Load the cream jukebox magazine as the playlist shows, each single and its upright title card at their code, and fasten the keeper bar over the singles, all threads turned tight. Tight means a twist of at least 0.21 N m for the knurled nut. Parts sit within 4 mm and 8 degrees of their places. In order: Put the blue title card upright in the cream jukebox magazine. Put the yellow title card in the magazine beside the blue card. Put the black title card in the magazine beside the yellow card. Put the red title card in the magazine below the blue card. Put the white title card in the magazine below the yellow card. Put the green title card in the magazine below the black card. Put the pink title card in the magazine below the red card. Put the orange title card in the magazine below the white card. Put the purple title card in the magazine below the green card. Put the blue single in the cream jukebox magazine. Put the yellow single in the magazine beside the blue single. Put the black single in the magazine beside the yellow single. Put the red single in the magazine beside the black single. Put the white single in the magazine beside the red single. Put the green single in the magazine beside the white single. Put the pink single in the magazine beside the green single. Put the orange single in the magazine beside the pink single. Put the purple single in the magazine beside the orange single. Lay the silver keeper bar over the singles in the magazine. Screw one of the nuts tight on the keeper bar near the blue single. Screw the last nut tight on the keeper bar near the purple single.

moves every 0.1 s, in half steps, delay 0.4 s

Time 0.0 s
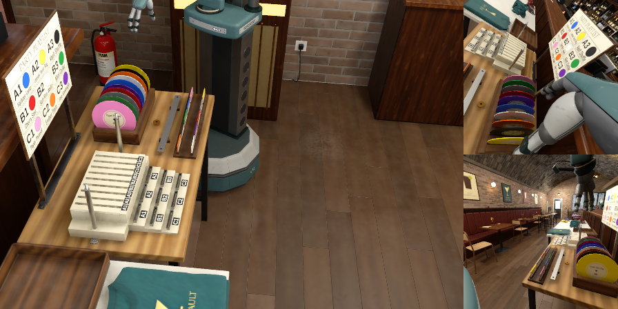C541 R425733716501600499448500415096t515488623i521606624m504606625e480656816

hold
B500500502
B500500506
B500500512
B500500518
B500500525
B500500531
R502500499 B500500536
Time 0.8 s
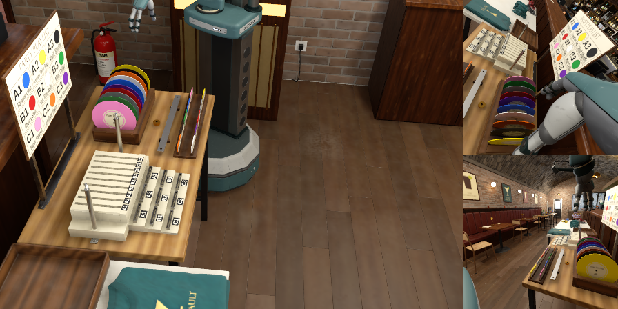C541 R426733715501600499449500414096t515488623i521606624m504606625e480656816

B500500541
B500500546
B500500551
B500500555
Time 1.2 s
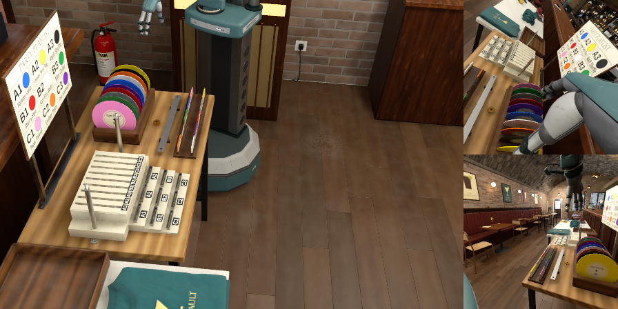C541 R436733710501600500456500410096t515488623i521606624m504606625e481656815

B500500560
B500500565
R503500501 B500500569
B500500572
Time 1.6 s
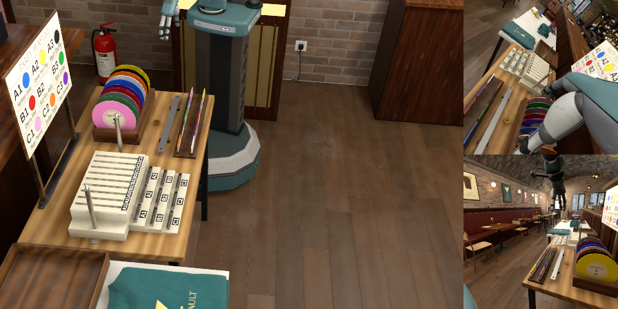C541 R456733703501600500469500405096t515488623i521606624m504606625e485656813

B500500575
B500500577
B500500580
B500500581
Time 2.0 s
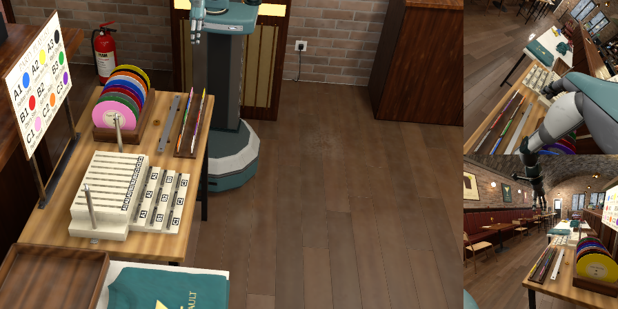C541 R484733698501600500489500401096t515488623i521606624m504606625e490656812

B500500583
B500500585
B500500586
B500500586
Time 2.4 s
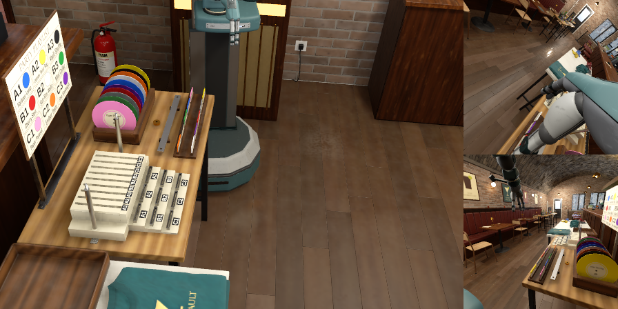C541 R517733700501600500513500401096t515488623i521606624m504606625e496656812

B500500586
B500500585
B500500584
B500500583
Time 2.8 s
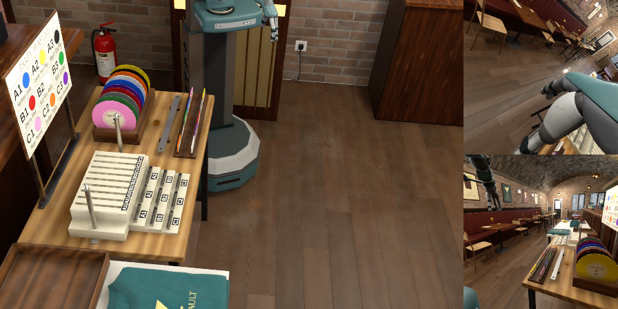C541 R552733711501600500538500407096t515488623i521606624m504606625e503656814

B500500580
B500500578
B500500575
B500500572
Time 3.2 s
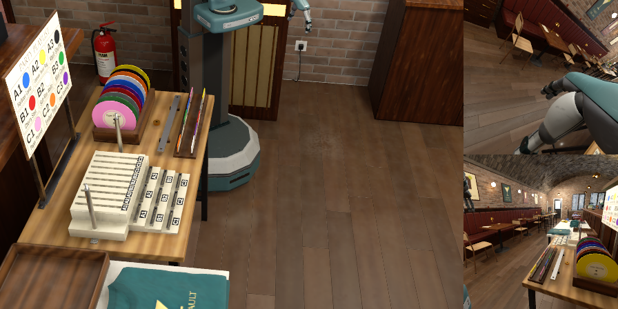C541 R583733730501600501560500420096t515488623i521606624m504606625e509656817

B500500569
B500500565
B500500561
B500500556
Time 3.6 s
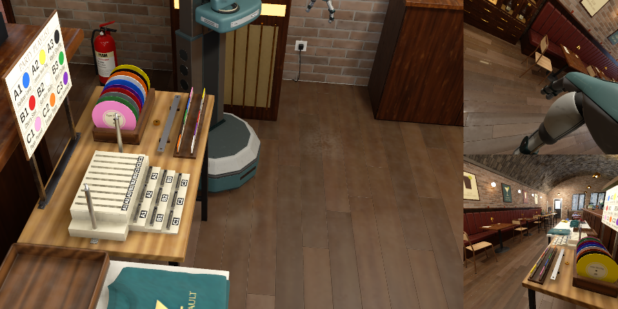C541 R606733754501600501577500436096t515488623i521606624m504606625e514656821

B500500551
B500500547
B500500541
R499500498 B500500536
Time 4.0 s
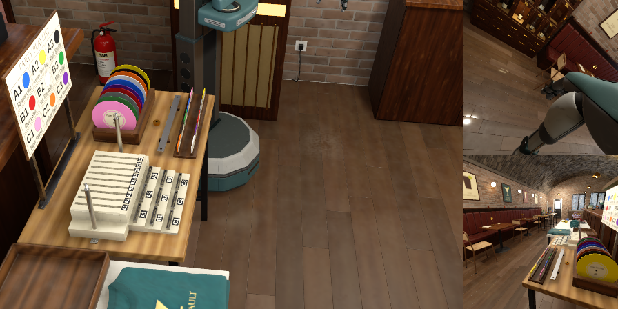C541 R620733777501600501588500452096t515488623i521606624m504606625e517656826

B500500530
B500500525
B500500519
B500500513
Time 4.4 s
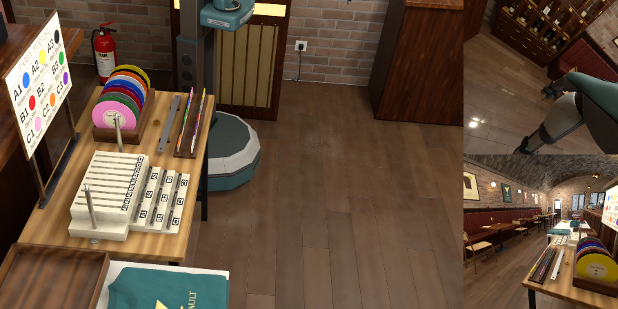C541 R628733795500600501594500465096t515488623i521606624m504606625e519656829

R501500497 B500500507
B501500500
B506500493
R500500500 B512500486
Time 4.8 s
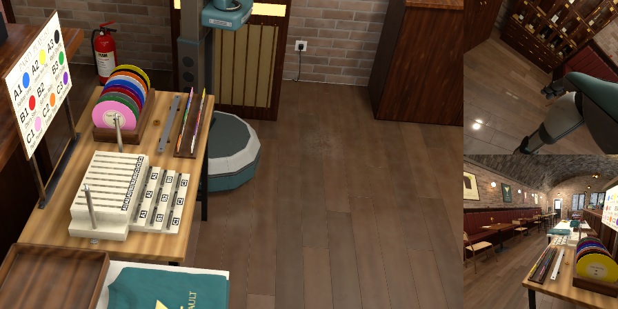C541 R630733804500600501596500471096t515488623i521606624m504606625e520656831

B519500480
B525499473
B531499466
R501500497 B536499461
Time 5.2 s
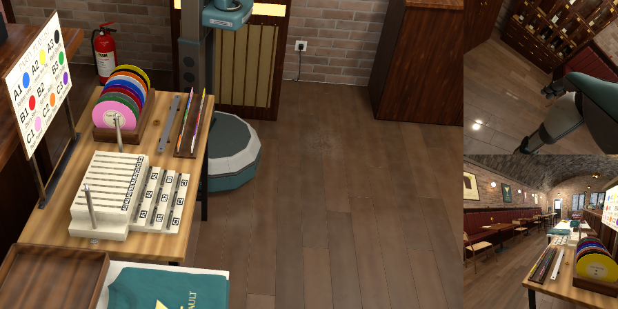C541 R631733803501600501596500471096t515488623i521606624m504606625e521656831

B542498456
B547498449
B552497445
B556497441
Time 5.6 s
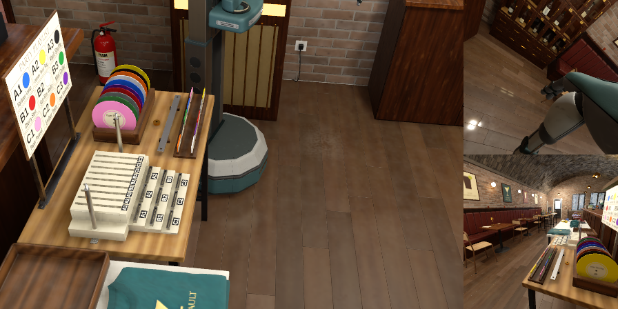C541 R639733787501600501593500463096t515488623i521606624m504606625e530656826

R500500497 B560496436
B563496433
B566495430
B569495428
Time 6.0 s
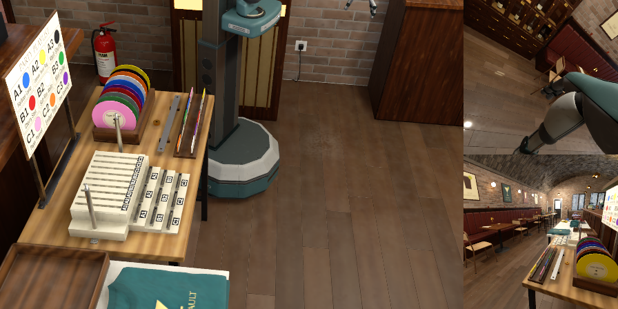C541 R648733757501600501585500448096t515488623i521606624m504606625e546656813

B570495426
B572495425
B573494422
B573494422
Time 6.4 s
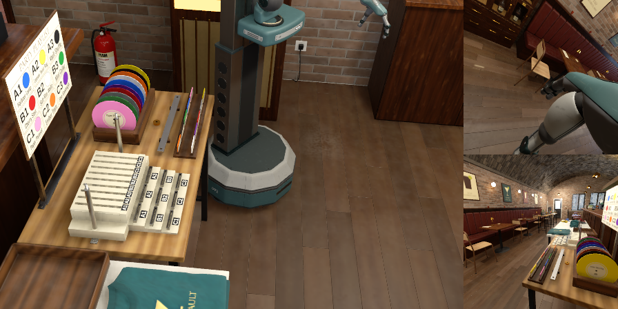C541 R653733715501600500573500431096t515488623i521606624m504606625e565656793

B572494424
B572495426
B571495427
B568495428
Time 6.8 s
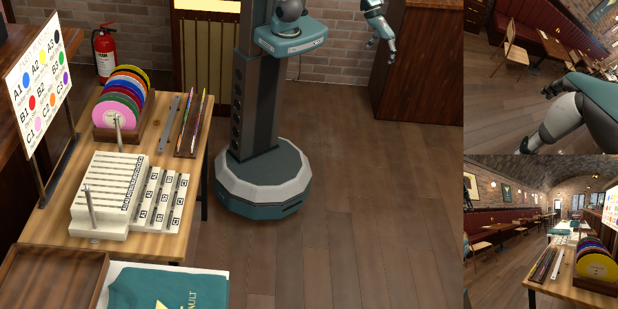C541 R649733668501600500554500416096t515488623i521606624m504606625e581656765

B565495430
B562495434
B559496439
B556496443
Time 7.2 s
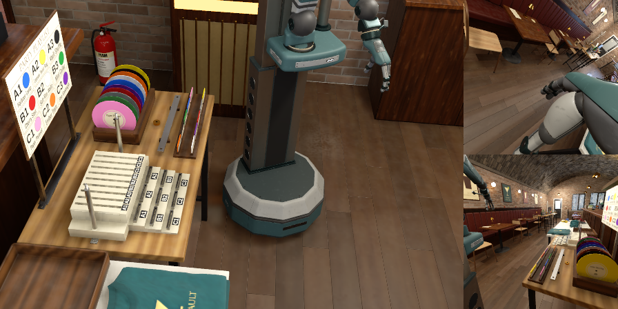C541 R634733624501600500534500406096t515488623i521606624m504606625e590656734

B551496447
B546497453
B540497461
B535498466
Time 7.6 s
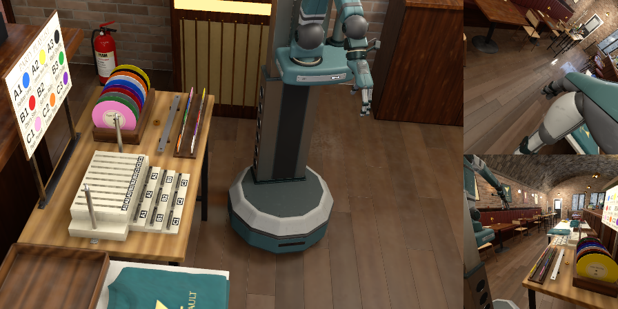C541 R613733590501600500514500401096t515488623i521606624m504606625e592656706

B530498473
R500500502 B524499480
B517499487
R503498503 B511499492
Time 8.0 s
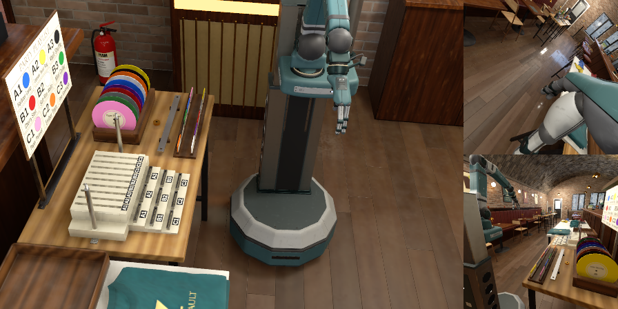C541 R592733569501600500499500400096t515488623i521606624m504606625e589656685

hold
hold
hold
hold
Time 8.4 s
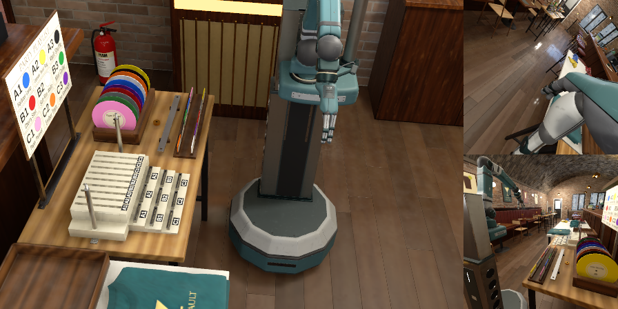C541 R583734559501600500492500400096t515488623i521606624m504606625e587656674

hold
hold
hold
hold
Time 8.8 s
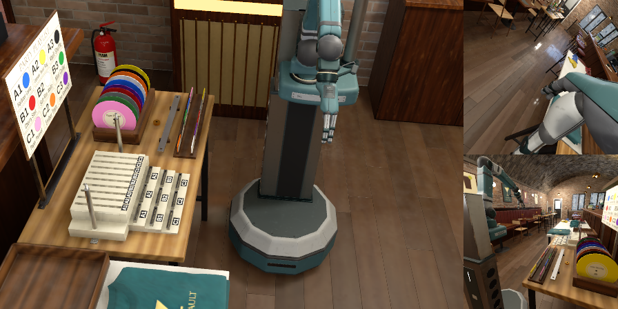C541 R584733559501600500493500400096t515488623i521606624m504606625e587656673

hold
B500500500
Ri501500500
Rm501500500
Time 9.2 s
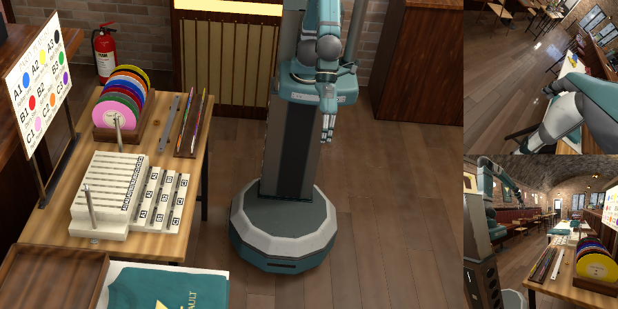C541 R583733559501600500492500400096t515488623i521606624m504606625e587656673

Ri502500500m502500500
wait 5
R484506500500504500500t500509501i501488501m500491500
R463512501500508500500t500511501i501485501m500488500
R439520502498512500500t500514501i500487500m500488500
R423524504498516500500t500512500i500489500m500488500
R408530510498520500500t500512500i500488500m500488500
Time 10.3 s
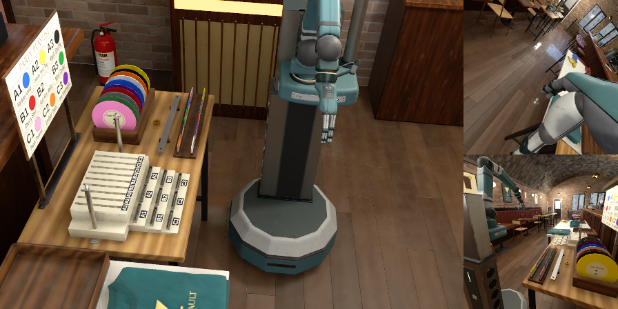C541 R583733559501600500492500400096t515488623i523606624m506606625e587656673

R399532514499522502500t500512500i500488500m500488500
R394532522499522502500t500512500i500488500m501488500
R394532528499522502500t500511500i500488500m501488500
R395532534499522502500t500509500i500488500m500488500
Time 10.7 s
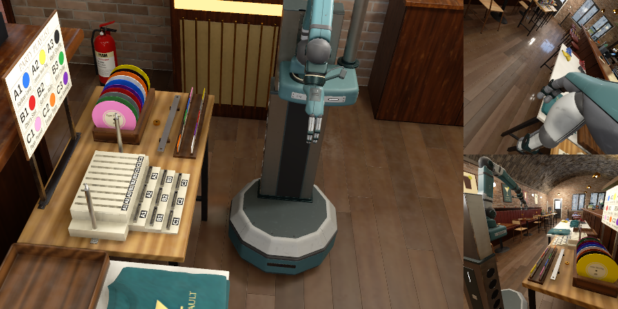C541 R571737559501600499483499401072t515503625i524589625m506592625e585656671

R396534538499522502500t500509500i500487500m500488500
R397532543499522502500t500510500i500494500m500488500
R400532547500522502500t500511500i500495500m500494500
R404532554500522502500t500504500m500495500
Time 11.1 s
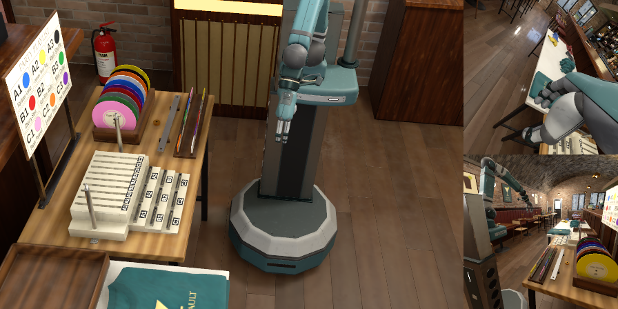C541 R550744563500600498467498406043t515517625i524573626m507576625e582657669

R405532558499522502500t500504500
R408530563499524502500t500502499i500498499m500497499
R412530569499522502500t500507498i499496499m500496498
R415532572501522504500t500502500i499500500m499500500
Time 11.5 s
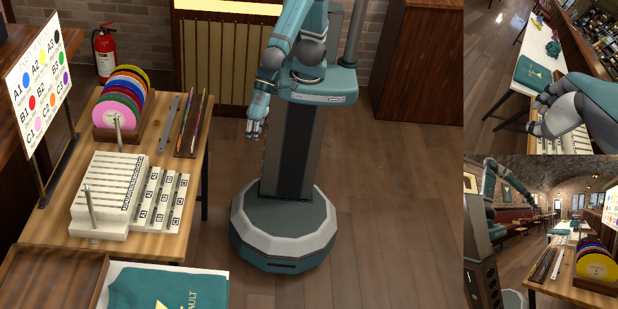C541 R529751572499600497452497412019t515528625i524562626m507563626e578658668

R418532576500522502500i500501501m500501501
R423530580499524502500m500502501
R428530585499524502500
R433528588501522504500
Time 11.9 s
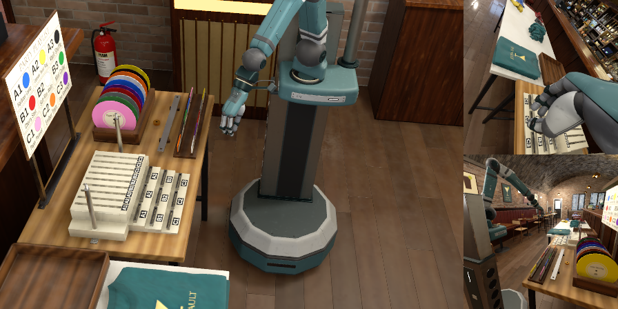C541 R510758584497600497438495422011t515533624i524559625m507559625e574658668

R435528590501522504500
R441530595500524502500
R445530598500524502500
R450528601501522504500
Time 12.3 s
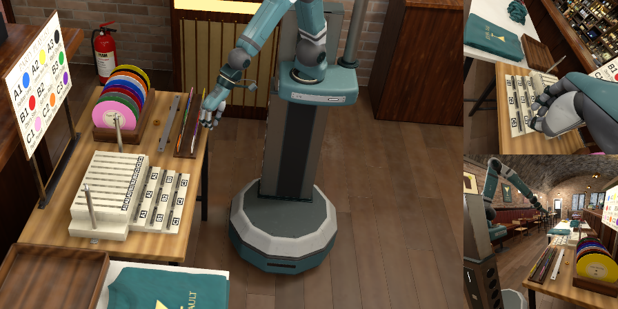C541 R494765600495600497425494434012t515533624i524560626m506560625e569659669

R457528601501522504500
R464528606500524502500
R466528607500524502500
R473526609502524501500
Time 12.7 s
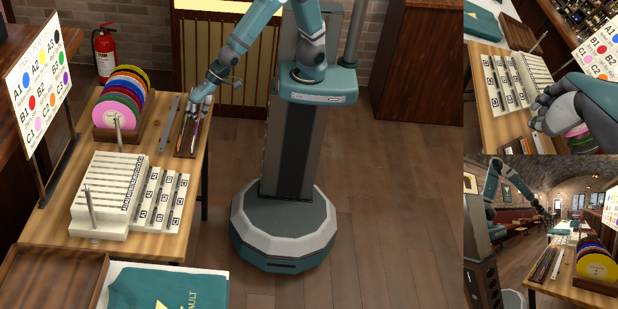C541 R482771620493600498415493448012t515533624i524560626m506561625e563660671

R479526610502524501500
R484526611501524504500
R490528612503524503500
R496526612502524501500
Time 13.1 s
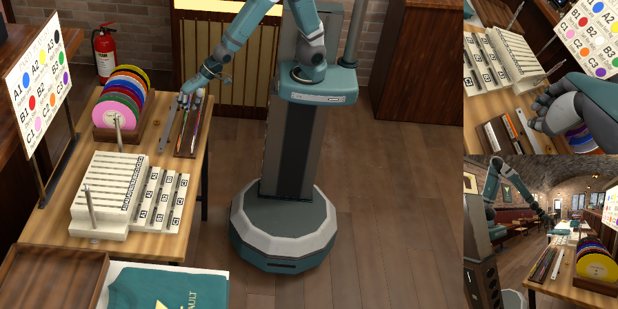C541 R474777641491600499407491464012t515533624i524560626m506561625e559661675

R503526613502524501500
R509524613503526503500
R514524610502526501500
R518520599502522501500
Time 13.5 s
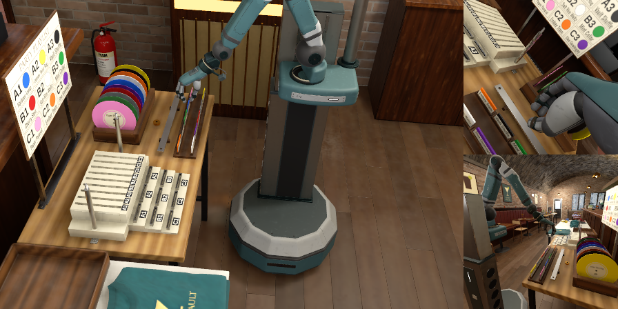C541 R470783663490599501402490481012t515533624i524560626m506561625e554662680

R519518586502520501500
R518514568502516501500
R514510548502510501500
R509504527
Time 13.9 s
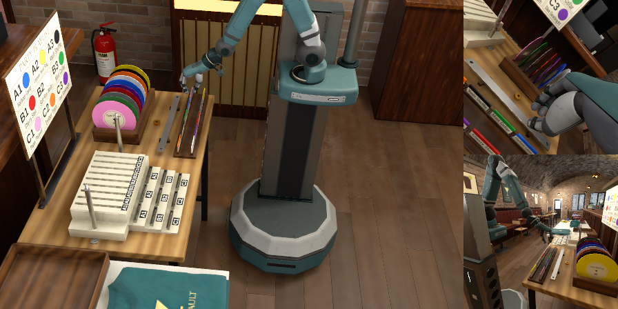C541 R472788686489599504401489500012t515533624i524560626m506561625e551663686

R502500510500502500500
hold
R500500502
hold
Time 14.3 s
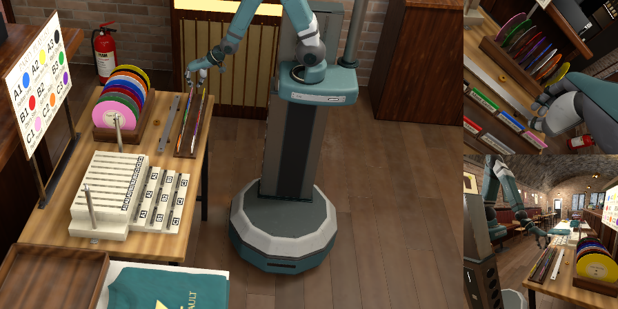C541 R476792700488599506401488511012t515533624i524560626m506561625e550664691

hold
E492501
E470503
E438506
E405509
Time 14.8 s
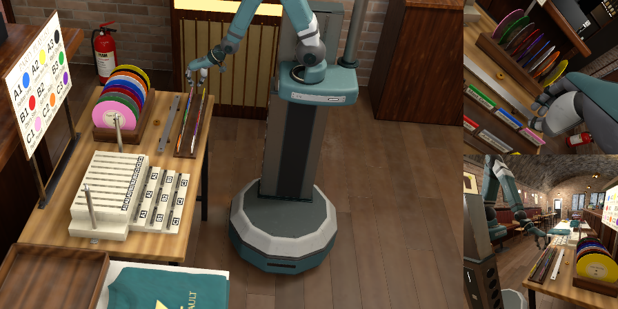C541 R476792702488599506401488512012t515533624i524560626m506561625e550664692

E380512
E369513
E374513
E394510
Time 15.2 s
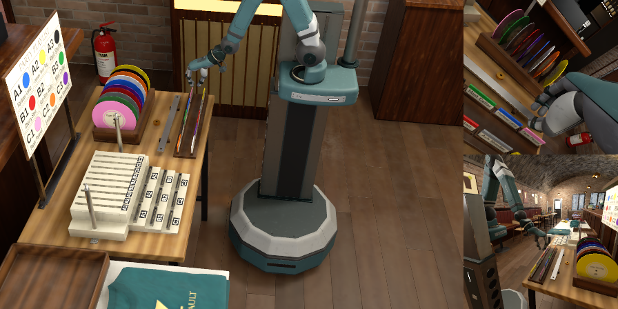C541 R476792702488599507401488512012t515533624i524560626m506561625e550664692

E426507
hold
hold
hold
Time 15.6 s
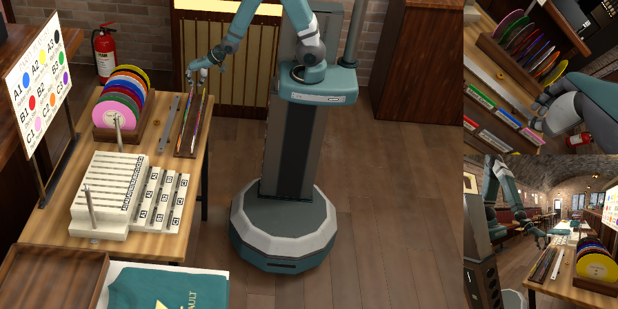C541 R476792702488599507401488512012t515533624i524560626m506561625e550664692

hold
hold
hold
hold
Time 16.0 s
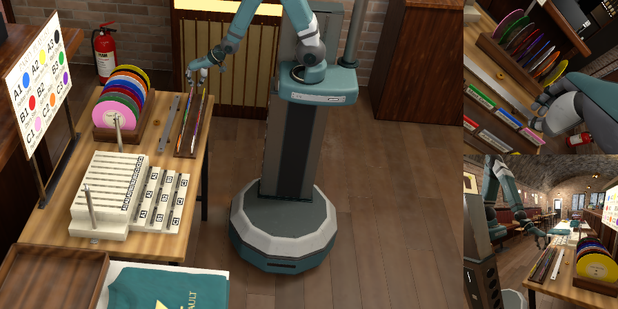C541 R476792702488599507401488512012t515533624i524560626m506561625e550664692

R493512497
R484528492500498500500
R475546488500496500500
R469556486500494500500
R473550487
R481534489500496500500
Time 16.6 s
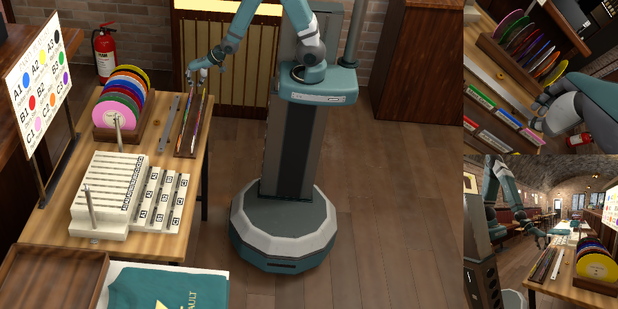C541 R475793701488599506401488512012t515533624i524560626m506561625e549665692

R492516494
hold
hold
R500508504
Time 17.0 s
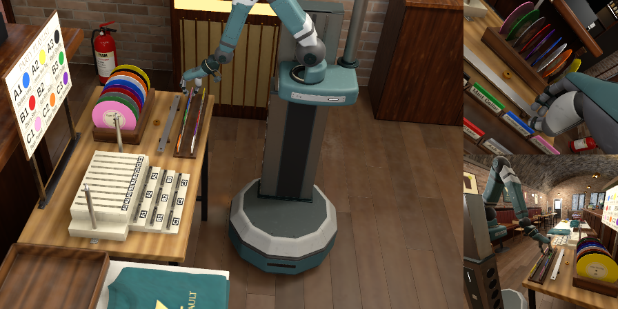C541 R470803699489599506401488509012t515533624i524560626m506561625e537672692

R500518509502500501500
R499528511
R500532509502500501500
R502532505
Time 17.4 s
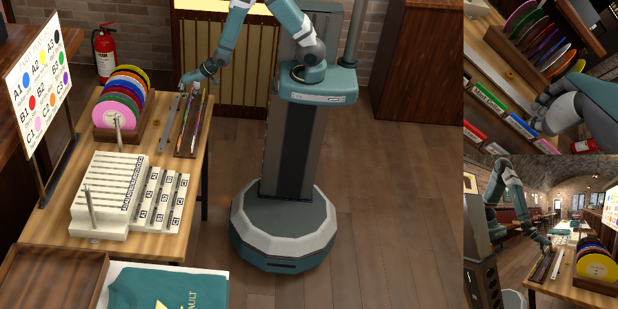C541 R469805698489599506401488508012t515533624i524560626m506561625e535674692

R501528503
R499526502
R500520500
R500510500
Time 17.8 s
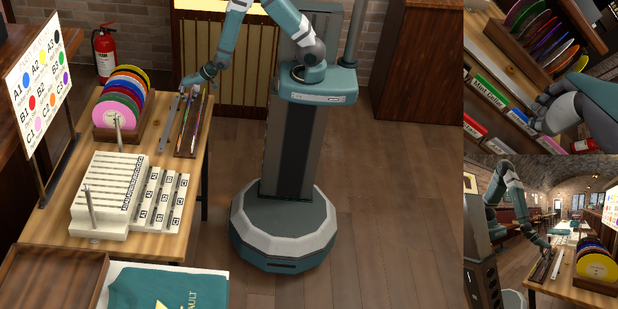C541 R468811700488599507401488508012t515533624i524560626m506561625e530678694

R500504500
hold
hold
Rt500506500i500493500m500495500
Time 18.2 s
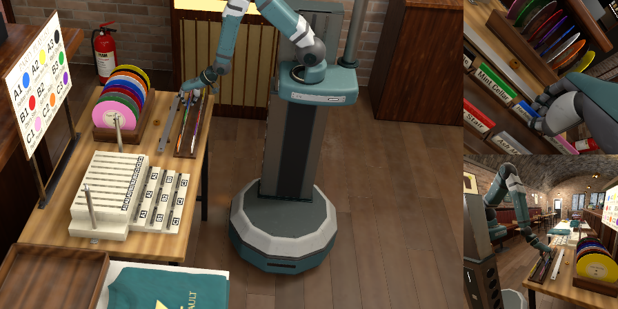C541 R468816701488599508401488508012t515533624i524560626m506561625e526682694

hold
Ri500492499m500495500
Rt500505500i500495499m500494500
Rt500500499i500498499m500495500
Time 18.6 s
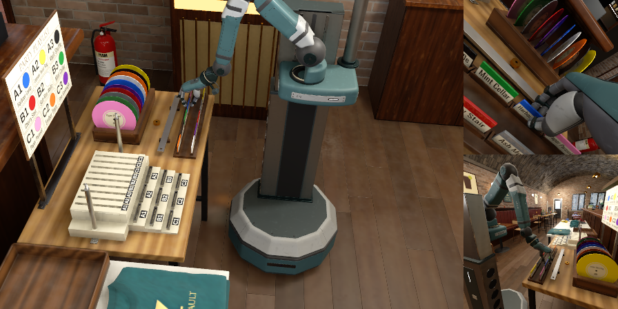C541 R468817701488599508401487508011t515534624i524560626m506560625e525683695

Rt500505498i499497499m500499499
Rt501509497i498495498m500499498
Rt501513496i498494498m500498497
Rt501511497
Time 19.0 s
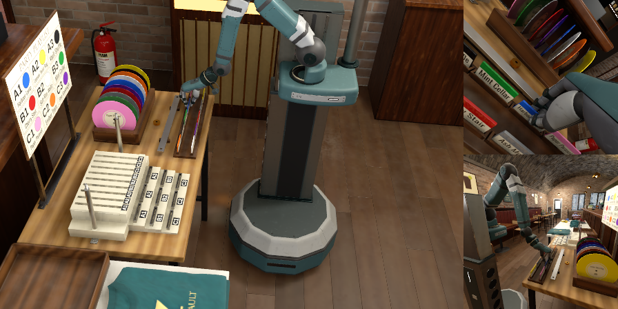C541 R468817701488599508401487508001t515538625i524553626m506555626e525683695

Ri498493498m499496498
hold
hold
hold
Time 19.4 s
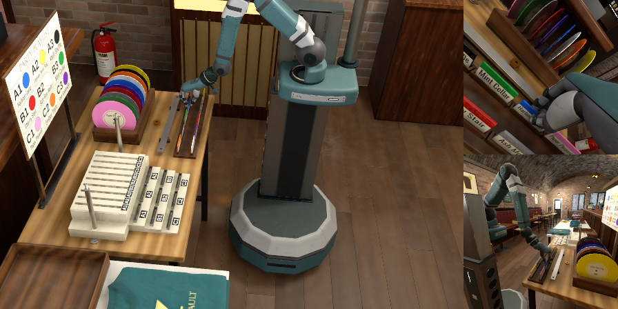C541 R468817701488599508401487508000t515540624i524553626m507554625e525683695

hold
R500498500
R500490500
R502476501
R500456500
R496440498
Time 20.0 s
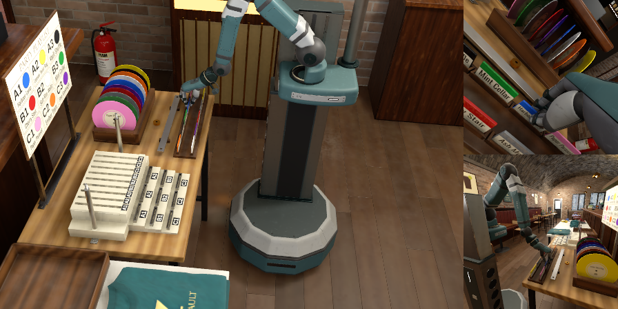C541 R468817701488599508401487508000t515540624i523553626m506554625e525683695

R485442489499498506500
R472454476498498514500
R454474465496498522500
R444488459494498528500
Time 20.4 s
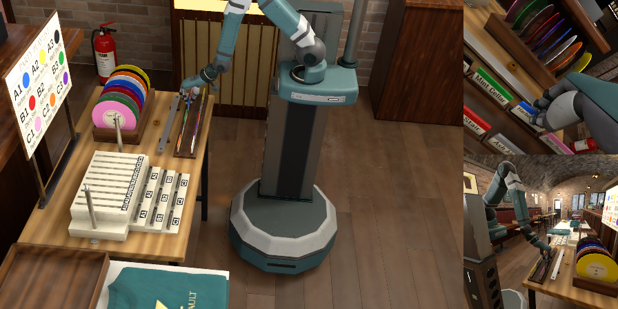C541 R468811701488599508401487508000t515540624i523552626m506554625e529679694

R447494458492498527500
R455496464491500524500
R468498474493500519500
R480498482497500512500
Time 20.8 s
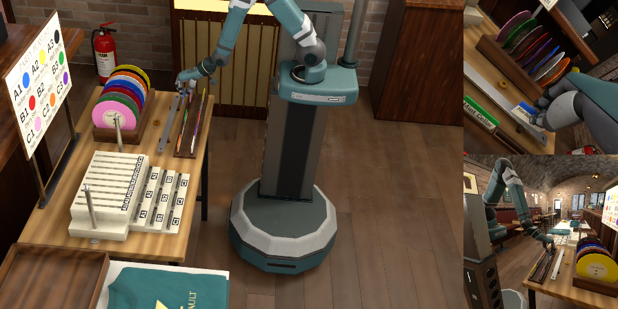C541 R462801696478597506403478507000t515539625i523552626m506554625e534674691

R492498489497500505500
R497500496
hold
Rt501511496m500497499
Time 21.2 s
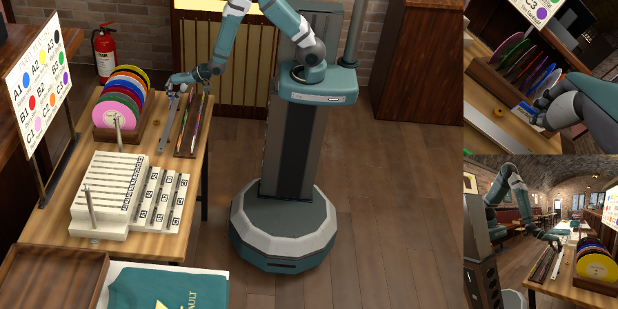C541 R452800688462592500408462508000t515539625i523552626m506554625e528680688

hold
B504500500
B511500500
B519500500
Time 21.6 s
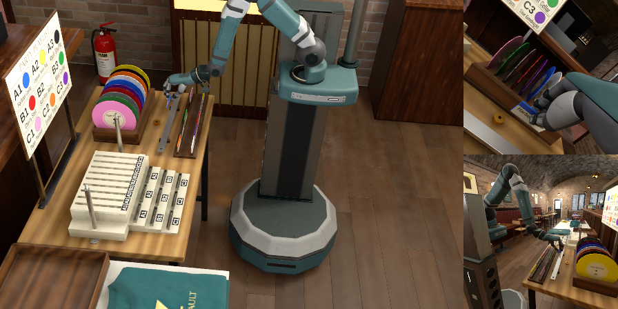C541 R450800687459591499409460508000t515539625i523552626m506554625e527680688

B527500501
B534500501
B541500501
R501500498 B547500501
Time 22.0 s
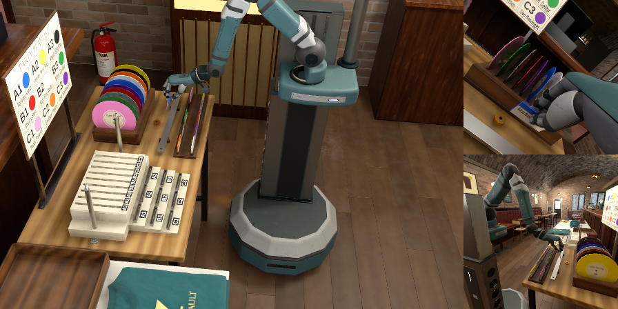C541 R450800686459591499409460508000t515540624i523552626m506554625e527680686

B552500500
B557500500
B562500500
B566500500
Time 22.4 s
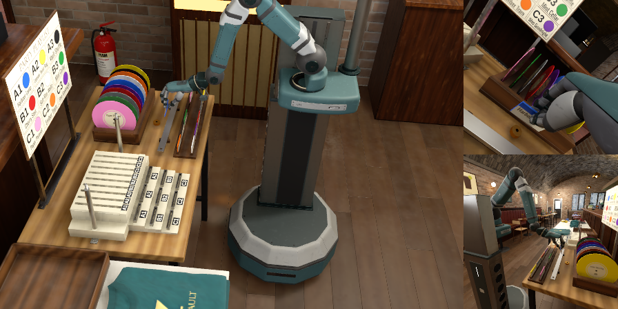C541 R449800671459591499409460508000t515540624i523552626m506554625e525680672

B568500500
B570500500
B571500501
B571500500
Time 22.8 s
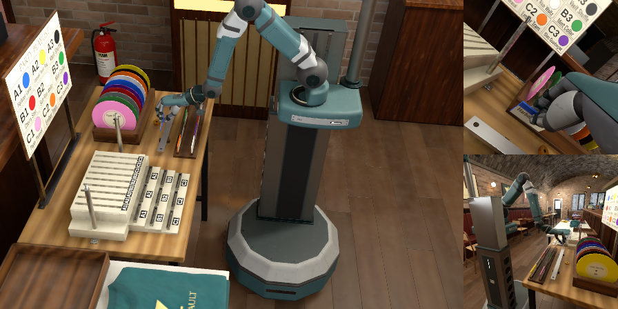C541 R447800647459591499409460508000t515540624i523552626m506554625e523680647

B570500500
B569500500
B567500500
B563500500
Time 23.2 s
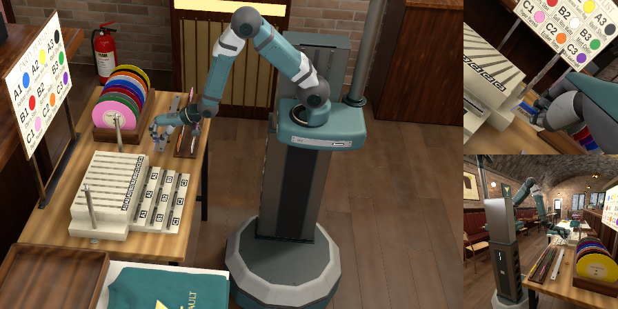C541 R444800616459591499409460508000t515540624i523552626m506554625e521680617

B559500500
B554500500
B548500500
B542500500
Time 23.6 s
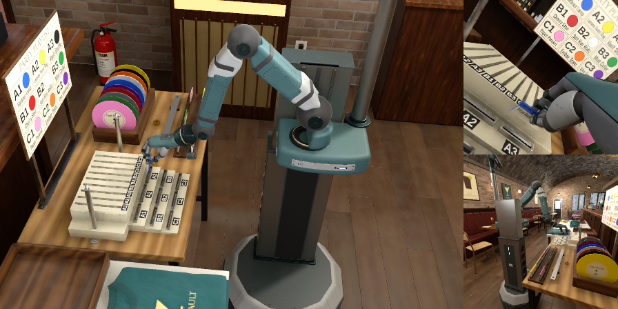C541 R442800586459591499409460508000t515540624i523552626m506554625e518680587

B536500500
B529500500
B521500501
B513500500
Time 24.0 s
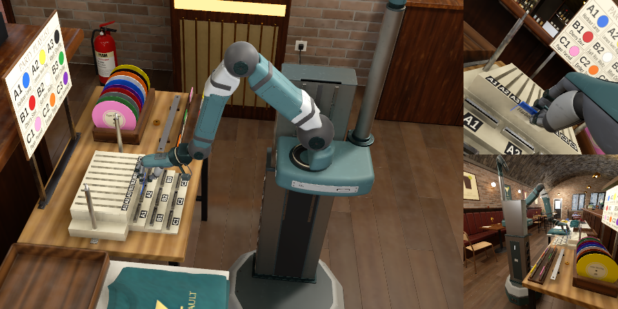C541 R440800562459591499409460508000t515540624i523552626m506554625e516680563

Rt502510496i499493497 B506500500
hold
hold
hold
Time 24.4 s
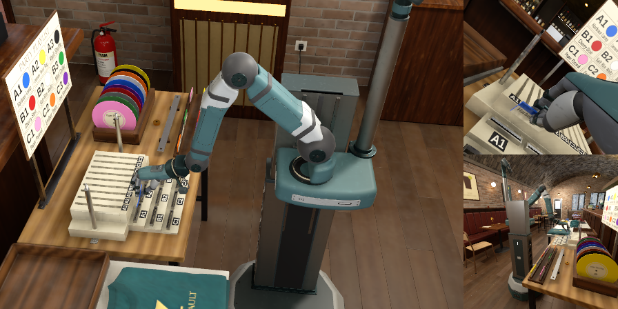C541 R439800549459591499409460508000t515540624i523552626m506554625e515680550

hold
R501500516500504500500
R502500534498508499500
R502500556496514500500
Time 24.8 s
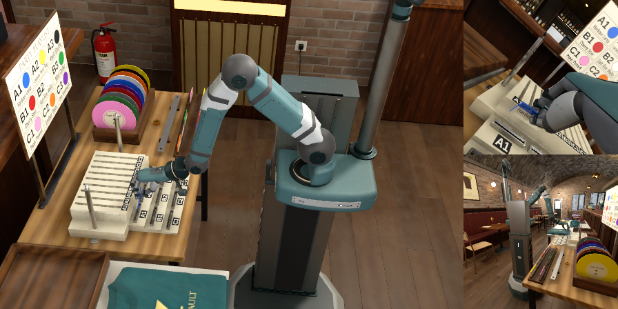C541 R438800548459591499409460508000t515539624i524551626m506554625e515680548

R504502571496518500500
R504502562498514499500
R503500546498510499500
R502500525
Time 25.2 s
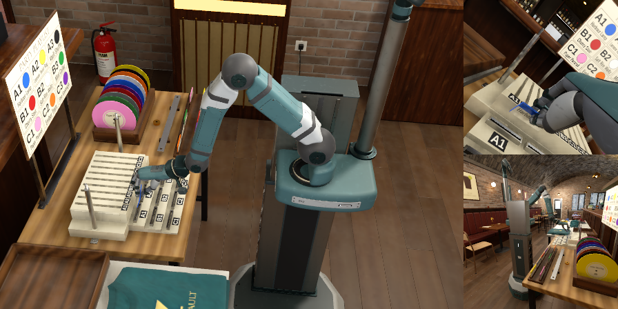C541 R439800551460591500409460511000t515539624i524551626m506554625e515680550

R502500510500502500500
hold
hold
B501500500
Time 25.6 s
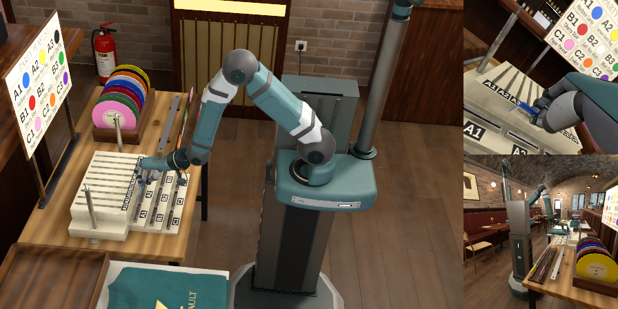C541 R439801563460592502411461521000t515539624i524551626m506554625e516681555

B510500500
Rt503510497i498495498m500496498 B524500500
B537500500
B540500501
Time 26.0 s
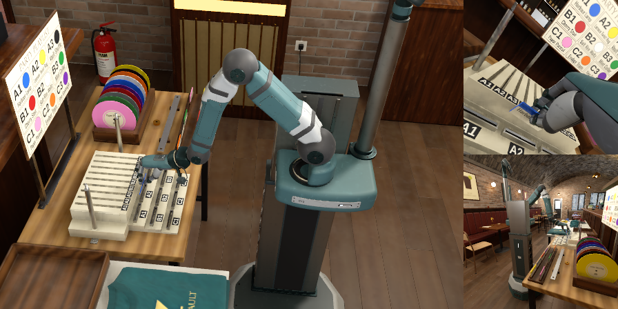C541 R440801565460592502411461522000t515539624i524551625m506554625e516681556

B533500501
B518500500
hold
hold
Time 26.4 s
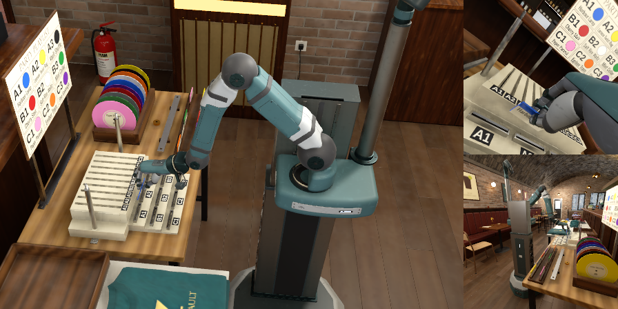C541 R439801556460592502411461522000t515539624i524552626m507554625e515681547

hold
R499500497
hold
hold
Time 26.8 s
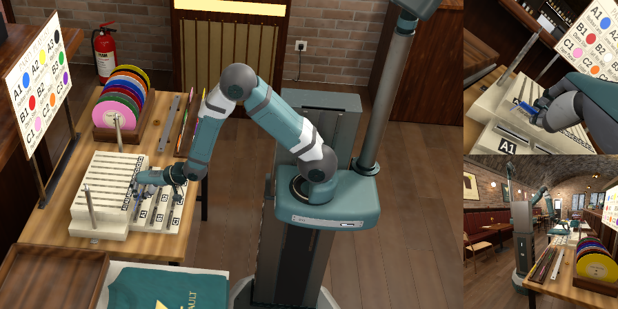C541 R438801546460592502411461522000t515539624i524552626m507554625e514681537

hold
hold
R501508498
R502516496503498499500
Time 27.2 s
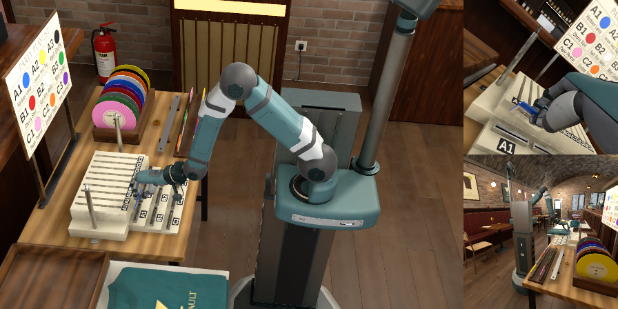C541 R438801546460592502411461522000t515539624i524552626m507554625e514681538

R502526496
R502532496
R501528498
R501520498500500500500
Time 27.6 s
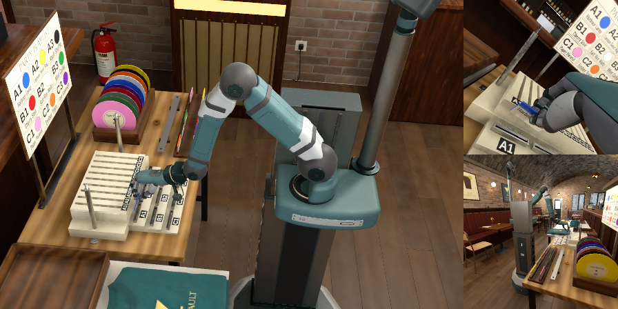C541 R438801546460592502411461522000t515539624i524552626m507554625e514681538

R501510498
hold
hold
hold
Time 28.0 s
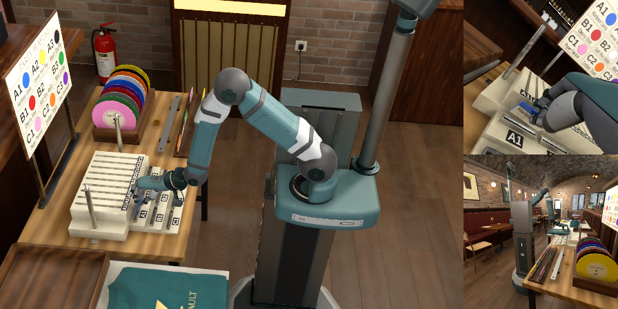C541 R438807546460592502410461521000t515539624i524552626m507554625e510686538

R500502500
R499506502
R499510502
R498508504503500499500
R499506506
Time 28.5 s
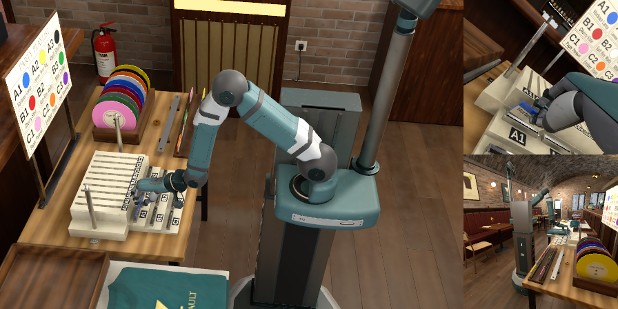C541 R438809546460592502410461521000t515539624i524552626m507554625e509687538

R500506504502500501500
R499510502
R498510499
R496508498
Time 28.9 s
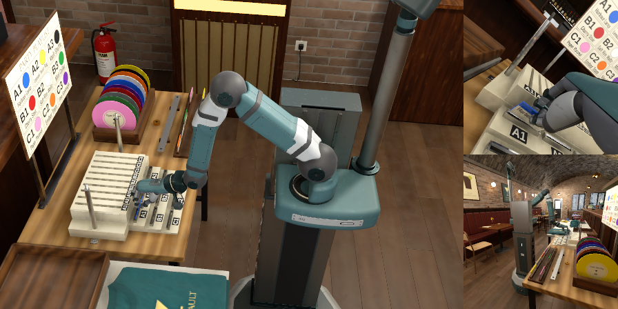C541 R438810546461592503410461520000t515539624i524552626m507554625e508688539

R493508497498500499500
R493508497
hold
hold
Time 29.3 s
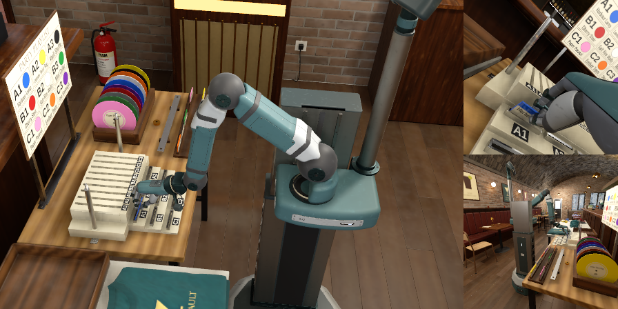C541 R438812546460592504410460520000t516540624i524552626m507554625e506690539

hold
Rt501505499i499496499m499497499
R503500499t500501500i500499500m500499500
Rt500498500i500502500m500502500
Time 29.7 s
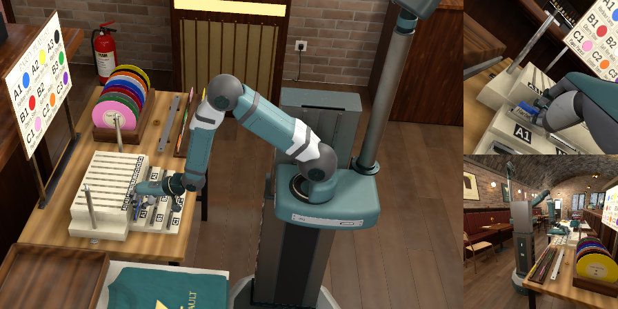C541 R437813546460592503410461520000t515540624i524552626m507555625e506691539

R503500499t500496500i500504500m500504500
Ri500503499m500503499
R502496501t500498500
R502484501
R505472498t500498500i499504500m500503500
R528470493503498493500m500503500
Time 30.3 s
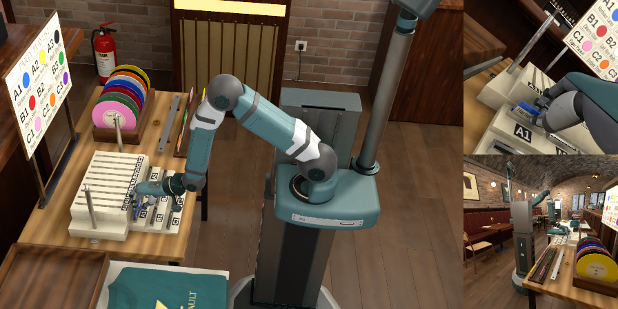C541 R437813546461592503410461520002t515539624i524555626m507557626e506691539

R552478487505494485500t500498500i500503500m500501500
R577484483506492478500t500498500
R592490479506490472500t500499500
R594492478506490472500
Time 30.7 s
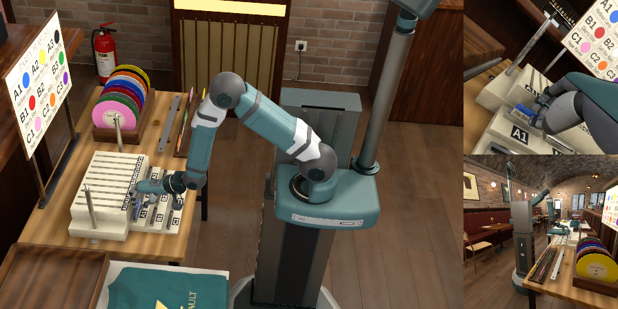C541 R438810546460592503410461520008t515536624i524558625m507560625e508688538

R586492481505492476500
R565494484502494481500
R541496488501496487500
R519498493
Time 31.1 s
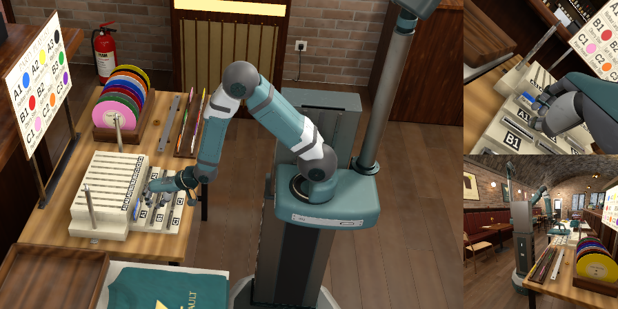C541 R454806542474597505404474513012t515534624i524561625m507561625e517678536

R505500498499500497500
hold
hold
R500500500
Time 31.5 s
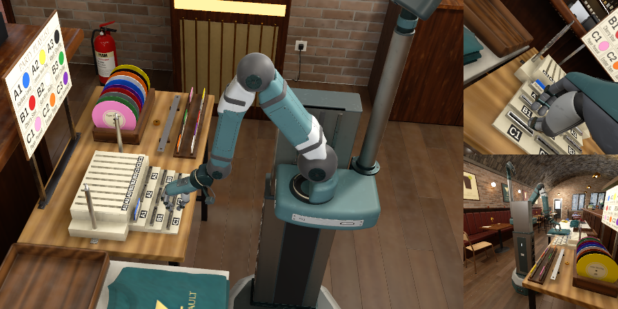C541 R469805539487599506401487508012t515534624i524561625m507561625e525671534

B497500500
B491500500
B484500500
B478500500
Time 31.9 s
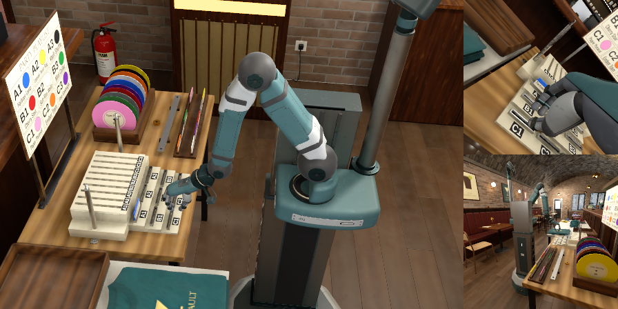C541 R469805539488599506401488508012t515534624i524561625m507561625e525671534

B473500500
B467500499
B461500499
B455500499
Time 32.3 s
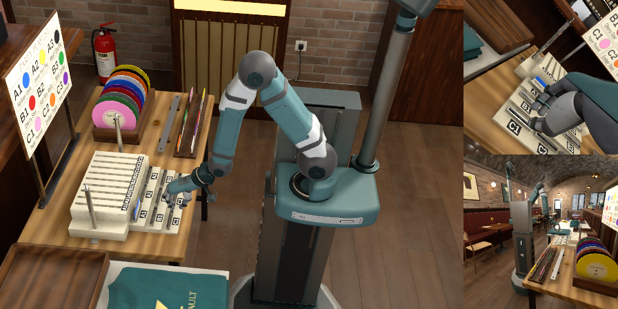C541 R470805542488599506401488508012t515534624i524561625m507561625e526671538

B451500500
B446500500
B443500499
B439500499
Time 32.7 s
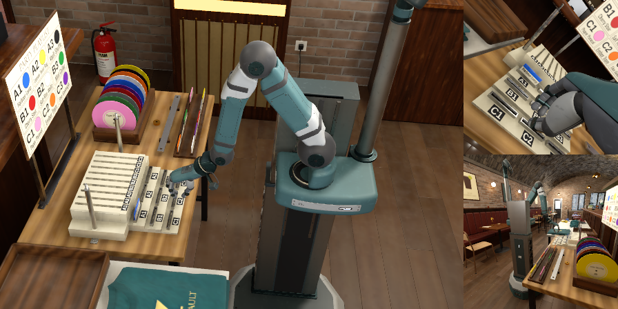C541 R471805556488599506401488508012t515534624i524561625m507561625e527671552

B435500499
B432500499
B430500499
B429500500
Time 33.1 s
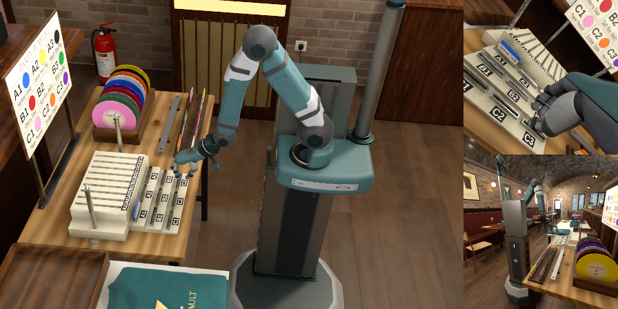C541 R473805580488599506401488508012t515534624i524561625m507561625e529671575

B427500500
B427500499
B427500499
B428500499
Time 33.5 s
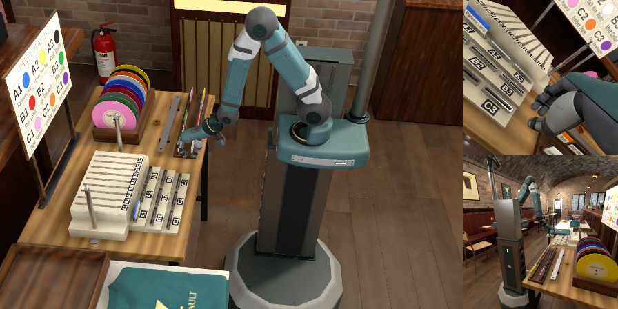C541 R475805609488599506401488509012t515534624i524561625m507561625e531671604

B429500499
B430500499
B432500500
B435500500
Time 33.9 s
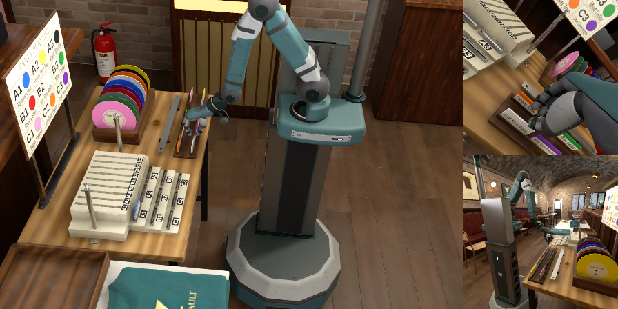C541 R478805641488599506401488509012t515534624i524561625m507561625e534671636

B439500499
B442500499
B446500500
B451500500
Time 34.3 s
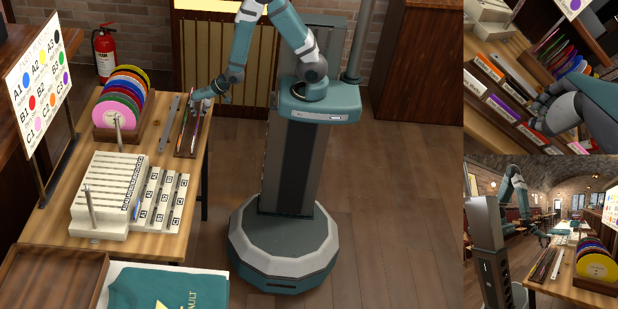C541 R481805672488599506401488509012t515534624i524561625m507561625e537671667

B456500500
B461500499
B466500499
B472500500
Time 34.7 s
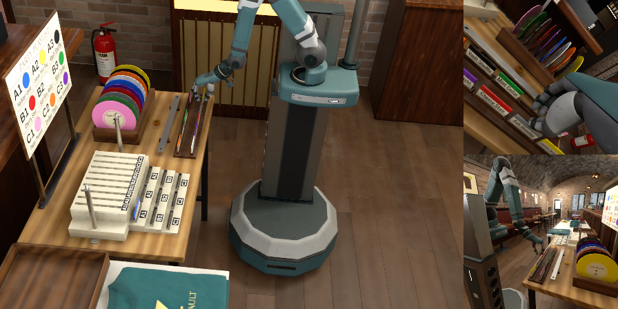C541 R483805698488599506401488509012t515534624i524561625m507561625e539671692

B478500500
B484500500
B491500500
hold
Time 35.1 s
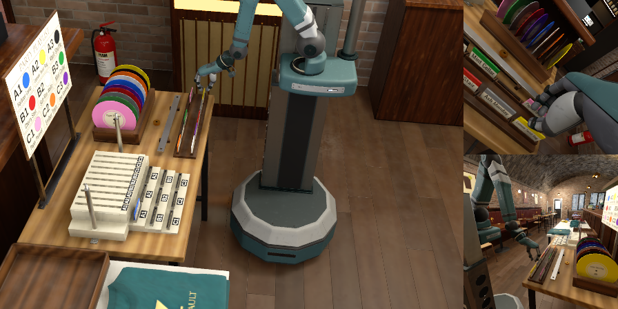C541 R485805715488599506401488509012t515534624i524561625m507561625e541671710

hold
hold
hold
hold
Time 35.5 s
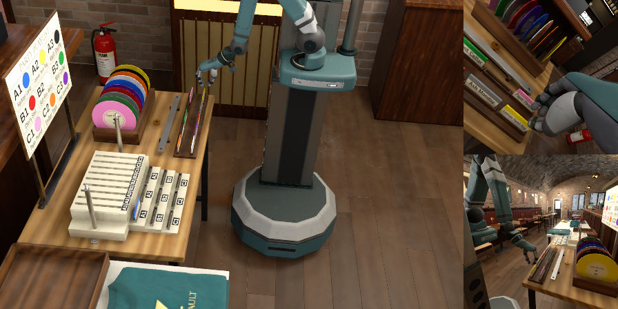C541 R486805723488599506401488509012t515534624i524561625m507561625e542671717

hold
R497508497
R494518493500498500500
R493528490
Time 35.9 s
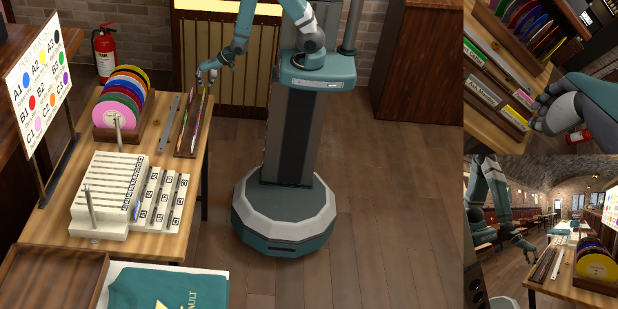C541 R486805723488599506401488509012t515534624i524561625m507561625e542671717

R493534490
R494534493500500500500
R497530497500500500500
R501524498
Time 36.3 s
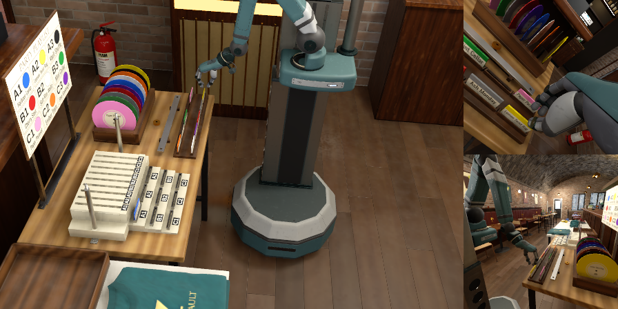C541 R485807722488599506401488508012t515534624i524561625m507561625e540672717

R500520500
R500512500
hold
hold
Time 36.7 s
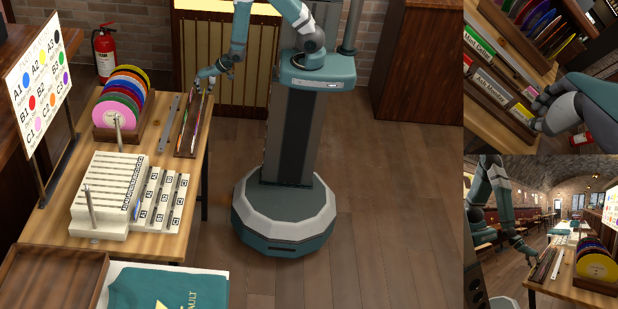C541 R484814720489599505401488508012t515534624i524561625m507561625e533678717

Rt500505500i500495500m500495500
hold
Ri500494500m500495500
Rt500504500i500494500m500495500
Rt500504500i500494500m500495500
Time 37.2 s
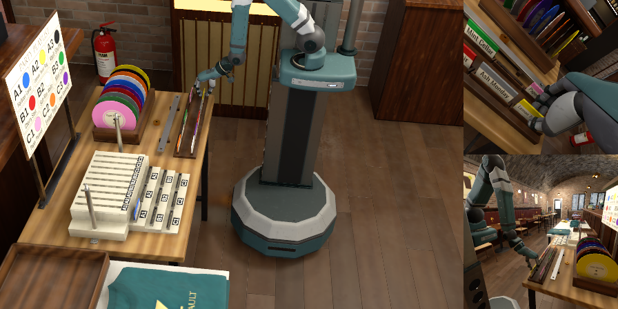C541 R484817720488599506401488508012t515534624i524561625m507561625e530680718

Rt500501500i500498500m499500500
Rt501505498i499498498m499499499
Rt501509496i498496497m499497497
Rt501511496i498495497
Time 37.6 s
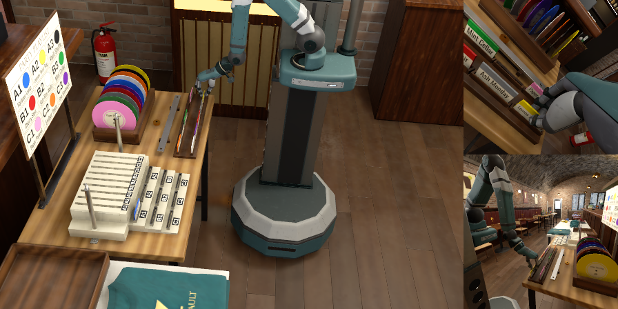C541 R484817720488599506401488508001t515538624i524555626m507555625e530680718

hold
Ri499494498m500496498
hold
hold
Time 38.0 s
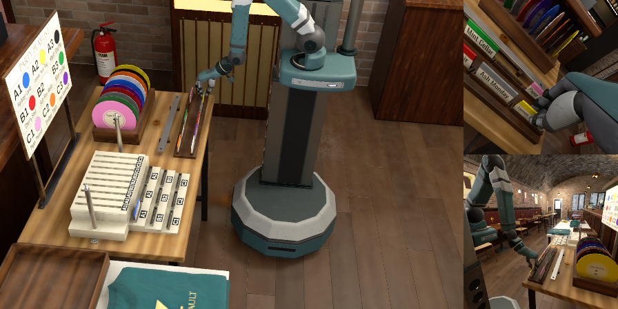C541 R484817720488599505401488508000t515539624i524553626m506554625e530680718

hold
R500498500
R500486500
R498470499
R496448498
R491434496499500502500
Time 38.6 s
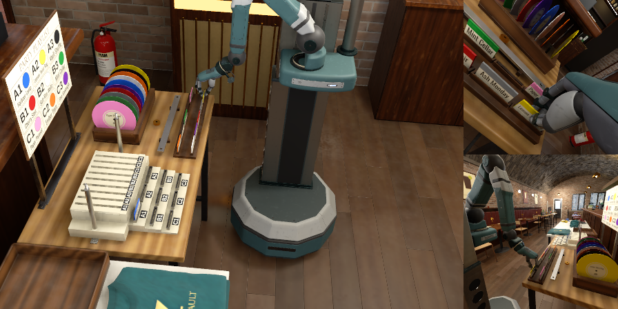C541 R484817720488599506401488508000t515540624i524553626m506554624e530680718

R467444490498500510500
R439464483496500518500
R417482480496500523500
R409492478495500526500
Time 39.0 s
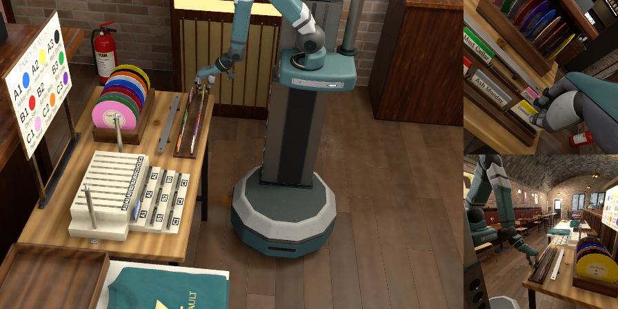C541 R483810720488599505401488508000t515540624i524553626m506554624e536675717

R414494476493500525500
R422496478494500523500
R439498483494500519500
R461498489496500514500
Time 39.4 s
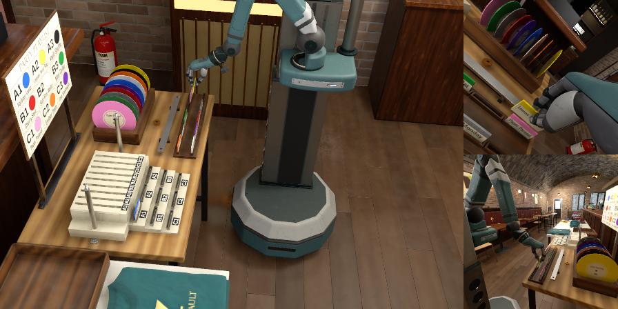C541 R471801717477597503403477508000t515540624i524553626m506554624e538673715

R483498494
R496500498499500502500
hold
hold
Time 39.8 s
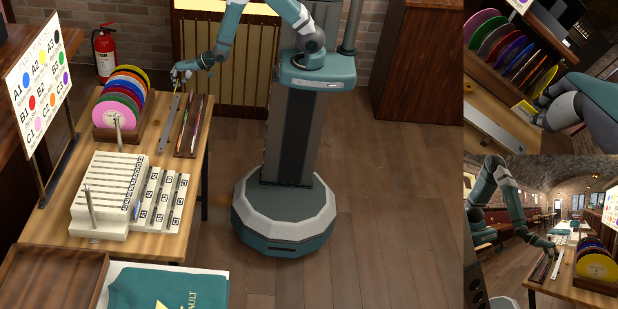C541 R454800713462592499408462510000t515540624i524553626m506554624e530680713

B502500500
B507500500
B514500500
B522500500
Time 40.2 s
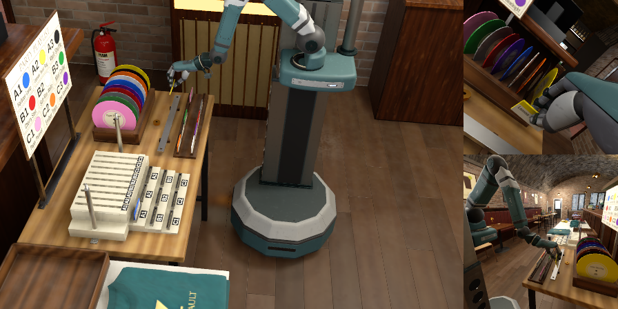C541 R452800712459591498409459510000t515540624i524553626m506554624e529681713

B530500501
B537500501
B543500501
B549500501
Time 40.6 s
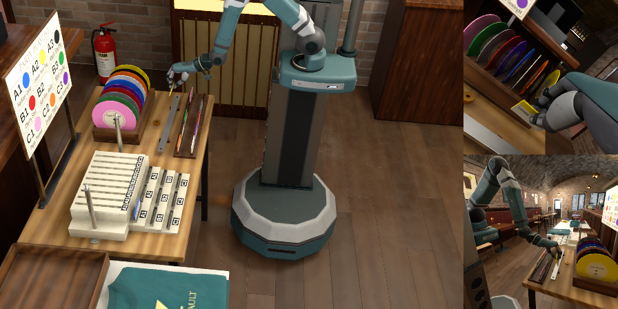C541 R451800708459591498409459510000t515540624i524553626m506554624e529681710

B555500501
B559500501
B563500501
B566500501
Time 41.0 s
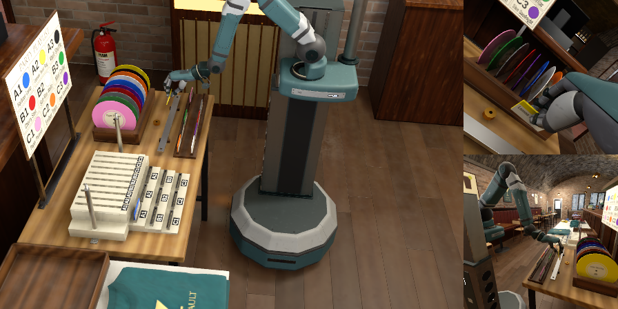C541 R450800691459591498409459510000t515540624i524553626m506554624e527681694

B569500501
B571500502
Rt502509497i498494497m500496499 B571500502
B571500501
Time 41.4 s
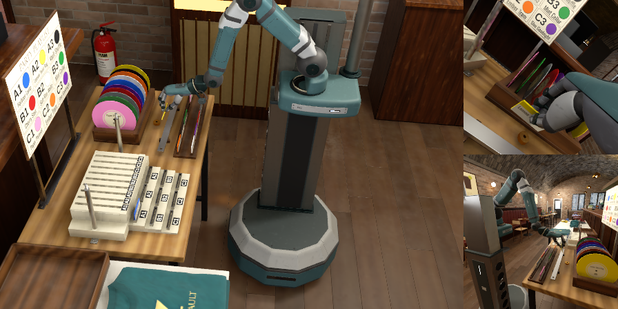C541 R448800665459591498409459510000t515540624i524553626m506554624e525681669

B570500501
B568500501
B567500502
B563500501
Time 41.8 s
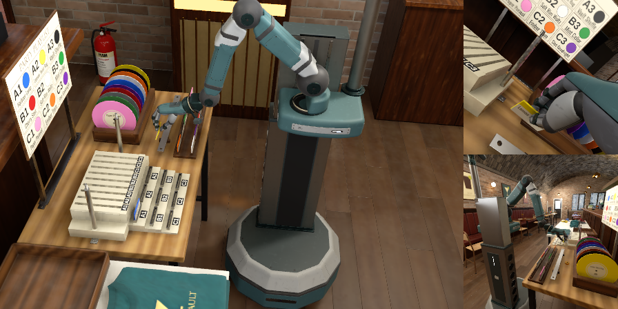C541 R445800633459591497409459509000t515540624i524553625m507554625e522681638

B558500501
B553500501
B549500501
B542500501
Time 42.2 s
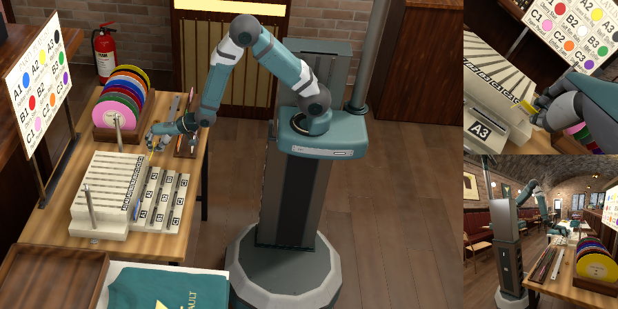C541 R442800603459591497409459509000t515540624i524553625m507554625e520681608

B536500501
B529500501
B521500500
B514500500
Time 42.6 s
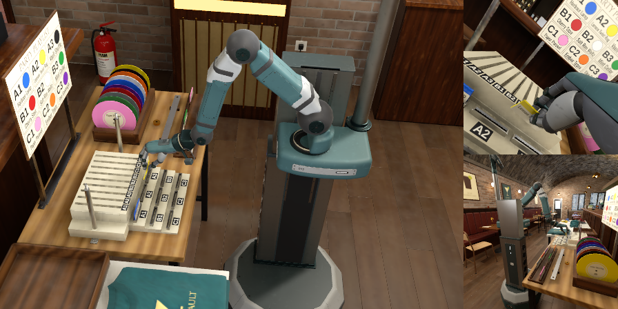C541 R441800580459591497409459509000t515540624i524553625m507554625e518681584

hold
hold
hold
hold
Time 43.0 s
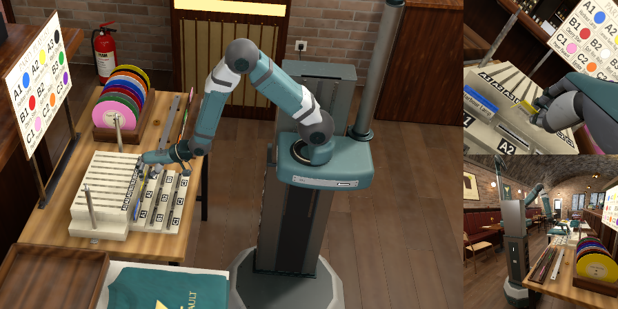C541 R440800568459591497409459508000t515540624i524553625m507554625e517681571

hold
hold
hold
R502506505501500498500
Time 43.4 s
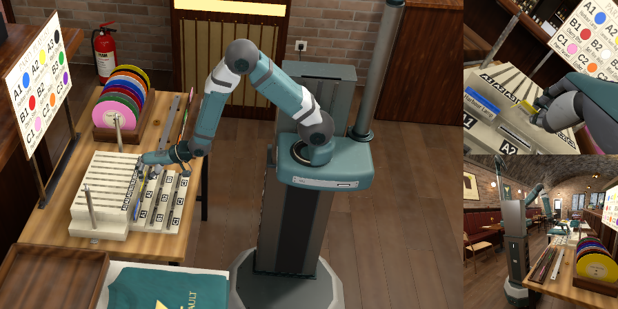C541 R440800568459591497409459509000t515540624i524553625m507554625e517681569

R505514509500502496500
R506524512501502494500i499495499m499495498
R505530509
R502530505501500498500
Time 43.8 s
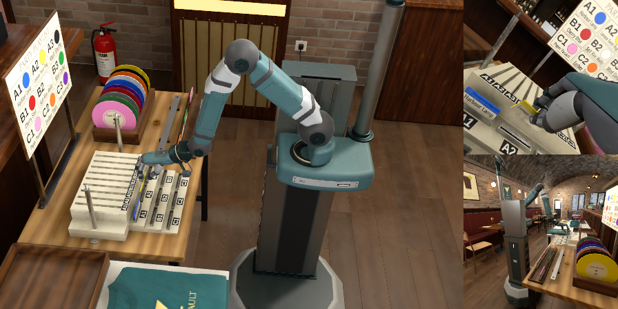C541 R440800568459591497409460509000t515540624i524553625m507554625e517681569

R501522503
R502512501
hold
hold
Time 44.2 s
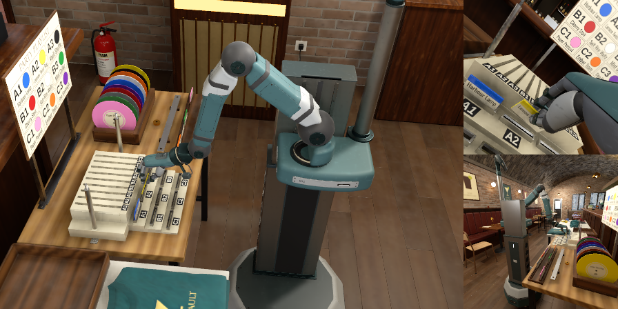C541 R441806570462593498408462509000t515540624i524553626m506554625e515683570

hold
R501502498
R499504497501500503500
R499506497
R500508500
R500508504
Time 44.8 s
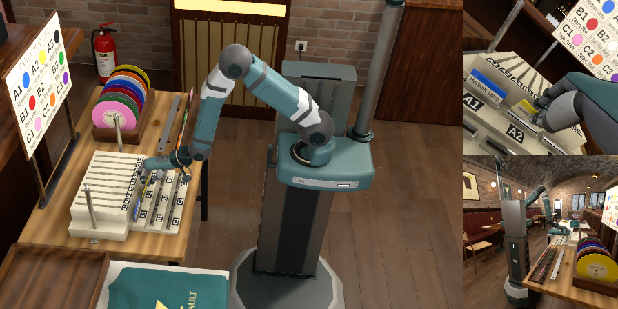C541 R441808570462593498408463509000t515540624i524553626m506554625e513686571

R499508506502500501500
R500510504
R501510503
R500510500
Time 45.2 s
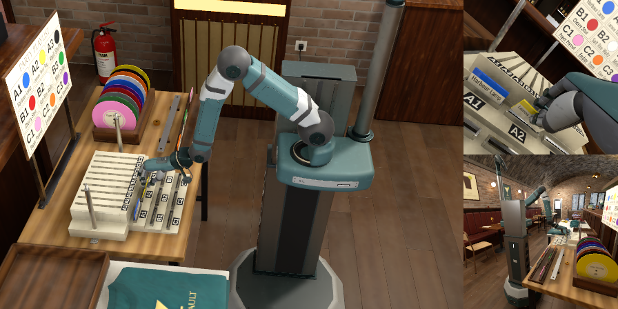C541 R441809570461592498408462509000t515540624i524553626m506554625e511687570

R496510498
R493508497498500499500
R491506496
R493504497498500499500
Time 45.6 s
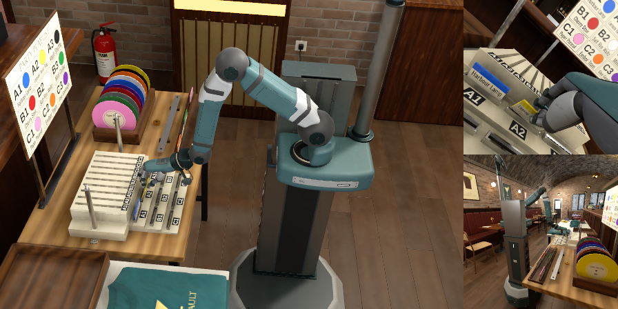C541 R441811570461592499408461509000t516540624i524553626m506554625e510689571

hold
R499502497
Rt500509497i499494497m500496498
Rt500508497
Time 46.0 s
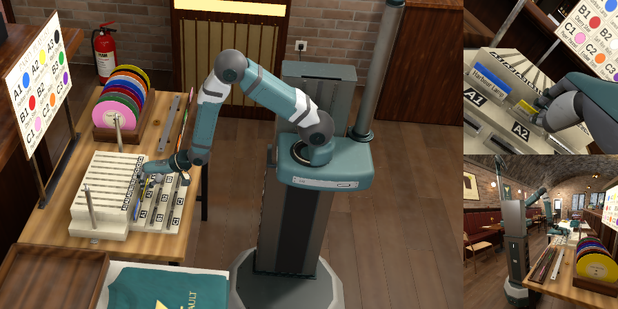C541 R439812570461592499408461509000t516540624i524553626m506554625e509690571

Rt500504499i499497499m500498499
R503500499t500499500i499500500m499500500
Rt500497500i500502500m500502500
Rt500496500i500503500m500503500
R503500499
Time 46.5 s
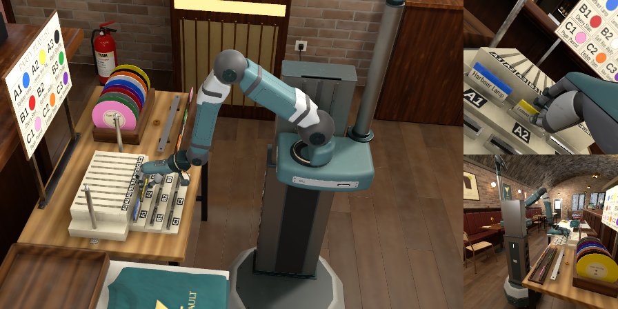C541 R439813569461592498408462509000t515540624i524553625m506554625e509690570

Rt500499500
R503492499t500501500
R503480499t500501500i500501500m500501500
R509474504501500498500t500499500i500502500m500502500
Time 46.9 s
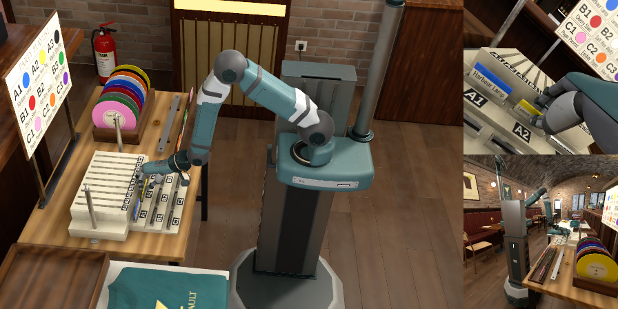C541 R439813569461592498408462509005t515537624i524557626m506557625e509690570

R519474511503500493500i500504500
R536478522506500483500t500497501i500503500
R555484533508500475500i500501500
R562490538508502473500
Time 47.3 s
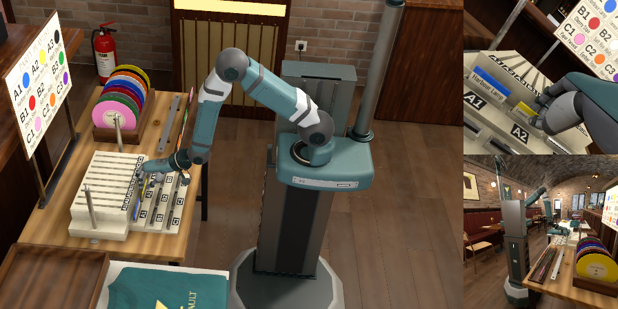C541 R440810569461592498408462509006t515537624i524558626m506558625e510689570

R557492538508502475500t500499500
R545494530506502478500
R533496520502502486500
R518498513502500492500
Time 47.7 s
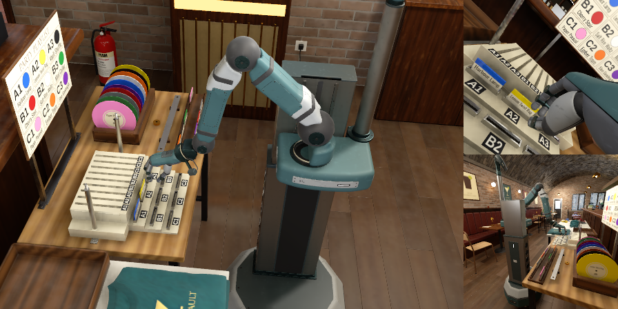C541 R450806575474597503404474508011t515534625i524561626m506560626e518680572

hold
hold
hold
hold
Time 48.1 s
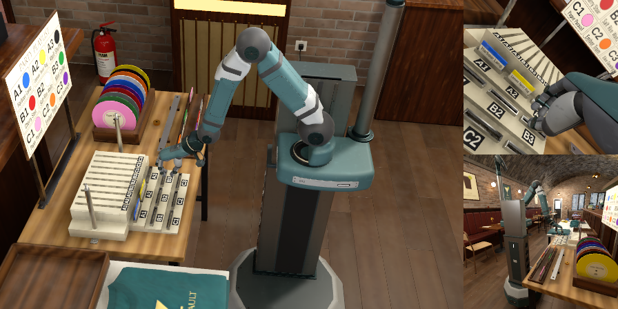C541 R459805580487599506401487508012t515534625i524561626m506560626e525674574

B499500500
B493500500
B483500500
B471500500
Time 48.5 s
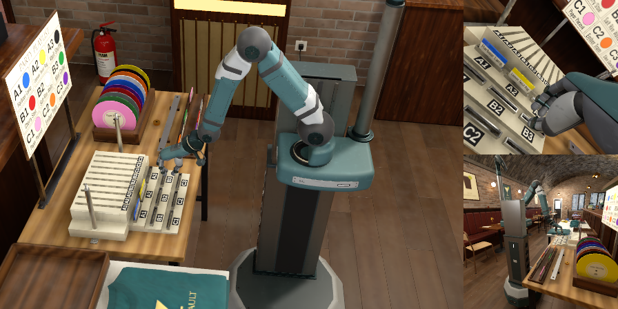C541 R459805581488599506401488508012t515533625i524561626m506560626e525674575

B461500500
B452500500
B444500499
B438500499
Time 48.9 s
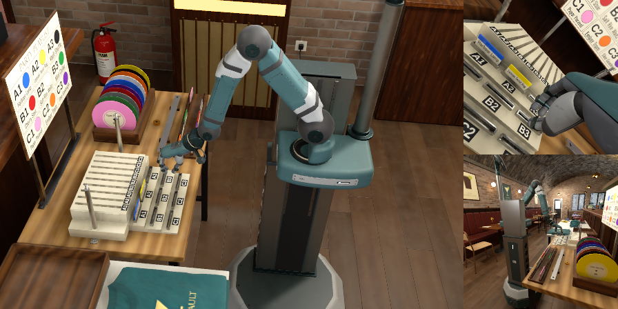C541 R460805585488599507401488508012t515533625i524561626m506560626e525674578

B436500499
B435500500
B435500500
B439500500
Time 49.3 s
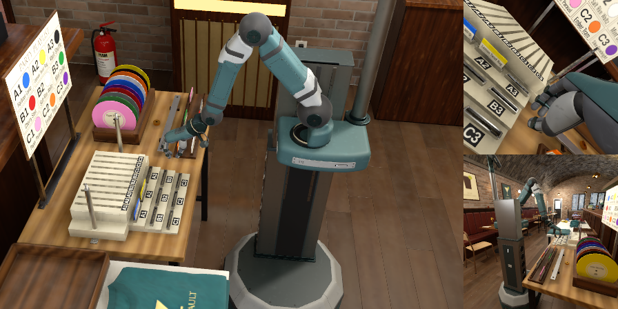C541 R461805608488599506401488508012t515533625i524561626m506560626e527674598

B443500499
B450500499
R501500498 B459500500
B469500500
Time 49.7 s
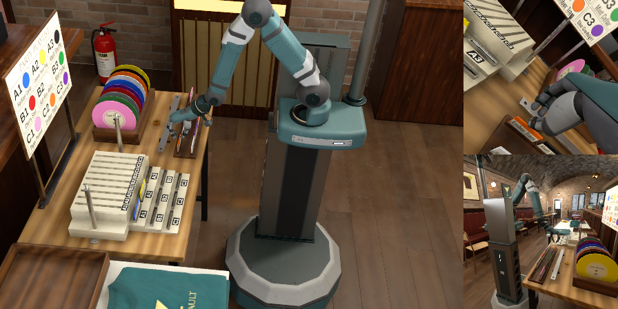C541 R464805636488599506401488508012t515533625i524561626m506560626e529674626

B480500500
B491500500
hold
hold
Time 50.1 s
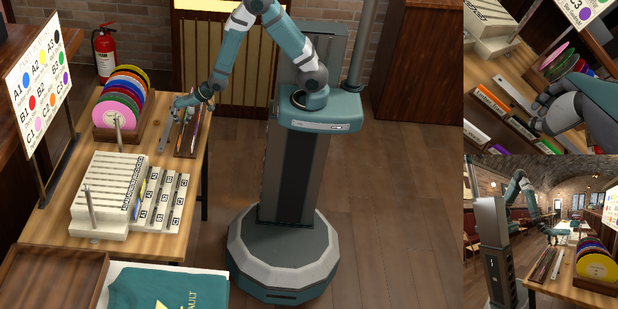C541 R465805657488599506401488508012t515533625i524561626m506560626e531674648

hold
hold
hold
hold
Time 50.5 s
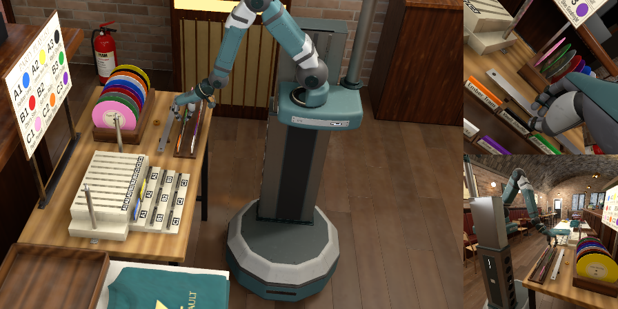C541 R466805660488599506401488508012t515533625i524561626m506560626e531674654

hold
R499508497
R498520495
R496528494
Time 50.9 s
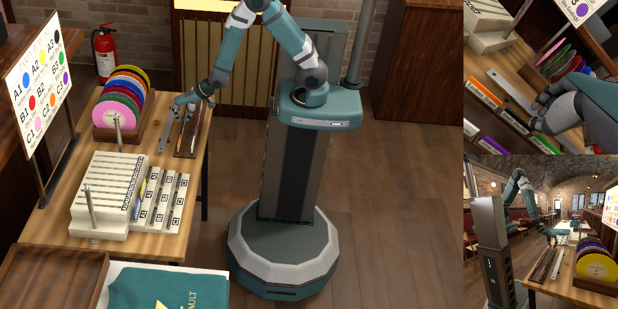C541 R466805660488599506401488508012t515533625i524561626m506560626e531674654

R498534495
R500532496500500500500
R499530497
R500524500
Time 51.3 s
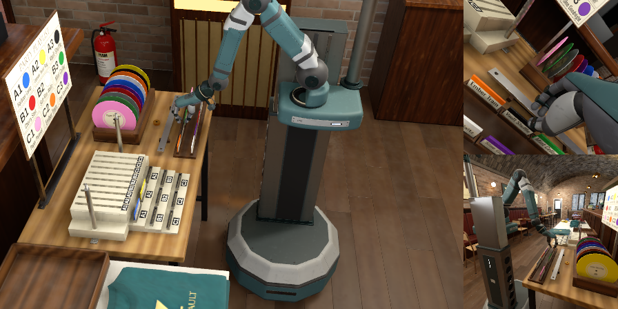C541 R465808659488599506401488508012t515533625i524561626m506560626e530675654

R500520500
hold
R500504500
hold
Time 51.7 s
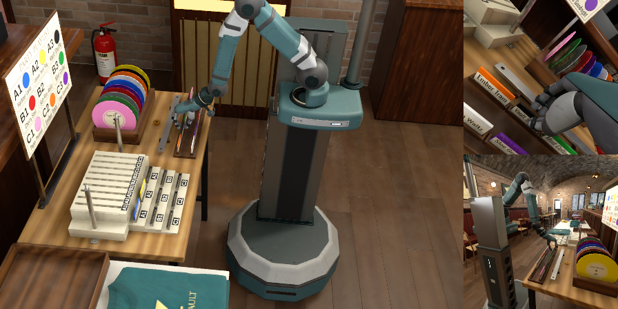C541 R465815658488599506401488508012t515533625i524561626m506560626e524681654

hold
Rt500506500i500493500m500495500
hold
Ri500492499m500494500
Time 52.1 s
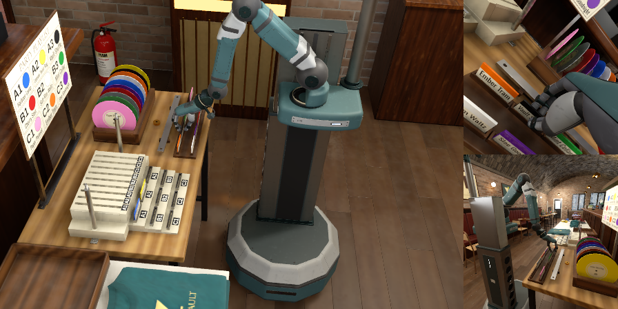C541 R465817659488599506401488508012t515533625i524561626m506560626e522683654

Rt500505500i499494499m500494500
Rt500502499i499497499m500499499
Rt501507497i499497498m500499498
Rt501511496i499495498m500497497
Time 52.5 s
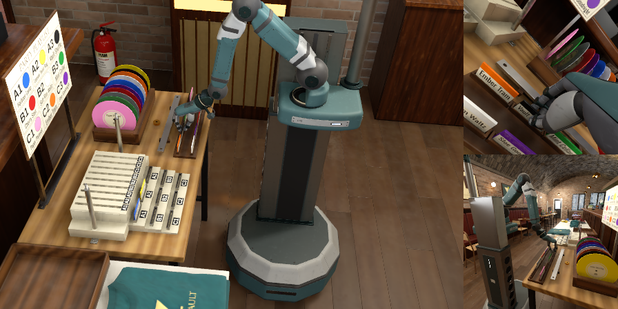C541 R465817659488599506401488508002t515538625i524555626m506556626e522683654

Rt501511496
Ri498494498
hold
hold
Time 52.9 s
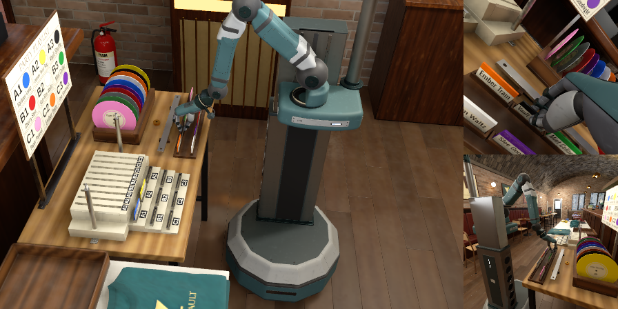C541 R465817659488599506401488508000t515539624i524553625m506554625e522683654

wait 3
R500498500
R501488498
R501476498
R500456500500500500500
R496442498
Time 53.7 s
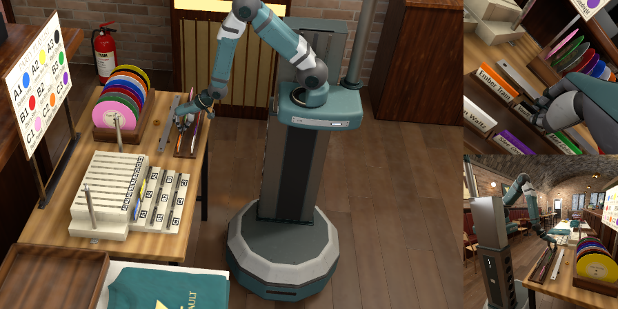C541 R465817659488599506401488508000t515540624i524553626m507554625e522683654

R485442489498500508500
R471454477497498516500
R454472467496498522500
R444488460493498528500
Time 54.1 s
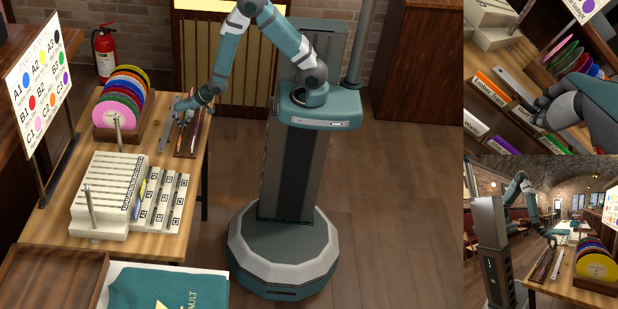C541 R465810659488599506401487508000t515540624i524553626m507554625e526679654

R446496459492498527500
R453496464491498524500
R465496475494500517500
R479498483495500511500
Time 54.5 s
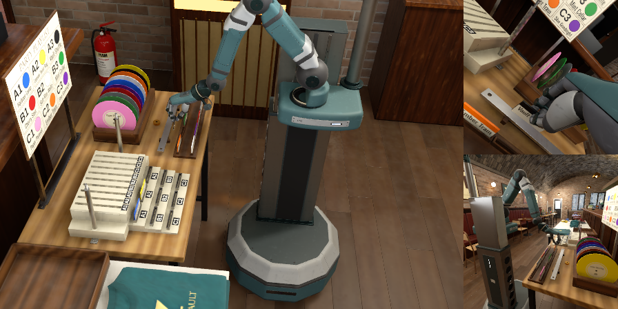C541 R457801653475597503403475507000t515540624i524553626m507554625e530675651

R491500491
hold
R501500498501500503500
hold
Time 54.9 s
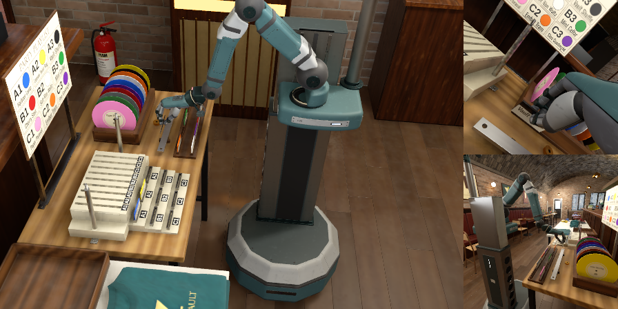C541 R447800647461592498408461508000t515540624i524553626m507554625e524680648

R500500500500500500500
hold
hold
B501500500
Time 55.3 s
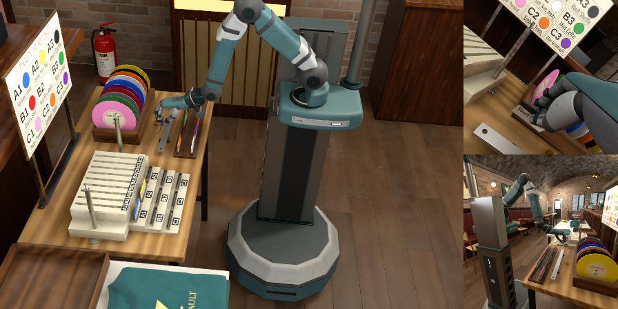C541 R447800646459591497409459508000t515540624i524553626m507554625e523681648

B507500500
B520500500
B534500500
B546500499
B555500499
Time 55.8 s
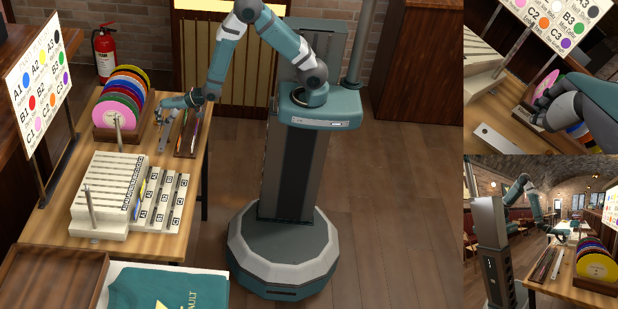C541 R447800646459591497409459508000t515540624i524553626m507554625e523681648

B559500499
B561500500
B558500500
B552500499
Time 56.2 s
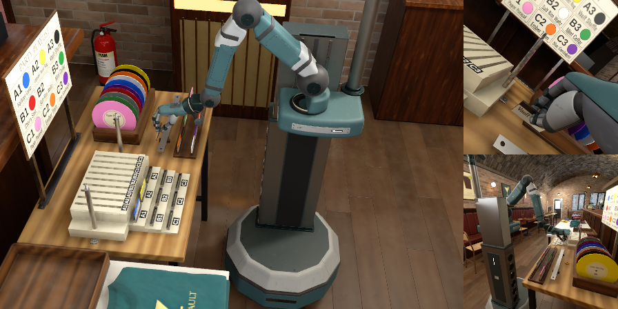C541 R445800633459591497409459508000t515540624i524553626m507554625e522681635

B543500499
B532500500
B518500500
hold
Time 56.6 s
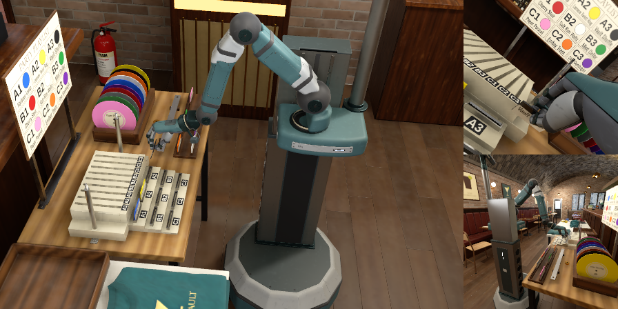C541 R443800607459591497409459509000t515540624i524553626m507554625e520681609

hold
hold
hold
hold
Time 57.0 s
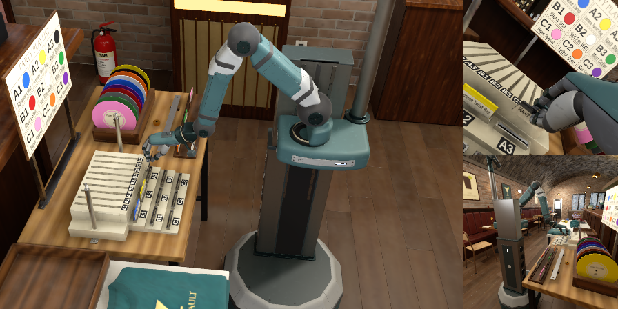C541 R442800592459591497409459509000t515540624i524553626m507554625e519681594

hold
R500506500496502498500
R500514500495502496500
R500524500494504495500
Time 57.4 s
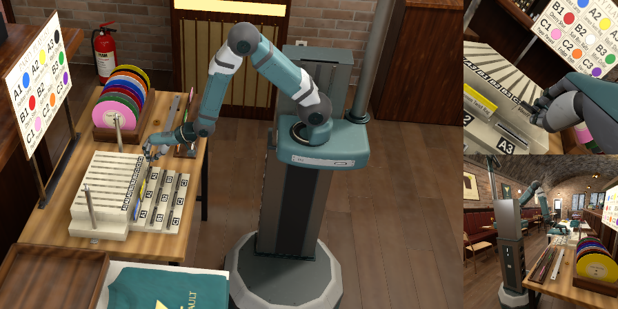C541 R442800593459591497409459509000t515540624i524553626m507554625e519681595

R500532500494504495500
R500532500
R500524500
R500514500
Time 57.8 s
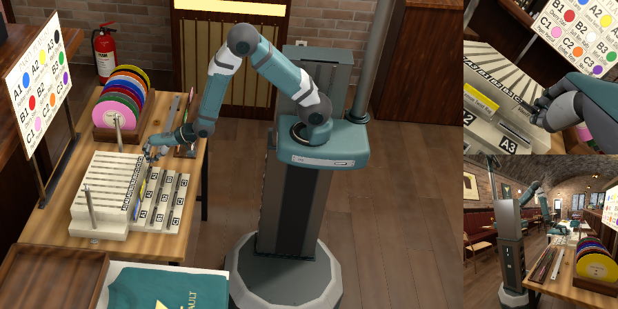C541 R442802593460592496409461510000t515540624i524553626m507554625e518682595

hold
hold
hold
R500502500
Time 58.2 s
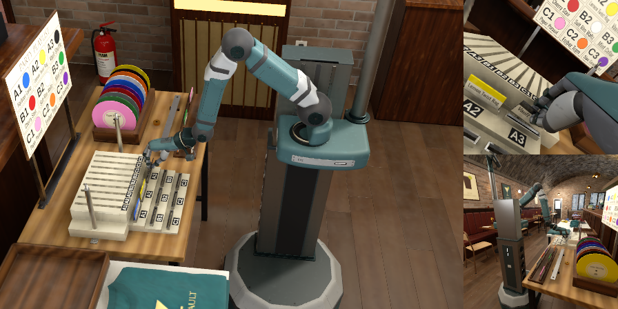C541 R442808593462592494408463513000t515540624i524553626m507554625e514686595

R502506501
R502510501
R500508504502500501500
R499506506
R500508504
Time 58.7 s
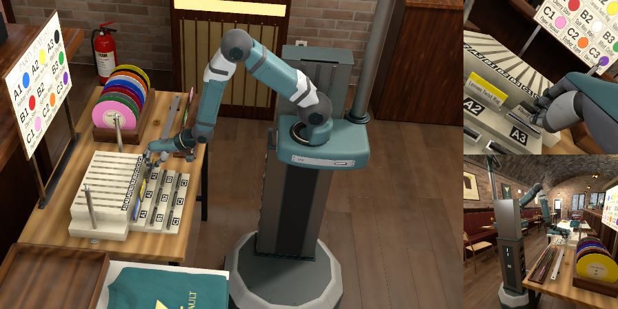C541 R442809593462592494408463513000t515540624i524553626m507554625e513687595

R499510502
R498510499
R495508497
R493508497498500499500
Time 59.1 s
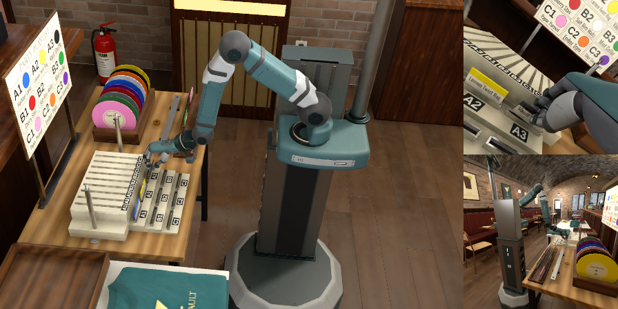C541 R442811593462592495408463513000t515540624i524553626m507554625e512688595

R493506497
hold
hold
hold
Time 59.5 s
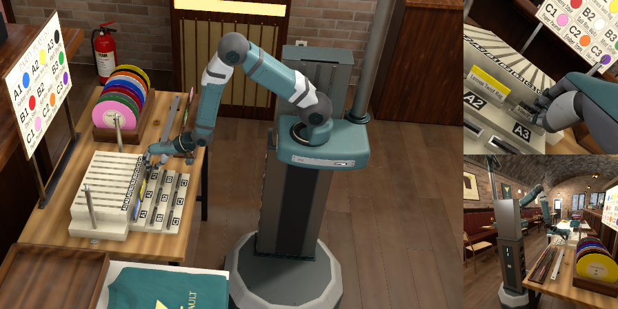C541 R441813593462592494408463513000t515540624i524553626m507554625e511690595

Rt501505498i500497499m500498499
R501502498t500501500i500499500m500499500
Rt500498500i500502500m500502500
R503500499t500497500i500503500m500503500
R503500499t500497500
R503498499t500499500i499501500m500502500
R501488498
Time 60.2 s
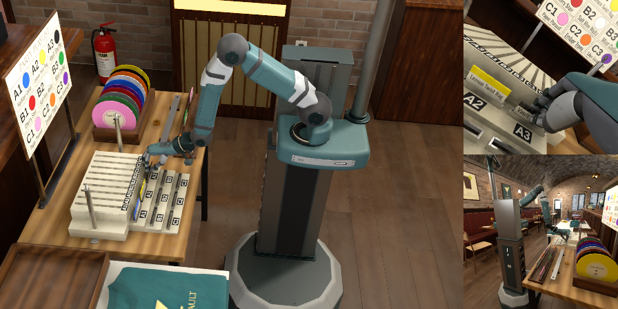C541 R441813593462592494408463513000t515540624i524554626m507555625e511690595

R503478499t500498500i499502500m500503500
R517472506502500496500i500502499
R536476512506500492500i500503499
R555482519509498486500t500498500
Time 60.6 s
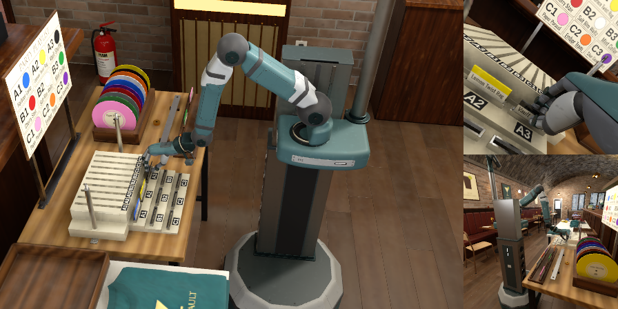C541 R441813593462592494408463513005t515537624i524557626m507558625e511690595

R572488525511498481500
R582492527509498480500
R584494528509500480500
R577494529509500480500
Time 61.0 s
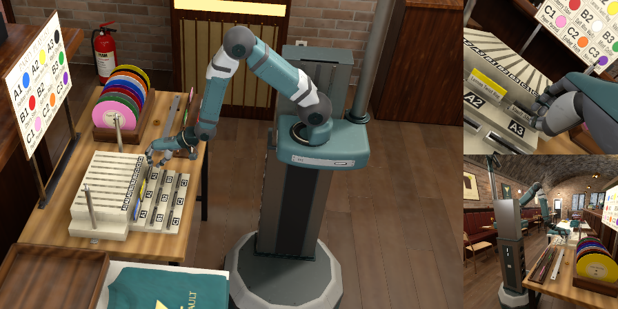C541 R447808594466594496407466512010t515535624i523559625m507560625e515684595

R566494524507500481500i501500500
R549496518504500486500
R532498513504500491500
R514500507
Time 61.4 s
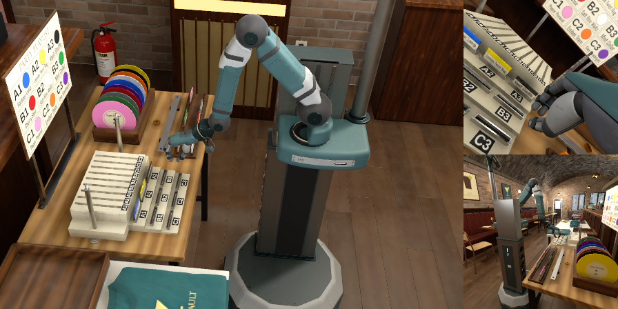C541 R465806601480598503403479509011t514534624i523560625m507561625e524676598

hold
hold
hold
B497500500
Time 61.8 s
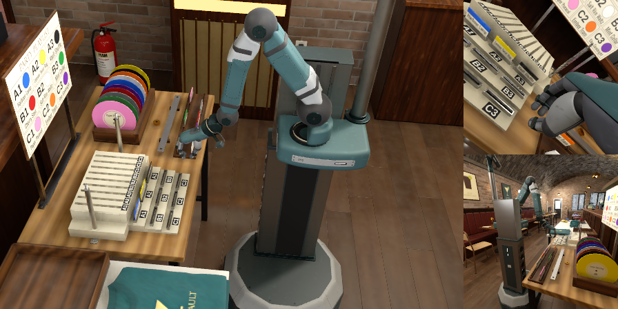C541 R475805604488599506401487508011t514534624i524560625m507561625e531671599

B489500500
B477500500
B465500500
B455500500
B447500501
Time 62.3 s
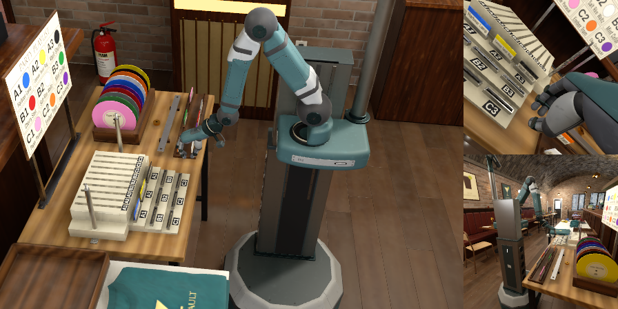C541 R475805605488599506401488508011t515534624i524560625m507561625e531671600

B441500501
B437500501
B435500501
B436500501
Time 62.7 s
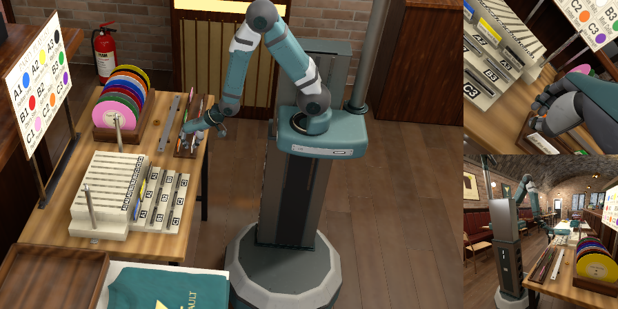C541 R476805621488599506401488508011t515534624i524560625m507561625e532671614

B439500500
R501500498500500500500 B443500500
B451500500
B461500501
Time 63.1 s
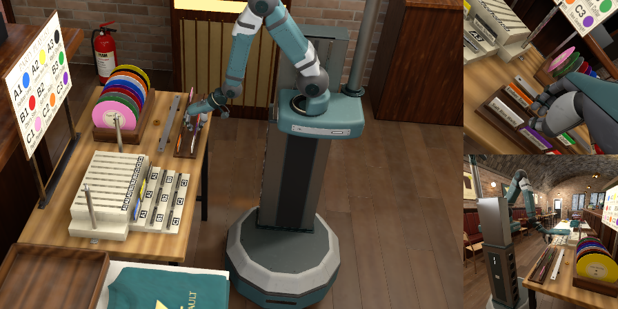C541 R478805649488599506401488508011t515534624i524560625m507561625e534671640

B471500500
R499500497 B483500500
hold
hold
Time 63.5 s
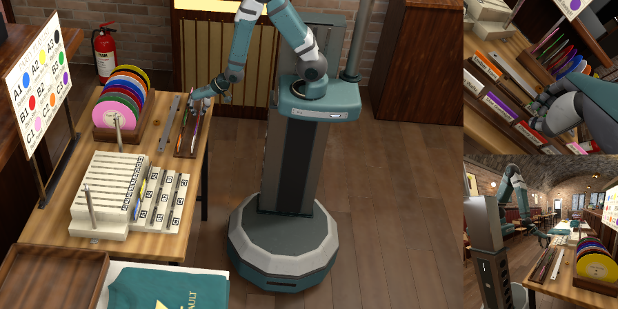C541 R481805672488599506401488508011t515534624i524560625m507561625e536671665

R499510497 B500500500
R499520502
R498530504
R497534501
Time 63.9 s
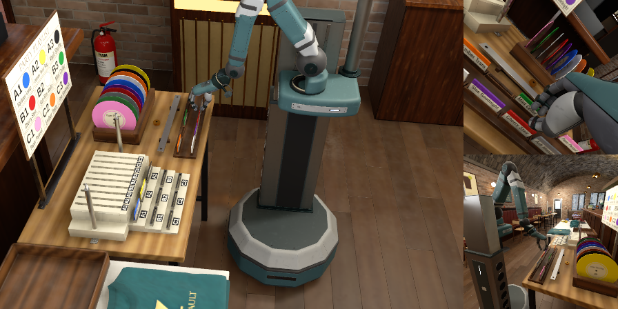C541 R481805678488599506401488507011t515534624i524560625m507561625e537671673

R498532499
R500528500
R502524501
R500520500
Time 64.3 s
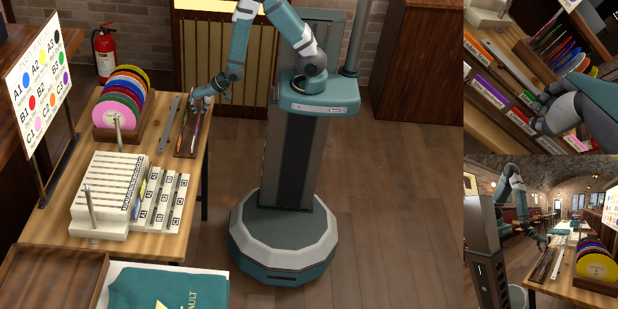C541 R481810678488599506401488507011t515534624i524560625m507561625e533674674

R500512500
hold
hold
hold
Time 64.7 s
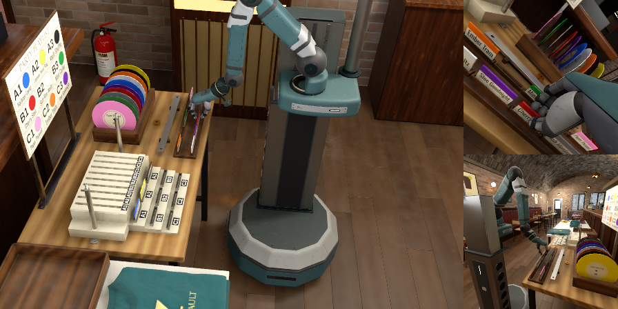C541 R481816678488599506401488507011t515534624i524560625m507561625e527679675

Rt501503500i500496500m500495500
hold
Ri500496500m500495500
Rt500503501i500495500m500495500
Rm500495500
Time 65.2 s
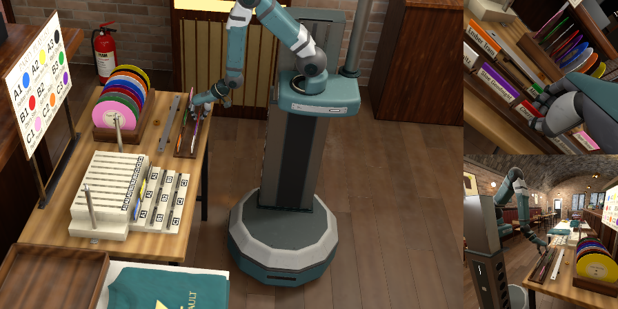C541 R480817678488599506401488507011t515534624i524560625m507560625e526681675

Rt500504500i499495500
Rt500502499i499499500m499499499
Rt501507497i499498499m499498498
R500502500t501510496i499497498m499496497
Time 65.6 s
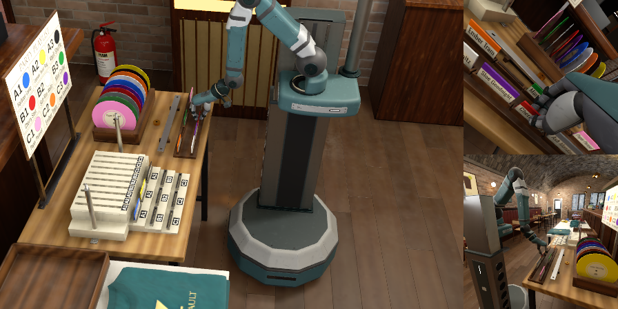C541 R480817678488599506401488507002t515537624i524555625m507554626e526681675

Rt501510496i499496498
Rm500495498
Rt501509497
hold
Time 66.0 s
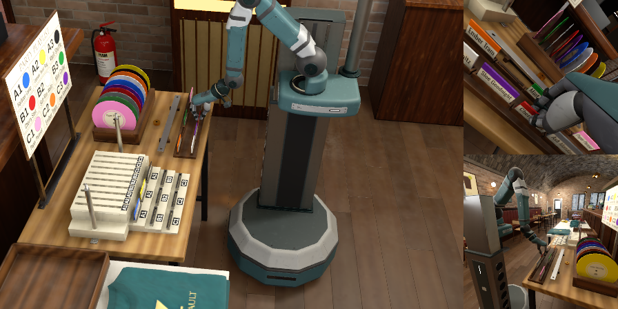C541 R480817678488599506401488507000t515539624i524553625m506553625e526681675

hold
R500492500
R500478500
R498460499
R494438495498500499500
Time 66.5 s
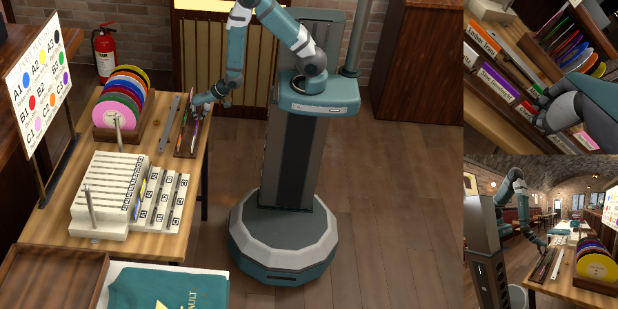C541 R480817678488599506401488507000t515539624i524553625m507553625e525681675

R473440483496500500500
R443460466491500500500
R424482455488500501500
R421494452488500501500
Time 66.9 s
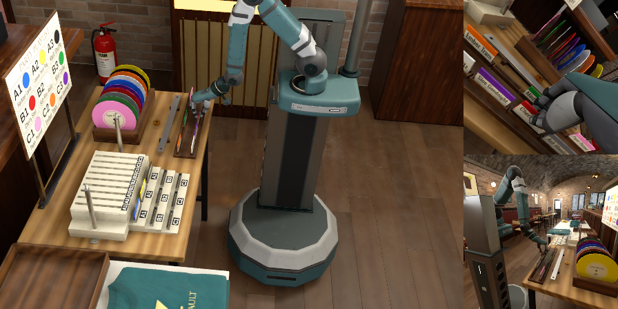C541 R480813678488599506401488507000t515539624i524553625m507553625e530677674

R436498458491500500500
R455498470493500501500
R474498481
hold
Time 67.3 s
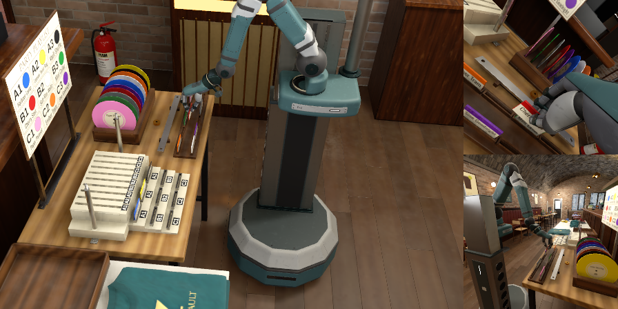C541 R470803672488599500401488508000t515539624i524553625m507553625e535672670

hold
hold
B502500500
B508500500
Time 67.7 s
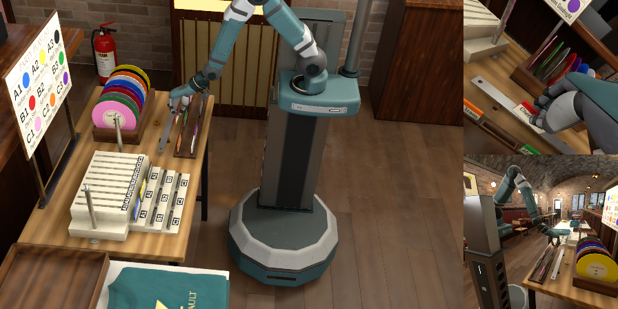C541 R459803665488599495401488509000t515539624i524553625m507553625e532675668

B516500500
B525500500
B534500500
B541500500
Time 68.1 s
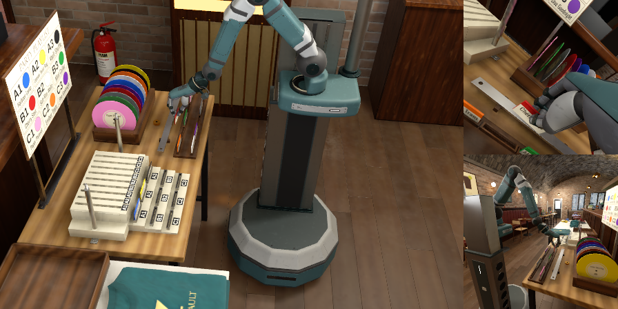C541 R459803664488599495401488509000t515539624i524553625m507553625e532675667

B548500500
B554500500
Rt500509498 B559500500
B563500500
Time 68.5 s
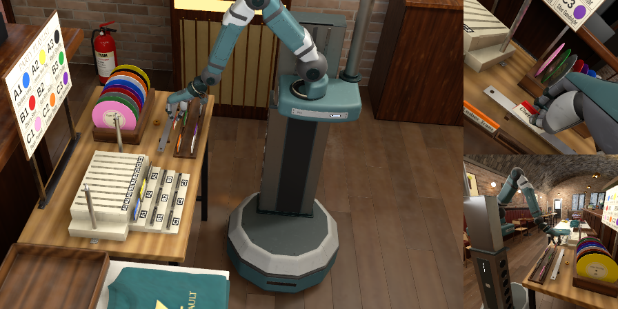C541 R458803654488599495401488509000t515539624i524553625m507553625e531675657

B567500499
B569500499
B571500500
B571500500
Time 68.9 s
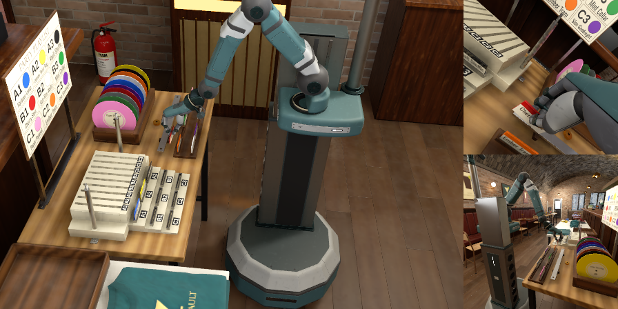C541 R456803631488599495401488509000t515539624i524553625m507553625e529675634

B569500500
B566500500
B563500500
B559500500
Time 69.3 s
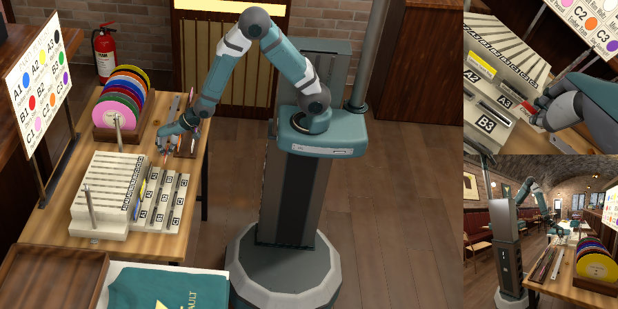C541 R454803602488599495401488509000t515539624i524553625m507553625e526675605

B553500500
B547500500
B540500500
B533500500
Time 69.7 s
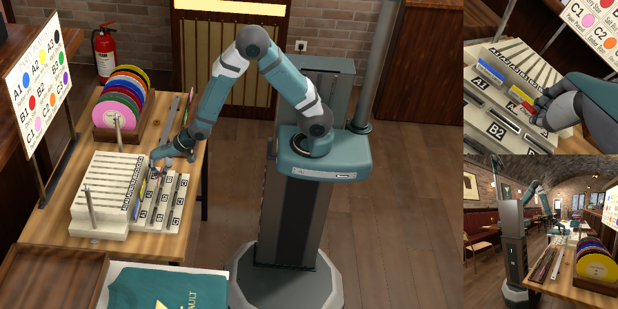C541 R451803572488599495401488509000t515539624i524553625m507553625e524675576

B524500500
B516500500
hold
hold
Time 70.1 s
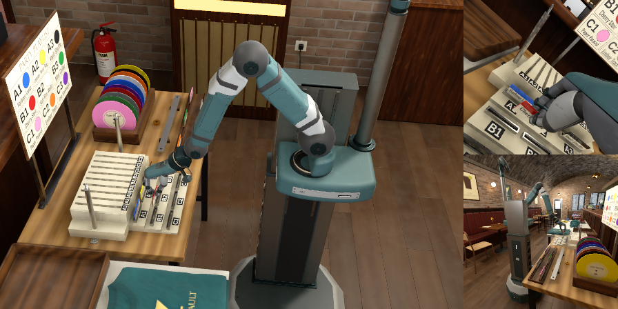C541 R450803551488599495401488509000t515539624i524553625m507553625e522675555

hold
hold
hold
R500506500501498498500
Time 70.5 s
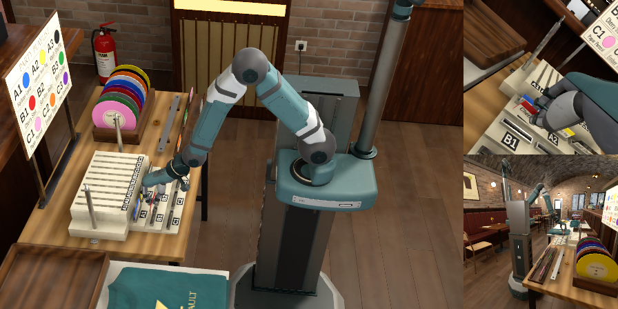C541 R449803544488599495401488509000t515539624i524553625m507553625e522675547

R499512502501498494500
R498522499502498492500
R496530498501498494500
R498530499
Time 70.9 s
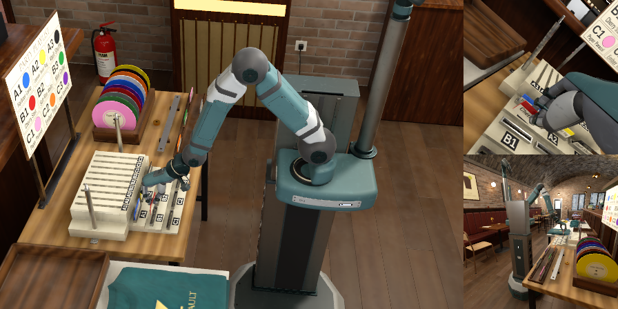C541 R449803544488599495401488509000t515539624i524553625m507553625e522675547

R500522500
R500512500
hold
hold
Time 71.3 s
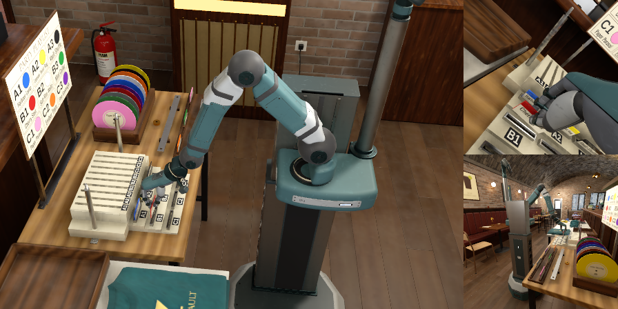C541 R449808544492600496401493507000t515539624i524553625m507553625e519678547

hold
R502502501
R501506503
R501510503
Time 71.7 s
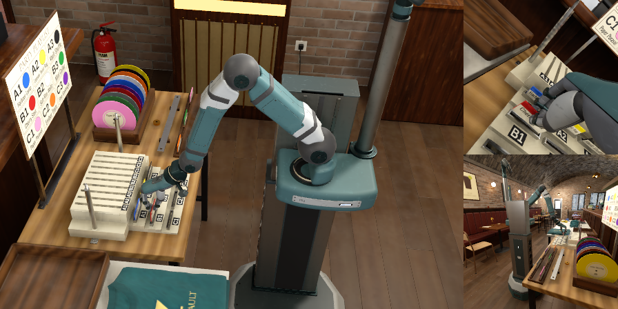C541 R449811544492600496401493507000t515539624i524553625m507553625e516680547

R500508504503498499500
R501506507
R500508504
R499510502
R500510500
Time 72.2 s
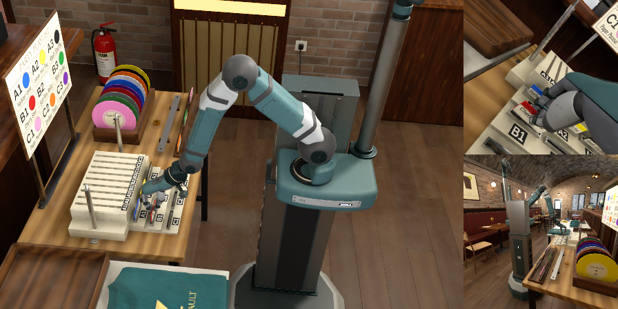C541 R449812544493600496401493507000t515539624i524553625m507553625e515681547

R500510496t499509496i500497499m499494497
R501510494
R500506496
hold
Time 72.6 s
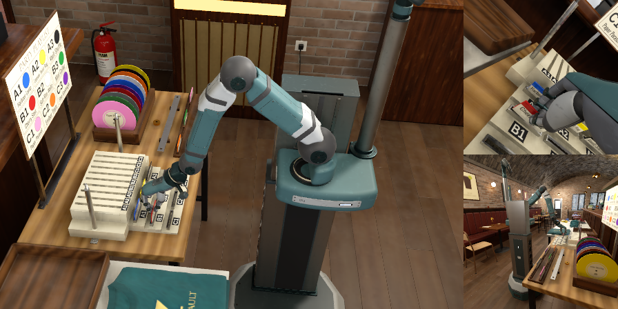C541 R449814545493600497400493507000t515539624i524553625m507553625e514682548

hold
Rt500508497m500496498
Rt500504499i499499500m500498499
Rt500499500i500501500m500501500
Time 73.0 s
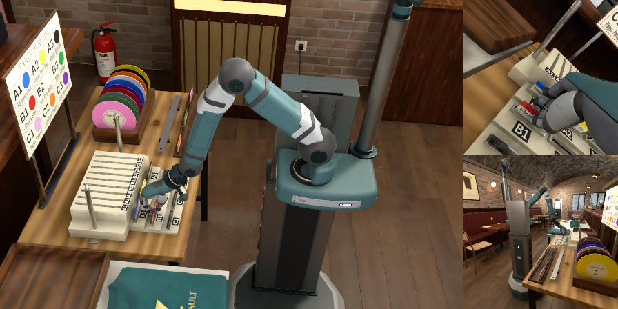C541 R449816544493600497400493506000t515539624i524553625m506553625e513683547

Rt500497500i500503500m500503500
Rt500496500i501505500m500504500
Rt500496500i500504500m500504500
Rt500498500i500504500m500505500
R500500500500502500500t500499500
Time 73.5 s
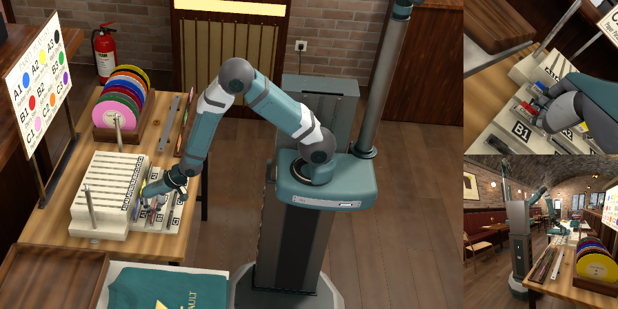C541 R449816544493600497400493506001t515538624i524554625m506554625e513683547

hold
R500500500500500500500i499501500
hold
Rt500499500
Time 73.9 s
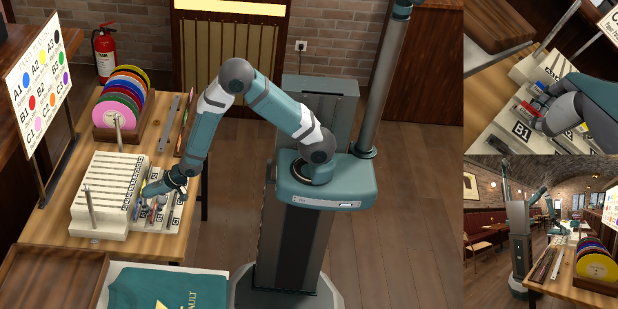C541 R449816544493600497400493506010t515534624i524559625m506559625e513683547

R500498500
R500490500
R500480500
R513472506
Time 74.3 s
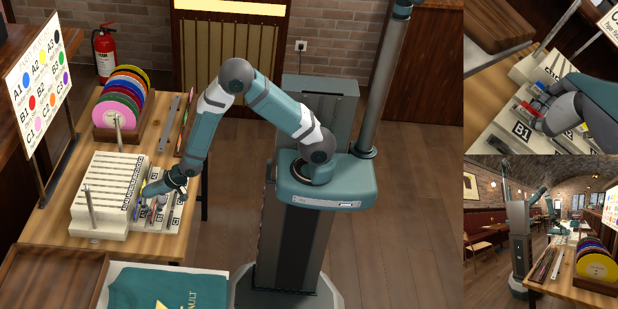C541 R449816544493600497400493507011t515534624i524560625m506560625e513683547

R532470517504502502500
R550474530505502504500
R567478541507502503500
R571482542509502504500
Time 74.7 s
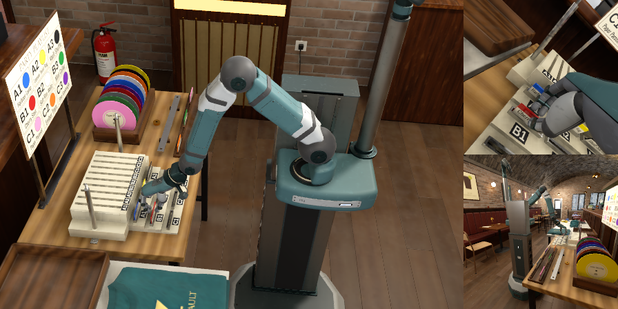C541 R449813544493600497400493507012t515533624i523560625m506560625e514682547

R565486540509502504500
R551490533508500502500
R534492523506500501500
R518496513
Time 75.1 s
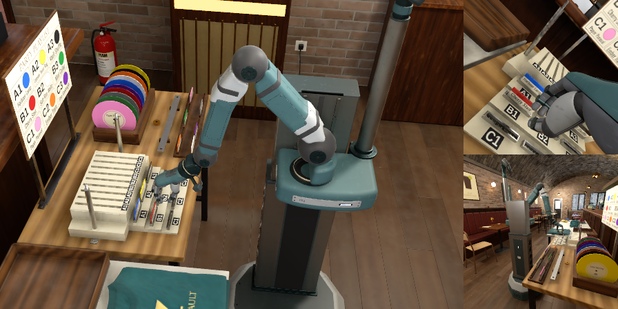C541 R461807551490599501401490508012t515533624i523560625m506560625e522675550

hold
R501500503
hold
R500500500500500500500
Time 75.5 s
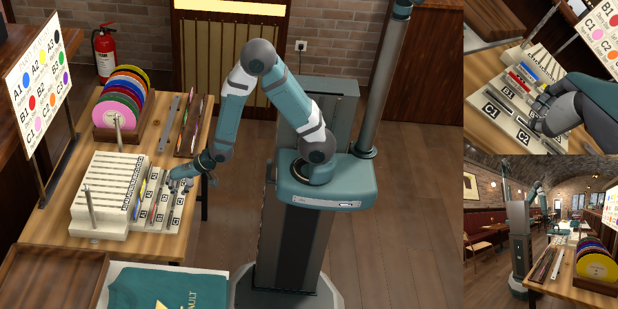C541 R470805557488599506401487508012t515533624i523560625m506560625e527671553

B496500500
B487500500
B476500499
B465500499
B455500499
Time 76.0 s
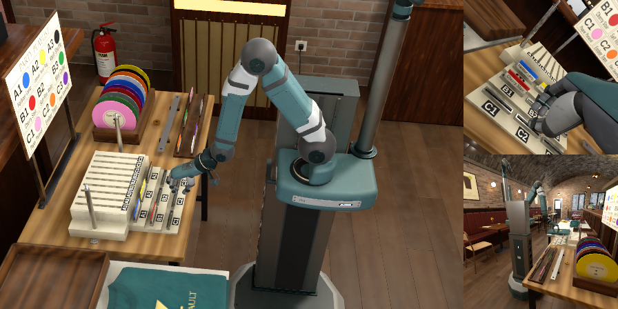C541 R471805558488599506401488508012t515533624i523560625m506560625e527671553

B447500499
B440500499
B436500499
B435500499
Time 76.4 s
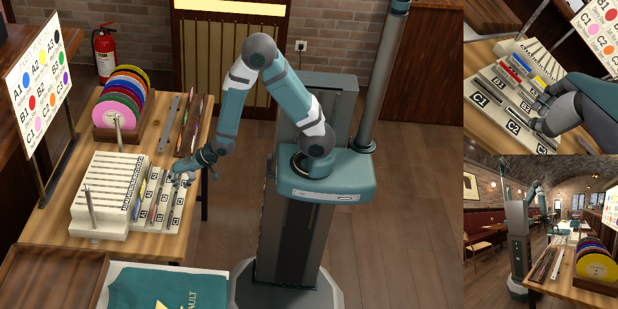C541 R472805567488599506401488508012t515533624i523560625m506560625e528671563

B435500499
B437500499
B441500499
B448500499
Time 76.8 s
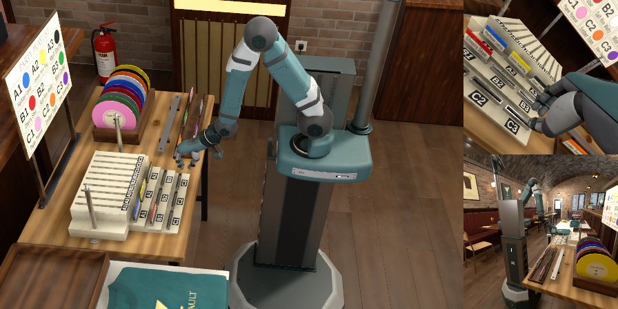C541 R474805593488599506401488508012t515533624i523560625m506560625e530671588

B456500499
B465500499
B477500499
B488500500
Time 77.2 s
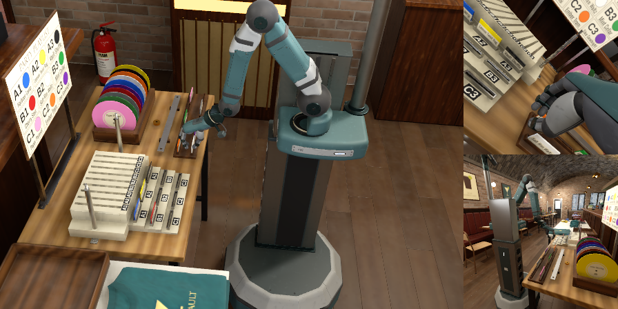C541 R476805621488599506401488508012t515533624i523560625m506560625e533671615

hold
hold
hold
hold
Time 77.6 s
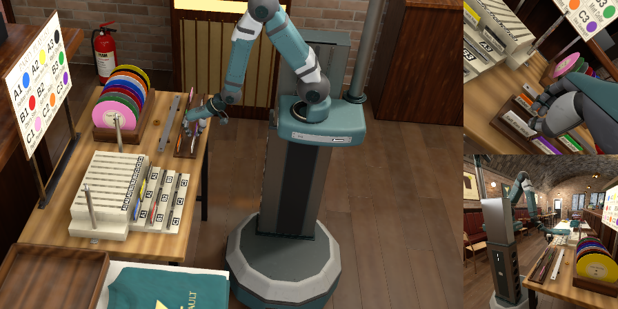C541 R478805637488599506401488509012t515533624i523560625m506560625e534671631

R500510500
R499520497
R497530497500498500500
R497534497
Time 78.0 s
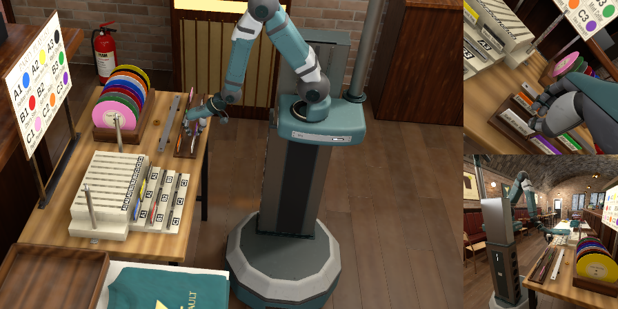C541 R478805637488599506401488509012t515533624i523560625m506560625e534671632

R499534497
R500530500
R500524500
R500520500
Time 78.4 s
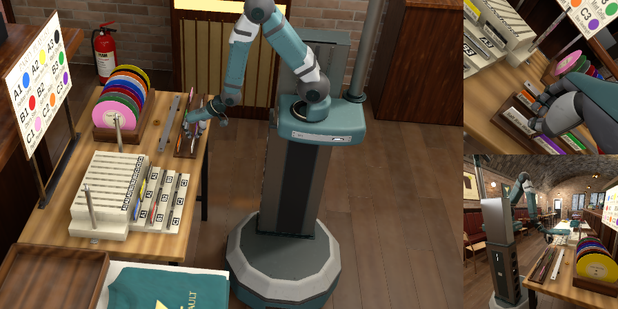C541 R477809637488599506401488508012t515533624i523560625m506560625e530674632

R500512500
hold
hold
hold
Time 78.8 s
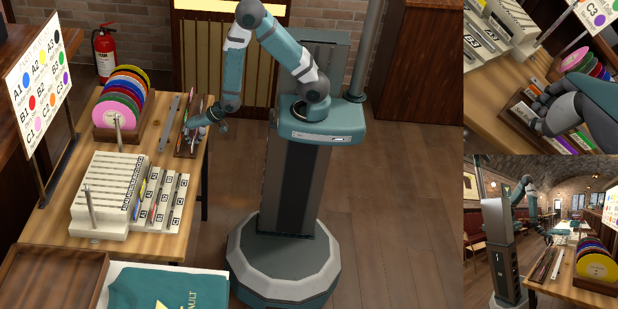C541 R477816637488599506401488508012t515533624i523560625m506560625e524679633

Rt500504500i500495500m500496500
hold
Ri500495500m500495500
Rt500503500i500495500m500495500
Rt500503500i500495500m500495500
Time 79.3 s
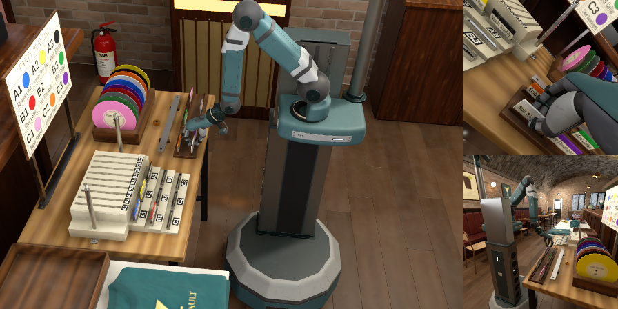C541 R477817637488599506401487508012t515533624i523560625m506560625e522681633

Rt500503500m500495500
Rt501502499i500499499m500500499
Rt501506498i499498498m499499498
Rt501510496i499496498m499497497
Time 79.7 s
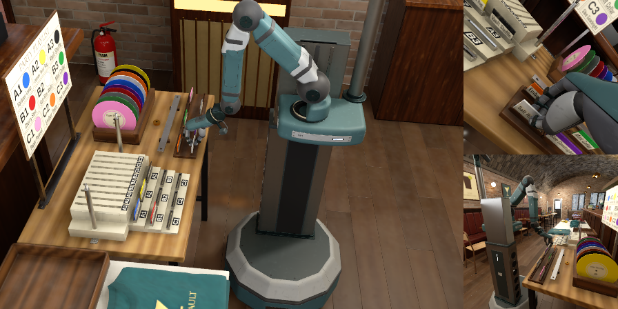C541 R477817637488599506401488508003t515537624i524555626m507555625e522681633

hold
hold
Ri499495498
hold
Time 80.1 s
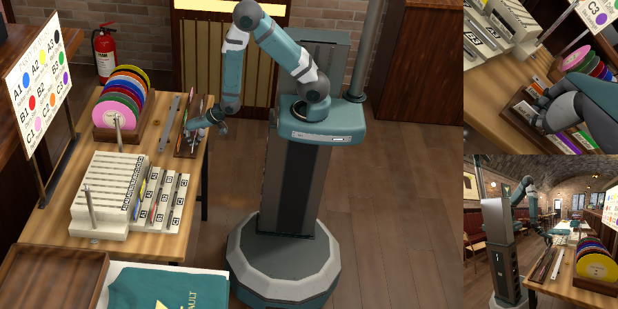C541 R477817637488599506401488508000t515538624i524553625m506553625e522681633

hold
R500492500
R500480500
R498460499
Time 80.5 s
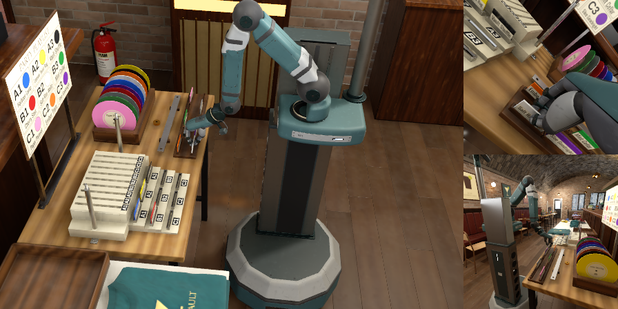C541 R477817637488599506401488508000t515539623i524553625m506553624e522681633

R494438495
R474440484496500500500
R447460467491500500500
R426480455489498499500
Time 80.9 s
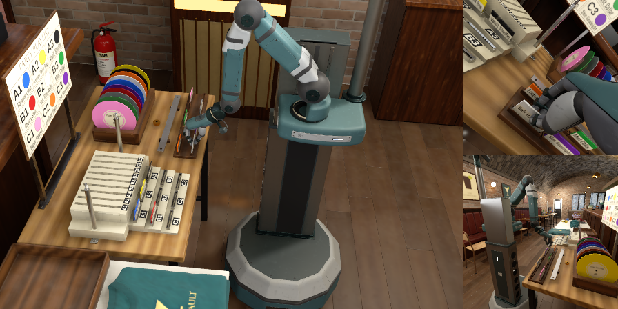C541 R477815637488599506401488508000t515539623i524552625m506553624e524679633

R422494453489500499500
R437498460491500500500
R456498471493500501500
R475498482
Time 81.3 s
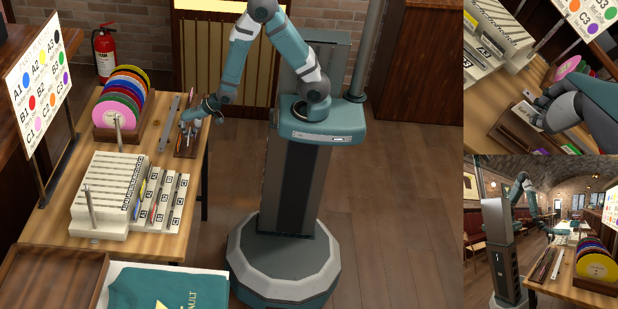C541 R471804633488599503401487508000t515539623i524552625m506553624e533671630

R489500491
hold
R500500500
hold
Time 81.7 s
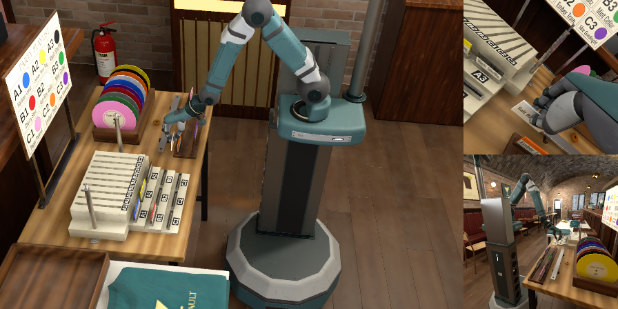C541 R458803625488599496401489509000t515539623i524552625m506553624e529674627

B503500500
B513500500
B526500500
B539500500
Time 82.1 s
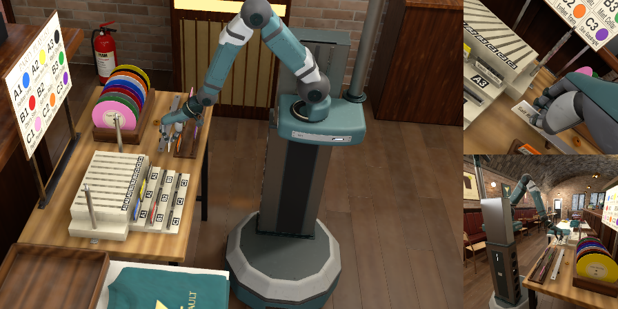C541 R456803624488599496401488509000t515539623i524552625m506553624e529675626

B549500501
B557500501
B561500501
B561500500
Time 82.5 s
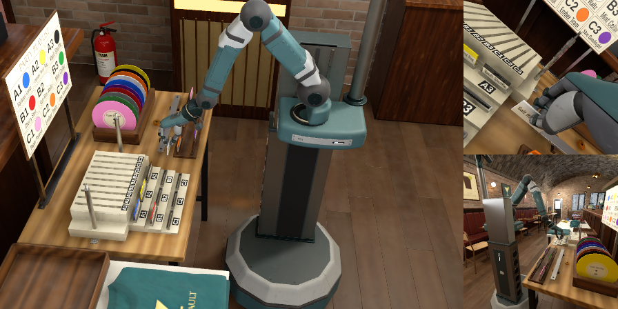C541 R455803616488599496401488509000t515539623i524552625m506553624e528675621

B559500500
B553500500
B544500501
B531500501
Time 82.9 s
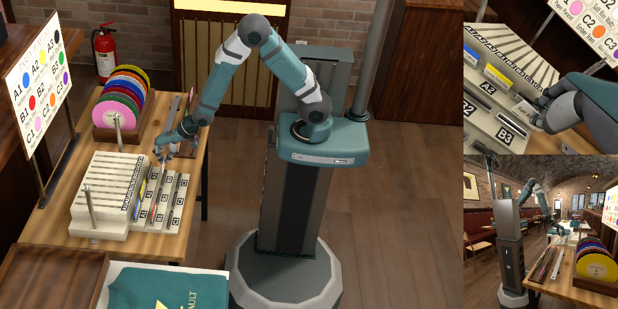C541 R453803591488599496401488508000t515539623i524552625m506553624e526675597

B518500500
hold
hold
hold
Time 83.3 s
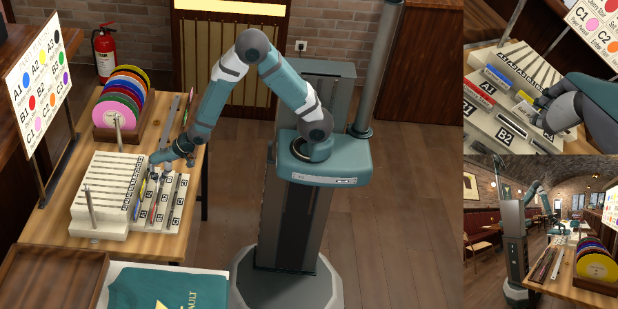C541 R451803569488599496401488508000t515539623i524552625m506553624e524675574

hold
hold
hold
R498506504499502497500
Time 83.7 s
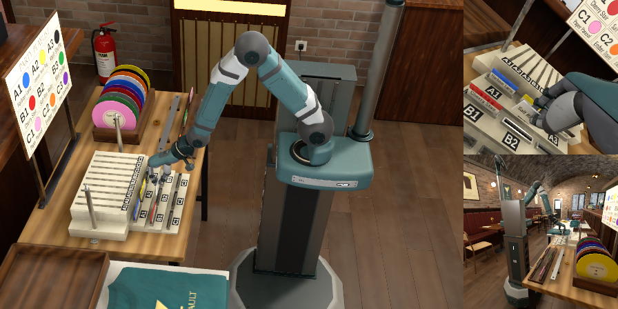C541 R451803567488599496401488508000t515539623i524552625m506553624e524675569

R497514505498504495500
R497524507498504495500
R497530507498504495500
R500530504
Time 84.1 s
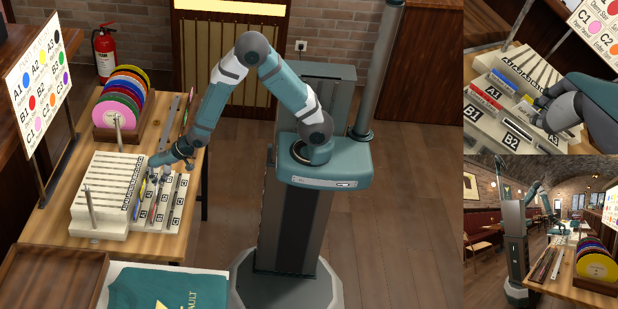C541 R451803567488599496401488509000t515539623i524552625m506553624e524675569

R499524502
hold
R500502500
R502500501
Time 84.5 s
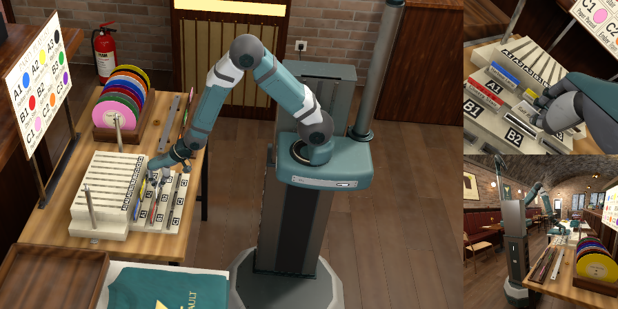C541 R451809568492600494401493512000t515539623i524552625m506553624e520678570

hold
hold
R500504500
R500508500501500498500
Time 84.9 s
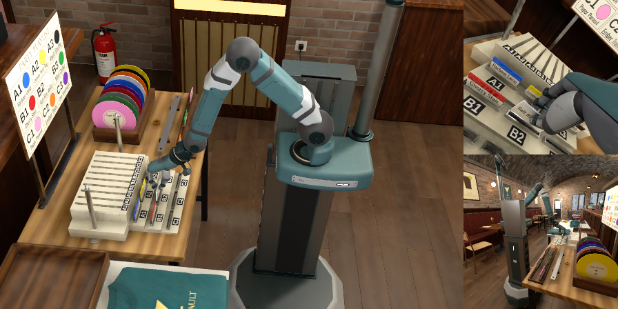C541 R451811568492600494401493512000t515539623i524552625m506553624e518680570

R501510503
R502508505t500508497i498495498m500497499
R502508505
R500508504
R499510502
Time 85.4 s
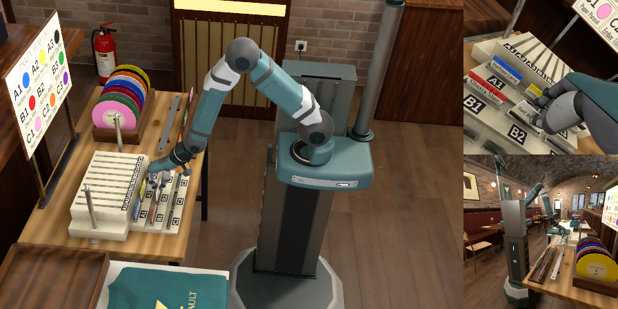C541 R451812568492600494401493511000t515539623i524552625m506553624e517680570

R499510497
R501510494
R501508494
hold
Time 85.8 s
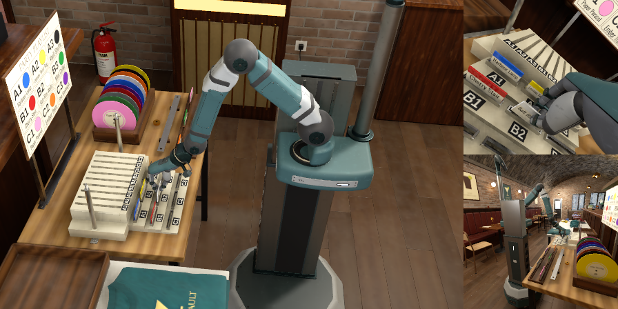C541 R451814569493600495401493512000t514539623i523552625m506554625e516682571

hold
R500502500500500500500t501507498
Rt500503499i500498499m500499499
Rt500499500i500501500m500501500
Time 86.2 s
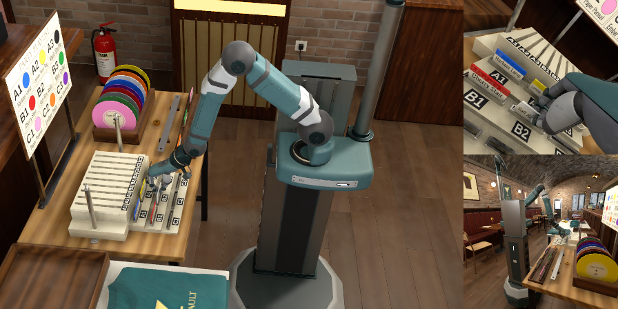C541 R451816568493600495401493511000t514539623i523552625m506553625e515683571

Rt500497500i500503500m500503500
Rt500496500i500504500m500504500
Ri500503500
Rt500499500i500504500m500504500
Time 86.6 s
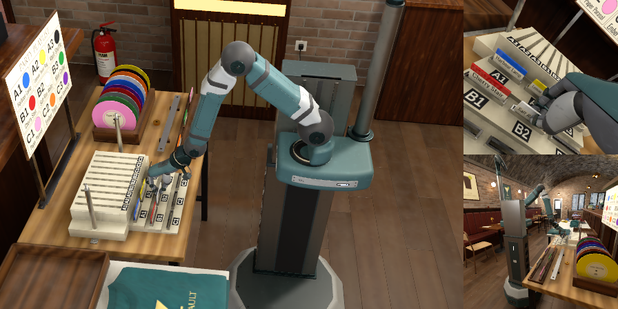C541 R451816568493600495401493511000t515539623i523553625m506553625e514683571

Rt500499501m500503501
Rt501499501i500503501
R500498500
Ri500501500
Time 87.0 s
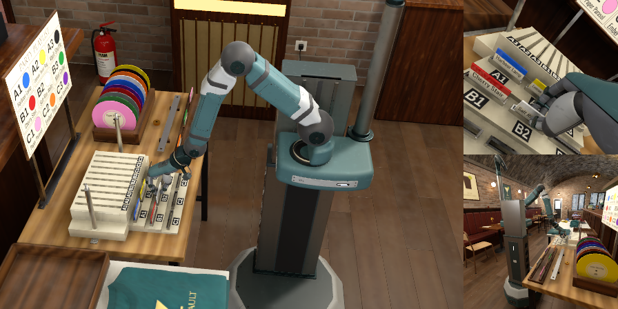C541 R451816568493600495401494511007t514535623i523556625m506557624e514683571

hold
hold
R500490500
R500478500
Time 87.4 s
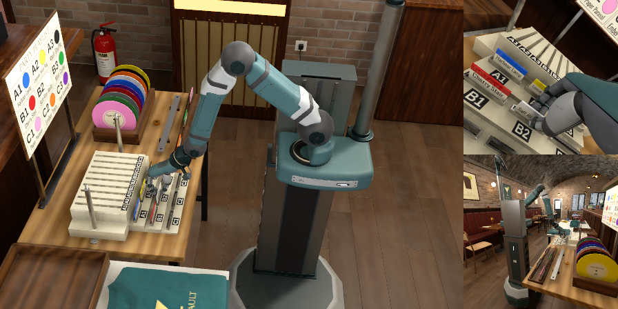C541 R451816568493600495401493511011t515534624i523560626m506560625e514683571

R508470510504500502500
R519468526507498503500
R526468543511498505500
R531472552514498504500
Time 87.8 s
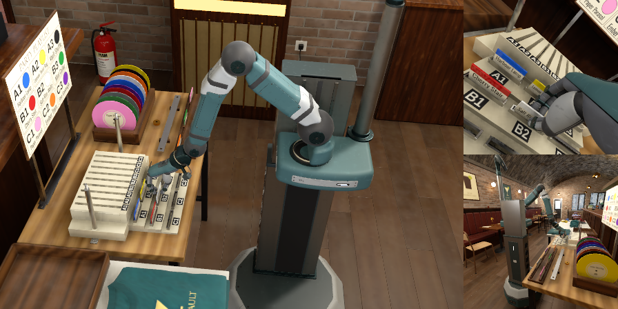C541 R451815568493600495401493511011t515534624i523560625m506560625e515683571

R526478548512498503500
R520486533510498502500
R510494520
R505498509
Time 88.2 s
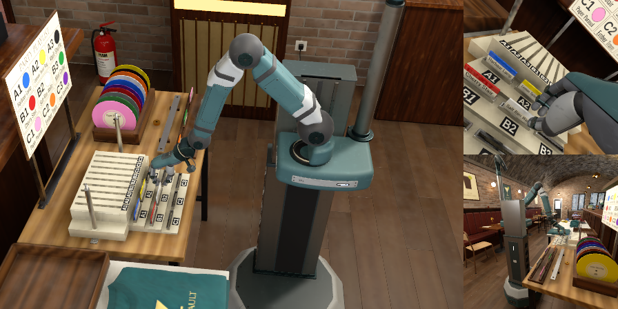C541 R454809574490600499401490510011t515534624i523560625m506560625e521677573

hold
hold
hold
B497500500
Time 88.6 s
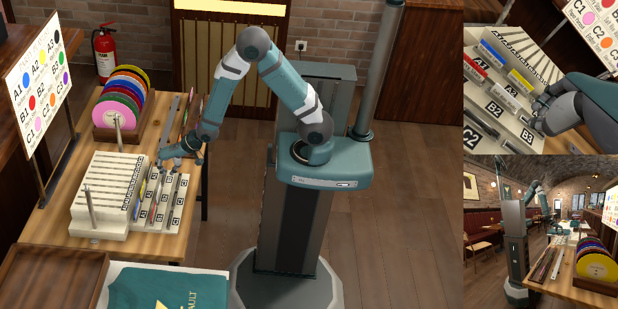C541 R458805581488599506401488508011t515534624i523560625m506560625e525674575

B489500500
B479500500
B469500500
B460500500
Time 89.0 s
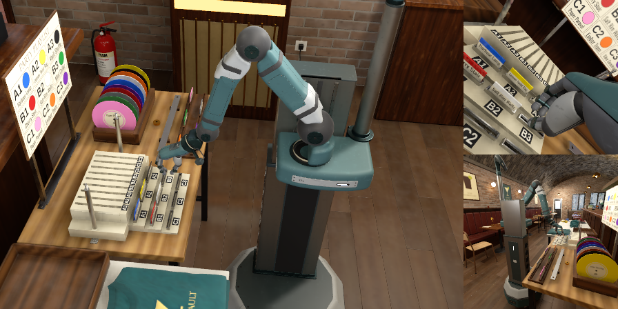C541 R458805582488599506401488508011t515534624i523560625m506560625e525674576

B451500500
B445500499
B440500499
B436500500
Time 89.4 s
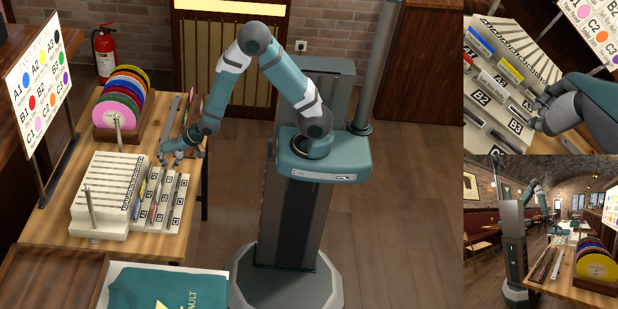C541 R459805592488599506401488508011t515534624i523560625m506560625e526674584

B433500500
B432500500
B432500500
B435500500
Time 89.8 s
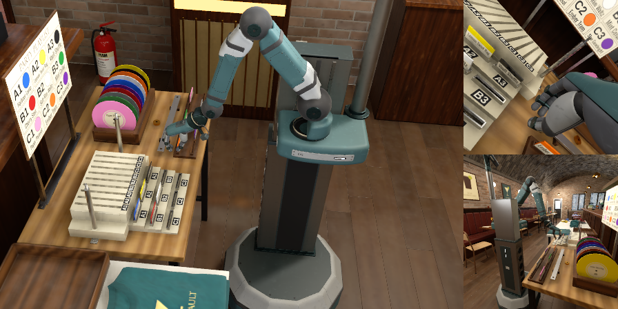C541 R462805617488599506401488508011t515534624i523560625m506560625e528674607

B438500499
B443500499
B449500500
B457500500
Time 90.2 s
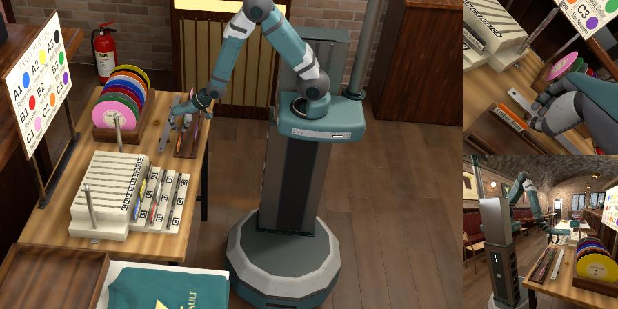C541 R464805646488599506401488508011t515534624i523560625m506560625e530674636

B466500500
B475500500
B485500500
hold
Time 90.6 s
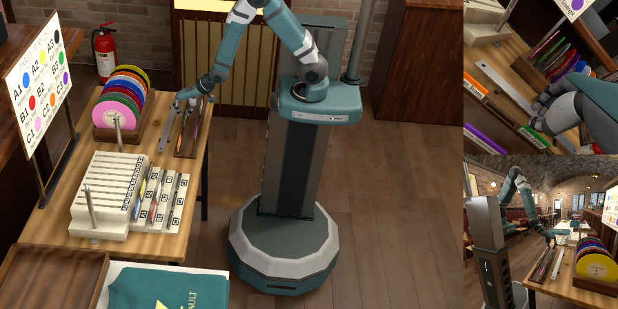C541 R466805670488599506401488508011t515534624i523560625m506560625e532674661

hold
R499502497 B500500500
R500510500
R499520502
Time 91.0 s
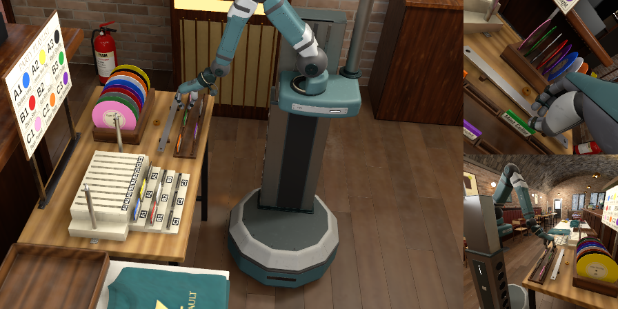C541 R467805680488599506401488508011t515534624i523560625m506560625e533674673

R499528497
R497534497
R498534499
R500530500
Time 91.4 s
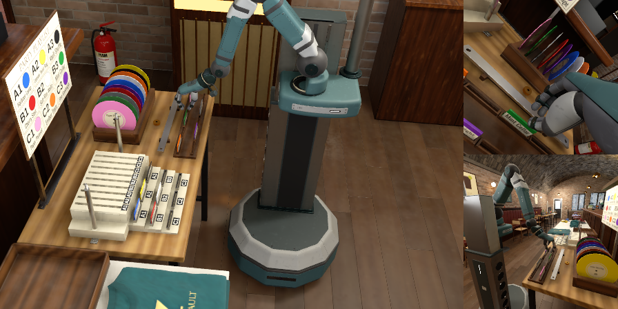C541 R467807680488599506401488508011t515534624i523560625m506560625e533675673

R501524498
R500520500
hold
R502504501
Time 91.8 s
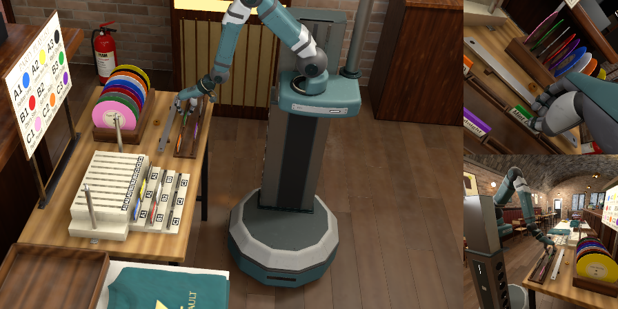C541 R467814679488599506401488508011t515534624i523560625m506560625e527680674

hold
hold
Rt500505500i500496500m500495500
hold
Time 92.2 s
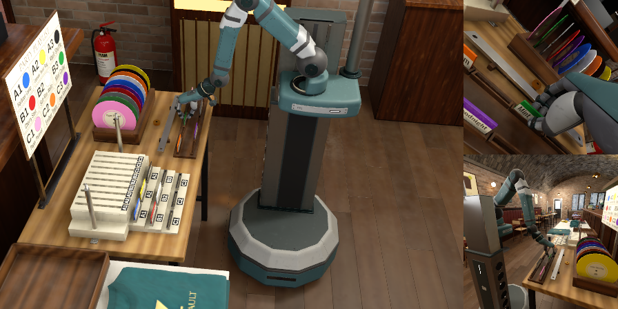C541 R467817679488599506401488508011t515534624i523560625m506560625e524683674

Rt500505500i500495500m500495500
Rt500505500i500495500m500494500
Rt500505500i500495500
Rt500501499i500498500m500499499
Rt500505498i500499499m500498498
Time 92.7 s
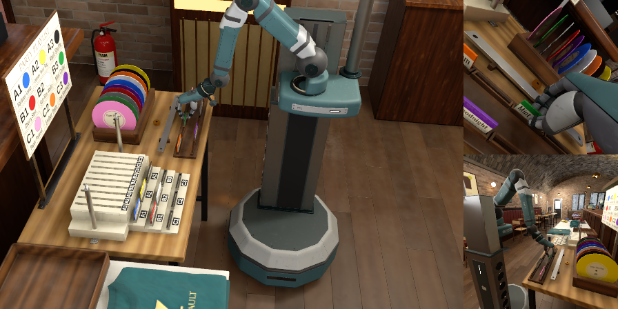C541 R467817679488599506401488508005t515537624i524557625m506557626e524683674

Rt501510496i499498498m500496497
Rt501512496i499496498m499495497
hold
R500498500
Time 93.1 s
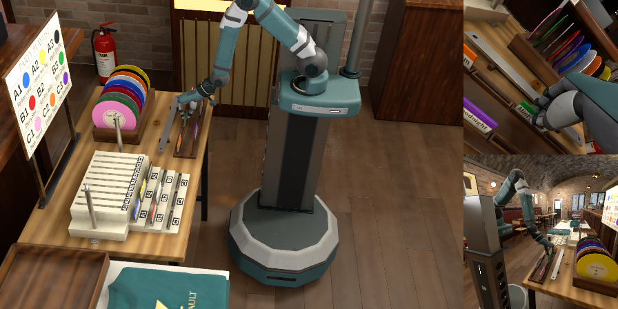C541 R467817679488599506401488508000t515539625i524554626m507554626e524683674

R500484500t501510497
R499466497
R495444491498500499500
R490432480496500500500
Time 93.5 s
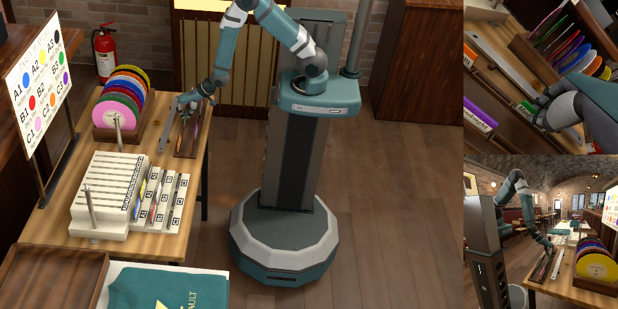C541 R467817679488599506401488508000t515540624i524554625m506554625e524683674

R478450452491500500500
R467476432487500500500
R469492437487500500500
R481498456491500500500
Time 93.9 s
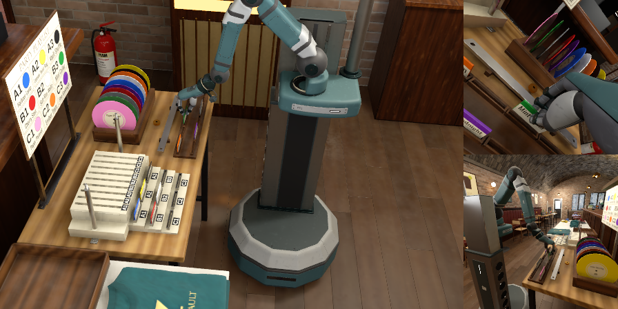C541 R466810678488599505401488508000t515540624i524554625m506554625e529678673

R490500478
hold
R499500497
hold
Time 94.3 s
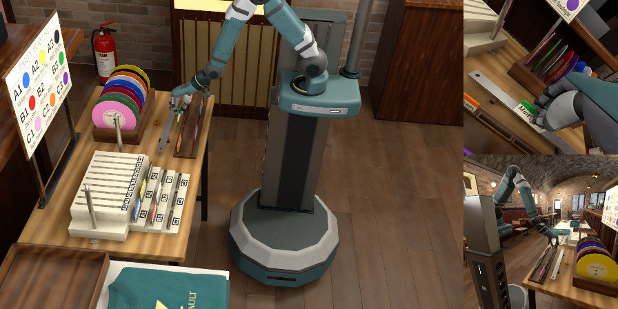C541 R461803667488599497401489509000t515540624i524554625m506554625e533674668

B501500500
B507500500
B518500500
B531500500
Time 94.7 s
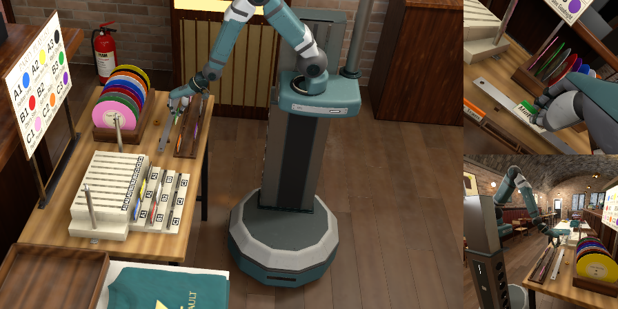C541 R459803664488599495401488509000t515540624i524554625m506554625e532675667

B542500500
B552500500
B559500501
B562500501
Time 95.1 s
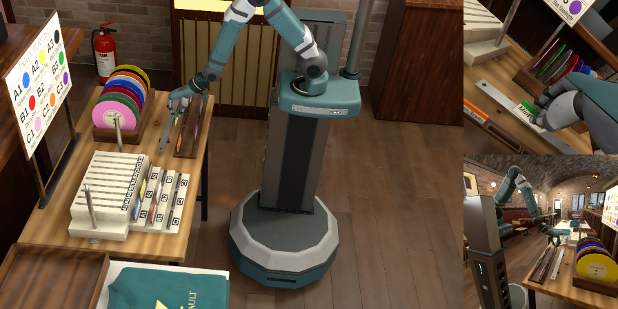C541 R459803661488599495401488509000t515540624i524554625m506554625e532675663

B563500501
B561500500
B556500500
B549500500
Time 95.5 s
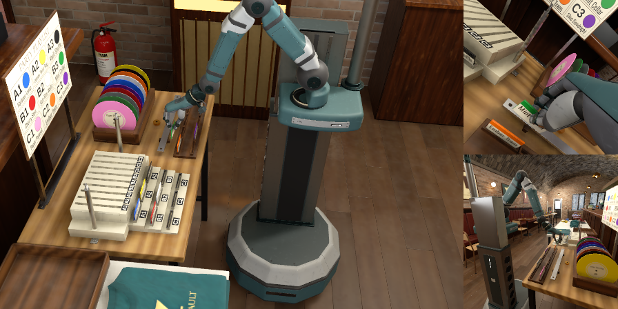C541 R457803639488599495401488509000t515540624i524554625m506554625e530675642

B540500500
Ri499495498m500495498 B528500500
B514500500
hold
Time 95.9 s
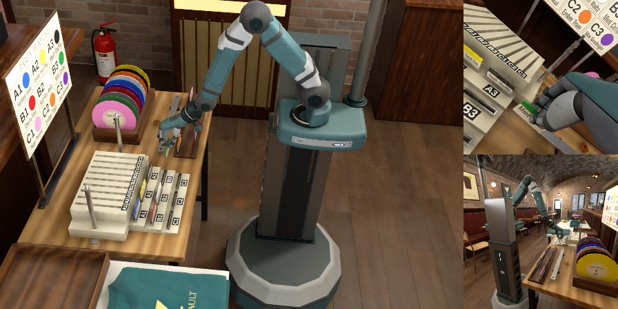C541 R455803612488599495401488509000t515540624i524554625m506554625e528675616

hold
hold
hold
hold
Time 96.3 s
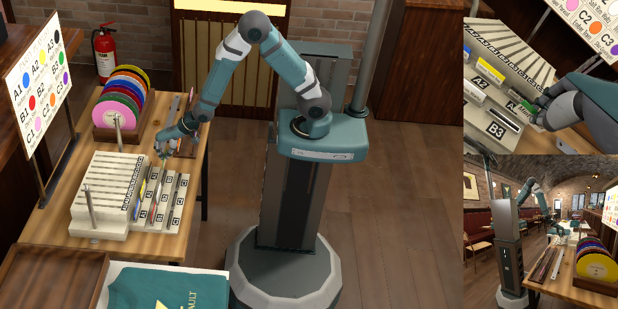C541 R454803599488599495401488509000t515540624i524554625m506554625e526675603

hold
R499504488498498499500
R497510474497498497500
R494518464495498496500
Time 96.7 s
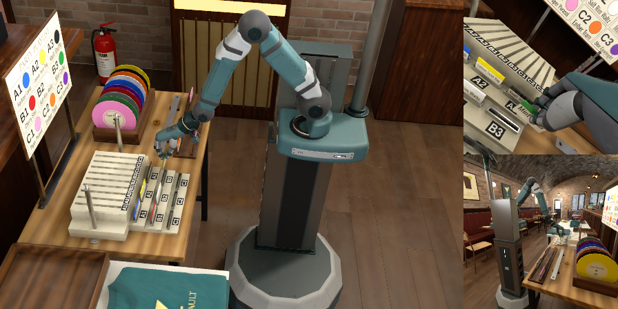C541 R454803600488599495401488509000t515540624i524554625m506554625e526675603

R496526461495496496500
R497530472
R499528488
R501516498
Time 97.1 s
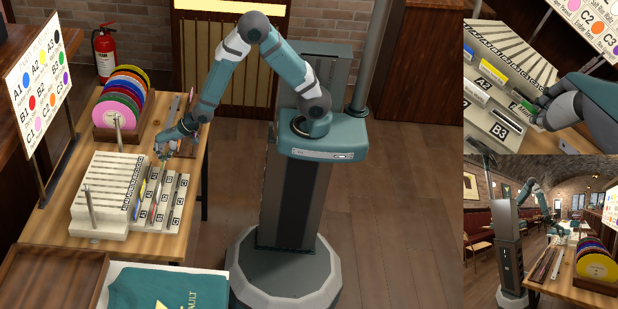C541 R453804597489599494401490508000t515540624i524554625m506554625e526675602

hold
R501500498
hold
hold
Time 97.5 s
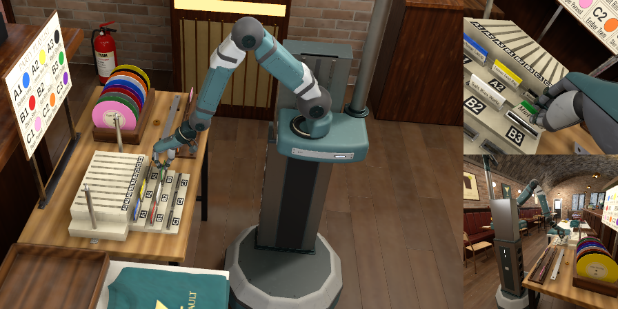C541 R453810592491599492401492506000t515540624i524554625m506554625e521679600

R500504500
R502508501
R501510503
R502510505
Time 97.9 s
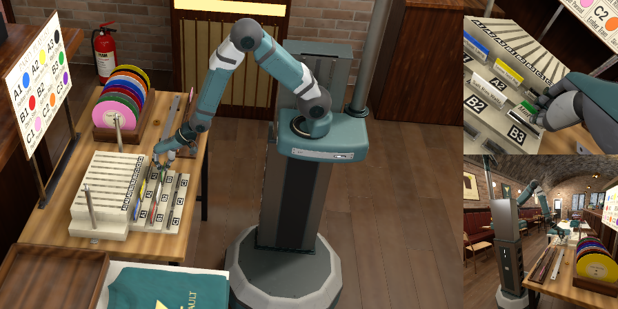C541 R453811592491599492401492506000t515540624i524554625m506554625e521680599

R499508506
R500508504
R500510500
R501512498
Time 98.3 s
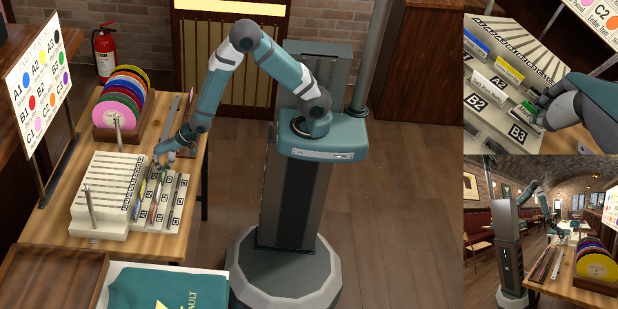C541 R453812592491599492401492506000t515540624i524554625m506554625e520681599

R500510496
R499508493498500499500
hold
R499502497
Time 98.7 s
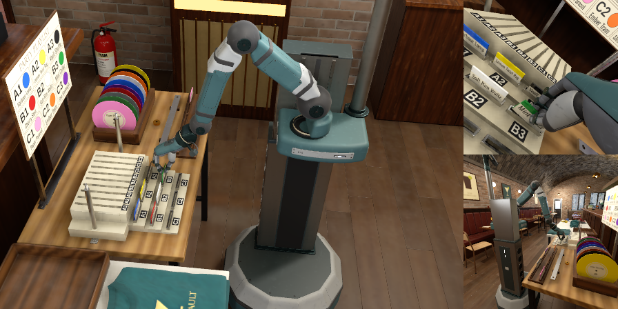C541 R453814592491599492401492507000t515540624i524554625m506554625e518682600

hold
hold
Rt501507498i499496499m500497499
Rt500502500i500499500m500499500
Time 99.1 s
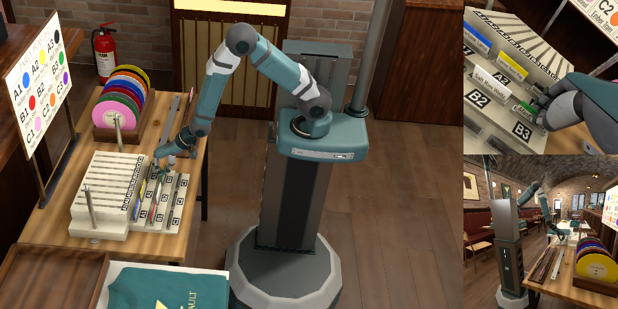C541 R453816591491599491401492507000t515540624i524554625m506554625e517684599

Rt500498500i500502500m500502500
Rt500497500i500504500m500504500
Rt500494500i500506500m500506500
Rt500495500m500505500
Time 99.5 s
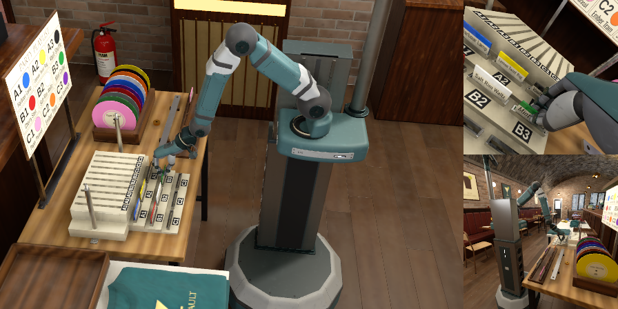C541 R453816591491599491401492507000t515540624i524554625m506554625e517684599

Ri500502500
Rm500501500
hold
hold
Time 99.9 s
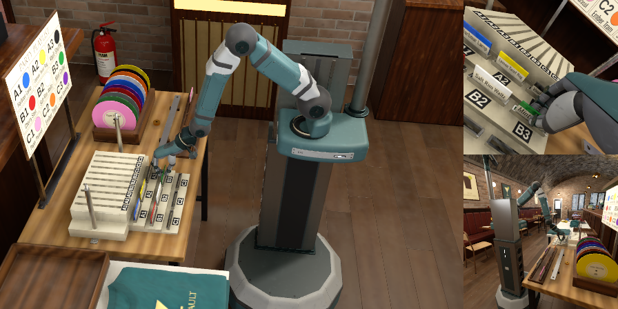C541 R453816591491599491401492507008t515535625i524559625m506559625e517684599

hold
hold
R500496500
R500484500
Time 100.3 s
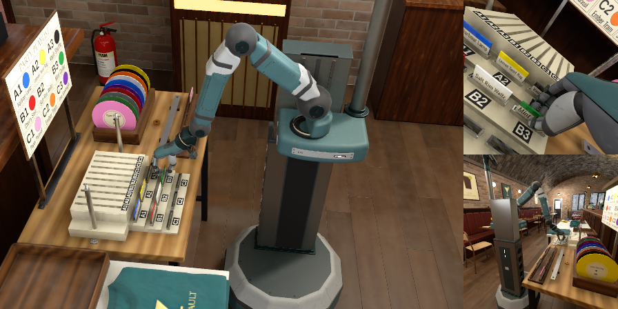C541 R453816591491599491401492507012t515533625i524560625m506560625e517684599

R502474505
R508470521504500502500
R516472542506502501500
R522476563510502502500
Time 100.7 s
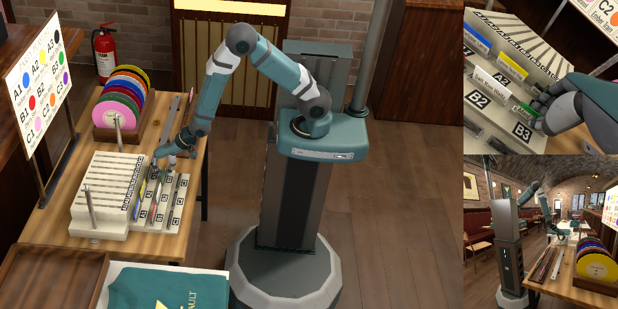C541 R453815591491599491401492507012t515533625i524560625m506560625e517684599

R526480576514502502500
R526484576514502502500
R523486566513502501500
R516490547510502502500
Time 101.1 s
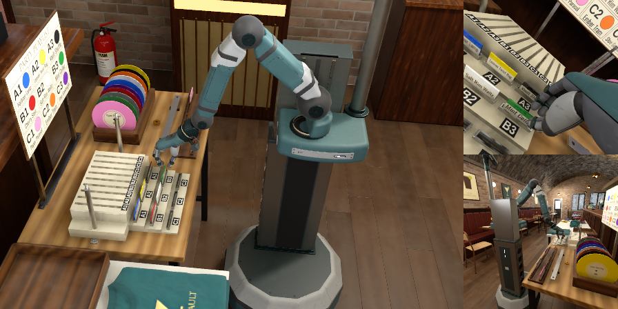C541 R455809598490599495401491507012t515533625i524560625m506560625e522679601

R510494531506500501500
R506498516
hold
hold
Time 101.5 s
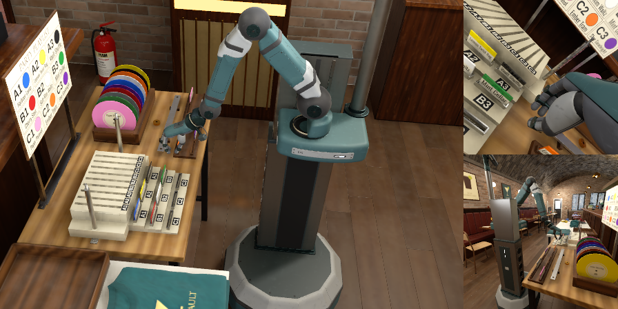C541 R460805612489599504401488508012t515533625i524560625m506560625e527675608

hold
B497500500
B490500500
B480500500
B470500500
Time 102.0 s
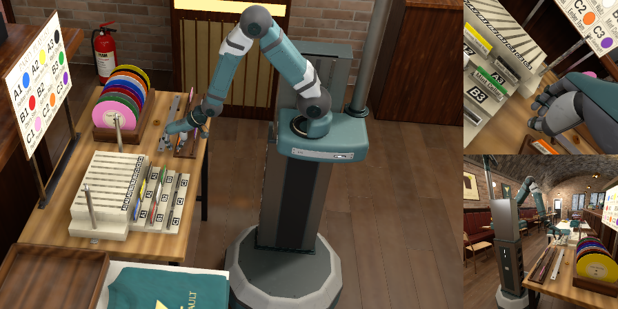C541 R461805615489599506401488507012t515533625i524560625m506560625e528674609

B462500500
B455500500
B447500500
B441500499
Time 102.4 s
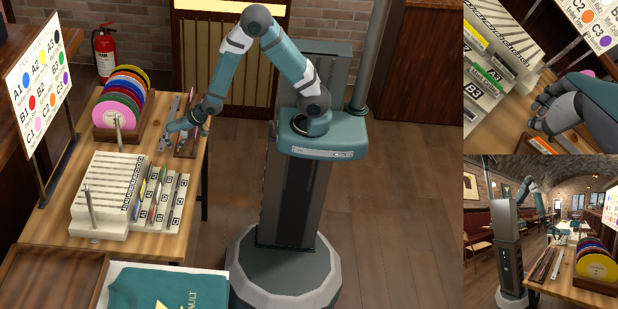C541 R461805619489599506401488508012t515533625i524560625m506560625e528674614

B437500499
B434500500
R500500500500500500500 B432500500
B431500500
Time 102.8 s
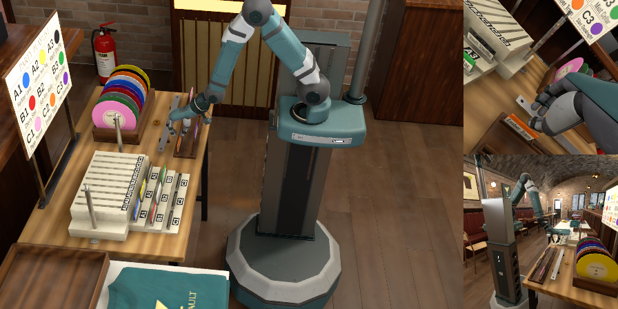C541 R463805639489599506401488508012t515533625i524560625m506560625e530674633

B432500499
B434500500
B437500500
B441500500
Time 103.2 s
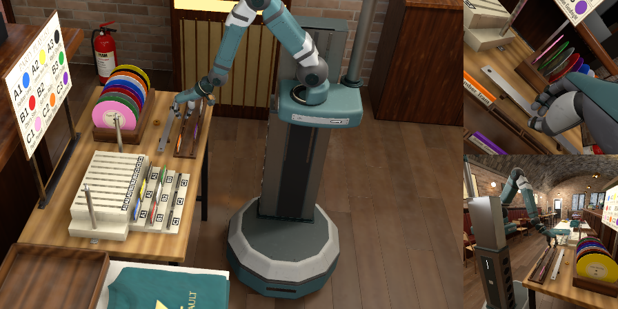C541 R466805667489599506401488508012t515533625i524560625m506560625e532674661

B448500499
B455500499
B462500500
B470500500
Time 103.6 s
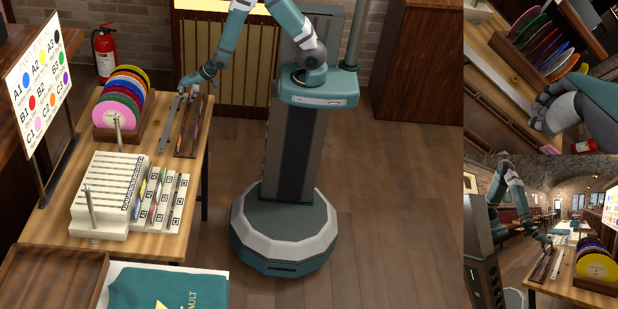C541 R468805696489599506401488508012t515533625i524560625m506560625e535674690

B480500500
B490500500
hold
hold
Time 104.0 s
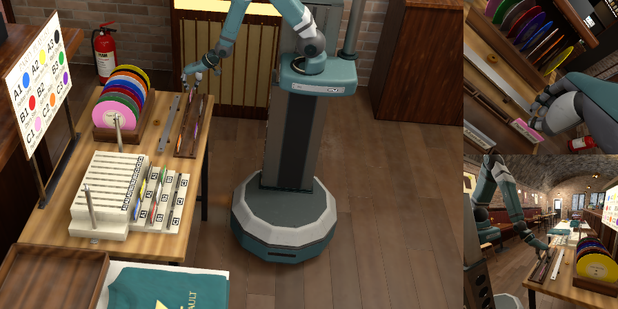C541 R470805717489599506401488508012t515533625i524560625m506560625e537674710

hold
hold
R500510500
R499520497
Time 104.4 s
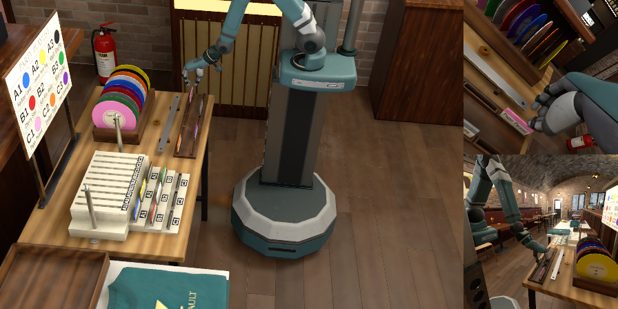C541 R471805722489599506401488508012t515533625i524560625m506560625e537674716

R498530495
R498534495
R499534497
R500528500
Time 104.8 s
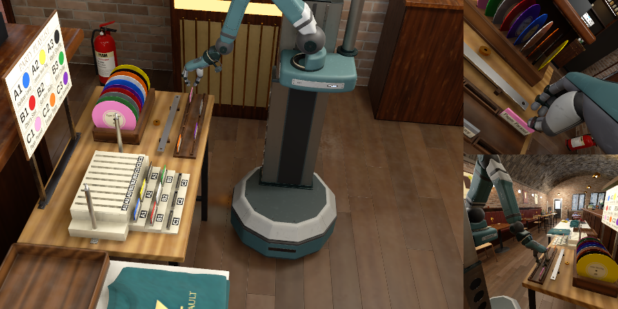C541 R471806722489599506401488508012t515533625i524560625m506560625e537675716

R500524500
R500520500500500500500
R500512500
hold
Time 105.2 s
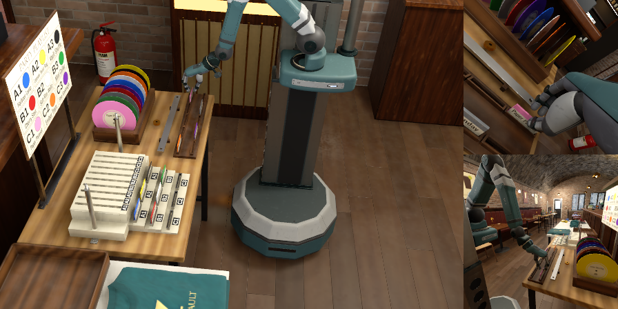C541 R470813722489599506401488508012t515533625i524560625m506560625e531680716

hold
hold
Rt500506500i500495500m500495500
hold
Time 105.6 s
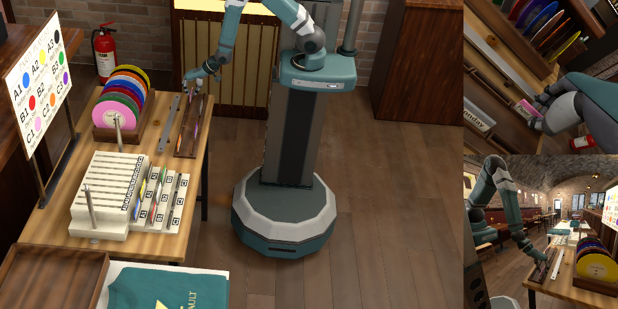C541 R470817722489599506401488508012t515533625i524560625m506560625e528683717

Rt500506500i500495500m500494500
Rt500506500i500494500m500494500
Rt500502500i500497500m500499500
Rt500505498i499498499m500498499
Rt501510496i498497498m500497497
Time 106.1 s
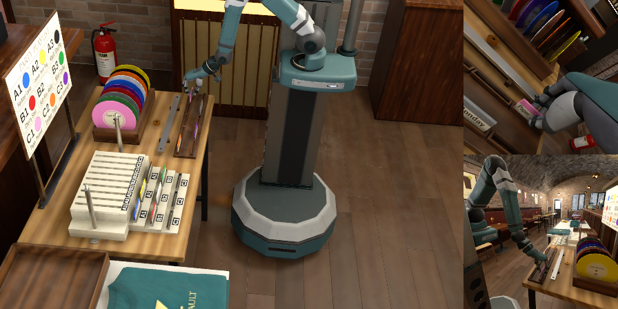C541 R470817722489599506401488508005t515537625i524557626m506557626e528683717

Rt501512495i498496498m499495497
hold
Ri499494498m499494498
R500492500t501510497
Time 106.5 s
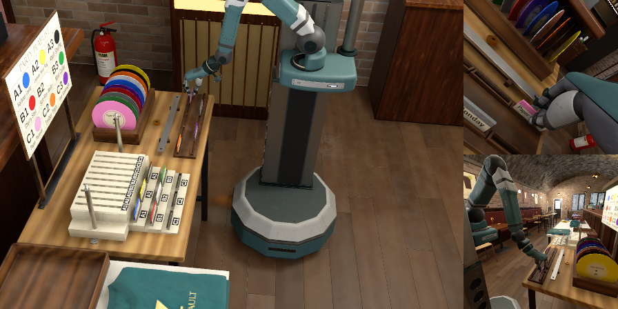C541 R470817722489599506401488508000t515539625i524554626m507555626e528683717

R500476500
R503456495
R507434485497500501500
R518438466493500501500
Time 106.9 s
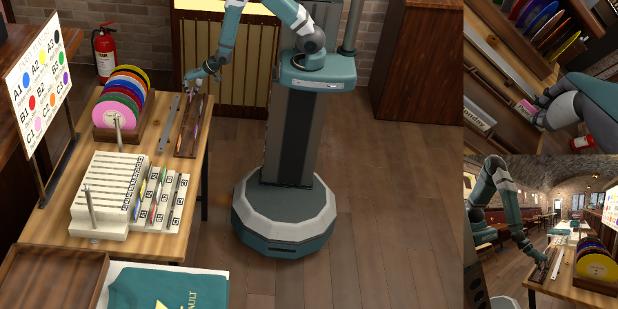C541 R470817722489599506401488508000t515541624i524554626m506554625e528683717

R532466440488500501500
R533488434487500500500
R525496445488500501500
R517500468493500501500
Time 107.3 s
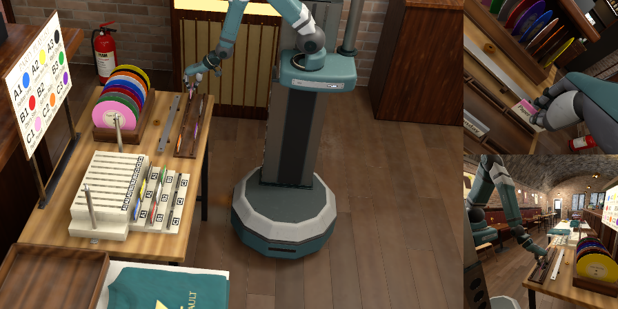C541 R471808720488599505401488508000t515540624i524554625m506554626e535676715

R507500485
R501500494498500499500
hold
R500500500
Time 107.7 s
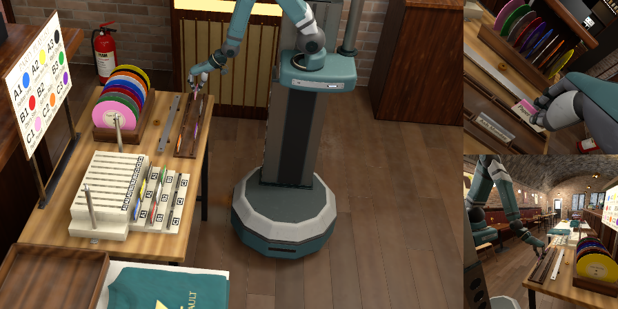C541 R477803708487599497401488509000t515540624i524554625m506554626e541671710

B502500500
B506500500
B513500500
B520500500
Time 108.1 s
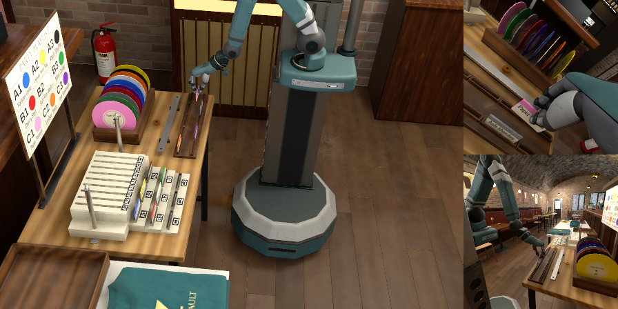C541 R478803706487599495401488509000t515540624i524554625m506554626e541671709

B527500500
B534500500
B540500500
B545500500
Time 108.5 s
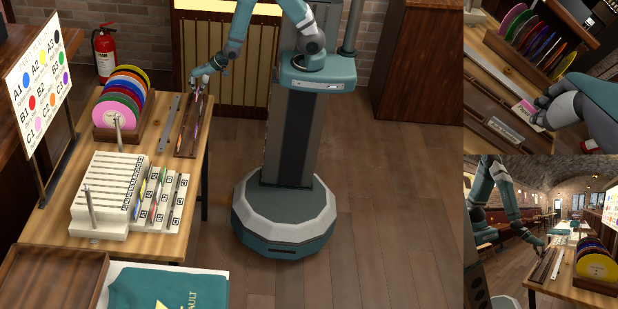C541 R478803704487599495401488509000t515540624i524554625m506554626e541671707

B551500500
B555500500
B560500500
B563500500
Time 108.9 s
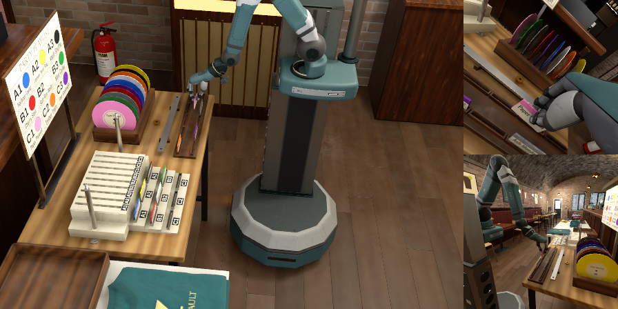C541 R476803690487599495401488509000t515540624i524554625m506554626e539671693

B567500500
B569500500
B571500500
B572500500
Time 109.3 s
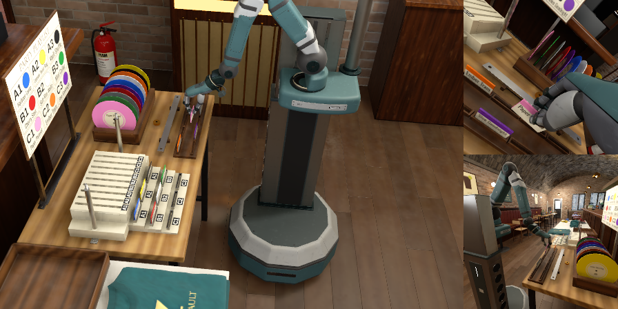C541 R474803666487599495401488509000t515540624i524554625m506554626e537671669

B573500500
B572500500
B571500500
B570500500
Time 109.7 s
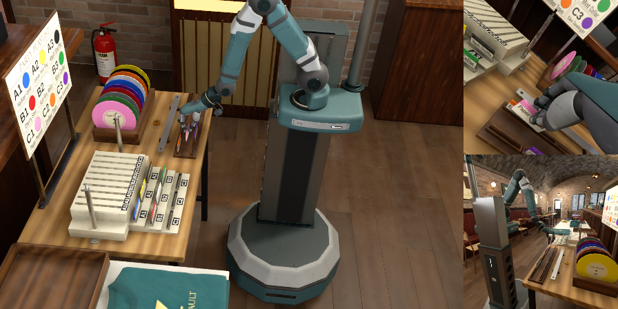C541 R471803636487599495401488509000t515540624i524554625m506554626e534671639

B568500500
B565500500
B561500500
B557500500
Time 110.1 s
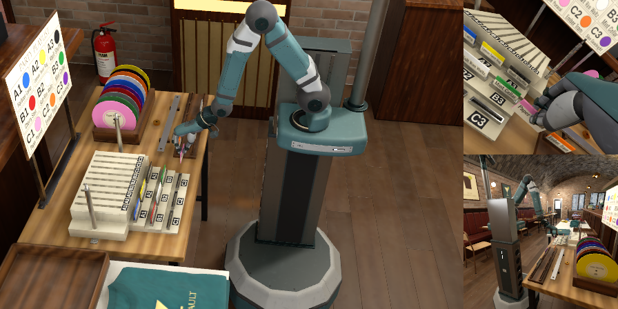C541 R468803605487599495401488509000t515540624i524554625m506554626e531671608

B552500500
B548500500
B542500500
B536500500
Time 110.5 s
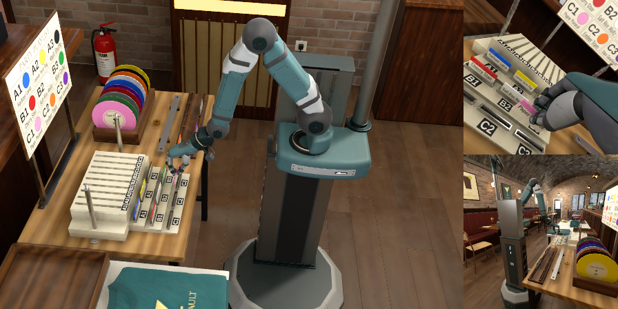C541 R466803576487599495401488509000t515540624i524554625m506554626e529671579

B529500500
B523500500
B516500500
B509500500
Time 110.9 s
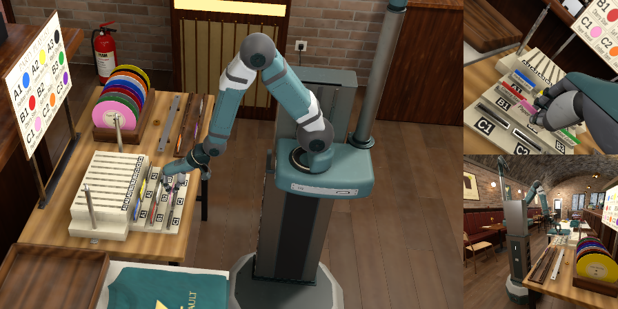C541 R464803555487599495401488509000t515540624i524554625m506554626e527671558

hold
hold
R499510502501500498500
R500522500502500496500
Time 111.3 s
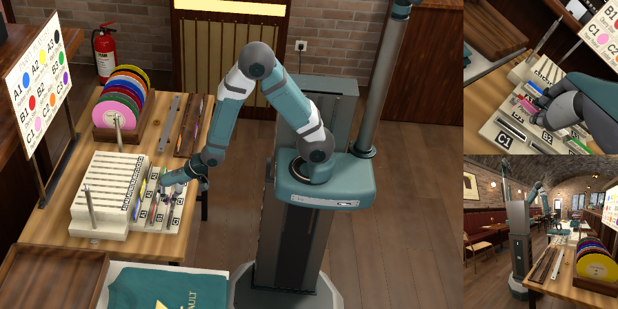C541 R463803545487599495401488509000t515540624i524554625m506554626e526671548

R498534499500500496500
R498540499500500496500
R500538500
R502528501
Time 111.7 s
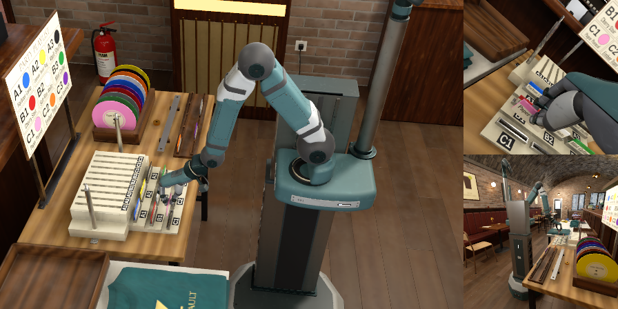C541 R463804544488599495401488509000t515540624i524554625m506554626e525672547

R500514500
hold
hold
hold
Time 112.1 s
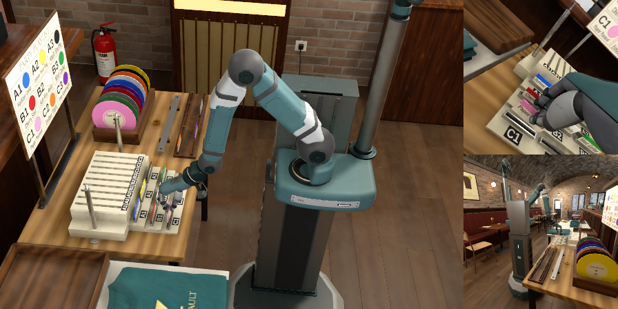C541 R463812544491599495401491509000t515540624i524554625m506554626e518677547

R502502501
R500506500
R500510500500498500500
R501508503503498499500
R499506506
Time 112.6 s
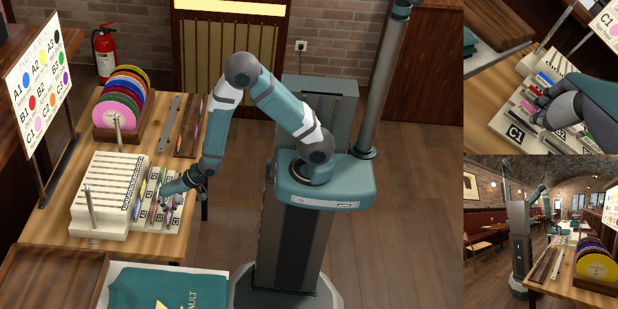C541 R463814544491599495401491509000t515540624i524554625m506554626e517678547

R500508504
R502510501
R501512498
R500510496
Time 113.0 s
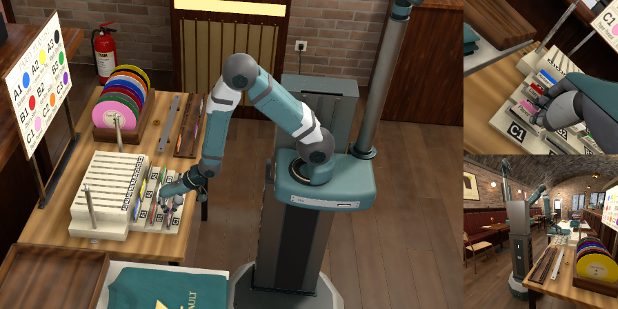C541 R463815545491600496401491508000t515540624i524554625m506554626e515680548

R500508496
hold
R501502498
hold
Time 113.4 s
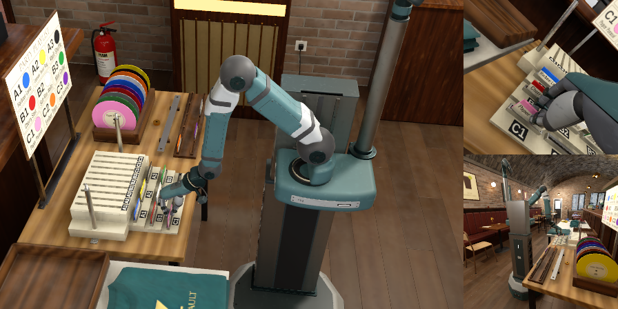C541 R463818545491600496401491508000t515540624i524554625m506554626e514681548

hold
hold
hold
R499502497
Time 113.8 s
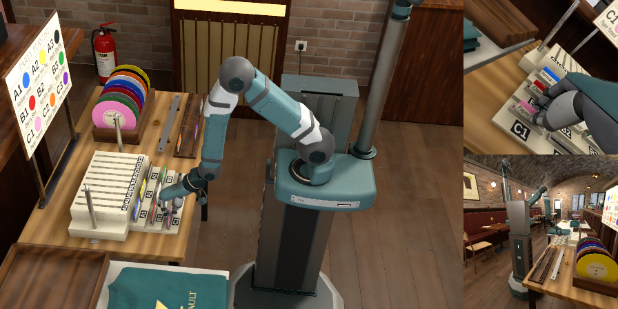C541 R463818544491600496401491507000t515540624i524554626m506554625e513682547

hold
hold
R501500498499502502500
hold
R500500500500500500500t500508497i499496498m500496498
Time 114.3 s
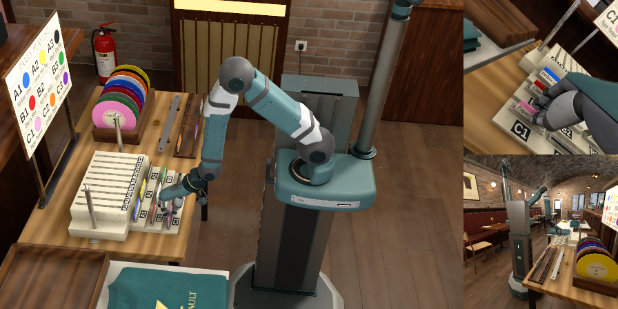C541 R463819544491600496401491507000t515540624i524554626m506554625e513682547

Rt500503499i500499499m500499499
Rt500499500i500501500m500501500
Rt500497500i500503500m500503500
Rt500495500i500505500m500505500
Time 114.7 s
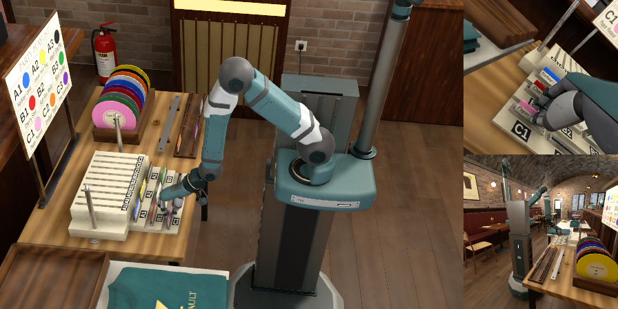C541 R463819544490599496401491508000t515540625i524554625m506554625e513682547

Rt500494500i500506500m500506500
Rt500496500i500504500m500504500
hold
hold
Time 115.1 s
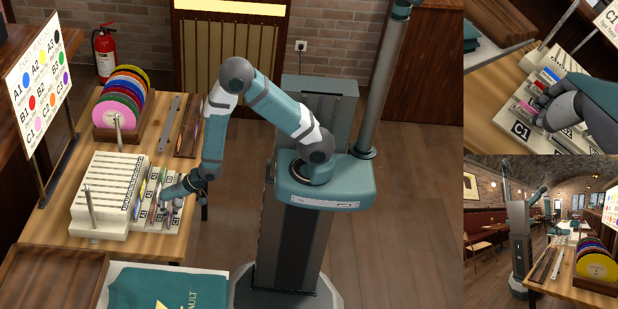C541 R463819544491599496401491508003t515538625i524556625m506556625e513682547

hold
hold
hold
R501496498
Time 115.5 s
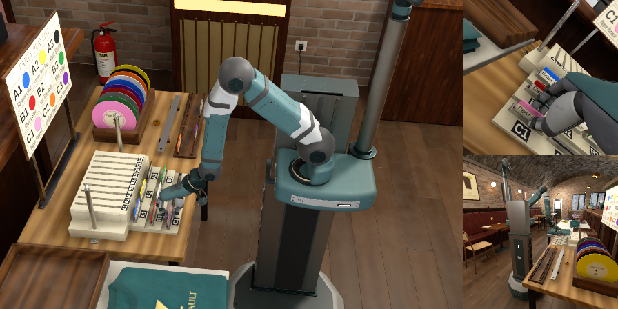C541 R463819544491599496401491508012t515533625i524561625m506560625e513682547

R501486498
R498474504
R493464521504500500500
R484460539508502502500
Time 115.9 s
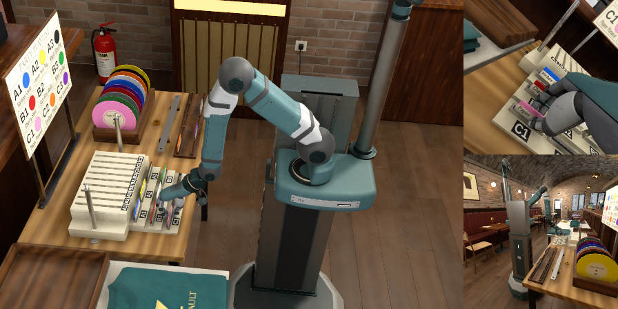C541 R463818544491599496401491508012t515533625i524561625m506560625e513682547

R477462555510502502500
R475466563512502503500
R480474553510500502500
R487482534508500502500
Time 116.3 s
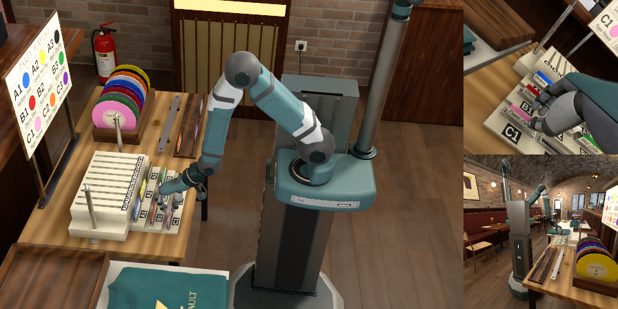C541 R462812547490600498401491508012t515533625i524561625m506560625e517678548

R494492517
hold
R499500502
hold
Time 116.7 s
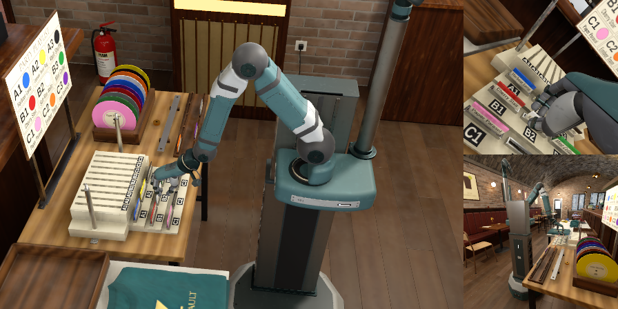C541 R457806557489599504401488508012t515533625i524561625m506560625e522674553

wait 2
B498500500
B490500500
B478500500
B466500500
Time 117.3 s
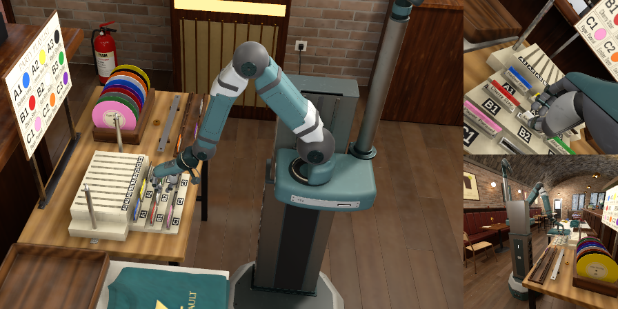C541 R456805559488599506401488508012t515533625i524561625m506560625e522674553

B456500500
B448500500
B442500500
B437500500
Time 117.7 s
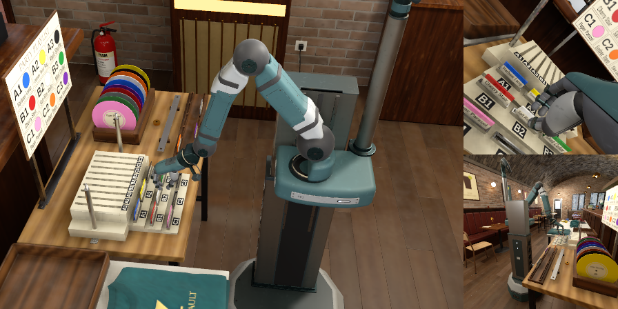C541 R457805566488599506401488508012t515533625i524561625m506560625e523674558

B435500500
B435500499
B437500499
B442500500
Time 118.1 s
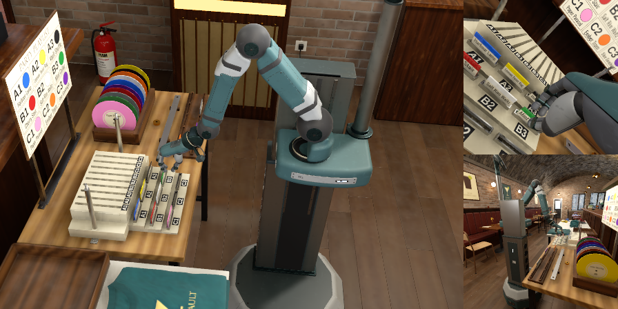C541 R459805589488599506401488508012t515533625i524561625m506560625e525674580

B448500500
B456500500
B466500500
B476500500
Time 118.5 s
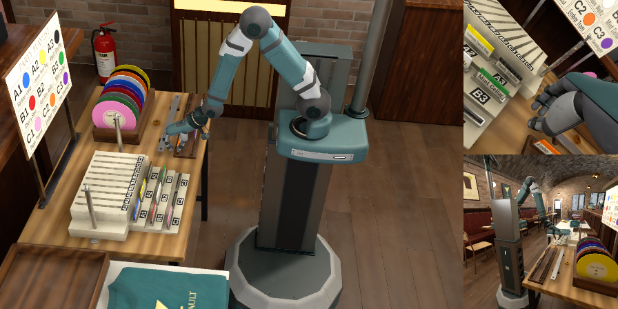C541 R462805617488599506401488508012t515533625i524561625m506560625e527674608

B488500500
hold
hold
R500510500 B500500500
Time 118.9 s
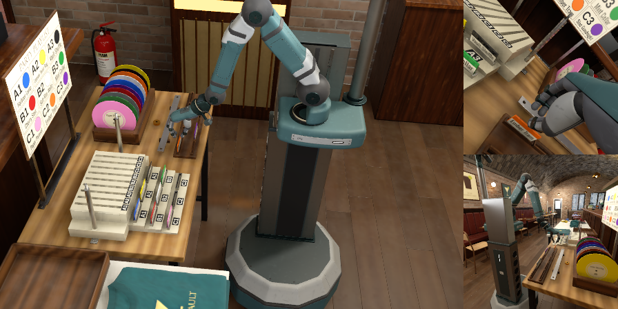C541 R463805635488599506401488508012t515533625i524561625m506560625e529674627

R500520504
R498530504
R498534499
R500532500
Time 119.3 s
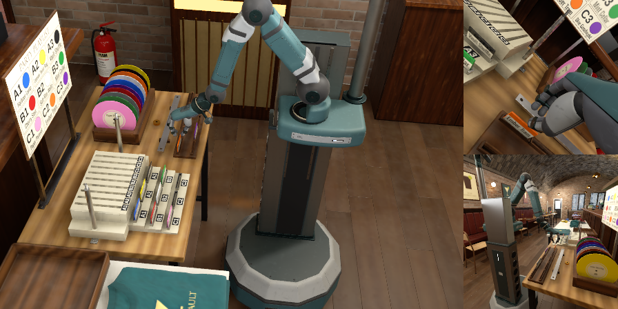C541 R464805636488599506401488508012t515533625i524561625m506560625e529674630

R501530503
R500526500
R500520500
R500510500
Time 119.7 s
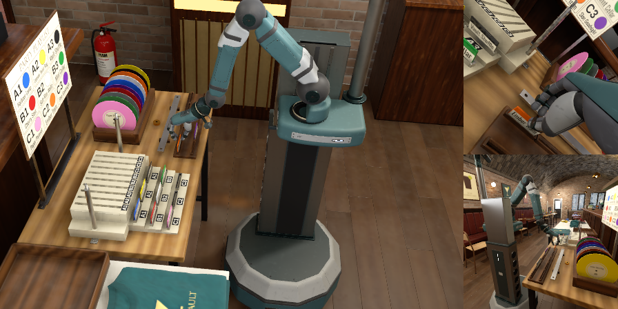C541 R463812637488599506401488508012t515533625i524561625m506561625e525678631

hold
hold
hold
hold
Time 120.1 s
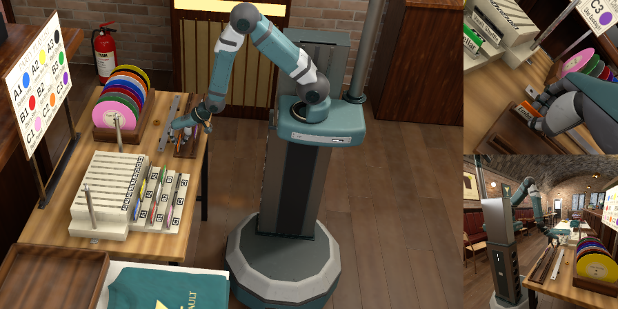C541 R463817637488599506401488508012t515533625i524561625m506561625e520683632

hold
R499498502
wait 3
Rt500506500i500496500m500495500
hold
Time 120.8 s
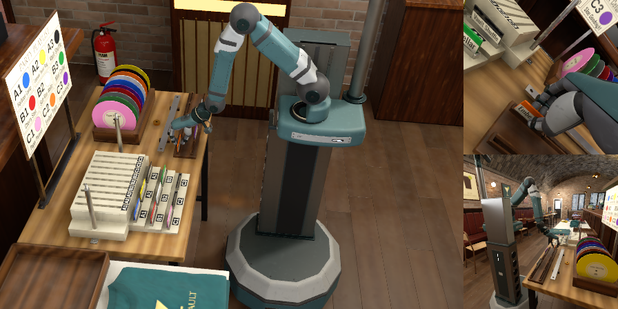C541 R463817637488599506401488508012t515533625i524561625m506560625e520683632

Rt500506500i500495500m500495500
Rt500505500i500495500m500495500
Rt500505500i500495500m500495500
Rt500501500i500495500m500500499
Rt501506498i499499499m500498498
Rt501510496i498498498m500497498
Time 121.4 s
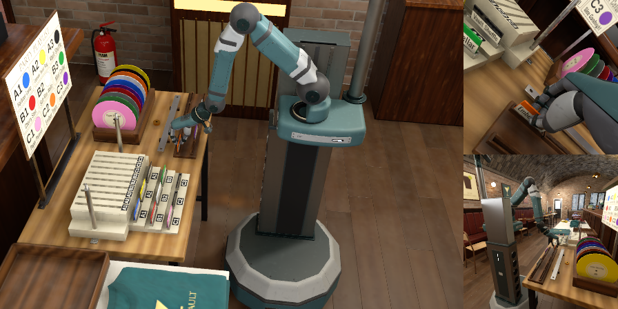C541 R463817637488599506401488508003t515539625i524557625m506556625e520683632

Rt501513495i498497498m500495498
Ri499495498
hold
Rm499494497
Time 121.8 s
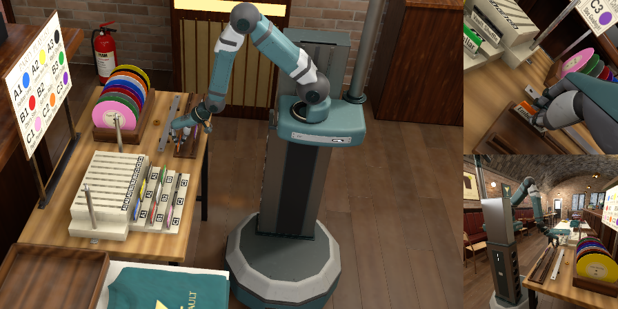C541 R463817637488599506401488508000t515539625i525554626m506555625e520683632

hold
hold
hold
hold
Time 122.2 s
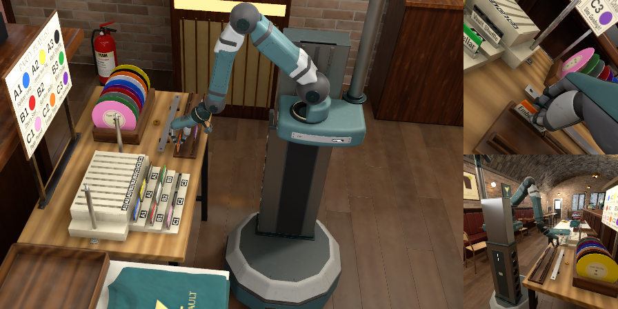C541 R463817637488599506401488508000t515541624i524555625m506555625e520683632

R500492500
R500478500
R504456495
R508434488
R515440467494500499500
R526466437487500500500
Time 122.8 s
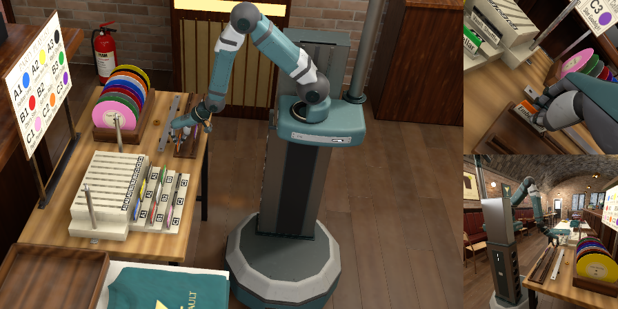C541 R463816637488599506401488508000t515541624i524555625m506555625e521682632

R527488431486500502500
R520496446488500501500
R515500467
R507500485
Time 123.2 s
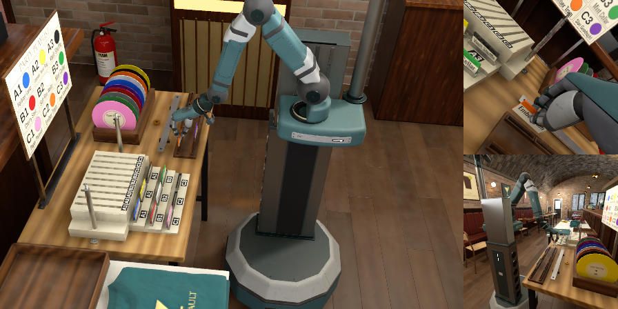C541 R466804632488599503401488508000t515541624i524555625m506554625e530673629

R501500494498500499500
hold
hold
B503500500
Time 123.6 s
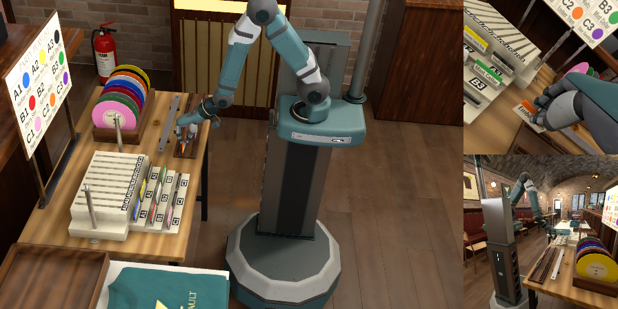C541 R470803622487599496401488509000t515541624i524555625m506554625e533671625

B513500500
B526500500
B540500500
B550500500
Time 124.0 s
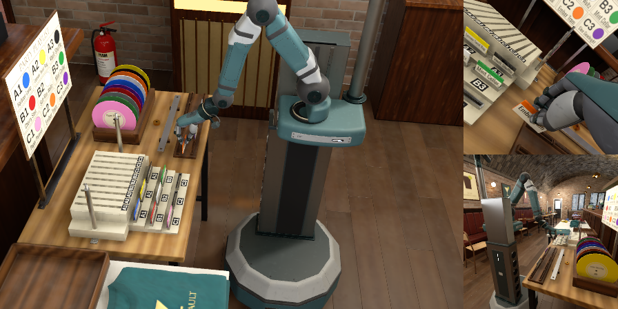C541 R470803622488599495401488509000t515541624i524555625m506554625e533671624

B557500500
B560500500
B561500500
B557500500
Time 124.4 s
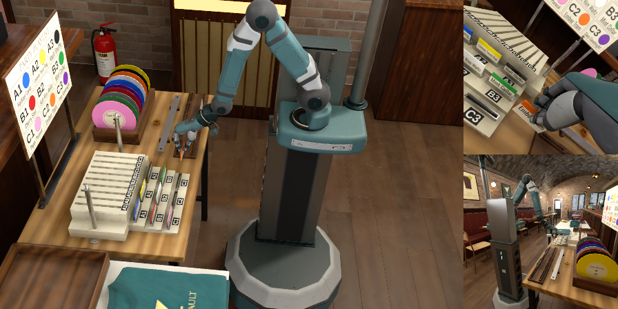C541 R469803609488599495401488509000t515541624i524555625m506554625e532671614

B550500500
B539500499
B527500499
B513500500
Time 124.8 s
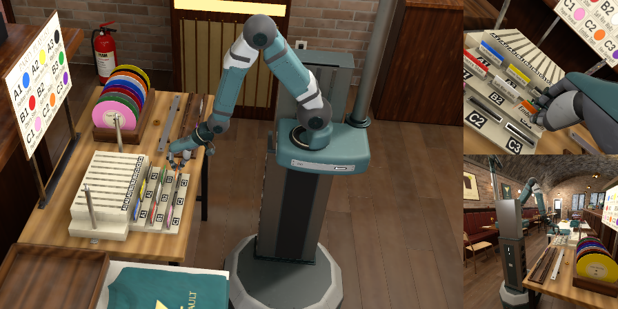C541 R466803582488599496401488509000t515541624i524555625m506554625e530671589

hold
hold
hold
hold
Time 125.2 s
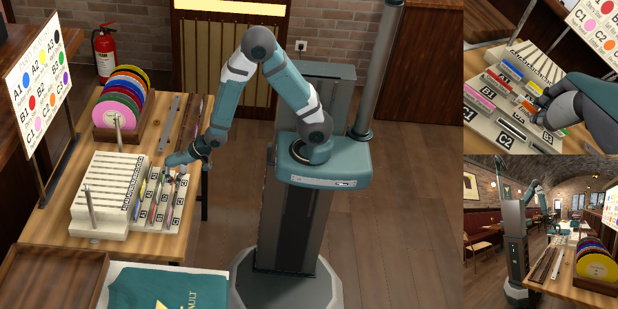C541 R465803567488599496401488509000t515541624i524555625m506554625e528671571

hold
hold
R501510498
R500522496501498498500
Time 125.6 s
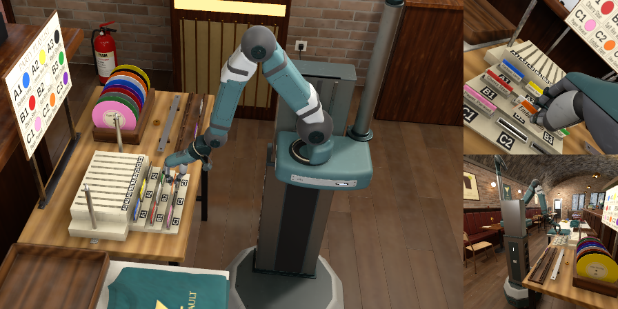C541 R465803567488599495401488509000t515541624i524555625m506554625e528671570

R499534497
R499540497
R501536498501500498500
R501526498
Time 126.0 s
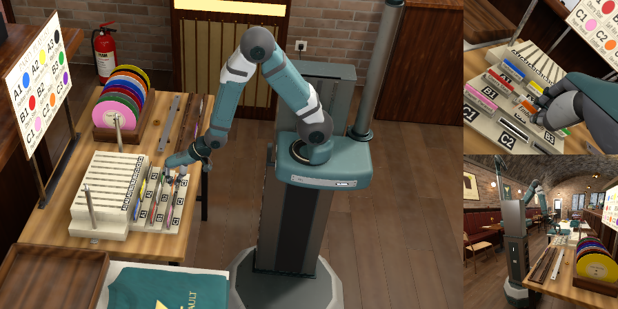C541 R465805567488599495401488509000t515541624i524555625m506554625e527672570

R500512500500500500500
R500504500
hold
hold
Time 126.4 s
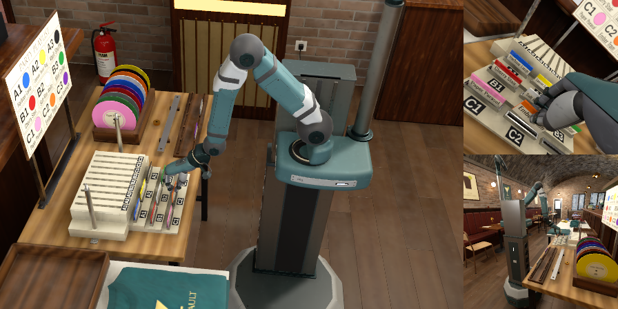C541 R465812567489599496401490508000t515541624i524555625m506554625e520677570

Rt501510497i499494498m500495498
R500504500
R500508500
R501510503
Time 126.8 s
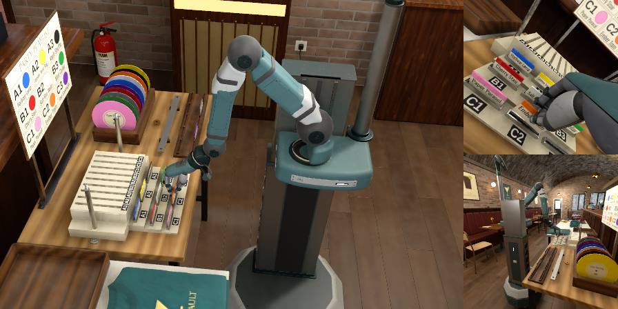C541 R465814567489599496401489508000t515541624i524555625m506554625e519678570

R501508507502500501500
R499506506
R499508502
R500512500
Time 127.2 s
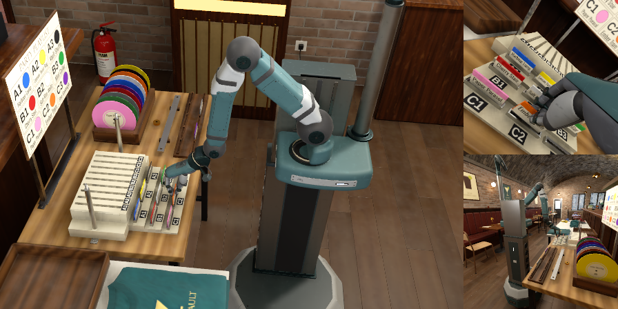C541 R465815567489599496401490508000t515541625i524554625m507555625e518679570

R502512496
R501508494498500499500
R501508494
hold
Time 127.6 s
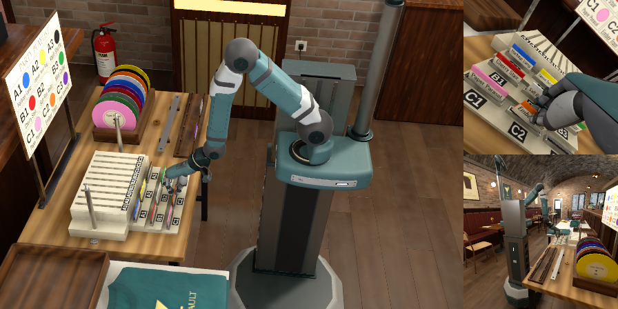C541 R465817568489599496401489508000t515541625i524554625m507554625e516681571

hold
Ri498496498m499496498
Rt500505498i499498499m500498499
Rt500499500i500501500m500501500
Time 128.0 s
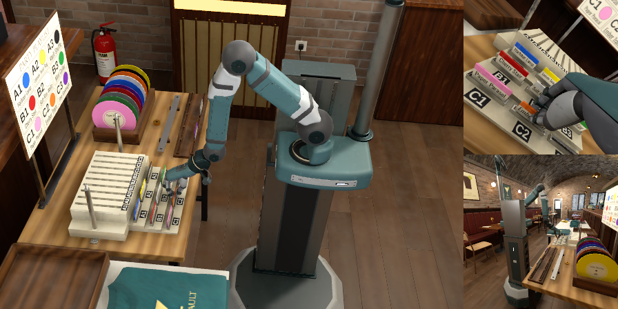C541 R465818567489599496401490508000t515541625i524554625m507554625e515682570

Rt500497500i501502500m500503500
Rt500496500i501504500m500505500
Rt500493500i500506500m500506500
Rt500495500i499504500m500503500
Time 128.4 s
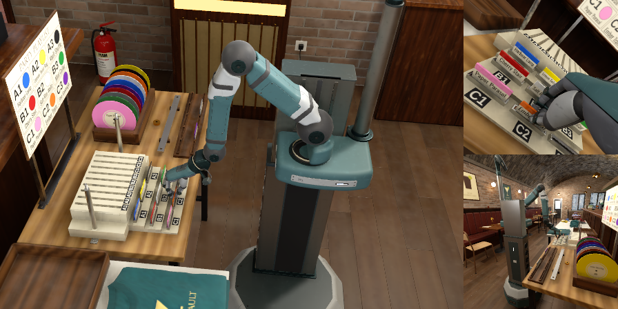C541 R465818567489599496401490508000t515540625i524555625m506555625e515682570

hold
hold
hold
R500498500
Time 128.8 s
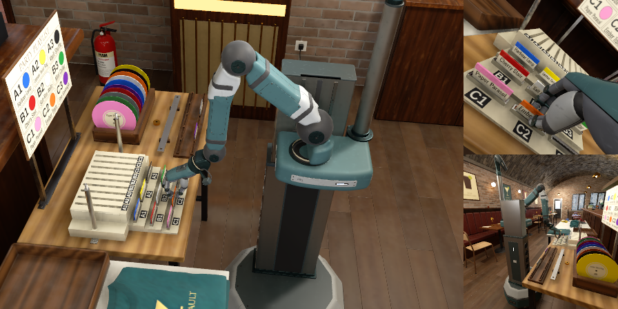C541 R465819567489599496401490508010t515535625i525560625m507560625e515683570

hold
hold
R500490500
R500478500
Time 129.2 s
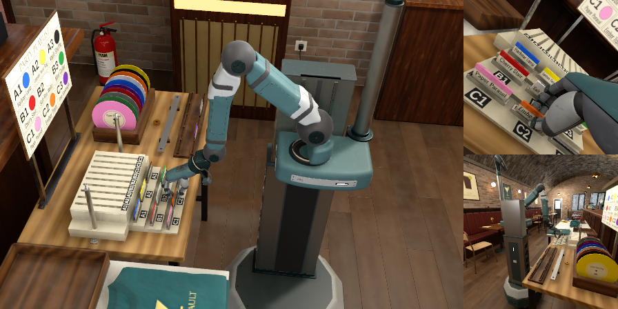C541 R465819567489599496401490508012t515533625i524561625m506560625e515683570

R506468511502500501500
R515462529506500501500
R521460545511500501500
R528462555511502501500
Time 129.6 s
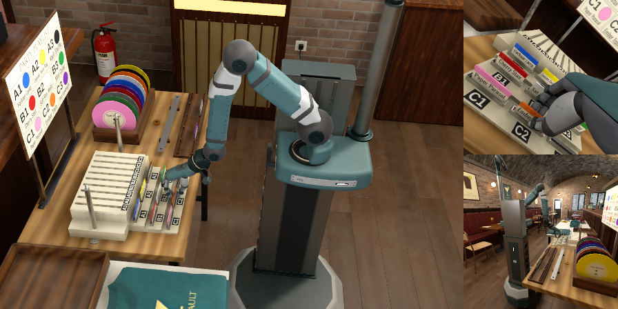C541 R465817567489599496401490508012t515533625i524561625m506560625e515682570

R526470549511502501500
R516480536509500500500
R508490521
hold
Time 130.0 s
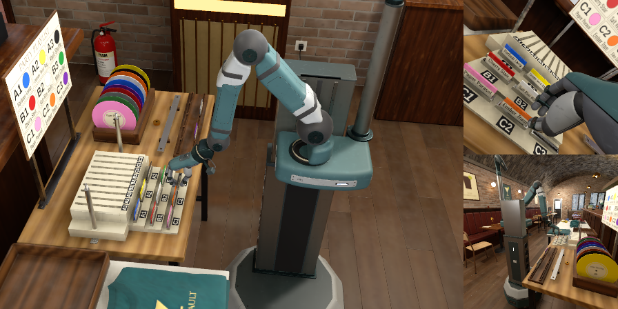C541 R468809574489599501401489508012t515533625i524561625m506560625e523675572

hold
hold
B499500500
B492500500
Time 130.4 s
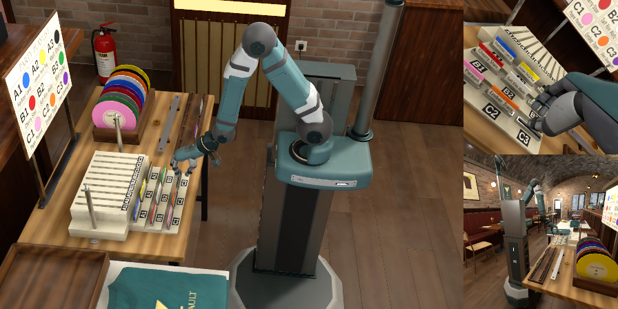C541 R472805580489599506401488508012t515533625i524561625m506560625e528671575

B482500500
B470500500
B460500500
B451500500
B444500500
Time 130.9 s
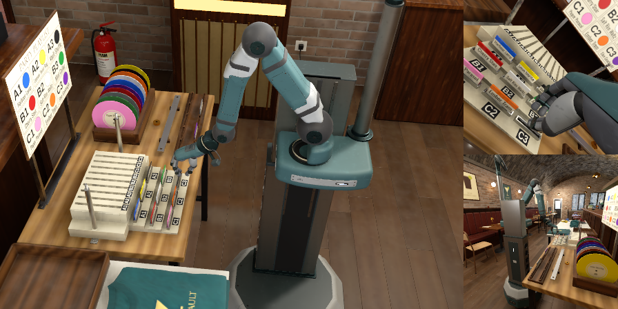C541 R472805581489599506401488508012t515533625i524561625m506560625e529671577

B438500501
B435500501
B435500500
B436500500
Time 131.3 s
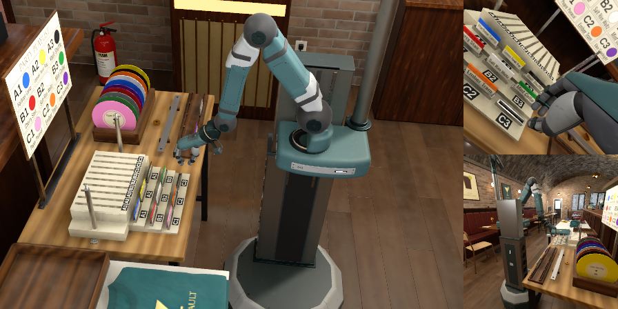C541 R473805598489599506401488508012t515533625i524561625m506560625e530671593

B439500500
B444500500
B451500500
B460500500
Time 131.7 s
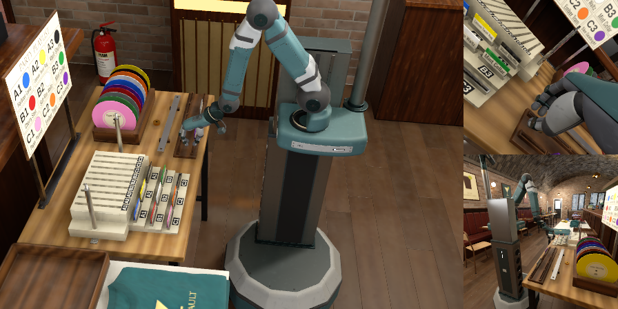C541 R476805626489599506401488508012t515533625i524561625m506560625e533671621

B470500500
B481500500
hold
hold
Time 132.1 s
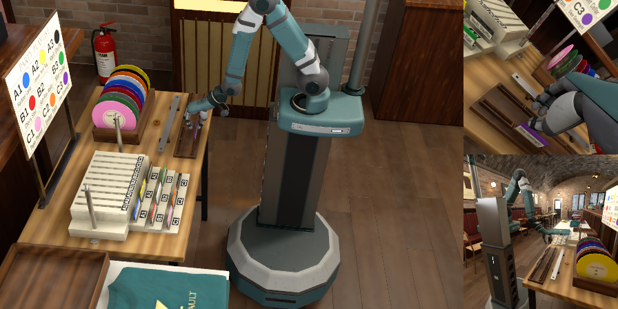C541 R478805650489599506401488508012t515533625i524561625m506560625e535671645

hold
hold
hold
hold
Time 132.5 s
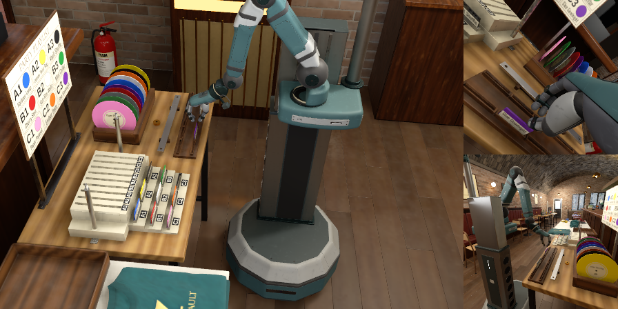C541 R479805659489599506401488508012t515533625i524561625m506560625e536671654

hold
R499510497
R500520496
R498530495
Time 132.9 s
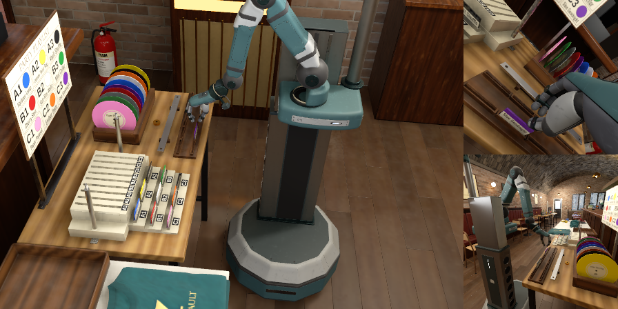C541 R479805659489599506401488508012t515533625i524561625m506560625e536671654

R498534495498500499500
R500532496
R501530498
R501526498499500502500
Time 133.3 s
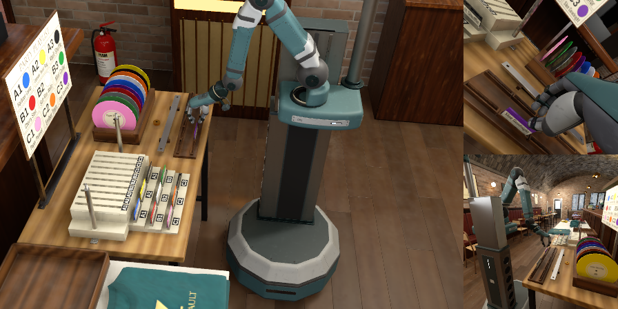C541 R479807658489599506401488508012t515533625i524561625m506560625e534672654

R500520500
R500510500
R500504500500500500500
R500500500
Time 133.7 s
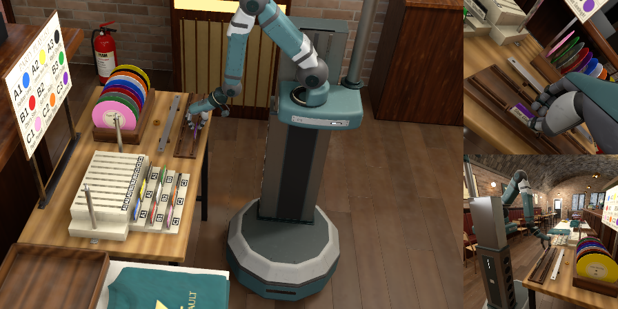C541 R479813657489599505401489508012t515533625i524561625m506560625e527678655

hold
Rt500506500i500495500m500496500
hold
Rt500506500i500495500m500496500
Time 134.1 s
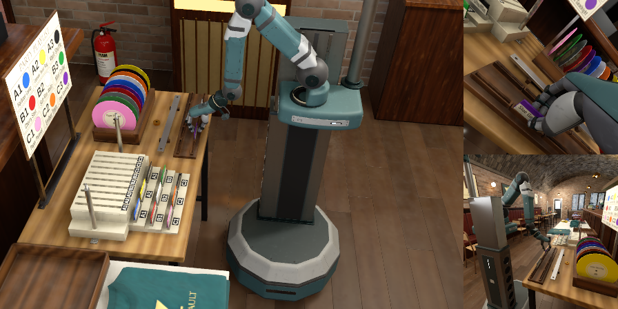C541 R479817657488599505401488508012t515533625i524561625m506560625e524681655

Rt500506500i500495500m500495500
Ri500495500
Rt500502499i500499500m499500500
Rt501507498i499498499m500499499
Rt501511496i499496498m500497498
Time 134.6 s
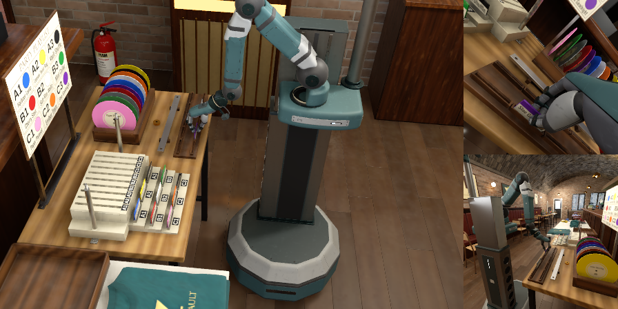C541 R479817657489599505401488508003t515538625i524556625m506557625e524681655

Rt501512495i499494497m500495497
Rt501511496
R500498500t501511496i498494498m499495498
R500486500
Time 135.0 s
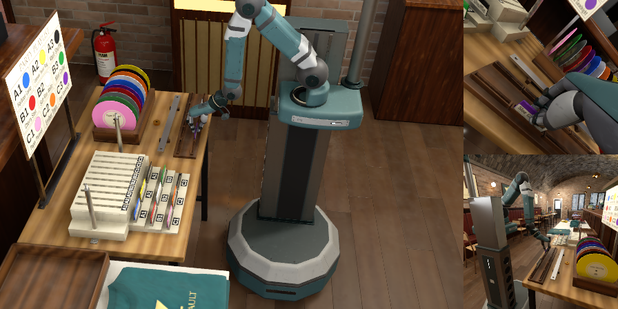C541 R479817657489599505401488508000t515540625i524555626m506555625e525680655

R500468500
R496446494498500499500
R492434483496500500500
R480450458491500500500
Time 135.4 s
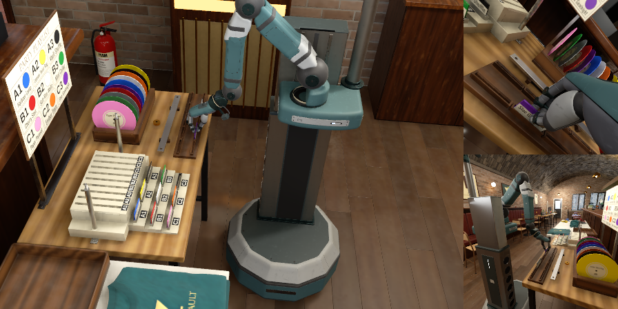C541 R479817657489599505401488508000t515541624i524554625m506555625e525680655

R467476439487500500500
R469492444487500500500
R479498460491500500500
R492498479495500502500
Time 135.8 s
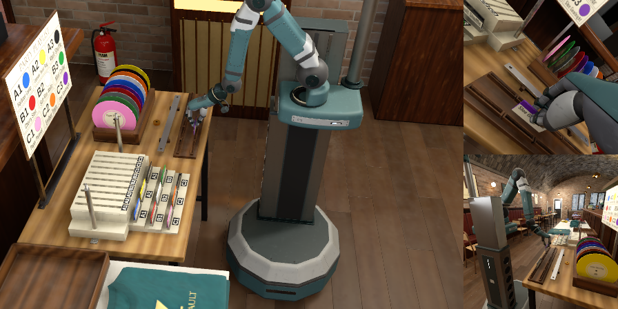C541 R478807656488599504401488508000t515541624i524554626m506555625e534672653

hold
R499500497
hold
hold
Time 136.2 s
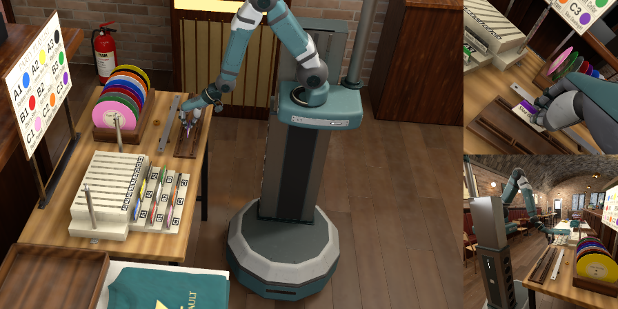C541 R472803645488599495401489509000t515541624i524554626m506555625e535671648

hold
B503500500
B513500500
B527500500
B540500500
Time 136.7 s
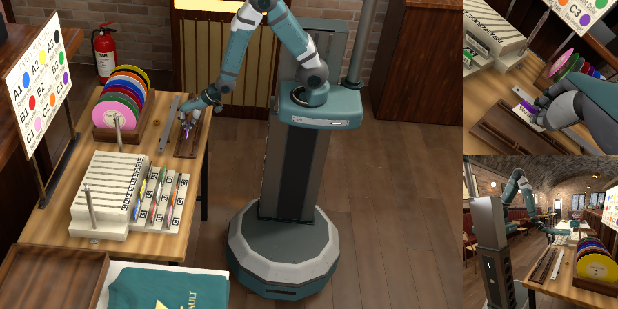C541 R472803644488599494401488509000t515541624i524554626m506555625e535671648

B550500500
B557500500
B560500501
B560500501
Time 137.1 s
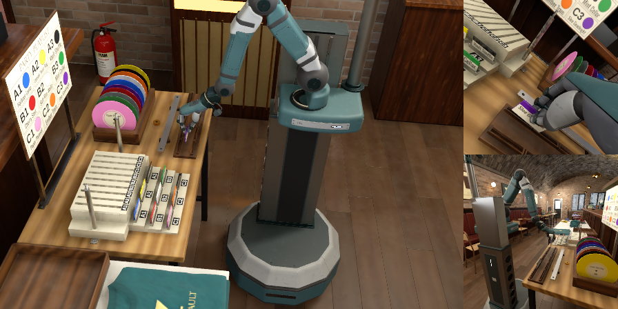C541 R471803636487599494401488509000t515541624i524554626m506555625e534671642

B556500500
B549500500
B539500500
B526500500
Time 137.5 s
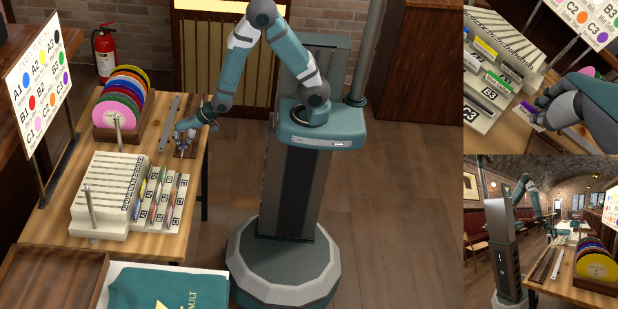C541 R469803611488599494401488509000t515541624i524554626m506555625e532671619

R501500503 B512500500
hold
hold
hold
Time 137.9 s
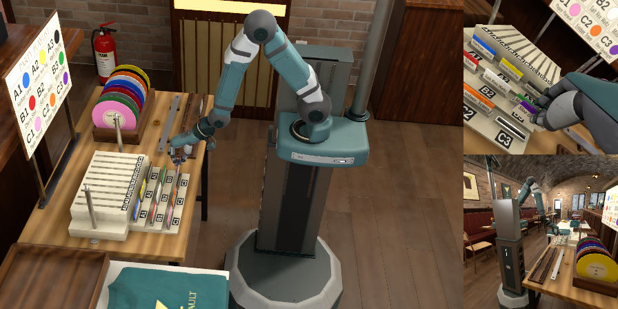C541 R467803591488599494401488509000t515541624i524554626m506555625e530671597

hold
hold
hold
R500510500
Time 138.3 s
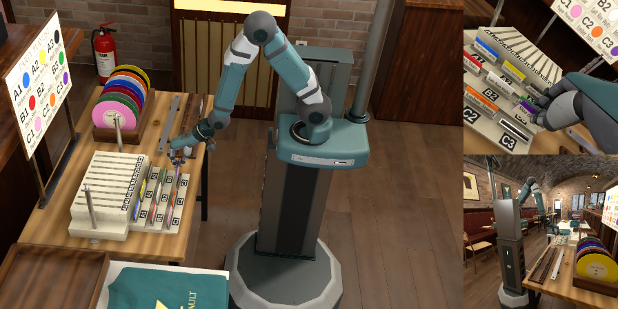C541 R467803590488599494401488509000t515541624i524554626m506555625e530671594

R499522502499502497500
R498534504
R499540502497502497500
R502536501499502497500
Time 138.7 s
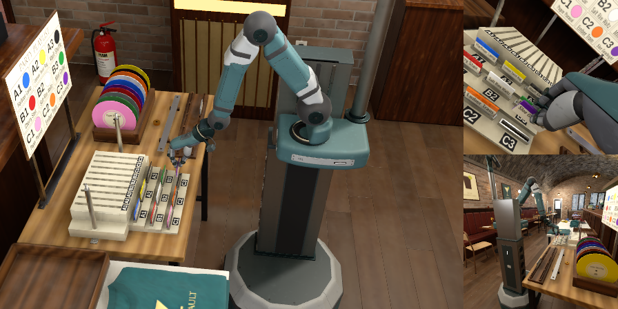C541 R467803590488599494401488509000t515541624i524554626m506555625e530671594

R502526501
R500514500
hold
R500500500
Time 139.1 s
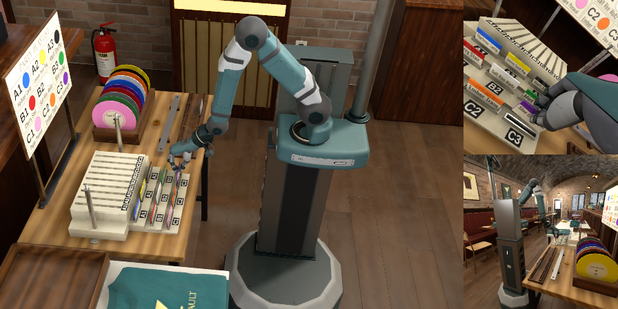C541 R467811590490599493401491511000t515541624i524554626m506555625e524676594

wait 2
R500504500
R501508503
R500510504t500510497
R499508506
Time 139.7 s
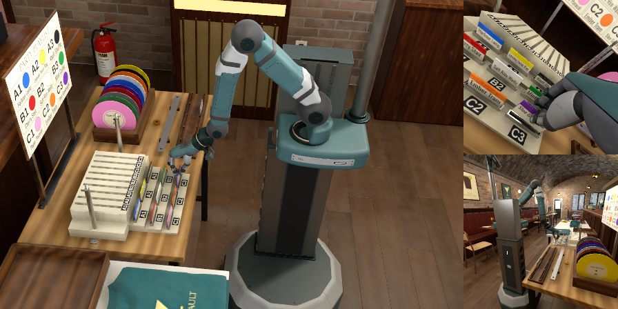C541 R467814590490599493401490511000t515541624i524554626m506555625e521679594

R500508504
R501508503
R502510501
R501510498
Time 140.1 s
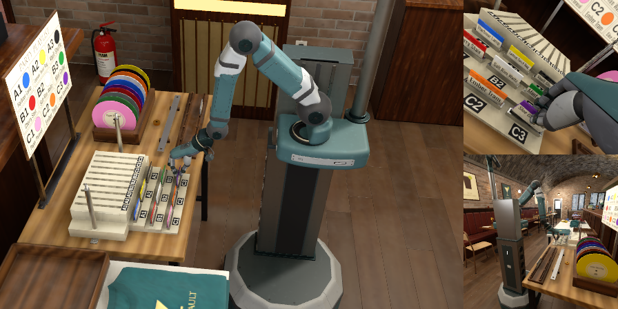C541 R467815591490599493401490511000t514541624i523554626m506555625e520680595

R500510496
R500508496
hold
R501502498
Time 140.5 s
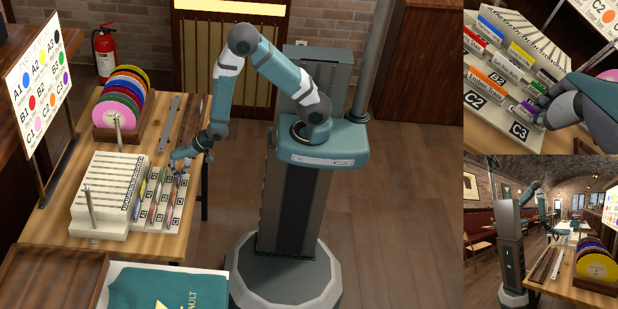C541 R467817591490599494401491511000t514541625i523554626m506555625e518681595

hold
hold
Rt501507498i499496499m500497499
Rt500502500i500499500m500499500
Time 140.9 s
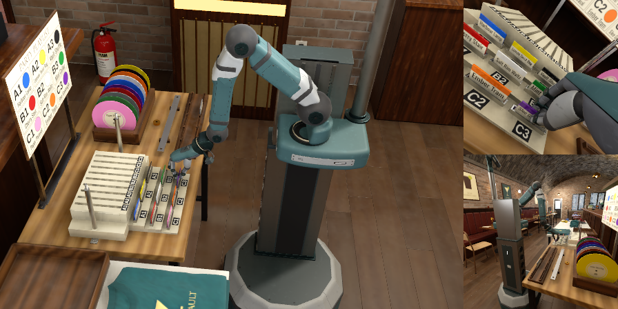C541 R467818591490599493401490511000t514541625i523554626m506554625e517683595

Rt500498500i500502500m500502500
Rt500497500i500504500m500504500
Rt500493500i500506500m500507500
Rt500494499
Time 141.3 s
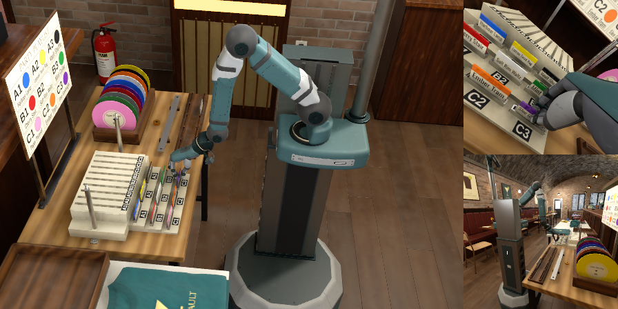C541 R467818590490599493401490511000t514540625i523554626m506555625e517683595

Rm500502500
hold
Rt501500500i500500499
hold
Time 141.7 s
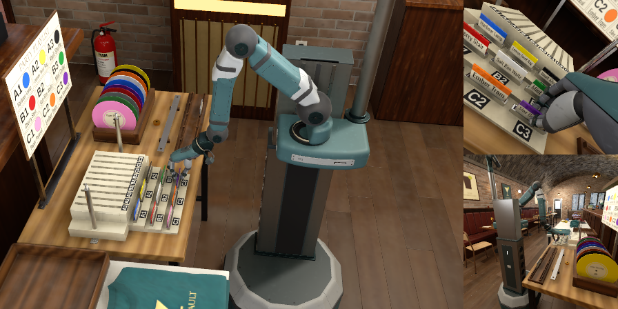C541 R467819590490599493401491511009t514535625i524559626m506560625e517683594

R498498499
hold
R500494500
R500484500
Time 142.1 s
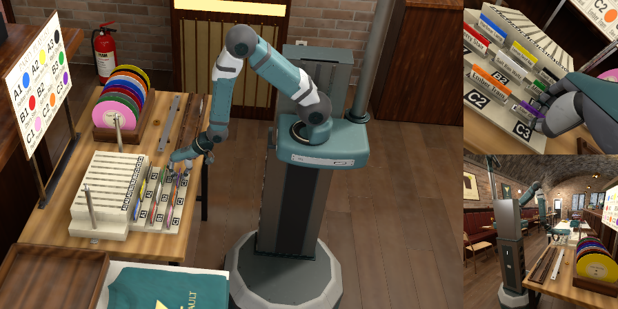C541 R467819590490599493401491511013t514533624i524561626m506561625e517683594

R502470501502498501500t500501500i500501500
R503458503507494499500t501505499i500499500m500498500
R504452506512488499500t500501500i500501500m501500500
R504446511518480499500t500503499i500499500m500499499
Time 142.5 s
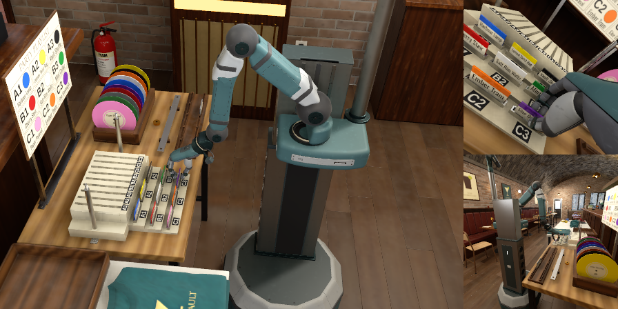C541 R467818590490599493401491511012t515533624i524560625m506561625e517682594

R505442513522476499500t500498500i500501500m501500500
R506444511522476501500t500502500i500499500m500498500
R504450511519480502500t500506498i500497499m500497499
R503464508515486500500t501509498i499496499m499496499
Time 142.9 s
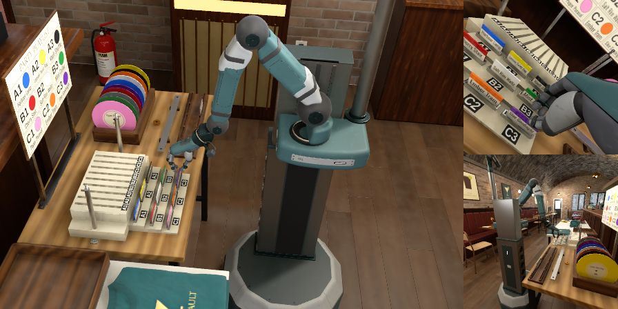C541 R467808592490600499401490503009t515536624i524561625m506560625e525675594

R502478505509490500500t500497501i500501501m500501501
R501490503504496500500t500496502i500502501m500501501
Rt499493502i501501501m500502501
hold
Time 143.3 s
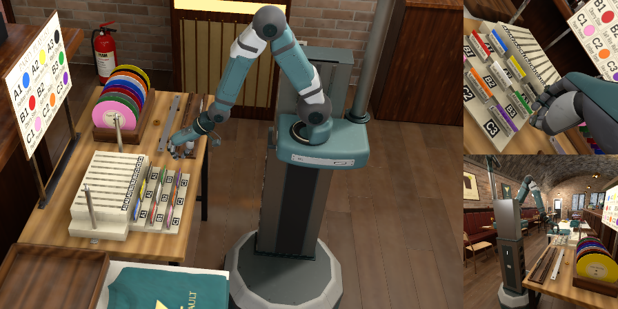C541 R468797595488598513402490486004t515539623i524559624m506558624e536667595

hold
hold
hold
hold
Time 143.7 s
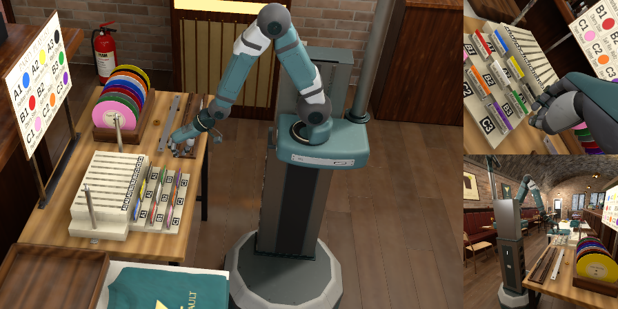C541 R469795595488598516402491483008t515536624i524560625m506558625e540665595

hold
B497500501
B492500502
B487500503
B483500503
B478500505
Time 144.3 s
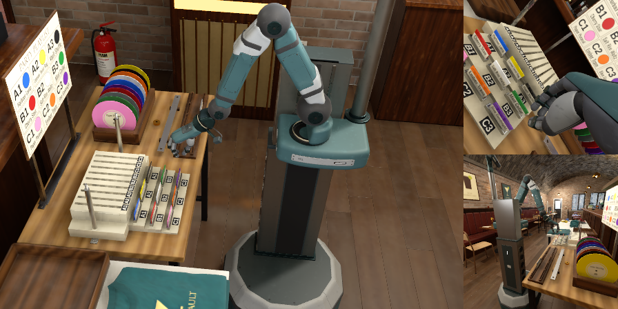C541 R468795595488598515402491483009t515535625i524559626m506559625e540665595

B473500506
B468500507
B464500507
B459500509
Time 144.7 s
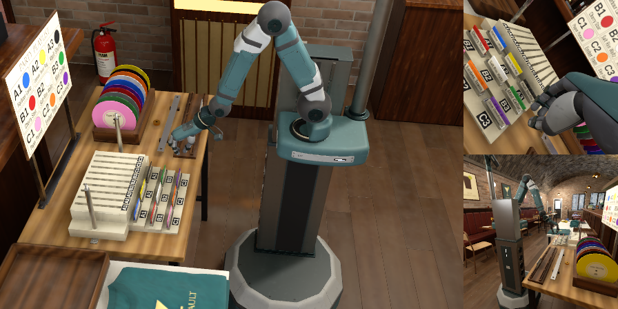C541 R469795600488598515402491482009t515535625i524559626m506559625e540665600

B455500510
B452499511
B448499511
B444499510
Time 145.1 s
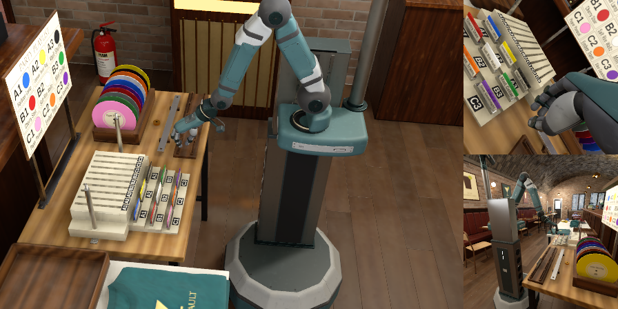C541 R470795611488598515402491480009t515535625i524559626m506559625e541665612

B441499510
B438499512
B436499513
B433499513
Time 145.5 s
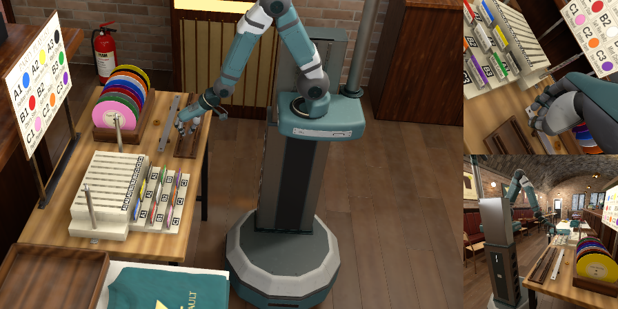C541 R472795628487598515403491477009t515535625i524559626m506559625e543665632

R500500500 B431499513
B429499514
B428499515
B426499515
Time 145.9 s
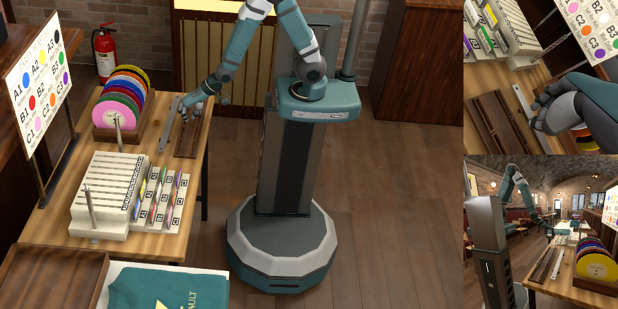C541 R473795651487598514404491473009t515535625i524559626m506559625e544665657

B426499515
B425499515
B425499515
B425499515
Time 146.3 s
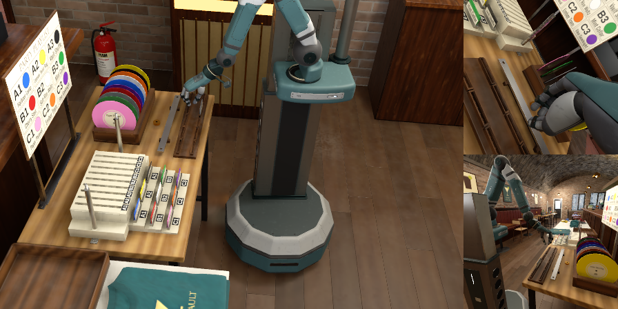C541 R474795676486598514405491469009t515535625i524559626m506559625e544665686

B426499515
B427499515
B428499515
B430499514
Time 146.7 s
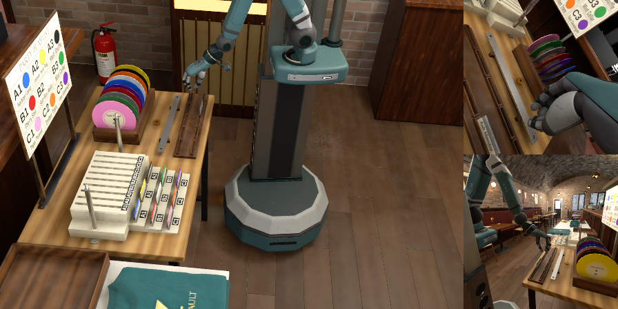C541 R473795704485598513407491465009t515535625i524559626m506559625e543665717

B432499513
B434499513
B436499513
B439499512
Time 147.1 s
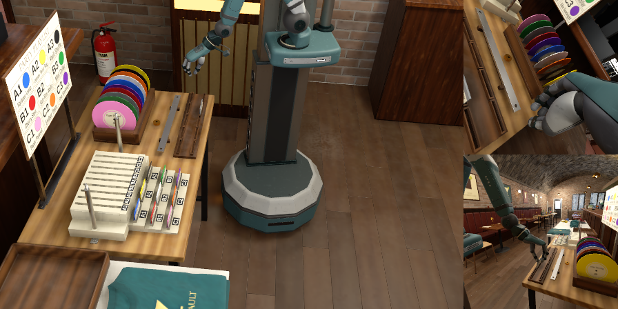C541 R471795731485598512409491461009t515535625i524559626m506559625e540665747

B442499511
B445499511
B449499510
B453499509
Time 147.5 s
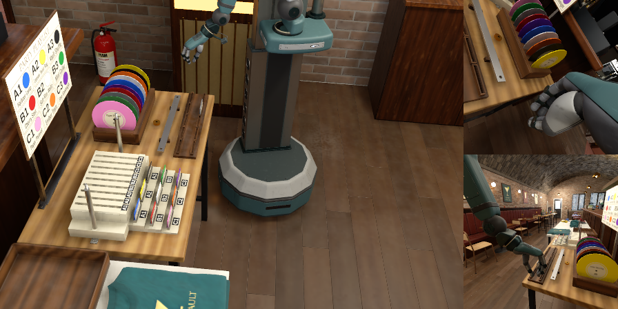C541 R468795756484598512410491457009t515535625i524559626m506559625e536665774

B457500508
B461500507
B465500507
B470500507
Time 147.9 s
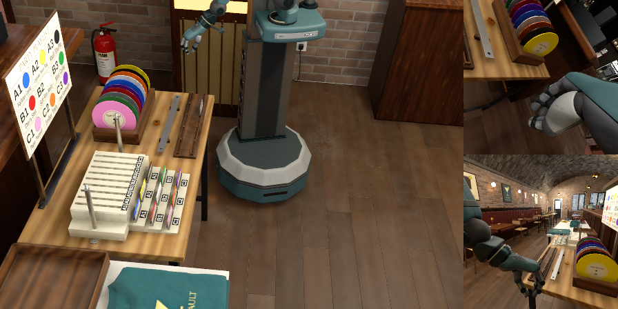C541 R465795776484598511412491454009t515535625i524559626m506559625e533665797

B474500505
B479500505
B484500504
B489500503
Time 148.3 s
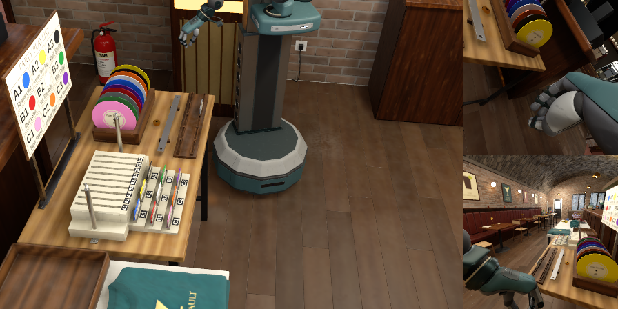C541 R462795790484598511413491452009t515535625i524559626m506559625e529665813

B494500502
hold
hold
R498498487501496501500
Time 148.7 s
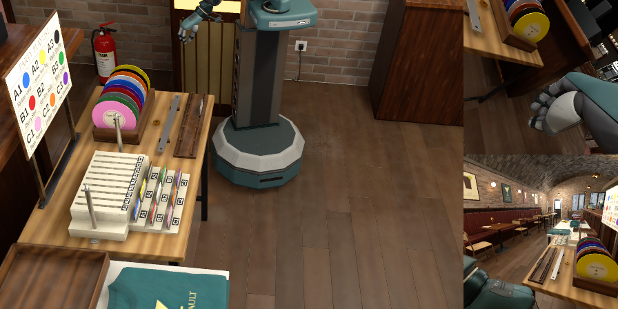C541 R460795798484598510414491451009t515535625i524559626m506559625e527665822

R493496473503490503500
R488494452507480504500
R487492431510474507500
R482492415509470508500
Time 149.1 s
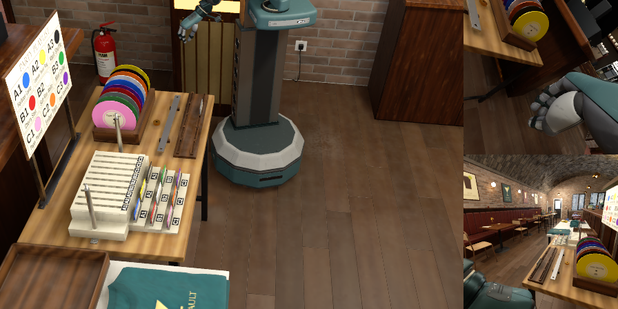C541 R460795799484598510414491450009t515535625i524559626m506559625e527665823

R480490407509468511500
R480488401510466513500
R480488398510468513500
R480488395509468514500
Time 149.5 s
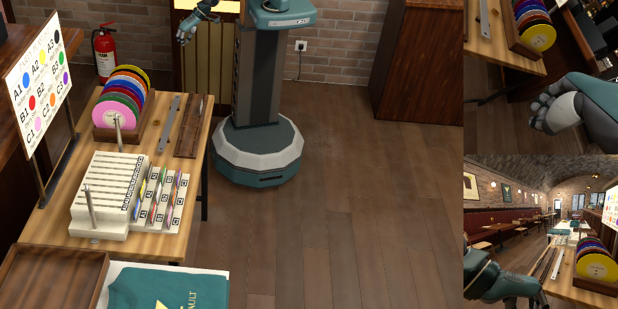C541 R458794790479597512422491439009t515535625i524559626m506559625e527666820

R481488394507470516500
R481488394506472514500
R478488394506472514500
R480488395506474517500
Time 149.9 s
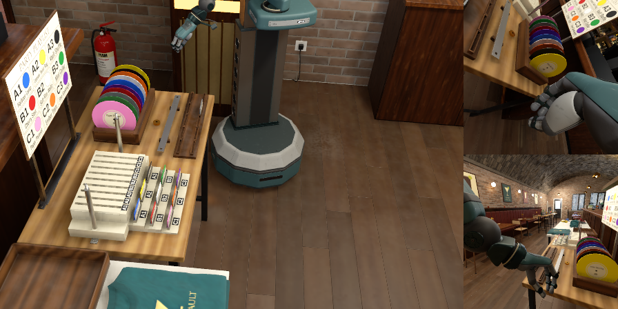C541 R452791769467594513440490421009t515535625i524559626m506559625e525669812

R480488395504476516500
R480488395504476516500
R480488395503478517500
R480488395503480517500
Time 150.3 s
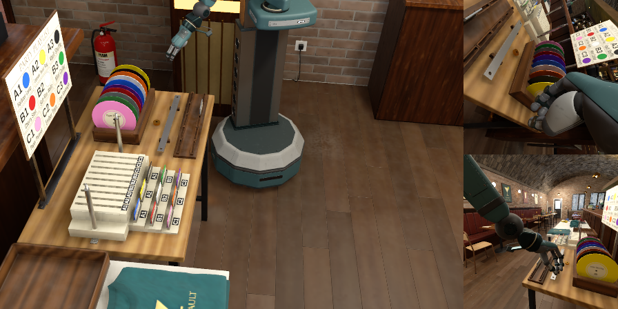C541 R447788747455589510460490409009t515535625i524559626m506559625e523674803

R478488397502480518500
R480488398500482517500
R480490398500482517500
R481490403500484517500
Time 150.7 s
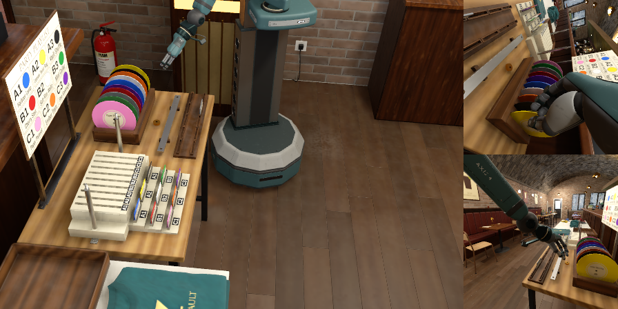C541 R441785724443582504478490403009t515535625i524559626m506559625e520681794

R481490411500486514500
R487492434500490511500
R493494456499494507500
R496496479499496504500
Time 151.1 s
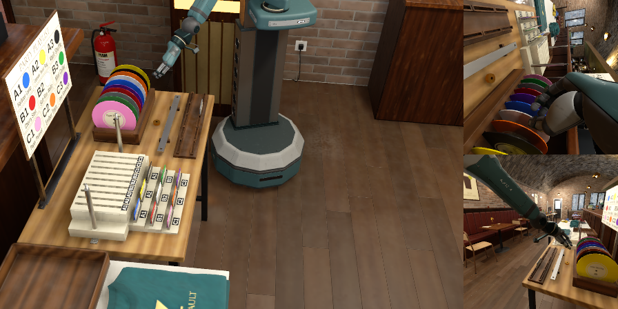C541 R436783702433575497493490401009t515535625i524559626m506559625e518691785

hold
hold
hold
R493512504500500503500
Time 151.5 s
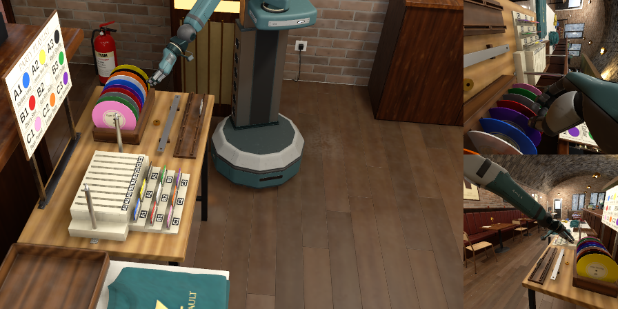C541 R432781687428569492502490400009t515535625i524559626m506559625e516700778

R482526510500500506500
R470540513500500508500
R465546513500500511500
R469540512500500511500
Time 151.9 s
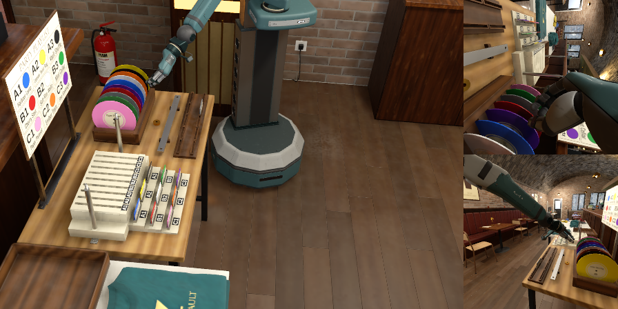C541 R432781686427568491503490401009t515535625i524559626m506559625e516701778

R473528507501500510500
R476518504500500508500
R480514503500500506500
R489508503500500503500
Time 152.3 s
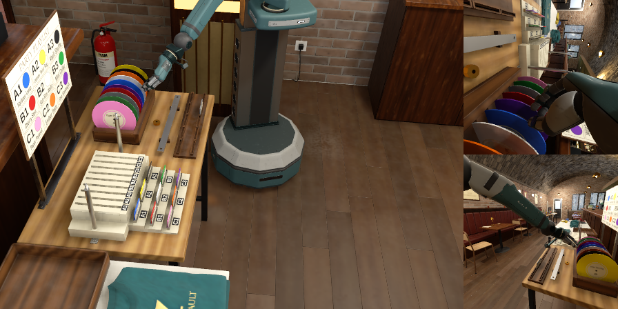C541 R425789689423563492503491400009t515535625i524559626m506559625e513707777

hold
hold
hold
Rt500506500i500494500m500495500
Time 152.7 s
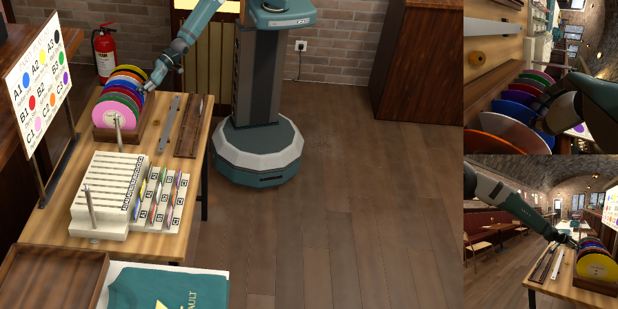C541 R420793690420559492503491400009t515535625i524559626m506559625e510713777

hold
Rt500506500i500494500m500495500
R499500499t500504500i499496500
Rt501507497i499496498m500497498
Rt502514494i498493496m500495496
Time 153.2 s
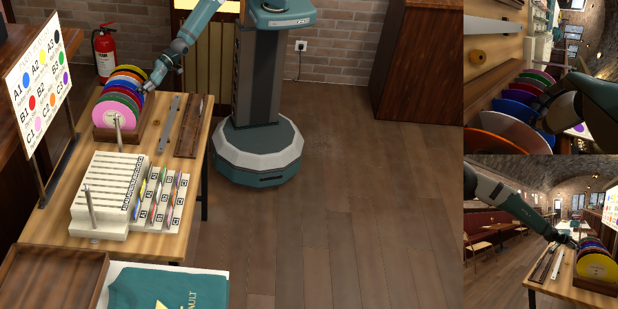C541 R420793690419559492503491400004t515537625i524557626m506556625e510713777

Rt502518492i498491496m499493496
hold
Rm499492497
Ri497491496
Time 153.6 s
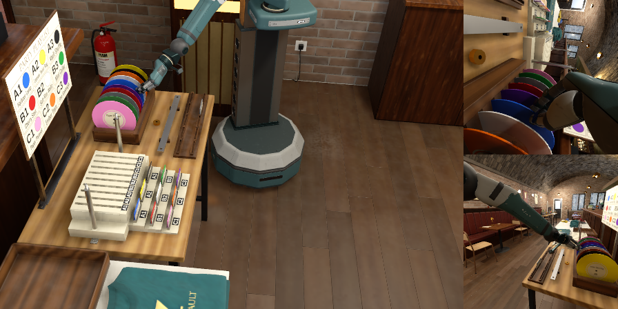C541 R420793690419559492503491400000t515540625i524553626m506554625e510714777

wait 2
R500498500
R501484501
R501466501
R500440500
R503422500
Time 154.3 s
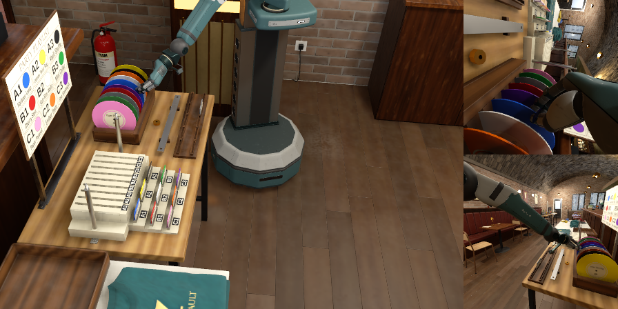C541 R420793690419559492503491400000t515541624i524553625m506553625e510714777

R514412500500500497500
R527408498499500493500
R545410497499500487500
R559410494500500483500
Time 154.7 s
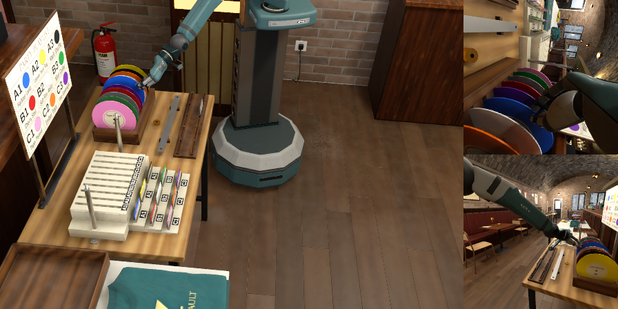C541 R420786690419559492503491400000t515541624i524553625m506553625e511709778

R565416488500500480500
R571422480498498482500
R575438464500492492500
R579454449500486500500
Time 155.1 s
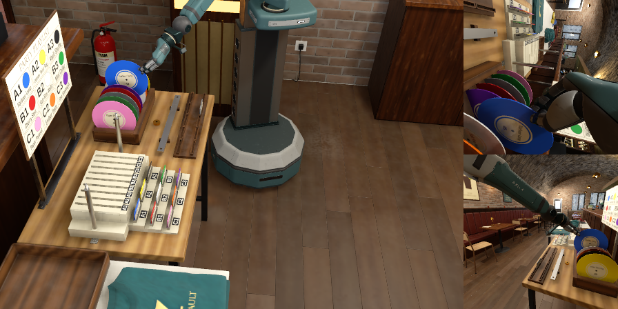C541 R426767689423563491503490401000t515541624i524553625m506553625e517696782

R580466436500482506500
R579476432500482506500
R575480433500484506500
R569482439499484504500
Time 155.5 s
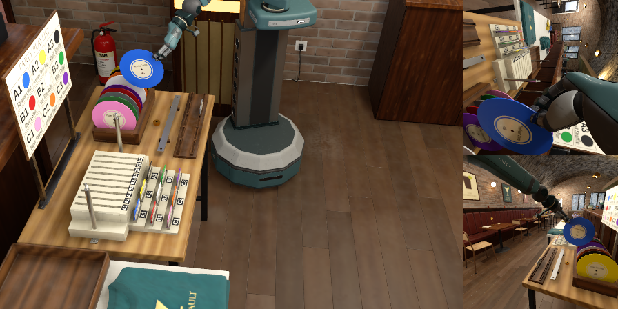C541 R442751685430571489505489401000t515541624i524553625m506553625e525685785

R553486452500488503500
R535490467499492501500
R518496484499496501500
hold
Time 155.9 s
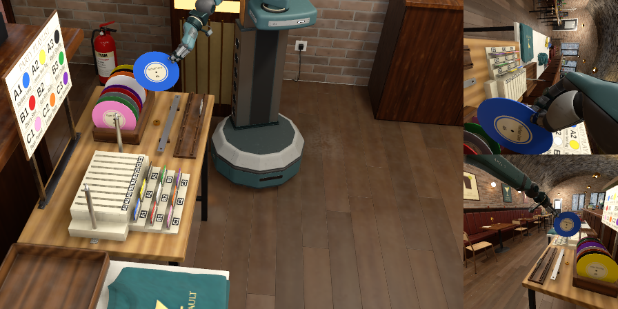C541 R458744670429568480518490402000t515541624i524553625m506553625e532684781

hold
hold
R501500499 B500500499
B503500499
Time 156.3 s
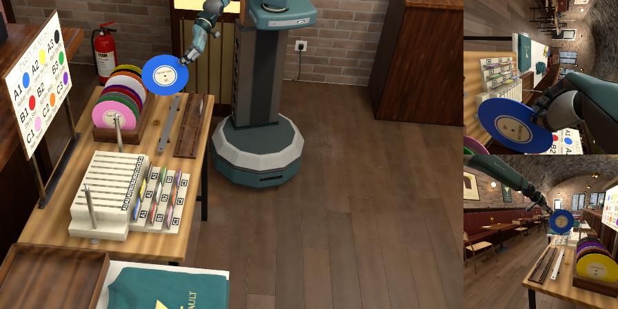C541 R466742663430567476524490403000t515541624i524553625m506553625e534685778

Rt501516494i498492497m500492495 B510500498
B518500496
B525500494
B531500493
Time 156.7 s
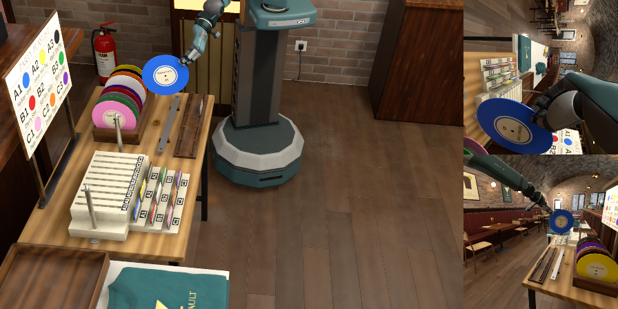C541 R467742663430567475524490404000t515541624i524553625m506553625e534685778

B538500492
R500500500 B544500490
B550499489
B555499488
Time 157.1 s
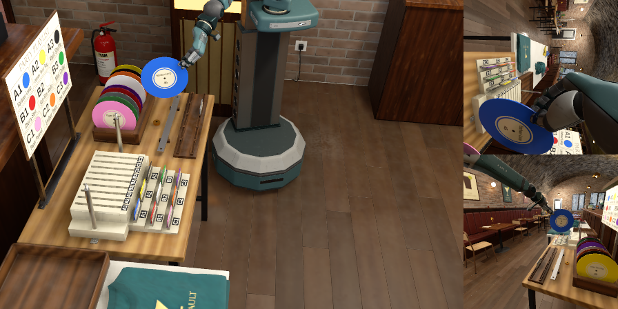C541 R467742657430567476523490403000t515541624i524553625m507553625e535685772

B559499488
B563499488
B566499487
B569499486
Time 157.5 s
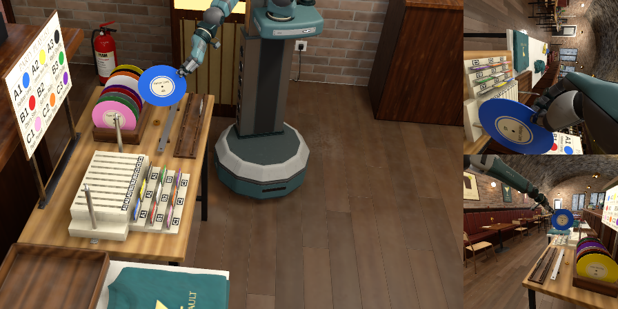C541 R465742642429567478520490403000t515541624i524553625m507553625e538685755

B571499485
B572499485
B572499485
B571499485
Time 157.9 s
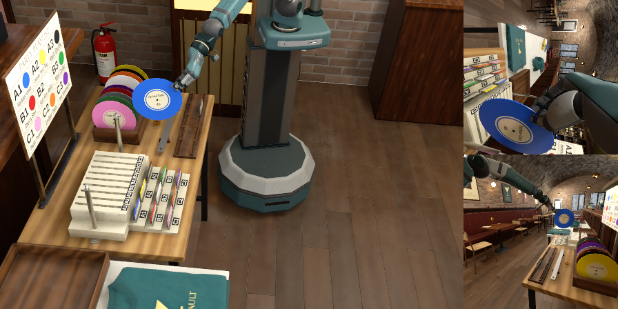C541 R464742619428567481517490402000t515541624i524553625m507553625e540685729

B570499485
B568499486
B566499487
B563499487
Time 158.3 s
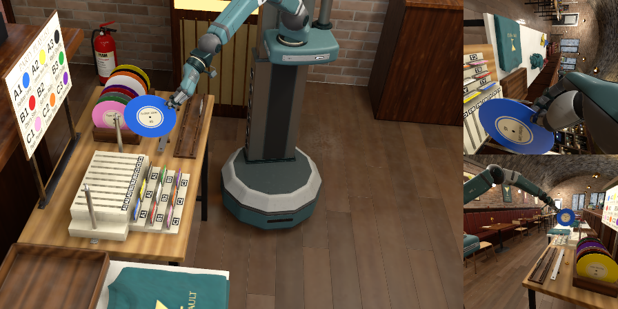C541 R460742593427567484512490401000t515541624i524553625m507553625e542685700

B559499488
B554499489
B548500491
B543500492
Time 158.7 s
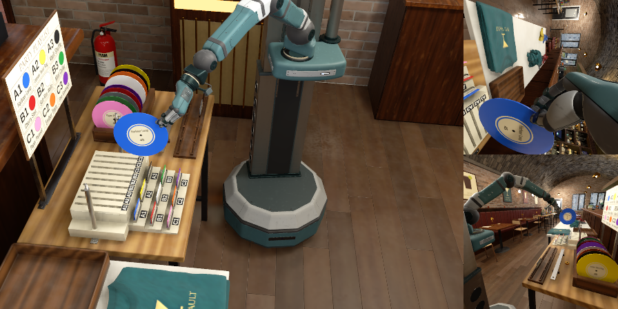C541 R456743569427567488508490401000t515541624i524553625m507553625e542685672

B536500492
B530500492
B523500494
B516500496
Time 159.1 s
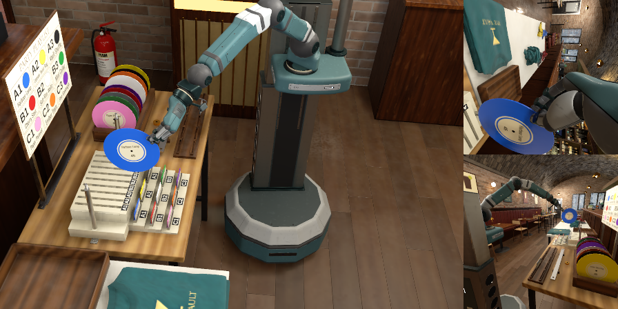C541 R452743549426567490504490401000t515541624i524553625m507553625e541685649

B508500498
hold
hold
hold
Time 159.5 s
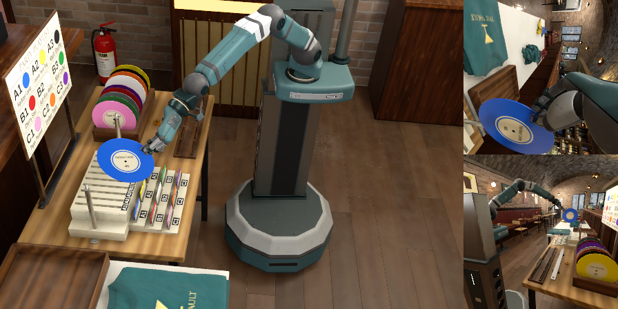C541 R449743538426567492502490401000t515541624i524553625m507553625e541685637

hold
R490510501501500503500
R479520504501500506500
R462538505502500508500
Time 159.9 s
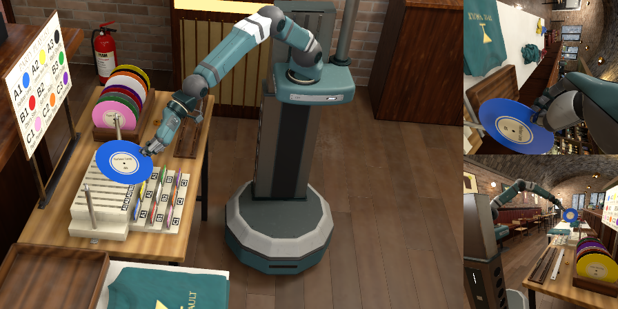C541 R449742537426567492502490401000t515541624i524553625m507553625e540685635

R447554505503500511500
R436566508503500514500
R434570509505500515500
R444566508503500514500
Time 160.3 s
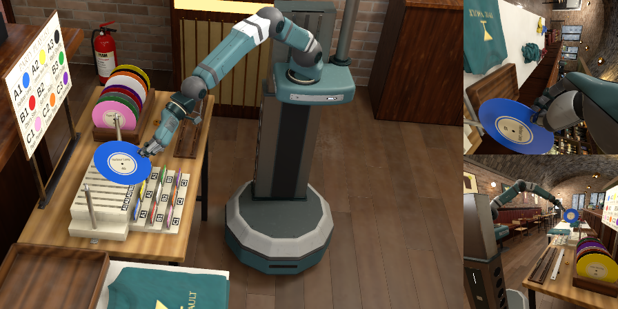C541 R446744537425565492502490400000t515541624i524553625m507553625e539687634

R455560508502500513500
R466556505501500510500
R475554503500500507500
R483546501499500506500
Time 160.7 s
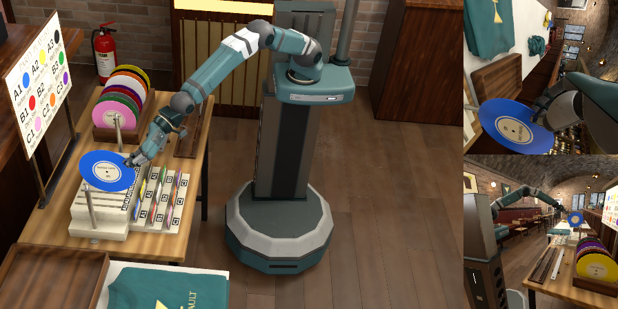C541 R433757539419558494502494400000t515541624i524553625m507553625e531698631

R490534501500500504500
R494516501
hold
hold
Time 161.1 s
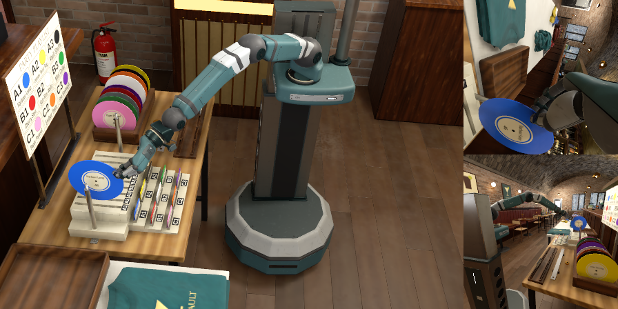C541 R425770540415553495502495400000t515541624i524553625m507553625e526709629

hold
hold
R499506502
R501514503501500498500
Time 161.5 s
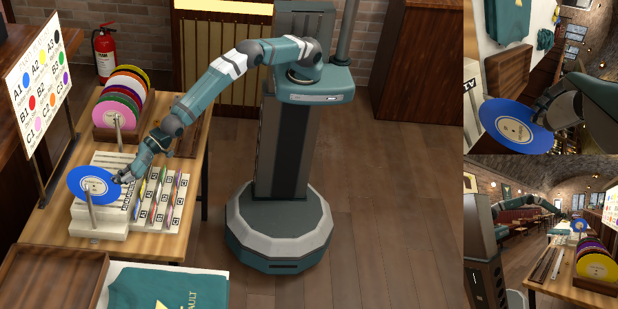C541 R423775540414551495503495400000t515541624i524553625m507553625e525713628

R501526503
R500536500
R500538500
R500534500t502516494i499493498
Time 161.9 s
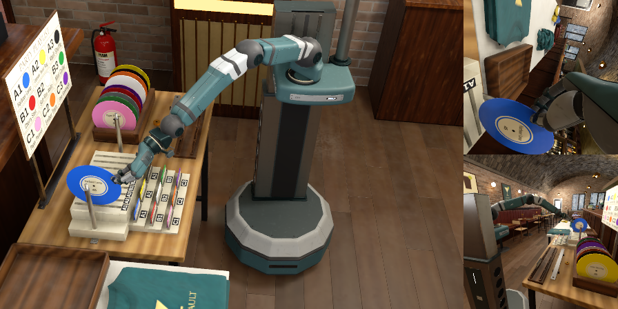C541 R423775540414551495502495400000t515541624i524553625m507553625e525713628

R500528500
R500522500
R500512500
hold
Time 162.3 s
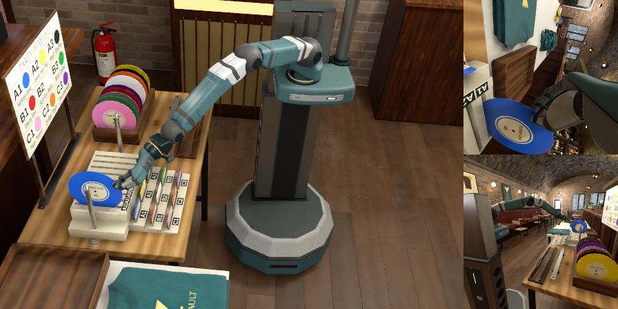C541 R423782540415552496502495400000t515541624i524553625m507553625e524717627

hold
Rt501512495i498495498m499494497
Rt500504499i499498499m500498499
Rt500499500i500501500m500501500
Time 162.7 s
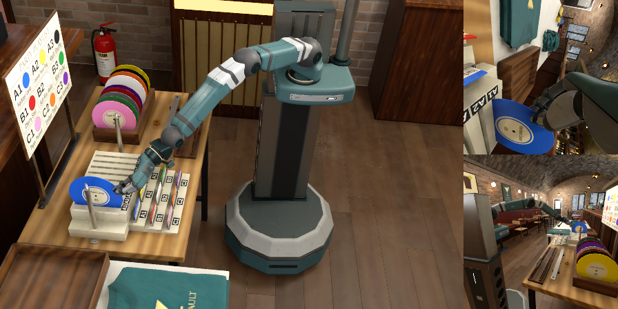C541 R423787540415552496502495400000t515541624i525553626m507553625e523720627

Rt500497500i500503500m500503500
Rt500496500i500505500m500505500
hold
Ri500504500m500502500
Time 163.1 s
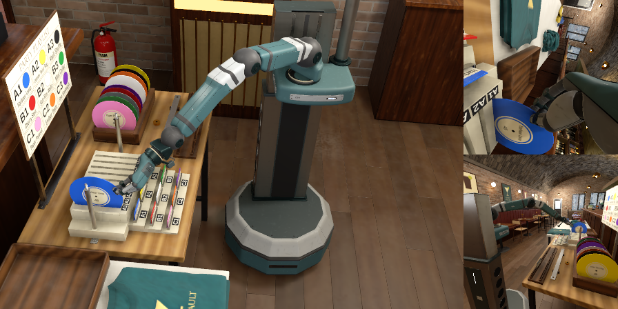C541 R423787540415552496502495400000t515540624i524553626m507554625e523720627

Rt500498500i500502500
hold
Ri500499500
Ri500499500
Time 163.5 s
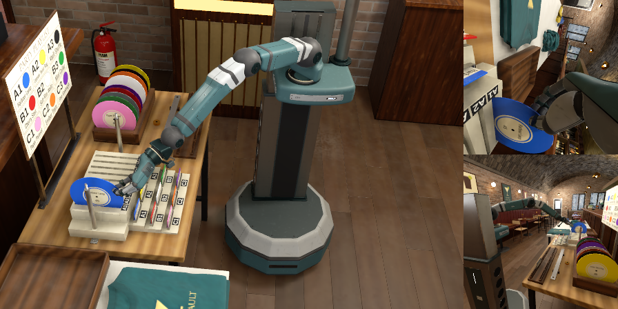C541 R423787540414552495502495400007t515536624i524558626m507558625e523720627

hold
R503498499
R512492500500500496500
R523486500500500493500
R542486507497500493500
R561488516497498493500
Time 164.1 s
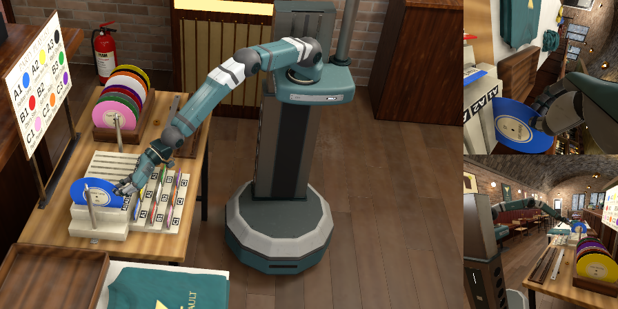C541 R423787540414552495502495400008t515535624i524559626m507559625e523720627

R570492524498498496500
R569496529497498501500
R553500525497498501500
R533502515
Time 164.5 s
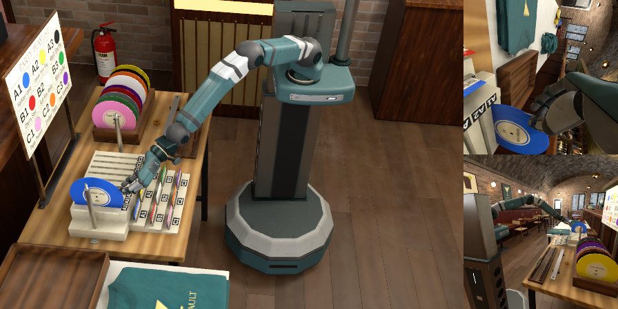C541 R430785541417555495502494400008t515535624i524559626m507559625e525713627

R515502507
R505502503500500500500
hold
hold
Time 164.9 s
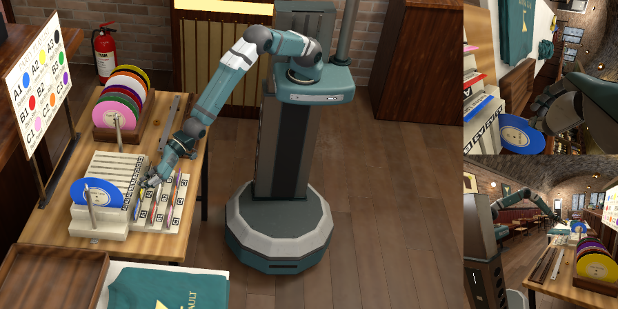C541 R443784546417555492504492400008t515535624i524559626m507559625e531700629

hold
B497500500
B491500500
B484500500
B477500500
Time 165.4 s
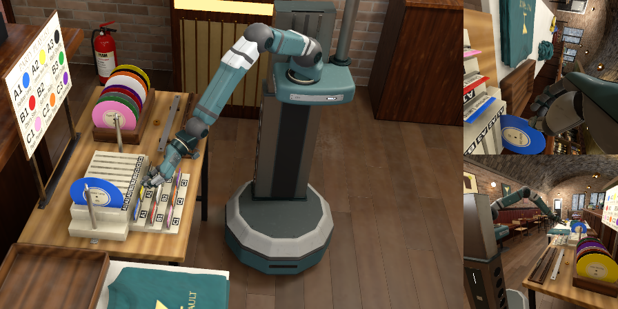C541 R445784547417555492504491400008t515535624i524559626m507559625e532699630

B471500500
B465500500
B460500500
B454500500
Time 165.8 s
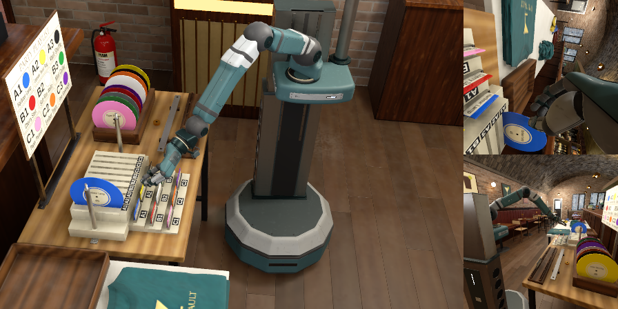C541 R445784550417555492504492400008t515535624i524559626m507559625e532699633

B449500499
B445500499
B441500499
B437500500
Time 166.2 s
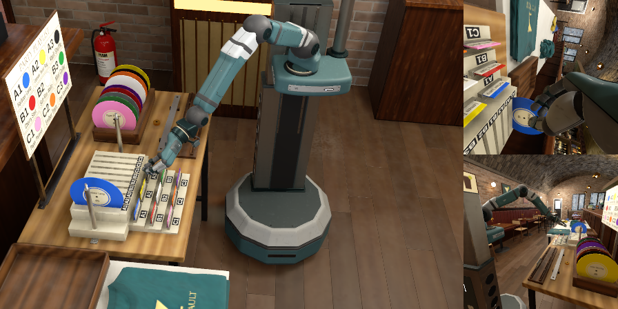C541 R444784565417555492504492400008t515535624i524559626m507559625e531699648

B434500500
R500498500 B431500500
B429500499
B428500499
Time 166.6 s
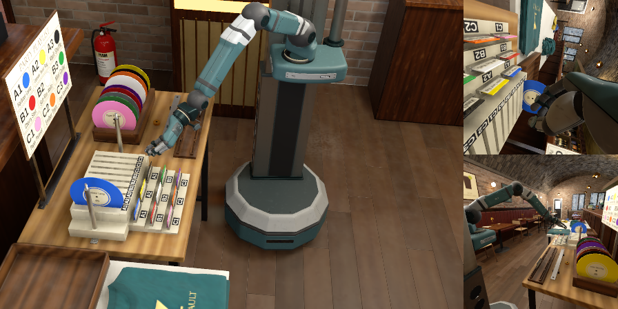C541 R443784589417555492504492400008t515535624i524559626m507559625e531699672

B427500499
B427500500
B428500500
B429500500
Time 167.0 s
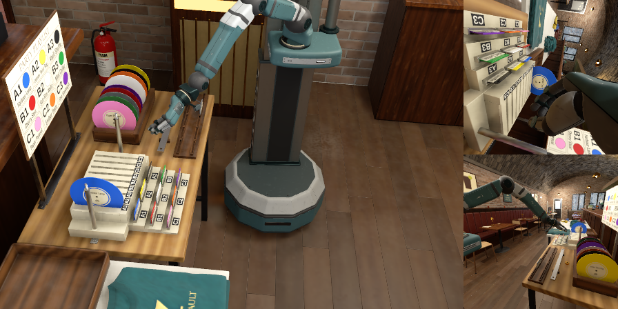C541 R442784619417555492504491400008t515535624i524559626m507559625e530699702

B431500499
B433500499
B436500499
B439500500
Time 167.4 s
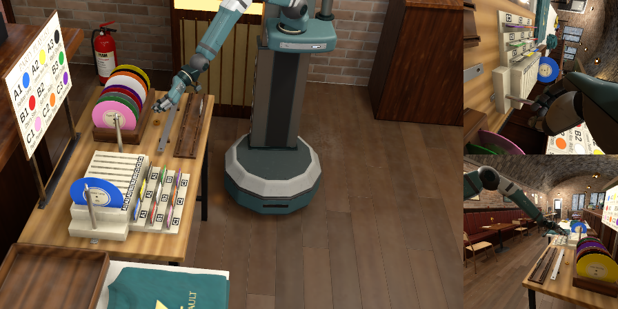C541 R441784651417555492504491400008t515535624i524559626m507559625e529699734

B443500500
B448500500
B452500500
B457500500
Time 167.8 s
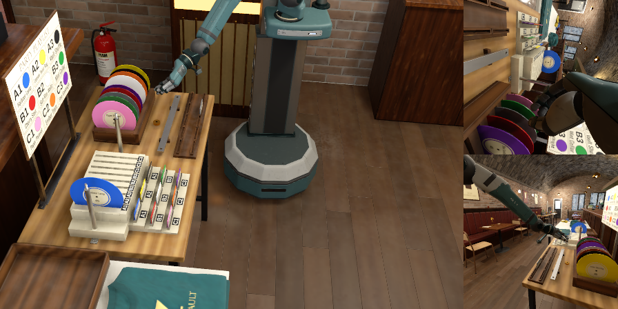C541 R440784681417555492504491400008t515535624i524559626m507559625e528699763

B463500500
B469500499
B476500499
B482500500
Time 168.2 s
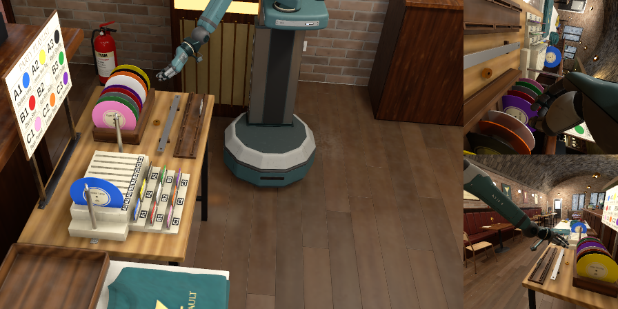C541 R440784704417555492504491400008t515535624i524559626m507559625e528699787

B488500500
B494500500
hold
hold
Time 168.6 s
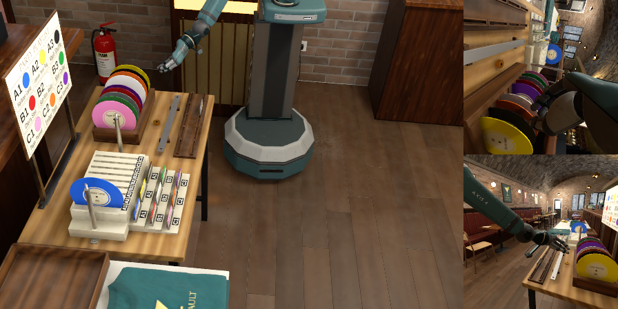C541 R439784719417555492504491400008t515535624i524559626m507559625e527699801

hold
hold
R492508498
R484520492501500503500
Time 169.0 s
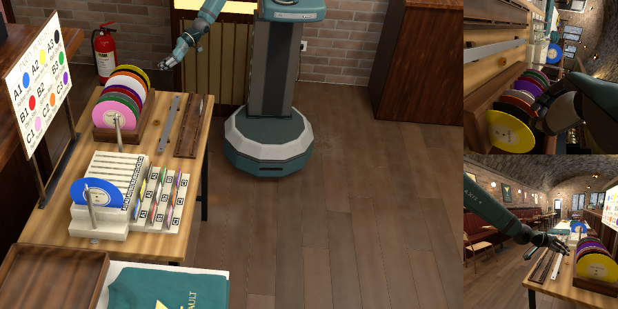C541 R439784722417555492504491400008t515535624i524559626m507559625e527699804

R471532487500500507500
R463538487499500509500
R463538487500500507500
R468532490502500508500
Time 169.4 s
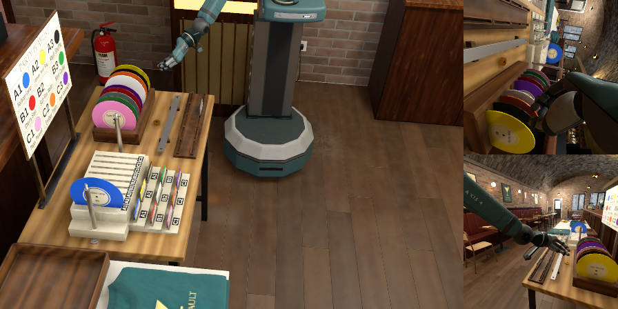C541 R439784722417555492504491400008t515535624i524559626m507559625e527699804

R473522495501500510500
R477516500499500509500
R479512499499500509500
R481508500500500507500
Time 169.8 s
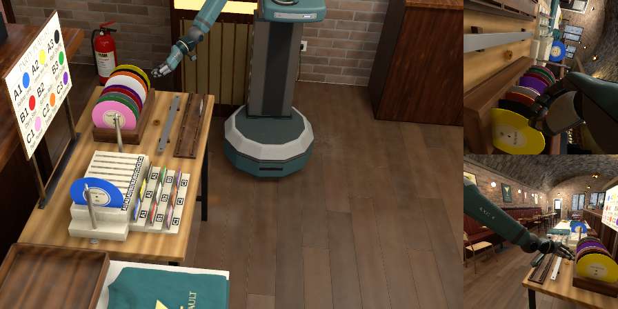C541 R431792719414551493504492400008t515535624i524559626m507559625e522710801

hold
R497500501
hold
hold
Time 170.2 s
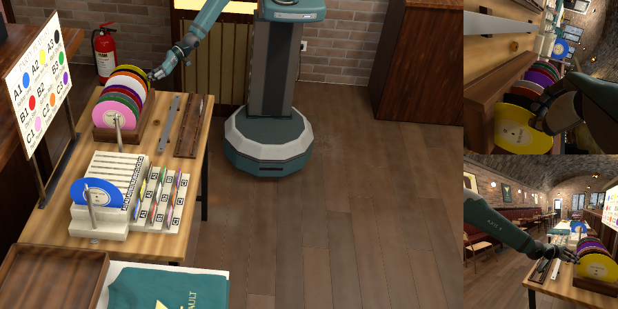C541 R426795718412546493505493400008t515535624i524559626m507559625e520718800

Rt500505500i500494500m500496500
hold
Ri500493499m500496500
Rt500505500m500495500
Rt500501499i499498499m499500500
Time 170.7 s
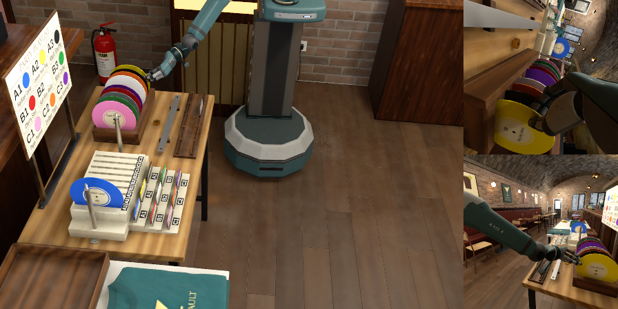C541 R424796718411544493505493400008t515535624i524559626m507559625e519719800

Rt501508497i498496498m499498498
Rt502514494i497493497m499495497
Rt502518493i498491496m500493496
hold
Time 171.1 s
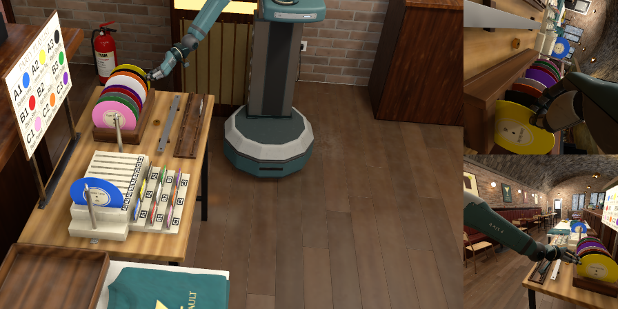C541 R424796718411544493505493400000t515539625i525553626m507553625e519719800

Rt502516494
R500492500i497491497
R500480500
R500460500
R500438500
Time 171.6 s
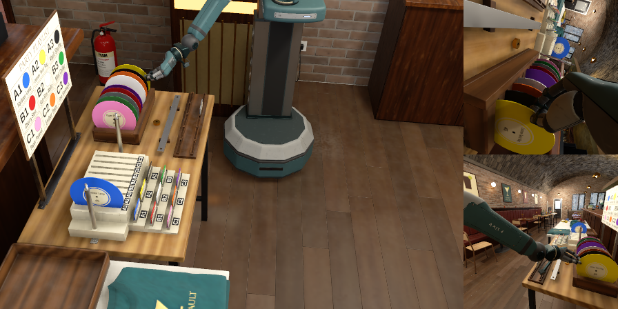C541 R424796718411544493505493400000t515541624i524552625m507553624e519719800

R504424500
R510418499499500497500
R523418497501500491500
R540416496499500486500
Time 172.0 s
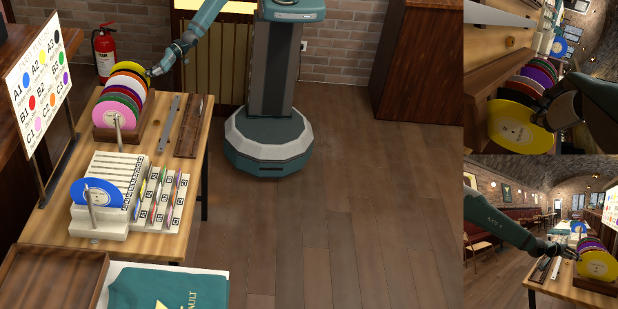C541 R424790718411544493505493400000t515541624i523552626m507553624e520716801

R555416494499500483500
R560418490500500481500
R559422484500498481500
R559426480500498481500
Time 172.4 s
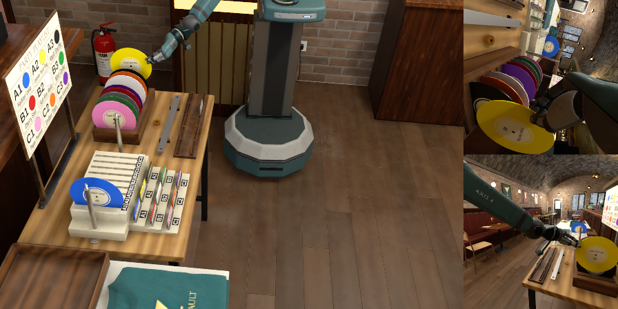C541 R428773718413548492505493400000t515541624i523552626m507553624e524704804

R559428480499500483500
R557432479499500483500
R546446481498500487500
R532464486499500490500
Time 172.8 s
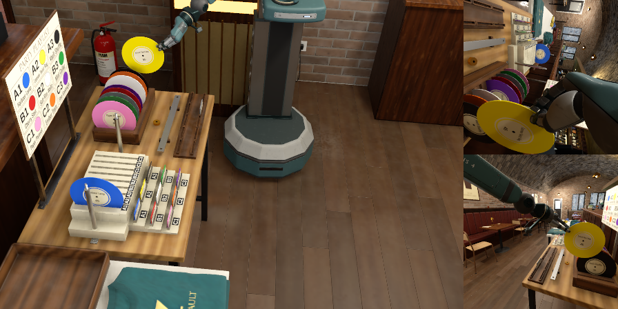C541 R441756715420559491504491400000t515541624i523552626m507553624e533689808

R517480491
hold
hold
R500500500
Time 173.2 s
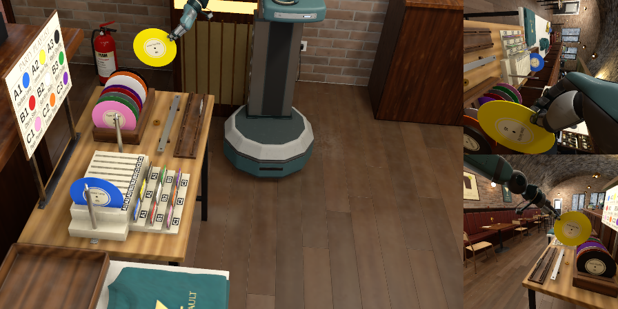C541 R453743711427568490504490401000t515541624i523552626m507553624e540681810

hold
B502500500
B506500500
B513500500
B520500500
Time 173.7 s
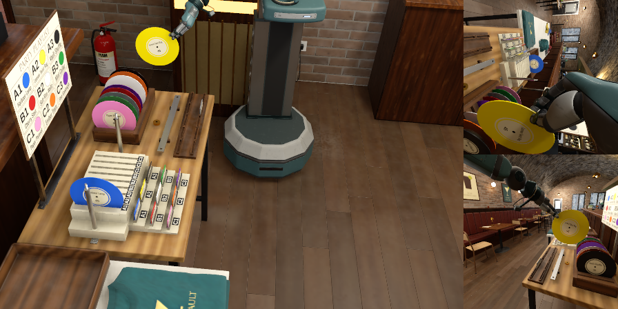C541 R454742710428569490504489401000t515541624i523552626m507553624e541680810

B527500500
B534500500
B540500501
B546500501
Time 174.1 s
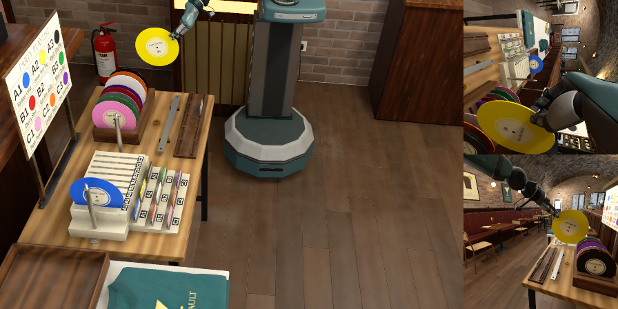C541 R454741708428569490504489401000t515541624i523552626m507553624e541680808

B551500501
B555500500
B559500500
B564500501
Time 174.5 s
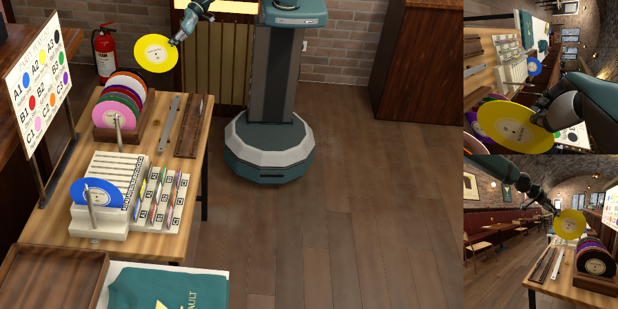C541 R454741693428569490504489401000t515541624i523552626m507553624e541680793

B567500501
B569500501
B571500501
B572500501
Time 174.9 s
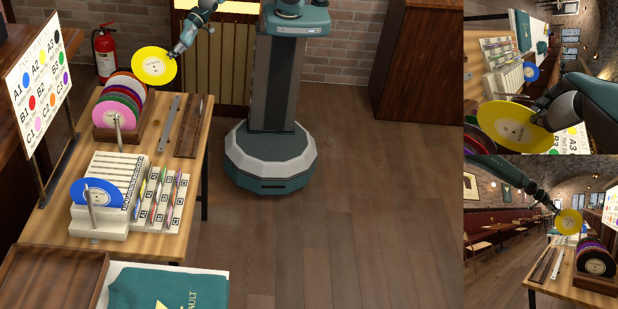C541 R455741670428569490504489401000t515541624i523552626m507553624e542680770

B573500501
B572500501
B571500501
B569500500
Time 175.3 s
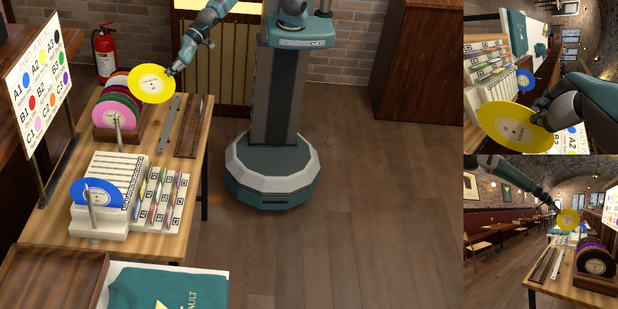C541 R456741639428569489504489401000t515541624i523552626m507553624e543680739

B567500500
B564500501
B561500501
B555500501
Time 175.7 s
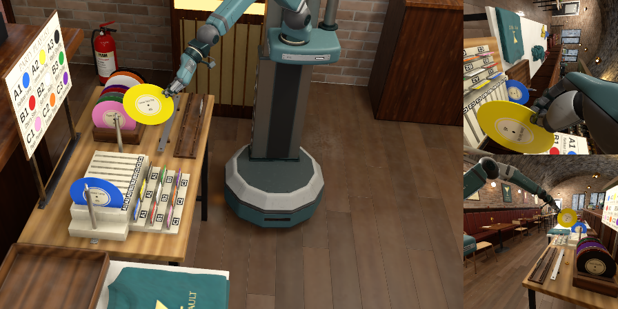C541 R457742607428569489505489401000t515541624i523552626m507553624e544680708

Rt501516494 B551500500
B546500500
B540500500
B534500501
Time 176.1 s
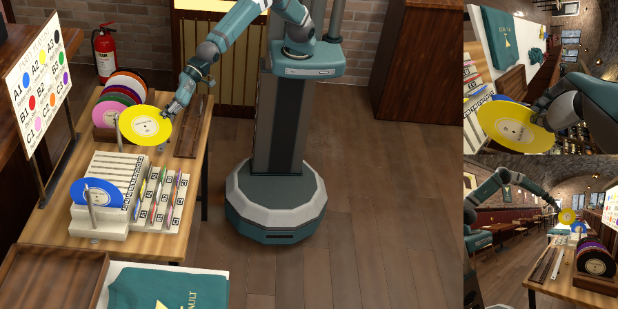C541 R458742579428569489505490401000t515541624i523552626m507553624e545680680

B528500501
B521500500
B514500500
B507500500
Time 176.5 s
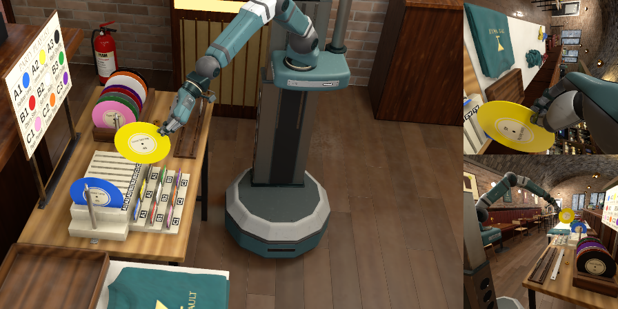C541 R459742558428569489505490401000t514541624i523552625m507554624e545680659

hold
hold
R490506501
R475514499499502502500
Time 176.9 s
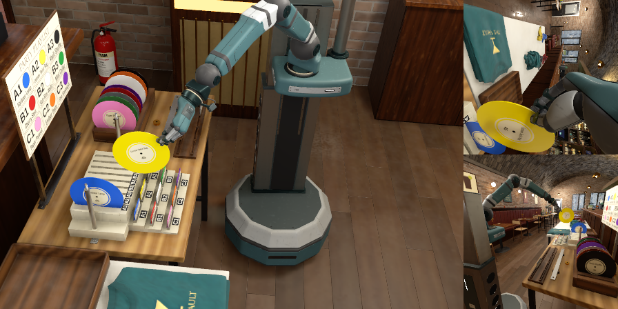C541 R460742548428569489505490401000t514541624i523552625m507554624e546680649

R456526499500504504500
R439536500499504506500
R425542500499506506500
R420546500499508506500
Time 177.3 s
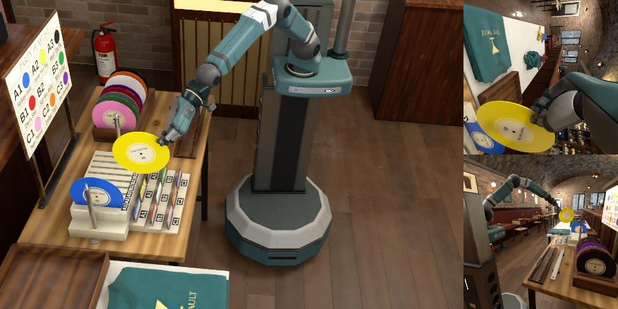C541 R459742548428569489505490401000t514541624i523552625m507554624e545681649

R418550499497508505500
R422550501497506505500
R433548501499506506500
R448548501499504506500
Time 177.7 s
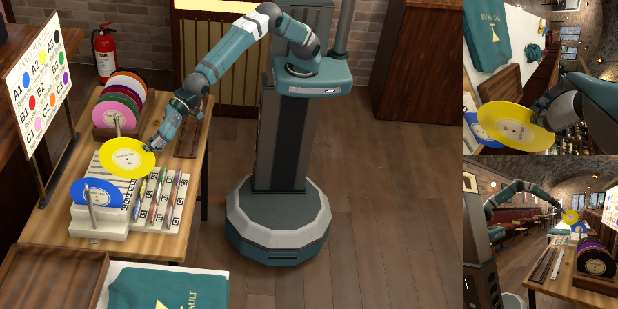C541 R446749548426566491502489401000t514541624i523552625m507554624e538690645

R461550502500502507500
R474550500500500507500
R483542501
R490532501500500504500
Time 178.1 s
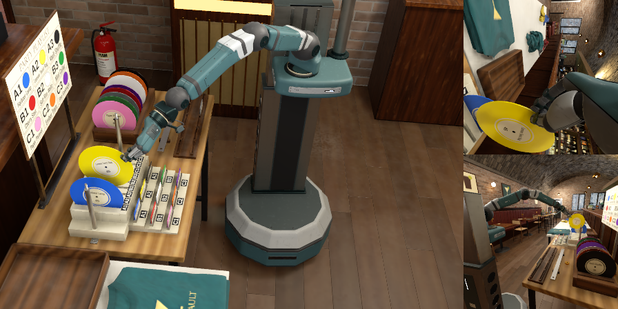C541 R430760548423564494497488401000t514541624i523552625m507554624e529705641

R494516501
Ri499493497
hold
hold
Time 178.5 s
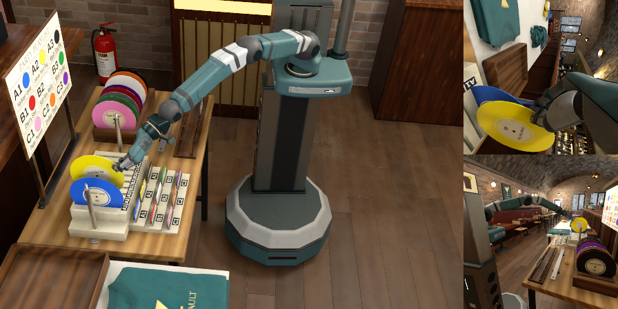C541 R423770548421561495497488401000t514541624i523552625m507554624e525716639

hold
hold
R501500498
hold
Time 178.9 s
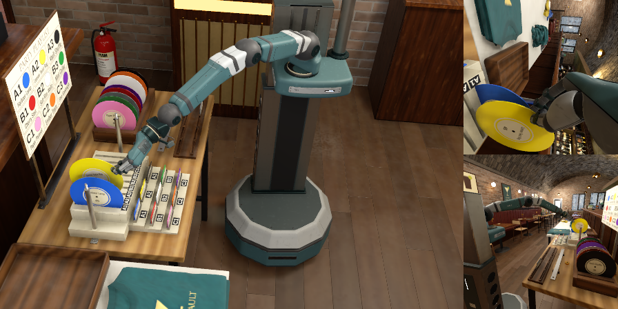C541 R422772548420560495497487401000t514541624i524552625m507554624e524718639

hold
hold
R500498500499500497500
R498498499498502496500
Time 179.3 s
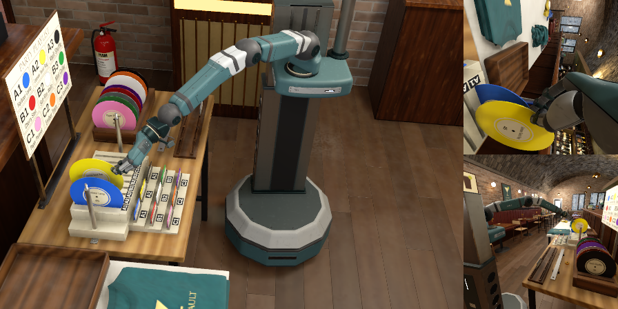C541 R423772548420560495497487401000t514541624i524552625m507554624e524718639

R498500499498502496500
R497506501498502496500
R497520501
R500532500
R500538500
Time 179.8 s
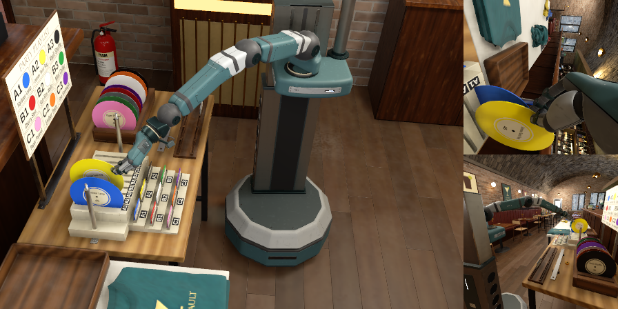C541 R423772548421561495496487401000t514541624i524552625m507554624e524719639

R500538500
R500532500
R500524500
R502514501
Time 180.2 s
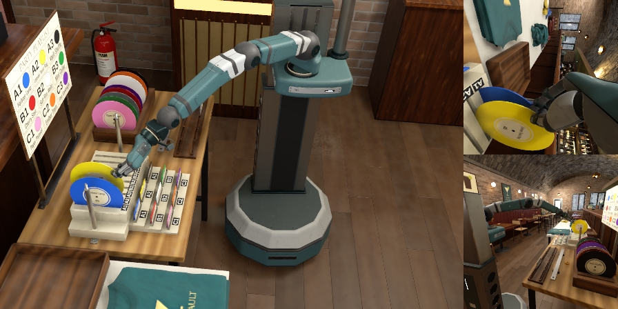C541 R422776548422563495495486401000t514541624i524552625m507554624e523721639

R500504500
hold
hold
R500498500498500499500t502512495i498495498m499494497
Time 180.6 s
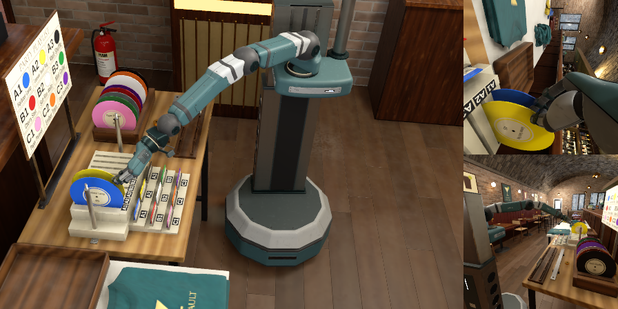C541 R422783548422563495495486401000t514541624i524552625m507554624e523726638

Rt501504498i499498499m500498499
R500500500500500500500t500499500i500501500m500501500
R500500500t500497500i501503500m500503500
Rt500497500i500504500m500504500
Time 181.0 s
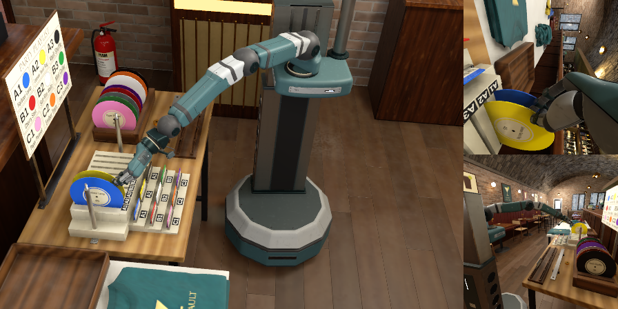C541 R422784548422563495495486401000t514541624i524552625m507554624e523726638

Ri500503500
Rt500498500i500504500m500501500
Ri500503500
Rt501498500m500500501
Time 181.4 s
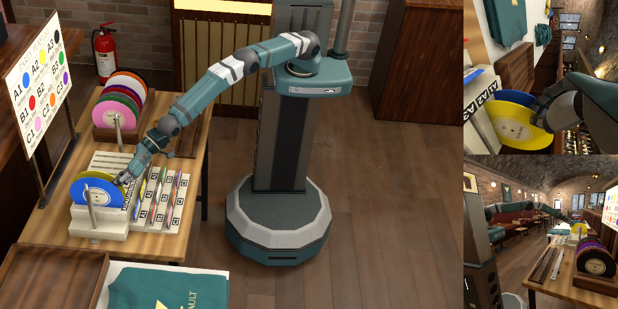C541 R422784548422563495494485401002t514538624i525554625m507556625e523726638

hold
Rm500501500
hold
R502498501t500500501
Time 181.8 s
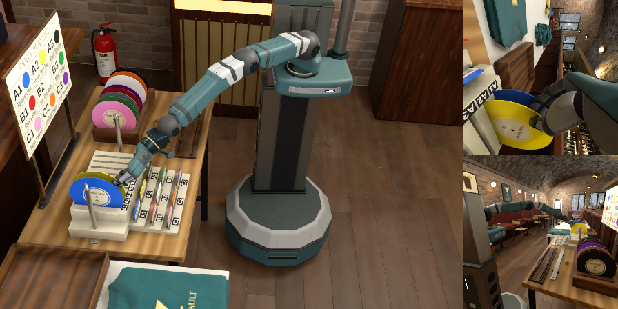C541 R422784548422563495494485401007t514536624i524558625m507558625e523726638

R512492500499500497500
R523484500
R542484505501496498500
R561490512504494500500
R572500521507492504500
R571508525507490507500
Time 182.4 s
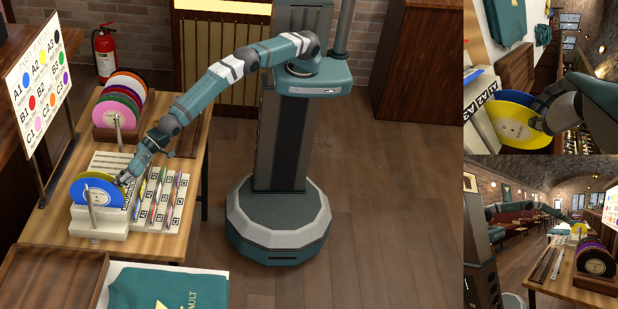C541 R423783548423563495494485401009t515535625i524559625m507559625e523724638

R556508520506492509500
R538506511504494505500
R517504506
hold
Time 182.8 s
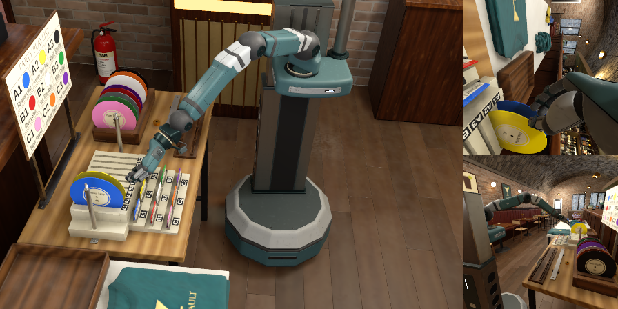C541 R435781550422563493499488401009t515535625i524559625m507559625e528709639

hold
hold
hold
B497500500
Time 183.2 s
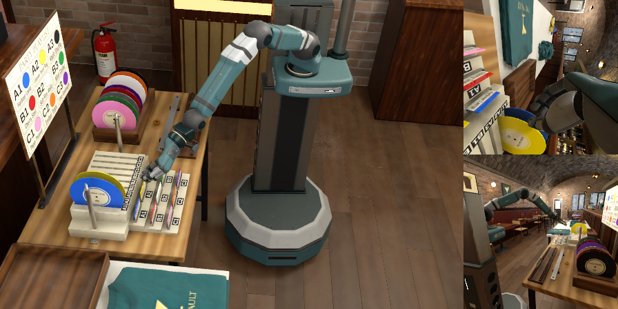C541 R444782553420560491504491401009t515535625i524559625m507559625e532702640

B491500500
B483500500
B476500500
B469500500
B463500500
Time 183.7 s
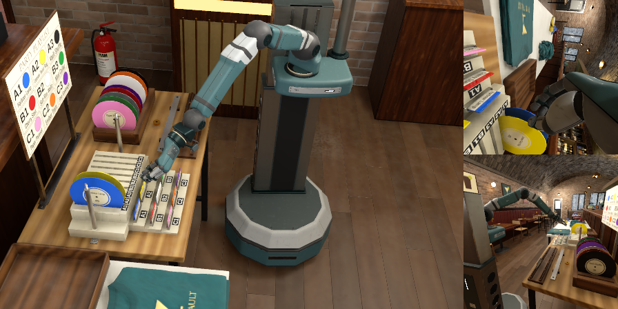C541 R444783553420560491504491400009t515535625i524559625m507559625e532702641

B457500500
B451500500
B447500500
B442500500
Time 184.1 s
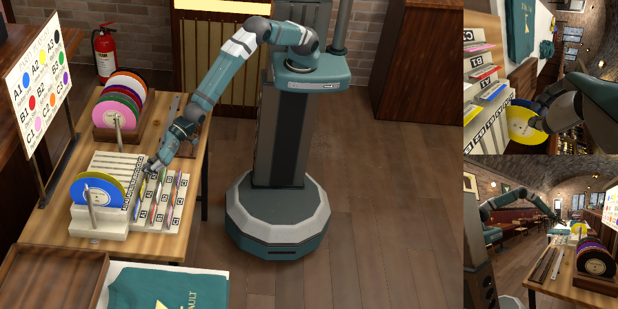C541 R443783563420560491504491400009t515535625i524559625m507559625e531702651

B438500500
B435500500
B432500501
B430500501
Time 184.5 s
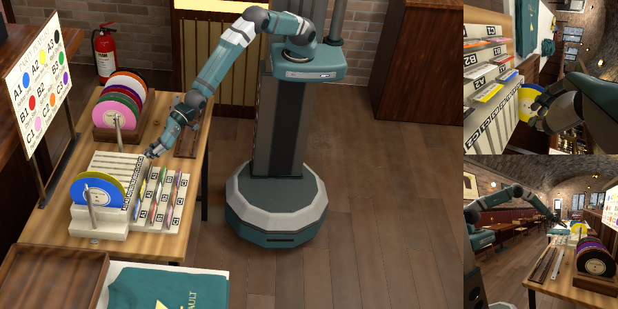C541 R443783584420560491504491400009t515535625i524559625m507559625e531702671

B428500500
B428500500
B428500500
B429500500
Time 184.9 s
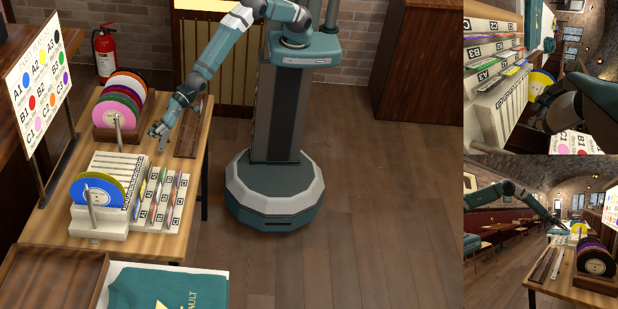C541 R442783612420560491504491401009t515535625i524559625m507559625e530702700

B430500500
B432500500
B434500500
B438500500
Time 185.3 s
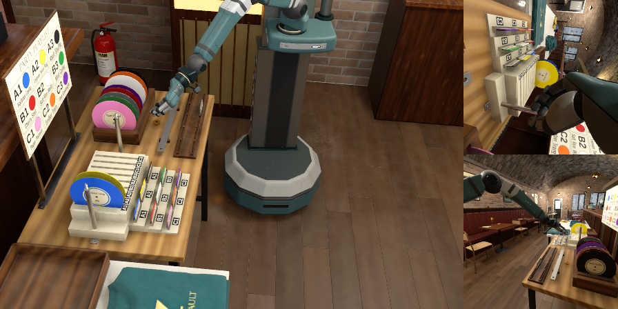C541 R441783644420560491504491401009t515535625i524559625m507559625e529702731

B442500500
B447500500
B452500500
B457500500
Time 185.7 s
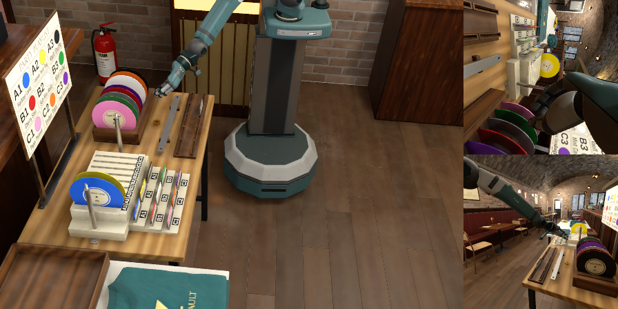C541 R440782673420560491504491401009t515535625i524559625m507559625e528702761

B463500500
B470500500
B476500500
B483500500
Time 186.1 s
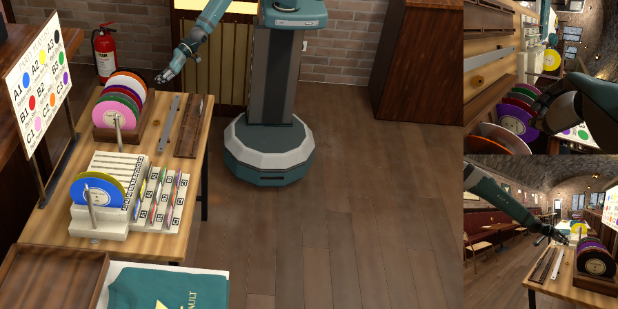C541 R439782697420560491504491401009t515535625i524559625m507559625e527702784

B490500500
hold
hold
hold
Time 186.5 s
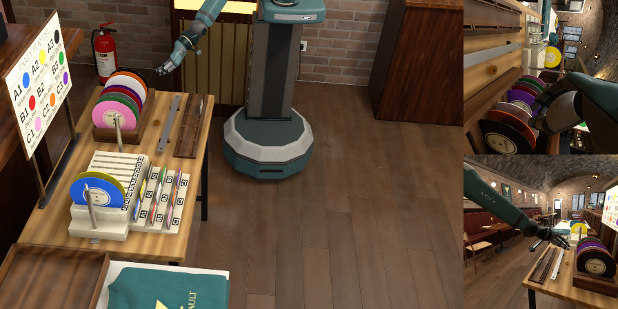C541 R439782711420560491504491401009t515535625i524559625m507559625e527702798

hold
R491508499
R480518495501500503500
R469532490501500506500
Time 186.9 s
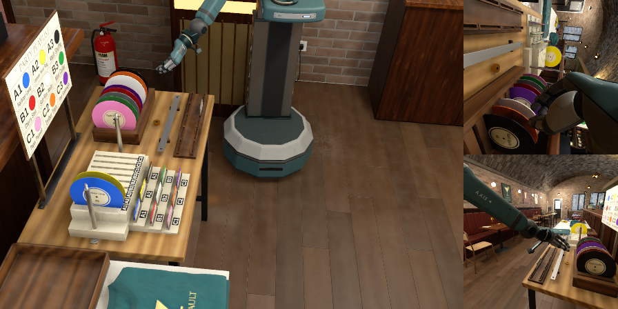C541 R439783713420560491504491401009t515535625i524559625m507559625e527702801

R461538490500500507500
R463536491499500509500
R468530492500500507500
R472522496500500507500
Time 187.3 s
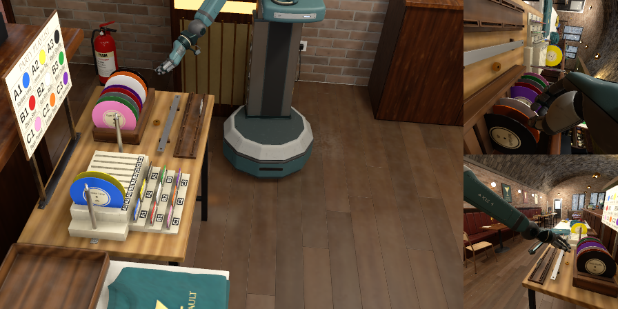C541 R438784713420560492504491400009t515535625i524559625m507559625e525704800

R475516499500500507500
R478512501500500507500
R483510501500500507500
R490506501
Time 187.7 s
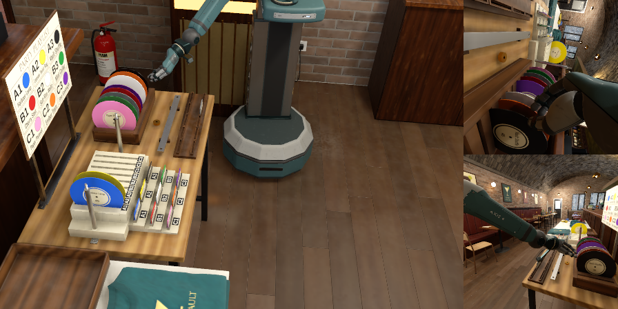C541 R429792711417555492504492400009t515535625i524559625m507559625e521716798

hold
hold
hold
Rt500506499i499495500m499496500
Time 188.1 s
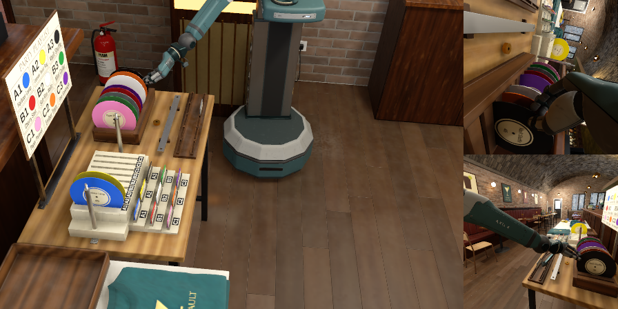C541 R424795711414551492504492400009t515535625i524559625m507559625e519722798

hold
Ri500495500m500496500
Rt500504500i500495500m500496500
Rt500498500i500499500m500496500
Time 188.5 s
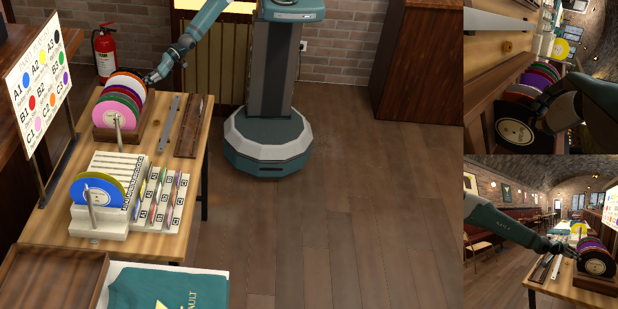C541 R423795711414550492504492400009t515535625i524559625m507559625e519723798

Rt500502499i499498499m500499499
Rt501510497i499496498m500497498
Rt502517494i498493497m499495497
Rt502518493i498492497m499493497
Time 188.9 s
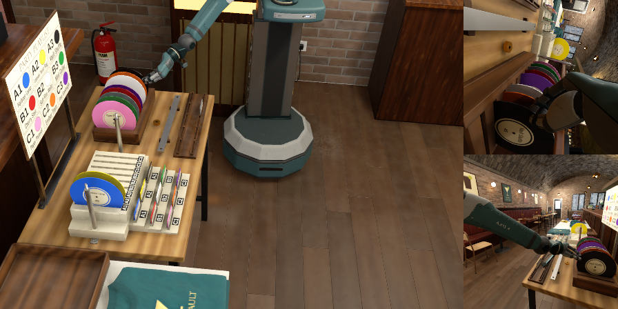C541 R423795711414550492504492400000t515540624i524554626m506555625e519723798

Ri498491496m499492496
R498494499
R500480500
R500460500
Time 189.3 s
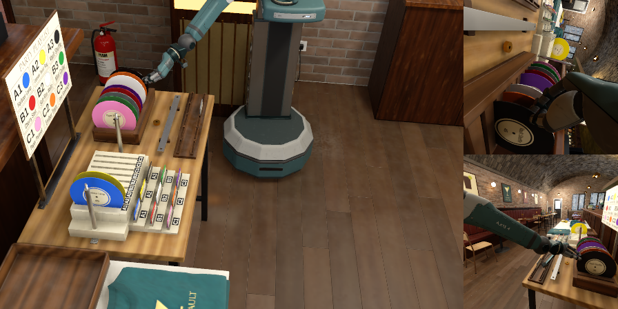C541 R423795711414550492504492400000t515541624i524553625m506554625e519723798

R500440500
R504428500
R511422502501500498500
R523420500500500496500
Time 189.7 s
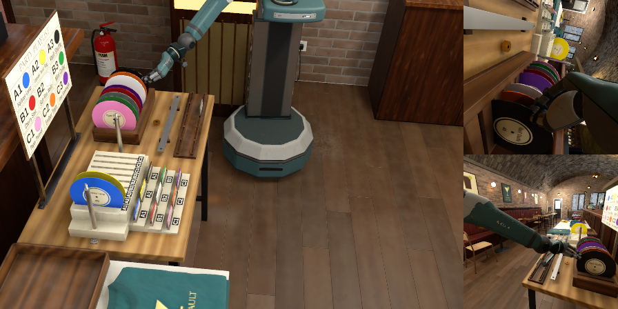C541 R423793711414550492504492400000t515541624i524553625m506554625e519722798

R542420498499500490500
R554422496500500486500
R559422496500500486500
R561424496500500486500
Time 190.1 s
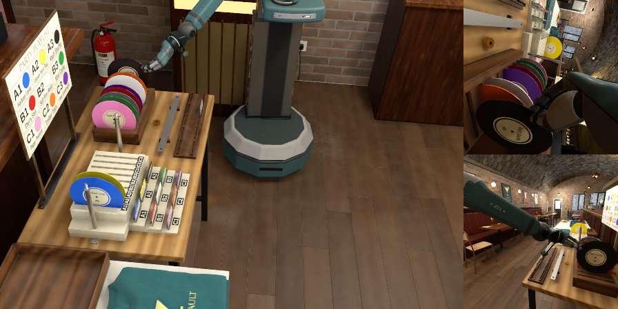C541 R424779711414551492505492400000t515541624i524553625m506554625e521712800

R561424496499500483500
R559426496501500484500
R554432496500500486500
R543446496500500488500
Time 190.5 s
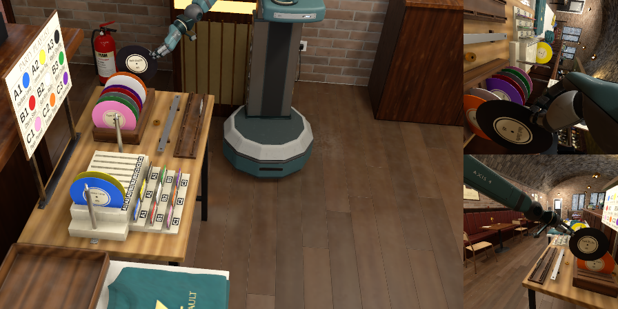C541 R435762710419558491505491401000t515541624i524553625m506554625e529696803

R531462496500500493500
R518478497500500496500
hold
hold
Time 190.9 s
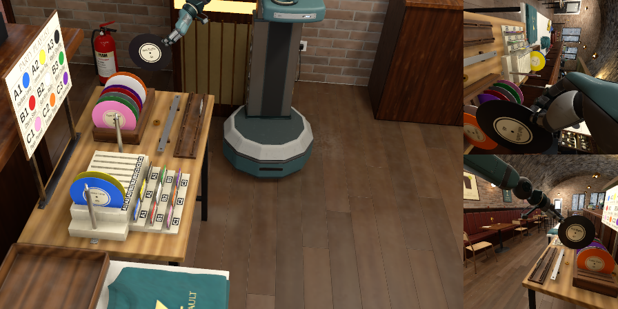C541 R448747709426567490504490401000t515541624i524553625m506554625e537684808

hold
hold
hold
R499500502
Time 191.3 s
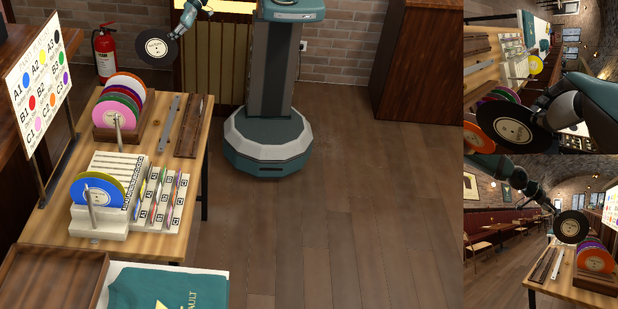C541 R453741709429570490504490401000t515541624i524553625m506554625e540681809

hold
hold
hold
B502500500
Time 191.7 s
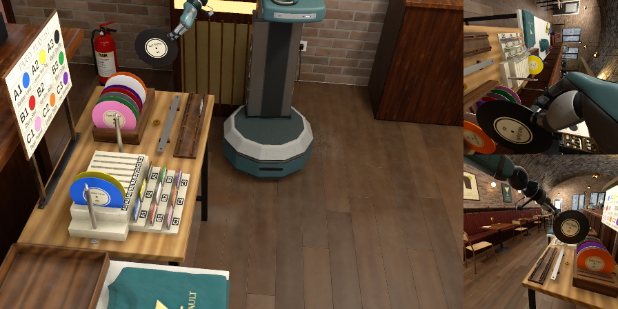C541 R453741709429570490504490401000t515541624i524553625m506554625e539681809

B506500500
B513500500
B521500500
B529500500
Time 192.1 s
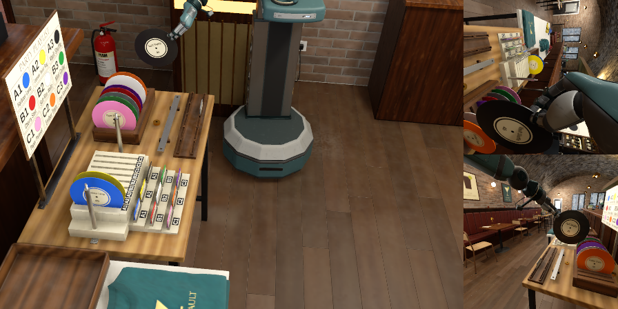C541 R453741709429570490504490401000t515541624i524553625m506554625e539681809

B536500500
R498500499 B542500500
B547500500
B552500500
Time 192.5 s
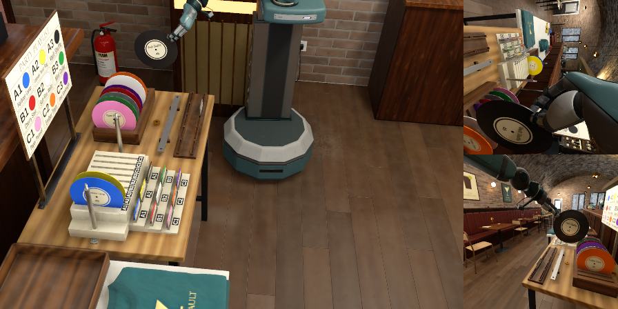C541 R453741704429570490504490401000t515541624i524553625m506554625e540681804

B557500500
B561500501
B565500501
B568500500
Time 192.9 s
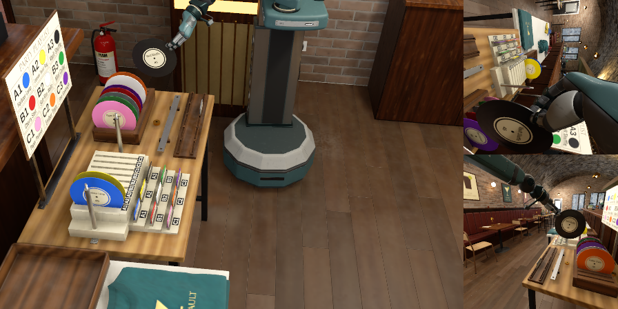C541 R453741686429570490504490401000t515541624i524553625m506554625e540681786

B570500500
B572500500
B572500500
B571500500
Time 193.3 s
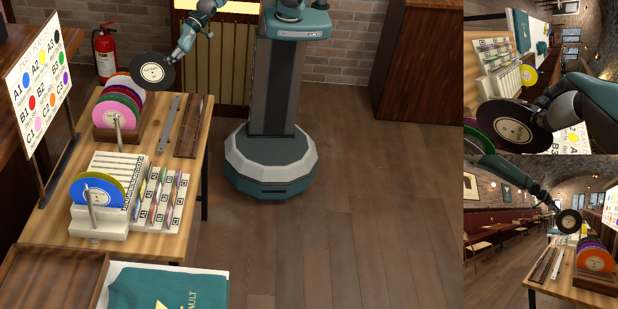C541 R454741660429570490504490401000t515541624i524553625m506554625e541681760

B571500501
Rt501516493i498492497 B569500501
B567500500
B564500500
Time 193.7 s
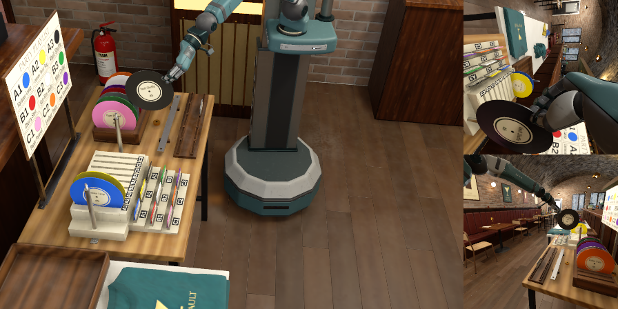C541 R455741628429570490504490401000t515541624i524553625m506554625e542681729

B560500500
B555500500
B550500500
B545500500
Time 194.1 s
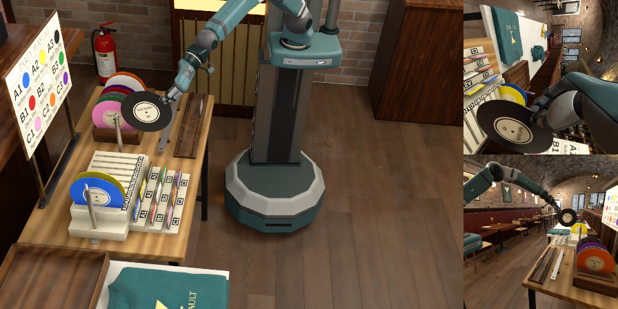C541 R457741598429570490504490401000t515541624i524553625m506554625e543681698

B539500500
B532500500
B525500500
B518500500
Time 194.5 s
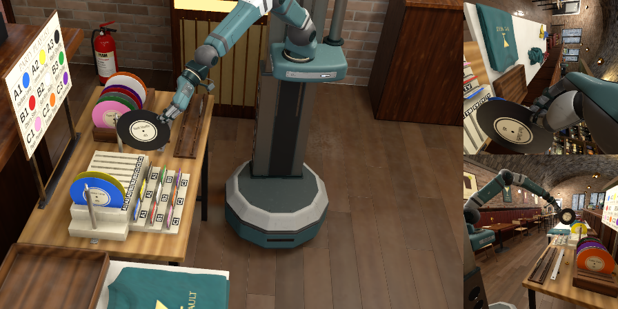C541 R457741573429570490504490401000t515541624i524553625m506554625e544681674

B511500500
hold
hold
R498500503
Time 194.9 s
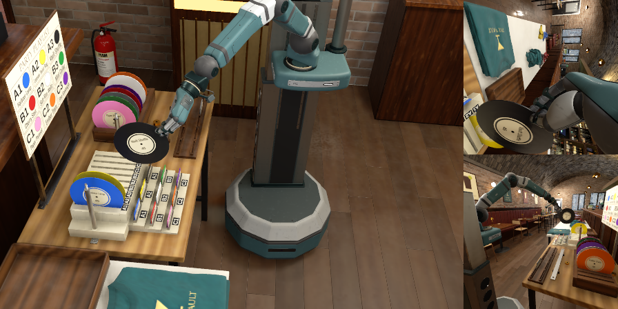C541 R458741559429570490504490401000t515541624i524553625m506554625e545681659

R487508499499500502500
R472520496500502504500
R449536499500502507500
R429548500499504509500
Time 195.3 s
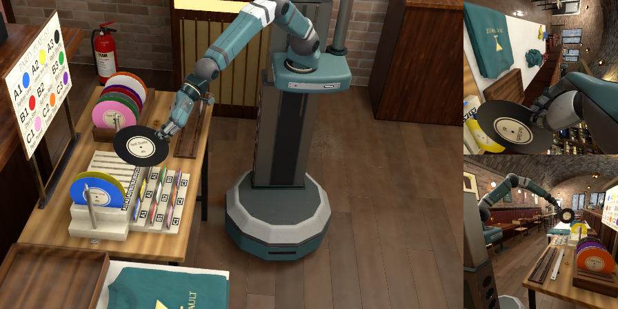C541 R458741556429570490504490401000t515541624i524553625m506554625e545681657

R416558499500504512500
R411562499499504513500
R420560500498504511500
R432558500499504509500
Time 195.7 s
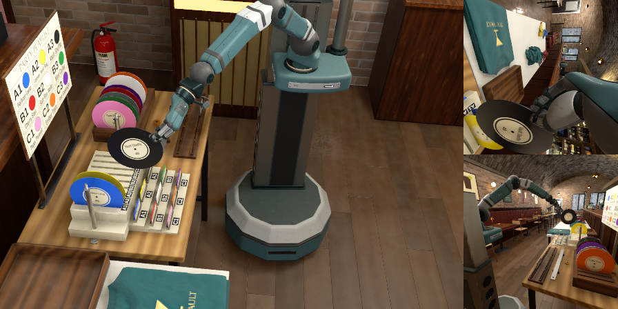C541 R452745556427568491503490401000t515541624i524553625m506554625e541686655

R450560501499502509500
R466560502501500510500
R478550501499500509500
R487538501500500504500
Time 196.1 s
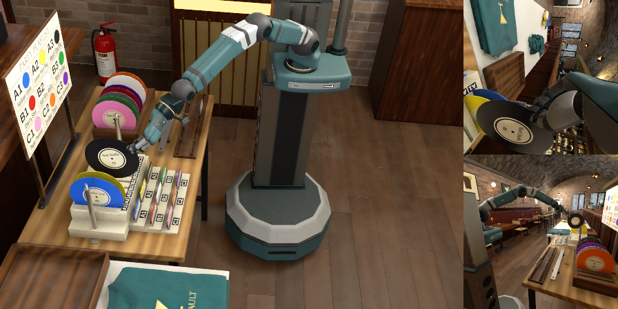C541 R433758556422562493500490401000t515541624i524553625m506554625e531701650

R494520501501500503500
hold
hold
hold
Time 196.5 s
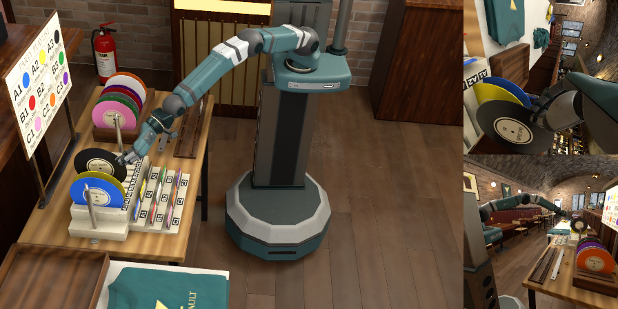C541 R425770556418557494500490401000t515541624i524553625m506554625e526714647

hold
hold
R501498498
hold
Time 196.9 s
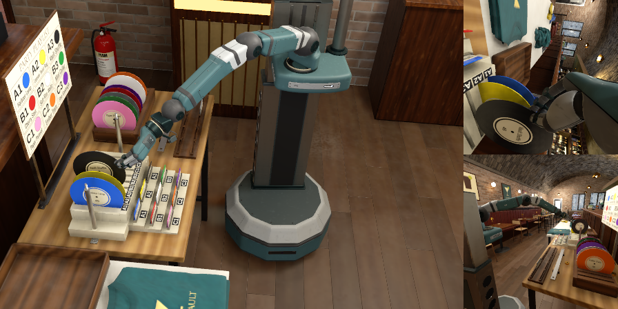C541 R424773556417556494500490401000t515541624i524553625m506554625e525716647

R500500500
hold
hold
R501504498499500502500
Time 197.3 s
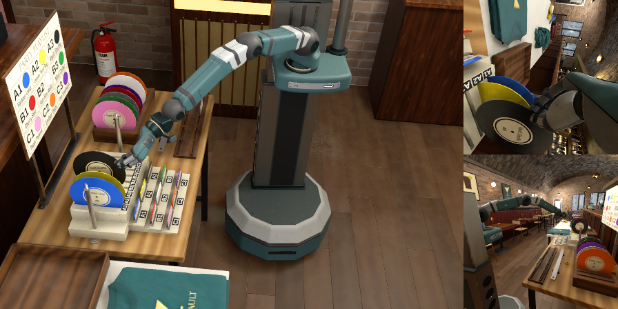C541 R424773556417556494500490401000t515541624i524553625m506554625e525716647

R501508498
R501512498501500503500
R501516498
R501526498499500502500
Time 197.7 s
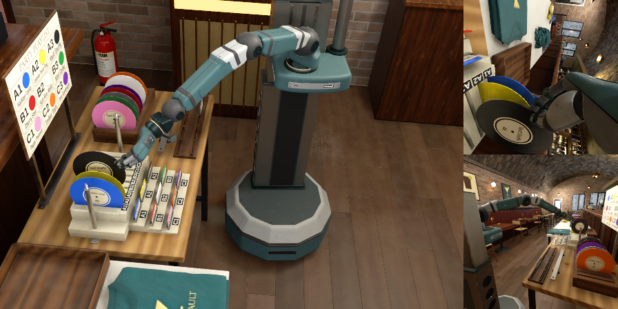C541 R424773556417556494500490401000t515541624i524553625m506554625e525716647

R500534500
R500536500t501516494i497491497m500491495
R500534500
R500528500
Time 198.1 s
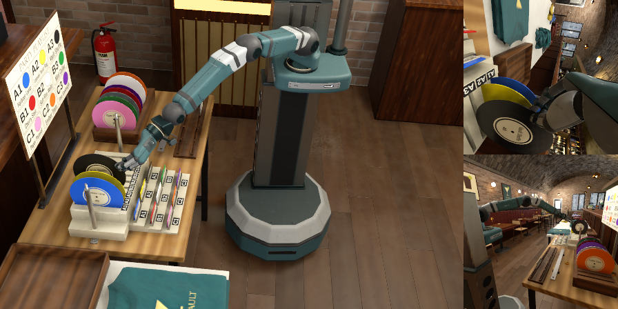C541 R424776555417555493501490401000t515541624i524553625m506554625e525718647

R500522500
R500510500
Rm498492496
R502500501
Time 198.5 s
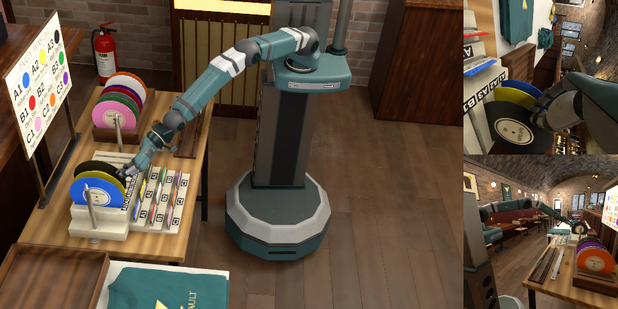C541 R424784555417555493501489401000t515541624i523552625m507553625e524722646

hold
Rt501513495i499494497m500494497
Rt500504499i500498499m500498499
Rt500499500i500501500m500501500
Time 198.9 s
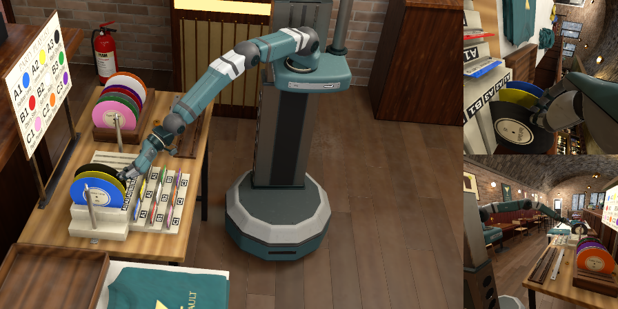C541 R424786555417555493501489401000t515541624i523552625m506553625e524724646

Rt500497500i500503500m500503500
Rt500496500i500504500m500504500
hold
Ri500504500
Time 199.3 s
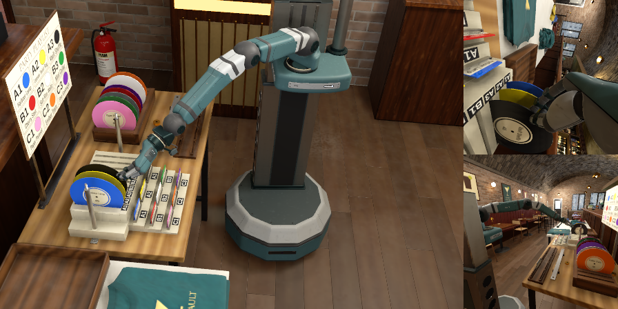C541 R424786555417555493501489401000t515540624i524553625m506554625e524724646

hold
Rt501499500
Rm500501500
hold
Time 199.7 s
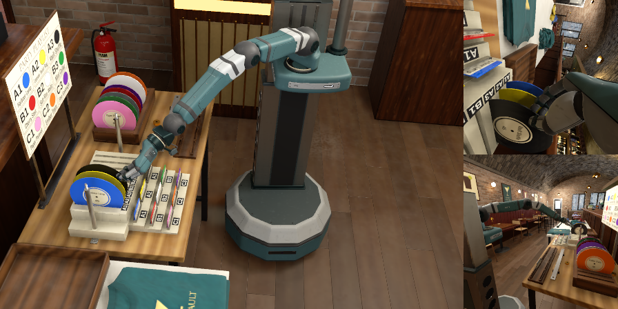C541 R424786556417555493501489401006t514536624i524557625m506558625e524724646

hold
R503498499
R510492499499500497500
R520486498500500496500
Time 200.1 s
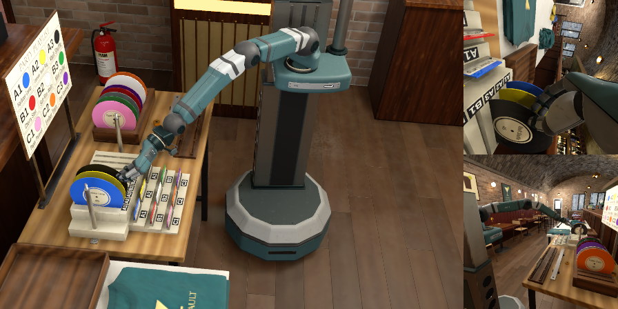C541 R424786556417555493501489401008t515535624i524559625m506559625e524724646

R538486503501498494500
R553488510501498494500
R561492515502496497500
R561498519504496498500
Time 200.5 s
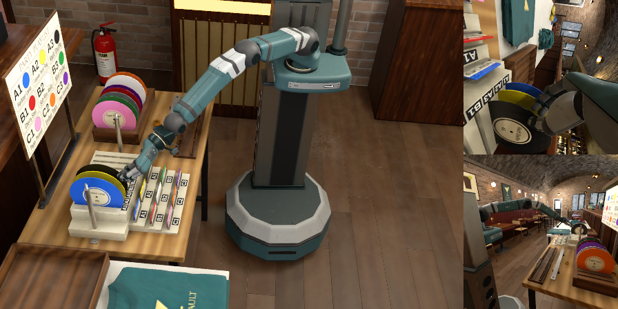C541 R426785555417556493501489401009t515535624i524559625m506559625e524723646

R549502516503496499500
R531502510503496499500
R516500505
hold
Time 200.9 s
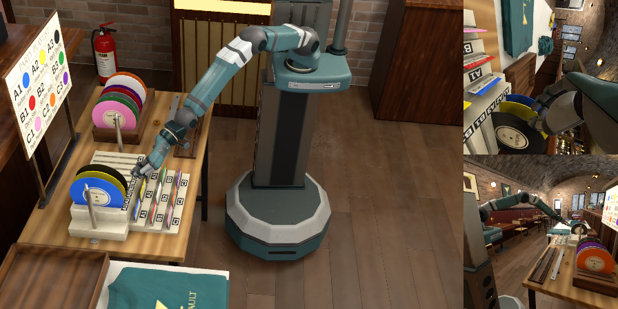C541 R437783558419558491503490401009t515535624i524559625m506559625e528710647

hold
hold
B499500500
B493500500
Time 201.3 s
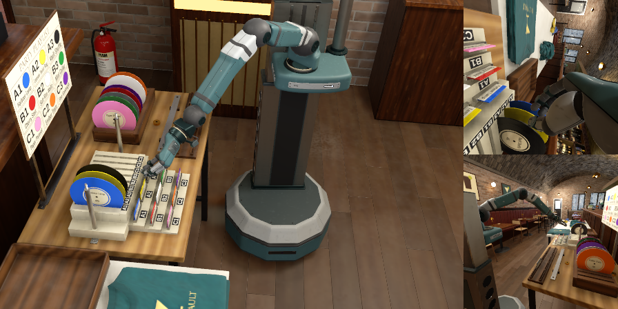C541 R444783560419559491505491400009t515535624i524559625m506559625e532703648

B483500500
B474500500
B466500500
B458500500
B451500500
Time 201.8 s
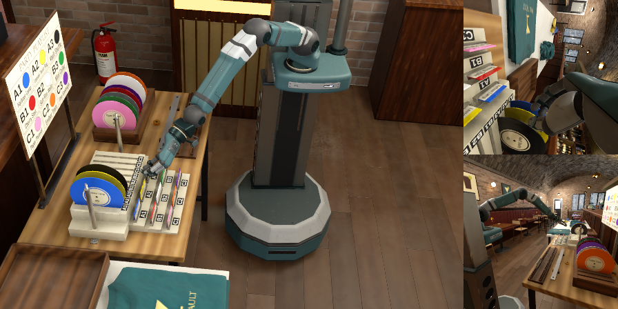C541 R443783560420559491505492400009t515535624i524559625m506559625e531703649

B445500500
B440500500
B436500500
B433500499
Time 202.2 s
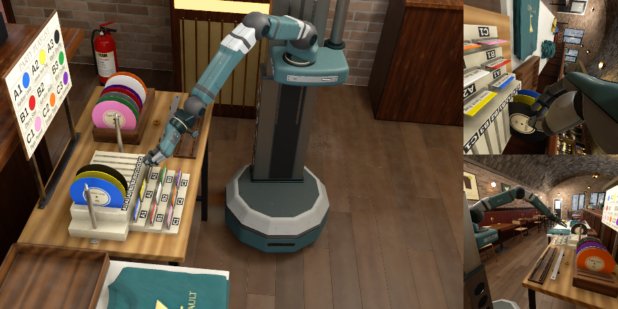C541 R443783574420559491505492400009t515535624i524559625m506559625e531703663

B430500499
B430500500
B431500500
B432500500
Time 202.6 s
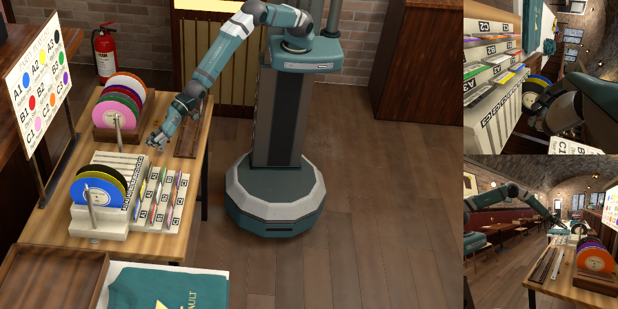C541 R442783600420559491505492400009t515535624i524559625m506559625e530703689

B434500500
B439500500
B444500500
B450500500
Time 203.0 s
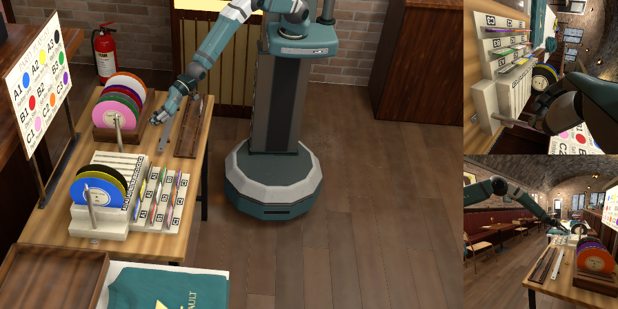C541 R441783631420559491505492400009t515535624i524559625m506559625e529703719

B457500500
B464500499
B471500499
B480500500
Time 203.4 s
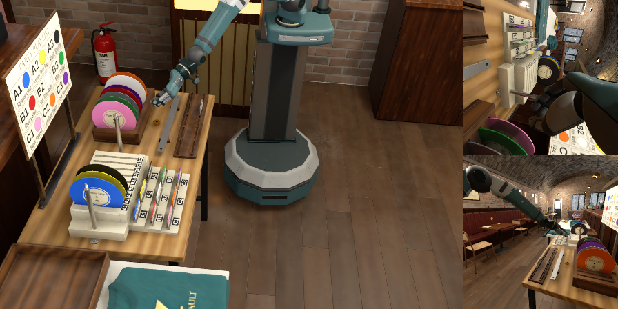C541 R440783658420559491505492400009t515535624i524559625m506559625e528703746

B489500500
hold
hold
hold
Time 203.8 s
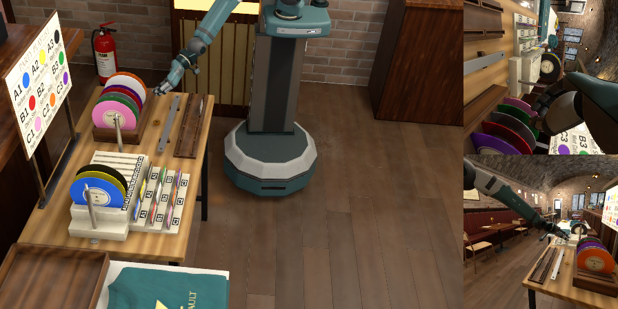C541 R439783675420559491505491400009t515535624i524559625m506559625e527703763

hold
R489508498499500502500
R478518493501500503500
R463530491501500506500
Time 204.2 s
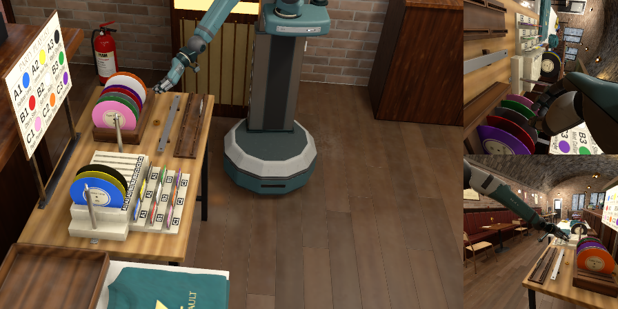C541 R439783677420559491505492400009t515535624i524559625m506559625e527703765

R452534489500502507500
R454536490500502507500
R460532492500500507500
R467522496500500507500
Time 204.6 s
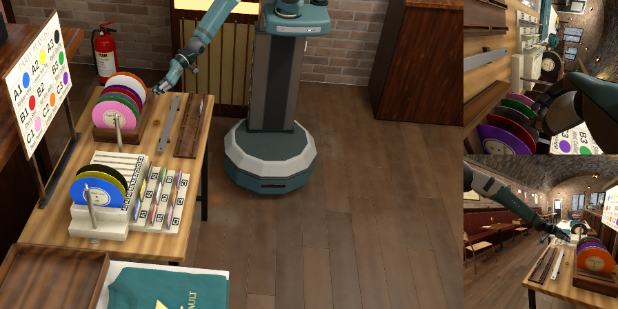C541 R437785677419558491505492400009t515535624i524559625m506559625e526706765

R472516499499500509500
R477512500499500509500
R481510500500500507500
R490506501
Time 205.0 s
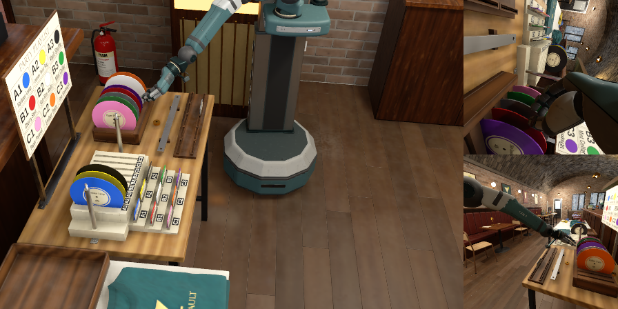C541 R427792675416554492504493400009t515535624i524559625m506559625e521720763

hold
hold
Rt500505500i500495500m500495500
hold
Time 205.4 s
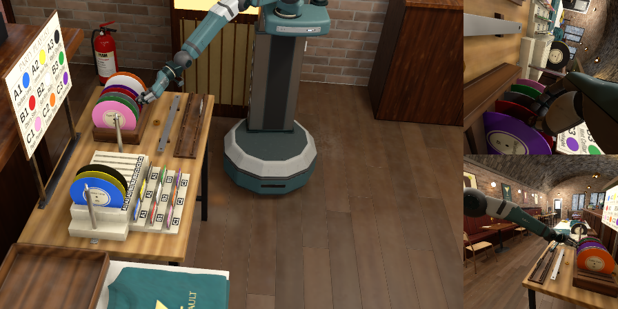C541 R421795675413549493505493400009t515535624i524559625m506559625e519727763

Ri500495500m500495500
Rt500504500i500495500m500495500
Rt500502499i500498499m500499499
Rt501509497i499495498m500496498
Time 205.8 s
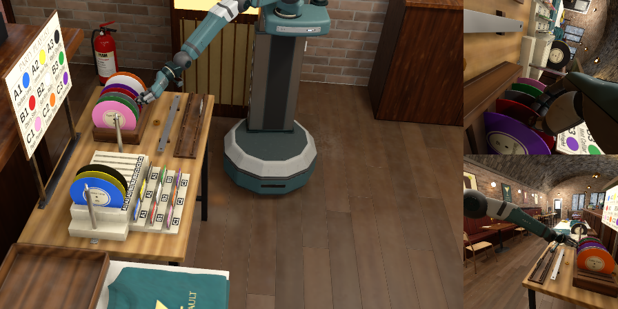C541 R421795675413549493505493400007t515536624i524558625m506558625e519728763

Rt501515494i498493497m499494496
Rt502517493i497492496m499492496
R500500500i497491496
Rm500492496
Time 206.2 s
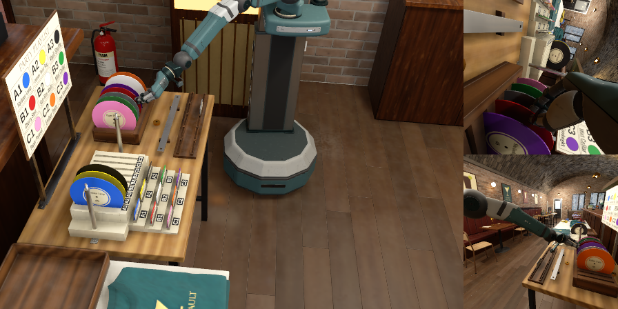C541 R421795675413549493505493400000t515540625i524554626m506554626e519728763

R500496500
R500486500
R500470500
R500448500
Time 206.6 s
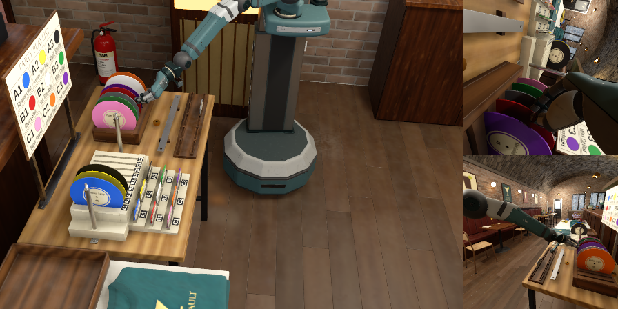C541 R421795675413549493505493400000t515542624i523554625m506553625e519728763

R502428501
R509420501
R522418499500500496500
R540420499499500490500
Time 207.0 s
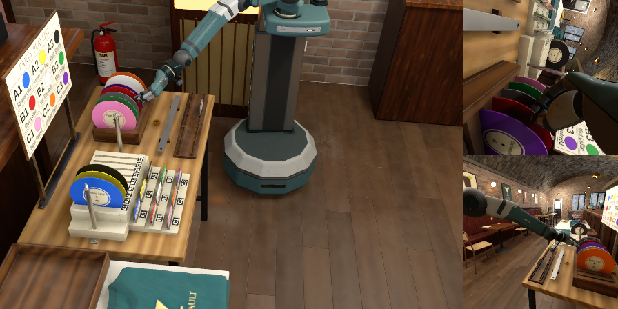C541 R421792675413549493505493400000t515542624i523554625m507553625e519726763

R558422501500500486500
R566424501501498484500
R568426500499500483500
R569426498499500483500
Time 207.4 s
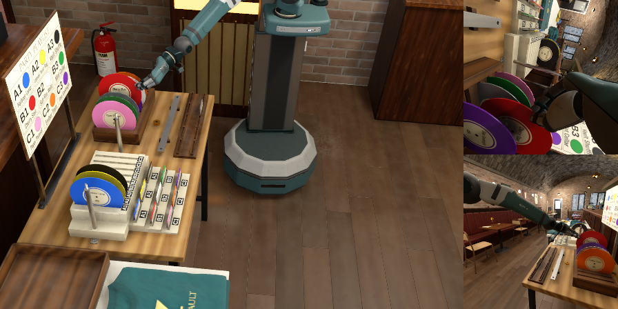C541 R423776675414550492505493400000t515542624i523554625m507553625e522713765

R567424499499500483500
R564430500500500486500
R558438498500500486500
R542454498500500488500
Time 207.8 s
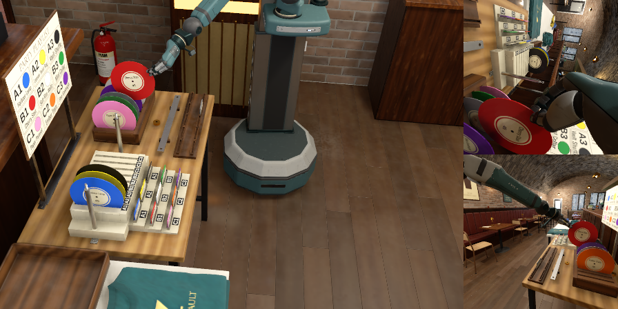C541 R437760674420559491505491400000t515542624i523554625m507553625e530695769

R527470498500500493500
R512486500
hold
R500500500
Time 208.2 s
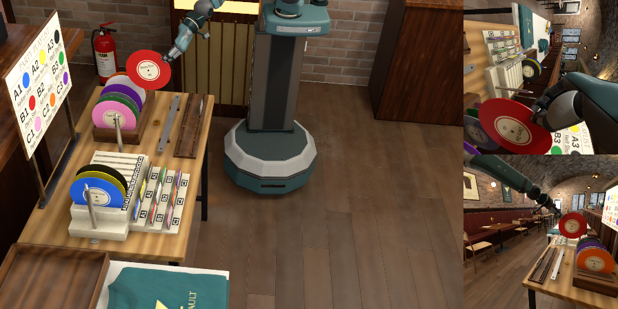C541 R451745674427568490504490401000t515542624i523554625m507553625e539683773

hold
hold
hold
R499500502
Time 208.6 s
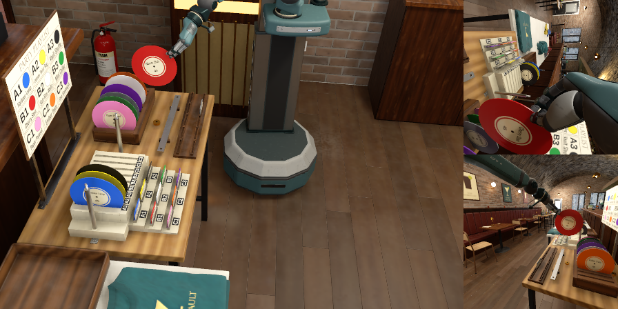C541 R455741674429570490504490401000t515542624i523554625m507553625e541681775

hold
hold
Rt501515494i499491497m499491495
hold
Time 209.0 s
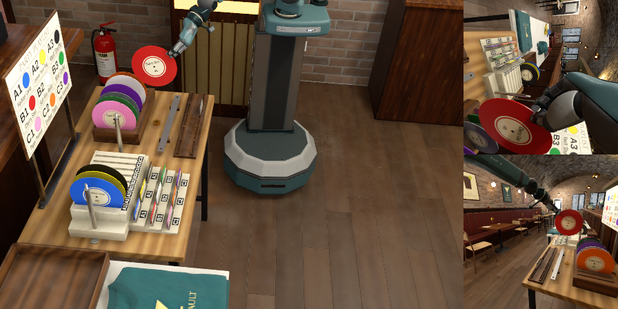C541 R455741674429570490504490401000t515542624i523554625m507553625e541681775

hold
B502500500
B508500500
B517500500
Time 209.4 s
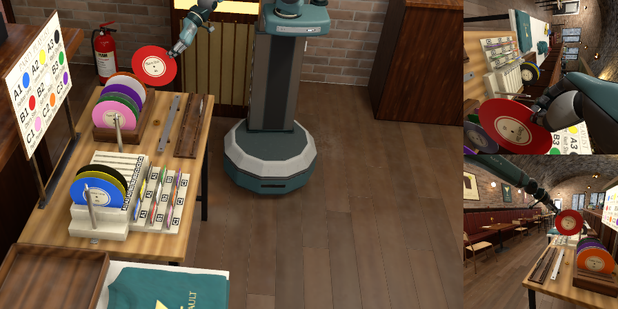C541 R455741674429570490504490401000t515542624i523554625m507553625e541681775

B527500500
B536500500
B543500500
B549500500
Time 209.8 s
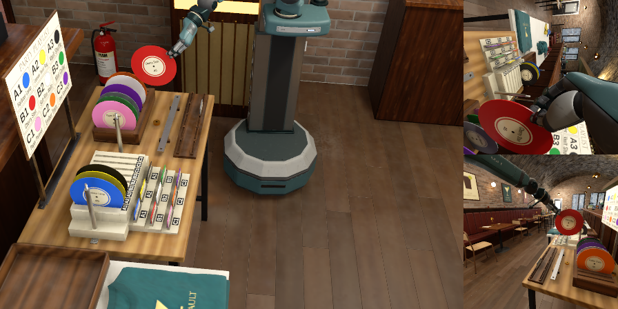C541 R455741673429570490504490401000t515542624i524553625m507553625e541681773

B556500500
B561500499
B565500499
B567500500
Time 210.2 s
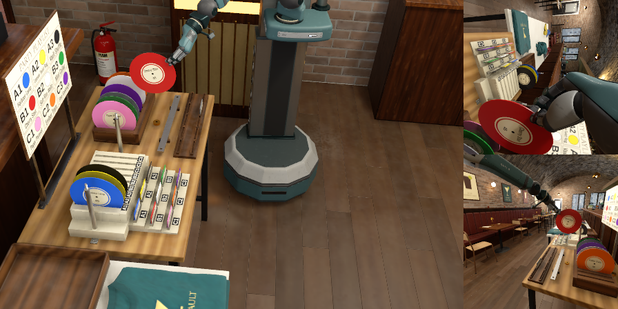C541 R455741658429570490504490401000t515542624i524553625m507553625e542681759

B569500500
B569500500
B568500500
B566500500
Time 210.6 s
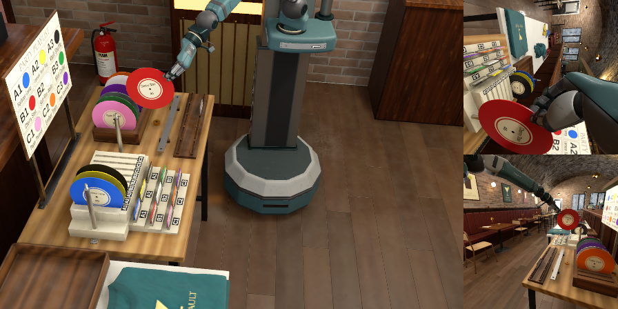C541 R456741632429570490504490401000t515542624i524553625m507553625e542681733

B563500499
B558500499
B552500500
B545500500
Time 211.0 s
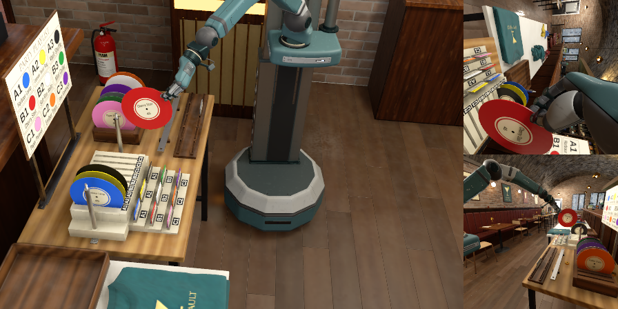C541 R457741602429570490504490401000t515542624i524553625m507553625e543681703

B538500500
B530500500
B521500500
B512500500
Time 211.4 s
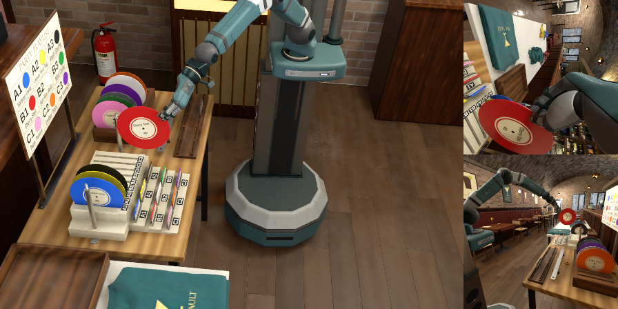C541 R457741577429570490504490401000t515542624i524553625m507553625e544681677

hold
hold
hold
hold
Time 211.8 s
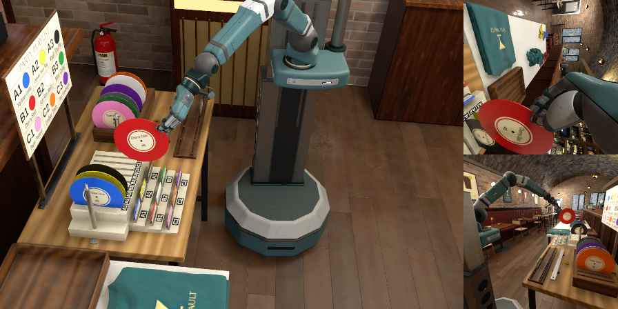C541 R458741563429570490503490401000t515542624i524553625m507553625e544681663

hold
R488510500501500503500
R471520501501500506500
R451538500502502508500
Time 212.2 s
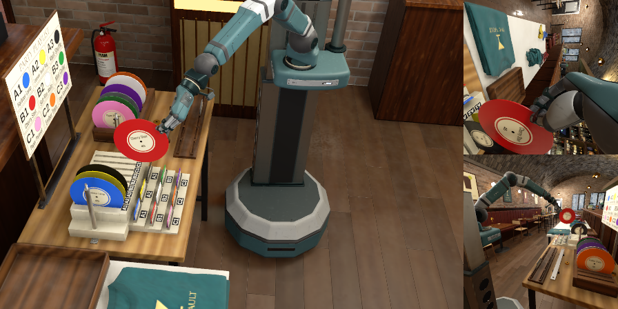C541 R458741563429570490503490401000t515542624i524553625m507553625e545681662

R433554501502502513500
R422562501502502515500
R417564501502502515500
R425564500503502514500
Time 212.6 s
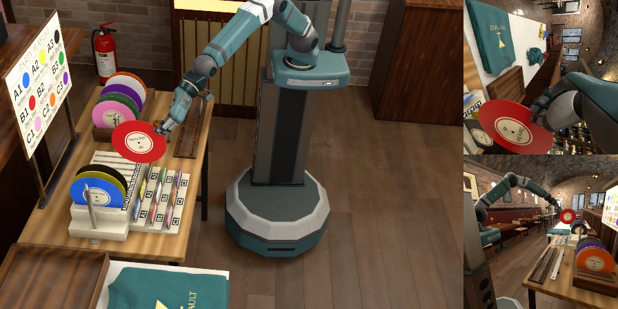C541 R455743562428569491504490401000t515542624i524553625m507553625e543682662

R438562502502500513500
R454560502502500513500t502515494i498492497
R467560503501500510500
R479550504500500507500
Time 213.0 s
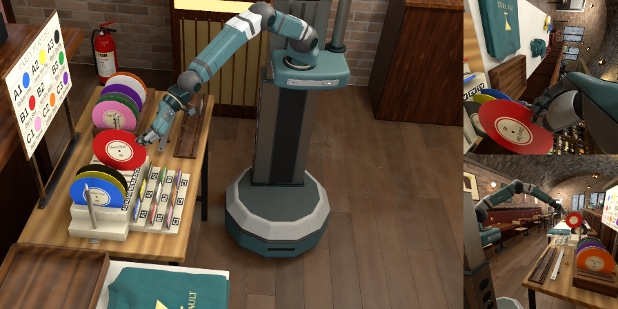C541 R439756562422562493503492400000t515542624i524553625m507553625e534695657

R487536502
R494520501
hold
R500500500
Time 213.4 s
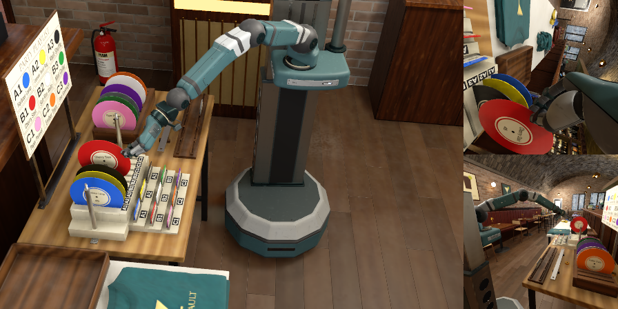C541 R428769563417555494503494400000t516542624i524553625m507553625e527709654

hold
hold
R500504500
R498512499503500499500
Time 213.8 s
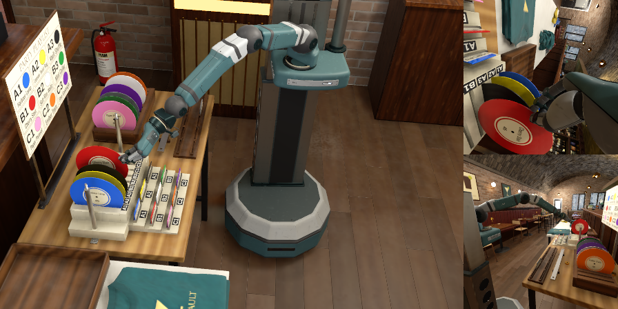C541 R426774563416554494503494400000t516542624i524553625m507553625e525712653

R498524499
R501534498
R503538499
R500536500
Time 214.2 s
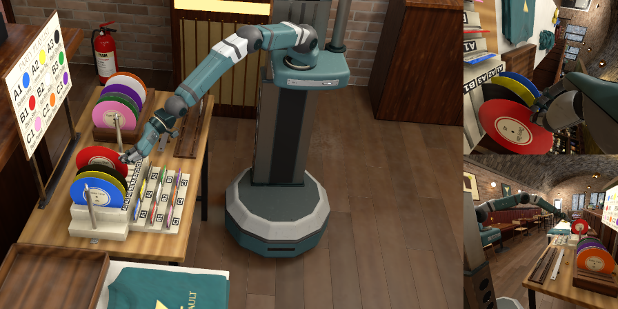C541 R426774563416554494503494400000t516542624i524553625m507553625e525713653

R500530500
R500520500
R502510501
R502504501
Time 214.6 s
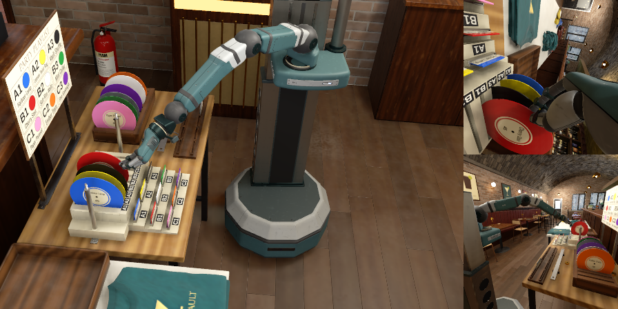C541 R426781563416554495503495400000t516542624i524553625m507553625e524717652

hold
R500500500
Rt502512496i498494498m499493497
Rt501504499i499498499m500498499
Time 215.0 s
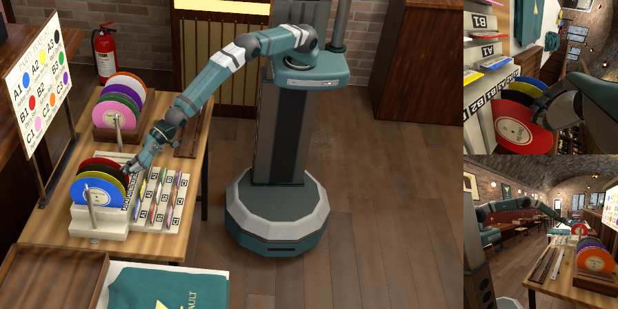C541 R426786563416554495503495400000t516542624i524553625m507553625e524720651

Rt500499500i500501500m500501500
Rt500497500i500503500m500503500
Rt500496500i500504500m500504500
hold
Ri500503500m500502500
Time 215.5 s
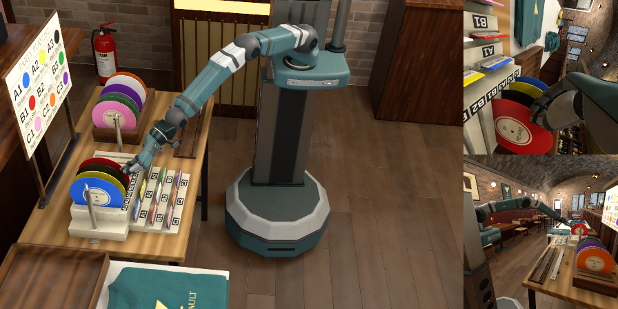C541 R426786563416554495503495400000t516541624i524554626m507553625e524720651

Rt500499500
Rt499499500m500501500
hold
Rt500499500
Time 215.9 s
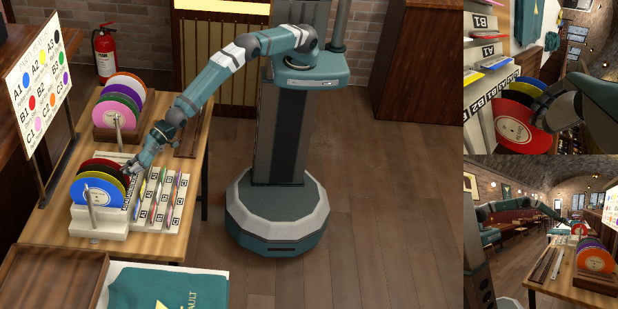C541 R426786563416554495503495400005t516537624i524558625m507557625e524720651

Rt500499500
R503498499500500500500
R510494499499500497500
R522488499499500494500
R538484503500500493500
R553484509498498492500
R563490516496498495500
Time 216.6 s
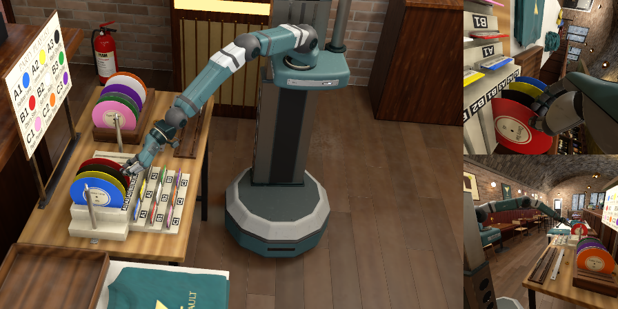C541 R426786563416554495503495400009t515535624i524559625m507559625e524720651

R565496521497498498500
R551498517497498498500
R533500511
R516502505
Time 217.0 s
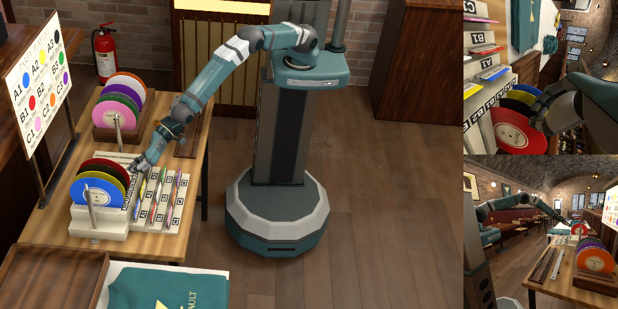C541 R434783563419558494504494400009t515535624i524559625m507559625e527710652

R503500502500500500500
hold
hold
B498500500
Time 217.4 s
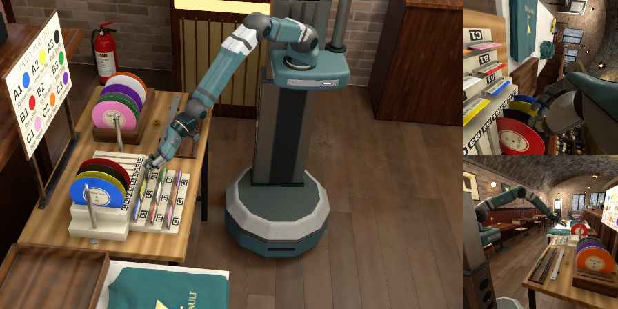C541 R445783567420559491505491401009t515535624i524559625m507559625e532701654

B492500500
B484500500
B476500500
B468500500
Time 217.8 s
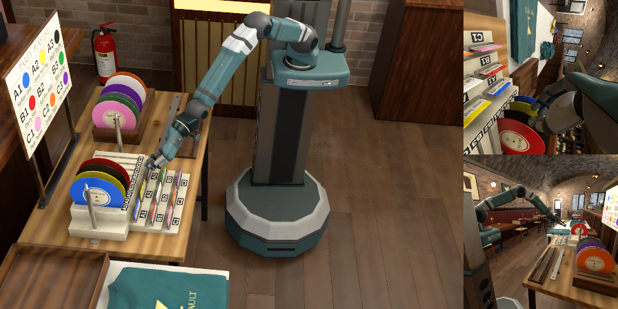C541 R445783567420559491505491401009t515535624i524559625m507559625e532700654

B460500500
B453500500
B447500499
B442500499
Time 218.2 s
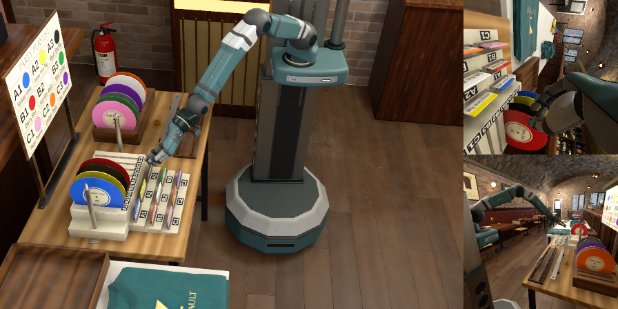C541 R445783575420559491505491400009t515535624i524559625m507559625e532700660

B438500500
B434500500
B432500500
B430500499
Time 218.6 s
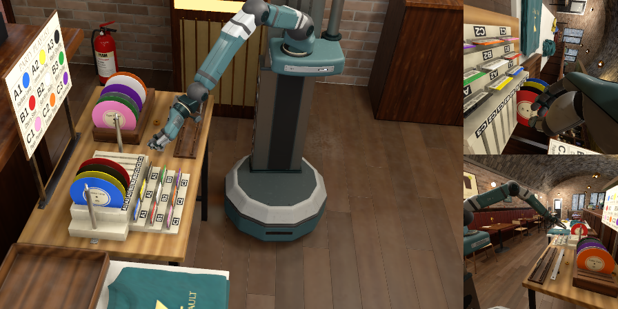C541 R444783596420559491505491400009t515535624i524559625m507559625e531700680

B429500499
B429500499
B432500500
B434500500
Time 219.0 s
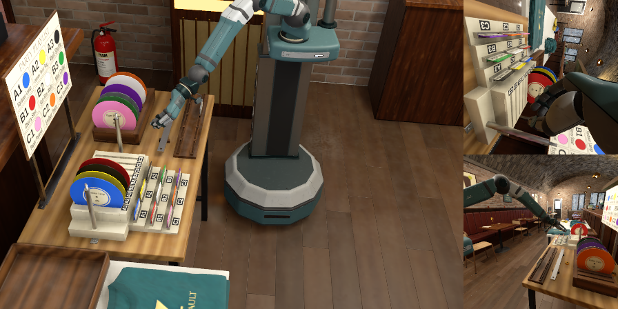C541 R443783626420559491505491401009t515535624i524559625m507559625e530700709

B437500500
B442500500
B447500500
B453500499
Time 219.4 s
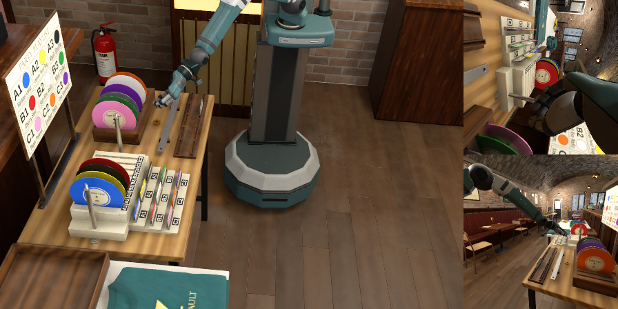C541 R442783656420559491505491401009t515535624i524559625m507559625e529700739

B460500499
B467500500
B475500500
B483500500
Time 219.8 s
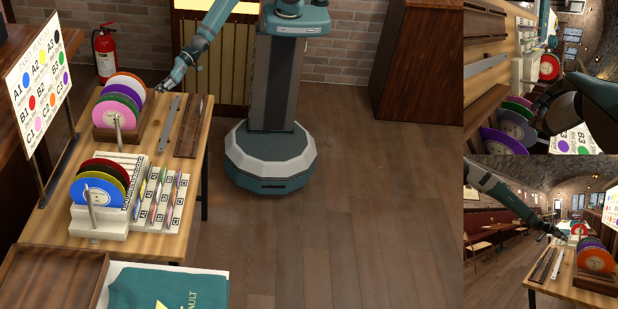C541 R442783681420559491505491400009t515535624i524559625m507559625e529700765

B492500500
hold
hold
R489510498501500503500
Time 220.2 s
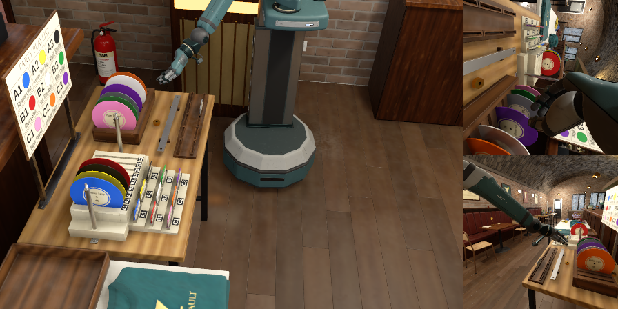C541 R441783695420559491505491401009t515535624i524559625m507559625e528700780

R477520503501500505500
R463534503501500510500
R455542501500502512500
R453542500500502512500
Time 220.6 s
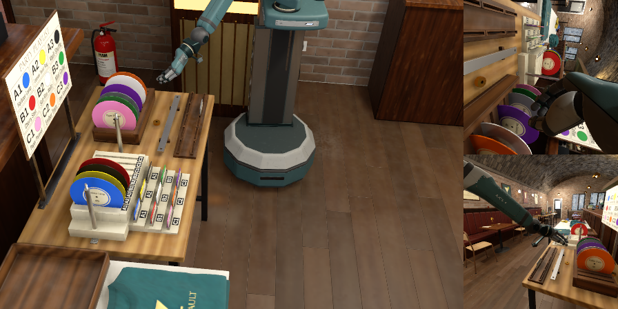C541 R441783695419559491505491400009t515535624i524559625m507559625e528700782

R457536502500500512500
R466528502500500512500
R473520502501500510500
R476512502501500510500
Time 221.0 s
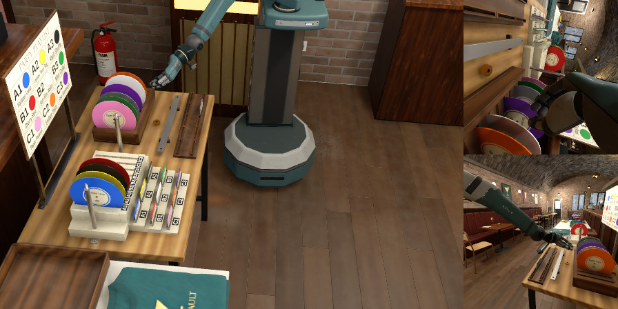C541 R432790696416553492505492400009t515535624i524559625m507559625e524709781

R480508502499500509500
R489506503
R497502501501500503500
hold
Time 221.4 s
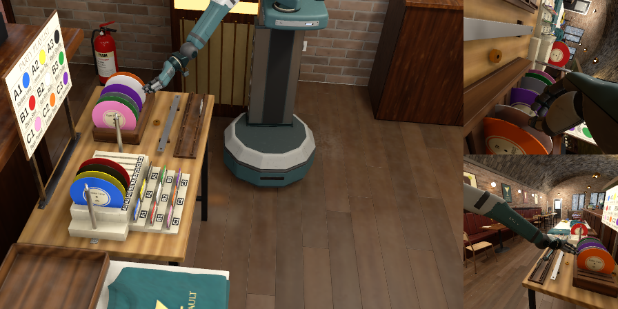C541 R425796696412547493505493400009t515535624i524559625m507559625e520719780

hold
Rt500504500i500495500m500495500
hold
Rt500504500i500494500m499495500
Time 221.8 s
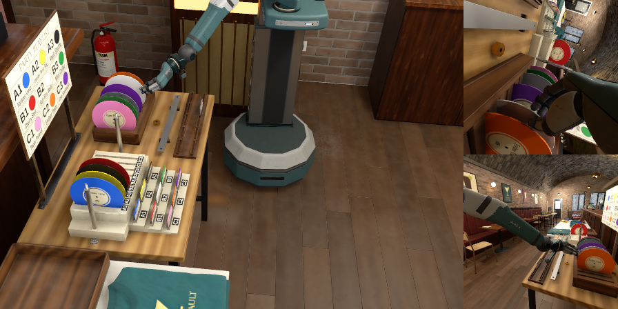C541 R423797696410543492505494400009t515535624i524559625m507559625e519722780

Rt500504500i500494500m499495500
Rt500502500
R498500499t501506498i498497498m500497498
Rt501513495i497495497m500495497
Rt502519492i497493496m499493495
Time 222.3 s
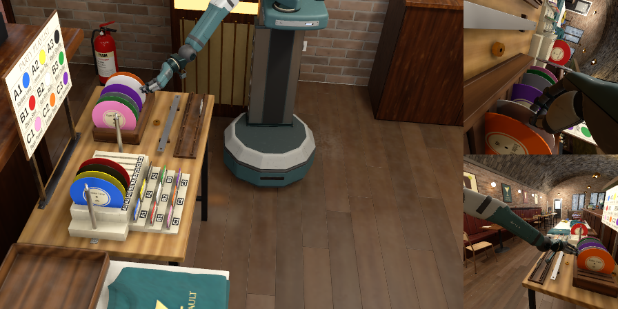C541 R423797696410543492505494400001t515538624i524555626m507554625e519722780

Rt502517493m499493496
Rt502517493i498491496m499492495
R500492500t502516494m500491496
R500478500
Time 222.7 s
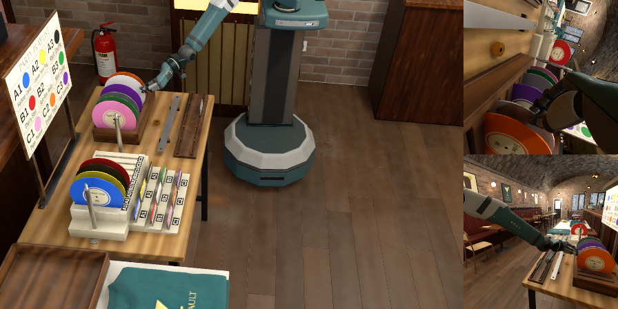C541 R422797696410543492505494400000t515539625i524552626m506552625e519723780

R502458501
R502436501
R505422499501500498500
R514418497500500496500
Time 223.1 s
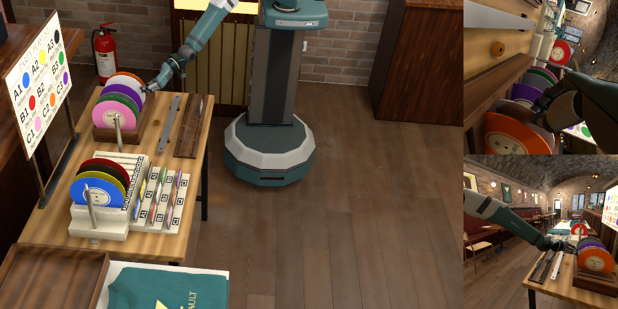C541 R422796696410543492505494400000t515541624i523553625m506552625e519722780

R529418494498500492500
R549420493499498486500
R563422489500498481500
R566422489498498480500
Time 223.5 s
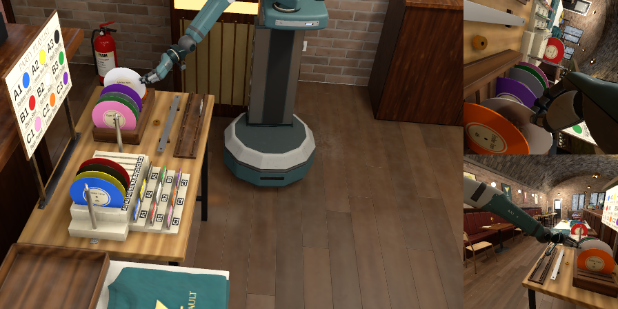C541 R423786696410543492505494400000t515541624i523552625m507552625e521713781

R564422487498500480500
R565422486498500480500
R564426487500500481500
R561430488500500481500
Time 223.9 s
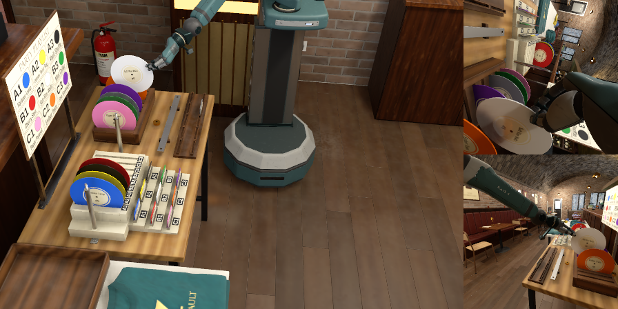C541 R433767694415552491506492400000t515541624i523552625m507552625e528698784

R548444490500500484500
R535460493499500490500
R519478495499500495500i499492497
hold
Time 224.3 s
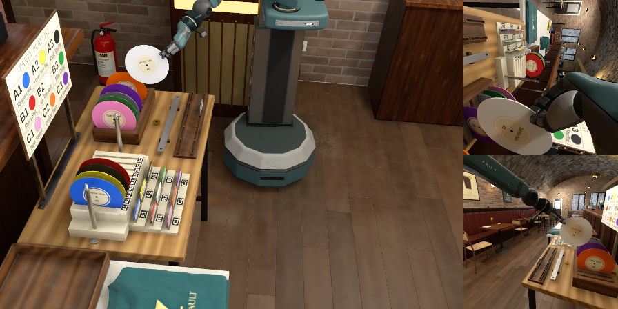C541 R447750692423564490505490401000t515541624i523552625m507552625e537685788

hold
hold
hold
hold
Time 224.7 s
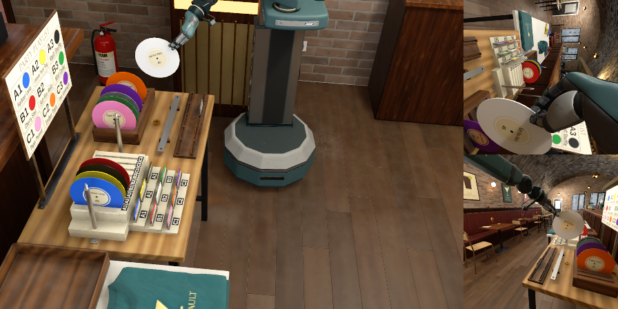C541 R456741690429570490504489401000t515541624i523552625m507552625e542680791

R501500503
hold
hold
hold
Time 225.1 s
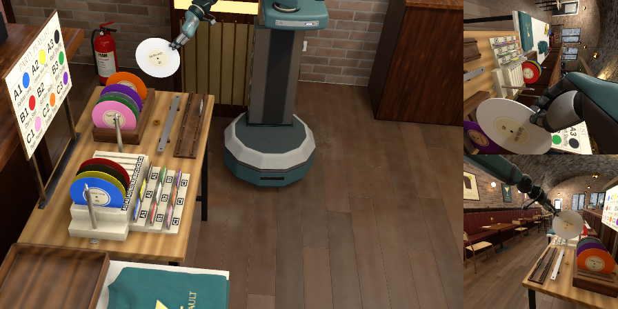C541 R456741690429570490504489401000t515541624i524552625m507552625e542680790

hold
B504500500
B512500500
Rt501517493i498493497m498491494 B521500500
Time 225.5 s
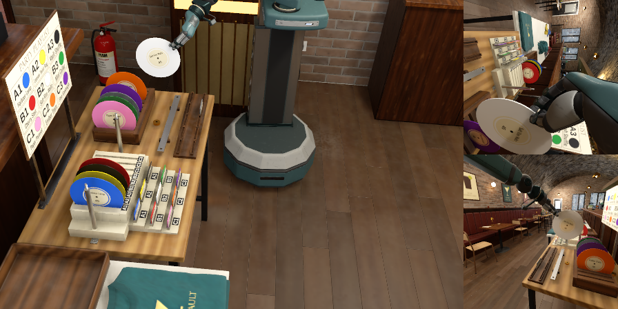C541 R456741690429570490504489401000t515541624i524552625m507552625e542680791

B530500500
B538500500
B545500500
B551500500
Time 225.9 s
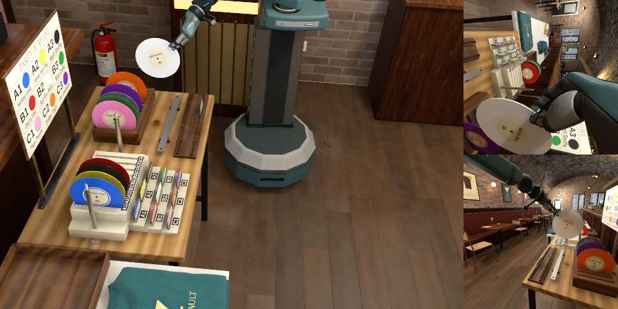C541 R456741687429570489504489401000t515541624i524552625m507552625e542680789

B557500500
B562500500
B566500500
B568500500
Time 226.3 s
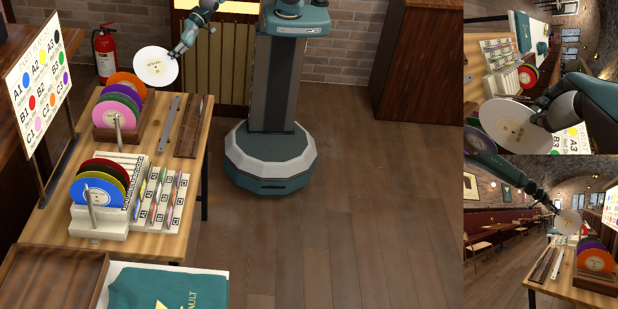C541 R456741670429570490504489401000t515541624i524553625m505552625e542680773

B570500499
Ri498492497m500492496 B570500499
B569500500
B566500500
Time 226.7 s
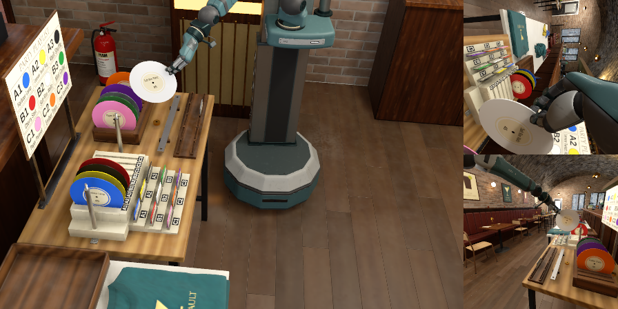C541 R457741642429570490504489401000t515541624i524553625m505552625e543680746

B564500500
B560500500
B555500500
B549500500
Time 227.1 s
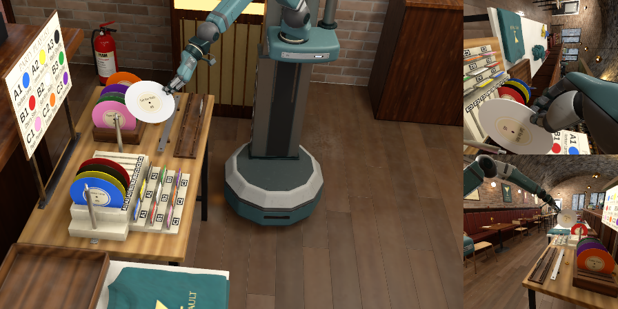C541 R458742612429570490504489401000t515541624i524553625m505552625e544680716

B541500500
B533500500
B525500500
B517500500
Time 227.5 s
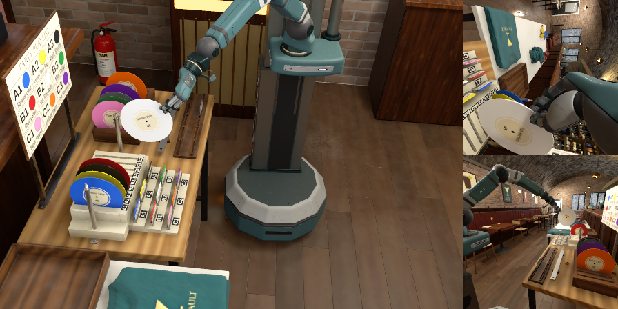C541 R458742586429570490504489401000t515541624i524553625m505552625e544680690

B508500500
hold
hold
R488508500501500503500
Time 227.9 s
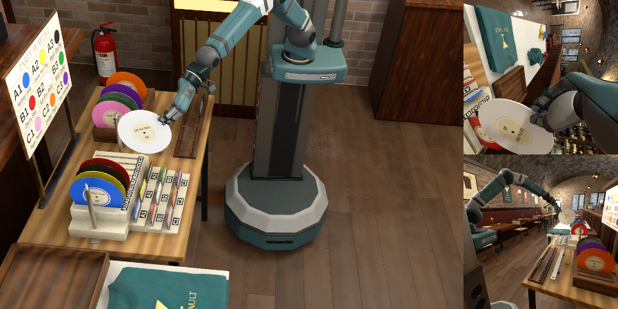C541 R458742573429570490504489401000t515541624i524553625m505552625e544680674

R472522497501500505500
R448538497502500508500
R429548497503500511500
R419560495503502514500
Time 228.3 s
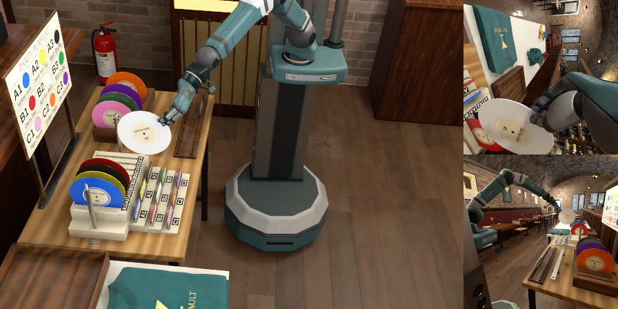C541 R458741572429570490504489401000t515541624i524553625m505552625e545680672

R416564496505500515500
R422562497503500514500t500516494
R436560498502500513500
R453560500500500512500
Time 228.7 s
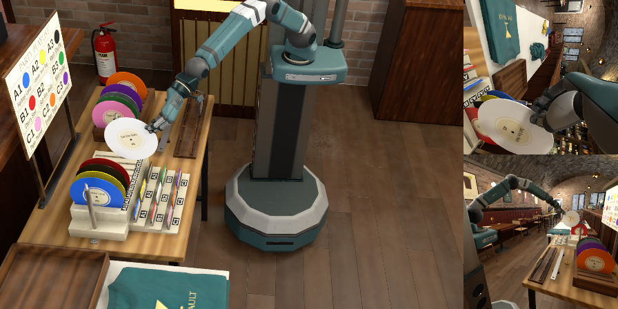C541 R446750571425565492504492400000t515541624i524553625m505552625e538687669

R467558501499500509500
R478548501500500507500
R486536501
R493520500501500503500
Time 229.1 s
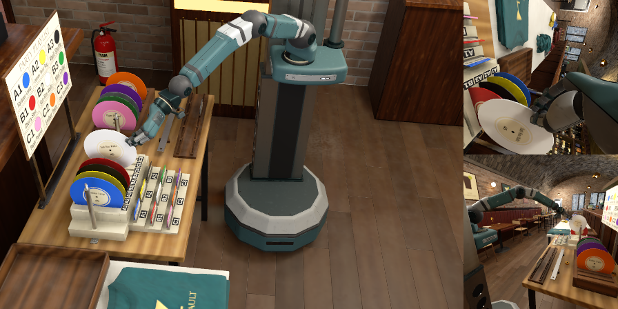C541 R430764571419558494504495400000t514541624i524553625m505552625e529703664

hold
hold
hold
hold
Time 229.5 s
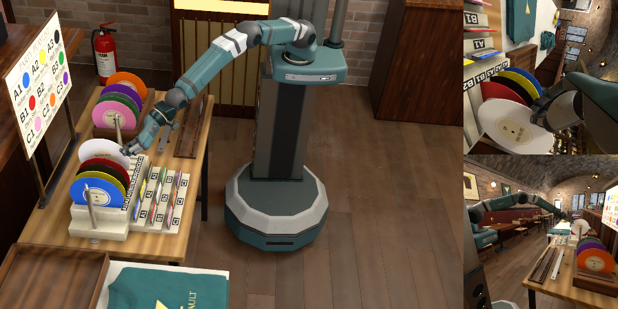C541 R426773571417555494504495400000t514541624i524553625m505552625e525713662

hold
R501498498
hold
hold
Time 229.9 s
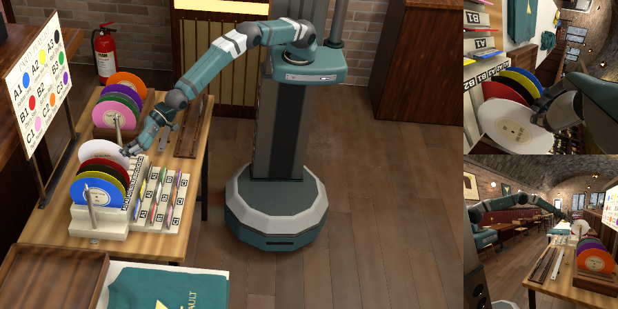C541 R425774571416554494504495400000t514541624i524553625m505552625e525714662

hold
R498502499498500499500
R498504499498502496500
R498510499
R498514499499502497500
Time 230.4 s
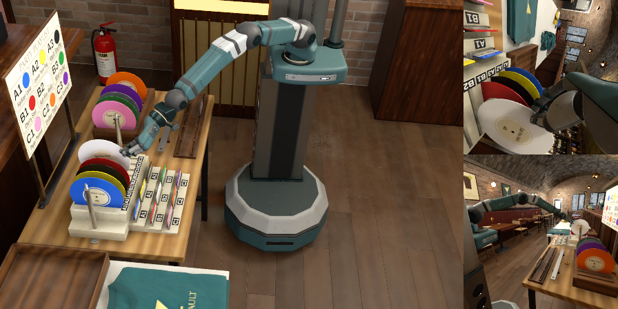C541 R426773570416554494504495400000t514541624i524553625m505552625e525714662

R501526498
R500534500
R500536500
R500532500499500502500
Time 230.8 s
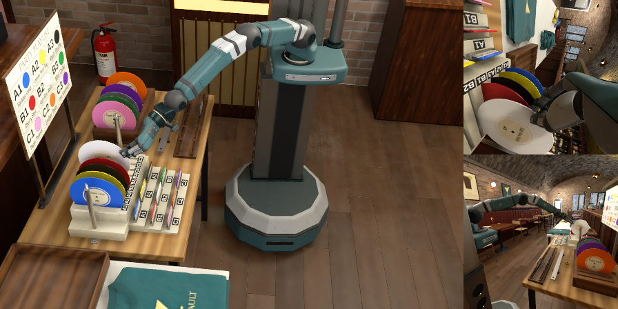C541 R425775570417556494503494400000t514541624i524553625m505552625e524715661

R500526500
R500520500
R500510500
hold
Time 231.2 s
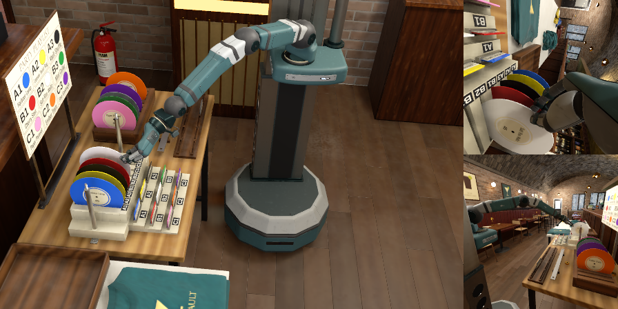C541 R425781570418557494503494400000t514541624i524553625m505552625e524719661

hold
Rt501513496i498493498m501493497
Rt500504499i499498499m500498499
Rt500499500i500501500m499501500
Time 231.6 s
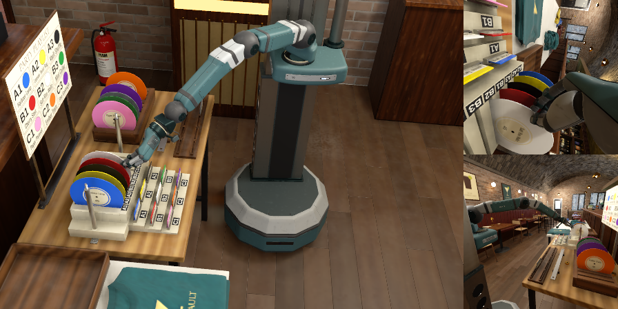C541 R425786570417556494503494400000t514541624i524552625m505552625e523722660

Rt500497500i500504500m499503500
Rt500496500i500504500m499504500
hold
Ri500503500m500502500
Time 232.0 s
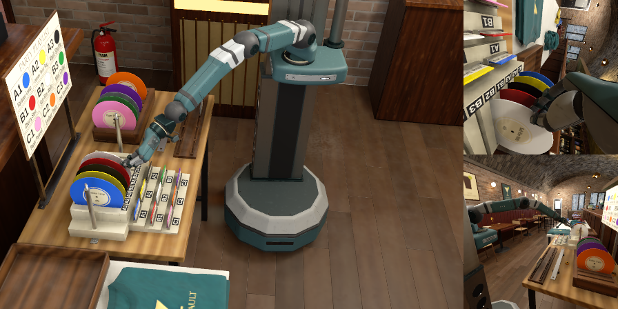C541 R425786570417556494503494400000t514540624i524553626m506553626e523722660

Rm501502500
Rt501499500
Rm501501500
hold
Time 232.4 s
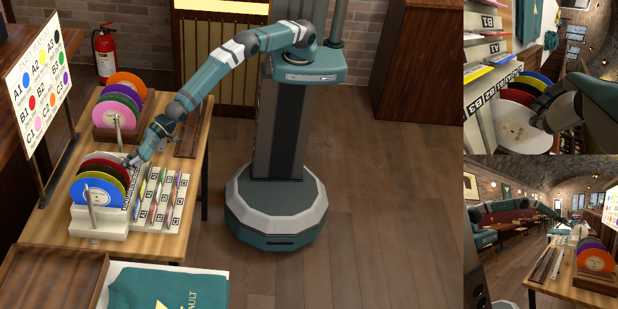C541 R425786570417556494503494400005t514536624i524557625m504557626e523722660

Rm501500500
R503498499
R510494499499500497500
R521488501499500495500
R536484506499500495500
R553486513499498497500
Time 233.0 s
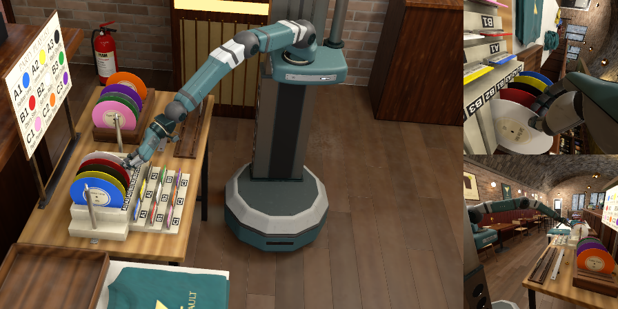C541 R425786570417556494503494400009t515535624i524559625m506559626e523722660

R562494521499496502500
R562502526498496503500
R548504522
R528504515499498502500
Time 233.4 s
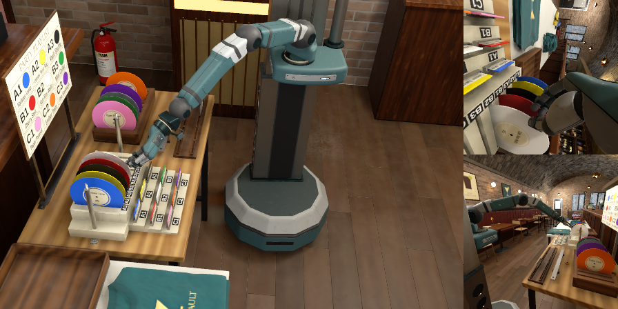C541 R431783571419559493503493400009t515535624i524559625m506559626e525716660

R514502508
hold
R500500500
hold
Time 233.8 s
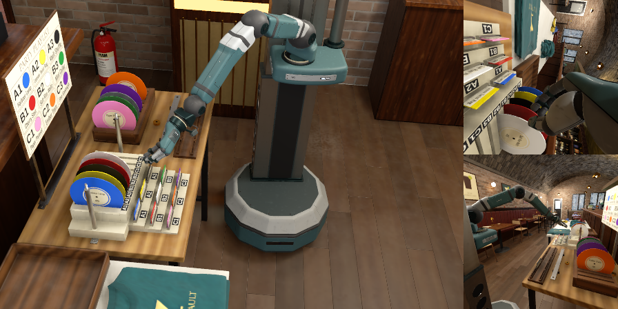C541 R443783575418557490506491401009t515535624i524559625m506559626e530703663

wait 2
B498500500
B491500500
B480500500
B469500500
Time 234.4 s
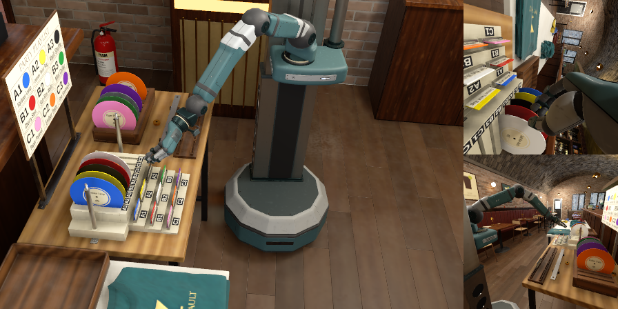C541 R444784576418557490506491401009t515535624i524559625m506559626e531702663

B459500500
B451500500
B444500500
B439500501
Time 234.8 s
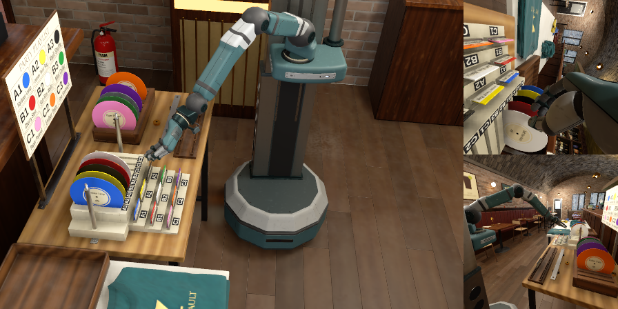C541 R444784581418557490506491401009t515535624i524559625m506559626e531702667

B435500501
B433500500
B433500500
B435500500
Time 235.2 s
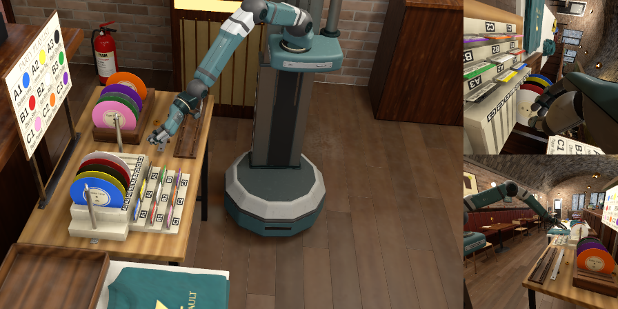C541 R443784604418557490506491401009t515535624i524559625m506559626e530702688

B440500500
B445500500
B452500501
B460500501
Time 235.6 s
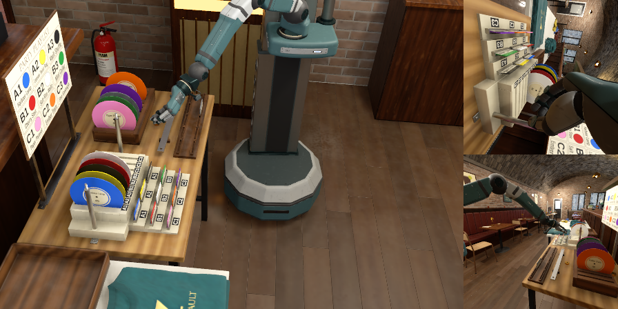C541 R443784633418557490506491401009t515535624i524559625m506559626e530702716

B470500500
B480500500
B491500500
hold
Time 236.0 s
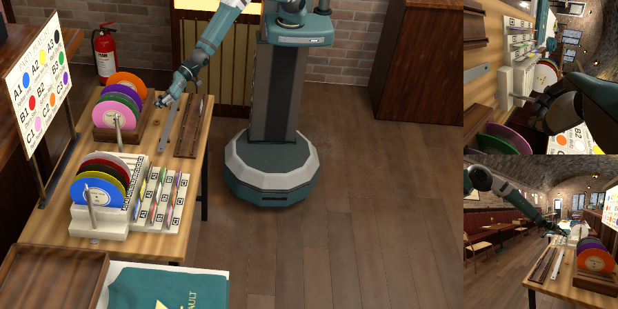C541 R442783656418557490506491401009t515535624i524559625m506559626e529702741

hold
R490506496 B500500500
R479512496501500503500
R464522494500502504500
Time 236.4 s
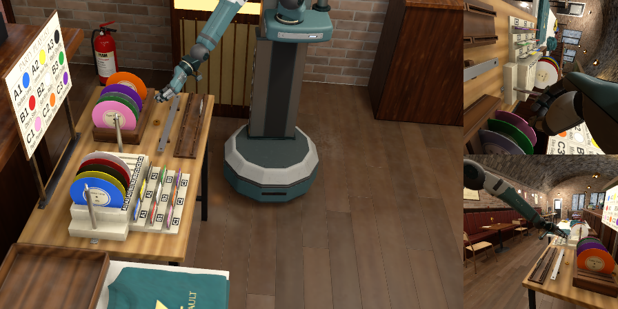C541 R442783663418557490506491401009t515535624i524559625m506559626e529702750

R452528490499502506500
R449530488500502507500
R451530489501502506500
R459526491500502504500
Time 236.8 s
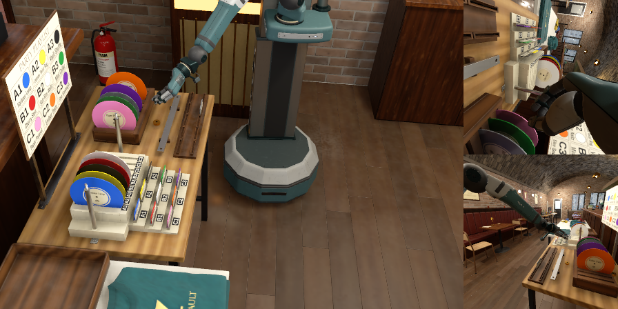C541 R439785662417556490506492401009t515535624i524559625m506559626e528704749

R464520494499502506500
R471516498500500507500
R477512500502500508500
R479510499500500507500
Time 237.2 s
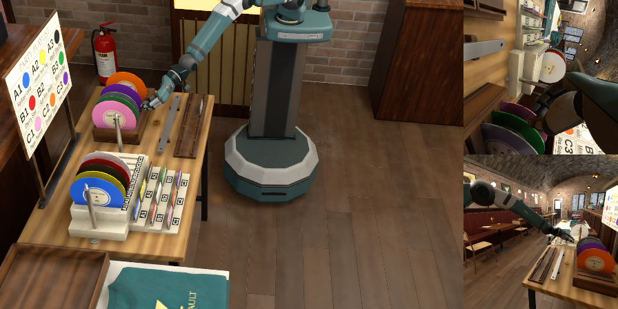C541 R428792660415552492505492400009t515535624i524559625m506559626e523717748

R481508500500500507500
R490506501
hold
hold
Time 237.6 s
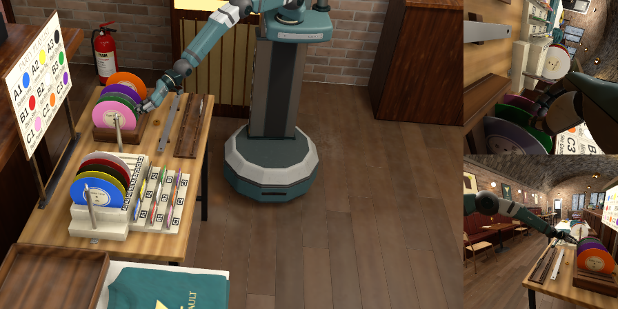C541 R422795659413548492505493400009t515535624i524559625m506559626e520727747

R500500500t500505500i500495500m500494500
hold
Rt500505500i500494500m500494500
Rt500505500i500495500m500496500
Rt500504499i500498499m500498499
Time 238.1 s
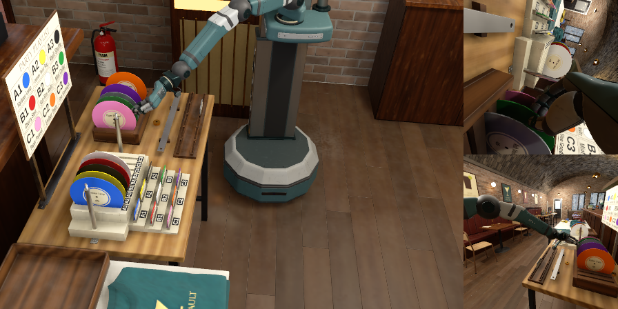C541 R420796659412546492505493400009t515535624i524559625m506559626e519730747

Rt501511495i499495497m499495496
Rt502518492i498492496m499492495
Rm499492495
Rm499492496
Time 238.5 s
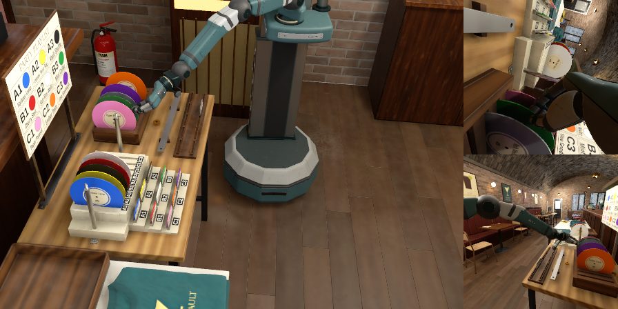C541 R420796659412546492505493400000t515539625i524554626m507553626e519730747

hold
hold
Ri497492497
hold
hold
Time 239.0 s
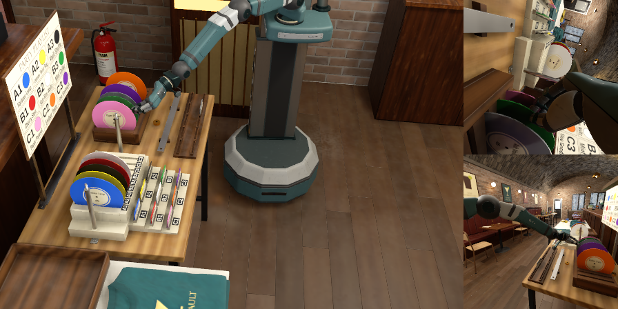C541 R420796659412546492505493400000t515541624i524553625m506552625e519730747

R500498500
R500486500
R500470500
R500446500
R502428501
R509420501
R522418499500500496500
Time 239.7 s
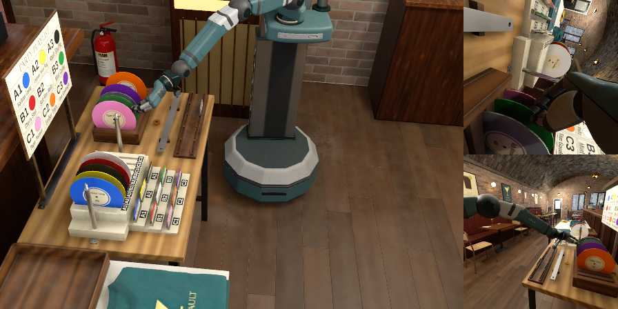C541 R420794659412546492505493400000t515541624i523553625m506553625e519729747

R542418497500500488500
R559420496499500483500
R566422496497500482500
R568424497500500481500
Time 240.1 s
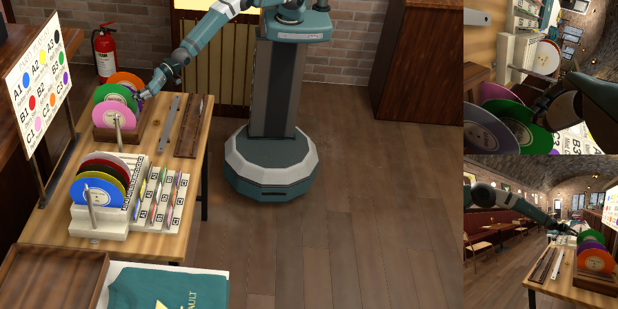C541 R421779659412546492505493400000t515541624i523553625m506552625e521719749

R568426497500500481500
R568426497500500481500
R564430495499500483500
R557434495498500485500
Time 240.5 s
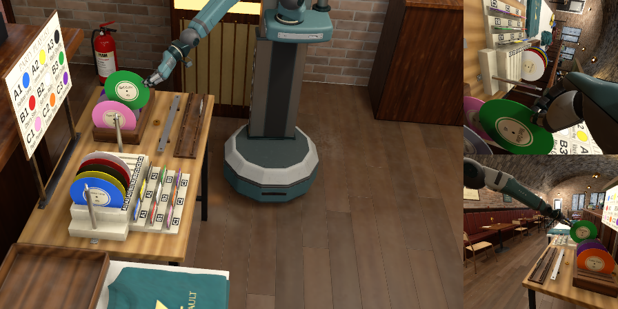C541 R434762658418557491505491401000t515541624i523553625m506552625e528701751

R542452497500500488500
R527470498501500491500
R513488498
hold
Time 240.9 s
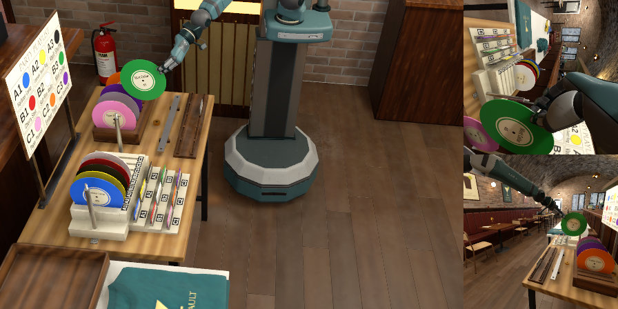C541 R449747658426567490504490401000t515541624i523553625m506552625e537687756

R500500500
hold
hold
hold
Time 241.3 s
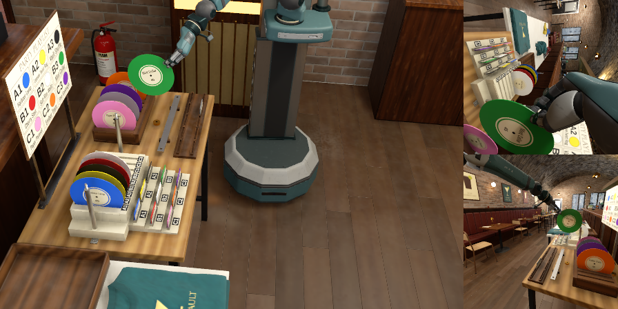C541 R454741657430570490503489401000t515541624i523553625m506552625e541682758

R499500502
hold
hold
Rt501516494i498491496
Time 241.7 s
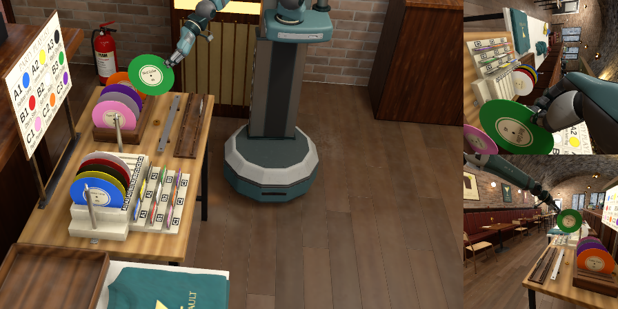C541 R454741657430570490503489401000t515541624i523553625m506552625e541682758

hold
hold
B502500500
B510500500
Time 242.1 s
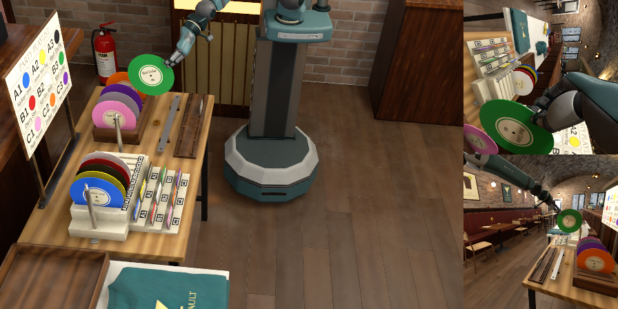C541 R454741657430570490503489401000t515541624i523553625m506552625e541682758

R500500500 B522500500
B534500500
B544500500
B552500499
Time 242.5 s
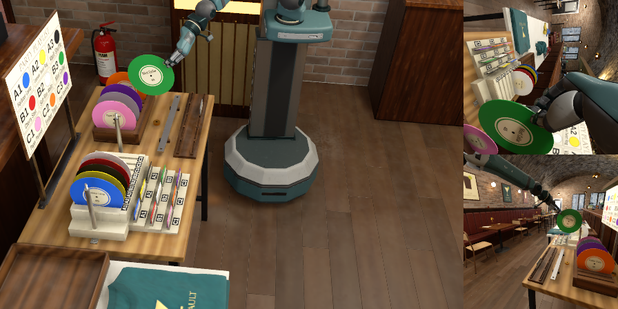C541 R454741657430570490503489401000t514541624i523553625m506552625e541682758

B558500499
B563500499
B565500500
B566500500
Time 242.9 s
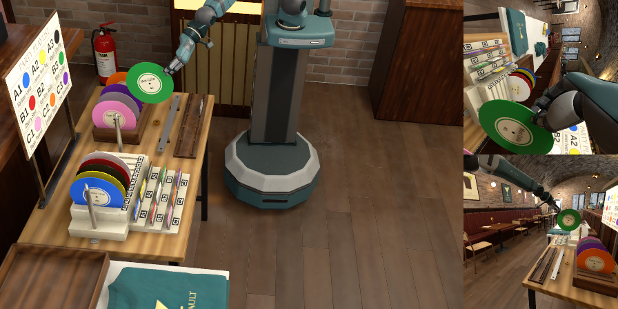C541 R454741641430570490503489401000t514541624i523553625m506552625e541682744

B564500499
B560500499
B554500500
B546500500
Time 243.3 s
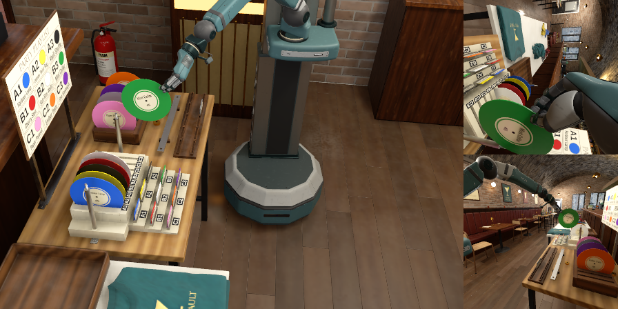C541 R455741614430570491503490401000t514541624i523553625m506552625e542682718

B537500500
B526500500
B514500500
hold
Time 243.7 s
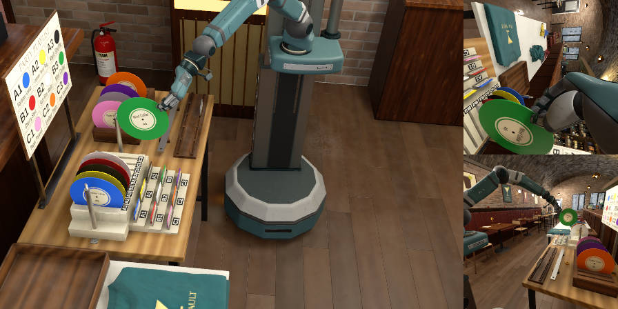C541 R455741588430570491503490401000t514541624i523553625m506552625e542682691

hold
hold
hold
R489510498501500503500
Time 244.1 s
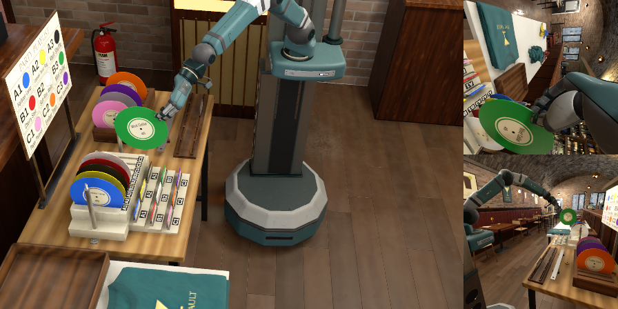C541 R455742579430570491503490401000t514541624i523553625m506552625e542682679

R475520499501500505500
R455538496502500508500
R438552495503500511500
R429562494503500514500
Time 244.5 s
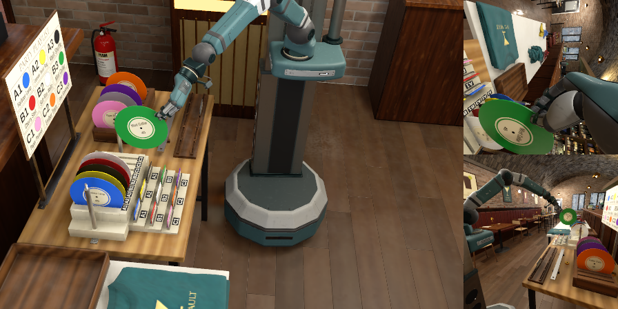C541 R455741579429570491503490401000t514541624i523553625m506552625e542682679

R426564495503500514500
R432564496502500513500
R445560497500500512500
R461558499501500510500
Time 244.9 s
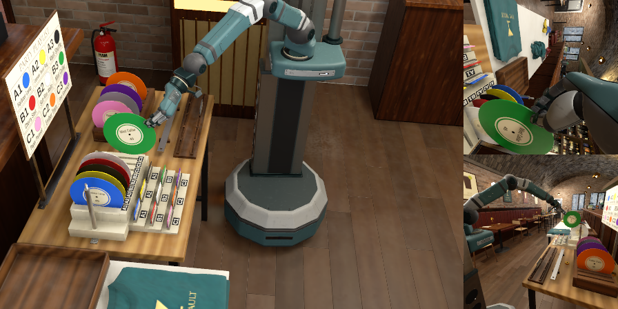C541 R444751578425566492503492400000t514541624i523552625m506552625e537690676

R471556501500500507500
R481548500500500507500
R487536502
R495518501
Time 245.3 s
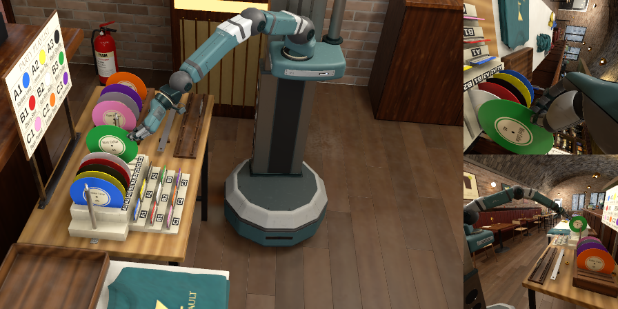C541 R430764577420559494503494400000t514541624i523552625m506552625e528705671

hold
hold
R500500500
R499502502499502497500
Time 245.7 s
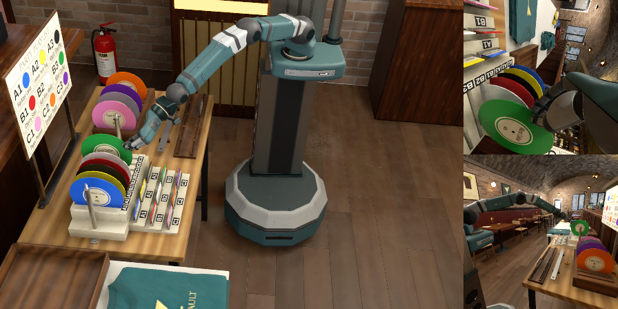C541 R426773578417556494504494400000t514541624i523552625m506552625e525714670

R499508502500502496500
R499516502
R498526499
R500534500
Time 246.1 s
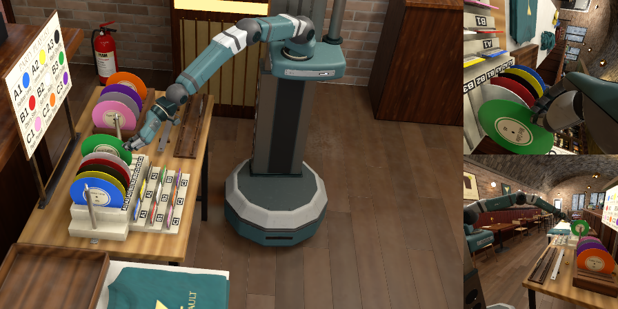C541 R426774578418556494504494400000t514541624i523552625m506552625e525714670

R500536500
R500532500
R500524500
R502518501
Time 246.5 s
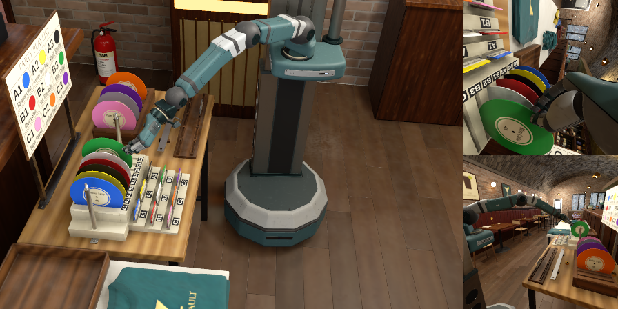C541 R426778578419558494503494400000t514541624i523552625m506552625e524717669

R500508500
hold
hold
hold
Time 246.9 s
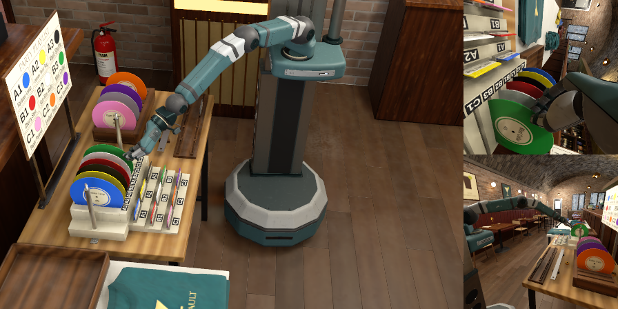C541 R426785578419558494503494400000t514541624i523552625m506552625e523721668

Rt500508497i500496498m500496498
Rt500501500i500499500m500499500
Rt500498500i500502500m500502500
Rt500496500i500504500m500504500
hold
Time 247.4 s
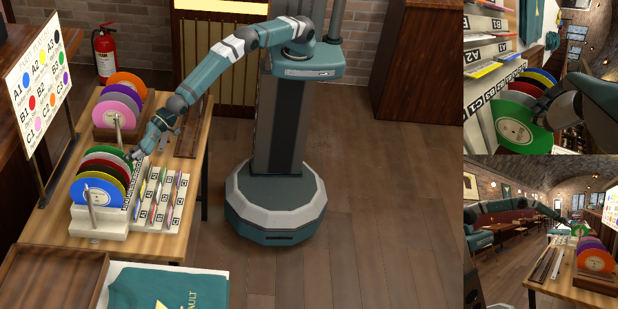C541 R426785578419558494503494400000t514541624i523552625m506552625e523722668

Ri499503500
Ri500502500m500502500
Rt501499500m500502500
Ri501501500
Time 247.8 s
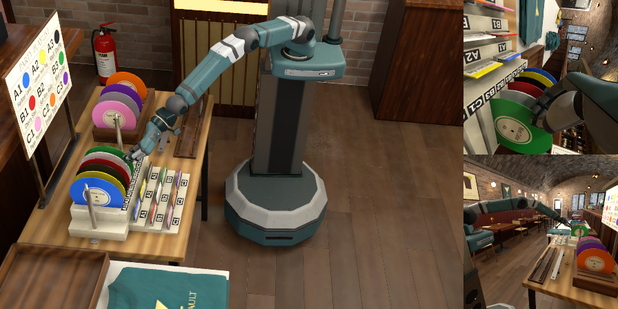C541 R426785578419558494503494400003t514537624i523555625m506555625e523722668

Rm501501500
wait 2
R506496501499500497500
R514490499499500495500
R528486503
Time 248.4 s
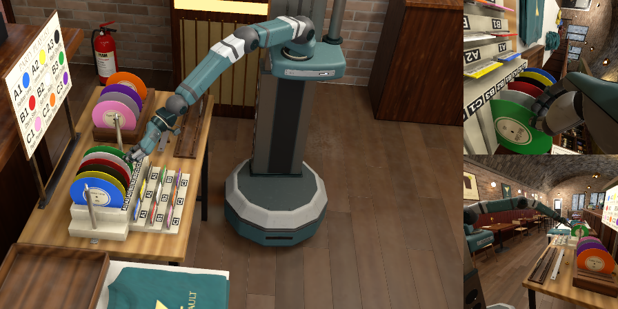C541 R426785578419558494503494400008t515535624i523558625m506559625e523722668

R546488514498498499500
R554494526499496502500
R557502537499496506500
R548508536498496508500
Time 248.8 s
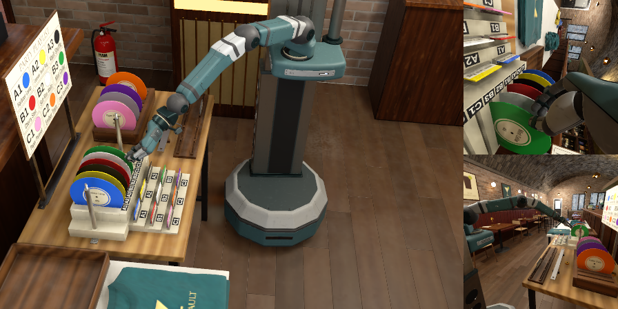C541 R428784578420559494502494400008t515535624i524558625m507559625e524720668

R533508527499498506500
R518506516
R508502507499500502500
R501500503
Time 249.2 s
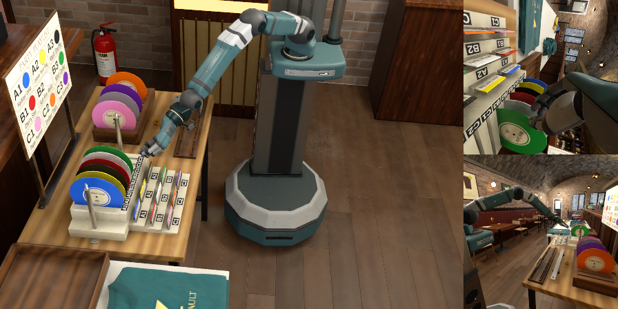C541 R438783583419557492505493400008t515535624i524558625m507559625e529706671

hold
hold
B497500500
B489500500
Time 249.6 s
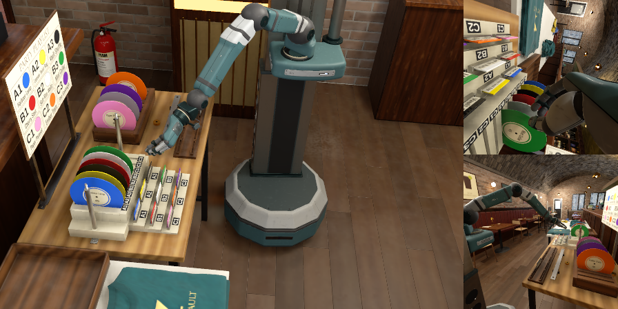C541 R443784587417555490506491401008t515535624i524558625m507559625e530701672

B476500500
B464500500
B454500500
B446500500
B440500501
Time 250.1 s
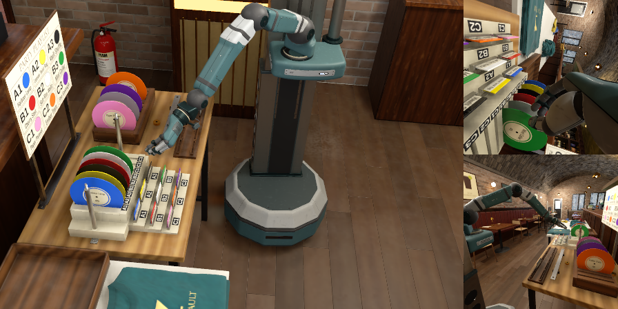C541 R443785588417555490506492401008t515535624i524558625m507559625e530701674

B437500501
B436500500
B437500500
B442500500
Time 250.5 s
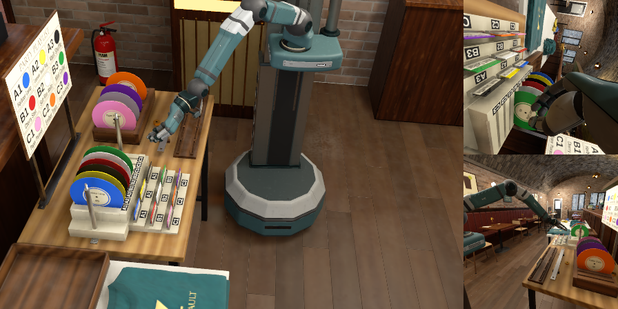C541 R443784607417555490506492401008t515535624i524558625m507559625e530701693

B450500501
B459500501
B469500500
B480500500
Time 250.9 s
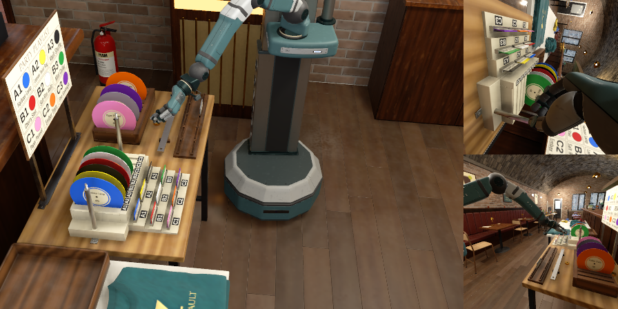C541 R442784635417555490506492401008t515535624i524558625m507559625e529701721

hold
hold
R499504495 B500500500
R489506498
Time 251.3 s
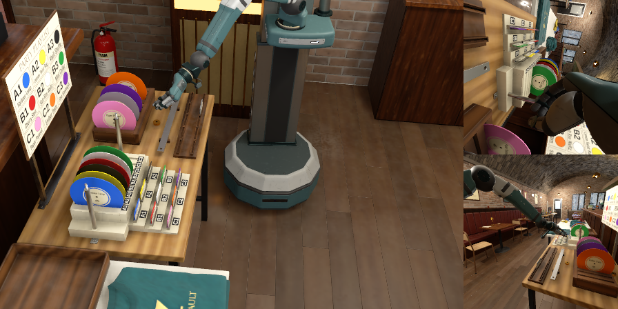C541 R442784654417555490507491401008t515535624i524558625m507559625e529701739

R477510500501500503500
R465522492500502504500
R455532486500502507500
R449532488500502507500
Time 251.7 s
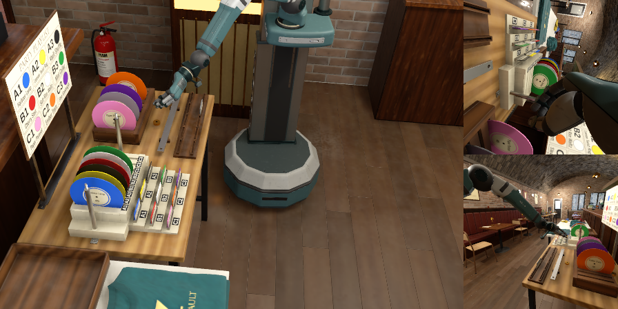C541 R442785655417555490507492401008t515535624i524558625m507559625e529701741

R449530488500502507500
R455528489500502507500
R462524493
R470516496500500507500
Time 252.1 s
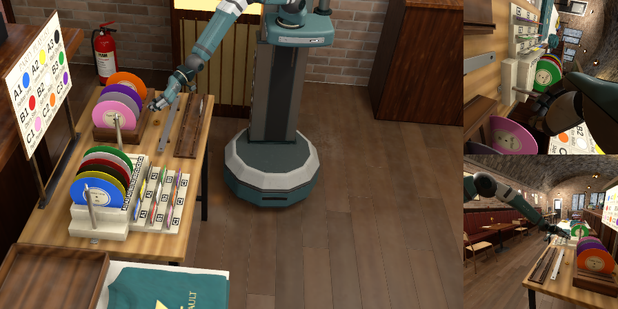C541 R435789654415552491506492400008t515535624i524558625m507559625e525709740

R475512499499500509500
R478510501499500509500
R481508500500500507500
R488504500
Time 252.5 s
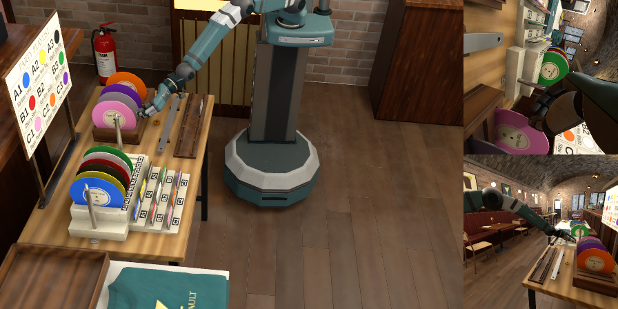C541 R424795652413549492505493400008t515535624i524558625m507559625e521723738

R497502501
hold
hold
hold
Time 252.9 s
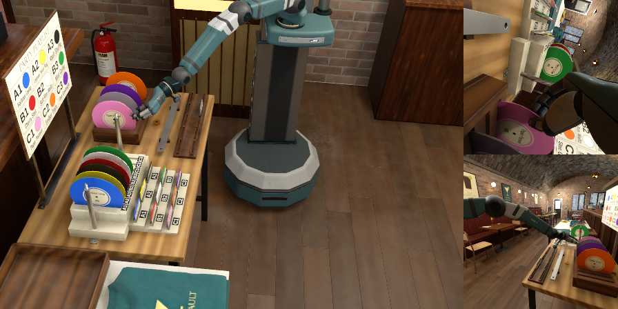C541 R419797652410543492505493400008t515535624i524558625m507559625e519730738

hold
Rt500504500i500496500m500495500
hold
Rt500504500i500496500m500494500
Rt500504500i500496500m500495499
Rt500501500i500496500m500499499
Rt501504499i500499500m499498499
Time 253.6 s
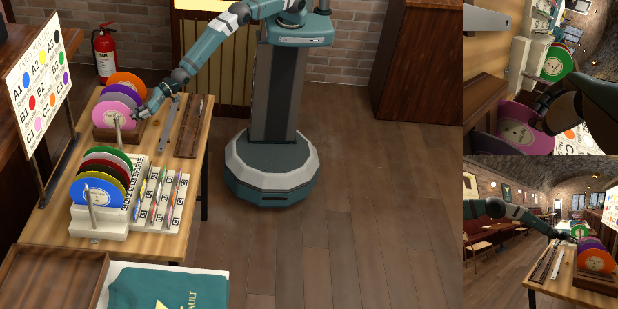C541 R419797652410543492505493400007t515536624i524558625m507558626e519731738

Rt501511496i499497498m499495497
Rt502517493i498494497m499492496
Rt502517493i498493497m499491496
Ri498492497
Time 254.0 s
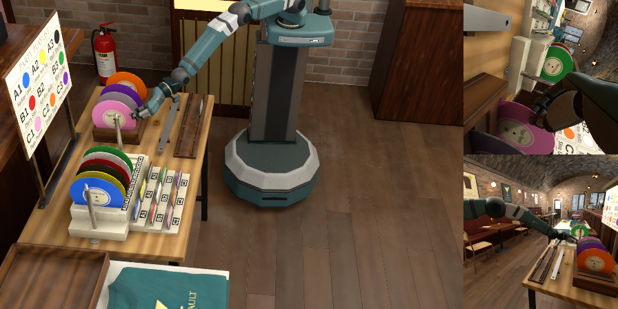C541 R419797652410543492505493400000t515539625i524553626m507553626e519731738

R498492499
R498480499
R500460500
R502440501
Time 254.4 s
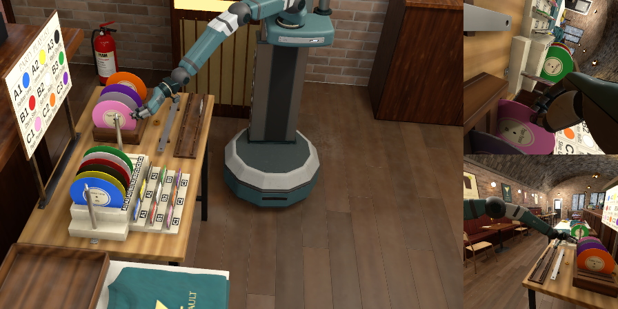C541 R419797652410543492505493400000t515541624i523553625m506553625e519731738

R506424501
R512418503
R527418502500500493500
R545418504500500484500
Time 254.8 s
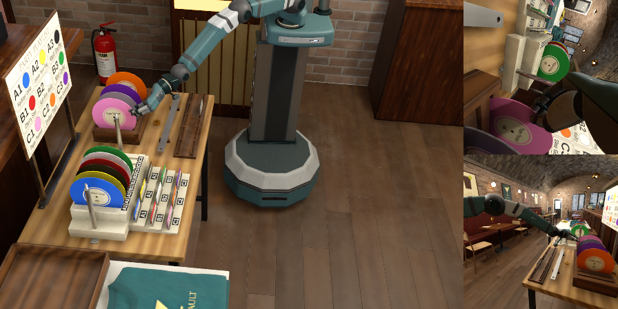C541 R419791652410543492505493400000t515541624i523553625m506553626e519728739

R556418504498502480500
R561420504499502478500
R562422505499502478500
R562422505499502478500
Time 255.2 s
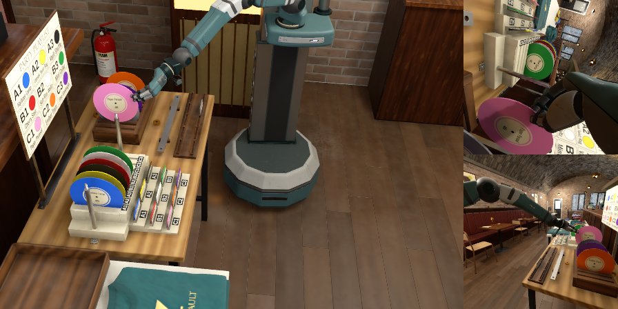C541 R423774652412546492505493400000t515541624i523553625m506552626e522713741

R561424504498502480500
R556430504498502480500
R546444502499502483500
R532460501499502490500t501516494m500491495
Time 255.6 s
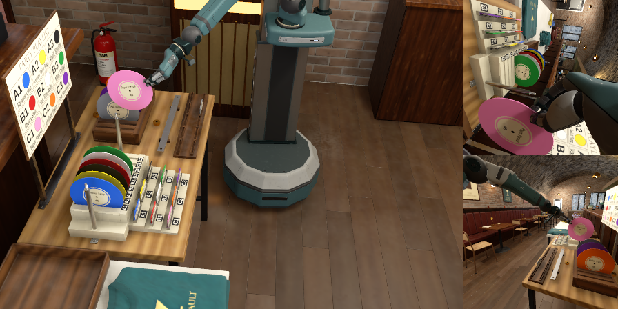C541 R437757653420559492503491400000t515541624i523553625m506552626e531694745

R518478502499502494500
hold
R500498500501500498500
hold
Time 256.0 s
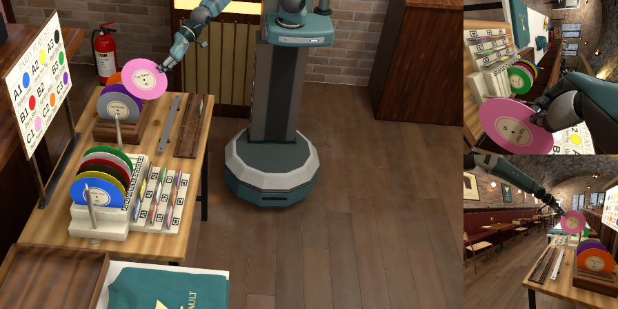C541 R448744654428569493500489401000t515541624i523553625m506552626e539683750

hold
B503500500
B512500501
B525500503
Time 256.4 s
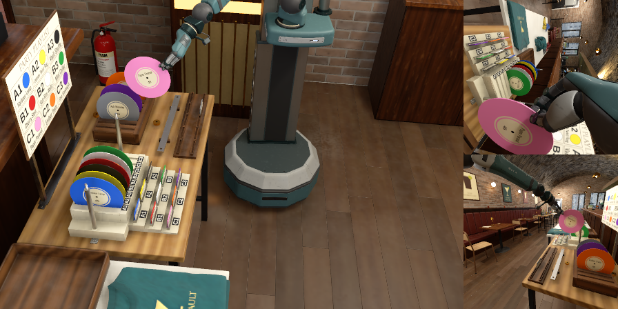C541 R450742654429570493499489401000t515541624i523553625m508552625e540681751

B538500504
B548500505
B556500506
B561501507
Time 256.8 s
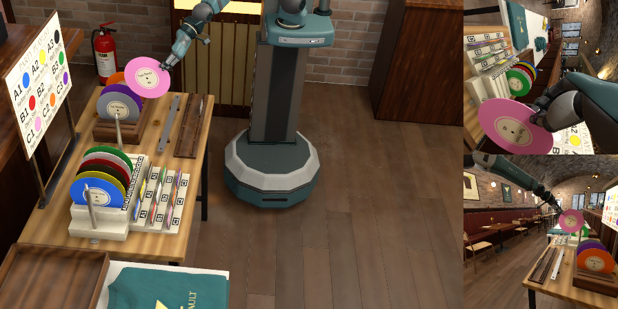C541 R450741651429570493500489401000t515541624i523553625m508552625e540681749

B562501507
B561500506
B557500505
B550500506
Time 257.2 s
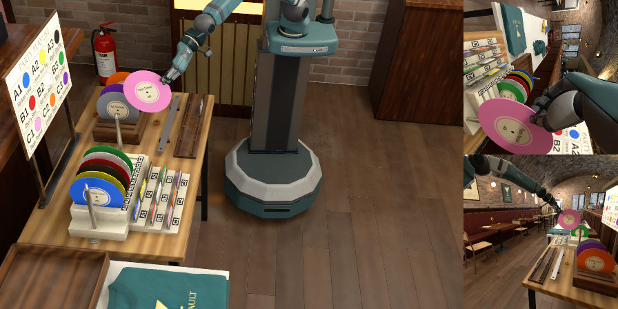C541 R453742627430570492501489401000t515541624i523553625m508552625e542681729

B541500505
B530500503
B517500502
hold
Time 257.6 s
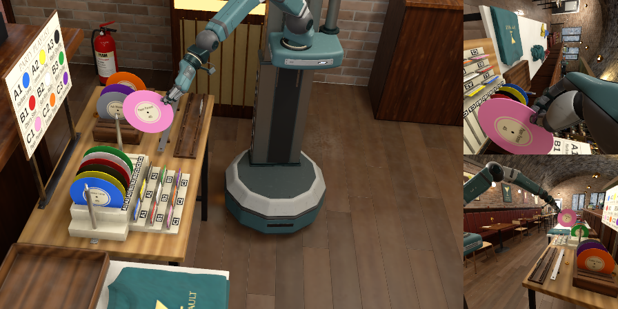C541 R458742598430570490503489401000t515541624i523553625m508552625e544681701

hold
hold
hold
hold
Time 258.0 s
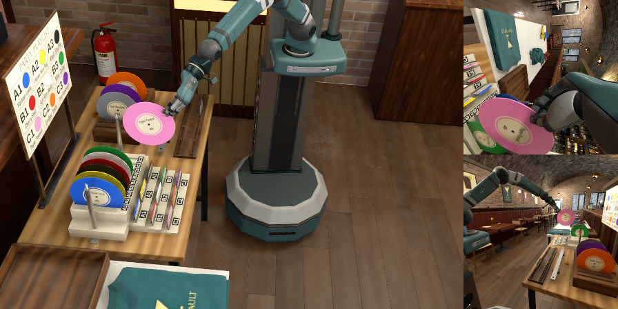C541 R460742586430570490504490401000t515541624i523553625m508552625e546681687

hold
hold
hold
R488510499501500503500
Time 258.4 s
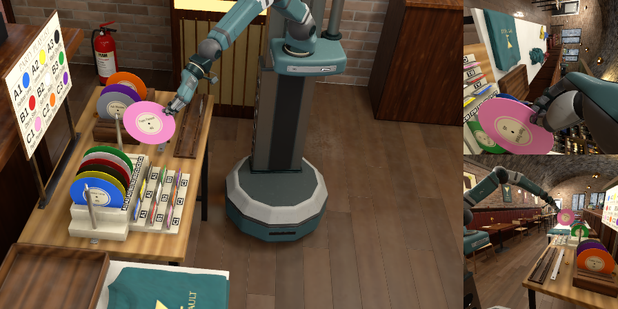C541 R460742586430570490504489401000t515541624i523553625m508552625e546681687

R472520498501500506500
R449538497503500509500
R430552496504500512500
R418560496504500515500
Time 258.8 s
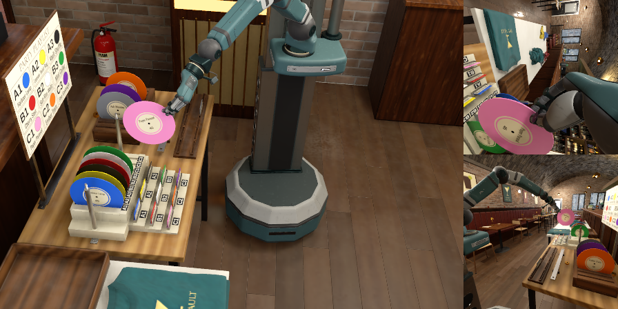C541 R460742586430570490504489401000t515541624i523553625m508552625e546681687

R414562495503500517500
R423562496503500517500
R435560497503500514500
R452560499501500513500
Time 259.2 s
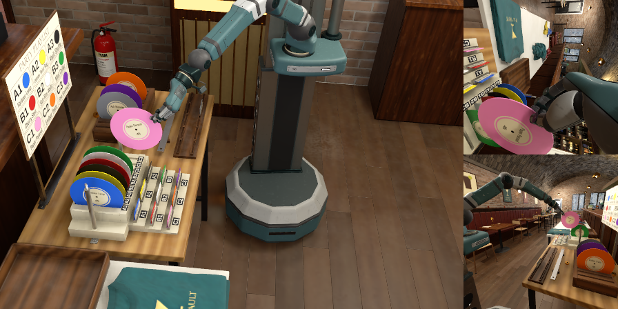C541 R447751586425565492504492400000t515541624i523553625m508552625e540689684

R466560501500500510500
R477550502500500507500
R487538501499500504500
R494520501
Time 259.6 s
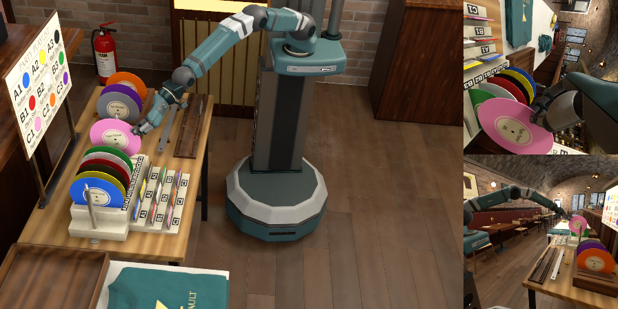C541 R431764585418557493505495400000t515541624i523553625m508552625e530706679

hold
hold
hold
hold
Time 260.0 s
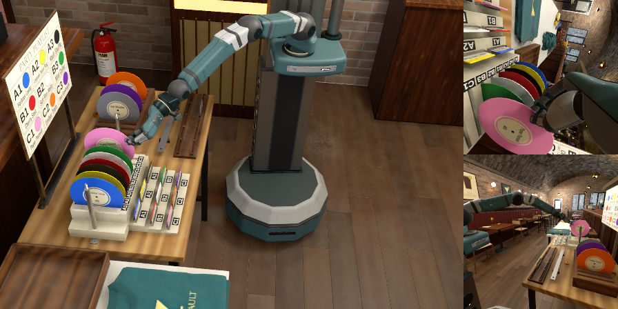C541 R427774585416554494505496400000t515541624i523553625m508552625e526715677

hold
R501498498
hold
hold
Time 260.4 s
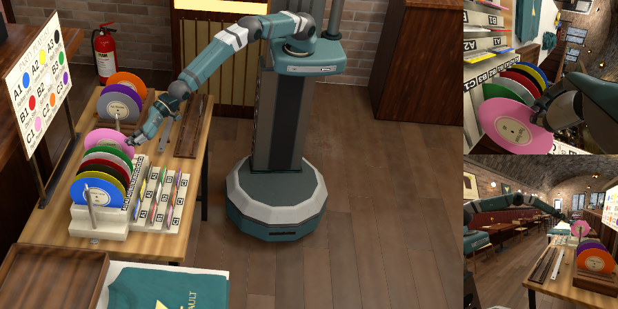C541 R427774585416554493505495400000t515541624i523553625m508552625e526716677

hold
R499506502502500501500
R499514502
R500526500
R500536500
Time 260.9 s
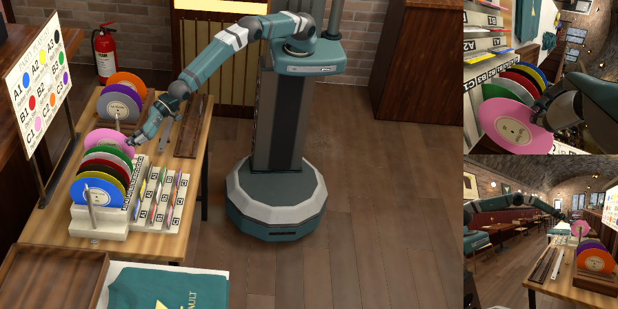C541 R427774585416554493505495400000t515541624i523553625m508552625e526716677

R500538500i499494497m498491495
R500536500
R500530500
R500522500
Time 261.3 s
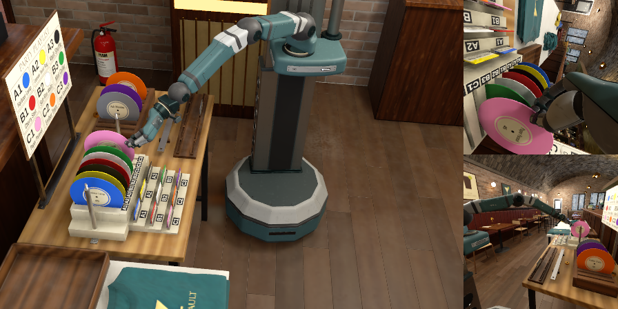C541 R427777585416553494505496400000t515541624i523553625m508552625e526718677

hold
hold
hold
hold
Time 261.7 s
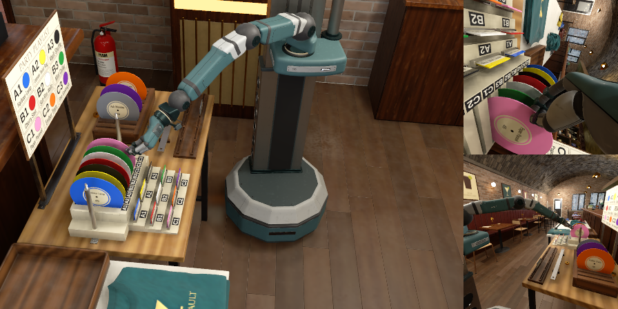C541 R427785585416553494505496400000t515541624i524553625m507552625e525723676

R500500500t500508497i499497499m499495498
Rt500499500i500499500m500499500
Rt500498500i500502500m500502500
Rt500496500i500504500m500504500
Ri500504500
Rm500503500
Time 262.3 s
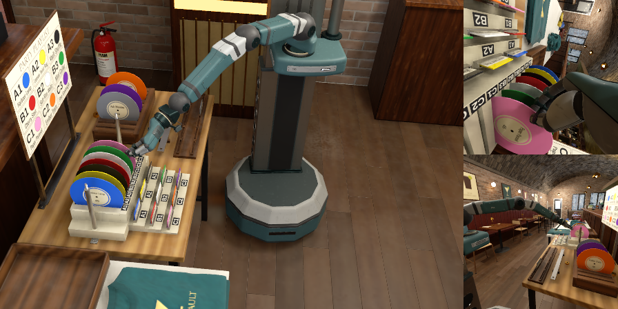C541 R427786585416553494505496400000t515541624i524553625m507552625e525724676

Rm500503499
Rt500499500
hold
Ri500501500
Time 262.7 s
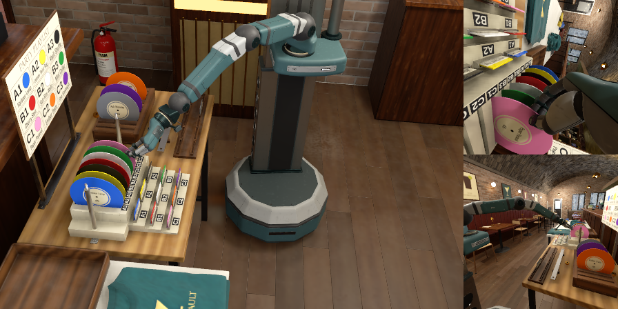C541 R427786585416553494505496400004t515537624i524557625m507556626e525724676

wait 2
R506496499501500498500
R514490500501500496500
R527486503499500494500
R541486511498500492500
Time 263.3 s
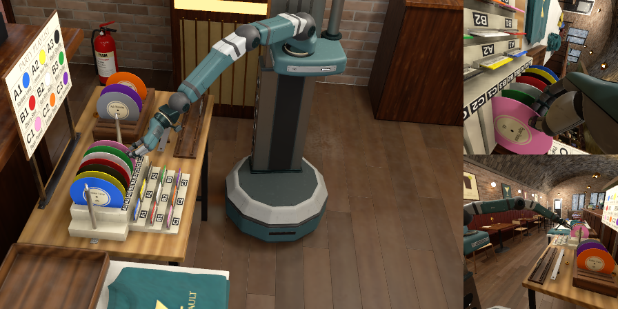C541 R427786585416553494505496400008t515536624i524559625m507559625e525724676

R550486522496502492500
R553492533494502494500
R544498532495502497500
R530500523
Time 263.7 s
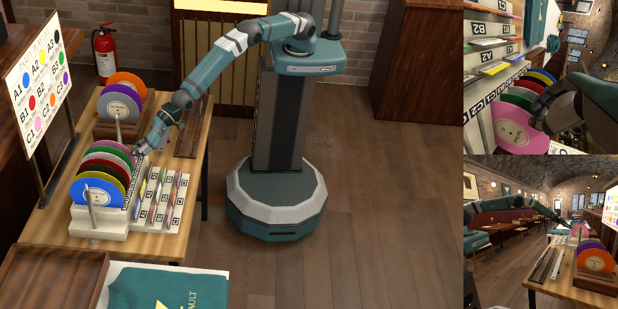C541 R431784586417556493505496400008t515536624i524559625m507559625e526719676

R517500514498500499500
hold
R502500501
R500500500
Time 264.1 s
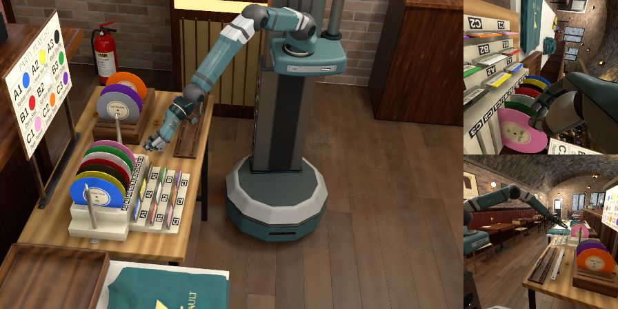C541 R441783592419559492504492400008t515536624i524559625m507559625e531705679

hold
B498500500
B492500500
B482500500
B473500500
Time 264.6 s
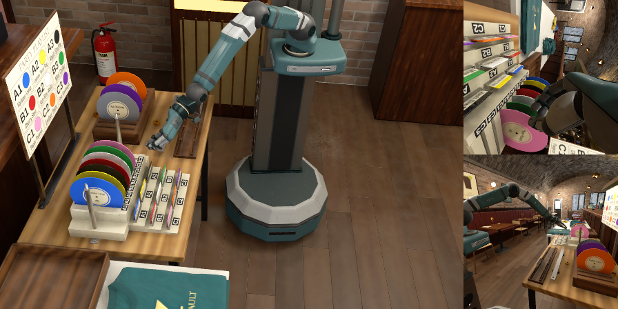C541 R443783593420559492504491400008t515536624i524559625m507559625e532702680

B464500500
B457500500
B449500500
B443500499
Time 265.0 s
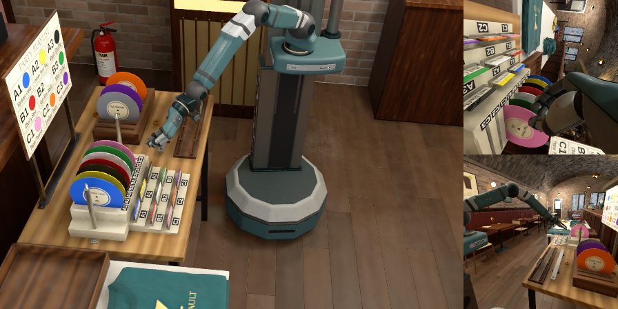C541 R443783598420559492504491400008t515536624i524559625m507559625e531702683

B438500499
B435500500
B433500500
B431500500
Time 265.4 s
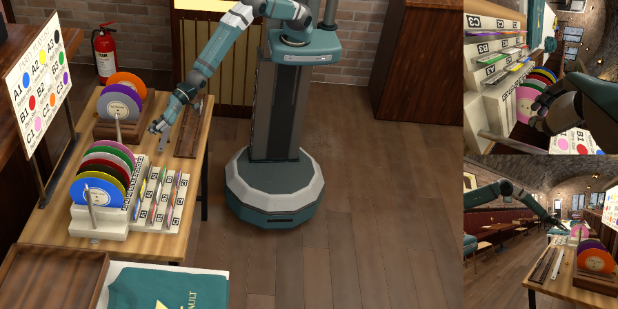C541 R441783617420559492504491400008t515536624i524559625m507559625e530702701

B431500500
B432500500
B434500500
B438500500
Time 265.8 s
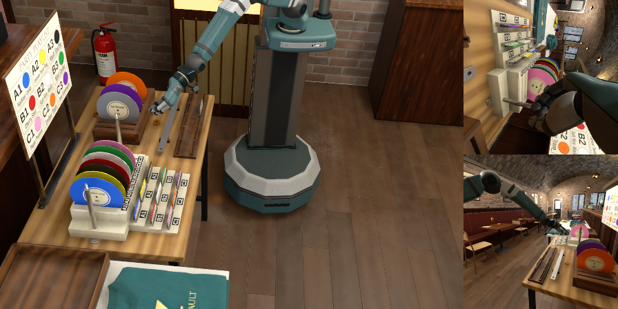C541 R439783646420559492504491400008t515536624i524559625m507559625e528702729

B444500500
B450500500
B457500500
B465500500
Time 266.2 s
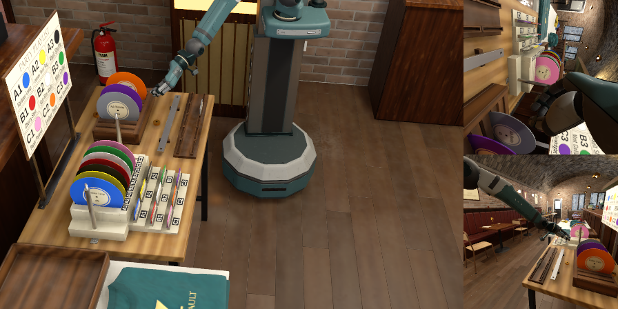C541 R437783676420559492504491400008t515536624i524559625m507559625e526702759

B473500500
B482500500
B491500500
hold
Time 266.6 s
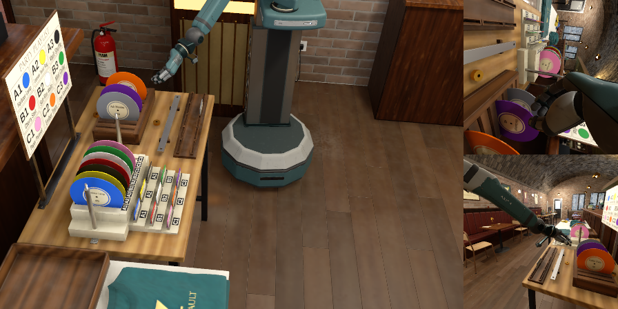C541 R436783697420559492504491400008t515536624i524559625m507559625e524702781

hold
hold
hold
hold
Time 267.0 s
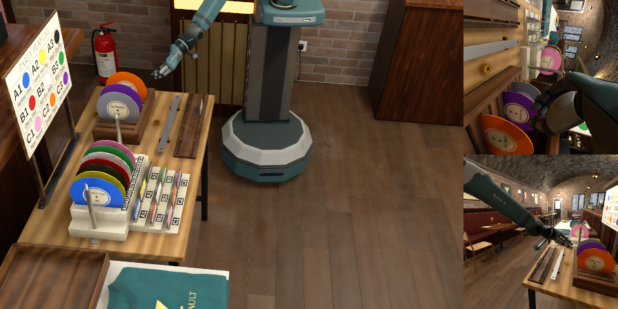C541 R435783703420559492504491400008t515536624i524559625m507559625e524702790

hold
R494510501501500503500
R486520503
R477532502500500507500
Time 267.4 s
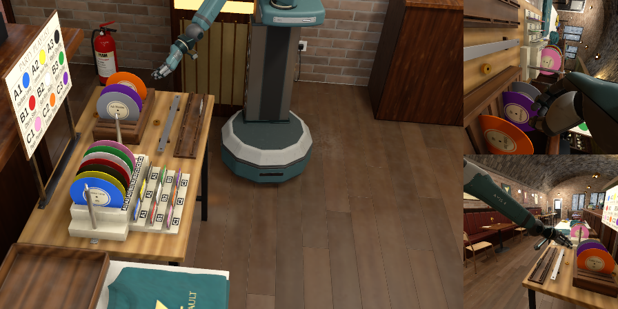C541 R435783703420559492504491400008t515536624i524559625m507559625e524702790

R470540501500500510500
R470540501500500510500
R472532503502500508500
R476522503500500507500
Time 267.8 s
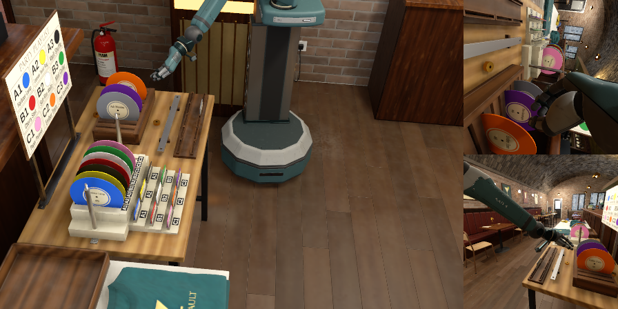C541 R433786703418557492504491400008t515536624i524559625m507559625e523704789

R479516503500500507500
R482512502500500507500
R483508500500500507500
R490506500
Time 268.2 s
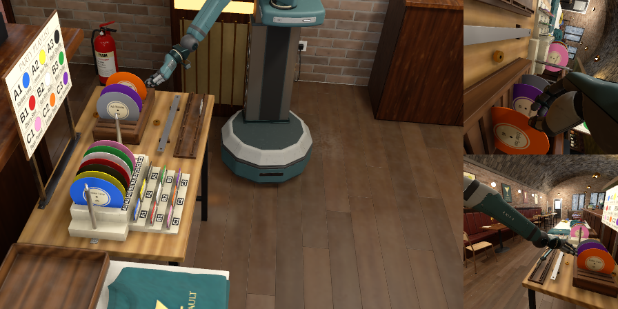C541 R426793704415552492504493400008t515536624i524559625m507559625e519714788

hold
hold
Rt500504500i500496500m499496500
hold
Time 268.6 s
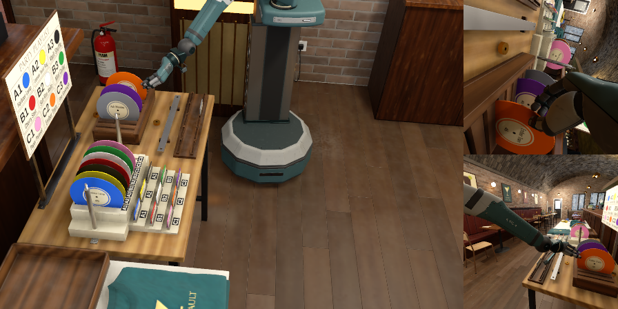C541 R422796704412547492505493400008t515536624i524559625m507559625e517719788

Ri500496500m500496500
Rt500504500i500496500m500496500
Ri500496500m500496500
Rt500500499i499499500m499500500
Rt501507497i499498498m500498498
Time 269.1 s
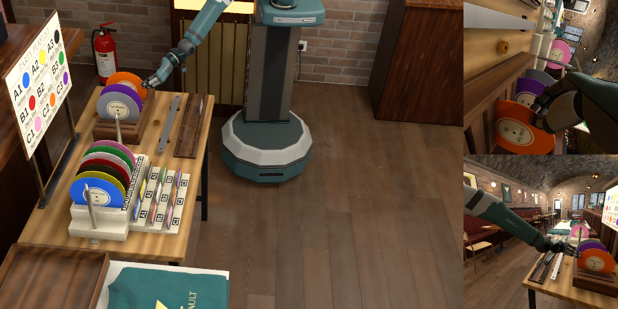C541 R422796704412547492505493400002t515539624i524556625m506555625e517719788

Rt502514495i498495498m500495497
Rt502517493i498493497m500493496
hold
Rt501515494i498492497m499492496
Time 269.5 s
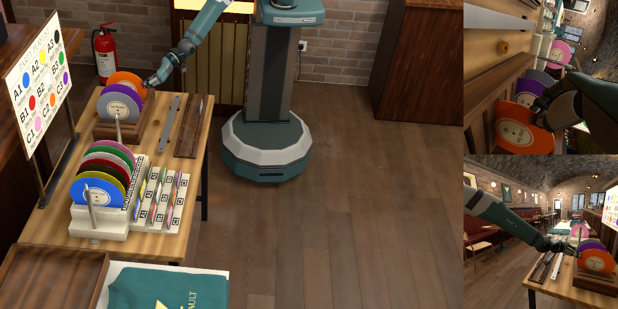C541 R422796704412547492505493400000t515539624i524554625m506554625e517719788

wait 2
R498500499
R498498499
R500488500
R500472500
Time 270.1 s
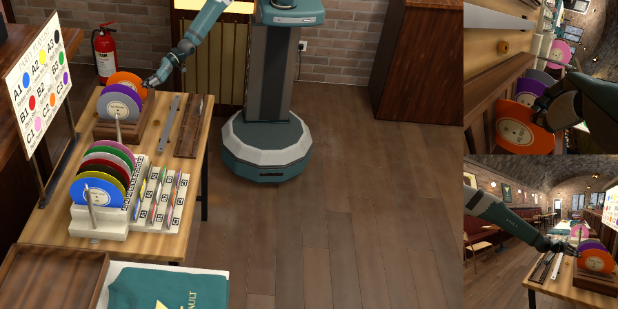C541 R422796704412547492505493400000t515541623i523553625m507553624e517719788

R502450501
R502432501
R506422499
R514420497501500496500
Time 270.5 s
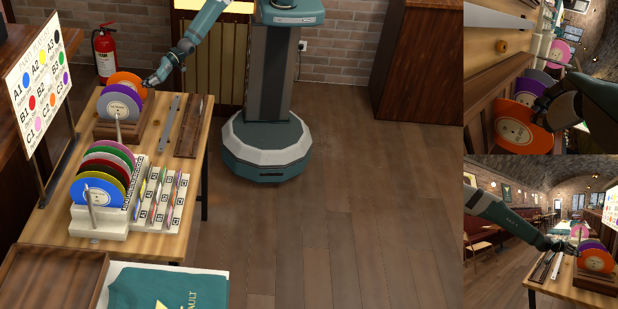C541 R422794704412547492505493400000t515541623i523553625m507553625e517719788

R530420491500500490500
R545420487499498487500
R553422485500498483500
R556420485498500482500
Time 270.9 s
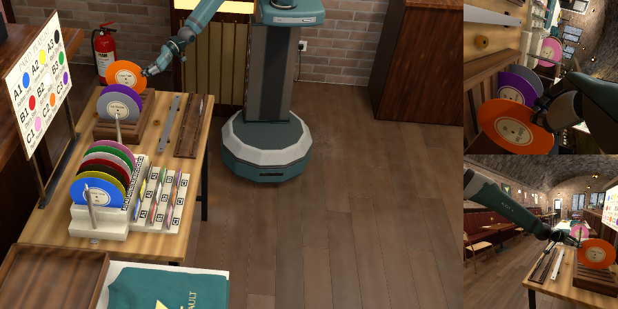C541 R423780704412548492505493400000t515541623i523553625m507553625e519710790

R556422485498500482500
R556424485500500483500
R553428485500500483500
R548436486500500486500
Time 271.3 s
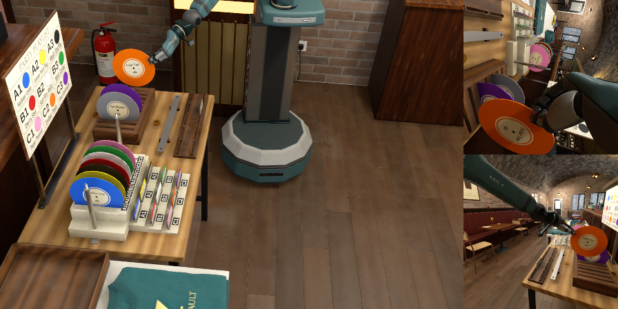C541 R433763701418557491505491400000t515541623i523553625m507553625e526696792

R533452491501500488500
R522470493500500493500
R511486495
hold
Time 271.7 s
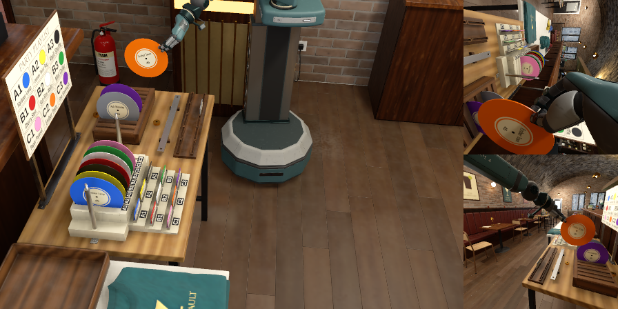C541 R446747698426567490504490401000t515541623i523553625m507553625e534686796

R500500500
hold
hold
hold
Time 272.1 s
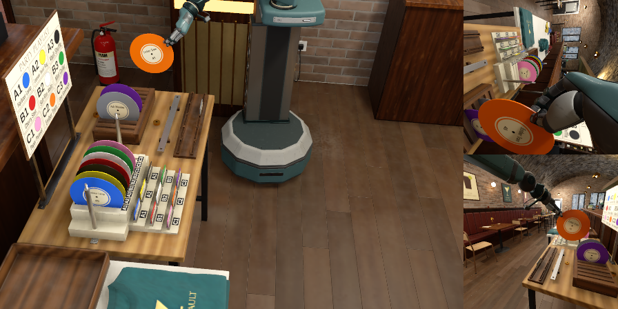C541 R450741696429570490504490401000t515541623i523553625m507553625e537682797

R499500502
hold
R499500502
hold
hold
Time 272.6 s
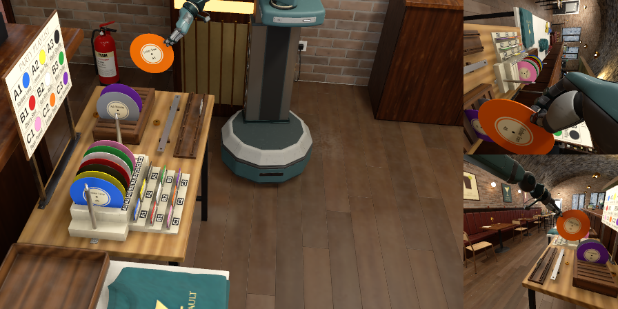C541 R450742696429570490504490401000t515541623i523553625m507553625e537683797

B502500500
B509500500
B519500500
B529500500
B537500500
B545500500
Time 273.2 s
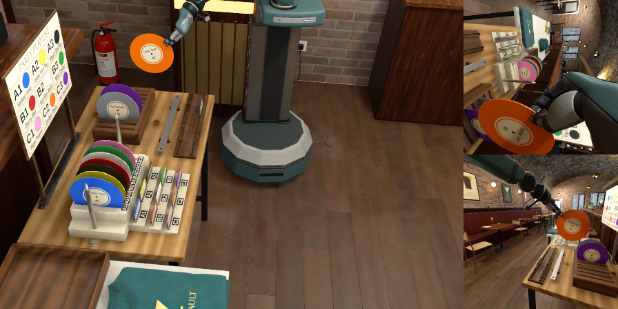C541 R450741696429570490503490401000t515541623i523553625m507553625e537682797

B553500500
Rt501514495i499493497 B559500500
B563500500
B566500500
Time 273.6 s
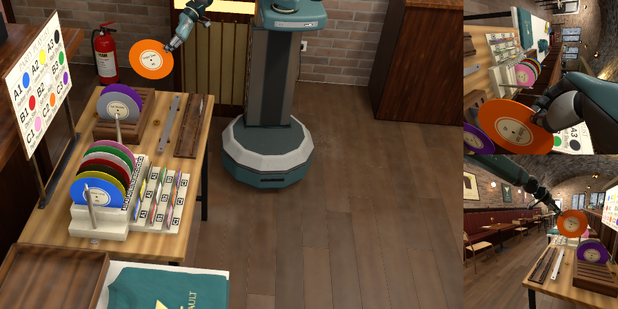C541 R451742683429570490503490401000t515541623i523553625m507553625e537682785

B568500501
B568500501
B567500500
B565500500
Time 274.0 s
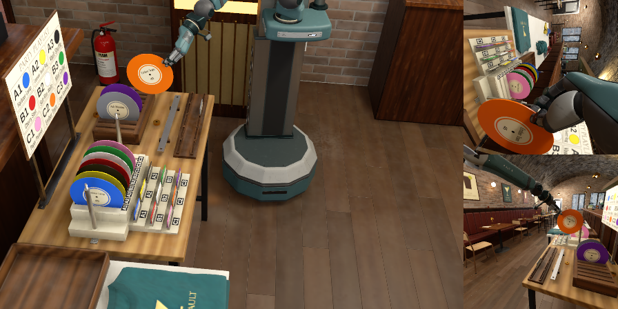C541 R452742656429570490503490401000t515541624i524553625m507553625e539682760

B562500500
B556500500
B550500500
B541500500
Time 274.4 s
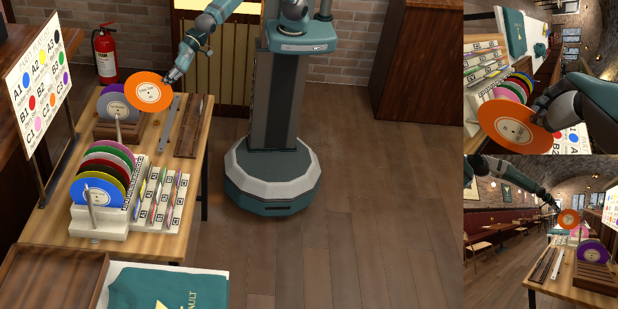C541 R455742627429570490504490401000t515541624i524553625m507553625e541682731

B533500500
B525500500
B515500500
hold
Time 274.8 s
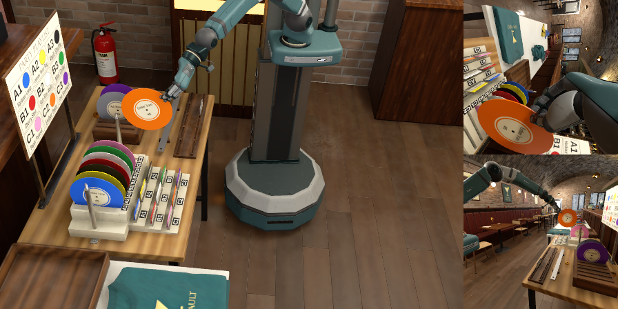C541 R456742603429570490504490401000t515541624i524553625m507553625e543683706

hold
hold
hold
R499502497
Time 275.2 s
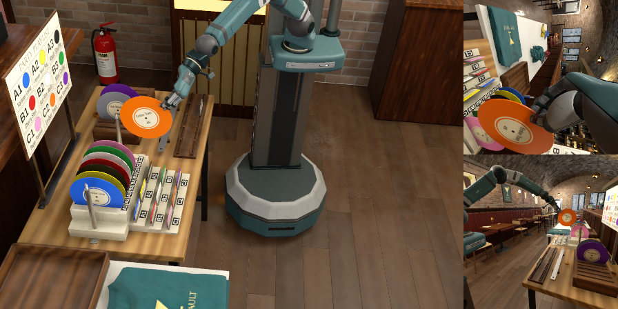C541 R457742593429570490504490401000t515541624i524553625m507553625e544682695

R488508499501500503500
R473518501
R453536497500502507500
R437550493500502510500
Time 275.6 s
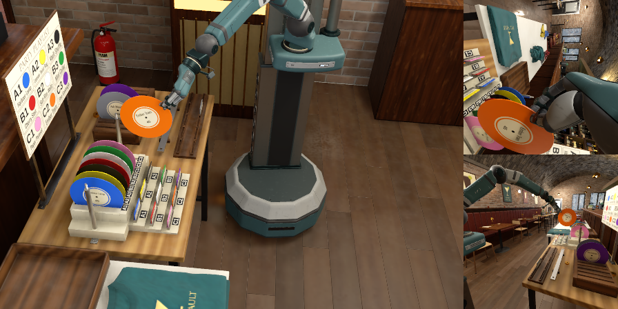C541 R457742594429570490504490401000t515541624i524553625m507553625e544682695

R424558494502502511500
R421562495501502513500
R430562496499502512500
R441558498500502510500
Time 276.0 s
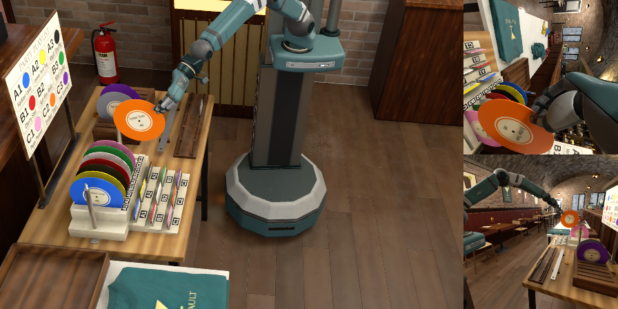C541 R450747594427567491503490401000t515541624i524553625m507553625e541687693

R457558500500502507500
R468556500500500507500
R480546501500500507500
R487536501
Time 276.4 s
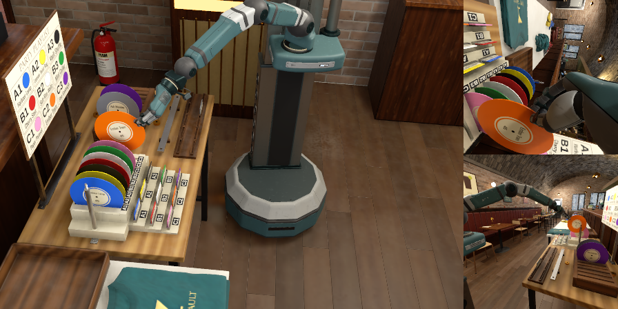C541 R433760593422562493502492400000t515541624i524553625m507553625e531702688

R494518501501500503500
hold
R501498498499500502500
hold
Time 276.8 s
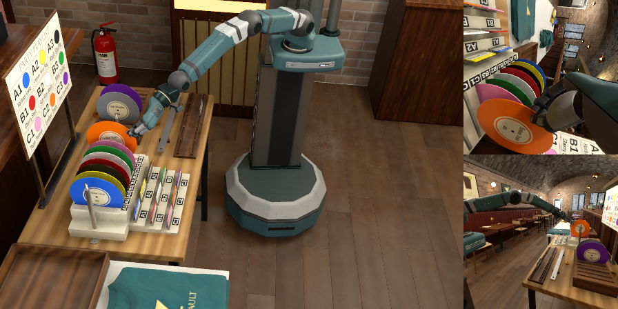C541 R427771593419558494502492400000t515541624i524553625m507553625e526714685

R500500500
hold
R499504502501500498500
R500510500499502497500
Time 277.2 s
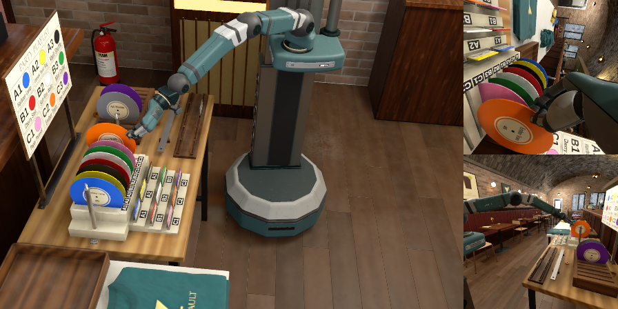C541 R427773593418557494502492400000t515541624i524553625m507553625e526716685

R500524500499502497500
R500536500
R500538500
R500536500
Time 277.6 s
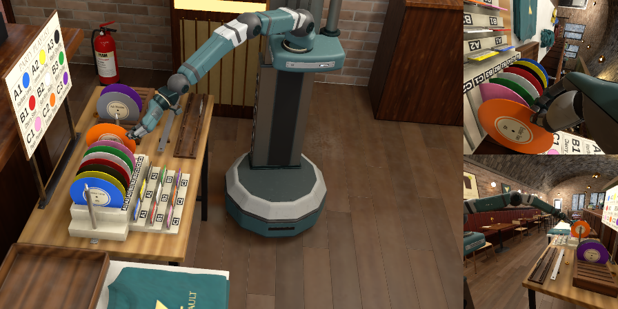C541 R426774593419558494502492400000t515541624i524553625m507553625e526716685

R502530501
R502522501
R500512500i499494498m498491496
R500504500
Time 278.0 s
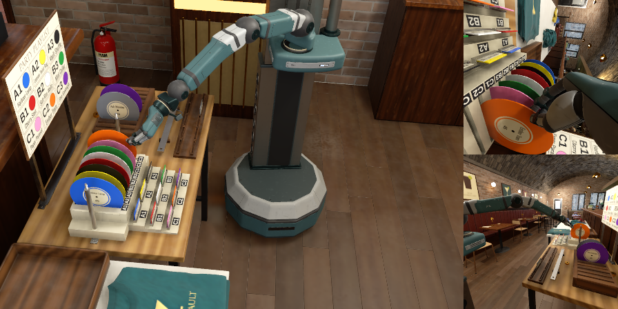C541 R426781593419559494501492400000t515541624i524553625m507553625e525720684

hold
hold
Ri498495498m500493496
hold
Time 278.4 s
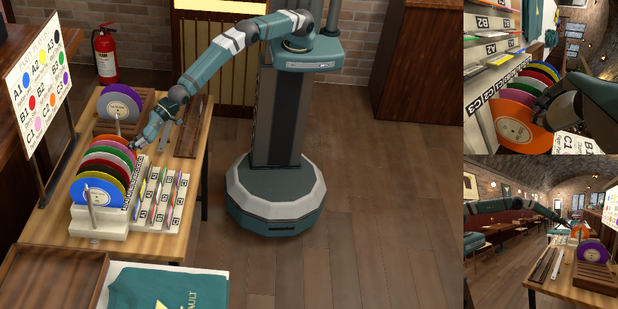C541 R426785593419559494501492400000t515541624i524553625m506553625e524723684

Rt500508497i499497499m500496498
Rt501500500i501500500m500499500
Rt500498500i501502500m500502500
Rt500496500i500504500m500504500
Ri500503500
Rt500498500i500503500
Rt500499500i500502500m500502500
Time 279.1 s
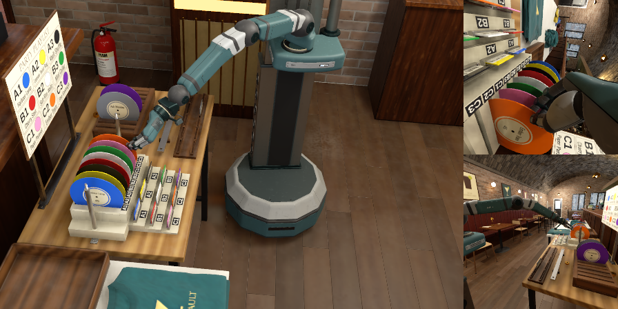C541 R427785593419559494501492400000t515540624i524553625m505553625e524723684

Rt500499500m501501500
Rm501501500
Rm501501500
Rt500499500
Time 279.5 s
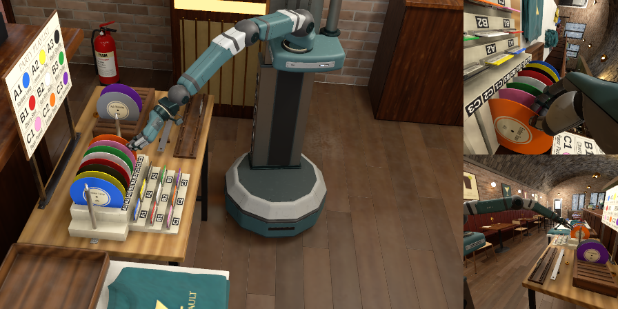C541 R427785593419559494501492400006t515536624i524558625m505557625e524723684

hold
R506494499501500498500
R517486500501500496500
R532484510499500494500
R546488529
R552494548
R555500561499500502500
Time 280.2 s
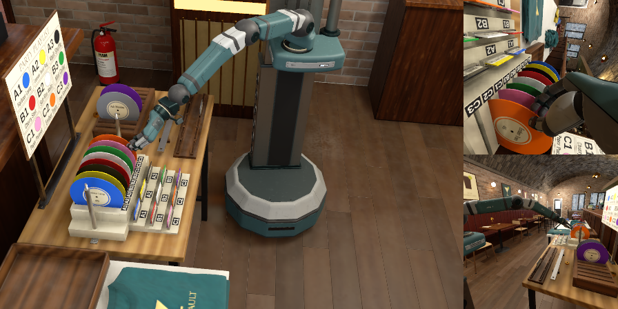C541 R427784593420559494501492400009t515535624i524558625m506559625e525722684

R546502557501500503500
R530504545
R515504527
R505502511500500500500
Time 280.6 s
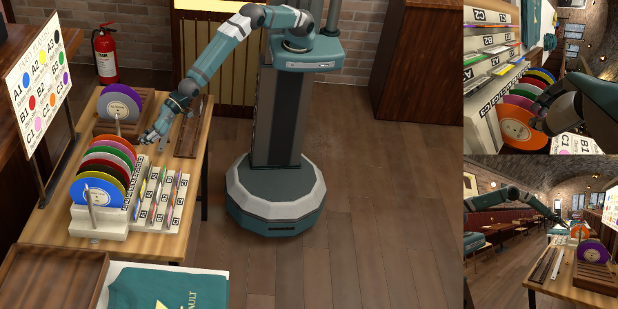C541 R438782600421561494501491400009t515535624i524558625m506559625e529708686

hold
hold
hold
B494500501
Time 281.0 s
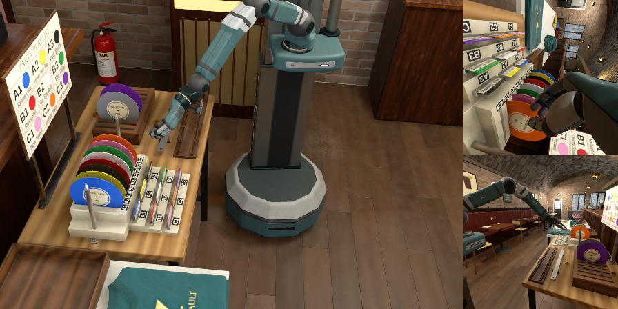C541 R444783608420559494501491400009t515535624i524558625m506559625e532698690

B484500501
B473500502
B463500503
B453500504
B446500505
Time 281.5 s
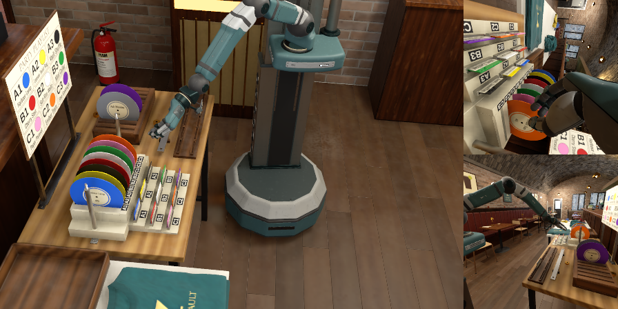C541 R444783609420559494502492400009t515535624i524558625m506559625e532697691

B440500505
B436500506
B434500506
B433499506
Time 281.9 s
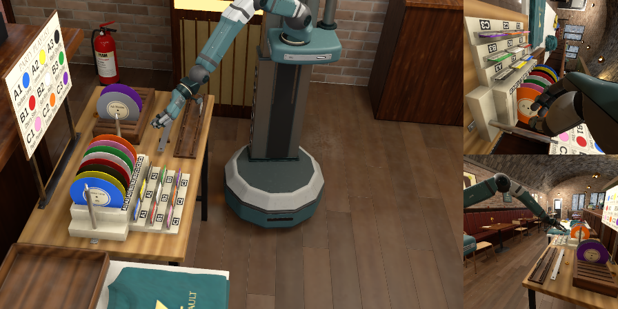C541 R444783625420559493502491400009t515535624i524558625m506559625e531697706

B436499505
B440500504
B446500503
B453500504
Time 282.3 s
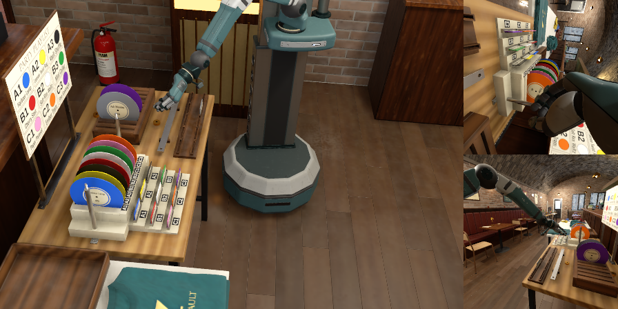C541 R444783651420559492504491400009t515535624i524558625m506559625e530697733

B461500503
B472500502
B483500502
hold
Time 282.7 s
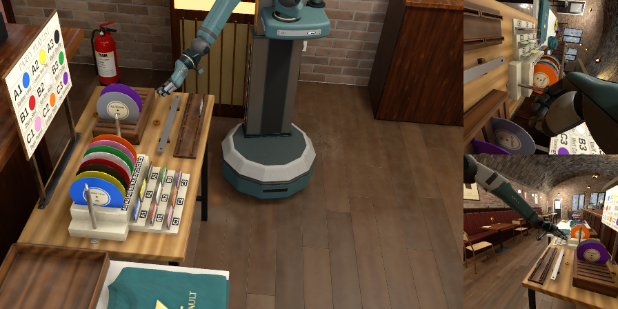C541 R443783675420559490505491401009t515535624i524558625m506559625e528697758

hold
hold
hold
hold
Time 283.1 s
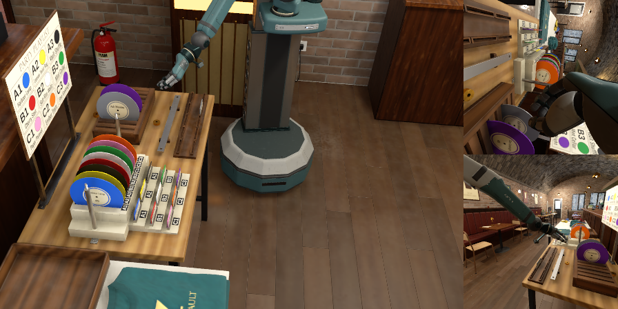C541 R443783685420559490506491401009t515535624i524558625m506559625e527697771

hold
hold
R491506498499500502500
R478514496500500503500
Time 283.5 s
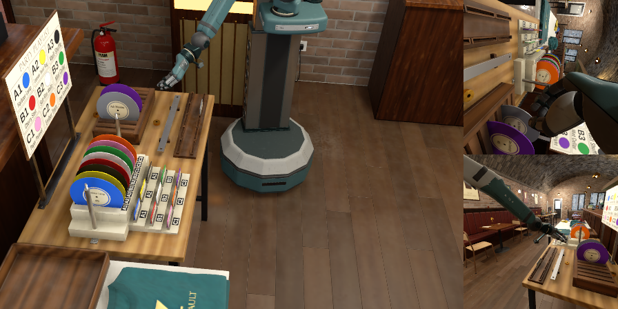C541 R443783684420559490506491401009t515535624i524558625m506559625e527697771

R464522495501502506500
R453528493500502507500
R449530492500502507500
R449532492501502508500
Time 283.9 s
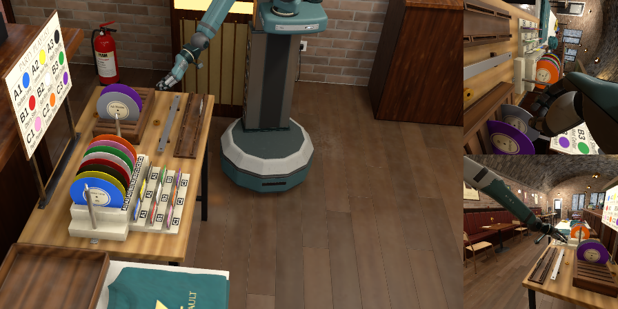C541 R442784684420559490506491401009t515535624i524558625m506559625e527698771

R456528492
R465522494500502507500
R471516498500500507500
R476512502501500508500
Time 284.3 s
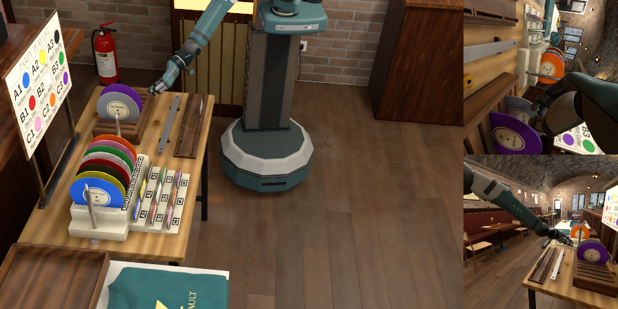C541 R431790683417555492505492400009t515535624i524558625m506559625e522708769

R479510502501500508500
R482510501500500507500
R490504500
hold
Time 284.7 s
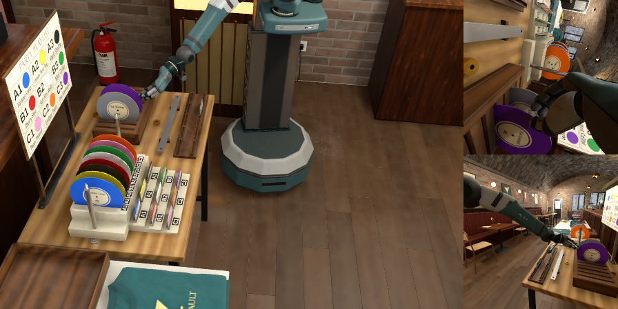C541 R423794682414551492505493400009t515535624i524558625m506559625e518718767

hold
R500500500
Rt500504500i499496500m500495500
hold
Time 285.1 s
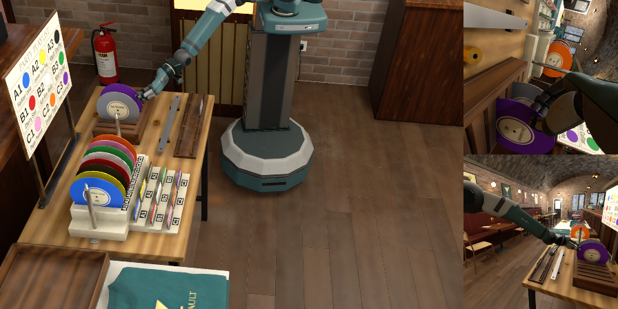C541 R420796682412547492505493400009t515535624i524558625m506559625e516723767

Ri500495500m500495500
Rt500503500i500495500m500495500
Rt500503500
Rt501503499i499499499m500499499
Rt501509497i498496498m500496497
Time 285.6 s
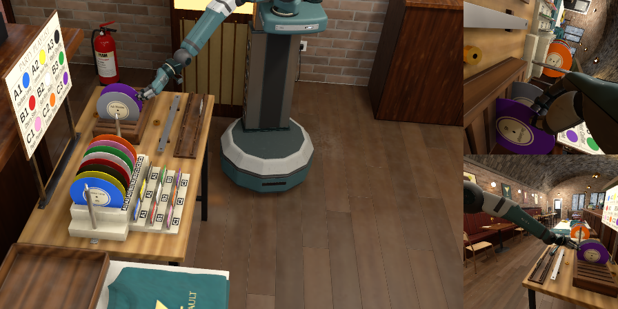C541 R420796682412547492505493400002t515538624i524555625m506555625e516723767

Rt502516493i498493496m499493495
Rt502516494i498492497
Rt502516494i498492497m499492496
R500498500
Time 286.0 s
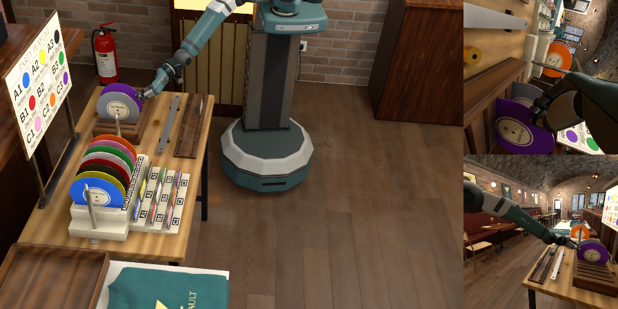C541 R420796682412547492505493400000t515539624i524553626m506553626e516723767

R500488500
R500472500
R500450500
R500434500
R506424499
R516422499501500496500
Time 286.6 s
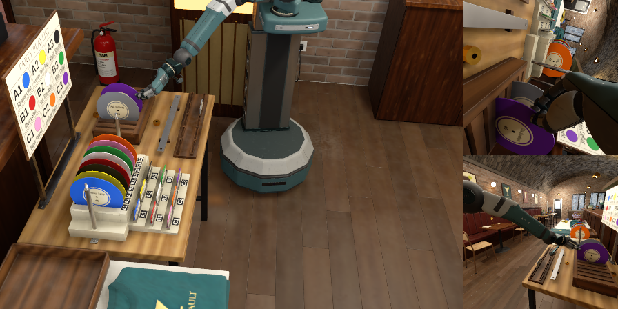C541 R420795682412547492505493400000t515541624i523553625m506552625e516722768

R531420498500500490500
R545420496500500487500
R555422496498500486500
R558424496499500484500
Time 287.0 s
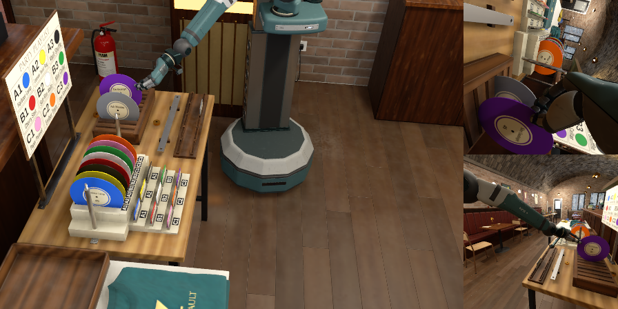C541 R421782682412547492505493400000t515541624i523553625m506552625e518713769

R558422496499500484500
R556424495499500484500
R554428495499500484500
R548438496500500487500
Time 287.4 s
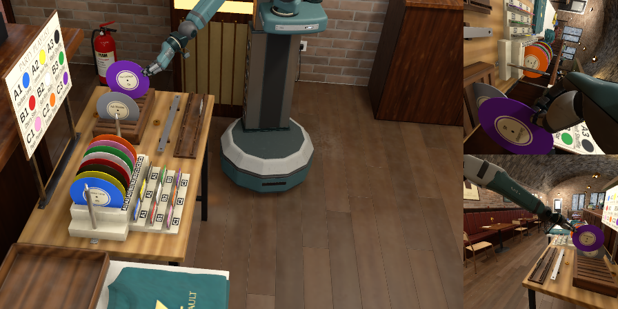C541 R430765681417555491505492400000t515541624i523553625m506552625e525698772

R535454496500500490500
R522472497500500493500
R510486497t501515494
hold
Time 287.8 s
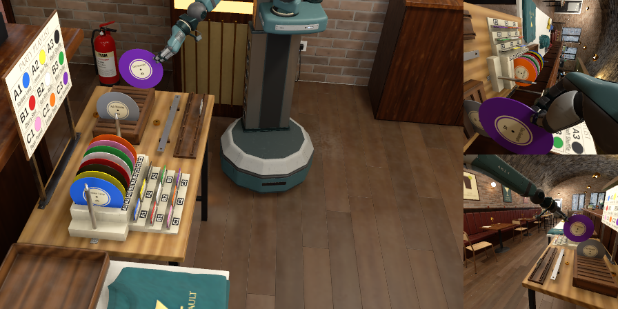C541 R443749680424564491504490401000t515541624i523553625m506552625e533686777

hold
hold
B503500500
B510500500
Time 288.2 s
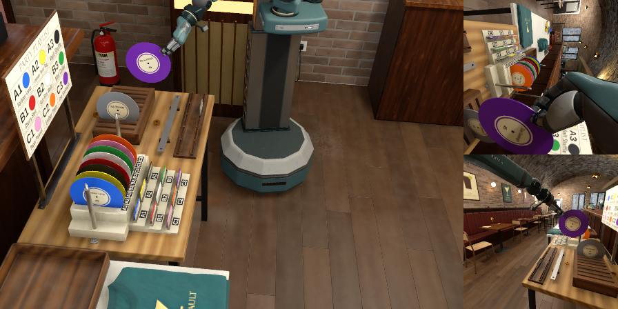C541 R448742679427568491504490401000t515541624i523553625m506552625e537682779

B521500500
B533500500
B543500500
B551500500
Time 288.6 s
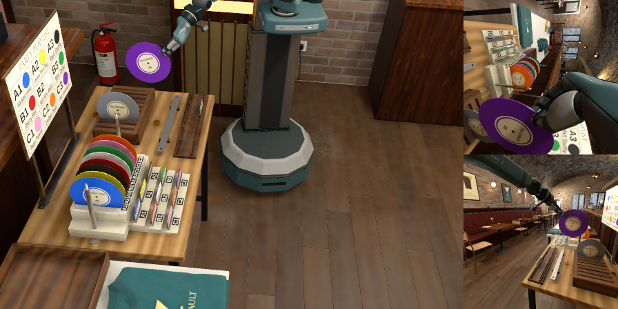C541 R448742679427568490504490401000t515541624i523553625m506552625e537682778

R500500500 B558500500
B563500500
B566500500
B566500500
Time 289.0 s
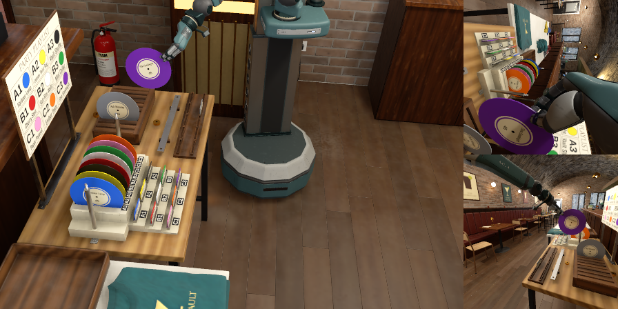C541 R450742669427568490504490401000t515541624i523553625m506552625e538682765

B565500500
B561500500
B556500500
B549500500
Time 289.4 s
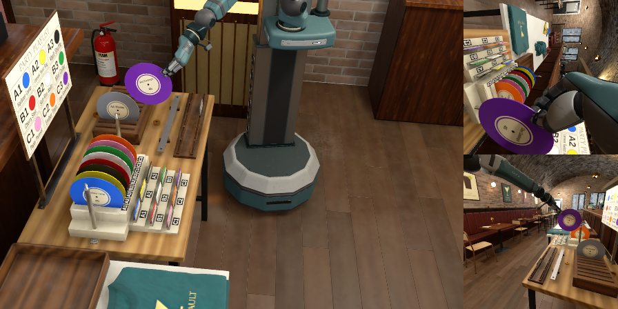C541 R453742639427568490504490401000t515541624i523553625m506552625e542682739

B541500500
B531500500
B519500500
B508500500
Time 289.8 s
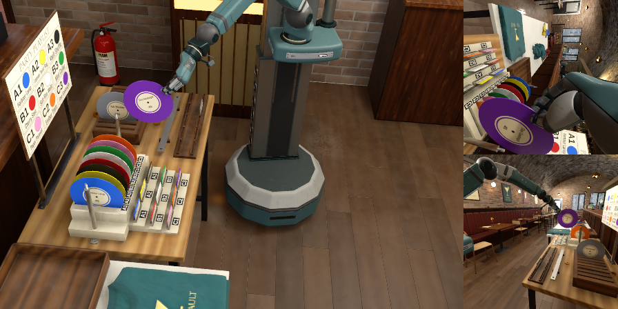C541 R456742612427568491504490401000t515541624i523553625m506552625e545682712

hold
hold
hold
Rt500515494i499492497
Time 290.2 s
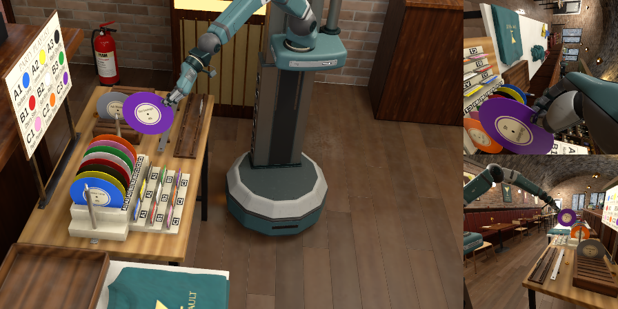C541 R458742598427568491504490401000t515541624i523553625m506552625e546682698

hold
hold
R489510502500500503500
R474522501501500506500
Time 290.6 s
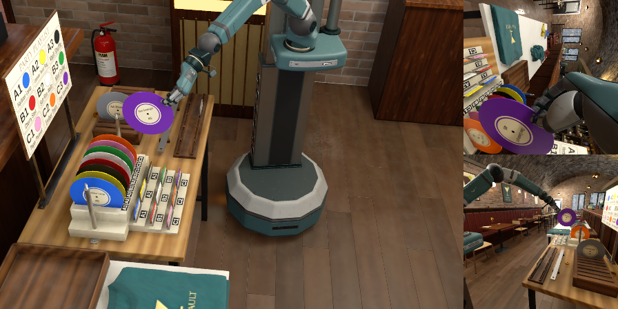C541 R458742598427568491504490401000t515541624i523553625m506552625e546682698

R454538501503500510500
R438552503505500514500
R426564505505500516500
R422566504504500518500
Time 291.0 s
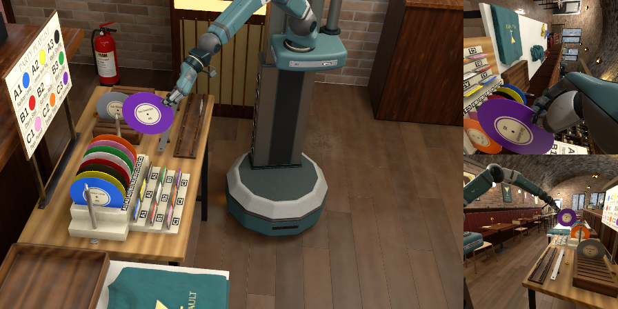C541 R457743599427567491504490401000t514541624i524552625m506552625e546682697

R432566504502500517500
R444562505502500514500
R458560503500500513500
R468558503500500510500
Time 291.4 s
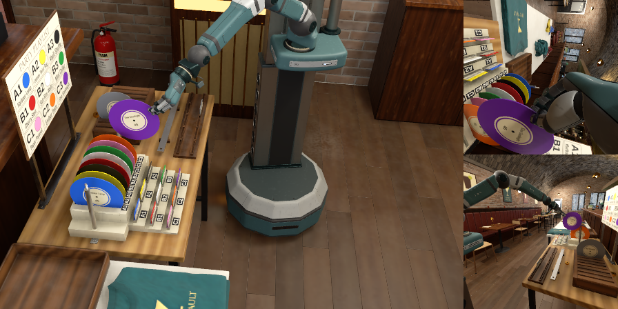C541 R444753599421561493505494400000t514541624i524552625m506552625e539692694

R480548503500500507500
R489536502501500506500
R494520501
hold
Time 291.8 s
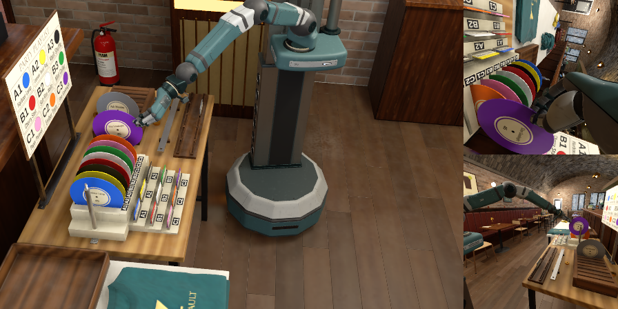C541 R432767600415553494505496400000t514541623i524552625m506552625e531705690

hold
hold
hold
R500500500498500499500
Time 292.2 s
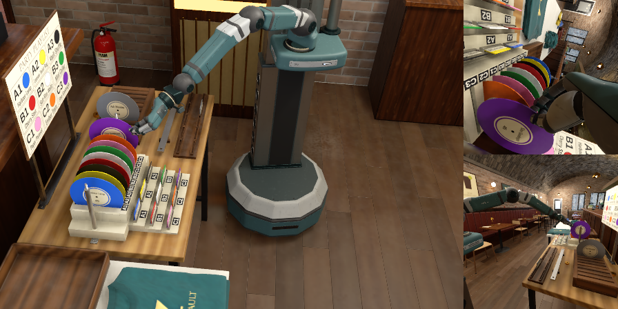C541 R428775600413549494505497400000t514541624i524552625m506552625e528712689

hold
R500502500497502500500
R500504500496502499500
R500506500
R500508500
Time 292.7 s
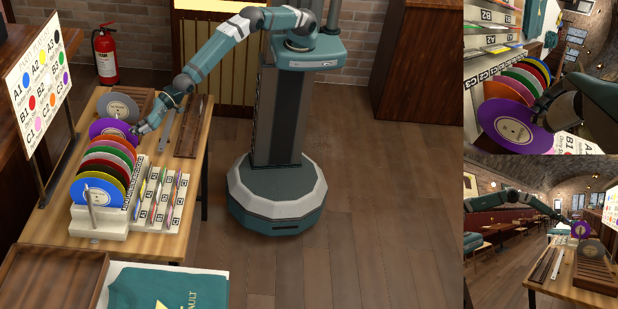C541 R428775600413550494505496400000t514541623i524552625m506552625e528712689

R500520500498500499500
R500534500
R500538500
R500536500
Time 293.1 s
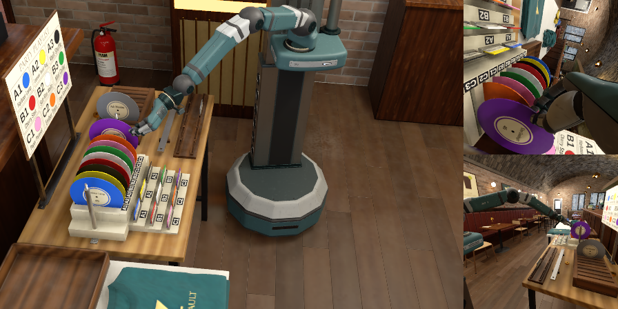C541 R428776600414550494504494400000t514541623i524552625m506552625e528712689

R500528500
R500522500
R500510500
hold
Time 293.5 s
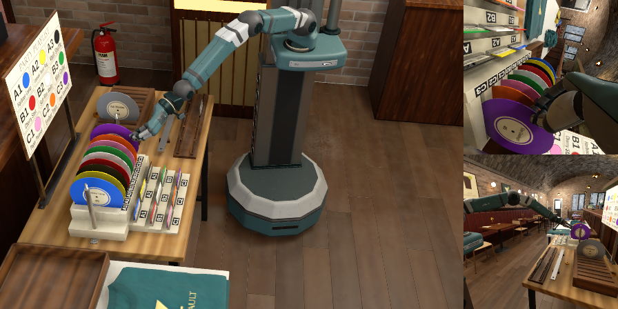C541 R428782600414551494504494400000t514541623i524552625m506552625e527716688

hold
Rt501511496i499495498m500494497
Rt500504499i500498499m500498499
Rt500499500i500501500m500501500
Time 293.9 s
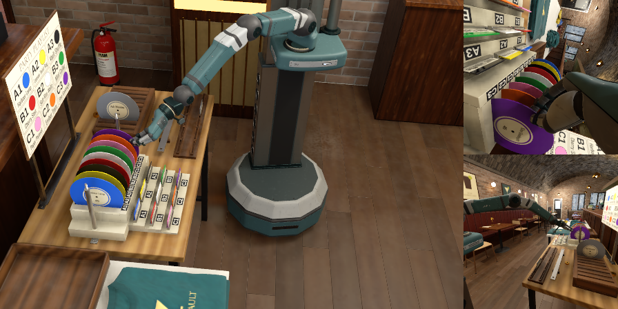C541 R428787600414550494504493400000t514541623i524552625m506552625e527719687

Rt500497500i500503500m500503500
Rt500497500i500504500m500504500
Ri500503500
Ri500503500m500503500
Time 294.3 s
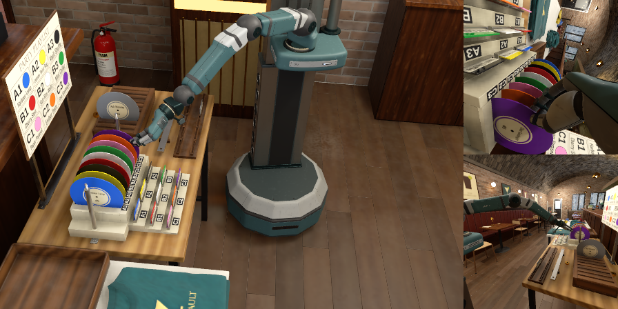C541 R428787600414550494504494400000t515540624i524553625m507553625e527719687

Rt500499500
Ri500502500
Rt501499500m500501500
Rt501499500
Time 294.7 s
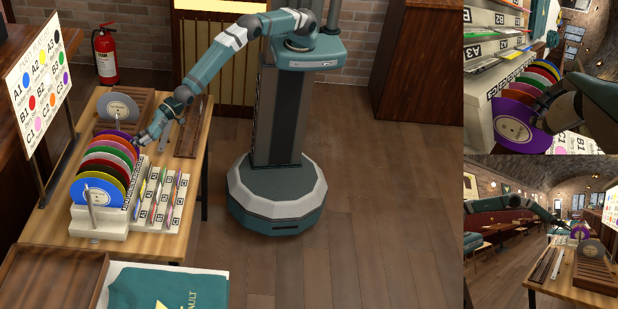C541 R428787600414550494504493400005t514537624i524557625m507557625e527719687

hold
R502500501
R513494500500500497500
R526486502499500492500t500493500i500506500m500506500
R536486522500504487500t500485500i500514500m500514500
R541496546500506483500m500513500
R542504567500510480500
R543510582498512479500i500503500
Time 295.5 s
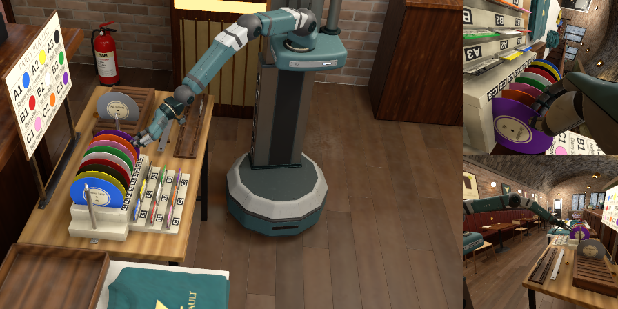C541 R429787600414551494504493400009t515535624i524559625m507559625e527718687

R538514593500514480500
R531516598499516482500
R523516592498518479500
R515514586498520476500
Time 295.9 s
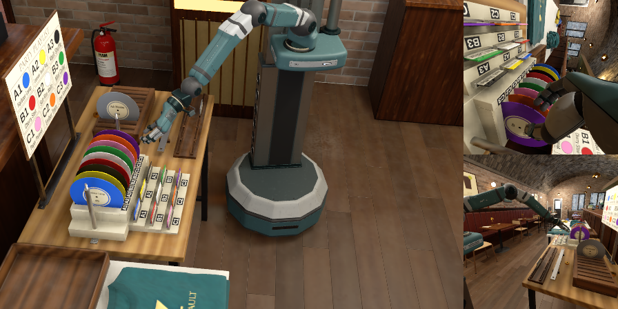C541 R438786609421561497499493400036t515522624i524572625m507572625e530704691

R510514587498522476500
R509514592496526475500
R507514595496528475500
R505514596495528476500
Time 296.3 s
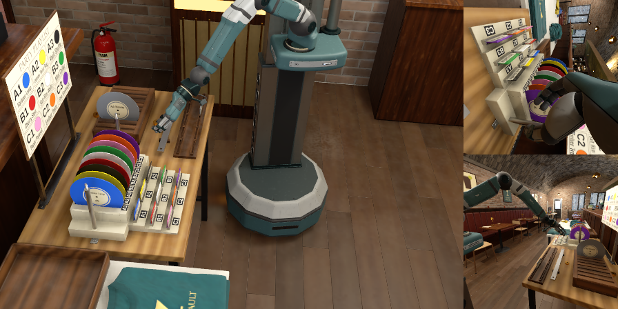C541 R446789628430571504486492401038t515520624i524573625m507573625e533692699

R507516595494528478500
R507514590493528480500
R504514588492530481500
R504514585490530483500
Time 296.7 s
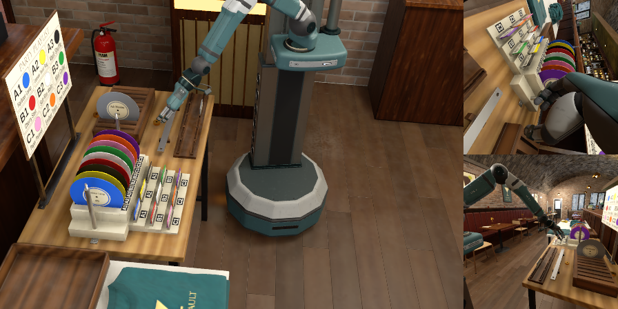C541 R449793648446583513467493406038t515520624i524573625m507573625e533686706

R505512584492530484500
R506512582492530484500
R506514579491532486500
R504512578490532487500
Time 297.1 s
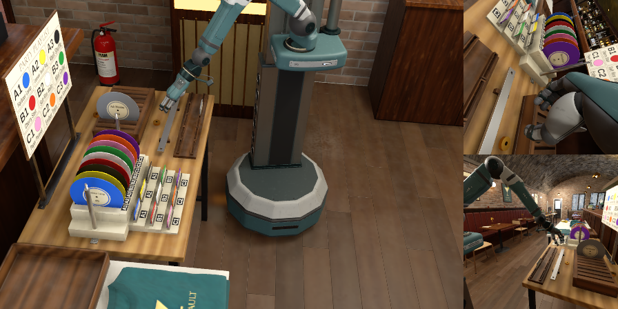C541 R452796668463591518447495416038t515520624i524573625m507573625e533681714

R504510575490532487500
R505512574488532489500
R506512572487532490500
R504512571489532492500
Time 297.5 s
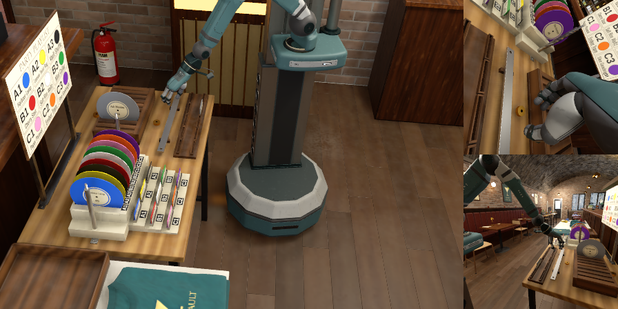C541 R454800685478596517428496431038t515520624i524573625m507573625e532679721

R506510569489532492500
R505510566489532492500
R505510564488530493500
R505510556491526496500
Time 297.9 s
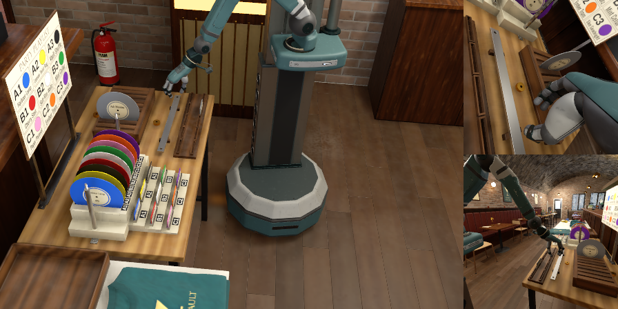C541 R455802700490599512413497450038t515520624i524573625m507573625e531678727

R505506544492520497500
R503504530494514498500
R501502516
R500502507500502500500
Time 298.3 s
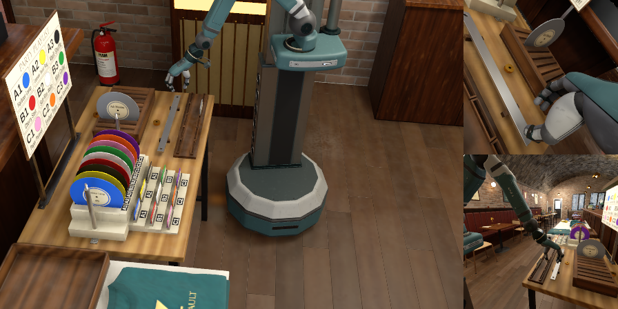C541 R457805714498600504404499472038t515520624i524573625m507573625e530677733

R499500502
hold
hold
B506500497
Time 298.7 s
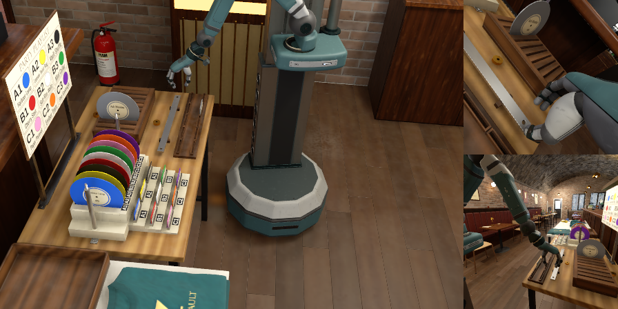C541 R458806720500600500401500483038t515520624i524573625m507573625e530677736

B517500491
B529500484
B540499479
R500500500 B549499474
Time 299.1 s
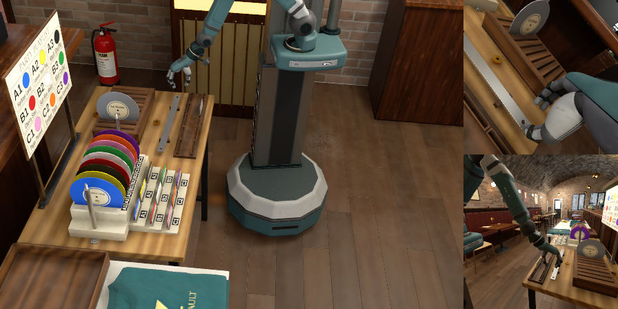C541 R458806720500600500401500484038t515520624i524573625m507573625e530677736

B556499471
B561498469
B564498466
B565498467
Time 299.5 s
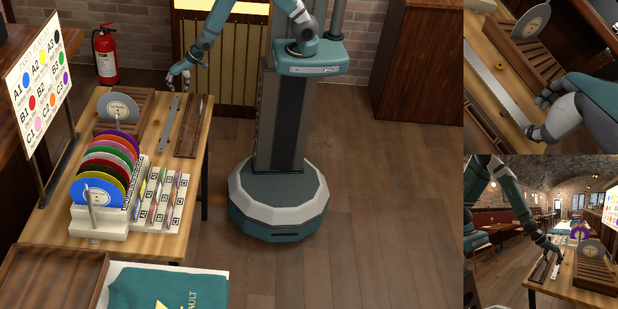C541 R457806713500600500401500489038t515520624i524573625m507573625e530677727

B564498468
B559498470
B553499473
B545499478
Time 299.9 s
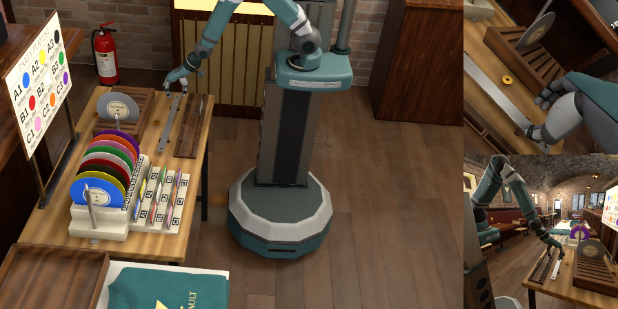C541 R455806699500600500400500498038t515520624i524573625m507573625e529677706

B535499482
R500500500 B524499488
B512500495
hold
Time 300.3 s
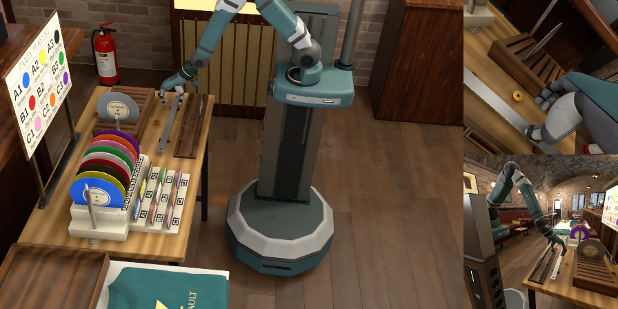C541 R452806685500600500400500507038t515520624i524573625m507573625e526677686

hold
hold
hold
hold
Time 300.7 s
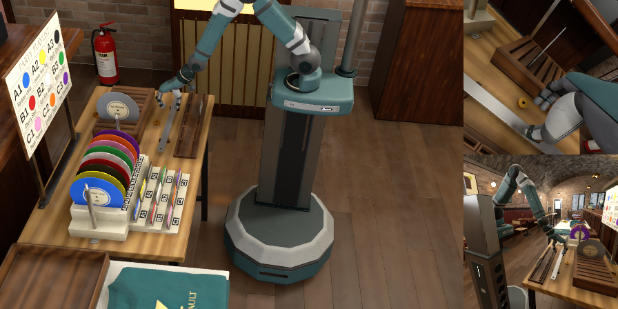C541 R451806680500600500401500510038t515520624i524573625m507573625e524677677

hold
R499514497
R498530493
R498546488498500499500
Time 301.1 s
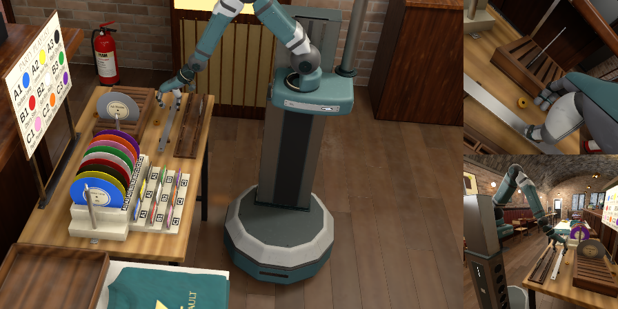C541 R451806680500600500401500510038t515520624i524573625m507573625e524677677

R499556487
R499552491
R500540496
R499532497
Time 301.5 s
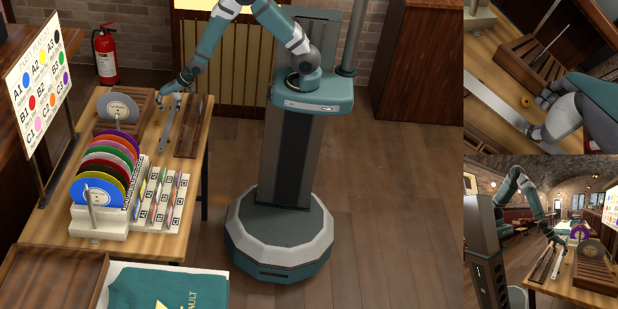C541 R450810680500600500401500510038t515520624i524573625m507573625e522679677

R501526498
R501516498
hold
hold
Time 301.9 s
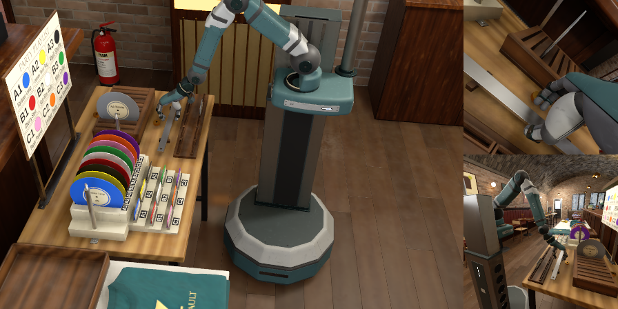C541 R450820678500600499400500510038t515520624i524573625m507573625e515686676

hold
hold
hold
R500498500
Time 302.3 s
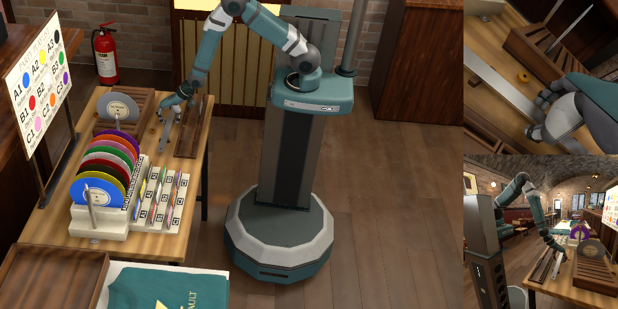C541 R450823678500600499400500510038t515520624i524573625m507573625e513689676

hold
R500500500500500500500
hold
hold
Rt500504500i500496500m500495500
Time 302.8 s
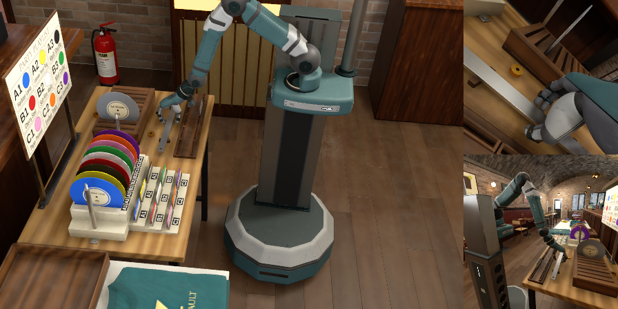C541 R450823678500600499400500510038t515520624i524573625m507573625e513689676

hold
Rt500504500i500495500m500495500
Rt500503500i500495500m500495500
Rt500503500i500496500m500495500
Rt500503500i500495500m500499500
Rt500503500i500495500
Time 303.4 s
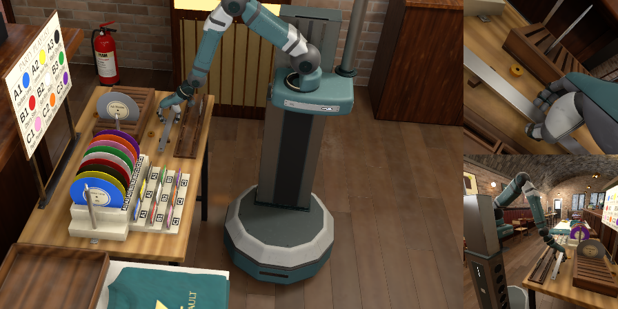C541 R450823678500600499400500510031t515523624i524570625m507569625e513689676

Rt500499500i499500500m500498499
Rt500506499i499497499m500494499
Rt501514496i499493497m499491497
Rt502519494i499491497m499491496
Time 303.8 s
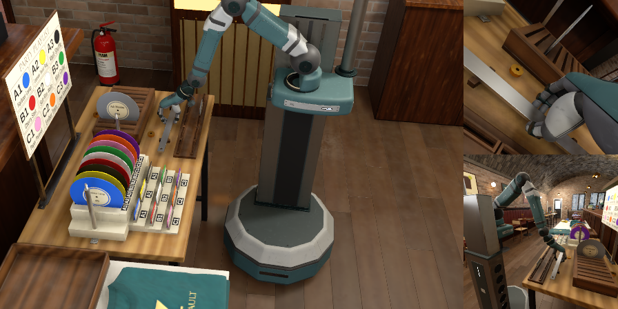C541 R450823678500600499400500510024t515526624i524565626m507566626e513689676

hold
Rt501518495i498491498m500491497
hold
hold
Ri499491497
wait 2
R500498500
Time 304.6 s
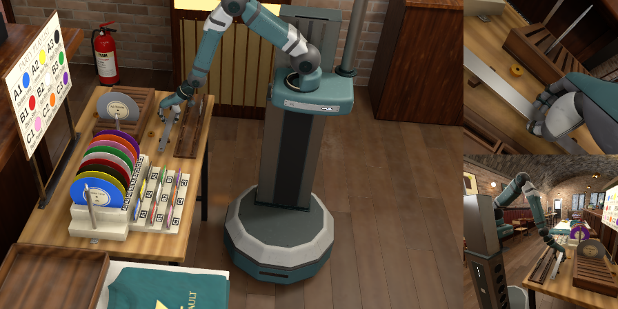C541 R450823678500600499400500510021t515528624i523564625m507563625e513689676

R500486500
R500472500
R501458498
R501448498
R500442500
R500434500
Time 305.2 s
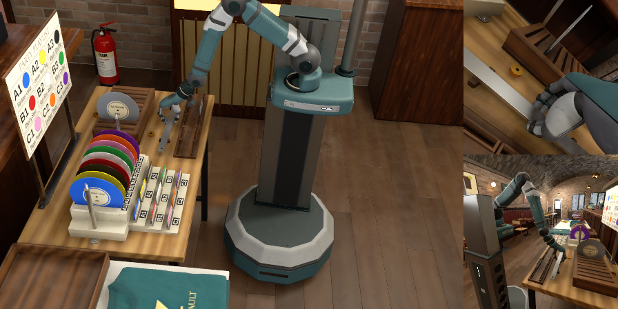C541 R450822678500600499400500510021t515528624i524563625m507563625e513688676

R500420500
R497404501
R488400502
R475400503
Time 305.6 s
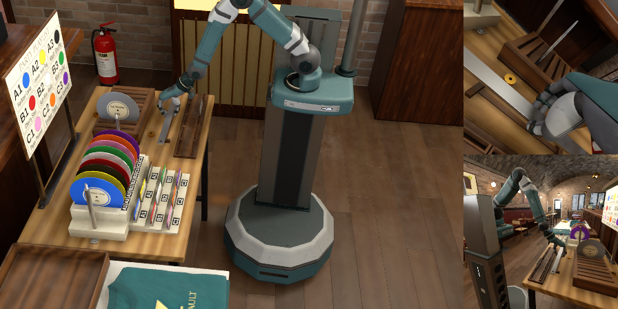C541 R450812678500600499400500510021t515528624i524563625m507563625e520681676

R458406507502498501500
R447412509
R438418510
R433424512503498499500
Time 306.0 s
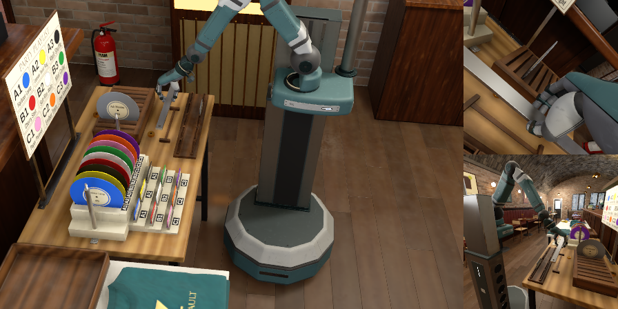C541 R450795678500600499400500510021t515528624i524563625m507563625e532671675

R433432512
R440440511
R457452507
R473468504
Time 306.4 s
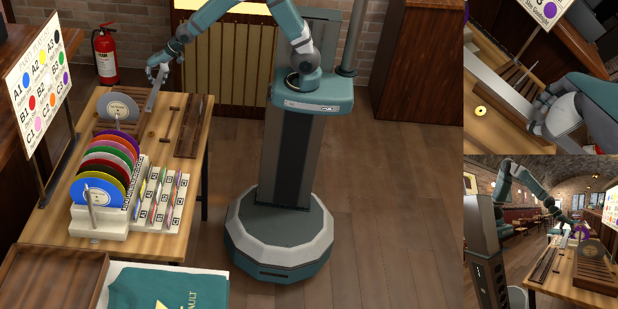C541 R438773680500600500400500509021t515528624i524563625m507563625e537667675

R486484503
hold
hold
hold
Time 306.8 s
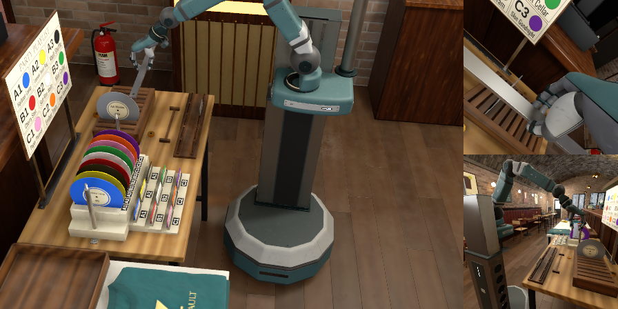C541 R426760682501600501400500508021t515528624i524563625m507563625e534669675

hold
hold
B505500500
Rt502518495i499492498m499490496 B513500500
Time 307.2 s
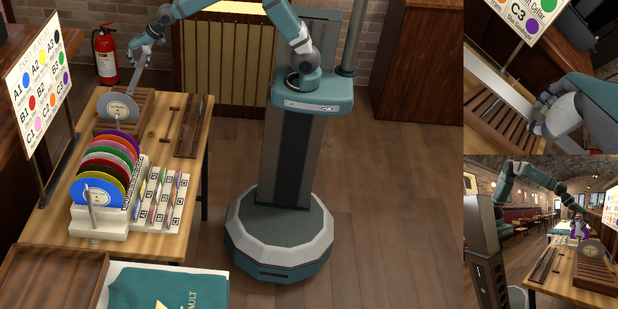C541 R424759682500600501400500508021t515528624i524563625m507563625e533670675

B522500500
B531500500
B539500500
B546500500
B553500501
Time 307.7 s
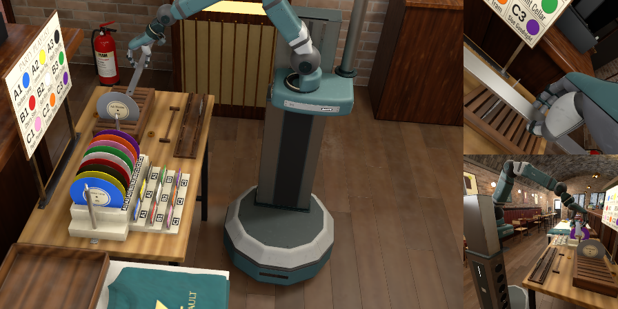C541 R424759680500600501400500508021t515528624i524563625m507563625e533670673

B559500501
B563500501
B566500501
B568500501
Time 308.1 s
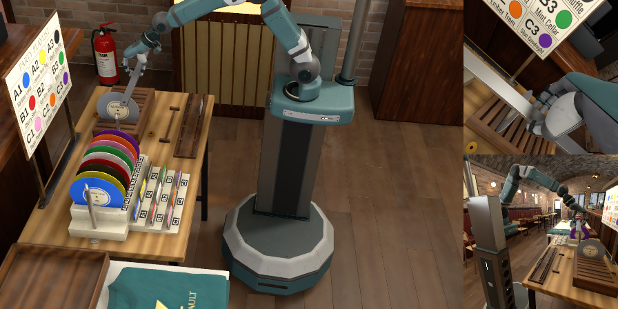C541 R421759664500600501400500508021t515528624i524564625m506563625e531670657

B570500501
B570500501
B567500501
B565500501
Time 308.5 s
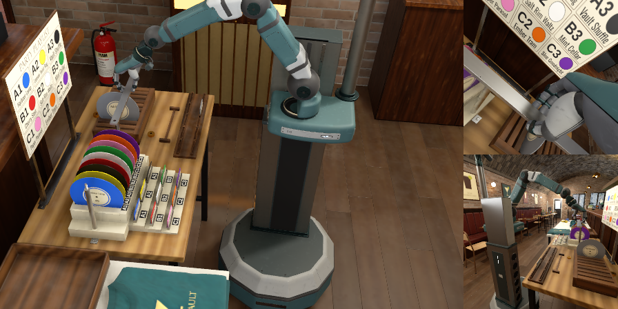C541 R417759636500600501400500508021t515528624i524564625m506563625e527670630

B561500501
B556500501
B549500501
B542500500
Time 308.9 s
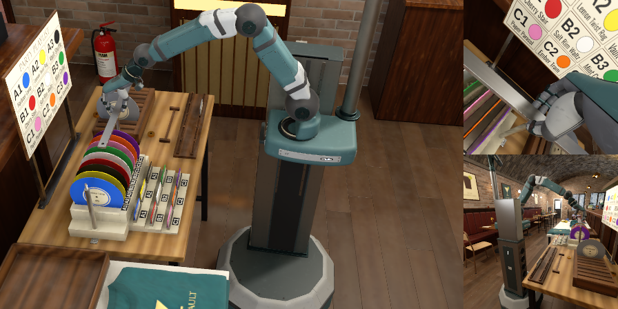C541 R413759606500600501400500507021t515528624i524564625m506563625e522670600

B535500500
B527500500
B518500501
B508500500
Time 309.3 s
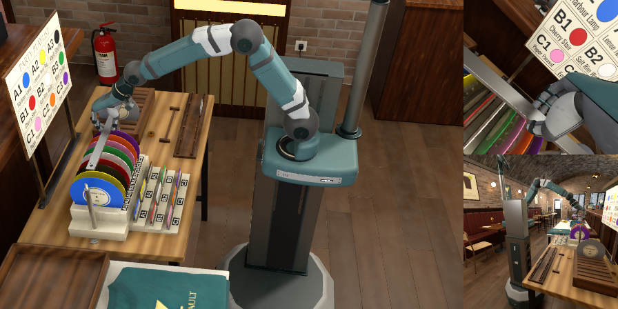C541 R410759581500600501400500507021t515528624i524564625m506563625e519670575

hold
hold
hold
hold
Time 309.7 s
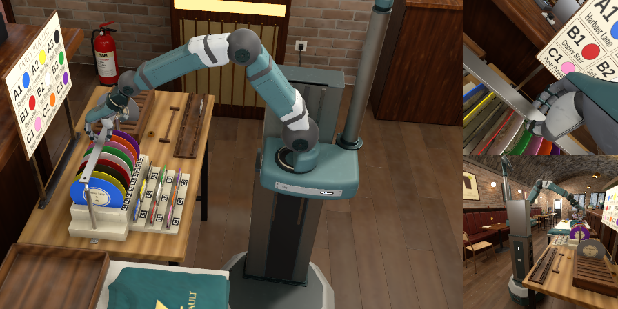C541 R408759568500600501400500507021t515528624i524564625m506563625e517670563

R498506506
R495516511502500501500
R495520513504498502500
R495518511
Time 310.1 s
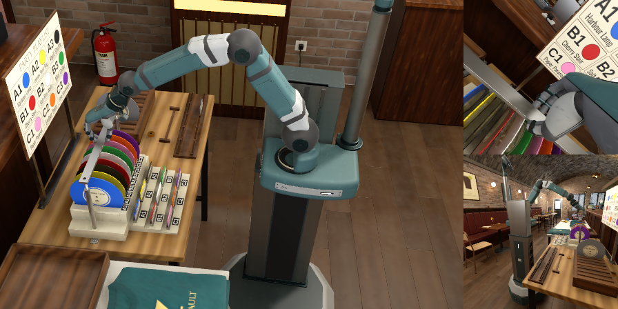C541 R408759569500600501400500507021t515528624i524564625m506563625e517670563

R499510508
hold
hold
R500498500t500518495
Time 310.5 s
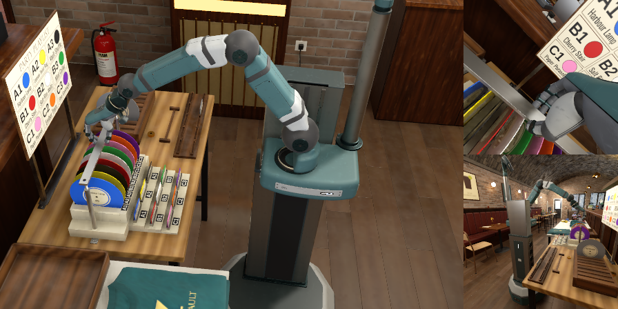C541 R407762570500600502400499507021t515528624i524564625m506563625e516671564

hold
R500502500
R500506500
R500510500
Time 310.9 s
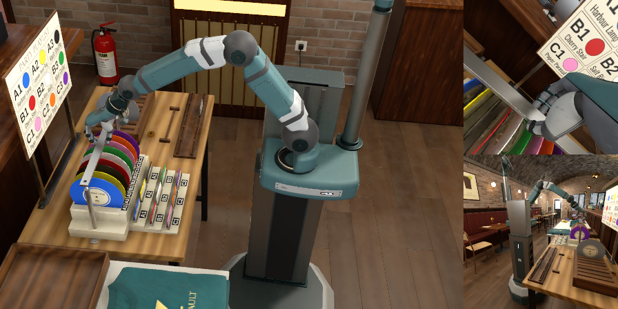C541 R407763571499600503400499506021t515528624i524564625m506563625e515672564

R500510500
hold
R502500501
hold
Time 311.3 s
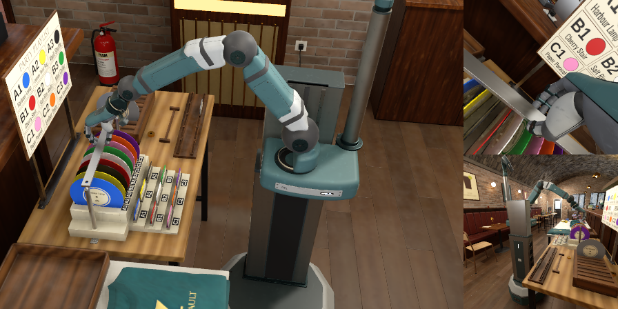C541 R407764571499600503400499506021t515528624i524563625m506563625e514672564

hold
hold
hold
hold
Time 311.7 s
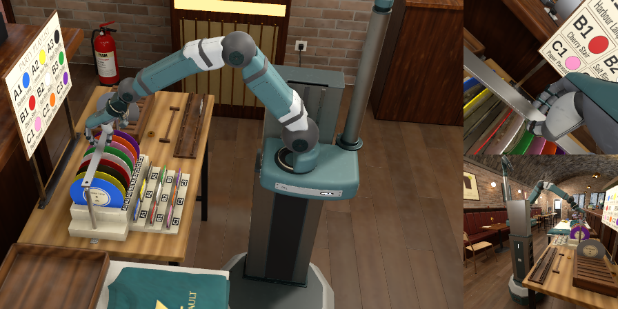C541 R407766571499600503400499507021t515528624i524563625m506563625e514672564

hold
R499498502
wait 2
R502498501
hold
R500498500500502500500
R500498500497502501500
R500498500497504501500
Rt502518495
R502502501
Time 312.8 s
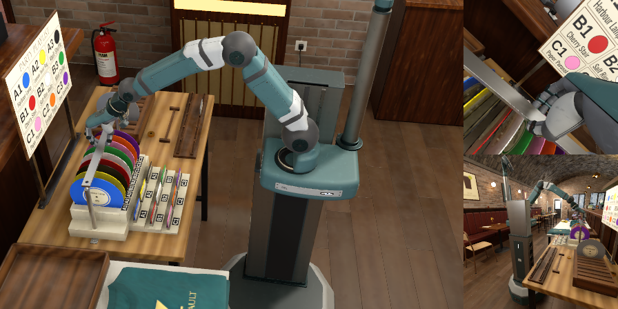C541 R407766572499600503400499507021t514528624i524563625m506563625e514672564

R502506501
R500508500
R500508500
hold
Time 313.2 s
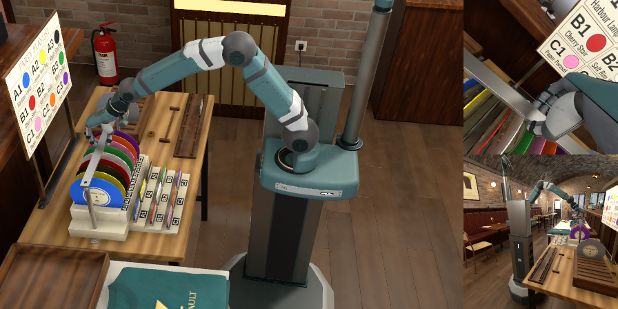C541 R407765572499600501400499509021t515528624i524563625m506563625e514672564

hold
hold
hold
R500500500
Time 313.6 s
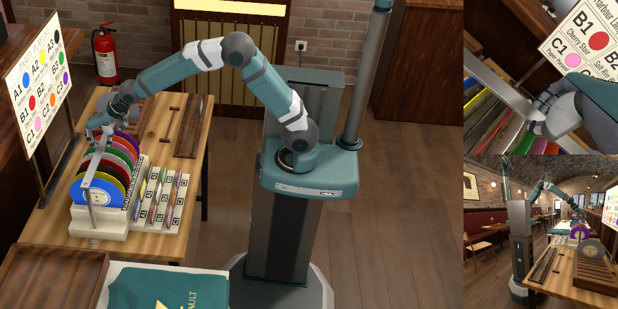C541 R407767572499600501400499509021t515528624i524563625m506563625e513673564

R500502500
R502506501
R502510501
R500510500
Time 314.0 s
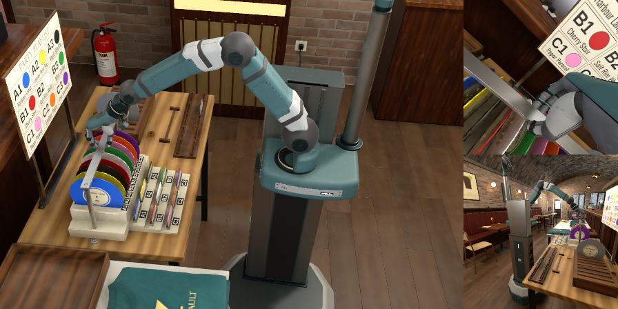C541 R407767572499600501400499509021t515528624i524563625m506563625e513673564

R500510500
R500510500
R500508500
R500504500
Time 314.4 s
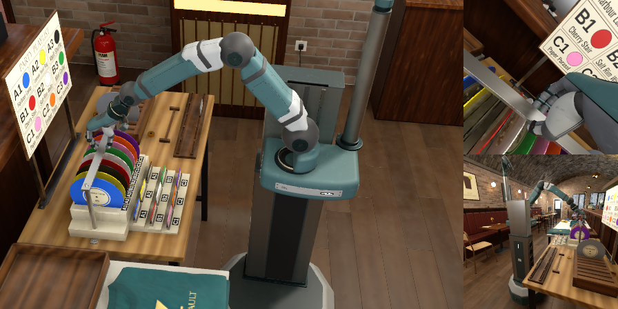C541 R407769572499600502400499509021t515528624i524563625m506563625e513673564

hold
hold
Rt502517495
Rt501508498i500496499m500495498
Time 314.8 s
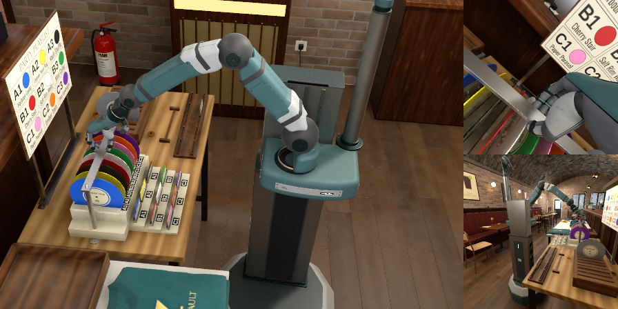C541 R407772572499600501400499509021t515528624i524563625m506563625e512674564

Rt500499500i500501500m500501500
Rt500498500i500503500m500502500
Rt500496500i500505500m500504500
R502500501t500495500i500507500m500508500
Ri500505500m500506500
Rt500499500
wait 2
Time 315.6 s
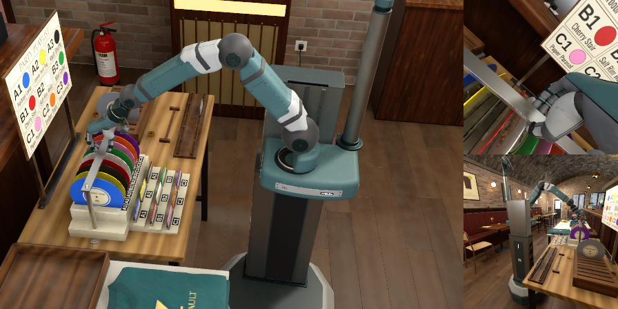C541 R407771572499600501400499509026t515525624i524566625m507566626e512674564

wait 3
R501492498
R501480498
R503466499
R504452500
R504452500
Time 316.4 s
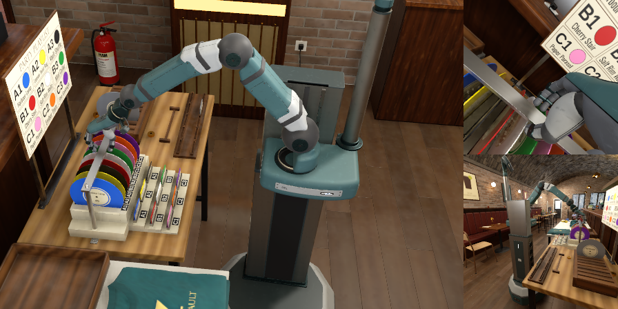C541 R407772572499600502400499509034t515522624i524571625m507572626e512674564

R504462500
R502478501
hold
R500498500
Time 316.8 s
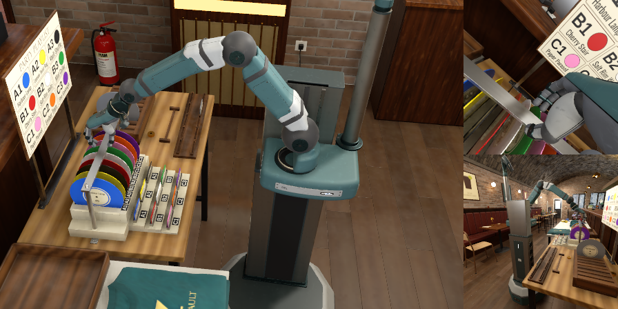C541 R407765572499600501400499509034t515522624i524571625m507572626e515672564

hold
hold
Rt500499501i499502501m500499499
Rt500491502i498511502m499488492
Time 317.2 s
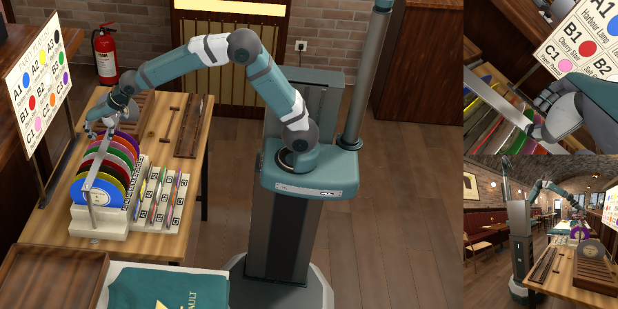C541 R408759572499600502400499509034t515522624i524571625m507572626e517670564

Rt500479501i496521501m498478477
Rt501472499i496529498m499475460
Rt501475497i495523496m501485461
Ri495513497m501495475
Rt500493498m500499489
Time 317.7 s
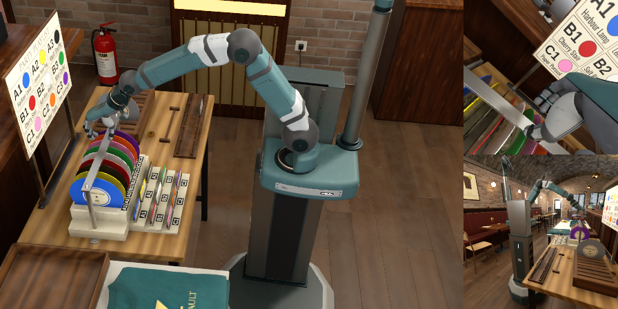C541 R408759572499600501400499509039t515517626i523578627m506564620e517670564

Rm500500495
hold
hold
hold
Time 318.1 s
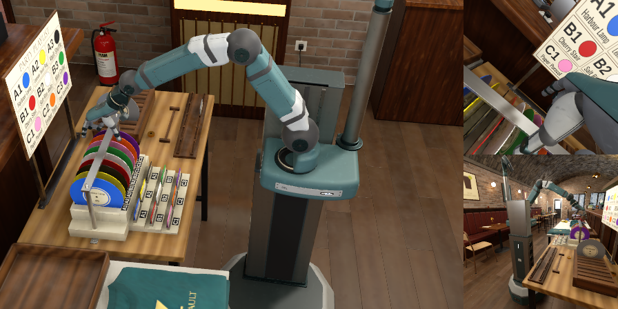C541 R408759572499600501400499509070t516490623i516605624m506544578e517670564

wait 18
B499500495
B498500482
R501500503 B496500464
B494500449
R499500502 B493500439
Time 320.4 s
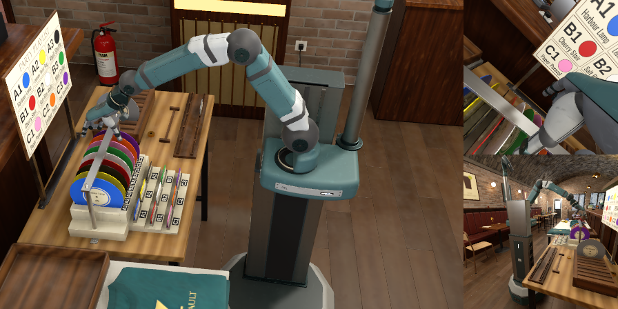C541 R408759572499600501400499509072t515488623i515606624m506544574e517670564

R499500502 B492500434
B492500435
B493500441
B494500452
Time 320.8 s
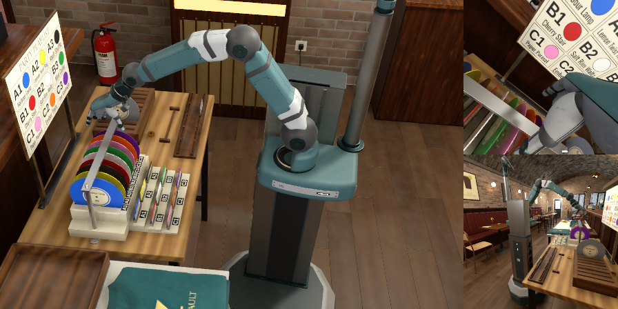C541 R409759589499600502402499518072t515488623i515606624m506544574e517670570

B496500468
R500500498 B498500485
R500500496
hold
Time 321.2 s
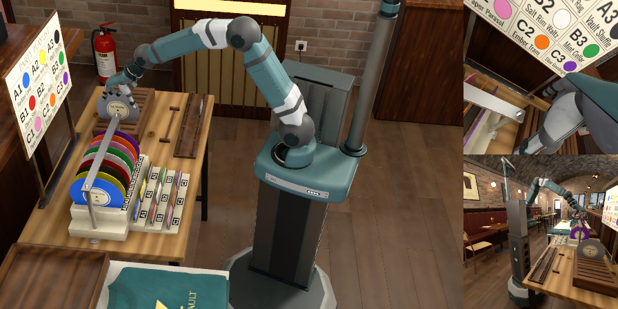C541 R415759622499600502407499537072t515488623i515606624m506544574e518670583

hold
hold
R500500500
R502502500t500512502i500488502
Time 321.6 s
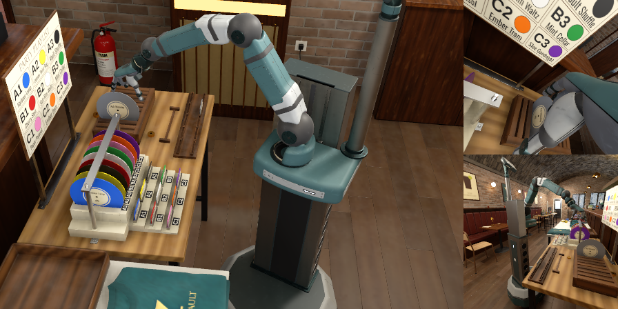C541 R419759632500600502409499542072t515488623i515606624m506544574e519670587

R506514508500504502500t500517502i500483502
R513530519498508504500t500516501i500485501
R521552531498512504500t500511500i500489500
R528568541498516506500t500511500i500489500
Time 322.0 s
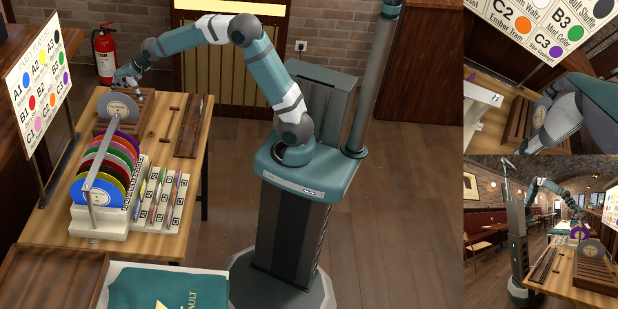C541 R419759632499600502409499542072t515488623i515606624m506544574e519670587

R536580551496520508500t500513500i500489500
R540586554496522510500t500503500i500499500
R540588554498522510500t500509499i500493499m501500498
R538588553498520510500t500502500i500496500m500499500
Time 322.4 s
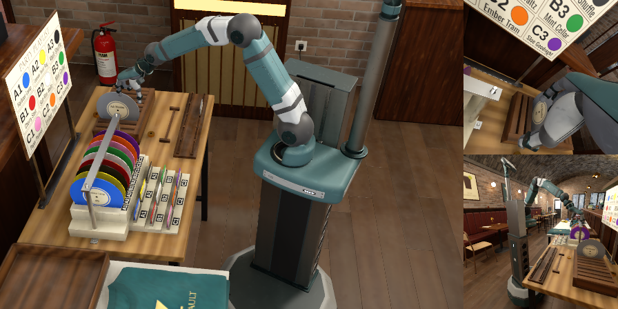C541 R421766635498600501412498547045t516506625i515587626m506544574e518671589

R538588555498520510500t500503500
R536588551500520510500t500504500i500495500m500500501
R524590541500514508500t500501500i499500500
R513584527500508504500i500501500
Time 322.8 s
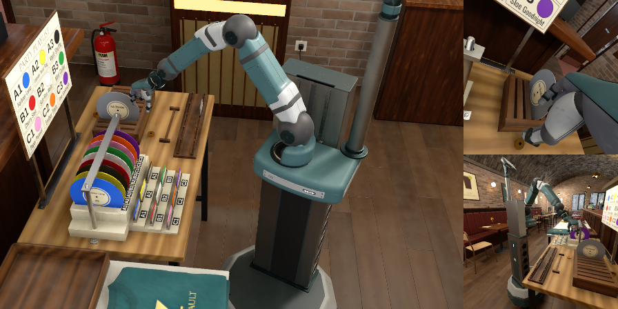C541 R429784646491600499421493560032t515515625i515579626m506544574e515676596

R501564514i500502500
R498540506t500499500
R498520502
hold
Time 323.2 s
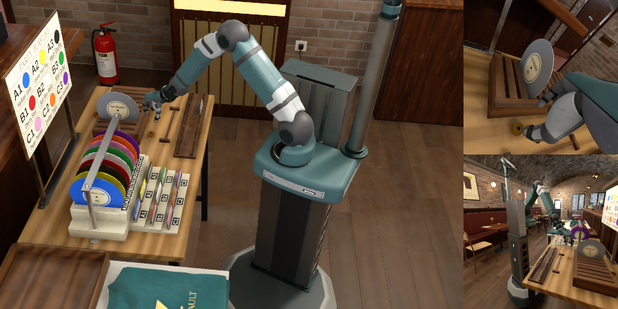C541 R435803656484599499430489571023t515520624i515573625m506543574e510686606

hold
hold
R500508500498502502500
R500518502494506502500
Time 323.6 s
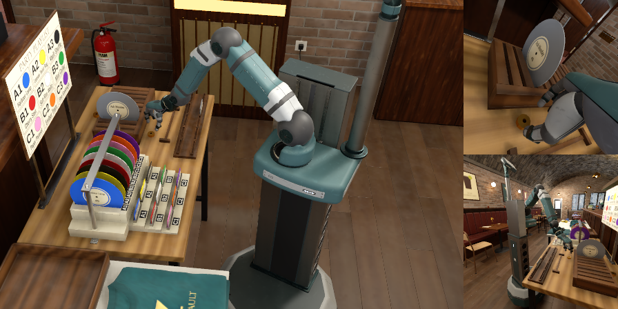C541 R435813658484599499431489572026t515519625i515575626m506544574e506693610

R498528504492510504500
R498534504490512504500
R498536502
R498532502498504502500
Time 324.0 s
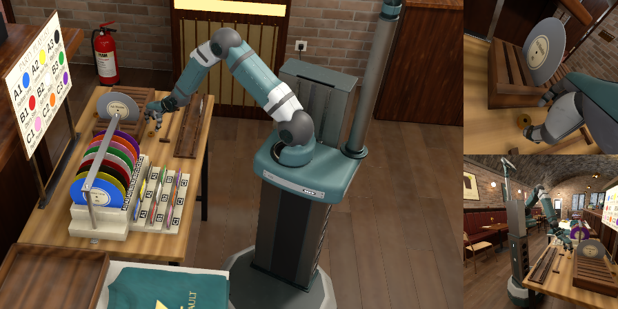C541 R435815658483599498432489573026t515519625i515575626m506544574e505693610

R498526500
R498522500
R498512500
hold
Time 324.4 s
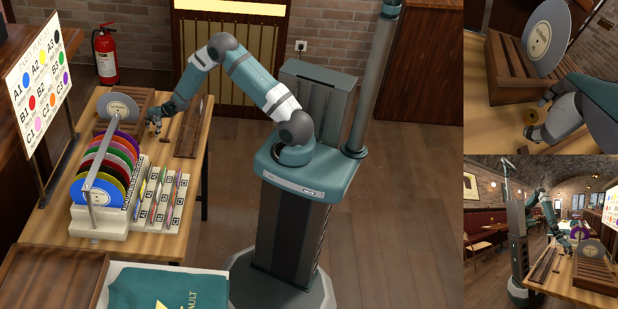C541 R434822659481598494437492577026t515519625i515575626m506544574e503699612

hold
Rt500505500i500495500
hold
R500504500500500500500t500505500i500495500
Rt500505500i500494500
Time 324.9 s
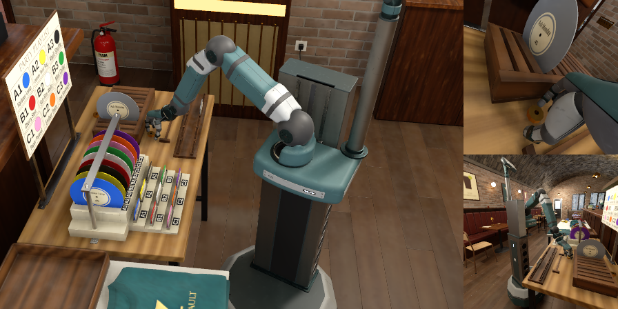C541 R434825659480598494437492578026t515518624i515575626m506544574e502702613

hold
Rt500505500i500494500
Rt500506500i500494500
Ri500494500
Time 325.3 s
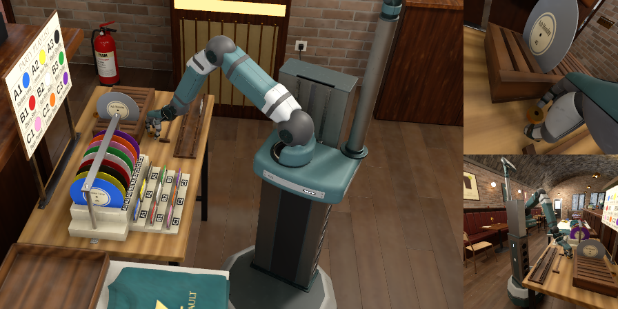C541 R434825659480598494437492578021t515521625i515571626m506544574e502702613

Rt500504499i500496499
Rt500509497i501492497m500500498
Rt501514496i502488496m500500497
Rt501515496i502488496m500500497
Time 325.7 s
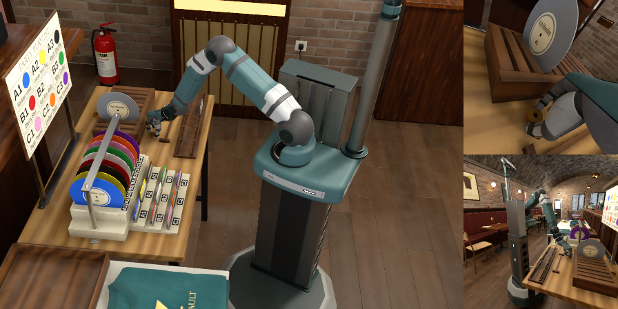C541 R434825659480598494438492578015t516524625i515565626m506544574e502702613

Rm500500497
Ri502488496m500500497
Rm500500497
Rm500500497
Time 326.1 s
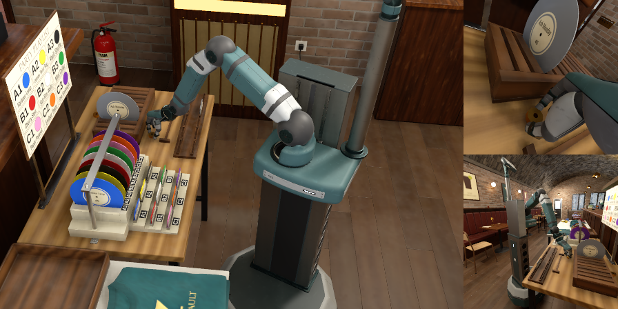C541 R434826659480598494438492578014t516525624i516563625m506544572e502702613

hold
Rm500500497
hold
Rm500500497
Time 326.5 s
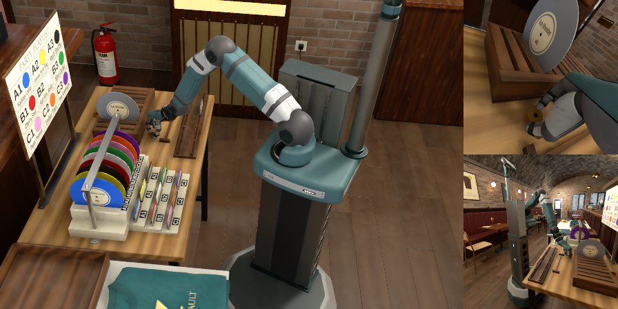C541 R434826659480598494438492578013t516525624i516563625m506544568e502702613

R500494500
R502480500
R504454498t501512497i501490497m500501499
R504426492t501508499i500494499
R505408480500498500500t501507499
R503404466500494500500t501508499i500492498
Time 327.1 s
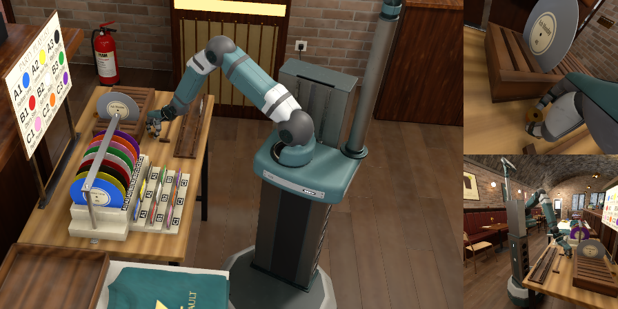C541 R434825659480598494438492578013t515525624i516563625m507544564e502702613

R502404456500494500500t501510498i501490497
R502404450500492500500t501511498i502489497
R502404448500492498500t501513497i502488496
R500404446498492498500t501514497i502487496
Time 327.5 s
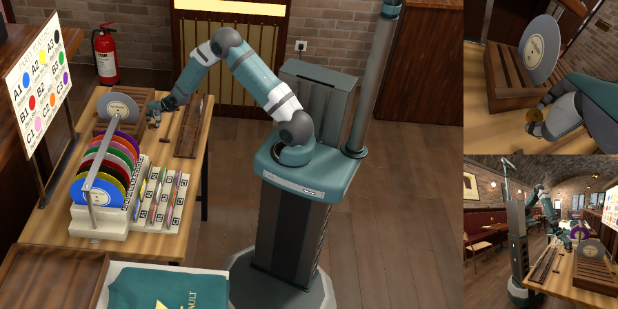C541 R434814658480598494437492578014t515526624i515564626m507545563e507691609

R498408442498492500500
R496412438500490500500
R491422428500486498500t502514496
R483436417500484498500
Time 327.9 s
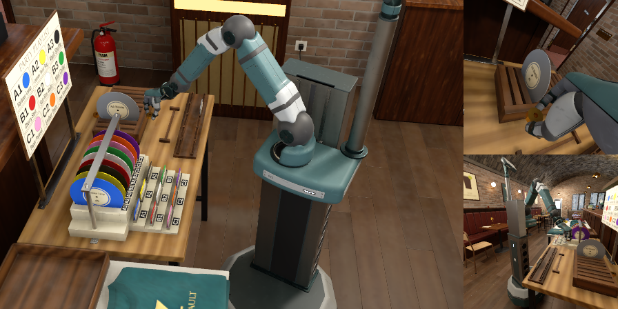C541 R435790647480598493433492574014t515526624i515564625m507545563e516676598

R475452407498482500500
R470468401498480500500
R468480397500478500500
R466488393500478500500
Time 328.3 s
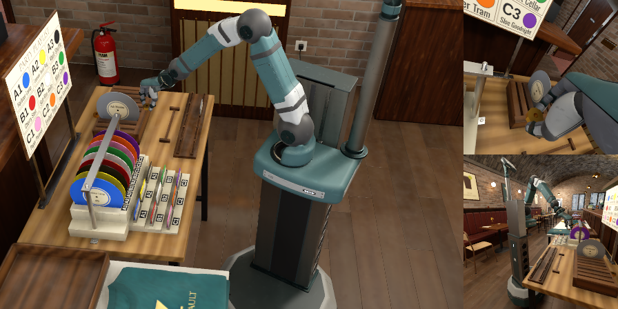C541 R435771633481598492427492568013t515526625i515564625m507545563e526666587

R464492393498478500500
R464494393498478500500
R464494393500478500500
R464492393500478500500
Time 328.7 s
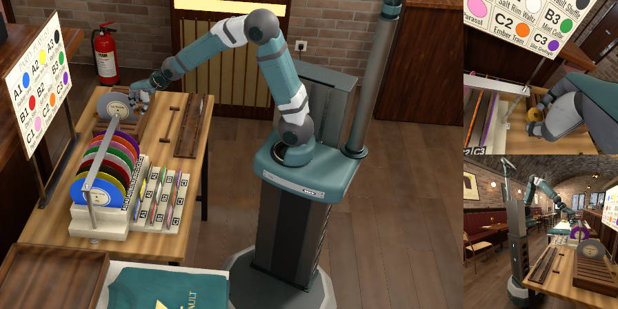C541 R429763613483598489418492557013t515526624i515564625m507545563e530663579

R466492393498478500500
R466492393498480502500
R466494393498480502500
R466494393500480500500
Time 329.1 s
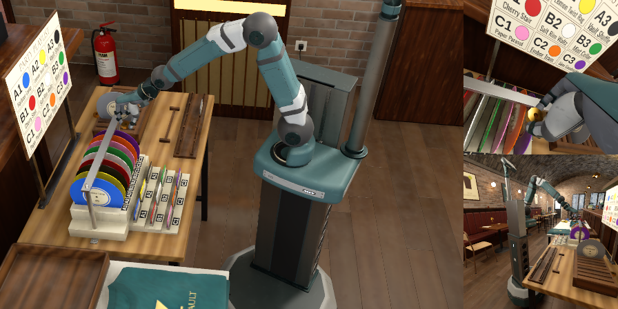C541 R422762591485598486410492542013t515526624i515564625m507545563e528663574

R466492393500480500500
R466492393500480500500
R468492397500482500500
R470494401498484502500
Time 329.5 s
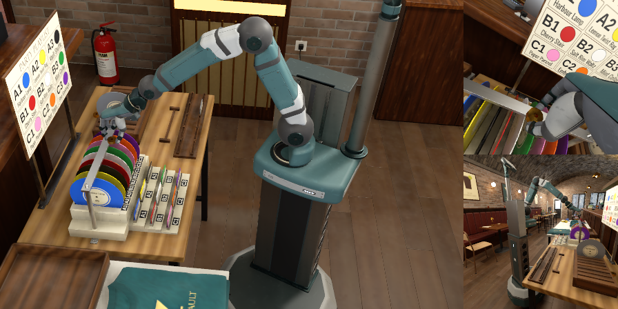C541 R415760568487598484404492528013t515526624i515564625m507545563e524664568

R475494417498486502500
R482496441500490500500
R491498466
hold
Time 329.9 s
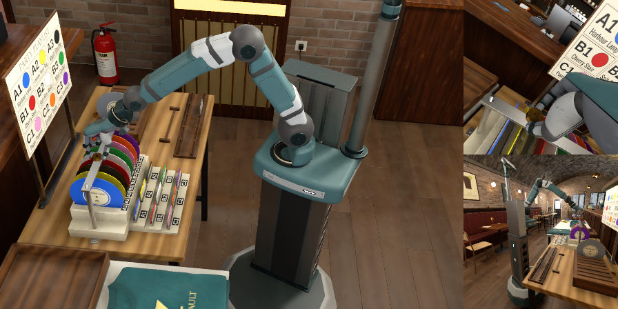C541 R408759546491598483401493513013t515526624i515564625m507545563e518667562

R500498496498500502500
hold
hold
R500510490500498498500
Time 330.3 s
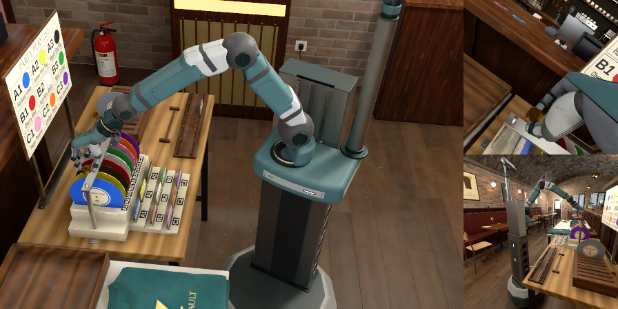C541 R404758533492598482400493506013t515526624i515564625m507545563e515670558

R499518480500498496500
R495522478500498494500
R495522480498498494500
R498522488
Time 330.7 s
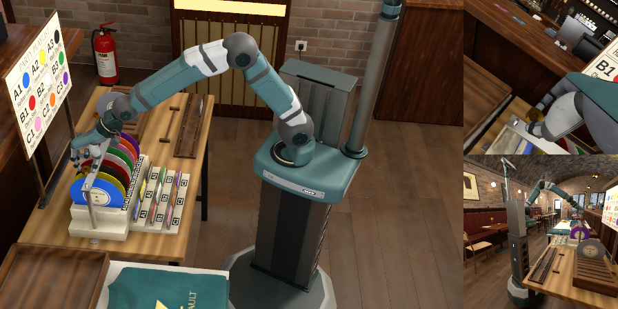C541 R403758533491598481400492506013t515526624i515564625m507545563e515670558

R500516494t501511498i502489497
R500512498500500500500t501507498i501493498
R500510500t501506499i501494499m500500501
hold
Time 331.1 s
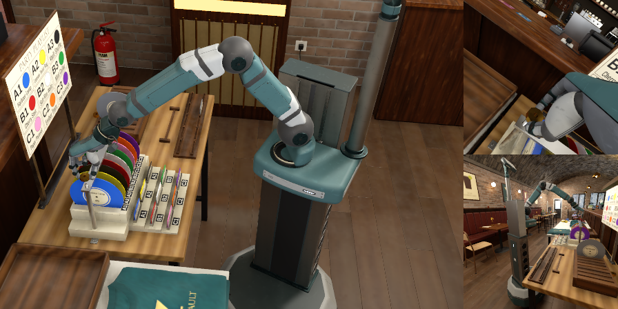C541 R403763528495598481400496504013t515526624i515564625m507545563e511672556

Rm500499502
hold
hold
R500502500
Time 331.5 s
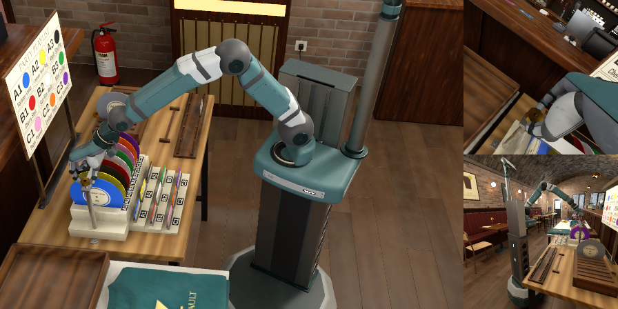C541 R403766528496598481400497504014t515525624i515564625m507545563e510674556

R500504500498502502500
R502508500
R502508500498502502500
R500506500
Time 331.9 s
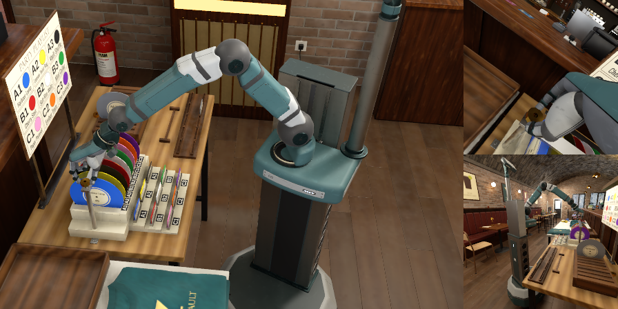C541 R403766528496598481400496504014t515525624i515564626m507544565e510674556

hold
hold
R502502500t500503499i500497499
R504502498t500501500i500499500
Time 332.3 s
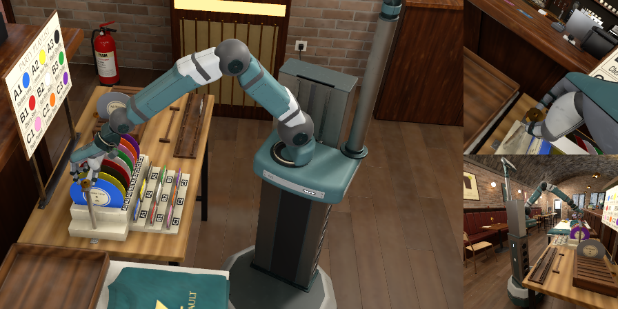C541 R403767528494598479400495506014t515526624i515564626m507544565e510674556

R504502498t500498500i500502500
R506502502t500495500i500503500
R516502509504496500500t500494500i500506499m500500502
R525504515508492500500t500498500i500505499m500499505
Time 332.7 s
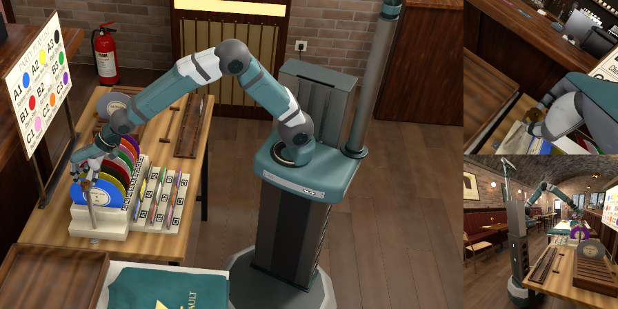C541 R403768528494598479400495506014t515526624i515565626m507544565e510674556

R527502517512488498500m500500506
R525500515512488498500m500500506
R526500507512486498500i501493499m500500504
R526500497512484500500i501491499m500500503
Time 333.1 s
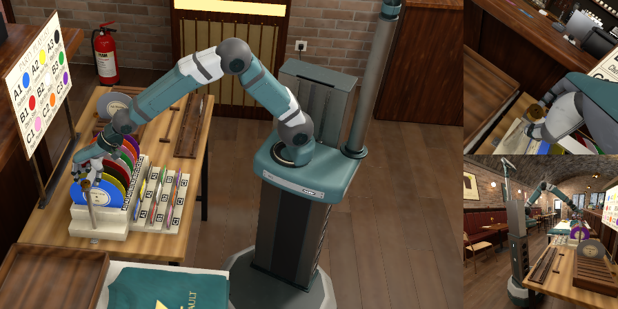C541 R405768529494598481400495504023t515521624i515574626m507544566e511673556

R523500485512482500500i502489499
R519500475512482500500i503488499
R511500466512480500500i503489499
R505500458512480500500i503488499
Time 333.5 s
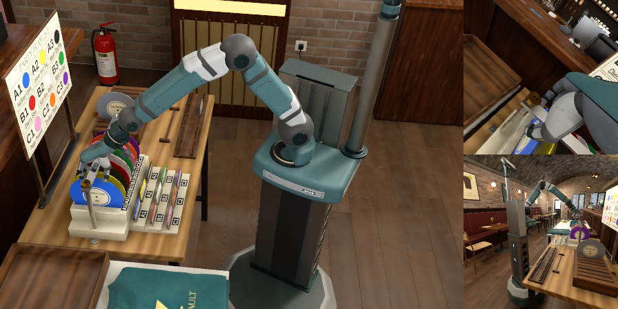C541 R410768532496599489400495494025t515522624i513579625m507543573e514671557

R493500460508486500500
R483504473502492500500i501502501
R479502485i500503501
R476500493500500500500i499507502
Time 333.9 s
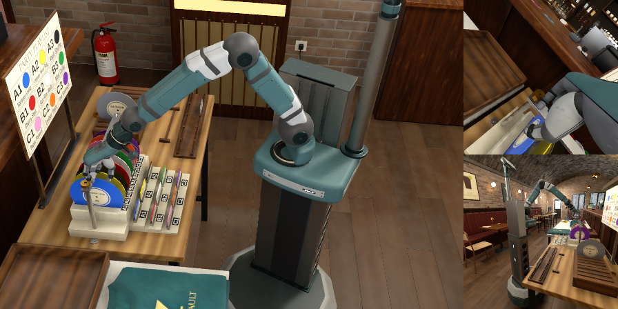C541 R413768530496600497402495481018t515522624i515566624m507543574e515669557

R474500503500502500500i498509502
R475500515500504500500i498511502
R481500525i498512502
R487500533500506500500i498511501
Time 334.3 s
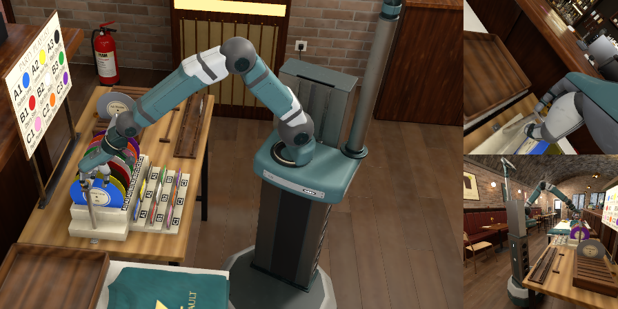C541 R410768525496600499403496476016t515522624i517562624m507544574e513671554

R499502534498506500500i498503500
R509500526i498499500
R517498519500504500500i498496500
R522500511500502500500i499494499
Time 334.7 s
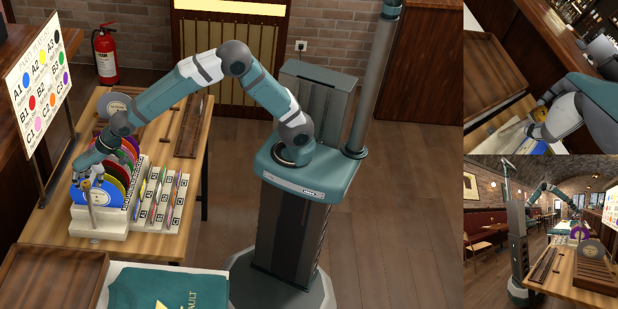C541 R406768527496600500403496477022t515522624i516576626m507544574e511673554

R524500503i500491499
R526500497500498500500i501490499
R525500485500496500500i502488499
R521500475i502486498
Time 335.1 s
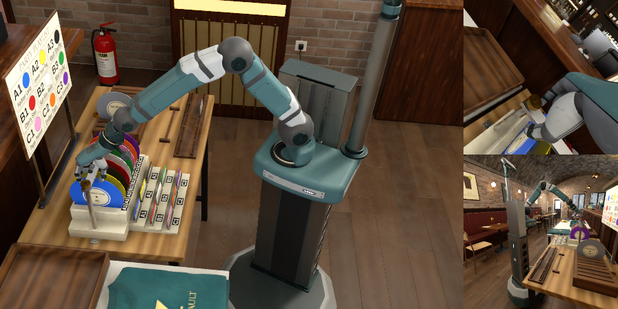C541 R408768532496600499402496481025t515522624i513580626m507544574e512672556

R513500464500494500500i502488498
R501502462502492500500
R489502472i501500500
R485500479500496498500i500502501
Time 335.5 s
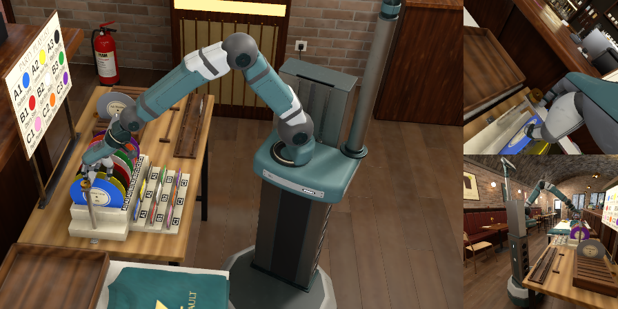C541 R412768533495600499402495481022t515522624i514573626m507544574e515670557

R480500487i500506502
R474502495500500500500i499508502
R474502505500502500500i499510502
R475502515500504500500i498512502
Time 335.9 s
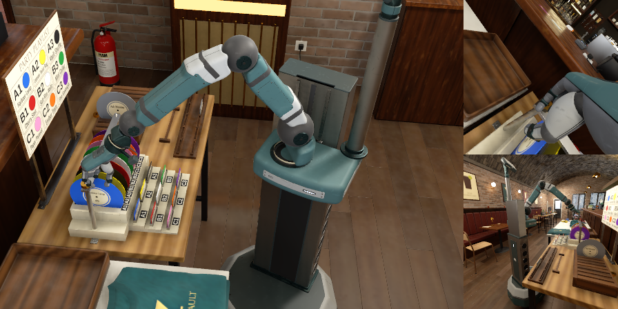C541 R412768526496600499403496476016t515522624i516562623m507544574e515670555

R481500525i497513502
R487500533500506500500i497512501
R497502534498506500500i497504500
R509500526500506500500i499499500
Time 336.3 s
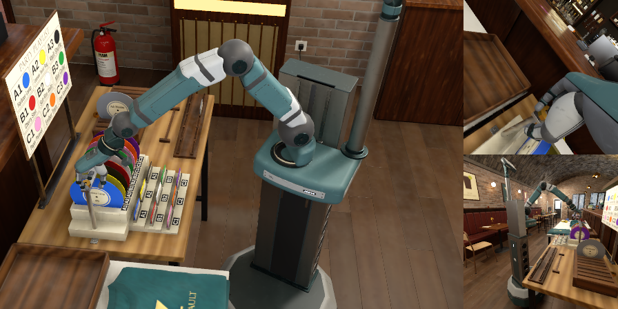C541 R408768524496600499403496476017t515522624i517564624m507544574e512673554

R517498517i500496500
R522500511i501494500
R524500505500500500500i501491499
R526500497500498500500i502489499
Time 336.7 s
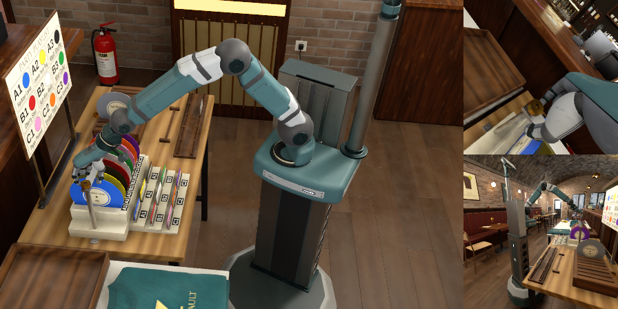C541 R406769530496600499402496480024t515522624i514578626m507544574e510673555

R525500485i502487499
R519500475500494500500i503487499
R511502464i503489499
R501502464500494500500
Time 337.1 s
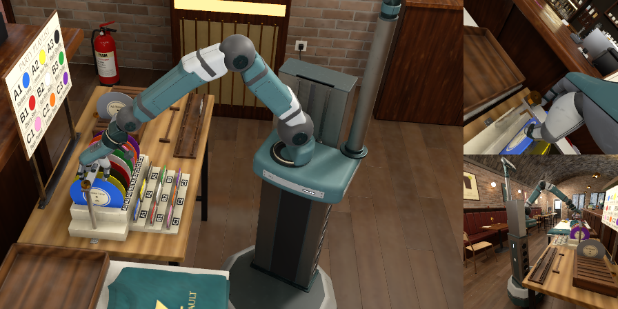C541 R410769533496600499402496481025t515522624i513580626m507544574e513671557

R491502472500494500500i501501500
R485502479i499504500
R480500487i499507501
R476500495i498509502
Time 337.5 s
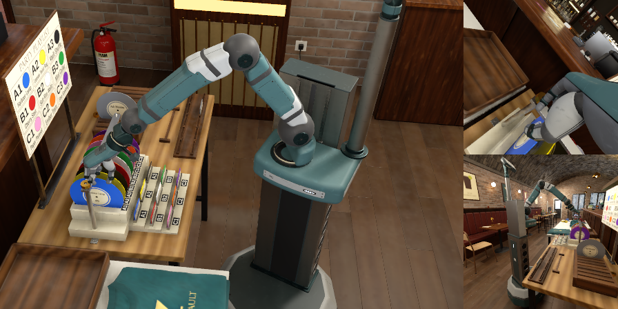C541 R413768529495600499402495478017t515522624i516564624m507544574e515670556

R474500505500502500500i498511502
R475500515500504500500i498512502
R481500525500504500500i497512501
R489502534500506500500i497508500
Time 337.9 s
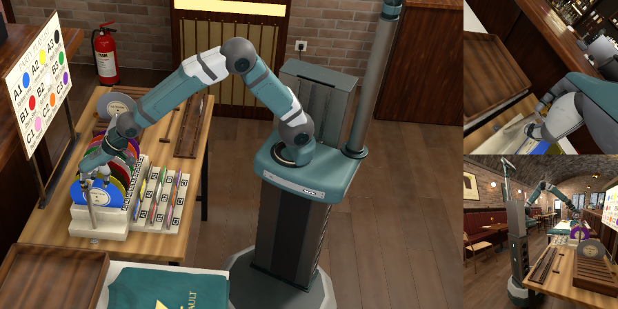C541 R411769525496600499403495476016t515522624i517563624m507544574e513671554

R499500530
R509500524500504500500i499498500
R515500517i500496500
R522500511i501494500
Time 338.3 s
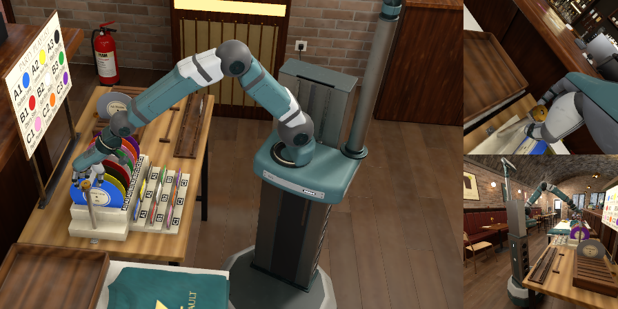C541 R406769527496600499403496478023t515522624i515577626m507544574e510673554

R524498503i501492499
R526500495i502490499
R525500485500496500500i502488499
R521500475i503487499
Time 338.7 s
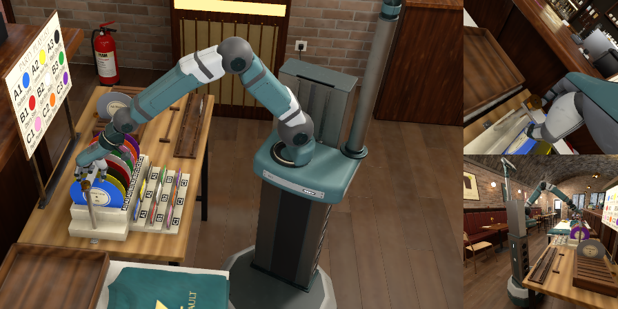C541 R408769532496600499402496480025t515522624i513579626m507544574e512672556

R513500464502494498500i503488499
R503502460502492498500
R491502470
R487502479500496500500i500504501
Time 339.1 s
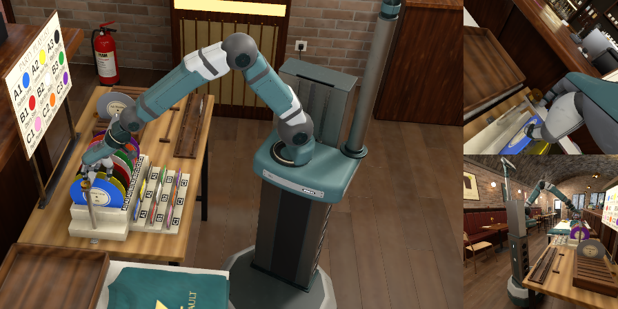C541 R412769533495600499402495481022t515522624i514574625m507544574e515670557

R490500488i499506501
R494500496i499509501
Ri498509501
Ri498510501
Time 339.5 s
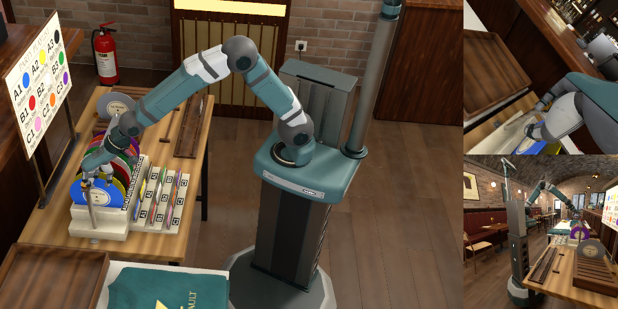C541 R412769526496600499403496477016t515522624i517563624m507544574e514670555

Ri498511502
R492500502i498512502
R486500501i497511501
R484500503i497510501
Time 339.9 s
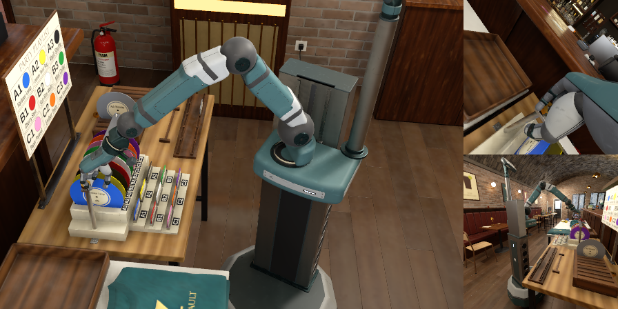C541 R412769525496600499403496476017t515522624i516565624m507544574e514671554

R484500505
R488500508500502500500i498504500
R488500510i499501499
R488500510i499499499
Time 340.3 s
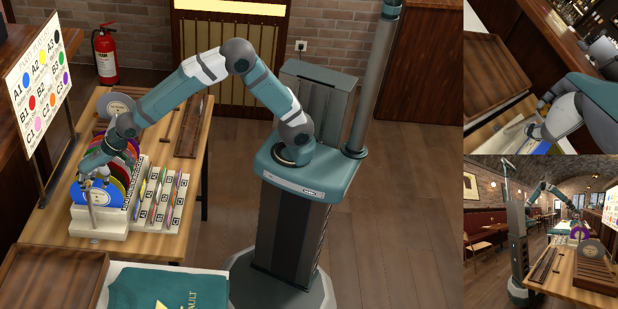C541 R410769524496600499403496475021t515522624i515573626m507544574e513672554

R492500510498504500500i499498499
R494500512i500497500
R493500514500502500500i500496500
R495500516500502500500i500495500
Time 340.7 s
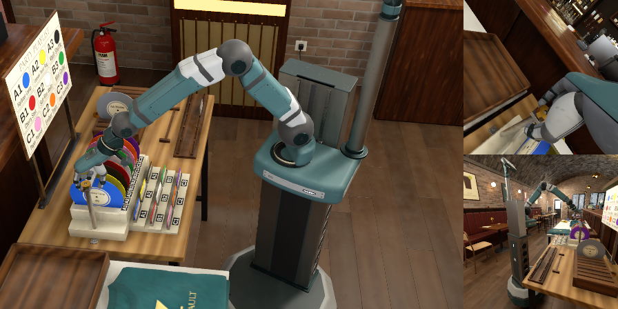C541 R408769525496600499403496476024t515522624i514577626m507544574e511673554

R497500516i500494500
R499500516500502500500i500493499
R503500516500502500500
R505500516500504500500i501492499
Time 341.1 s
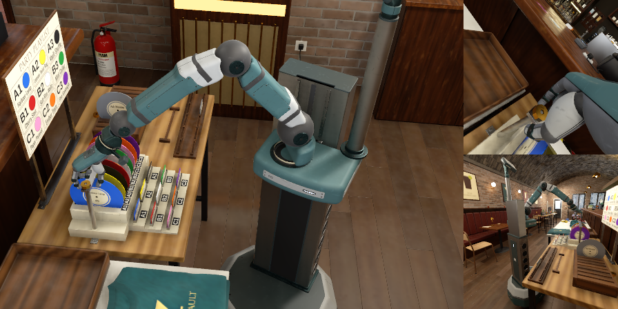C541 R406769527496600499403496478023t515522624i514576626m507544574e510674554

R507500516i501491499
R510500512i501490499
R512500510i501489498
R514500509i502488498
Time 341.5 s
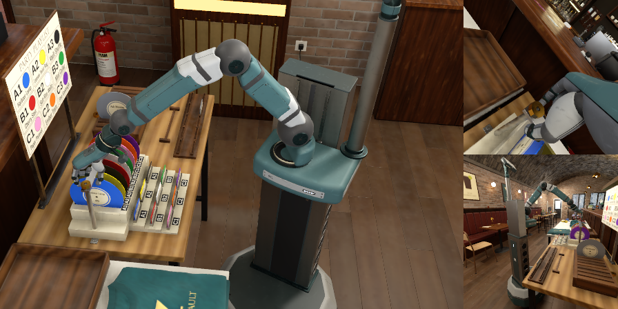C541 R406769529496600499402496479023t515522624i514576626m507544574e510673555

R516498505i502487498
R516498501
R518500499i503487498
R518500495
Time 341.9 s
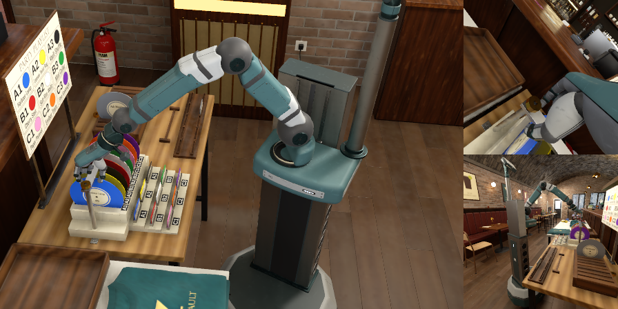C541 R407769532496600499402495480023t515522624i514575625m507544574e511673556

R514498493i502496500
R512500492i501500500
R510500490500498500500i500503501
R510500488i500504501
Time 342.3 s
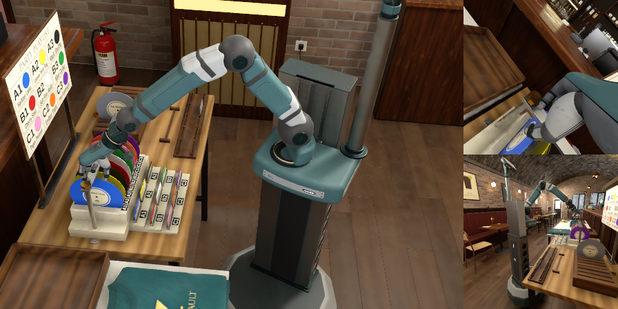C541 R409769533496600499402496481019t515522624i515568625m507544574e513671557

R508500490500498500500i500506501
R506500490i500506501
R502502488500498500500i499506501
R501502486i499507501
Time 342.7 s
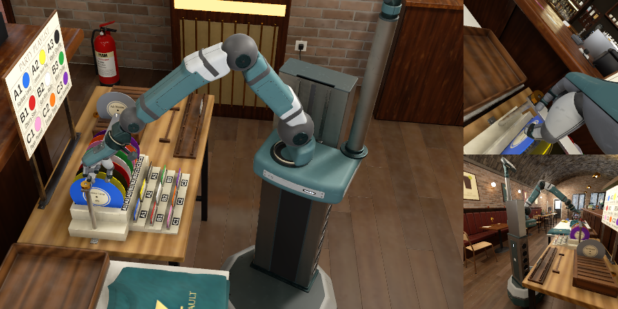C541 R412769531496600499402495480017t515522624i516564624m507544574e515670556

R499502486500496500500
R497502486i499508501
R495500486i499509501
R492500488
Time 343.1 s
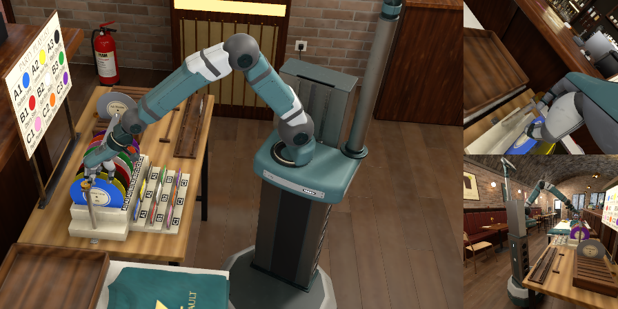C541 R414769530495600499402495479018t515522624i516567625m507544574e515670556

R488502490500498500500i499510501
R486502489i499511501
R486500491i499512501
R484500497i499512501
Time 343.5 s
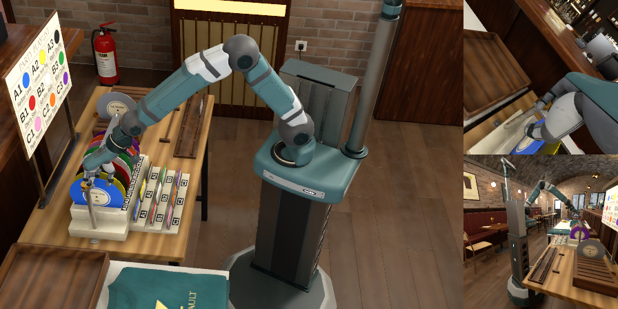C541 R413769527496600499403495477018t515522624i515567625m507544574e515670555

R486500501i499510501
R486500503i498507501
R486500503i498504501
R486500505i498501500
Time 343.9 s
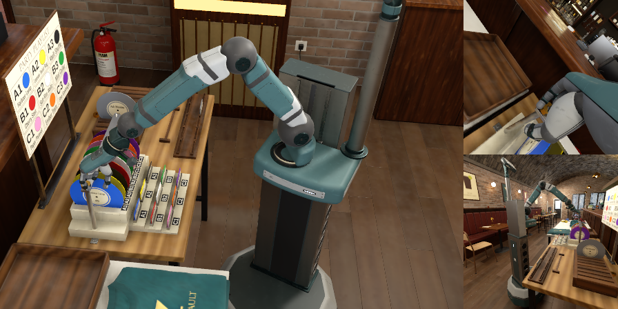C541 R411769525496600499403495476021t515522624i516572625m507544574e514671554

R488500508500502500500i499499500
R490500510i499497499
R492500510500502500500i500495499
R494500508i500494499
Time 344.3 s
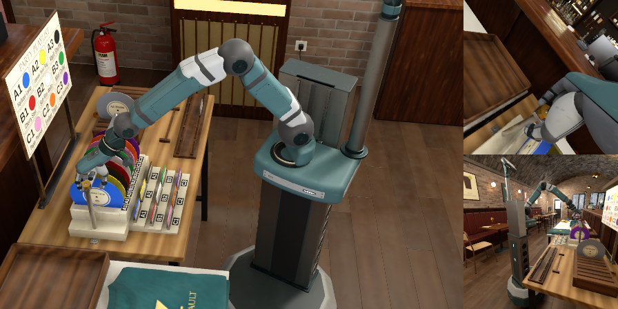C541 R409769524496600499403496476024t515522624i515579627m507544574e512672554

R496500510500502500500i500494499
R497500514i501494499
R497498516500502500500i501494499
R501498516i501493499
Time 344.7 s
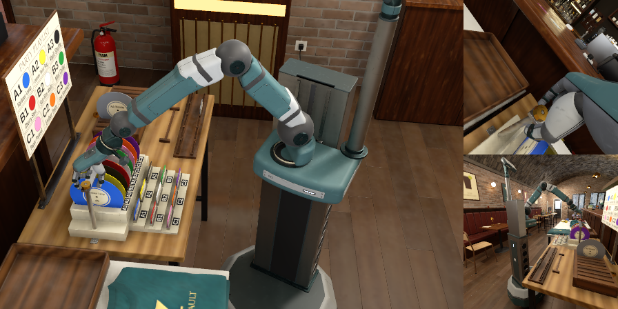C541 R407769526496600499403496477024t515522624i514577626m507544574e511673554

R503500516500504500500i500492499
R505500516i500491499
R509498514i500490499
R512498512i501489499
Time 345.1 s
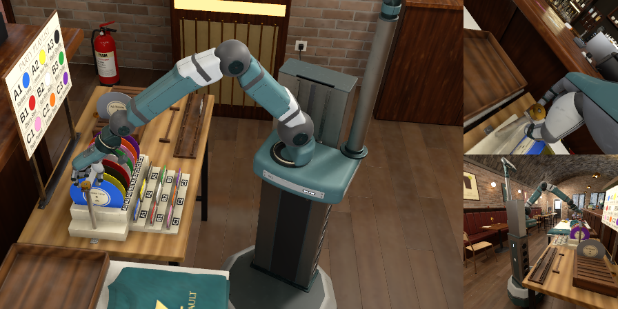C541 R406769528496600499402496478023t515522624i515575625m507544574e510674555

R514500509
R514500505i502488499
R514500503
R516500501i502488498
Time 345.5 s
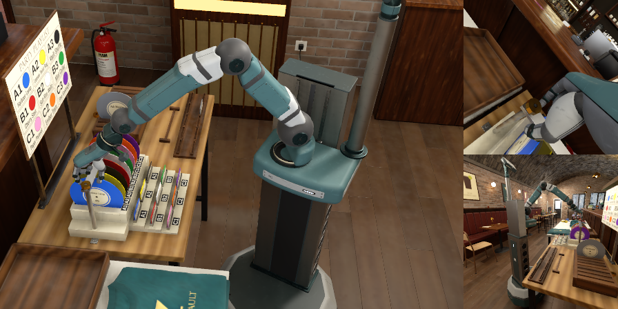C541 R406769531495600499402495480023t515522624i514575626m507544574e511673556

R518500499i502488498
R518500495
R516500491i503490498
R516500489
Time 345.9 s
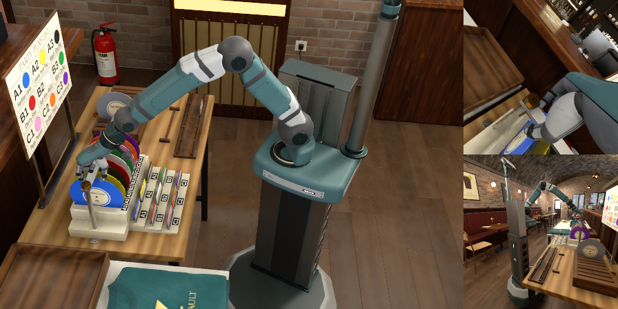C541 R408769533495600499402495480021t515522624i514573626m507544574e512672556

R513500486i502496499
R508500488500498500500i500503501
R508500492i499508502
R506500490500498500500i498510502
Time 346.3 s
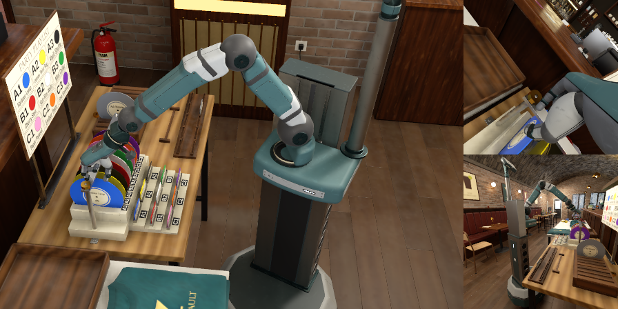C541 R411769533496600499402496480017t515522624i516564624m507544574e514671557

R502500488i498509501
R501500486500498500500i498509501
R496502488500498500500i499509501
R494502488500498500500i499509501
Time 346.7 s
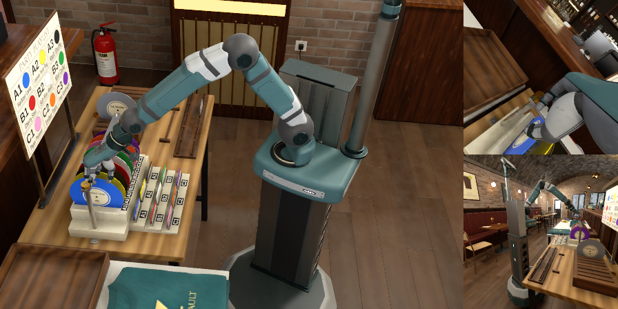C541 R413769530496600499402495479017t515522624i516565625m507544574e515670556

R493502486i499510501
R491502486500498500500i500511501
R488502488i500512501
R486502487500498498500i500514501
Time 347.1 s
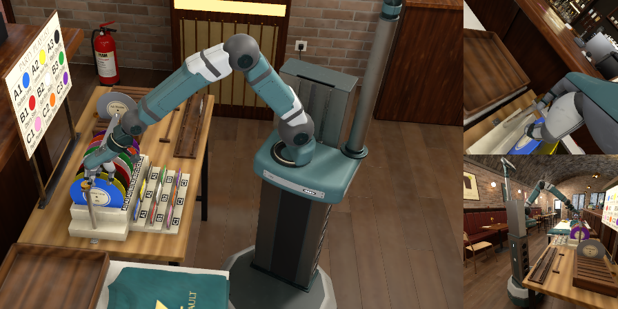C541 R414769528495600499403495478018t515522624i515567625m507544574e515670556

R484504489i499515502
R482502493i499517502
R498502500i498520502
Ri498522502
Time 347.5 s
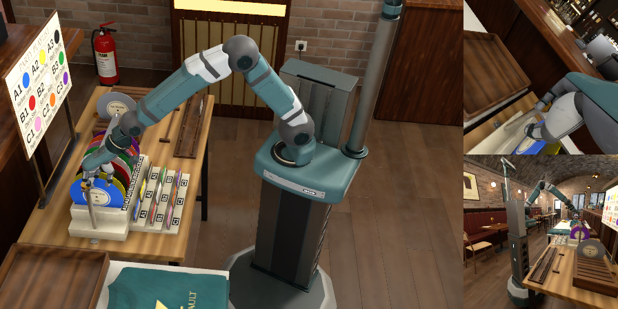C541 R413769526496600499403495477018t515522624i516566624m507544574e515670555

R498502498i498522502
Ri498521501
hold
Ri498509500
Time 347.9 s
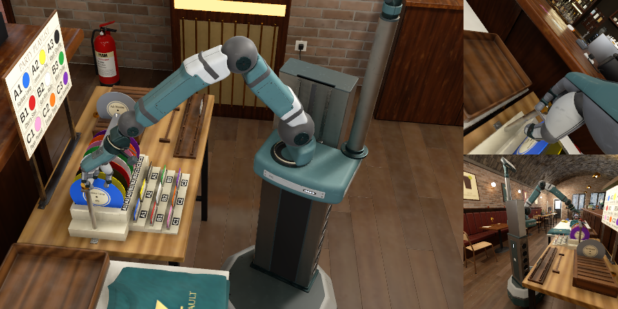C541 R413769526496600499403496477018t515522624i516566624m507544574e514671554

R494498504t500498500i498507500
R494490502500500502500i498506500
R496482500i498505499
R488476504i498503499
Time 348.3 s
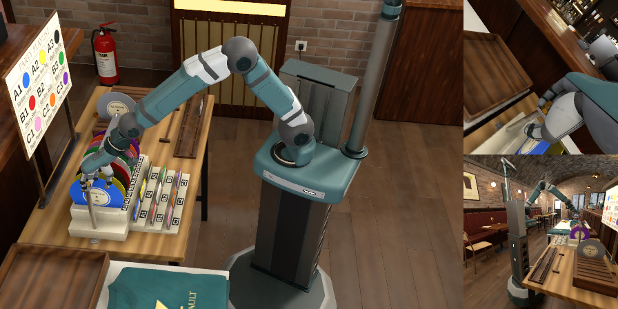C541 R413769525496600499403496476024t515522624i516579626m507544574e514671554

R478480509i499498499
R465490515500504500500i501492500
R459498515500504500500i501492500
R468504511i501493500
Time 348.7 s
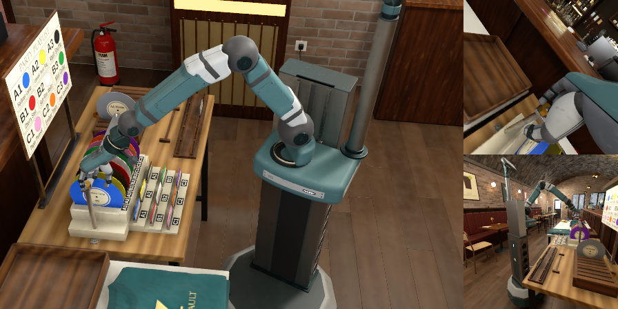C541 R412767524496600499403495476028t515520624i515583626m507544574e515670554

R480512507500502500500
R490516506
R496518504
R500512502
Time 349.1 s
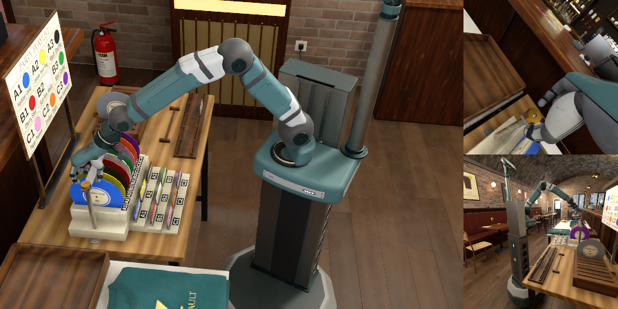C541 R405765527496600499403496478024t515520624i514576625m507544574e512672555

hold
hold
R500500500
hold
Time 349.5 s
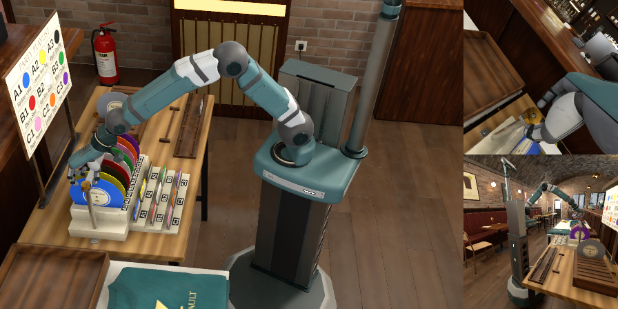C541 R403768528496600499402496479023t515520624i515574625m507544574e509675555

hold
Rt500504500i500495500
hold
Rt500504500i500495500
Rt500504500i500495500
Rt500504500i500495500
Rt500504500i500495500
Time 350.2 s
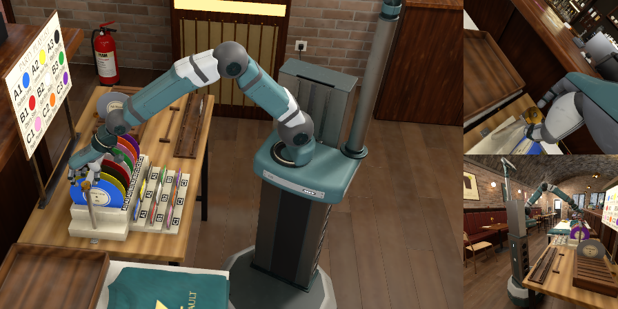C541 R403768528496600499402496479022t515521624i515573625m507544574e508675555

Rt500502499i501497499
Rt500506498i501493498m500500498
Rt501510497i502489497m500500497
Rt501511498i502489497m500500497
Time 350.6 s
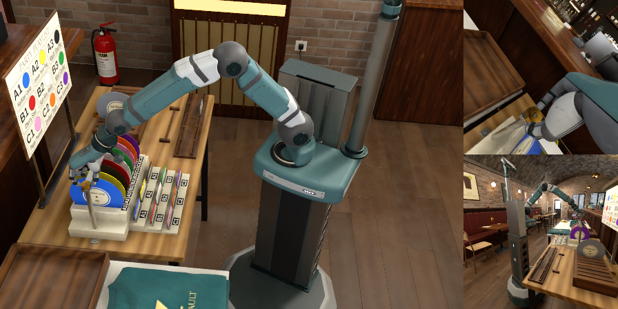C541 R403768528496600499402496479015t515525625i515567626m507544574e508675555

Rt501512498i502488497m500500497
Rm500500497
Rt501512497m500500497
Rm500500497
R500500498i501487496m500500497
Rm500500497
Ri502487496m500500497
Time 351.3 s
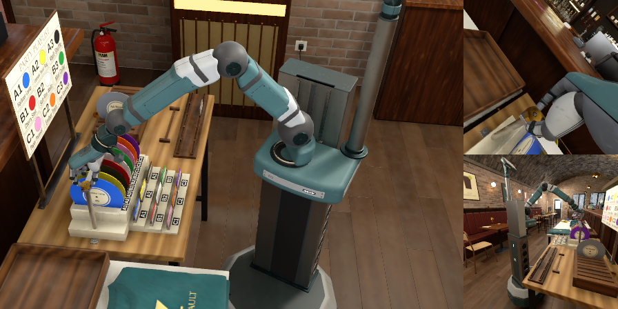C541 R403768528496600499402496479013t515527624i515565625m507544569e508675555

hold
Rm500501498
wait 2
Rt500508498i501492498m500499502
Rt500497500i500504500m500499503
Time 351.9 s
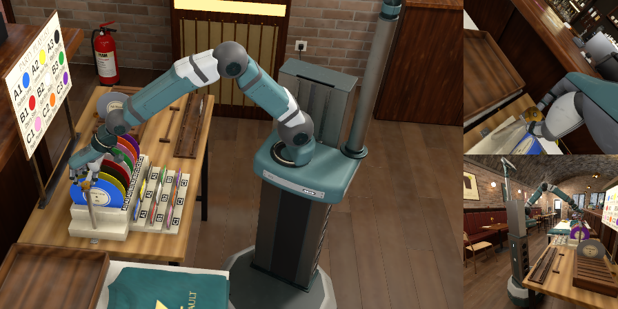C541 R403768528496600499402496479013t515527624i515565625m507544564e508675555

Rt499495500i502505500m500499503
Rt494497500i507503500m500500503
Rt487502500i512498500
Rt484507500i514493500m500500502
Rt488508500i510492500
Rt498510500i503491499m500500502
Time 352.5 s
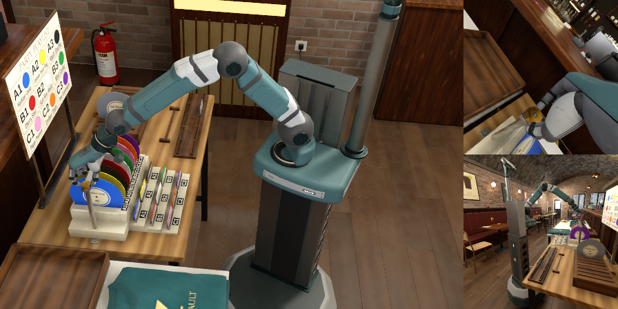C541 R403768528496600499402496479017t514524624i515568625m507544566e508675555

Rt507512499i496488497
Rt511514499i492486496
Rt512508500i493488497
Rt512507499i493489496
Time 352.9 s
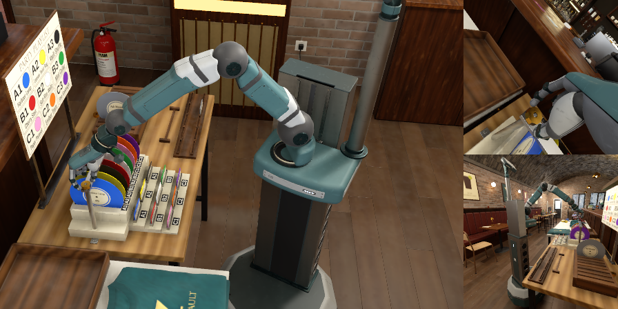C541 R403768528496600499402496478010t498528624i531563625m507544568e508675554

Ri493489496m500500501
Rt513508498i493489495
Rt514508498i493489495
Rt515509497i493489495
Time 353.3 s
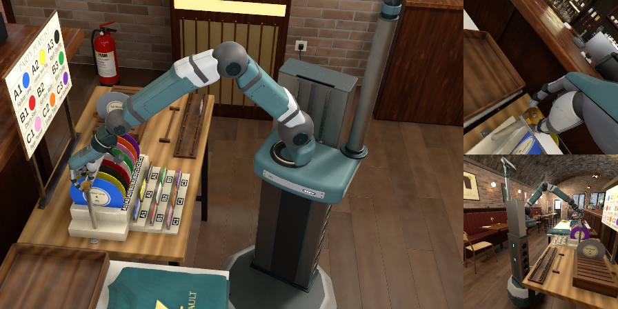C541 R403768528496600499402495479003t501534625i530560626m507544570e508675554

Rt516509497i493489495
Rt516510497
Ri497488496
Rt512495501i497502500
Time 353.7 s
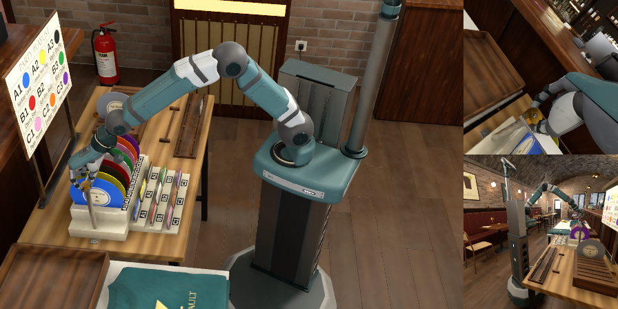C541 R403768528495600499402495478004t502533624i526561626m507544570e508675554

Rt511492501i497505500
Rt511492501i499506500
Rt501496501i503503500
Rt491500500i510499500
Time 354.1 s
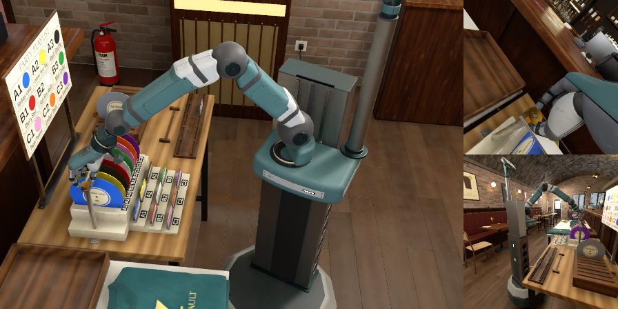C541 R403769528496600499403495478007t504531623i518563625m507544570e508675554

Rt485505500i514495500
Rt486508500i513493500
Rt493509500i506492499
Rt503512500i498489498
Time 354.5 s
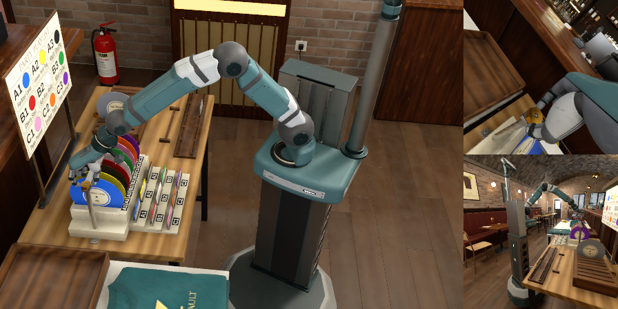C541 R403768527496600499402495478018t514523624i516569625m507544571e508675554

Rt510514499i493486497
Rt513509500i493488497
hold
Rt512507499i494490496
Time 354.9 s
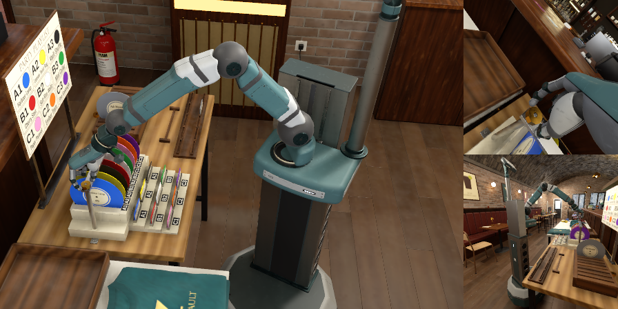C541 R403768528496600499402496478009t498529624i532562625m507544571e508675554

Rt512507498i493490495
Rt513508498i492490495
Rt515508497i492490495
Rt517509498i493489496
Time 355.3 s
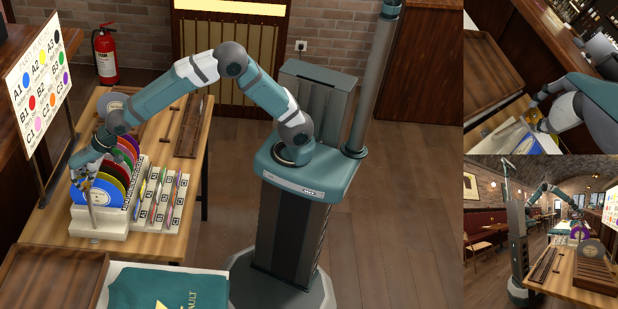C541 R403768528495600499402495478002t501534624i529559626m507544571e508675554

Rt517509498i494488496
Rt516510497i496488496
Rt512509498
Rt512504499i499493497
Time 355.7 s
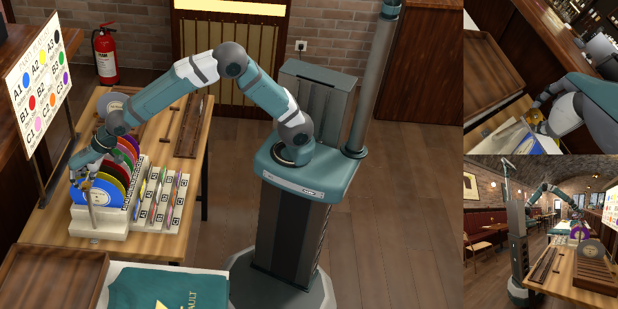C541 R403769527495600499403495478005t502533623i522562625m507544571e508675554

Rt511495501i499502499
Rt511490502i499507500
hold
hold
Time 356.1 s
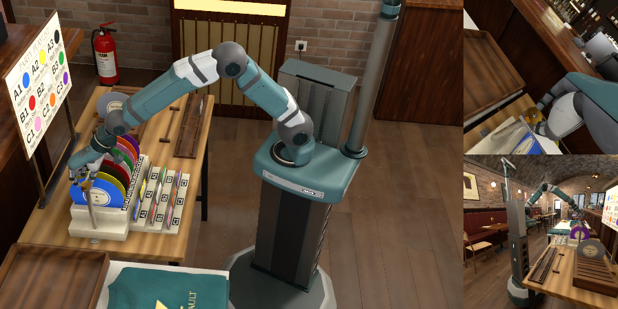C541 R402769528496600499403495478006t503532622i516563625m507544571e508675554

hold
hold
hold
Rt501501500m500500502
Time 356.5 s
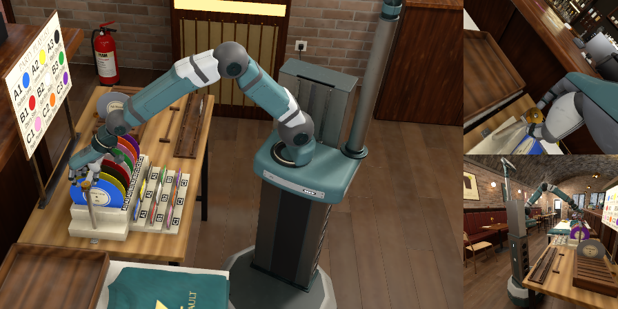C541 R403768527496600499403495478019t514523624i515569625m507544571e508675554

Rm499500502
Rt501500500i500501501m499500502
R500494500m500500502
R500486500m500500502
R500480500
R500478500
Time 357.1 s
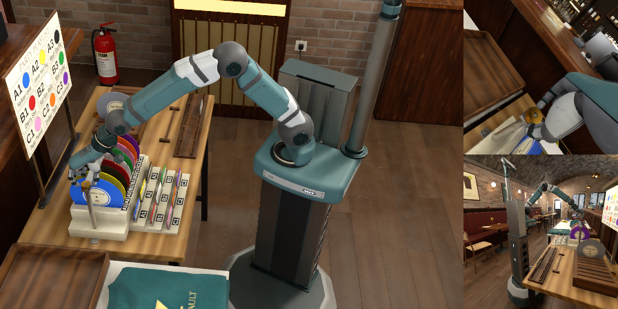C541 R403768528496600499402496479019t515523624i515570625m507544572e508675555

R500484500
hold
hold
R500500500
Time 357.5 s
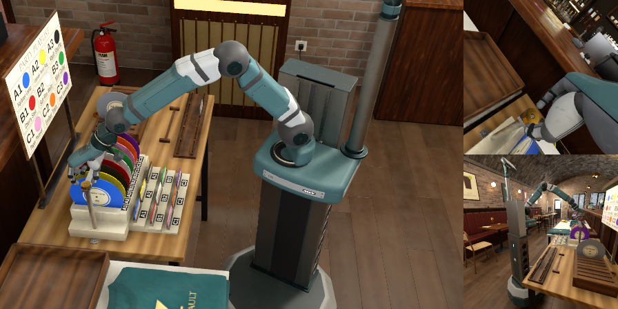C541 R403766528496600499402496479020t515522624i515571626m506543574e509674555

hold
Ri500501500
Rt500495501i500506501m500500506
Rt500485502i502517502m499505523
Rt500476501i505524501m498528544
Rt500475499i507525498m499551544
Rt500482498i506516497m500557526
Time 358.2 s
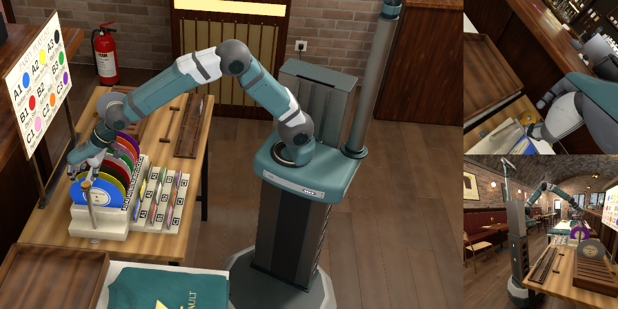C541 R403764528496600499402496479020t515522624i515571626m506543574e510674555

Rt500488497i504510497m502538507
Rm502517499
hold
hold
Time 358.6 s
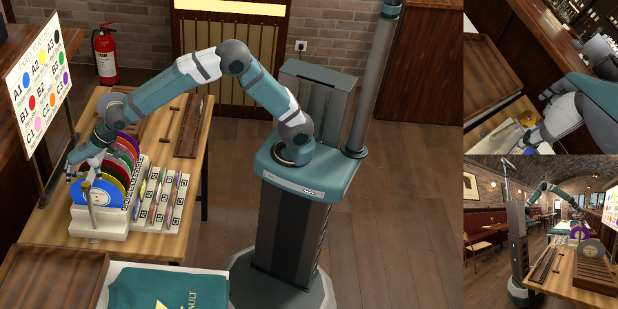C541 R403764528496600499402496479067t515500626i520596627m504568619e510674555

R500500500502496500500t500508501i500494501m500496500
R502500498506492500500t500516501i500484501m500488500
R502500496510486500500t500515501i500485501m500488500
R502500496516480501500t500512500i500488500m500488500
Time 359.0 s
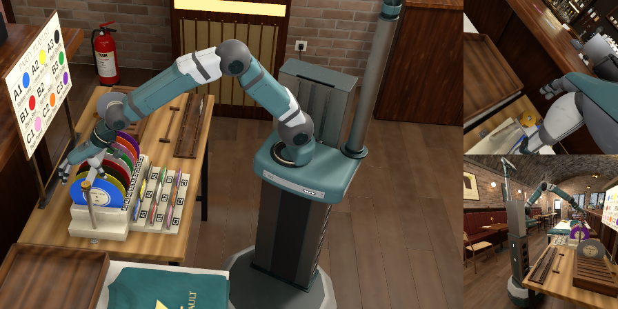C541 R403764528496600499402496479096t515488623i524606624m506606625e510674555

R502500496518476503500t500512500i500488500m500488500
R504502496516476503500t500513500i500488500m500488500
R504502496514482503500t500513500i500488500m500488500
R502502498510486502500i500495500m500488500
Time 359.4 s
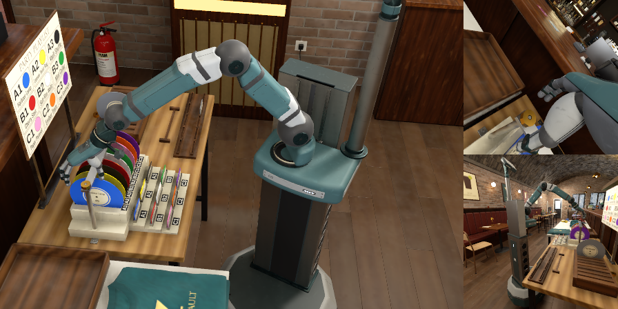C541 R403764528495600503404496473077t515502624i524592625m506596625e510674555

R500504498506490502500t500502500i500495500m500495500
R502506498504494502500t500502500m500495500
R502506498504494502500t500505499i500495499m500497499
R500506498504494502500t500501500i500499500m500498500
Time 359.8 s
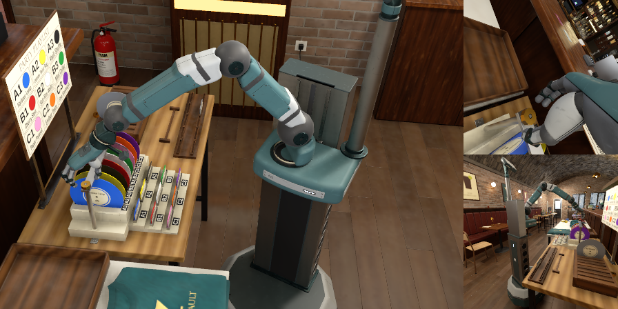C541 R404764527492599515410499457049t515516625i524578625m506582625e510674554

R500508500506492502500t500507499i500496500m500496499
R502508500506492502500t500499500i500501500m500500501
R502508500504494502500t500498500i500501500
R500508498504494504500
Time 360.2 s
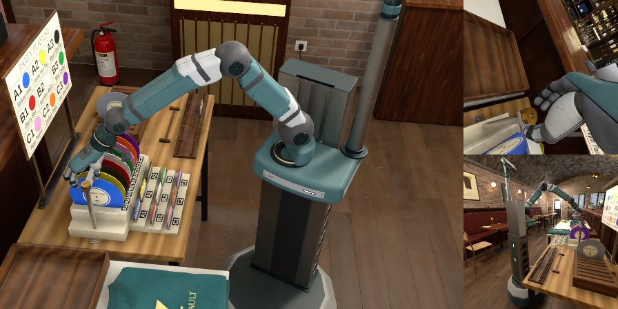C541 R404765527489598518413499451037t515521624i524573625m506574625e510674554

R500508498504494504500
R502506500504494502500
R502506500504496502500
R500504500502496502500
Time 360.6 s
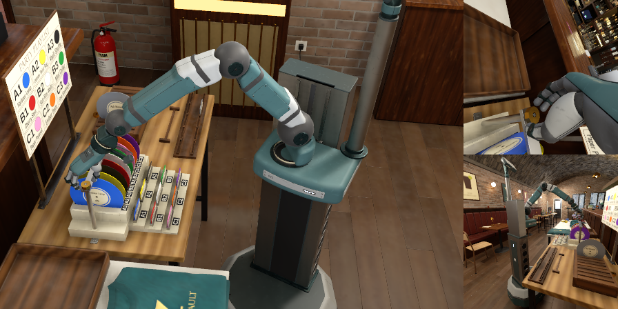C541 R404767527487597521415500447034t515523624i524572625m506572626e509674553

R500504500
hold
R500500500
Rt500505500i500496500m500494499
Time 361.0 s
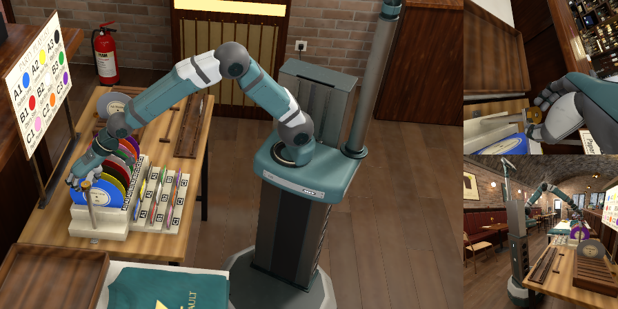C541 R404768527483596523418499443037t515521624i524572625m506573626e509674553

hold
Ri500496500m500494499
Rt500504500i500496500m500495500
Ri500496500m500501500
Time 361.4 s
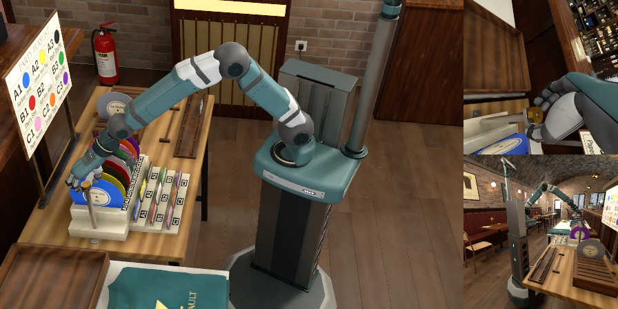C541 R404769527483596524418499443037t515521624i524572625m506573626e509675553

Rt500503500i500496500m500501500
Rt500499500i500501500m500499500
Rt501510497i499496498m500493498
Rt502520494i499490497m500488496
Rt502521493i499489497m499488495
Rm499489496
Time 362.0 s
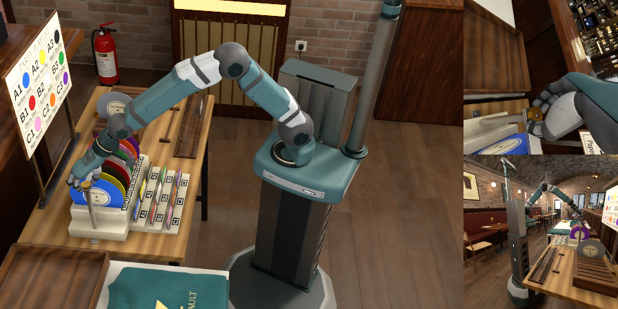C541 R404769527483596524418499443024t515528624i524566625m506567625e509675553

hold
Rm500489496
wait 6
R500500502498504498500
R500498502492510496500
R498498502488518492500
R498498504484524489500t501521493i498490497m499487495
R498498504480528489500t503524491i498489496m499486494
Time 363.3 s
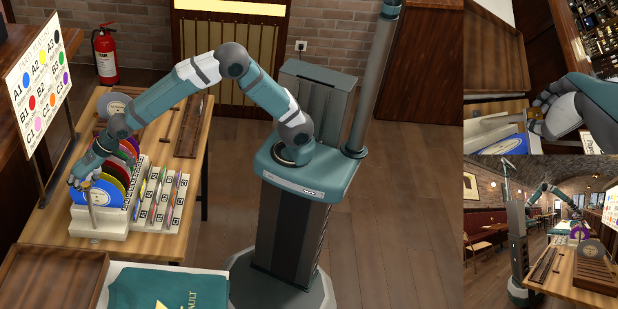C541 R404769527483596523418499443020t516530624i524565625m506566625e509675553

R498498506480530491500t504527489i498488496m499484493
R498498508478532493500t506529489i498488496m499483493
R498498508478534493500
R500498508478532493500t509529488
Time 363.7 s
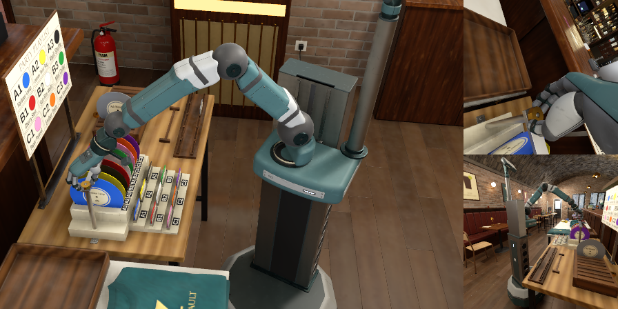C541 R404769527492598516411500455020t513530624i524564625m506566625e508675553

R500498508480530495500
R500498508480528497500
R500498510482526499500t512527489i497488496
R500500510482524499500
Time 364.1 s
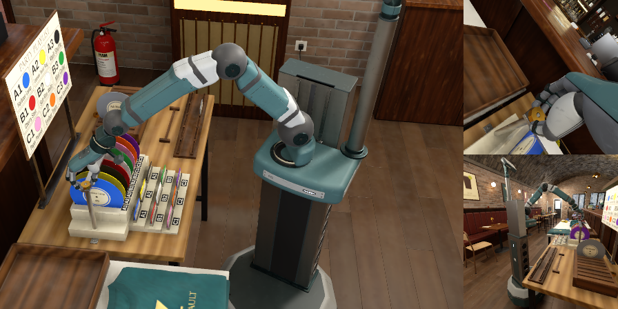C541 R404769527500600501403500477019t510530623i525563624m506566625e508676554

R500500508484522499500
R500500508486518499500t514527489i496487495
R500500508490514500500
R500500508494510500500
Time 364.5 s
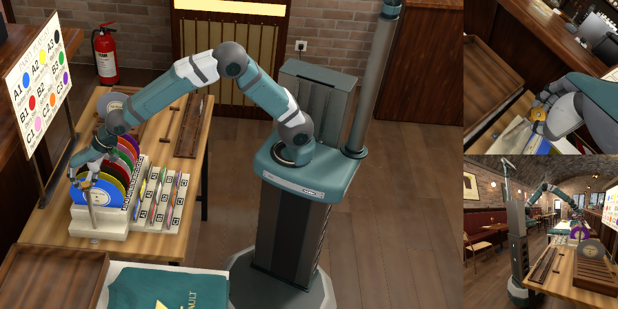C541 R404769527500599487400499496018t509532623i525563625m506566625e508675555

Rt515527489i496486495
hold
Rt516528488i496485494
hold
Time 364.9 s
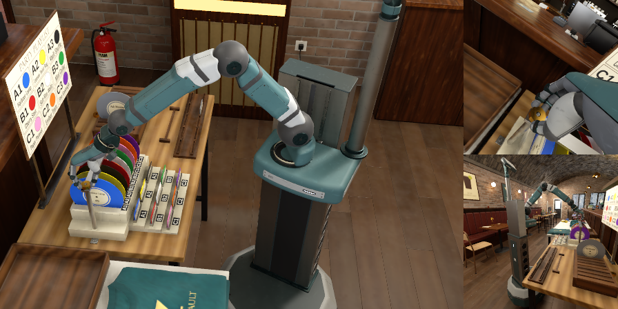C541 R404769527498598478400500508018t509532623i525564625m506566625e509675555

hold
R500500502494506502500
R502500504490512502500
R502500504490512500500t515528488i496483494
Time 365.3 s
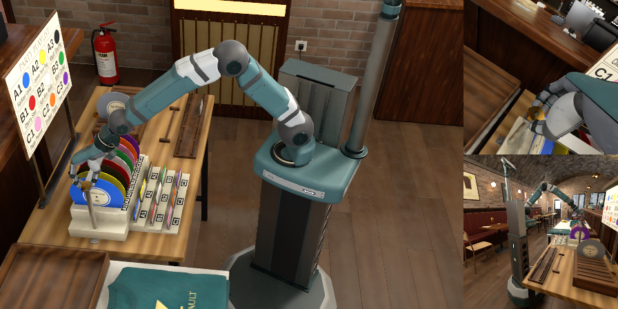C541 R404769528498597478400500509019t512531623i525565625m506565625e509674555

R500500504492510500500
R500500504494508502500
hold
R500500502t516528488
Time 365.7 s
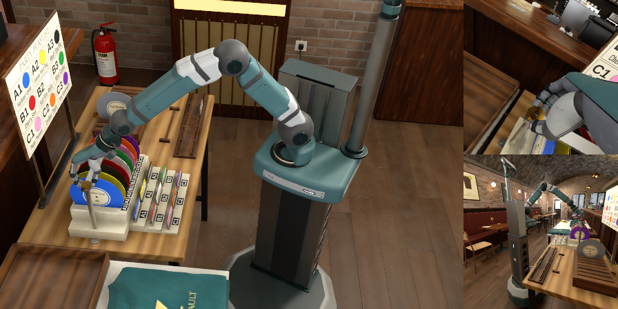C541 R404769528496596474401500514019t512531623i525565625m506565625e509674556

hold
Rt509518493i498489497m500490496
Rt505508498i499496499m500496499
Rt500499500i500501500m500501500
Rt500497500i500503500m500503500
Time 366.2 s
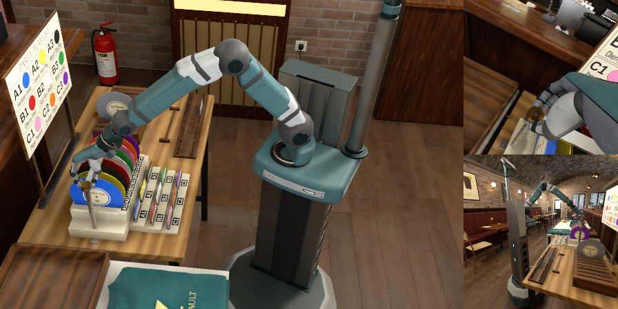C541 R404769528494596471401499517019t512531623i523565625m506565625e510674556

Rt501495500i500505500m500504500
Rt503483501i500515500m500514500
Rt504474501i500527500m500527500
Rt503468501i500533499m500533500
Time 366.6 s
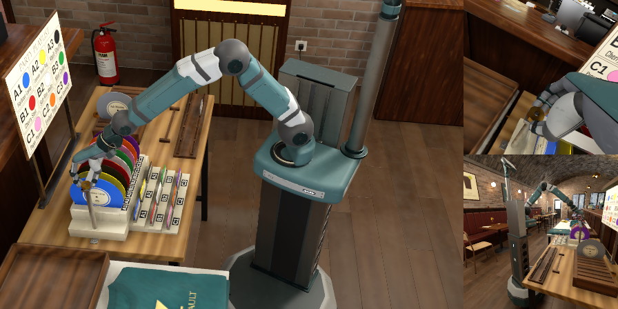C541 R404769528494596471402499517022t511530623i523566625m506566625e510674556

hold
Rt501488499m500513499
R500494500502496500500t500493498i500502499
R502488500506492500500m500502500
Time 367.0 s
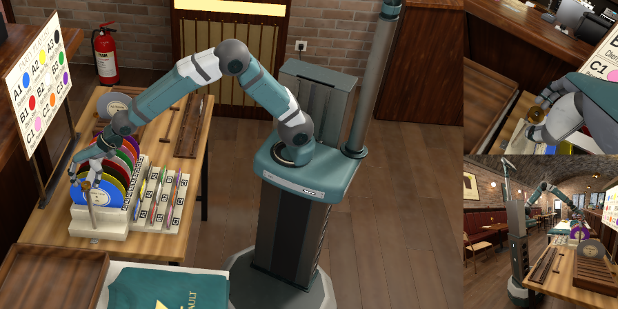C541 R404769528494595471402499518053t513514624i523582626m506581626e510674556

R502478498510488500500t500497499
R504470496514484501500
R504468496514482501500
R504468496514482503500
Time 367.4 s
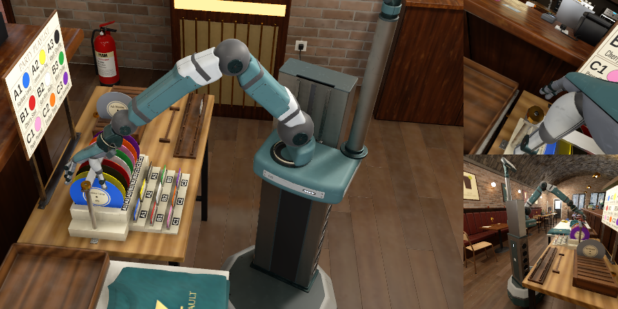C541 R404769528494596472401499517096t515491624i523604625m506605625e510674556

R502474498512484502500
R502482498508488502500
R502492498504494500500
R500496500
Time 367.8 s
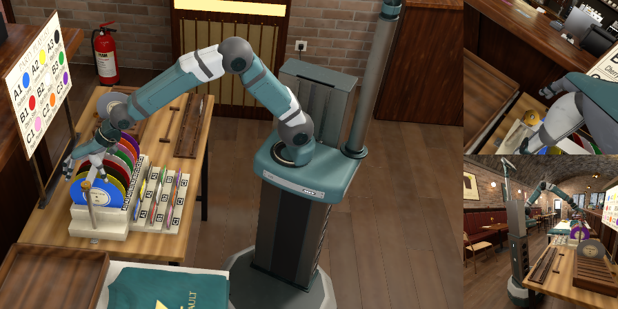C541 R404763528497598480400498506096t515488623i523602626m506606625e512672556

hold
R500500500
hold
hold
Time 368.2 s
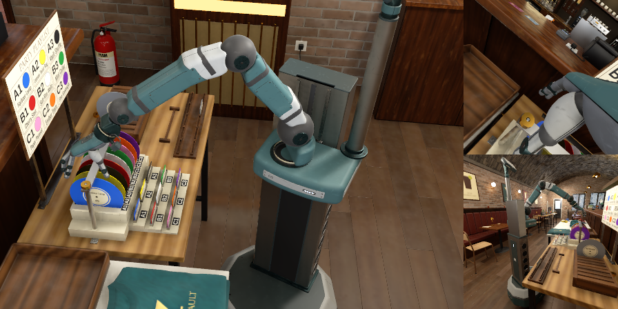C541 R405759528497599486400496497096t515488623i523602626m506606625e514671556

hold
hold
R500500498
hold
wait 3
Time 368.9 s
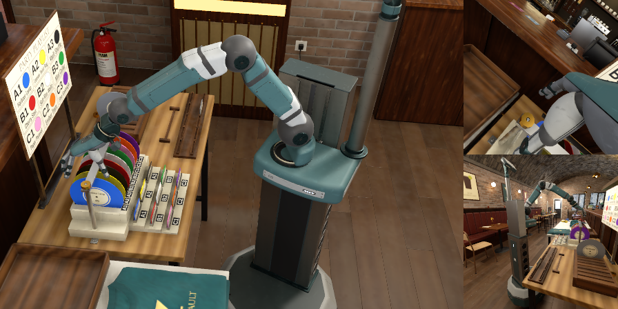C541 R405759528497599486400496497096t515488623i523602626m506606625e514671556

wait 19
Rm500499500
Ri498504499m499488501
Ri495504498m498457488
Ri493503498m499442464
Rm501456455
Rm501480466
hold
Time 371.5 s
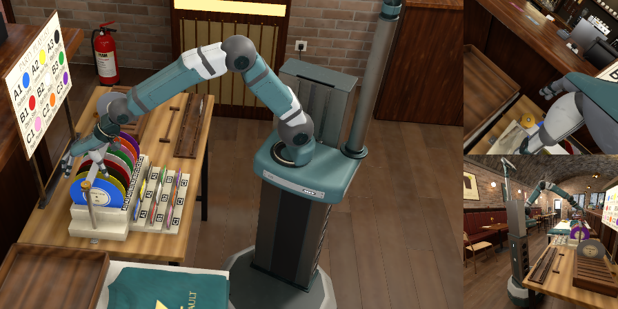C541 R405759527497599486400496497096t515488623i522604625m506598626e513671556

Rm500498493
Rm500500495
B499500501
B495500503
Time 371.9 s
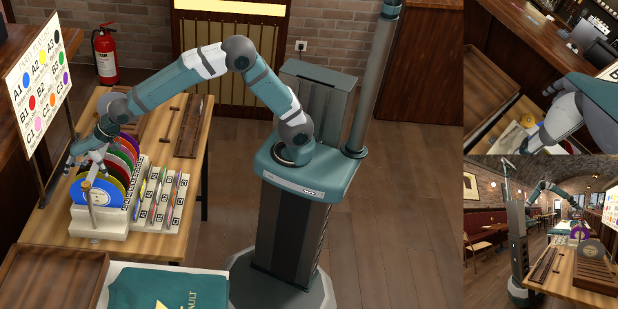C541 R405759527497599486400496497072t515488623i516605623m506544581e513671556

B489500506
B483500510
B477500513
B472500517
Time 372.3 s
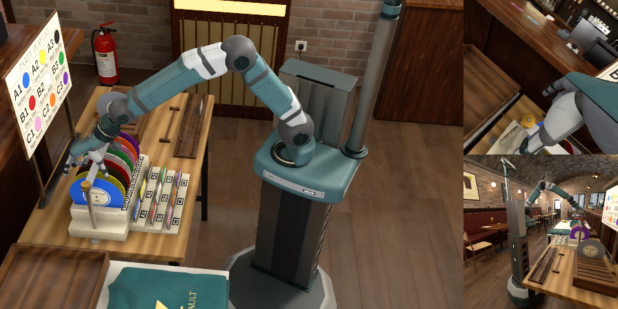C541 R405759527497599486400496497072t515488623i516605623m506544575e514671556

B466499520
B461499523
B455499525
B451499527
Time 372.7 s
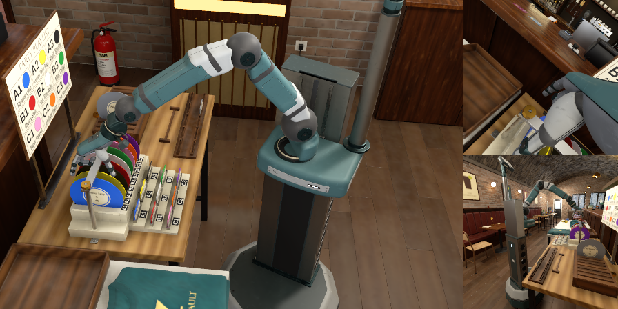C541 R411759529497599486400496493072t515488623i516605623m506544575e517671561

B447499531
B443498533
R500500498 B439498536
B436498536
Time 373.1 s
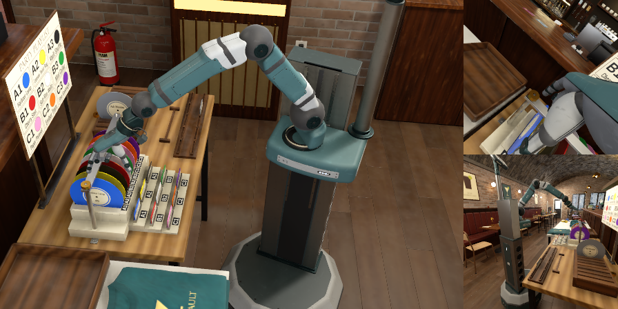C541 R423759534498599486401496486072t515488623i516605623m506544575e526671572

B433498538
B431497541
B429497542
B428497540
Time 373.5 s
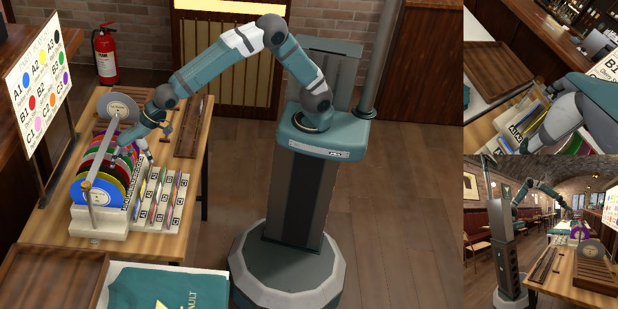C541 R439759542500599486403496476072t515488623i516605623m506544575e537671590

B427497541
B426497542
B426497542
B428497541
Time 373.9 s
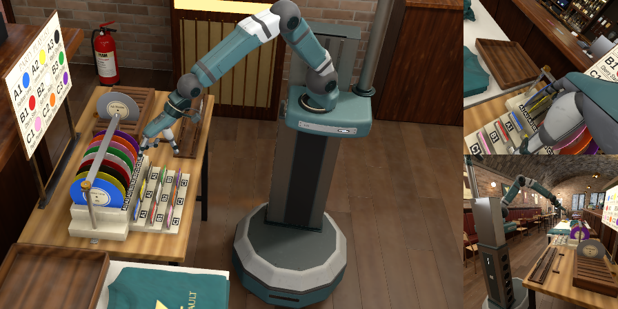C541 R457759554502599486407496464072t515488623i516605623m506544575e549671614

B429497541
B430497539
B432497538
B435497536
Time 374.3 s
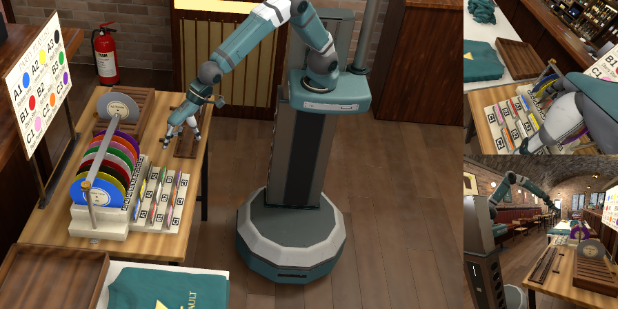C541 R475759569504599486412496452072t515488623i516605623m506544575e558671640

B439498534
B442498532
B445498532
B449498530
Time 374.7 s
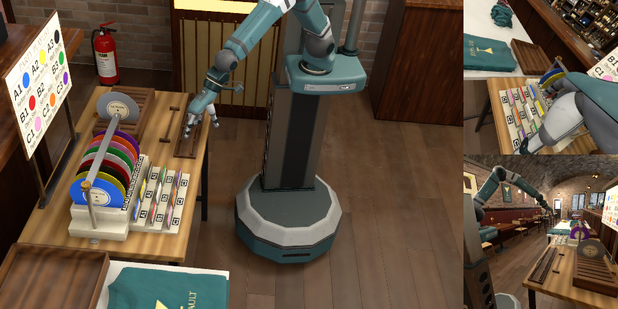C541 R489759586505599486419496442072t515488623i516605623m506544575e563671666

B454498526
B459499522
B464499518
R499500499 B469499517
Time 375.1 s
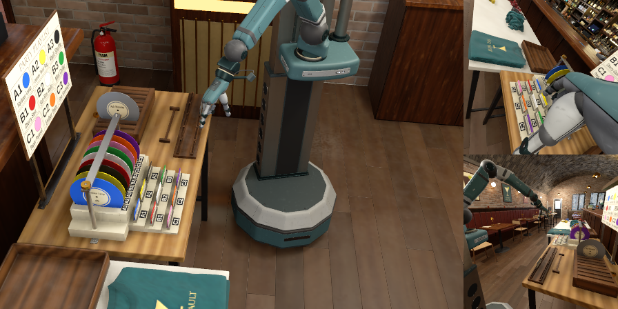C541 R499759600507599487425496434072t515488623i516605623m506544575e565671689

R499500501 B475499514
B481499510
B487499506
B493499504
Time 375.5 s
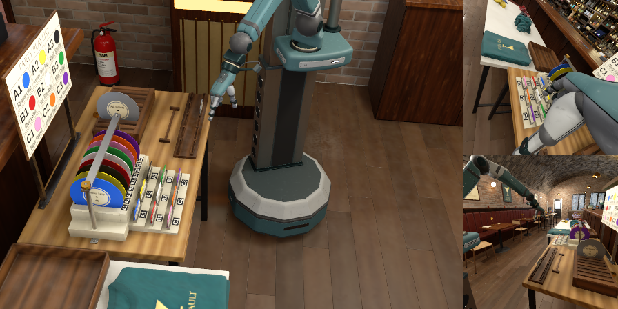C541 R505759611507599488430496429072t515488623i516605623m506544575e564671705

R500500497
hold
hold
hold
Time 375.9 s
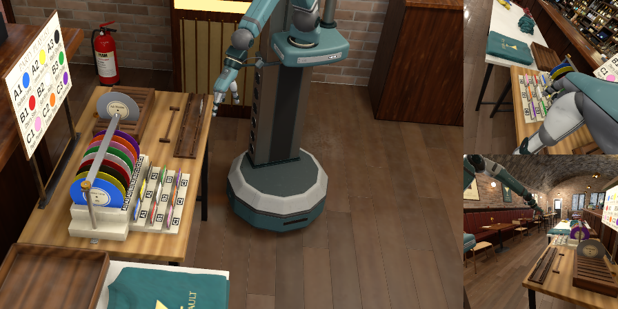C541 R507759617508599488432496427072t515488623i516605623m506544575e564671713

hold
hold
hold
hold
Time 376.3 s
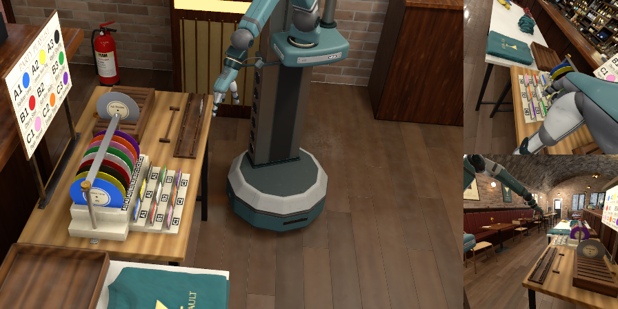C541 R507759616508599488432496427072t515488623i516605623m506544575e564671713

B500500500
hold
B500500505
B500500517
B500500533
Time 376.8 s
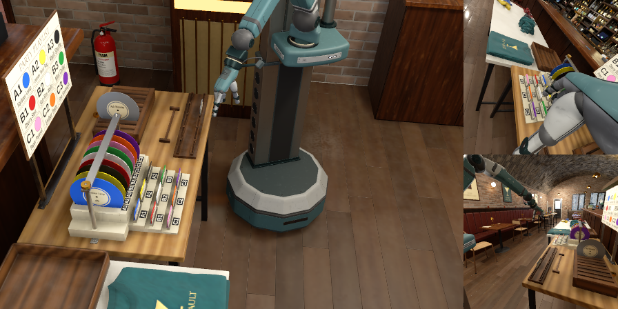C541 R508759616508599488432496427072t515488623i516605623m506544575e564671713

R503500500 B500500547
R503500500 B500500558
R502500499 B500500565
B500500571
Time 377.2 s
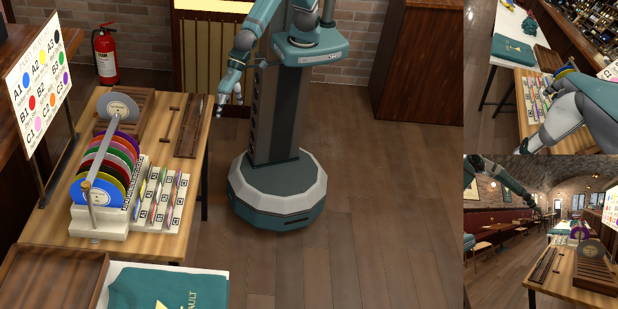C541 R513759613508599488434496425072t515488623i516605623m506544575e565671713

B501500573
B501500571
B501500566
B500500560
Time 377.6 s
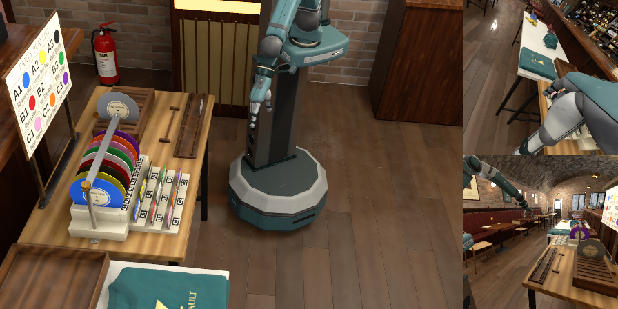C541 R542759603510599490449496414072t515488623i516605623m506544575e574671710

B500500549
B501500536
B501500522
R500500500 B500500510
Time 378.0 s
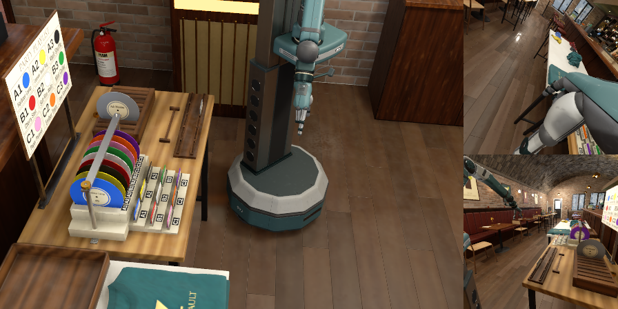C541 R578759597512599492468496405072t515488623i516605623m506544575e587671709

R496498501 B497500502
B493500501
R500500500 B487500502
B481500504
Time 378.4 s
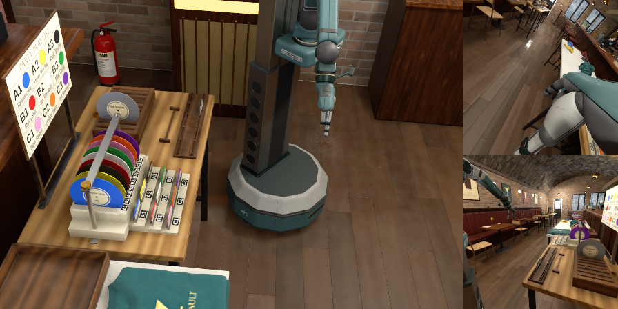C541 R595759597513599493478496403072t515488623i516605623m506544575e594671709

B476500505
B471500505
B466500506
B462500509
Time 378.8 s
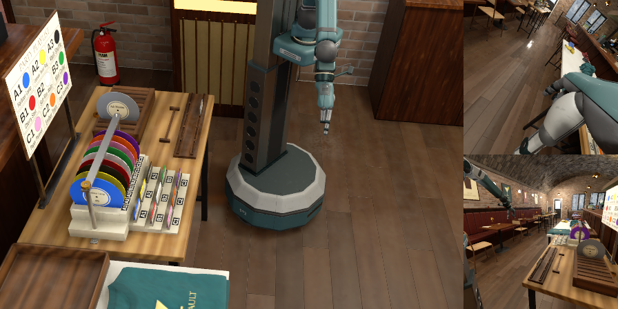C541 R594759600513599494479496402072t515488623i516605623m506544575e593671712

B458500512
B453500514
B448499515
B445499517
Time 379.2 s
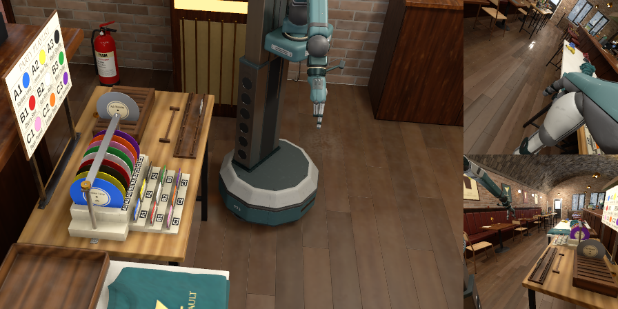C541 R588759609513599494481496402072t515488623i516605623m506544575e585671720

B442499517
B439499518
B436499519
B433499520
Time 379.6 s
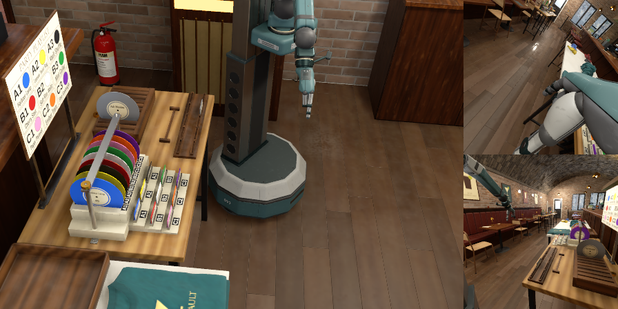C541 R579759623513599495486496401072t515488623i516605623m506544575e572671733

B431499521
B429499522
R502500500 B428499523
B427498524
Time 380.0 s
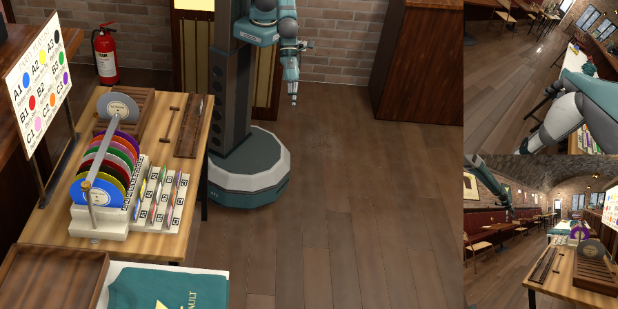C541 R567759641513599495492496400072t515488623i516605623m506544575e554671750

B426498524
B425498522
B425499522
B426498522
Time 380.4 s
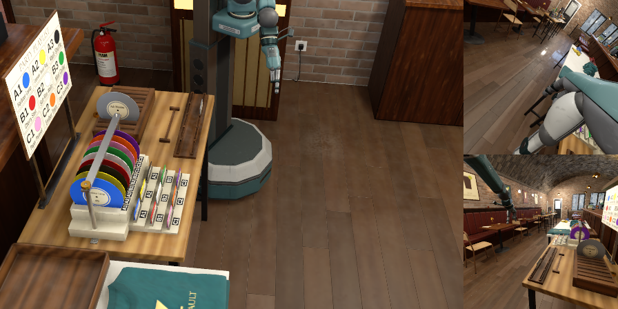C541 R552759661514599496498496400072t515488623i516605623m506544575e532671768

B428498523
B429498522
B430499520
B431499520
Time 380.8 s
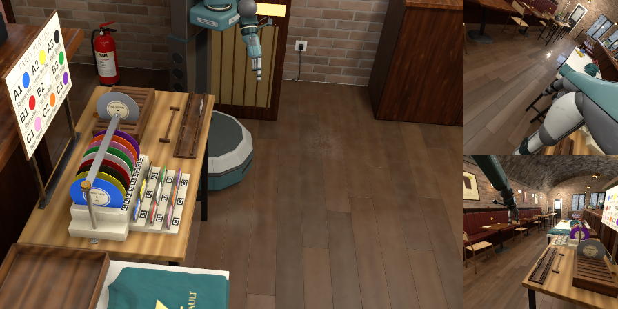C541 R535759680514599497505496400072t515488623i516605623m506544575e507671786

B434499521
B437498521
B440499519
R498500498 B443499516
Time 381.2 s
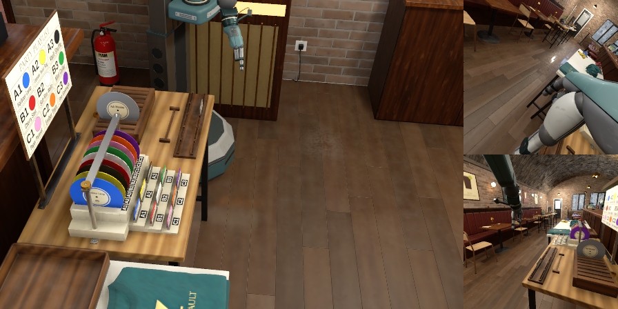C541 R518759697514599498512496401072t515488623i516605623m506544575e483671801

B447499516
B451499515
B455499513
R502500500 B459499512
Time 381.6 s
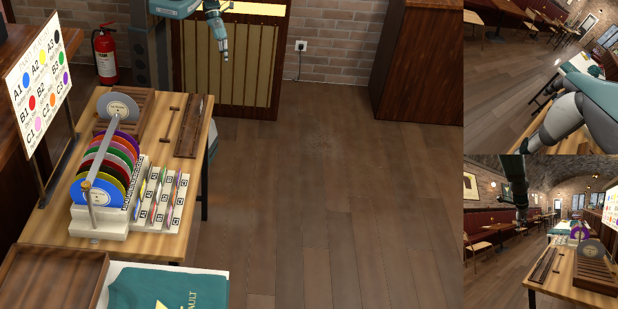C541 R502759711514599499518496402072t515488623i516605623m506544575e460671813

B464499510
B469500508
B473500506
B478500506
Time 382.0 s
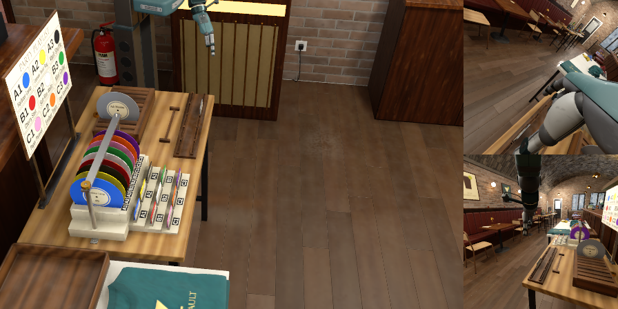C541 R489759721514599500523496403072t515488623i516605623m506544575e442671821

B484500505
B489500504
R502502499 B494500503
hold
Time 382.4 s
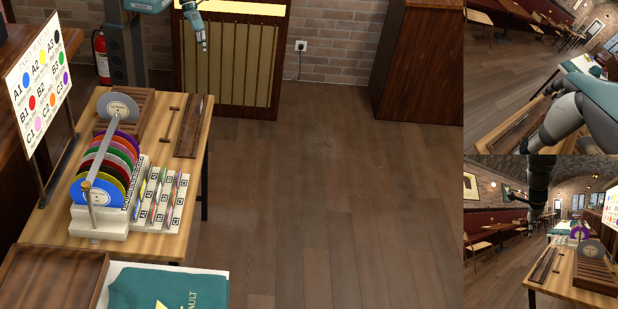C541 R481759726514599500525496403072t515488623i516605623m506544575e429671826

hold
hold
R498500499t500502501i499498501 B500500500
R487504494500502500500t500516501i499481502
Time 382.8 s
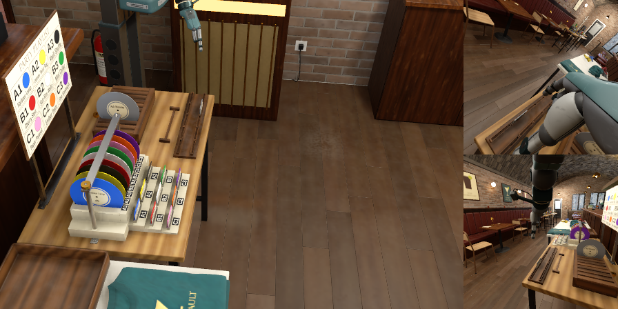C541 R477759729514599500526496403072t515488623i516605623m506544575e425671828

R472510488500504500500
R449518480499508502500t500512500
R429524472499510504500i500490499
R416530467499512504500i500489500
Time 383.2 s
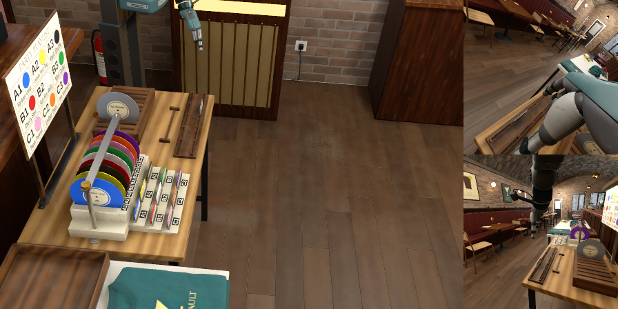C541 R477759728514599500526496403070t515489623i515604624m506544575e425671828

R409532463499512504500t500501498i500494500
R407532462499512504500t500510499i500495500
R407532462499514504500t500512500i500497500
R405532462499514504500t500512500
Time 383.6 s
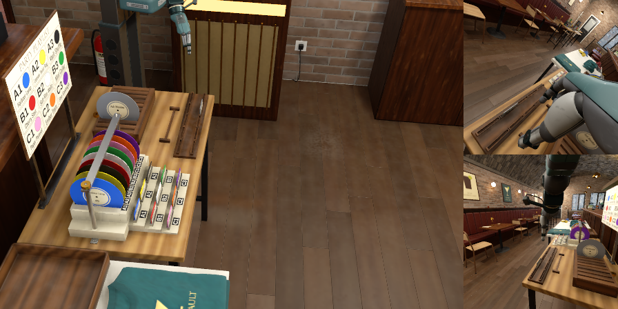C541 R465763723513599499520496402044t515505625i515583625m506544575e422672826

R405532462499512504500t501506500i501491499m500500499
R405532462499512504500t500502500i500499500m501500500
R405532462499512504500t501507499i501492499m500500499
R405532462499512504500t500501500i500503500m500500501
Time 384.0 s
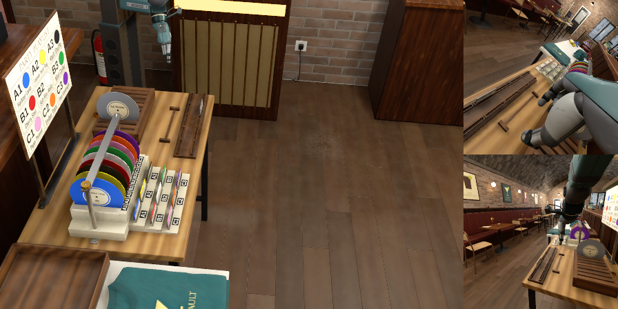C541 R445770715510599497510496401032t515513624i515577625m506544574e417675820

R404532464499512504500
R406532464499512504500i499505501
R405532462499510504500
R405532462501510504500
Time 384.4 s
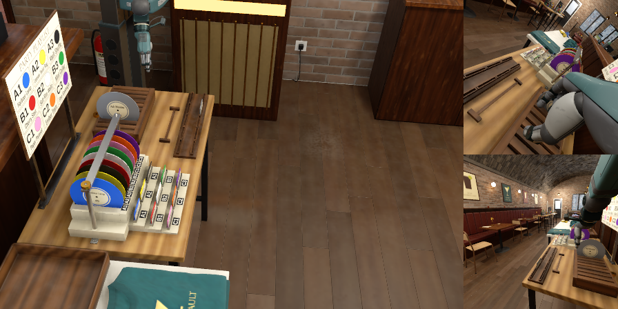C541 R425778707507600496501496400022t516520624i516571625m506544574e411679813

R405532462499510504500
R406532464499510504500
R408532465499510504500
R412530466499508504500
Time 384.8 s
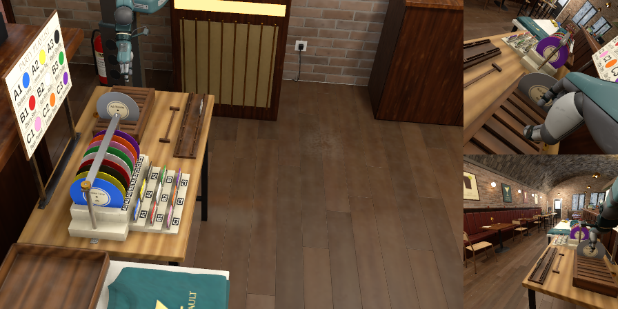C541 R405785699504600496493496400026t515519624i515576626m506544575e404687806

R420528468499508504500
R440520477
R460512487499504502500
R481506495
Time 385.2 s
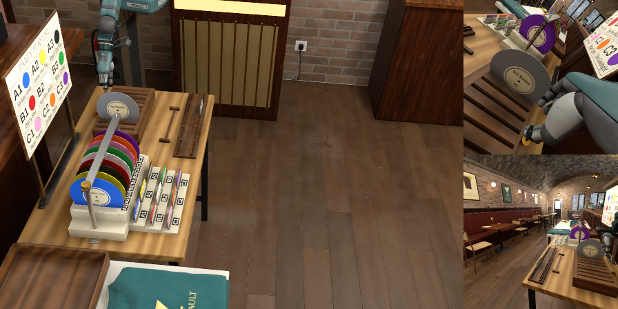C541 R385792690501600496485496401026t515519624i515576626m506544575e396697800

R492502498
hold
hold
hold
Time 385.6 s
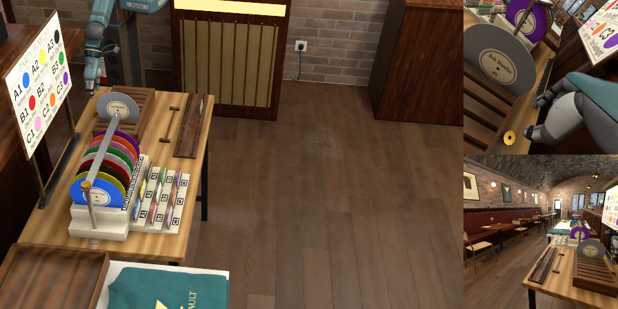C541 R374796686500600496482496402026t515519624i515576626m506544575e390706796

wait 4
R510502501500498500500
R523508500500496500500
R537518500500494500500
R541530503500494500500
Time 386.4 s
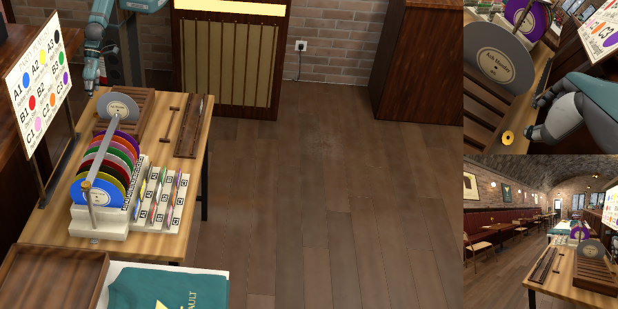C541 R373796686499600496482496402026t515519624i515576626m506544575e390706796

R502536509500500500500
R455540513500506500500
R447546511500508500500
R465550505500506500500
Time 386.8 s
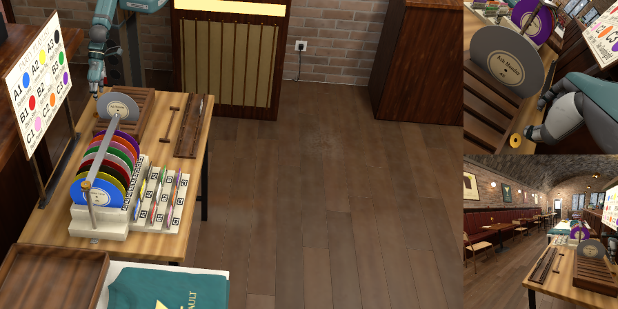C541 R379798686499600496485496401026t515519624i515576626m506544575e391707795

R483542502
R493530502
R498514501
hold
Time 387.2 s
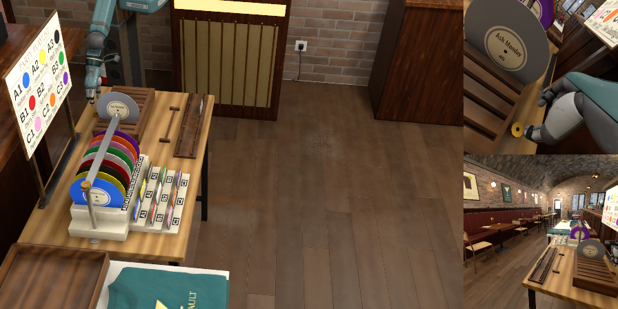C541 R372808688499600496481496402026t515519624i515576626m506544575e389711794

hold
hold
R500508500
R501520502
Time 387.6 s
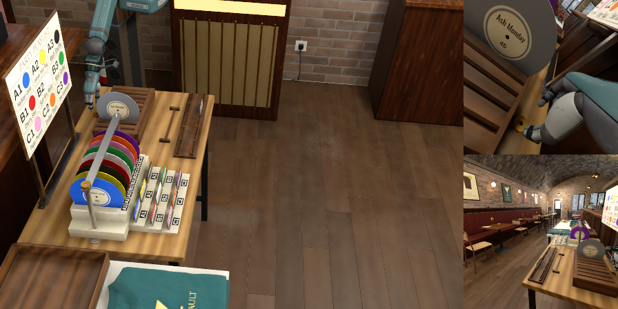C541 R371814688499600496481496402026t515519624i515576626m506544575e388715793

R503532503
R503538503
R501536502
R499530502
R498526501
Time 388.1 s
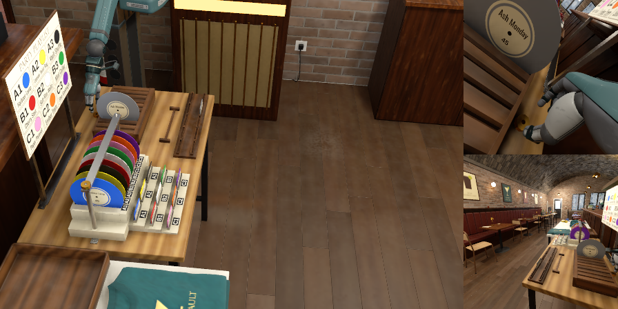C541 R371816688499600496481496402026t515519624i515576626m506544575e388716792

R498520501
R499512502
hold
R500502500
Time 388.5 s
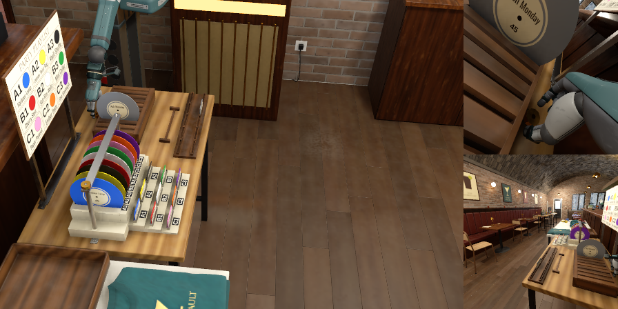C541 R371824689499600496481496402026t515519624i515576626m506544575e388721791

hold
Rt500505500i500494499
hold
Ri500494500
Rt500504500i500496500
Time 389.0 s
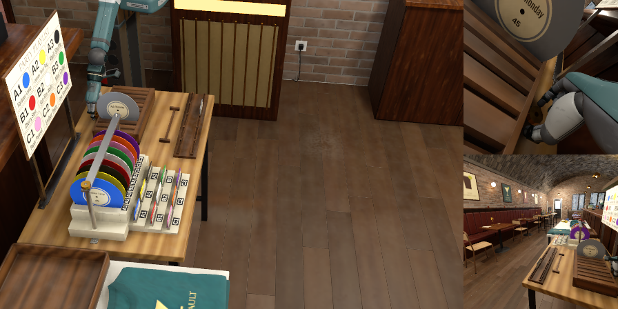C541 R371826689499600496481496402026t515519624i515576626m506544575e387723790

Rt500504500i500496500
Rt500504500i500495500
Rt500505500
Rt500505500i500496500
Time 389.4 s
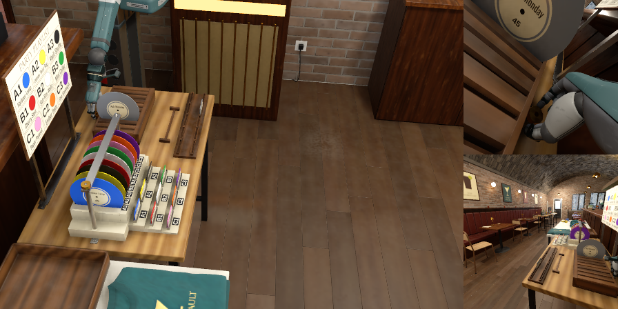C541 R371826689499600496481496402020t515522624i515570625m506544575e387723790

Rt500505500i500495500
Rt500503499i500497499m500500499
Rt500508498i501492498m500500497
Rt501513496i502488496
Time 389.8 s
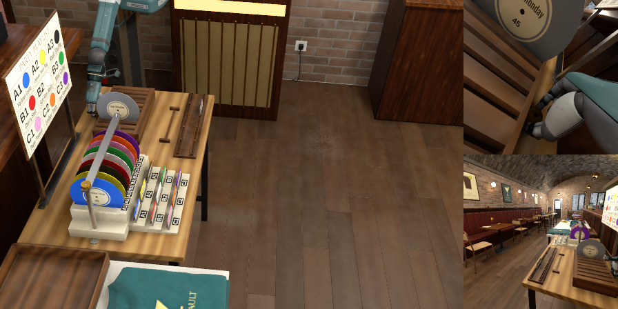C541 R371826689499600496481496402015t515525625i515566626m506544575e387723790

Rt501514496m500500497
Rt501514496i502488496m500500497
Rt501514497m500500497
Rm500500497
Rm500500497
hold
Rm500500497
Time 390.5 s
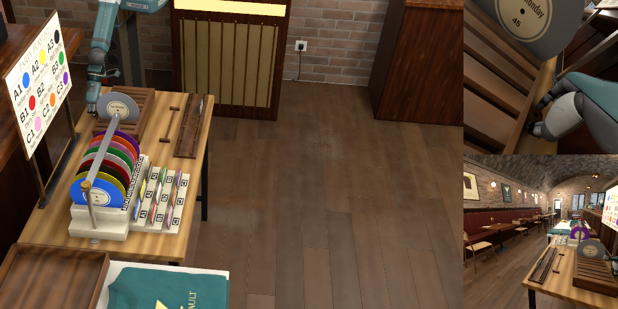C541 R371826689499600496481496402013t515526624i516564625m506544571e387723790

hold
R500500500m500500497
R500486500
R500468500
R500438500m500501499
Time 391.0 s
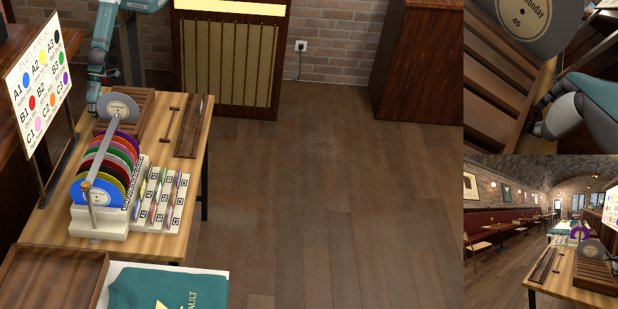C541 R371826689499600496481496402013t515526624i516564625m506544566e387723790

R500414500
R511400499
R523398498500496500500
R542404497500494500500
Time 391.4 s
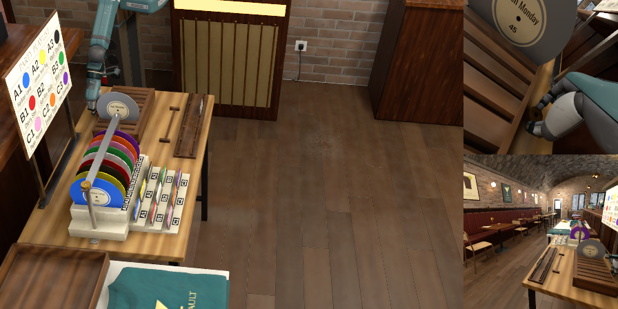C541 R371823689499600496481496402012t515526624i516564625m506544564e387721791

R559412497500492500500
R573422497500488500500
R582430495502486501500
R590438496502486501500
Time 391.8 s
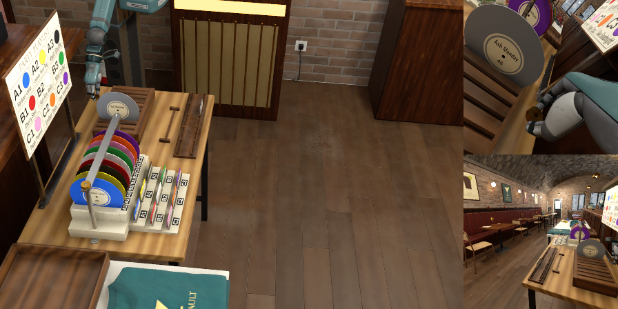C541 R374800689499600495482495402013t515526624i516564625m506545563e389707795

R595446495500486500500
R599450494500486500500
R599454494501486498500
R601456494500486500500
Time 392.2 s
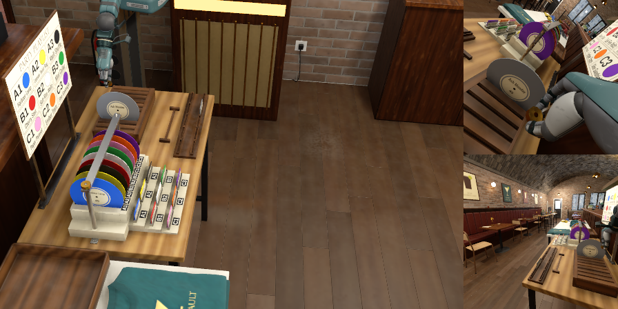C541 R390783688499600496491495400013t515526624i516564625m506545563e396697799

R603456495500484500500
R603458495500484500500
R601458494500486500500
R597460495500486500500
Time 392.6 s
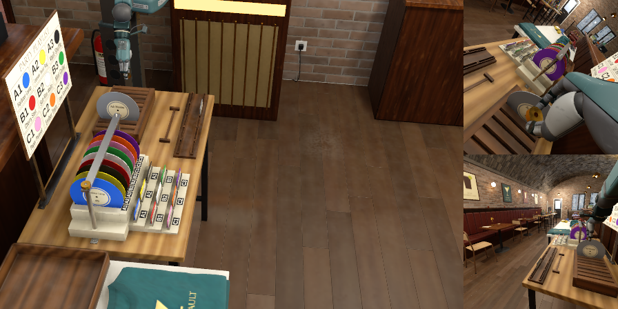C541 R411773687500600496502496400013t515526624i516564625m506545563e404693801

R588462497500488500500
R567472498500492500500
R542482499500494500500
R521490499
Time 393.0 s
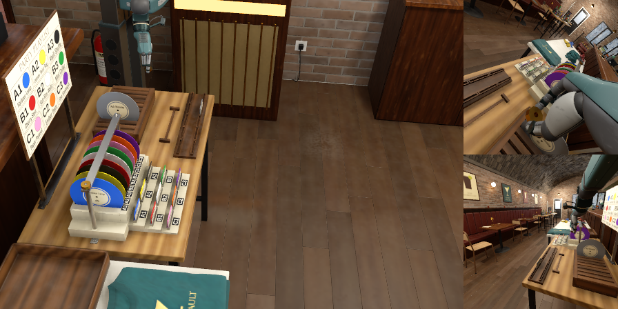C541 R433764685500600496514496401013t515526624i516564625m506545563e412694802

R508496500
hold
hold
hold
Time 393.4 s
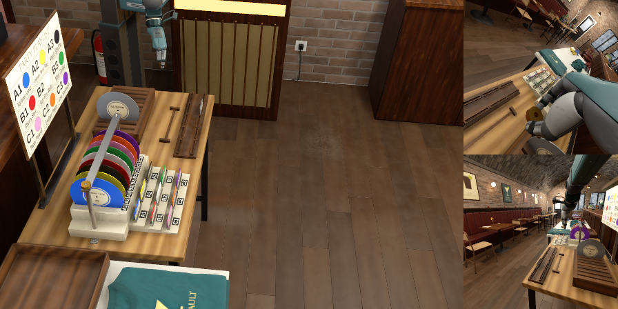C541 R445758685500600496520496402013t515527624i516564625m506545563e418696801

B505500500
B514500500
B524500500
B533500500
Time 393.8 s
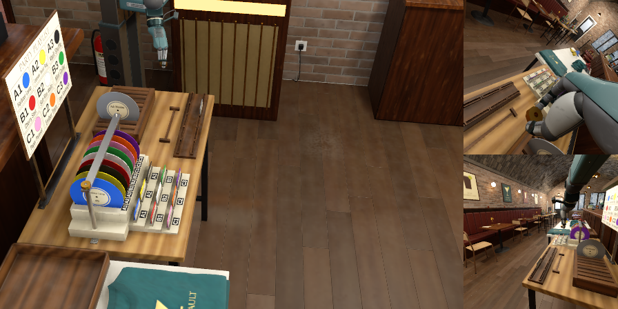C541 R445758685501600496520496402013t515527624i516564625m506545563e418697801

B542500500
B550500501
B556500501
B561500501
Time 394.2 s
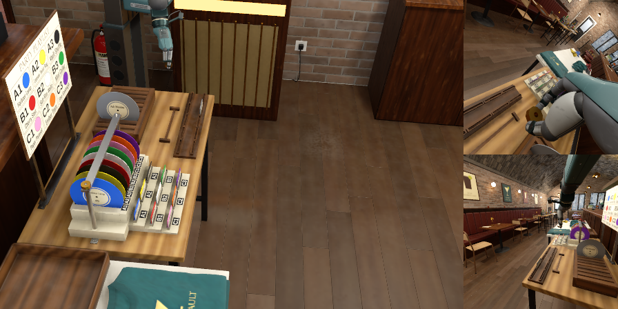C541 R452758683501600496520496402013t515527624i516564625m506545563e424696799

B565500500
B567500500
B568500500
B568500501
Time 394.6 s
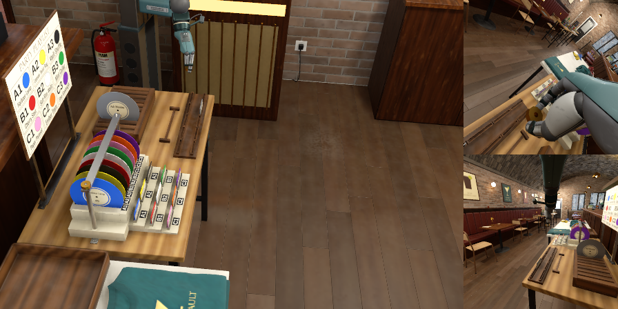C541 R474758677501600496520496402013t515527624i516564625m506545563e444696794

B566500501
B562500501
B557500500
B552500500
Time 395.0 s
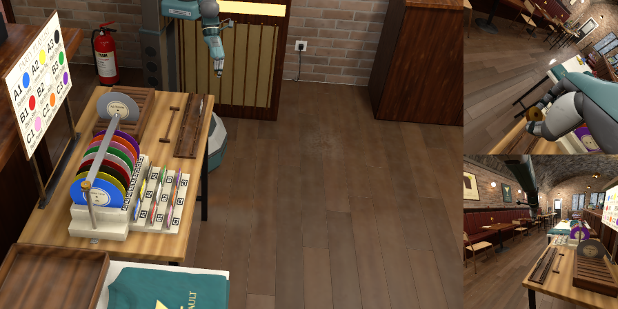C541 R503758670501600496520496402013t515527624i516564625m506545563e472696787

B544500500
B536500500
B527500500
B517500500
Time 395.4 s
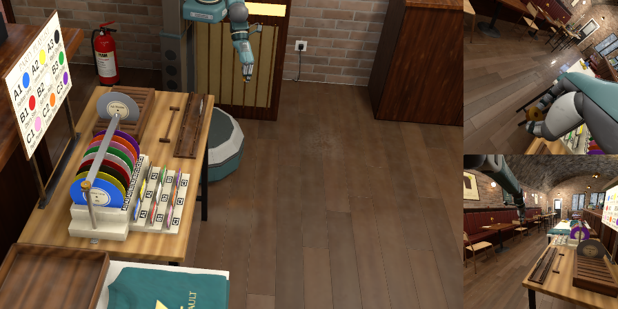C541 R529758663501600496520496402013t515527624i516564625m506545563e498696780

B507500500
Rt502514497 B504500497
B507500492
B514500485
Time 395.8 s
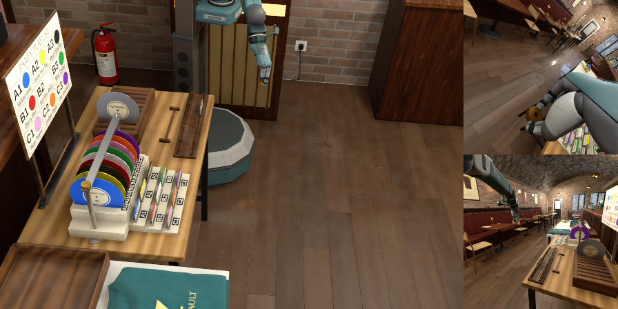C541 R543758660500600496520496402013t515527624i516564625m506545563e514696776

R504500499500500500500 B521500478
R500500498 B527499472
B532499466
B537499462
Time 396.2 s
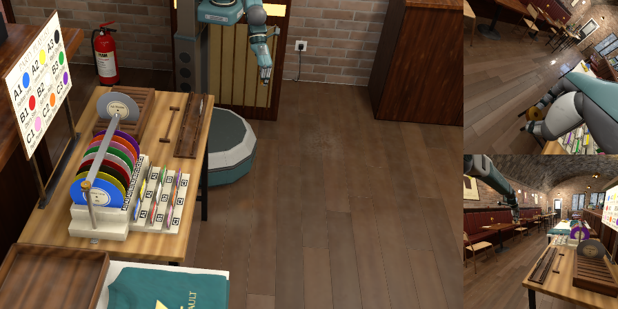C541 R542758658501600496519496402013t516527624i516564625m506545563e517696775

R500500500 B542498456
B547498450
B552497446
B557497442
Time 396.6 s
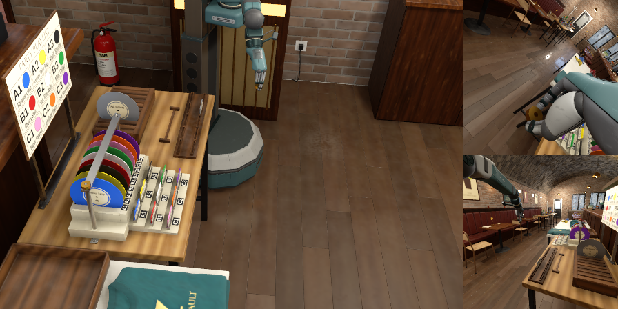C541 R537758650500600496510496401013t516527624i516564625m506545563e521697769

R500500500 B561497438
B563496435
R498500500 B566496430
B568495429
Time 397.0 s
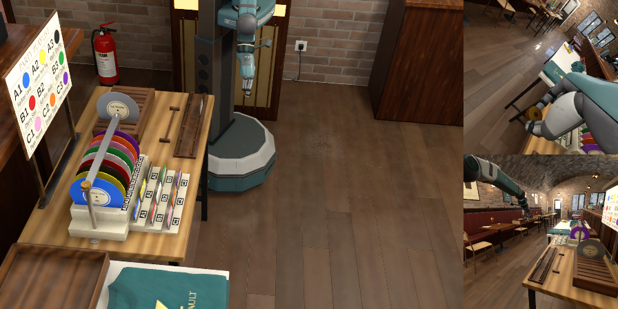C541 R525758638499600496494496400013t516527624i516564625m506545563e528697759

R500500498 B571495427
B572495426
B573495426
B573494424
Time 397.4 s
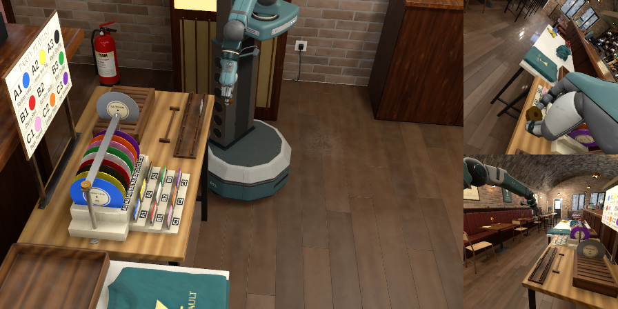C541 R507758625499600496474496404013t516527624i516564625m506545563e534696743

B573494424
B572495427
B571495429
B570495428
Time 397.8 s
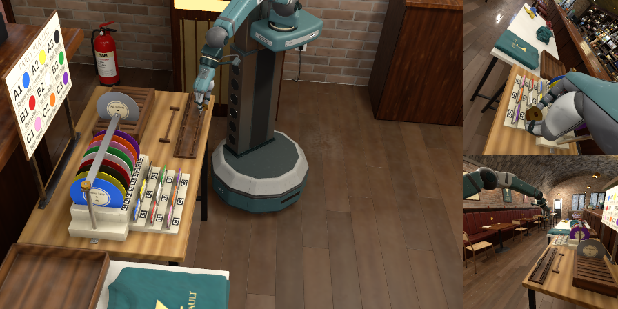C541 R484758615498600496453496412013t516527624i516564625m506545563e538697724

B568495430
B565495434
B562495437
B558496441
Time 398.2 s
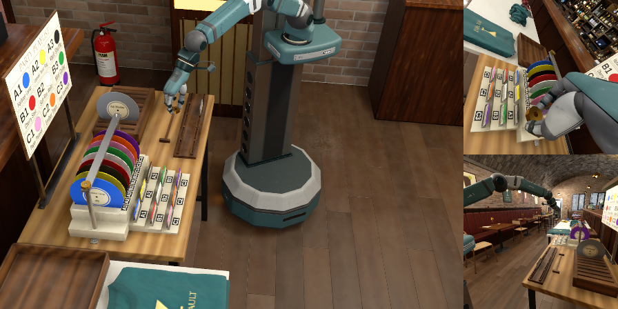C541 R460758611497600497434496425013t516527624i516564625m506545563e537697704

R500500500 B553496447
B549497451
B545497457
B540498462
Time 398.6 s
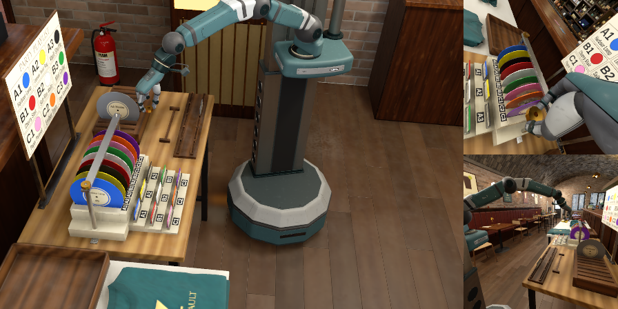C541 R438758612496600498420496440013t516527624i516564625m506545563e532697687

B534498467
R502498501 B528498474
B523499480
B517499488
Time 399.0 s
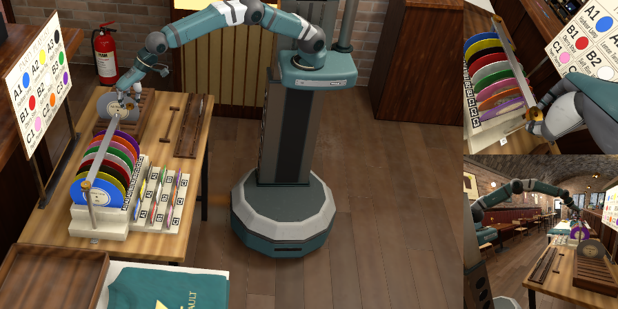C541 R422758615496600498412496454013t516527624i516564625m506545563e526697675

R502500496 B511499493
B505499496
R501498503
Rt500513496
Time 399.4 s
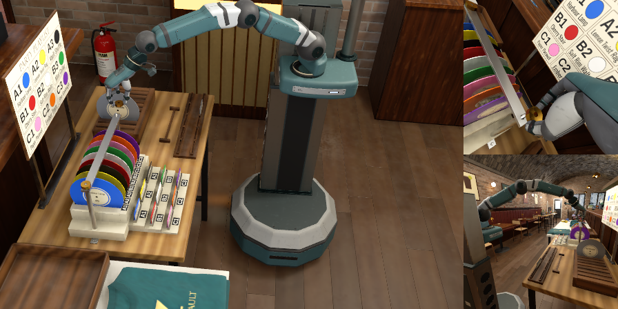C541 R413758618496600499408496461013t516527624i516564625m506545563e522696668

hold
hold
hold
hold
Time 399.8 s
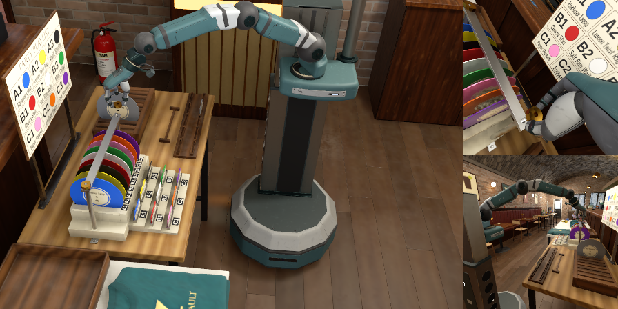C541 R413758616496600499408496462013t516527624i516564625m506545563e521696665

hold
hold
R495510497 B500500500
R490520497
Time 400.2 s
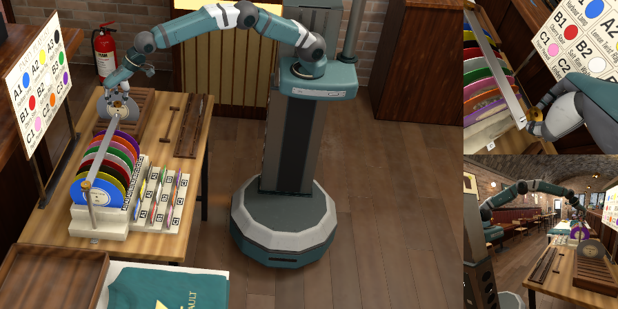C541 R412758617496600499408496462013t516527624i516564625m506545563e521696666

R488526497501502498500
R490522497
R494520499
R498514499
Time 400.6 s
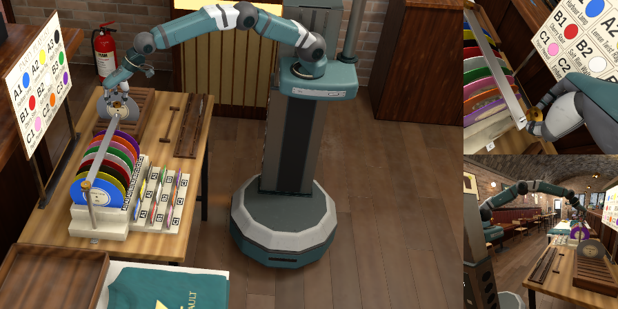C541 R412760617496600499408496462013t516527624i516564625m506545563e521697666

R500512500500500500500
R500508500
R500504500
hold
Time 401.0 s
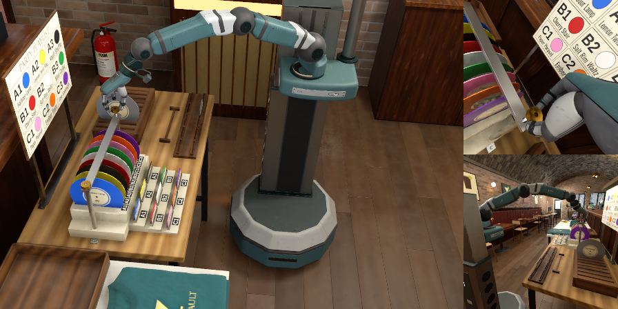C541 R410764617497600499407497463013t516527624i516564625m506545563e518702665

hold
hold
R500500500
R500502500502498501500
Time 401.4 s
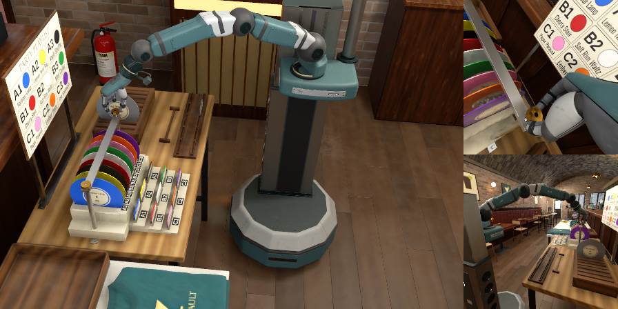C541 R410766617497600499407497463013t516527624i516564625m506545563e518702665

R502504501
R500504500502496501500
R500504500504496502500
R501504498504494502500
R501504498
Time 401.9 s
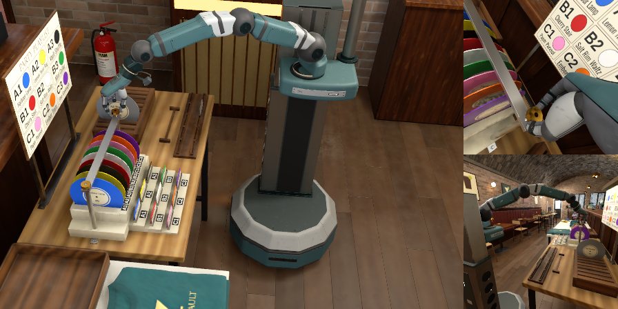C541 R410766617497600499408497462013t516527624i516564625m506545563e518703665

R500504500503496499500
hold
hold
R502500501t501510498i501491498
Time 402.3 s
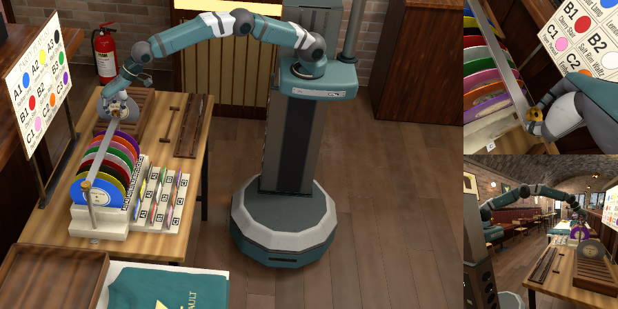C541 R410767616496600501409497459013t516527624i516564625m506545563e518703664

R504502502t500503499i500497499
Rt500499500i500501500
R505500504500500500500t500496500i500502500
R510502516500502500500t500495500i500503500
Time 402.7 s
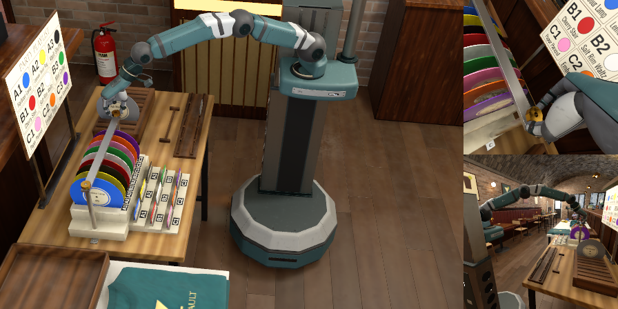C541 R410768616496600502410497457013t516527624i516564625m506545563e518703664

R516502526498504499500t500497500
R520500528498506499500
R520500523498506499500i501494499
R522500513498504499500i502492499
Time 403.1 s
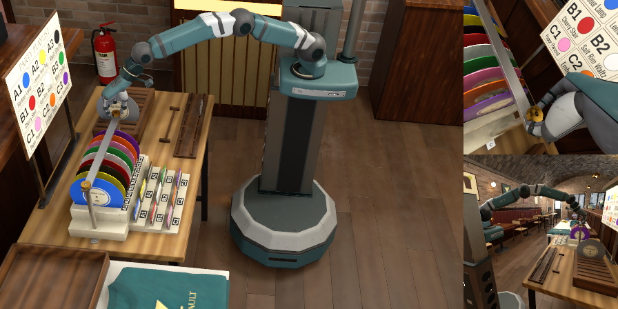C541 R410768617496600502410497457016t516526624i515567625m506545563e518702664

R526500506i502491498
R527500495498500499500i502490498
R527500486
R519500478497498501500
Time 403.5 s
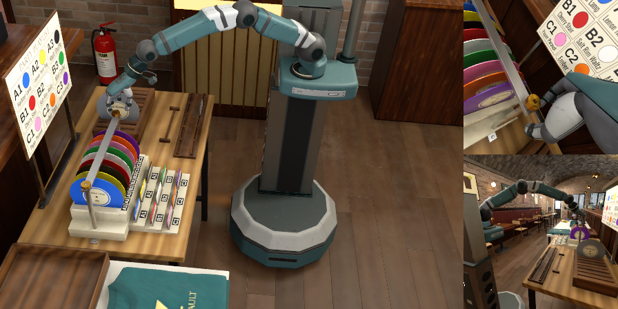C541 R414768622496600501408497461022t516522624i514575626m506545563e521696667

R512502475
R502502474498498499500i500502501
R494502475i500503501
R488502479500498500500i500505502
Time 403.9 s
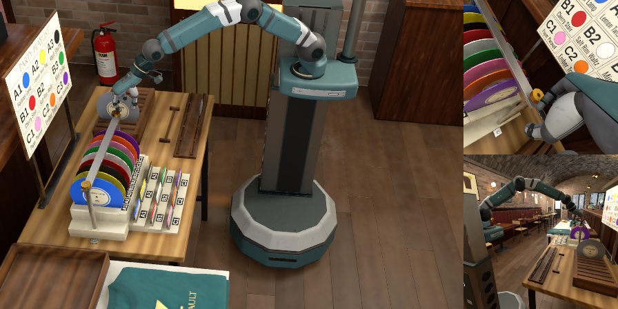C541 R419768622496600500408496462017t516522624i516565624m506545563e524691668

R481502484i500507502
R475502492i499509502
R472502502500502500500i499511502
R471502513i498513502
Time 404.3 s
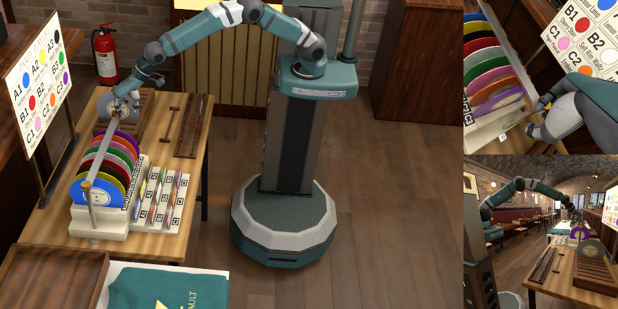C541 R420768617496600498408495461016t516523624i517561623m506545563e524691666

R474500525500504500500i498514502
R481500535500506500500i498513502
R490502538i498504500
R506498529500504500500i498498500
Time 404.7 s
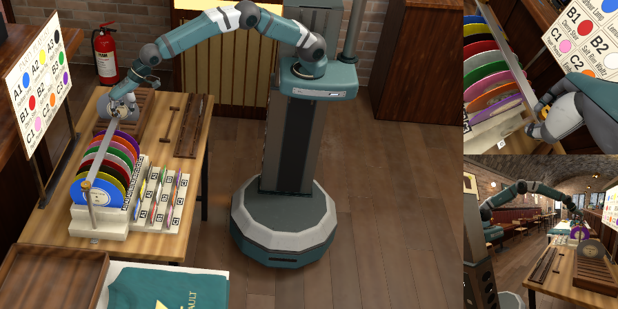C541 R416768614496600498408496460015t516523624i518561624m506545563e522696664

R515498519i498495500
R521500512i499493499
R524502505i501490499
R526498497500498500500i502491499
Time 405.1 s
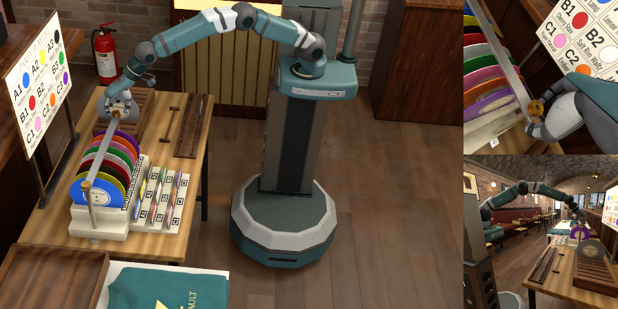C541 R412768620496600499407496463024t516523624i516578626m506545563e520697666

R524498487i502491499
R520500477500496500500i502493499
R511502472500494500500
R502502474i501500500
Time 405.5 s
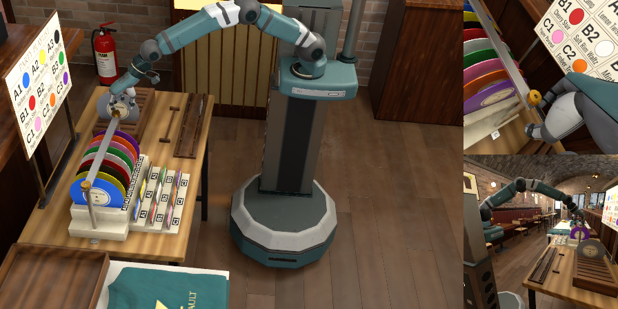C541 R416769623496600498407496464022t516522624i514574626m506545563e523692668

R494502477i501502500
R486502480501498498500i500504501
R479502483i500506501
R475502492i499508502
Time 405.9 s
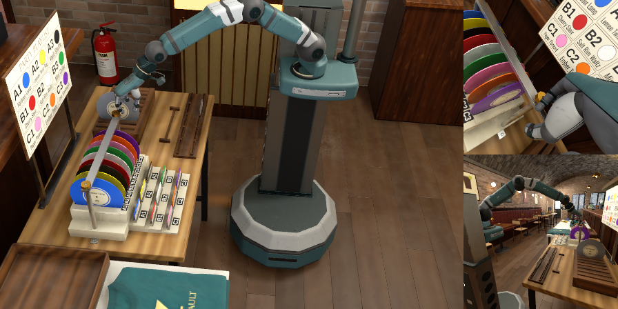C541 R420768620495600498408495462017t516522624i516563624m506545563e525690667

R472502502i499511502
R473502514500502500500i498512502
R476500526499504502500i498513503
R481500535499506502500i498513502
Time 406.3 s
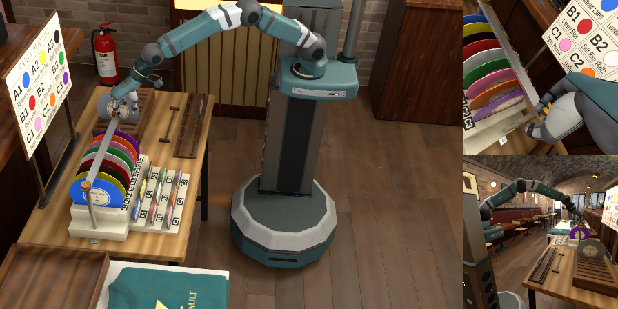C541 R418768615496600498408496460015t516523624i517560623m506545563e523694665

R489502539498506499500i498504500
R506500529i498498499
R515498519500502500500i498495500
R521498512i500493499
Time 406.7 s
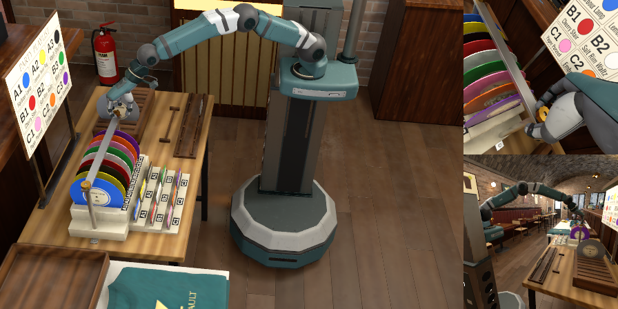C541 R414768615496600499408496461021t516523624i518572626m506545563e521698665

R523500507i501490499
R526500497500498500500i502489499
R525500485500496500500i502489499
R520500477i502491499
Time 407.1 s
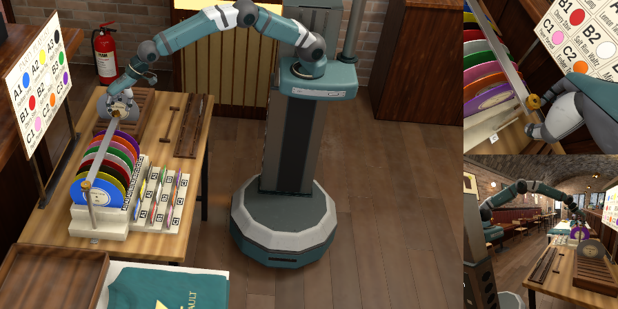C541 R414769622496600498407496464024t516522624i514578626m506545563e521695667

R513502473501496498500
R502502474501496498500i501500500
R493502479500496500500i500504501m500500502
R486500482i500507501
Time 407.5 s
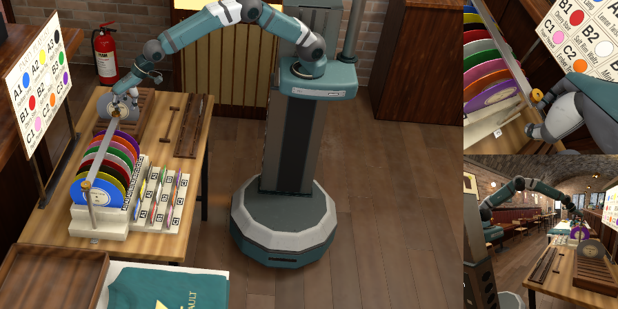C541 R418768622496600498407495463019t516522624i515567625m506545563e524690668

R481500484i499510501
R475502492500500500500i499511501m500500502
R472502502i498513502m500499501
R473502514500502500500i498513502m500499501
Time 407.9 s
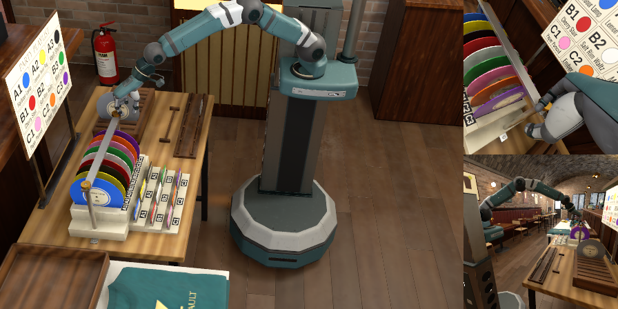C541 R420769617496600498408496461016t516523624i516561624m506545563e524692666

R474500525500504500500i497513502
R483502534500506500500i497507501
R496500531i498500500
R507496521499504502500i500496500
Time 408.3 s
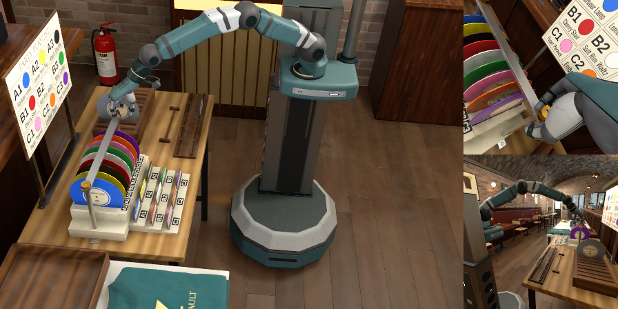C541 R416769614496600499408496460017t516523624i517564624m506545566e522697664

R514498518i501493499
R519500516i502491499
R523500507i502491499
R527500495501498498500i502491499
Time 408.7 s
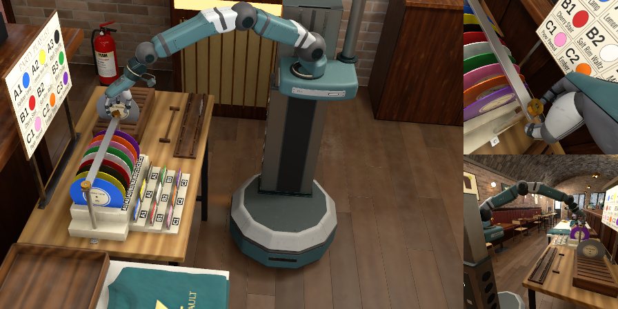C541 R413769620496600499407496463023t516523624i514578626m506544566e520697666

R525500485501496498500i502491499
R520500477
R511502472500496500500
R502504472500496500500i501501500
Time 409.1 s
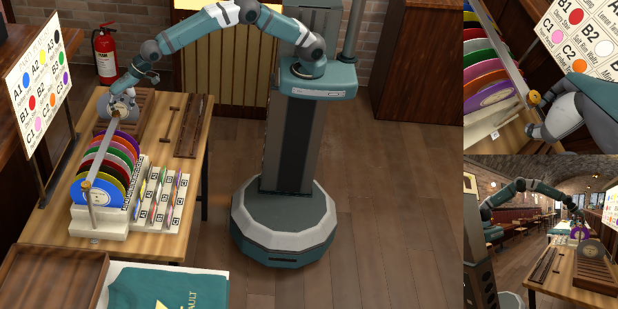C541 R416769623495600498407495464022t516522624i514574625m506544566e523692668

R496504476500496500500i500504501
R496502485i500506501
Ri499507502
Ri499508502
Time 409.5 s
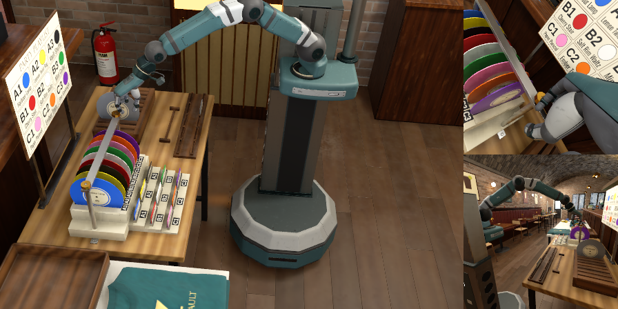C541 R420768620496600498408495462016t516522624i516564624m506544566e525690667

R498502499i499509502
Ri499509501
R493502496i499509501
R488502497i499509501
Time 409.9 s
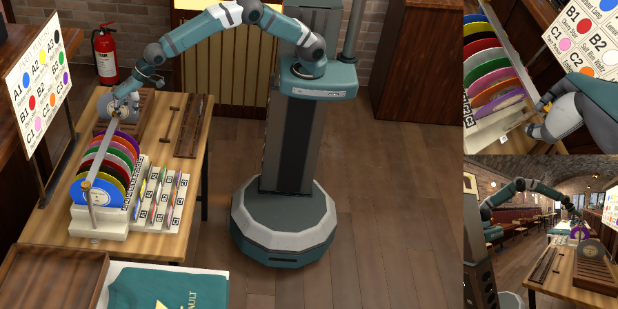C541 R420769616496600498408495460016t516523624i517564624m506544566e524692666

R487502496i498510501
R486502497i498511501
R484502501
R483500503i498508500
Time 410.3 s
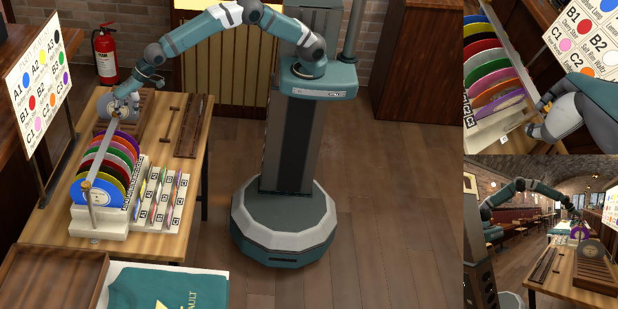C541 R420769616496600498408495460017t516523624i517566625m506544566e524692666

R484500505
R485500508i498504500
R486500511500502500500i498501500
R486500511i499498500
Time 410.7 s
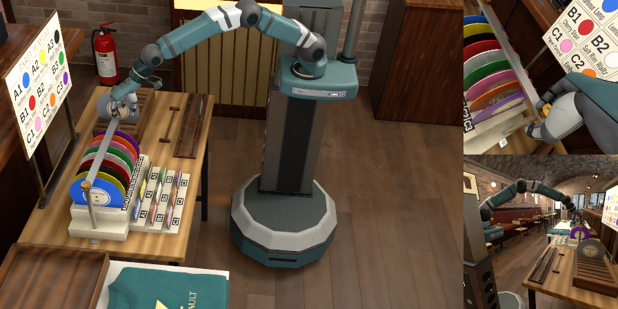C541 R418769614496600498408495460020t516523624i516571625m506544566e523695665

R488500510500502500500i499496500
R492500512i500494500
R493498514500502500500i500494500
R495498515i500493499
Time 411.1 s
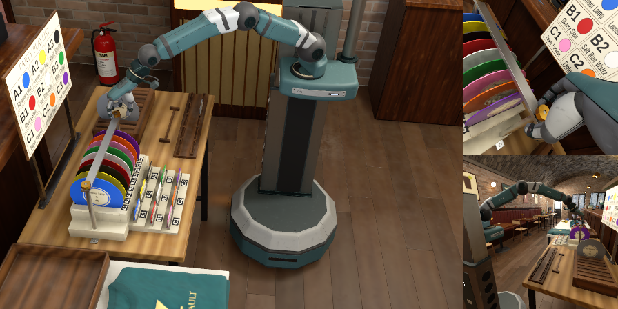C541 R415769615496600498408496460023t516522624i515578626m506544566e521697665

R497500516500504500500i500492499
R498500517i501491499
R503498517i501491499
R506498514500502500500i502490498
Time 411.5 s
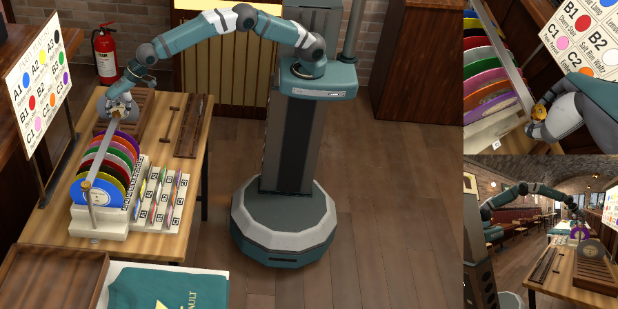C541 R413769617496600499408496461023t516522624i515576626m506544566e520698665

R507500512i502490498
R508500511i502489498
R512498508
R513498506i502490498
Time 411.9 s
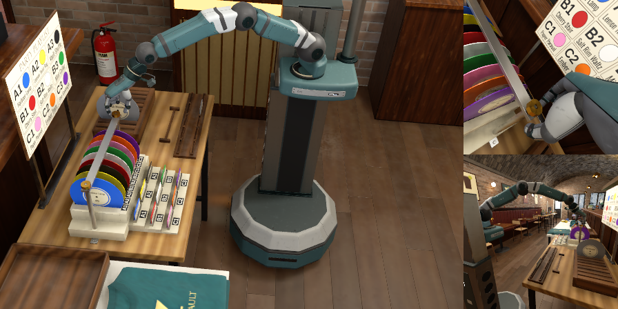C541 R412769619496600499407495463022t516522624i514574626m506544566e520697666

R514498503
R515498501i501494499
R514498498
R512500497i501499500
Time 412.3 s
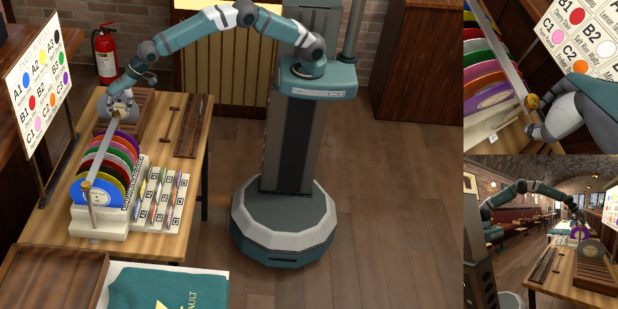C541 R413769622496600499407495464020t516522624i515570625m506544566e521695667

R513500495i501501501
R512500493i500502501
R513500491500498500500i500503501
R510500489i500504501
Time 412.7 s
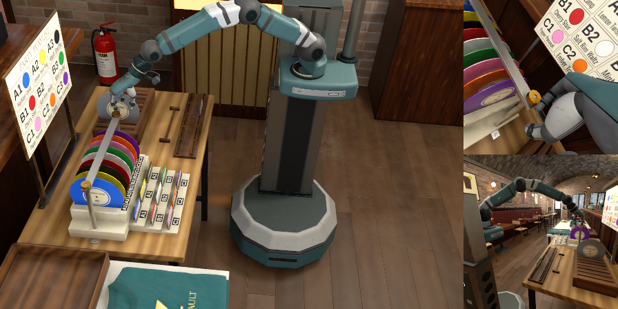C541 R416769623496600498407495464016t516523624i516564624m506544566e523692668

R508502488501498498500i500504501
R506502487i500505501
R504502487500498500500i500505500
R503502486i500506500
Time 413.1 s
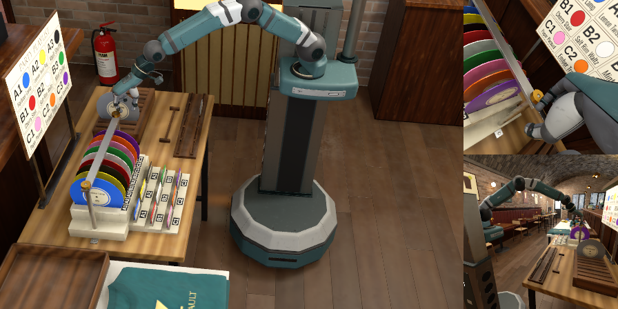C541 R419769622496600498407495463017t516523624i516565625m506544566e524690668

R501502485500498500500i500507501
R496502485i500508501
R494502486500498500500
R493502488i499509501
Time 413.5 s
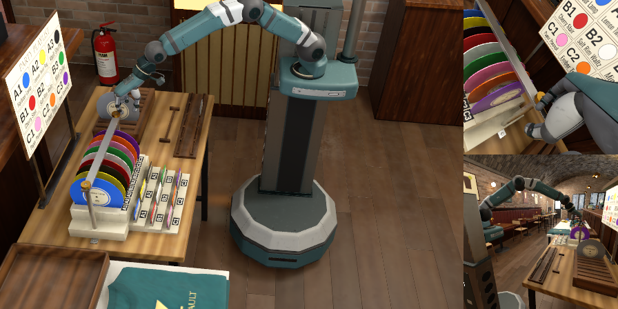C541 R420769620496600498408496462017t516523624i516566625m506544566e525690667

R490502488500498500500i499510502
R489502490i499512502
R486502493i498512502
R484502497i498511501
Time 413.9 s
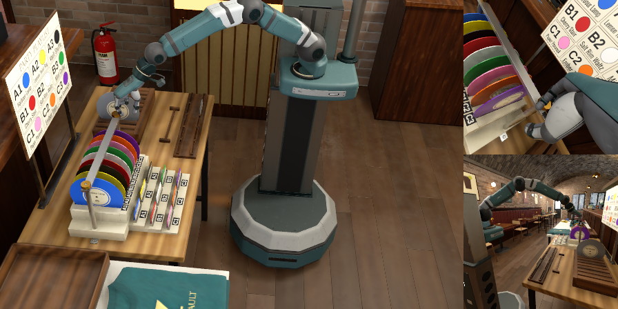C541 R420769618496600498408495461017t516523624i517566624m506544566e525691666

R484500501i498509501
R485500504i498507500
R484500505i498504500
R485500508500502500500i498501500
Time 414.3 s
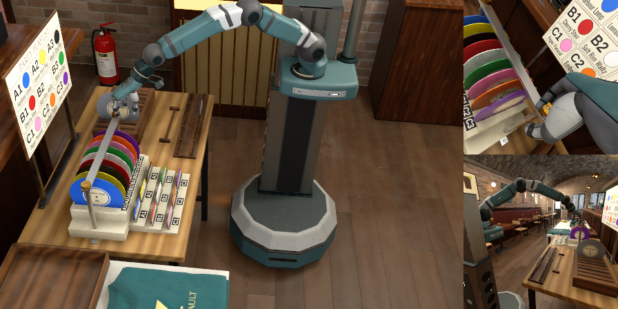C541 R419769615496600498408495460019t516523624i517570625m506544566e524693665

R487498509i499499500
R488498510i499497500
R489500513500502500500i499495499
R489500513i500494499
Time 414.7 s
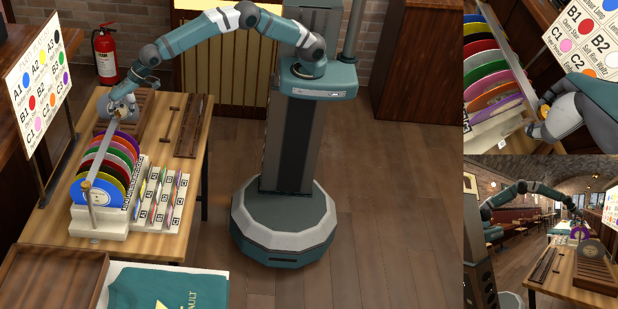C541 R416769614496600498408496460023t516523624i515577626m506544566e522696664

R491500513500502500500i500493499
R495498515500502500500i500492499
R498498517500502500500i501492499
R500498518500502500500i501491499
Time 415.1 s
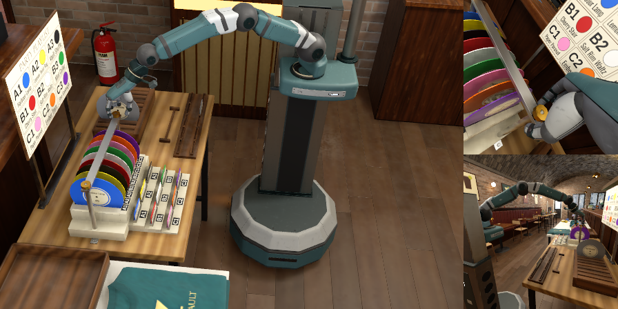C541 R414769616496600499408496461023t516522624i515577626m506544566e520698665

R503498517500502500500i501490499
R506498516500502500500i501489498
R508500515i501488498
R509500513500502500500i502487498
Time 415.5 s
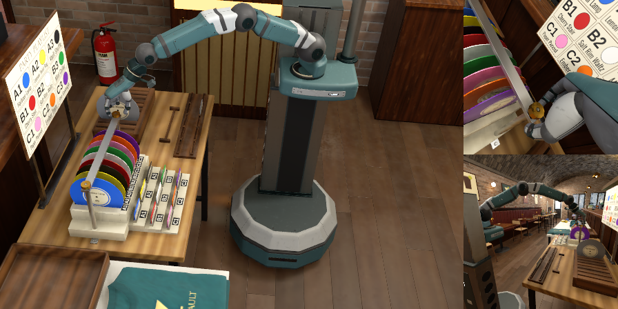C541 R412769618496600499408496462022t516522624i514575626m506544566e520698666

R513498511i502487498
R513498509i502486497
R514498503i502490498
R515500501
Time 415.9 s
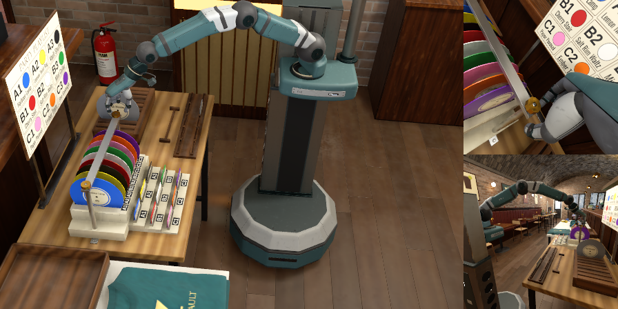C541 R413769620496600499407495463022t516522624i514575626m506544566e521696667

R516500499
R513500495i501500500
R511500496i499507501m500500502
R512500495500498500500i499509502
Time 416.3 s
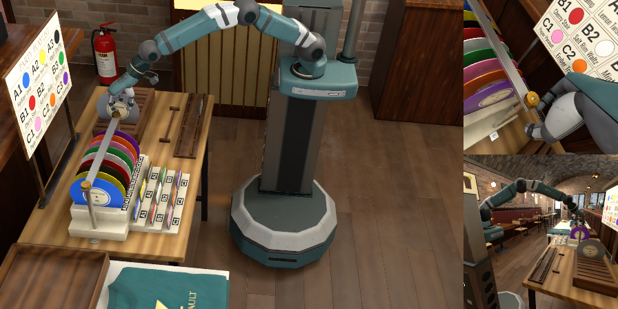C541 R415769623496600498407495464018t516522624i515567624m506544566e522694668

R511500492i499509502m500500502
R508500488i499508501
R507502486501498498500i500507501m500500501
R508502484i500508501
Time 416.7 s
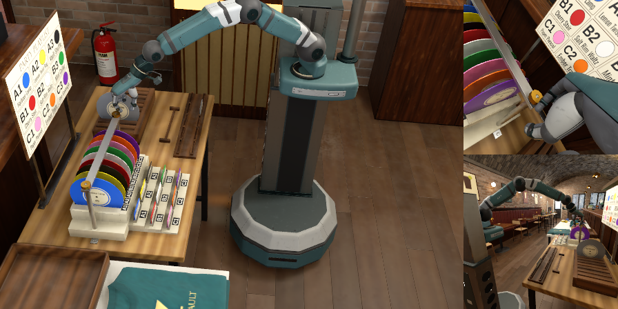C541 R417769623496600498407495464016t516523624i517563624m506544567e524691668

R503502484500498500500
R501504485500498500500i500508501
R497504483
R496504480500496500500i501509502
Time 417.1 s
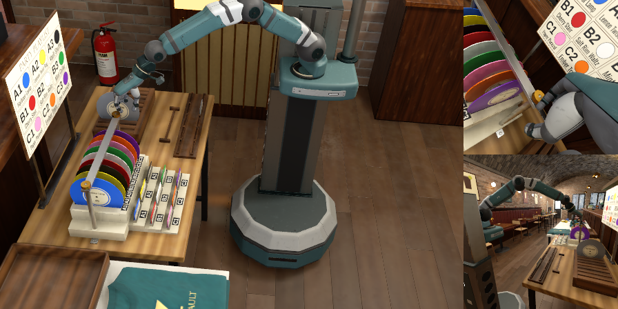C541 R420768621496600498407495463018t516523624i515567624m506544568e525690668

R498502499500500500500i501511502
R501504503i501513502
Ri500513501
Ri499512501
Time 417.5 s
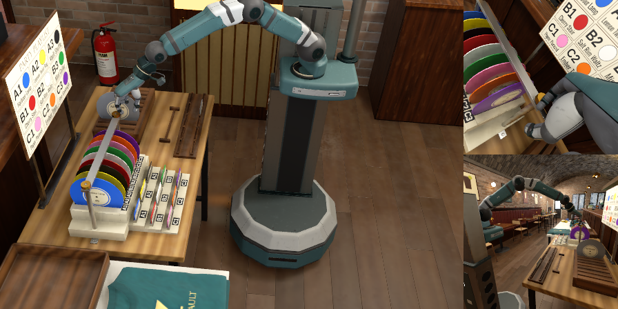C541 R420768620496600498408495462018t516523624i515567624m506544569e525690667

hold
hold
R502496496503496499500t500498500i499514501m500500501
R502486496t499498500i498515501m500500503
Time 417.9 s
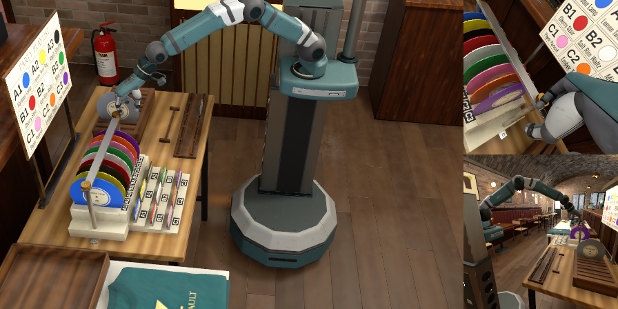C541 R421768620496600498408495462019t516523624i516569625m506544569e525690667

R486482493m500500504
R468484489i499512500m500500504
R455494487i500504500
R455500487i500493499
R467506490500500500500i500490499
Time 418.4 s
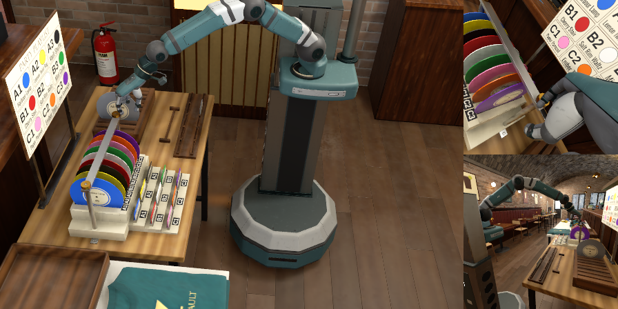C541 R422767619496600499408496461022t516521624i516573626m506544570e526689667

R480512495
R490518497
R496518498
R500512500
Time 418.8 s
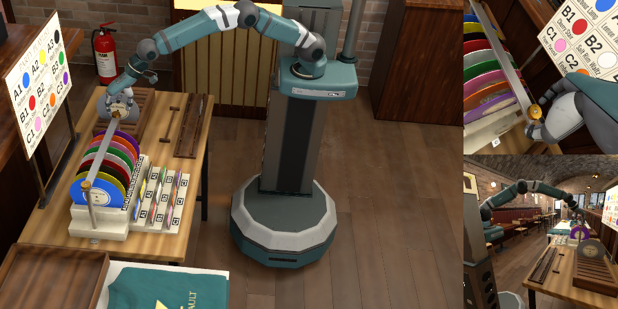C541 R413765617496600499408496461027t515521624i515581626m506544574e521697665

hold
hold
hold
Rt500503500i500496500
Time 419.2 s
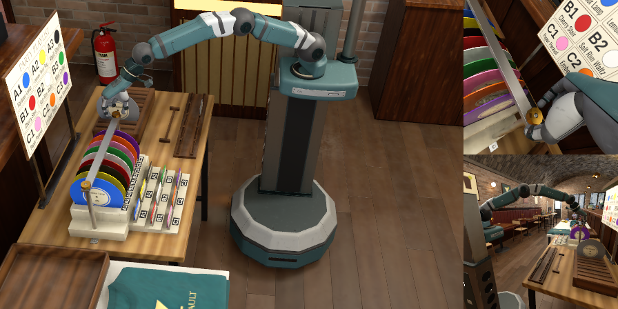C541 R411768616496600499408497461024t515520624i515574625m506544574e518702664

hold
Ri500496500
Rt500503500i500496500
Rt500503500i500496500
Rt500503500i500496500
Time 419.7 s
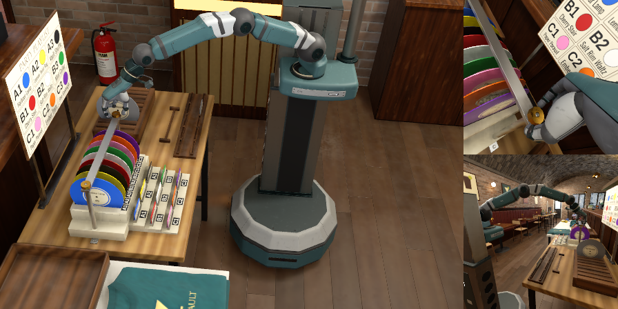C541 R411769616496600499408496461021t515522624i515572625m506544574e518702664

Rt500503500i500496500
Rt500503500i501500500
Rt500503500i500501500
Rt500501500i500497500
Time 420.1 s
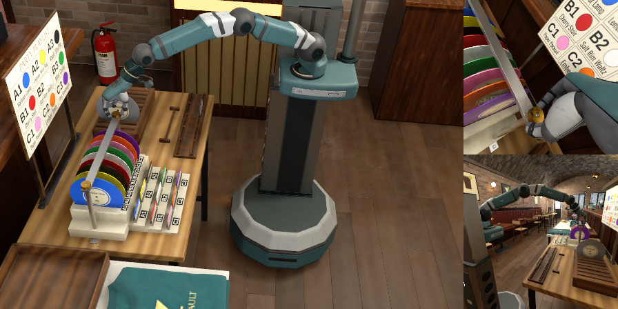C541 R411769616496600499408496461015t515525624i515568625m506544574e518702664

Rt501506498i501491498m500500498
Rt501511497i502486496m500500497
Rt501512497m500500497
Rm500500497
Rm500500497
Rm500500497
Rm500500497
hold
Rm500500497
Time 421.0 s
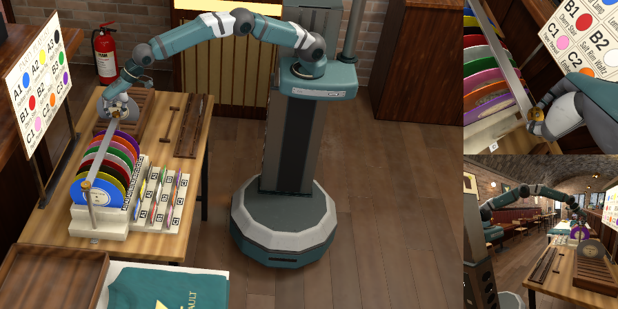C541 R411769616496600499408496461012t515528624i515566625m507544570e518702664

hold
Rm500500497
hold
hold
Rm500501499
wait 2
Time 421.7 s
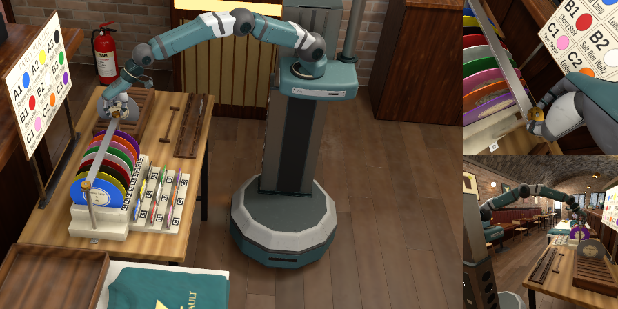C541 R411769616496600499408496461012t515528624i515566625m507544564e518702664

Rt501507498i501493498m500499502
Rt500496500i500504500m500499503
Rt498495500i502505500m500499503
Rt493497500i507502500m500500503
Rt487502500i513498500
Rt484507500i514493500m500500502
Rt489508500i510492500
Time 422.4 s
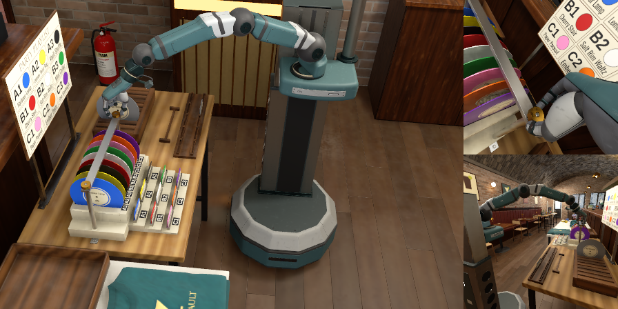C541 R411769616496600499408496461014t515526624i516568625m507544565e518702664

Rt499510500i502491499m500500501
Rt508513499i495488497m500500501
Rt511514498i492486496
Rt512508499i494490497m500500501
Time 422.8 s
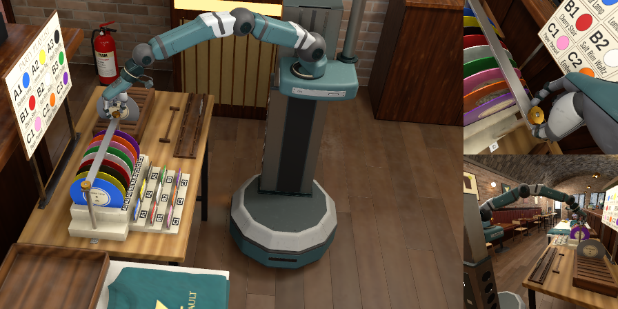C541 R411769616496600499408496461012t500528624i530565625m507544568e518702664

Ri494491497
Rt512508498i493491496m500500501
Rt513509498i492491496
Rt515509497
Rt516510497i493490496
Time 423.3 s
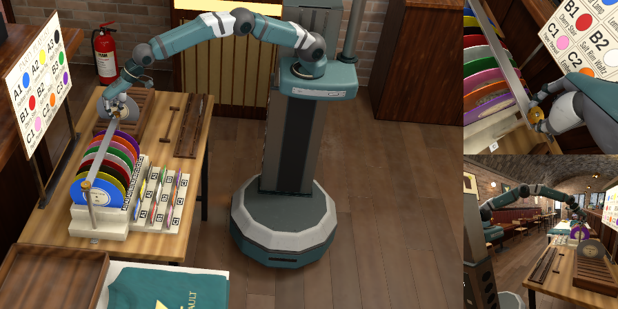C541 R411769616496600499408496461002t501535624i529559625m507544569e518702664

Rt517511497i494490496
Rt517513497i495489496
Ri497488496
Rt513498501i496503500
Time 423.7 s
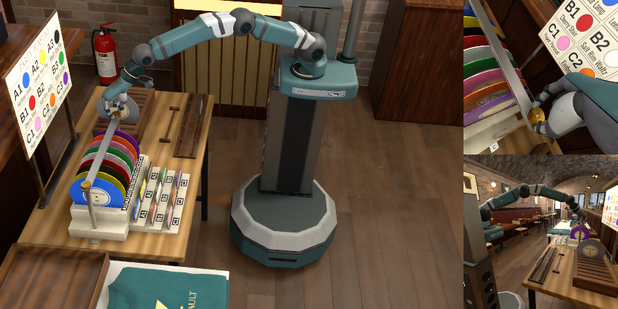C541 R411769615496600499408496460005t502532623i524561625m507544570e518702664

Rt512495501i496506500
Rt511495500
Rt499497499i503503499
Rt489500500i511499500
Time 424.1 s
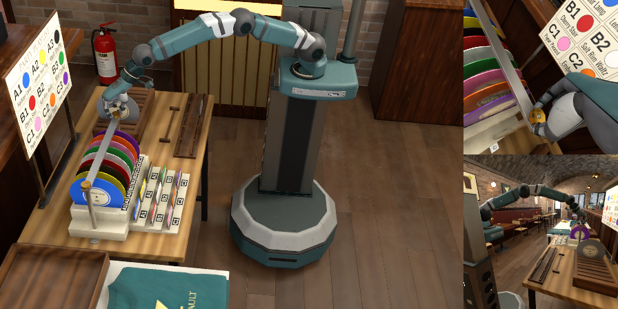C541 R411769615496600500408496460009t505529623i518564625m507544570e518702664

Rt484505500i516495500
Rt485508500i514492500
Rt494510500i506491499
Rt504512499i497489498
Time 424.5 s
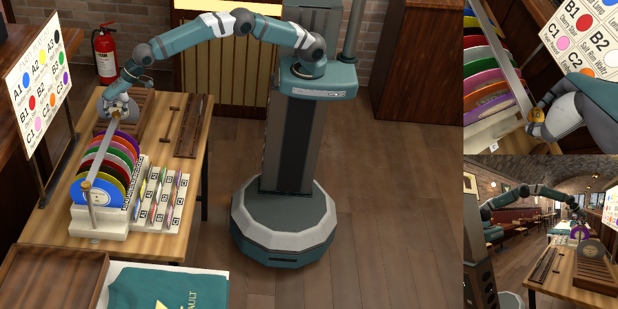C541 R411769616496600499408496461018t516524624i515569625m507544570e518702664

Rt510514498i492486496
Rt513509499i493489497
hold
Rt512509499i493490496
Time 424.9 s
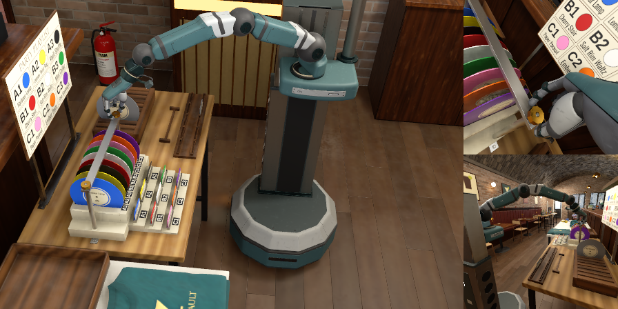C541 R411769616496600499408496461008t498530624i532562625m507544570e518702664

Rt512510498
Rt513510497i492490495
Rt515510496i493490495
Rt516511496i493489495
Rt516512496i494488496
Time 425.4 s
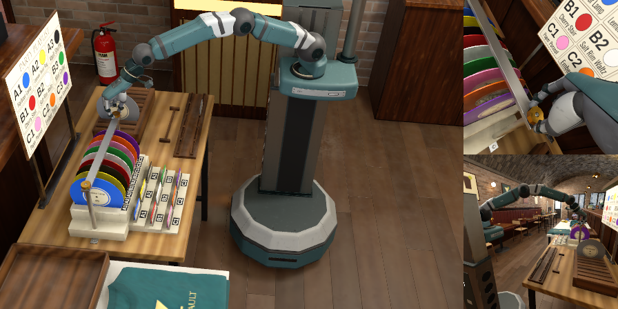C541 R411769616496600499408496461004t502533624i529560625m507544570e518702664

hold
Rt512513497i498488496
Rt512507499i499493498
Rt513498501i498502500
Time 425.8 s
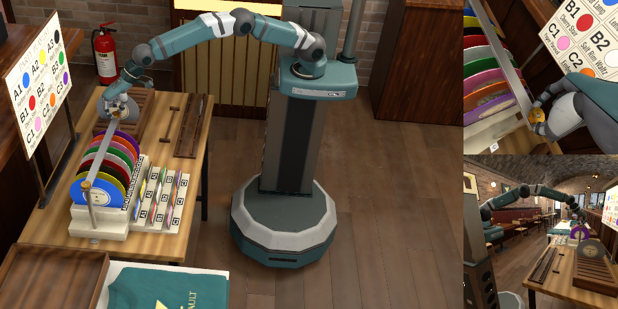C541 R411769615496600499408496460008t504531623i522563625m507544570e518702664

Rt512494501i497506500
hold
hold
Rt499499500i500501500
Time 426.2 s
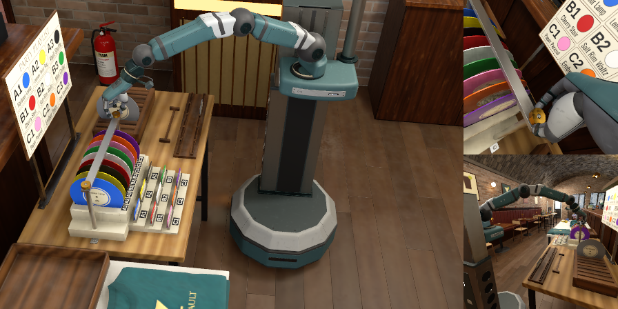C541 R411769615496600500408496460010t505529623i517564625m507544570e518702664

Ri501500500
Rt500501500i501500500
Rt500500501m500500502
hold
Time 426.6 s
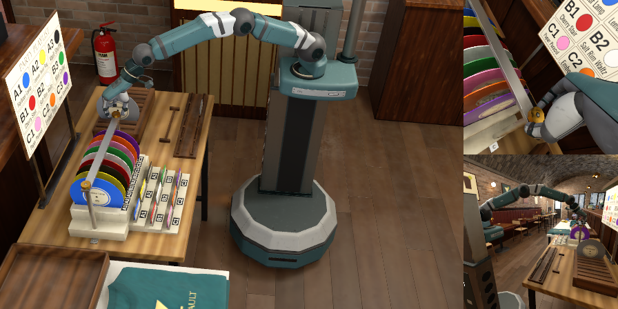C541 R411769616496600499408496461018t516523624i514570625m507544570e518702664

Rt500499500i500501500m499500504
R500494500m499500502
R500484500m500500502
R500478500
R500478500
R500486500
hold
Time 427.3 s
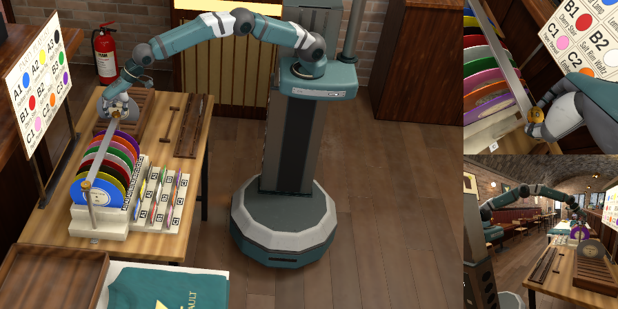C541 R411769616496600499408496461019t516523624i515571625m506543573e518702664

hold
Rt499500500
Rt499498501i500503501m500500502
Rt499489502i501513502m499502516
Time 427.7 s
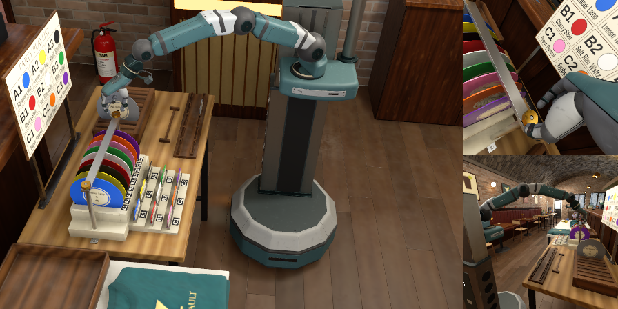C541 R411765616496600499408496461020t516523624i515571625m506543574e519701665

Rt500477501i502523501m498519539
Rt501474499i504526499m497548546
Rt501476497i506521497m501559533
Ri506512497m502540512
Rm502521501
Rm501508499
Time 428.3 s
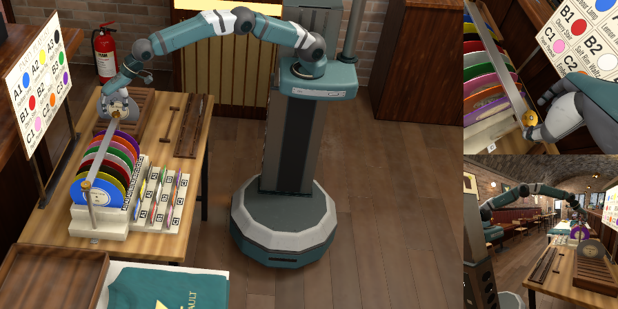C541 R411765616496600499408496461038t515512626i516584627m505546593e519701665

Ri501501500
hold
Rt500515501i500484501m500488500
R503500499504494502500t500517501
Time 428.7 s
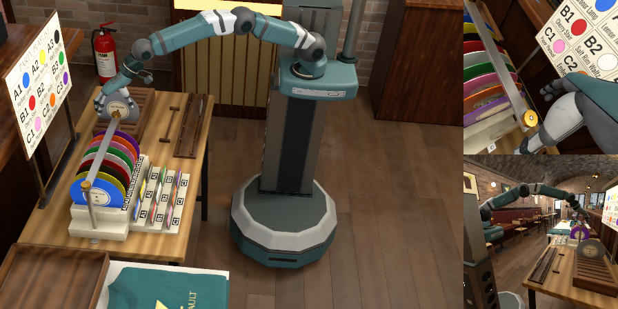C541 R411765616496600499408496461096t516489623i523605624m506601625e519701665

R503500499510488503500i500486500m500488500
R501500498514480503500t499512500i500488500m500488500
R502502496518476504500t499514500i500486500m500488500
R504504497517476506500t500514500i500487500m500488500
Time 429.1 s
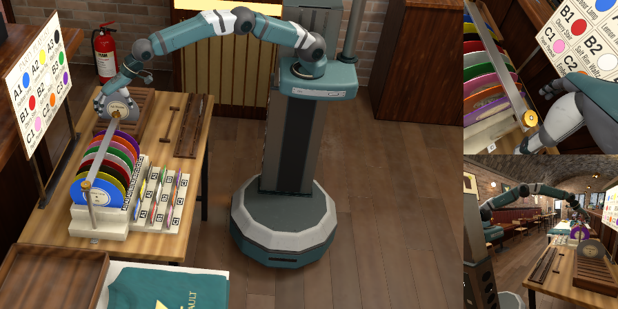C541 R411765616496600500408496460087t516496624i523596625m506600625e519701665

R503502499513480506500t500510500i500495500m500488500
R503502499509486504500t500502500i500496500m500493500
R501504498505490503500t500502500i500497500m500495500
R501504498505492504500i500498500m500499500
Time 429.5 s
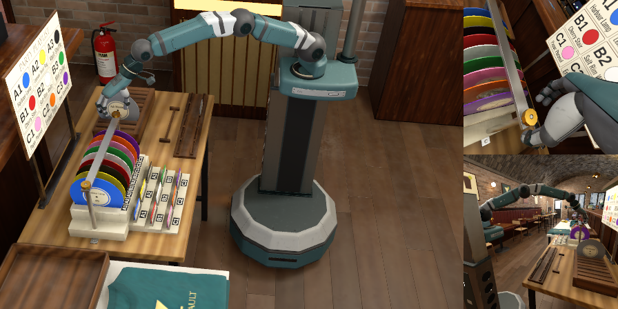C541 R411765616492599510416499446053t515513624i523579625m506584625e518703664

R502506501505492504500t501511498i500495499m500495499
R502506501505494503500t500503500i500499500m500498500
R501508498503494504500t501510498i500495499m500494499
R501508498505492504500t500495501i500502501m500501501
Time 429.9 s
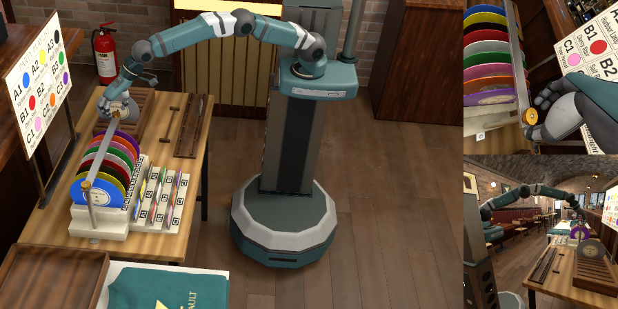C541 R411766616487598516421500438040t515519624i523573625m506575625e518702663

R502506501505492504500
R502506501505494504500t499494501
R501506498504494502500
R501506498504496502500
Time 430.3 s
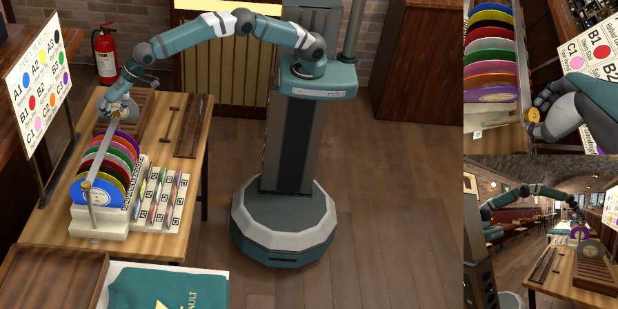C541 R411767616484597518425499434028t516527623i523570625m506571625e519702663

R500504500501496503500
hold
hold
Rt500505500i501495500m500495500
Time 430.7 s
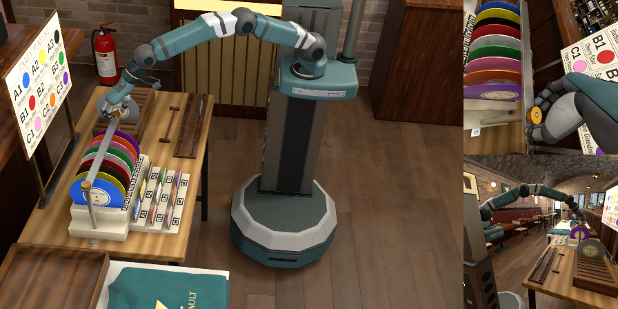C541 R411768616480596520428500430037t515521624i523573626m506573626e519701663

Rt500506500m500494500
Ri500494500m500494500
R502504501501500498500t500505500i500494500m500494500
Rt500504500i500494500m500494500
Rt500499500i500494500m500499500
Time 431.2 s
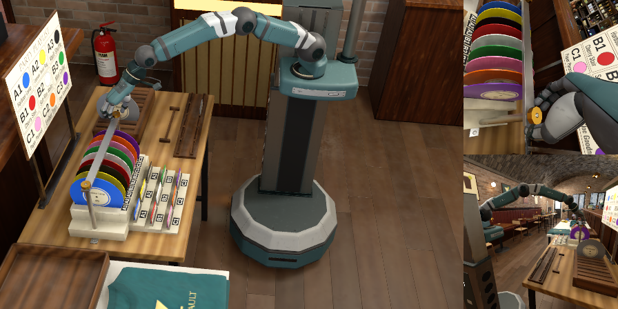C541 R411769616479596520429499430035t515522624i523572626m506572626e520701663

Rt501505499i499496499m500496498
R501504503t502518495i499491497m500491496
Rt503529489i498486495m499485493
Rt504532487i498484494m499484492
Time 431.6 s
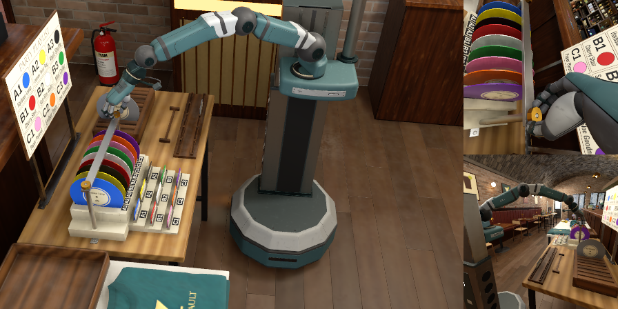C541 R411768616479596520429499430025t515527625i524567626m506567626e520701663

Ri497483494m499483493
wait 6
R499504502
hold
R498502504497504496500
R498502504494510495500
R498502504491516491500
R496502505486522488500
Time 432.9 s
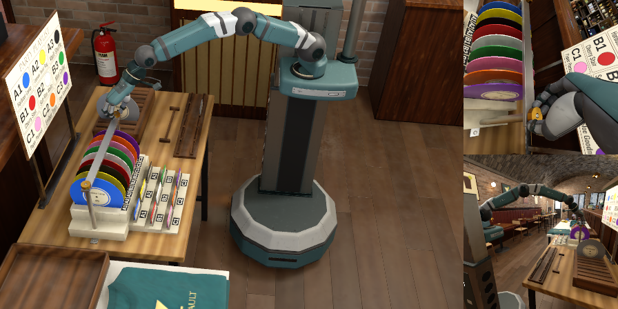C541 R411769616479596520429500429020t514529624i523565625m505565625e519701663

R496502505484528488500
R497500505482530487500
R496500507480532486500
R496502507479532488500
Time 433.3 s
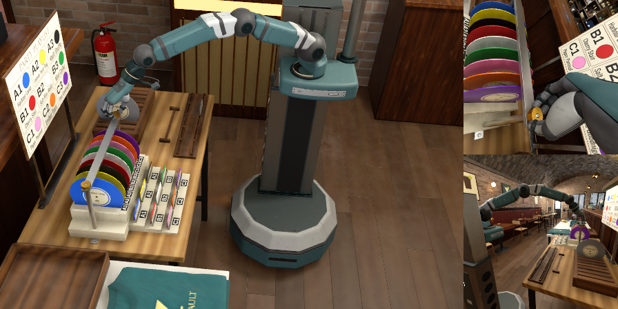C541 R411769616486598517423500436020t513529624i523564625m505565625e519702663

R496502507480532490500t511531488
R498502508479530492500
R498502508480528495500
R498502508482526496500t515531488
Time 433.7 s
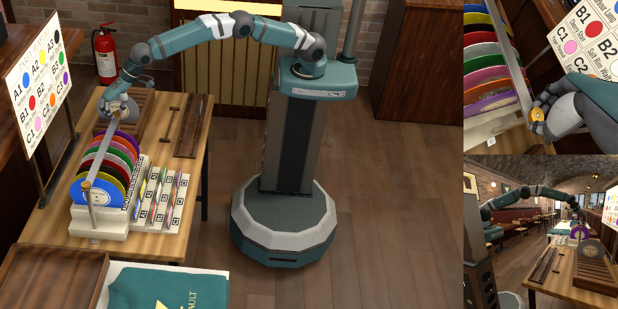C541 R411769616497600505411500455019t509530624i524563625m505565625e518704663

R498502508483524494500
R500502509485522495500
R499502511486518497500t512530487m500481492
R499502511489516499500
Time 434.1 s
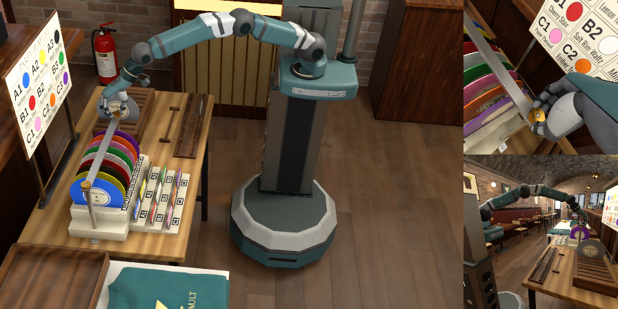C541 R411769616502600490403499474019t507530623i524563625m506566626e518703665

R499502511494510499500
hold
hold
R500502509495508497500
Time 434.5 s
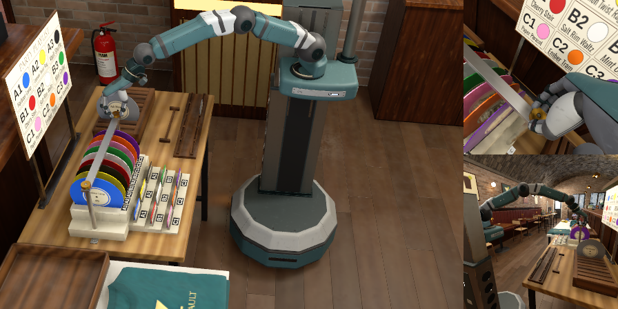C541 R411769615502598479401499488019t513531624i524562625m507567626e519701665

R500502509490514497500
R499502511489514499500
R499502511492512498500
hold
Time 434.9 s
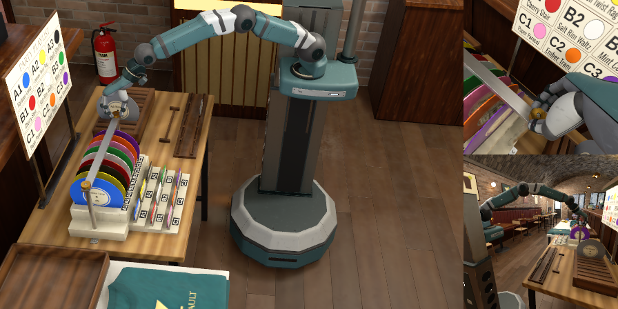C541 R411769615501597477400499491019t514531624i524562625m507567626e519700666

R500502509498504499500
hold
Rt511530487i497487495m498479491
Rt508519493i498490496m498489496
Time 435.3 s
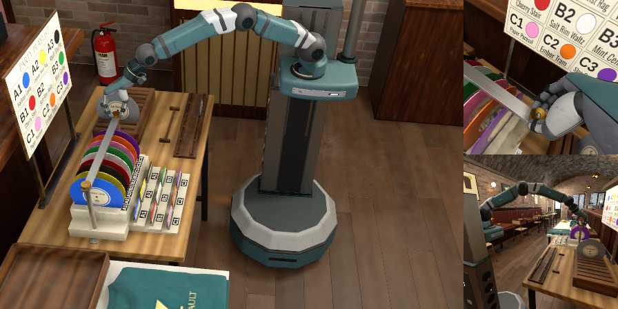C541 R411769615500596471400500499019t514531624i524562625m507567626e520698666

Rt503508498i499497499m499494498
Rt500499500i500501500m500501500
Rt500497500i500503500m501502500
Rt500495500i500504500m501504500
R499500506t501484500i501516499m500512499
Rt501473500i500524500m499526499
Rt501469500i498537498m499532499
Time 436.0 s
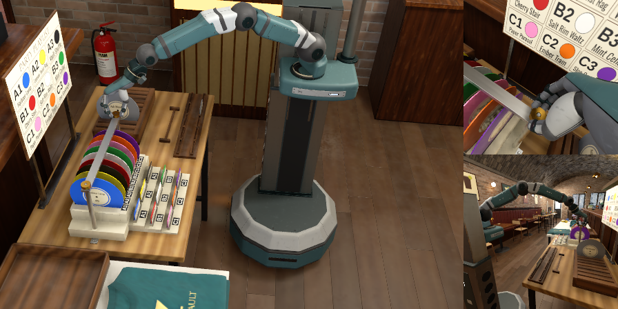C541 R411769616500596471400499500021t513530624i524563625m507569626e520698666

Rt501477500i498525499m499523499
Ri499512499m499512500
Rt500492498
Ri500500501
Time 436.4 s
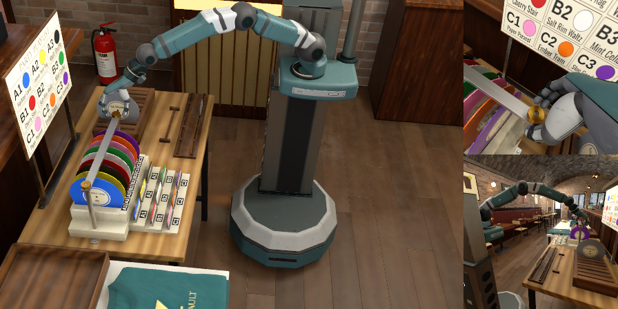C541 R411769617500596470400500500041t514520624i525574625m508577625e520698667

Rt500497499i500502500
hold
hold
hold
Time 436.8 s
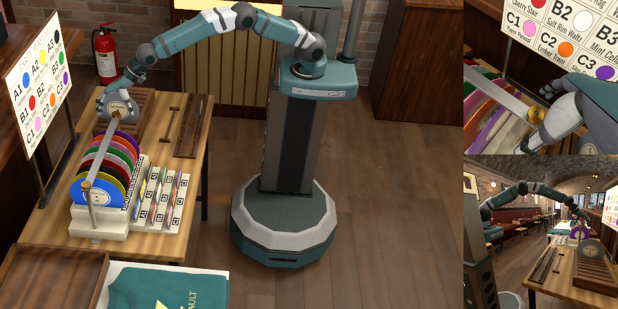C541 R411769617500596470400500500096t515491624i524604625m506606625e520698667

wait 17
R500494500504496502500
R503486499506492501500
R504474497512486503500
R508464497515480505500
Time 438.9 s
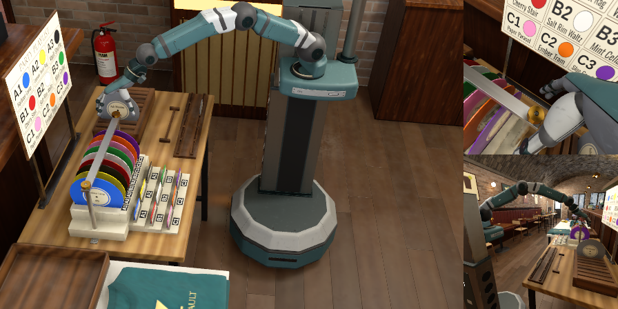C541 R411769617500596470400500500096t515488623i524606624m506606626e520698667

R519460498517476506500
R536458500519474507500
R564468502515476505500
R589478504512482503500
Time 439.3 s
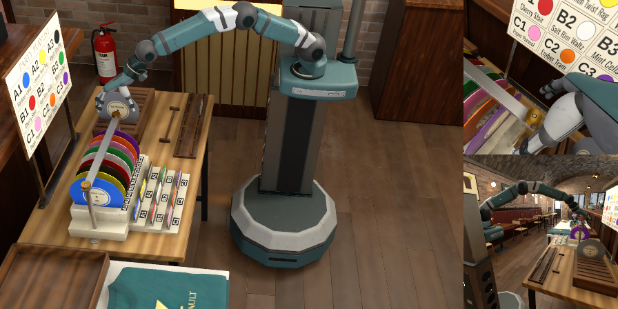C541 R411765617500597477400498492096t515488623i524606624m506606626e520697667

R602482505508484502500
R602484505508484502500
R602484505508484502500
R600484505508484502500
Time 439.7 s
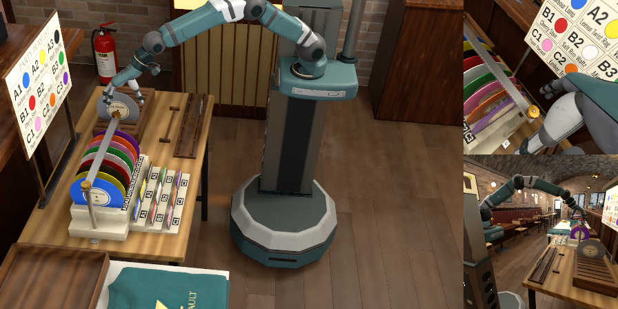C541 R422758617499599488404495474096t515488623i524606624m506606626e526688668

R597486503508484502500
R586488502506486501500
R564490502504488500500
R540494500504492500500
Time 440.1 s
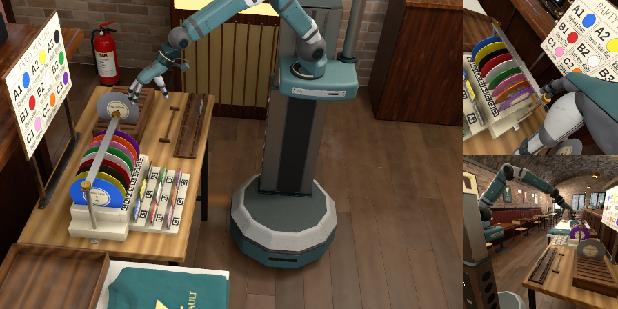C541 R444754619497600494408495462096t515488623i524606624m506606626e542672672

R519498498
hold
R501500498
hold
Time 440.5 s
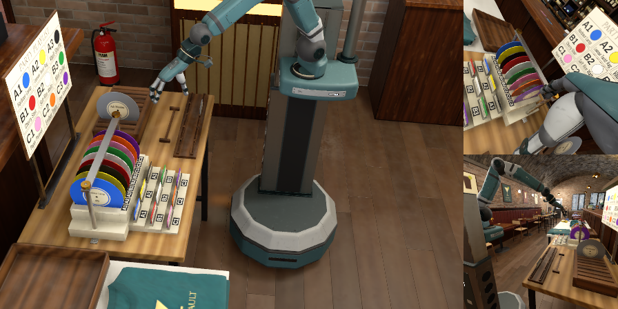C541 R459752620495600497412495454096t515488623i524606624m506606626e556664676

hold
hold
hold
hold
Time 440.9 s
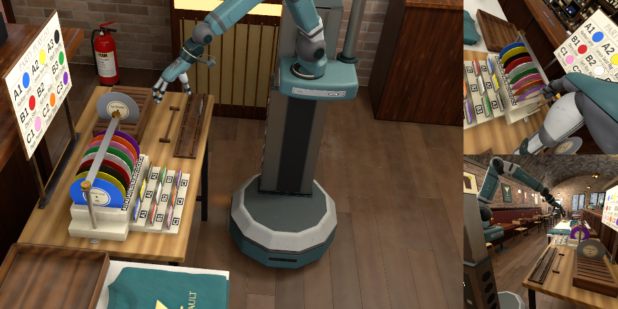C541 R461751620496600498412495452096t515488623i524606624m506606626e557663677

hold
hold
hold
hold
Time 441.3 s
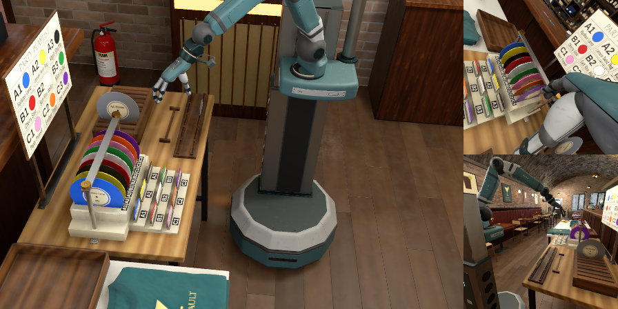C541 R461751620496600498412495452096t515488623i524606624m506606626e557663676

hold
hold
hold
hold
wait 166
done
